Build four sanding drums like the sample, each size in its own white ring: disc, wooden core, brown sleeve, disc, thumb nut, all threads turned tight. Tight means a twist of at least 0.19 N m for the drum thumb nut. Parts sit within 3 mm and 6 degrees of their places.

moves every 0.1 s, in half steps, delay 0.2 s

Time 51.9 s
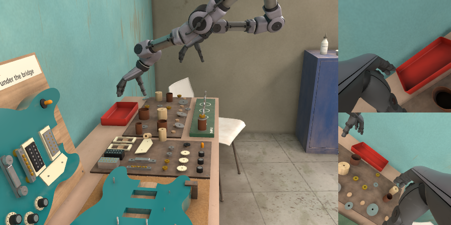C519 R527578683500600500401500514096t515488623i526605624m505606625r484606622l460602603e633530679 L452604616500600500599500486096t515512623i526395624m505394625r484394622l460398603e531518562

hold
Rm500498500
Rm500481499r501490501l500498501
Rm500456485r504458494l505476507
Rm500444462r505437467l511447495
Ri500499500m500458456r504448447l512439467
Rm500481468r501476456l507460453
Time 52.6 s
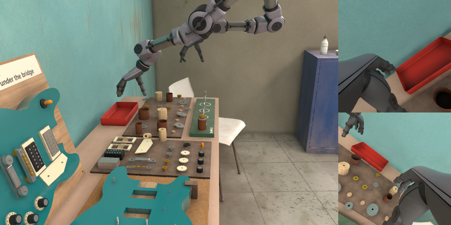C519 R527578683500600500401500514081t515488623i526605624m505562610r488564615l466576610e633530679 L452604616500600500599500486096t515512623i526395624m505394625r484394622l460398603e531518562

Rr500495478l502489465
Ri500501500m500499493r500499493l499502484
Ri500499501m500500495r500500495l500501494
R497516501502496501500t500503501i499492501r500501496 L495504484500498500500
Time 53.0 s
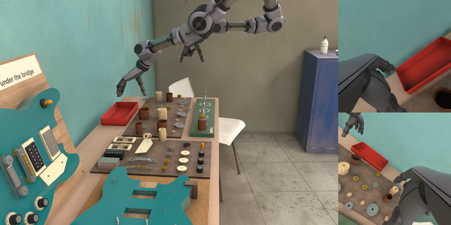C519 R527578683500600500401500514071t515488623i526604625m505543579r489539571l473537564e633530679 L452604616500600500599500486096t515512623i526395624m505394625r484394622l460398603e531518562

R492538506504490499500t500507501i499488501 L486508459497492501500
R485566506508482501500t500510501i499488500l500500499 L479512436495488503500
R480586510513476500500t500511501i499489496 L476512427492488504500
R479600512513472500500t500510498i499490491 L477512418492486504500
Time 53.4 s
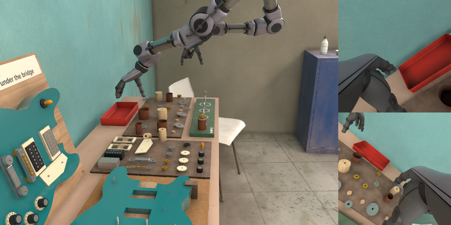C519 R526583683500600502400500509062t515493624i525595626m505544574r489540566l473537560e632532676 L451605610500600499599500490096t515512623i526395624m505394625r484394622l460398603e532520560

R477604513515472499500t500511493i500495494 L479512413492486504500
R477606513515470499500t500510491i500497495 L479510411492486504500
R477608511515470499500t500512499i499492498m500500499r500500499l500500499 L481510405491486503500
R478604514515472499500t500498502i500499498m500500501r500501500l500499500 L485506400490484505500
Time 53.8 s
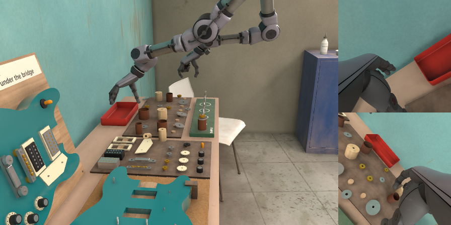C519 R522603686499599511401500490042t515507621i524584618m505544574r489540566l473538560e625539667 L446607594497600494600503499096t515512623i526395624m505394625r484394622l460398603e534525554

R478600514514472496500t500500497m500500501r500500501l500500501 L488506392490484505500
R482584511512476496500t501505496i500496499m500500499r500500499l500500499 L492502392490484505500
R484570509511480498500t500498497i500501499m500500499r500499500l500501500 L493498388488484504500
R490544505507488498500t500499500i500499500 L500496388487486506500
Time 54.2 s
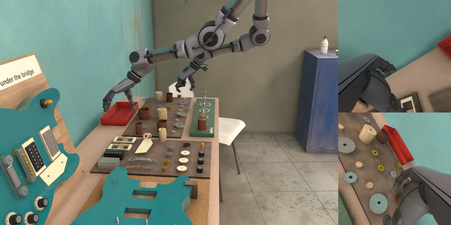C519 R517625689498598520405504470037t515511618i524581616m505544575r489540566l473537560e611545661 L443609572495599487599506510096t515512623i526395624m505394625r484394622l460398603e538531546

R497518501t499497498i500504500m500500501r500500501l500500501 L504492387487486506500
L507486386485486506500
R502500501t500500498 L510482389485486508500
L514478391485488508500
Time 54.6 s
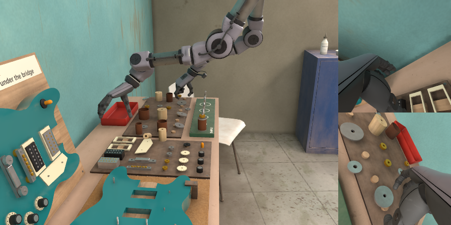C519 R515632690497597524407507463036t515511616i524581616m505544574r489540566l473538560e603546659 L443607549493597478597511519096t515512623i526395624m505394625r484394622l460398603e543537536

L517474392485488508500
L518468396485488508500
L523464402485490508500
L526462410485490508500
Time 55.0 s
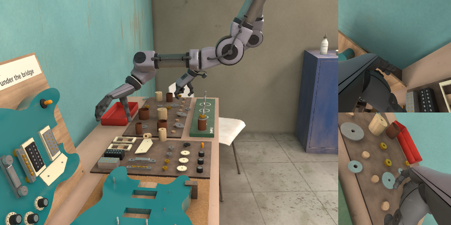C519 R515632690497597524407507463037t515511614i524582616m505544574r489540566l473538560e603546659 L446601523490594466594520527096t515512623i526395624m505394625r484394622l460398603e552543523

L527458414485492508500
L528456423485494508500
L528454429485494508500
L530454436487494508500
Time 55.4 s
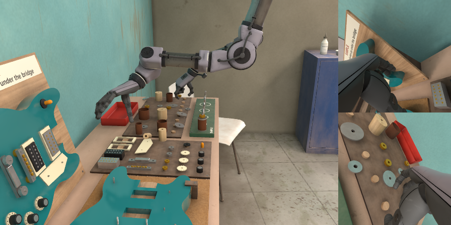C519 R515632690497597524407507463037t515511614i524582616m505544574r489540566l473538560e603546659 L451594508488590458592527530096t515512623i526395624m505394625r484394622l460398603e558544515

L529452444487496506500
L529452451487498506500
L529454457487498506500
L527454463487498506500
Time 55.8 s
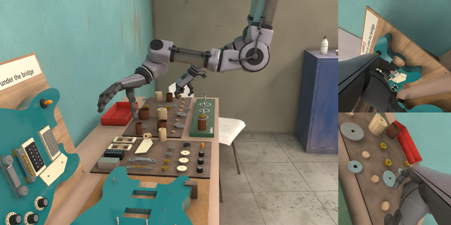C519 R515632690497597524407507463037t515511614i524582616m505544574r489540566l473538560e603546659 L457584495485585449589534530096t515512623i526395624m505394625r484394622l460398603e566545505

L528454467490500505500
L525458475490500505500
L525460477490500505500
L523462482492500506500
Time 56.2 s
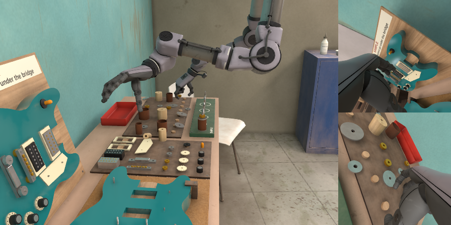C519 R515632690497597524407507463037t515511614i524582616m505544574r489540566l473538560e603546659 L463573486481579442587541527096t515512623i526395624m505394625r484394622l460398603e573543495

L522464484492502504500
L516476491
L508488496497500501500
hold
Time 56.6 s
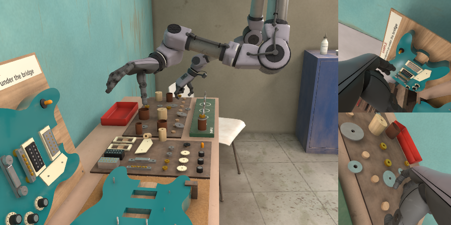C519 R515632690498597524407507463037t515511614i524582616m505544574r489540566l473538560e603546659 L467566483478575438586545524096t515512623i526395624m505394625r484394622l460398603e577542489

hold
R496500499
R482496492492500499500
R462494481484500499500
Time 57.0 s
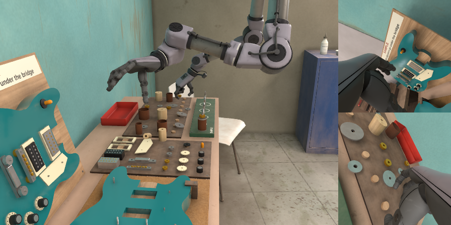C519 R515632690498597524407507463037t515511614i524582616m505544574r489540566l473538560e603546659 L467566483478575438586545524096t515512623i526395624m505394625r484394622l460398603e578542489

R448498474475500498500
R443504470473500497500
R446510471476500496500
R455512476480500497500
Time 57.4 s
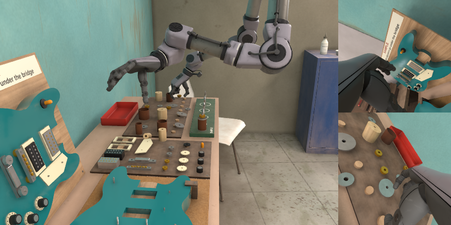C519 R508632686498599512407503463037t515511614i524582616m505544574r489540566l473538560e596545660 L467566483478575438586545524096t515512623i526395624m505394625r484394622l460398603e578542489

R475510485488500498500
R491504495494500500500
hold
hold
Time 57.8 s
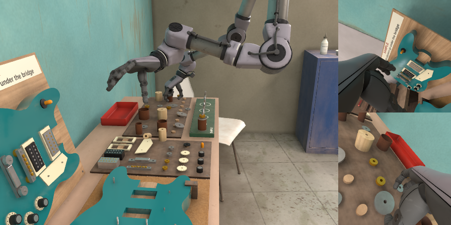C519 R500634682500600500407500463037t515511614i524582616m505544574r489540566l473538560e582543660 L467566483478575438586545524096t515512623i526395624m505394625r484394622l460398603e578542489

R499514496
R501526492
R499532491502500501500
R499528497
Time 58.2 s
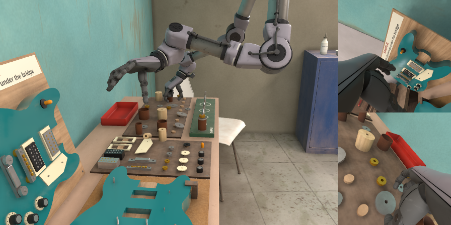C519 R500636681500600500407500463037t515511614i524582616m505544574r489540566l473538560e581543661 L467566483478575438586545524096t515512623i526395624m505394625r484394622l460398603e578542489

R498522499
R500516500
hold
hold
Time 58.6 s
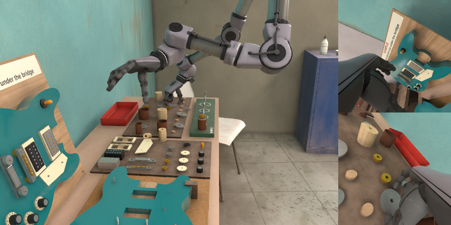C519 R500641680500600500407500463037t515511614i524582616m505544574r489540566l473538560e575541660 L467566483478575438586545524096t515512623i526395624m505394625r484394622l460398603e578542489

hold
R502508501t500503495i500497495
R502510501t500505494i500495494
R503510499t500505495
R501504498t500505498i500495498
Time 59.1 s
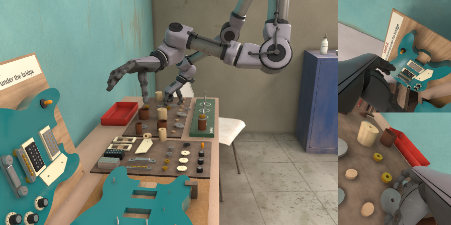C519 R500642680499600500407500463036t516512613i524581615m505544574r489540566l473538560e574541660 L467566483478575438586545524096t515512623i526395624m505394625r484394622l460398603e578542489

Rt500501500i500499500
Rt500504500i500496499m500500498r500500498l500500499
R500498500m500500497r500500497l500500498
Rt501504499i500496499m500500497l500500497
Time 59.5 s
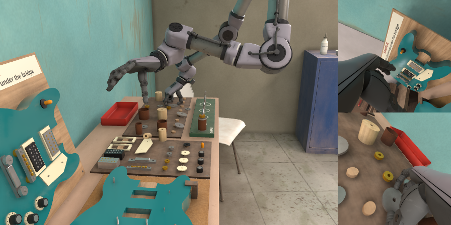C519 R500643680500600500407500463029t515516609i524577610m505544574r489540566l473538560e572540660 L467566483478575438586545524096t515512623i526395624m505394625r484394622l460398603e578542489

R500498500t501505499i500495499m500500497r500501498
R500498500r500501498
Rt500506499i499494499l500501499
R500498500t500507499m500500498r500500498l500501498
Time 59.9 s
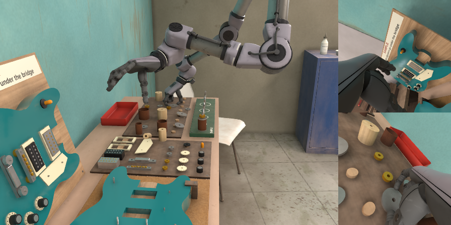C519 R500642680500600500407500463028t516517609i524576610m505544570r489541563l473538557e573541660 L467566483478575438586545524096t515512623i526395624m505394625r484394622l460398603e578542489

Ri499493498
Rt501508498i500492497m500500498r500500498
hold
Rt501510498i499490497m500500498r500501498l500500499
hold
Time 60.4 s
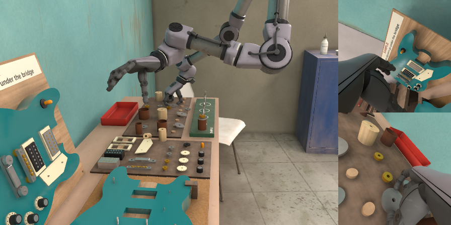C519 R500642680500600501407500463028t515517609i524576610m505544568r489541560l473539555e573541660 L467566483478575438586545524096t515512623i526395624m505394625r484394622l460398603e578542489

R500496500t501511497i499489496m500501498l500501498
R500490500
R500484500t501513497i499488496m500501498r500500499l500501498
R502478501
R513470500t501514496i499486495m500500498r500501498
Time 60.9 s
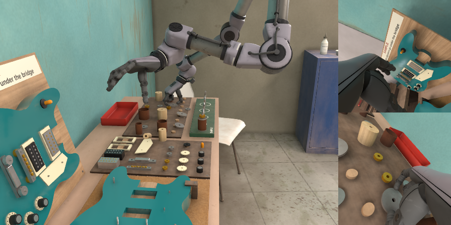C519 R500641680500600500407500463028t515517609i524576610m505545566r488542559l472539553e575541660 L467566483478575438586545524096t515512623i526395624m505394625r484394622l460398603e577542489

R528462499
R552454496
R570450494
R587446491
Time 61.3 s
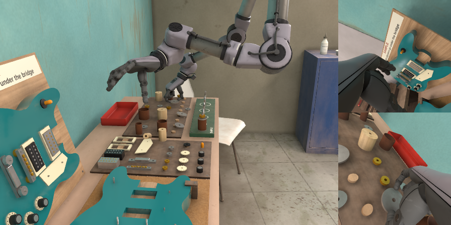C519 R502635680500600501407500463028t515517609i524576610m505545564r488543557l472540552e585544660 L467566483478575438586545524096t515512623i526395624m505394625r484394622l460398603e577542489

R594444490
R599444489
R601446490
R596452490m500500499r500500499l500501499
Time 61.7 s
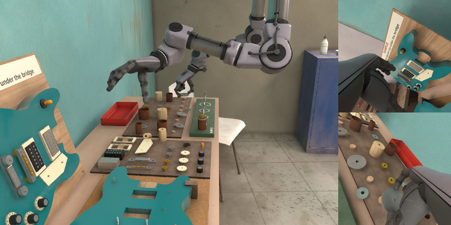C519 R518625678500600501407500463028t515517609i524576610m505545563r488543557l472540552e609544662 L467566483478575438586545524096t515512623i526395624m505394625r484394622l460398603e577542489

R591456493
R574466493
R553476495498500499500
R527488496
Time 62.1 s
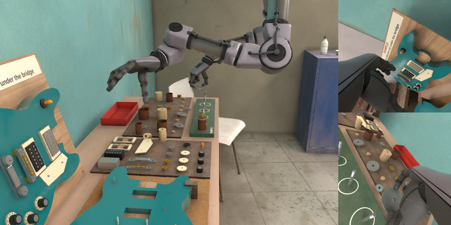C519 R538614676500600501407500463028t515517609i524576610m505545563r488543556l472540551e633535669 L467566483478575438586545524096t515512623i526395624m505394625r484394622l460398603e577542489

R511496499
hold
hold
hold
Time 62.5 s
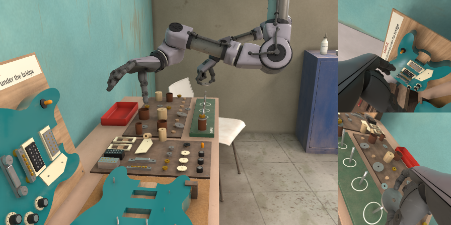C519 R545611675500600500407500463028t515517609i524576610m505545563r488543556l472541551e640530672 L467566483478575438586545524096t515512623i526395624m505394625r484394622l460398603e577542489

hold
R500512500497498501500
R502526501
R499536502497500501500
R500536500
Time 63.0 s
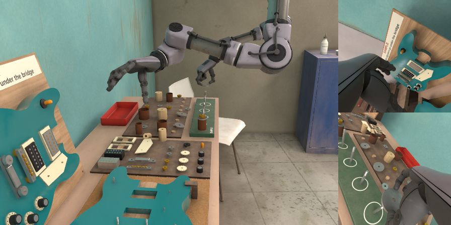C519 R546613675499600499408499462028t515517609i524576610m505545563r488543556l472541551e639531672 L467566483478575438586545524096t515512623i526395624m505394625r484394622l460398603e578542489

R500522500
R500510500
hold
R500500500
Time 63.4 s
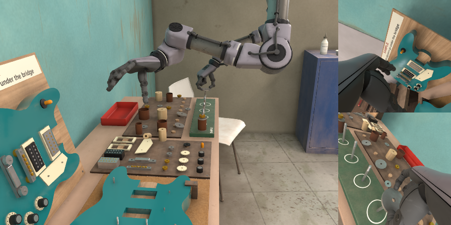C519 R545618675499600498407499462028t515517609i524576610m505545563r488543556l472541551e637533670 L467566483478575438586545524096t515512623i526395624m505394625r484394622l460398603e578542489

hold
R500502500
R500504500t503514497
R500508500
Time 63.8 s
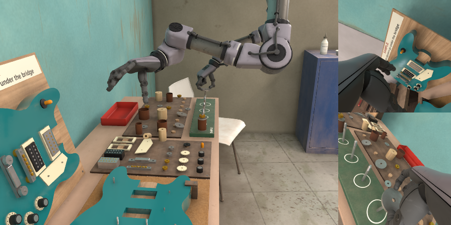C519 R545619675499600498407499462028t515517609i524576610m505545563r488543556l472541551e637533670 L467566483478575438586545524096t515512623i526395624m505394625r484394622l460398603e578542489

R500508500
R500508500
R500508500
R500512500
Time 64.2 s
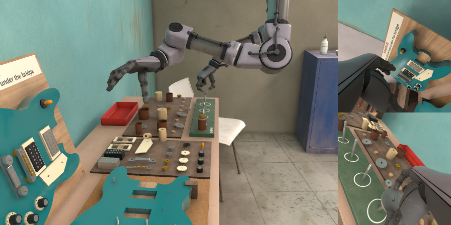C519 R545620676499600498407499462028t516517609i524576610m505545563r488543556l472541551e636534669 L467566483478575438586545524096t515512623i526395624m505394625r484394622l460398603e578542489

R500514500
R500528500
R500542500
R498552499
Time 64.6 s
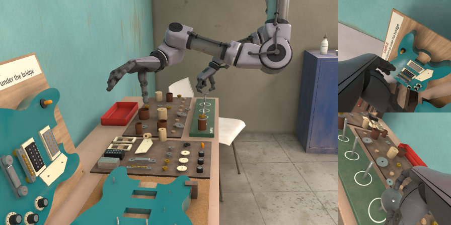C519 R545623675499600498407499462028t516517609i524576610m505545563r488543556l472541551e635535668 L467566483478575438586545524096t515512623i526395624m505394625r484394622l460398603e578542489

R501552498
R500552500
R500550500
R500536500
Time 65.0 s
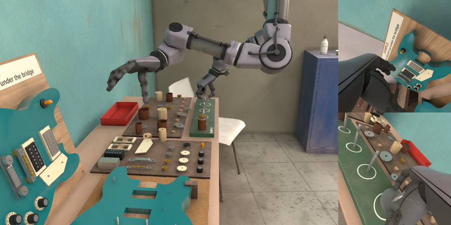C519 R545633675499600498407498462028t516517609i524576610m505545563r488543556l472541551e630538665 L467566483478575438586545524096t515512623i526395624m505394625r484394622l460398603e578542489

R500520500t501515496
hold
hold
hold
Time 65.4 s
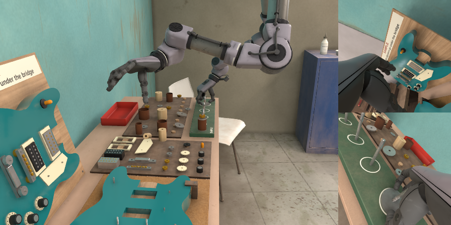C519 R545639676499600498407499462028t515517609i524576610m505545563r488543556l472541551e625541662 L467566483478575438586545524096t515512623i526395624m505394625r484394622l460398603e578542489

Rt501511498i499489497
R500498500t501504499i500496499
R500496500t500499500i500501500
R502494501
R502494501t500498500i500502500
R500494500t500497501i500503502m500499503r500499502l500499502
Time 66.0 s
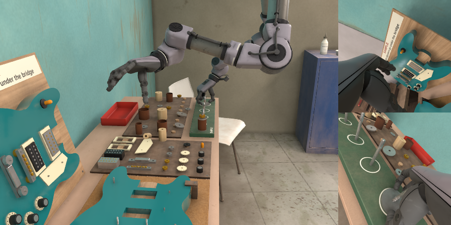C519 R545639675499600498407499462028t515517609i524576610m505545563r488543556l472541551e626541663 L467566483478575438586545524096t515512623i526395624m505394625r484394622l460398603e578542489

R498488499t500494505i500506507m500499507r500499505l500499504
R498476499t500493508i500507509m500499509r500499505l500499504
R500464500i500504506r500499505l500499505
R502456501m500500505r500499505
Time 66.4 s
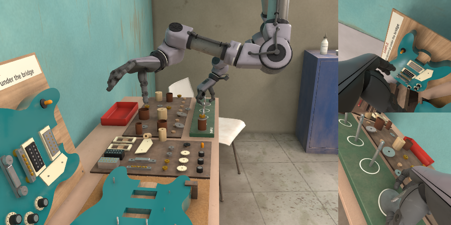C519 R545638675499600498407499462033t515514610i524580613m505544566r488542558l472540553e627540663 L467566483478575438586545524096t515512623i526395624m505394625r484394622l460398603e578542489

R500440500r500499505l500499503
R500430500l500499502
R500426500
R500434500500500500500l500499501
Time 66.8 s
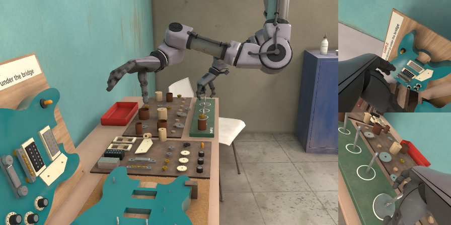C519 R545626675499600499407499462040t515509617i524584619m505543574r489540565l473539558e634536667 L467566483478575438586545524096t515512623i526395624m505394625r484394622l460398603e577542489

R500458500
hold
hold
hold
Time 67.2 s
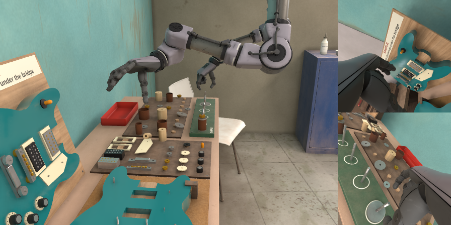C519 R545615676499600499407499462040t515509617i524584619m505543574r489540566l473538559e638532671 L467566483478575438586545524096t515512623i526395624m505394625r484394622l460398603e577542489

R500500500
B502506504
B505518511
B509532519
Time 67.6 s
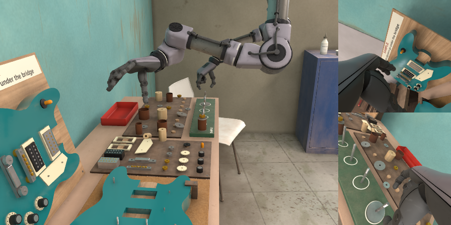C519 R545615675499600499407499462040t515509617i524584619m505543574r489540566l473537559e638532671 L467566483478575438586545524096t515512623i526395624m505394625r484394622l460398603e577542489

B512544526
B515553531
B516560535
B517564537
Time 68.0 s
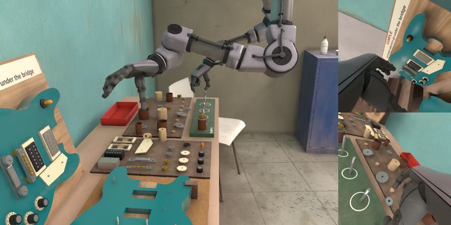C519 R534615659499600499410499457040t515509617i524584619m505543574r489540566l473537559e629532662 L468566463481575437584545529096t515512623i526395624m505394625r484394622l460398603e577542478

B517564538
B517563537
B516557534
B514550530
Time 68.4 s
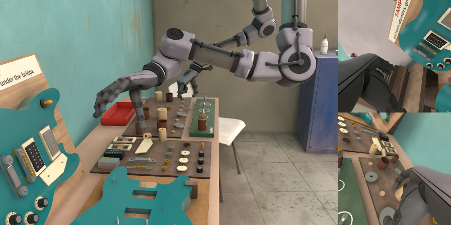C519 R514615622499600498416499447040t515509617i524584619m505543574r489540566l473537559e606532634 L471565419489575435580545539096t515512623i526395624m505394625r484394622l460398603e578542445

B510538523
B507526516
B504513508
hold
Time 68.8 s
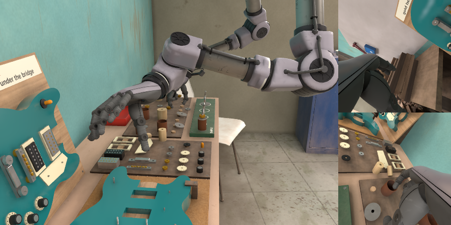C519 R505615599500600499419499441040t515509617i524584619m505543574r489540566l473537559e596532618 L476565394493575434577545544096t515512623i526395624m505394625r484394622l460398603e581542427

hold
hold
hold
hold
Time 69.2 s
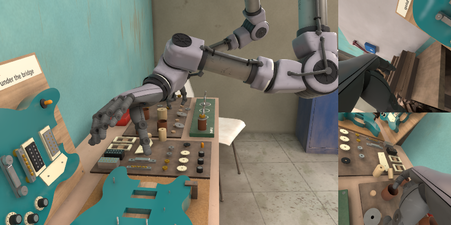C519 R504615599500600499420499440040t515509617i524584619m505543574r489540566l473537559e595532617 L476566393494575434577545544096t515512623i526395624m505394625r484394622l460398603e581542426

hold
R476508502500498500500t500503497i500498497
R449518506500496500500t501505493i500495493
R421526509500496500500
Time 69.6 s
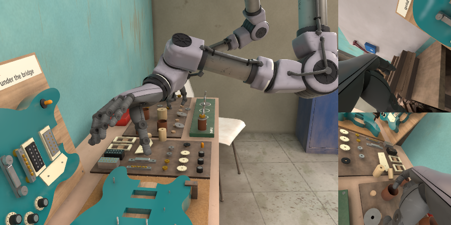C519 R504615599500600499420499440040t515509617i524584619m505543574r489540566l473537559e595532617 L476566393494575434577545544096t515512623i526395624m505394625r484394622l460398603e581542426

R410536512503494499500t500504494i500496494
R403544514503494499500t500503498i500498498
R401548513502494501500t500504499i500497499r500500499
R407550513502494501500t500501499i500499499r500499500
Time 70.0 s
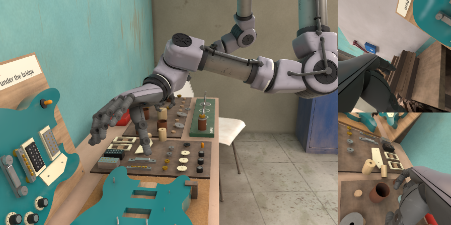C519 R488622601500600499422500437031t516514609i524578611m505543574r489540566l473537559e581538613 L476566393494575434577545544096t515512623i526395624m505394625r484394622l460398603e581542426

R412550510502494501500t500501500i500499500
R427544509502494501500t500508498i499492497m500500498r500500499l500500498
R447534507t500501500i500499500m500500501r500501500l500500501
R473520506m500500501l500500501
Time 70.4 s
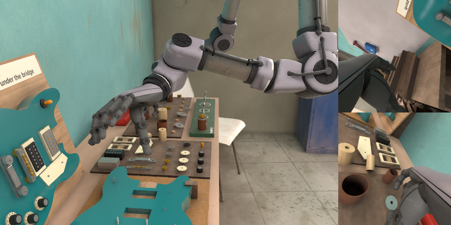C519 R469632603500600499425499434028t516517609i524576610m505543574r489540566l473537559e555542604 L476566393494575434577545544096t515512623i526395624m505394625r484394622l460398603e581542426

R491508501r500500501l500500501
hold
hold
hold
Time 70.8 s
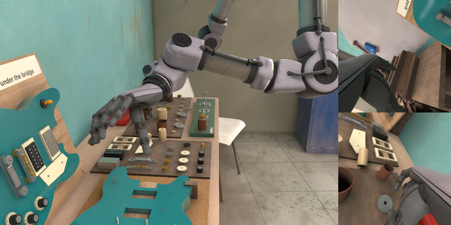C519 R464635604500600500426500433026t516518609i523575610m505543574r489540566l473537560e542540601 L476566393494575434577545544096t515512623i526395624m505394625r484394622l460398603e581542426

hold
hold
R501500503
hold
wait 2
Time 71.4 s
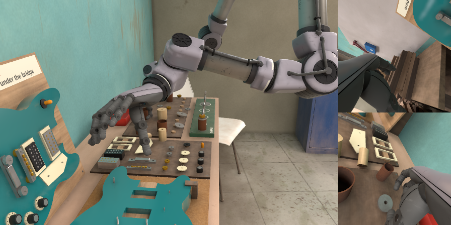C519 R464635604500600500426500433027t516518609i523575610m505543574r489540566l473537560e542540601 L476566393494575434577545544096t515512623i526395624m505394625r484394622l460398603e581542426

R501514496
R504526493501498498500
R503530491
R502526494
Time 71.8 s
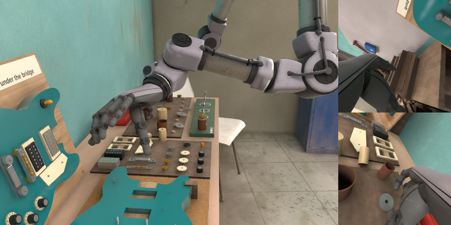C519 R464637604500600500426500433027t516518609i523575610m505543574r489540566l473537560e541540600 L476566393494575434577545544096t515512623i526395624m505394625r484394622l460398603e581542426

R501522498
R500516500
hold
R500502500
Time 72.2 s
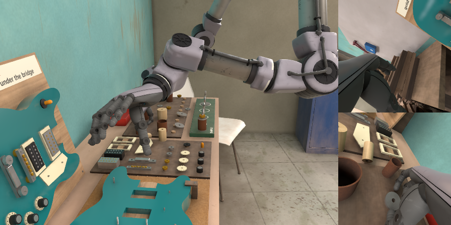C519 R465642603500600500426500433027t516518609i523575610m505543574r489540566l473537560e534538598 L476566393494575434577545544096t515512623i526395624m505394625r484394622l460398603e581542426

hold
hold
Rt500503500i500498500
R500502500t500507500i500495500
hold
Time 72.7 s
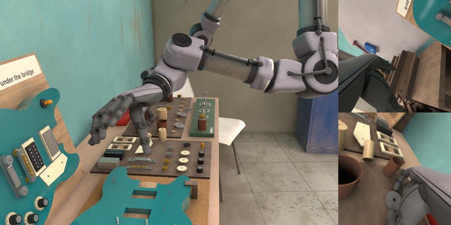C519 R464643603500600500426501433027t516518609i523575610m505543574r489540566l473537560e532537597 L476566393494575434577545544096t515512623i526395624m505394625r484394622l460398603e581542426

Ri500495500
Rt500497500i500499500
R500500500500502500500t500501499i500496499m500500499r500500499l500500499
Rm500500497r500500497l500500498
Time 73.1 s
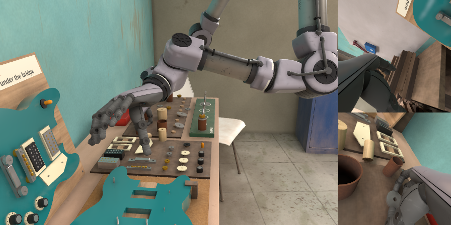C519 R464643603500600500426501433020t516523609i523570610m505543574r489540566l473537560e531537597 L476566393494575434577545544096t515512623i526395624m505394625r484394622l460398603e581542426

R500498500500500500500t500504499i499496499
Rt501504499i500496499m500500497r500500497l500500498
R502498501t501504499l500501498
R500498500t501505499i500495499m500500498r500501498
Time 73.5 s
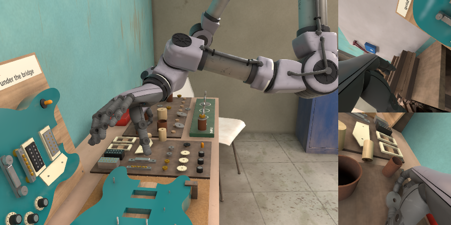C519 R464643603500600500426501433019t515523608i523569609m505543572r489540563l473537558e532537597 L476566393494575434577545544096t515512623i526395624m505394625r484394622l460398603e581542426

R500498500t500506498m500500498l500501498
R500494500t500507499i499494498m500500498r500501498
R500490500t500508498i499493497m500500498
R500484500
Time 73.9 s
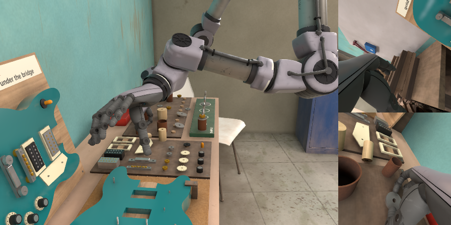C519 R464642603500600500426501433018t516524608i523568610m505543569r488541561l473539555e534538598 L476566393494575434577545544096t515512623i526395624m505394625r484394622l460398603e581542426

R502478501t501509497i499491496m500501498r500500499l500500499
R517470506500498500500
R539466511500494500500t501510497i499489496m500501498r500501498l500501498
R565464520500492500500t501511496i499489495
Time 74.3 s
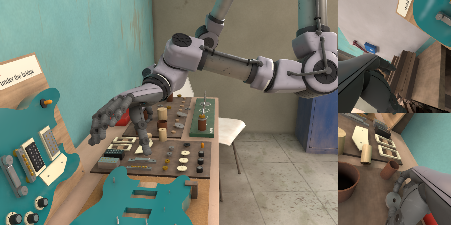C519 R465639603501600500426501433018t515524609i523568610m505544567r488541560l473539554e539540599 L476566393494575434577545544096t515512623i526395624m505394625r484394622l460398603e581542426

R583464524498490499500
R600464529498486499500t502513495i499488494m500500498r500500498l500500499
R605464533497484501500
R609466533499484502500
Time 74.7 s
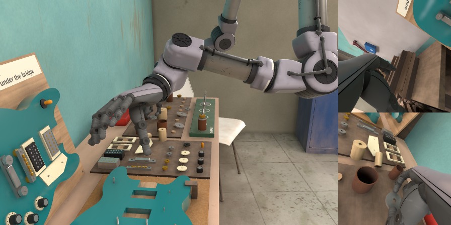C519 R478631607501600501430501428018t515524609i523568610m505545565r488542558l472539553e557541607 L476566393494575434577545544096t515512623i526395624m505394625r484394622l460398603e581542426

R609470533500486500500i499487494m500500499r500501499l500501499
R609472533498486499500
R609472535498486499500
R609472533498486499500
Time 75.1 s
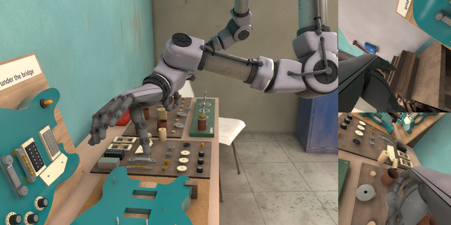C519 R503624614500600501439500421018t515524609i523568610m505545563r488543556l472540552e582529626 L476566393494575434577545544096t515512623i526395624m505394625r484394622l460398603e581542426

R611474533498484499500
R604476531500484500500
R595480530500486500500
R579490522498490499500
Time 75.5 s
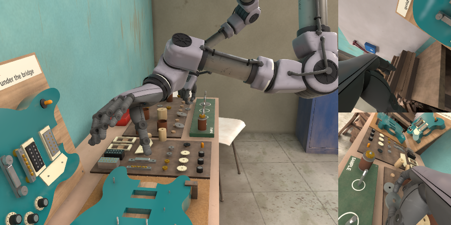C519 R523619620500600500447500415018t515524609i523568610m505545563r488543556l472540551e590515637 L476566393494575434577545545096t515512623i526395624m505394625r484394622l460398603e581542426

R557500517498492499500
R531504508
hold
R501502503501500498500
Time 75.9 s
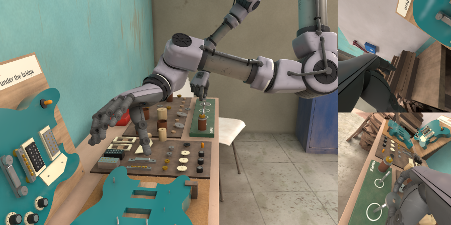C519 R538617624499600500453500412018t515524609i523568610m505545563r488543556l472540551e592502645 L476566393494575434577545544096t515512623i526395624m505394625r484394622l460398603e581542426

R497500501
hold
hold
R502508501498500499500
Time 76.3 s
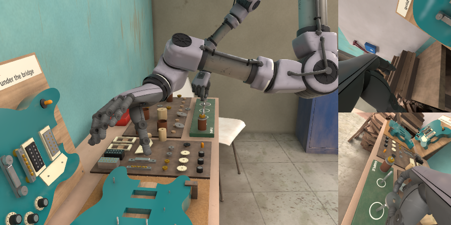C519 R538617624500600500453500412018t515524609i523568610m505545563r488543556l472540551e592502645 L476566393494575434577545544096t515512623i526395624m505394625r484394622l460398603e581542426

R503514499496500499500
R501516498
R499512497
R500508500
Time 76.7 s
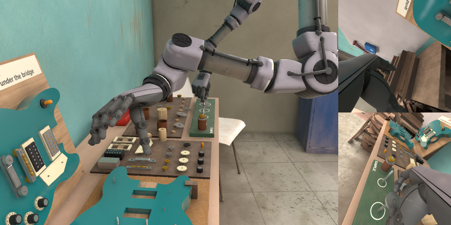C519 R538619624501600499453499412018t515524609i523568610m505545563r488543556l472540551e592504644 L476566393494575434577545544096t515512623i526395624m505394625r484394622l460398603e581542426

R500508500
R500510500
R500514500
R500528500
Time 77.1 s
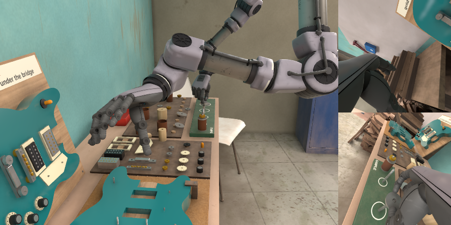C519 R538621624501600498453499412018t515524609i523568610m505545563r488543556l472540551e593507642 L476566393494575434577545544096t515512623i526395624m505394625r484394622l460398603e581542426

R499542502
R500552500
R500552500
R500552500
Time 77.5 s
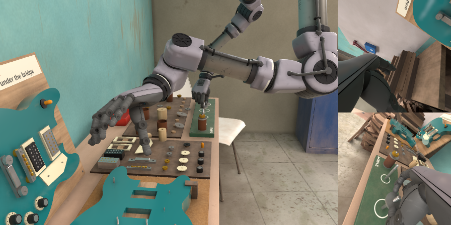C519 R538628624501600498453499412018t515524609i523568610m505545563r488543556l472540551e593513638 L476566393494575434577545544096t515512623i526395624m505394625r484394622l460398603e581542426

R500550500
R501536498
R501520498
R502508501
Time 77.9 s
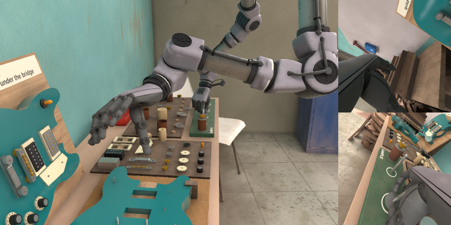C519 R538638624501600498453499412018t515524609i523568610m505545563r488543556l472540551e590524630 L476566393494575434577545544096t515512623i526395624m505394625r484394622l460398603e581542426

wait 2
Rt502510497i499490495
Rt501503499i500496499
Rt500499500i500501500
hold
Rt500499500i500502500
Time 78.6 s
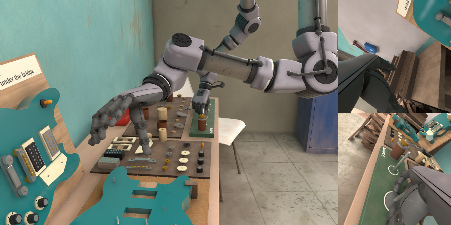C519 R538639624501600499453499412018t515523609i523568610m505545563r488543556l472540551e589526628 L476566393494575434577545544096t515512623i526395624m505394625r484394622l460398603e581542426

R500498500t500498500i500502500
R500488500t500496500i500503500
R500472500t500493500i501507500m500499503r500499503l500499502
R500452500t501492502i501508501m500498505r500499505l501498505
R498434499t501495501m500499509r500499505l501498506
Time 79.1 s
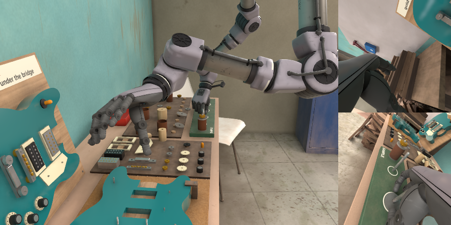C519 R538638624501600499453499412023t515521609i523571610m505545563r488543556l472540551e589525628 L476566393494575434577545544096t515512623i526395624m505394625r484394622l460398603e581542426

R489418494501496503500m500500508r500499505l500499505
R476414483502492507500m500501508r500499504l500499503
R453442463504486512500m500501503r500498504
R433486448505480516500l500500501
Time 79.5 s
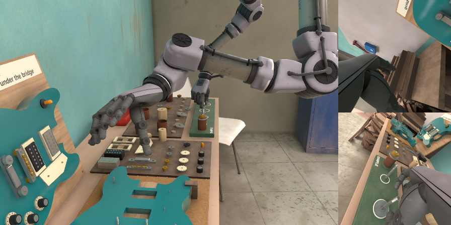C519 R536621623499600500456499410031t516515610i524578611m505543574r489541563l473538558e593509641 L476566393494575434577545544096t515512623i526395624m505394625r484394622l460398603e581542426

R420528437507476517500m500500499r500499502l500500501
R417548438509474518500
R419556441511474518500
R424554445511476516500
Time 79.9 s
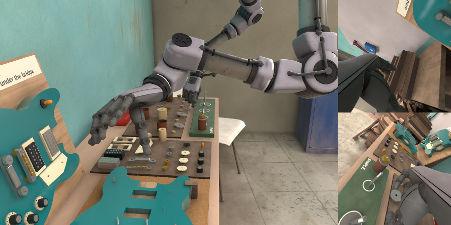C519 R523622613489599503468499405032t516515610i524578611m505544575r489540566l473538559e593516636 L476566393494575434577545544096t515512623i526395624m505394625r484394622l460398603e581542426

R436544453510480514500
R451532464509486510500
R475518481504492506500
hold
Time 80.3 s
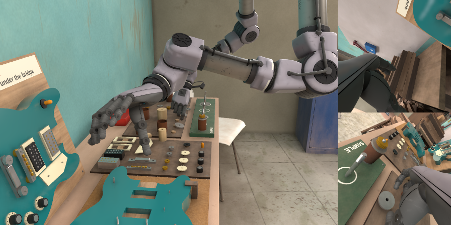C519 R507633602477597508484504401032t516515610i524578611m505544574r489540566l473537560e583537614 L476565393494575434577545544096t515512623i526395624m505394625r484394622l460398603e581542426

R500502500
hold
R501502498
R505512497
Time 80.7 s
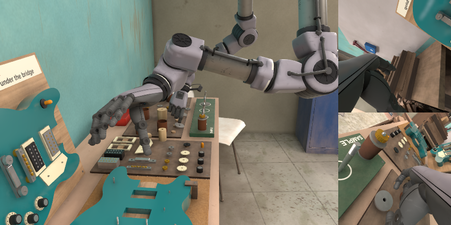C519 R506634601476597508486504401032t516515610i524578611m505544574r489540566l473537560e582538613 L476566393494575434577545544096t515512623i526395624m505394625r484394622l460398603e581542426

R511524498502500501500
R509530497
R503528499
R498522499
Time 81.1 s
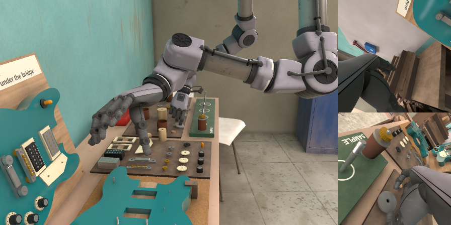C519 R507637601475597508486505401032t516515610i524578611m505544574r489540566l473537560e582539611 L476566393494575434577545544096t515512623i526395624m505394625r484394622l460398603e581542426

R497516501
R499508502
R497502501
hold
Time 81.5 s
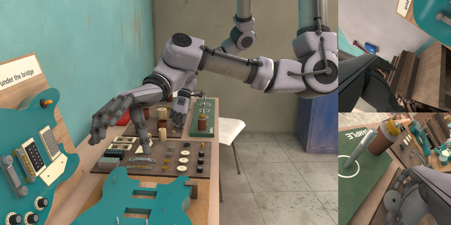C519 R507641601475597508486505401032t516515610i524578611m505544574r489540566l473537560e579541609 L476566393494575434577545544096t515512623i526395624m505394625r484394622l460398603e581542426

hold
Rt500502499i500498499
R500502500500502500500t500505499i500495499
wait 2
Rt500503499i500498499
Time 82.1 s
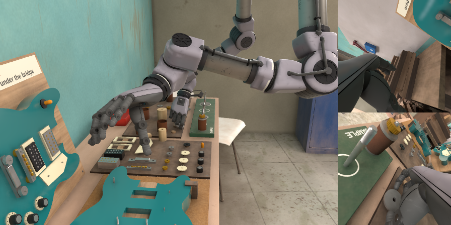C519 R507642601475597509485505401029t516516609i524576610m505544574r489540566l473537560e579541609 L476566393494575434577545544096t515512623i526395624m505394625r484394622l460398603e581542426

Rt500508498i499493497m500500498r500501498l500500498
R500498500t501512497i499489496m500500497r500500497
Rt501513497i499488496m500500497l500500497
R500498500t502513497i499488496m500500497r500500497
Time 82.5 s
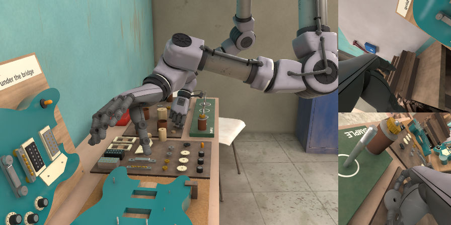C519 R507642601475597509485505401024t515520608i523573609m505544573r489540565l473538559e579541608 L476566393494575434577545544096t515512623i526395624m505394625r484394622l460398603e581542426

R500496500t501511498i499490497m500500497r500500497l500500498
Rt502507498i500493498m500500497l500500498
Rt502505498i500494498m500500497r500500497l500500498
Rm500500497l500500498
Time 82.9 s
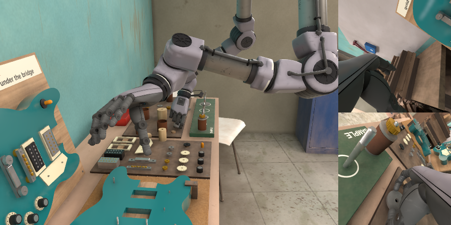C519 R507641601475597509485505401023t514521609i523573610m505544569r489540561l473538556e580540609 L476566393494575434577545544096t515512623i526395624m505394625r484394622l460398603e581542426

Rm500500497r500501497l500501498
Rm500500497l500501498
hold
Rt500504499i499496499r500501499
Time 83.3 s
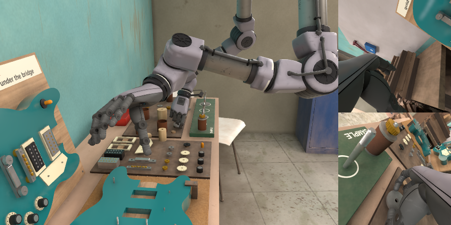C519 R507641601475597509485505401023t516521608i523573610m505544566r489540559l473538554e580540609 L476566393494575434577545544096t515512623i526395624m505394625r484394622l460398603e581542426

Rt500501500i500499500m500500501r500500501
Rt500499500i500501500l500500501
Rr500499501
R500498500t500498500i500502500
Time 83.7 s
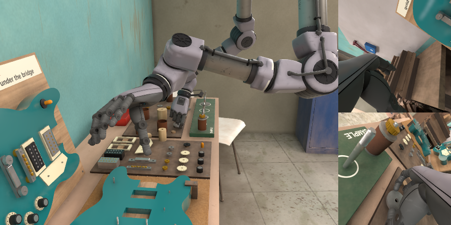C519 R507641601475597509485505401023t515521608i523573610m505544564r488542557l473538552e580540609 L476566393494575434577545544096t515512623i526395624m505394625r484394622l460398603e581542426

Rt500496500i500504500m500500504r500499503l500499503
R502498501t500495501i500504501m500500506r500499505l500499504
R503492499m500500506r500500506l500499505
R505484497m500500505
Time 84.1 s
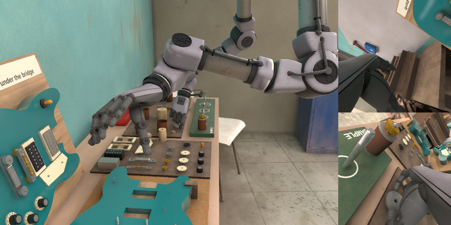C519 R507641601475597509485505401027t515518608i524576610m505544567r489540560l473538555e580540609 L476566393494575434577545544096t515512623i526395624m505394625r484394622l460398603e581542426

R507478498r500500503l500500502
R509474499
R507472498m500500501
R507474498
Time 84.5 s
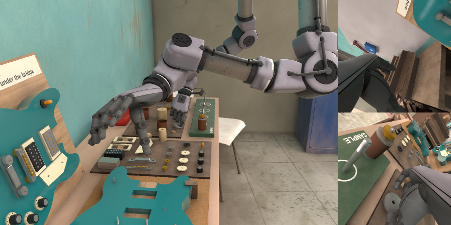C519 R508638600475597509485505401031t515515609i524578611m505544573r489540565l473537559e582539610 L476566393494575434577545544096t515512623i526395624m505394625r484394622l460398603e581542426

R503484499
hold
hold
hold
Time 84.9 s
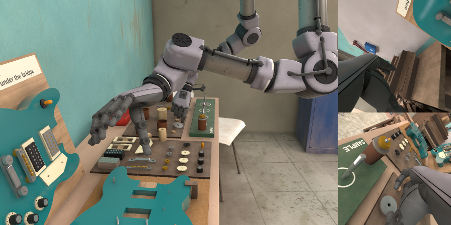C519 R509633600475597509485505401031t515515609i524578611m505544574r489540566l473537559e586537613 L476566393494575434577545544096t515512623i526395624m505394625r484394622l460398603e581542426

R493500502499528504500
R484498505498556506500
R481502506495572509500
R481504506496568511500
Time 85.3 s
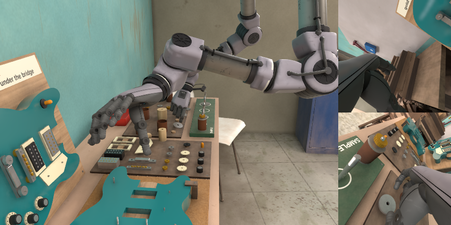C519 R508633600475596511473504404031t515515609i524578611m505544574r489540566l473537559e587537613 L476566393494575434577545544096t515512623i526395624m505394625r484394622l460398603e581542426

R489502502497544509500
hold
R497500501501504503500
hold
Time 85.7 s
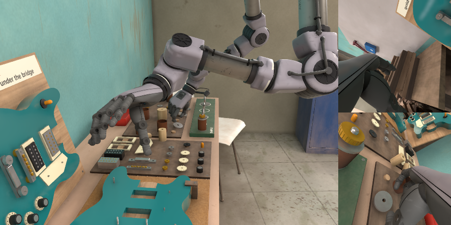C519 R505633601476595518439499420031t515515609i524578611m505544574r489540566l473537559e593538607 L476566393494575434577545544096t515512623i526395624m505394625r484394622l460398603e581542426

hold
R504514495
R507526492
R508532490
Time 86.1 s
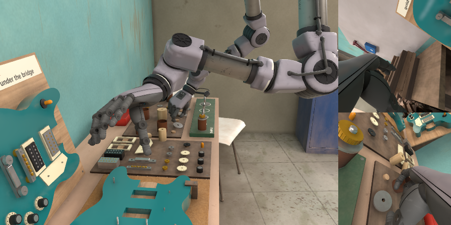C519 R505634602475595519439499421031t515515609i524578611m505544574r489540566l473537559e593538606 L476566393494575434577545544096t515512623i526395624m505394625r484394622l460398603e581542426

R501528496
R498522499
R497516501
R497510501
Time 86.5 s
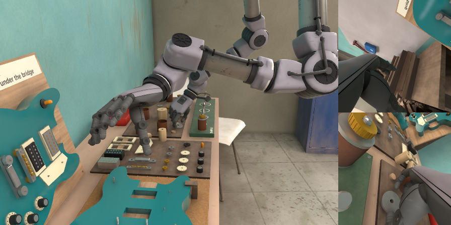C519 R505640600475595518439499421031t515515609i524578611m505544574r489540566l473537559e591540604 L476566393494575434577545544096t515512623i526395624m505394625r484394622l460398603e581542426

R499504502
hold
hold
Rt500503499i500497499
R499502502t500505499i500495499
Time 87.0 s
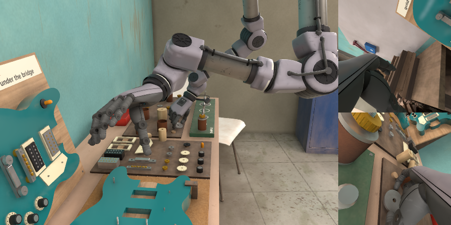C519 R505641601475595518439499421031t515515609i524578611m505544574r489540566l473537559e590541603 L476566393494575434577545544096t515512623i526395624m505394625r484394622l460398603e581542426

hold
Rt500504500i500495500
Rt500501500i500499500
Rt501505499i500495498m500500499r500500499l500500499
R500498500t501510497i500491496m500500497r500500497l500500498
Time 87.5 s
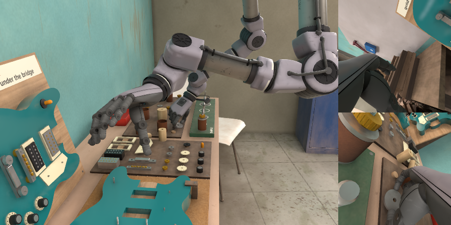C519 R505641601475595518439499421025t515519609i523574610m505544574r489540566l473537559e589541603 L476566393494575434577545544096t515512623i526395624m505394625r484394622l460398603e581542426

R501498498t501513496i499488495l500500497
R501498498t501512497m500500497r500500497
R501498498t502513497i499488496m500500497r500500497l500500498
Rm500500497l500500498
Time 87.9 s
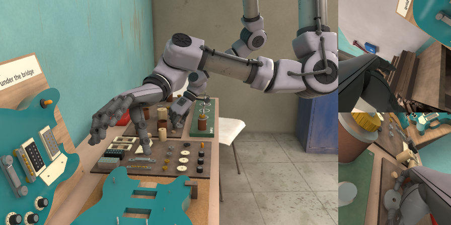C519 R505641601475595519439499421023t515520608i523572609m505544572r489540563l473537557e590541603 L476566393494575434577545544096t515512623i526395624m505394625r484394622l460398603e581542426

Rm500500497r500500497l500500498
Rm500500497r500501497l500501498
hold
Rm500500497r500501498l500501498
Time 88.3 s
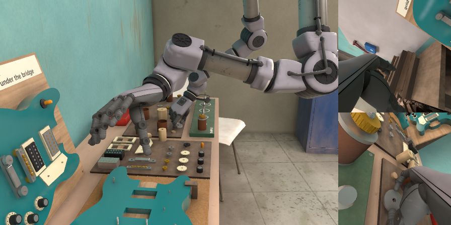C519 R505641600475595518439499421022t515521609i523572609m505544568r489540560l473537554e590540603 L476566393494575434577545544096t515512623i526395624m505394625r484394622l460398603e581542426

hold
R500498500m500500497r500501498l500501498
R500496500
R502492501
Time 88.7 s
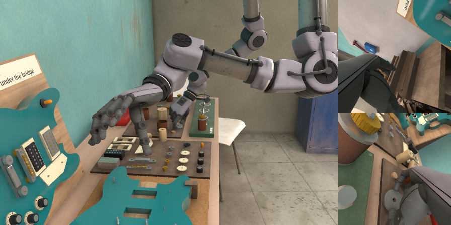C519 R505641600475595518439499421022t515521609i523572609m505544565r488541557l473539552e590540603 L476566393494575434577545544096t515512623i526395624m505394625r484394622l460398603e581542426

R502484501m500501499r500501499l500501499
R501478503
R507472511499500497500
R519468525497500495500
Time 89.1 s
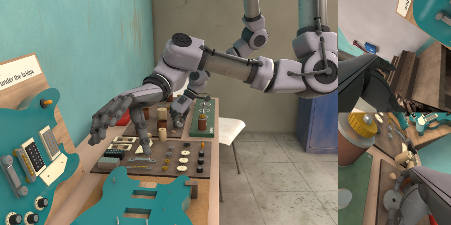C519 R505638601475595518439499421023t515521609i523572609m505544563r488542556l472540551e591540604 L476566393494575434577545544096t515512623i526395624m505394625r484394622l460398603e581542426

R535462548494500492500
R546460564493500489500
R554460577491500489500
R557460582491500489500
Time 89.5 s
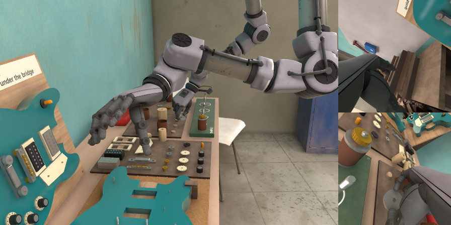C519 R511631607479597516439500421023t515521609i523572609m505545562r488543555l472540550e595535612 L476566393494575434577545544096t515512623i526395624m505394625r484394622l460398603e581542426

R561462588490500486500
R563466589491500484500
R564470587491500484500
R565470589490500486500
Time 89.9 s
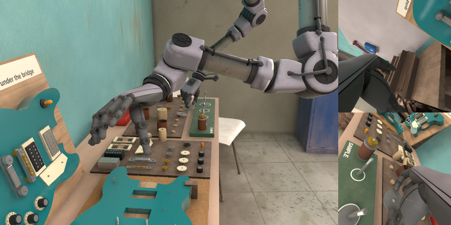C519 R523624624488599510439501421023t515521609i523572609m505545562r488543555l472540550e596518633 L476566393494575434577545545096t515512623i526395624m505394625r484394622l460398603e581542426

R560472586490502486500
R552476577492502487500
R545486562493500489500
R533496545494500494500
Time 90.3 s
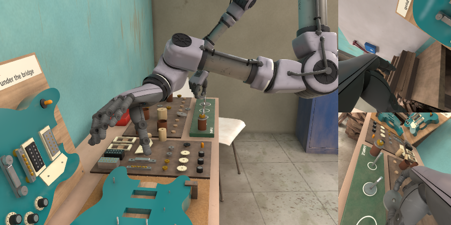C519 R536618641498600504439502421023t515521609i523572609m505545562r488543555l472540550e588500648 L476566393494575434577545544096t515512623i526395624m505394625r484394622l460398603e581542426

R518502523495500496500
hold
R500500500
hold
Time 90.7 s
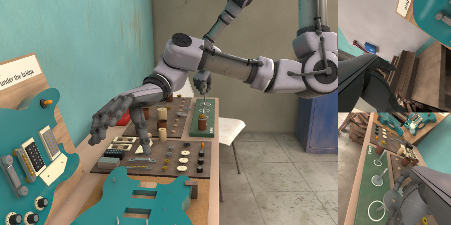C519 R542617649502600501439502421023t515521609i523572609m505545562r488543555l472540550e585497650 L476566393494575434577545544096t515512623i526395624m505394625r484394622l460398603e581542426

R500502500501500498500
R499510502497502495500
R499516502496502492500
R500518500
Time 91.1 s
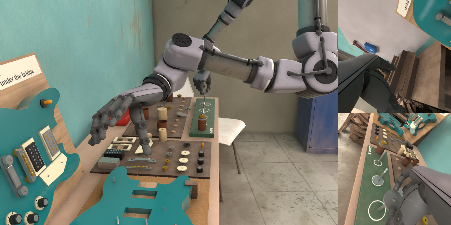C519 R542617649503600501439502421023t515521609i523572609m505545562r488543555l472540550e585498649 L476566393494575434577545544096t515512623i526395624m505394625r484394622l460398603e581542426

R500514500499500497500t503513495i499488496
R500510500
R500508500
R500510500
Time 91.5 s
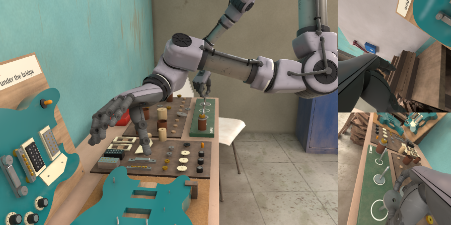C519 R542620649506600499438503421023t515521609i523573610m505545562r488543555l472540550e586503647 L476566393494575434577545544096t515512623i526395624m505394625r484394622l460398603e581542426

R500514500
R500528500
R500542500
R500550500
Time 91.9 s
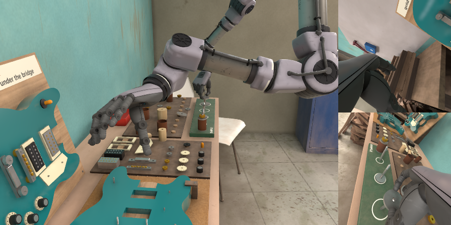C519 R542623649506600499438502421022t515522608i523573610m505545562r488543555l472540550e586506645 L476566393494575434577545544096t515512623i526395624m505394625r484394622l460398603e581542426

R500552500
R500554500
R500550500
R500536500
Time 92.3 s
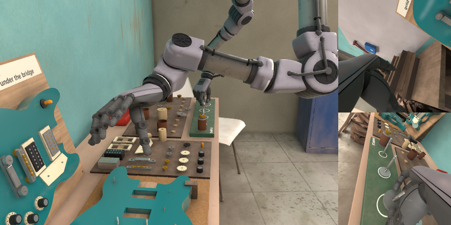C519 R542633649506600498438502421022t515522608i523573610m505545562r488543555l472540550e583517638 L476566393494575434577545544096t515512623i526395624m505394625r484394622l460398603e581542426

R500520500
R500508500
hold
hold
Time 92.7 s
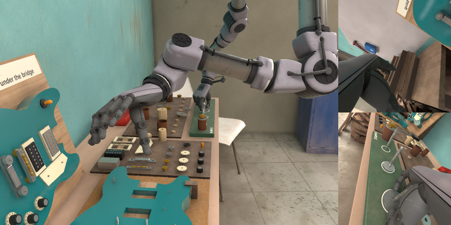C519 R542639649506600498438502421023t515521608i523573610m505545562r488543555l472540550e575525632 L476566393494575434577545544096t515512623i526395624m505394625r484394622l460398603e581542426

Rt502509498i499490497
R500500500t501503499i500497499
R500498500t500499500i500501500
hold
R500496500t500499500i500502500
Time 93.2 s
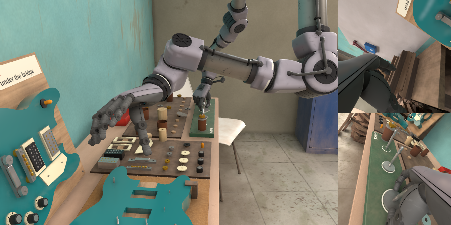C519 R542639649506600498438502421023t515521609i523573610m505545562r488543555l472540550e575525632 L476566393494575434577545544096t515512623i526395624m505394625r484394622l460398603e581542426

R500494500t500496500i500503500m500499503r500499503l500499503
R502484501t500493503i501506503m500499506r500499505l500499504
R499472502m500500507r500499505l500499504
R501454503m500500506r500499506l500499505
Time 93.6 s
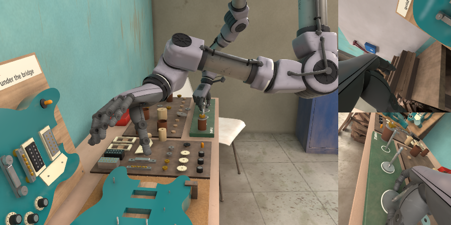C519 R542639649506600499438503421025t515520608i523575610m505544563r488542556l472540551e576524632 L476566393494575434577545544096t515512623i526395624m505394625r484394622l460398603e581542426

R496440501t500498501m500500506r500499505l500499504
R482426490500508500500r500499505l500499504
R462426476499516502500m500500503
R438442460500528500500
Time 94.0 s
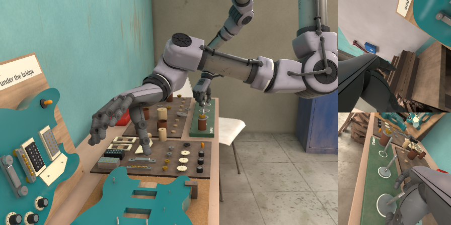C519 R542630649506600499438503421034t515513611i524580613m505544571r489541563l473538557e584515639 L476566393494575434577545544096t515512623i526395624m505394625r484394622l460398603e581542426

R422466450502536501500
R414488448502542501500
R419500454501542503500
R420508456501544503500
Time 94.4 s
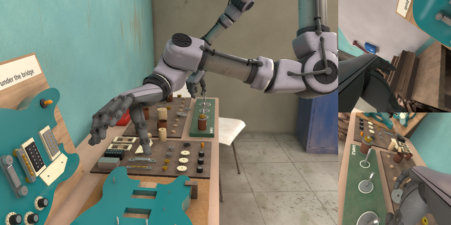C519 R528618641506600499423504436034t515513612i524580613m505544574r489540566l473538559e587503646 L476566393494575434577545544096t515512623i526395624m505394625r484394622l460398603e581542426

R424510462503548503500
R427512465504550501500
R431516473506556502500
R433520479506566502500
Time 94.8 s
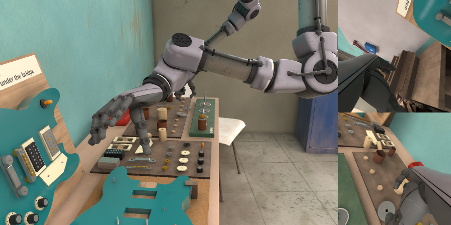C519 R514619634505600498409504460034t515513612i524580613m505544574r489540566l473538559e591514638 L476566393494575434577545544096t515512623i526395624m505394625r484394622l460398603e581542426

R445522488506572502500
R460520501506576502500
R481520519506574502500
R499522534504574501500
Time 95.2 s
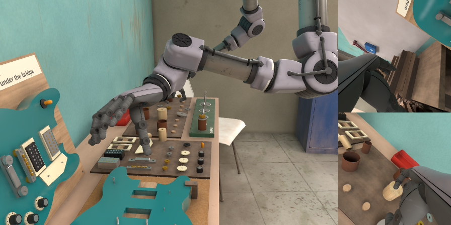C519 R501622629504600498400504503034t515513612i524580613m505544574r489540566l473538559e592530621 L476566393494575434577545544096t515512623i526395624m505394625r484394622l460398603e581542426

R519528549504574501500
R536532563504576501500
R555534575504572501500
R565534583504568501500
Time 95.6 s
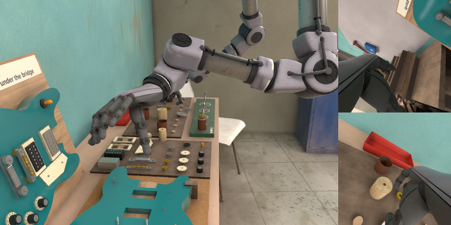C519 R499625635502600498415502552034t515513612i524580613m505544574r489540566l473538559e590537612 L476566393494575434577545544096t515512623i526395624m505394625r484394622l460398603e581542426

R571530585502562501500
R572526581502554501500
R563520570502542501500
R553516556502532501500
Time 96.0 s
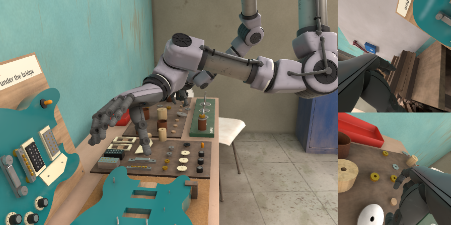C519 R511632651500600499448501585034t515513612i524580613m505544574r489540566l473538559e589537612 L476566393494575434577545544096t515512623i526395624m505394625r484394622l460398603e581542426

R535510535500520500500
R516504516501508498500
R503500503
hold
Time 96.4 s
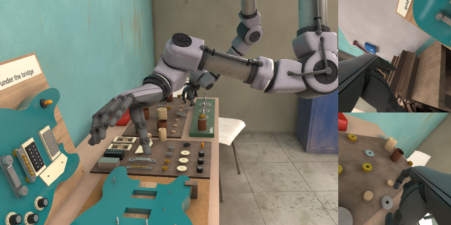C519 R523636663500600500470500595034t515513612i524580613m505544574r489540566l473538559e588535615 L476566393494575434577545544096t515512623i526395624m505394625r484394622l460398603e581542426

R498500499500500500500
R500500500
R500502500t500502497i500498497
R498510499t500505497i499495497
R496520499
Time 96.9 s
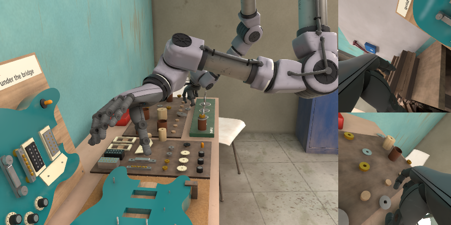C519 R523636663500600500471500596034t515513612i524580613m505544574r489540566l473538559e588535615 L476566393494575434577545544096t515512623i526395624m505394625r484394622l460398603e581542426

R494524500t500505499i499496499
R496522499t500504500i499496500
R494520498t500503499i500498499
R496518499t501507498i500495498m500500498r500500498l500500499
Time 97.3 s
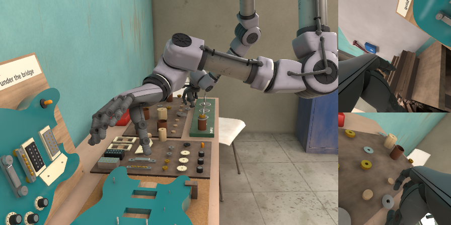C519 R522639663500600500470500596026t515518609i523574610m505544574r489540566l473538559e584538612 L476566393494575434577545544096t515512623i526395624m505394625r484394622l460398603e581542426

R496514501t500502500i500499500m500500501r500499500l500500501
R499510502t500502500i500496500m500500499r500500499l500500499
R500506500t500498501i500501501m500500501r500500501l500500501
hold
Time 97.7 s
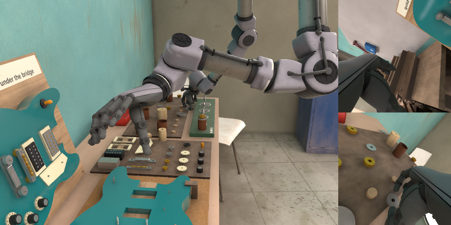C519 R521642663500600500471500596018t516524607i523570608m505544573r489540565l473538559e581539611 L476566393494575434577545544096t515512623i526395624m505394625r484394622l460398603e581542426

hold
Rt500501500i500498500
Rt500505500i500496500
R500502500i500496500
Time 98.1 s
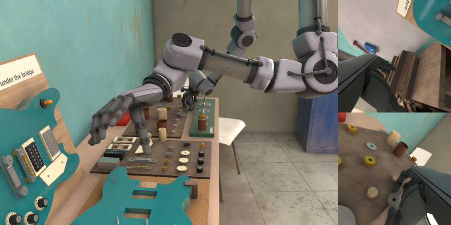C519 R521643663500600500470500596021t516522608i523571609m505544574r489540566l473538560e580539611 L476566393494575434577545544096t515512623i526395624m505394625r484394622l460398603e581542426

Ri500496500
Rt499500500i500496500
Rt500499499i500498499
Rt501505498i500494498m500500497r500500498l500500498
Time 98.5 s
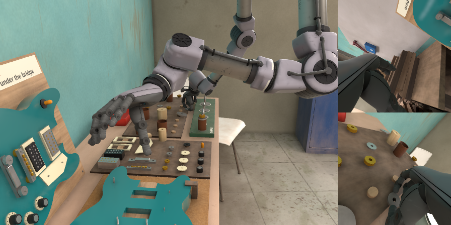C519 R521643663500600500470500596014t516526609i523567609m505544574r489540566l473538560e580539610 L476566393494575434577545544096t515512623i526395624m505394625r484394622l460398603e581542426

R500498500t501510497i499492496r500500497
R500496500t501506498i500495498m500500497l500500497
R500496500t501509498i499493498m500500497r500500497
Rt502509497i500492497m500500497r500500497l500500498
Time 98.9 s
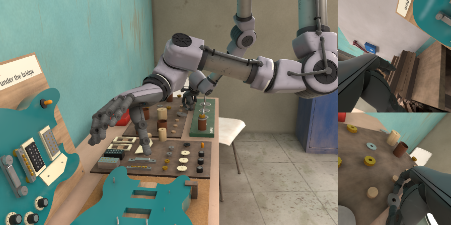C519 R521643663500600500471500596013t515526608i522564609m505544571r489540564l473538558e580539610 L476566393494575434577545544096t515512623i526395624m505394625r484394622l460398603e581542426

R500498500t502510497i499491497m500500497l500500498
R500496500t502511496i499490496m500500497r500500497l500500498
R500490500t502512496i499489495m500500497l500500498
R500482500t502513495i499488494m500500497r500501498l500501498
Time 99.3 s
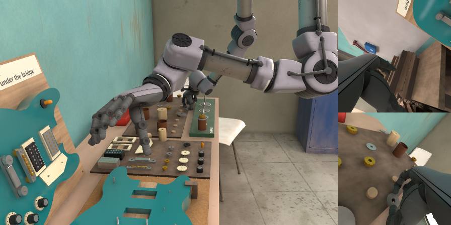C519 R521642663500600500471500596012t515527608i522564610m505544568r489540560l473538555e581539611 L476566393494575434577545544096t515512623i526395624m505394625r484394622l460398603e581542426

R501476498
R503470484500496500500t503514494i499487493m500501498r500501498l500501498
R508464465500494500500
R514458439500488500500
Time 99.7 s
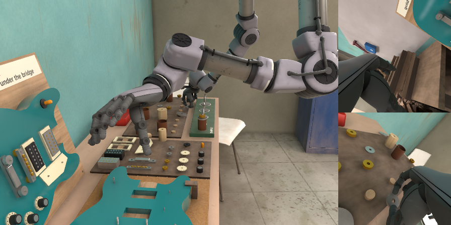C519 R521639663500600500470500596012t515527609i522564610m505544565r488541558l473539553e584538612 L476566393494575434577545544096t515512623i526395624m505394625r484394622l460398603e581542426

R519450420500484500500m500500499r500501499l500501499
R523446406500482500500
R523446402499480502500
R524454398497478501500
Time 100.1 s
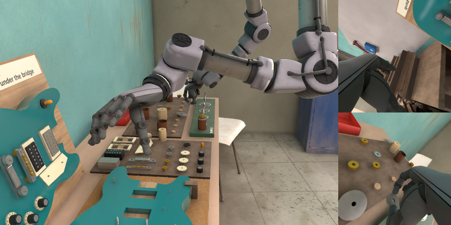C519 R525628647500600501460499592013t515527609i522564610m505545563r488542556l472540551e600532613 L476566393494575434577545544096t515512623i526395624m505394625r484394622l460398603e581542426

R524462392498478499500
R525474388500478500500
R526482386500476500500
R527486389498476499500
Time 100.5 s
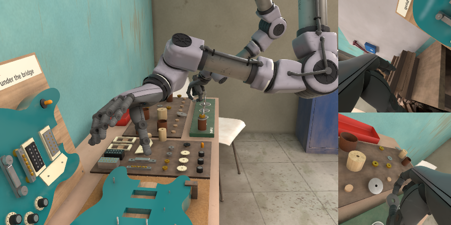C519 R529620629500600500449500586013t515527609i522564610m505545563r488542556l472540551e611530607 L476566393494575434577545544096t515512623i526395624m505394625r484394622l460398603e581542426

R524488398498480499500
R518494415498484499500
R513502437497488501500
R506504468499492502500
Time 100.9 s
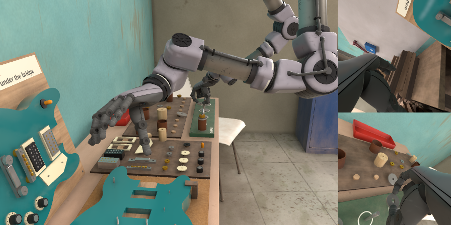C519 R534617607500600501436500577013t515527609i522564610m505545563r488542556l472540551e621530589 L476566393494575434577545544096t515512623i526395624m505394625r484394622l460398603e581542426

hold
hold
hold
R501508503499500497500
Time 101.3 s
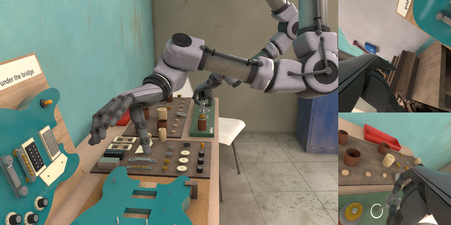C519 R535617601500600501433499574013t515527609i522564610m505545563r488542556l472540551e623529581 L476566393494575434577545544096t515512623i526395624m505394625r484394622l460398603e581542426

R501514504
R499514504499500497500
R499512502
R500510500
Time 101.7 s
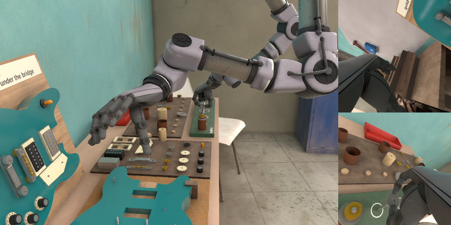C519 R536620602501600500433501574013t515527609i522564610m505545563r488542556l472540551e622530582 L476566393494575434577545544096t515512623i526395624m505394625r484394622l460398603e581542426

R500508500
R500508500
R500514500
R500528500
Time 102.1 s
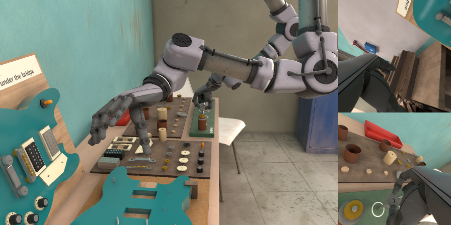C519 R536621602501600500433501574013t515527609i522564610m505545563r488542556l472540551e621530582 L476566393494575434577545544096t515512623i526395624m505394625r484394622l460398603e581542426

R500542500
R500550500
R500554500
R500552500
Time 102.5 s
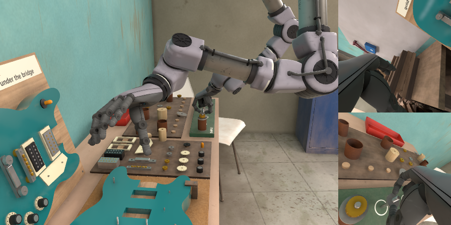C519 R536628602501600500433501574013t515527609i522564610m505545563r488542556l472540551e619532582 L476566393494575434577545544096t515512623i526395624m505394625r484394622l460398603e581542426

R500548500
R500536500
R502520501
R500508500
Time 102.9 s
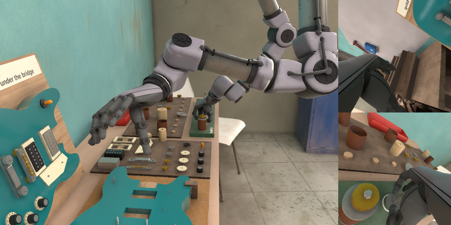C519 R536639602501600500433501574013t515527609i522564610m505545563r488542556l472540551e612537582 L476566393494575434577545544096t515512623i526395624m505394625r484394622l460398603e581542426

hold
R500502500
hold
Rt502510496i499490496
Rt501504499i500496499
R500502500500502500500t500499500i500501500
hold
R500502500500500500500t500499500i500502500
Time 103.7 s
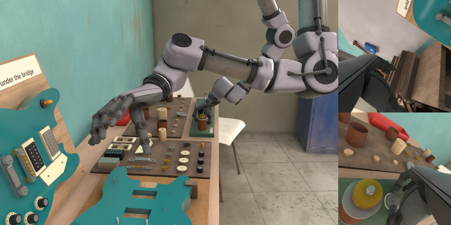C519 R535640602501600500433501574013t515526609i522564609m505545563r488542556l472540551e612537582 L476566393494575434577545544096t515512623i526395624m505394625r484394622l460398603e581542426

R500500500t500498500i500502500
R500498500t500496500i500503500
R500490500t500493501i500506500m500499503r500499503l500499502
R502480501t501496500m500499507r500499505l500499504
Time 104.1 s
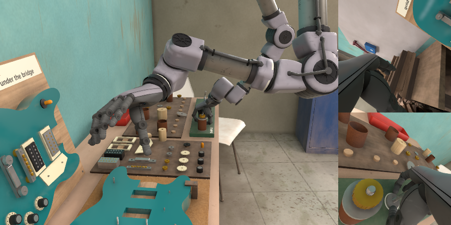C519 R535640602501600500433501574016t515525609i523566609m505545563r488542556l472540551e611537582 L476566393494575434577545544096t515512623i526395624m505394625r484394622l460398603e581542426

R502468501m500498507r500498506l500499504
R500460500m500500506r500499506l500499505
R498448499t500501500m500500505r500499505l500499504
R500438500l500499503
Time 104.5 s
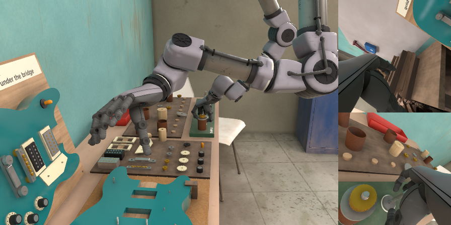C519 R536635602501600499433501574022t515520609i523571610m505543570r489541562l473539555e614536582 L476566393494575434577545544096t515512623i526395624m505394625r484394622l460398603e581542426

R500434500
R500438500l500500501
R498462499
R500484500
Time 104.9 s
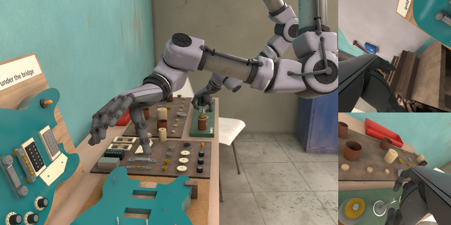C519 R536622602501600499433501574022t515521609i523572610m505543574r489540566l473538559e620531582 L476566393494575434577545544096t515512623i526395624m505394625r484394622l460398603e581542426

hold
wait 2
Rt500498503i500504505m500500504
Rt500490511i501514513m500502521
Rt500477515i502526515m500523543
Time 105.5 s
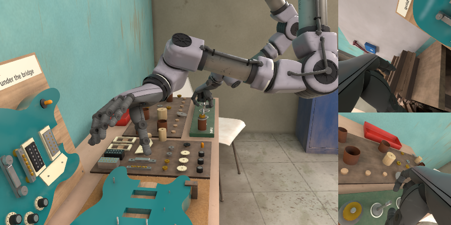C519 R536619602501600500433501574022t515521609i523572610m505543574r489540566l473538559e622530582 L476566393494575434577545544096t515512623i526395624m505394625r484394622l460398603e581542426

Rt500473511i502525509m500555545
Rt500477503i502519501m500554529
Rt500488499i501509499m500538510
Rm500519500
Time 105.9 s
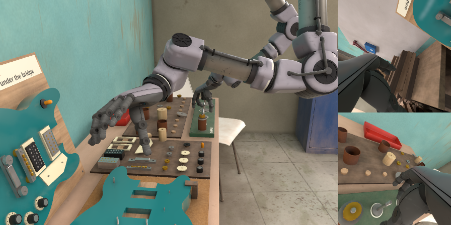C519 R536619602501600500433501574078t515496624i525600625m505577623r489540566l473538559e622530582 L476566393494575434577545544096t515512623i526395624m505394625r484394622l460398603e581542426

hold
Rt500499500m500505499
hold
R495498496500496500500t500507501i500497501m500497500
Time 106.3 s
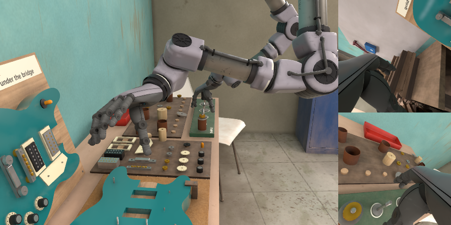C519 R536619602501600500433501574096t515488623i526606624m505606625r489540566l473538559e622530582 L476566393494575434577545544096t515512623i526395624m505394625r484394622l460398603e581542426

R480490485500484500500t500511501i499494501m500494500
R462480470500470500500t500512501i499491501m500491500
R445474458500456500500t500511501i499490500m500490500
R436474451499448502500i499490500m500489500
R427484446499442502500i499490500m500489500
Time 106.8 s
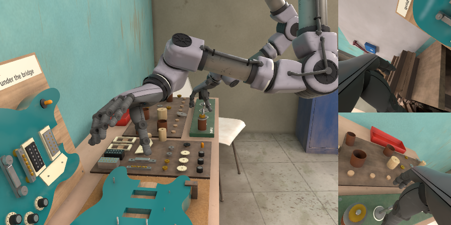C519 R532617599501600500425501567089t515496624i525599626m505601625r489540566l473538559e621530581 L476566393494575434577545544096t515512623i526395624m505394625r484394622l460398603e581542426

R421496442500436500500t500501498i499490500m500489500
R417510438500434500500t500504499i499490500m500489500
R419520439499434502500t500508500i499495500m500494500
R421526442497436501500t500510500i500495500m500495500
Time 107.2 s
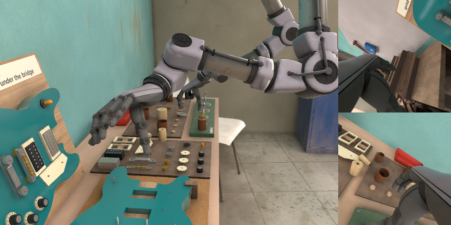C519 R517614588501600500405501533068t515504625i524587625m505587625r489540566l473538559e615535577 L476566393494575434577545544096t515512623i526395624m505394625r484394622l460398603e581542426

R422526444500436500500t500501500i500499500m500499500
R427526448500440500500t500506499i500495499m500495499r500500499l500500499
R436526451500446500500t500500499i500498500m500498500r500500501l500499500
R446524459500456500500t500504500i500498500
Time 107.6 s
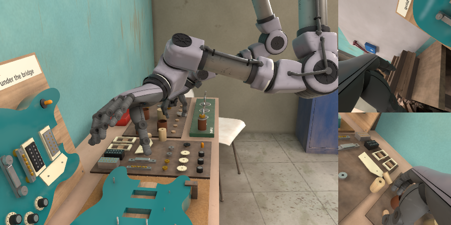C519 R501619576500600500401500487053t515512625i523580625m505580625r489540566l473538559e600543575 L476566393494575434577545544096t515512623i526395624m505394625r484394622l460398603e581542426

R460518469500466500500t500505500i500497500m500498500r500500501
R480510485498482499500t500500501i500499500m500500501
Rt500501500i500501500m500501500l500501500
Rm500501500
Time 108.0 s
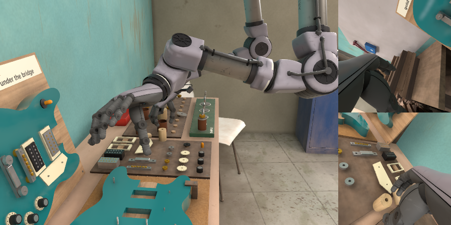C519 R489623567500600500410500457047t515515624i523577625m505577625r489540566l473537559e586547575 L476565393494575434577545544096t515512623i526395624m505394625r484394622l460398603e581542426

R502500501500500500500i500501500
hold
R500506500
R501520496
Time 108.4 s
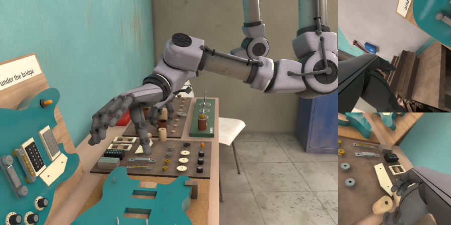C519 R489623566500600500411500454046t515516624i523578625m505578625r489540566l473538559e585548575 L476566393494575434577545544096t515512623i526395624m505394625r484394622l460398603e581542426

R501532492
R501534492
R499530496
R500524500
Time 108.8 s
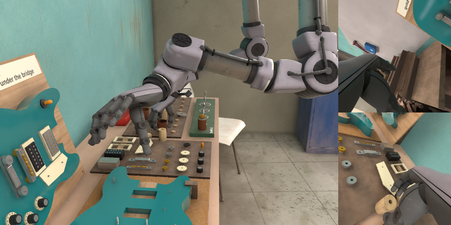C519 R489628565500600500411500454046t515516624i523578625m505578625r489540566l473538559e584548574 L476566393494575434577545544096t515512623i526395624m505394625r484394622l460398603e581542426

R500518500
hold
hold
hold
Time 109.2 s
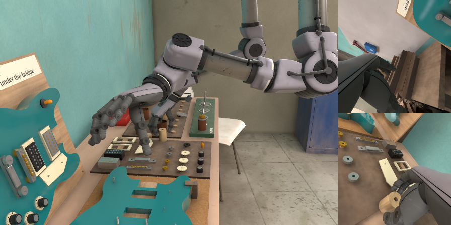C519 R489632565500600500411500454046t515516624i523578625m505578625r489540566l473538559e581548574 L476566393494575434577545544096t515512623i526395624m505394625r484394622l460398603e581542426

Rt500502500i500498500m500498500
Rt500505500i500495500m500495500
hold
Rt500504500i500495500m500495500
Rt500504500i500496500m500495500
Ri500496500m500495500
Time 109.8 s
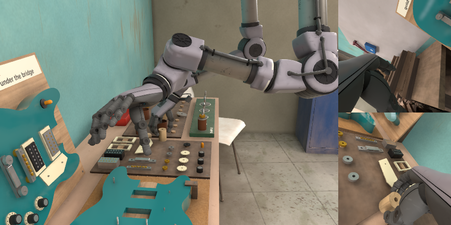C519 R489632565500600500411500454039t515520624i523574625m505574625r489540566l473538559e581548574 L476566393494575434577545544096t515512623i526395624m505394625r484394622l460398603e581542426

Rt500504500i500496500m500495500
Rt500504500i500496500m500495500
Rt500504500i500495500m500495500
Rt500501500i500499500m500499500
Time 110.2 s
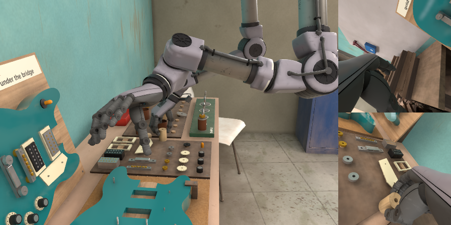C519 R489632565500600500411500454030t515524624i522569625m505568625r489540566l473538559e581548574 L476566393494575434577545544096t515512623i526395624m505394625r484394622l460398603e581542426

Rt500508498i500497499m500497498r500500498l500500499
Rt501515496i500494498m500495497r500500497l500500497
R500498500t501518495i499492498m500493497r500500497
R500486500i499491498m500492498r500500497
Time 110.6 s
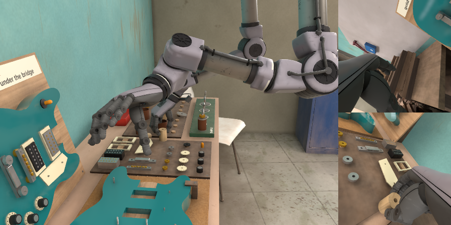C519 R489632565500600500411500454028t515524625i522567625m505566625r489540566l473538559e581548574 L476566393494575434577545544096t515512623i526395624m505394625r484394622l460398603e581542426

R500472500t502516496i499490498r500500497l500500498
R502458501r500500497l500500498
R508450509500496500500m500492497r500500497l500500498
R524448529500486500500r500501497l500501498
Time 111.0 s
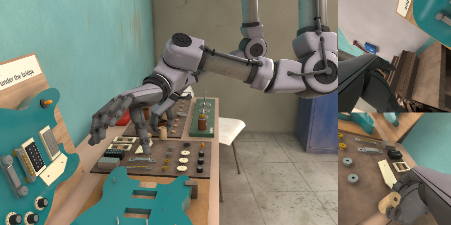C519 R489630565500600500411500454025t515527624i522567625m505565625r489540562l473538556e583548574 L476566393494575434577545544096t515512623i526395624m505394625r484394622l460398603e581542426

R545454555501478498500
R559460575501470498500m500493497r500501498l500501498
R564468579500468500500
R568472580500466500500
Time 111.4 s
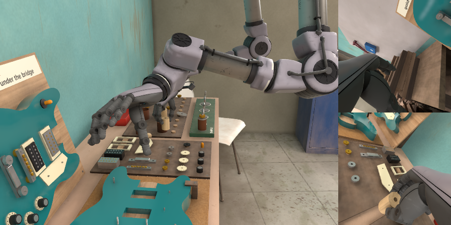C519 R493620571500600500415500447025t515526624i522567626m505565625r488541558l473539554e589546582 L476565393494575434577545544096t515512623i526395624m505394625r484394622l460398603e581542426

R570476581498466499500r500501499l500501498
R569476582498464499500
R569478584498464499500
R567480584500466500500
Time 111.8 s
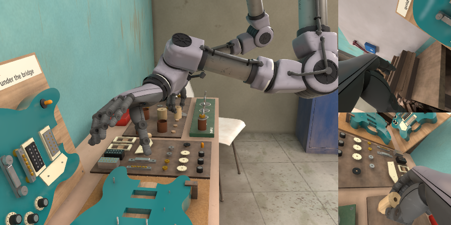C519 R509613589500600500432500427025t515526624i522567626m505565625r488542557l472540551e598531616 L476566393494575434577545544096t515512623i526395624m505394625r484394622l460398603e581542426

R569482584501466498500
R571484585499466497500
R567488582498466499500
R564490579498468499500
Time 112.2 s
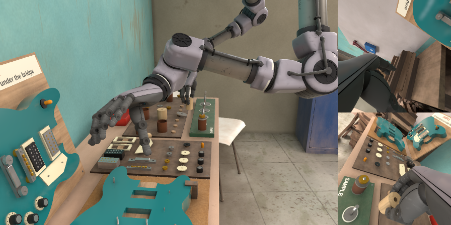C519 R521609603500600501449500414025t515526624i522567626m505565625r488542556l472540551e596514636 L476566393494575434577545544096t515512623i526395624m505394625r484394622l460398603e581542426

R559492570500470500500
R545496553501476498500
R533500539499484497500
R517500518498492499500
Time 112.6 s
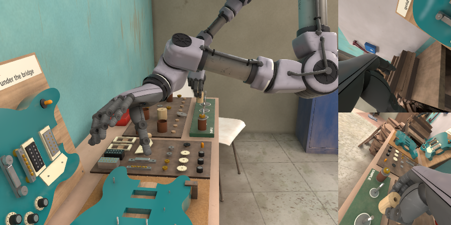C519 R534607619499600500470500405025t515526624i522567626m505565625r488542556l472540551e585493651 L476566393494575434577545544096t515512623i526395624m505394625r484394622l460398603e581542426

hold
hold
R501500498501500498500
hold
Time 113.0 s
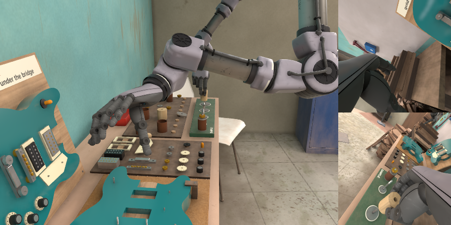C519 R539607625499600500478500403025t515526624i522567626m505565625r488542556l472540551e582489653 L476566393494575434577545544096t515512623i526395624m505394625r484394622l460398603e581542426

hold
R498508499496500499500
R496516499494500498500
R497516497
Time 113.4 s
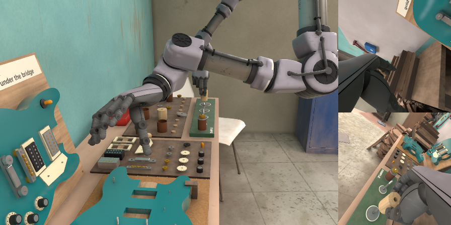C519 R539607624500600500478500403025t515526624i522567626m505565625r488542556l472540551e582489653 L476566393494575434577545544096t515512623i526395624m505394625r484394622l460398603e581542426

R498512499
R500508500
R498510499
R500510500
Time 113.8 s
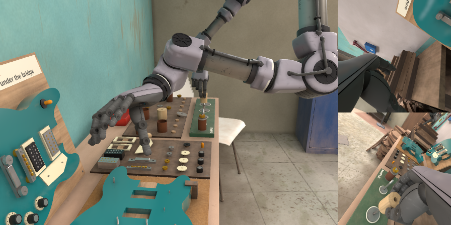C519 R538610624501600498478498403025t515526624i522567626m505565625r488542556l472540551e585495650 L476566393494575434577545544096t515512623i526395624m505394625r484394622l460398603e581542426

R500510500
R500506500
hold
hold
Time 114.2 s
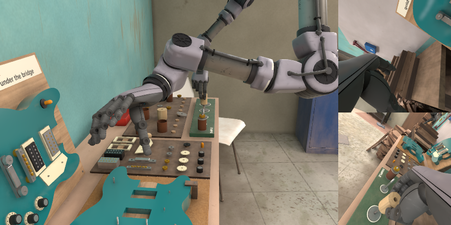C519 R538612624501600498478498403025t515526624i522567626m505565625r488542556l472540551e587499648 L476566393494575434577545544096t515512623i526395624m505394625r484394622l460398603e581542426

R499520502
R499538502
R501548498
R500548500
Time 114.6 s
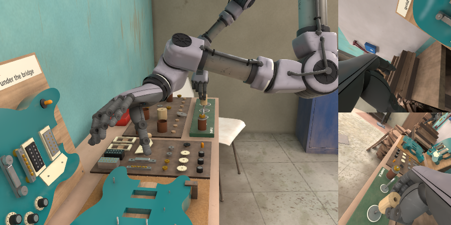C519 R538615624501600498478498403025t515526624i522567626m505565625r488542556l472540551e589504645 L476566393494575434577545544096t515512623i526395624m505394625r484394622l460398603e581542426

R500550500t503516496i499490497m500494498r500501499
R500546500
R500534500
R500520500
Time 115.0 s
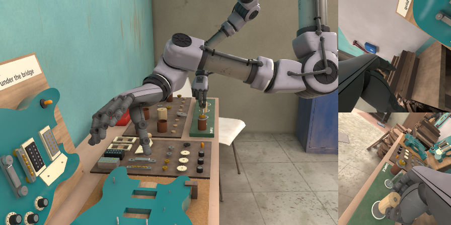C519 R538624624501600498478498403025t515526624i522567626m505565625r488542556l472540551e590513639 L476566393494575434577545544096t515512623i526395624m505394625r484394622l460398603e581542426

hold
hold
hold
Rt501512497i499493498m500496499
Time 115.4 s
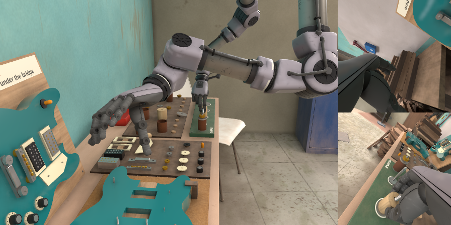C519 R538628624501600498478498403025t516526624i522567625m505565625r488543556l472540551e589519635 L476566393494575434577545544096t515512623i526395624m505394625r484394622l460398603e581542426

Rt500504499i500497499m500499499
Rt500499500i500501500m500501500
R500498500
R500490500t500499500i500501500m500501500
R500478500i500501500m500501500
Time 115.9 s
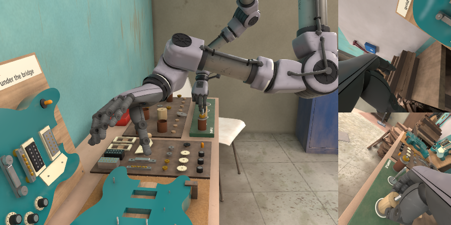C519 R538628624501600498478498403027t516525624i522568625m505565625r488543556l472540551e589518635 L476566393494575434577545544096t515512623i526395624m505394625r484394622l460398603e581542426

R499462502t500497500i500503500m500503500
R499450502t500493500i501506500m500508500r500499503l500499503
R499438502t500493500i501506500m500508500r500497506l501498505
R500436500t500496500m500506500r500497507l501498506
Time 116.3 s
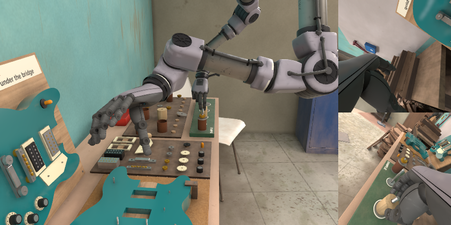C519 R538624624501600498478498403030t516523624i522570625m505567625r488543556l472540551e590514638 L476566393494575434577545544096t515512623i526395624m505394625r484394622l460398603e581542426

R501456498m500503500r500498506l500499505
Rr500500505l500500504
hold
hold
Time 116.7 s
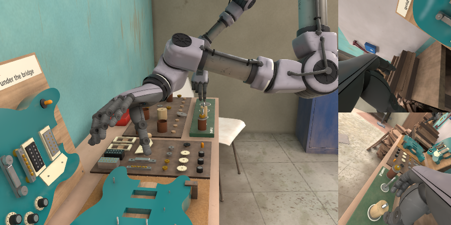C519 R538613624501600498478499403043t515517624i523575626m505575625r489540563l473538557e587499648 L476566393494575434577545544096t515512623i526395624m505394625r484394622l460398603e581542426

hold
hold
R500500500 B498501505
B492506518
B484513536
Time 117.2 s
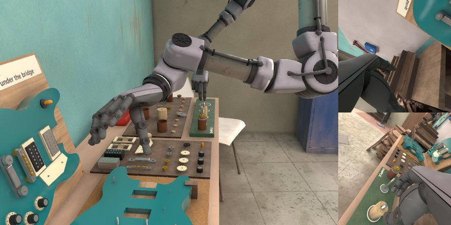C519 R538612624501600498478498403044t515517624i523575626m505576625r489540566l473538559e587499648 L476566393494575434577545544096t515512623i526395624m505394625r484394622l460398603e582542426

B476520553
B472523562
B472523563
B476520554
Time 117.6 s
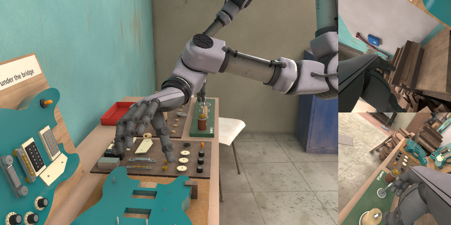C519 R535612616501600498486498401044t515517624i523575626m505576625r489540566l473538559e582499644 L493566380500575434573545551096t515512623i526395624m505394625r484394622l460398603e595542422

B482515540
B491507520
hold
hold
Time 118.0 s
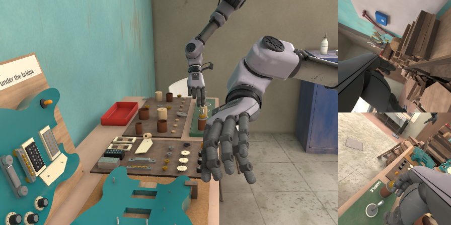C519 R532613600502600498502498400044t515517624i523575626m505576625r489540566l473538559e573499636 L527566360510575435564545562096t515512623i526395624m505394625r484394622l460398603e621542418

hold
hold
hold
R477500486507520498500t500501500i500499500m500499500
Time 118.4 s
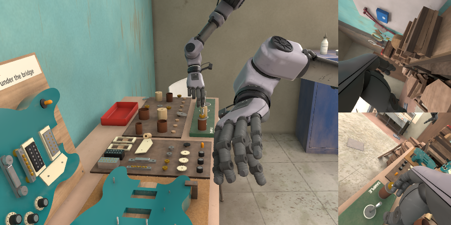C519 R531612600502600498503498400044t515517624i523575626m505576625r489540566l473538559e573499635 L529566360510575435564545562096t515512623i526395624m505394625r484394622l460398603e622542419

R455500472513540498500
R438502460519554500500t500506499i500497499m500497499r500500499
R430504457522562503500t499501500i500498500m500499500r500500501
R423506453523566506500t500502500m500499500r500499500
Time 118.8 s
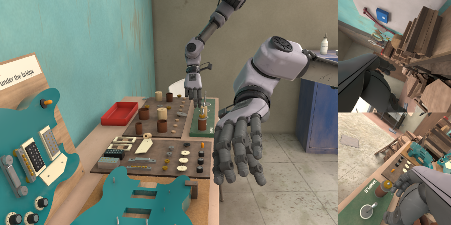C519 R526612596503600504485504401042t516518624i523575625m505575625r489540566l473538559e576503633 L529566360510575435564545562096t515512623i526395624m505394625r484394622l460398603e622542419

R420508450525568508500t500507500i500496500m500496500r500500499l500500499
R418512449526570511500t500501500i500499500m500499500r500499500l500500501
R419516452527568515500t500499500i500501500r500500501
R420520454528566518500r500500501
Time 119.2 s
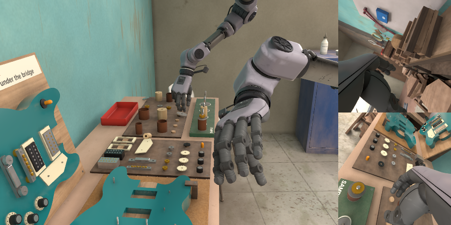C519 R513614589505598517448517416036t515521624i523572625m505573625r489540566l473538559e585517623 L529566360510575435564545562096t515512623i526395624m505394625r484394622l460398603e622542419

R419524452528568518500
R422528450527566520500
R421530452528564522500
R424532451530562525500
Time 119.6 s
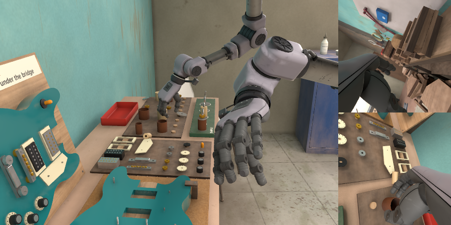C519 R496617580507595531414522453037t515521624i523573625m505573625r489540566l473538560e587540594 L529565360510575435564545562096t515512623i526395624m505394625r484394622l460398603e622542419

R424534451530560525500
R433534454528552524500
R445528462522540522500
R468518476514524515500
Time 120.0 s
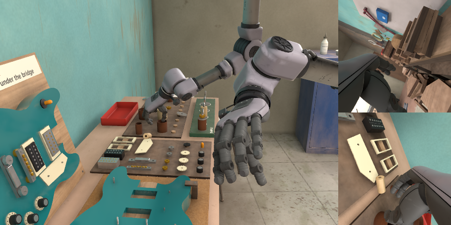C519 R481623572510589545401512499038t515521624i523573625m505573625r489540566l473538560e574549566 L529566360510575435564545562096t515512623i526395624m505394625r484394622l460398603e622542419

hold
hold
hold
R497516501
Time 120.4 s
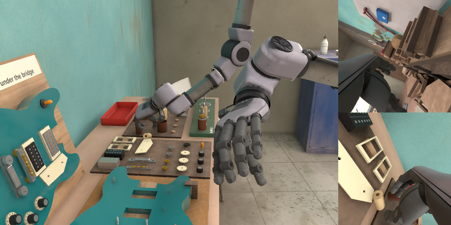C519 R473627567510585552402500519038t515521624i523573625m505573625r489540566l473538560e562549555 L529565360510575435564545562096t515512623i526395624m505394625r484394622l460398603e622542419

R493528502
R492534504
R493530502
R497528501
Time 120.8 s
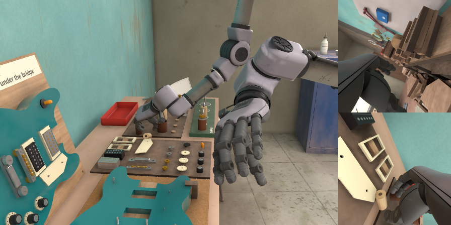C519 R472631567510585552402500518038t515521624i523573625m505573625r489540566l473538560e559548554 L529566360510575435564545562096t515512623i526395624m505394625r484394622l460398603e622542419

R498526499
R500522500
R500514500
R500508500
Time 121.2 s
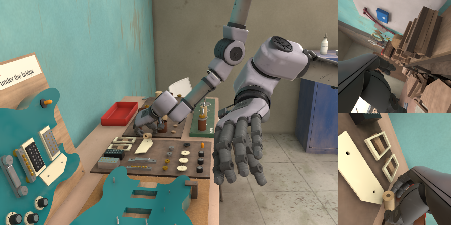C519 R472636567510585552402500518038t515521624i523573625m505573625r489540566l473538560e554547553 L529566360510575435564545562096t515512623i526395624m505394625r484394622l460398603e622542419

hold
hold
R500500500
Rt500501500i500498500m500499500
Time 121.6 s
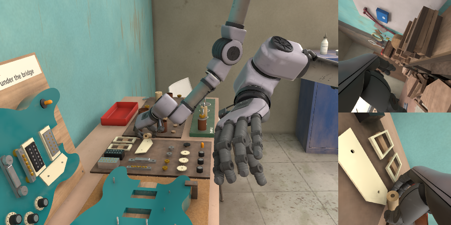C519 R472638567510585552402500518038t515521624i523573625m505573625r489540566l473538560e553547553 L529566360510575435564545562096t515512623i526395624m505394625r484394622l460398603e622542419

Rt500505500i500495500m500496500
hold
Ri500495500m500496500
Rt500503500i500495500m500496500
Rt500503500i500495500m500496500
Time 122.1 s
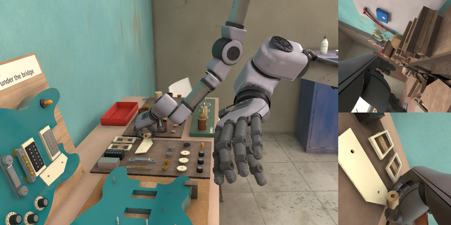C519 R472638567510585552402500518029t515525624i522568625m505569625r489540566l473538560e553547553 L529566360510575435564545562096t515512623i526395624m505394625r484394622l460398603e622542419

Rt500503500i500495500m500496500
Rt500503500i500495500m500496500
Rt500499500i500499500m500496500
Rm500496500
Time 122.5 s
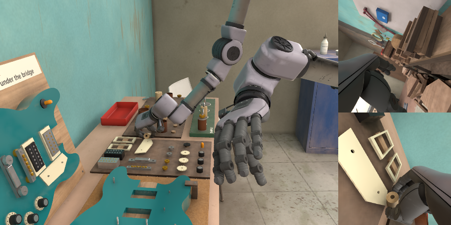C519 R472638567510585552402500518022t515527624i522564626m505565625r489540566l473538560e553547553 L529566360510575435564545562096t515512623i526395624m505394625r484394622l460398603e622542419

Rt500505499i500497499m500499500l500500499
Rt501513497i499493498m500498498r500500498l500500498
R500498500t501515497m500497498r500500497l500500497
R500488500t501513497i499493498m500496498
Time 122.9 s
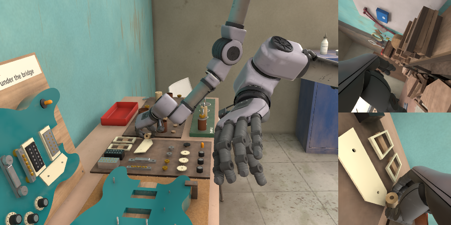C519 R472638567510585552402500518021t515527624i522562625m505563625r489540566l473538559e553547553 L529566360510575435564545562096t515512623i526395624m505394625r484394622l460398603e622542419

R502474501i499492498m500496499r500500497l500500498
R505456504499498497500r500500497l500500498
R512446508496496494500t502512497l500500498
R534444524484486484500t502513496i499491497m500495498r500500497l500500498
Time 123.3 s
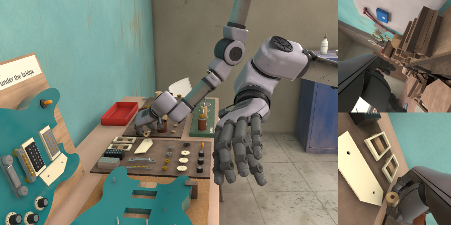C519 R472634567510585552402500518019t515529624i522563626m505562625r489540562l473538557e556547554 L529566360510575435564545562096t515512623i526395624m505394625r484394622l460398603e622542419

R559448539473476474500t502516495i499489496m500494497l500500498
R579454552463466466500r500501497l500501498
R585456554457460464500m500494498l500501498
R591460556451454464500i499490497r500501498l500501498
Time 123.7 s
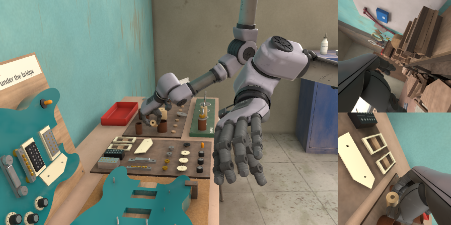C519 R481624572515590542401514506018t515529624i522562625m505562624r489540559l473538554e570549563 L529566360510575435564545562096t515512623i526395624m505394625r484394622l460398603e622542418

R593466557450454468500
R591470556448456472500
R589472555448458474500r500501499l500501499
R582476551449462476500
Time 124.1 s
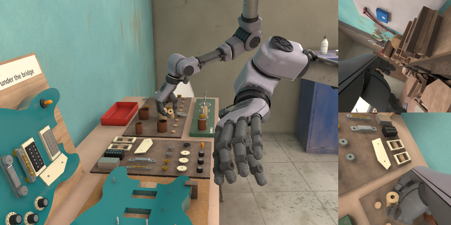C519 R500616582527595518411532467018t515529624i522562626m505562625r488541557l472539552e582540596 L529566360510575435564545562096t515512623i526395624m505394625r484394622l460398603e622542418

R576478551451466481500
R569482546455470485500
R566484548456472487500
R564486547457472490500
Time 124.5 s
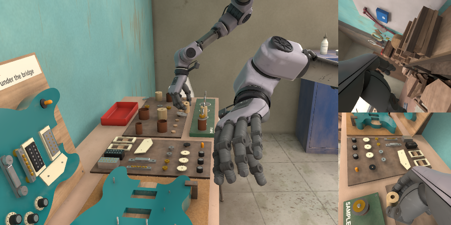C519 R517612591539592495429527434018t515529624i522562626m505562625r488542556l472540551e578515626 L529566360510575435564545562096t515512623i526395624m505394625r484394622l460398603e622542418

R561490546458474494500
R552492539461478495500
R537494527470484496500
R518498517484492497500
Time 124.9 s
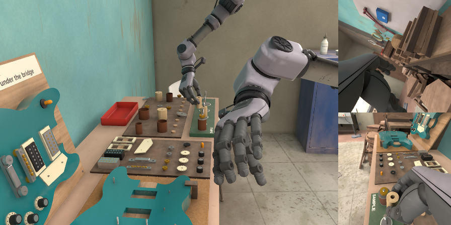C519 R532609600548584476447505415018t515529624i522562626m505562625r488542556l472540551e570505632 L529566360510575435564545562096t515512623i526395624m505394625r484394622l460398603e622542418

hold
Rt503516496r500501500
hold
R502500501
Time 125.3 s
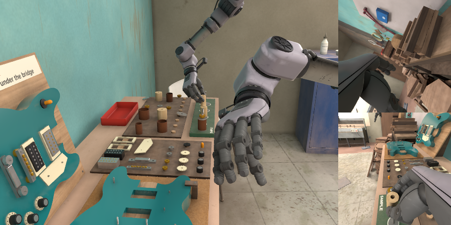C519 R535608601549582471450500413018t515529624i522562626m505562625r488542556l472540551e569507631 L529566360510575435564545562096t515512623i526395624m505394625r484394622l460398603e622542419

R502500501500500500500
R501508498501500504500
R499516497501500509500
R499518496501500509500
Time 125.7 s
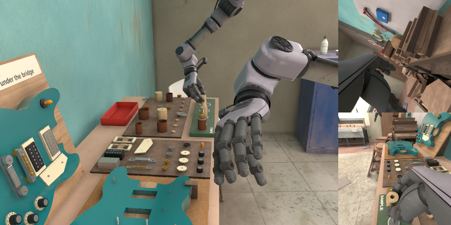C519 R535608601549582471450500413018t515529624i522562626m505562625r488543556l472540551e569507631 L529566360510575435564545562096t515512623i526395624m505394625r484394622l460398603e622542419

R501514498
R500510500
R500508500
R500510500
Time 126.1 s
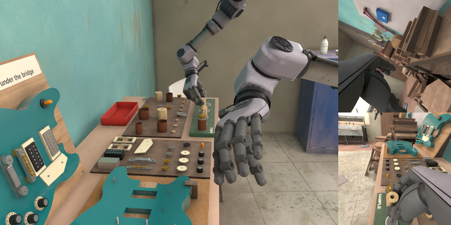C519 R535612601546584472450498413018t515529624i522562626m505562625r488543556l472540551e570509630 L529566360510575435564545562096t515512623i526395624m505394625r484394622l460398603e622542419

R500510500
R500508500
hold
hold
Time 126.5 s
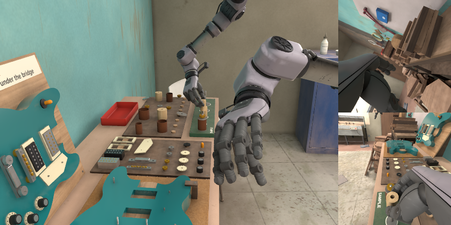C519 R535614601546584472450498413018t515529624i522562626m505562625r488543556l472540551e571511628 L529566360510575435564545562096t515512623i526395624m505394625r484394622l460398603e622542419

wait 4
R498500499
hold
hold
hold
R500518500
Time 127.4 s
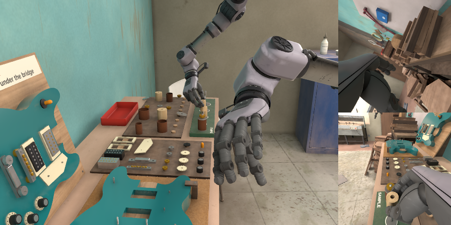C519 R535614601546584472450498413018t515529624i522562626m505562625r488543556l472540551e571512628 L529566360510575435564545562096t515512623i526395624m505394625r484394622l460398603e622542419

R500538500
R501548498
R500548500
R500548500i499488496m500495498
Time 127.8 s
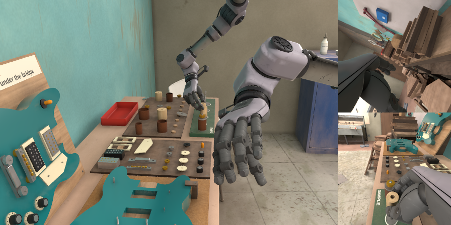C519 R535619601546584472450498413018t515529624i522562626m505562625r488543556l472540551e571516625 L529566360510575435564545562096t515512623i526395624m505394625r484394622l460398603e622542419

R499546497
R501534498
R500520500500500500500
hold
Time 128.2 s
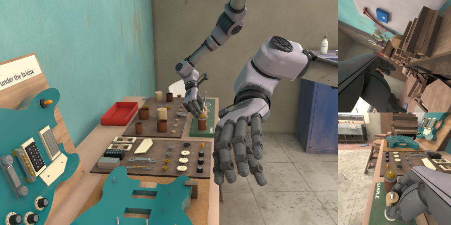C519 R535629601546584471450498413018t515529624i522562626m505561624r488543556l472540551e566527614 L529566360510575435564545562096t515512623i526395624m505394625r484394622l460398603e622542419

hold
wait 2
Rt501512496i499492497m500497499
Rt500504499i500497499m500499500
Rt500499500i500501500m500501500
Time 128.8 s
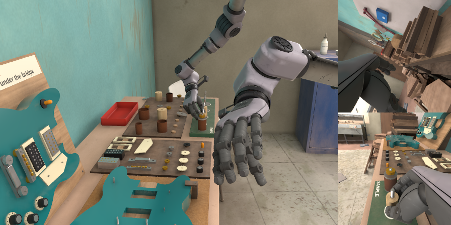C519 R535630601546584471450498413019t516528624i522562625m505562625r488543556l472540551e565528613 L529566360510575435564545562096t515512623i526395624m505394625r484394622l460398603e622542419

R500498500
R500486500t500499500i500501500m500501500
R499472502i500501500m500501500
R497454501502502501500t500498500i500503500m500503500
R490438499504506501500t500494500i501508500m500507500r500499503l500499502
R468434494512518502500t500491500i501510500m500510501r500499505l501498505
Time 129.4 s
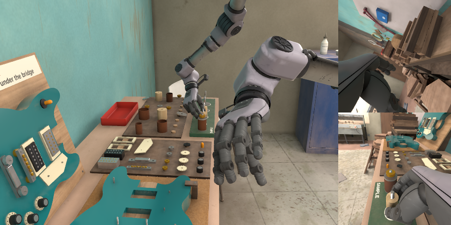C519 R534627601546584472450498413022t515526624i522564626m505563625r488543556l472540551e567525616 L529566360510575435564545562096t515512623i526395624m505394625r484394622l460398603e622542418

R441442486523532501500i501509500m500510501r500499505l501498506
R417470478531548502500t500496500r500499505l500499505
R400498472535558503500m500503500r500499505l500500504
R396514471533560507500r500498504
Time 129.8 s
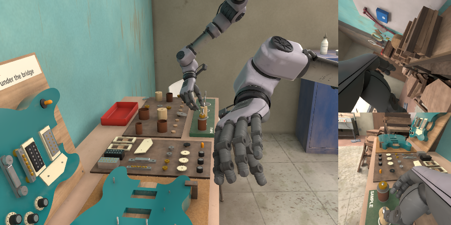C519 R526614599541588476437508423041t515518624i523575626m505574625r488542561l473538556e571508630 L529566360510575435564545562096t515512623i526395624m505394625r484394622l460398603e622542418

R398514472530558510500
R401512475530558512500
R398512476530560512500
R391514474529564514500
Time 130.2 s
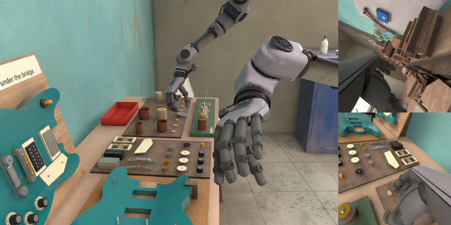C519 R505616594529594482412519457043t515517624i523576626m505576625r489540566l473538559e576519623 L529566360510575435564545562096t515512623i526395624m505394625r484394622l460398603e622542419

R389514473528568516500
R389518473527570515500
R391522472524570517500
R400524472520562515500
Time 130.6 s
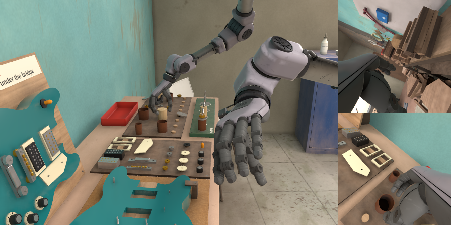C519 R486618590516598489401516497044t515517624i523576626m505576625r489540566l473538559e576533607 L529566360510575435564545562096t515512623i526395624m505394625r484394622l460398603e622542419

R421522478516550514500
R444518483511536510500
R473510491506518506500
hold
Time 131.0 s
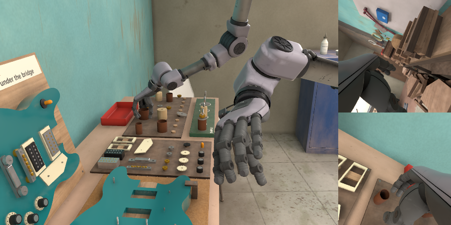C519 R466622586503600497408503539043t515517624i523576626m505576625r489540566l473538559e564545583 L529565360510575435564545562096t515512623i526395624m505394625r484394622l460398603e622542419

hold
hold
R497518497501508498500
R496532494501514498500
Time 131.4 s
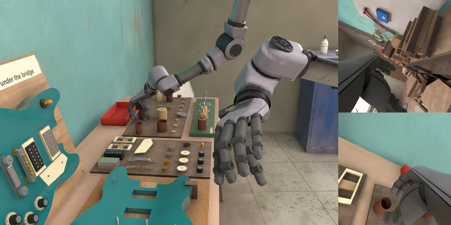C519 R462623585500600500412500547043t515517624i523576626m505576625r489540566l473538559e560546579 L529566360510575435564545562096t515512623i526395624m505394625r484394622l460398603e622542419

R496536492500514500500
R497532495500508500500
R500528500
R500520500
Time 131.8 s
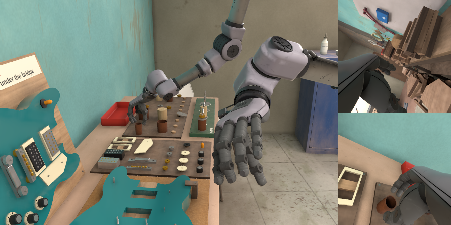C519 R461628584500600500415500553043t515517624i523576626m505576625r489540566l473538559e557546574 L529565360510575435564545562096t515512623i526395624m505394625r484394622l460398603e622542419

hold
R500504500
hold
R500500500
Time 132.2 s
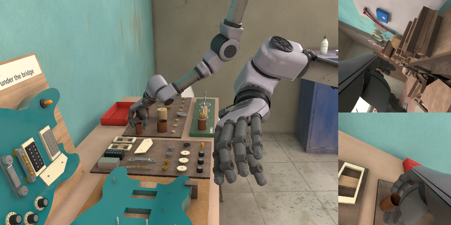C519 R461632584501600500416500554043t515517624i523576626m505576625r489540566l473538559e554546572 L529566360510575435564545562096t515512623i526395624m505394625r484394622l460398603e622542419

Rt500502500i500497500m500498500
Rt500506500i499494500m500495500
Rm500495500
Rt500505500i499494500m500495500
Rt500504500i499494500m500495500
Rt500504500i499494500m500495500
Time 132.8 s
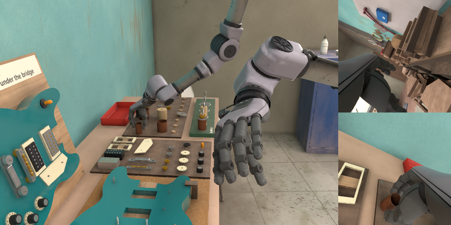C519 R461632584500600500416500554035t515522625i523571626m505572625r489540566l473538559e554546572 L529566360510575435564545562096t515512623i526395624m505394625r484394622l460398603e622542419

Rt500505500i499493500m500495500
Rt499500500i500499500m500495500
Rt500503499i500497499m500499499
Rt501509498i500495498m500498498r500501499l500500499
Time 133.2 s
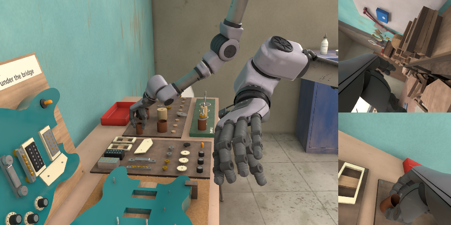C519 R461632584500600500416500554026t515524625i522565626m505565626r489540566l473538559e554546572 L529566360510575435564545562096t515512623i526395624m505394625r484394622l460398603e622542419

Rt501513497i499494498m500497498r500500497l500500497
Rt501510498i500495499m500497499
R500498500r500500497
R500488500m500496499r500500497l500500498
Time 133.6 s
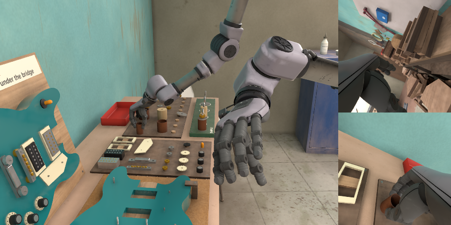C519 R461633584500600500416500554025t515525624i522564626m505565625r489540564l473538557e554546572 L529566360510575435564545562096t515512623i526395624m505394625r484394622l460398603e622542419

R502478501i500494498l500500498
R511466504500502500500t501510498r500500497l500500498
R529458508l500501498
R551452513r500501497l500501498
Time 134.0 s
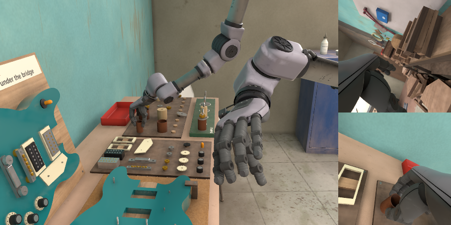C519 R462629584500600500416500554025t515525624i522564626m505565625r489540561l473538555e555546573 L529566360510575435564545562096t515512623i526395624m505394625r484394622l460398603e622542419

R568448517500502500500t502512497l500501498
R584452520i499493498m500495498r500501498l500501498
R595460519500504500500r500501499
R604472523r500501499l500501499
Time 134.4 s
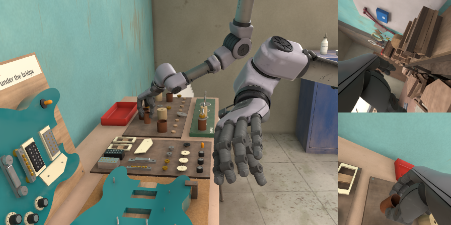C519 R473619586500600500417500555024t515526624i522564625m505565625r488541557l473539552e568546581 L529566360510575435564545562096t515512623i526395624m505394625r484394622l460398603e622542418

R606480523500504500500t501512497r500501499
R607482526
R606480525500504500500
R606480525
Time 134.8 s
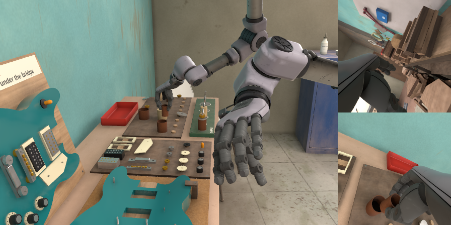C519 R494614591500600500418500557024t515526624i522564625m505565625r488542556l472540551e588540592 L529566360510575435564545562096t515512623i526395624m505394625r484394622l460398603e622542418

R602480524498504499500
R606478525
R602478524500504500500
R599492521
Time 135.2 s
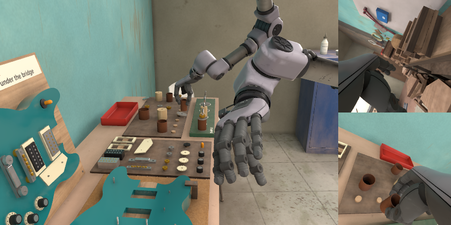C519 R515609596500600500420500559024t515526624i522564625m505565625r488542556l472540551e605529602 L529566360510575435564545562096t515512623i526395624m505394625r484394622l460398603e622542418

R585510518500504500500
R557528513
R528538505
R506528500
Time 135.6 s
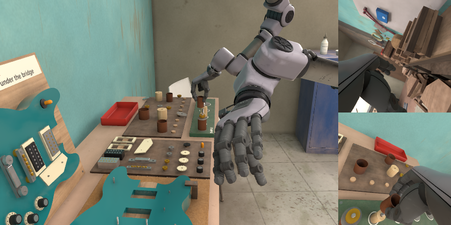C519 R534609600500600500421500561024t515526624i522564625m505565625r488542556l472540551e618517607 L529566360510575435564545562096t515512623i526395624m505394625r484394622l460398603e622542418

hold
hold
hold
R496508501
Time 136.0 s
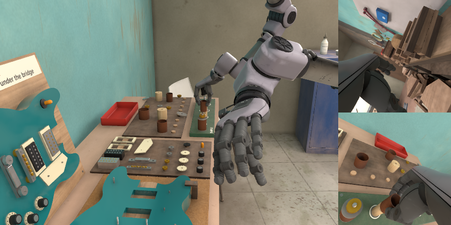C519 R536613600500600500421500561024t515526624i522564625m505565625r488542556l472540551e620518604 L529566360510575435564545562096t515512623i526395624m505394625r484394622l460398603e622542419

R494514500
R496516501
R500512500
R500510500
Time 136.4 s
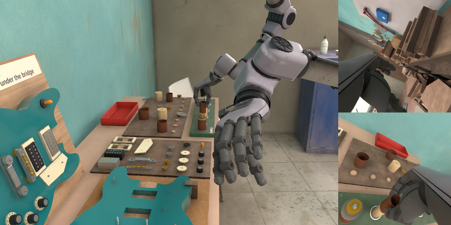C519 R535615600500600500421500561024t515526624i522564625m505565625r488542556l472540551e619519604 L529566360510575435564545562096t515512623i526395624m505394625r484394622l460398603e622542419

R498508499
R500510500
R500510500
hold
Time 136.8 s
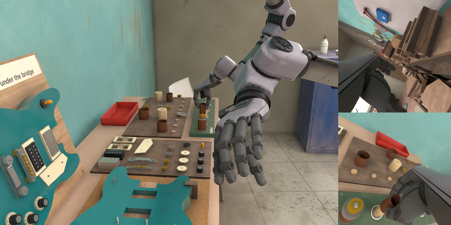C519 R535617600500600500421500561024t515526624i522564625m505565625r488542556l472540551e618521603 L529566360510575435564545562096t515512623i526395624m505394625r484394622l460398603e622542419

hold
hold
R502518501
R500536500
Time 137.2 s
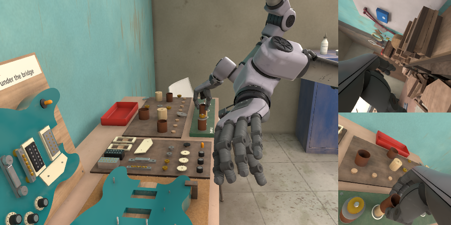C519 R535618600500600500421500561024t515526624i522564625m505565625r488542556l472540551e618522602 L529566360510575435564545562096t515512623i526395624m505394625r484394622l460398603e622542419

R501544498
R500542500
R500532500
R500520500
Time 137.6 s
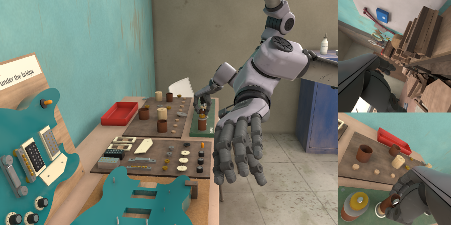C519 R535626600500600500421500561024t515526624i522564625m505565625r488542556l472540551e616526598 L529566360510575435564545562096t515512623i526395624m505394625r484394622l460398603e622542419

hold
hold
hold
Rt500509498i500495499m500496499r500501500
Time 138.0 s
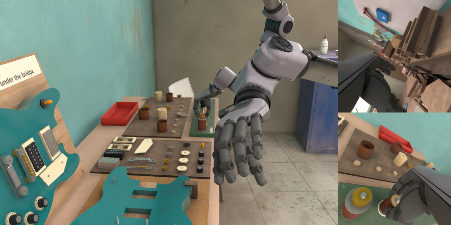C519 R535628600500600500421500561024t515526624i522564625m505565625r488542556l472540551e615527597 L529566360510575435564545562096t515512623i526395624m505394625r484394622l460398603e622542419

Rt500503500i500498500m500499500r500501500
Rt500499500i500501500m500501500r500499500
R500498500r500499500
R500488500i500501500m500501500
R500474500t500499500i500501500m500501500
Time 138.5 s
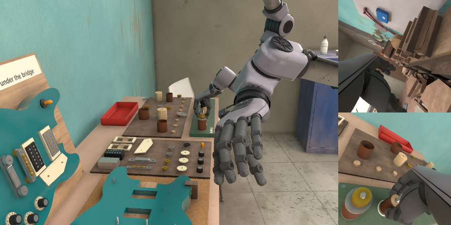C519 R535628600500600500421500561027t515524625i522566626m505566625r488542556l472540551e615527597 L529566360510575435564545562096t515512623i526395624m505394625r484394622l460398603e622542419

R497458503501502498500t500497500i500503500m500503500
R489446507501504498500t500493500i501508500m500507500r500499503l500499502
R473436516500512500500t500491500i501511500m500510500r500499505l501498505
R457438528500520500500t500490500i501512500m500511500r500499505l501498506
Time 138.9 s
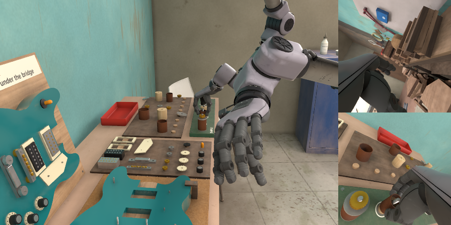C519 R535624601500600500421500562030t515523624i522567626m505568625r488542556l472540551e616525599 L529566360510575435564545562096t515512623i526395624m505394625r484394622l460398603e622542419

R435466541500530500500t500489500i501511500m500511500r500499506l500499505
R416500550500538500500t500493500i501508500m500508500r500499505l500499503
R407520555500544500500m500505500l500500502
R407524557502544501500r500500502
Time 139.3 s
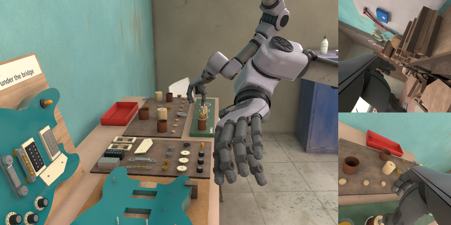C519 R524613607500600500433501574057t515510625i524582626m505582625r489540563l473538558e607524608 L529566360510575435564545562096t515512623i526395624m505394625r484394622l460398603e622542419

R408524560502544501500l500500501
R407524557502544501500r500500501
R409524556502542501500
R417524552502540501500
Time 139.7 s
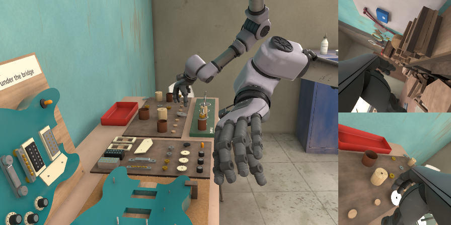C519 R508617618500600499455501589062t515508624i524585626m505585625r489540565l473538559e592531607 L529566360510575435564545562096t515512623i526395624m505394625r484394622l460398603e622542419

R430522544503534499500
R447520533500526500500
R471514518500514500500
hold
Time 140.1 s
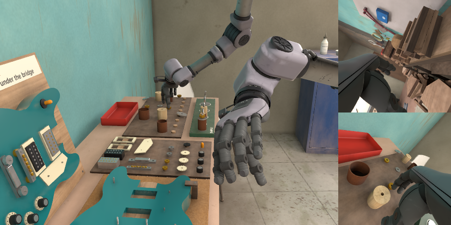C519 R491622628500600500481500598062t515508624i524585626m505585625r489540566l473538559e570537601 L529566360510575435564545562096t515512623i526395624m505394625r484394622l460398603e622542419

R500502500
hold
R499502502502502501500
R497516501502508501500
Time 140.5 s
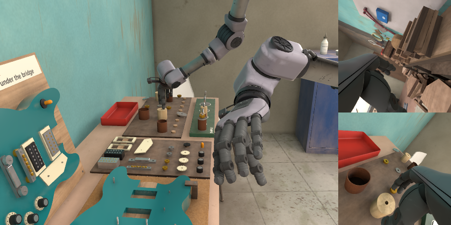C519 R487623630500600499487501599062t515508624i524585626m505585625r489540566l473538559e564538598 L529566360510575435564545562096t515512623i526395624m505394625r484394622l460398603e622542419

R494530500502514501500
R492536497500514500500
R496532501500508500500
R499526502501504498500
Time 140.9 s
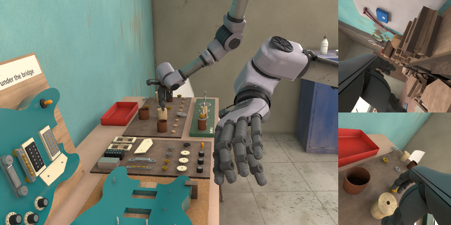C519 R486627631500600500494500600062t515508624i524585626m505585625r489540566l473538559e559540593 L529566360510575435564545562096t515512623i526395624m505394625r484394622l460398603e622542419

R500520500
hold
hold
hold
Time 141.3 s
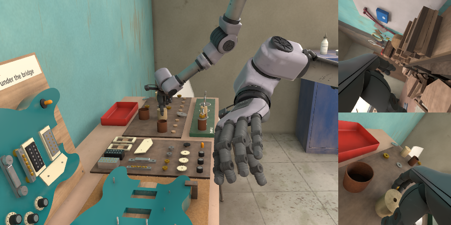C519 R486632631501600500496500600062t515508624i524585626m505585625r489540566l473538559e555541590 L529566360510575435564545562096t515512623i526395624m505394625r484394622l460398603e622542419

R500500500
Rt500502500m500498500
Rt500505500i500497500m500495500
hold
Rt500504500i500496500m500495500
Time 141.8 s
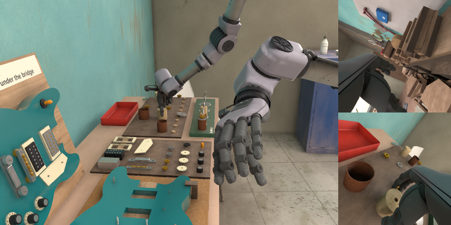C519 R486632631501600501496499600061t515509624i524585626m505584625r489540566l473538559e555541589 L529566360510575435564545562096t515512623i526395624m505394625r484394622l460398603e622542419

Rt500504500i500496500m500495500
Rt500504500i500496500m500495500
Rt500504500i500495500m500495500
Rt500504500i499495500m500495500
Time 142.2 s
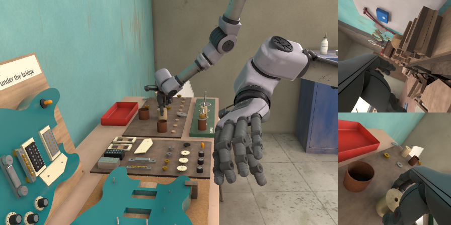C519 R486632631501600501496499600050t515514624i523580626m505578625r489540566l473538559e555541589 L529566360510575435564545562096t515512623i526395624m505394625r484394622l460398603e622542419

Rt500504500i499494500m500499500
Rt500499500i499494500
Rt500501500i500498500m500499500
Rt500507499i500496499m500495499r500500499l500500499
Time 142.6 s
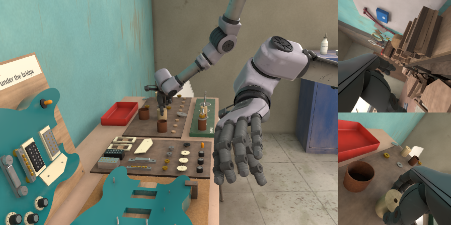C519 R486632631501600501496499600044t515516625i523575626m505575626r489540566l473538559e555541589 L529566360510575435564545562096t515512623i526395624m505394625r484394622l460398603e622542419

Rt501516497i500494498m500493498r500500497l500500497
Rt502520496i499492498m500491497
R500498500r500500497
R500488500i499490499m500490498r500500497l500500498
R501476503t501518497l500500498
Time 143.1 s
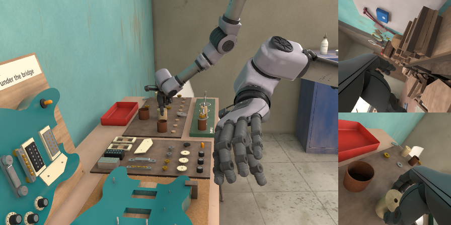C519 R486632631501600501496500600041t515518624i523574625m505574625r489540563l473538557e555541589 L529566360510575435564545562096t515512623i526395624m505394625r484394622l460398603e622542419

R513466513499504502500i499490498r500500497l500500498
R528460524499510502500r500501497l500500498
R552460539500518500500
R567462550500524500500i499491498m500491497r500501498l500501498
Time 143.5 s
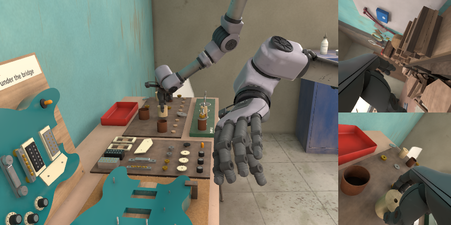C519 R488627632500600500498500600041t515517624i523573626m505573626r489540560l473538555e558540593 L529565360510575435564545562096t515512623i526395624m505394625r484394622l460398603e622542419

R579462560500526500500
R582462564500528500500r500501498l500501498
R586464565498528499500
R586466565498530499500
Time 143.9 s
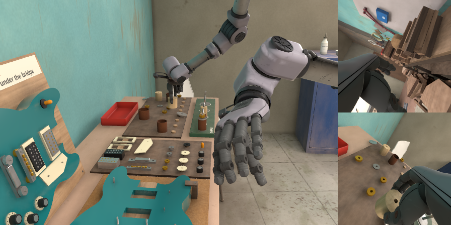C519 R502619643499600501515499599041t515517624i523573625m505573626r488541557l473538552e569533607 L529566360510575435564545562096t515512623i526395624m505394625r484394622l460398603e622542418

R587468567499530497500r500501499l500501499
R587470567501530498500
R587472567500530500500
R588474565500530500500
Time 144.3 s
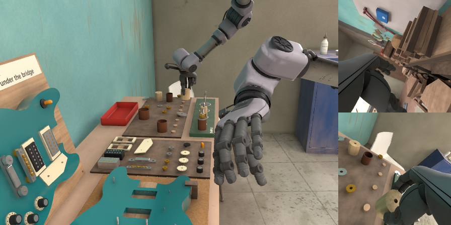C519 R520613656500600500535500594041t515517624i523573625m505573626r488542556l472539551e577519623 L529566360510575435564545562096t515512623i526395624m505394625r484394622l460398603e622542418

R582476564498528499500
R577478560498526499500
R564488549500522500500
R547496535501516498500
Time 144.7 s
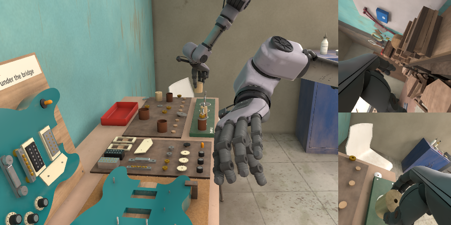C519 R539607670499600500555500583041t515517624i523573625m505573626r488543556l472540551e578497636 L529566360510575435564545562096t515512623i526395624m505394625r484394622l460398603e622542418

R525502519
hold
R500500500500500500500
hold
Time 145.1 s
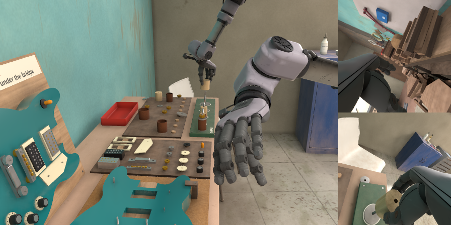C519 R545607675500600500561500579041t515517624i523573625m505573626r488543556l472540551e578494637 L529566360510575435564545562096t515512623i526395624m505394625r484394622l460398603e622542418

hold
R499506504499502497500
R501514504497502495500
R504516501
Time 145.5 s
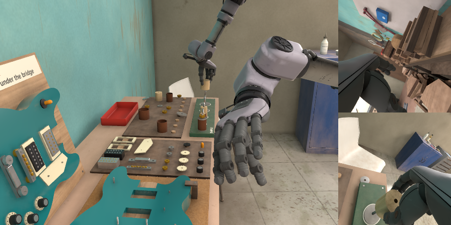C519 R545607675500600500561500579041t515517624i523573625m505573626r488543556l472540551e578494637 L529566360510575435564545562096t515512623i526395624m505394625r484394622l460398603e622542419

R503514499
R500510500
R500508500t503519496i499492498l500501500
R500508500
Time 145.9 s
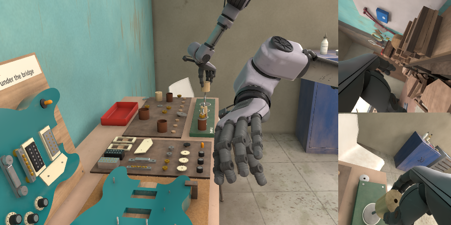C519 R546610675502600499562500579041t515517624i523573625m505573626r488543556l472540551e579499635 L529566360510575435564545562096t515512623i526395624m505394625r484394622l460398603e622542419

R502510501
R500508500
hold
hold
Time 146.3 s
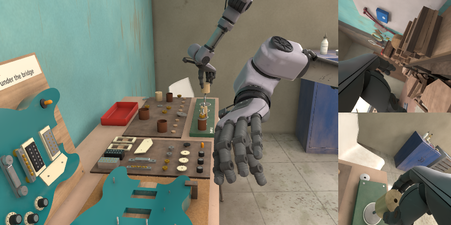C519 R546612675502600499562500579041t516517624i523573625m505573625r488543556l472540551e580503633 L529566360510575435564545562096t515512623i526395624m505394625r484394622l460398603e622542419

Rt501518497
R500502500
R499518502
R499536502
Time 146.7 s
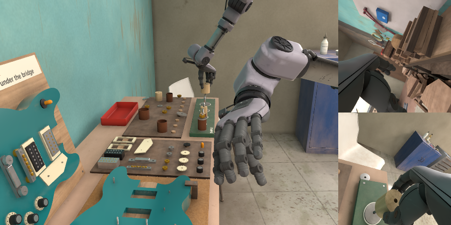C519 R546612675502600499562499579041t516517624i523573625m505573625r488543556l472540551e580503633 L529566360510575435564545562096t515512623i526395624m505394625r484394622l460398603e622542419

R501548498
R500548500
R500548500502500501500
R500546500
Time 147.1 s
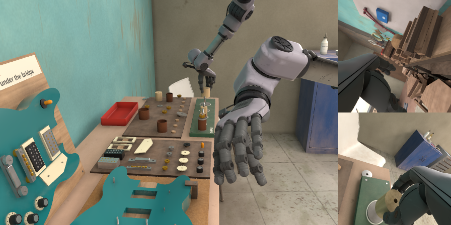C519 R546619676502600499562500579041t516517624i523573625m505573625r488543556l472540551e580512628 L529566360510575435564545562096t515512623i526395624m505394625r484394622l460398603e622542419

R500534500
R500518500
R500508500
hold
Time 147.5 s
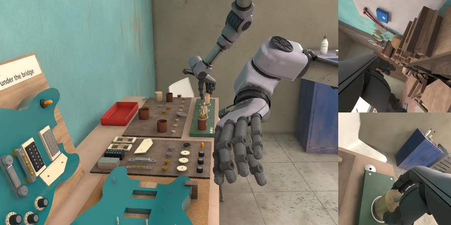C519 R546628676502600499562499579041t515517624i523573625m505573625r488543556l472540551e577522619 L529566360510575435564545562096t515512623i526395624m505394625r484394622l460398603e622542419

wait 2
Rt500510499i500496500m500496499
Rt500501500i500499500m500499500
Rt500499500i500501500m500501500
R500498500
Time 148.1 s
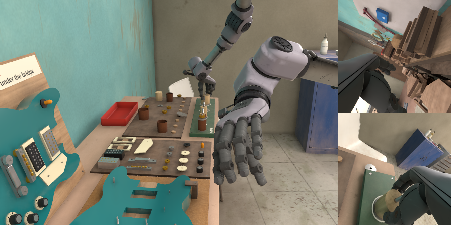C519 R546628675502600499562499579042t515517624i523573625m505573626r488543556l472540551e577524618 L529566360510575435564545562096t515512623i526395624m505394625r484394622l460398603e622542419

R500490500t500499500i500501500m500501500
R499482502i500501500m500501500
R499472502t500495500i500505500m500505500r500500501
R500464500t500493500i501508500m500509500r500498505l500499504
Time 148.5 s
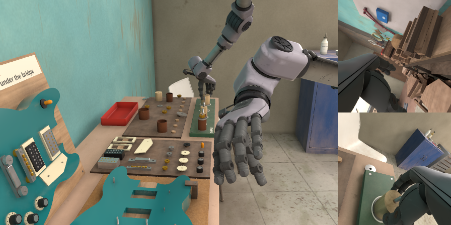C519 R546626675502600499562499579046t515514625i523575625m505575626r488543556l472540551e578522620 L529566360510575435564545562096t515512623i526395624m505394625r484394622l460398603e622542419

R500454500t500495500i501508500r500497506
R499450502t500499500r500497507l500499504
R500466500r500499506l500499504
R500486500l500499504
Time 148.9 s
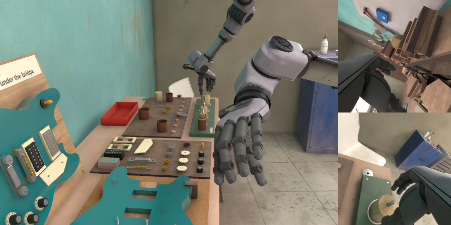C519 R546619676502600500562499579059t515509625i524583625m505583626r489540561l472540554e580515626 L529566360510575435564545562096t515512623i526395624m505394625r484394622l460398603e622542418

Rl500499504
R500500500l500499502
Rl500499501
B497495502
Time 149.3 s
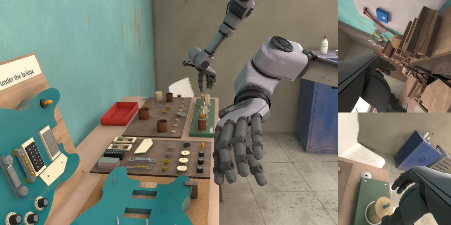C519 R546616676502600499562499579059t515510625i524584625m505584626r489540565l473538559e581509629 L529566360510575435564545562096t515512623i526395624m505394625r484394622l460398603e622542419

B492487506
B486477511
B480468515
B475460518
B471453521
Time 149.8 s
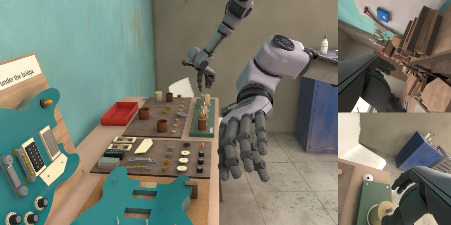C519 R544616681502600500560499580059t515510625i524584625m505584626r489540565l473538559e579509638 L533565366512575435562545564096t515512623i526395624m505394625r484394622l460398603e627542428

B468447524
B465442527
B463440528
B462439529
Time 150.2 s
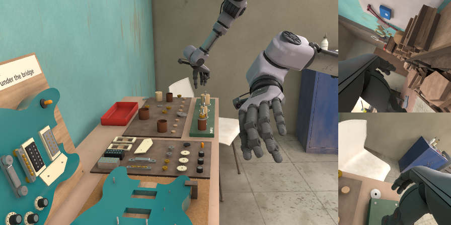C519 R538616697502600500556499583059t515510625i524584625m505584626r489540565l473538559e576509654 L544565381515575436559545567096t515512623i526395624m505394625r484394622l460398603e633542447

B464440528
B465441527
B467445526
B469450524
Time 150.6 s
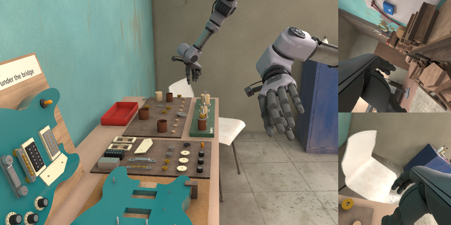C519 R527616723502600500548499588059t515510625i524584625m505584626r489540565l473538559e568509686 L562566409521575437553545572096t515512623i526395624m505394625r484394622l460398603e645542486

B473456521
B478465516
B484474512
B489483508
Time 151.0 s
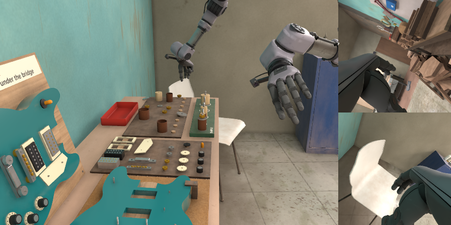C519 R518616739502600500543499590059t515510625i524584625m505584626r489540565l473538559e562509702 L571566428524575439548545575096t515512623i526395624m505394625r484394622l460398603e649542505

B495492504
hold
hold
hold
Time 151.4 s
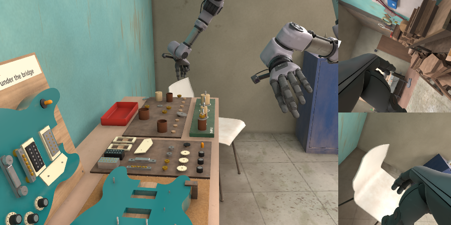C519 R513616746502600500540499591059t515510625i524584625m505584626r489540565l473538559e559509710 L575566436526575439546545576096t515512623i526395624m505394625r484394622l460398603e651542516

hold
hold
R485496482t500503500i500497500m500498500
R468494464t500505500m500497499
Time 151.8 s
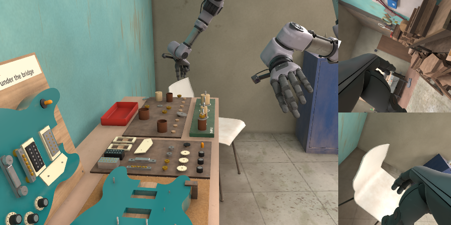C519 R513616746502600500540499591059t515510625i524584625m505584626r489540565l473538559e559509710 L575566436526575439546545576096t515512623i526395624m505394625r484394622l460398603e651542516

R449492445t500501500i500499500m500498500
R441496436499498502500t500502500i500498500m500498500
R435502430t500499500i500499500m500500501
R433508424i500499500m500500499
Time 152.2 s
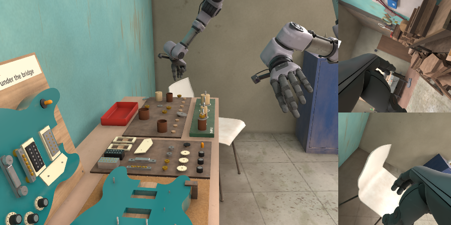C519 R506615738502600500540499592054t515513625i524582625m505582625r489540566l473538559e557510708 L575566436526575439546545576096t515512623i526395624m505394625r484394622l460398603e651542516

R431516422i500501500m500501500
R433522424501500503500
R437526430
R441528436m500499500
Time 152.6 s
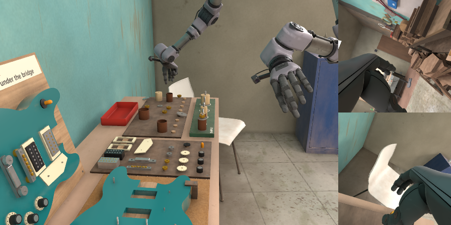C519 R492617723501600500540500592054t515512625i524581625m505582625r489540566l473538559e551521699 L575566436526575439546545576096t515512623i526395624m505394625r484394622l460398603e651542516

R452528448499498502500m500499500
R465524459
R482514477
hold
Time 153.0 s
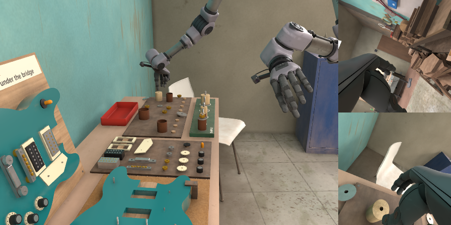C519 R481623710500600500539500592054t515512625i524581625m505581625r489540566l473538559e542533680 L575566436526575439546545576096t515512623i526395624m505394625r484394622l460398603e651542516

hold
hold
R495516503
R494530506
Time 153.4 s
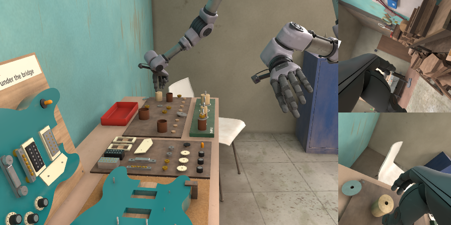C519 R480623709500600500539500592054t515512625i524581625m505581625r489540566l473538559e541534678 L575566436526575439546545576096t515512623i526395624m505394625r484394622l460398603e651542516

R495536503501500498500
R497530501
R498526499
R500518500
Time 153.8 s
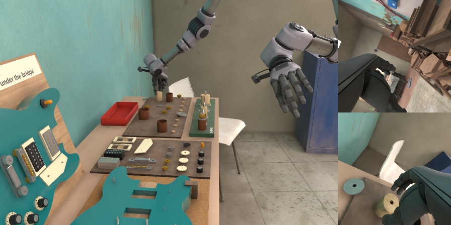C519 R479629709501600500539500592054t515512625i524581625m505581625r489540566l473538559e537535672 L575566436526575439546545576096t515512623i526395624m505394625r484394622l460398603e651542516

R502512501
hold
hold
hold
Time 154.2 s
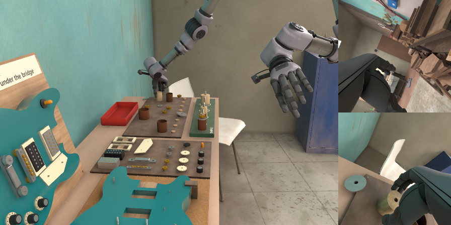C519 R479632709501600500539500592054t515512625i524581625m505581625r489540566l473538559e532536666 L575566436526575439546545576096t515512623i526395624m505394625r484394622l460398603e651542516

hold
hold
hold
R501500498
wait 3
Rt500502500i500498500m500498500
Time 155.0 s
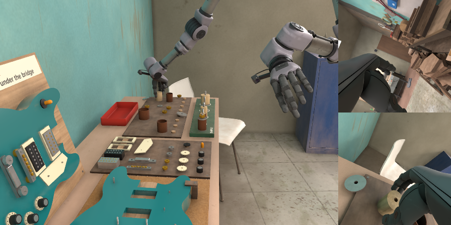C519 R479632709501600500539500592054t515512625i524581625m505581625r489540566l473538559e532536666 L575566436526575439546545576096t515512623i526395624m505394625r484394622l460398603e651542516

Rt500505500i500495500m500495500
Rm500495500
Rt500505500i500495500m500495500
Rt500504500i500495500m500495500
Rt500504500i500495500m500495500
Rt500504500i500495500m500495500
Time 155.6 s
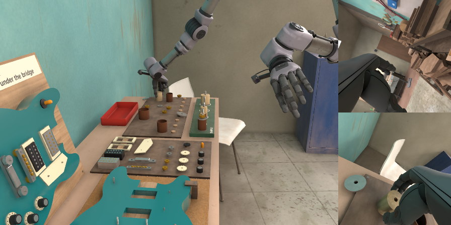C519 R479632709501600500539500592045t515517625i523577625m505576625r489540566l473538559e532536666 L575566436526575439546545576096t515512623i526395624m505394625r484394622l460398603e651542516

Rt500505500i500495500m500495500
Rt500500499i500499500m500497500
Rt500507499i500498500m500497499
Rt501514497i500495499m500496498r500500497l500500498
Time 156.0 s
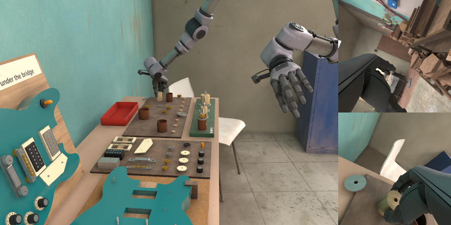C519 R479632709501600500539500592036t515520625i523571626m505571626r489540566l473538559e532536666 L575566436526575439546545576096t515512623i526395624m505394625r484394622l460398603e651542516

Rt501519496i499492498m500494497
R500498500i499491498m500493497r500500497l500500497
R499486502i499489497m500491497r500500497
R500472500l500500498
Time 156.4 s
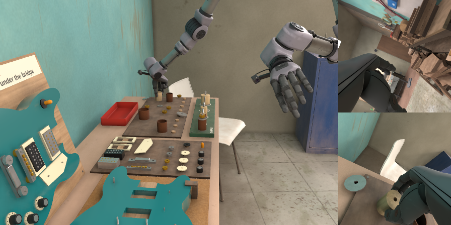C519 R479632709501600500539500592033t515523624i523571625m505569625r489540563l473538558e533536666 L575566436526575439546545576096t515512623i526395624m505394625r484394622l460398603e651542516

R506456494500494500500t502517496i499490498m500492498r500500497l500500498
R518446483500486500500r500501497l500500498
R534436469500474500500
R549436455498462499500r500501498l500501498
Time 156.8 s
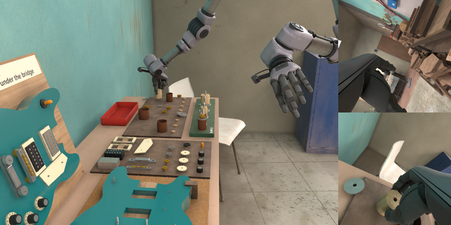C519 R479627709500600500538499593032t514522624i523570625m505569625r489540560l473538555e538535673 L575566436526575439546545576096t515512623i526395624m505394625r484394622l460398603e651542516

R567454438498448499500
R581478424498438499500r500501498l500501498
R588490416498432499500
R588490414498430499500
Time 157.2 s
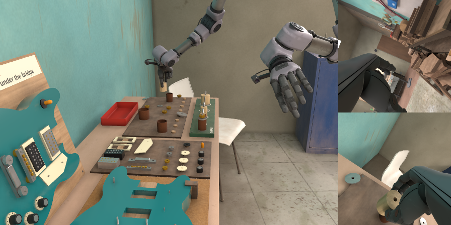C519 R490615699500600501508499600032t515523624i523571625m505569625r488541557l473538553e562530692 L575566436526575439546545576096t515512623i526395624m505394625r484394622l460398603e651542516

R587488417498432499500t503517496r500501499l500501499
R588486416498430499500
R587486417500432500500
R586486419499432502500
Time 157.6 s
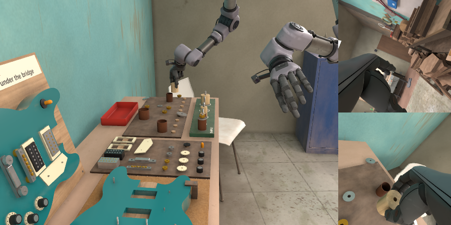C519 R506613683501600501466500594032t515523624i523571625m505569625r488542556l473539552e581529692 L575566436526575439546545576096t515512623i526395624m505394625r484394622l460398603e651542516

R588486416497430501500
R584486419498430499500
R582486420498432499500
R578488425498438499500
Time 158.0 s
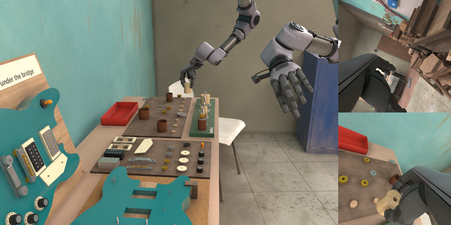C519 R523609667500600501427499568032t516522624i523571625m505568625r488543555l472540551e606525685 L575566436526575439546545576096t515512623i526395624m505394625r484394622l460398603e651542516

R567494438498448499500
R550500453498462499500
R526502473497478501500
R510502489
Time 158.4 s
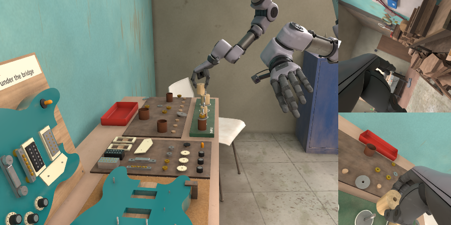C519 R539607652500600501405500532032t516522624i523571625m505568625r488543555l472540551e625517676 L575566436526575439546545576096t515512623i526395624m505394625r484394622l460398603e651542516

R503502499498498499500
hold
hold
R499508504t500517496m500493498l500501500
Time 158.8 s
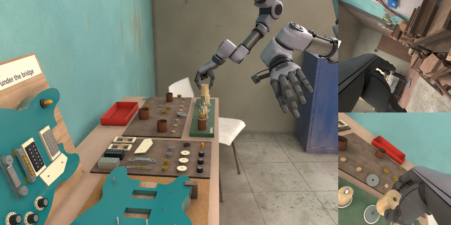C519 R542607649500600500403499522032t516522624i523571625m505568625r488543555l472540551e628515674 L575566436526575439546545576096t515512623i526395624m505394625r484394622l460398603e651542516

R497516508497500501500
R498516506
R499512502
R501510498
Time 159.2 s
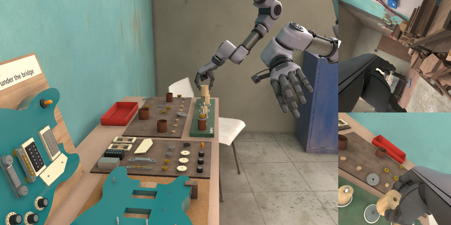C519 R542609649499600499402500522032t514523624i523571625m505569625r488543555l472540551e626516676 L575566436526575439546545576096t515512623i526395624m505394625r484394622l460398603e651542516

R500510500
R500510500
R500510500
Rt503517496
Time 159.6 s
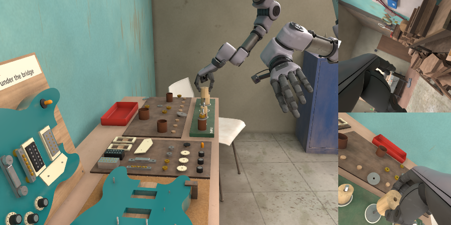C519 R542611649499600499402500522032t514523624i523571625m505569625r488543555l472540551e625517676 L575566436526575439546545576096t515512623i526395624m505394625r484394622l460398603e651542516

hold
hold
R500520500
R500538500
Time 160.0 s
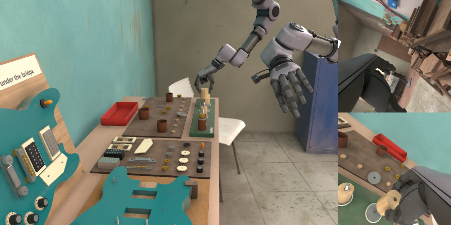C519 R542612649499600499402500522032t515523624i523571625m505569625r488543555l472540551e625517676 L575566436526575439546545576096t515512623i526395624m505394625r484394622l460398603e651542516

R500548500
R500546500
R500548500
R500546500
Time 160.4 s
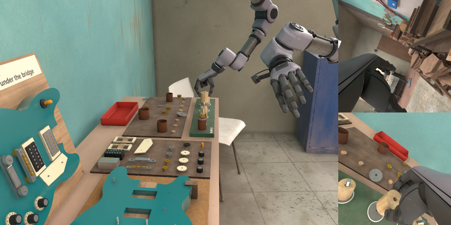C519 R542618649499600499403499522032t515523624i523571625m505569625r488543555l472540551e622520675 L575566436526575439546545576096t515512623i526395624m505394625r484394622l460398603e651542516

R500534500
R499520502
hold
R500502500
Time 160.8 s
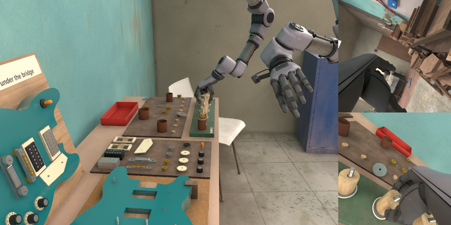C519 R542627649499600499403499522032t515523624i523571625m505569625r488543555l472540551e618525674 L575566436526575439546545576096t515512623i526395624m505394625r484394622l460398603e651542516

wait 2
Rt500509499i500495499m500497499
Rt501500500i500499500m500499500
Rt500499500i500501500m500501500
R500498500
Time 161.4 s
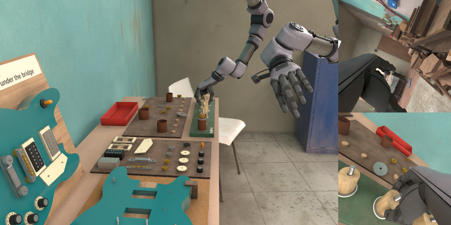C519 R542628650499600499403499522033t515521625i523571625m505569625r488543555l472540551e617525674 L575566436526575439546545576096t515512623i526395624m505394625r484394622l460398603e651542516

R500488500t500500499i500501500m500502500
R500476500t500499500i500501500
R496460499500502500500t500496500i500505500m500505500r500500501
R486448497500504500500t500492500i501508500m500510500r500498505l500498504
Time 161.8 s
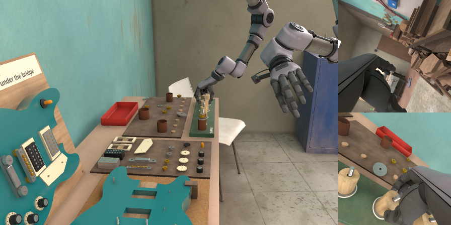C519 R542627650499600499402500522036t516520624i523572626m505570625r488543555l472540551e618525674 L575566436526575439546545576096t515512623i526395624m505394625r484394622l460398603e651542516

R467438493500508500500t500490500i501510500m500512500r500498507l501497505
R446440490500512500500t500489500i501510500m500512500r500498508l501498506
R422466482500516500500i501508500m500509500l500499505
R404498478502520501500m500505500r500500504
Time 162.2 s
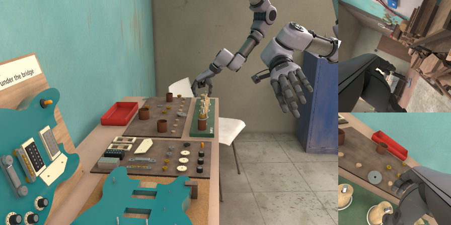C519 R537616649499600499403500526055t515512624i524581626m505581625r489541561l473538555e621522674 L575566436526575439546545576096t515512623i526395624m505394625r484394622l460398603e651542516

R390514476502524501500r500500502
R392516476502526501500
R393516479503524499500
R390514476500524500500
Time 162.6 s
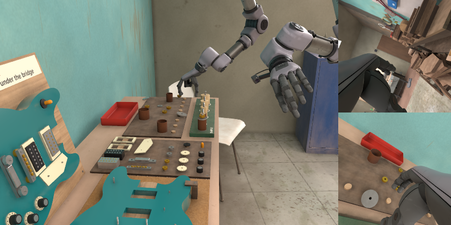C519 R516615644499600499409500542067t515506624i524588626m505587625r489540566l473538559e605535669 L575566436526575439546545576096t515512623i526395624m505394625r484394622l460398603e651542516

R394512477500524500500
R390510476502526501500
R390510476503524499500
R394512477502524501500
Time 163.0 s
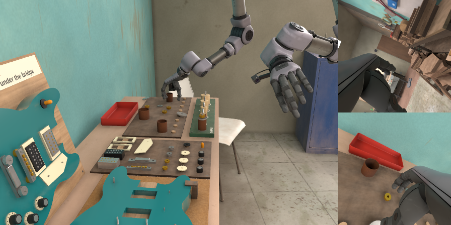C519 R496618640500600499417500555067t515506624i524588626m505587625r489540566l473538559e590543662 L575566436526575439546545576096t515512623i526395624m505394625r484394622l460398603e651542516

R397516480500522500500
R403518480500522500500
R421516484500518500500
R441514486502514501500
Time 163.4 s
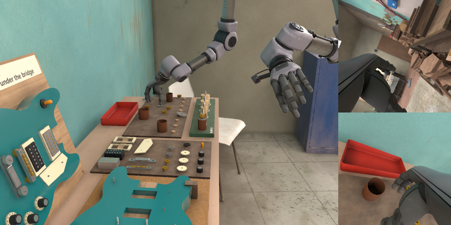C519 R474621635500600500427500568067t515506624i524588626m505587625r489540566l473538559e567548651 L575566436526575439546545576096t515512623i526395624m505394625r484394622l460398603e651542516

R468508494
R489504496
R502502501500500500500
hold
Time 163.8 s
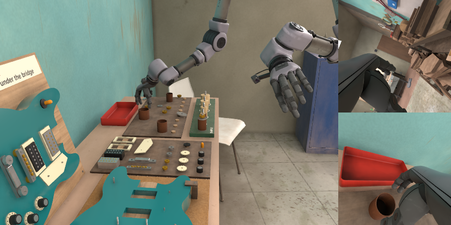C519 R464623633500600500433500574067t515506624i524588626m505587625r489540566l473538559e553548642 L575565436526575439546545576096t515512623i526395624m505394625r484394622l460398603e651542516

R500502500500502500500
R496516499500508500500
R495530496500514500500
R493534496498512499500
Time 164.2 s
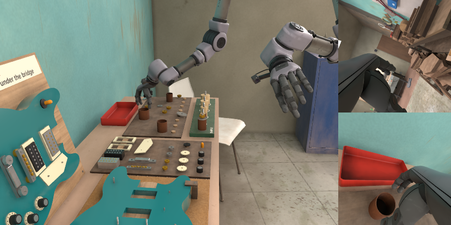C519 R464624633500600500434500575067t515506624i524588626m505587625r489540566l473538559e553548642 L575566436526575439546545576096t515512623i526395624m505394625r484394622l460398603e651542516

R497532497500508500500
R498526499500504500500
R501520498
hold
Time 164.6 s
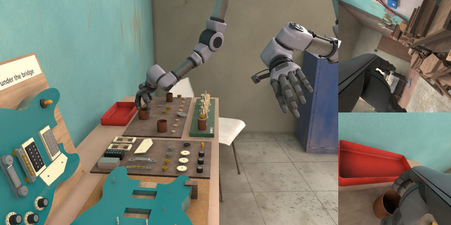C519 R463631632500600500440500580067t515506624i524588626m505587625r489540566l473538559e548547637 L575566436526575439546545576096t515512623i526395624m505394625r484394622l460398603e651542516

R499504502
hold
hold
Rt500503500i500499500m500498500
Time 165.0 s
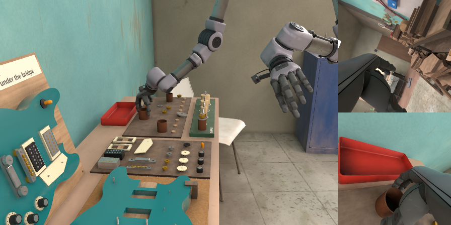C519 R463633632500600500440500580067t515506624i524588626m505587625r489540566l473538559e547546636 L575566436526575439546545576096t515512623i526395624m505394625r484394622l460398603e651542516

Rt500506500i500496500m500495500
hold
Rt500505500i500496500m500495500
Rt500504500i500496500m500495500
Rt500504500i500496500m500495500
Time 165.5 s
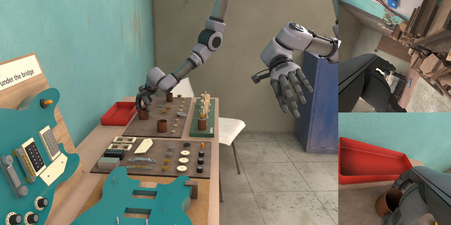C519 R463632632500600500440500580057t515511624i524584626m505582625r489540566l473538559e547546636 L575566436526575439546545576096t515512623i526395624m505394625r484394622l460398603e651542516

Rt500504500i500495500m500495500
Rt500499500i500495500m500499500
Ri500495500
Rt500501500i500499500m500499500
Rt500508499i500499499m500496499r500500499
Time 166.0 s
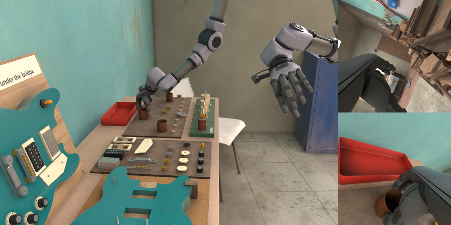C519 R463632632500600500440500580051t515512624i523578626m505579626r489540566l473538559e547546636 L575566436526575439546545576096t515512623i526395624m505394625r484394622l460398603e651542516

Rt500513499i500497499m500494499r500500497l500500498
R500498500t500513498i500495499
R500488500t501512499m500494499r500500497l500500497
R504478501i500494500m500492498r500500497
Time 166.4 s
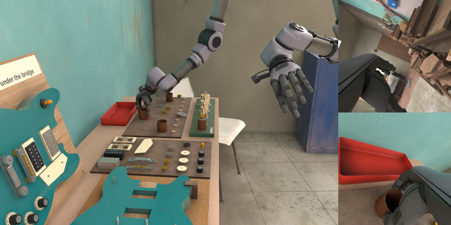C519 R463632632500600500440500580049t515515624i523578625m505578626r489540563l473538558e547546636 L575566436526575439546545576096t515512623i526395624m505394625r484394622l460398603e651542516

R518470508500502500500l500500498
R536470518r500500497l500500498
R559472531500504500500
R573474539500504500500t501512499m500494499r500501497l500501498
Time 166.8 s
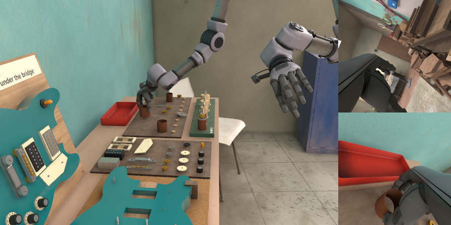C519 R465628633500600500440500580048t515514624i523577626m505577625r489540561l473538556e550547638 L575566436526575439546545576096t515512623i526395624m505394625r484394622l460398603e651542516

R588474547500506500500
R595474549500506500500r500501498l500501498
R595476549500506500500
R596478547500506500500r500501499l500501498
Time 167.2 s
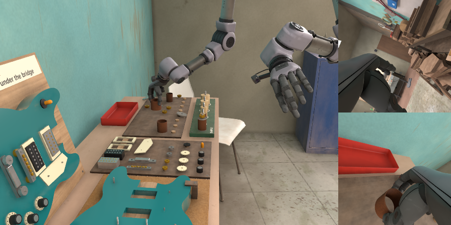C519 R481622642500600500443500582048t515515624i523577626m505577625r488541558l473538553e565548650 L575566436526575439546545576096t515512623i526395624m505394625r484394622l460398603e651542516

R595478549500506500500
R597476550501506498500
R597476550501506498500
R595476549500506500500
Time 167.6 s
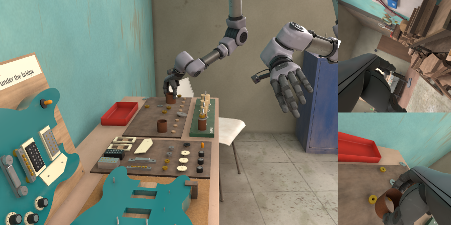C519 R503616653500600500447500585048t515515624i523577626m505578625r488542556l472539551e587543665 L575566436526575439546545576096t515512623i526395624m505394625r484394622l460398603e651542516

R597476550500506500500
R597476552500506500500
R593476548500506500500
R593478548
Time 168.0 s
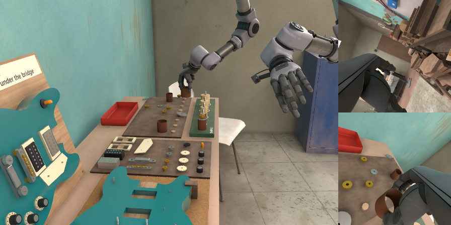C519 R520612662500600500450500587048t515515624i523577626m505578625r488542556l472539551e600536673 L575566436526575439546545576096t515512623i526395624m505394625r484394622l460398603e651542516

R590488545501504498500
R578502539501506498500
R556520527
R540530520500502500500
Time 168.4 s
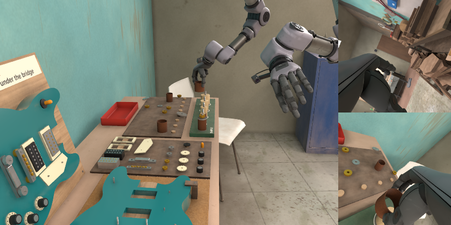C519 R539608671500600500453500588048t515515624i523577626m505578625r488542556l472539551e614523681 L575566436526575439546545576096t515512623i526395624m505394625r484394622l460398603e651542516

R518522510
hold
hold
hold
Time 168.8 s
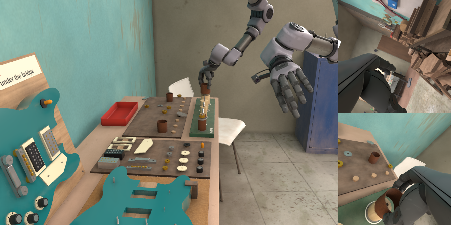C519 R546613675500600500454500589048t515515624i523577626m505578625r488542556l472539551e619519681 L575566436526575439546545576096t515512623i526395624m505394625r484394622l460398603e651542516

R498508499
R497514501
R497516501
R500512500
R501510498
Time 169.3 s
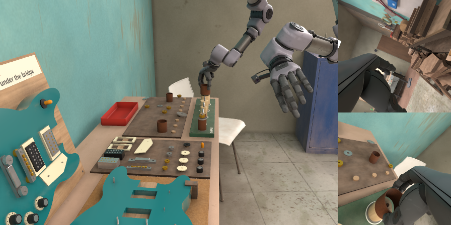C519 R545615675500600500454500589048t515515624i523577626m505578625r488542556l472539551e618520681 L575566436526575439546545576096t515512623i526395624m505394625r484394622l460398603e651542516

R500508500
R500510500
R500510500
hold
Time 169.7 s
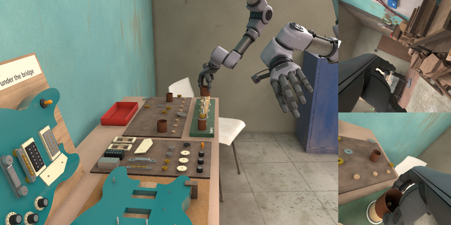C519 R545616675500600500454500589048t515515624i523577626m505578625r488542556l472539551e617521680 L575566436526575439546545576096t515512623i526395624m505394625r484394622l460398603e651542516

hold
hold
R500518500
R500536500
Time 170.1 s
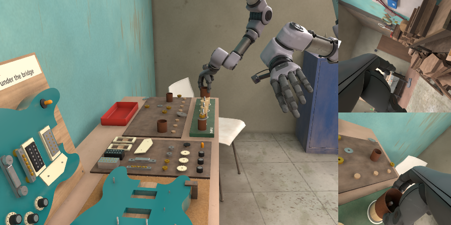C519 R545618675500600500454500589048t515515624i523577626m505578625r488542556l472539551e617522680 L575566436526575439546545576096t515512623i526395624m505394625r484394622l460398603e651542516

R500544500
R500542500
R500530500
R500518500
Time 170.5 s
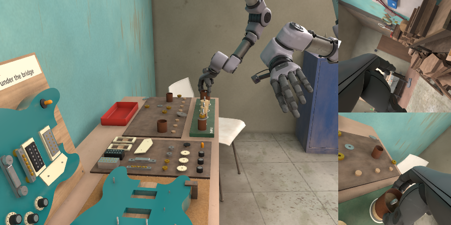C519 R545624675500600500454500589048t515515624i523577626m505578625r488542556l472539551e615524678 L575566436526575439546545576096t515512623i526395624m505394625r484394622l460398603e651542516

R500508500
hold
hold
hold
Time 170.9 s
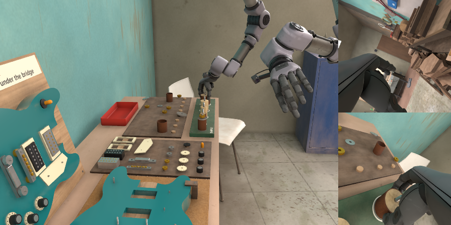C519 R545628675500600500454500589048t515515624i523577626m505578625r488542556l472539551e613527676 L575566436526575439546545576096t515512623i526395624m505394625r484394622l460398603e651542516

R500500500500502500500t501506499i500497499m500497499
Rt501500500i500499500m500499500
Rt500499500i500501500m500501500
R500498500
R500488500t499500500i500501500m500501500
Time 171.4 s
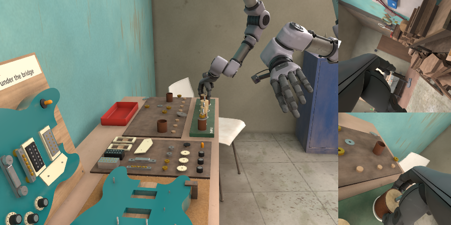C519 R545628675500600500455500589050t516513624i523578625m505578626r488542556l472539551e613527676 L575566436526575439546545576096t515512623i526395624m505394625r484394622l460398603e651542516

R499476502t500499500i500502500m500502500
R494462504500498500500t500495500i501506500m500506500
R486452510500496500500t500493500i501507500m500508500r500499504l500499504
R466448518500494500500t500495500m500505500r500498506l501498505
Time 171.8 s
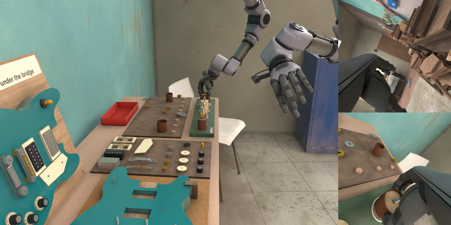C519 R545625675500600500455500589053t515512624i523580626m505580626r488542556l472539551e614526677 L575566436526575439546545576096t515512623i526395624m505394625r484394622l460398603e651542516

R448452529500492500500t500499500r500498507l501498506
R425472540500490500500r500499505l500499505
R414498549500488500500r500500504
R409514552500486500500
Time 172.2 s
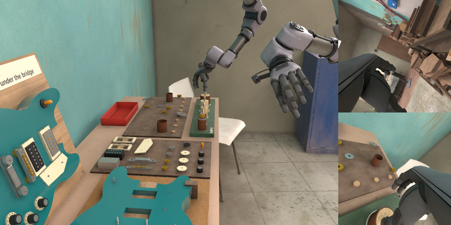C519 R537615679500600500451500587064t515507624i524586626m505586626r489540563l473537557e612521686 L575566436526575439546545576096t515512623i526395624m505394625r484394622l460398603e651542516

R409516552500486500500
R406516553502484501500
R409514550502486501500
R414518547500486500500
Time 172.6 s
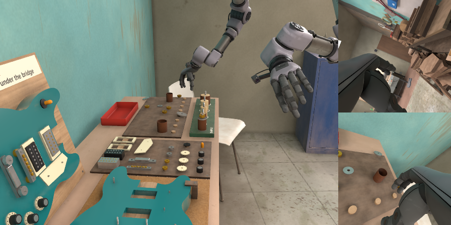C519 R519618690500600499442501582064t515508624i524586626m505586626r489540566l473537559e594520697 L575566436526575439546545576096t515512623i526395624m505394625r484394622l460398603e651542516

R420520545500488500500
R435520537502490501500
R451518528502492501500
R474510514
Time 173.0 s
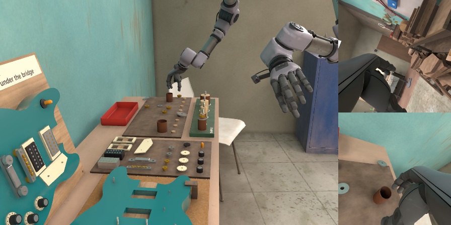C519 R501622700501600500435501576064t515508624i524586626m505586626r489540566l473537559e579521701 L575566436526575439546545576096t515512623i526395624m505394625r484394622l460398603e651542516

R490504505
R500500500
hold
R502502501t500502500i500499500m500498500
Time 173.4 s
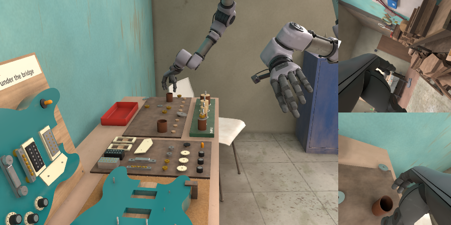C519 R496623702500600500433500574064t515508624i524586626m505586626r489540566l473537559e574523700 L575566436526575439546545576096t515512623i526395624m505394625r484394622l460398603e651542516

R500512500t500505500i500496500m500495500
R498524499499500502500m500495500
R496528499t500505500i500495500m500495500
R496526499t500502500i500499500m500498500
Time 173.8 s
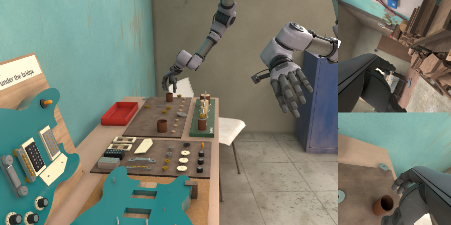C519 R496625702500600500433500574058t515510624i524584626m505583626r489540566l473537559e574524699 L575566436526575439546545576096t515512623i526395624m505394625r484394622l460398603e651542516

R497524497t500507500i500497500m500496499r500500498l500500499
R499522497t500499500i500499500m500499500r500500501l500500501
R498518499t500503500i500497500m500498500r500500499l500501500
R500512500t500498500i500499500m500501500r500500501l500500501
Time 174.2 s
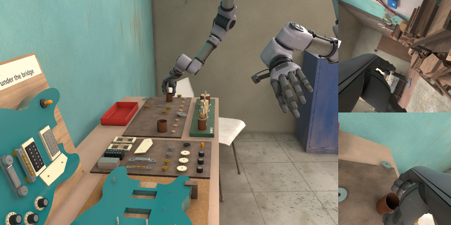C519 R495631702499600500433500574048t515516625i523580626m505578625r489540565l473537559e573529693 L575566436526575439546545576096t515512623i526395624m505394625r484394622l460398603e651542516

R500506500m500501500
R500502500
hold
hold
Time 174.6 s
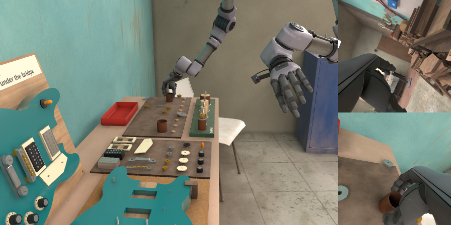C519 R495633702499600500433500574050t515515625i523579626m505579625r489540566l473537560e573530692 L575566436526575439546545576096t515512623i526395624m505394625r484394622l460398603e651542516

Rt500504500i500496500m500496500
Rt500505500i500495500m500495500
Ri500495500m500495500
Rt500504500i499494500m500495500
Rt500504500i499494500m500495500
Rt500504500i499494500m500495500
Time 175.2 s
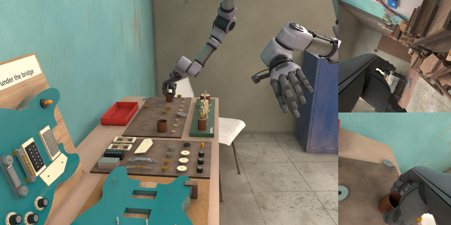C519 R495633702499600500433500574042t515518625i523575626m505575625r489540566l473537560e573530692 L575566436526575439546545576096t515512623i526395624m505394625r484394622l460398603e651542516

Rt500505500i499494500m500495500
Rt499500500i500499500m500498500
Rt500505499i500497499m500498499l500500499
Rt501510498i500496499m500497499r500500498l500500498
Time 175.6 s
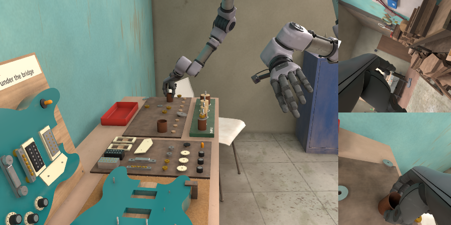C519 R495633702499600500433500574034t515520625i522569626m505569626r489540566l473537560e573530692 L575566436526575439546545576096t515512623i526395624m505394625r484394622l460398603e651542516

Rt502514497i500494498m500496498r500500497l500500497
Rm500495498
R500494500i499492498m500494498r500500497l500500497
R500480500t501512498r500500497
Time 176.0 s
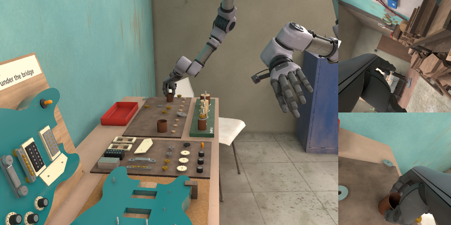C519 R495633702499600500433500574033t515522624i522569626m505569625r489540564l473537558e573530692 L575566436526575439546545576096t515512623i526395624m505394625r484394622l460398603e651542516

R506470489500492500500l500500498
R516468472498480499500r500500497l500500498
R531470447498466499500
R543468424500452500500r500501497l500501498
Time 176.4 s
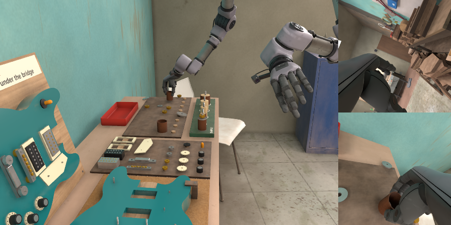C519 R496629701499600500432499573032t515522624i522568625m505569625r489540561l473537555e574528695 L575566436526575439546545576096t515512623i526395624m505394625r484394622l460398603e651542516

R552470410500442500500
R556472403500438500500
R557474399500436500500r500501498l500501499
R559474395498434499500
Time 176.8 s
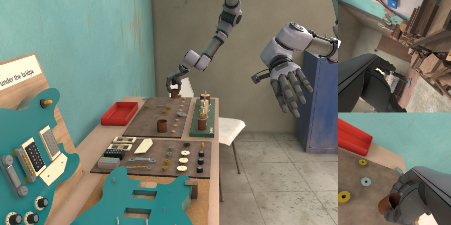C519 R504623687500600500413500549032t515522624i522568625m505569625r488541558l473538553e584522699 L575566436526575439546545576096t515512623i526395624m505394625r484394622l460398603e651542516

R558476397498434499500
R557474399498432499500r500501500l500501499
R555474400498434499500
R551476405498440499500
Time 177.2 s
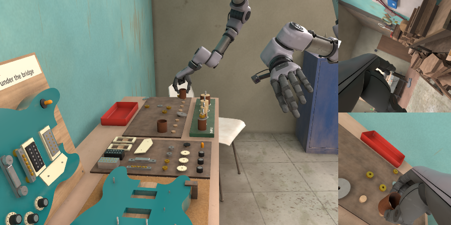C519 R515617667500600501400500506032t515522624i522568625m505569625r488542556l472539552e595519698 L575566436526575439546545576096t515512623i526395624m505394625r484394622l460398603e651542516

R550476409498442499500
R552476410499442497500
R548478413501444498500
R550482409498442499500
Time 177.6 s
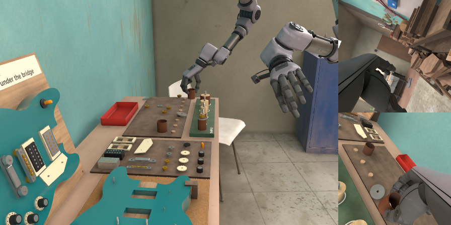C519 R526612647499600500407500463032t515522624i522568625m505569625r488543556l472540551e607520691 L575566436526575439546545576096t515512623i526395624m505394625r484394622l460398603e651542516

R549492411498442499500
R538512431499454497500
R523530457499472497500
R510528482
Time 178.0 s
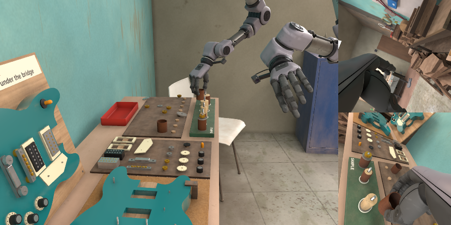C519 R536608630499600501429500429032t515522624i522568625m505569625r488543556l472540551e616522680 L575566436526575439546545576096t515512623i526395624m505394625r484394622l460398603e651542516

R504514495
hold
hold
R499508497498500499500
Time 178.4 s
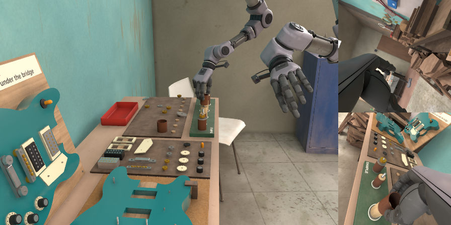C519 R539613624500600501438500421032t515522624i522568625m505569625r488543556l472540551e616525675 L575566436526575439546545576096t515512623i526395624m505394625r484394622l460398603e651542516

R497516497
R496516499
R498512499
R500510500
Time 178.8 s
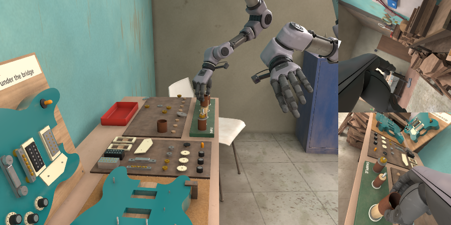C519 R539614624500600499438500421032t515522624i522568625m505569625r488543556l472540551e615526675 L575566436526575439546545576096t515512623i526395624m505394625r484394622l460398603e651542516

R501510498
R500510500
R500510500
hold
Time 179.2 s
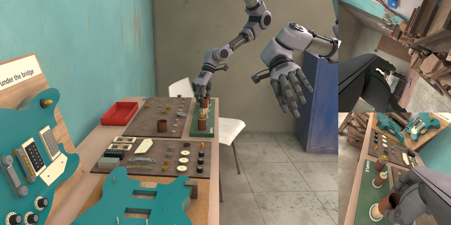C519 R539617624500600500439500421032t515522624i522568625m505569625r488543556l472540551e614527674 L575566436526575439546545576096t515512623i526395624m505394625r484394622l460398603e651542516

Rt502513498i499493499
hold
hold
R500518500
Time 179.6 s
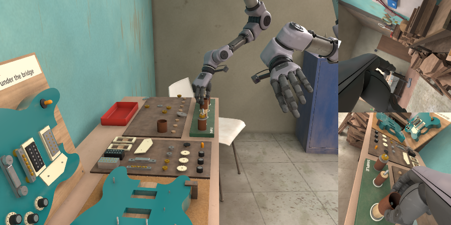C519 R539618624500600500438500421032t515522625i522568626m505569625r488543556l472540551e614528674 L575566436526575439546545576096t515512623i526395624m505394625r484394622l460398603e651542516

R500536500
R500546500
R500542500
R500532500
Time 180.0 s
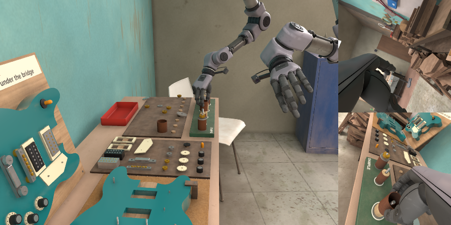C519 R539622624500600500438500421032t515522625i522569626m505569625r488543556l472540551e613529673 L575566436526575439546545576096t515512623i526395624m505394625r484394622l460398603e651542516

R500518500
hold
R500502500
hold
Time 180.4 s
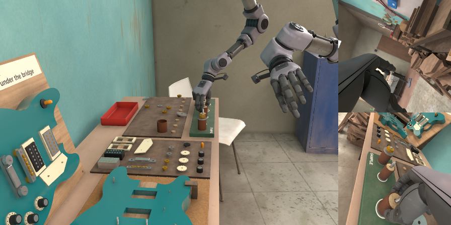C519 R539628624500600500438500421032t515522625i522569626m505569625r488543556l472540551e610531671 L575566436526575439546545576096t515512623i526395624m505394625r484394622l460398603e651542516

hold
Rt501510498i500495499m500496499
Rt500503500i500498500m500499500
Rt500499500i500501500m500501500
R500498500
R500488500t500499500i500501500m500501500
R500472500i500501500m500501500
R497454497t500497500i500503500m500503500
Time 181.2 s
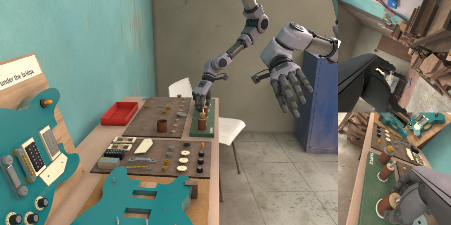C519 R539628624500600500438500421035t515520625i523570626m505570625r488543556l472540551e610531671 L575566436526575439546545576096t515512623i526395624m505394625r484394622l460398603e651542516

R488442492500498500500t500494500i501508500m500506500r500499503l500499502
R467438478t500492500i501510500m500509500r500499505l500499504
R446446467500496500500t500491499i501511499m500511500r500499505l500499504
R423474453t500495499r500499505l500499505
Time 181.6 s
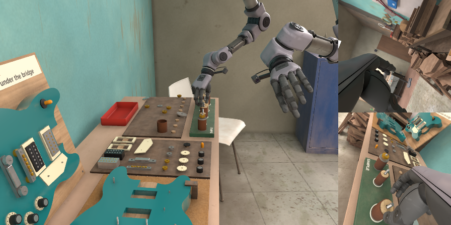C519 R537618622500600500439500421044t515516625i523575626m505575625r488542557l472539552e613529673 L575566436526575439546545576096t515512623i526395624m505394625r484394622l460398603e651542516

R409504444500496500500m500504500r500499505l500499504
R403520438500496500500i500501500r500499504l500499504
R401522437500494500500
R401522437
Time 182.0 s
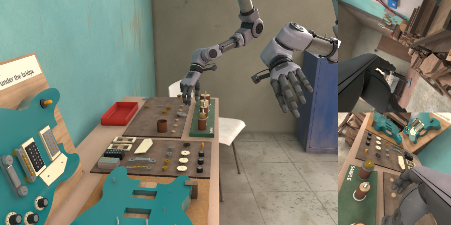C519 R521615613500600500441500419059t515510624i524584625m505584625r489541564l473538558e604536669 L575566436526575439546545576096t515512623i526395624m505394625r484394622l460398603e651542516

R404520440500496500500
R405522438500496500500
R411522445502496501500
R426522452501496503500
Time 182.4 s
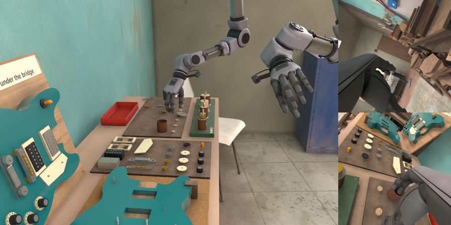C519 R499620599501600500444500417059t515510624i524584625m505584625r489540565l473538560e580547653 L575566436526575439546545576096t515512623i526395624m505394625r484394622l460398603e651542516

R445518462
R472510482
R489504494500500500500
hold
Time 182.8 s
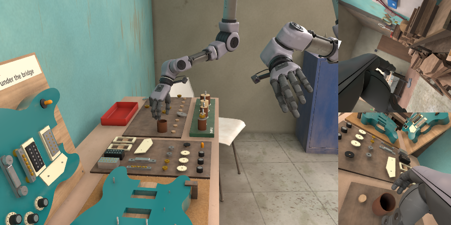C519 R487623591500600500446500416059t515510624i524584625m505584625r489540565l473538560e569549645 L575566436526575439546545576096t515512623i526395624m505394625r484394622l460398603e651542516

hold
R501516496
R504530495
R506536494
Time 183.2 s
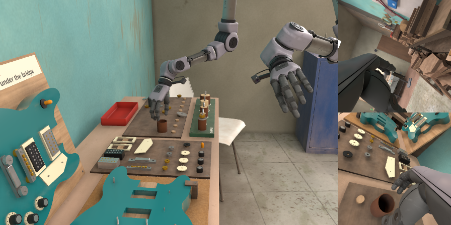C519 R487624591500600500446500416059t515510624i524584625m505584625r489540565l473538560e567549644 L575566436526575439546545576096t515512623i526395624m505394625r484394622l460398603e651542516

R503530497
R503526499
R501518498
R501510498
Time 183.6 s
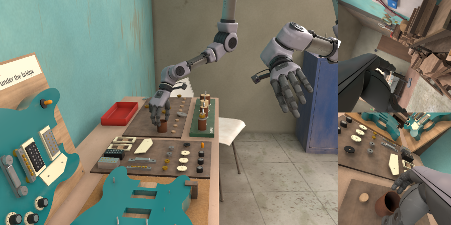C519 R488631590500600500446500416059t515510624i524584625m505584625r489540565l473538560e566549642 L575566436526575439546545576096t515512623i526395624m505394625r484394622l460398603e651542516

R500504500
hold
hold
Rt500505500i500496500m500496500
Rt500506500i500495500m500495500
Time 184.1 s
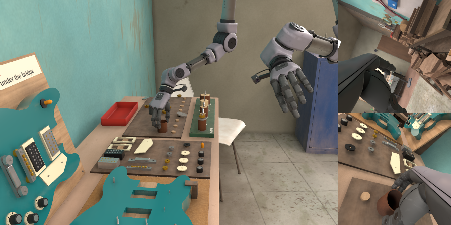C519 R488632590500600500446500416059t515510624i524584625m505584625r489540565l473538560e565549641 L575566436526575439546545576096t515512623i526395624m505394625r484394622l460398603e651542516

Rt500506500i500495500m500495500
Rt500505500i500495500m500495500
Ri500495500m500495500
Rt500503500i500495500m500495500
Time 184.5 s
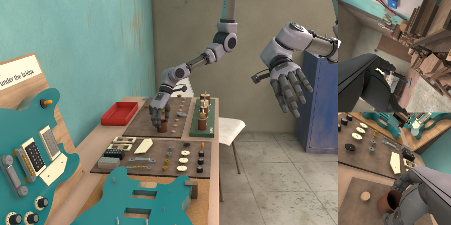C519 R488632590500600500446500416049t515515624i523579625m505579625r489540565l473538560e565549641 L575566436526575439546545576096t515512623i526395624m505394625r484394622l460398603e651542516

Rt500503500i500495500m500495500
Rt500499500i500499500m500499500
Rt500505500i500499500m500498499l500500499
Rt501510499i500497500m500497499r500500497l500500497
Rt501513498i500496499m500496498
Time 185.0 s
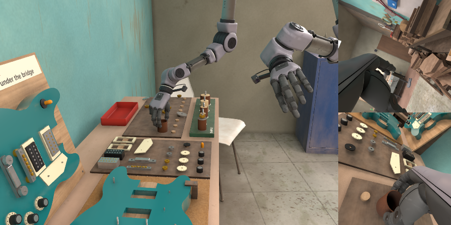C519 R488632590500600500446500416043t515516624i523575625m505574626r489540565l473538559e565549641 L575566436526575439546545576096t515512623i526395624m505394625r484394622l460398603e651542516

Ri500495499m500495499r500500497
R500494500t500511498i499493498m500493498r500500497l500500498
R500482500i499492499l500500498
R506472506498496499500r500500497l500500498
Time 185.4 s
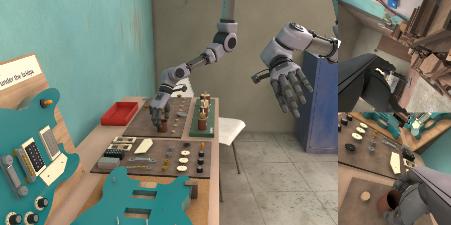C519 R488632590500600500446500416041t515519624i523575625m505574625r489540562l473538557e565549641 L575566436526575439546545576096t515512623i526395624m505394625r484394622l460398603e651542516

R517468518498490499500i500494500m500494499r500501497l500500498
R533468539500482500500
R548470556500476500500t501512499r500501497l500501498
R562470567500470500500
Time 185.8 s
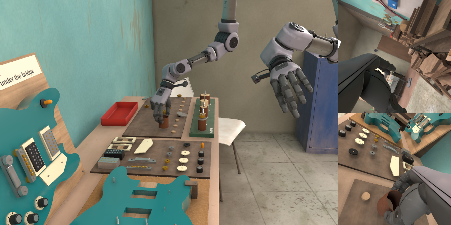C519 R490627592500600499450500414040t515518624i523574626m505573625r488541559l473538554e568549644 L575566436526575439546545576096t515512623i526395624m505394625r484394622l460398603e651542516

R567470576500466500500
R571472577500464500500r500501499l500501498
R574474582501462498500
R572476581501462498500
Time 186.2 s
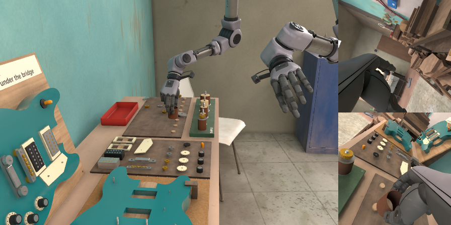C519 R502620606499600500469500405040t515519625i523574626m505573625r488542556l473539552e575546661 L575566436526575439546545576096t515512623i526395624m505394625r484394622l460398603e651542516

R571474579499462497500
R571472579499464497500
R571472579501464498500
R570472581500464500500
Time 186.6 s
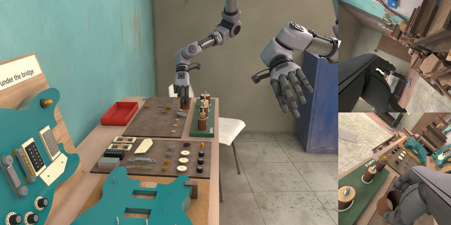C519 R519614624500600500499500400040t515519625i523574626m505573625r488543556l472539551e578532689 L575566436526575439546545576096t515512623i526395624m505394625r484394622l460398603e651542516

R572472581500464500500
R569478578501464498500
R565490570501466498500
R553508556499472497500
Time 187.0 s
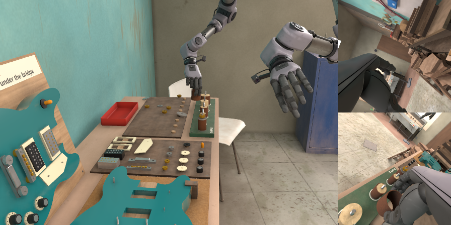C519 R532609638499600500521500402040t515519625i523574626m505573625r488543556l472539551e576518703 L575566436526575439546545576096t515512623i526395624m505394625r484394622l460398603e651542516

R534526537499482497500
R518528521
R508516507500498500500
hold
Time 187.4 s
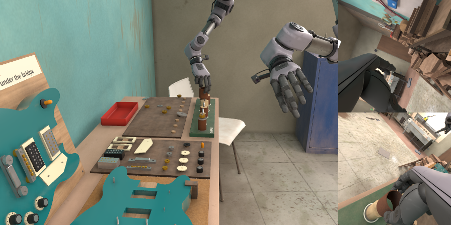C519 R541612649500600500537500407040t515519625i523574626m505573625r488543556l472539551e574509711 L575566436526575439546545576096t515512623i526395624m505394625r484394622l460398603e651542516

hold
R498500499
hold
Rt502512498l500501500
R498500499
hold
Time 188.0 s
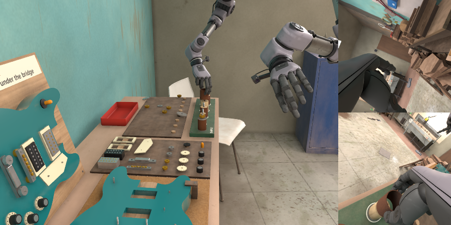C519 R542613649500600500537500407040t515519625i523574626m505573625r488543556l472539551e575510710 L575566436526575439546545576096t515512623i526395624m505394625r484394622l460398603e651542516

hold
hold
R500508500503500499500
R500514500503498497500
R503514499
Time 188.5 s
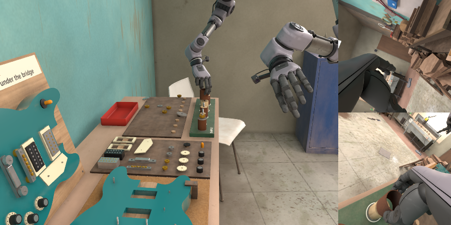C519 R542613649500600500537500407040t516519625i523574626m505573625r488543556l472540551e575510710 L575566436526575439546545576096t515512623i526395624m505394625r484394622l460398603e651542516

R500512500
R500510500
R500508500
R500510500
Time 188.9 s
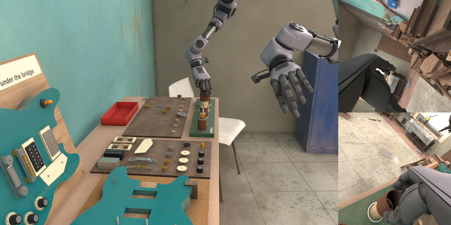C519 R542615649501600501538500408040t516519625i523574626m505573625r488543556l472540551e576513707 L575566436526575439546545576096t515512623i526395624m505394625r484394622l460398603e651542516

R500510500
R500508500
hold
R500500500
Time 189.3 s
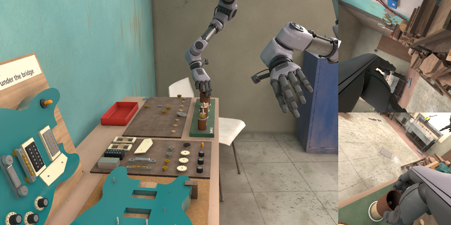C519 R542617649501600501538500408040t516519625i523574626m505573625r488543556l472540551e577515706 L575566436526575439546545576096t515512623i526395624m505394625r484394622l460398603e651542516

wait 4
R502500501
Rt500512498
hold
hold
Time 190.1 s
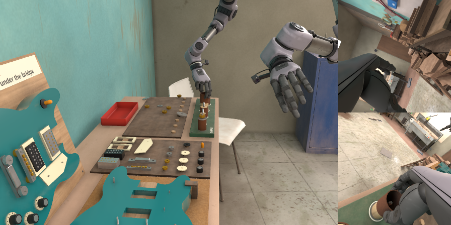C519 R542618649501600501538501408040t516519625i523574626m505573625r488543556l472540551e578516706 L575566436526575439546545576096t515512623i526395624m505394625r484394622l460398603e651542516

R500518500
R500534500
R501544498
R500542500
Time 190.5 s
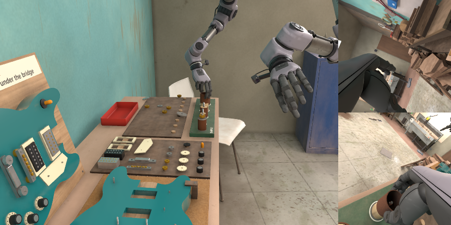C519 R542619649501600501538501408040t515519625i523574626m505573626r488543556l472540551e578517705 L575566436526575439546545576096t515512623i526395624m505394625r484394622l460398603e651542516

R500532500
R500520500
hold
hold
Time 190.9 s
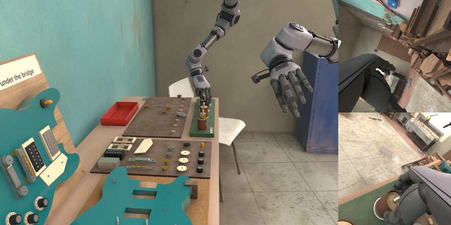C519 R542627649501600501538500408040t515519625i523574626m505573626r488543556l472540551e580523699 L575566436526575439546545576096t515512623i526395624m505394625r484394622l460398603e651542516

hold
Rt500506499i500497499m500497499
R500500500500502500500t500501500i500499500m500499500
Rt500499500i500501500m500501500
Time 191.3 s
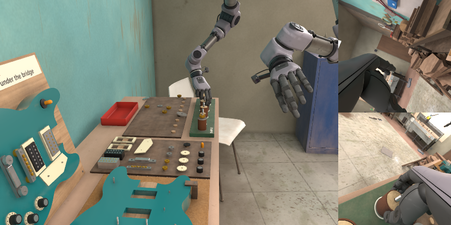C519 R542628649501600501538500408040t515519625i523574626m505573626r488543556l472540551e580524698 L575566436526575439546545576096t515512623i526395624m505394625r484394622l460398603e651542516

R500498500500500500500i500501500
R500488500t500499500i500501500m500501500
R500476500i500501500m500501500
R499460502t500495500i500505500m500505500
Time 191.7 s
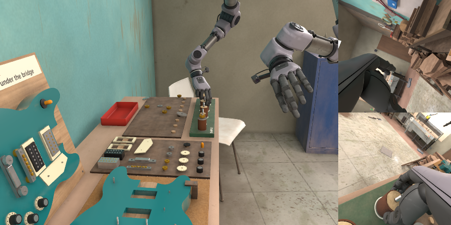C519 R542628649501600501538500407044t515517625i523575626m505575626r488543556l472540551e580524698 L575566436526575439546545576096t515512623i526395624m505394625r484394622l460398603e651542516

R497452501t500493500i501507500m500507500r500498505l500499504
R500464500t500495500r500499505l501497505
Rt500498500r500500506l501498506
Rr500499506l500499504
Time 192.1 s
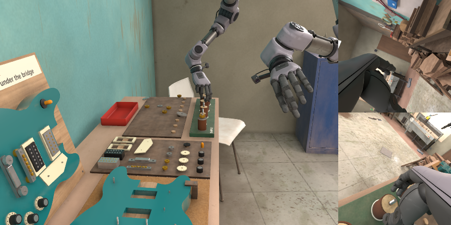C519 R542621649501600501538501407052t515513625i523580626m505579626r488542557l472540552e579518703 L575566436526575439546545576096t515512623i526395624m505394625r484394622l460398603e651542516

Rt500501500l500500503
Rl500500502
Rt500498500i500503500m500495498
Rt500491501i501510501m500478488
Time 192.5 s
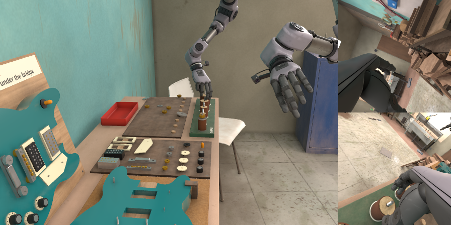C519 R542619649501600501538501407057t515511625i524583626m505582626r489540564l473538558e578517705 L575566436526575439546545576096t515512623i526395624m505394625r484394622l460398603e651542516

Rt500482500i501517500m500466470r500500501
Rt501480498i502518498m500470460
Rt500486497i501512498m500483462l500500501
Rt500493498m500494481
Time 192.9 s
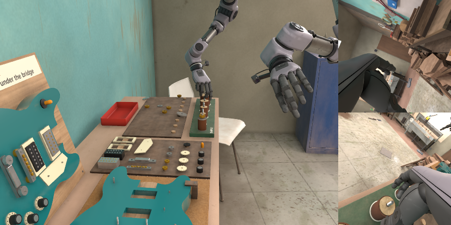C519 R542619649501600501538500407062t515498625i525596626m505553605r489540566l473538559e578517705 L575566436526575439546545576096t515512623i526395624m505394625r484394622l460398603e651542516

Rm500498493
Rm500500496
R495498503500502500500t500507502i500498501
R477496513500510500500t500511501i499495501
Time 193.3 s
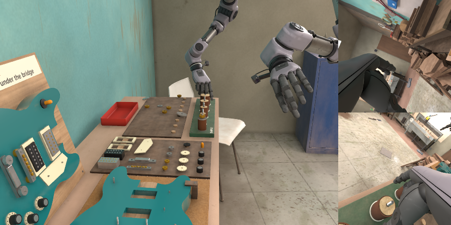C519 R542619649501600501538500407071t515488623i526605625m505543578r489540566l473538560e578517705 L575566436526575439546545576096t515512623i526395624m505394625r484394622l460398603e651542516

R451494526500520500500t500513501i499492501
R426500538499532502500t500512497i499490500
R409510545499540502500t500511492i499490500
R401518551501544503500t500511488i499490496
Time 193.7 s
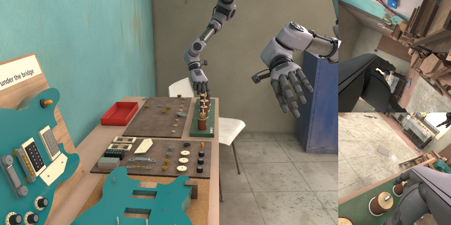C519 R538618651502600501531501405058t515498624i525600626m505544574r489540566l473538560e574514707 L575566436526575439546545576096t515512623i526395624m505394625r484394622l460398603e651542516

R398520552499546502500t500510487i499490491
R400524553499546502500t500510491i499490487
R400526553499546502500t500509496i499491488
R398532552502546501500t500503498i499491492
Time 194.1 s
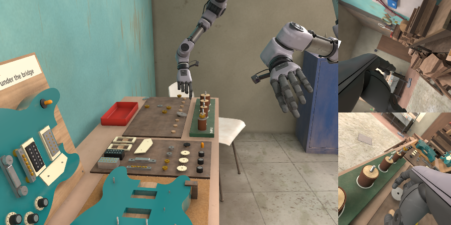C519 R518621661501600501502501400037t515513613i524585622m505544574r489540566l473538560e561511709 L575566436526575439546545576096t515512623i526395624m505394625r484394622l460398603e651542516

R401534551502544501500t501503499i500496497
R405538550499542502500i500497499
R410540548499540502500t500501500
R426536538501534503500t500503500i500497499m500500499r500500499l500500499
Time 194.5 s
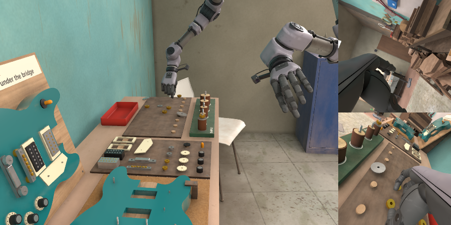C519 R497627672501600500470501405024t515520608i523574610m505544574r489540566l473538560e553517703 L575566436526575439546545576096t515512623i526395624m505394625r484394622l460398603e651542516

R444528528502526501500t499500500i500498500m500500501r500499500
R471518518502514501500t500501500i500498500m500499500r500500499
Rt500499500m500500501r500500501
R502502501t500501500i500498500m500500499r500501500
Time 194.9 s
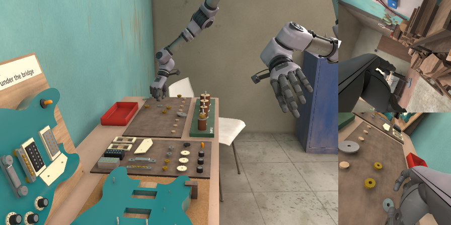C519 R482635680500600499448500415020t516523608i523572609m505544574r489540566l473538559e543525692 L575566436526575439546545576096t515512623i526395624m505394625r484394622l460398603e651542516

Rt500499500i500500501m500501500r500500501l500500501
R501502498
R503514497i500501500
R504526493500502500500
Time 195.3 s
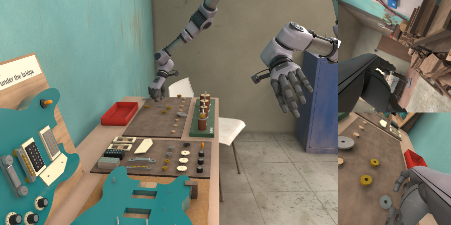C519 R480635681500600500446500416020t515523608i523570609m505544574r489540566l473538559e542526690 L575566436526575439546545576096t515512623i526395624m505394625r484394622l460398603e651542516

R501532492
R501528496
R501522498
R503516499
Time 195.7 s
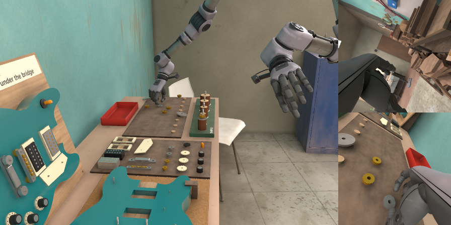C519 R481640680500600500445500416021t515522608i523571610m505544574r489540566l473538560e538529683 L575566436526575439546545576096t515512623i526395624m505394625r484394622l460398603e651542516

R501510498
hold
hold
hold
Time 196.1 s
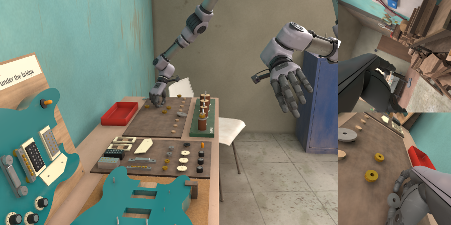C519 R481643679500600500445500416021t515522608i523571610m505544574r489540566l473538560e534530679 L575566436526575439546545576096t515512623i526395624m505394625r484394622l460398603e651542516

hold
Rt500502500i500498500
R499502502t500505500i499495500
hold
Ri499495500
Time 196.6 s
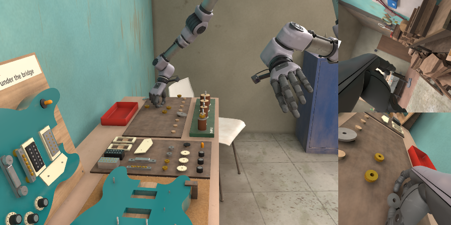C519 R481643679500600500445500416020t515522608i523570610m505544574r489540566l473538560e534530678 L575566436526575439546545576096t515512623i526395624m505394625r484394622l460398603e651542516

Ri499495500
Rt500497500i500499500
R502500501t501501499i500497499m500499499r500500499l500500499
R502498501m500499497r500500497l500500498
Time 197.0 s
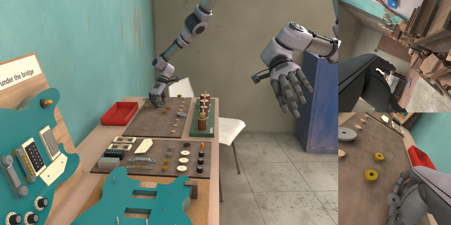C519 R481643679500600500445500416014t515526608i523565610m505544574r489540566l473538560e532530677 L575566436526575439546545576096t515512623i526395624m505394625r484394622l460398603e651542516

Rt501505499i500496499l500500497
R500496500t500504499m500500497r500500497
Ri500496499r500501498l500500498
R500498500t500505499i500495499m500500498r500501498
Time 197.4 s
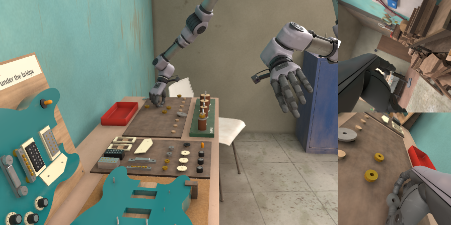C519 R481643679500600500445500416013t516526608i522564609m505543571r489540563l473538557e535530679 L575566436526575439546545576096t515512623i526395624m505394625r484394622l460398603e651542516

R498496499t500506499i499494498l500501499
R500492500t501507498i500493497m500500498r500500498l500501499
R502484501t501508497i499492496m500501498l500501498
R501478498
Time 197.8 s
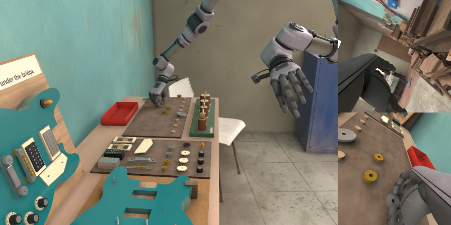C519 R481642680500600500445500416012t515526609i522563610m505543569r489541561l473538556e536530681 L575566436526575439546545576096t515512623i526395624m505394625r484394622l460398603e651542516

R508474488500496500500t501510497i499491496m500501498r500501498
R518470472500490500500
R534470450500484500500t502511496i499490495m500500498l500500499
R546470433498480499500
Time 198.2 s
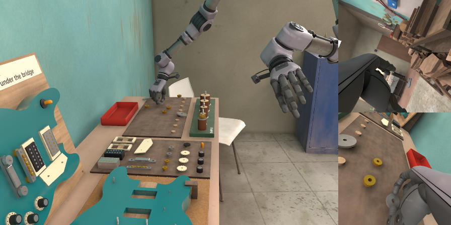C519 R482638678500600500447500415013t515526609i522563610m505544567r488541559l473539554e542528687 L575566436526575439546545576096t515512623i526395624m505394625r484394622l460398603e651542516

R555470419498476499500t502512495i499488494m500500498r500501499l500501498
R559470414500472500500
R560470410499472502500t502514494i499487493m500500498r500501498
R564472405497470501500
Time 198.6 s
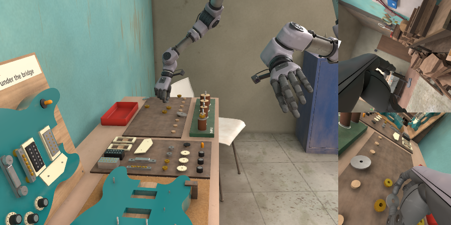C519 R491631664500600500460501408013t515526609i522563610m505544565r488542558l472539553e553525696 L575566436526575439546545576096t515512623i526395624m505394625r484394622l460398603e651542516

R561474407498470499500
R560474409500472500500
R563474407500472500500
R562478411498472499500
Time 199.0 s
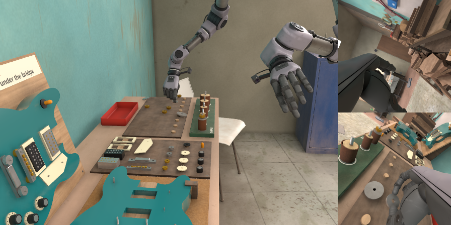C519 R504626646500600500480500402013t514526609i522563610m505544563r488543557l472540552e563526696 L575566436526575439546545576096t515512623i526395624m505394625r484394622l460398603e651542516

R561480407499470497500
R561480407501470498500
R562482409500470500500
R562484411500470500500
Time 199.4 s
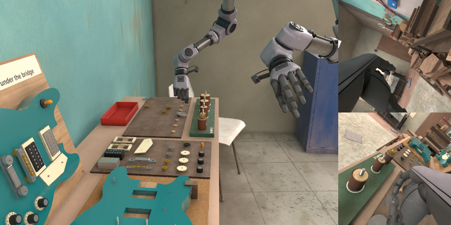C519 R518621624500600500503500400013t514526609i522563610m505544563r488543557l472540552e577535685 L575566436526575439546545576096t515512623i526395624m505394625r484394622l460398603e651542516

R559486412498472499500
R556486415499474497500
R546494433501480498500t503514494m500501499r500500499l500501499
R531500451500484500500
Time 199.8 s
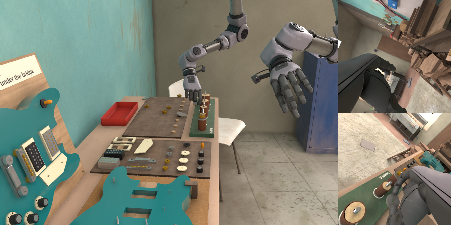C519 R529618609499600500521500402013t514526609i522563610m505544563r488543557l472540552e586541672 L575566436526575439546545576096t515512623i526395624m505394625r484394622l460398603e651542516

R517502474
hold
R500500500501500498500
hold
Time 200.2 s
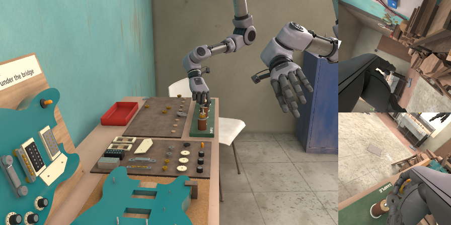C519 R535617600500600500530500404013t515526609i522563610m505545563r488543556l472541551e592544658 L575566436526575439546545576096t515512623i526395624m505394625r484394622l460398603e651542516

hold
R500508500505500497500
R499514497508500496500
R499514496
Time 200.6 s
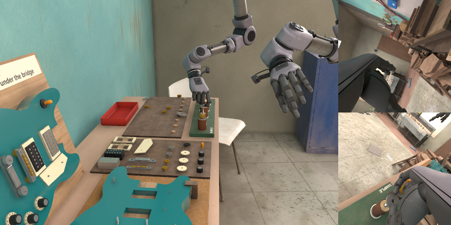C519 R535618600500600500530500404013t515526609i522563610m505545563r488543556l472541551e592544658 L575566436526575439546545576096t515512623i526395624m505394625r484394622l460398603e651542516

R500510500503500499500
R499510502
R500510500
R500510500
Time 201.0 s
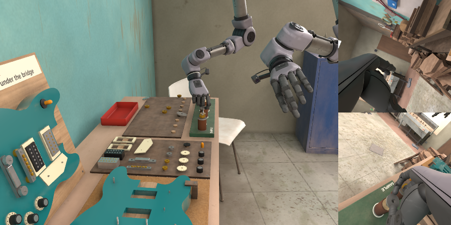C519 R535620600502600504530503405013t515526609i522564610m505545563r488543556l472541551e591545655 L575566436526575439546545576096t515512623i526395624m505394625r484394622l460398603e651542516

R502512501
R500516500
R500520500
R500518500
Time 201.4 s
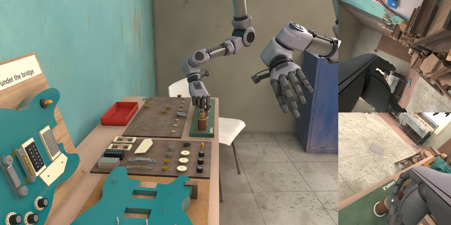C519 R535623600502600504530503405013t515526609i522563610m505545563r488543556l472541551e590545655 L575566436526575439546545576096t515512623i526395624m505394625r484394622l460398603e651542516

R500514500
hold
hold
hold
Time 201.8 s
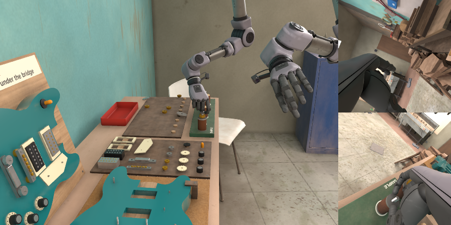C519 R535626600502600504530503405013t515526609i522563610m505545563r488543556l472541551e589545654 L575566436526575439546545576096t515512623i526395624m505394625r484394622l460398603e651542516

Rt502511496i499490495
R500502500500502500500t501504499i500496499
Rt500499500i500501500
R500502500500500500500
Rt500499500i500502500
R499498502t500498500
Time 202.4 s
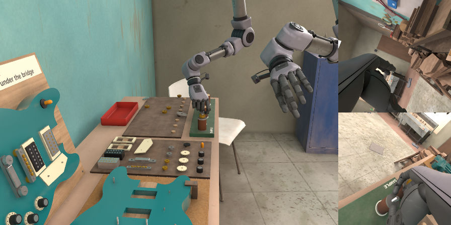C519 R535626600502600504529503404014t515526609i522564610m505545563r488543556l472541551e589545654 L575566436526575439546545576096t515512623i526395624m505394625r484394622l460398603e651542516

R499488502t500496500i500503500
R497476503t500493501i501507500m500499503r500499503l500499502
R492462512499502502500t501492500i501510500m500498507r500499505l501498505
R485456525498504506500t501491504i501512502m500498507r500499505l501497505
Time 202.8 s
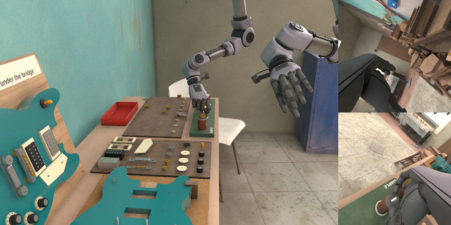C519 R535624600502600504529503404020t515521609i523568610m505545563r488543556l472541551e590545655 L575566436526575439546545576096t515512623i526395624m505394625r484394622l460398603e651542516

R474462546499506510500t501492506i501511506m500499507r500499506l501498505
R462476561497506514500t500495504m500500505r500499505l500499504
R454506575497508516500t500498502i500503503r500499504
R449534582496510518500m500501502
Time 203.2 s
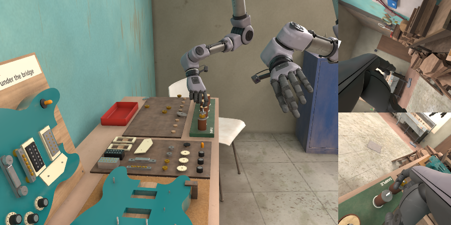C519 R531617607497600503526504404035t516512613i524581614m505543571r489541562l473538557e590543662 L575566436526575439546545576096t515512623i526395624m505394625r484394622l460398603e651542516

R449548582496510518500r500499501
R449550582496510518500m500500501
R452548579494510517500r500500501
R456544574495510515500
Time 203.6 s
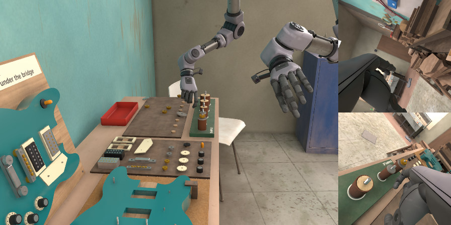C519 R520623623486599501519504402037t515511614i524582616m505544574r489540565l473538559e582537679 L575566436526575439546545576096t515512623i526395624m505394625r484394622l460398603e651542516

R462536561497508514500
R472528545498506512500
R485516525
R494506511
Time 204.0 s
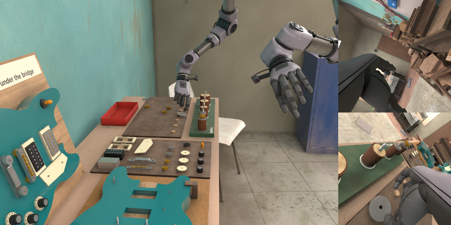C519 R511631637476597499513502401037t515511614i524582616m505543574r489540566l473538559e575533687 L575566436526575439546545576096t515512623i526395624m505394625r484394622l460398603e651542516

hold
hold
R507512498
R512524496
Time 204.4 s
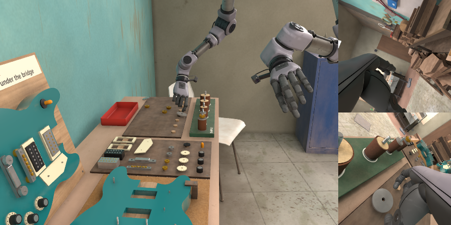C519 R509633639474596499512502401037t515511614i524582616m505543574r489540566l473538559e573533688 L575566436526575439546545576096t515512623i526395624m505394625r484394622l460398603e651542516

R513530494498500499500
R506526496
R498520499
R498516499
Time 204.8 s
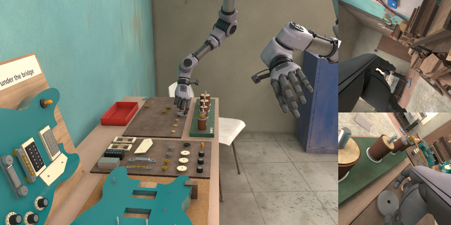C519 R511638638474596498512501401037t515511614i524582616m505543574r489540566l473538559e573535685 L575566436526575439546545576096t515512623i526395624m505394625r484394622l460398603e651542516

R498508499
hold
R499500502
hold
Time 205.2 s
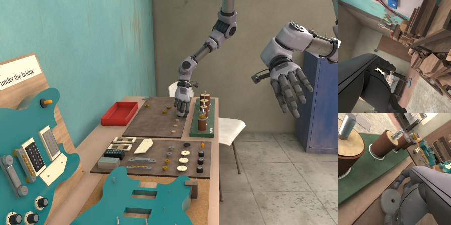C519 R511640638474597498512501401037t515511614i524582616m505543574r489540566l473538559e572536683 L575566436526575439546545576096t515512623i526395624m505394625r484394622l460398603e651542516

Rt500501498i500498498
R498504499t500505494i500495494
R498508499
R498508499t500505496i500496496
Rt500500501i500499500
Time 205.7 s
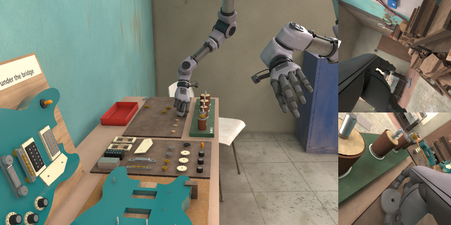C519 R511641638474597498512501401032t516514611i524578612m505543574r489540566l473538559e572537683 L575566436526575439546545576096t515512623i526395624m505394625r484394622l460398603e651542516

Rt500503501i499496500m500500499r500500499
Rm500500497r500500497l500500498
Rt501504499i500496499
R500498500m500500497r500500497l500500498
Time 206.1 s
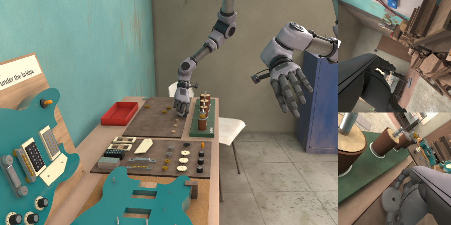C519 R511641638474597498512501401030t515515610i524578610m505543574r489540566l473538559e572537682 L575566436526575439546545576096t515512623i526395624m505394625r484394622l460398603e651542516

Rl500501498
R500498500t501504499i500496499m500500498
hold
Rt500505499i499495499r500501499
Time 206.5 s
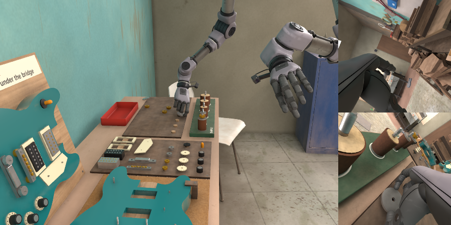C519 R511641638474597498512501401029t516516609i524576610m505544571r489540563l473538557e572537683 L575566436526575439546545576096t515512623i526395624m505394625r484394622l460398603e651542516

Rt500507498i499493498m500500499r500501498l500500499
Rt500508498i499492498m500500498
R500500500r500500498l500500499
Rt501509499i499491498m500500498l500500499
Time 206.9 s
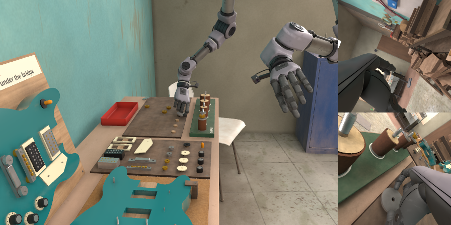C519 R511641638474597498512501401028t515517608i524576610m505544569r488541561l473539555e572537683 L575566436526575439546545576096t515512623i526395624m505394625r484394622l460398603e651542516

Ri499490497l500501499
R500496500t502510498i499489497m500501498r500501499l500501498
R500492500
R500484500t502512497i499488496m500501498r500501498
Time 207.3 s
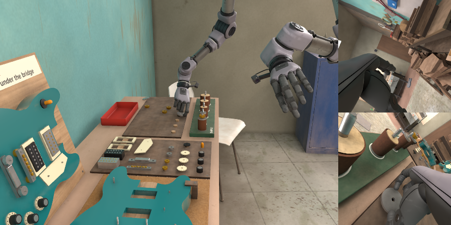C519 R511641638474597498512501401028t514517609i524576610m505544567r488541559l473539554e572536683 L575566436526575439546545576096t515512623i526395624m505394625r484394622l460398603e651542516

R501476503500498500500
R511470512501494498500t502513497i499487495l500500499
R521464524502488494500
R538458543505480491500t502514497i499486495m500500498r500500499l500501499
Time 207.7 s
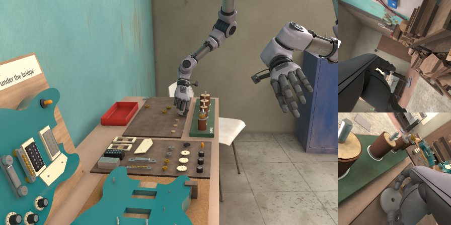C519 R511638638474597498512501401028t515517609i524576610m505545565r488542558l472539553e573535685 L575566436526575439546545576096t515512623i526395624m505394625r484394622l460398603e651542516

R550452557506474489500
R562446567505468485500
R563446570503466484500
R566448573504464482500
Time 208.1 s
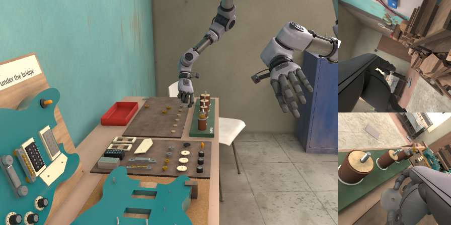C519 R520628648480598498527504404028t514517609i523575610m505545563r488542557l472540552e572522700 L575566436526575439546545576096t515512623i526395624m505394625r484394622l460398603e651542516

R570458574502464482500
R570470574499462483500
R565482570499464483500
R552492558500472487500
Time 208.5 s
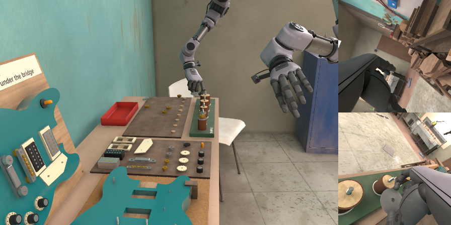C519 R532619661491600497549502413028t514517609i523575610m505545563r488542557l472540552e566509711 L575566436526575439546545576096t515512623i526395624m505394625r484394622l460398603e651542516

R540500545499478489500
R521504524
hold
R500500500
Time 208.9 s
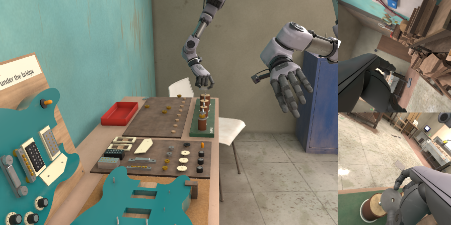C519 R545617674502600495567496426028t514517609i523575610m505545563r488542557l472540552e563502714 L575566436526575439546545576096t515512623i526395624m505394625r484394622l460398603e651542516

Rt504514496r500501499l500500499
R500500500503500499500
R500506500508498496500
R501514498512498496500
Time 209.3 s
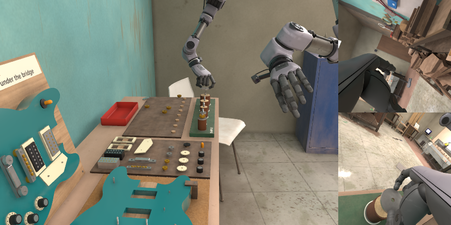C519 R545617674502600496567495426028t515517609i523575610m505545563r488543556l472540551e563502714 L575566436526575439546545576096t515512623i526395624m505394625r484394622l460398603e651542516

R501516498509500497500
R500512500
R499508502
R500508500
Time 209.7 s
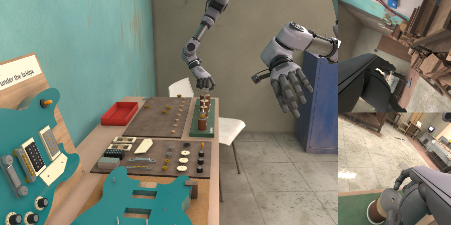C519 R545619674505600502567498426028t516517609i524576610m505545563r488543556l472540551e566506712 L575566436526575439546545576096t515512623i526395624m505394625r484394622l460398603e651542516

R500510500
R500512500
R500516500
R500520500
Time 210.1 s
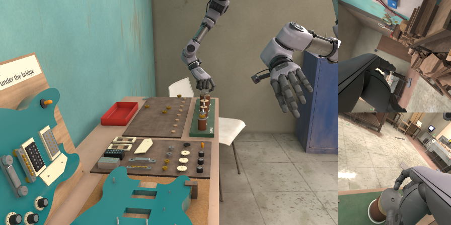C519 R545621674504600502567498426028t516517609i524576610m505545563r488543556l472540551e567509711 L575566436526575439546545576096t515512623i526395624m505394625r484394622l460398603e651542516

R500518500
R500514500
R500508500
hold
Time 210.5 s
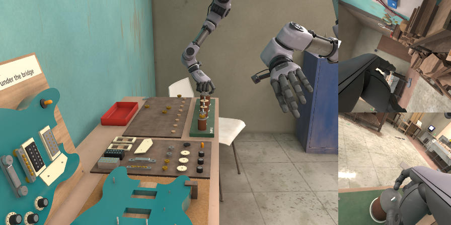C519 R545625674505600502567498426028t516517609i524576610m505545563r488543556l472540551e569513708 L575566436526575439546545576096t515512623i526395624m505394625r484394622l460398603e651542516

hold
hold
R500498500t501511497i499489496
R500496500t500504499i500496499
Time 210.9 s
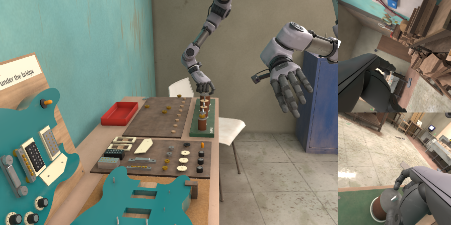C519 R545626674504600502567498426028t516517609i524576610m505545563r488543556l472540551e569514707 L575566436526575439546545576096t515512623i526395624m505394625r484394622l460398603e651542516

R500494500t500499500i500501500
R500494500
R499494502t500498500i500502500
R500494500t500497500i500503501m500499503r500499502l500499502
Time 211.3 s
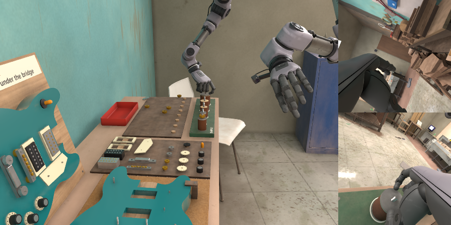C519 R545625674504600502567498426028t516517609i524576610m505545563r488543556l472540551e569513708 L575566436526575439546545576096t515512623i526395624m505394625r484394622l460398603e651542516

R500486500t500494505i501506506m500499506r500499505l500499504
R500474500t499493508i500505507r500499505l500499505
R499456502i500505506m500500506r500499505l500499505
R498446499i500502503m500500506r500499505l500499504
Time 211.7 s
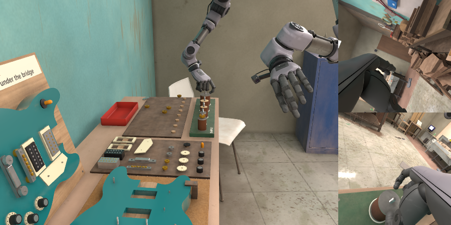C519 R545622674504600502567498426037t516511613i524582615m505544568r488542560l473539554e567509710 L575566436526575439546545576096t515512623i526395624m505394625r484394622l460398603e651542516

R500462500r500499504l500499503
R500486500r500499503l500499502
Rm500500501r500499502
hold
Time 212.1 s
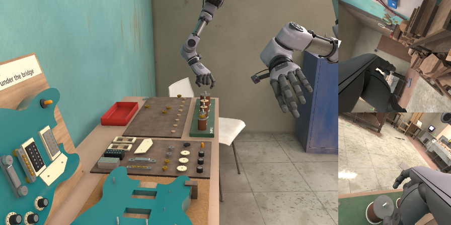C519 R545614674504600502567498426040t515509617i524584618m505544574r489541565l473538559e562500715 L575566436526575439546545576096t515512623i526395624m505394625r484394622l460398603e651542516

B501500499
B506495495
B515486487
B525476477
B534466468
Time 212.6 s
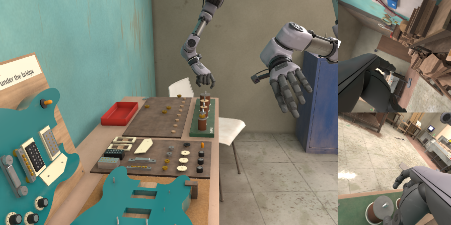C519 R545614675505600502566498425040t515509617i524584618m505543574r489540566l473538559e560500716 L572566436526575439547545576096t515512623i526395624m505394625r484394622l460398603e647542515

B540460462
B544456458
B545454457
B544455458
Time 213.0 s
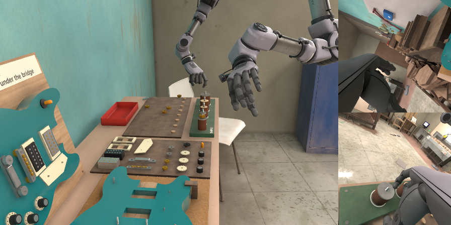C519 R532614684505600501559498419040t515509617i524584618m505543574r489540566l473538559e551500725 L538566444520575437554545571096t515512623i526395624m505394625r484394622l460398603e617542516

B540460462
B532468469
B523477479
B513487488
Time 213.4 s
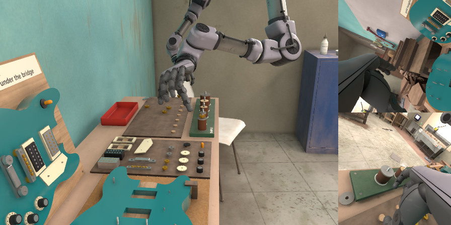C519 R519614697504600501551498414040t515508617i524584618m505543574r489540566l473538559e544500733 L499566457513575435561545565096t515512623i526395624m505394625r484394622l460398603e591542519

hold
hold
hold
hold
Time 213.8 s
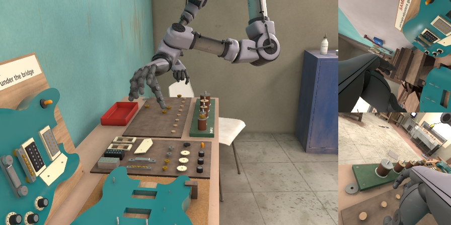C519 R515614702505600500547498412040t515508617i524584618m505543574r489540566l473538559e541500737 L485566463511575435564545563096t515512623i526395624m505394625r484394622l460398603e579542522

hold
hold
R476504509501516498500t501504495i500496495
R452508518501534496500t501506493i500495493
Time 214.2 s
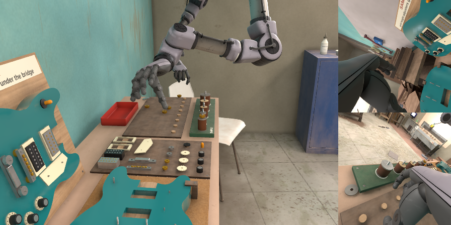C519 R515614701505600501547498412040t515508617i524584618m505543574r489540566l473538559e541500737 L486566463511575435564545563096t515512623i526395624m505394625r484394622l460398603e579542522

R428514526503550492500t500505494i500495494
R416518529503558491500t500504500i500497500
R407524532505564491500t500501499i500500499
R404528535507566492500t500500499i500500499
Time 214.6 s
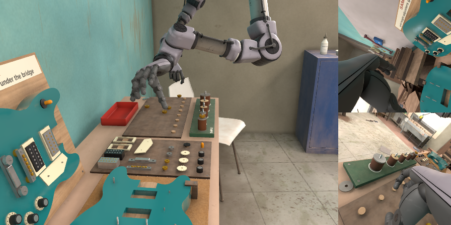C519 R505616705509600500523498403032t516514610i524579612m505543574r489540566l473538559e535503736 L486566463511575435564545562096t515512623i526395624m505394625r484394622l460398603e579542522

R404532535508568490500
R404536533508566490500
R402542534510568491500
R404544533511566491500
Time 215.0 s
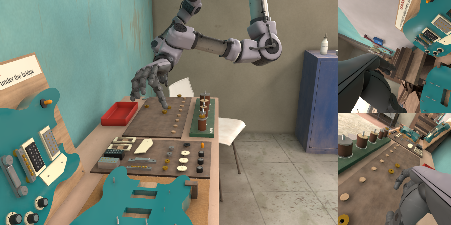C519 R485622712516599499477502403031t516515610i524578611m505543574r489540566l473538559e529512731 L486566463511575435564545562096t515512623i526395624m505394625r484394622l460398603e579542522

R411546533513562492500
R418544529513556492500
R433538524513546494500
R449532521510536495500
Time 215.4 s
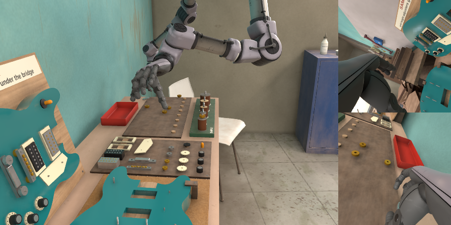C519 R469630718522598497440510420031t516515610i524578611m505543574r489540566l473538559e522521723 L486566463511575435564545562096t515512623i526395624m505394625r484394622l460398603e579542522

R470520513508520496500
hold
hold
hold
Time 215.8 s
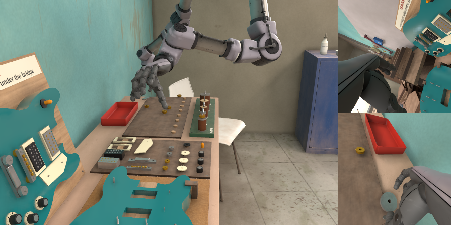C519 R458636722525597496423518439031t516515610i524578611m505543574r489540566l473538559e513528714 L486566463511575435564545562096t515512623i526395624m505394625r484394622l460398603e579542522

hold
hold
R499514497
R498526493499500502500
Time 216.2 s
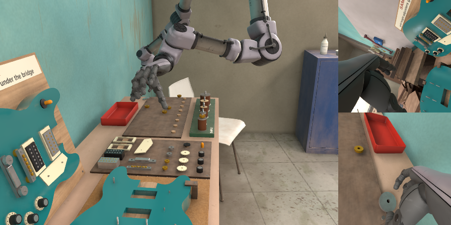C519 R458636722525597497423518439031t516515610i524578611m505543574r489540566l473538559e513528714 L486566463511575435564545562096t515512623i526395624m505394625r484394622l460398603e579542522

R499532491
R501528496
R503522499
R503516497
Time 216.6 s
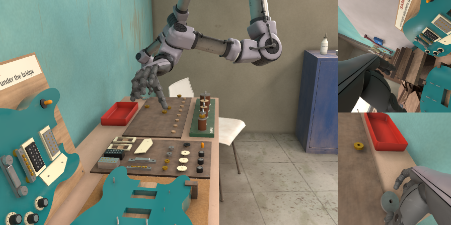C519 R458642721524597497422517439031t516515610i524578611m505543574r489540566l473538559e506531708 L486566463511575435564545562096t515512623i526395624m505394625r484394622l460398603e579542522

R503510499
hold
hold
hold
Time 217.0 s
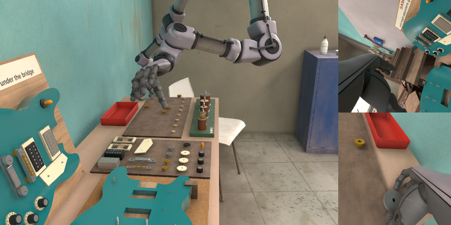C519 R458644721524597497422517439031t516515610i524578611m505543574r489540566l473538559e502531705 L486566463511575435564545562096t515512623i526395624m505394625r484394622l460398603e579542522

Rt500501499i500499499
R502502501t500505499i500496499
hold
Rt500504499i500496499
Rt500504500i500495500
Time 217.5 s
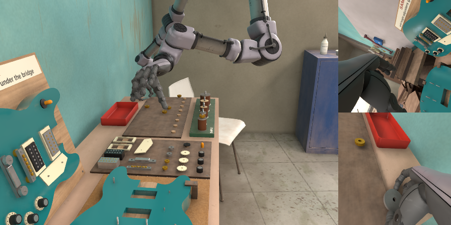C519 R458644721524597497422518439028t516517609i524576610m505543574r489540566l473538559e501531705 L486566463511575435564545563096t515512623i526395624m505394625r484394622l460398603e579542522

Rt500503499i500497499
R498498499t501508498i500493497m500500497r500500497l500500498
Rt501512496i499489495
R500498500t501513497i499489496m500500497r500500497l500500497
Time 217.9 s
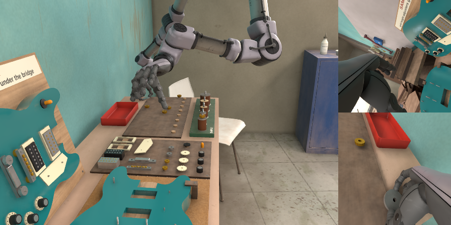C519 R458644721524597497423517439024t515520608i523573609m505544573r489540565l473538559e501531705 L486566463511575435564545562096t515512623i526395624m505394625r484394622l460398603e579542522

R500498500t501513497i499488496m500500497r500500497
Rt502513497m500500497r500500497l500500498
R500498500m500500497l500500498
Rt503513496m500500497r500500497l500500498
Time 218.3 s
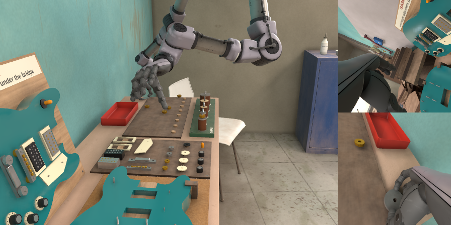C519 R458644721524597497423518439023t514520609i523572609m505544570r489540562l473538556e502531705 L486566463511575435564545563096t515512623i526395624m505394625r484394622l460398603e579542522

hold
Rm500500497r500501497l500501498
hold
hold
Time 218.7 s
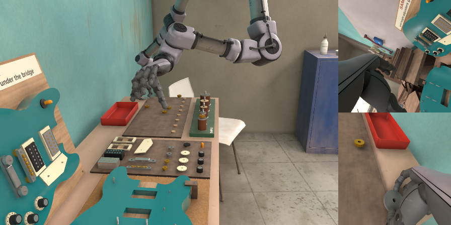C519 R458643721524597497423518439022t514521609i523572609m505544566r489540558l473538554e503531706 L486566463511575435564545562096t515512623i526395624m505394625r484394622l460398603e579542522

Rm500501498r500501499l500501499
hold
R502502501
Rr500501499l500501499
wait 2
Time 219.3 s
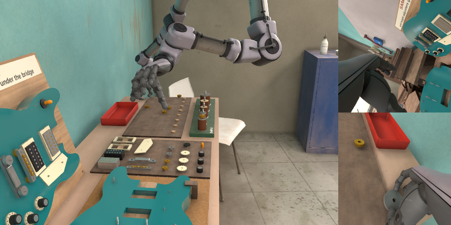C519 R458643721524597497422517439023t515521609i523573609m505545563r488542556l472539552e503531706 L486566463511575435564545562096t515512623i526395624m505394625r484394622l460398603e579542522

R502496501
R502492501
R502484501
R501476498
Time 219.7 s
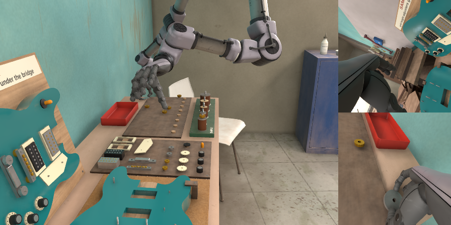C519 R458643721524597497423518439023t515521609i523572609m505545563r488543556l472540551e505531707 L486566463511575435564545563096t515512623i526395624m505394625r484394622l460398603e579542522

R508466494499498502500
R520462486497492501500
R541462465495482503500
R560466446494476506500
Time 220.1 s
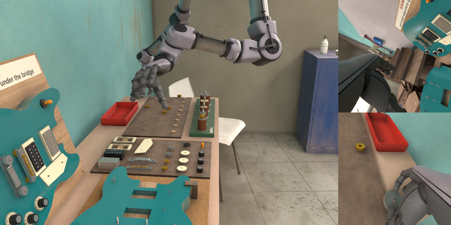C519 R459639720524597497423517439023t515521609i523572609m505545563r488543556l472540551e513529713 L486566463511575435564545563096t515512623i526395624m505394625r484394622l460398603e579542522

R580470432493470508500
R586472426493466508500
R587476424494464506500
R588476422494464506500
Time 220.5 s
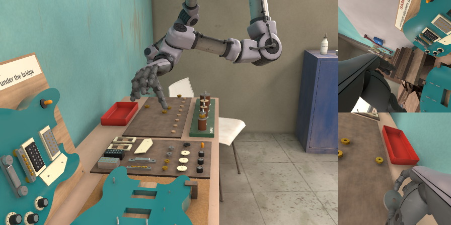C519 R470632711521598498433513427023t515521609i523572609m505545563r488543556l472540551e528522723 L486566463511575435564545563096t515512623i526395624m505394625r484394622l460398603e579542522

R587476424494464506500
R586476426493464508500
R589476424494464506500
R587478424494464506500
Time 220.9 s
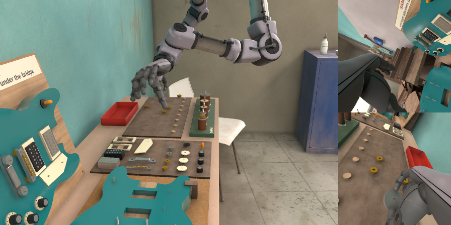C519 R487627696517599499453507412023t515521609i523572609m505545563r488543556l472540551e542517726 L486566463511575435564545563096t515512623i526395624m505394625r484394622l460398603e579542522

R587480424496464507500
R589482424496464507500
R589484424498464506500
R587484424498462506500
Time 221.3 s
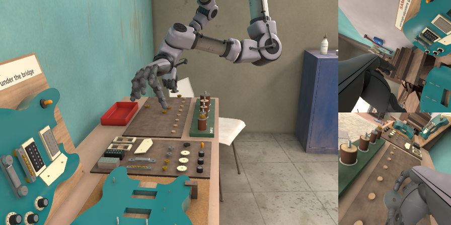C519 R505622680511599499476502403023t515521609i523572609m505545563r488543556l472540551e555515723 L486566463511575435564545563096t515512623i526395624m505394625r484394622l460398603e579542522

R589486424498462506500
R589488424498464506500
R586490428498466506500
R578490431499468504500t504513496i499488496
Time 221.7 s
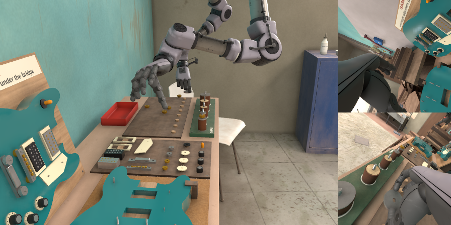C519 R525618663506600501506500400023t515521609i523572609m505545563r488543556l472540551e578518705 L486566463511575435564545562096t515512623i526395624m505394625r484394622l460398603e579542522

R563494445501472503500
R548500459501480503500
R524502479499490502500
R509502492500496500500
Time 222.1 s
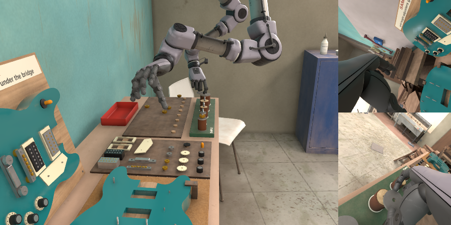C519 R540617650502600501527501404023t516521609i523573610m505545563r488543556l472540551e591518684 L486566463511575435564545562096t515512623i526395624m505394625r484394622l460398603e579542522

R500500500
hold
R499500502499500496500
R496500501503502486500
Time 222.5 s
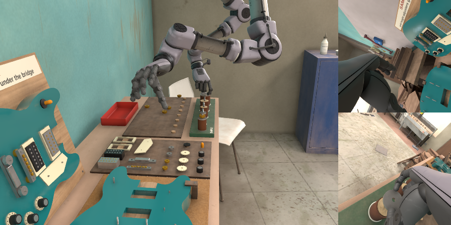C519 R542617649501600501530501405023t516521609i523573610m505545563r488543556l472540551e592518682 L486566463511575435564545562096t515512623i526395624m505394625r484394622l460398603e579542522

R491502501506502477500
R494504500505500480500
R497508501t501512496
R502506501501500498500
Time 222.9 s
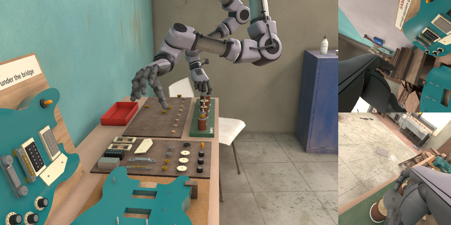C519 R541617649512599504529500404023t516521609i523573610m505545563r488543556l472540551e588523683 L486566463511575435564545562096t515512623i526395624m505394625r484394622l460398603e579542522

hold
hold
hold
R502502501502500501500
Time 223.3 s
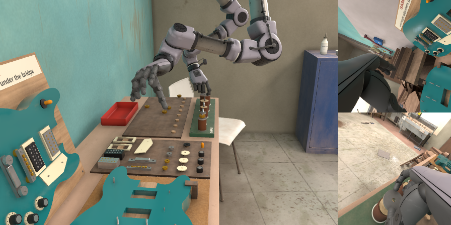C519 R541618649514599504529500404023t515521609i523573610m505545563r488543556l472540551e587523683 L486566463511575435564545562096t515512623i526395624m505394625r484394622l460398603e579542522

R503506499
R503510499
R500510500
R498508499
R498508499
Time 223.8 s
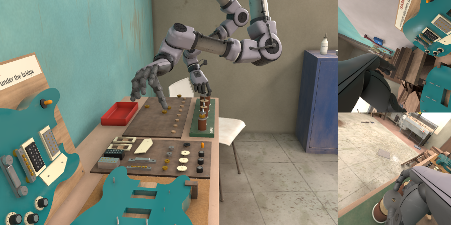C519 R542619649514599505529501404023t515521609i523573610m505545563r488543556l472540551e587524682 L486566463511575435564545562096t515512623i526395624m505394625r484394622l460398603e579542522

R500510500
R500510500
R500508500
hold
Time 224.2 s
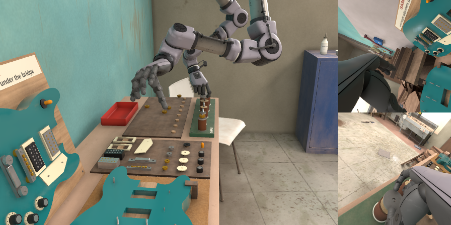C519 R542621649514599505529501404023t515521609i523573610m505545563r488543556l472540551e586524681 L486566463511575435564545562096t515512623i526395624m505394625r484394622l460398603e579542522

hold
hold
R500508500
R500516500
R500518500
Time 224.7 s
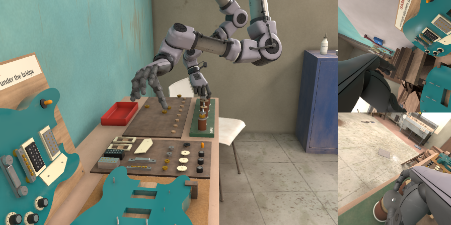C519 R542622649513599505529501404023t515521609i523573610m505545563r488543556l472540551e586525681 L486566463511575435564545562096t515512623i526395624m505394625r484394622l460398603e579542522

R500514500
hold
R500502500
hold
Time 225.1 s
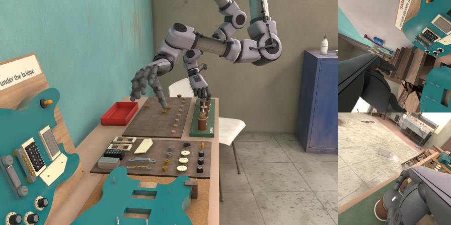C519 R542625649514599505529501404023t515521609i523573610m505545563r488543556l472540551e584526681 L486566463511575435564545562096t515512623i526395624m505394625r484394622l460398603e579542522

hold
Rt501506498i499493498
R500498500t501500500i500499500
R500496500t500499500i500501500
R500496500t500499500
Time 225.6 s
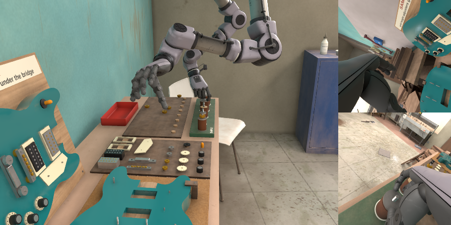C519 R542626649514599505529501404023t515521609i523573610m505545563r488543556l472540551e584526681 L486566463511575435564545562096t515512623i526395624m505394625r484394622l460398603e579542522

R500496500t499498500i500502500
R500496500t500495500i501504500m500499505r500498504l500499503
R500490500t500493503i501506503m500500506r500497506l500499504
R500482500m500500506r500498508l500499504
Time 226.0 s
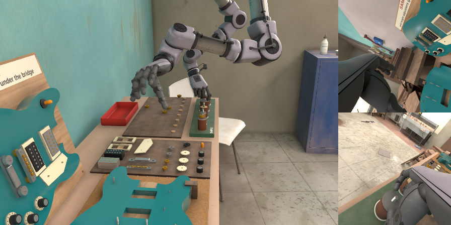C519 R542625649513599505529501404025t515520609i523574610m505545563r488543556l472540551e585526681 L486566463511575435564545562096t515512623i526395624m505394625r484394622l460398603e579542522

R500474500m500500506l500499505
R500472500m500499505r500500504
R500480500l500499504
Rm500500502r500500502
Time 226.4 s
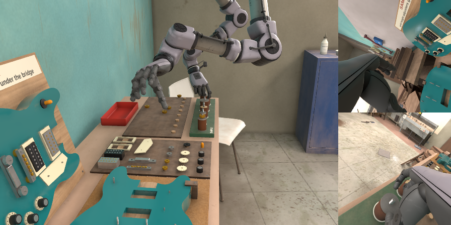C519 R542621649513599505529501404034t515513612i524580613m505544571r489540564l473538557e586525681 L486566463511575435564545563096t515512623i526395624m505394625r484394622l460398603e579542522

hold
hold
B498503497
B493510486
B485521470
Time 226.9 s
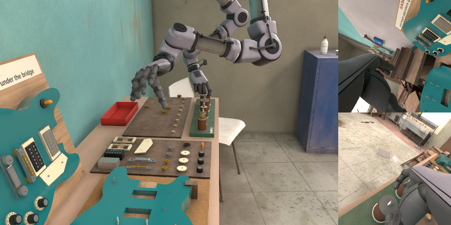C519 R542619649513599505529501404034t515513612i524580613m505544574r489540566l473538560e588524681 L485566463510575435564545562096t515512623i526395624m505394625r484394622l460398603e579542521

B478532454
B472542443
B468549432
B466553427
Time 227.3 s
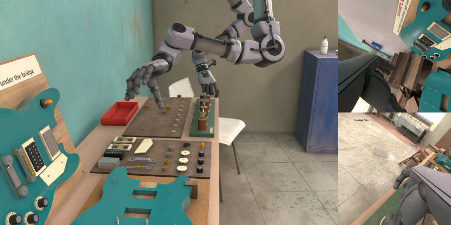C519 R554619644514599504520501402034t515513612i524580613m505544574r489540566l473538560e599524675 L481566464505575434569545556096t515512623i526395624m505394625r484394622l460398603e580542516

B464555423
B465554425
B468550431
B472543440
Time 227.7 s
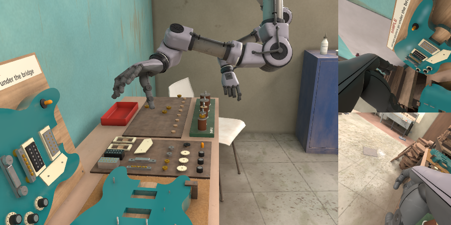C519 R586619625515599500496501400034t515513612i524580613m505544574r489540566l473538560e639523642 L472566468489575435580545538096t515512623i526395624m505394625r484394622l460398603e579542493

B477535451
B484524466
B491513481
hold
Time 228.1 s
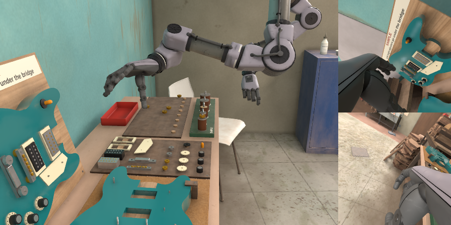C519 R601619612514599498483501401034t515513612i524580613m505544574r489540566l473538560e654523623 L467566471480575437585545527096t515512623i526395624m505394625r484394622l460398603e577542483

hold
hold
hold
hold
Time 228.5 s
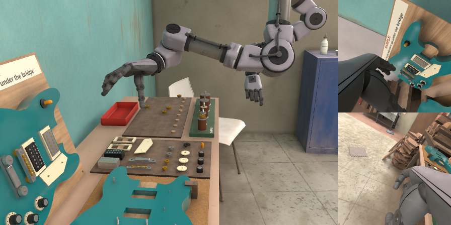C519 R602619610514599498481501402034t515513612i524580613m505544574r489540566l473538560e658524618 L466566472479575437585545526096t515512623i526395624m505394625r484394622l460398603e576542480

R499500504500502500500
R487500521502508501500t500503497i500497497
R475500544504516501500t500502500i500498500
R461500565503524503500t500506499i499494499m500500498r500500498l500500498
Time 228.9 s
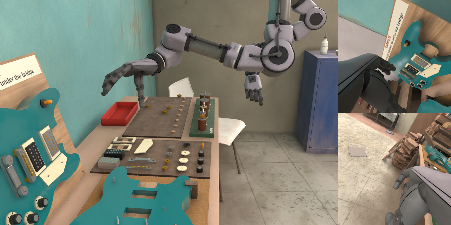C519 R602619610514599498480501402034t515513612i524579613m505544574r489540566l473538560e658524618 L466566471479575437585545526096t515512623i526395624m505394625r484394622l460398603e576542480

R454500580503530503500t500501498i500499498m500500501r500499500l500499500
R447498590505534504500t500500499i500500499m500500501r500499500
R443498593505536504500t500504499i500496498m500500499r500500499l500500499
R443500595505536504500t500501499i500499499m500499500r500501500l500501500
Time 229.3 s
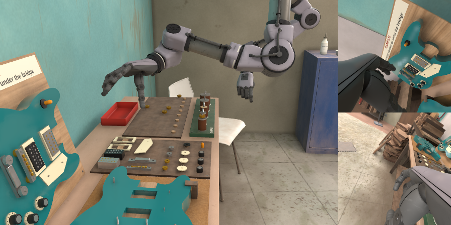C519 R594619624513599498463503407027t516517610i523575610m505544574r489540565l473537559e658524633 L466566472479575437585545526096t515512623i526395624m505394625r484394622l460398603e576542480

R445500595505536504500m500499500
R445500595504536506500i500502500m500500501l500500501
R443498595504536506500r500500501
R443500595505536504500
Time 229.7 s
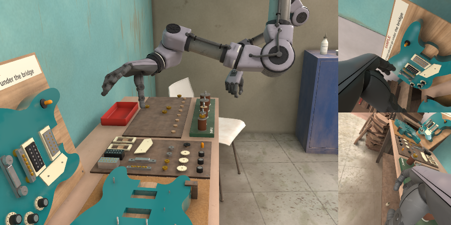C519 R582619643510599499441505420025t516518609i523574609m505543574r489540565l473538559e653521655 L466566471479575437585545526096t515512623i526395624m505394625r484394622l460398603e576542480

R443500593503536503500
R446500591503536505500
R445498593504536506500
R445500595505536504500
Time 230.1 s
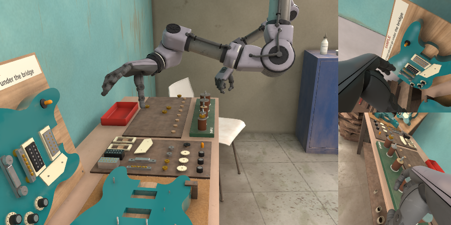C519 R570619662507600498422505437026t516518608i523575610m505543574r489540566l473538559e646518670 L466566471479575437585545526096t515512623i526395624m505394625r484394622l460398603e576542480

R443502595503536503500
R446516591503534503500
R449532588503534503500
R451548583503532503500
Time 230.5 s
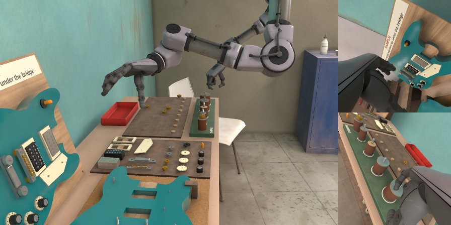C519 R559619682504600498409503459026t516518608i523575610m505543574r489540566l473538559e638517678 L466566472479575437585545526096t515512623i526395624m505394625r484394622l460398603e576542480

R452556579503532503500
R457556572503530503500
R459554566503526503500
R466546558501522503500
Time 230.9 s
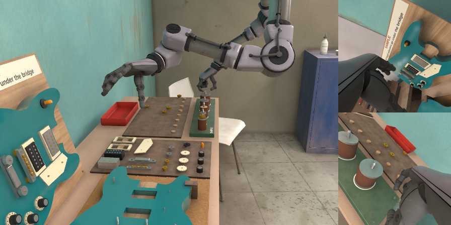C519 R549629699502600499402502481026t516518608i523575610m505543574r489540566l473538559e627525677 L466566472479575437585545526096t515512623i526395624m505394625r484394622l460398603e576542480

R473536544501518503500
R487520525
R495508509
hold
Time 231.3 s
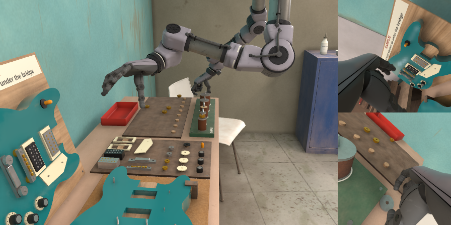C519 R542637710500600499400500496026t516518608i523575610m505543574r489540566l473538559e611532675 L466566472479575437585545526096t515512623i526395624m505394625r484394622l460398603e576542480

hold
hold
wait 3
R499500502
hold
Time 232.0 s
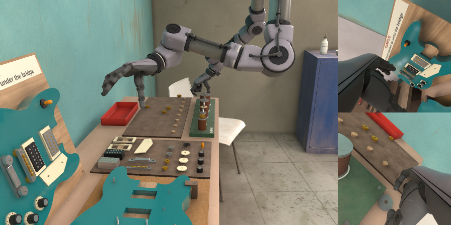C519 R542637710500600500400500496026t516518608i523575610m505543574r489540566l473538559e609533674 L466566472479575437585545526096t515512623i526395624m505394625r484394622l460398603e576542480

hold
hold
R497514495500508500500
R497526491500514500500
R498532489500514500500
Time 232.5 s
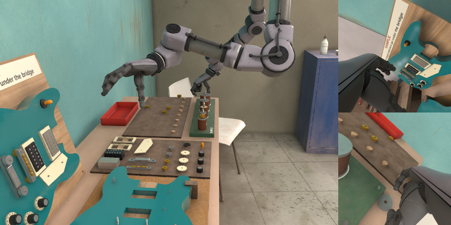C519 R542637711500600500400500496026t516518608i523575610m505543574r489540566l473538559e609533674 L466566472479575437585545526096t515512623i526395624m505394625r484394622l460398603e576542480

R499526496501510498500
R498520499
R498516499
hold
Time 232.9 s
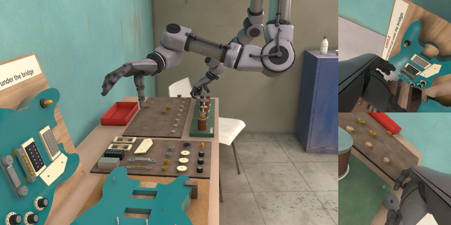C519 R541643709500600500400500505026t516518608i523575610m505543574r489540566l473538559e605536671 L466566471479575437585545526096t515512623i526395624m505394625r484394622l460398603e576542480

R500504500
hold
hold
hold
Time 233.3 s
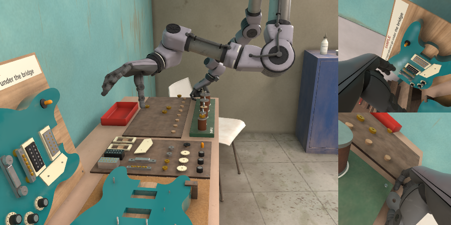C519 R541645709500600500400500505026t516518608i523575610m505543574r489540566l473538559e602536670 L466566472479575437585545526096t515512623i526395624m505394625r484394622l460398603e576542480

hold
hold
R501500503
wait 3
Rt500503500i500498500
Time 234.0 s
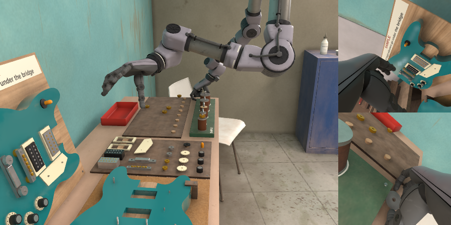C519 R541645709501600500400501505026t516518608i523575610m505543574r489540566l473538559e602536670 L466566471479575437585545526096t515512623i526395624m505394625r484394622l460398603e576542480

R498502499t500506500i500495500
Rt500506500
Ri500495500
Rt500501500i500495500
R502500501t500501499i500496498m500500499r500500499
Rm500500497r500500498l500500498
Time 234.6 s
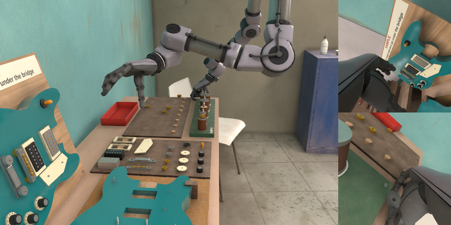C519 R541645709500600500400500505019t515523608i523571610m505543574r489540566l473538559e602536670 L466566472479575437585545526096t515512623i526395624m505394625r484394622l460398603e576542480

R502498501t501504499i500496499r500500497
R500496500m500500497r500500497l500500498
Rt501504499l500501498
Rt501506499i500495499m500500498r500501498
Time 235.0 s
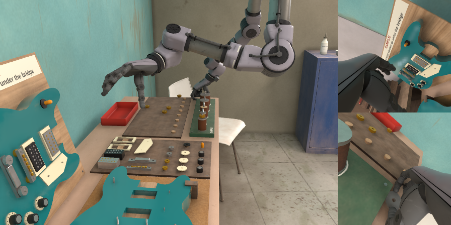C519 R541645709501600500400501505018t515523608i523568609m505543572r489540564l473538558e602536670 L466566472479575437585545526096t515512623i526395624m505394625r484394622l460398603e576542480

R500498500t501507498i500494498m500500498l500501498
R501494498m500500498r500501498
R500490500t501508498i500493497m500500498l500500498
R500484500t501509498i499492497r500500498
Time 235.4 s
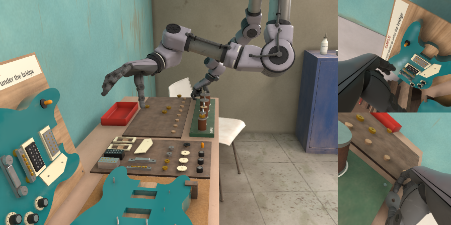C519 R541644709500600500400500505018t515523608i523568610m505544569r489541562l473539556e603536671 L466566472479575437585545526096t515512623i526395624m505394625r484394622l460398603e576542480

R500476500
R500462494500498500500t501510497i499490496m500501498r500500498l500501499
R500450481500496500500t501511496i499489495l500501499
R498440455499490502500
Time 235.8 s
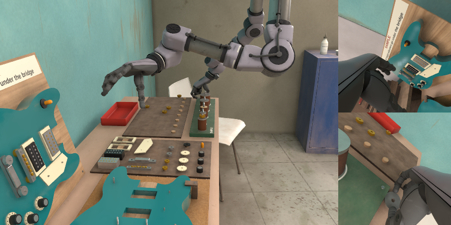C519 R541640709501600500400501505017t515524609i523568610m505544568r488541559l473539554e610535671 L466566472479575437585545526096t515512623i526395624m505394625r484394622l460398603e576542480

R498436430499486502500t502512496i499488495m500500498r500501499l500500499
R497432410500482500500t503513495i499487494r500501499l500500499
R497434404500480500500
R495438397499478502500t503514495m500500498r500501498l500501499
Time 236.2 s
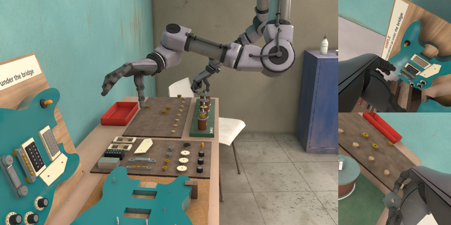C519 R541630701500600500400500499018t514524609i523568610m505544566r488542558l472539553e621532671 L466566472479575437585545526096t515512623i526395624m505394625r484394622l460398603e576542480

R497450391499478502500
R497472385498476499500
R495492382498476499500
R494502382498474499500
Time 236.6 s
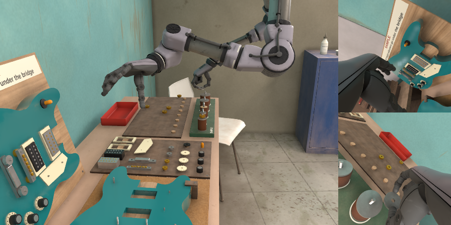C519 R540617681500600501401500485018t515524609i523568610m505544563r488543556l472540552e632530667 L466566472479575437585545526096t515512623i526395624m505394625r484394622l460398603e576542480

R494502382498474499500
R494500380497474501500
R495500382497476501500
R497500383500476500500
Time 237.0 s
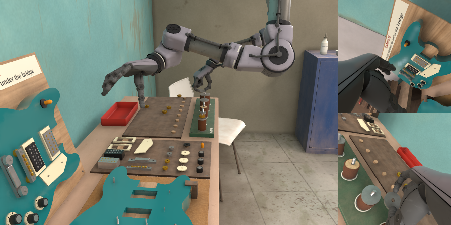C519 R539616654500600500406500466018t515524609i523568610m505544563r488543556l472540552e634538645 L466566471479575437585545526096t515512623i526395624m505394625r484394622l460398603e576542480

R496502393500478500500
R496504412498482499500
R496506437498486499500
R498504468
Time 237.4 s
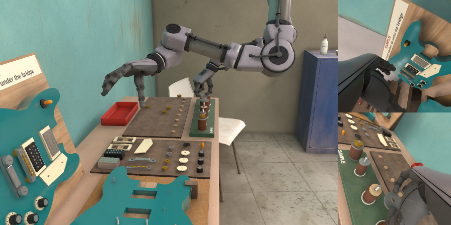C519 R538617633500600501412500452018t515524609i523568610m505544563r488543556l472540552e632542627 L466566471479575437585545526096t515512623i526395624m505394625r484394622l460398603e576542480

hold
hold
hold
R499500502493500496500
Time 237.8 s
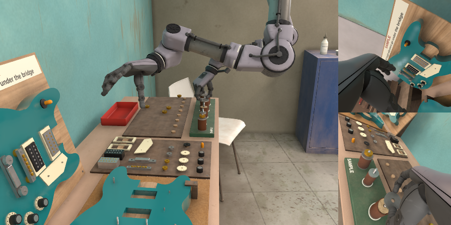C519 R538617625500600500415500447018t515524609i523568610m505544563r488543556l472540552e630542619 L466566471479575437585545526096t515512623i526395624m505394625r484394622l460398603e576542480

R499502502485500489500
R498500506481500487500
R499500504483500488500
R499502502488500492500
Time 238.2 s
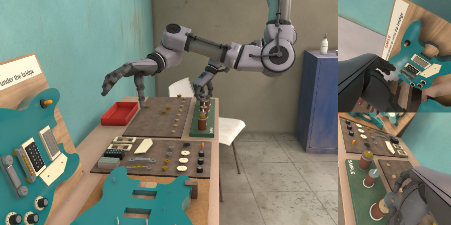C519 R538618625503600495415500447018t515524609i523568610m505544563r488543556l472540552e629543622 L466566471479575437585545526096t515512623i526395624m505394625r484394622l460398603e576542480

R498504499
hold
R503502499
hold
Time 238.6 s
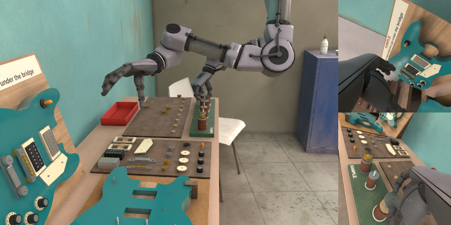C519 R538618625509599487415501447018t515524609i523568610m505544563r488543556l472540552e626544627 L466566472479575437585545526096t515512623i526395624m505394625r484394622l460398603e576542480

hold
R500504500
R498506499499500502500
R498508499
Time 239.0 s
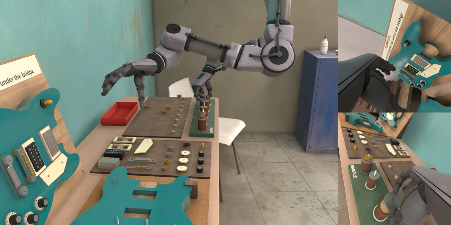C519 R538618625509599487415501447018t515524609i523568610m505544563r488543556l472540552e626544628 L466566472479575437585545526096t515512623i526395624m505394625r484394622l460398603e576542480

R500508500
R500510500
R500510500
R500510500
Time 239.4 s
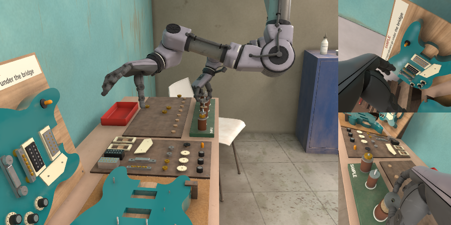C519 R538620625508599486415500447018t515524609i523568610m505544563r488543556l472540552e626544628 L466566472479575437585545526096t515512623i526395624m505394625r484394622l460398603e576542480

R500510500
hold
hold
R500500500
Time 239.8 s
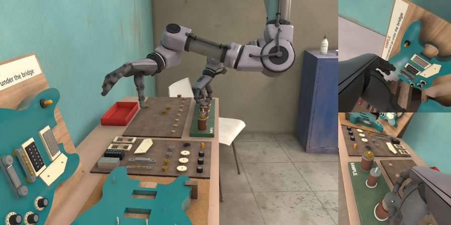C519 R538622625508599486415500447018t515524609i523568610m505544563r488543556l472540552e625544628 L466566472479575437585545526096t515512623i526395624m505394625r484394622l460398603e576542480

hold
R500502500
R500510500
R500516500
R500516500
R500514500
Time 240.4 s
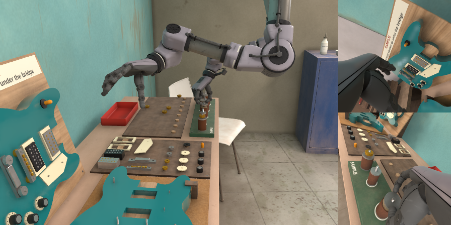C519 R538624625508599486415500447018t515524609i523568610m505544563r488543556l472540552e625545628 L466566472479575437585545526096t515512623i526395624m505394625r484394622l460398603e576542480

hold
hold
hold
Rt501507498i499493497
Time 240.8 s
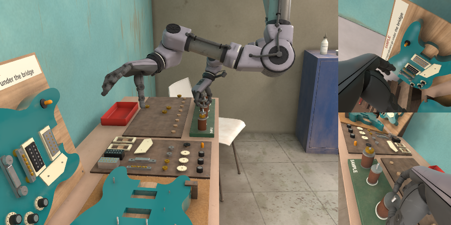C519 R538626625508599486415500447018t515524609i523568610m505544563r488543556l472540552e624545628 L466566472479575437585545526096t515512623i526395624m505394625r484394622l460398603e576542480

Rt500499500i500499500
Ri500501500
Rt500499500
Rt500498500i500502500
R500498500t500496500i500505500m500499505r500498504l500499503
R500490500t501493500i501507499m500498507r500497506l500499504
R500480500t501495500m500499509r500497507l500499504
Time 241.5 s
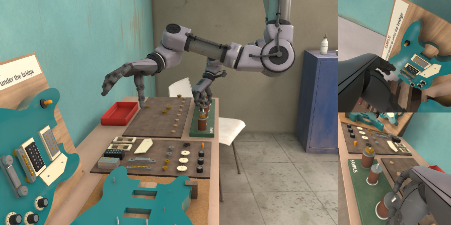C519 R538626625508599486415500447019t515523609i523569610m505544563r488543556l472540552e624545628 L466566472479575437585545526096t515512623i526395624m505394625r484394622l460398603e576542480

R500470500m500500506r500499506l500499504
R500464500i500501500m500501504r500500504l500499503
R500474500l500499503
Rr500500501l500499502
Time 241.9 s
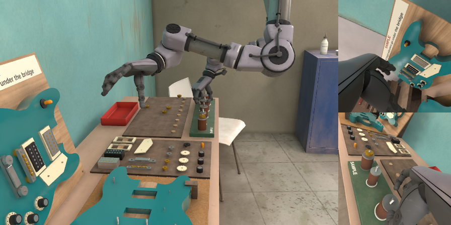C519 R538622625508599486415500447028t516517609i524576609m505543572r489540563l473539556e625544628 L466566472479575437585545526096t515512623i526395624m505394625r484394622l460398603e576542480

Rm500500501r500500501
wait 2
Rt500499503i500503505m500500504
Rt499492511i501512513m500505522
Rt499481515i502523515m500527543
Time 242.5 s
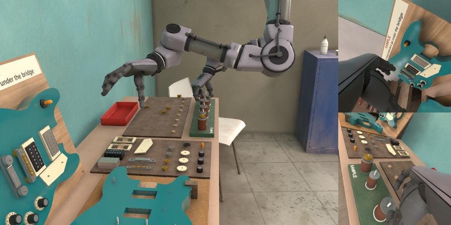C519 R538619625508599486415500447028t516516609i524576609m505543574r489540566l473538559e627544628 L466566472479575437585545526096t515512623i526395624m505394625r484394622l460398603e576542480

Rt500474510i502522509m500552545
Rt500481504i501516502m500553528
Rm500538509
Rt500496499m500518500
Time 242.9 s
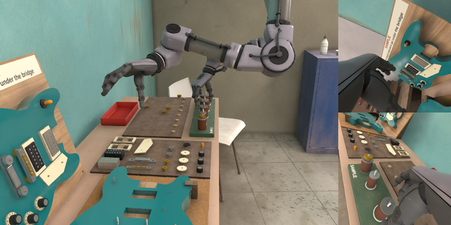C519 R538619625508599486415500447069t515499624i525599625m505566617r489540566l473538559e627544628 L466566472479575437585545526096t515512623i526395624m505394625r484394622l460398603e576542480

hold
hold
hold
R482498517502500501500t500508502i500497501m500497500
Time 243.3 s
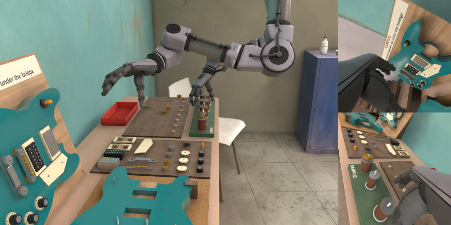C519 R538619625508599486415500447096t515489623i526606624m505605625r489540566l473538559e627544628 L466566472479575437585545526096t515512623i526395624m505394625r484394622l460398603e576542480

R465498535504498501500t500512502i499494501m500493500
R446496554505496504500t500514501i499491501m500490500
R437498561505496504500t500512500i499490500m500489500
R428504571505496504500t500510500i499490500m500489500
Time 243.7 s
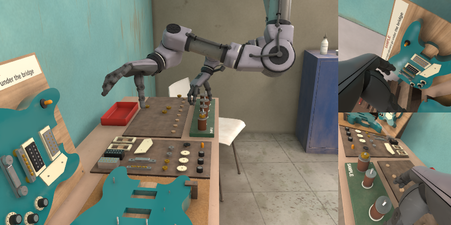C519 R535618628508599488416500446094t515494624i526602625m505603625r489540566l473538559e624545630 L466566471479575437585545526096t515512623i526395624m505394625r484394622l460398603e576542480

R427510572507496504500t500510500i499490500m500489500
R426516574507496504500t500511500i499490500m500489500
R428520571507496504500t500511500i499490500m500489500
R428526571506496506500t500509500i499490500m500489500
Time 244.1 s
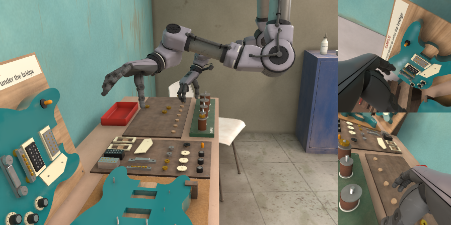C519 R519620644505600492418500443063t515510625i524588626m505587625r489540566l473538559e607547644 L466566472479575437585545526096t515512623i526395624m505394625r484394622l460398603e576542480

R428530569506496506500t500502500i499490500m500495500
R433532566507498504500t500502500i500495500m500495500
R437532561507498504500t500499500i500499500m500499500
R449528550505498504500t500506499i500498499m500496499r500500499l500500499
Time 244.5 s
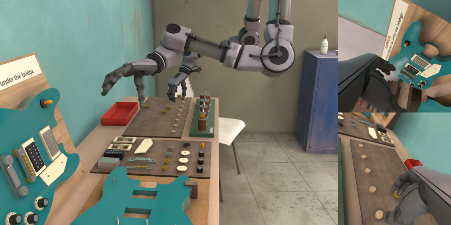C519 R506625656502600496419499441043t515519625i523577626m505576625r489540566l473538559e593546649 L466566472479575437585545525096t515512623i526395624m505394625r484394622l460398603e576542480

R461524540506498502500t500501500i500498500m500499500r500500501l500499500
R480514523504498501500t500503500i500497500m500499500r500499500l500499500
R494506506t501508498i500494499m500496499r500500498l500500499
Rt500499500i500500499m500499500r500500499l500501500
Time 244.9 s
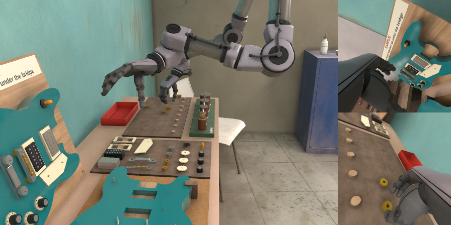C519 R495630667500600499420500440037t515522624i523573625m505573625r489540566l473537559e575542653 L466566472479575437585545526096t515512623i526395624m505394625r484394622l460398603e576542480

Rt500498500i500502500r500501500
hold
Rr500500501
hold
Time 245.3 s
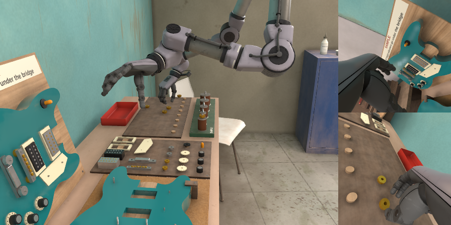C519 R494631668500600500420500440036t515522624i523573625m505572625r489540565l473538559e573541653 L466566472479575437585545526096t515512623i526395624m505394625r484394622l460398603e576542480

R501500498
hold
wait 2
R501512498500492500500
R502526494500486500500
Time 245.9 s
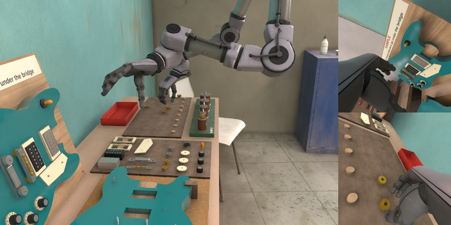C519 R494631668500600500420500440037t515521624i523573625m505572625r489540566l473538559e573541653 L466566471479575437585545526096t515512623i526395624m505394625r484394622l460398603e576542480

R500530494500488500500
R501528496501492498500
R501522498
R498516499500498500500
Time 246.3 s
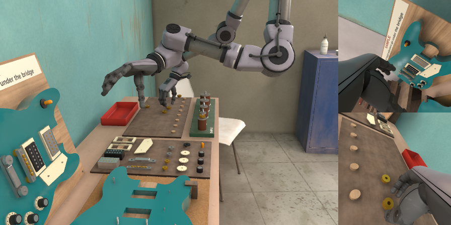C519 R494636667500600500425500434037t515521624i523573625m505572625r489540566l473538559e565538653 L466566471479575437585545526096t515512623i526395624m505394625r484394622l460398603e576542480

hold
hold
hold
hold
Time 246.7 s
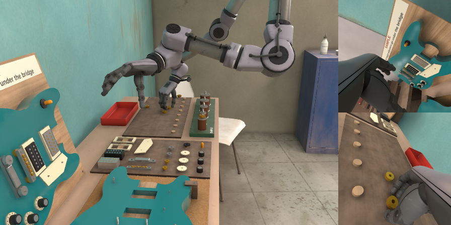C519 R494639667500600500426500433037t515521624i523573625m505572625r489540566l473538559e560536653 L466566472479575437585545526096t515512623i526395624m505394625r484394622l460398603e576542480

Rt500501500i500498500m500499500
Rt500504500i500495500m500496500
hold
Rt500504500i500495500m500496500
Rt500503500i500495500m500496500
Rt500503500i500495500m500496500
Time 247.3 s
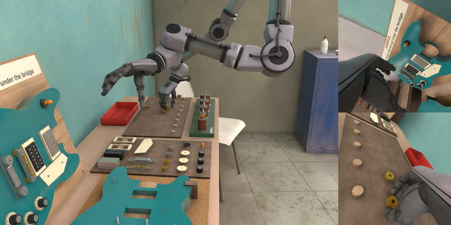C519 R494639667500600500426500433029t515525624i522569625m505569625r489540566l473538559e560536653 L466566472479575437585545526096t515512623i526395624m505394625r484394622l460398603e576542480

Rt500503500i500495500m500496500
Rt500503500i500495500m500496500
Rt500499500i500499500m500496500
Rm500496500
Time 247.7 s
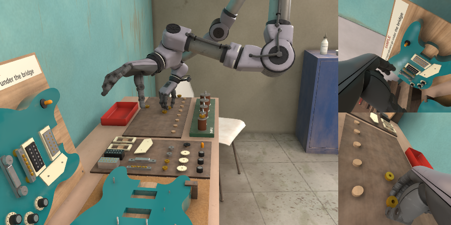C519 R494639667500600500426500433022t515527624i522564625m505565625r489540566l473538559e560536653 L466566472479575437585545526096t515512623i526395624m505394625r484394622l460398603e576542480

Rm500498500
Rt500508499i500495499m500499499r500500499
Rt501514497i499493498m500497498r500500497l500500497
Rt500510498i500495499m500498499
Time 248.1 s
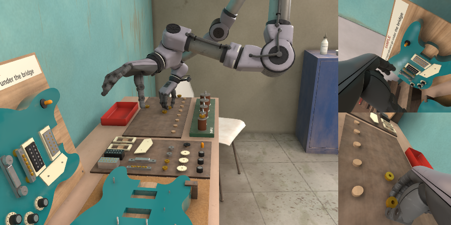C519 R494639667500600500426500433022t515525624i522563626m505561625r489540566l473538559e560536653 L466566472479575437585545526096t515512623i526395624m505394625r484394622l460398603e576542480

R500498500t501509498i500494499m500497499r500500497
R500490500t501511497i499493498m500496498r500500497l500500498
R502478501500498500500t502512497m500495498l500500498
R514468503500490500500t502513497i499492497m500494498r500500497l500500498
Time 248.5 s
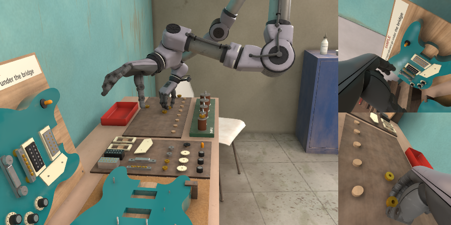C519 R494639667500600500426500433019t515528624i522562626m505562625r489540563l473538557e560536653 L466566472479575437585545526096t515512623i526395624m505394625r484394622l460398603e576542480

R530462506500478500500r500501497l500500498
R552458509500460500500t502514496i499491497m500494498l500501498
R568456512500446500500t502516495i499490497m500494497r500501497l500501498
R580458512500438500500t502518495m500493497r500501498l500501498
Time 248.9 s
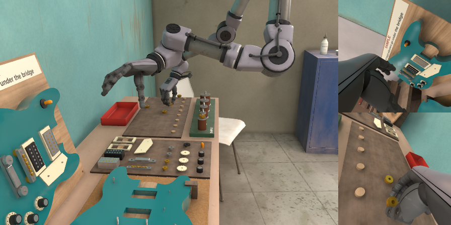C519 R497633667500600500431500428018t515528624i522562625m505561625r489540559l473538554e570540654 L466566471479575437585545526096t515512623i526395624m505394625r484394622l460398603e576542480

R586460514498434499500
R588464515498432499500i499489497r500501499l500501499
R586466514498430499500
R588468513498430499500
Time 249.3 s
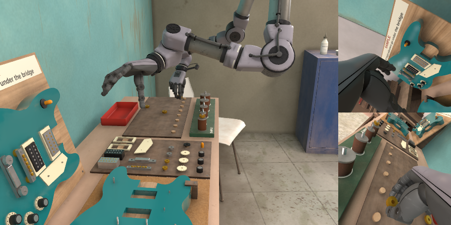C519 R515623670500600501471501404018t515529624i522562626m505561625r488542557l473539552e584540662 L466566471479575437585545526096t515512623i526395624m505394625r484394622l460398603e576542480

R588468515499430497500
R585470516499434497500
R580472514499436497500
R566486510498446499500
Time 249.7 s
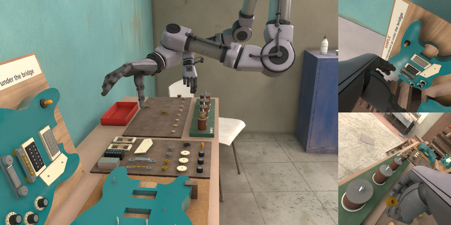C519 R530617673499600500513501401018t515529624i522562626m505561625r488542556l472540551e591539665 L466566472479575437585545526096t515512623i526395624m505394625r484394622l460398603e576542480

R552496509500458500500
R530502504501476498500
hold
Rt501512497i499491497m500496499r500501500l500501499
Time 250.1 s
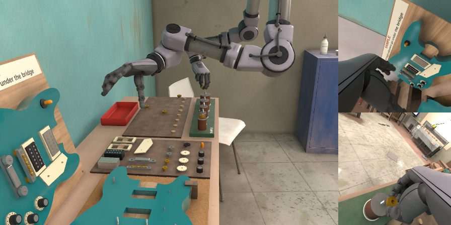C519 R545614675499600500552501414018t515529624i522562626m505561625r488542556l472540551e599539666 L466566471479575437585545526096t515512623i526395624m505394625r484394622l460398603e576542480

hold
R502502501
R500506500504500495500i499492497
R498512499507500492500
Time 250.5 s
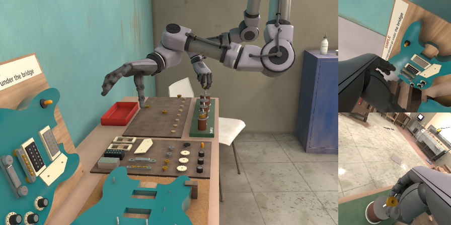C519 R546614675500600500553500415018t515528624i522562626m505561625r488543556l472540551e599539665 L466566472479575437585545526096t515512623i526395624m505394625r484394622l460398603e576542480

R497512497506500494500
R499510497
R502510501t502514496i499491497m500495497
R500512500
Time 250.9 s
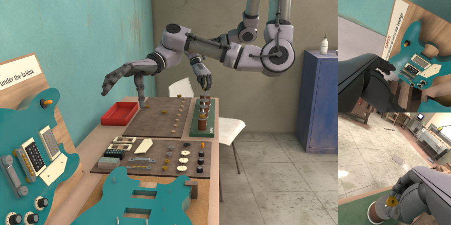C519 R546616675504600504553501415018t515528624i522562625m505561625r488543556l472541550e596541662 L466566471479575437585545526096t515512623i526395624m505394625r484394622l460398603e576542480

R500512500t502515496
R500510500m500495498
R500510500i499490497
R500510500500508500500t502516496
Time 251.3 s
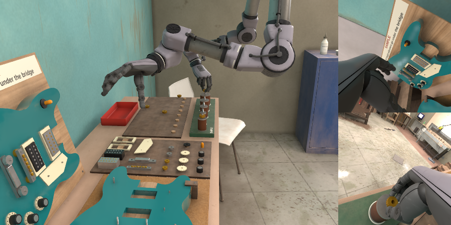C519 R546618675504600504553501415018t515528624i522562625m505561624r488543556l472541550e595541662 L466566471479575437585545526096t515512623i526395624m505394625r484394622l460398603e576542480

R499506502500544500500
R499502502500584500500t502517495m500494498
R499502502500610500500t502517495i499489496m500493498
R499502502499614502500
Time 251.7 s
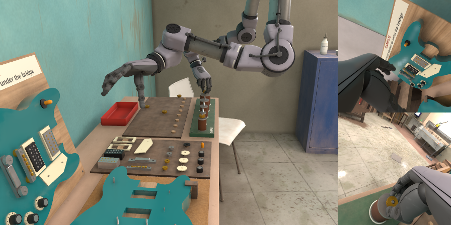C519 R546620675505600503544501410018t515529624i522562626m505561624r488543556l472541550e596541663 L466565471479575437585545526096t515512623i526395624m505394625r484394622l460398603e576542480

R499502502499614502500t503517495
R501502503499616502500
R501502503499614502500
R501502503501612503500
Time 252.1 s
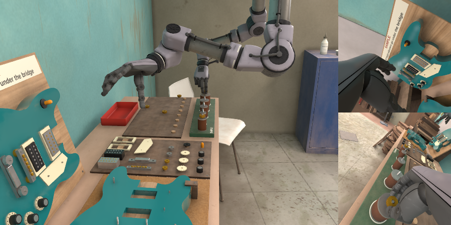C519 R546620675506600499459501409018t515529624i522562625m505561625r488543556l472541550e617531675 L466566471479575438585545526096t515512623i526395624m505394625r484394622l460398603e576542480

R504502501502608501500
R504502501502604501500
R504502501499600502500
R502502501501594503500
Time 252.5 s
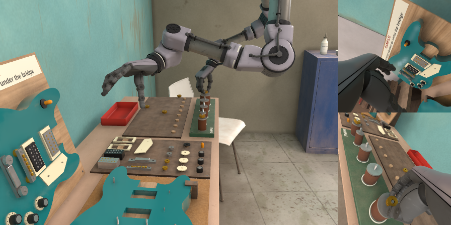C519 R545620675504600495407502463018t515529624i522562625m505561625r488543556l472541550e633528669 L466566471479575437585545526096t515512623i526395624m505394625r484394622l460398603e576542480

R503502499501592503500
R503502499502590501500
R503502499502592501500
R501502498502598501500
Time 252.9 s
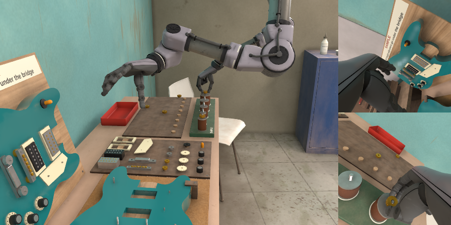C519 R545620675500600494404501528018t515529624i522562625m505561625r488543556l472541550e638534651 L466566471479575437585545526096t515512623i526395624m505394625r484394622l460398603e576542480

R501502498502606501500
R501502498502612501500
R500502500500614500500
R500502500501614498500
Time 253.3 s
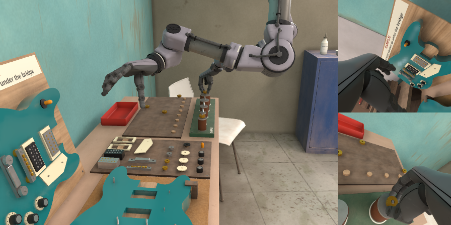C519 R546620675496600495437502577018t515529624i522562625m505561625r488543556l472541550e635539639 L466566472479575437585545526096t515512623i526395624m505394625r484394622l460398603e576542480

R501502498501616498500
R501500498501612498500
R499500497501616498500
R498502499501616498500
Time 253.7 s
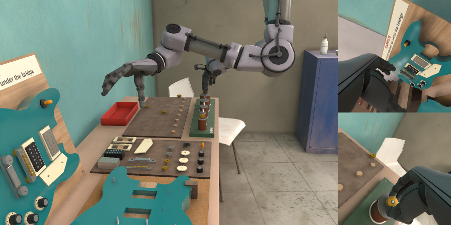C519 R546620675494600499511502599018t515529624i522562625m505560625r488543556l472541550e621546628 L466566471479575437585545525096t515512623i526395624m505394625r484394622l460398603e576542480

R498502499501614498500
R498500499501614498500
R498500499499614497500
R498500499499584497500
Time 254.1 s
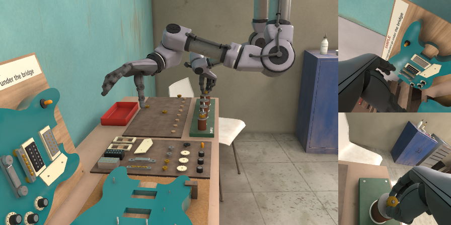C519 R546620675495600504578502562018t515529624i522562625m505560625r488543556l472541550e602549630 L466566471479575437585545525096t515512623i526395624m505394625r484394622l460398603e576542480

R499500502498540499500
R500500500
R500500500500502500500
Rt503517495m500495498
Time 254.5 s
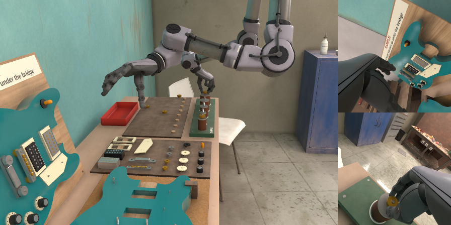C519 R546620675498600506599501510018t514529624i522562625m505561625r488543556l472541550e591548638 L466566472479575437585545526096t515512623i526395624m505394625r484394622l460398603e576542480

Rt502511497i499492498m500497499
R499500502494498498500t501505499i500497499m500499499
R497500501489494496500t499500500i500500499m500499500
R497502501491464497500t500499500i500501500m500501500
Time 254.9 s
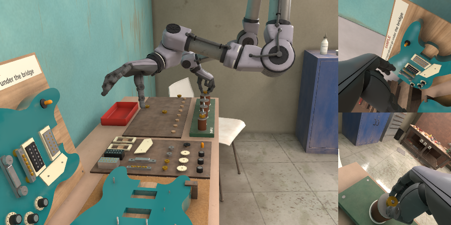C519 R546620675498600506600501509018t514529624i522562625m505561625r488543556l472541550e591548638 L466566471479575437585545526096t515512623i526395624m505394625r484394622l460398603e576542480

R497502501496422499500
R501502498500392500500t500499500i500501500
R500500500500384500500t500498500m500502500
R500500500500382500500t500495500i501505500m500507500r500499501l500499501
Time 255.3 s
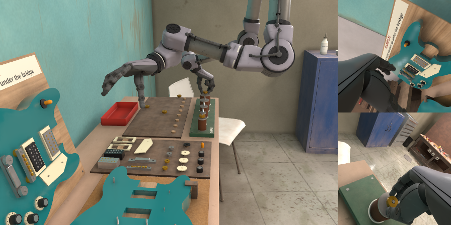C519 R546620675500600500594500535021t514527624i522564626m505563625r488543556l472541550e593549636 L466566472479575437585545526096t515512623i526395624m505394625r484394622l460398603e576542480

R500500500502382501500t500495500i501506500m500509500r500499505l501498505
R503500499501384503500t501497500m500506500r500499505l501497506
R503500499499382502500t501500500i500502500m500502500r500499505l500498506
R502500501499382502500r500499505l500499504
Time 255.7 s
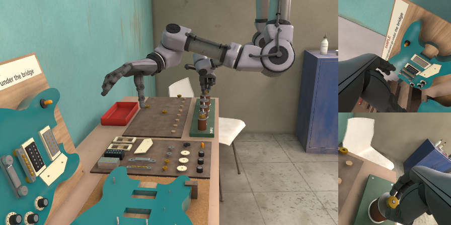C519 R545620675500600500538500593030t514523624i522569626m505568625r488542557l472540552e610548628 L466566471479575437585545526096t515512623i526395624m505394625r484394622l460398603e576542480

R503500499499382502500r500499504l500500503
R502500501499382502500r500499503
R502500501499384502500r500499502
R501500503499390502500
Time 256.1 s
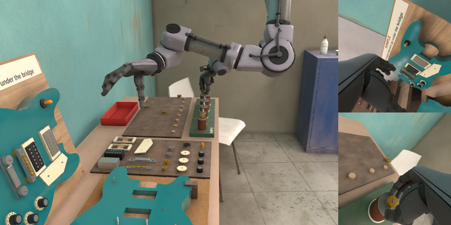C519 R546620675501600500448500585033t515523624i523571626m505571625r489541565l473538559e633541635 L466566471479575437585545526096t515512623i526395624m505394625r484394622l460398603e576542480

R501500503497402501500
R501500503497412501500
R499500502498412499500
R501500503498412499500
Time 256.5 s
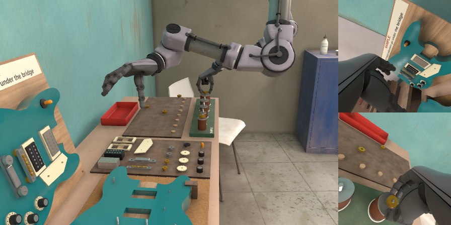C519 R546620675500600501404500528033t515523624i523571626m505571625r489540566l473538559e639534651 L466566472479575437585545526096t515512623i526395624m505394625r484394622l460398603e576542480

R500500500496412499500
R500500500496408499500
R498498499496402499500
R498496499496394499500
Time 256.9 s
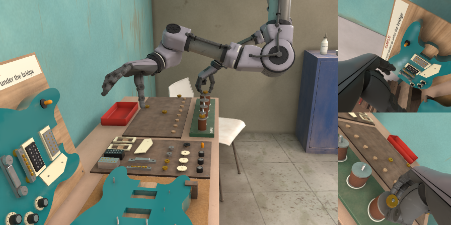C519 R546620675500600502403500475033t515523624i523571626m505571625r489540566l473538559e636529664 L466566472479575437585545526096t515512623i526395624m505394625r484394622l460398603e576542480

R498496499496386499500
R498498499497384497500
R499498497497382497500
R499498497497382495500
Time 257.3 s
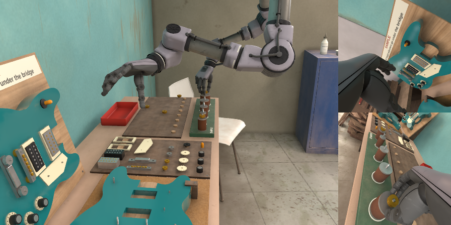C519 R546620676499600502454501411033t515523624i523571626m505571625r489540566l473538559e617531675 L466566472479575437585545526096t515512623i526395624m505394625r484394622l460398603e576542480

R498496499497386495500
R497496497497424495500
R499496497497466497500
hold
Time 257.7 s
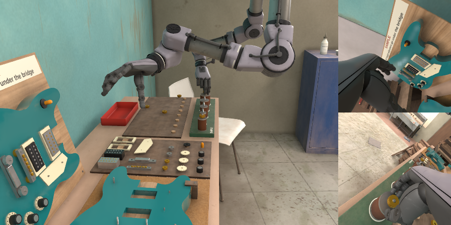C519 R546620676498600501523501403033t515523624i523571626m505571625r489540566l473538559e603537668 L466566472479575437585545526096t515512623i526395624m505394625r484394622l460398603e576542480

R502500501501500498500
R501500498501500498500
R501500498
Rt500501500i500498500m500499500
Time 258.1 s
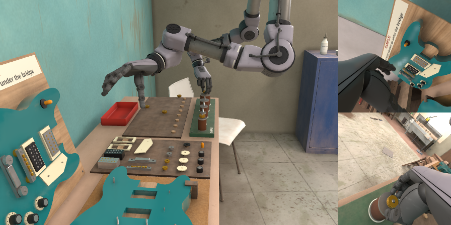C519 R546620675499600500537500407033t515523624i523571626m505571625r489540566l473538559e599539666 L466566472479575437585545526096t515512623i526395624m505394625r484394622l460398603e576542480

Rt500505500i499494500m500495500
hold
R500500500500502500500t500505500i499494500m500495500
Rt500504500i499494500m500495500
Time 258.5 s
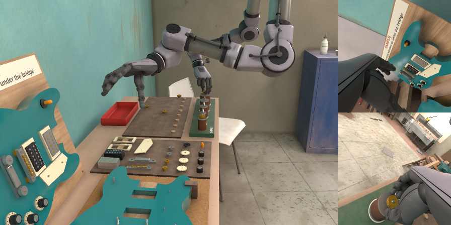C519 R546620675500600500538500407030t515525624i522569626m505569625r489540566l473538559e599539666 L466566472479575437585545526096t515512623i526395624m505394625r484394622l460398603e576542480

Rt500504500i500499500m500495500
R500500500500506500500t500499500m500495500
R500500500500542500500t500504499i500495499m500498499
R500500500500584500500t501512497i499490498m500496498r500500498l500500498
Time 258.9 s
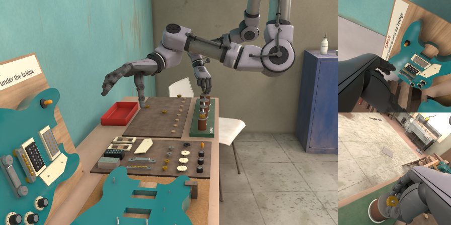C519 R546620675500600500537500407020t515529625i522565626m505563626r489540566l473538559e599539666 L466566471479575437585545526096t515512623i526395624m505394625r484394622l460398603e576542480

R503500503500610500500t501517495i499489497m500495497r500500497
R502500501500618500500t503518495m500494497l500500497
R502500501499618502500t504519494i499488496m500493497r500500497
R502500501499618502500m500492497r500500497l500500498
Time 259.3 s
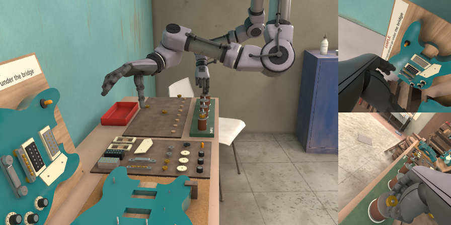C519 R546620675500600500489500401018t514530624i522563626m505562625r489540564l473538558e610534672 L466566472479575438585545526096t515512623i526395624m505394625r484394622l460398603e576542480

R502500501501612503500l500500498
R503500499501606503500i499487496r500500497l500500498
R503500499501598503500
R503500499499594502500r500501497l500501498
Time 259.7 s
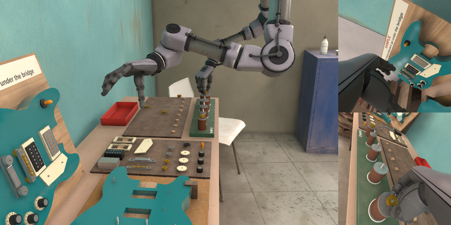C519 R546620675501600500420501440017t514531624i522563626m505562625r489540561l473538555e628527673 L466566471479575438585545526096t515512623i526395624m505394625r484394622l460398603e576542480

R501500498502590501500
R501500498502588501500
R501500496502588501500r500501498l500501498
R501500498502590501500
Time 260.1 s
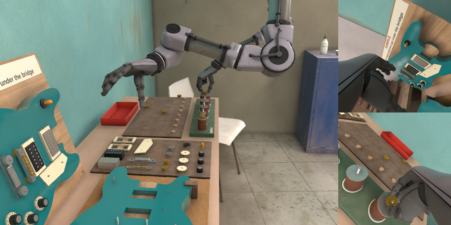C519 R546620675501600499400501509017t515531624i522563626m505561625r488541558l473539553e638533653 L466566472479575437585545526096t515512623i526395624m505394625r484394622l460398603e576542480

R499500497502602501500
R499500497502612501500
R499500497502618501500
R498500499503622499500
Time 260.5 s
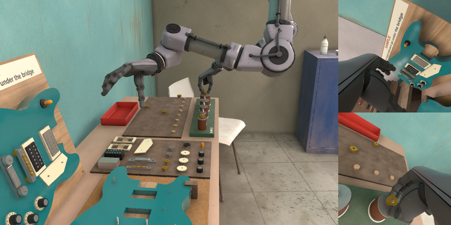C519 R546620675500600499427501568017t514531624i522563626m505561625r488542556l472539551e634540637 L466566472479575437585545526096t515512623i526395624m505394625r484394622l460398603e576542480

R498500499503620499500
R498500499501620498500t504519494m500493497r500501500l500501500
R498498499501622498500
R497498501501622498500
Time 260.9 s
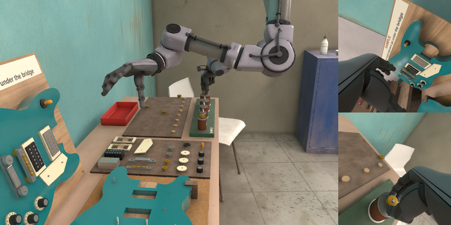C519 R546620675499600499491501600017t514530624i522563626m505561625r488542556l472539551e623545629 L466566471479575437585545525096t515512623i526395624m505394625r484394622l460398603e576542480

R497500501501620498500
R497500501501620498500
R497498501499618497500
R499498502499608497500
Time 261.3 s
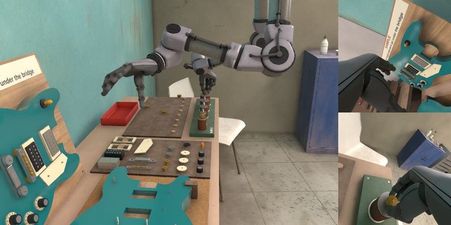C519 R546620675499600500569501573017t515530624i522563626m505561625r488543556l472540551e603549630 L466566471479575437585545525096t515512623i526395624m505394625r484394622l460398603e576542480

R499498502499570497500
R499498502499528497500
hold
Rt504516495i499488496m500495498
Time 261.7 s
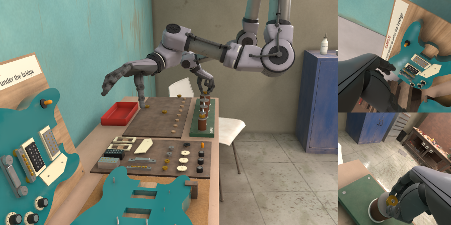C519 R545620675499600500599501512017t514530624i522563626m505561625r488543556l472540551e590548640 L466566472479575437585545526096t515512623i526395624m505394625r484394622l460398603e576542480

Rt504513496i499490497m500497498
hold
Rt501506498i500495498m500498499
R499498502500496500500t499500500i500501500m500500501
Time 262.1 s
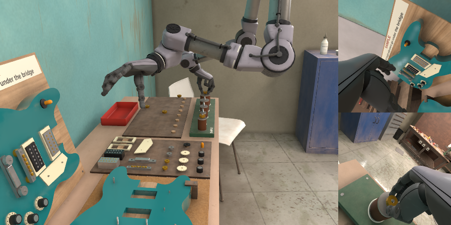C519 R546620675500600500600500510017t515530624i522563626m505561625r488543556l472540551e590548640 L466566471479575437585545526096t515512623i526395624m505394625r484394622l460398603e576542480

R499500502500468500500
R499500502500424500500t500499500i500501500m500501500
R501500498500394500500
R501500498501384503500t500499500i500501500m500502499
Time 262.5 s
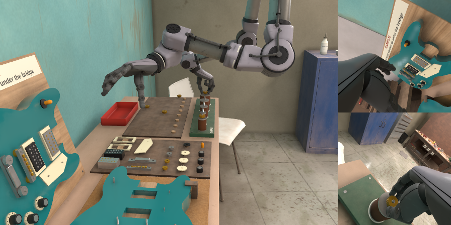C519 R545620675500600500597500524021t514528624i522565626m505563626r488543556l472540551e591548639 L466566472479575437585545526096t515512623i526395624m505394625r484394622l460398603e576542480

R500500500501384503500t500495500i501505500m500506500r500500501l500500501
R500500500502380501500t500493500i501507500m500508500r500499505l500499504
R501500498502380501500t500495500i500505499m500506500l500499504
R503500499499382502500t500499500m500502500r500499505l500499504
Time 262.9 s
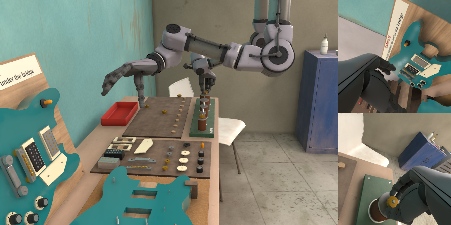C519 R545620675500600500549500587027t515525624i522568626m505567625r488543556l472540551e605549629 L466566472479575437585545526096t515512623i526395624m505394625r484394622l460398603e576542480

R503500499499384502500i500499500r500499505l500499504
R503502499499382502500l500499504
R503502499499382502500i500499500r500499504l500499503
R502500501497382501500r500499502
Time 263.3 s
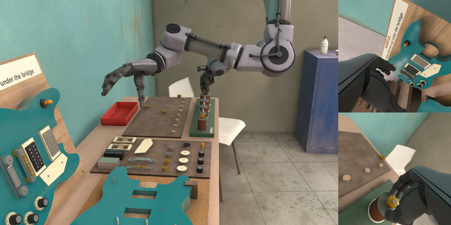C519 R546620675501600500469500595033t515523624i523571626m505570625r489541563l473539557e625545629 L466566472479575437585545526096t515512623i526395624m505394625r484394622l460398603e576542480

R501498503497390501500
R499498502497400503500
R499498502497410503500
R499500502497414501500
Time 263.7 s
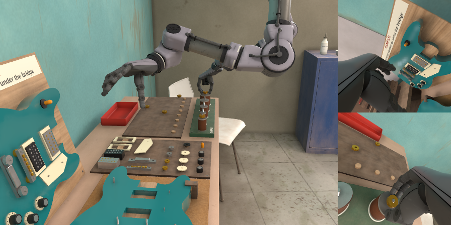C519 R546620675501600501410501543033t515523624i523570625m505570625r489540566l473538559e637537643 L466566472479575437585545526096t515512623i526395624m505394625r484394622l460398603e576542480

R499500502498414499500
R500500500498412499500
R500500500496406499500
R498498499496404499500
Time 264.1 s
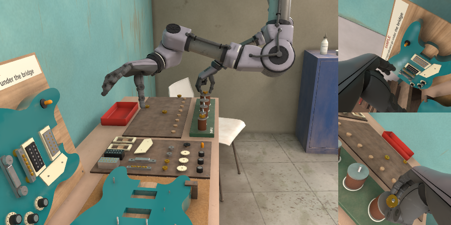C519 R546621675500600502401501484033t515523624i523570625m505570625r489540566l473538559e637531659 L466566471479575437585545526096t515512623i526395624m505394625r484394622l460398603e576542480

R498496499496396499500
R499496497496388499500
R498498499496382499500
R496498499497380497500
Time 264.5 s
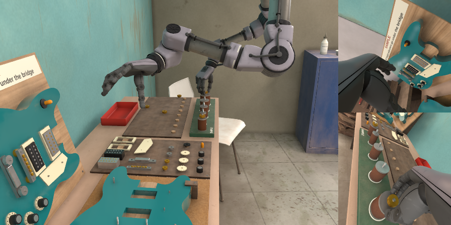C519 R546621675499600502443501418033t515523624i523570625m505570625r489540566l473538559e622529675 L466566472479575437585545526096t515512623i526395624m505394625r484394622l460398603e576542480

R499498497497384497500
R499498497497382497500
R499498497499384496500
R497498497499384496500
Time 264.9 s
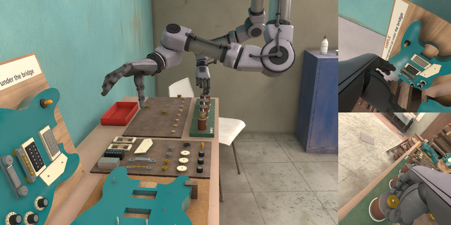C519 R546621676498600501523501403033t515523624i523570625m505570625r489540566l473538559e603537669 L466566472479575437585545526096t515512623i526395624m505394625r484394622l460398603e576542480

R497496495499416496500
hold
hold
R500500500501500498500
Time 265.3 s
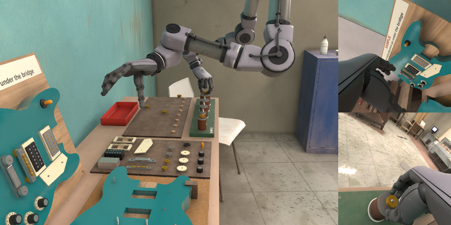C519 R545620675499600499571500430033t515523624i523570625m505570625r489540566l473538559e592542659 L466565471479575437585545525096t515512623i526395624m505394625r484394622l460398603e576542480

hold
R500500500t500501500i500499500m500499500
Rt500505500i500496500m500495500
Ri500495500
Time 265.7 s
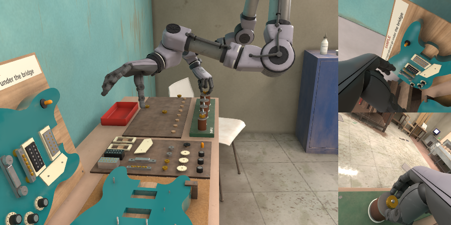C519 R546620675500600500572500430032t515523624i523570625m505570625r489540566l473538559e591543658 L466566471479575437585545526096t515512623i526395624m505394625r484394622l460398603e576542480

Rt500505500i500495500m500495500
R500500500500502500500t500505500i500495500m500495500
Rt500505500i500495500m500495500
R500500500500504500500t500499500i500499500m500498500
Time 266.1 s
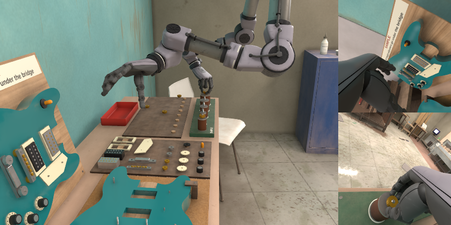C519 R546620675500600500571500430022t515528625i522564625m505564625r489540566l473538559e591543658 L466566472479575437585545526096t515512623i526395624m505394625r484394622l460398603e576542480

R500500500500536500500t501507498i500497499m500497498
R500502500500580500500t502515496i500494498m500494497r500500497l500500498
R501500503500608500500t502522493i499490497m500491496
R502500501499618502500t502520494r500500497l500500497
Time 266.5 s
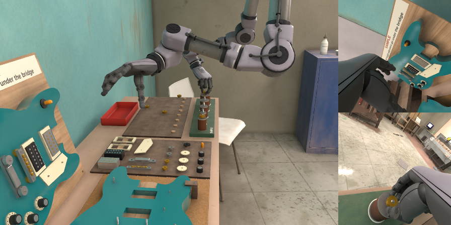C519 R546620675500600500559500419020t515529624i522563625m505563625r489540566l473538559e593542660 L466565471479575437585545526096t515512623i526395624m505394625r484394622l460398603e576542480

R500500500499620502500i499489497m500489496r500500497
R500500500499620502500l500500498
R500500500499620502500r500500497l500500498
R500500500499618502500m500490496r500500497l500500498
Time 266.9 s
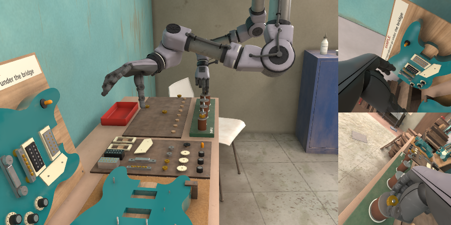C519 R546620675501600501481501402018t514531624i522563625m505563625r489540562l473538556e609534672 L466566472479575438585545526096t515512623i526395624m505394625r484394622l460398603e576542480

R502500501499614502500
R502500501501606503500r500501497l500501498
R502500501501600503500
R500500500501594503500
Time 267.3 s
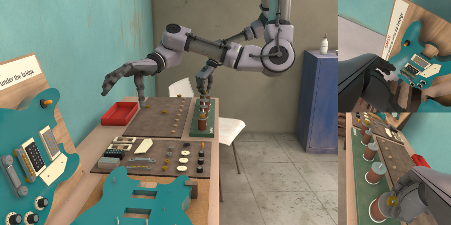C519 R546620675501600500416501446017t514531624i522563626m505563625r489540558l473538554e627528673 L466566471479575437585545526096t515512623i526395624m505394625r484394622l460398603e576542480

R500500500502590501500t503519494r500501499l500501498
R500500500502590501500
R500500500502588501500
R500500500502588501500
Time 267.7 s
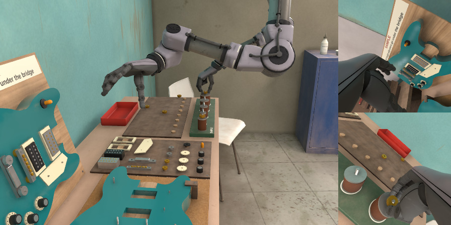C519 R546620675501600499400501508018t515530624i522563626m505563625r488542556l472539552e637532658 L466566471479575437585545526096t515512623i526395624m505394625r484394622l460398603e576542480

R500500500502600501500
R500500500503612499500
R500500500503620499500
R500500500503618499500
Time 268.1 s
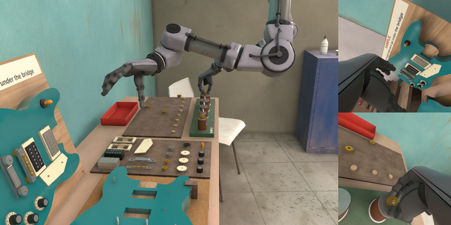C519 R546620675500600499427501568018t515531624i522563626m505563625r488542556l472540551e637538642 L466566472479575437585545526096t515512623i526395624m505394625r484394622l460398603e576542480

R500500500502618501500
R500500500500620500500
R500500500501620498500
R500500500499618497500
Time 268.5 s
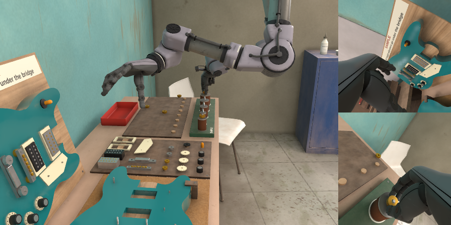C519 R545620675499600500501500600017t515530624i522563626m505563625r488542556l472540551e623545629 L466566471479575437585545525096t515512623i526395624m505394625r484394622l460398603e576542480

R500500500499620497500
R499500502499618497500
R500500500499618497500
R500500500498610499500
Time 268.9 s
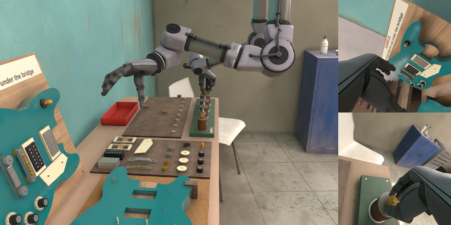C519 R545621675499600500575501566017t515530624i522563626m505563625r488542556l472540551e603549630 L466566472479575437585545526096t515512623i526395624m505394625r484394622l460398603e576542480

R500500500498572499500
R500500500498530499500
R500500500498506499500
hold
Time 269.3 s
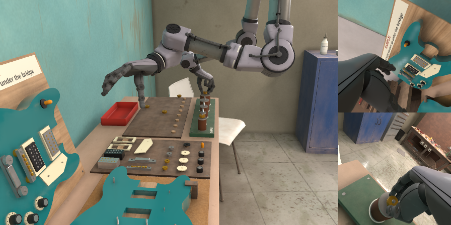C519 R545621675500600501600500509017t515530624i522563626m505563625r488542556l472540551e590548640 L466566472479575437585545526096t515512623i526395624m505394625r484394622l460398603e576542480

hold
R500500500500498500500t502515495i499492497m500493497r500501500
R500500500500488500500t501505499i500497499m500497499
R501500498500450500500t500499500i500501500m500501500r500499500
R501500498500410500500r500499500
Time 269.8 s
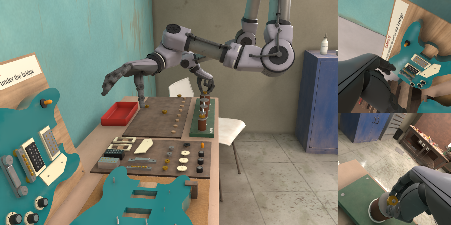C519 R545621675500600500600500510018t515530624i522563626m505563625r488542556l472540551e590548640 L466566472479575437585545526096t515512623i526395624m505394625r484394622l460398603e576542480

R501500498500386500500t500499500i500501500m500501500
R501500498500382500500i500501500m500501500
R501500498502382501500t499498500i500503500m500503500
R500500500501384503500t500494500i501507500m500506500r500499503l500499502
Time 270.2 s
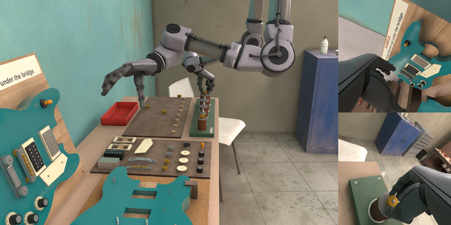C519 R545620675500600499574500567022t515528625i522565626m505564625r488542556l472540551e602549630 L466566471479575437585545526096t515512623i526395624m505394625r484394622l460398603e576542480

R502500501499380502500t500495500i501506500r500499505l500499504
R502500501499380502500i500503500r500499507l500499504
R502500501501378503500r500499506l500499505
R501500498501382503500r500500505l500499505
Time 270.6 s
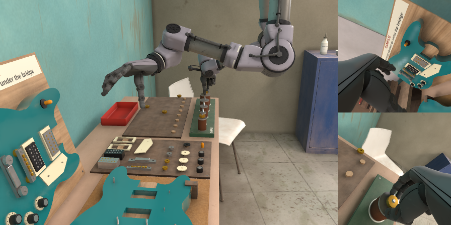C519 R545621675501600499502501600032t515523625i523571626m505570626r489541560l473539554e622546628 L466566471479575437585545526096t515512623i526395624m505394625r484394622l460398603e576542480

R502500501499380502500r500500503
R500498500497382501500
R501498503499392504500
R499498502499406504500
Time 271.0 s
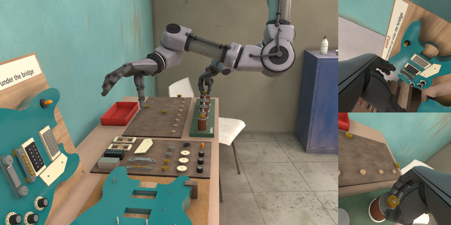C519 R546621675501600500435501576033t515523625i523571626m505570626r489540565l473538559e634540636 L466566471479575437585545526096t515512623i526395624m505394625r484394622l460398603e576542480

R501498503499412502500
R499498502498412499500
R499500502498412499500
R498500499498410499500
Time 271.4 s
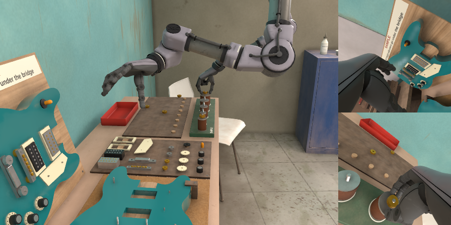C519 R546621675500600501401500516033t515523625i523571626m505570626r489540566l473538559e638534652 L466566471479575437585545526096t515512623i526395624m505394625r484394622l460398603e576542480

R498498499498408499500
R500498500496402499500
R499498502496392499500
R498498499496386499500
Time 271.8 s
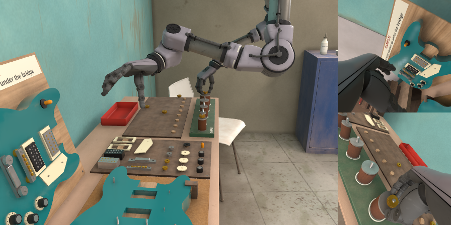C519 R546621675500600502415501447033t515523625i523571626m505570626r489540566l473538559e629528672 L466566472479575437585545526096t515512623i526395624m505394625r484394622l460398603e576542480

R498498499496382499500
R498498499498380499500
R497498501499380497500
R498498499499396497500
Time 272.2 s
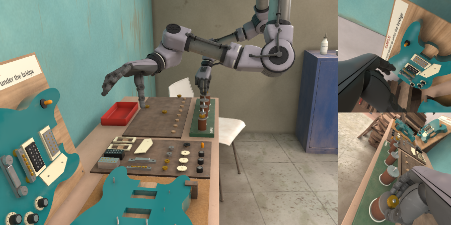C519 R546621675499600501469501405033t515523625i523571626m505570626r489540566l473538559e615532674 L466566472479575437585545526096t515512623i526395624m505394625r484394622l460398603e576542480

R497498497499436497500
hold
hold
hold
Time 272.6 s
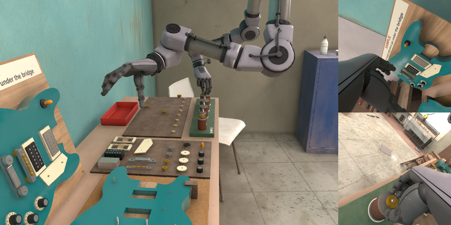C519 R545621675499600500538500407033t515523625i523571626m505570626r489540566l473538559e599539666 L466565471479575437585545525096t515512623i526395624m505394625r484394622l460398603e576542480

Rt500503500i500496500m500497500
Rt500506500i499493500m500494500
hold
R500500500500502500500t500505500i499493500m500494500
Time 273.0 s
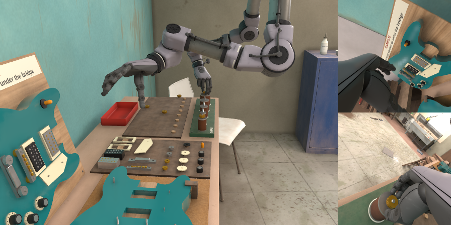C519 R546621675499600500538500407032t515523625i523570626m505570626r489540566l473538559e599539666 L466566471479575437585545526096t515512623i526395624m505394625r484394622l460398603e576542480

Rt500505500i499493500m500494500
R500500500500508500500t500500499i500498500m500494500
R499500502500546500500t501506498i500496498m500498498
R499500502500588500500t501514496i499492497m500495497r500500498l500500498
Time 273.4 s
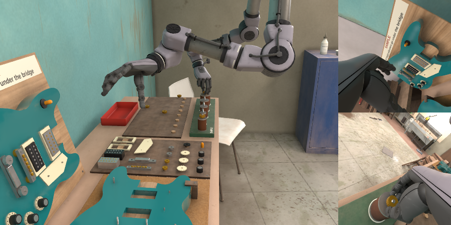C519 R546621675500600500537500407020t515528625i522563626m505563626r489540566l473538559e599539666 L466566472479575437585545526096t515512623i526395624m505394625r484394622l460398603e576542480

R501500503500612500500t502521494i499489496m500492496r500500497
R502498501500618500500t502520494i499488496m500490496l500500497
R500498500499620502500t503519494r500500497
R500500500499620502500r500500497l500500498
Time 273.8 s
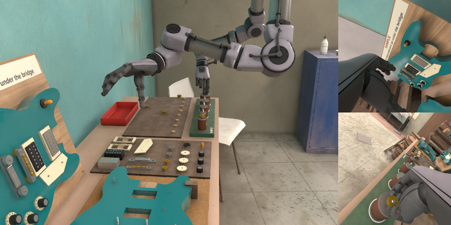C519 R546621675501600501478501402018t514530624i522563626m505563625r489540564l473538557e615532674 L466566471479575438585545526096t515512623i526395624m505394625r484394622l460398603e576542480

R502500501499614502500l500500498
R502500501501604503500r500500497l500500498
R502500501501598503500
R502498501501594503500r500501497l500501498
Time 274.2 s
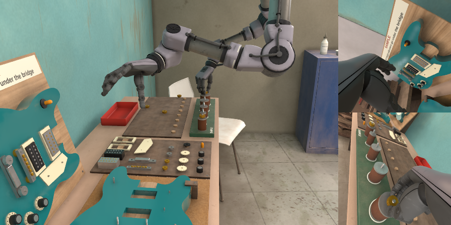C519 R546621675501600500415501448017t514530624i522563626m505563625r489540560l473538555e631528670 L466566471479575437585545526096t515512623i526395624m505394625r484394622l460398603e576542480

R500498500502590501500
R500498500502590501500
R500498500502588501500r500501499l500501498
R500500500502592501500
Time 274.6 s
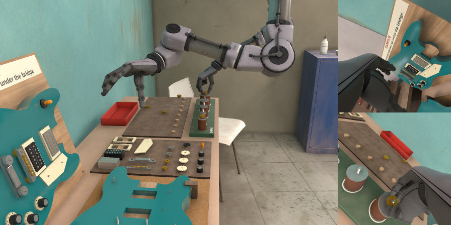C519 R546621675501600499400501502018t515530624i522563626m505563625r488541558l473538553e637532657 L466565471479575437585545526096t515512623i526395624m505394625r484394622l460398603e576542480

R500500500502602501500
R500500500503614499500r500501499l500501499
R500500500503618499500
R500498500503620499500
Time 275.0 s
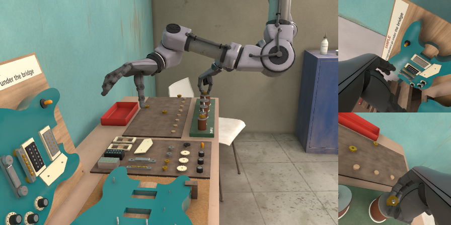C519 R546621675500600499422501563017t515530624i522563626m505563625r488542557l472539551e636538641 L466566472479575437585545526096t515512623i526395624m505394625r484394622l460398603e576542480

R500498500503620499500
R500498500501620498500
R500498500501620498500
R500500500501618498500
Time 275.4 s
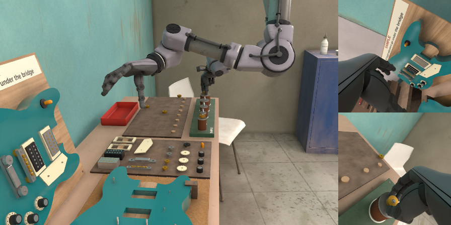C519 R545621675499600499494501600017t515530624i522563626m505563625r488543556l472540550e622546628 L466566471479575437585545525096t515512623i526395624m505394625r484394622l460398603e576542480

R500500500499618497500
R500498500499620497500
R500498500499620497500
R500498500499604497500
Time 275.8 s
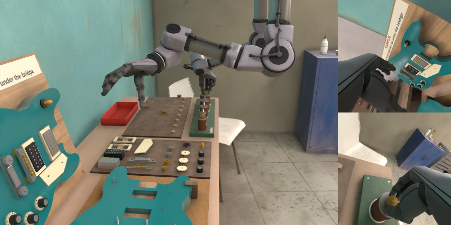C519 R545621675498600500570501571017t515530624i522562626m505563625r488543556l472540550e602549630 L466566471479575437585545525096t515512623i526395624m505394625r484394622l460398603e576542480

R500498500497564497500
R500498500497524497500
Rt503518494
Rt503513497i499492498m500493497
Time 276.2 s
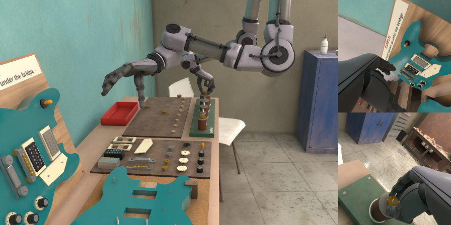C519 R546621675500600501599500512017t514530624i522562626m505563625r488543556l472540550e590548640 L466566472479575437585545526096t515512623i526395624m505394625r484394622l460398603e576542480

hold
hold
R498498499t502514496
hold
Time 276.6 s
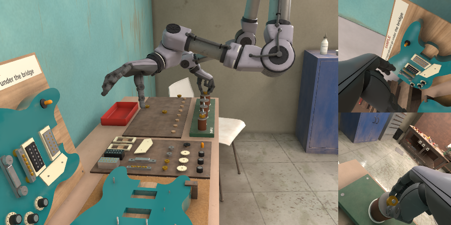C519 R546621675500600500600500509018t515530624i522562626m505562625r488543556l472540550e589548640 L466566471479575437585545526096t515512623i526395624m505394625r484394622l460398603e576542480

hold
R500498500500498500500t501509498i500494498m500495498
R500498500499488502500t500502500i500499500m500499500
R498498499499450502500t500499500i500501500m500501500
R498498499502410501500
R501500498502388501500t500499500i500501500m500501500
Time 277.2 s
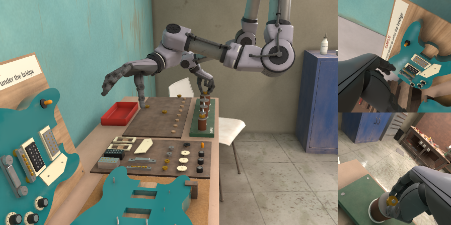C519 R546621675500600500599500513019t515529625i522563626m505563626r488543556l472540550e590548640 L466566472479575437585545526096t515512623i526395624m505394625r484394622l460398603e576542480

R501500498500384500500t500499500m500501500
R500500500500384500500t500496500i500503500m500504500
R500500500502384501500t500494500i501507499m500507499r500499504l500499503
R503502499501380503500i501506499m500505499r500499505l500499504
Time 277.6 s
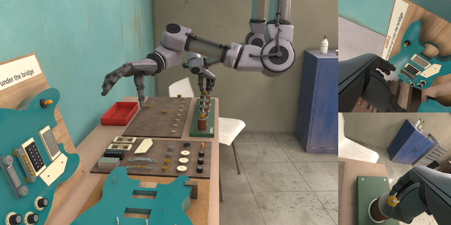C519 R545621675500600499567501574022t515528625i522565626m505565626r488543556l472540550e602549630 L466566471479575437585545526096t515512623i526395624m505394625r484394622l460398603e576542480

R503500499501380503500t500498500r500499505l500499504
R502500501501380503500i500500499r500499505l500499505
R502500501499382502500i500499500r500499505l500499504
R502500501499382502500r500499504l500499504
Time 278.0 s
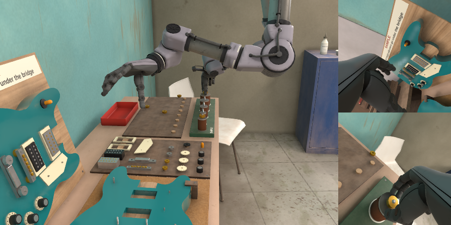C519 R545621675501600500491500600034t515523625i523571625m505571625r488542560l473539554e622546628 L466566471479575437585545526096t515512623i526395624m505394625r484394622l460398603e576542480

R502498501499382502500
R502498501499396502500
R499498502497406501500
R501500503497410501500
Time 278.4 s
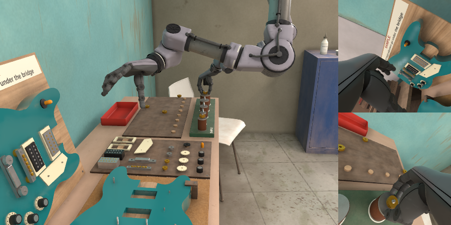C519 R546621675501600501420500560033t515523625i523570625m505571625r489540565l473538559e636538640 L466566472479575437585545526096t515512623i526395624m505394625r484394622l460398603e576542480

R501500503497414501500
R502500501498412499500
R498500499498408499500
R497498501498402499500
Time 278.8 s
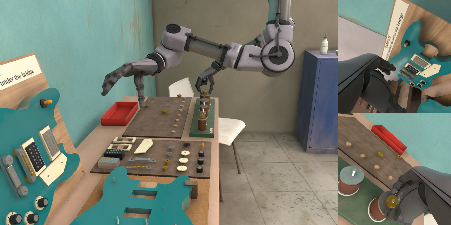C519 R546621675500600501400500500033t515523625i523570625m505571625r489540565l473538559e638532657 L466566472479575437585545526096t515512623i526395624m505394625r484394622l460398603e576542480

R500498500496396499500
R500498500496388499500
R498498499496382499500
R498498499496382499500
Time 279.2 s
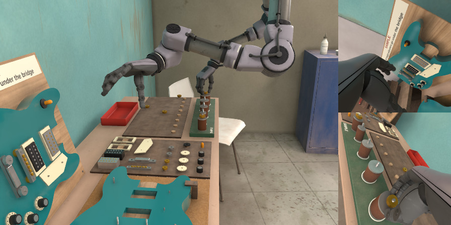C519 R546621675500600501428501431033t515523625i523570625m505571625r489540565l473538559e624528674 L466566472479575437585545526096t515512623i526395624m505394625r484394622l460398603e576542480

R498498499497382497500
R498498499499380497500
R498498499499398497500
R501498498499440497500
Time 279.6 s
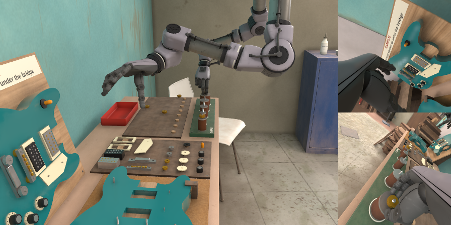C519 R546621675499600500502501400033t515523625i523570625m505571625r489540565l473538559e605536670 L466566472479575437585545526096t515512623i526395624m505394625r484394622l460398603e576542480

R500498500
hold
R500500500501500498500
hold
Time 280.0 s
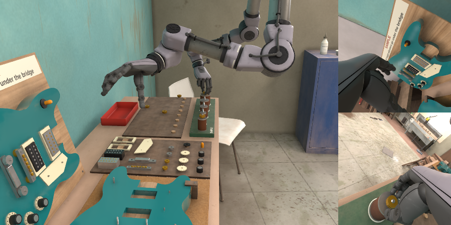C519 R546621675499600500537500407033t515523625i523570625m505571625r489540565l473538559e599539666 L466566472479575437585545526096t515512623i526395624m505394625r484394622l460398603e576542480

hold
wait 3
R500502500
hold
hold
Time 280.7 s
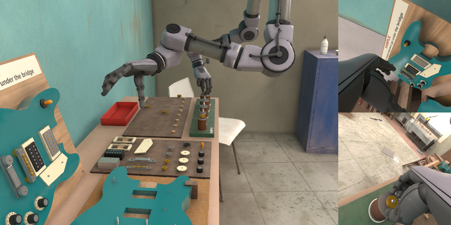C519 R546621675500600500538500407033t515523625i523570625m505571625r489540565l473538559e598539666 L466566472479575437585545526096t515512623i526395624m505394625r484394622l460398603e576542480

hold
Rt500504499i500497500m500498500
Rt500506499i500495500m500496500
Rt500506500m500496500
Ri500495500m500496500
R500500500500502500500t500503500i500495500m500496500
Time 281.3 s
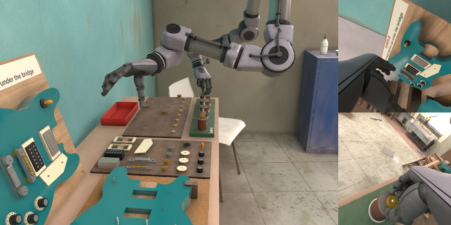C519 R546621675500600500538500407026t515527624i522567625m505568625r489540565l473538559e598539665 L466566472479575437585545526096t515512623i526395624m505394625r484394622l460398603e576542480

R500500500500510500500t500498500i500495500m500496500
R502500501500546500500i500500499m500496501
R502500501500586500500i500501499m500495500
R501500503500612500500t500509498i500494499m500498499
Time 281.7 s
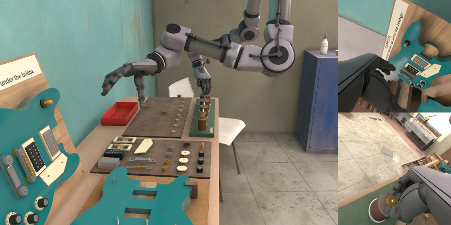C519 R546621675500600500535500406021t515528625i522564626m505564625r489540565l473538559e599539666 L466566471479575437585545526096t515512623i526395624m505394625r484394622l460398603e576542480

R499500502499618502500t502524493i499487497m500491495r500500498l500500498
R499500502499618502500t504535486i498480494m500485492r500500497
R499500502501618503500t505535484i498479492m500484492l500500497
R499500502501614503500t506535484i498478491m500483492r500500497
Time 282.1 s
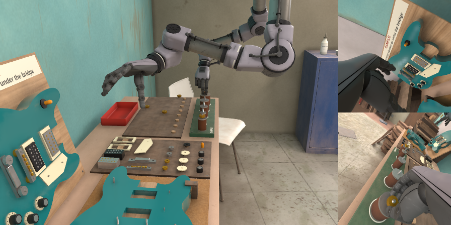C519 R546621675501600500467501405018t514530624i522563626m505563625r489540565l473538559e615532674 L466566471479575438585545526096t515512623i526395624m505394625r484394622l460398603e576542480

R500500500501604503500i498477491r500500497l500500498
R499500502501598503500l500500498
R499500502501592503500r500501497l500500498
R499500502502588501500
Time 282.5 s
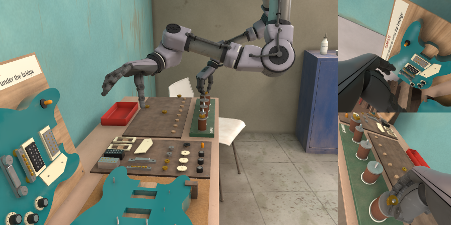C519 R546621675501600500410501456016t514532624i522563626m505562625r489540561l473538556e631528670 L466566471479575437585545526096t515512623i526395624m505394625r484394622l460398603e576542480

R500500500502588501500t505531486i498479492m500486494r500501497l500501498
R500500500502588501500t506535484i498477491m500485493l500501498
R500500500502592501500r500501498
R498500499503604499500l500501498
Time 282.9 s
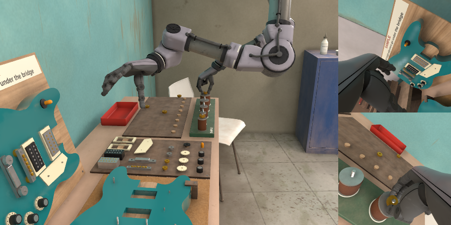C519 R546621675501600499402501517016t514531624i522563626m505561625r488541558l473538554e638534653 L466565471479575437585545526096t515512623i526395624m505394625r484394622l460398603e576542480

R497500501503612499500r500501499
R499500502503618499500
R499500502503618499500
R499500502503620499500
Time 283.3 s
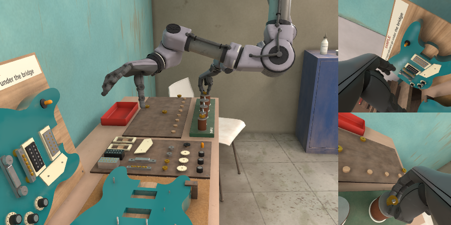C519 R546621675500600499437501578016t514531624i522563626m505561625r488542556l472539551e634540637 L466566472479575437585545526096t515512623i526395624m505394625r484394622l460398603e576542480

R499500502501620498500
R499500502501618498500
R499500502499618497500
R499500502499622497500
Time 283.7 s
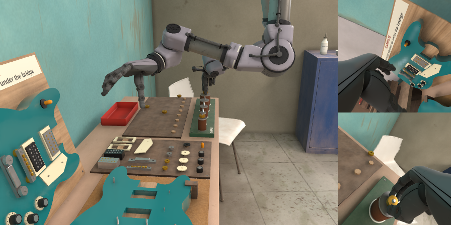C519 R545621675499600500524500597016t514531624i522563626m505561625r488543556l472540551e612548627 L466566471479575437585545525096t515512623i526395624m505394625r484394622l460398603e576542480

R499500504499620497500
R501500504499618497500
R501500504496606499500
R501498503496564499500t508535483l500501500
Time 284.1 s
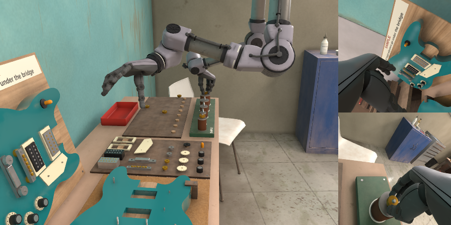C519 R545621675499600501583500555016t514531624i522563626m505561625r488543556l472540551e597549632 L466566471479575437585545525096t515512623i526395624m505394625r484394622l460398603e576542480

R499498502498524499500
R499498502498504499500
Rt507531486i498480492m500488494
Rt504520494i499487496m500493497
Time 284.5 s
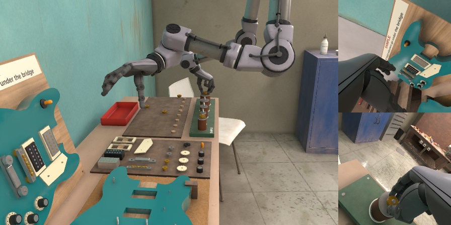C519 R545621675500600501600500510016t514531624i522563626m505561625r488543556l472540551e590548640 L466566471479575437585545526096t515512623i526395624m505394625r484394622l460398603e576542480

R501500503500498500500t501505499i500497499m500498499
R499500502500482500500t499500500i500501500m500501500
R499500502500442500500t500500499
R499500502500404500500i500501500m500501500
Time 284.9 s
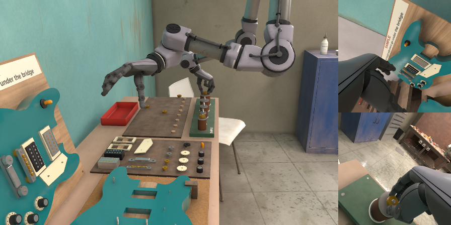C519 R546621675500600500599500510018t514530624i522563626m505562625r488543556l472540551e590548640 L466566471479575437585545526096t515512623i526395624m505394625r484394622l460398603e576542480

R500500500500386500500t501500500
R498500499500382500500t500497500i500504500m500503500
R501500498500382500500t500494500i501506499m500507499r500499504l500498503
R501502496501382503500t501493500m500508500r500498506l501498505
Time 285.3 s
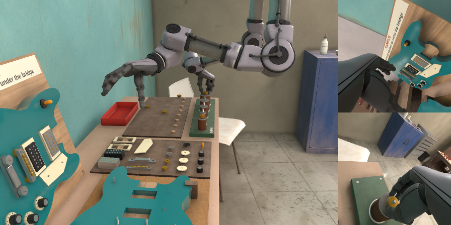C519 R545621675500600500572500570022t514528624i522565626m505564626r488543556l472540551e602549630 L466566471479575437585545526096t515512623i526395624m505394625r484394622l460398603e576542480

R503502497501380503500t501496500i500503500m500504500r500497507l501498506
R503500499499380502500t501500500r500499505l500499505
R500500500499380502500r500500504l500499504
R501500498499382502500r500500503
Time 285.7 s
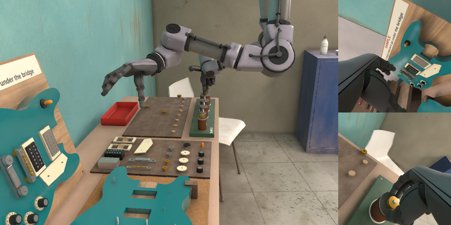C519 R545621675501600500508500600034t515522624i523570625m505571625r489541561l473538555e617547628 L466566471479575437585545526096t515512623i526395624m505394625r484394622l460398603e576542480

R503500499499384502500
R503500499497386501500
R502500501497396501500
R502500501497408501500
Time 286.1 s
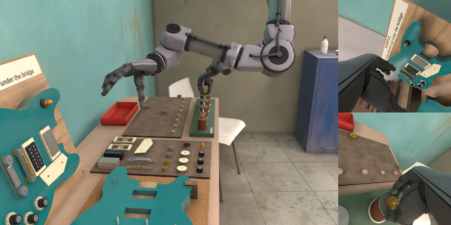C519 R545621675501600501431500572033t515523624i523571626m505571625r489540566l473537559e634540637 L466566471479575437585545526096t515512623i526395624m505394625r484394622l460398603e576542480

R502500501497414501500
R502500501497414501500
R502500501496412499500
R502500501496408499500i500498499
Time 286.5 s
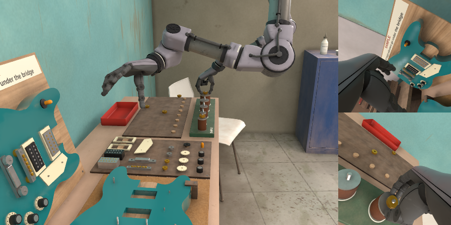C519 R546621675501600501401500513033t515523624i523571626m505570625r489540566l473537559e638534652 L466566471479575437585545526096t515512623i526395624m505394625r484394622l460398603e576542480

R501500498496402499500
R503500499496394499500i500497499
R503498499496388499500i500496499
R502498501497382497500
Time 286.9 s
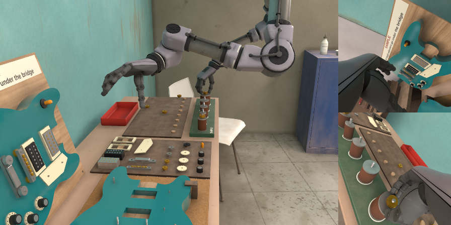C519 R546621675500600502418501443033t515523624i523572625m505570625r489540566l473537559e627528673 L466566472479575437585545526096t515512623i526395624m505394625r484394622l460398603e576542480

R499498502497380497500i500496499
R500498500497406497500i500496499
R500498500497452497500i500495499
Ri500500501
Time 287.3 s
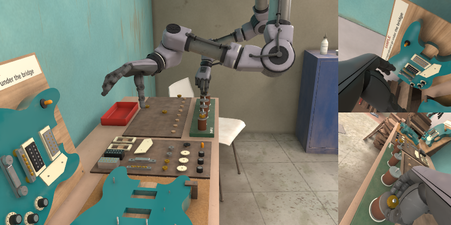C519 R546621675499600501476501403033t515523624i523572625m505570625r489540566l473537559e613533673 L466566472479575437585545526096t515512623i526395624m505394625r484394622l460398603e576542480

Ri500502501
hold
Rt500503500i500498500m500497500
Rt500504500i500495500m500495500
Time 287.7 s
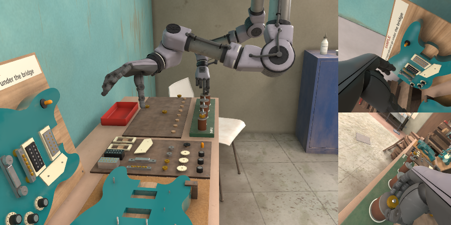C519 R546621675500600500497500400032t515523624i523570625m505570625r489540566l473537559e608535671 L466566472479575437585545526096t515512623i526395624m505394625r484394622l460398603e576542480

Rt500504500m500495500
R500500500500502500500t500504500i500495500m500495500
Rt500503500i500495500m500495500
R500500500t500503500i500495500m500495500
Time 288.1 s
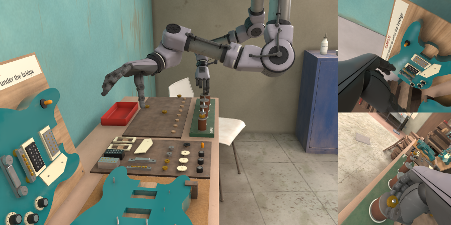C519 R546621675500600500497500400024t515527624i522565625m505566625r489540566l473537559e608535671 L466566472479575437585545526096t515512623i526395624m505394625r484394622l460398603e576542480

R500500500500524500500t500501501i500500499m500500499
R500500500502566501500t501513497i499494498m500494497r500500499l500500499
R502500501502600501500t502527490i499487495m500487494r500500497l500500498
R500500500499614502500t504535483i498481493m500481491l500500497
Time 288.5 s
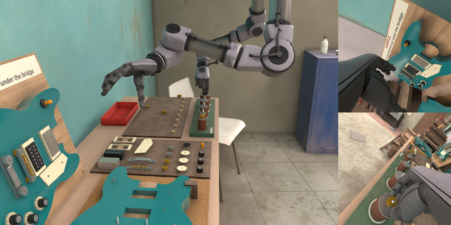C519 R546621675500600500485500401021t515528625i522563625m505564626r489540566l473537559e609534672 L466565471479575437585545526096t515512623i526395624m505394625r484394622l460398603e576542480

R498500499499616502500t504533484r500500497
R498500499499610502500t505533485i498480493m500480491r500500497l500500498
R498500499501604503500t505533485l500500498
R498500499501596503500r500500497l500500498
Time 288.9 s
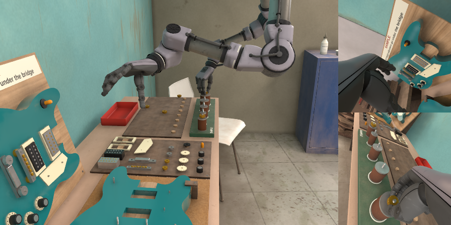C519 R546621675501600500420501440016t515532624i522562625m505564625r489540562l473537556e626528674 L466566471479575437585545526096t515512623i526395624m505394625r484394622l460398603e576542480

R499500502502590501500
R499500502502590501500t505534484r500501497l500501498
R498500499502592501500
R498498499502590501500
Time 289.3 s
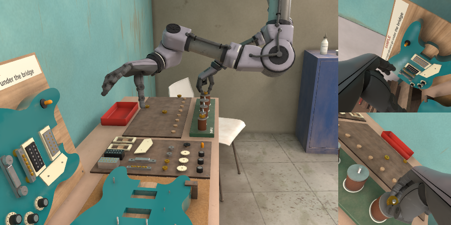C519 R546621675501600499400501502016t515531624i522562625m505563625r489540559l473537554e637531659 L466565471479575437585545526096t515512623i526395624m505394625r484394622l460398603e576542480

R497498501502582501500r500501498l500501498
R499500502502570501500t506531486i499483493m500482492
R499500502502566501500t507530487i499484494m500483492r500501499
R499498502503564499500t507526490i499486495m500485494r500502499l500501499
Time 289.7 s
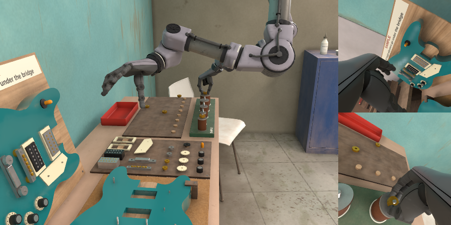C519 R545621674500600499418500557016t513531624i522561625m505563625r488541557l473539552e637537643 L466566471479575437585545526096t515512623i526395624m505394625r484394622l460398603e576542480

R501498503501566498500t508530487i499485494m500483492
R501500503500564500500t509533485i499483493m500482491
R501500503500564500500t509535483i499482492m500481490l500501500
R501498503501560498500
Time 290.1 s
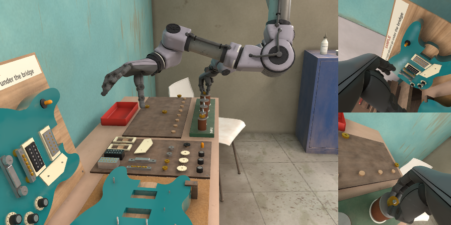C519 R545621675500600500451500587016t512531624i522561625m505563626r488543555l472540551e631542634 L466565471479575437585545526096t515512623i526395624m505394625r484394622l460398603e576542480

R501498503501540498500i499482493m500481491
Rt511535483
R504498501
hold
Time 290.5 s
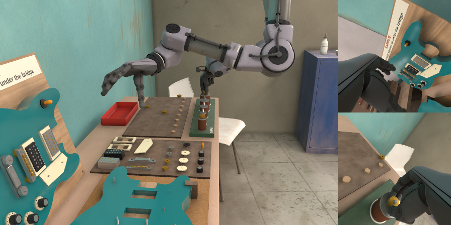C519 R545621675500600500483500599016t510531624i522560625m505563625r488544555l472541551e623545629 L466565471479575437585545526096t515512623i526395624m505394625r484394622l460398603e576542480

R504498501500506500500t513535483
R504498501500526500500
R504498501498548499500
R503498503498560499500
R504498501501558498500t513535483m500480490
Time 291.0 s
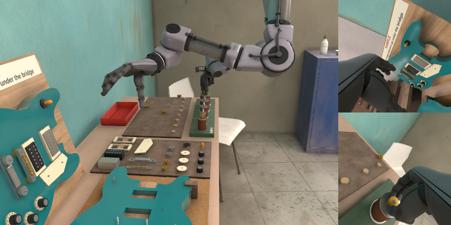C519 R545621675499600500494500600016t512531624i522561625m505563625r488544555l472541551e620546628 L466565471479575437585545526096t515512623i526395624m505394625r484394622l460398603e576542480

R504498501501540498500
Rt514536483m500484492
hold
hold
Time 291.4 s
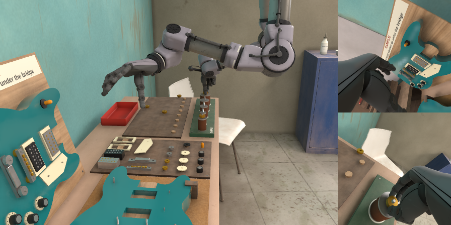C519 R546621675500600500525500597016t512530624i522562625m505561625r488544555l472541551e614548627 L466566472479575437585545525096t515512623i526395624m505394625r484394622l460398603e576542480

hold
R497500501500526500500
R497500501500550500500t515537482i498481492
R496498501500564500500
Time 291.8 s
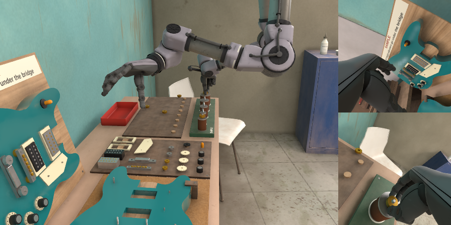C519 R546621675500600500531500595016t512530624i522562625m505560625r488544555l472541551e612548627 L466566471479575437585545526096t515512623i526395624m505394625r484394622l460398603e576542480

R495498503500562500500
R494498504500542500500
R494498504t515537482i498478491m500488494
hold
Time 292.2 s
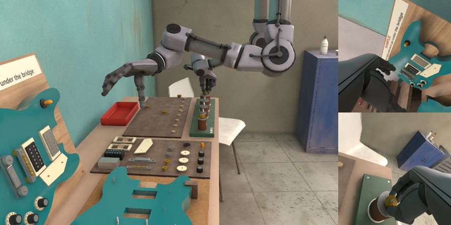C519 R546621675500600500563500578016t513530624i522563626m505559624r488544555l472541551e604549629 L466566471479575437585545525096t515512623i526395624m505394625r484394622l460398603e576542480

Rt507536483
Rt504527489i499484494m500490495
R497498503499500502500t501510497i499494498m500496498
R497500503499490502500t500499500i500501500m500499500
R497500501500452500500m500500499
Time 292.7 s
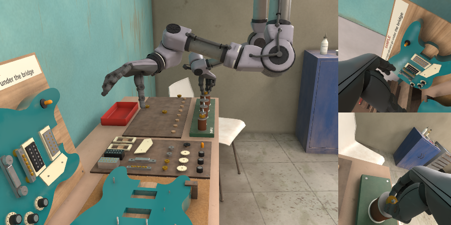C519 R546621675500600500565500576016t520531624i522563625m505560624r488544555l472541551e602549629 L466566471479575437585545526096t515512623i526395624m505394625r484394622l460398603e576542480

R496500501500412500500t501500500i500501500m500501500
R496500501499388502500t500500499i500501500
R496500499499392502500t500498500i500503500m500502500
R501498498500428500500t498494500i501506500m500507500r500499503l500499502
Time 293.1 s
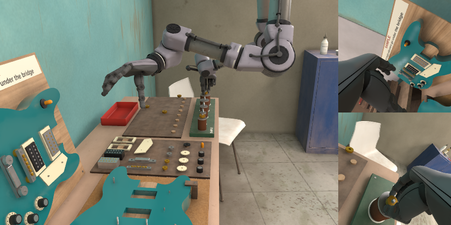C519 R545621675500600500520500598020t521529624i522564626m505562625r488544555l472541551e615547627 L466566472479575437585545526096t515512623i526395624m505394625r484394622l460398603e576542480

Rt496493500i501507500m500509500r500499505l501498505
Rt496496500r500499505l501497505
Ri500501500m500503501r500499505l500498506
Rt498502501i500497500m500499501r500498506l500499505
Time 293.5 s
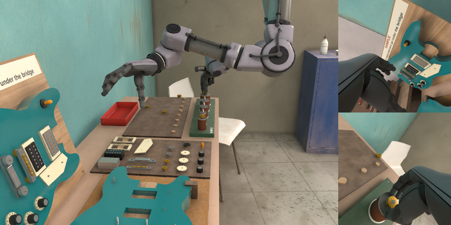C519 R545621675501600500488500599032t518523624i523571626m505570625r488542559l473539554e622545629 L466566472479575437585545526096t515512623i526395624m505394625r484394622l460398603e576542480

Rt498505500i499494499m500496500r500498505l500500503
Rt499505500i499494500m500495500
Rt500505500i500495500m500494500
Rt500504500i500496500m500495500
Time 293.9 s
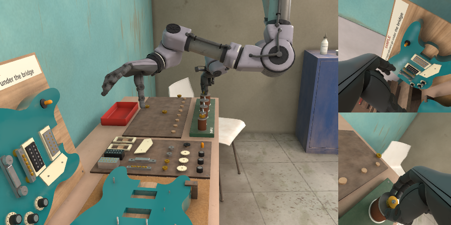C519 R545621675500600500488500599028t515525624i522567625m505569625r489540565l473537559e622545629 L466566472479575437585545526096t515512623i526395624m505394625r484394622l460398603e576542480

R500500500500502500500t500504500i500495500m500495500
R500500500500506500500t500499500i500497500m500494500
R500502500500526500500t501513496i500494498m500494497r500500499l500500499
R501502498500546500500t503527490i499488495m500488494r500500497l500500497
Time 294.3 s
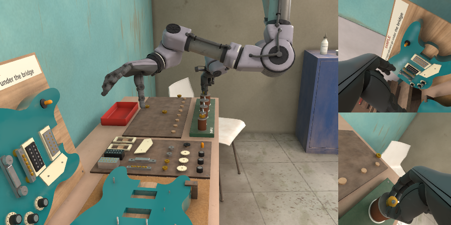C519 R545621675500600500489500599020t515528625i522563626m505564626r489540566l473537559e622545629 L466566472479575437585545526096t515512623i526395624m505394625r484394622l460398603e576542480

R499500497500560500500t505538483i499483493m500484491
R500500500500566500500t505532486i499484494m500486493r500500497
R502500501500566500500t508534485i499482493m500484492r500500497l500500498
R502500501500564500500t510534485l500500498
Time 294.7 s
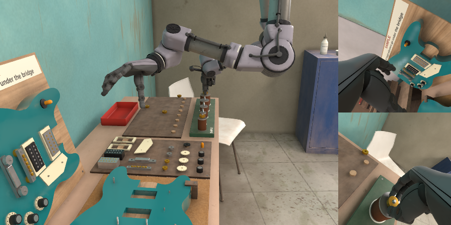C519 R545621675499600500528500596016t510531623i522562625m505562625r489540563l473537557e613548627 L466566471479575437585545526096t515512623i526395624m505394625r484394622l460398603e576542480

R502498501501566498500t512534485m500483492r500500497l500500498
R500498500499566497500t514534485r500501497l500501498
R500500500498566499500t516534484l500501498
R497498501500562500500
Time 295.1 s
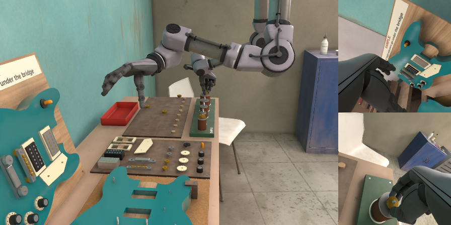C519 R546621675500600500563500578015t507532623i522561625m505562625r489540560l473538555e605549629 L466566472479575437585545526096t515512623i526395624m505394625r484394622l460398603e576542480

R495498503500540500500t518534484i498482493m500490495r500501498l500501498
hold
Rt516531485i498479491m500496498
hold
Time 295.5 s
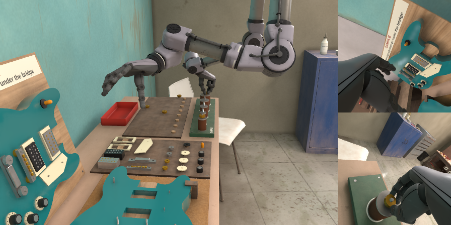C519 R546621674501600499586500552008t509535622i522563625m505553621r488542557l473539552e596549633 L466566471479575437585545525096t515512623i526395624m505394625r484394622l460398603e576542480

R492496510501500503500t512524491i499484494m500498499r500501499l500501499
Rt505508498i499494499m500499500r500501500l500501500
Rt500499500i500501500m500501500r500500501l500500501
Rr500499501l500499501
R492498510t501500500i500501500
Rt501500500i500501500m500501500
R492496510501500503500t501498500i500503500m500503500
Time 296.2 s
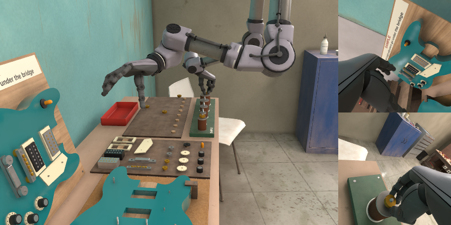C519 R546621674501600500586500551012t507532623i522564625m505554622r488542557l472539552e596549633 L466566471479575437585545526096t515512623i526395624m505394625r484394622l460398603e576542480

R492486510t504493500i501508500m500511501r500499502l500499502
R492474510t506488501i501512500m500519503r500499505l500499504
R495458509t506489501i501509500m500521502r500499505l500499505
R499456502t504494501i500503500m500511502r500499506l500499505
R501470498i500498500m500502501r500499505
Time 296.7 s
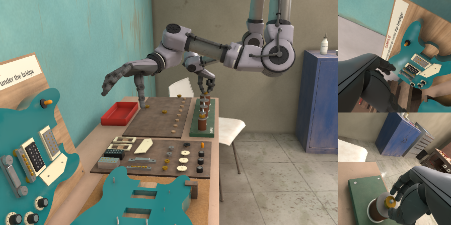C519 R545618675500600500586500551033t512524623i523574625m505569624r489541560l473538555e597549634 L466566472479575437585545526096t515512623i526395624m505394625r484394622l460398603e576542480

Rm500497501l500500502
R500498500
hold
B501500501
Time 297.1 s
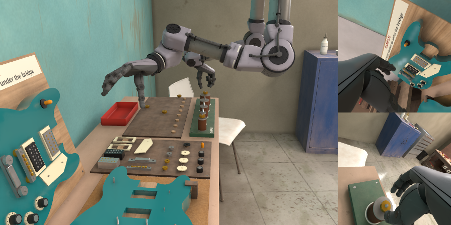C519 R545613675500600500586500551040t515520624i523574625m505575625r489540565l473537559e598549634 L466566472479575437585545526096t515512623i526395624m505394625r484394622l460398603e576542480

B508499511
B519497528
B532497547
B541497558
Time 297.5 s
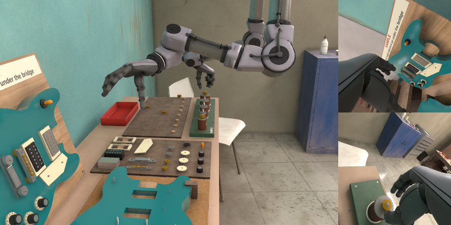C519 R543613675500600500585500553039t515520624i523574625m505574625r489540566l473538559e597549634 L467566470480575437585545527096t515512623i526395624m505394625r484394622l460398603e576542480

B544497562
B539496556
B529497543
B515498524
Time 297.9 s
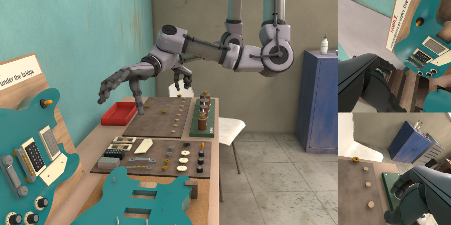C519 R509612667499600500576500566039t515520624i523573625m505573625r489540566l473538559e573549636 L467565452490575435579545540096t515512623i526395624m505394625r484394622l460398603e575542480

hold
hold
hold
hold
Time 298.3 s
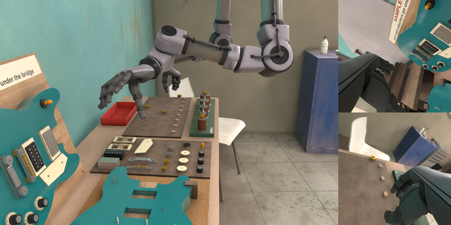C519 R499613663500600500571500570039t515520624i523573625m505573625r489540566l473538559e560549635 L470566446494575434577545545096t515512623i526395624m505394625r484394622l460398603e574542480

R498500499
hold
hold
R505502523500498500500t500501500i500499500
R511504548t501503500m500498499
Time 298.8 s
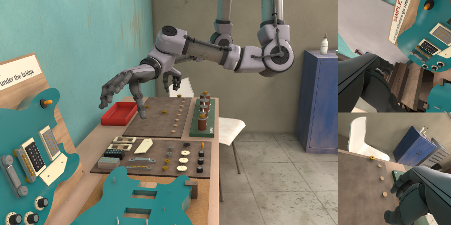C519 R499613663500600500571500570039t515520624i523573625m505573625r489540566l473538559e560549635 L469566446494575434577545545096t515512623i526395624m505394625r484394622l460398603e574542480

R515508575500496500500t500500501m500499500
R515512585500494500500t500502500i500499500m500498500
R519518595500492500500t500499500i500501500m500501500
R521520600500494500500
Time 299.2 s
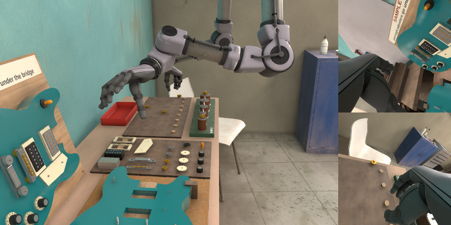C519 R501614675500600500569500572037t515521624i523572625m505572625r489540566l473538559e562547646 L469566446494575434577545545096t515512623i526395624m505394625r484394622l460398603e574542480

R522526603500494500500t500499500i500501500m500501500
R519530599500494500500
R520534597500492500500
R519536595502492501500
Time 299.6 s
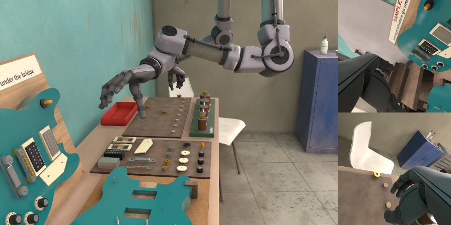C519 R505619693500600500567500575038t515521624i523573625m505573625r489540566l473538559e563544656 L469566446494575434577545545096t515512623i526395624m505394625r484394622l460398603e574542480

R518538591502494501500
R517538582500496500500
R514532566500496500500
R511528550502496501500
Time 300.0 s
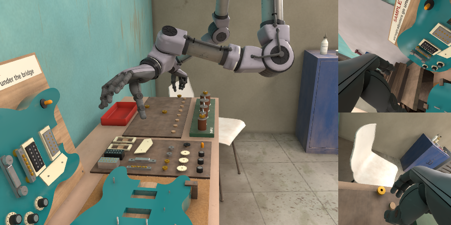C519 R509626713500600500563500578038t515521624i523573625m505573625r489540566l473538559e561540665 L469566446494575434577545545096t515512623i526395624m505394625r484394622l460398603e574542480

R505516529
hold
R500500500
R501500498500500500500
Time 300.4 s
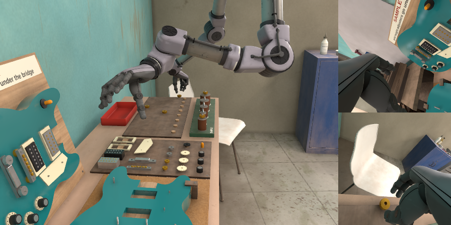C519 R510631722500600500561500579038t515521624i523573625m505573625r489540566l473538559e556539667 L469566446494575434577545545096t515512623i526395624m505394625r484394622l460398603e574542480

R500504500
R497514503500506500500
R496526505500514500500
R497530503500514500500
R499528504500508500500
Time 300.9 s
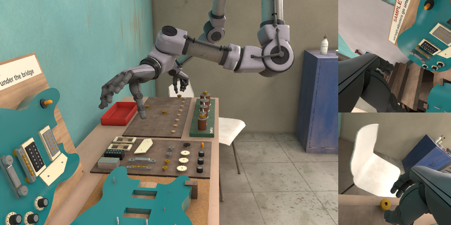C519 R510633722500600500564500577038t515521624i523573625m505573625r489540566l473538559e551539665 L469566446494575434577545545096t515512623i526395624m505394625r484394622l460398603e574542480

R499522502501504498500
R500516500
R499510497500500500500
hold
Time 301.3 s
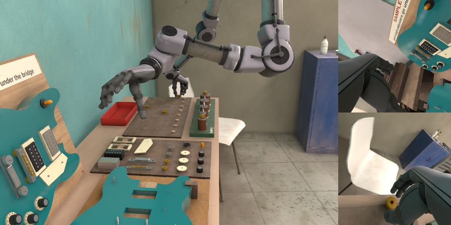C519 R510638723500600500568500573038t515521624i523573625m505573625r489540566l473538559e543539663 L469566446494575434577545545096t515512623i526395624m505394625r484394622l460398603e574542480

hold
hold
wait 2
R502500501
hold
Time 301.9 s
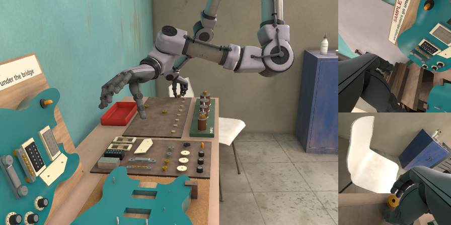C519 R510639722500600500568500573038t515521624i523573625m505573625r489540566l473538559e541539662 L469566446494575434577545545096t515512623i526395624m505394625r484394622l460398603e574542480

R503500499
hold
hold
hold
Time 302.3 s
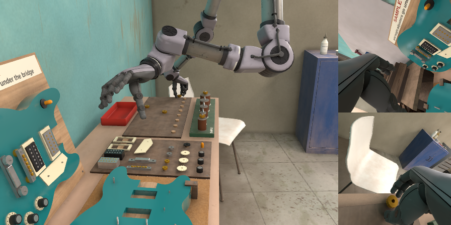C519 R510639722500600500568500573038t515521624i523573625m505573625r489540566l473538559e541539662 L469566446494575434577545545096t515512623i526395624m505394625r484394622l460398603e574542480

Rt500503500i500497500m500497500
Rt500505500i500496500m500495500
Ri500496500
Rt500504500i500496500m500495500
Rt500504500i500496500m500495500
Rt500504500i500496500m500495500
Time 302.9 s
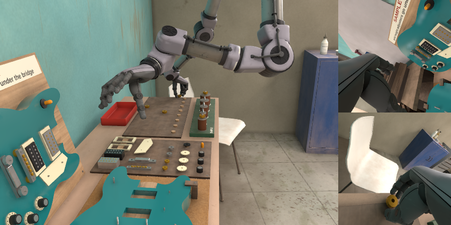C519 R510639722500600500568500573030t515524624i523570625m505569625r489540566l473538559e541539662 L469566446494575434577545545096t515512623i526395624m505394625r484394622l460398603e574542480

Rt500504500i500496500m500495500
Rt500504500i500496500m500495500
Rt500505500i500496500m500495500
Rt500501500i500499500m500499500
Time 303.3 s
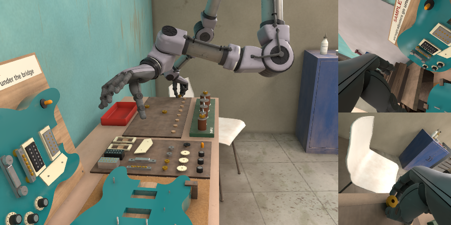C519 R510639722500600500568500573021t515528624i522565625m505562625r489540566l473538559e541539662 L469566446494575434577545545096t515512623i526395624m505394625r484394622l460398603e574542480

Rt501508498i500497499m500498498r500500499
Rt502514496i500495498m500495497r500500497l500500497
Rt502518494i499492497m500492496
Rr500500497
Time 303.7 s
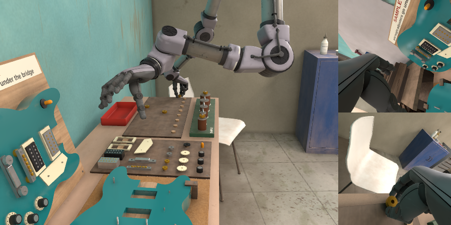C519 R510639722500600500568500573019t515529625i522564625m505561625r489540565l473538559e542539662 L469566446494575434577545545096t515512623i526395624m505394625r484394622l460398603e574542480

R499494502i499491498m500492497r500500497l500500498
R499482502l500500498
R498470493500494500500r500500497l500500498
R495462477500484500500i499490497r500501497l500501498
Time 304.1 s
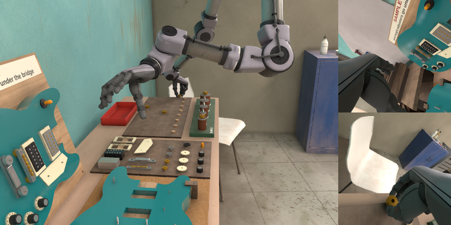C519 R510638722500600500568500573017t515531624i522564625m505561625r489540561l473538555e544539663 L469566446494575434577545545096t515512623i526395624m505394625r484394622l460398603e574542480

R490458454500470500500
R483452433500452500500r500501498l500501498
R480452415498440499500
R477452406498434499500r500501498l500501498
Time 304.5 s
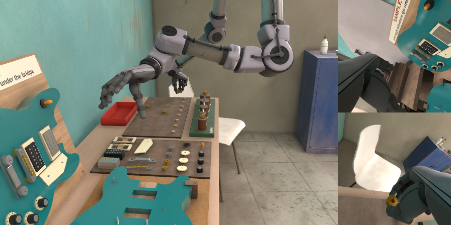C519 R508629714500600500552499586017t515530624i522564625m505560625r488541558l473539553e561540665 L469566446494575434577545545096t515512623i526395624m505394625r484394622l460398603e574542480

R473454400499430502500
R472460402499430502500
R475466405499432502500r500501499l500501499
R476472414500438500500
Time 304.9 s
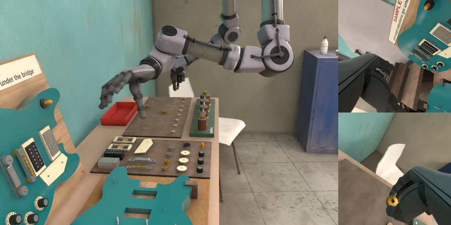C519 R504620697500600500513500599017t515530624i522564625m505560625r488542556l472539551e574541661 L469566446494575434577545545096t515512623i526395624m505394625r484394622l460398603e574542480

R483480437500454500500
R489490469
R496498492497492501500
hold
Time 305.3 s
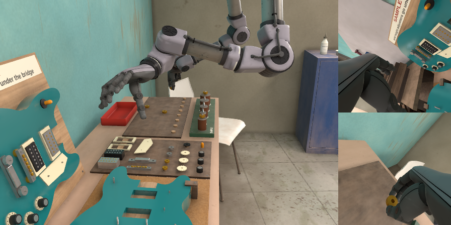C519 R500615682500600501475499597017t515530624i522564625m505560625r488543555l472540550e584541653 L469566446494575434577545545096t515512623i526395624m505394625r484394622l460398603e574542480

hold
hold
B498503497
B494513488
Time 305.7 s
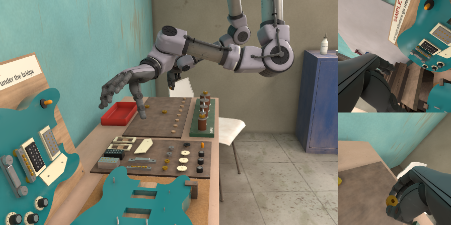C519 R499615682500600500474500597017t515530624i522564625m505560625r488543555l472540550e584541654 L469566446494575434577545545096t515512623i526395624m505394625r484394622l460398603e574542480

B488528475
B483542462
B480551454
B478557449
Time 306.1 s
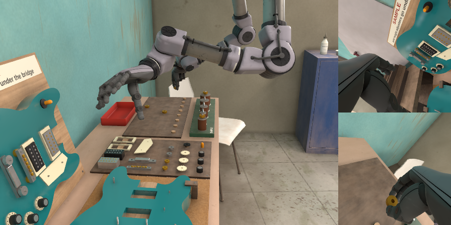C519 R508615679500600500479500598017t515530624i522564625m505560625r488543555l472540550e590541649 L468566445491575434579545541096t515512623i526395624m505394625r484394622l460398603e574542475

B477557449
B479552453
B483542462
B488528473
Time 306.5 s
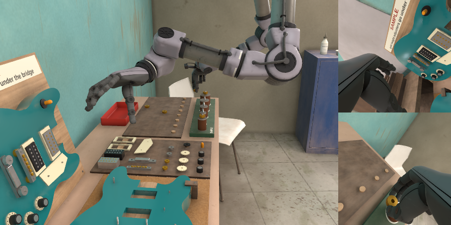C519 R536615665500600499493501600017t515530624i522564625m505560625r488543555l472540550e611541626 L462566439482575436584545530096t515512623i526395624m505394625r484394622l460398603e572542456

B494514486
hold
hold
hold
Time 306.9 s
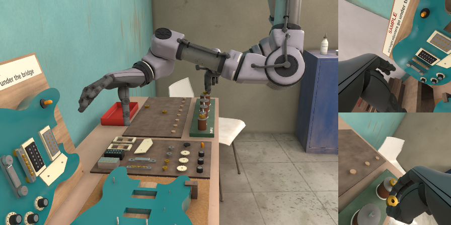C519 R547615658500600500500500600017t515530624i522564625m505560625r488543555l472540550e622541610 L459566437478575438586545524096t515512623i526395624m505394625r484394622l460398603e569542444

hold
hold
R494494487500480500500
R486490472500458500500t501516496
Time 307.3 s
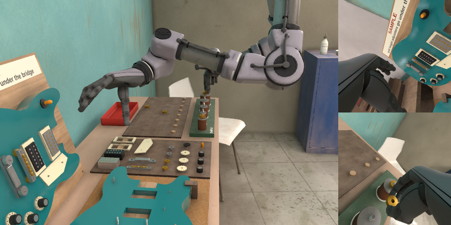C519 R547615659500600500499500600017t515530624i522564625m505560625r488543555l472540550e622541610 L459566438478575438586545524096t515512623i526395624m505394625r484394622l460398603e569542444

R484492465500446500500
R484496467500446500500
R485500470500448500500
R485504470500452500500
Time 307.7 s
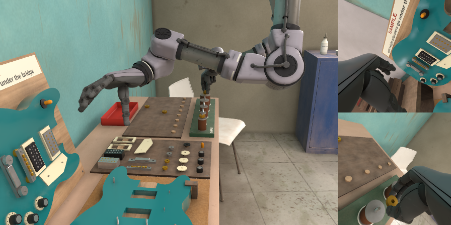C519 R544614654500600500472500596017t514530624i522563625m505560625r488543555l472540550e626540609 L459566438478575438586545524096t515512623i526395624m505394625r484394622l460398603e569542444

R490504480499470502500
R494500492499488502500
hold
R502500501
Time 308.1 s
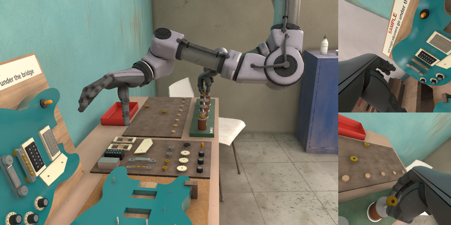C519 R542614648500600500447500585017t514530624i522563625m505560625r488543555l472540550e629539608 L459566438478575438586545524096t515512623i526395624m505394625r484394622l460398603e569542444

R502502501
R503506503499500504500
R503510503498500506500
R503510503498500506500
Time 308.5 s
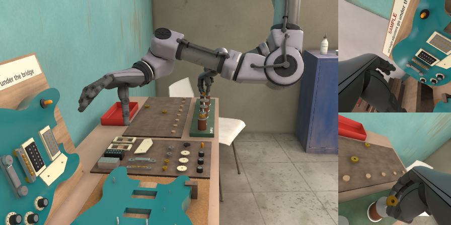C519 R542614649500600500447500585017t514530624i522563625m505560625r488543555l472540550e630538608 L459566438478575438586545524096t515512623i526395624m505394625r484394622l460398603e569542444

R502510501
R500510500
R500510500
R498512499
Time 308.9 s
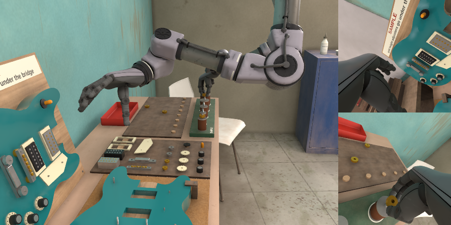C519 R542617649497600499447499585017t514530624i522563625m505560625r488543555l472540550e630538608 L459566438478575438586545524096t515512623i526395624m505394625r484394622l460398603e569542444

R500512500
R500512500
R500508500500506500500
R500506500500538500500
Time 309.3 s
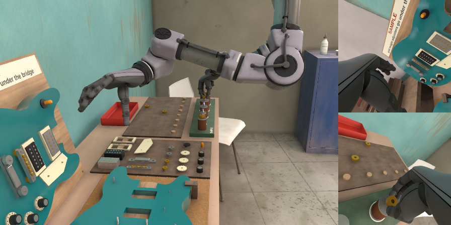C519 R542619649497600499447499585017t514530624i522563625m505560625r488543555l472540550e629539608 L459566438478575438586545524096t515512623i526395624m505394625r484394622l460398603e569542444

R500502500500574500500
R501500498500594500500
R501500498501600498500
R501502498501600498500t503516495m500493498
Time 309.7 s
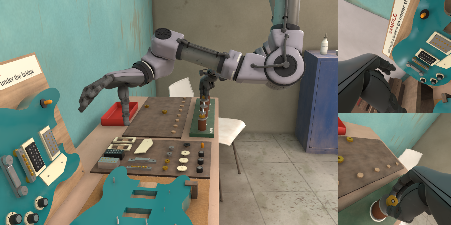C519 R542620649496600500478499598017t514530624i522563625m505560625r488543555l472540550e625542603 L459566438478575438586545524096t515512623i526395624m505394625r484394622l460398603e569542444

R500502500501600498500
R500500500501598498500
R498500499499598497500
R498502499498600499500
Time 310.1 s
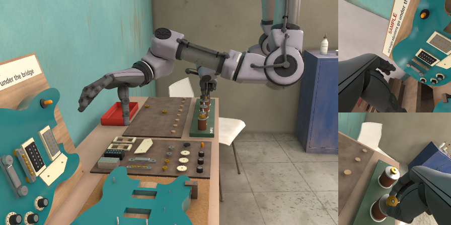C519 R542620649497600503554499584017t514530624i522563625m505560625r488543555l472540550e604548599 L459566438478575438586545524096t515512623i526395624m505394625r484394622l460398603e569542444

R498502499500602500500
R500500500501600498500
R499500502499592497500
R499500502498562499500
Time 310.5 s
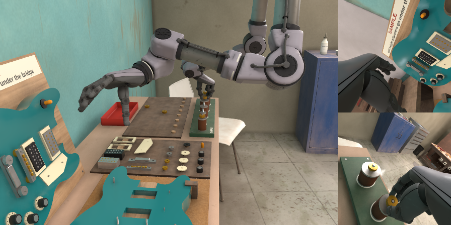C519 R542620649499600504593500538017t514530624i522563625m505560625r488543555l472540550e591548604 L459566438478575438586545524096t515512623i526395624m505394625r484394622l460398603e569542444

hold
Rt504517495m500493497
hold
hold
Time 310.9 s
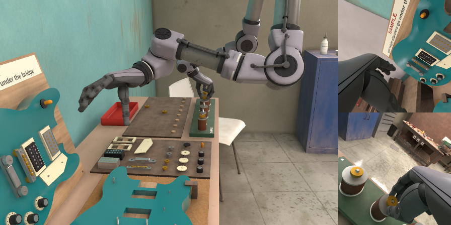C519 R542620649500600504600500503017t514530624i522563625m505560626r488543555l472540550e584546610 L459566438478575438586545524096t515512623i526395624m505394625r484394622l460398603e569542444

hold
R499500502496498501500t502509498i500495499m500497499
R499500504494488500500t499500500i500499500m500499500
R499500504494450500500t500499500i500501500m500501500
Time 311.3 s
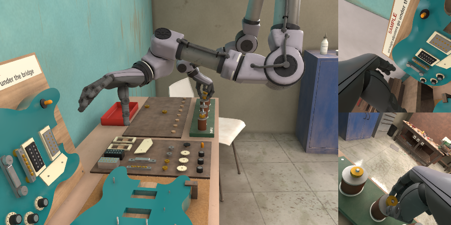C519 R542620649500600503600500503017t515530624i522563625m505560625r488543555l472540550e584546611 L459566437478575438586545524096t515512623i526395624m505394625r484394622l460398603e569542444

R499500502497410501500
R498500499500388500500t501499500i500501500m500501500
R498500499502382501500i500501500
R498500499502382501500t500495500i500505500m500505500r500500501
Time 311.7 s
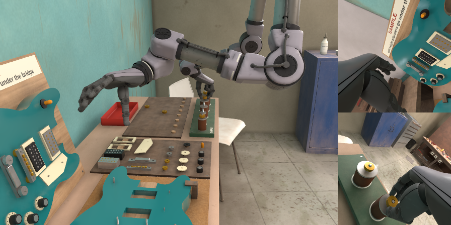C519 R542620649500600499590500544021t514528625i522565626m505562626r488543555l472540550e588547607 L459566438478575438586545524096t515512623i526395624m505394625r484394622l460398603e569542444

R500500500500382500500t500494500i501507499m500510499r500498505l500499504
R500500500500382500500t500496500i500505500m500510499r500499506
R503500499499382502500i500501500m500505500r500500506l500499504
R503500499499384502500m500500501r500499506l500499504
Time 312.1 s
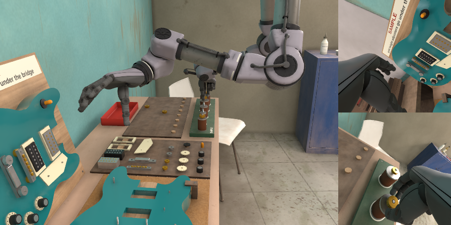C519 R542620649501600500517500599033t514523625i523571625m505571625r488541559l472539553e611547599 L459566438478575438586545524096t515512623i526395624m505394625r484394622l460398603e569542444

R503500499499382502500i500499500m500498500l500499504
R502500501499382502500l500499504
R504500501497384501500r500500501
R501500503497394501500
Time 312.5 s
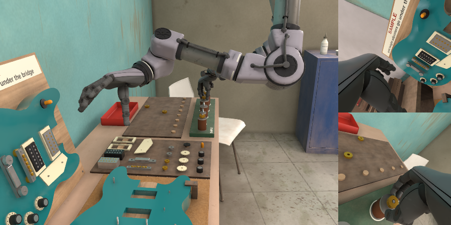C519 R542620649501600501440500580033t514523625i523570625m505571625r489540565l473538558e628539607 L459566438478575438586545524096t515512623i526395624m505394625r484394622l460398603e569542444

R501500503497406501500
R499500502497416501500
R501500503497420501500
R501500503498420499500
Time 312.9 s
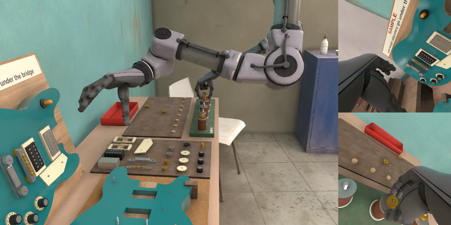C519 R542620649501600501405500530033t514523625i523570625m505570625r489540566l473538559e633533618 L459566438478575438586545524096t515512623i526395624m505394625r484394622l460398603e569542444

R502500501496418499500
R500500500496414499500
R498498499496410499500
R498498499496402499500
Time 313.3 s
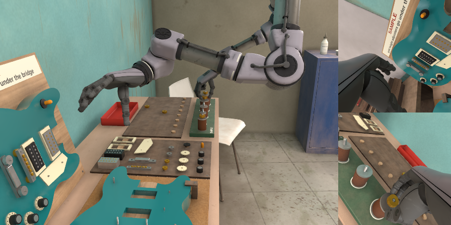C519 R543620649500600501404500473033t514523625i523570625m505570625r489540566l473538559e630526634 L459566438478575438586545524096t515512623i526395624m505394625r484394622l460398603e569542444

R496496499496392499500
R496496499497384497500
R497496497497382497500
R499498497497382497500
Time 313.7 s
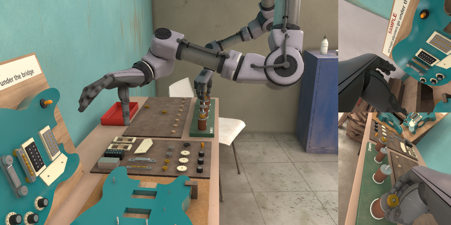C519 R542620650499600502445501416033t514523625i523570625m505570625r489540566l473538559e617525644 L459566438478575438586545524096t515512623i526395624m505394625r484394622l460398603e569542444

R499498497497382497500
R499498497497414495500
R499496496497460495500
hold
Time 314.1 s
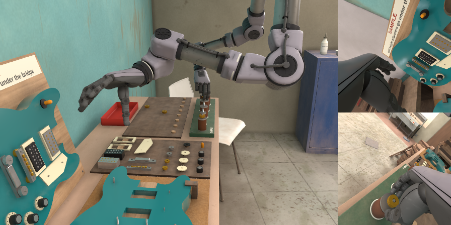C519 R542620649498600500523501403033t514523625i523570625m505570625r489540566l473538559e597534638 L459566438478575438586545524096t515512623i526395624m505394625r484394622l460398603e569542444

hold
hold
hold
R500500500
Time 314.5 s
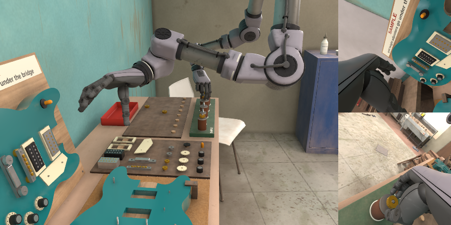C519 R542620649500600500532500405033t514523625i523570625m505570625r489540566l473538559e592536635 L459566438478575438586545524096t515512623i526395624m505394625r484394622l460398603e569542444

hold
R497500501
hold
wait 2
Rt501503500i500497500m500498500
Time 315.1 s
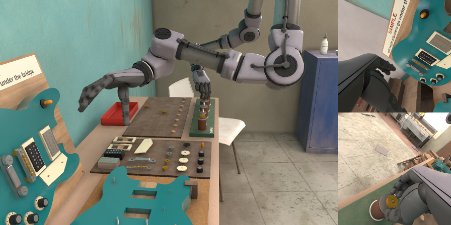C519 R542620649500600500531500405033t514523625i523570625m505570625r489540566l473538559e592536635 L459566438478575438586545524096t515512623i526395624m505394625r484394622l460398603e569542444

R503500499t501506500i500495500m500495500
Ri500495500
Rt500505500i499495500m500495500
R499500502500502500500t500505500i499495500m500495500
R500500500500510500500t499500500i499494500m500495500
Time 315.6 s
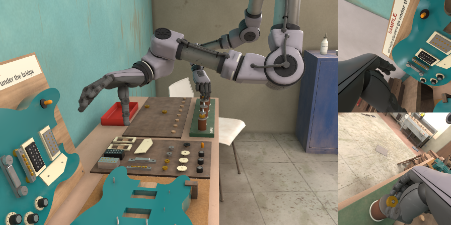C519 R542620649500600500531500405022t515528625i522565625m505565625r489540566l473538559e592536635 L459566438478575438586545524096t515512623i526395624m505394625r484394622l460398603e569542444

R500500500502546501500t500501500i500498500m500499500
R500502500502586501500t501509497i500496498m500497498r500500499l500500499
R501500503500612500500t502518495i499493497m500494497r500500497l500500497
R499500502499618502500t502522493i499490497m500491496
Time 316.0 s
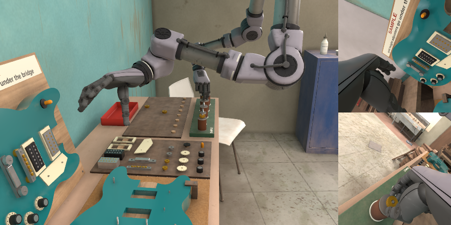C519 R542620649500600501511501401021t515528625i522563626m505563626r489540566l473538559e595535637 L459565437478575438586545524096t515512623i526395624m505394625r484394622l460398603e569542444

R500500500499620502500t502519494i499490497r500500497
R500500500499618502500t502519494i499489497m500490496r500500497l500500498
R500500500501610503500l500500498
R499500502501600503500r500500497l500500498
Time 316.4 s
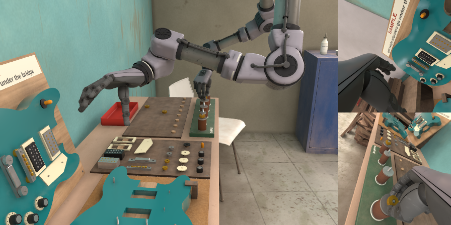C519 R542620649501600500435501424017t515531624i522563625m505564625r489540562l473538556e614526643 L459566438478575438586545524096t515512623i526395624m505394625r484394622l460398603e569542444

R499500502501594503500r500501497l500501498
R499500502501586503500
R500500500502582501500i499489496r500501498l500501498
R500500500502580501500
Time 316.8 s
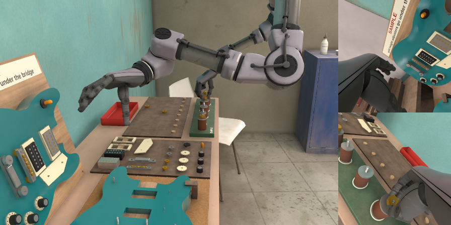C519 R542620649501600499401501483017t515531624i522563626m505563625r488541558l473539554e628525637 L459566437478575438586545524096t515512623i526395624m505394625r484394622l460398603e569542444

R500500500502580501500r500501498l500501498
R500500500502582501500
R499500502502592501500
R499500502503606499500
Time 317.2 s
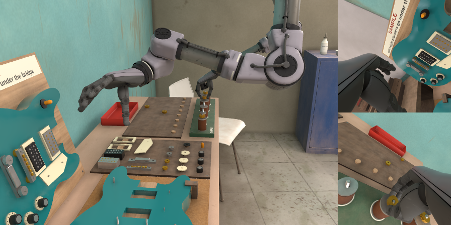C519 R542620649500600499408501538017t515531624i522563625m505564625r488542556l472540552e633532621 L459566438478575438586545524096t515512623i526395624m505394625r484394622l460398603e569542444

R499500502503616499500
R499500502503622499500
R499500502502618501500
R500500500502618501500
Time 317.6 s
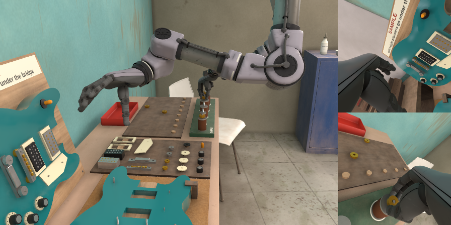C519 R542620649500600499459501591017t515531624i522563625m505563625r488542556l472540551e627540606 L459565437478575438586545524096t515512623i526395624m505394625r484394622l460398603e569542444

R500500500501618498500
R500500500499618497500
R500500500499620497500
R502500501501618498500
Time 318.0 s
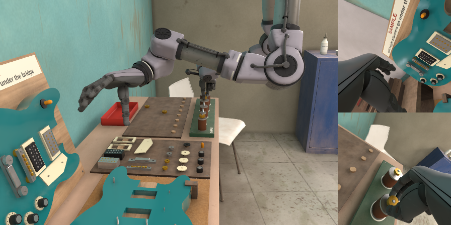C519 R542620649499600500540500592017t515531624i522563625m505563625r488542556l472540551e609547599 L459566438478575438586545524096t515512623i526395624m505394625r484394622l460398603e569542444

R500500500499618497500
R500500500498618499500
R500498500498588499500
R500498500498544499500
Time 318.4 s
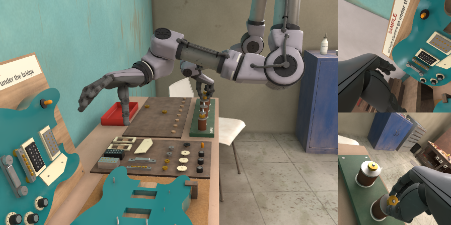C519 R542620649500600500595500532017t515531624i522563625m505563625r488542556l472540551e589548605 L459566438478575438586545524096t515512623i526395624m505394625r484394622l460398603e569542444

Rt504519494r500501500
Rt503513496i499493498m500493497
R501500498500500500500t503514496i499492498m500492497
R500500500500498500500t500507498i500496499m500496499
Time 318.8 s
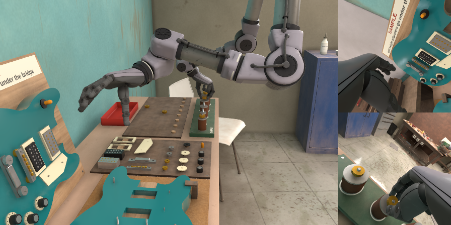C519 R542620649500600500600500503017t515531624i522563625m505563625r488543556l472540551e583546612 L459566438478575438586545524096t515512623i526395624m505394625r484394622l460398603e569542444

R500500500500496500500t499500500i500499500m500501500r500499500
R500500500500468500500i500500499
R499500497500424500500t499500500i500501500m500501500
R501500496500394500500t500499500i500501500m500501500
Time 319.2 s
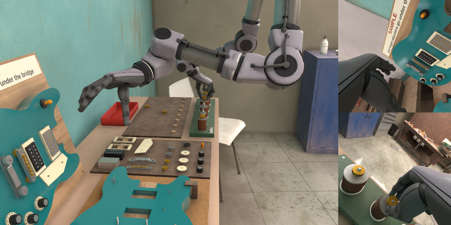C519 R542620649500600500599500511020t515529625i522564626m505565626r488543556l472540551e584546611 L459566438478575438586545524096t515512623i526395624m505394625r484394622l460398603e569542444

R501500496500382500500i500502500m500502500
R500500500502382501500t500494500i500504500m500505500r500500501l500500501
R500500500502380501500i501506500r500499505l500499504
R503500499500382500500i500504500r500497506
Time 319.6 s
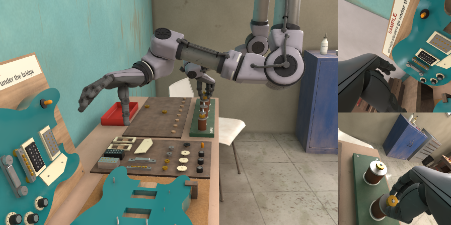C519 R542620649500600499571500571023t515528625i522566625m505566625r488542556l472540551e594548603 L459566438478575438586545524096t515512623i526395624m505394625r484394622l460398603e569542444

R502500501500380500500r500498507l500499505
R501498503501378503500m500501500r500499505l500499504
R502498501501380503500r500500504l500499504
R502500501499382502500
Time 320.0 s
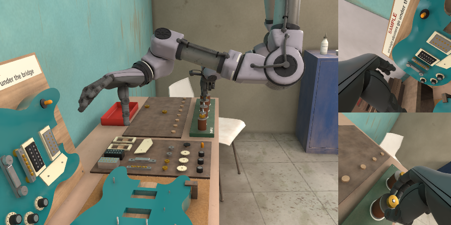C519 R542620649501600500485500599032t515523625i523571625m505570625r489540564l473539557e619544601 L459566438478575438586545524096t515512623i526395624m505394625r484394622l460398603e569542444

R500500500497382501500
R499498502497390501500
R499496502499406504500
R499498502499414504500
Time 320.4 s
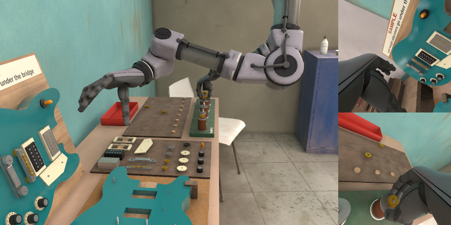C519 R542620649502600500424501564033t515523625i523571625m505571626r489540566l473538559e630538610 L459566438478575438586545524096t515512623i526395624m505394625r484394622l460398603e569542444

R501498503499418502500
R501498503500416500500
R499498502498418499500
R499498502498414499500
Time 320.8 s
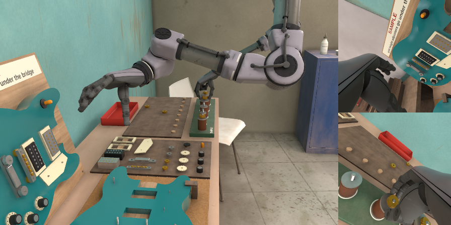C519 R542620649500600501400500510033t515523625i523571625m505571626r489540566l473538559e632531624 L459566438478575438586545524096t515512623i526395624m505394625r484394622l460398603e569542444

R497498501498410499500
R498496499498406499500
R498496499496396499500
R497498501496388499500
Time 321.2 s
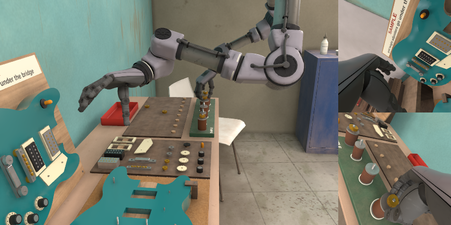C519 R543621649500600502413501451033t515523625i523571625m505571626r489540566l473538559e626525639 L459566438478575438586545524096t515512623i526395624m505394625r484394622l460398603e569542444

R496498501496380499500
R498498499498382499500
R500498500499380497500
R500498500499394497500
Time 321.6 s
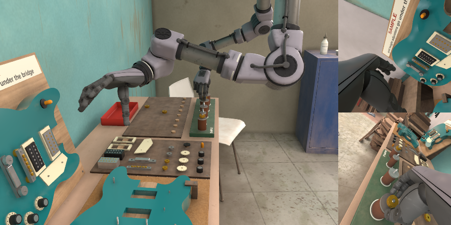C519 R542620649499600501473501404033t515523625i523571625m505571626r489540566l473538559e609529642 L459566438478575438586545524096t515512623i526395624m505394625r484394622l460398603e569542444

R496498499499434497500
hold
hold
R500498500
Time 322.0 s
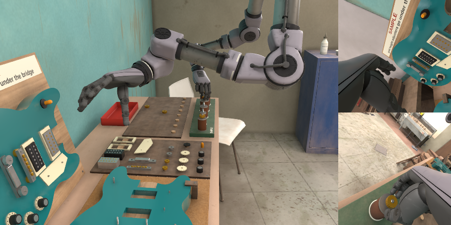C519 R542620649499600500532500405033t515523625i523571625m505571626r489540566l473538559e593536635 L459565437478575438586545524096t515512623i526395624m505394625r484394622l460398603e569542444

hold
hold
hold
Rt500502500i500499500m500499500
Rt500506500i500495500m500495500
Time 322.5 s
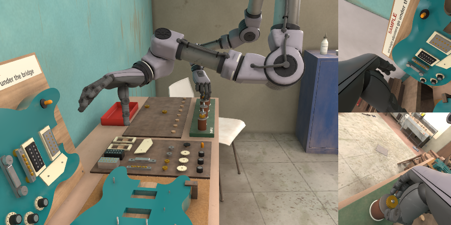C519 R542620649500600500532500405033t515523625i523571625m505571626r489540566l473538559e592536635 L459566438478575438586545524096t515512623i526395624m505394625r484394622l460398603e569542444

hold
R500500500500502500500t500506500i499495500m500494500
Rt500505500i499494500m500494500
R500502500500508500500t500500499m500494500
R500502500500546500500t500502499i500499499m500499499
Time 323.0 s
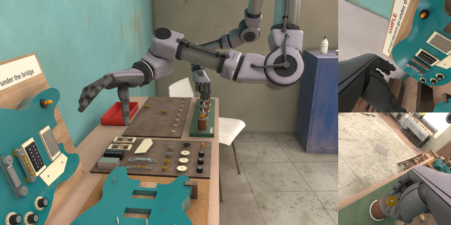C519 R542620649500600500531500405021t515529625i522565626m505564626r489540566l473538559e592536635 L459566438478575438586545524096t515512623i526395624m505394625r484394622l460398603e569542444

R502502501500586500500t501511497i500496498m500497498r500500499l500500499
R503500503500612500500t502519495i499493498m500494497r500500497l500500497
R500500500499618502500t502522493i499490497m500490496
R500498500499620502500r500500497
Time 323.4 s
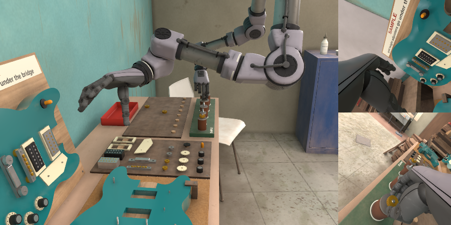C519 R542620649501600500492500400019t515530624i522564625m505564625r489540565l473538559e599533639 L459566438478575438586545524096t515512623i526395624m505394625r484394622l460398603e569542444

R500500500501618503500t502519494i499490497r500500497l500500498
R500500500501612503500m500489495l500500498
R500500500501600503500r500500497l500500498
R499500502501590503500r500501497l500501498
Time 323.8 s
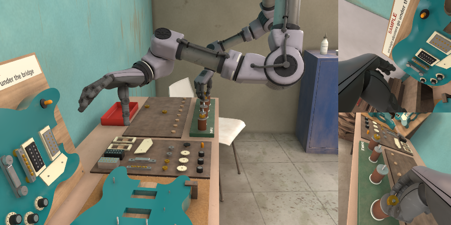C519 R542620649501600500421501438017t515531624i522563625m505564625r489540561l473538556e618525643 L459566437478575438586545524096t515512623i526395624m505394625r484394622l460398603e569542444

R500498500501588503500
R500498500501584503500r500501498l500501498
R498498499502582501500
R497500501502582501500
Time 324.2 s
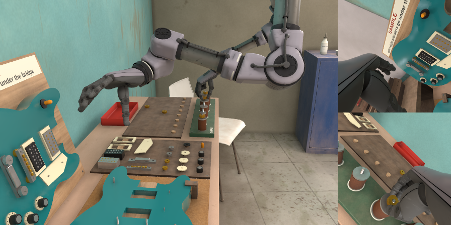C519 R542620649501600499400501504017t515531624i522563625m505564625r488541558l473539553e632529628 L459566437478575438586545524096t515512623i526395624m505394625r484394622l460398603e569542444

R497500501502582501500r500501499l500501498
R500500500502590501500
R499500502502604501500
R499500502502616501500
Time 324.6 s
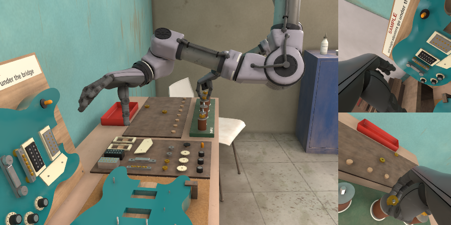C519 R542620649500600499419501559017t515531624i522563625m505563625r488542557l472540551e631536614 L459566438478575438586545524096t515512623i526395624m505394625r484394622l460398603e569542444

R499498502503620499500
R499498502503620499500
R499500502503620499500
R499500502501618498500
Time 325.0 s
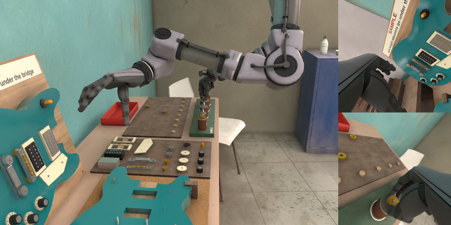C519 R542620649500600500488500599017t515531624i522563625m505563625r488542556l472540550e619544601 L459565437478575438586545524096t515512623i526395624m505394625r484394622l460398603e569542444

R499498502501618498500
R501498503500620500500
R502500501500620500500
R501500503498620499500
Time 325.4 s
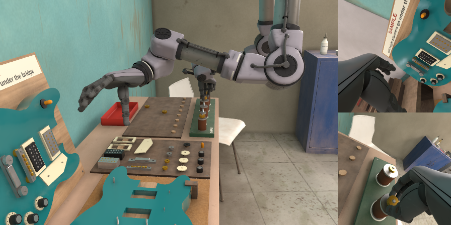C519 R542620649499600500557500582017t515531624i522563625m505563625r488542556l472540550e603548599 L459566438478575438586545524096t515512623i526395624m505394625r484394622l460398603e569542444

R502500501497620497500
R500498500499588497500t503517494i499491497m500491496r500501499
R500498500499546497500t503519494m500490496
hold
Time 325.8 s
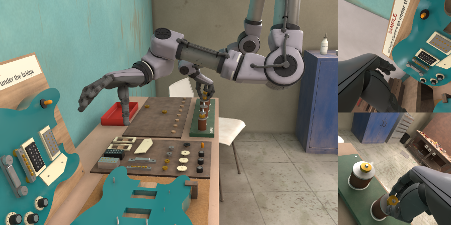C519 R542621649500600501599500514017t515531624i522563625m505563625r488542556l472540550e586547608 L459566438478575438586545524096t515512623i526395624m505394625r484394622l460398603e569542444

Rt503517495i499492498m500491497
Rt502518494i499491497
Rt501509498i500496499m500496499
R500500500500496500500t499500500i500500499m500500499
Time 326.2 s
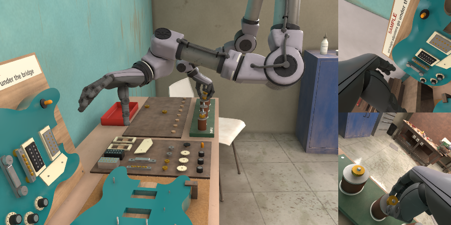C519 R542620649500600500600500503018t516531624i522563625m505563625r488543555l472540550e583546612 L459566438478575438586545524096t515512623i526395624m505394625r484394622l460398603e569542444

R500500500499466502500t500499500i500501500m500501500
R501500498499424502500
R501500498500394500500t500499500i500501500m500501500
R501500498501384498500t499499500i500501500
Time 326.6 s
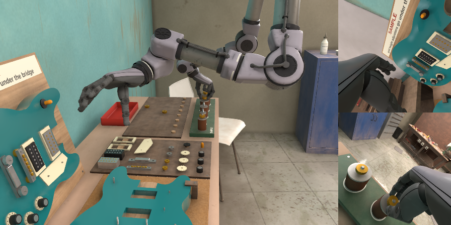C519 R542620649499600500596501528021t516529625i522565625m505565626r488543555l472540550e587547608 L459566438478575438586545524096t515512623i526395624m505394625r484394622l460398603e569542444

R502500501502380501500t499495500i500505500m500505500r500499501l500500501
R503500499502380501500i501506500m500506500r500499505l500499504
R503500499502382501500i500504500m500504500r500499505
R500500500499382502500r500499505l500499504
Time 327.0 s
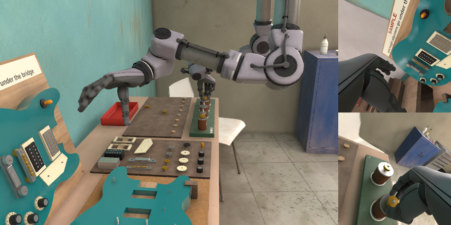C519 R542620649500600500555500584027t515526625i522568625m505568626r488542556l472540551e599548601 L459566438478575438586545524096t515512623i526395624m505394625r484394622l460398603e569542444

R502500501499382502500r500499505l500499505
R502500501499382502500r500499505
R502500501499382502500r500499504l500499503
R500498500499378502500l500499502
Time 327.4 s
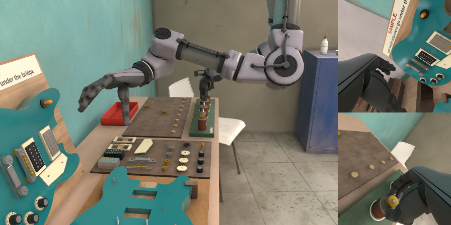C519 R542621649501600500476500597032t515524625i523571625m505571626r489541563l473538557e619544601 L459566438478575438586545524096t515512623i526395624m505394625r484394622l460398603e569542444

R502498501499390502500
R500498500499404504500
R499498502497414501500
R499498504497416501500
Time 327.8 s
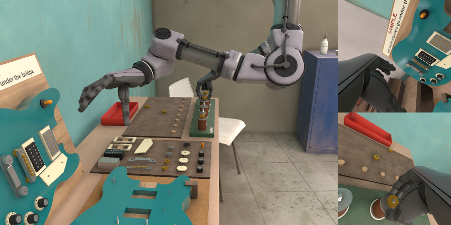C519 R542621649501600501410501544032t515524625i523571625m505571626r489540566l473537560e632534617 L459566438478575438586545524096t515512623i526395624m505394625r484394622l460398603e569542444

R499498504497418501500
R499500502499420502500
R500498500498418499500
R500498500498412499500
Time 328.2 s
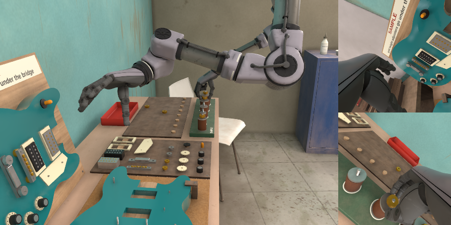C519 R542621649500600501400500495032t515524625i523571625m505571626r489540566l473537560e631529628 L459566438478575438586545524096t515512623i526395624m505394625r484394622l460398603e569542444

R497496501498406499500
R497498501498394499500
R496496501496386499500
R497496501496382499500
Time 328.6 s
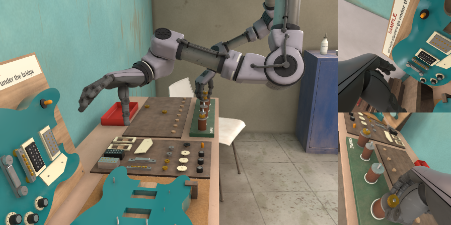C519 R543621649500600502429501429032t515524625i523571625m505571626r489540566l473537560e618525643 L459566438478575438586545524096t515512623i526395624m505394625r484394622l460398603e569542444

R498498499496380499500
R498500499499380497500
R498498499499394497500
R498498499499436497500
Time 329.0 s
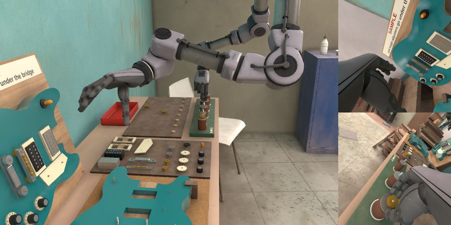C519 R542621649499600500504500400032t515524625i523571625m505571626r489540566l473537560e599533639 L459566438478575438586545524096t515512623i526395624m505394625r484394622l460398603e569542444

hold
R502500501501496496500
hold
hold
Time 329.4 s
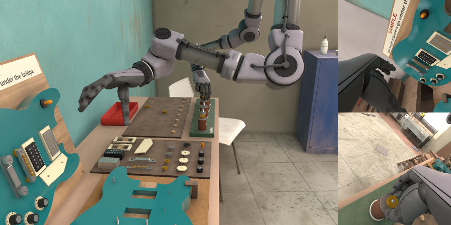C519 R542620649499600500532500405032t515524625i523571625m505571626r489540566l473537560e592536635 L459566438478575438586545524096t515512623i526395624m505394625r484394622l460398603e569542444

Rt500503500i500497500m500497500
Rt500506500i499495500m500494500
R500500500500502500500i499495500
Rt500506500i499494500m500494500
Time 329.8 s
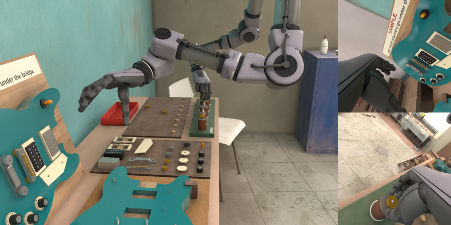C519 R542620649500600500532500405029t515525625i522569625m505569626r489540566l473537560e591536635 L459566438478575438586545524096t515512623i526395624m505394625r484394622l460398603e569542444

Rt501500500i499494500m500494500
R500500500500508500500i499494500m500494500
R502500501500546500500t501506498i500497499m500498499
R501500503502588501500t501516496i500495498m500496497r500500498l500501498
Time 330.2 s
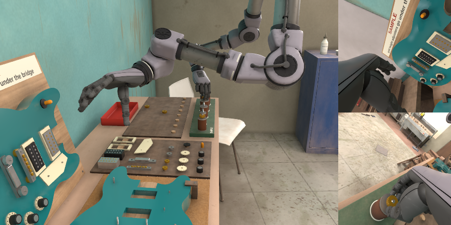C519 R542620649500600500531500405021t515528625i522564626m505562626r489540566l473537560e592536635 L459566438478575438586545524096t515512623i526395624m505394625r484394622l460398603e569542444

R501500503502612501500t502523493i499492497m500494496r500500497l500500497
R502500501499618502500t503522493i499490496m500491495
R503498499499618504500i499489496m500490496r500500497l500500498
R503500499499618502500r500500497l500500498
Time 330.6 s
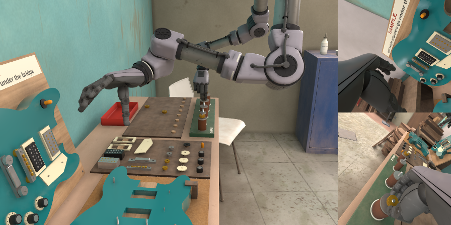C519 R542621649501600501471501404018t514531624i522564626m505563625r489540564l473538557e603531641 L459566438478575438586545524096t515512623i526395624m505394625r484394622l460398603e569542444

R501500498499610502500l500500498
R501500498501600503500i499488497r500500497l500500498
R501498498501592503500
R501498498501588503500r500501497l500501498
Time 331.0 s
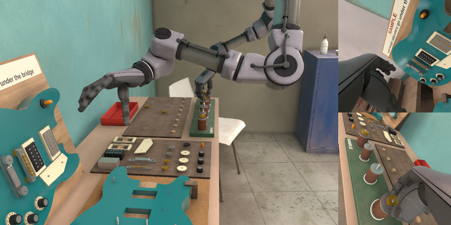C519 R542621649501600500408501460017t514531624i522564625m505562625r489540560l473537555e625525640 L459566438478575438586545524096t515512623i526395624m505394625r484394622l460398603e569542444

R501500498501584503500
R499498497501582503500
R499498497502582501500i499488496r500501499l500501498
R499500497502584501500
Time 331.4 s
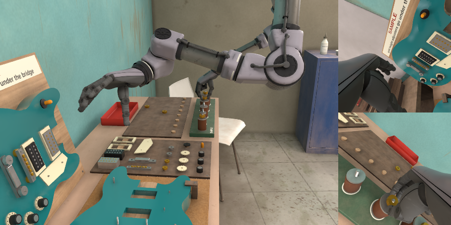C519 R542621649501600499401501510017t514531624i522564626m505562625r488541557l473538553e631529628 L459566438478575438586545524096t515512623i526395624m505394625r484394622l460398603e569542444

R498500499502592501500
R498500499502606501500r500501499l500501499
R498498499502616501500
R498498499502620501500
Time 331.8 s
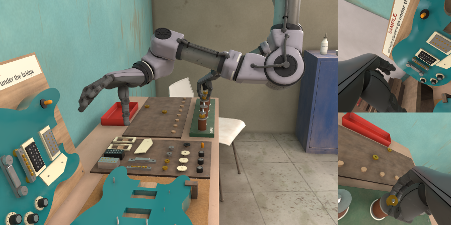C519 R542621649501600499425501566017t514531624i522564626m505562625r488542557l472539551e631536614 L459566438478575438586545524096t515512623i526395624m505394625r484394622l460398603e569542444

R497498501503618499500
R497498501503618499500
R497498501503618499500
R497498501501618498500
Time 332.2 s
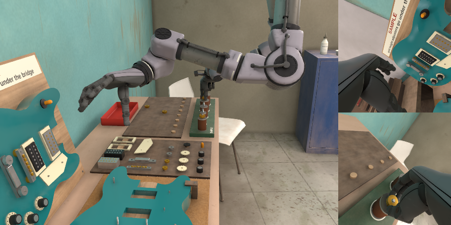C519 R542621649499600499509501600017t514531624i522563625m505562625r488543556l472540551e614546600 L459565437478575438586545524096t515512623i526395624m505394625r484394622l460398603e569542444

R497498501501618498500
R497498501501620498500
R499498504499620497500
R499498504499620497500
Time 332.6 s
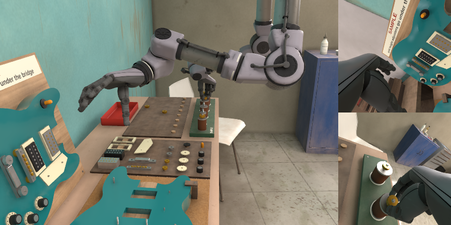C519 R542621649499600500579501561017t514531624i522563625m505562625r488543556l472540551e594548602 L459566438478575438586545524096t515512623i526395624m505394625r484394622l460398603e569542444

R499498502499592497500
R499498502499546497500
hold
hold
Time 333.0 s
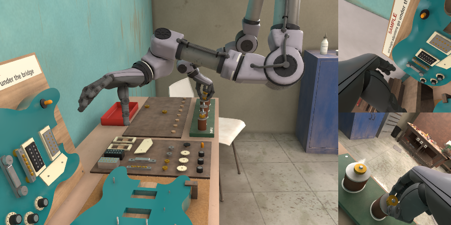C519 R542621649500600500600500505017t514531624i522563625m505562625r488543556l472540551e584546610 L459566438478575438586545524096t515512623i526395624m505394625r484394622l460398603e569542444

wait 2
R501498503500498500500t503514496i499492497m500494497
R501498503500488500500t501504499i500498499m500498499
R499498502500450500500t500499500i500501500m500501500
R500498500500410500500
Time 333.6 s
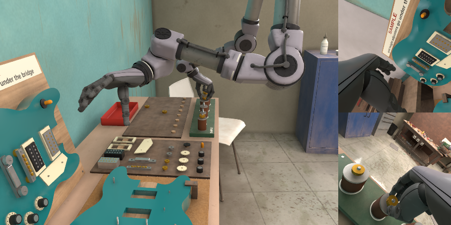C519 R542621649500600500600500504017t514531624i522563625m505562625r488543556l472540551e583546612 L459566437478575438586545524096t515512623i526395624m505394625r484394622l460398603e569542444

R500500500502388501500i500501500m500501500
R500500500502382501500t500499500
R501500498500382500500t500497500i500503500m500503500
R501500498499382502500t500493500i501506500m500507500r500499503l500499503
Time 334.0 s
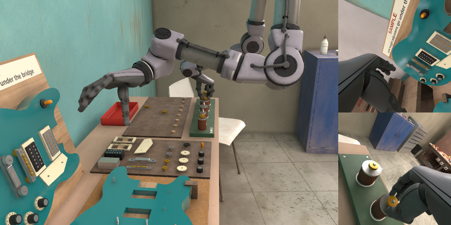C519 R542621649500600500585500553021t514529624i522565626m505564625r488543556l472540551e591548604 L459566438478575438586545524096t515512623i526395624m505394625r484394622l460398603e569542444

R503502499499384502500t501493500i500505500r500499505l500499504
R503502499499384502500t501497500m500504500r500499506l500499505
R502500501499384502500r500499506l500499505
R502500501499380502500r500499505l500499504
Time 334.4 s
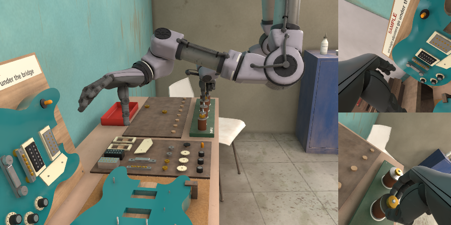C519 R542621649501600500508500600034t514522624i523571625m505570626r488542559l473539554e616545600 L459566438478575438586545524096t515512623i526395624m505394625r484394622l460398603e569542444

R502500501499382502500l500499503
R501500498497384503500t500501500r500499502
R502500501497396503500
R501498503497412503500l500500501
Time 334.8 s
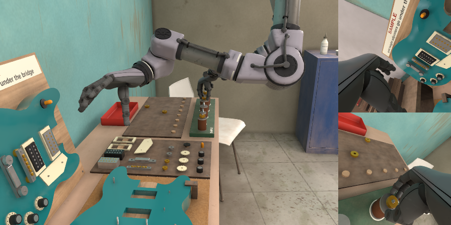C519 R542621649502600501431501572033t515523624i523571625m505571626r489541565l473538559e630537611 L459566438478575438586545524096t515512623i526395624m505394625r484394622l460398603e569542444

R499500502497416501500
R499500502497418501500
R499500502498420499500
R500500500498418499500
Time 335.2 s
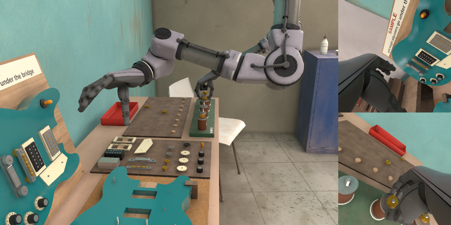C519 R542621649501600501401500517033t515523624i523571625m505571626r489540566l473538560e632530626 L459566438478575438586545524096t515512623i526395624m505394625r484394622l460398603e569542444

R498498499498416499500
R498498499496412499500
R498498499496402499500
R498496499496392499500i500499500
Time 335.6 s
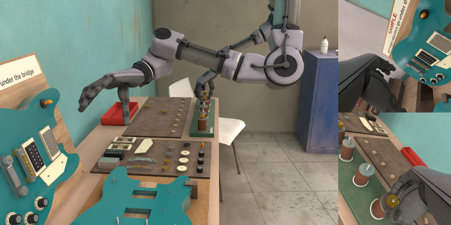C519 R542621649500600502408501460032t515523624i523571625m505571625r489540566l473538560e624525640 L459566438478575438586545524096t515512623i526395624m505394625r484394622l460398603e569542444

R498498499496384499500
R498498499494382498500
R497496497495412496500
R499496497497458497500
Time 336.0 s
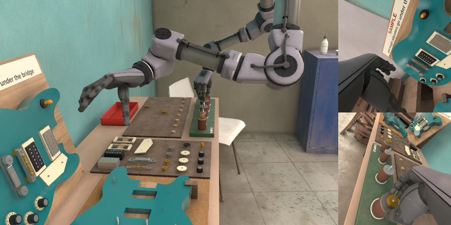C519 R542621650499600502453501412032t515523624i523570625m505570625r489540566l473538560e612528643 L459566438478575438586545524096t515512623i526395624m505394625r484394622l460398603e569542444

hold
hold
Ri500499500m500499500
Rt500504500i500496500m500496500
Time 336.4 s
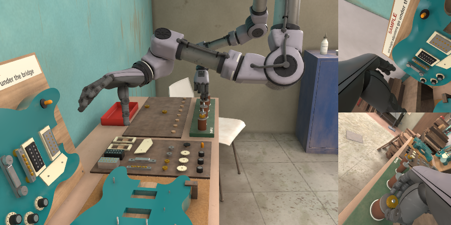C519 R542621649499600500491500400032t515523624i523570625m505571625r489540566l473538560e602532640 L459566438478575438586545524096t515512623i526395624m505394625r484394622l460398603e569542444

Rt500505500i499495500m500495500
Rt500505500i499494500m500495500
Rt500505500i499494500m500495500
Rt500504500i500499500m500495500
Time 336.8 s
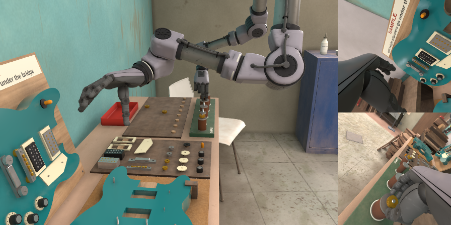C519 R542621649500600500490500400024t515527624i522566626m505567625r489540566l473538560e601532640 L459566438478575438586545524096t515512623i526395624m505394625r484394622l460398603e569542444

R500500500500508500500t500499500m500494500
R500502500500546500500t501507498i500494498m500497498l500500499
R500502500502588501500t501513496i499490497m500495497r500500497l500500497
R502500501500612500500i499491498m500497498
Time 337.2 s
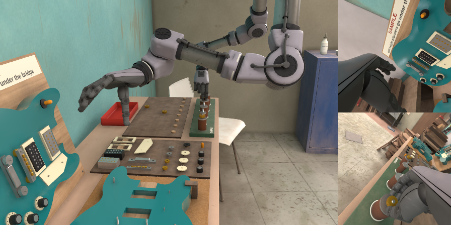C519 R542620649500600500488500401021t515529625i522565626m505563626r489540566l473538560e602532640 L459566438478575438586545524096t515512623i526395624m505394625r484394622l460398603e569542444

R502500501500616500500t502514496i499491498m500496498r500500497
R502500501500610500500t504515495i499490497m500494497r500500497l500500498
R503500499501598503500t504516495i499488496m500493497r500500497l500500498
R501500498501592503500t504518494i499487496m500492497l500500498
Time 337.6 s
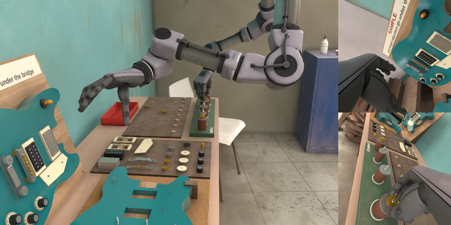C519 R542621649502600500421501438017t514531624i522564626m505562625r489540563l473538557e622525642 L459566438478575438586545524096t515512623i526395624m505394625r484394622l460398603e569542444

R501500498501588503500r500501497l500500498
R501500498501584503500m500493497l500501498
R501500498501582503500r500501497l500501498
R499498497502584501500
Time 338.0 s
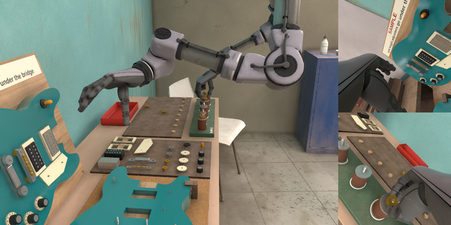C519 R542621649501600499401501490017t514531624i522564626m505562625r489540560l473538555e630527632 L459566438478575438586545524096t515512623i526395624m505394625r484394622l460398603e569542444

R499498497502582501500r500501498l500501498
R499500497502590501500
R499500497502606501500
R498500499503618499500
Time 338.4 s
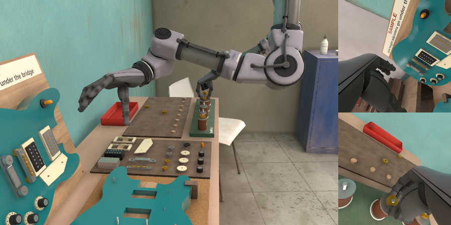C519 R542621649501600499411501545017t514531624i522564626m505562625r488541557l473539552e632534617 L459566438478575438586545524096t515512623i526395624m505394625r484394622l460398603e569542444

R498500499503618499500
R498498499503618499500
R498498499503620499500
R497500501503620499500
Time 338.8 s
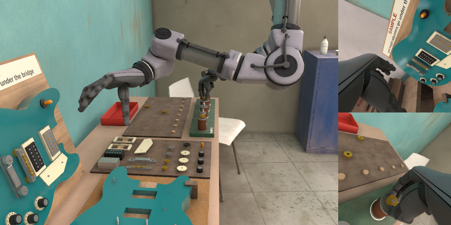C519 R542621649500600499467501595017t514531624i522564626m505561625r488542556l472539551e623542603 L459566438478575438586545524096t515512623i526395624m505394625r484394622l460398603e569542444

R497500501501618498500
R497498501501618498500
R497498501501622498500
R497498501501620498500
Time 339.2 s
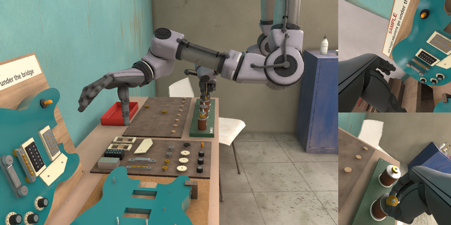C519 R542621649499600500547501588017t514531624i522563626m505561624r488542556l472539551e604548599 L459566437478575438586545524096t515512623i526395624m505394625r484394622l460398603e569542444

R499498502499622497500
R499498502499590497500t505519494m500494498r500501500l500501499
R499498502499546497500
hold
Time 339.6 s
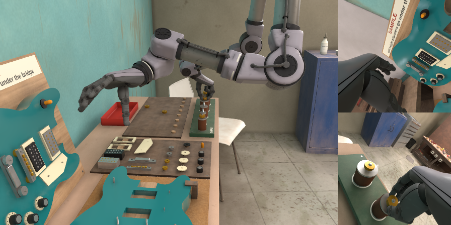C519 R542621649499600501597501523017t514531624i522563626m505561624r488542556l472539551e586547608 L459566438478575438586545524096t515512623i526395624m505394625r484394622l460398603e569542444

hold
Rt505518494m500495498
R499498502500498500500t502509498i500494498m500497499
R499498502500488500500t499500500i500501500m500500499
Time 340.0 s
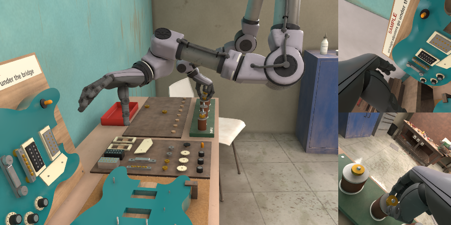C519 R542621649500600500600500504017t514531624i522563626m505561625r488543556l472540550e583546611 L459566437478575438586545524096t515512623i526395624m505394625r484394622l460398603e569542444

R499500502499452502500t500499500m500501500
R499500502499410502500
R500500500500386500500t501499500i500500499m500501500
R501500498500380500500t500499500i500501500m500501500
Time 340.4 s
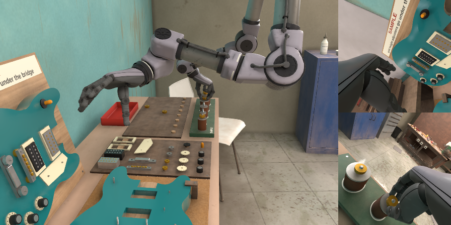C519 R542621649500600500599500517020t514529624i522565626m505563625r488543556l472540550e585547609 L459566438478575438586545524096t515512623i526395624m505394625r484394622l460398603e569542444

R500500500502382501500t500495500i501506500m500506500r500499501l500500501
R500500500502382501500t500493500m500507500r500498505l500499504
R503500499500382500500r500497506l501498506
R503500499499382502500t500499500i500501500m500502500r500498506l501498506
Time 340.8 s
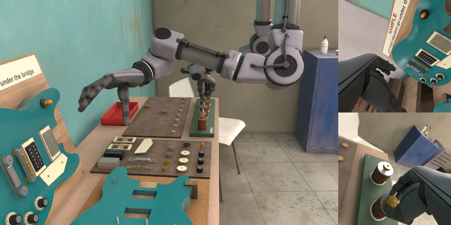C519 R542621649500600499556500583024t514527624i522567626m505565625r488543556l472540550e601548600 L459566438478575438586545524096t515512623i526395624m505394625r484394622l460398603e569542444

R502500501499382502500r500500505l500498505
R503502499499382502500r500500504
R502502501499382502500l500500502
R502500501497388501500
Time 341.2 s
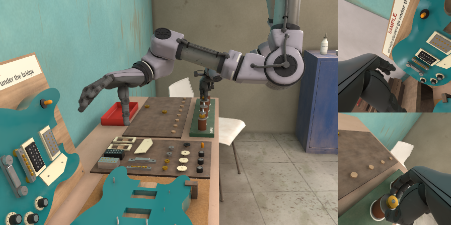C519 R542621649501600500476500597033t515523624i523571626m505571625r489540563l473538557e621543602 L459566438478575438586545524096t515512623i526395624m505394625r484394622l460398603e569542444

R502498501497396501500
R499498502497408503500
R501502503497418501500
R501500503498422499500
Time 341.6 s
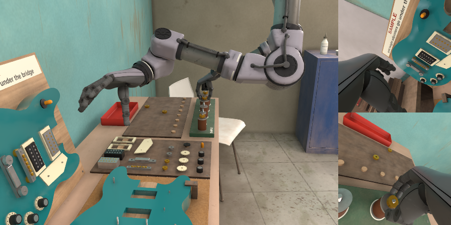C519 R542621649501600501414501551032t515523624i523571626m505570625r489540566l473538559e632535615 L459566438478575438586545524096t515512623i526395624m505394625r484394622l460398603e569542444

R499500502498420499500
R499500502496418499500
R497500501496414499500
R500498500496412499500
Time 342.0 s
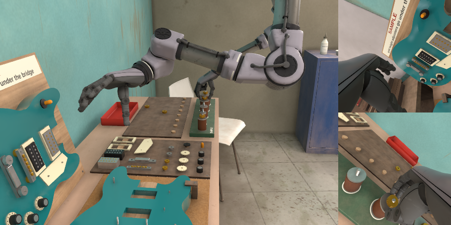C519 R542621649500600502401500488032t515523624i523571626m505570625r489540566l473538559e629527634 L459566438478575438586545524096t515512623i526395624m505394625r484394622l460398603e569542444

R499498497496402499500
R498498499496392499500
R498498499496384499500
R499498497495384496500
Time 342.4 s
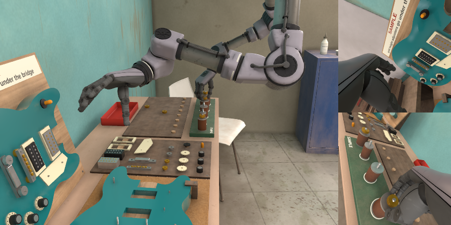C519 R542621649500600502428501430032t515523624i523571626m505570625r489540566l473538559e616526643 L459566438478575438586545524096t515512623i526395624m505394625r484394622l460398603e569542444

R499498497495410496500
R497496497497456497500
R503498499
hold
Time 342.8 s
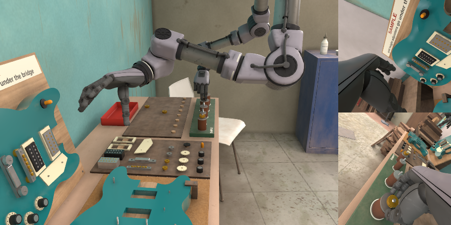C519 R542621649499600501486500401032t515523624i523571626m505570625r489540566l473538559e603532640 L459565438478575438586545524096t515512623i526395624m505394625r484394622l460398603e569542444

Ri500498499
Rt500503500i500495499m500497500
Rt500505500i499494500m500496500
Ri500496500m500496500
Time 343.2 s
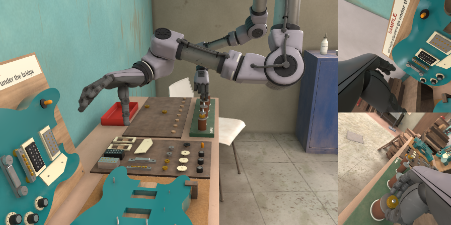C519 R542621649500600500491500400032t515523624i523570626m505570625r489540566l473538559e601532640 L459566438478575438586545524096t515512623i526395624m505394625r484394622l460398603e569542444

R500500500500502500500t500504500i500496500m500496500
Rt500504500i500495500m500496500
R500500500500502500500t500504500m500496500
R500500500500528500500t501501500i500499500m500499500
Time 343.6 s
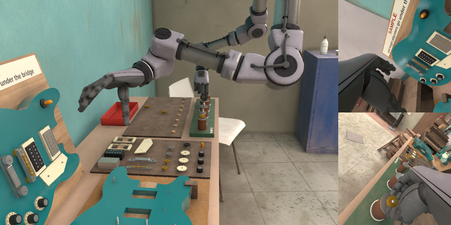C519 R542621649500600500490500400022t515528624i522565625m505566625r489540566l473538559e601532640 L459566438478575438586545524096t515512623i526395624m505394625r484394622l460398603e569542444

R499500502500572500500t502515495i499493497m500494497r500500499l500500499
R501500503500604500500t503529488i499486494m500488494r500500497l500500497
R502500501500614500500t504536484i498481493m500483492
R500500500502614501500t504533485i498481493r500500497
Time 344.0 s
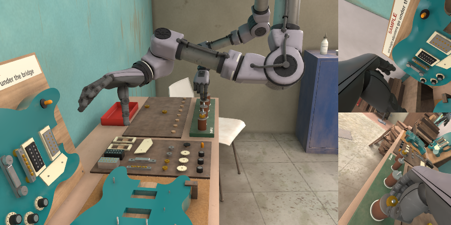C519 R542621649500600500468500405019t515530624i522564626m505564625r489540566l473538559e607530642 L459566438478575438586545524096t515512623i526395624m505394625r484394622l460398603e569542444

R500500500501602503500t505532485r500500497l500500498
R500500500501594503500l500500498
R499500502501588503500r500500497l500500498
R497500501502584501500r500501497l500501498
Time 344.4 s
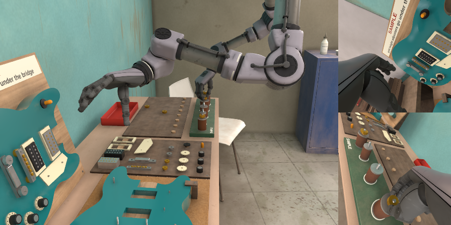C519 R542621649501600500411501454016t514532624i522563625m505563625r489540562l473538556e624525640 L459566437478575438586545524096t515512623i526395624m505394625r484394622l460398603e569542444

R497498501502582501500
R498498499502584501500t505528488i499483494m500486494r500501498l500501498
R498498499504580501500t505531486i499482493m500485493r500501498l500501498
R497500501502586501500t505532485i498481492m500484492
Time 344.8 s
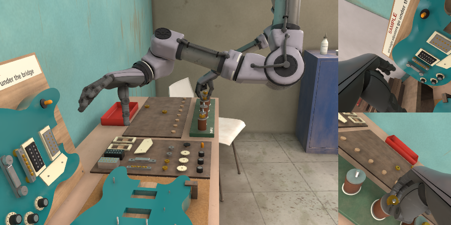C519 R542621649501600499401501513016t514532624i522563625m505563625r488541558l473539554e632530626 L459566437478575438586545524096t515512623i526395624m505394625r484394622l460398603e569542444

R497500501502600501500r500501499l500501498
R499500502502612501500r500501499
R499498502503618499500
R499498502503620499500
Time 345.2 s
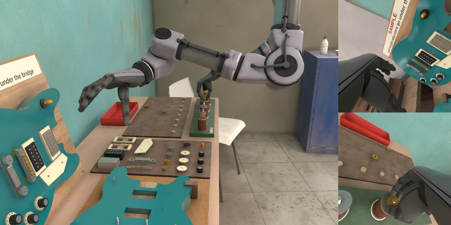C519 R542621649500600499427501568016t514532624i522563625m505563624r488542556l472540551e630537611 L459566438478575438586545524096t515512623i526395624m505394625r484394622l460398603e569542444

R499498502503618499500
R499500502500618500500
R499500502500618500500
R501498503499620497500
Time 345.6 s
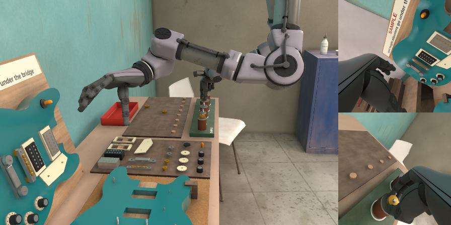C519 R542621649499600500501500600016t514532624i522563625m505563624r488543556l472540551e616545600 L459565437478575438586545524096t515512623i526395624m505394625r484394622l460398603e569542444

R501498503499618497500
R501498504499618497500
R501498503499620497500
R503498503499606497500
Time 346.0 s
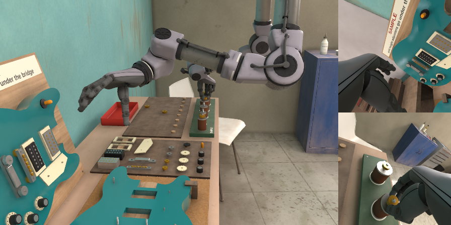C519 R542621649499600500581501559016t514532624i522563625m505563624r488543556l472540551e591548604 L459565438478575438586545524096t515512623i526395624m505394625r484394622l460398603e569542444

R501498503499564497500
R502498501
R502498501500504500500t506532485i499482493m500485493
Rt505525490i499486495m500489495r500501500
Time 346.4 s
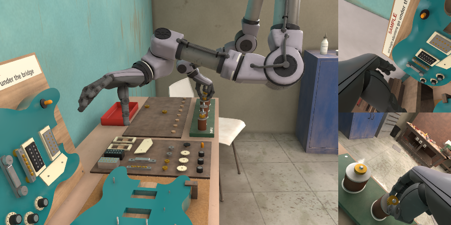C519 R542621649500600500600500504016t514532624i522563625m505563624r488543556l472540551e583546612 L459566438478575438586545524096t515512623i526395624m505394625r484394622l460398603e569542444

Rt505527489i499485495m500487495
Rt506531486i499483494m500485493
R502498501500498500500t503520493i499489497m500491496
R502498501500496500500t500503499i500498499m500498499
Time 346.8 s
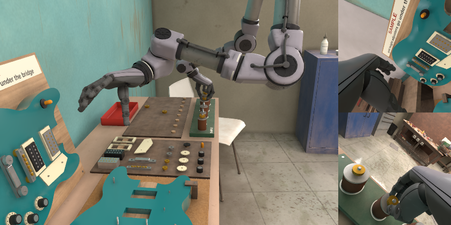C519 R542621649500600500600500503016t514532624i522563625m505563625r488543556l472540551e583546612 L459565438478575438586545524096t515512623i526395624m505394625r484394622l460398603e569542444

R501498503500478500500t500499500i500501500m500501500r500499500
R499500502500438500500
R500500500500402500500t500500499i500501500m500501500
R501500498500386500500i500502500
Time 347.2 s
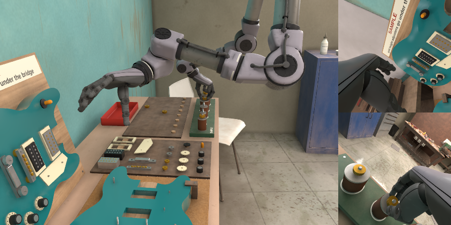C519 R542621649500600500600500509020t514529624i522564625m505564625r488543556l472540551e584546611 L459566438478575438586545524096t515512623i526395624m505394625r484394622l460398603e569542444

R501500498500380500500t499497500i500504500m500504500
R501500498500382500500t499494500i501506500m500507500r500499504l500499504
R501500498500380500500t500493501m500506500r500498506l501498505
R501500498501382503500t501496500i500502500m500502500r500497507l501498507
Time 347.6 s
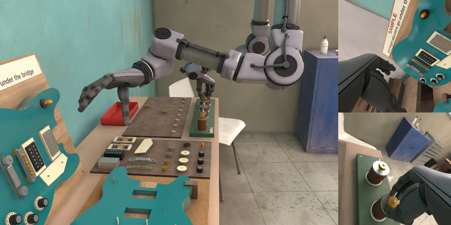C519 R542621649500600500568500574023t515528624i522566625m505565625r488542556l472540551e597548601 L459566438478575438586545524096t515512623i526395624m505394625r484394622l460398603e569542444

R501500498501380503500t501500500r500499506
R501500498499380502500r500500504l500500504
R501500498499378502500l500500502
R501500498497380501500r500500502
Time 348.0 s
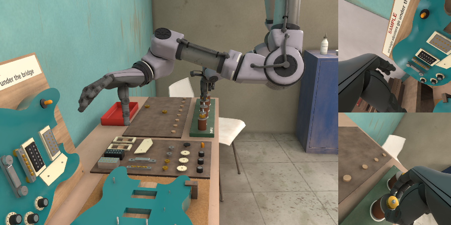C519 R542621649501600500492500600033t515522624i523570625m505570625r489540563l473538557e617545600 L459566438478575438586545524096t515512623i526395624m505394625r484394622l460398603e569542444

R501498498497386501500r500500501
R500498500499398504500
R500498500499412504500
R500500500497418501500
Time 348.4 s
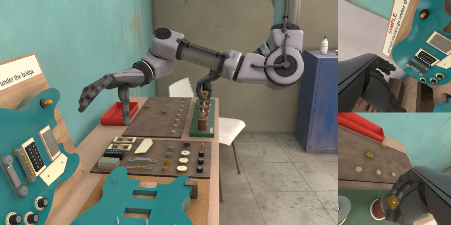C519 R542621649502600501416501554032t515523624i523570625m505570625r489540566l473538559e632535615 L459566438478575438586545524096t515512623i526395624m505394625r484394622l460398603e569542444

R499500502497418501500
R499498502497418501500
R500498500498418499500m500502501
R501500498498414499500
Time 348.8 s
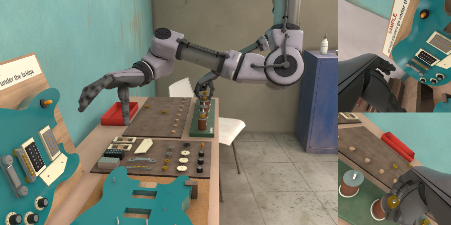C519 R542621649500600501400500498032t515523624i523570625m505569625r489540566l473538559e630528631 L459566438478575438586545524096t515512623i526395624m505394625r484394622l460398603e569542444

R501498498498408499500
R500498500496400499500
R498498499496388499500
R497498501496384499500
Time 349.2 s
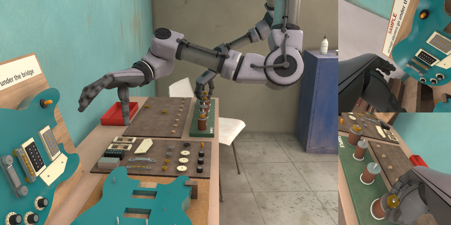C519 R543621649500600502415501448032t515523624i523570625m505570625r489540566l473538559e623525641 L459566438478575438586545524096t515512623i526395624m505394625r484394622l460398603e569542444

R498500499496386499500
R498498499497424497500
R499498497499464497500
hold
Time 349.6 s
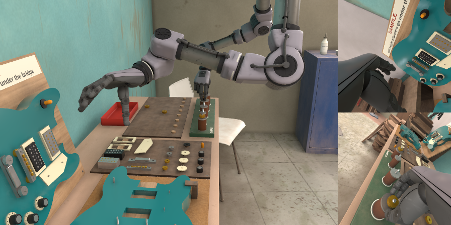C519 R542621649499600501476501403032t515523624i523570625m505571625r489540566l473538559e606530641 L459566438478575438586545524096t515512623i526395624m505394625r484394622l460398603e569542444

hold
Rm500499500
hold
Rt500502501i500498501m500497500
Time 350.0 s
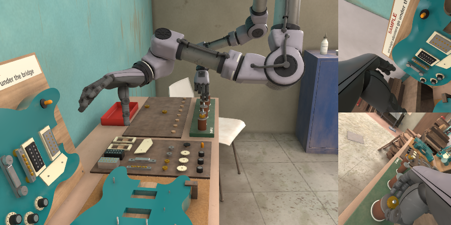C519 R542621649500600500491500400032t515523624i523570625m505571625r489540566l473538559e601532640 L459566438478575438586545524096t515512623i526395624m505394625r484394622l460398603e569542444

Rt500504501i500496501m500495500
R500500500500502500500i500495500m500495500
Rt500505500i499493500m500495500
Rt500506500i499493500m500495500
Rt500506500i499494500m500495500
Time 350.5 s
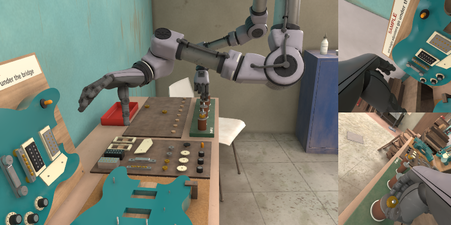C519 R542621649500600500491500400025t515526625i522567626m505566626r489540566l473538559e601532640 L459566438478575438586545524096t515512623i526395624m505394625r484394622l460398603e569542444

R500500500500522500500t500505499i500495499m500497499
R500502500500564500500t502520493i499489496m500491496r500500498l500500498
R502502501500600500500t504533486i499482493m500486493r500500497
R500502500502614501500t505538482i498480491m500483491l500500497
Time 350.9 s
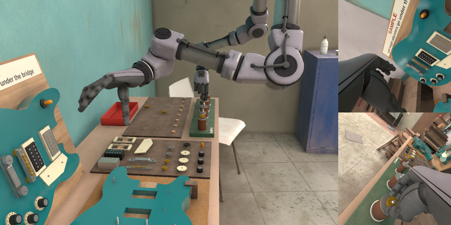C519 R542621649500600500486500401020t515528625i522563626m505563626r489540566l473538559e603532640 L459565438478575438586545524096t515512623i526395624m505394625r484394622l460398603e569542444

R500502500502614501500t506538482i498478491m500482491r500500497
R500502500501606503500i498478491r500500497l500500498
R500502500501596503500t508537482l500500498
R500500500501590503500r500500497l500500498
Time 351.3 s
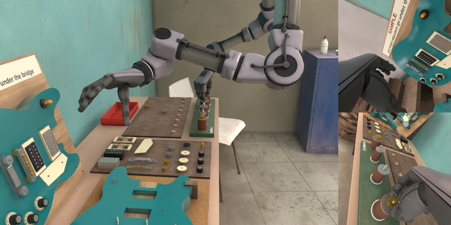C519 R542621649502600500418501443016t512531624i522562626m505562625r489540562l473538556e623525641 L459566437478575438586545524096t515512623i526395624m505394625r484394622l460398603e569542444

R500500500502586501500
R500500500502582501500t509536482r500501497l500501498
R498500499504576501500
R498500499504568501500
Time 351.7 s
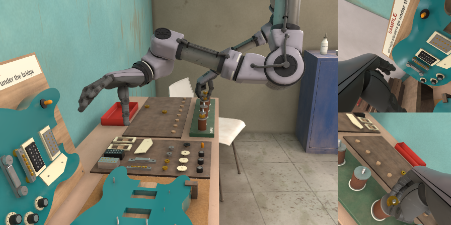C519 R542621649501600499400501494016t512531624i522562626m505562625r489540559l473538554e630528631 L459566437478575438586545524096t515512623i526395624m505394625r484394622l460398603e569542444

R498500499502566501500t510537483r500501498l500501498
R499500502502566501500
R499500502502566501500
R500500500503566499500
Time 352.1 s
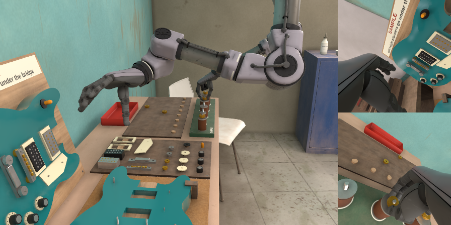C519 R542621648500600499410500543016t511531624i522562626m505562625r488541557l473539552e632534617 L459565438478575438586545524096t515512623i526395624m505394625r484394622l460398603e569542444

R499498502501564498500
R500498500500562500500t513538482r500501500l500501500
R502500501500544500500
hold
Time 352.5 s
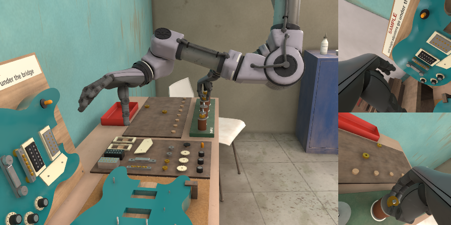C519 R542621649500600500437500578016t511531624i522561625m505562625r488542556l472539551e628539608 L459565437478575438586545524096t515512623i526395624m505394625r484394622l460398603e569542444

Rt508536482m500480490
hold
R506500502501504498500
R506500502500522500500t504535483
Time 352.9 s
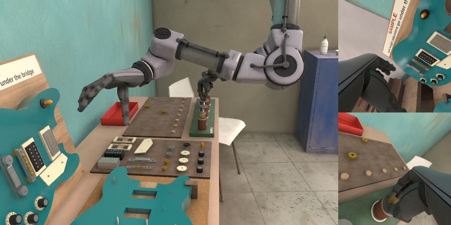C519 R541621648500600500453500588014t518532624i522560625m505563625r488543556l472540551e625541605 L459565438478575438586545524096t515512623i526395624m505394625r484394622l460398603e569542444

R505500504500546500500
R505500504501560498500
R506500502501562498500i499482493m500479490
R508500503499542497500
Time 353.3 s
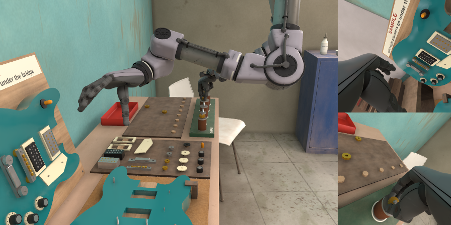C519 R541621649499600500472500596015t515532624i521559625m505563626r488543556l472540551e620544601 L458565437478575438586545524096t515512623i526395624m505394625r484394622l460398603e569542444

hold
hold
R510500501501502498500
hold
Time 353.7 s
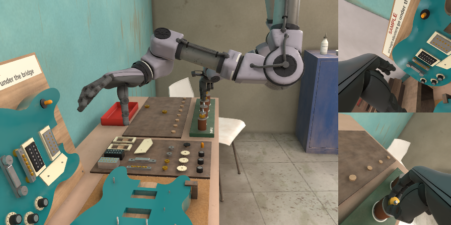C519 R541621649499600500494500600015t514532624i521558625m505564626r488543556l472540551e616545600 L458565438478575438586545524096t515512623i526395624m505394625r484394622l460398603e569542444

hold
R510500501499526497500t509536483m500477489
R509500503498550499500
R510500501499562497500
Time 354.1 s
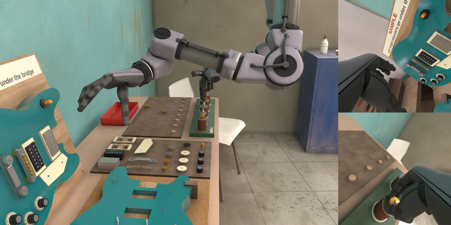C519 R541621649499600501495499600015t514532624i521558625m505564626r488543556l472540551e616545600 L458565437478575438586545524096t515512623i526395624m505394625r484394622l460398603e569542444

R510500501499560497500t511537482i499485493m500477488
R514502496499540497500t502530485m500476486
Rt497518491i499486494m500480490
R507504485497504497500t496516492
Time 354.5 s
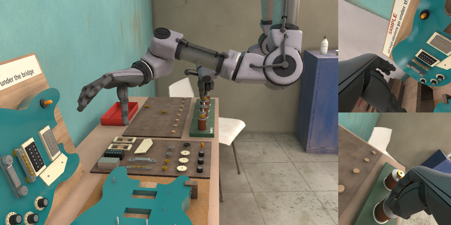C519 R540620651499600501535499594000t523550618i521554624m505561625r488543556l472540551e606548599 L458565438478575438586545524096t515512623i526395624m505394625r484394622l460398603e569542444

Ri499482493
Rt498515491i498479492m500484493
Rt499514492i498479492
R498508487497498501500t498505497i499486494m500492496r500499502l500499502
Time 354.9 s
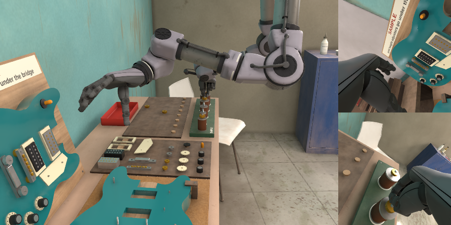C519 R542620651501600501538498592000t521553617i521559626m505556623r488543556l472540551e606548599 L459566438478575438586545524096t515512623i526395624m505394625r484394622l460398603e569542444

R498508487497496501500t496486505i500500498m500505500r500499505l500499504
R498508487496494501500t495472507i501510499m500514502r500496508l501497506
R498508489496486501500t495470507i501511500m500515502r500498507l501498506
R499508489496452501500t494464508m500512501r500499505
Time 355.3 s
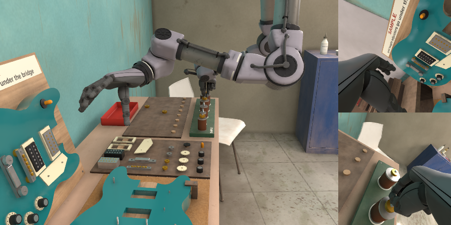C519 R542620650501600502536498593000t520553617i522562625m505560624r488541560l473539555e606548599 L459566438478575438586545524096t515512623i526395624m505394625r484394622l460398603e569542444

R502512488496414501500t494462507m500505500r500501503
R507514485496390499500t494463506i500501500m500501500r500500502l500500501
R509516486498394499500t494463504m500499500
R511518487498430499500t494464503
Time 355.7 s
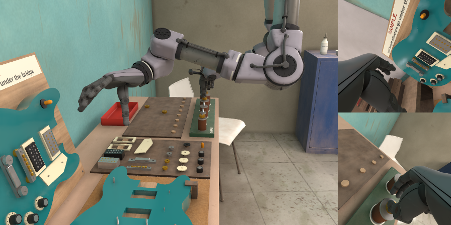C519 R540619650500600501487499599021t518535621i523570626m505571625r489540566l473537559e618544601 L459566438478575438586545524096t515512623i526395624m505394625r484394622l460398603e569542444

R515518488499468497500
Rt499497501
Rt502516501
Rt503520500
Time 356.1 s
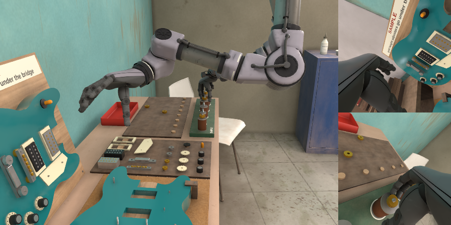C519 R542621649501600500457500590053t512502624i523570626m505570625r489540566l473537559e625541604 L459566437478575438586545524096t515512623i526395624m505394625r484394622l460398603e569542444

hold
Rt501507499
Rt500501500i500496500m500497500
Rt500504500i499494500m500495500
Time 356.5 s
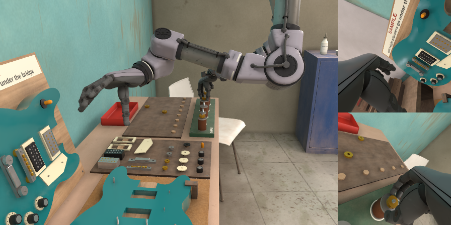C519 R542621649500600500457500590034t515521624i523570626m505570625r489540566l473537559e625541604 L459566438478575438586545524096t515512623i526395624m505394625r484394622l460398603e569542444

Rt500504500
R500502500500502500500t500505500i499494500m500495500
Rt500504500i499494500m500495500
Rt500504500i500498500m500495500
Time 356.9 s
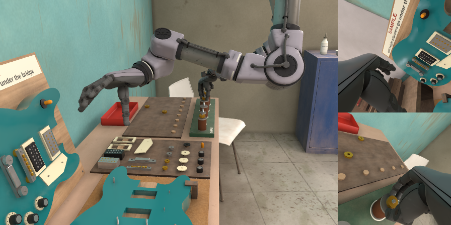C519 R542621649500600500457500590025t515525624i522565626m505566625r489540566l473537559e625541604 L459566438478575438586545524096t515512623i526395624m505394625r484394622l460398603e569542444

Rt500505500m500495500
R501500498500502500500t501513496i499491497m500495497r500500499l500500499
Rt503525491i499484494m500489494r500500497l500500498
Rt503526490i499483494m500488494l500500497
Ri499483494m500487494r500500497
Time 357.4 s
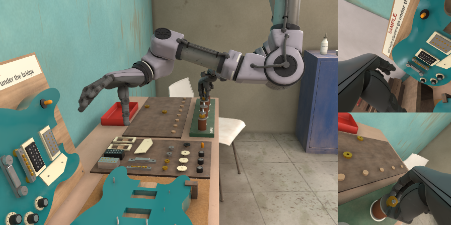C519 R542621649500600501458500591019t515528625i522563626m505562626r489540566l473537559e625541604 L459566438478575438586545524096t515512623i526395624m505394625r484394622l460398603e569542444

Rr500500497l500500498
R500500500500514500500t503526490i499482494m500487494r500500497l500500498
R500500500500536500500t503527490m500486494r500500497l500500498
R500500500500554500500r500500497l500500498
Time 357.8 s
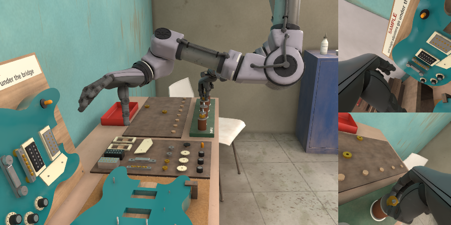C519 R542621649500600501459500591017t515530624i522562626m505562625r489540562l473537556e624542604 L459566438478575438586545524096t515512623i526395624m505394625r484394622l460398603e569542444

R502500501500562500500t504530488i499482493m500485493l500501498
R502500501498564499500t506533486i498481493m500482492r500501498l500501498
R504500499499566497500t508535484i498481492m500480490r500501498l500501498
R506500500501568498500t510535484i499482493
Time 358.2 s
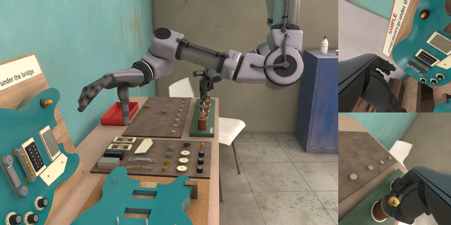C519 R541621649499600500495500600016t511530624i522559625m505563625r489540558l473538553e618545600 L458565438478575438586545524096t515512623i526395624m505394625r484394622l460398603e569542444

R507500498501566498500t512535484i499484493r500501499l500501499
R509500499499566497500t515535484
R509500497499568497500
R510500495499554497500t519535484m500478489r500502499l500501499
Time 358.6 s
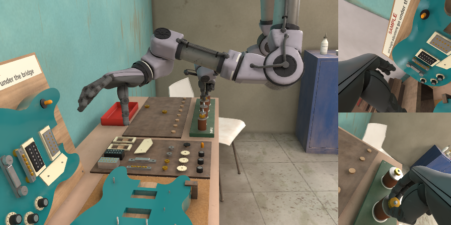C519 R540621649499600501539500592015t506531623i521557625m505564626r488541557l473539552e606548599 L458565438478575438586545524096t515512623i526395624m505394625r484394622l460398603e569542444

R510500495499530497500
hold
Rt508533484i499485494m500474487
Rt496522489i499484493m500479490
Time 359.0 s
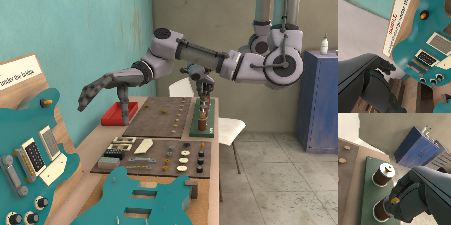C519 R540621650499600501564500577007t520538622i521554624m505564626r488543556l472540551e598548601 L458565438478575438586545524096t515512623i526395624m505394625r484394622l460398603e569542444

Rt494515493i499486494m500484492r500499501l500500501
Rt492499500i500499498m500495496r500498504l500499504
Rt493479505i501513501m500508499r500497507l501498507
Rt492472506i501513501m500513500r500499505l500499506
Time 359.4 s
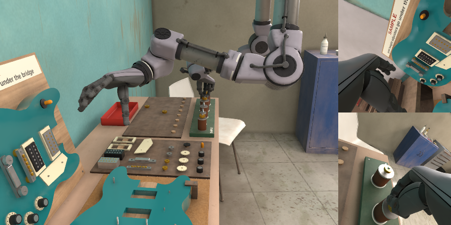C519 R541621651500600501565499576000t525547619i521556624m505561625r488542557l472540552e597548601 L458566438478575438586545524096t515512623i526395624m505394625r484394622l460398603e569542444

Rt491470506i501515501m500514501r500499506l500499505
Rt489468505m500508501r500499505
R502498494t490481501m500502500
R495482503500494500500t497498500m500499500
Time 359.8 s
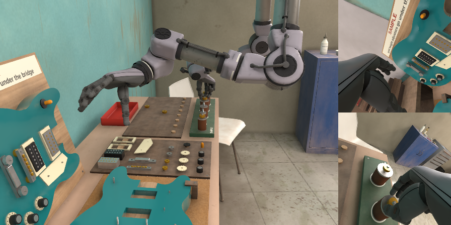C519 R542621649500600500565500576033t518524624i523570625m505574625r489540564l473538558e598548601 L459566438478575438586545524096t515512623i526395624m505394625r484394622l460398603e569542444

R484472503500482500500t501505500
R472470501500462500500t502507500
R457480502500446500500t502504500
R446496503500436500500
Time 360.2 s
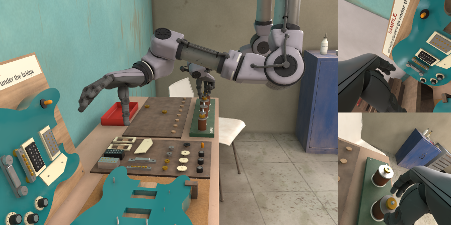C519 R540617649500600500559500581041t514517625i523573625m505574625r489540566l473538559e599548601 L459566438478575438586545524096t515512623i526395624m505394625r484394622l460398603e569542444

R442510502500430500500
R441516501499426502500t500501500
R442520502499428502500
R440518503499428502500
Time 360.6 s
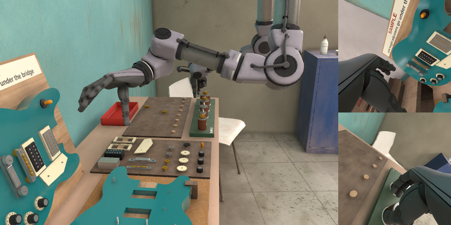C519 R528617650501600500510500599039t515520625i523573625m505573625r489540566l473538559e600548599 L459566438478575438586545524096t515512623i526395624m505394625r484394622l460398603e569542444

R440518503499428502500
R442518504499428502500
R442518502499428502500
R441518501499428502500
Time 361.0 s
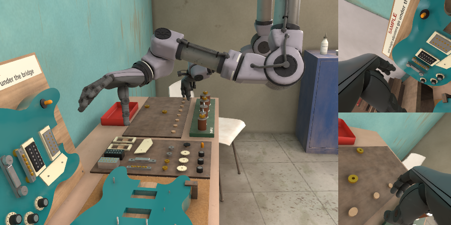C519 R516621650501600500461500592038t515520625i523573625m505573625r489540566l473538559e599548602 L459566438478575438586545524096t515512623i526395624m505394625r484394622l460398603e569542444

R440520503499426502500
R442522504499428502500
R442522504499428502500
R442524504499428502500
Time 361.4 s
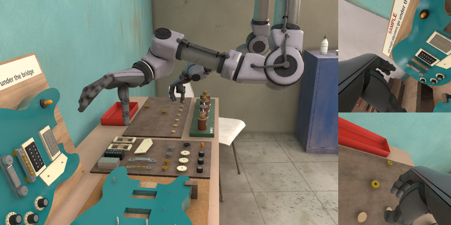C519 R505624650501600500425500566038t515520625i523573625m505573625r489540566l473538559e596548606 L459566438478575438586545524096t515512623i526395624m505394625r484394622l460398603e569542444

R442524504500430500500
R446526505500434500500
R457520502500448500500
R478508503499472502500
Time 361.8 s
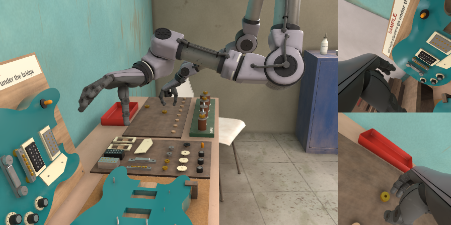C519 R494630651500600500403500523038t515520625i523573625m505573625r489540566l473538559e584546613 L459566438478575438586545524096t515512623i526395624m505394625r484394622l460398603e569542444

R496502499
hold
hold
R499512497501492498500
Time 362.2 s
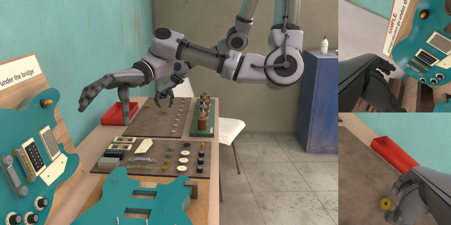C519 R490631651500600500400500505038t515520625i523573625m505573625r489540566l473538559e575543617 L459566438478575438586545524096t515512623i526395624m505394625r484394622l460398603e569542444

R497526495499486497500
R496530494498486499500
R497526497500492500500
R501522498
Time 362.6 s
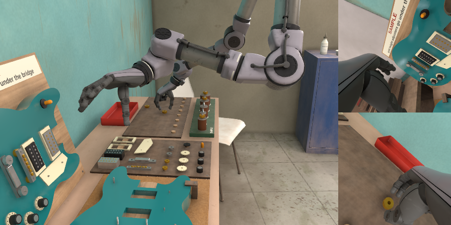C519 R489635650500600500400500498038t515520625i523573625m505573625r489540566l473538559e570542618 L459566438478575438586545524096t515512623i526395624m505394625r484394622l460398603e569542444

R501516498
R500508500
hold
hold
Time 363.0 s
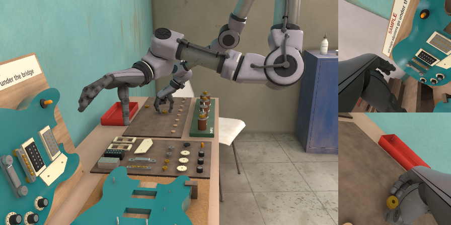C519 R489639650501600500400501496038t515520625i523573625m505573625r489540566l473538559e566540618 L459566438478575438586545524096t515512623i526395624m505394625r484394622l460398603e569542444

Rt500502500i500499500m500498500
Rt500505500i500496500m500495500
Rt500505500m500495500
Rt500505500i500496500m500495500
Rt500505500i500496500m500495500
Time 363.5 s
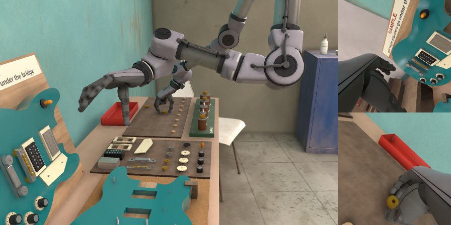C519 R489639650501600500400501497033t515523625i523571625m505570625r489540566l473538559e566540618 L459566438478575438586545524096t515512623i526395624m505394625r484394622l460398603e569542444

Rt500505500i500496500m500495500
Rt500505500i500496500m500495500
Rt500505500i500496500m500495500
Rt500499500i500496500m500500499
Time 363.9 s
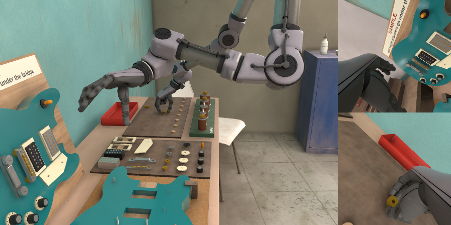C519 R489639650501600500400501497022t515529625i522566625m505565625r489540566l473538559e566540618 L459566438478575438586545524096t515512623i526395624m505394625r484394622l460398603e569542444

Rt500499499i500495500m500500499
Rt500506499i500499500m500497499
Rt501514497i500498499m500493499r500501498l500500499
R500498500i500498499r500500497l500500497
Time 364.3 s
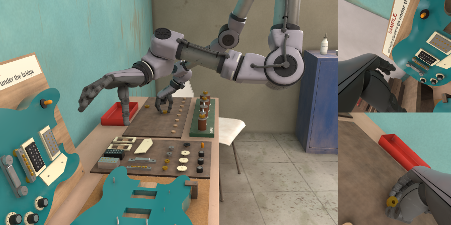C519 R489639650501600500400501497020t515528625i522562626m505564625r489540566l473538559e566540618 L459566438478575438586545524096t515512623i526395624m505394625r484394622l460398603e569542444

R500488500t501514496i500496498m500493497
R503476499500496500500i500494498m500492496r500500497
R520466492500480500500t501513496m500491496r500500497l500500498
R537460483500464500500r500500497l500500498
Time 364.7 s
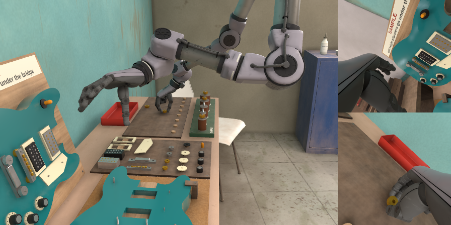C519 R489636650501600500400501496018t515531625i522563625m505564626r489540563l473538556e569541618 L459566438478575438586545524096t515512623i526395624m505394625r484394622l460398603e569542444

R560456472500444500500t501515496r500500497l500500498
R572456463498432499500t501517495i499493498m500490496r500500497l500501498
R577458459497424501500t501518494m500489496l500501498
R580462457497422501500r500501498l500501498
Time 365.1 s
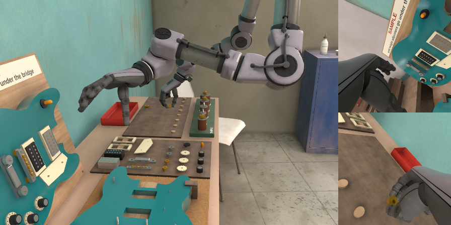C519 R500628645501600501407501462017t515531625i522563625m505563626r489540559l473538554e584542623 L459566438478575438586545524096t515512623i526395624m505394625r484394622l460398603e569542444

R579466459498424499500r500501498l500501498
R580466457498422499500
R579470459498422499500
R579472459496424499500m500488495r500501499l500501499
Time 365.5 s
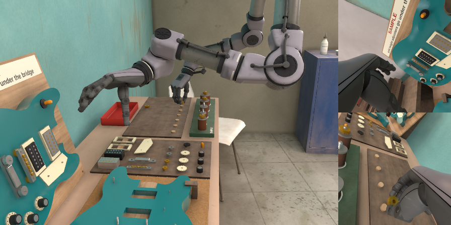C519 R514621638500600501435501424017t515531624i522563625m505564626r488541557l472539552e594540628 L459566438478575438586545524096t515512623i526395624m505394625r484394622l460398603e569542444

R579472459497424497500
R577472460499426497500
R567482464498434499500
R554496472498448499500
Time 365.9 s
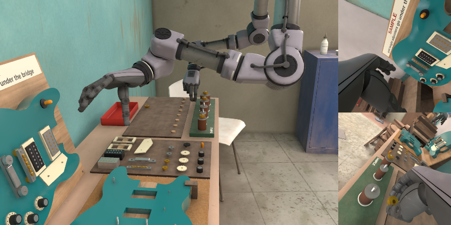C519 R532615628500600501488501401017t515531624i522563625m505564626r488542556l472540551e603539629 L459566438478575438586545524096t515512623i526395624m505394625r484394622l460398603e569542444

R531502483498470499500
hold
R500500500499498497500
hold
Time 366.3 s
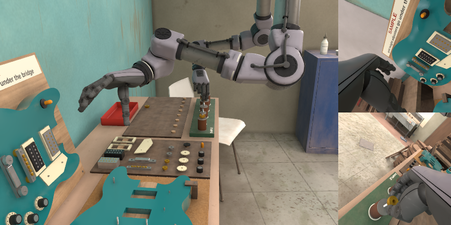C519 R539614624499600500512500401017t515531624i522563625m505564626r488542556l472540551e605540627 L459566437478575438586545524096t515512623i526395624m505394625r484394622l460398603e569542444

hold
R502500501499500508500
R504500501497500514500
R506502502498500512500
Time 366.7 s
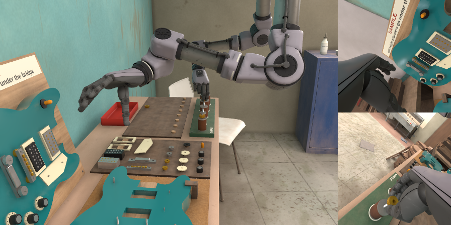C519 R539614624500600500513500401017t515531624i522563625m505564626r488542556l472540551e604540627 L459566438478575438586545524096t515512623i526395624m505394625r484394622l460398603e569542444

hold
Rt502517495m500488494r500501500
R500500500
hold
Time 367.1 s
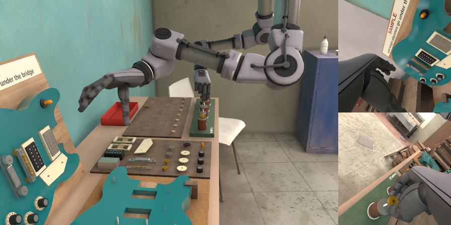C519 R539614625493600499513500401017t515531624i522563625m505564626r488542556l472540551e608538628 L459566438478575438586545524096t515512623i526395624m505394625r484394622l460398603e569542444

hold
R501504498505502497500
R499508497510502495500
R499510497
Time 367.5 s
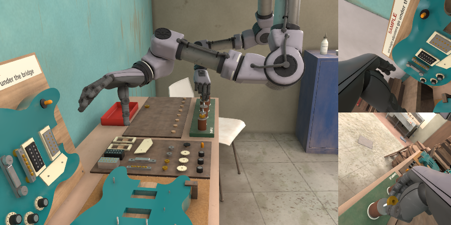C519 R539614625493600499513500401017t516531625i522563625m505563625r488543556l472540551e608538628 L459566438478575438586545524096t515512623i526395624m505394625r484394622l460398603e569542444

R498508499
R499508502
R500510500
R500512500
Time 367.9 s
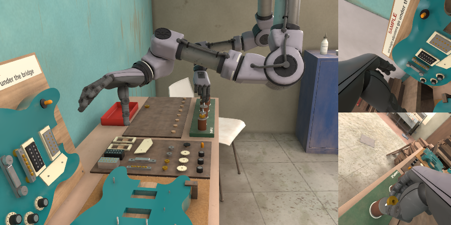C519 R539616625496600503512504401017t516531625i522563625m505563625r488543556l472540551e607540625 L459566438478575438586545524096t515512623i526395624m505394625r484394622l460398603e569542444

R500512500501500498500
R500510500
R500510500500506500500
R500506500502544501500
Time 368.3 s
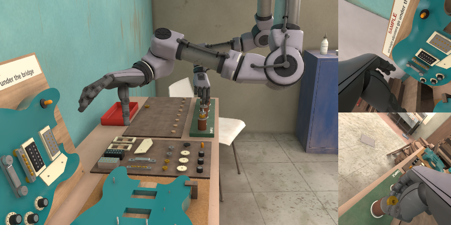C519 R539619624496600503512504401017t516531625i522563625m505563625r488543556l472540551e606541624 L459566438478575438586545524096t515512623i526395624m505394625r484394622l460398603e569542444

R501502498502584501500
R501500498500608500500
R501500498499612502500
R501500498501614503500
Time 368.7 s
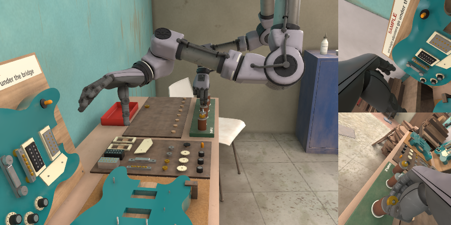C519 R539620624498600505474505403017t516531625i522562625m505563625r488543556l472540551e612539626 L459566438478575438586545524096t515512623i526395624m505394625r484394622l460398603e569542444

R501500498501614503500
R498500499501612503500
R498500499502612501500
R498500499502612501500
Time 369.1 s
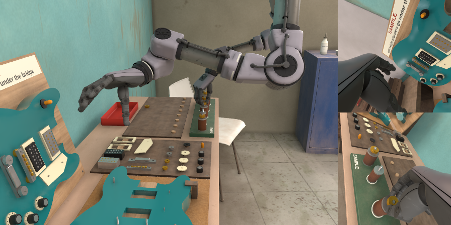C519 R539620624503600505409504460017t515531625i522563625m505563625r488543556l472540551e630536616 L459566438478575438586545524096t515512623i526395624m505394625r484394622l460398603e569542444

R498500499502610501500
R498500499502608501500
R498500499502608501500
R498500499503612499500
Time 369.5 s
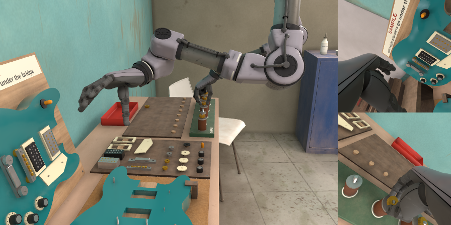C519 R539620624505600502403505525017t515531625i522562625m505563625r488543556l472540551e632539599 L459566438478575438586545524096t515512623i526395624m505394625r484394622l460398603e569542444

R498500499503612499500
R498500499503614499500
R497500501503616499500
R499500502503614499500
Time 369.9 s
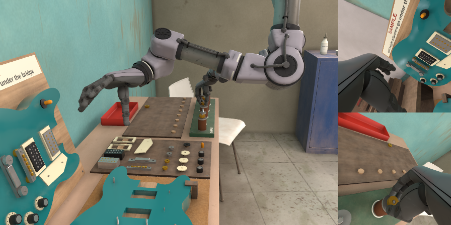C519 R538620624505600497449505586017t515531625i522563625m505563625r488543556l472540551e624543584 L459566438478575438586545524096t515512623i526395624m505394625r484394622l460398603e569542444

R499500502501614498500
R499500502501612498500
R499500502501616498500
R500500500501612498500
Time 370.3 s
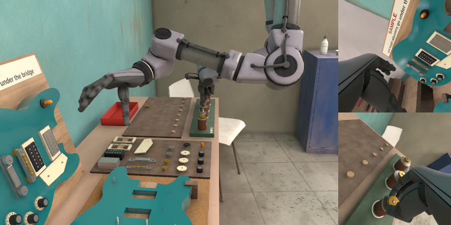C519 R538620624501600495525505597017t515531625i522562625m505563625r488543556l472540551e608547579 L459566438478575438586545524096t515512623i526395624m505394625r484394622l460398603e569542444

R500500500499614497500
R502500501499614497500
R502498501499614497500
R500498500499576497500
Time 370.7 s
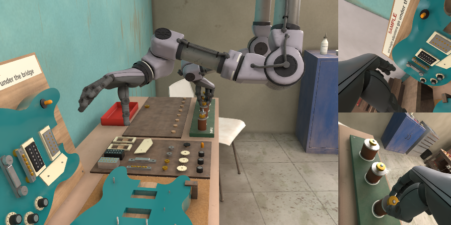C519 R538620625497600496587504550017t515531625i522562625m505563625r488543556l472540551e592549585 L459566438478575438586545524096t515512623i526395624m505394625r484394622l460398603e569542444

R498498499498536499500
R498498499498508499500
hold
R498500499t501515496i500495499m500490496
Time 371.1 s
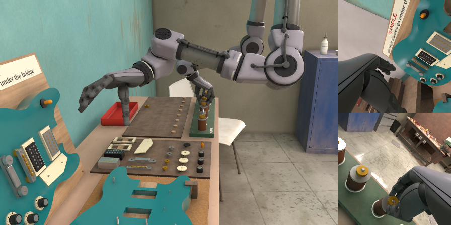C519 R538620625496600497600504507017t515531625i522562625m505563625r488543556l472540551e586549594 L459566438478575438586545524096t515512623i526395624m505394625r484394622l460398603e569542444

R499500497503498497500t500506499i500498500m500496499
R499500496506494494500t500499500i500500499m500501500
R499500496506460494500i500501500
R499502496503418497500t500499500
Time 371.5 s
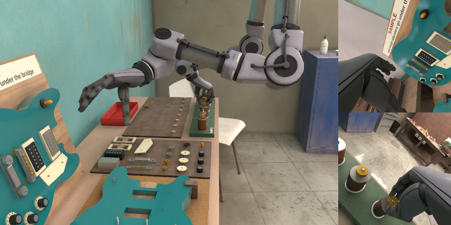C519 R538620625498600498600502508018t515530625i522563625m505563625r488543556l472540551e585549594 L459566438478575438586545524096t515512623i526395624m505394625r484394622l460398603e569542444

R502502494502390501500i500501500m500500499
R501500496502380501500t500498500i500501500m500502500
R500500500502380501500t500494499i500505499m500507500r500499502l500499502
R500500500500382500500i501507500r500499505l501498505
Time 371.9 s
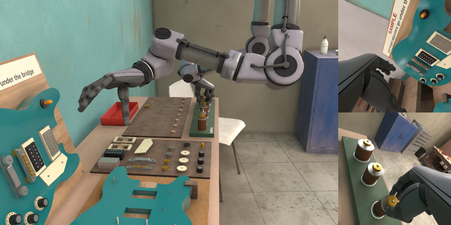C519 R538620624500600499579500561022t515528625i522566625m505565625r488543556l472540551e590549585 L459566438478575438586545524096t515512623i526395624m505394625r484394622l460398603e569542444

R503500499500380500500i500505500m500504500r500497507l501497506
R504500499501380503500t500499500i500501500r500498506l500498505
R502500501501380503500i500499500r500499505l500500504
R504500501499378502500
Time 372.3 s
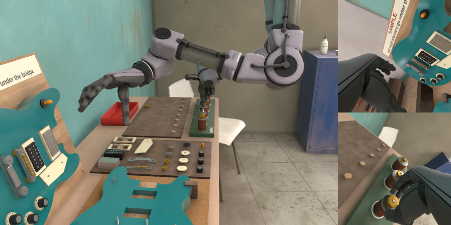C519 R538620624501600499499501600034t515523624i523572625m505571625r489540563l473537557e613546577 L459566438478575438586545524096t515512623i526395624m505394625r484394622l460398603e569542444

R502498501499380502500r500500502l500500502
R502498501499386502500
R502498501499390502500
R501498503499398502500
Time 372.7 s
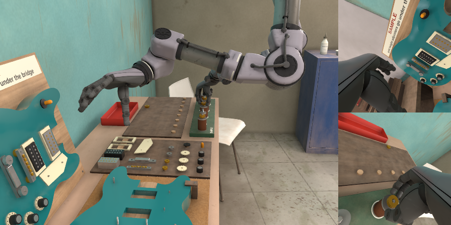C519 R539620624501600500432501573033t515523624i523571625m505571625r489540566l473538559e626542583 L459566438478575438586545524096t515512623i526395624m505394625r484394622l460398603e569542444

R499498502499400502500
R499498502497400501500
R500498500497396501500
R500498500497390501500
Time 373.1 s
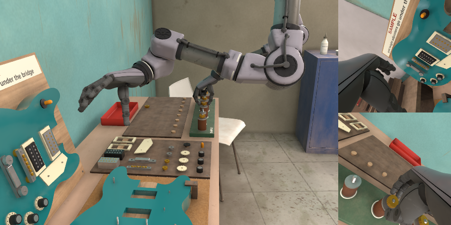C519 R539620624501600501401501510033t515523624i523571625m505571625r489540566l473537559e633538599 L459566438478575438586545524096t515512623i526395624m505394625r484394622l460398603e569542444

R500498500498382499500
R497496501496380499500
R497496501496378499500
R498498499496378499500
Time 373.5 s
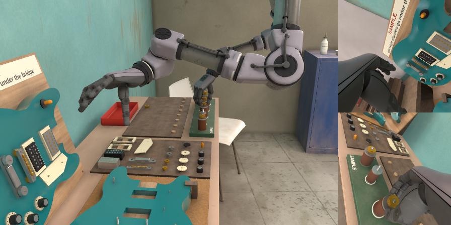C519 R539620624500600502421501438033t515523624i523571625m505571625r489540566l473537559e628535621 L459566438478575438586545524096t515512623i526395624m505394625r484394622l460398603e569542444

R500498500496380499500
R499498497496380499500
R498498499499380497500
R498498499499380497500
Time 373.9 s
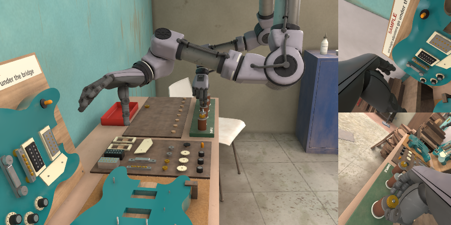C519 R539620625499600501493501400033t515523624i523571625m505571625r489540566l473537559e609539627 L459566438478575438586545524096t515512623i526395624m505394625r484394622l460398603e569542444

R499498497499388497500
R501498498501428496500
R501498498501468496500
hold
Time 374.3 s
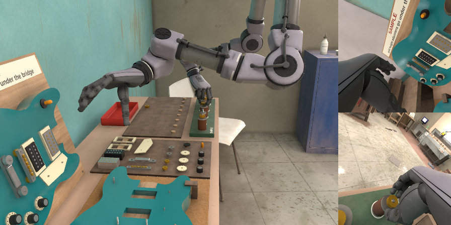C519 R538620624499600499565500424033t515523624i523571625m505571625r489540566l473537559e591545615 L459566438478575438586545524096t515512623i526395624m505394625r484394622l460398603e569542444

hold
Rt500502500i500499500m500499500
Rt500505500i500496500m500496500
hold
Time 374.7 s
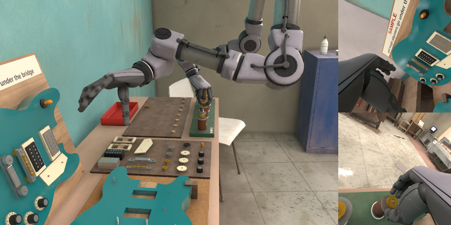C519 R538620624500600500570500429033t515523624i523571625m505571625r489540566l473537559e588546612 L459566438478575438586545524096t515512623i526395624m505394625r484394622l460398603e569542444

R500502500500502500500t500504500i500496500m500496500
Rt500504500i500496500m500496500
R500500500500508500500t500504500i500496500m500496500
R502500501500546500500t500499500i500496500m500496500
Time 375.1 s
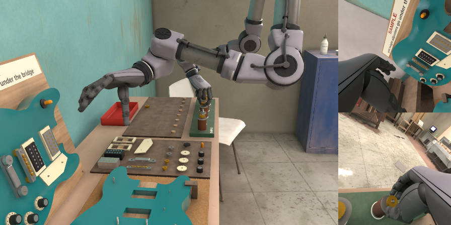C519 R538620624500600500570500428023t515528624i522566625m505567625r489540566l473537559e588546611 L459566438478575438586545524096t515512623i526395624m505394625r484394622l460398603e569542444

R502500501502588501500i500501500m500496500
R503500503500610500500m500496501
R500500500499618502500t500509498i500496499m500498499
R500500500499620502500t501517496i499492498m500495497r500500497l500500498
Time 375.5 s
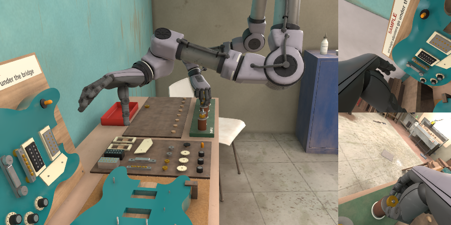C519 R539620624501600501537501407022t515527625i522565625m505563625r489540566l473537559e593545617 L459566438478575438586545524096t515512623i526395624m505394625r484394622l460398603e569542444

R502500501499618502500t502522493i499489497m500491495
R500498500499622502500r500500497l500500497
R501498498499622504500t503519494m500489496r500500497
R501500498501622504500l500500498
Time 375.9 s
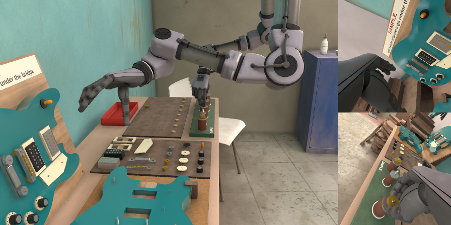C519 R539620624502600501457501410018t514531624i522564625m505564625r489540563l473537558e613538627 L459566438478575438586545524096t515512623i526395624m505394625r484394622l460398603e569542444

R500498500501618503500r500500497l500500498
R498498499501612503500
R500498500501602503500r500501497l500500498
R500498500504600501500
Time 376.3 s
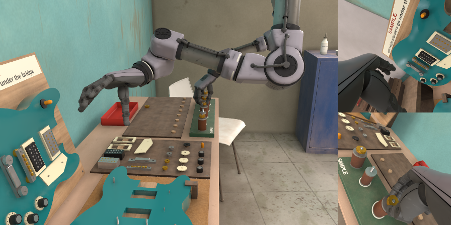C519 R539620624501600499404501472018t515531624i522563625m505563626r489540560l473537555e630535618 L459566437478575438586545524096t515512623i526395624m505394625r484394622l460398603e569542444

R498498499504600501500i499490497r500501498l500501498
R498500499504600501500
R498500499502604501500t502518494m500491496r500501498l500501498
R498498499502610501500i499491497
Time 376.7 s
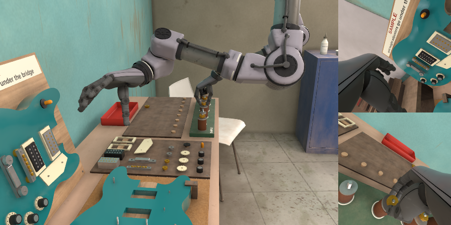C519 R539620624500600499409501541018t515531624i522564625m505563626r488541557l473538553e632539596 L459565437478575438586545524096t515512623i526395624m505394625r484394622l460398603e569542444

R498498499502618501500t502519494i499490497m500490496r500501499l500501499
R497498501503618499500r500501500
R499498502501618498500l500501499
R499498502501618498500
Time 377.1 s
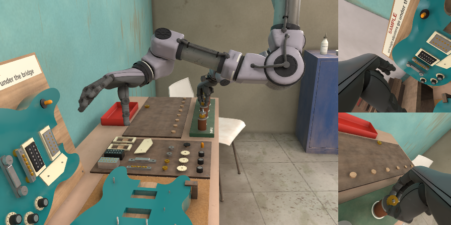C519 R539620624500600499465500593018t515531624i522563625m505563626r488542556l473539551e623543581 L459566438478575438586545524096t515512623i526395624m505394625r484394622l460398603e569542444

R499500502501620498500
R500500500501620498500
R500498500501620498500
R500498500499620497500
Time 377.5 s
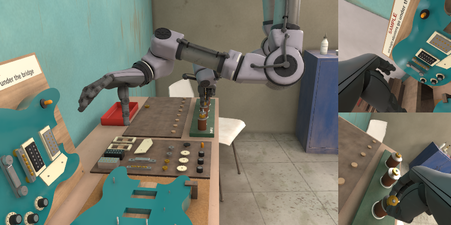C519 R538620624499600500545500589018t514531624i522563625m505563626r488543556l472540551e605548578 L459565438478575438586545524096t515512623i526395624m505394625r484394622l460398603e569542444

R500500500499620497500
R500498500496608499500
R500498500496566499500
R500498500496528499500
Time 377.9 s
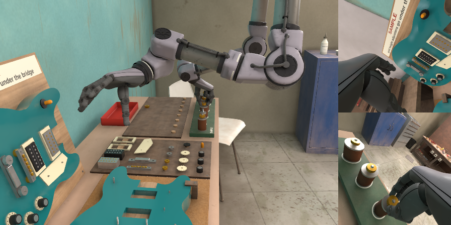C519 R538620624499600502596500527018t514531624i522563625m505563626r488543556l472540551e587549587 L459566438478575438586545524096t515512623i526395624m505394625r484394622l460398603e569542444

Rt504519493l500501500
Rt503514496i499493498m500493497
Rt502510498i500495499m500495498
R500498500500496500500t500503500i500499500m500499500l500499500
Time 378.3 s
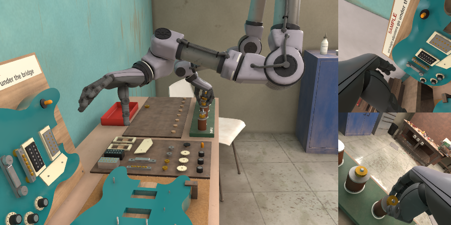C519 R538620624500600500600500507018t515531624i522563625m505563626r488543556l472540551e584549593 L459566438478575438586545524096t515512623i526395624m505394625r484394622l460398603e569542444

R500500500500486500500t499500500i500500499m500501500
R500500500500446500500t499500500i500501500
R501500498500408500500t499500499m500501499
R501500496500386500500t500499499i500501500
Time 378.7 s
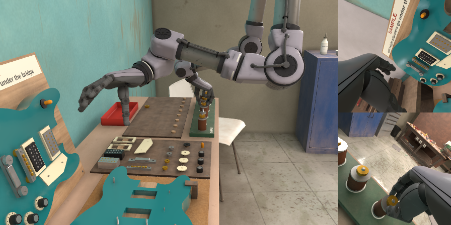C519 R538620624500600500599500515021t515529625i522565625m505565626r488543556l472540551e584549592 L459566438478575438586545524096t515512623i526395624m505394625r484394622l460398603e569542444

R503500499500382500500t500497500i500503500m500503500
R500500500502380501500t500494500i501506499m500506500r500499503l500499503
R501500498502382501500t500495500i500505500r500499505l500499504
R501502498502378501500i500502500r500499505l500499506
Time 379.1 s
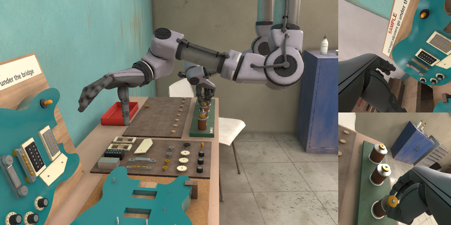C519 R538620624500600499552500585027t514526624i522568625m505568626r488543557l472539551e599548579 L459566438478575438586545524096t515512623i526395624m505394625r484394622l460398603e569542444

R502500501499378502500r500499506l500499505
R502500501499380502500r500499505l500499504
R502498501499382502500r500499504l500500503
R502500501499384502500m500499500l500500502
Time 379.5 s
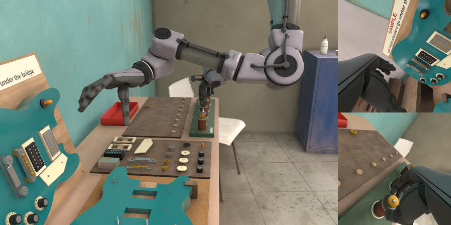C519 R538620624501600500481501598033t514523624i523570625m505571625r489541563l473538557e614546578 L459566438478575438586545524096t515512623i526395624m505394625r484394622l460398603e569542444

R502498501499386504500
R501498503499392504500
R499498502499398502500
R497498501499398502500
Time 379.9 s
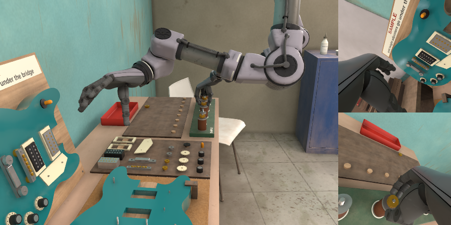C519 R539620624501600500416501555032t514523624i523570625m505570625r489540566l473538560e629541588 L459566438478575438586545524096t515512623i526395624m505394625r484394622l460398603e569542444

R500498500497400501500
R499498502497400501500
R497498501498392499500
R497498501498384499500
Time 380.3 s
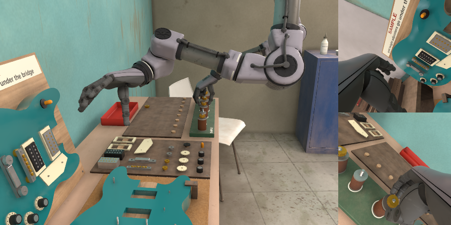C519 R539621624501600501401501488032t514523624i523570625m505570625r489540566l473538560e633537606 L459566438478575438586545524096t515512623i526395624m505394625r484394622l460398603e569542444

R498498499496382499500
R498496499496380499500
R497496501496378499500
R497498501496380499500
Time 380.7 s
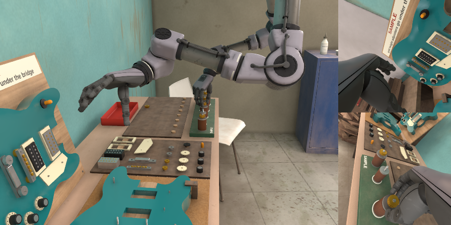C519 R539621624500600502439501421032t514523624i523570625m505570625r489540566l473538560e623535625 L459566438478575438586545524096t515512623i526395624m505394625r484394622l460398603e569542444

R498498499496382499500
R499498497499394497500
R499498497499434497500
hold
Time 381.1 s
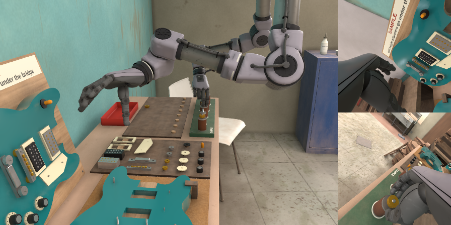C519 R539620624499600500525501403032t514523624i523570625m505570625r489540566l473538560e599543622 L459566438478575438586545524096t515512623i526395624m505394625r484394622l460398603e569542444

hold
hold
Rt501502500i500498500m500497500
R499500502t501505500i500495500m500495500
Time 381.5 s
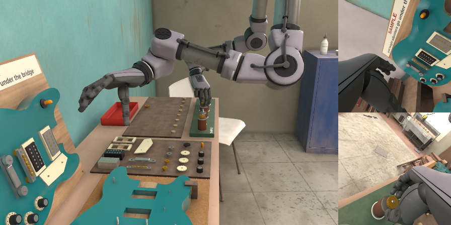C519 R539620624500600500536500407032t514523624i523570625m505570625r489540566l473538560e596544620 L459566438478575438586545524096t515512623i526395624m505394625r484394622l460398603e569542444

Rm500495500
R500500500500502500500t500504500i500495500m500495500
Rt500504500i500495500m500495500
R500500500500508500500i500495500m500495500
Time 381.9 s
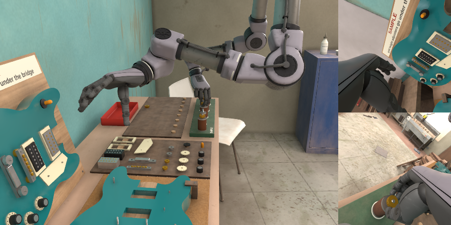C519 R539620624500600500535500406022t515528624i522565625m505565625r489540566l473538560e596544620 L459566438478575438586545524096t515512623i526395624m505394625r484394622l460398603e569542444

R500500500500546500500t500499500i500499500m500499500
R500500500500586500500t500507498i500497499m500496498r500500499l500500499
R503500503500610500500t501515496i499493498m500494497r500500497l500500497
R502500501500618500500t502521494i499490497m500490496
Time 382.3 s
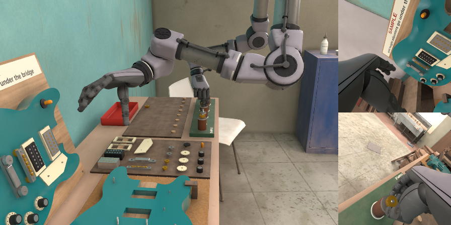C519 R538620624500600500515500401021t515527625i522564626m505563626r489540566l473538560e599543622 L459565437478575438586545524096t515512623i526395624m505394625r484394622l460398603e569542444

R500500500501620503500t502519494m500490495r500500497
R500500500501620503500i499490497m500488495r500500497l500500498
R500500500501620503500l500500498
R500500500501616503500r500500497l500500498
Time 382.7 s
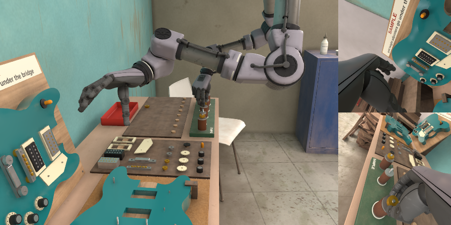C519 R539620624501600501438501422018t515530624i522563625m505563625r489540562l473538557e618536627 L459566438478575438586545524096t515512623i526395624m505394625r484394622l460398603e569542444

R500498500501612503500r500501497l500500498
R500498500501604503500
R500500500502600501500r500501498l500501498
R500500500504596501500
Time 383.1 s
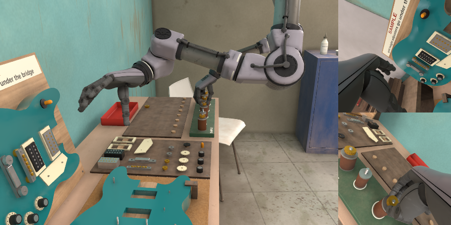C519 R539620624501600499400501499017t515530624i522563625m505563626r488541558l473538554e633537607 L459566437478575438586545524096t515512623i526395624m505394625r484394622l460398603e569542444

R500500500504596501500r500501498l500501498
R500500500503602499500
R500500500503610499500r500501499l500501499
R500500500503614499500t502518494
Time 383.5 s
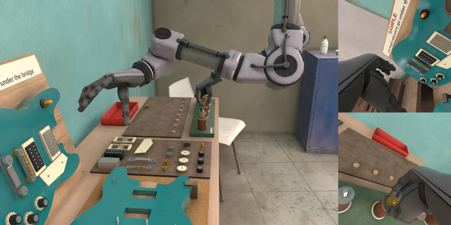C519 R539621624500600499417500555017t515530624i522563625m505563626r488542556l473539552e631540592 L459565438478575438586545524096t515512623i526395624m505394625r484394622l460398603e569542444

R500500500502616501500l500501499
R500500500500618500500
R500500500501618498500
R500500500501618498500
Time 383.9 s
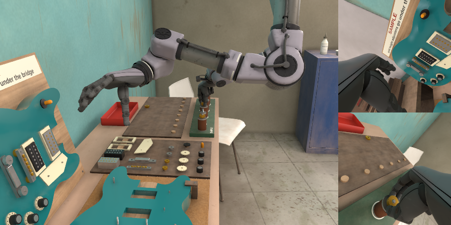C519 R538621624499600500482500598017t515530624i522562625m505562626r488543556l472540551e619544579 L459566438478575438586545524096t515512623i526395624m505394625r484394622l460398603e569542444

R500500500501618498500
R500500500499618497500
R500500500499618497500
R500500500498618499500
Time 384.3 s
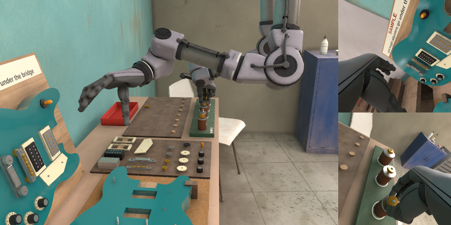C519 R538621624499600501569500572017t515530624i522562625m505562625r488543556l472540551e595549581 L459566438478575438586545524096t515512623i526395624m505394625r484394622l460398603e569542444

R500498500498610499500
R500498500496572499500
hold
R498500499498506499500t502516495i499492497m500490496
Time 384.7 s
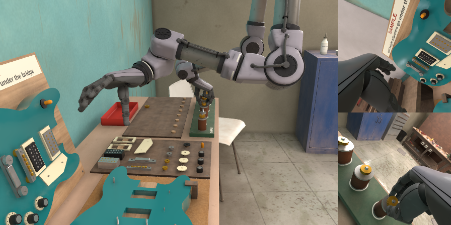C519 R538621624500600501599500513017t515530624i522562625m505562625r488543556l472540551e585549590 L459566438478575438586545524096t515512623i526395624m505394625r484394622l460398603e569542444

Rt502513497i499493498m500492497
hold
hold
hold
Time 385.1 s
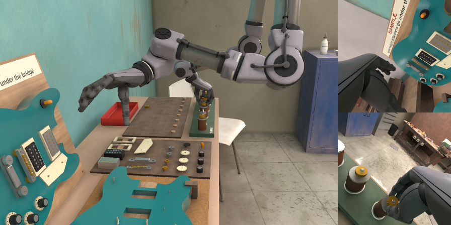C519 R538621624500600500600499507018t515530624i522562625m505562626r488543556l472540551e583549593 L459566438478575438586545524096t515512623i526395624m505394625r484394622l460398603e569542444

R500500500500498500500t501507498i500496499m500496498
R500500500500488500500t499500500i500499500m500499500
R500500500499450502500t500499500i500501500m500501500
R501500498499410502500
R501500498500388500500t500499500i500501500m500501500
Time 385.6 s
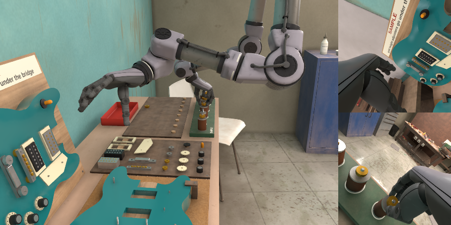C519 R538621624500600500599500511019t515529624i522563626m505563626r488543556l472540551e584549592 L459566438478575438586545524096t515512623i526395624m505394625r484394622l460398603e569542444

R501500498501384498500t500499500i500501500m500501500
R500500500502380501500t500495500i500504500m500505500
R501500498502382501500t500495500i501506499m500507499r500498505l500499504
R503500499502380501500r500499505l500499505
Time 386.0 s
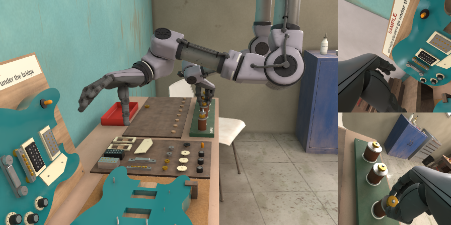C519 R538620624501600499562500579023t515527625i522565626m505565626r488543556l472540551e599549579 L459566438478575438586545524096t515512623i526395624m505394625r484394622l460398603e569542444

R502500501499382502500t500499500i500502500m500503500r500499505l500499506
R502500501499382502500r500499505l500499505
R502500501499380502500m500499500r500499505
R502500501499382502500r500499504l500499502
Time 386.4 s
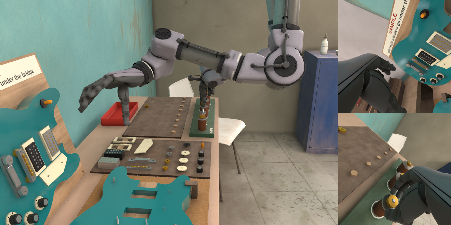C519 R538621624501600500494500600033t515523625i523571625m505571625r488541561l473539555e614546578 L459566437478575438586545524096t515512623i526395624m505394625r484394622l460398603e569542444

R499500502499386504500
R499498502499394504500
R501498503499400502500l500500501
R499498502497404501500
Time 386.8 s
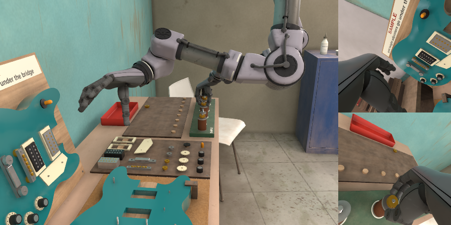C519 R539621624501600500423501564032t515523625i523570626m505570625r489540566l473538559e629541587 L459566438478575438586545524096t515512623i526395624m505394625r484394622l460398603e569542444

R500500500497402501500
R500498500498398499500
R499498502498392499500
R497498501496388499500
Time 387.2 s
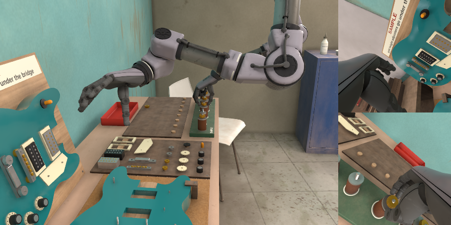C519 R539621624500600501400500500032t515523625i523570626m505570625r489540566l473538560e633537605 L459566438478575438586545524096t515512623i526395624m505394625r484394622l460398603e569542444

R497498501496382499500
R498498499496382499500
R498498499496382499500
R497498501496382499500
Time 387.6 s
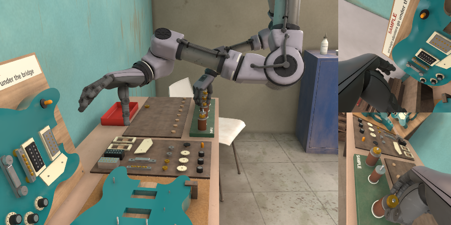C519 R539621625500600502429502430032t515523625i523570626m505570625r489540566l473538560e623535625 L459566438478575438586545524096t515512623i526395624m505394625r484394622l460398603e569542444

R498498499497378497500
R498498499497388497500
R499496497499428497500
R500498500499468497500
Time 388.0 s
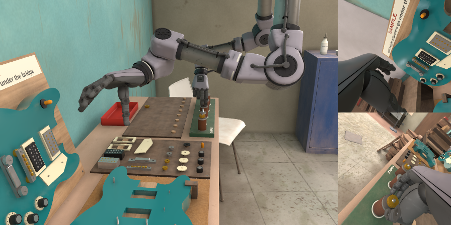C519 R539621625499600501504501400032t515523625i523570626m505570625r489540566l473538560e604541624 L459566438478575438586545524096t515512623i526395624m505394625r484394622l460398603e569542444

R504500501
hold
Rt500502500i500497500m500498500
Rt500506500i499494500m500495500
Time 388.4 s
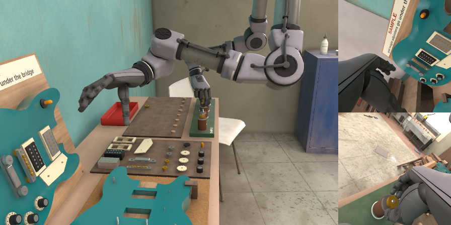C519 R539621624500600500536500407032t515523625i523570626m505570625r489540566l473538560e596544620 L459566438478575438586545524096t515512623i526395624m505394625r484394622l460398603e569542444

R499500502500502500500i499494500m500495500
Rt500505500i499494500m500495500
Rt500505500i499494500m500495500
Rt500500499i500498499m500495500
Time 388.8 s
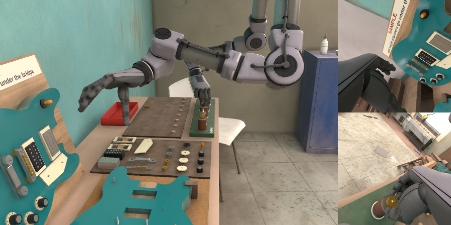C519 R539621624500600500536500407024t515527625i522565626m505566625r489540566l473538560e596544620 L459566438478575438586545524096t515512623i526395624m505394625r484394622l460398603e569542444

R500500500500508500500m500497500
R500500500502546501500t501509498i499493498m500497499r500500499l500500499
R502500501502588501500t501517496i499489498m500495497r500500497l500500497
R504500501500610500500t502521494i499488497m500493496
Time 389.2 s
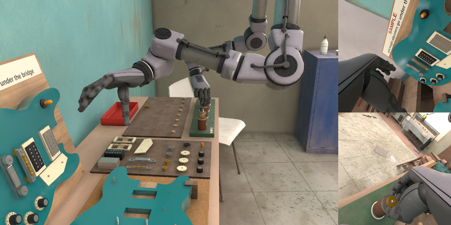C519 R539621624500600500534500406021t515528624i522564626m505563626r489540566l473538560e596543620 L459566437478575438586545524096t515512623i526395624m505394625r484394622l460398603e569542444

R502500501498618499500t503522493i499487496m500491496r500500497
R500500500499622502500r500500497l500500498
R500500500499618502500l500500498
R501500498501620503500t504520494m500491496r500500497l500500498
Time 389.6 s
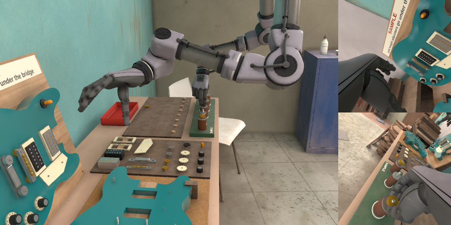C519 R539621624501600501465501406018t514530624i522563626m505563625r489540563l473538557e613538627 L459566438478575438586545524096t515512623i526395624m505394625r484394622l460398603e569542444

R501500498501616503500r500501497l500500498
R501500498501612503500
R501500498501604503500r500501498l500501498
R501500498502600501500
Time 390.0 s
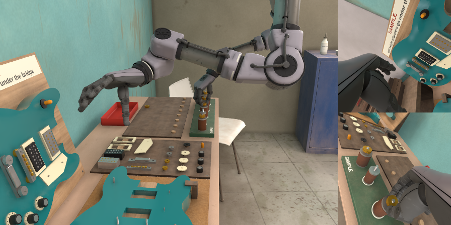C519 R539621624501600500407501462018t514530624i522563626m505562625r489540559l473538555e629535618 L459566438478575438586545524096t515512623i526395624m505394625r484394622l460398603e569542444

R501500498502596501500t504521493r500501498l500501498
R499500497502596501500
R499500497502602501500
R499500497503610499500r500501499l500501499
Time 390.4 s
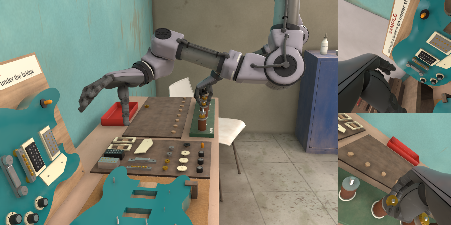C519 R539621624501600499408501539018t515530624i522563626m505562625r488542557l473539552e631540593 L459566438478575438586545524096t515512623i526395624m505394625r484394622l460398603e569542444

R498500499503618499500
R498500499503620499500
R498500499503620499500
R498500499503620499500
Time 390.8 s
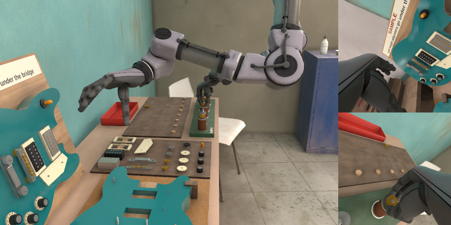C519 R539621624500600499462501592018t515530624i522563626m505562625r488543555l472540551e620544580 L459566438478575438586545524096t515512623i526395624m505394625r484394622l460398603e569542444

R497500501503620499500
R497500501501618498500
R497500501501620498500
R497500501501620498500
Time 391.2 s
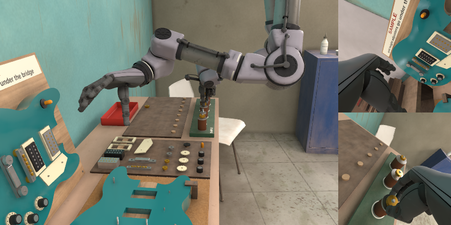C519 R539621624499600500542501591017t515530624i522563626m505562625r488543555l472540551e601548579 L459566438478575438586545524096t515512623i526395624m505394625r484394622l460398603e569542444

R499498502499622497500
R499498502499612497500
R499498502499574497500
hold
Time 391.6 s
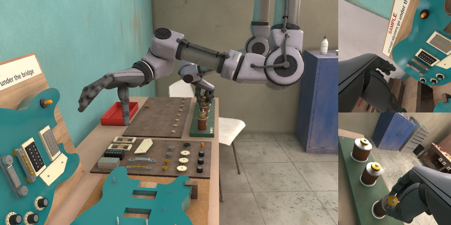C519 R538621624499600500596501529018t515530624i522563626m505562625r488543555l472540551e585549590 L459566437478575438586545524096t515512623i526395624m505394625r484394622l460398603e569542444

hold
hold
hold
hold
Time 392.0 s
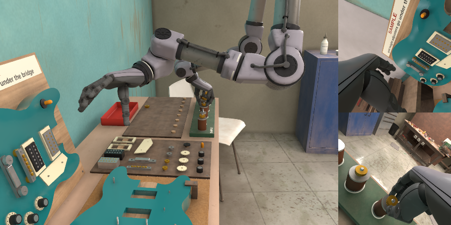C519 R538621624500600500600500508018t515530624i522563626m505562625r488543555l472540551e584549592 L459566437478575438586545524096t515512623i526395624m505394625r484394622l460398603e569542444

Rt502511497i499493498m500496498
R499500502500490500500t500501500i500499500m500499500
R499500502500450500500t500499500i500501500m500501500
R500500500500410500500
R501500498500386500500t500499500i500501500m500501500
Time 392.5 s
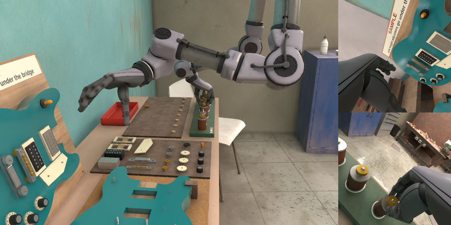C519 R538621624500600500599500513020t515529625i522564626m505563625r488543555l472540551e584549592 L459566438478575438586545524096t515512623i526395624m505394625r484394622l460398603e569542444

R500500500500382500500m500501500
R500500500502380501500t500495500i500505500m500505500r500500501
R501500498502382501500t500493499i501507499m500508499r500498505l500499504
R503500497500380500500i500505499m500505500r500497506l501498505
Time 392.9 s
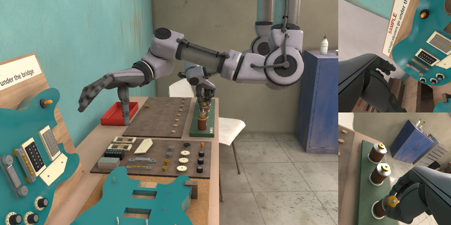C519 R538621624500600499561500579023t515527625i522565626m505564625r488543555l472540551e595549582 L459566438478575438586545524096t515512623i526395624m505394625r484394622l460398603e569542444

R500500500499382502500t500498500r500497507l501498506
R502500501499382502500t500501501r500499506l500499505
R503500499499382502500t500502500i500499500
R503500499499386504500
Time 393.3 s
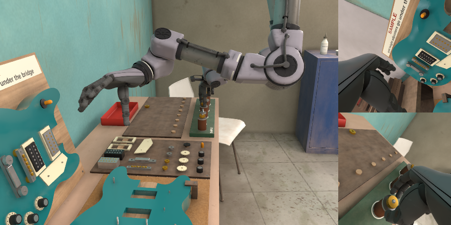C519 R538621624501600500482501598034t515521624i523571625m505570625r489540562l473538557e614546578 L459566438478575438586545524096t515512623i526395624m505394625r484394622l460398603e569542444

R500500500499388504500l500500501
R499498502499394504500r500500501
R499498502499398502500
R499498502497404501500
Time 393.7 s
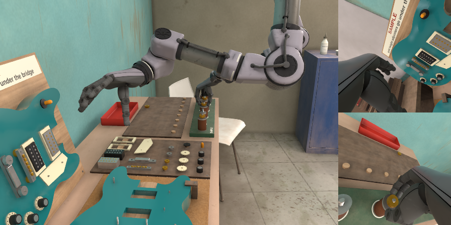C519 R539621624501600501417501556032t515523624i523570625m505570625r489540565l473538559e629541587 L459566438478575438586545524096t515512623i526395624m505394625r484394622l460398603e569542444

R500500500497402501500
R499498502498400499500
R500498500498394499500
R498498499496388499500
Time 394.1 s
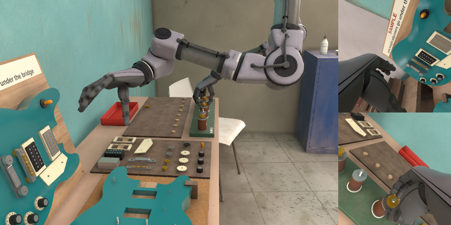C519 R539621625500600502402501481032t515523624i523570625m505570625r489540566l473538559e632536611 L459566438478575438586545524096t515512623i526395624m505394625r484394622l460398603e569542444

R498498499496380499500
R496498501494380498500
R496498499494380498500
R498496499496382499500
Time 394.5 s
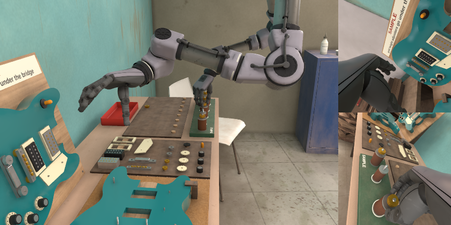C519 R539621625500600502445502416032t515523624i523570625m505570625r489540566l473538559e619536627 L459566438478575438586545524096t515512623i526395624m505394625r484394622l460398603e569542444

R499498497497382497500
R499498497497390497500
R497496497497426497500
R501498498499470497500
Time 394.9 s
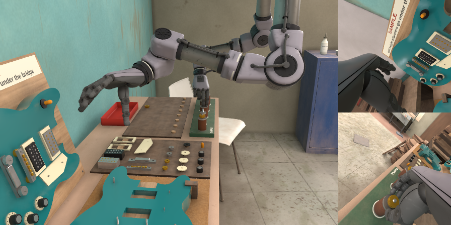C519 R539621625499600501514501401032t515523624i523570625m505570625r489540566l473538559e604541624 L459566438478575438586545524096t515512623i526395624m505394625r484394622l460398603e569542444

hold
R500500500
hold
hold
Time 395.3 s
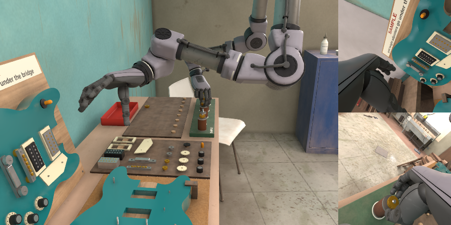C519 R539621624500600500536500407032t515523624i523570625m505570625r489540566l473538559e596544620 L459566438478575438586545524096t515512623i526395624m505394625r484394622l460398603e569542444

Rt500502500i500496500m500497500
Rt500504500i500495500m500495500
Ri500495500m500495500
Rt500504500i499495500m500495500
R500500500500502500500t500503500i499495500m500495500
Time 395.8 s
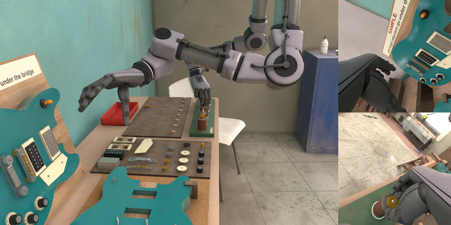C519 R539621624500600500536500407026t515526624i522566625m505567625r489540566l473538559e596544620 L459566438478575438586545524096t515512623i526395624m505394625r484394622l460398603e569542444

R500500500500510500500t500503500i500499500m500495500
R499500502502546501500t500499500m500497500
R499500502502586501500t501506498i500495498m500497498r500500499l500500499
R504500501500612500500t502514496i499490497m500495497r500500497l500500497
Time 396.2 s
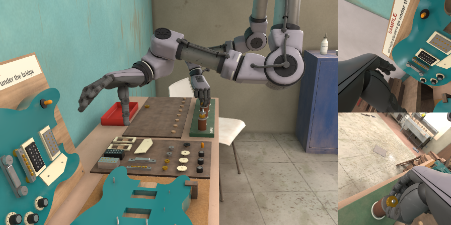C519 R539621624500600500531500405020t515528624i522564626m505562626r489540566l473538559e596543620 L459566437478575438586545524096t515512623i526395624m505394625r484394622l460398603e569542444

R502500501499618502500t502520494i499487496m500491495
R502500501499618502500t502518495i499488497m500491496r500500497
R502500501499618502500r500500497l500500498
R503500499499618502500t503517495l500500498
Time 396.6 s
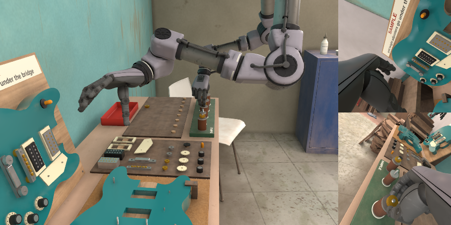C519 R539621624501600501447501415017t514530624i522563625m505562625r489540563l473538557e618536627 L459566438478575438586545524096t515512623i526395624m505394625r484394622l460398603e569542444

R503500499501618503500i499488496r500500497l500500498
R501500498501610503500r500500497l500500498
R501500498501606503500
R501500498502600501500r500501498l500501498
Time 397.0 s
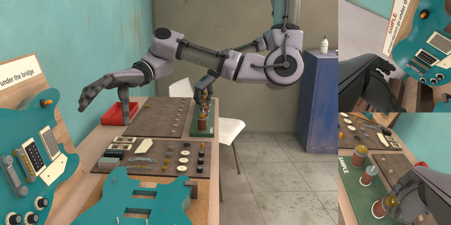C519 R539621624501600500402501480017t514530624i522563626m505562625r489540559l473538554e631536612 L459566438478575438586545524096t515512623i526395624m505394625r484394622l460398603e569542444

R501500498502598501500
R501500498502598501500
R499500497502604501500t504518494r500501499l500501499
R499500497503610499500
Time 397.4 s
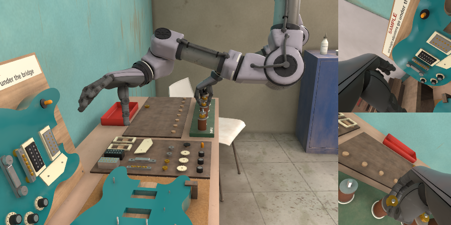C519 R539621624500600499408501539017t514530624i522563626m505561625r488541558l473538553e632539597 L459566438478575438586545524096t515512623i526395624m505394625r484394622l460398603e569542444

R499500497503618499500
R498500499503618499500r500501499l500501499
R498500499503618499500
R498500499503620499500
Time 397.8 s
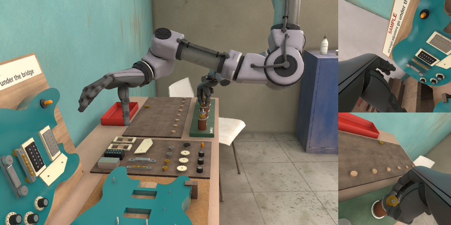C519 R539621624500600499471501596017t515530624i522563625m505561625r488542557l472539552e620544580 L459566438478575438586545524096t515512623i526395624m505394625r484394622l460398603e569542444

R498500499503620499500
R497500501501622498500
R497500501501620498500
R497500501499620497500
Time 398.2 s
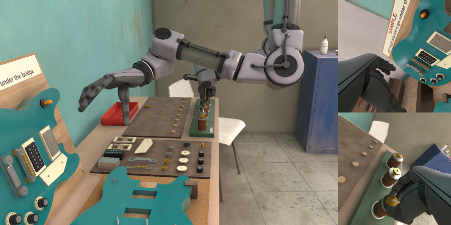C519 R539621624499600500542500591017t515530624i522563625m505561625r488542556l472540551e605548578 L459566438478575438586545524096t515512623i526395624m505394625r484394622l460398603e569542444

R497500501499620497500
R499498502499612497500
R499498502499574497500
R499498504499532497500
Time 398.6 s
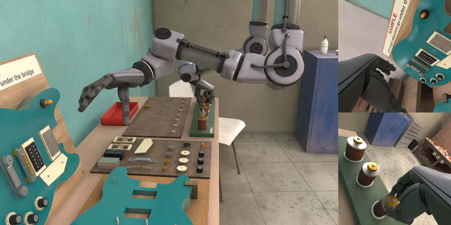C519 R539621624499600500595501530017t514530624i522562625m505561625r488542556l472540551e588549587 L459566438478575438586545524096t515512623i526395624m505394625r484394622l460398603e569542444

hold
hold
R499498502500498500500t503514496i499492497m500495498
R499498502500488500500t501505499i500497499m500498499
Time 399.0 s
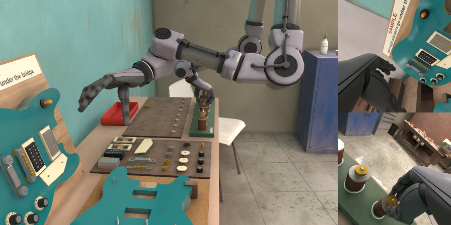C519 R539621624500600500600500507017t514530624i522563625m505561625r488542556l472540551e584549593 L459566437478575438586545524096t515512623i526395624m505394625r484394622l460398603e569542444

R499500502500450500500t500499500i500501500m500501500
R499500502500410500500
R499500502500388500500t500499500
R500500500500382500500t500499500i500501500m500501500
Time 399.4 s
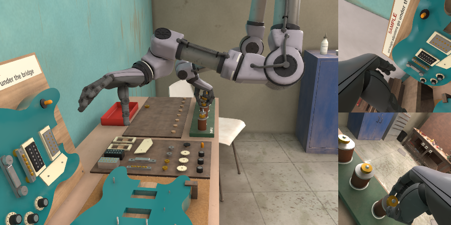C519 R538621624500600500596500529020t515528624i522564625m505562625r488542556l472540551e585549590 L459566438478575438586545524096t515512623i526395624m505394625r484394622l460398603e569542444

R498500499502382501500t500497500i500503500m500503500
R499500497501382503500t500494500i501506500m500507500r500499503l500499502
R501500498499382502500t500494500m500507500r500499505l501498505
R503500499499382502500t500497500m500505500r500499505l501498506
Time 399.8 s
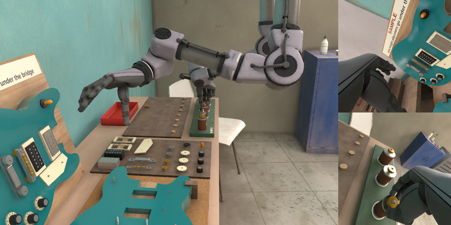C519 R538621625501600500543500590025t515526624i522566626m505565625r488542556l472540551e599549580 L459566438478575438586545524096t515512623i526395624m505394625r484394622l460398603e569542444

R502500501501384503500t500501500r500499506l500499505
R503500499499380502500r500499505l500500504
R503500499499384502500r500499504
R500498500499386502500
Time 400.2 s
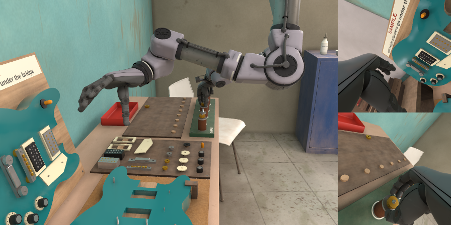C519 R539621624501600500453501588033t515523624i523571626m505571625r489541564l473538558e623543581 L459566438478575438586545524096t515512623i526395624m505394625r484394622l460398603e569542444

R502500501497394503500
R499500502497400501500
R499500502497404501500
R500498500497402501500
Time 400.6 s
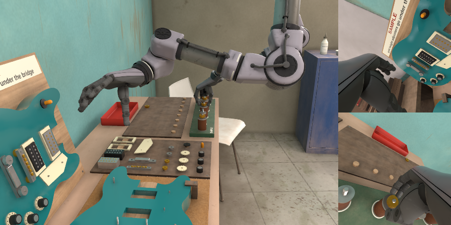C519 R539621624501600501405501533032t515523624i523571626m505571625r489540566l473538559e632539595 L459566438478575438586545524096t515512623i526395624m505394625r484394622l460398603e569542444

R502498501496400499500
R500500500496394499500
R498500499496386499500
R498498499496384499500
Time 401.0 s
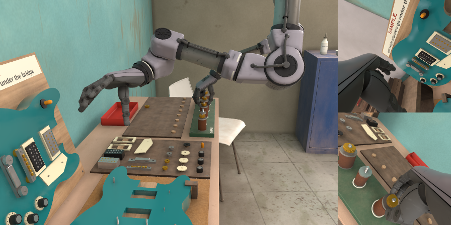C519 R539621624501600502404501472032t515524624i523571626m505571625r489540566l473538559e632536611 L459566438478575438586545524096t515512623i526395624m505394625r484394622l460398603e569542444

R498496499496382499500
R498496499494380498500
R498498499495382496500
R499498497497380497500
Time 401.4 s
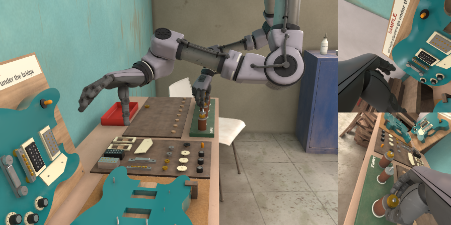C519 R539621625499600502463502407032t515524624i523571626m505571625r489540566l473538559e614537627 L459566438478575438586545524096t515512623i526395624m505394625r484394622l460398603e569542444

R499498497497388497500
R501496498497426497500
R499496497499470496500
hold
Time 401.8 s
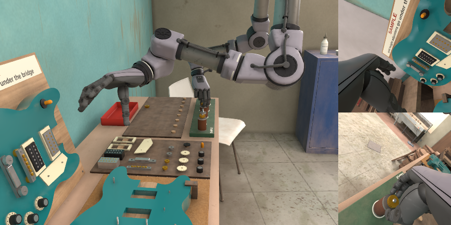C519 R538621624499600500534500406032t515524624i523571626m505571625r489540566l473538559e597543620 L458565437478575438586545524096t515512623i526395624m505394625r484394622l460398603e569542444

hold
Rt500501500i500498500m500499500
Rt500504500i499494500m500496500
R500502500
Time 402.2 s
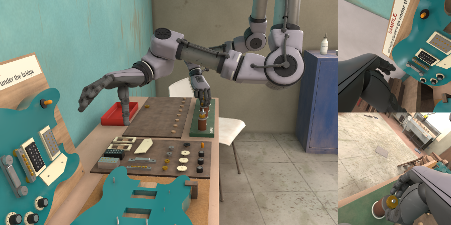C519 R539621624500600500536500407032t515524624i523571626m505571625r489540566l473538559e596544619 L459566438478575438586545524096t515512623i526395624m505394625r484394622l460398603e569542444

R500502500500502500500t500504500i499494499m500495500
R500500500t500503500i499494499m500495500
R500500500500508500500t500503500i500497500
R500500500500540500500t500499500i500501500m500495500
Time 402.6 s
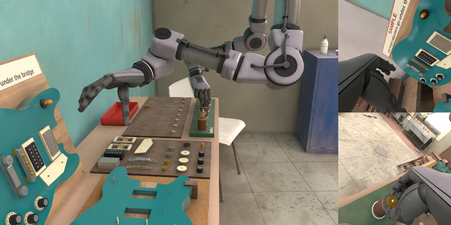C519 R539621624500600500535500406023t515527624i522564625m505566625r489540566l473538559e595544619 L459566438478575438586545524096t515512623i526395624m505394625r484394622l460398603e569542444

R502500501500576500500i500501500m500495500
R502500501499596502500t501501500i500498500m500499500
R502500501499602502500t502516496i499491498m500494497r500500499l500500499
R502500501499604502500t503529490i499484495m500487494r500500497l500500497
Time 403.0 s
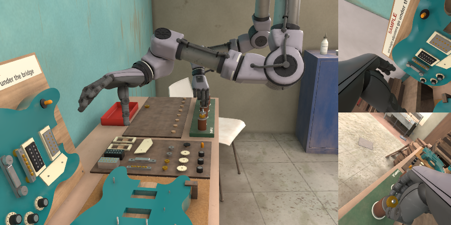C519 R539621624501600500501500400022t514527624i522565625m505563626r489540566l473538559e602542623 L459566438478575438586545524096t515512623i526395624m505394625r484394622l460398603e569542444

R500500500499604502500t504536484i498480492m500483491
R501500498500606500500r500500497
R501500498502604501500t506535484i498479492m500482491r500500497l500500498
R501500498501604503500l500500498
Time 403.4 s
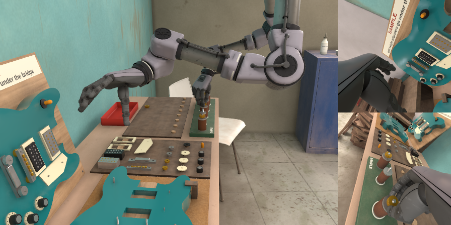C519 R539621624501600500434500425016t513531624i522563625m505562625r489540563l473538557e619536627 L459566438478575438586545524096t515512623i526395624m505394625r484394622l460398603e569542444

R500500500501602503500t508535484r500500497l500500498
R498500499502602501500r500501497l500501498
R498500499502598501500
R499500497504596501500m500483492r500501498l500501498
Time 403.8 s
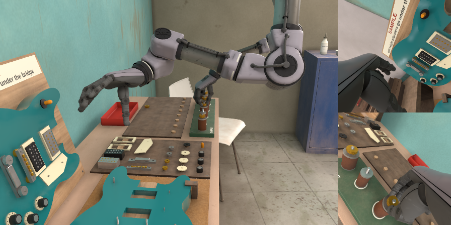C519 R539621624501600499401500486016t513531624i522563625m505561625r489540560l473538554e631536613 L459566437478575438586545524096t515512623i526395624m505394625r484394622l460398603e569542444

R499500497504596501500
R498500499503586499500t508535484r500501498l500501498
R498500499502574501500
R498500499502570501500
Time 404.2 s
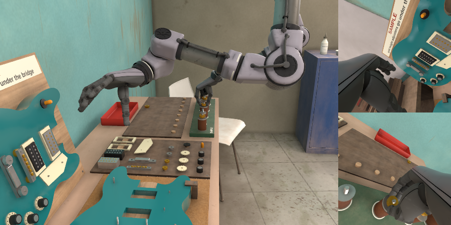C519 R539621624500600499414500550016t513531624i522562625m505561625r488541557l472539552e631540593 L459566438478575438586545524096t515512623i526395624m505394625r484394622l460398603e569542444

R498500499502566501500
R498500499501564498500
R498498499501564498500
R498498499501566498500
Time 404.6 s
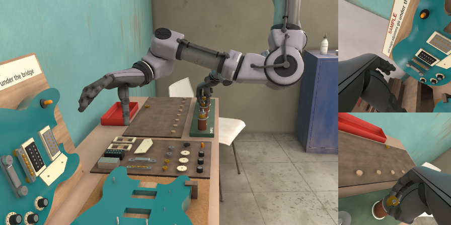C519 R538621624500600500451500587016t513531624i522562625m505561625r488542556l472540551e624543582 L459566438478575438586545524096t515512623i526395624m505394625r484394622l460398603e569542444

R500500500501566498500
R500498500501550498500t510535483r500501500
R500498500
hold
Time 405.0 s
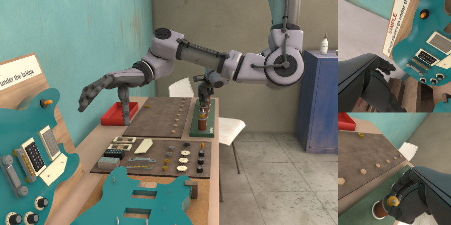C519 R538621624500600500488500599016t511531624i522562625m505562625r488542556l472540551e617545578 L459566438478575438586545524096t515512623i526395624m505394625r484394622l460398603e569542444

R500498500500502500500t512536483
hold
hold
R500498500500516500500
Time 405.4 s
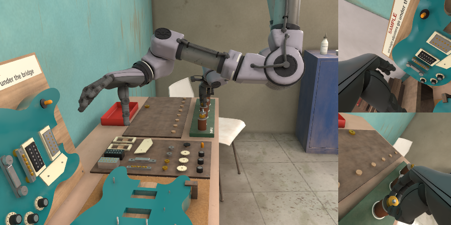C519 R538621624500600500494500600016t512531624i522562625m505561625r488543556l472540551e614546578 L459566438478575438586545524096t515512623i526395624m505394625r484394622l460398603e569542444

R498500499500540500500
R498500499500556500500
R497498501500562500500
R500498500500548500500
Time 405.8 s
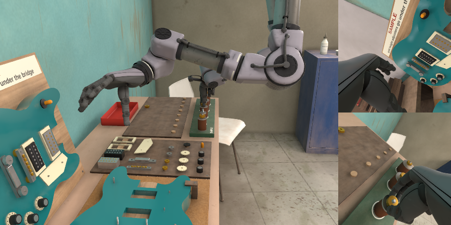C519 R538621624500600500511500599016t513531624i522562625m505561625r488543556l472540551e611546577 L459566438478575438586545524096t515512623i526395624m505394625r484394622l460398603e569542444

R500498500501526498500
hold
Rt513536483
hold
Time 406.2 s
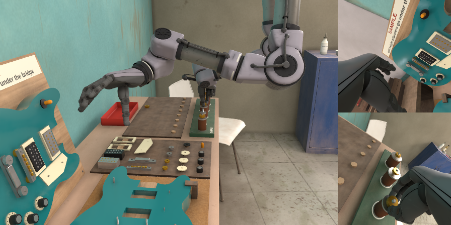C519 R538621624500600500536500593016t512531624i522562625m505562625r488543556l472540551e604548578 L459566438478575438586545524096t515512623i526395624m505394625r484394622l460398603e569542444

hold
hold
R497498501t514536482
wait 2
R497498501499526502500
R499498502499552502500
R497498503500564500500
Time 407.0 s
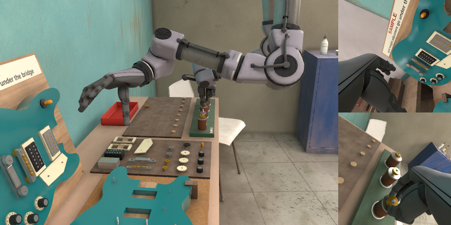C519 R538621624500600500537500593016t512531624i522562626m505561625r488543556l472540551e603548578 L459566438478575438586545524096t515512623i526395624m505394625r484394622l460398603e569542444

R497498503501562498500
R497496501501542498500
R501498498t507534484
hold
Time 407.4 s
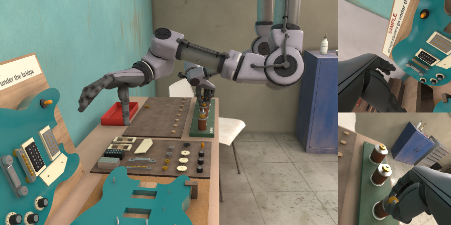C519 R538621625500600501572500570014t520532623i522560625m505563626r488543556l472540551e594549582 L459566438478575438586545524096t515512623i526395624m505394625r484394622l460398603e569542444

Rt502531485m500481490
Rt496511495i499488495m500486493
R497498491497500501500t498495503i500498499m500498499
R497498491497496501500t499489505i500502501m500504501
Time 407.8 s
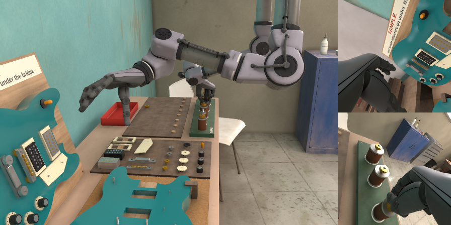C519 R539621626501600501573499569000t528552616i521556624m505558624r488543556l472540551e593549582 L459566438478575438586545524096t515512623i526395624m505394625r484394622l460398603e569542444

R497500491497494501500t499488504i500503501m500504501
R497500491498488499500t499488504i500502500m500503500
R501502492498452499500i500501500m500502500
R501504492500414500500t498489503i500503500m500503500
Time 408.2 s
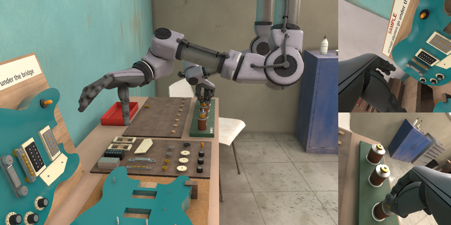C519 R538620625500600500570500572000t528546618i522560625m505563626r488543556l472540551e594549582 L459566438478575438586545524096t515512623i526395624m505394625r484394622l460398603e569542444

R504504493500392500500t495484504i501508500m500507500r500499503l500499502
R504502495500392500500t490479504i501510500r500499505l500499504
R503502497500428500500t487477504r500499505l500499504
R500500500500470500500t490490501i500503500r500499505l500499505
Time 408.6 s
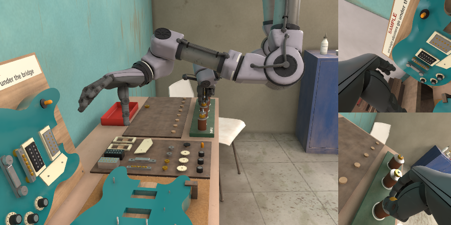C519 R538621624501600500512500599024t524530623i522568625m505569626r488542558l473539553e610547577 L459566438478575438586545524096t515512623i526395624m505394625r484394622l460398603e569542444

Rt496500500r500499505l500499504
R501500498499498502500t499505500r500499504l500499504
R503500499r500499503
hold
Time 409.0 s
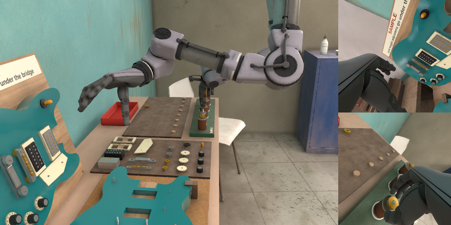C519 R538621624501600500499500600036t515520624i523571625m505571626r489541564l473538558e612546578 L459566438478575438586545524096t515512623i526395624m505394625r484394622l460398603e569542444

Rt500502500i500499500m500498500
Rt500505500i500496500m500494500
hold
R500500500500502500500t500505500i500496500m500494500
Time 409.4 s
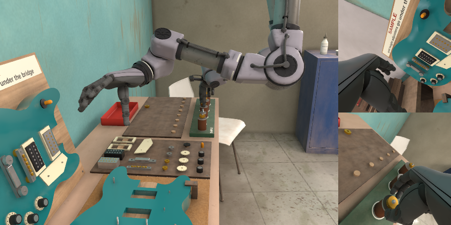C519 R538621624500600500498500600030t515524624i522570625m505569626r489540566l473538560e613546578 L459566438478575438586545524096t515512623i526395624m505394625r484394622l460398603e569542444

Rt500505500i500496500m500494500
Ri500496500m500494500
R500500500500504500500t500499500i500496500m500499499
R500500500500526500500i500495500
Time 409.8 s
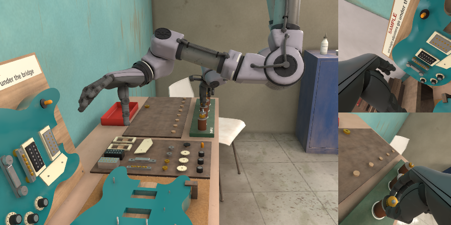C519 R538621624500600500499500600021t515528625i522565625m505564626r489540566l473538560e613546578 L459566438478575438586545524096t515512623i526395624m505394625r484394622l460398603e569542444

R500502500500548500500t500502499i500499500m500497499
R500500500501560498500t501516496i500494498m500491497r500500499l500500499
R501500498501564498500t502526492i499490496m500486495r500500497l500500497
R501500498501564498500t504529489i499487495m500485493
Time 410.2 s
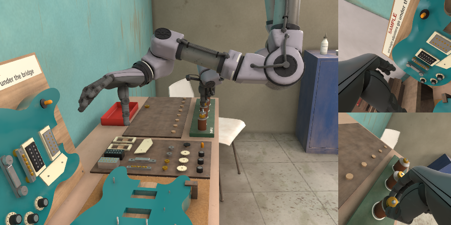C519 R538621625499600500521500598020t515528625i522562626m505563626r489540566l473538560e609547578 L459566438478575438586545524096t515512623i526395624m505394625r484394622l460398603e569542444

R502500501500564500500t506529489i499486495m500484493r500500497
R502500501500566500500t508532487i499485494m500482491r500500497l500500498
R502500501498566499500t510535484i499483493m500480490l500500498
R502500501498566499500t513537483r500500497l500500498
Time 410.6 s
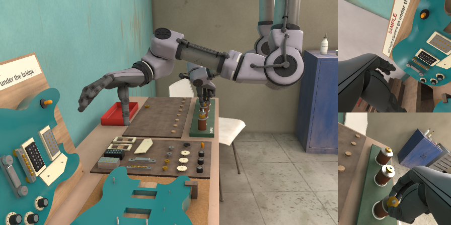C519 R538621624499600500562500578016t510530624i522561625m505562626r489540563l473538557e598549580 L459566438478575438586545524096t515512623i526395624m505394625r484394622l460398603e569542444

R501500498499562497500t515537483m500479490r500501497l500500498
R501500498501542498500t517538482i499485494m500479489l500501498
Ri499486495r500501497l500501498
hold
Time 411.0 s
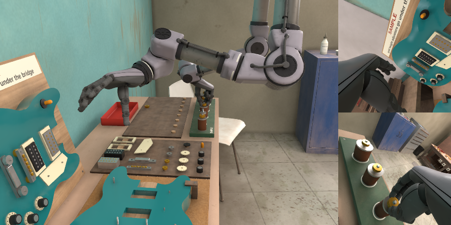C519 R538621625500600501590500544016t510531624i522559624m505564626r488541559l473538554e588549586 L458566438478575438586545524096t515512623i526395624m505394625r484394622l460398603e569542444

Rt513537483m500477488r500501498l500501498
R504500495t511528489i499489496m500482492
Rt504510498i500496499m500494498r500500501l500500501
Rt499500500i500501500m500501500
Rt499500500
Rt500500499i500501500m500501500
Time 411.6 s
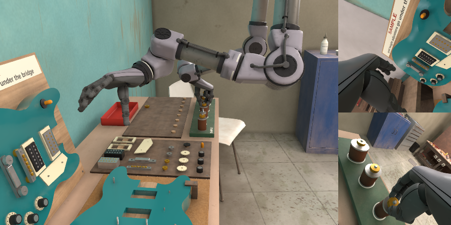C519 R538621625500600501590499543017t511530624i522560625m505564626r488542556l472539552e588549587 L459566438478575438586545524096t515512623i526395624m505394625r484394622l460398603e569542444

Ri500501500
R501500496t501498499i500502499m500503499
R499490497t502494500i501507500m500505500r500499502l500499502
R498478499t504491500i501512500m500508499r500499505l500499504
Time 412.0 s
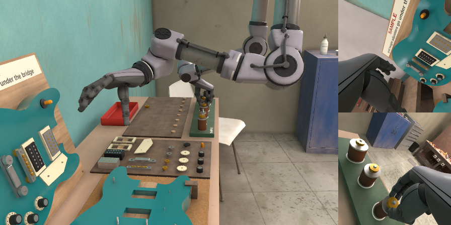C519 R538621625500600501591499542021t510528624i522563625m505565627r488542557l473539553e588549587 L459566438478575438586545524096t515512623i526395624m505394625r484394622l460398603e569542444

R500462500i501511500r500499506l500499505
R502456501t503497500i500505500r500499506
R500470500l500500502
Ri500498501l500500501
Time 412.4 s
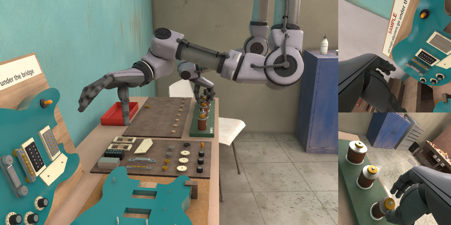C519 R538616624500600500591500542038t513520624i523573625m505572626r489540562l473538557e589549586 L459566438478575438586545524096t515512623i526395624m505394625r484394622l460398603e569542444

Rr500500501l500500501
R500500500
B501499501
B509497511
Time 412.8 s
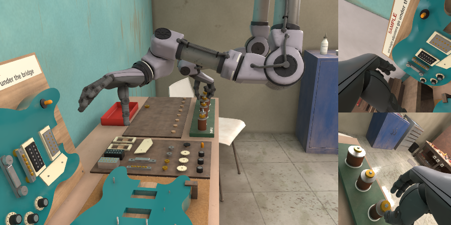C519 R538613624500600500591500542039t515520624i523573626m505574625r489540565l473538559e590549586 L459566438478575438586545524096t515512623i526395624m505394625r484394622l460398603e569542444

B523492528
B538488546
B548485557
B551485561
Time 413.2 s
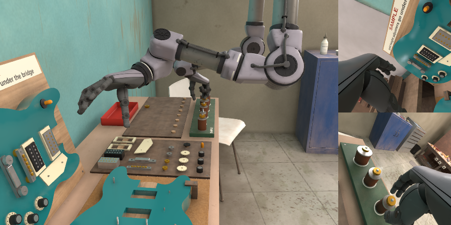C519 R525613624500600500587500549039t515520624i523573626m505574625r489540566l473538559e578549589 L458566432482575436584545530096t515512623i526395624m505394625r484394622l460398603e567542446

B548486558
B538489546
B522493526
hold
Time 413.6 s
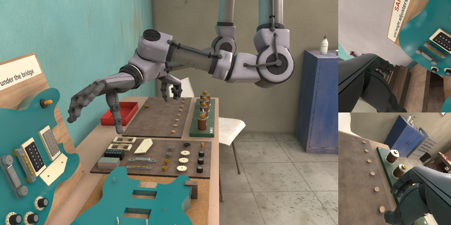C519 R495612620500600501579500561039t515520624i523573626m505574625r489540566l473538559e556549593 L457565421491575435579545542096t515512623i526395624m505394625r484394622l460398603e564542450

hold
hold
hold
hold
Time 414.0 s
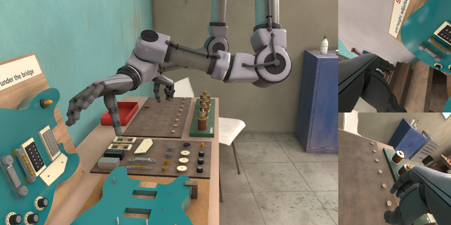C519 R490613619500600500578499563039t515520624i523573626m505574625r489540566l473538559e548549594 L457566418494575434577545544096t515512623i526395624m505394625r484394622l460398603e562542451

hold
R490502522500488500500t500501501m500499500
R480504546500474500500
R470508570500462500500
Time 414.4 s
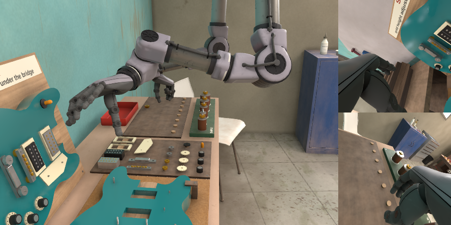C519 R490613619500600500577500563039t515520624i523573626m505574625r489540566l473538559e549549594 L457566418494575434577545544096t515512623i526395624m505394625r484394622l460398603e562542451

R464512581500454500500
R460516588500450500500
R458520593500446500500
R458526593500446500500
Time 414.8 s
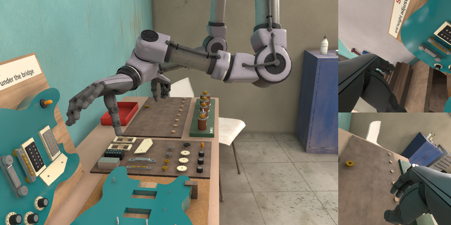C519 R483615633500600500557500582037t515521625i523573626m505573625r489540566l473538559e548549601 L457566418494575434577545544096t515512623i526395624m505394625r484394622l460398603e562542451

R459530596499446502500
R460534592499448502500
R460538592501448503500
R460540586501450503500
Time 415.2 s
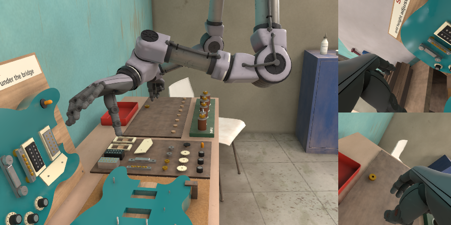C519 R474620652501600500523500597037t515521625i523573626m505573625r489540566l473538559e546548614 L457566418494575434577545544096t515512623i526395624m505394625r484394622l460398603e562542451

R466538577499454502500
R472534564500462500500
R480526548499472502500
R487516527499484502500
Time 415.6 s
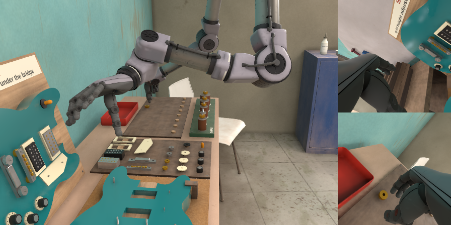C519 R467628669501600500489500599037t515521625i523573626m505573625r489540566l473538559e542545624 L457566418494575434577545544096t515512623i526395624m505394625r484394622l460398603e562542451

hold
R500502500
hold
R500504500
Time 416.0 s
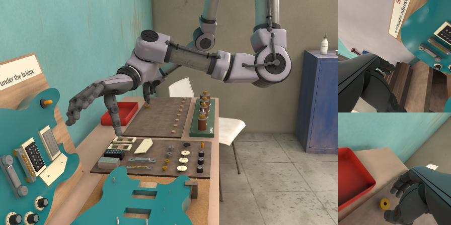C519 R465631674500600500479500598037t515521625i523573626m505573625r489540566l473538559e538544626 L457566418494575434577545544096t515512623i526395624m505394625r484394622l460398603e562542451

R496514501
R494526500502500501500
R494530500
R496528499
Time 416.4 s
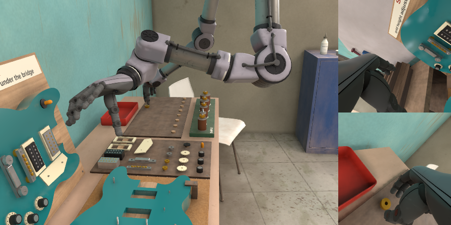C519 R464633675500600500479500598037t515521625i523573626m505573625r489540566l473538559e537544626 L457566418494575434577545544096t515512623i526395624m505394625r484394622l460398603e562542451

R497522501
R498518499
hold
hold
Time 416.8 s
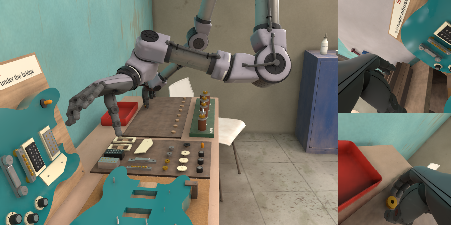C519 R464639675500600501479499598037t515521625i523573626m505573625r489540566l473538559e530543623 L457566418494575434577545544096t515512623i526395624m505394625r484394622l460398603e562542451

R502502501
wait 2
Rt500503500i500497500m500498500
Rt500506500i499494500m500495500
Rm500495500
Rt500507500i499494500m500495500
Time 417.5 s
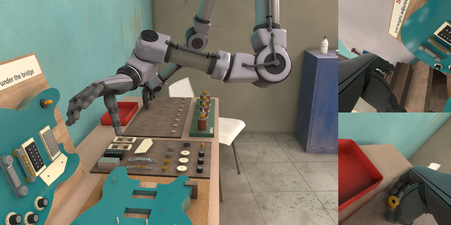C519 R463639674500600500479500598036t515521625i523571626m505572625r489540566l473538559e529543623 L457566418494575434577545544096t515512623i526395624m505394625r484394622l460398603e562542451

Rt501508500i499494500m500495500
Rt501508499i499494500m500495500
Rt501509499i499493500m500495500
Rt500508499i499493500m500494500
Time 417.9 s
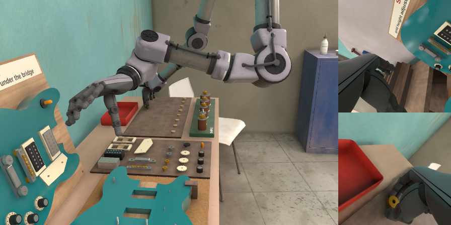C519 R463639674500600500479500598024t514525625i522564626m505565626r489540566l473538559e529543623 L457566418494575434577545544096t515512623i526395624m505394625r484394622l460398603e562542451

Rt500504499i500497499m500499499
Rt501510497i500496498m500497498r500500499l500500499
Rt502517495i499493497m500495497r500500497l500500497
Rt502521494i499491497m500492497
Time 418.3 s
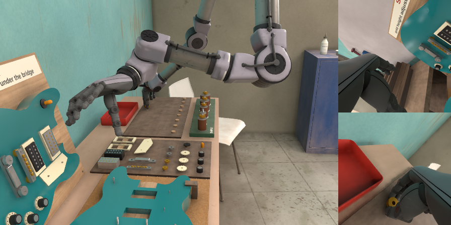C519 R463639675500600500479500598019t515527625i522560626m505562626r489540566l473538559e529543623 L457566418494575434577545544096t515512623i526395624m505394625r484394622l460398603e562542451

R502498501r500500497
R501490503i499490497r500500497l500500498
R501478503m500491496l500500498
R499462502r500500497l500500498
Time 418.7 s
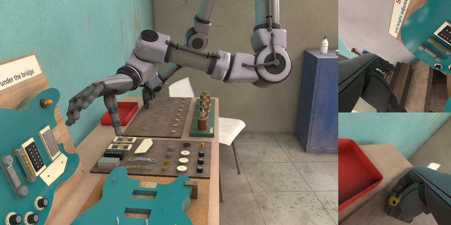C519 R464639674500600500479500598017t515530625i522561626m505563625r489540562l473538556e529543623 L457566418494575434577545544096t515512623i526395624m505394625r484394622l460398603e562542451

R500450500r500501497l500501498
R500434500
R500424500r500501498l500501498
R500420500
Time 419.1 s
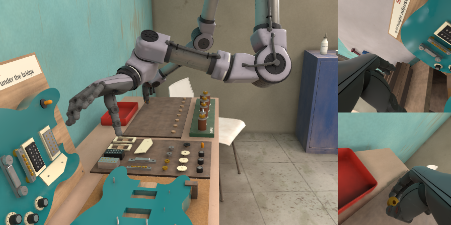C519 R464630675500600501479499598017t515530625i522560626m505562625r489540559l473538554e536543626 L457566418494575434577545544096t515512623i526395624m505394625r484394622l460398603e562542451

R498428499
R498452499i499490496r500501499l500501499
hold
hold
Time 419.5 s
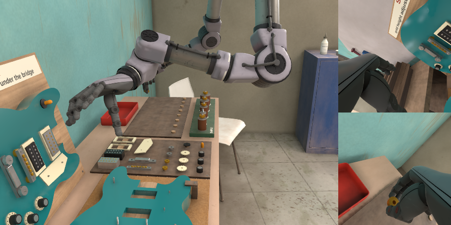C519 R463615674499600501479499598017t515530625i522560626m505562625r488541557l473539552e545542632 L457566418494575434577545544096t515512623i526395624m505394625r484394622l460398603e562542451

hold
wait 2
R502502501
hold
hold
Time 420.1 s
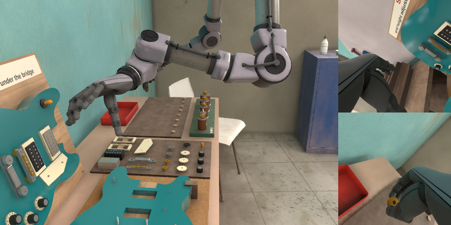C519 R463614674500600501479499598017t515530625i522560625m505562625r488542556l472540552e546542633 L457566418494575434577545544096t515512623i526395624m505394625r484394622l460398603e562542451

hold
B499501499
B494504496
B485511489
B474520481
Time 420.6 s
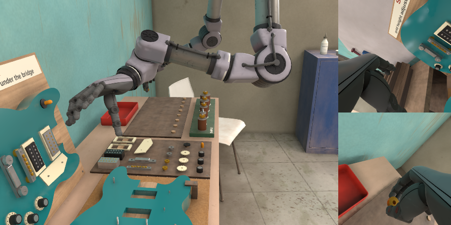C519 R464615675500600501479499598017t515530625i522560625m505562625r488542556l472540552e546542633 L457566418494575434577545544096t515512623i526395624m505394625r484394622l460398603e562542451

B464529473
B457535468
B450540463
B448542461
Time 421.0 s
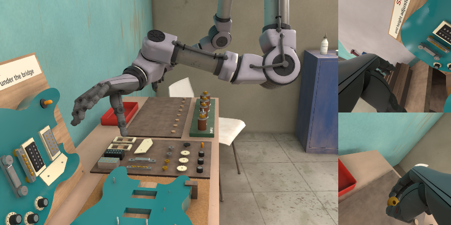C519 R480615673500600500484500599017t515530625i522560625m505562625r488542556l472540552e560542628 L461566418491575435579545541096t515512623i526395624m505394625r484394622l460398603e568542446

B448542461
B451540463
B456536467
B463529472
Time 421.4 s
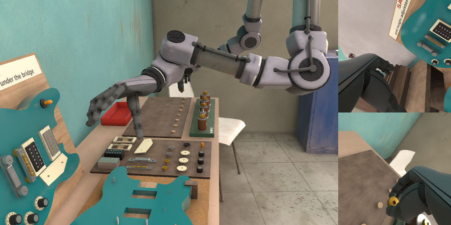C519 R516615667500600500495500600017t515530625i522560625m505562625r488542556l472540552e591542613 L470566415484575436583545532096t515512623i526395624m505394625r484394622l460398603e579542431

B472522479
B483513488
hold
hold
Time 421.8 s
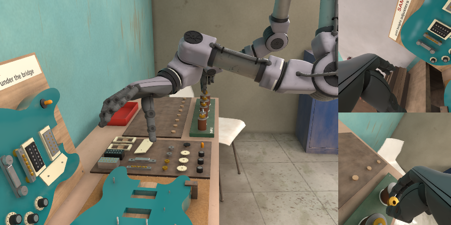C519 R544615659500600500503500600017t515530625i522560625m505562625r488542556l472540552e614542600 L478566412479575437586545525096t515512623i526395624m505394625r484394622l460398603e587542419

hold
hold
hold
hold
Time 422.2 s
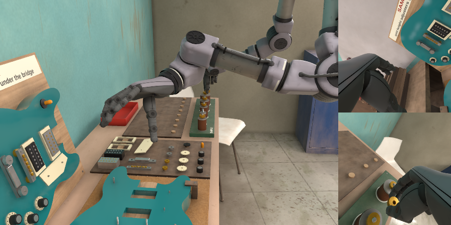C519 R546615659500600501503499600017t515530625i522560625m505562625r488542556l472540552e616542598 L478566412478575438586545524096t515512623i526395624m505394625r484394622l460398603e588542418

R495492477500482500500
R492484455500462500500
R490482435500444500500
R487480426500436500500
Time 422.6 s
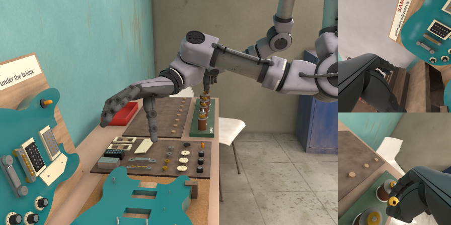C519 R546614657500600501499499600017t515530625i522560625m505562625r488542556l472540552e617542598 L478566412478575438586545524096t515512623i526395624m505394625r484394622l460398603e588542418

R486482422500434500500
R486486422498434499500
R484492421498430499500
R484496421498432499500
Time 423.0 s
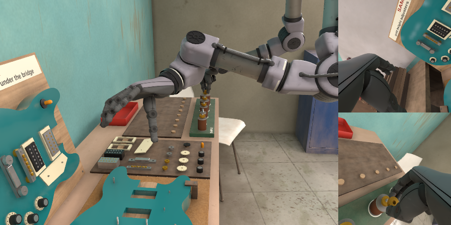C519 R543610643500600501459499591017t515530625i522560625m505562625r488542556l472540552e629542594 L478566411478575438586545524096t515512623i526395624m505394625r484394622l460398603e588542418

R485500419497432501500
R485502419497430501500
R486506423497432501500
R484510421498432499500
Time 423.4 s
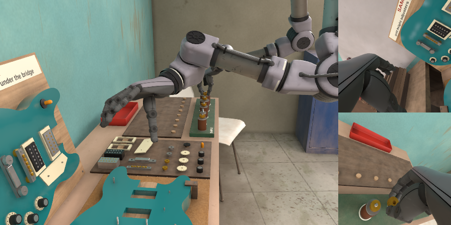C519 R540609627501600501421500562017t515530625i522560625m505562625r488542556l472540552e636541590 L478566411478575438586545524096t515512623i526395624m505394625r484394622l460398603e588542418

R485516419498432499500
R485518425497436501500
R488518437497446501500
R491516451497456501500
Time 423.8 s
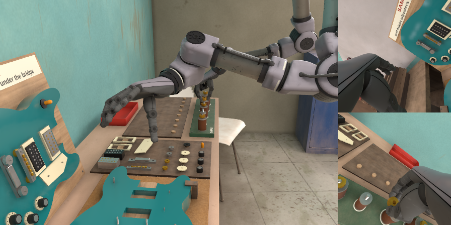C519 R537611609500600501401500513017t515530625i522560625m505562625r488542556l472540552e636543585 L478566411478575438586545524096t515512623i526395624m505394625r484394622l460398603e588542418

R494508473498474499500
R497504491
hold
Rt503519494m500492497r500501499l500501499
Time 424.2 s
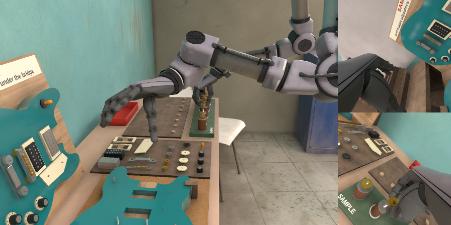C519 R536614601500600500401500488017t515530625i522560625m505562625r488542556l472540552e634543584 L478566411478575438586545524096t515512623i526395624m505394625r484394622l460398603e588542418

hold
hold
hold
Rt503516495i499492497m500493497
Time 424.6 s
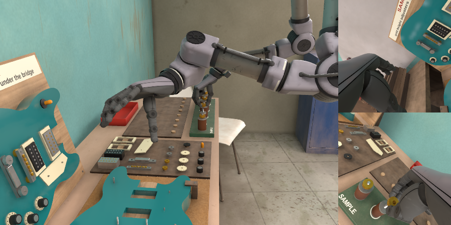C519 R535614600500600500401500487017t515530625i522560625m505562625r488543556l472540551e634544584 L478566412478575438586545524096t515512623i526395624m505394625r484394622l460398603e588542418

Rt502514496i499493498m500494498
hold
hold
R500504500499500504500t501513496
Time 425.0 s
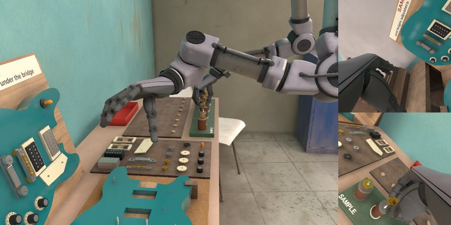C519 R535614600500600500401500487017t516530625i522561626m505562625r488543555l472541551e634544584 L478566412478575438586545524096t515512623i526395624m505394625r484394622l460398603e588542418

R500508500496502507500
R501512498
R501510498
R499510497
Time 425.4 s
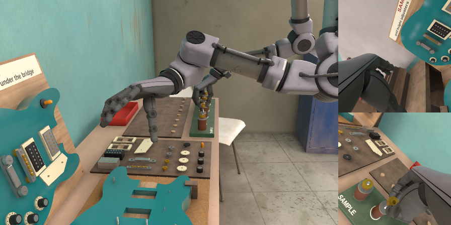C519 R535615600498600498401498488017t515530625i522561626m505563625r488543555l472541551e634543584 L478566411478575438586545524096t515512623i526395624m505394625r484394622l460398603e588542418

R500510500
R500512500
R500512500
R500510500
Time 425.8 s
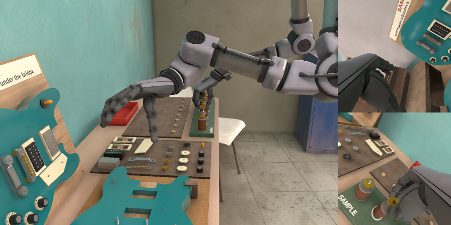C519 R535617600497600498401497488017t515530624i522561626m505563625r488543555l472541551e634544584 L478566412478575438586545524096t515512623i526395624m505394625r484394622l460398603e588542418

R500508500500506500500
R497506501500536500500
R497502501500572500500
R498500499502592501500t500514496i499492497
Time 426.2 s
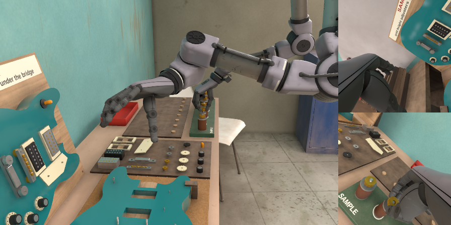C519 R535619600497600498401497490017t515530624i522561626m505563625r488543555l472541551e633544583 L478566412478575438586545524096t515512623i526395624m505394625r484394622l460398603e588542418

R498500499502598501500t501516495i499491497m500493497
R497500501502600501500t501518495i499490497m500492497
R497500501502604501500t503519494m500491496
R497500501502610501500
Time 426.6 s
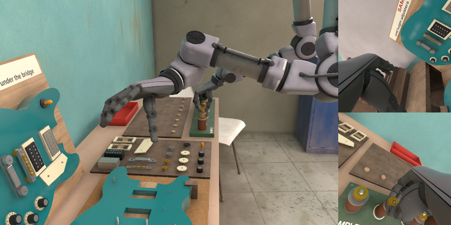C519 R535620600497600499411497545017t514530624i522560625m505563625r488543555l472541551e632547567 L478566411478575438586545524096t515512623i526395624m505394625r484394622l460398603e588542418

R499500504502614501500
R499500504503612499500
R499500504501614498500
R499500504501612498500
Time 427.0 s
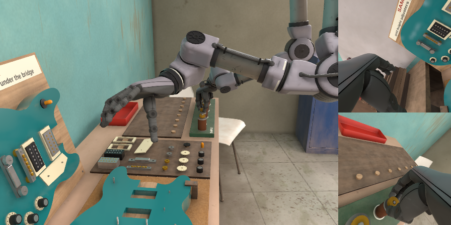C519 R535620601496600502466497594017t514530624i522560626m505562625r488543555l472541551e620549556 L478566412478575438586545524096t515512623i526395624m505394625r484394622l460398603e588542418

R499500504501612498500
R499500502501612498500
R501500503498612499500
R501500503498612499500
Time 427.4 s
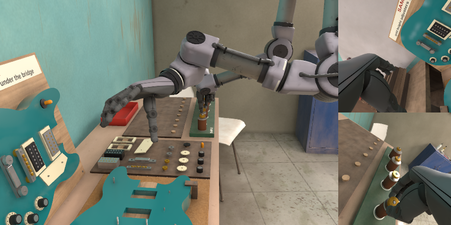C519 R535620601499600505552496586017t514530624i522560626m505563625r488543555l472541551e594547557 L478566412478575438586545524096t515512623i526395624m505394625r484394622l460398603e588542418

R501500503498612499500
R501498503499592497500
R499498502496554499500
hold
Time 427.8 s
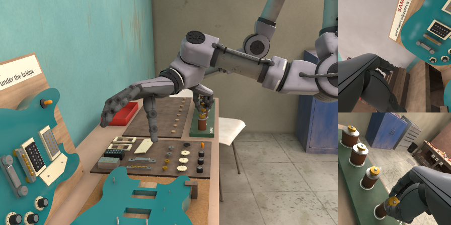C519 R535620601502600504594497534017t514530624i522560626m505563625r488543555l472541551e581544564 L478566412478575438586545524096t515512623i526395624m505394625r484394622l460398603e588542418

hold
hold
R499498497497498503500t502510498i500494498m500495498
R499498496494488506500t500501500i500499500m500499500
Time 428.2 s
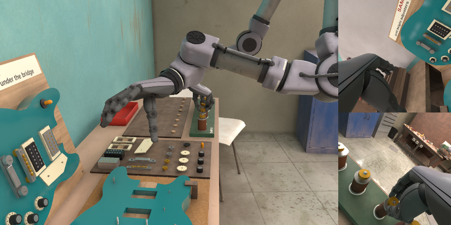C519 R535620602503600503599497511017t514530624i522560626m505563625r488543555l472541551e577542568 L478566411478575438586545524096t515512623i526395624m505394625r484394622l460398603e588542418

R499498496494450504500t500499500i500501500m500501500
R499500496497410503500
R500502494499386502500t500499499i500500499m500501499
R501500498500380500500i500499499
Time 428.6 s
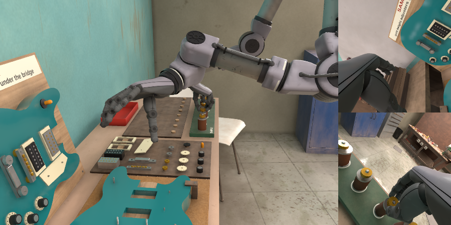C519 R535620601500600500595500532020t515528625i522563626m505564626r488543555l472541551e583545564 L478566412478575438586545524096t515512623i526395624m505394625r484394622l460398603e588542418

R501500498502380501500t499496500i500502499m500504500
R499500497502382501500t500494500i501508499m500507500r500498504l500498504
R503502497502380501500t500495500r500499505l501497505
R503500499500378500500t501498500i500505500m500502500r500500506l501498506
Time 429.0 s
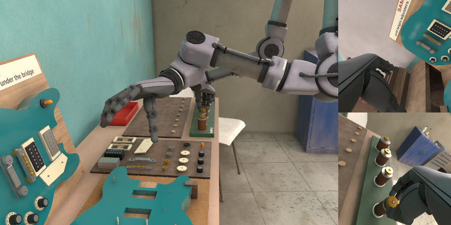C519 R535620601500600499550501587023t515527624i522564626m505566625r488543555l472541551e597548557 L478566412478575438586545524096t515512623i526395624m505394625r484394622l460398603e588542418

R502500501499380502500r500499506l500499505
R502500501499380502500i500499500r500499505
R504500501499384502500r500498504l500500502
R502498501499386502500l500500501
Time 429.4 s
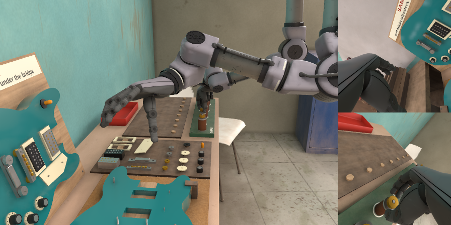C519 R535620600501600499469501595033t515523624i523572625m505571625r488542562l473538557e618549556 L478566411478575438586545524096t515512623i526395624m505394625r484394622l460398603e588542418

R501498503499388502500
R501498503499392502500
R501498503499396502500
R500498500499392502500
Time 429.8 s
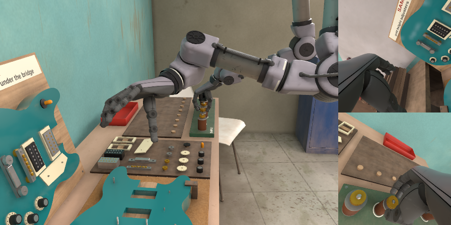C519 R535620601501600500410501544033t515523624i523571625m505570625r489540566l473538559e631547568 L478566411478575438586545524096t515512623i526395624m505394625r484394622l460398603e588542418

R500498500497388501500
R498498499497384501500
R497498501496384501500
R497498501496380499500
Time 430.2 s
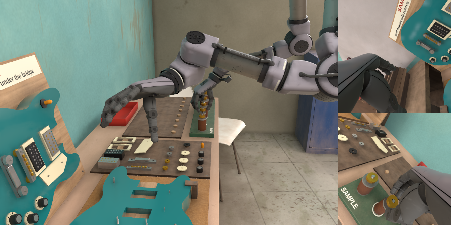C519 R536620601501600501404501471033t515523624i523571625m505570625r489540566l473538559e630544586 L478566412478575438586545524096t515512623i526395624m505394625r484394622l460398603e588542418

R499498502498378499500
R498498499498378499500
R501498498496380499500
R499498497499382497500
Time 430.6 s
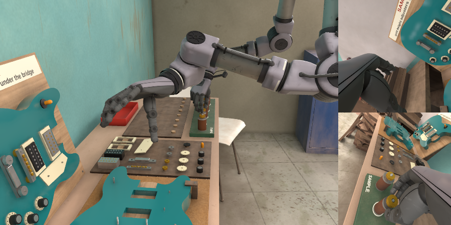C519 R535620601499600501465501406033t515523624i523571625m505570625r489540566l473538559e607542597 L478566412478575438586545524096t515512623i526395624m505394625r484394622l460398603e588542418

R499498497499382497500
R499498497499378497500
R499498497499398497500
R499498497501444498500
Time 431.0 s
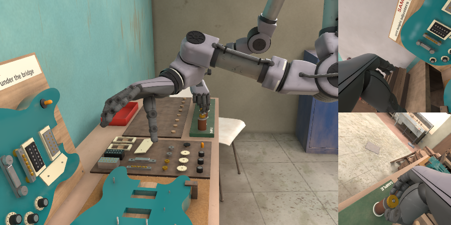C519 R535620601499600500545500411033t515523624i523571625m505570625r489540566l473538559e585542588 L478566412478575438586545524096t515512623i526395624m505394625r484394622l460398603e588542418

R503500499501482498500
hold
hold
Rt500503500i500497500m500497500
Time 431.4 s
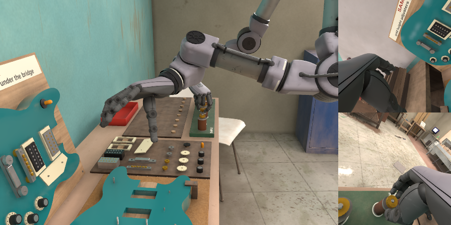C519 R535620601499600500573500432033t515523624i523571625m505570625r489540566l473538559e580541584 L478566412478575438586545524096t515512623i526395624m505394625r484394622l460398603e588542418

Rt500504500i500496500m500495500
R500500500500502500500t500504500i500496500m500495500
Rt500504500i500496500m500495500
Rt500504500i500496500m500495500
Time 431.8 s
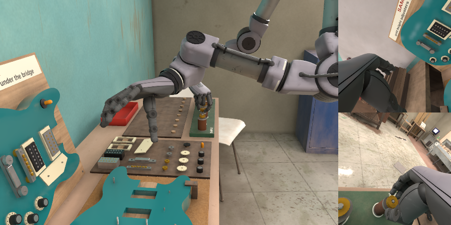C519 R535620601500600500573500432028t515525624i522569625m505568625r489540566l473538559e580541583 L478566412478575438586545524096t515512623i526395624m505394625r484394622l460398603e588542418

R500500500500508500500t500504500i500495500m500495500
R500500500500546500500t500501500i500501500m500500499
R501500503502588501500t500506498i500497499m500497498r500500499
R503500503500610500500t501514496i500494498m500495498r500500497l500500498
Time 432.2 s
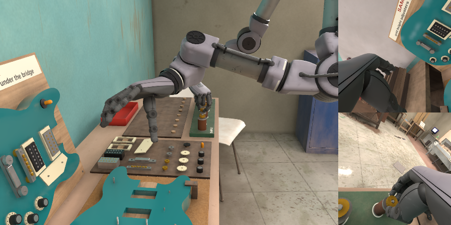C519 R535620601500600500572500430020t515529624i522565626m505563626r489540566l473538559e580541584 L478566411478575438586545524096t515512623i526395624m505394625r484394622l460398603e588542418

R502500501500618500500t502519494i499490497m500491497
R502500501498620499500t503518494r500500497l500500497
R503500499497620501500t503518494i499489497m500490496r500500497
R503500499499618502500i499490497l500500498
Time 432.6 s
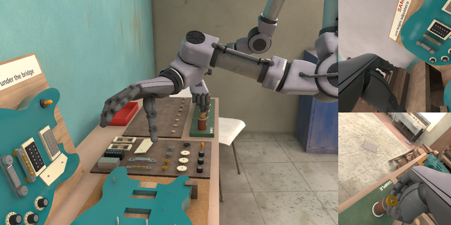C519 R535620601500600501511501401018t514531624i522564625m505562625r489540564l473538558e596542593 L478566412478575438586545524096t515512623i526395624m505394625r484394622l460398603e588542418

R503500499499618502500r500500497l500500498
R503500499499618502500t504518494r500501497l500500498
R503500497501620503500
R501500496501614503500m500492497r500501498l500501498
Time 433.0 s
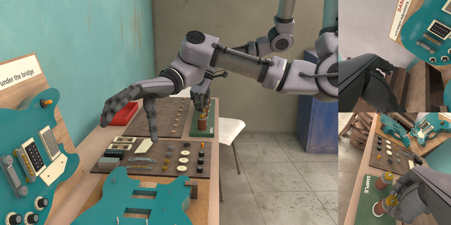C519 R535620601501600501434501425017t514531624i522564625m505561625r489540560l473538555e619542596 L478566412478575438586545524096t515512623i526395624m505394625r484394622l460398603e588542418

R501500496501612503500
R499500496501610503500r500501498l500501498
R499500496502604501500
R499500496502606501500
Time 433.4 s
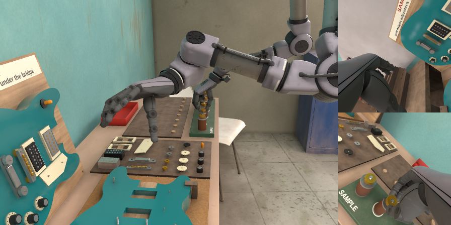C519 R536620601501600499400501497017t515531624i522564625m505561625r488541558l473539553e632545581 L478566412478575438586545524096t515512623i526395624m505394625r484394622l460398603e588542418

R497500497502608501500r500501499l500501499
R497500497502612501500
R497500497503616499500
R494500498503618499500
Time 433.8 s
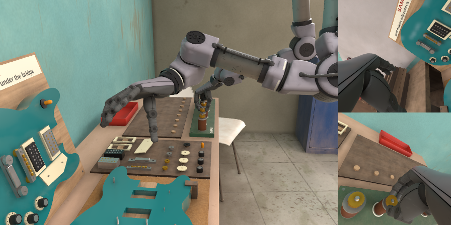C519 R536620601500600499431501573017t515531624i522564625m505561625r488542556l472539551e626548560 L478566412478575438586545524096t515512623i526395624m505394625r484394622l460398603e588542418

R494500498503618499500
R496500501503620499500
R496498501503622499500
R496498501501618498500
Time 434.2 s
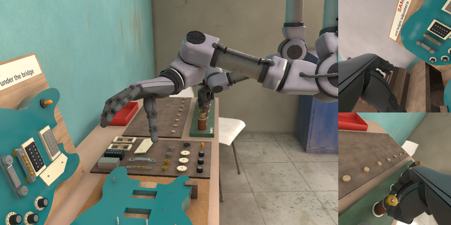C519 R536620601500600499496501600017t515531624i522564625m505561625r488543555l472540551e613549555 L478566411478575438586545524096t515512623i526395624m505394625r484394622l460398603e588542418

R495500503501618498500
R495498503501618498500
R497498503501620498500
R497498503501598498500
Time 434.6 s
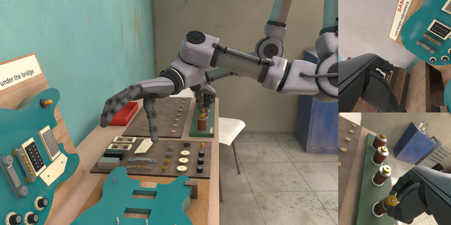C519 R535620600499600500571501570017t515531624i522564625m505561625r488543555l472540551e591547559 L478566411478575438586545524096t515512623i526395624m505394625r484394622l460398603e588542418

R499498504499556497500
hold
hold
hold
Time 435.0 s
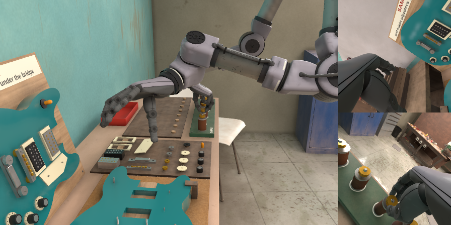C519 R535620600500600500599500513017t515531624i522564625m505561625r488543555l472540551e579543568 L478566411478575438586545524096t515512623i526395624m505394625r484394622l460398603e588542418

R499498504500498500500t502510497i500494498m500495498
R499498504500490500500t500501500i500499500m500499500
R499500504502452501500t500499500i500501500m500501500
R499500502501410503500
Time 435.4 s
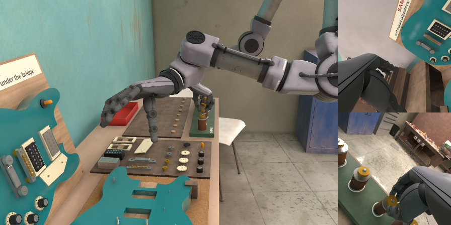C519 R535620600500600499599500513017t515530624i522564625m505561625r488543555l472540551e579543568 L478566411478575438586545524096t515512623i526395624m505394625r484394622l460398603e588542418

R500500500500386500500t500499500i500501500m500500499
R500500500500380500500t500499500i500501500m500501500
R498500499502380501500t500496500i500504500m500505500
R500500500501382503500t500495500i500505500m500508500r500498505l500499504
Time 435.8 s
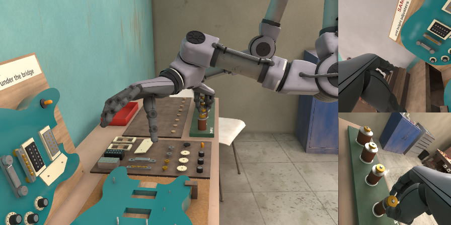C519 R535620601500600499574500568021t515528624i522566625m505563625r488543555l472540551e588546561 L478566411478575438586545524096t515512623i526395624m505394625r484394622l460398603e588542418

R501500498502380501500m500508499r500499505
R503500499500382500500i500501500m500504500r500499505l500499505
R503500499499384502500m500501500r500499506l500499504
R502500501499382502500m500499500l500499504
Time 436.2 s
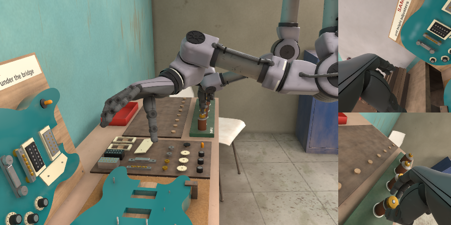C519 R535620601501600500499500600032t515524624i523571625m505571625r488541560l473539554e608549555 L478566412478575438586545524096t515512623i526395624m505394625r484394622l460398603e588542418

R502502501499384502500m500499500r500499504
R502502501499388502500
R501500503497390501500r500500501l500500501
R501500503497394501500
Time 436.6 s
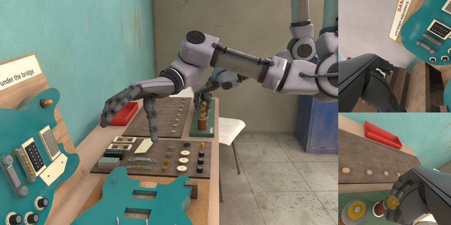C519 R535620600501600501420500560032t515523624i523570625m505571625r489540565l473538559e629547563 L478566411478575438586545524096t515512623i526395624m505394625r484394622l460398603e588542418

R499500502497394501500
R500500500497394501500
R500500500496392499500
R498498499496388499500
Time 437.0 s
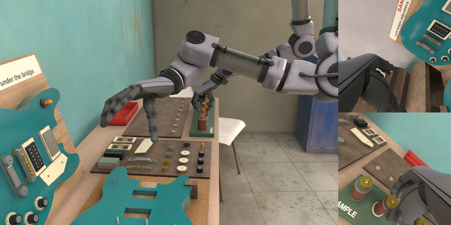C519 R536620601500600502400500499032t515523624i523570625m505571625r489540566l473538560e632546576 L478566411478575438586545524096t515512623i526395624m505394625r484394622l460398603e588542418

R498498499496384499500
R498498499496380499500
R498498499495382496500
R498498499495380496500
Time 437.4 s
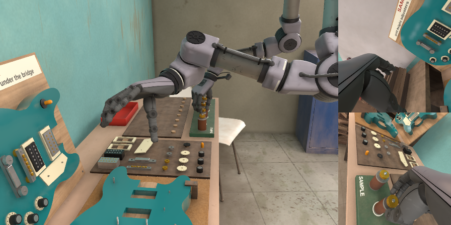C519 R536620601499600502430501428032t515523624i523570625m505571625r489540566l473538560e624543594 L478566412478575438586545524096t515512623i526395624m505394625r484394622l460398603e588542418

R498496499497380497500
R499496497497380497500
R499498496497382495500
R499498496499380496500
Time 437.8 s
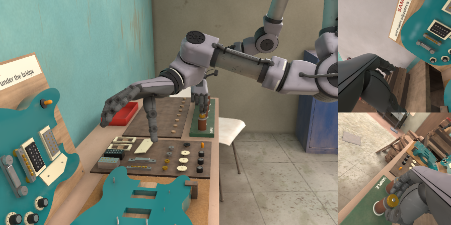C519 R535620601498600501516501401032t515523624i523570625m505571625r489540566l473538560e596542593 L478566412478575438586545524096t515512623i526395624m505394625r484394622l460398603e588542418

R499496497499402496500
R499496497499446496500
hold
hold
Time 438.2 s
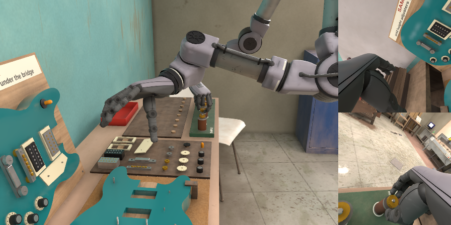C519 R535620601499600500573500431032t515523624i523570625m505571625r489540566l473538560e580541584 L478565411478575438586545524096t515512623i526395624m505394625r484394622l460398603e588542418

hold
hold
R501500498
hold
R501500498
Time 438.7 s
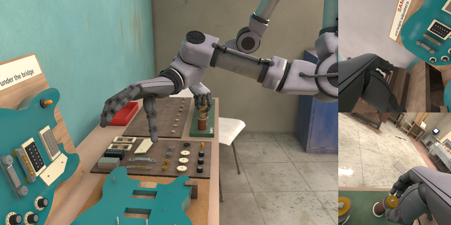C519 R535620601500600500573500432032t515523624i523570625m505571625r489540566l473538560e579541583 L478566412478575438586545524096t515512623i526395624m505394625r484394622l460398603e588542418

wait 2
Rt500502500i500497500m500497500
Rt500504500i500495500m500496500
R502500501500502500500m500495500
Rt500504500i500495500m500495500
R500500500t500503500i500495500m500495500
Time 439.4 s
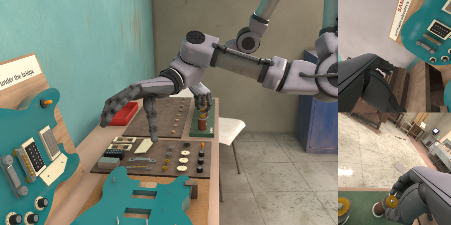C519 R535620601500600500573500432027t515526624i522567625m505568625r489540566l473538560e580541583 L478566412478575438586545524096t515512623i526395624m505394625r484394622l460398603e588542418

R498500499500508500500t500503500i500495500m500495500
R498500499500546500500t500499500i500500499m500495500
R500500500500588500500t501503499i500497499m500499499
R501500503500610500500t501511497i499493498m500497498r500500498l500500498
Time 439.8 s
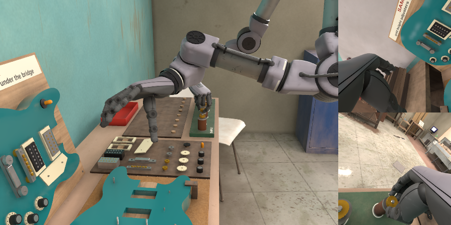C519 R535620601500600500569500428020t515528624i522564626m505562625r489540566l473538560e580541584 L478566411478575438586545524096t515512623i526395624m505394625r484394622l460398603e588542418

R501500503499616502500t502519494i499490497m500493496r500500497
R502500501499618502500t503519495i499489497l500500497
R504498501499622502500t503518495m500492497r500500497
R503498499499620502500r500500497l500500498
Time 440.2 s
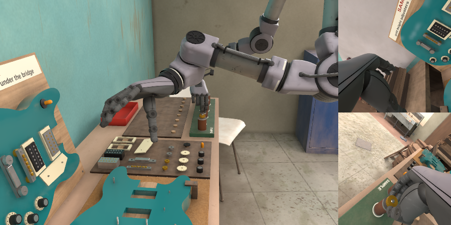C519 R535620601500600501500501400017t514530623i522563625m505561624r489540564l473538558e596542593 L478566411478575438586545524096t515512623i526395624m505394625r484394622l460398603e588542418

R503500499499618502500l500500498
R503500499499620502500i499489496r500500497l500500498
R503500497499618502500
R503500497501616503500r500501497l500501498
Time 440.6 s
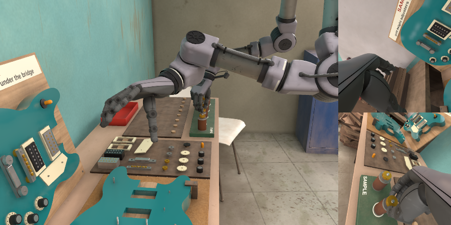C519 R535620601501600500426501432017t514530624i522563625m505561625r489540560l473538555e620542596 L478566412478575438586545524096t515512623i526395624m505394625r484394622l460398603e588542418

R501500496501612503500
R501500496502608501500
R501500496502604501500r500501499l500501498
R499500496502606501500
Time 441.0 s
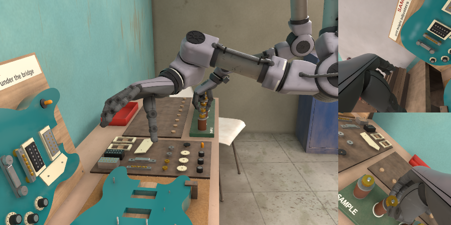C519 R535620601501600499400501506017t513530624i522563625m505561625r488541557l473539553e632545580 L478566412478575438586545524096t515512623i526395624m505394625r484394622l460398603e588542418

R499500496502610501500
R499500496503614499500t504517495r500501499l500501499
R497500497503618499500
R497500497503620499500
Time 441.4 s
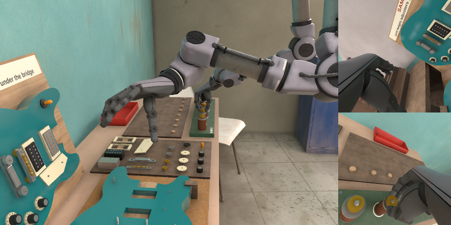C519 R536620601500600499431501572017t514530624i522563625m505561625r488542557l472540551e629548563 L478566412478575438586545524096t515512623i526395624m505394625r484394622l460398603e588542418

R497498497503620499500
R497498497503620499500
R496500499503622499500
R496500499501618498500
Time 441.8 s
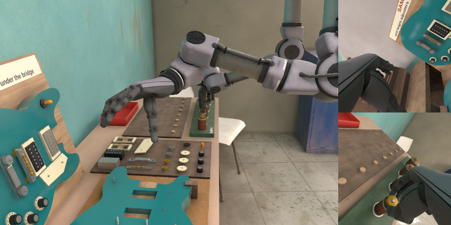C519 R536620601499600499507501600017t514530624i522563625m505561625r488543556l472540551e613549555 L478566412478575438586545524096t515512623i526395624m505394625r484394622l460398603e588542418

R496498499501618498500
R497498501499618497500
R497498501499618497500
R497498501499598497500
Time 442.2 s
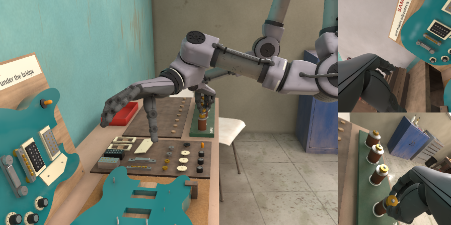C519 R535621600499600500584501554017t514530624i522563625m505561625r488543556l472540551e587546562 L478566411478575438586545524096t515512623i526395624m505394625r484394622l460398603e588542418

R497498501501554498500
hold
hold
R499498502t503512496i499491497m500496498
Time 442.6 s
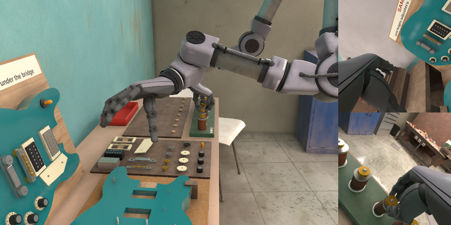C519 R535620600500600501599500511017t514530624i522563625m505561625r488543556l472540551e579543568 L478566411478575438586545524096t515512623i526395624m505394625r484394622l460398603e588542418

Rt503512497
hold
Rt501507498i500495499m500498499
R499498502500498500500t500501500i500499500m500499500
R499498502500476500500t500499500i500501500m500501500
R499500502500432500500
R498500499500398500500i500501500m500501500
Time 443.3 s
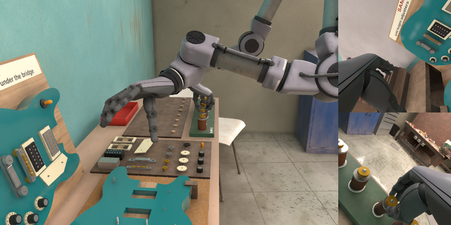C519 R535620601500600500599500517020t514529624i522564626m505562625r488543556l472540551e579543567 L478566412478575438586545524096t515512623i526395624m505394625r484394622l460398603e588542418

R499502497500382500500t500499500i500501500m500501500
R501500498500380500500t500496500i500504500m500504500
R500500500500382500500t500495500i501505500m500508500r500498504l500498504
R501500498502382501500i500504500m500507500r500497506l500499504
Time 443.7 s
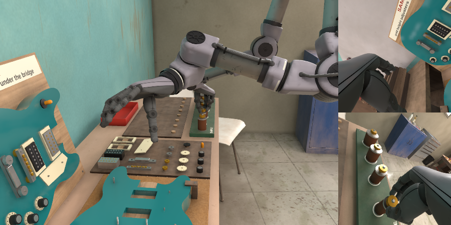C519 R535620600500600499567500574022t515528624i522566626m505564625r488543556l472540551e589547560 L478566411478575438586545524096t515512623i526395624m505394625r484394622l460398603e588542418

R503502499499384502500m500504500r500498508l500499504
R503502499499384502500l500499505
R502502501499380502500m500499500r500500504
R503502499499382502500l500499504
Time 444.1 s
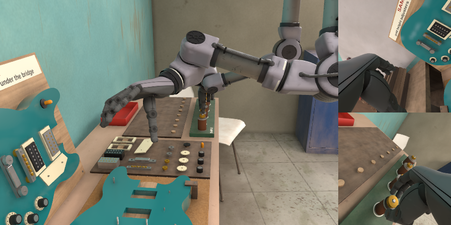C519 R535620600501600500481501598032t515524624i523571626m505571625r489540564l473539556e615549555 L478566411478575438586545524096t515512623i526395624m505394625r484394622l460398603e588542418

R502500501499388502500
R501500503497388501500r500500501
R501500503497394501500
R499500502497396501500
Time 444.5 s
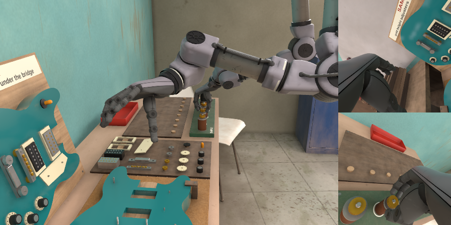C519 R536620600501600501416501554032t515523624i523571626m505570625r489540566l473538560e630547565 L478566411478575438586545524096t515512623i526395624m505394625r484394622l460398603e588542418

R500500500497394501500
R500500500496394501500
R500500500496390499500
R500500500496386499500
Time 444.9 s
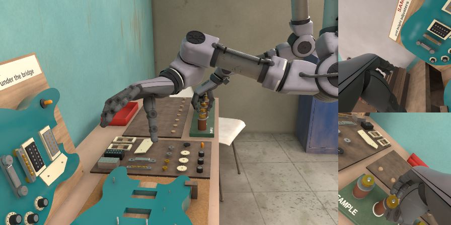C519 R536620601500600502400500491032t515523624i523571626m505570625r489540566l473538560e632545578 L478566412478575438586545524096t515512623i526395624m505394625r484394622l460398603e588542418

R498498499496382499500
R498496499494384498500
R498498499495382496500
R498498499497380497500
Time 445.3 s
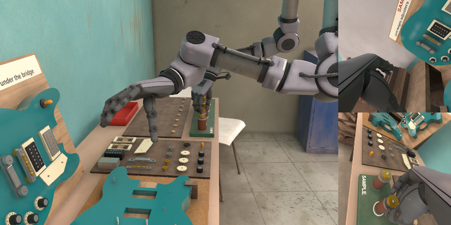C519 R536621601499600502445501417032t515523624i523571626m505570625r489540566l473538560e617542596 L478566412478575438586545524096t515512623i526395624m505394625r484394622l460398603e588542418

R499498497497380497500
R499496497497382497500
R499496497497382495500
R499496497499386496500
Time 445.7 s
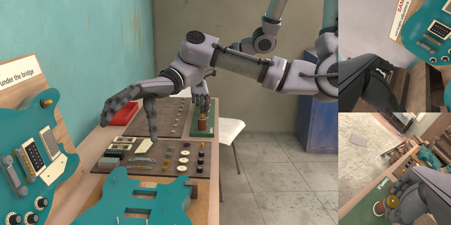C519 R535621601498600501525501403032t515523624i523571626m505570625r489540566l473538560e593542592 L478566412478575438586545524096t515512623i526395624m505394625r484394622l460398603e588542418

R499496496499418496500
R501498496499462496500
R502498501
hold
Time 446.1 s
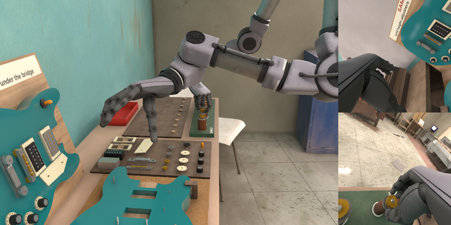C519 R535620601499600500573500431032t515523624i523571626m505570625r489540566l473538560e581541584 L478565411478575438586545524096t515512623i526395624m505394625r484394622l460398603e588542418

Ri500498500m500499500
Rt500504500i499495500m500496500
Ri499494500m500495500
Rt500504500i499494500m500495500
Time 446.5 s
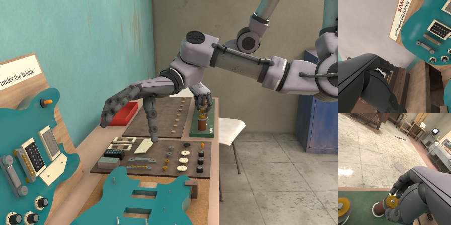C519 R535620601500600500573500432031t515523624i522570626m505570625r489540566l473538560e580541583 L478566411478575438586545524096t515512623i526395624m505394625r484394622l460398603e588542418

R500500500500502500500t500504500i499494500m500495500
Ri499494499m500495500
R500500500500504500500t500499500i500499499m500495500
R500502500500536500500t501503499i500496499m500499499
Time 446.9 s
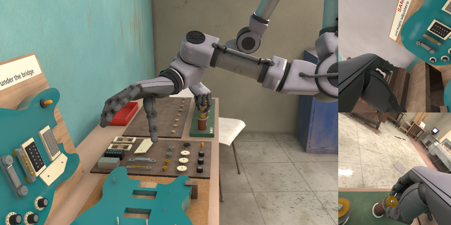C519 R535620601500600500573500431021t515528624i522564626m505564625r489540566l473538560e580541583 L478566412478575438586545524096t515512623i526395624m505394625r484394622l460398603e588542418

R499502502502580501500t501511497i499493498m500497498r500500498l500500498
R501500504502610501500t502519495i499489497m500494497r500500497
R499500502499616502500t502519494i499487496m500492497l500500497
R500498500499620502500i499487496r500500497
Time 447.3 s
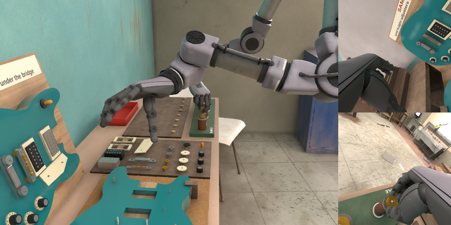C519 R535620601501600501544501410019t514529624i522563626m505562625r489540565l473538559e585542587 L478566412478575438586545524096t515512623i526395624m505394625r484394622l460398603e588542418

R500498500499618502500i499486496r500500497l500500498
R500500500499618502500t504518495l500500498
R502500501499620504500i499487496r500500497l500500498
R502500501499620502500
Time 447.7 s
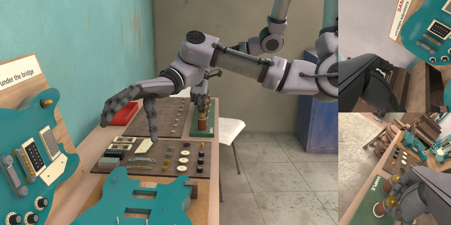C519 R535620601501600501464501407017t513530624i522562626m505561625r489540561l473538556e607543596 L478566411478575438586545524096t515512623i526395624m505394625r484394622l460398603e588542418

R502500501501618503500t504519494r500501497l500501498
R503500499501616503500
R503500499501612503500
R501500498502610501500t505518494r500501498l500501498
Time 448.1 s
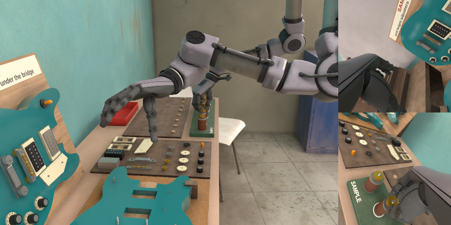C519 R535620601501600500407501464017t514530624i522563626m505561625r488541558l473538554e627543591 L478566411478575438586545524096t515512623i526395624m505394625r484394622l460398603e588542418

R501500498502604501500
R501500498502606501500
R501500496503608499500r500501499l500501499
R499500496503614499500
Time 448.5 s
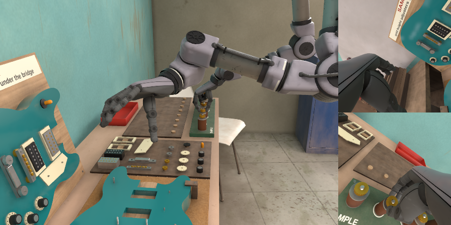C519 R535620601500600499407501538017t514530624i522563626m505561625r488542556l472539552e632546572 L478566412478575438586545524096t515512623i526395624m505394625r484394622l460398603e588542418

R499500497503618499500
R499500497503620499500
R499500497503618499500
R499500497503620499500
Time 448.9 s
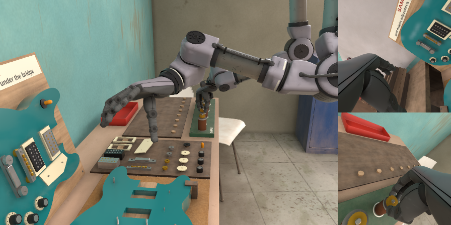C519 R535621601500600499462501592017t514530624i522563626m505561625r488543555l472540551e622548558 L478566412478575438586545524096t515512623i526395624m505394625r484394622l460398603e588542418

R499500497501620498500
R496500499501620498500
R498498499501620498500
R498498499499622497500
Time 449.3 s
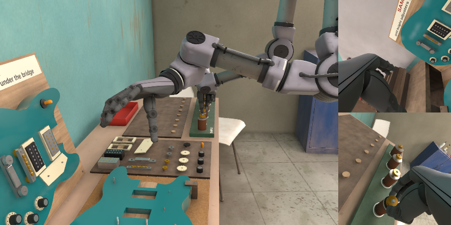C519 R535621601499600500542501591017t515530624i522563626m505561625r488543555l472540551e603549556 L478566412478575438586545524096t515512623i526395624m505394625r484394622l460398603e588542418

R498500499499620497500
R498498499499608497500
R498498499499566497500
hold
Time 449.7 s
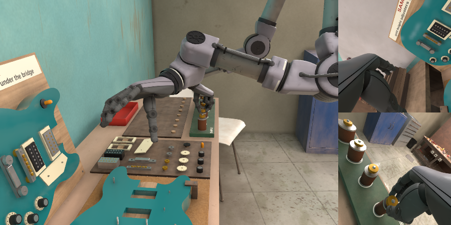C519 R535621601499600501595500530017t515530624i522563626m505561625r488543555l472540551e583545564 L478566412478575438586545524096t515512623i526395624m505394625r484394622l460398603e588542418

Rm500494497
Rt503512497i499489497m500496499
hold
Ri499489496
R497498501m500496498
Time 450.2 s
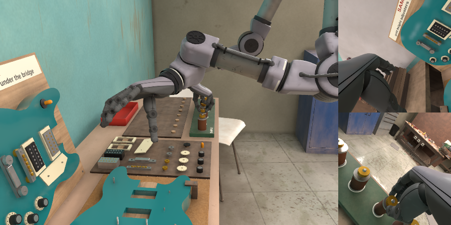C519 R535621601500600500599500512018t515530624i522563626m505561625r488543555l472540551e578543568 L478566412478575438586545524096t515512623i526395624m505394625r484394622l460398603e588542418

hold
Rt503514496
Rt503516495i499488496m500495497
Rt503518494i499487496m500494497
Rt503517495
Rt501507498i499494498m500497499
R497498501500496500500t500499500i500500499m500500501
R497498501500466500500i500501500m500501500
R498500499499424502500t500499500
R498500499499398502500t501499500i500501500m500500499
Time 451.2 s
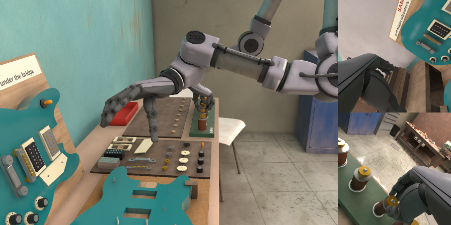C519 R535621601500600500599500515020t515529624i522565626m505562626r488543555l472540551e578543568 L478566411478575438586545524096t515512623i526395624m505394625r484394622l460398603e588542418

R500500500502388501500t500497500m500501499
R500500500502388501500t500494500i500505499m500506499r500499502l500499501
R501500498502386501500m500508499r500499505l500499504
R500500500502388501500t500497500m500507500r500497506l501498505
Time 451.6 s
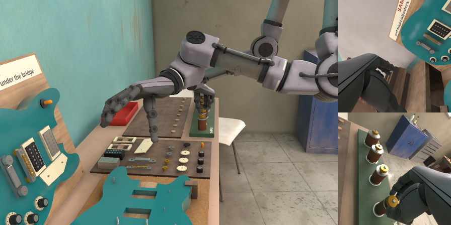C519 R535620601500600499566500575024t515527624i522566626m505565625r488543555l472540551e590547560 L478566411478575438586545524096t515512623i526395624m505394625r484394622l460398603e588542418

R503502499500386500500i500501500m500503501r500498506l501498506
R503502499500390500500m500499501r500499506l500499504
R504502499499388502500l500500503
R504502499499388502500l500500502
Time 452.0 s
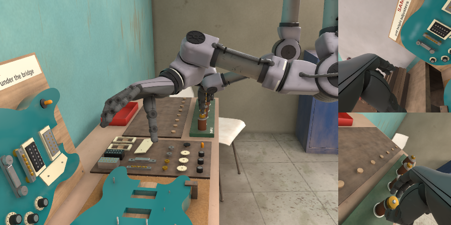C519 R535620601501600500493500600033t515523624i523571625m505572625r489540562l473538557e609549555 L478566411478575438586545524096t515512623i526395624m505394625r484394622l460398603e588542418

R504502501497388501500
R501500503497390501500r500500501
R499500502497398501500
R502502501497398501500
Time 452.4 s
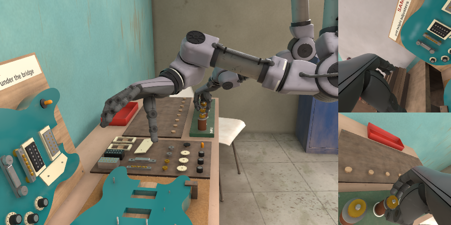C519 R535620600501600500424500565032t515523624i523571625m505570625r489540565l473538559e627548561 L478566411478575438586545524096t515512623i526395624m505394625r484394622l460398603e588542418

R502502501497398501500
R501500503498396499500
R499500502496394499500
R498500499496390499500
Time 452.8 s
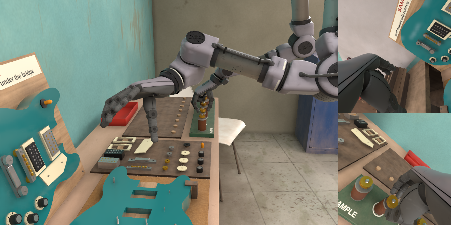C519 R536621601500600502400500499032t515523624i523571625m505570625r489540566l473538559e632546576 L478566412478575438586545524096t515512623i526395624m505394625r484394622l460398603e588542418

R500500500496390499500
R498498499496388499500
R498498499495386496500
R498498499495386496500
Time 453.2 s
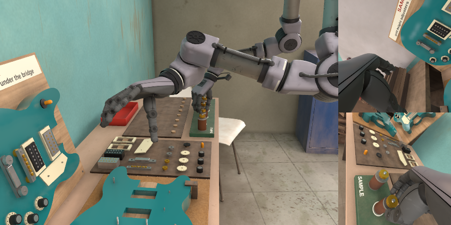C519 R535621601499600502428501430032t515523624i523571625m505570625r489540566l473538559e624543594 L478566412478575438586545524096t515512623i526395624m505394625r484394622l460398603e588542418

R499498497495388496500
R501498498497386497500
R499496497499390497500
R501498498499388496500
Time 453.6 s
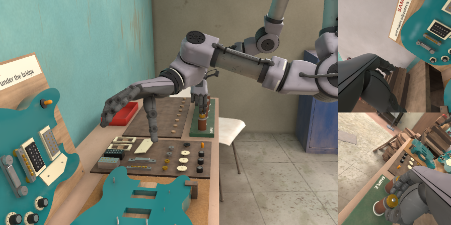C519 R535621601499600501500501400032t515523624i523571625m505570625r489540566l473538559e602543595 L478566412478575438586545524096t515512623i526395624m505394625r484394622l460398603e588542418

R501498496499388496500
R499496496499402496500
R499496496499444496500
hold
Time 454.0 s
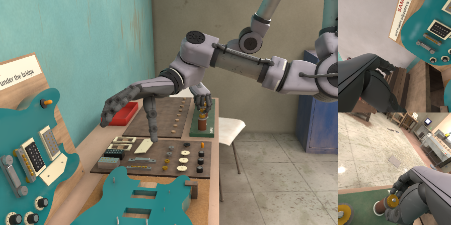C519 R535621601498600500570501428032t515523624i523571625m505570625r489540566l473538559e583541586 L478565412478575438586545524096t515512623i526395624m505394625r484394622l460398603e588542418

hold
hold
hold
hold
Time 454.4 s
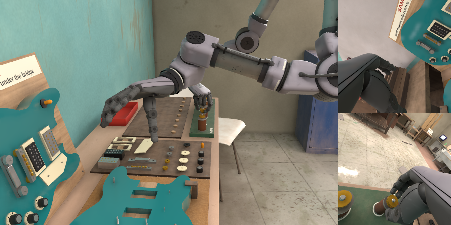C519 R535620601500600500580500440032t515523624i523571625m505570625r489540566l473538559e578541581 L478566412478575438586545524096t515512623i526395624m505394625r484394622l460398603e588542418

R503500499
hold
hold
hold
Ri500499500m500499500
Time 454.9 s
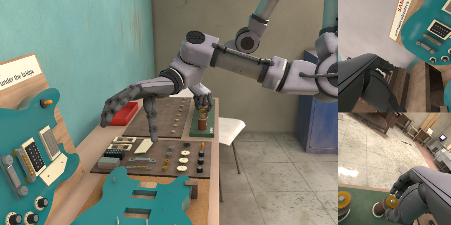C519 R535620601500600500580500440032t515523624i523571625m505570625r489540566l473538559e578541581 L478566412478575438586545524096t515512623i526395624m505394625r484394622l460398603e588542418

Rt500503500i500496500m500495500
Rt500504500i500495500
R500500500500502500500i500495500m500495500
Rt500503500i500495500m500495500
R501500503500508500500t500503500i500495500m500495500
R501500503500544500500t500503500i500499500m500495500
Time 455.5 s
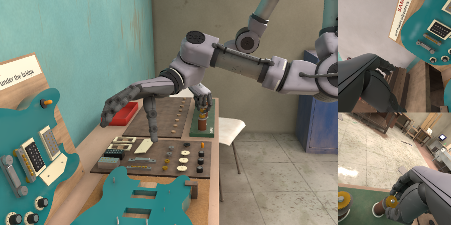C519 R535620601500600500580500440023t515527624i522565625m505564625r489540566l473538559e578541581 L478566412478575438586545524096t515512623i526395624m505394625r484394622l460398603e588542418

R501502503502582501500t500499500i500499499m500499499
R501502503502604501500t501507498i500495498m500497498r500500499l500500499
R500500500499610502500t502514496i499491497m500493496r500500497l500500497
R500500500497614501500t503519494i499490497m500490496
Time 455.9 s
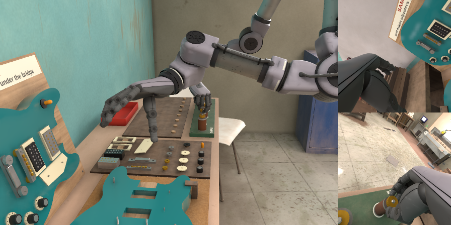C519 R535621601500600501552501415021t514527624i522564625m505562626r489540566l473538559e583541586 L478566412478575438586545524096t515512623i526395624m505394625r484394622l460398603e588542418

R502498501497614501500r500500497
R502498501499614502500r500500497l500500498
R502498501499614502500l500500498
R503500499499614502500r500500497l500500498
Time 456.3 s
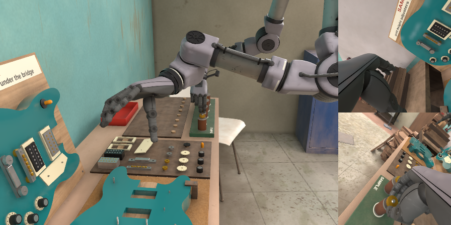C519 R535621601501600501477501403018t515530623i522563625m505561625r489540563l473538557e603543595 L478566411478575438586545524096t515512623i526395624m505394625r484394622l460398603e588542418

R503500499499614502500r500500497l500500498
R503500499501614503500
R503500499501614503500r500501497l500501498
R501498498501610503500
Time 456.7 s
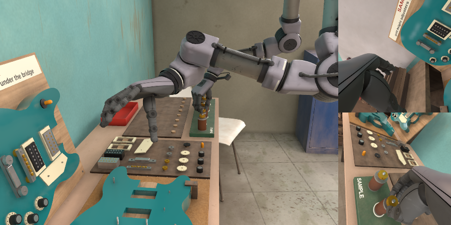C519 R535621601501600500414501449017t515530623i522563625m505561625r489540559l473538554e624543594 L478566412478575438586545524096t515512623i526395624m505394625r484394622l460398603e588542418

R501498498502604501500
R501500496502604501500t502517495i499490497r500501499l500501499
R501500496502604501500
R501500496502604501500
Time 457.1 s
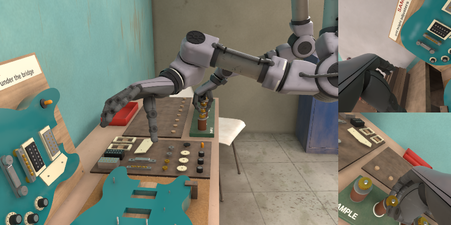C519 R535621601501600499402501521017t515530623i522563625m505561625r488541557l473538552e632546576 L478566412478575438586545524096t515512623i526395624m505394625r484394622l460398603e588542418

R499500497503610499500r500501499l500501499
R499500497503612499500
R499500497503612499500
R499498497503612499500
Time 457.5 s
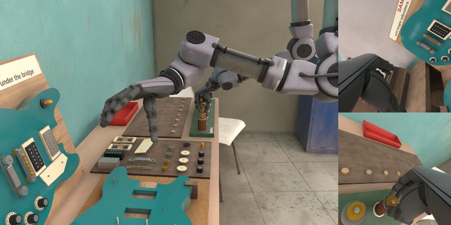C519 R535621601500600499451501587017t514530624i522563625m505561625r488542556l472540551e623548558 L478566412478575438586545524096t515512623i526395624m505394625r484394622l460398603e588542418

R499498497503614499500
R498500499503614499500
R498500499501612498500
R498498499501614498500
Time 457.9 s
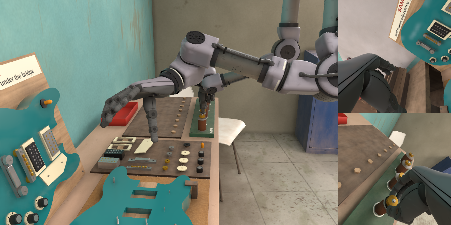C519 R535621601499600500518500598017t514530624i522563625m505561625r488543555l472540551e609549555 L478566412478575438586545524096t515512623i526395624m505394625r484394622l460398603e588542418

R498498499501614498500
R498498499498612499500
R500498500498612499500
R500498500499586497500
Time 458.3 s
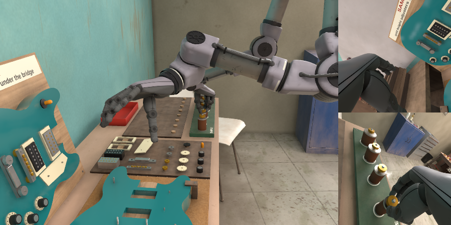C519 R535621601499600501583500556017t514530624i522563625m505561625r488543555l472540551e589546560 L478566412478575438586545524096t515512623i526395624m505394625r484394622l460398603e588542418

R498498499499546497500
hold
Rt503514496i499492498m500492497
Rt503511497i499493498m500494497
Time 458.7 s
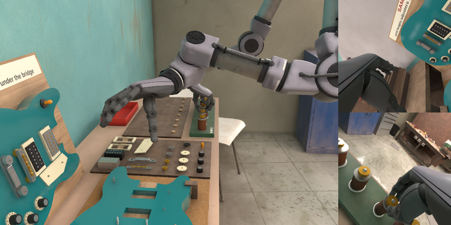C519 R535621601500600500599500511017t514530624i522563625m505561625r488543555l472540551e579543568 L478566412478575438586545524096t515512623i526395624m505394625r484394622l460398603e588542418

hold
hold
R497498501t501512497m500494498
hold
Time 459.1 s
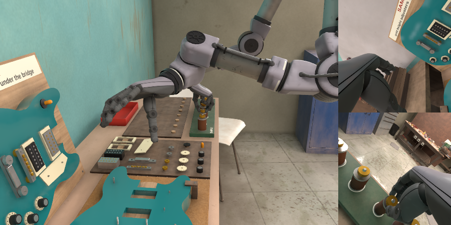C519 R535621601500600500599500511018t516530624i522563625m505561625r488543555l472540551e578543568 L478566411478575438586545524096t515512623i526395624m505394625r484394622l460398603e588542418

hold
R497498501500498500500t501509498i500494499m500495498
R497498501500488500500t500502499i500498499m500499499
R497498501500450500500t500499500i500501500m500500499
R497500501500410500500m500501500
R500500500502388501500t500499500
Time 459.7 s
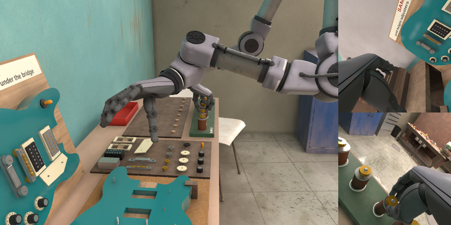C519 R535621601500600500598500518019t515529624i522564625m505562625r488543555l472540551e578543568 L478566411478575438586545524096t515512623i526395624m505394625r484394622l460398603e588542418

R500500500501384503500t500498500i500500499m500501500
R501500498499382502500t500496500i500503500m500503500
R501500498500382500500t500495500i501506500m500508499r500499503l500499503
R501500498502382501500t500497500i500505500m500507499r500498506l500499504
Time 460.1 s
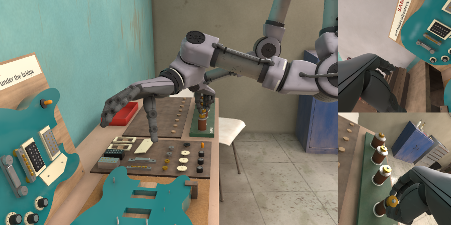C519 R535621601500600499558501581023t515528624i522566625m505564626r488543555l472540551e592547559 L478566411478575438586545524096t515512623i526395624m505394625r484394622l460398603e588542418

R503502499502384501500i500502500m500504500r500498508l500499504
R502502501499382502500t500499500r500498506l500499505
R502502501499384502500r500500505
R504500501499384502500m500499500r500500503l500499504
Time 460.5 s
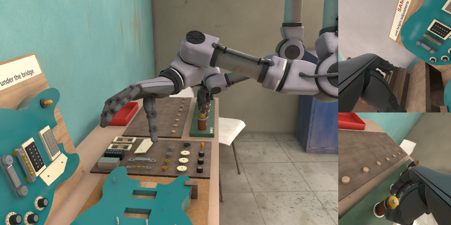C519 R535621600501600500469500595032t515524624i523571625m505571625r489540563l473539556e618549556 L478566411478575438586545524096t515512623i526395624m505394625r484394622l460398603e588542418

R504502501497386501500
R501502503497392501500
R499500502497396501500
R500500500497398501500
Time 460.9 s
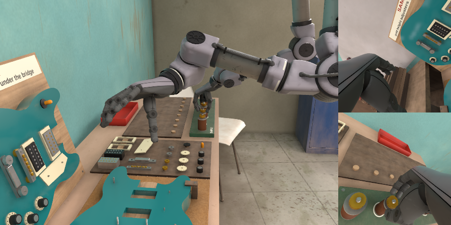C519 R535621600501600500414500552032t515523624i523570625m505570625r489540566l473538559e629548564 L478566411478575438586545524096t515512623i526395624m505394625r484394622l460398603e588542418

R502500501498394499500
R500500500498412499500
R498498499496450501500
hold
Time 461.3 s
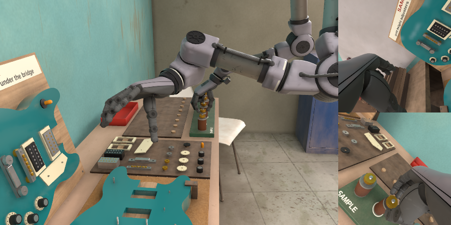C519 R535621601500600502402500482032t515523624i523570625m505570625r489540566l473538560e632545581 L478566412478575438586545524096t515512623i526395624m505394625r484394622l460398603e588542418

R503502497496498499500
hold
hold
hold
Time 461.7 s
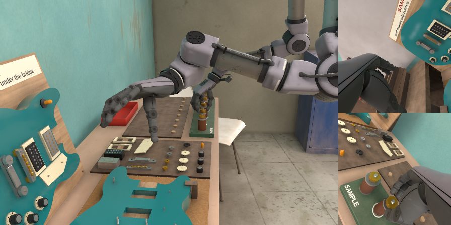C519 R535621601499600500405499469032t515523624i523570625m505570625r489540566l473538560e630544587 L478566412478575438586545524096t515512623i526395624m505394625r484394622l460398603e588542418

hold
R502502501
R502504501
hold
R500500500
hold
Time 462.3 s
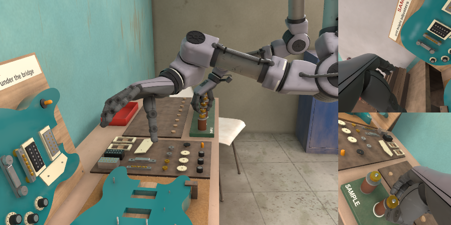C519 R535621601500600500405500470032t515523624i523570625m505570625r489540566l473538560e630544587 L478566412478575438586545524096t515512623i526395624m505394625r484394622l460398603e588542418

Ri500499500m500498500
Rt500504500i500495500m500495500
Rm500495500
R500500500501502498500i500495500m500495500
Rt500503500i500495500m500495500
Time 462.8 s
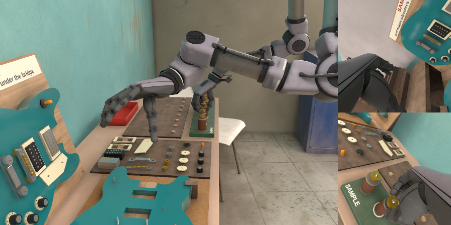C519 R536621601500600500405500470026t515526624i522567625m505566625r489540566l473538560e630544587 L478566412478575438586545524096t515512623i526395624m505394625r484394622l460398603e588542418

Rt500503501i500495500m500495500
R500500500500506500500i500497500m500500499
R502500501500538500500t500503499i500497499m500497499
R502502501500574500500t501518494i499490497m500490496r500500498l500500498
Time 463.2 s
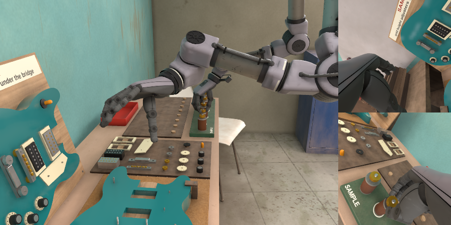C519 R535621601500600500404500471021t515528625i522563626m505563626r489540566l473538560e630544587 L478566411478575438586545524096t515512623i526395624m505394625r484394622l460398603e588542418

R503502499500596500500t503529488i499484494m500484493r500500497
R501500498502600501500t504534485i498480492m500481491l500500497
R501500498502602501500r500500497
R499500497502606501500i498480492r500500497l500500498
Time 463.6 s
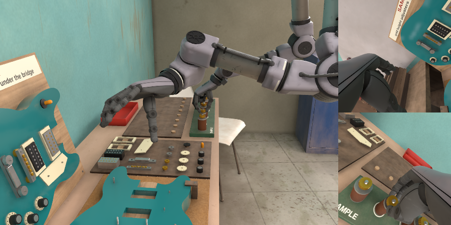C519 R535621601500600499402501521017t515531624i522563625m505562625r489540564l473538558e632546576 L478566411478575438586545524096t515512623i526395624m505394625r484394622l460398603e588542418

R498500499503606499500l500500498
R498500499503608499500r500500497l500500498
R498500499502608501500
R499500502500606500500t506533485r500501497l500501498
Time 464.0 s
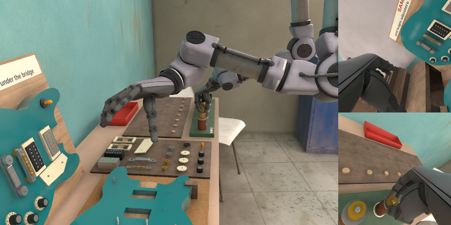C519 R535621600500600499441501581016t514531624i522562625m505562625r489540561l473538555e626548561 L478566412478575438586545524096t515512623i526395624m505394625r484394622l460398603e588542418

R499500502501604498500
R499498502501606498500
R499498502501606498500m500483492r500501499l500501498
R499500502499606497500
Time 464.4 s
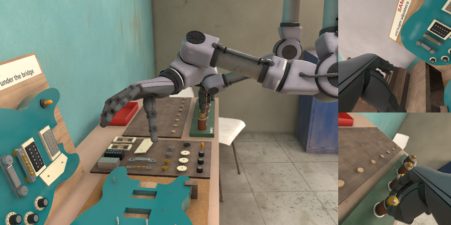C519 R535621601499600500512500599016t514531624i522562625m505562625r488541557l473539553e611549555 L478566411478575438586545524096t515512623i526395624m505394625r484394622l460398603e588542418

R499498502499606497500
R499498502499606497500r500501499l500501499
R499498502501590498500
R499498502499568497500
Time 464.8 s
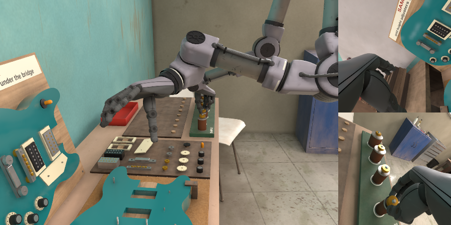C519 R535621601499600500582500558016t514531624i522562625m505562625r488542556l472540551e587546561 L478566411478575438586545524096t515512623i526395624m505394625r484394622l460398603e588542418

R501498503498554499500
R501498503498550499500
R501498503500536500500
Rt507533485
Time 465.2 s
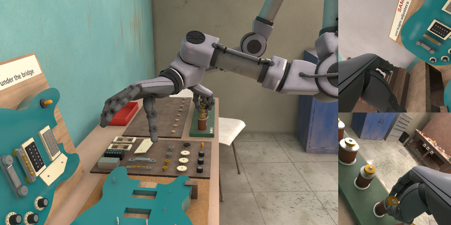C519 R535621601500600500597500523016t514531624i522562625m505562625r488543556l472540551e581544566 L478566411478575438586545524096t515512623i526395624m505394625r484394622l460398603e588542418

hold
hold
R499498502500498500500t505529488i499484494m500486494
R499498502500488500500t502513496i499493498m500494498
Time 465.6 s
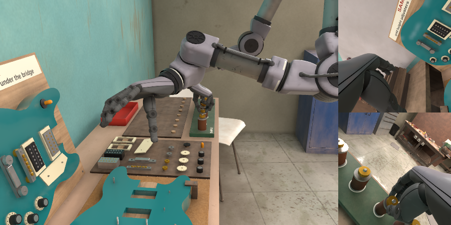C519 R535621601500600500599500511016t515531624i522562625m505561625r488543556l472540551e578543569 L478566411478575438586545524096t515512623i526395624m505394625r484394622l460398603e588542418

R499498502500450500500t499500500i500501500m500500499
R499500502500410500500t500499500m500500499
R498500499500386500500i500501500m500500499
R498500499500382500500t500500499
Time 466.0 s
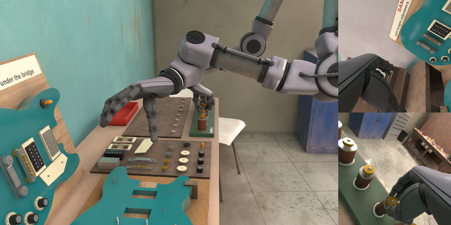C519 R535621601500600500594500533019t515529624i522563626m505563625r488543556l472540551e580544567 L478566411478575438586545524096t515512623i526395624m505394625r484394622l460398603e588542418

R501500496500382500500t499499500i500502500m500502500
R501502496502384501500t499495500i501506500m500506500r500499502l500499502
R501502498501380503500t499494500i501507500m500508500r500499505l500499504
R501502496499380502500t500496500i500505500m500506500r500497506l500499504
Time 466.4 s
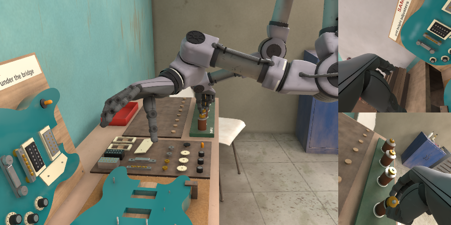C519 R535621601501600499541500591023t515527624i522565625m505565625r488543556l472540551e597548557 L478566412478575438586545524096t515512623i526395624m505394625r484394622l460398603e588542418

R503500499499382502500m500502500r500498506l500499505
R501500498499380502500r500499505l500499504
R503500499499384502500r500500504l500499504
R503500499499386502500t500501500
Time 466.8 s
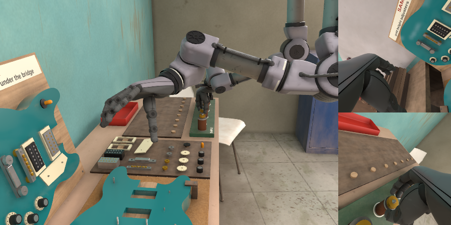C519 R535621601501600500460500592034t515523624i523571625m505571625r489540563l473539556e618549556 L478566411478575438586545524096t515512623i526395624m505394625r484394622l460398603e588542418

R503500499497392501500
R500498500497394501500
R498498499497420503500
R498498499497458503500
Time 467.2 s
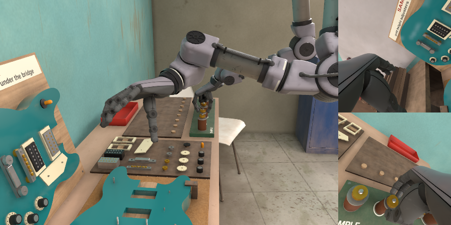C519 R536621600501600501407501537033t515523624i523571625m505571625r489540566l473538559e630547567 L478566412478575438586545524096t515512623i526395624m505394625r484394622l460398603e588542418

hold
hold
Rt500499500i500499500
R500500500500502500500t500503500i500496500m500497500
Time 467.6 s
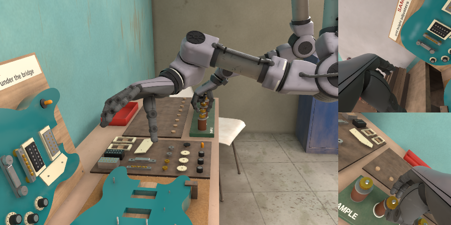C519 R535621600500600500401500510033t515523624i523571625m505571625r489540566l473538559e632546576 L478566411478575438586545524096t515512623i526395624m505394625r484394622l460398603e588542418

Rt500504500i499495500m500496500
Ri499495500m500496500
R502502501t500503500i499495500m500495500
R502502501500502500500t500503500i499494500m500496500
R500500500500508500500t500503500i499494500m500495500
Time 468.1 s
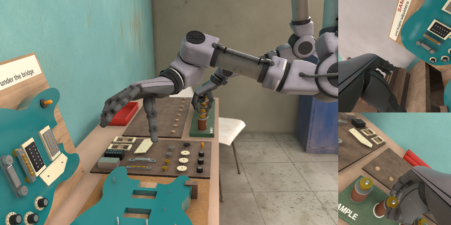C519 R535621600500600500401500511025t515527624i522566625m505567625r489540566l473538559e632546575 L478566411478575438586545524096t515512623i526395624m505394625r484394622l460398603e588542418

R500500500500536500500t500504500i500499499m500495500
R500500500500564500500t501506499i500495498m500498499
R501500498500572500500t502520494i499488496m500492496r500500498l500500498
R500500500500564500500t504532486i498481493m500485492r500500497
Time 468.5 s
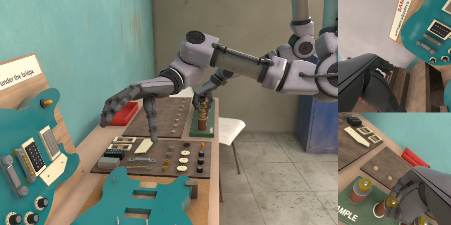C519 R535621601500600500402500521020t515528624i522563626m505563626r489540566l473538559e632546573 L478566412478575438586545524096t515512623i526395624m505394625r484394622l460398603e588542418

R500500500500558500500t505535484i498480492m500482491l500500497
R500500500503558499500t505532486i498481493m500483492r500500497
R499500502503558499500t503524491i499484494m500487494r500500497l500500498
R499500502500558500500i499485495l500500498
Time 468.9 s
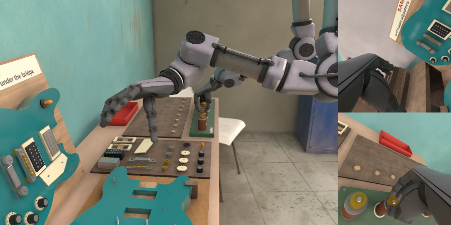C519 R535621600500600499422500563016t514531624i522562625m505563625r489540563l473538557e629548563 L478565411478575438586545524096t515512623i526395624m505394625r484394622l460398603e588542418

R501500503500558500500r500500497l500500498
R502500501500558500500t504525491l500501498
R502500501500558500500
R502500501500554500500r500501498l500501498
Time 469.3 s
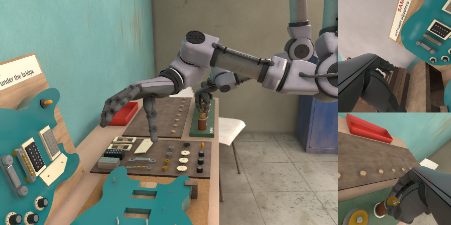C519 R535621600500600500454500589017t514531624i522561625m505563625r489540560l473538555e622549558 L478565411478575438586545524096t515512623i526395624m505394625r484394622l460398603e588542418

R502500501501534498500
R502500501501514498500t505528489i499483494m500485494r500501498l500501498
Rt506532486i499482493m500483492r500501499
Rt507535483i498480492m500482491r500501499
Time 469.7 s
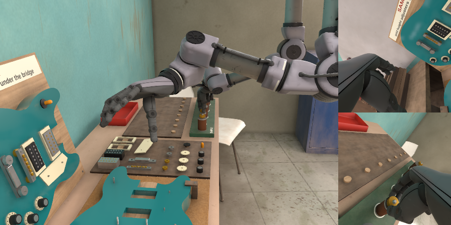C519 R535621601500600500487500599017t513530624i522561625m505563625r488541557l472539552e614549555 L478565412478575438586545524096t515512623i526395624m505394625r484394622l460398603e588542418

R503500499500504500500r500502499
R502500501500524500500
R502500501498546499500t507534484
R502500501498558499500
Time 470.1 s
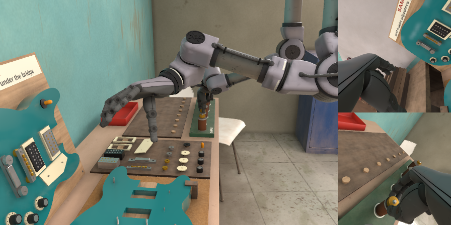C519 R535621601500600500489499599016t513531624i522561626m505563625r488542556l472540551e613549555 L478566411478575438586545524096t515512623i526395624m505394625r484394622l460398603e588542418

R502500501500558500500
R503500499501538498500
hold
Rt510535484m500481491
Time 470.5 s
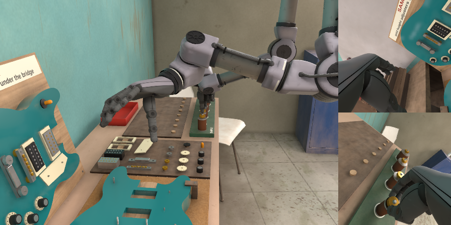C519 R535621601499600501529500596016t512531624i522560625m505563625r488543556l472540551e603549556 L478565412478575438586545524096t515512623i526395624m505394625r484394622l460398603e588542418

hold
R504500499498504499500
R504500499498524499500
R503500499500546500500
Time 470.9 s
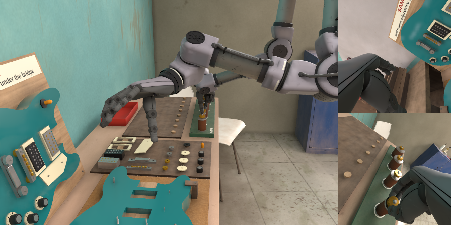C519 R535621601500600501531499595016t512531624i522560625m505563625r488543556l472540551e602549556 L478566412478575438586545524096t515512623i526395624m505394625r484394622l460398603e588542418

R503500499500560500500
R503500499498560499500
R503500499498538499500t511535484
R503500499499516497500
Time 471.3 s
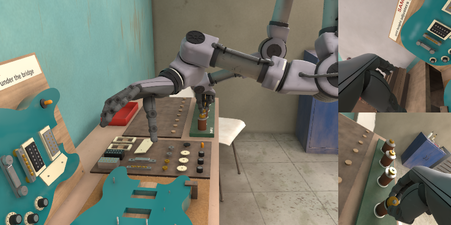C519 R535621601499600501555500583016t512531624i522560626m505563625r488543556l472540551e595548557 L478566412478575438586545524096t515512623i526395624m505394625r484394622l460398603e588542418

hold
Rt513535483
R505500497500504500500
R505500497500526500500
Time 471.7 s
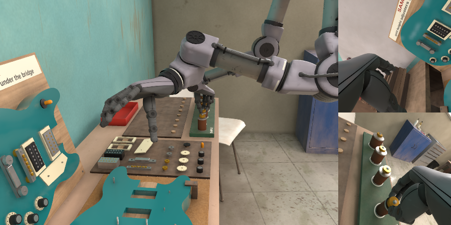C519 R535621601500600500568500573016t511531624i522560625m505563625r488543556l472540551e591547559 L478566412478575438586545524096t515512623i526395624m505394625r484394622l460398603e588542418

R505500497498548499500
R503500497498560499500
R503500497498560499500t513536483
R503500497498540499500
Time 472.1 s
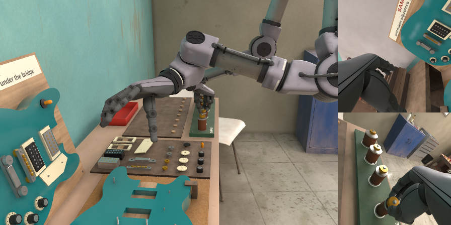C519 R535621601500600500582500557016t513531624i522560625m505563625r488543556l472540551e585545562 L478566412478575438586545524096t515512623i526395624m505394625r484394622l460398603e588542418

hold
Rt507535483i498482492m500477489
R499500489497502501500t496524488i499483493m500481491
R496498488t494518491
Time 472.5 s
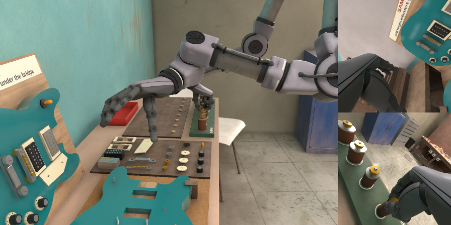C519 R535621603501600501593499537001t525543620i521555624m505562625r488543556l472540551e582544565 L478566412478575438586545524096t515512623i526395624m505394625r484394622l460398603e588542418

Ri499483493m500483492
Rt496518491
R494500485497496501500t495509496i499491496m500490495r500499502l500500501
R494500485497494501500t493490503i501505500m500502499r500497506l500499504
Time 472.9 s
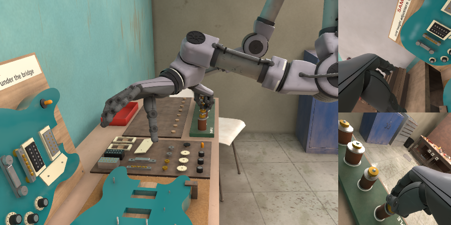C519 R536621603501600501593499536000t526548619i521554625m505558625r488543556l472540551e582544565 L478566412478575438586545524096t515512623i526395624m505394625r484394622l460398603e588542418

R494500485497494501500t492476505i501512500m500511500r500498506l501498508
R494500485497488501500t490473506i501513501m500512501r500497507l501498506
R494502485497464503500t489469506i501511501m500511501r500499506l500499504
R493506483497436503500t487466505m500504500
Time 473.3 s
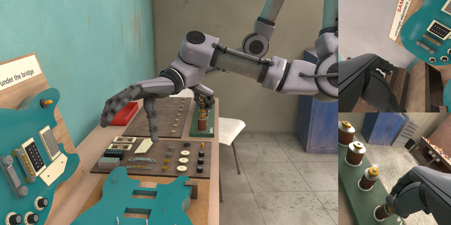C519 R536620603501600501592498540006t526545619i522564625m505567625r489540562l473538558e583545565 L478566412478575438586545524096t515512623i526395624m505394625r484394622l460398603e588542418

R499508485497420501500t486472502l500500501
R500502500500418500500t495496500m500499500
R499498504500418500500t501508500
R498500499500422500500t503512500
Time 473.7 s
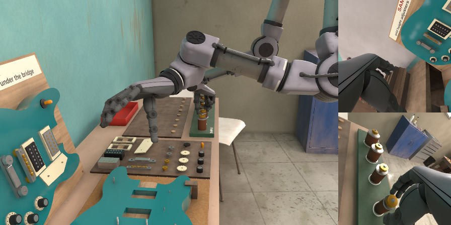C519 R535621601500600500563500578045t511511624i523570626m505571625r489540566l473538559e593547558 L478566411478575438586545524096t515512623i526395624m505394625r484394622l460398603e588542418

R501500498501448503500t503508500
R500500500501478503500
hold
hold
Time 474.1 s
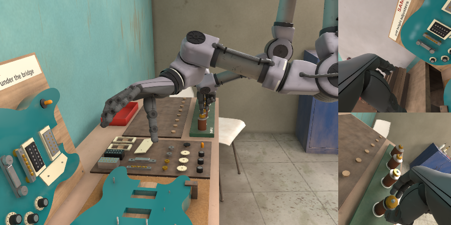C519 R535621601500600500531500595033t515522625i523570626m505570625r489540566l473538559e602549556 L478566411478575438586545524096t515512623i526395624m505394625r484394622l460398603e588542418

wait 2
Rt500503500i500495500m500497500
R498500499500502500500t500505500i499494500m500495500
Rt500505500i499494500m500495500
Rt500505500i499494500m500495500
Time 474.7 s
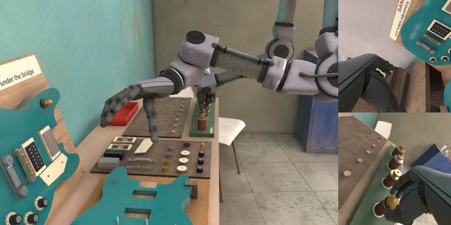C519 R535621601500600500530500595031t515523625i522569626m505570625r489540566l473538559e603549556 L478566412478575438586545524096t515512623i526395624m505394625r484394622l460398603e588542418

Rt500505500i499494500m500495500
R500500500500506500500t500500499i500499499m500495500
R500500500500526500500i500499499m500498500
R500500500500546500500t501516496i499490497m500494498r500500498l500500499
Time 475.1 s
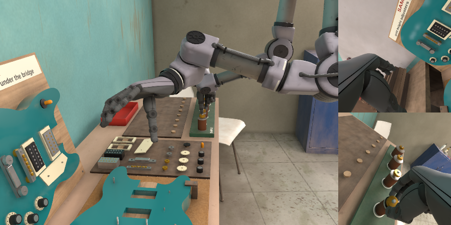C519 R535621601500600500531500595021t515528625i522564626m505564625r489540566l473538559e603549556 L478566412478575438586545524096t515512623i526395624m505394625r484394622l460398603e588542418

R500498500500560500500t503529490i499483495m500489494r500500497l500500497
R500498500500566500500t504531489i499482494m500487493
R502500501498566499500r500500497
R503500499499566497500t507532487i499483493m500484492r500500497l500500498
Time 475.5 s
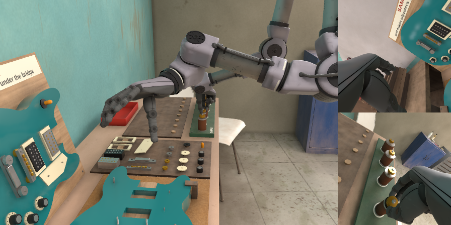C519 R535621601499600500555500583018t513529624i522562626m505562626r489540565l473538558e596548557 L478566412478575438586545524096t515512623i526395624m505394625r484394622l460398603e588542418

R503500497499566497500t509535484i499482493m500482491l500500498
R504500495498566499500t511537483m500481490r500500497l500500498
R504500495498566499500m500480490l500500498
R504500493498562499500t515536483r500501497l500501498
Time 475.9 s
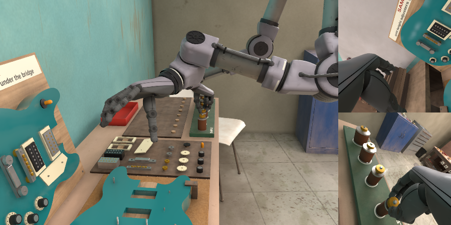C519 R535621602500600501586500550016t509531624i522559625m505564625r489540561l473538555e585545563 L478566412478575438586545524096t515512623i526395624m505394625r484394622l460398603e588542418

R503500491498544499500t518537483l500501498
hold
Rt521537482i499487494r500501498l500501498
R502500488496502499500t522538482
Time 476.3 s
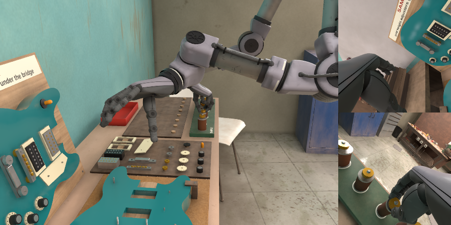C519 R535621602500600501599500513014t504531623i521556624m505564625r488541558l473538553e579543569 L478566412478575438586545524096t515512623i526395624m505394625r484394622l460398603e588542418

hold
Rt523538481m500479489r500502499l500501499
Rt511528489i499490496m500484492r500501500l500501500
Rt488495502i500499500m500497499
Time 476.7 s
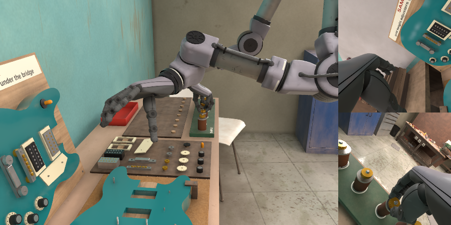C519 R535621603500600501599500512008t520537623i521555624m505564625r488542556l472539551e578543569 L478566412478575438586545524096t515512623i526395624m505394625r484394622l460398603e588542418

Rt482478507i500502501m500507503r500499501l500499500
Rm500507503r500499500l500499500
Rt485478506i500502500m500506502
Rt486479506m500504501
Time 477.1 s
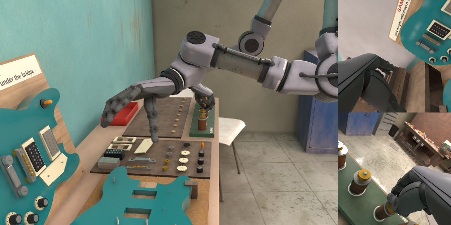C519 R537621603501600501599499511000t524550618i521557625m505559624r488542556l472540551e579543569 L478566412478575438586545524096t515512623i526395624m505394625r484394622l460398603e588542418

R487498481t485474506i500502500m500504500
R487488481497496503500t482466505i501507500m500507500r500499503l500499503
R488478479497492503500t484459505i501511500m500509500r500499505l500499504
R493464477497478503500t483454502i501513500m500510499r500500507l500499506
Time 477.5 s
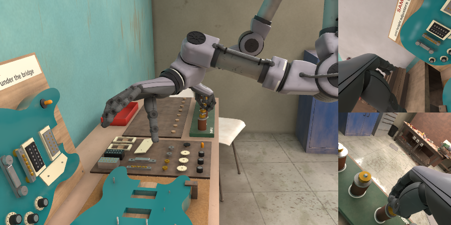C519 R537621603501600501599498510000t522548619i522560625m505566626r488542556l472539551e579543570 L478566412478575438586545524096t515512623i526395624m505394625r484394622l460398603e588542418

R514458484500464500500t495470499i501513500m500511499r500499506l500499505
R532444500500448500500t506495500i501512500m500511500r500499505l500499504
R534438499500438500500t509504501i501512500m500511500
R535434495500434500500t507502501i501511500m500511500
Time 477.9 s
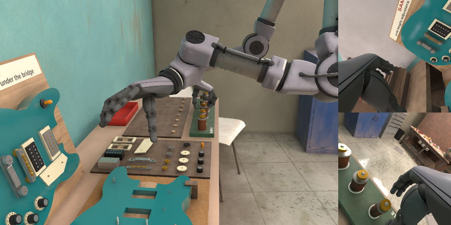C519 R537614600500600500597500524058t506503623i523574625m505577625r489541563l473538557e585545566 L478565411478575438586545524096t515512623i526395624m505394625r484394622l460398603e588542418

R535434495500436500500t503499501i501508500m500507500l500500501
R532440498500442500500m500503500
R528450499503450499500m500499500
R517468499503468499500
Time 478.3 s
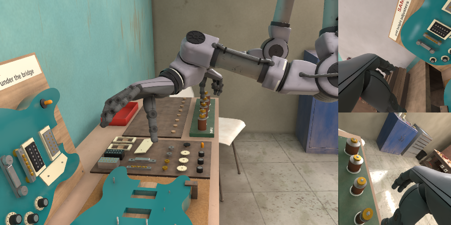C519 R544601599500600499578501563070t515505624i524588625m505591625r489540566l473537559e601549557 L478566411478575438586545524096t515512623i526395624m505394625r484394622l460398603e588542418

hold
hold
R500500500
hold
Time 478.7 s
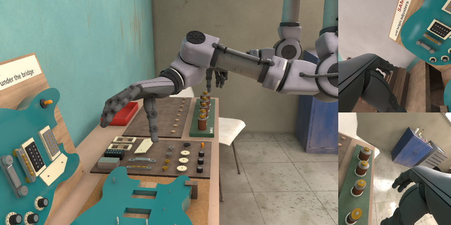C519 R548594599500600500562500579071t515504625i524589625m505590625r489540566l473537560e609549553 L478566411478575438586545524096t515512623i526395624m505394625r484394622l460398603e588542418

hold
hold
hold
hold
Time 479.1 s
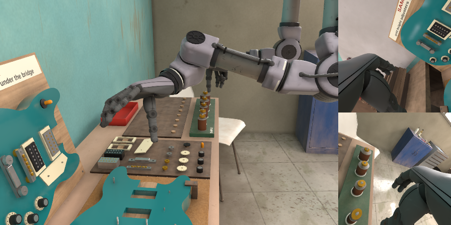C519 R548594599500600500562500579071t515504625i524589625m505590625r489540566l473537560e609549553 L478566412478575438586545524096t515512623i526395624m505394625r484394622l460398603e588542418

hold
hold
hold
hold
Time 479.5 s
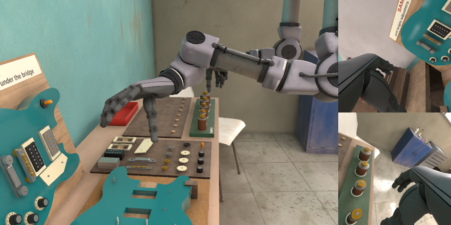C519 R548594599500600500562500579071t515504625i524589625m505590625r489540566l473537560e609549553 L478566412478575438586545524096t515512623i526395624m505394625r484394622l460398603e588542418

done
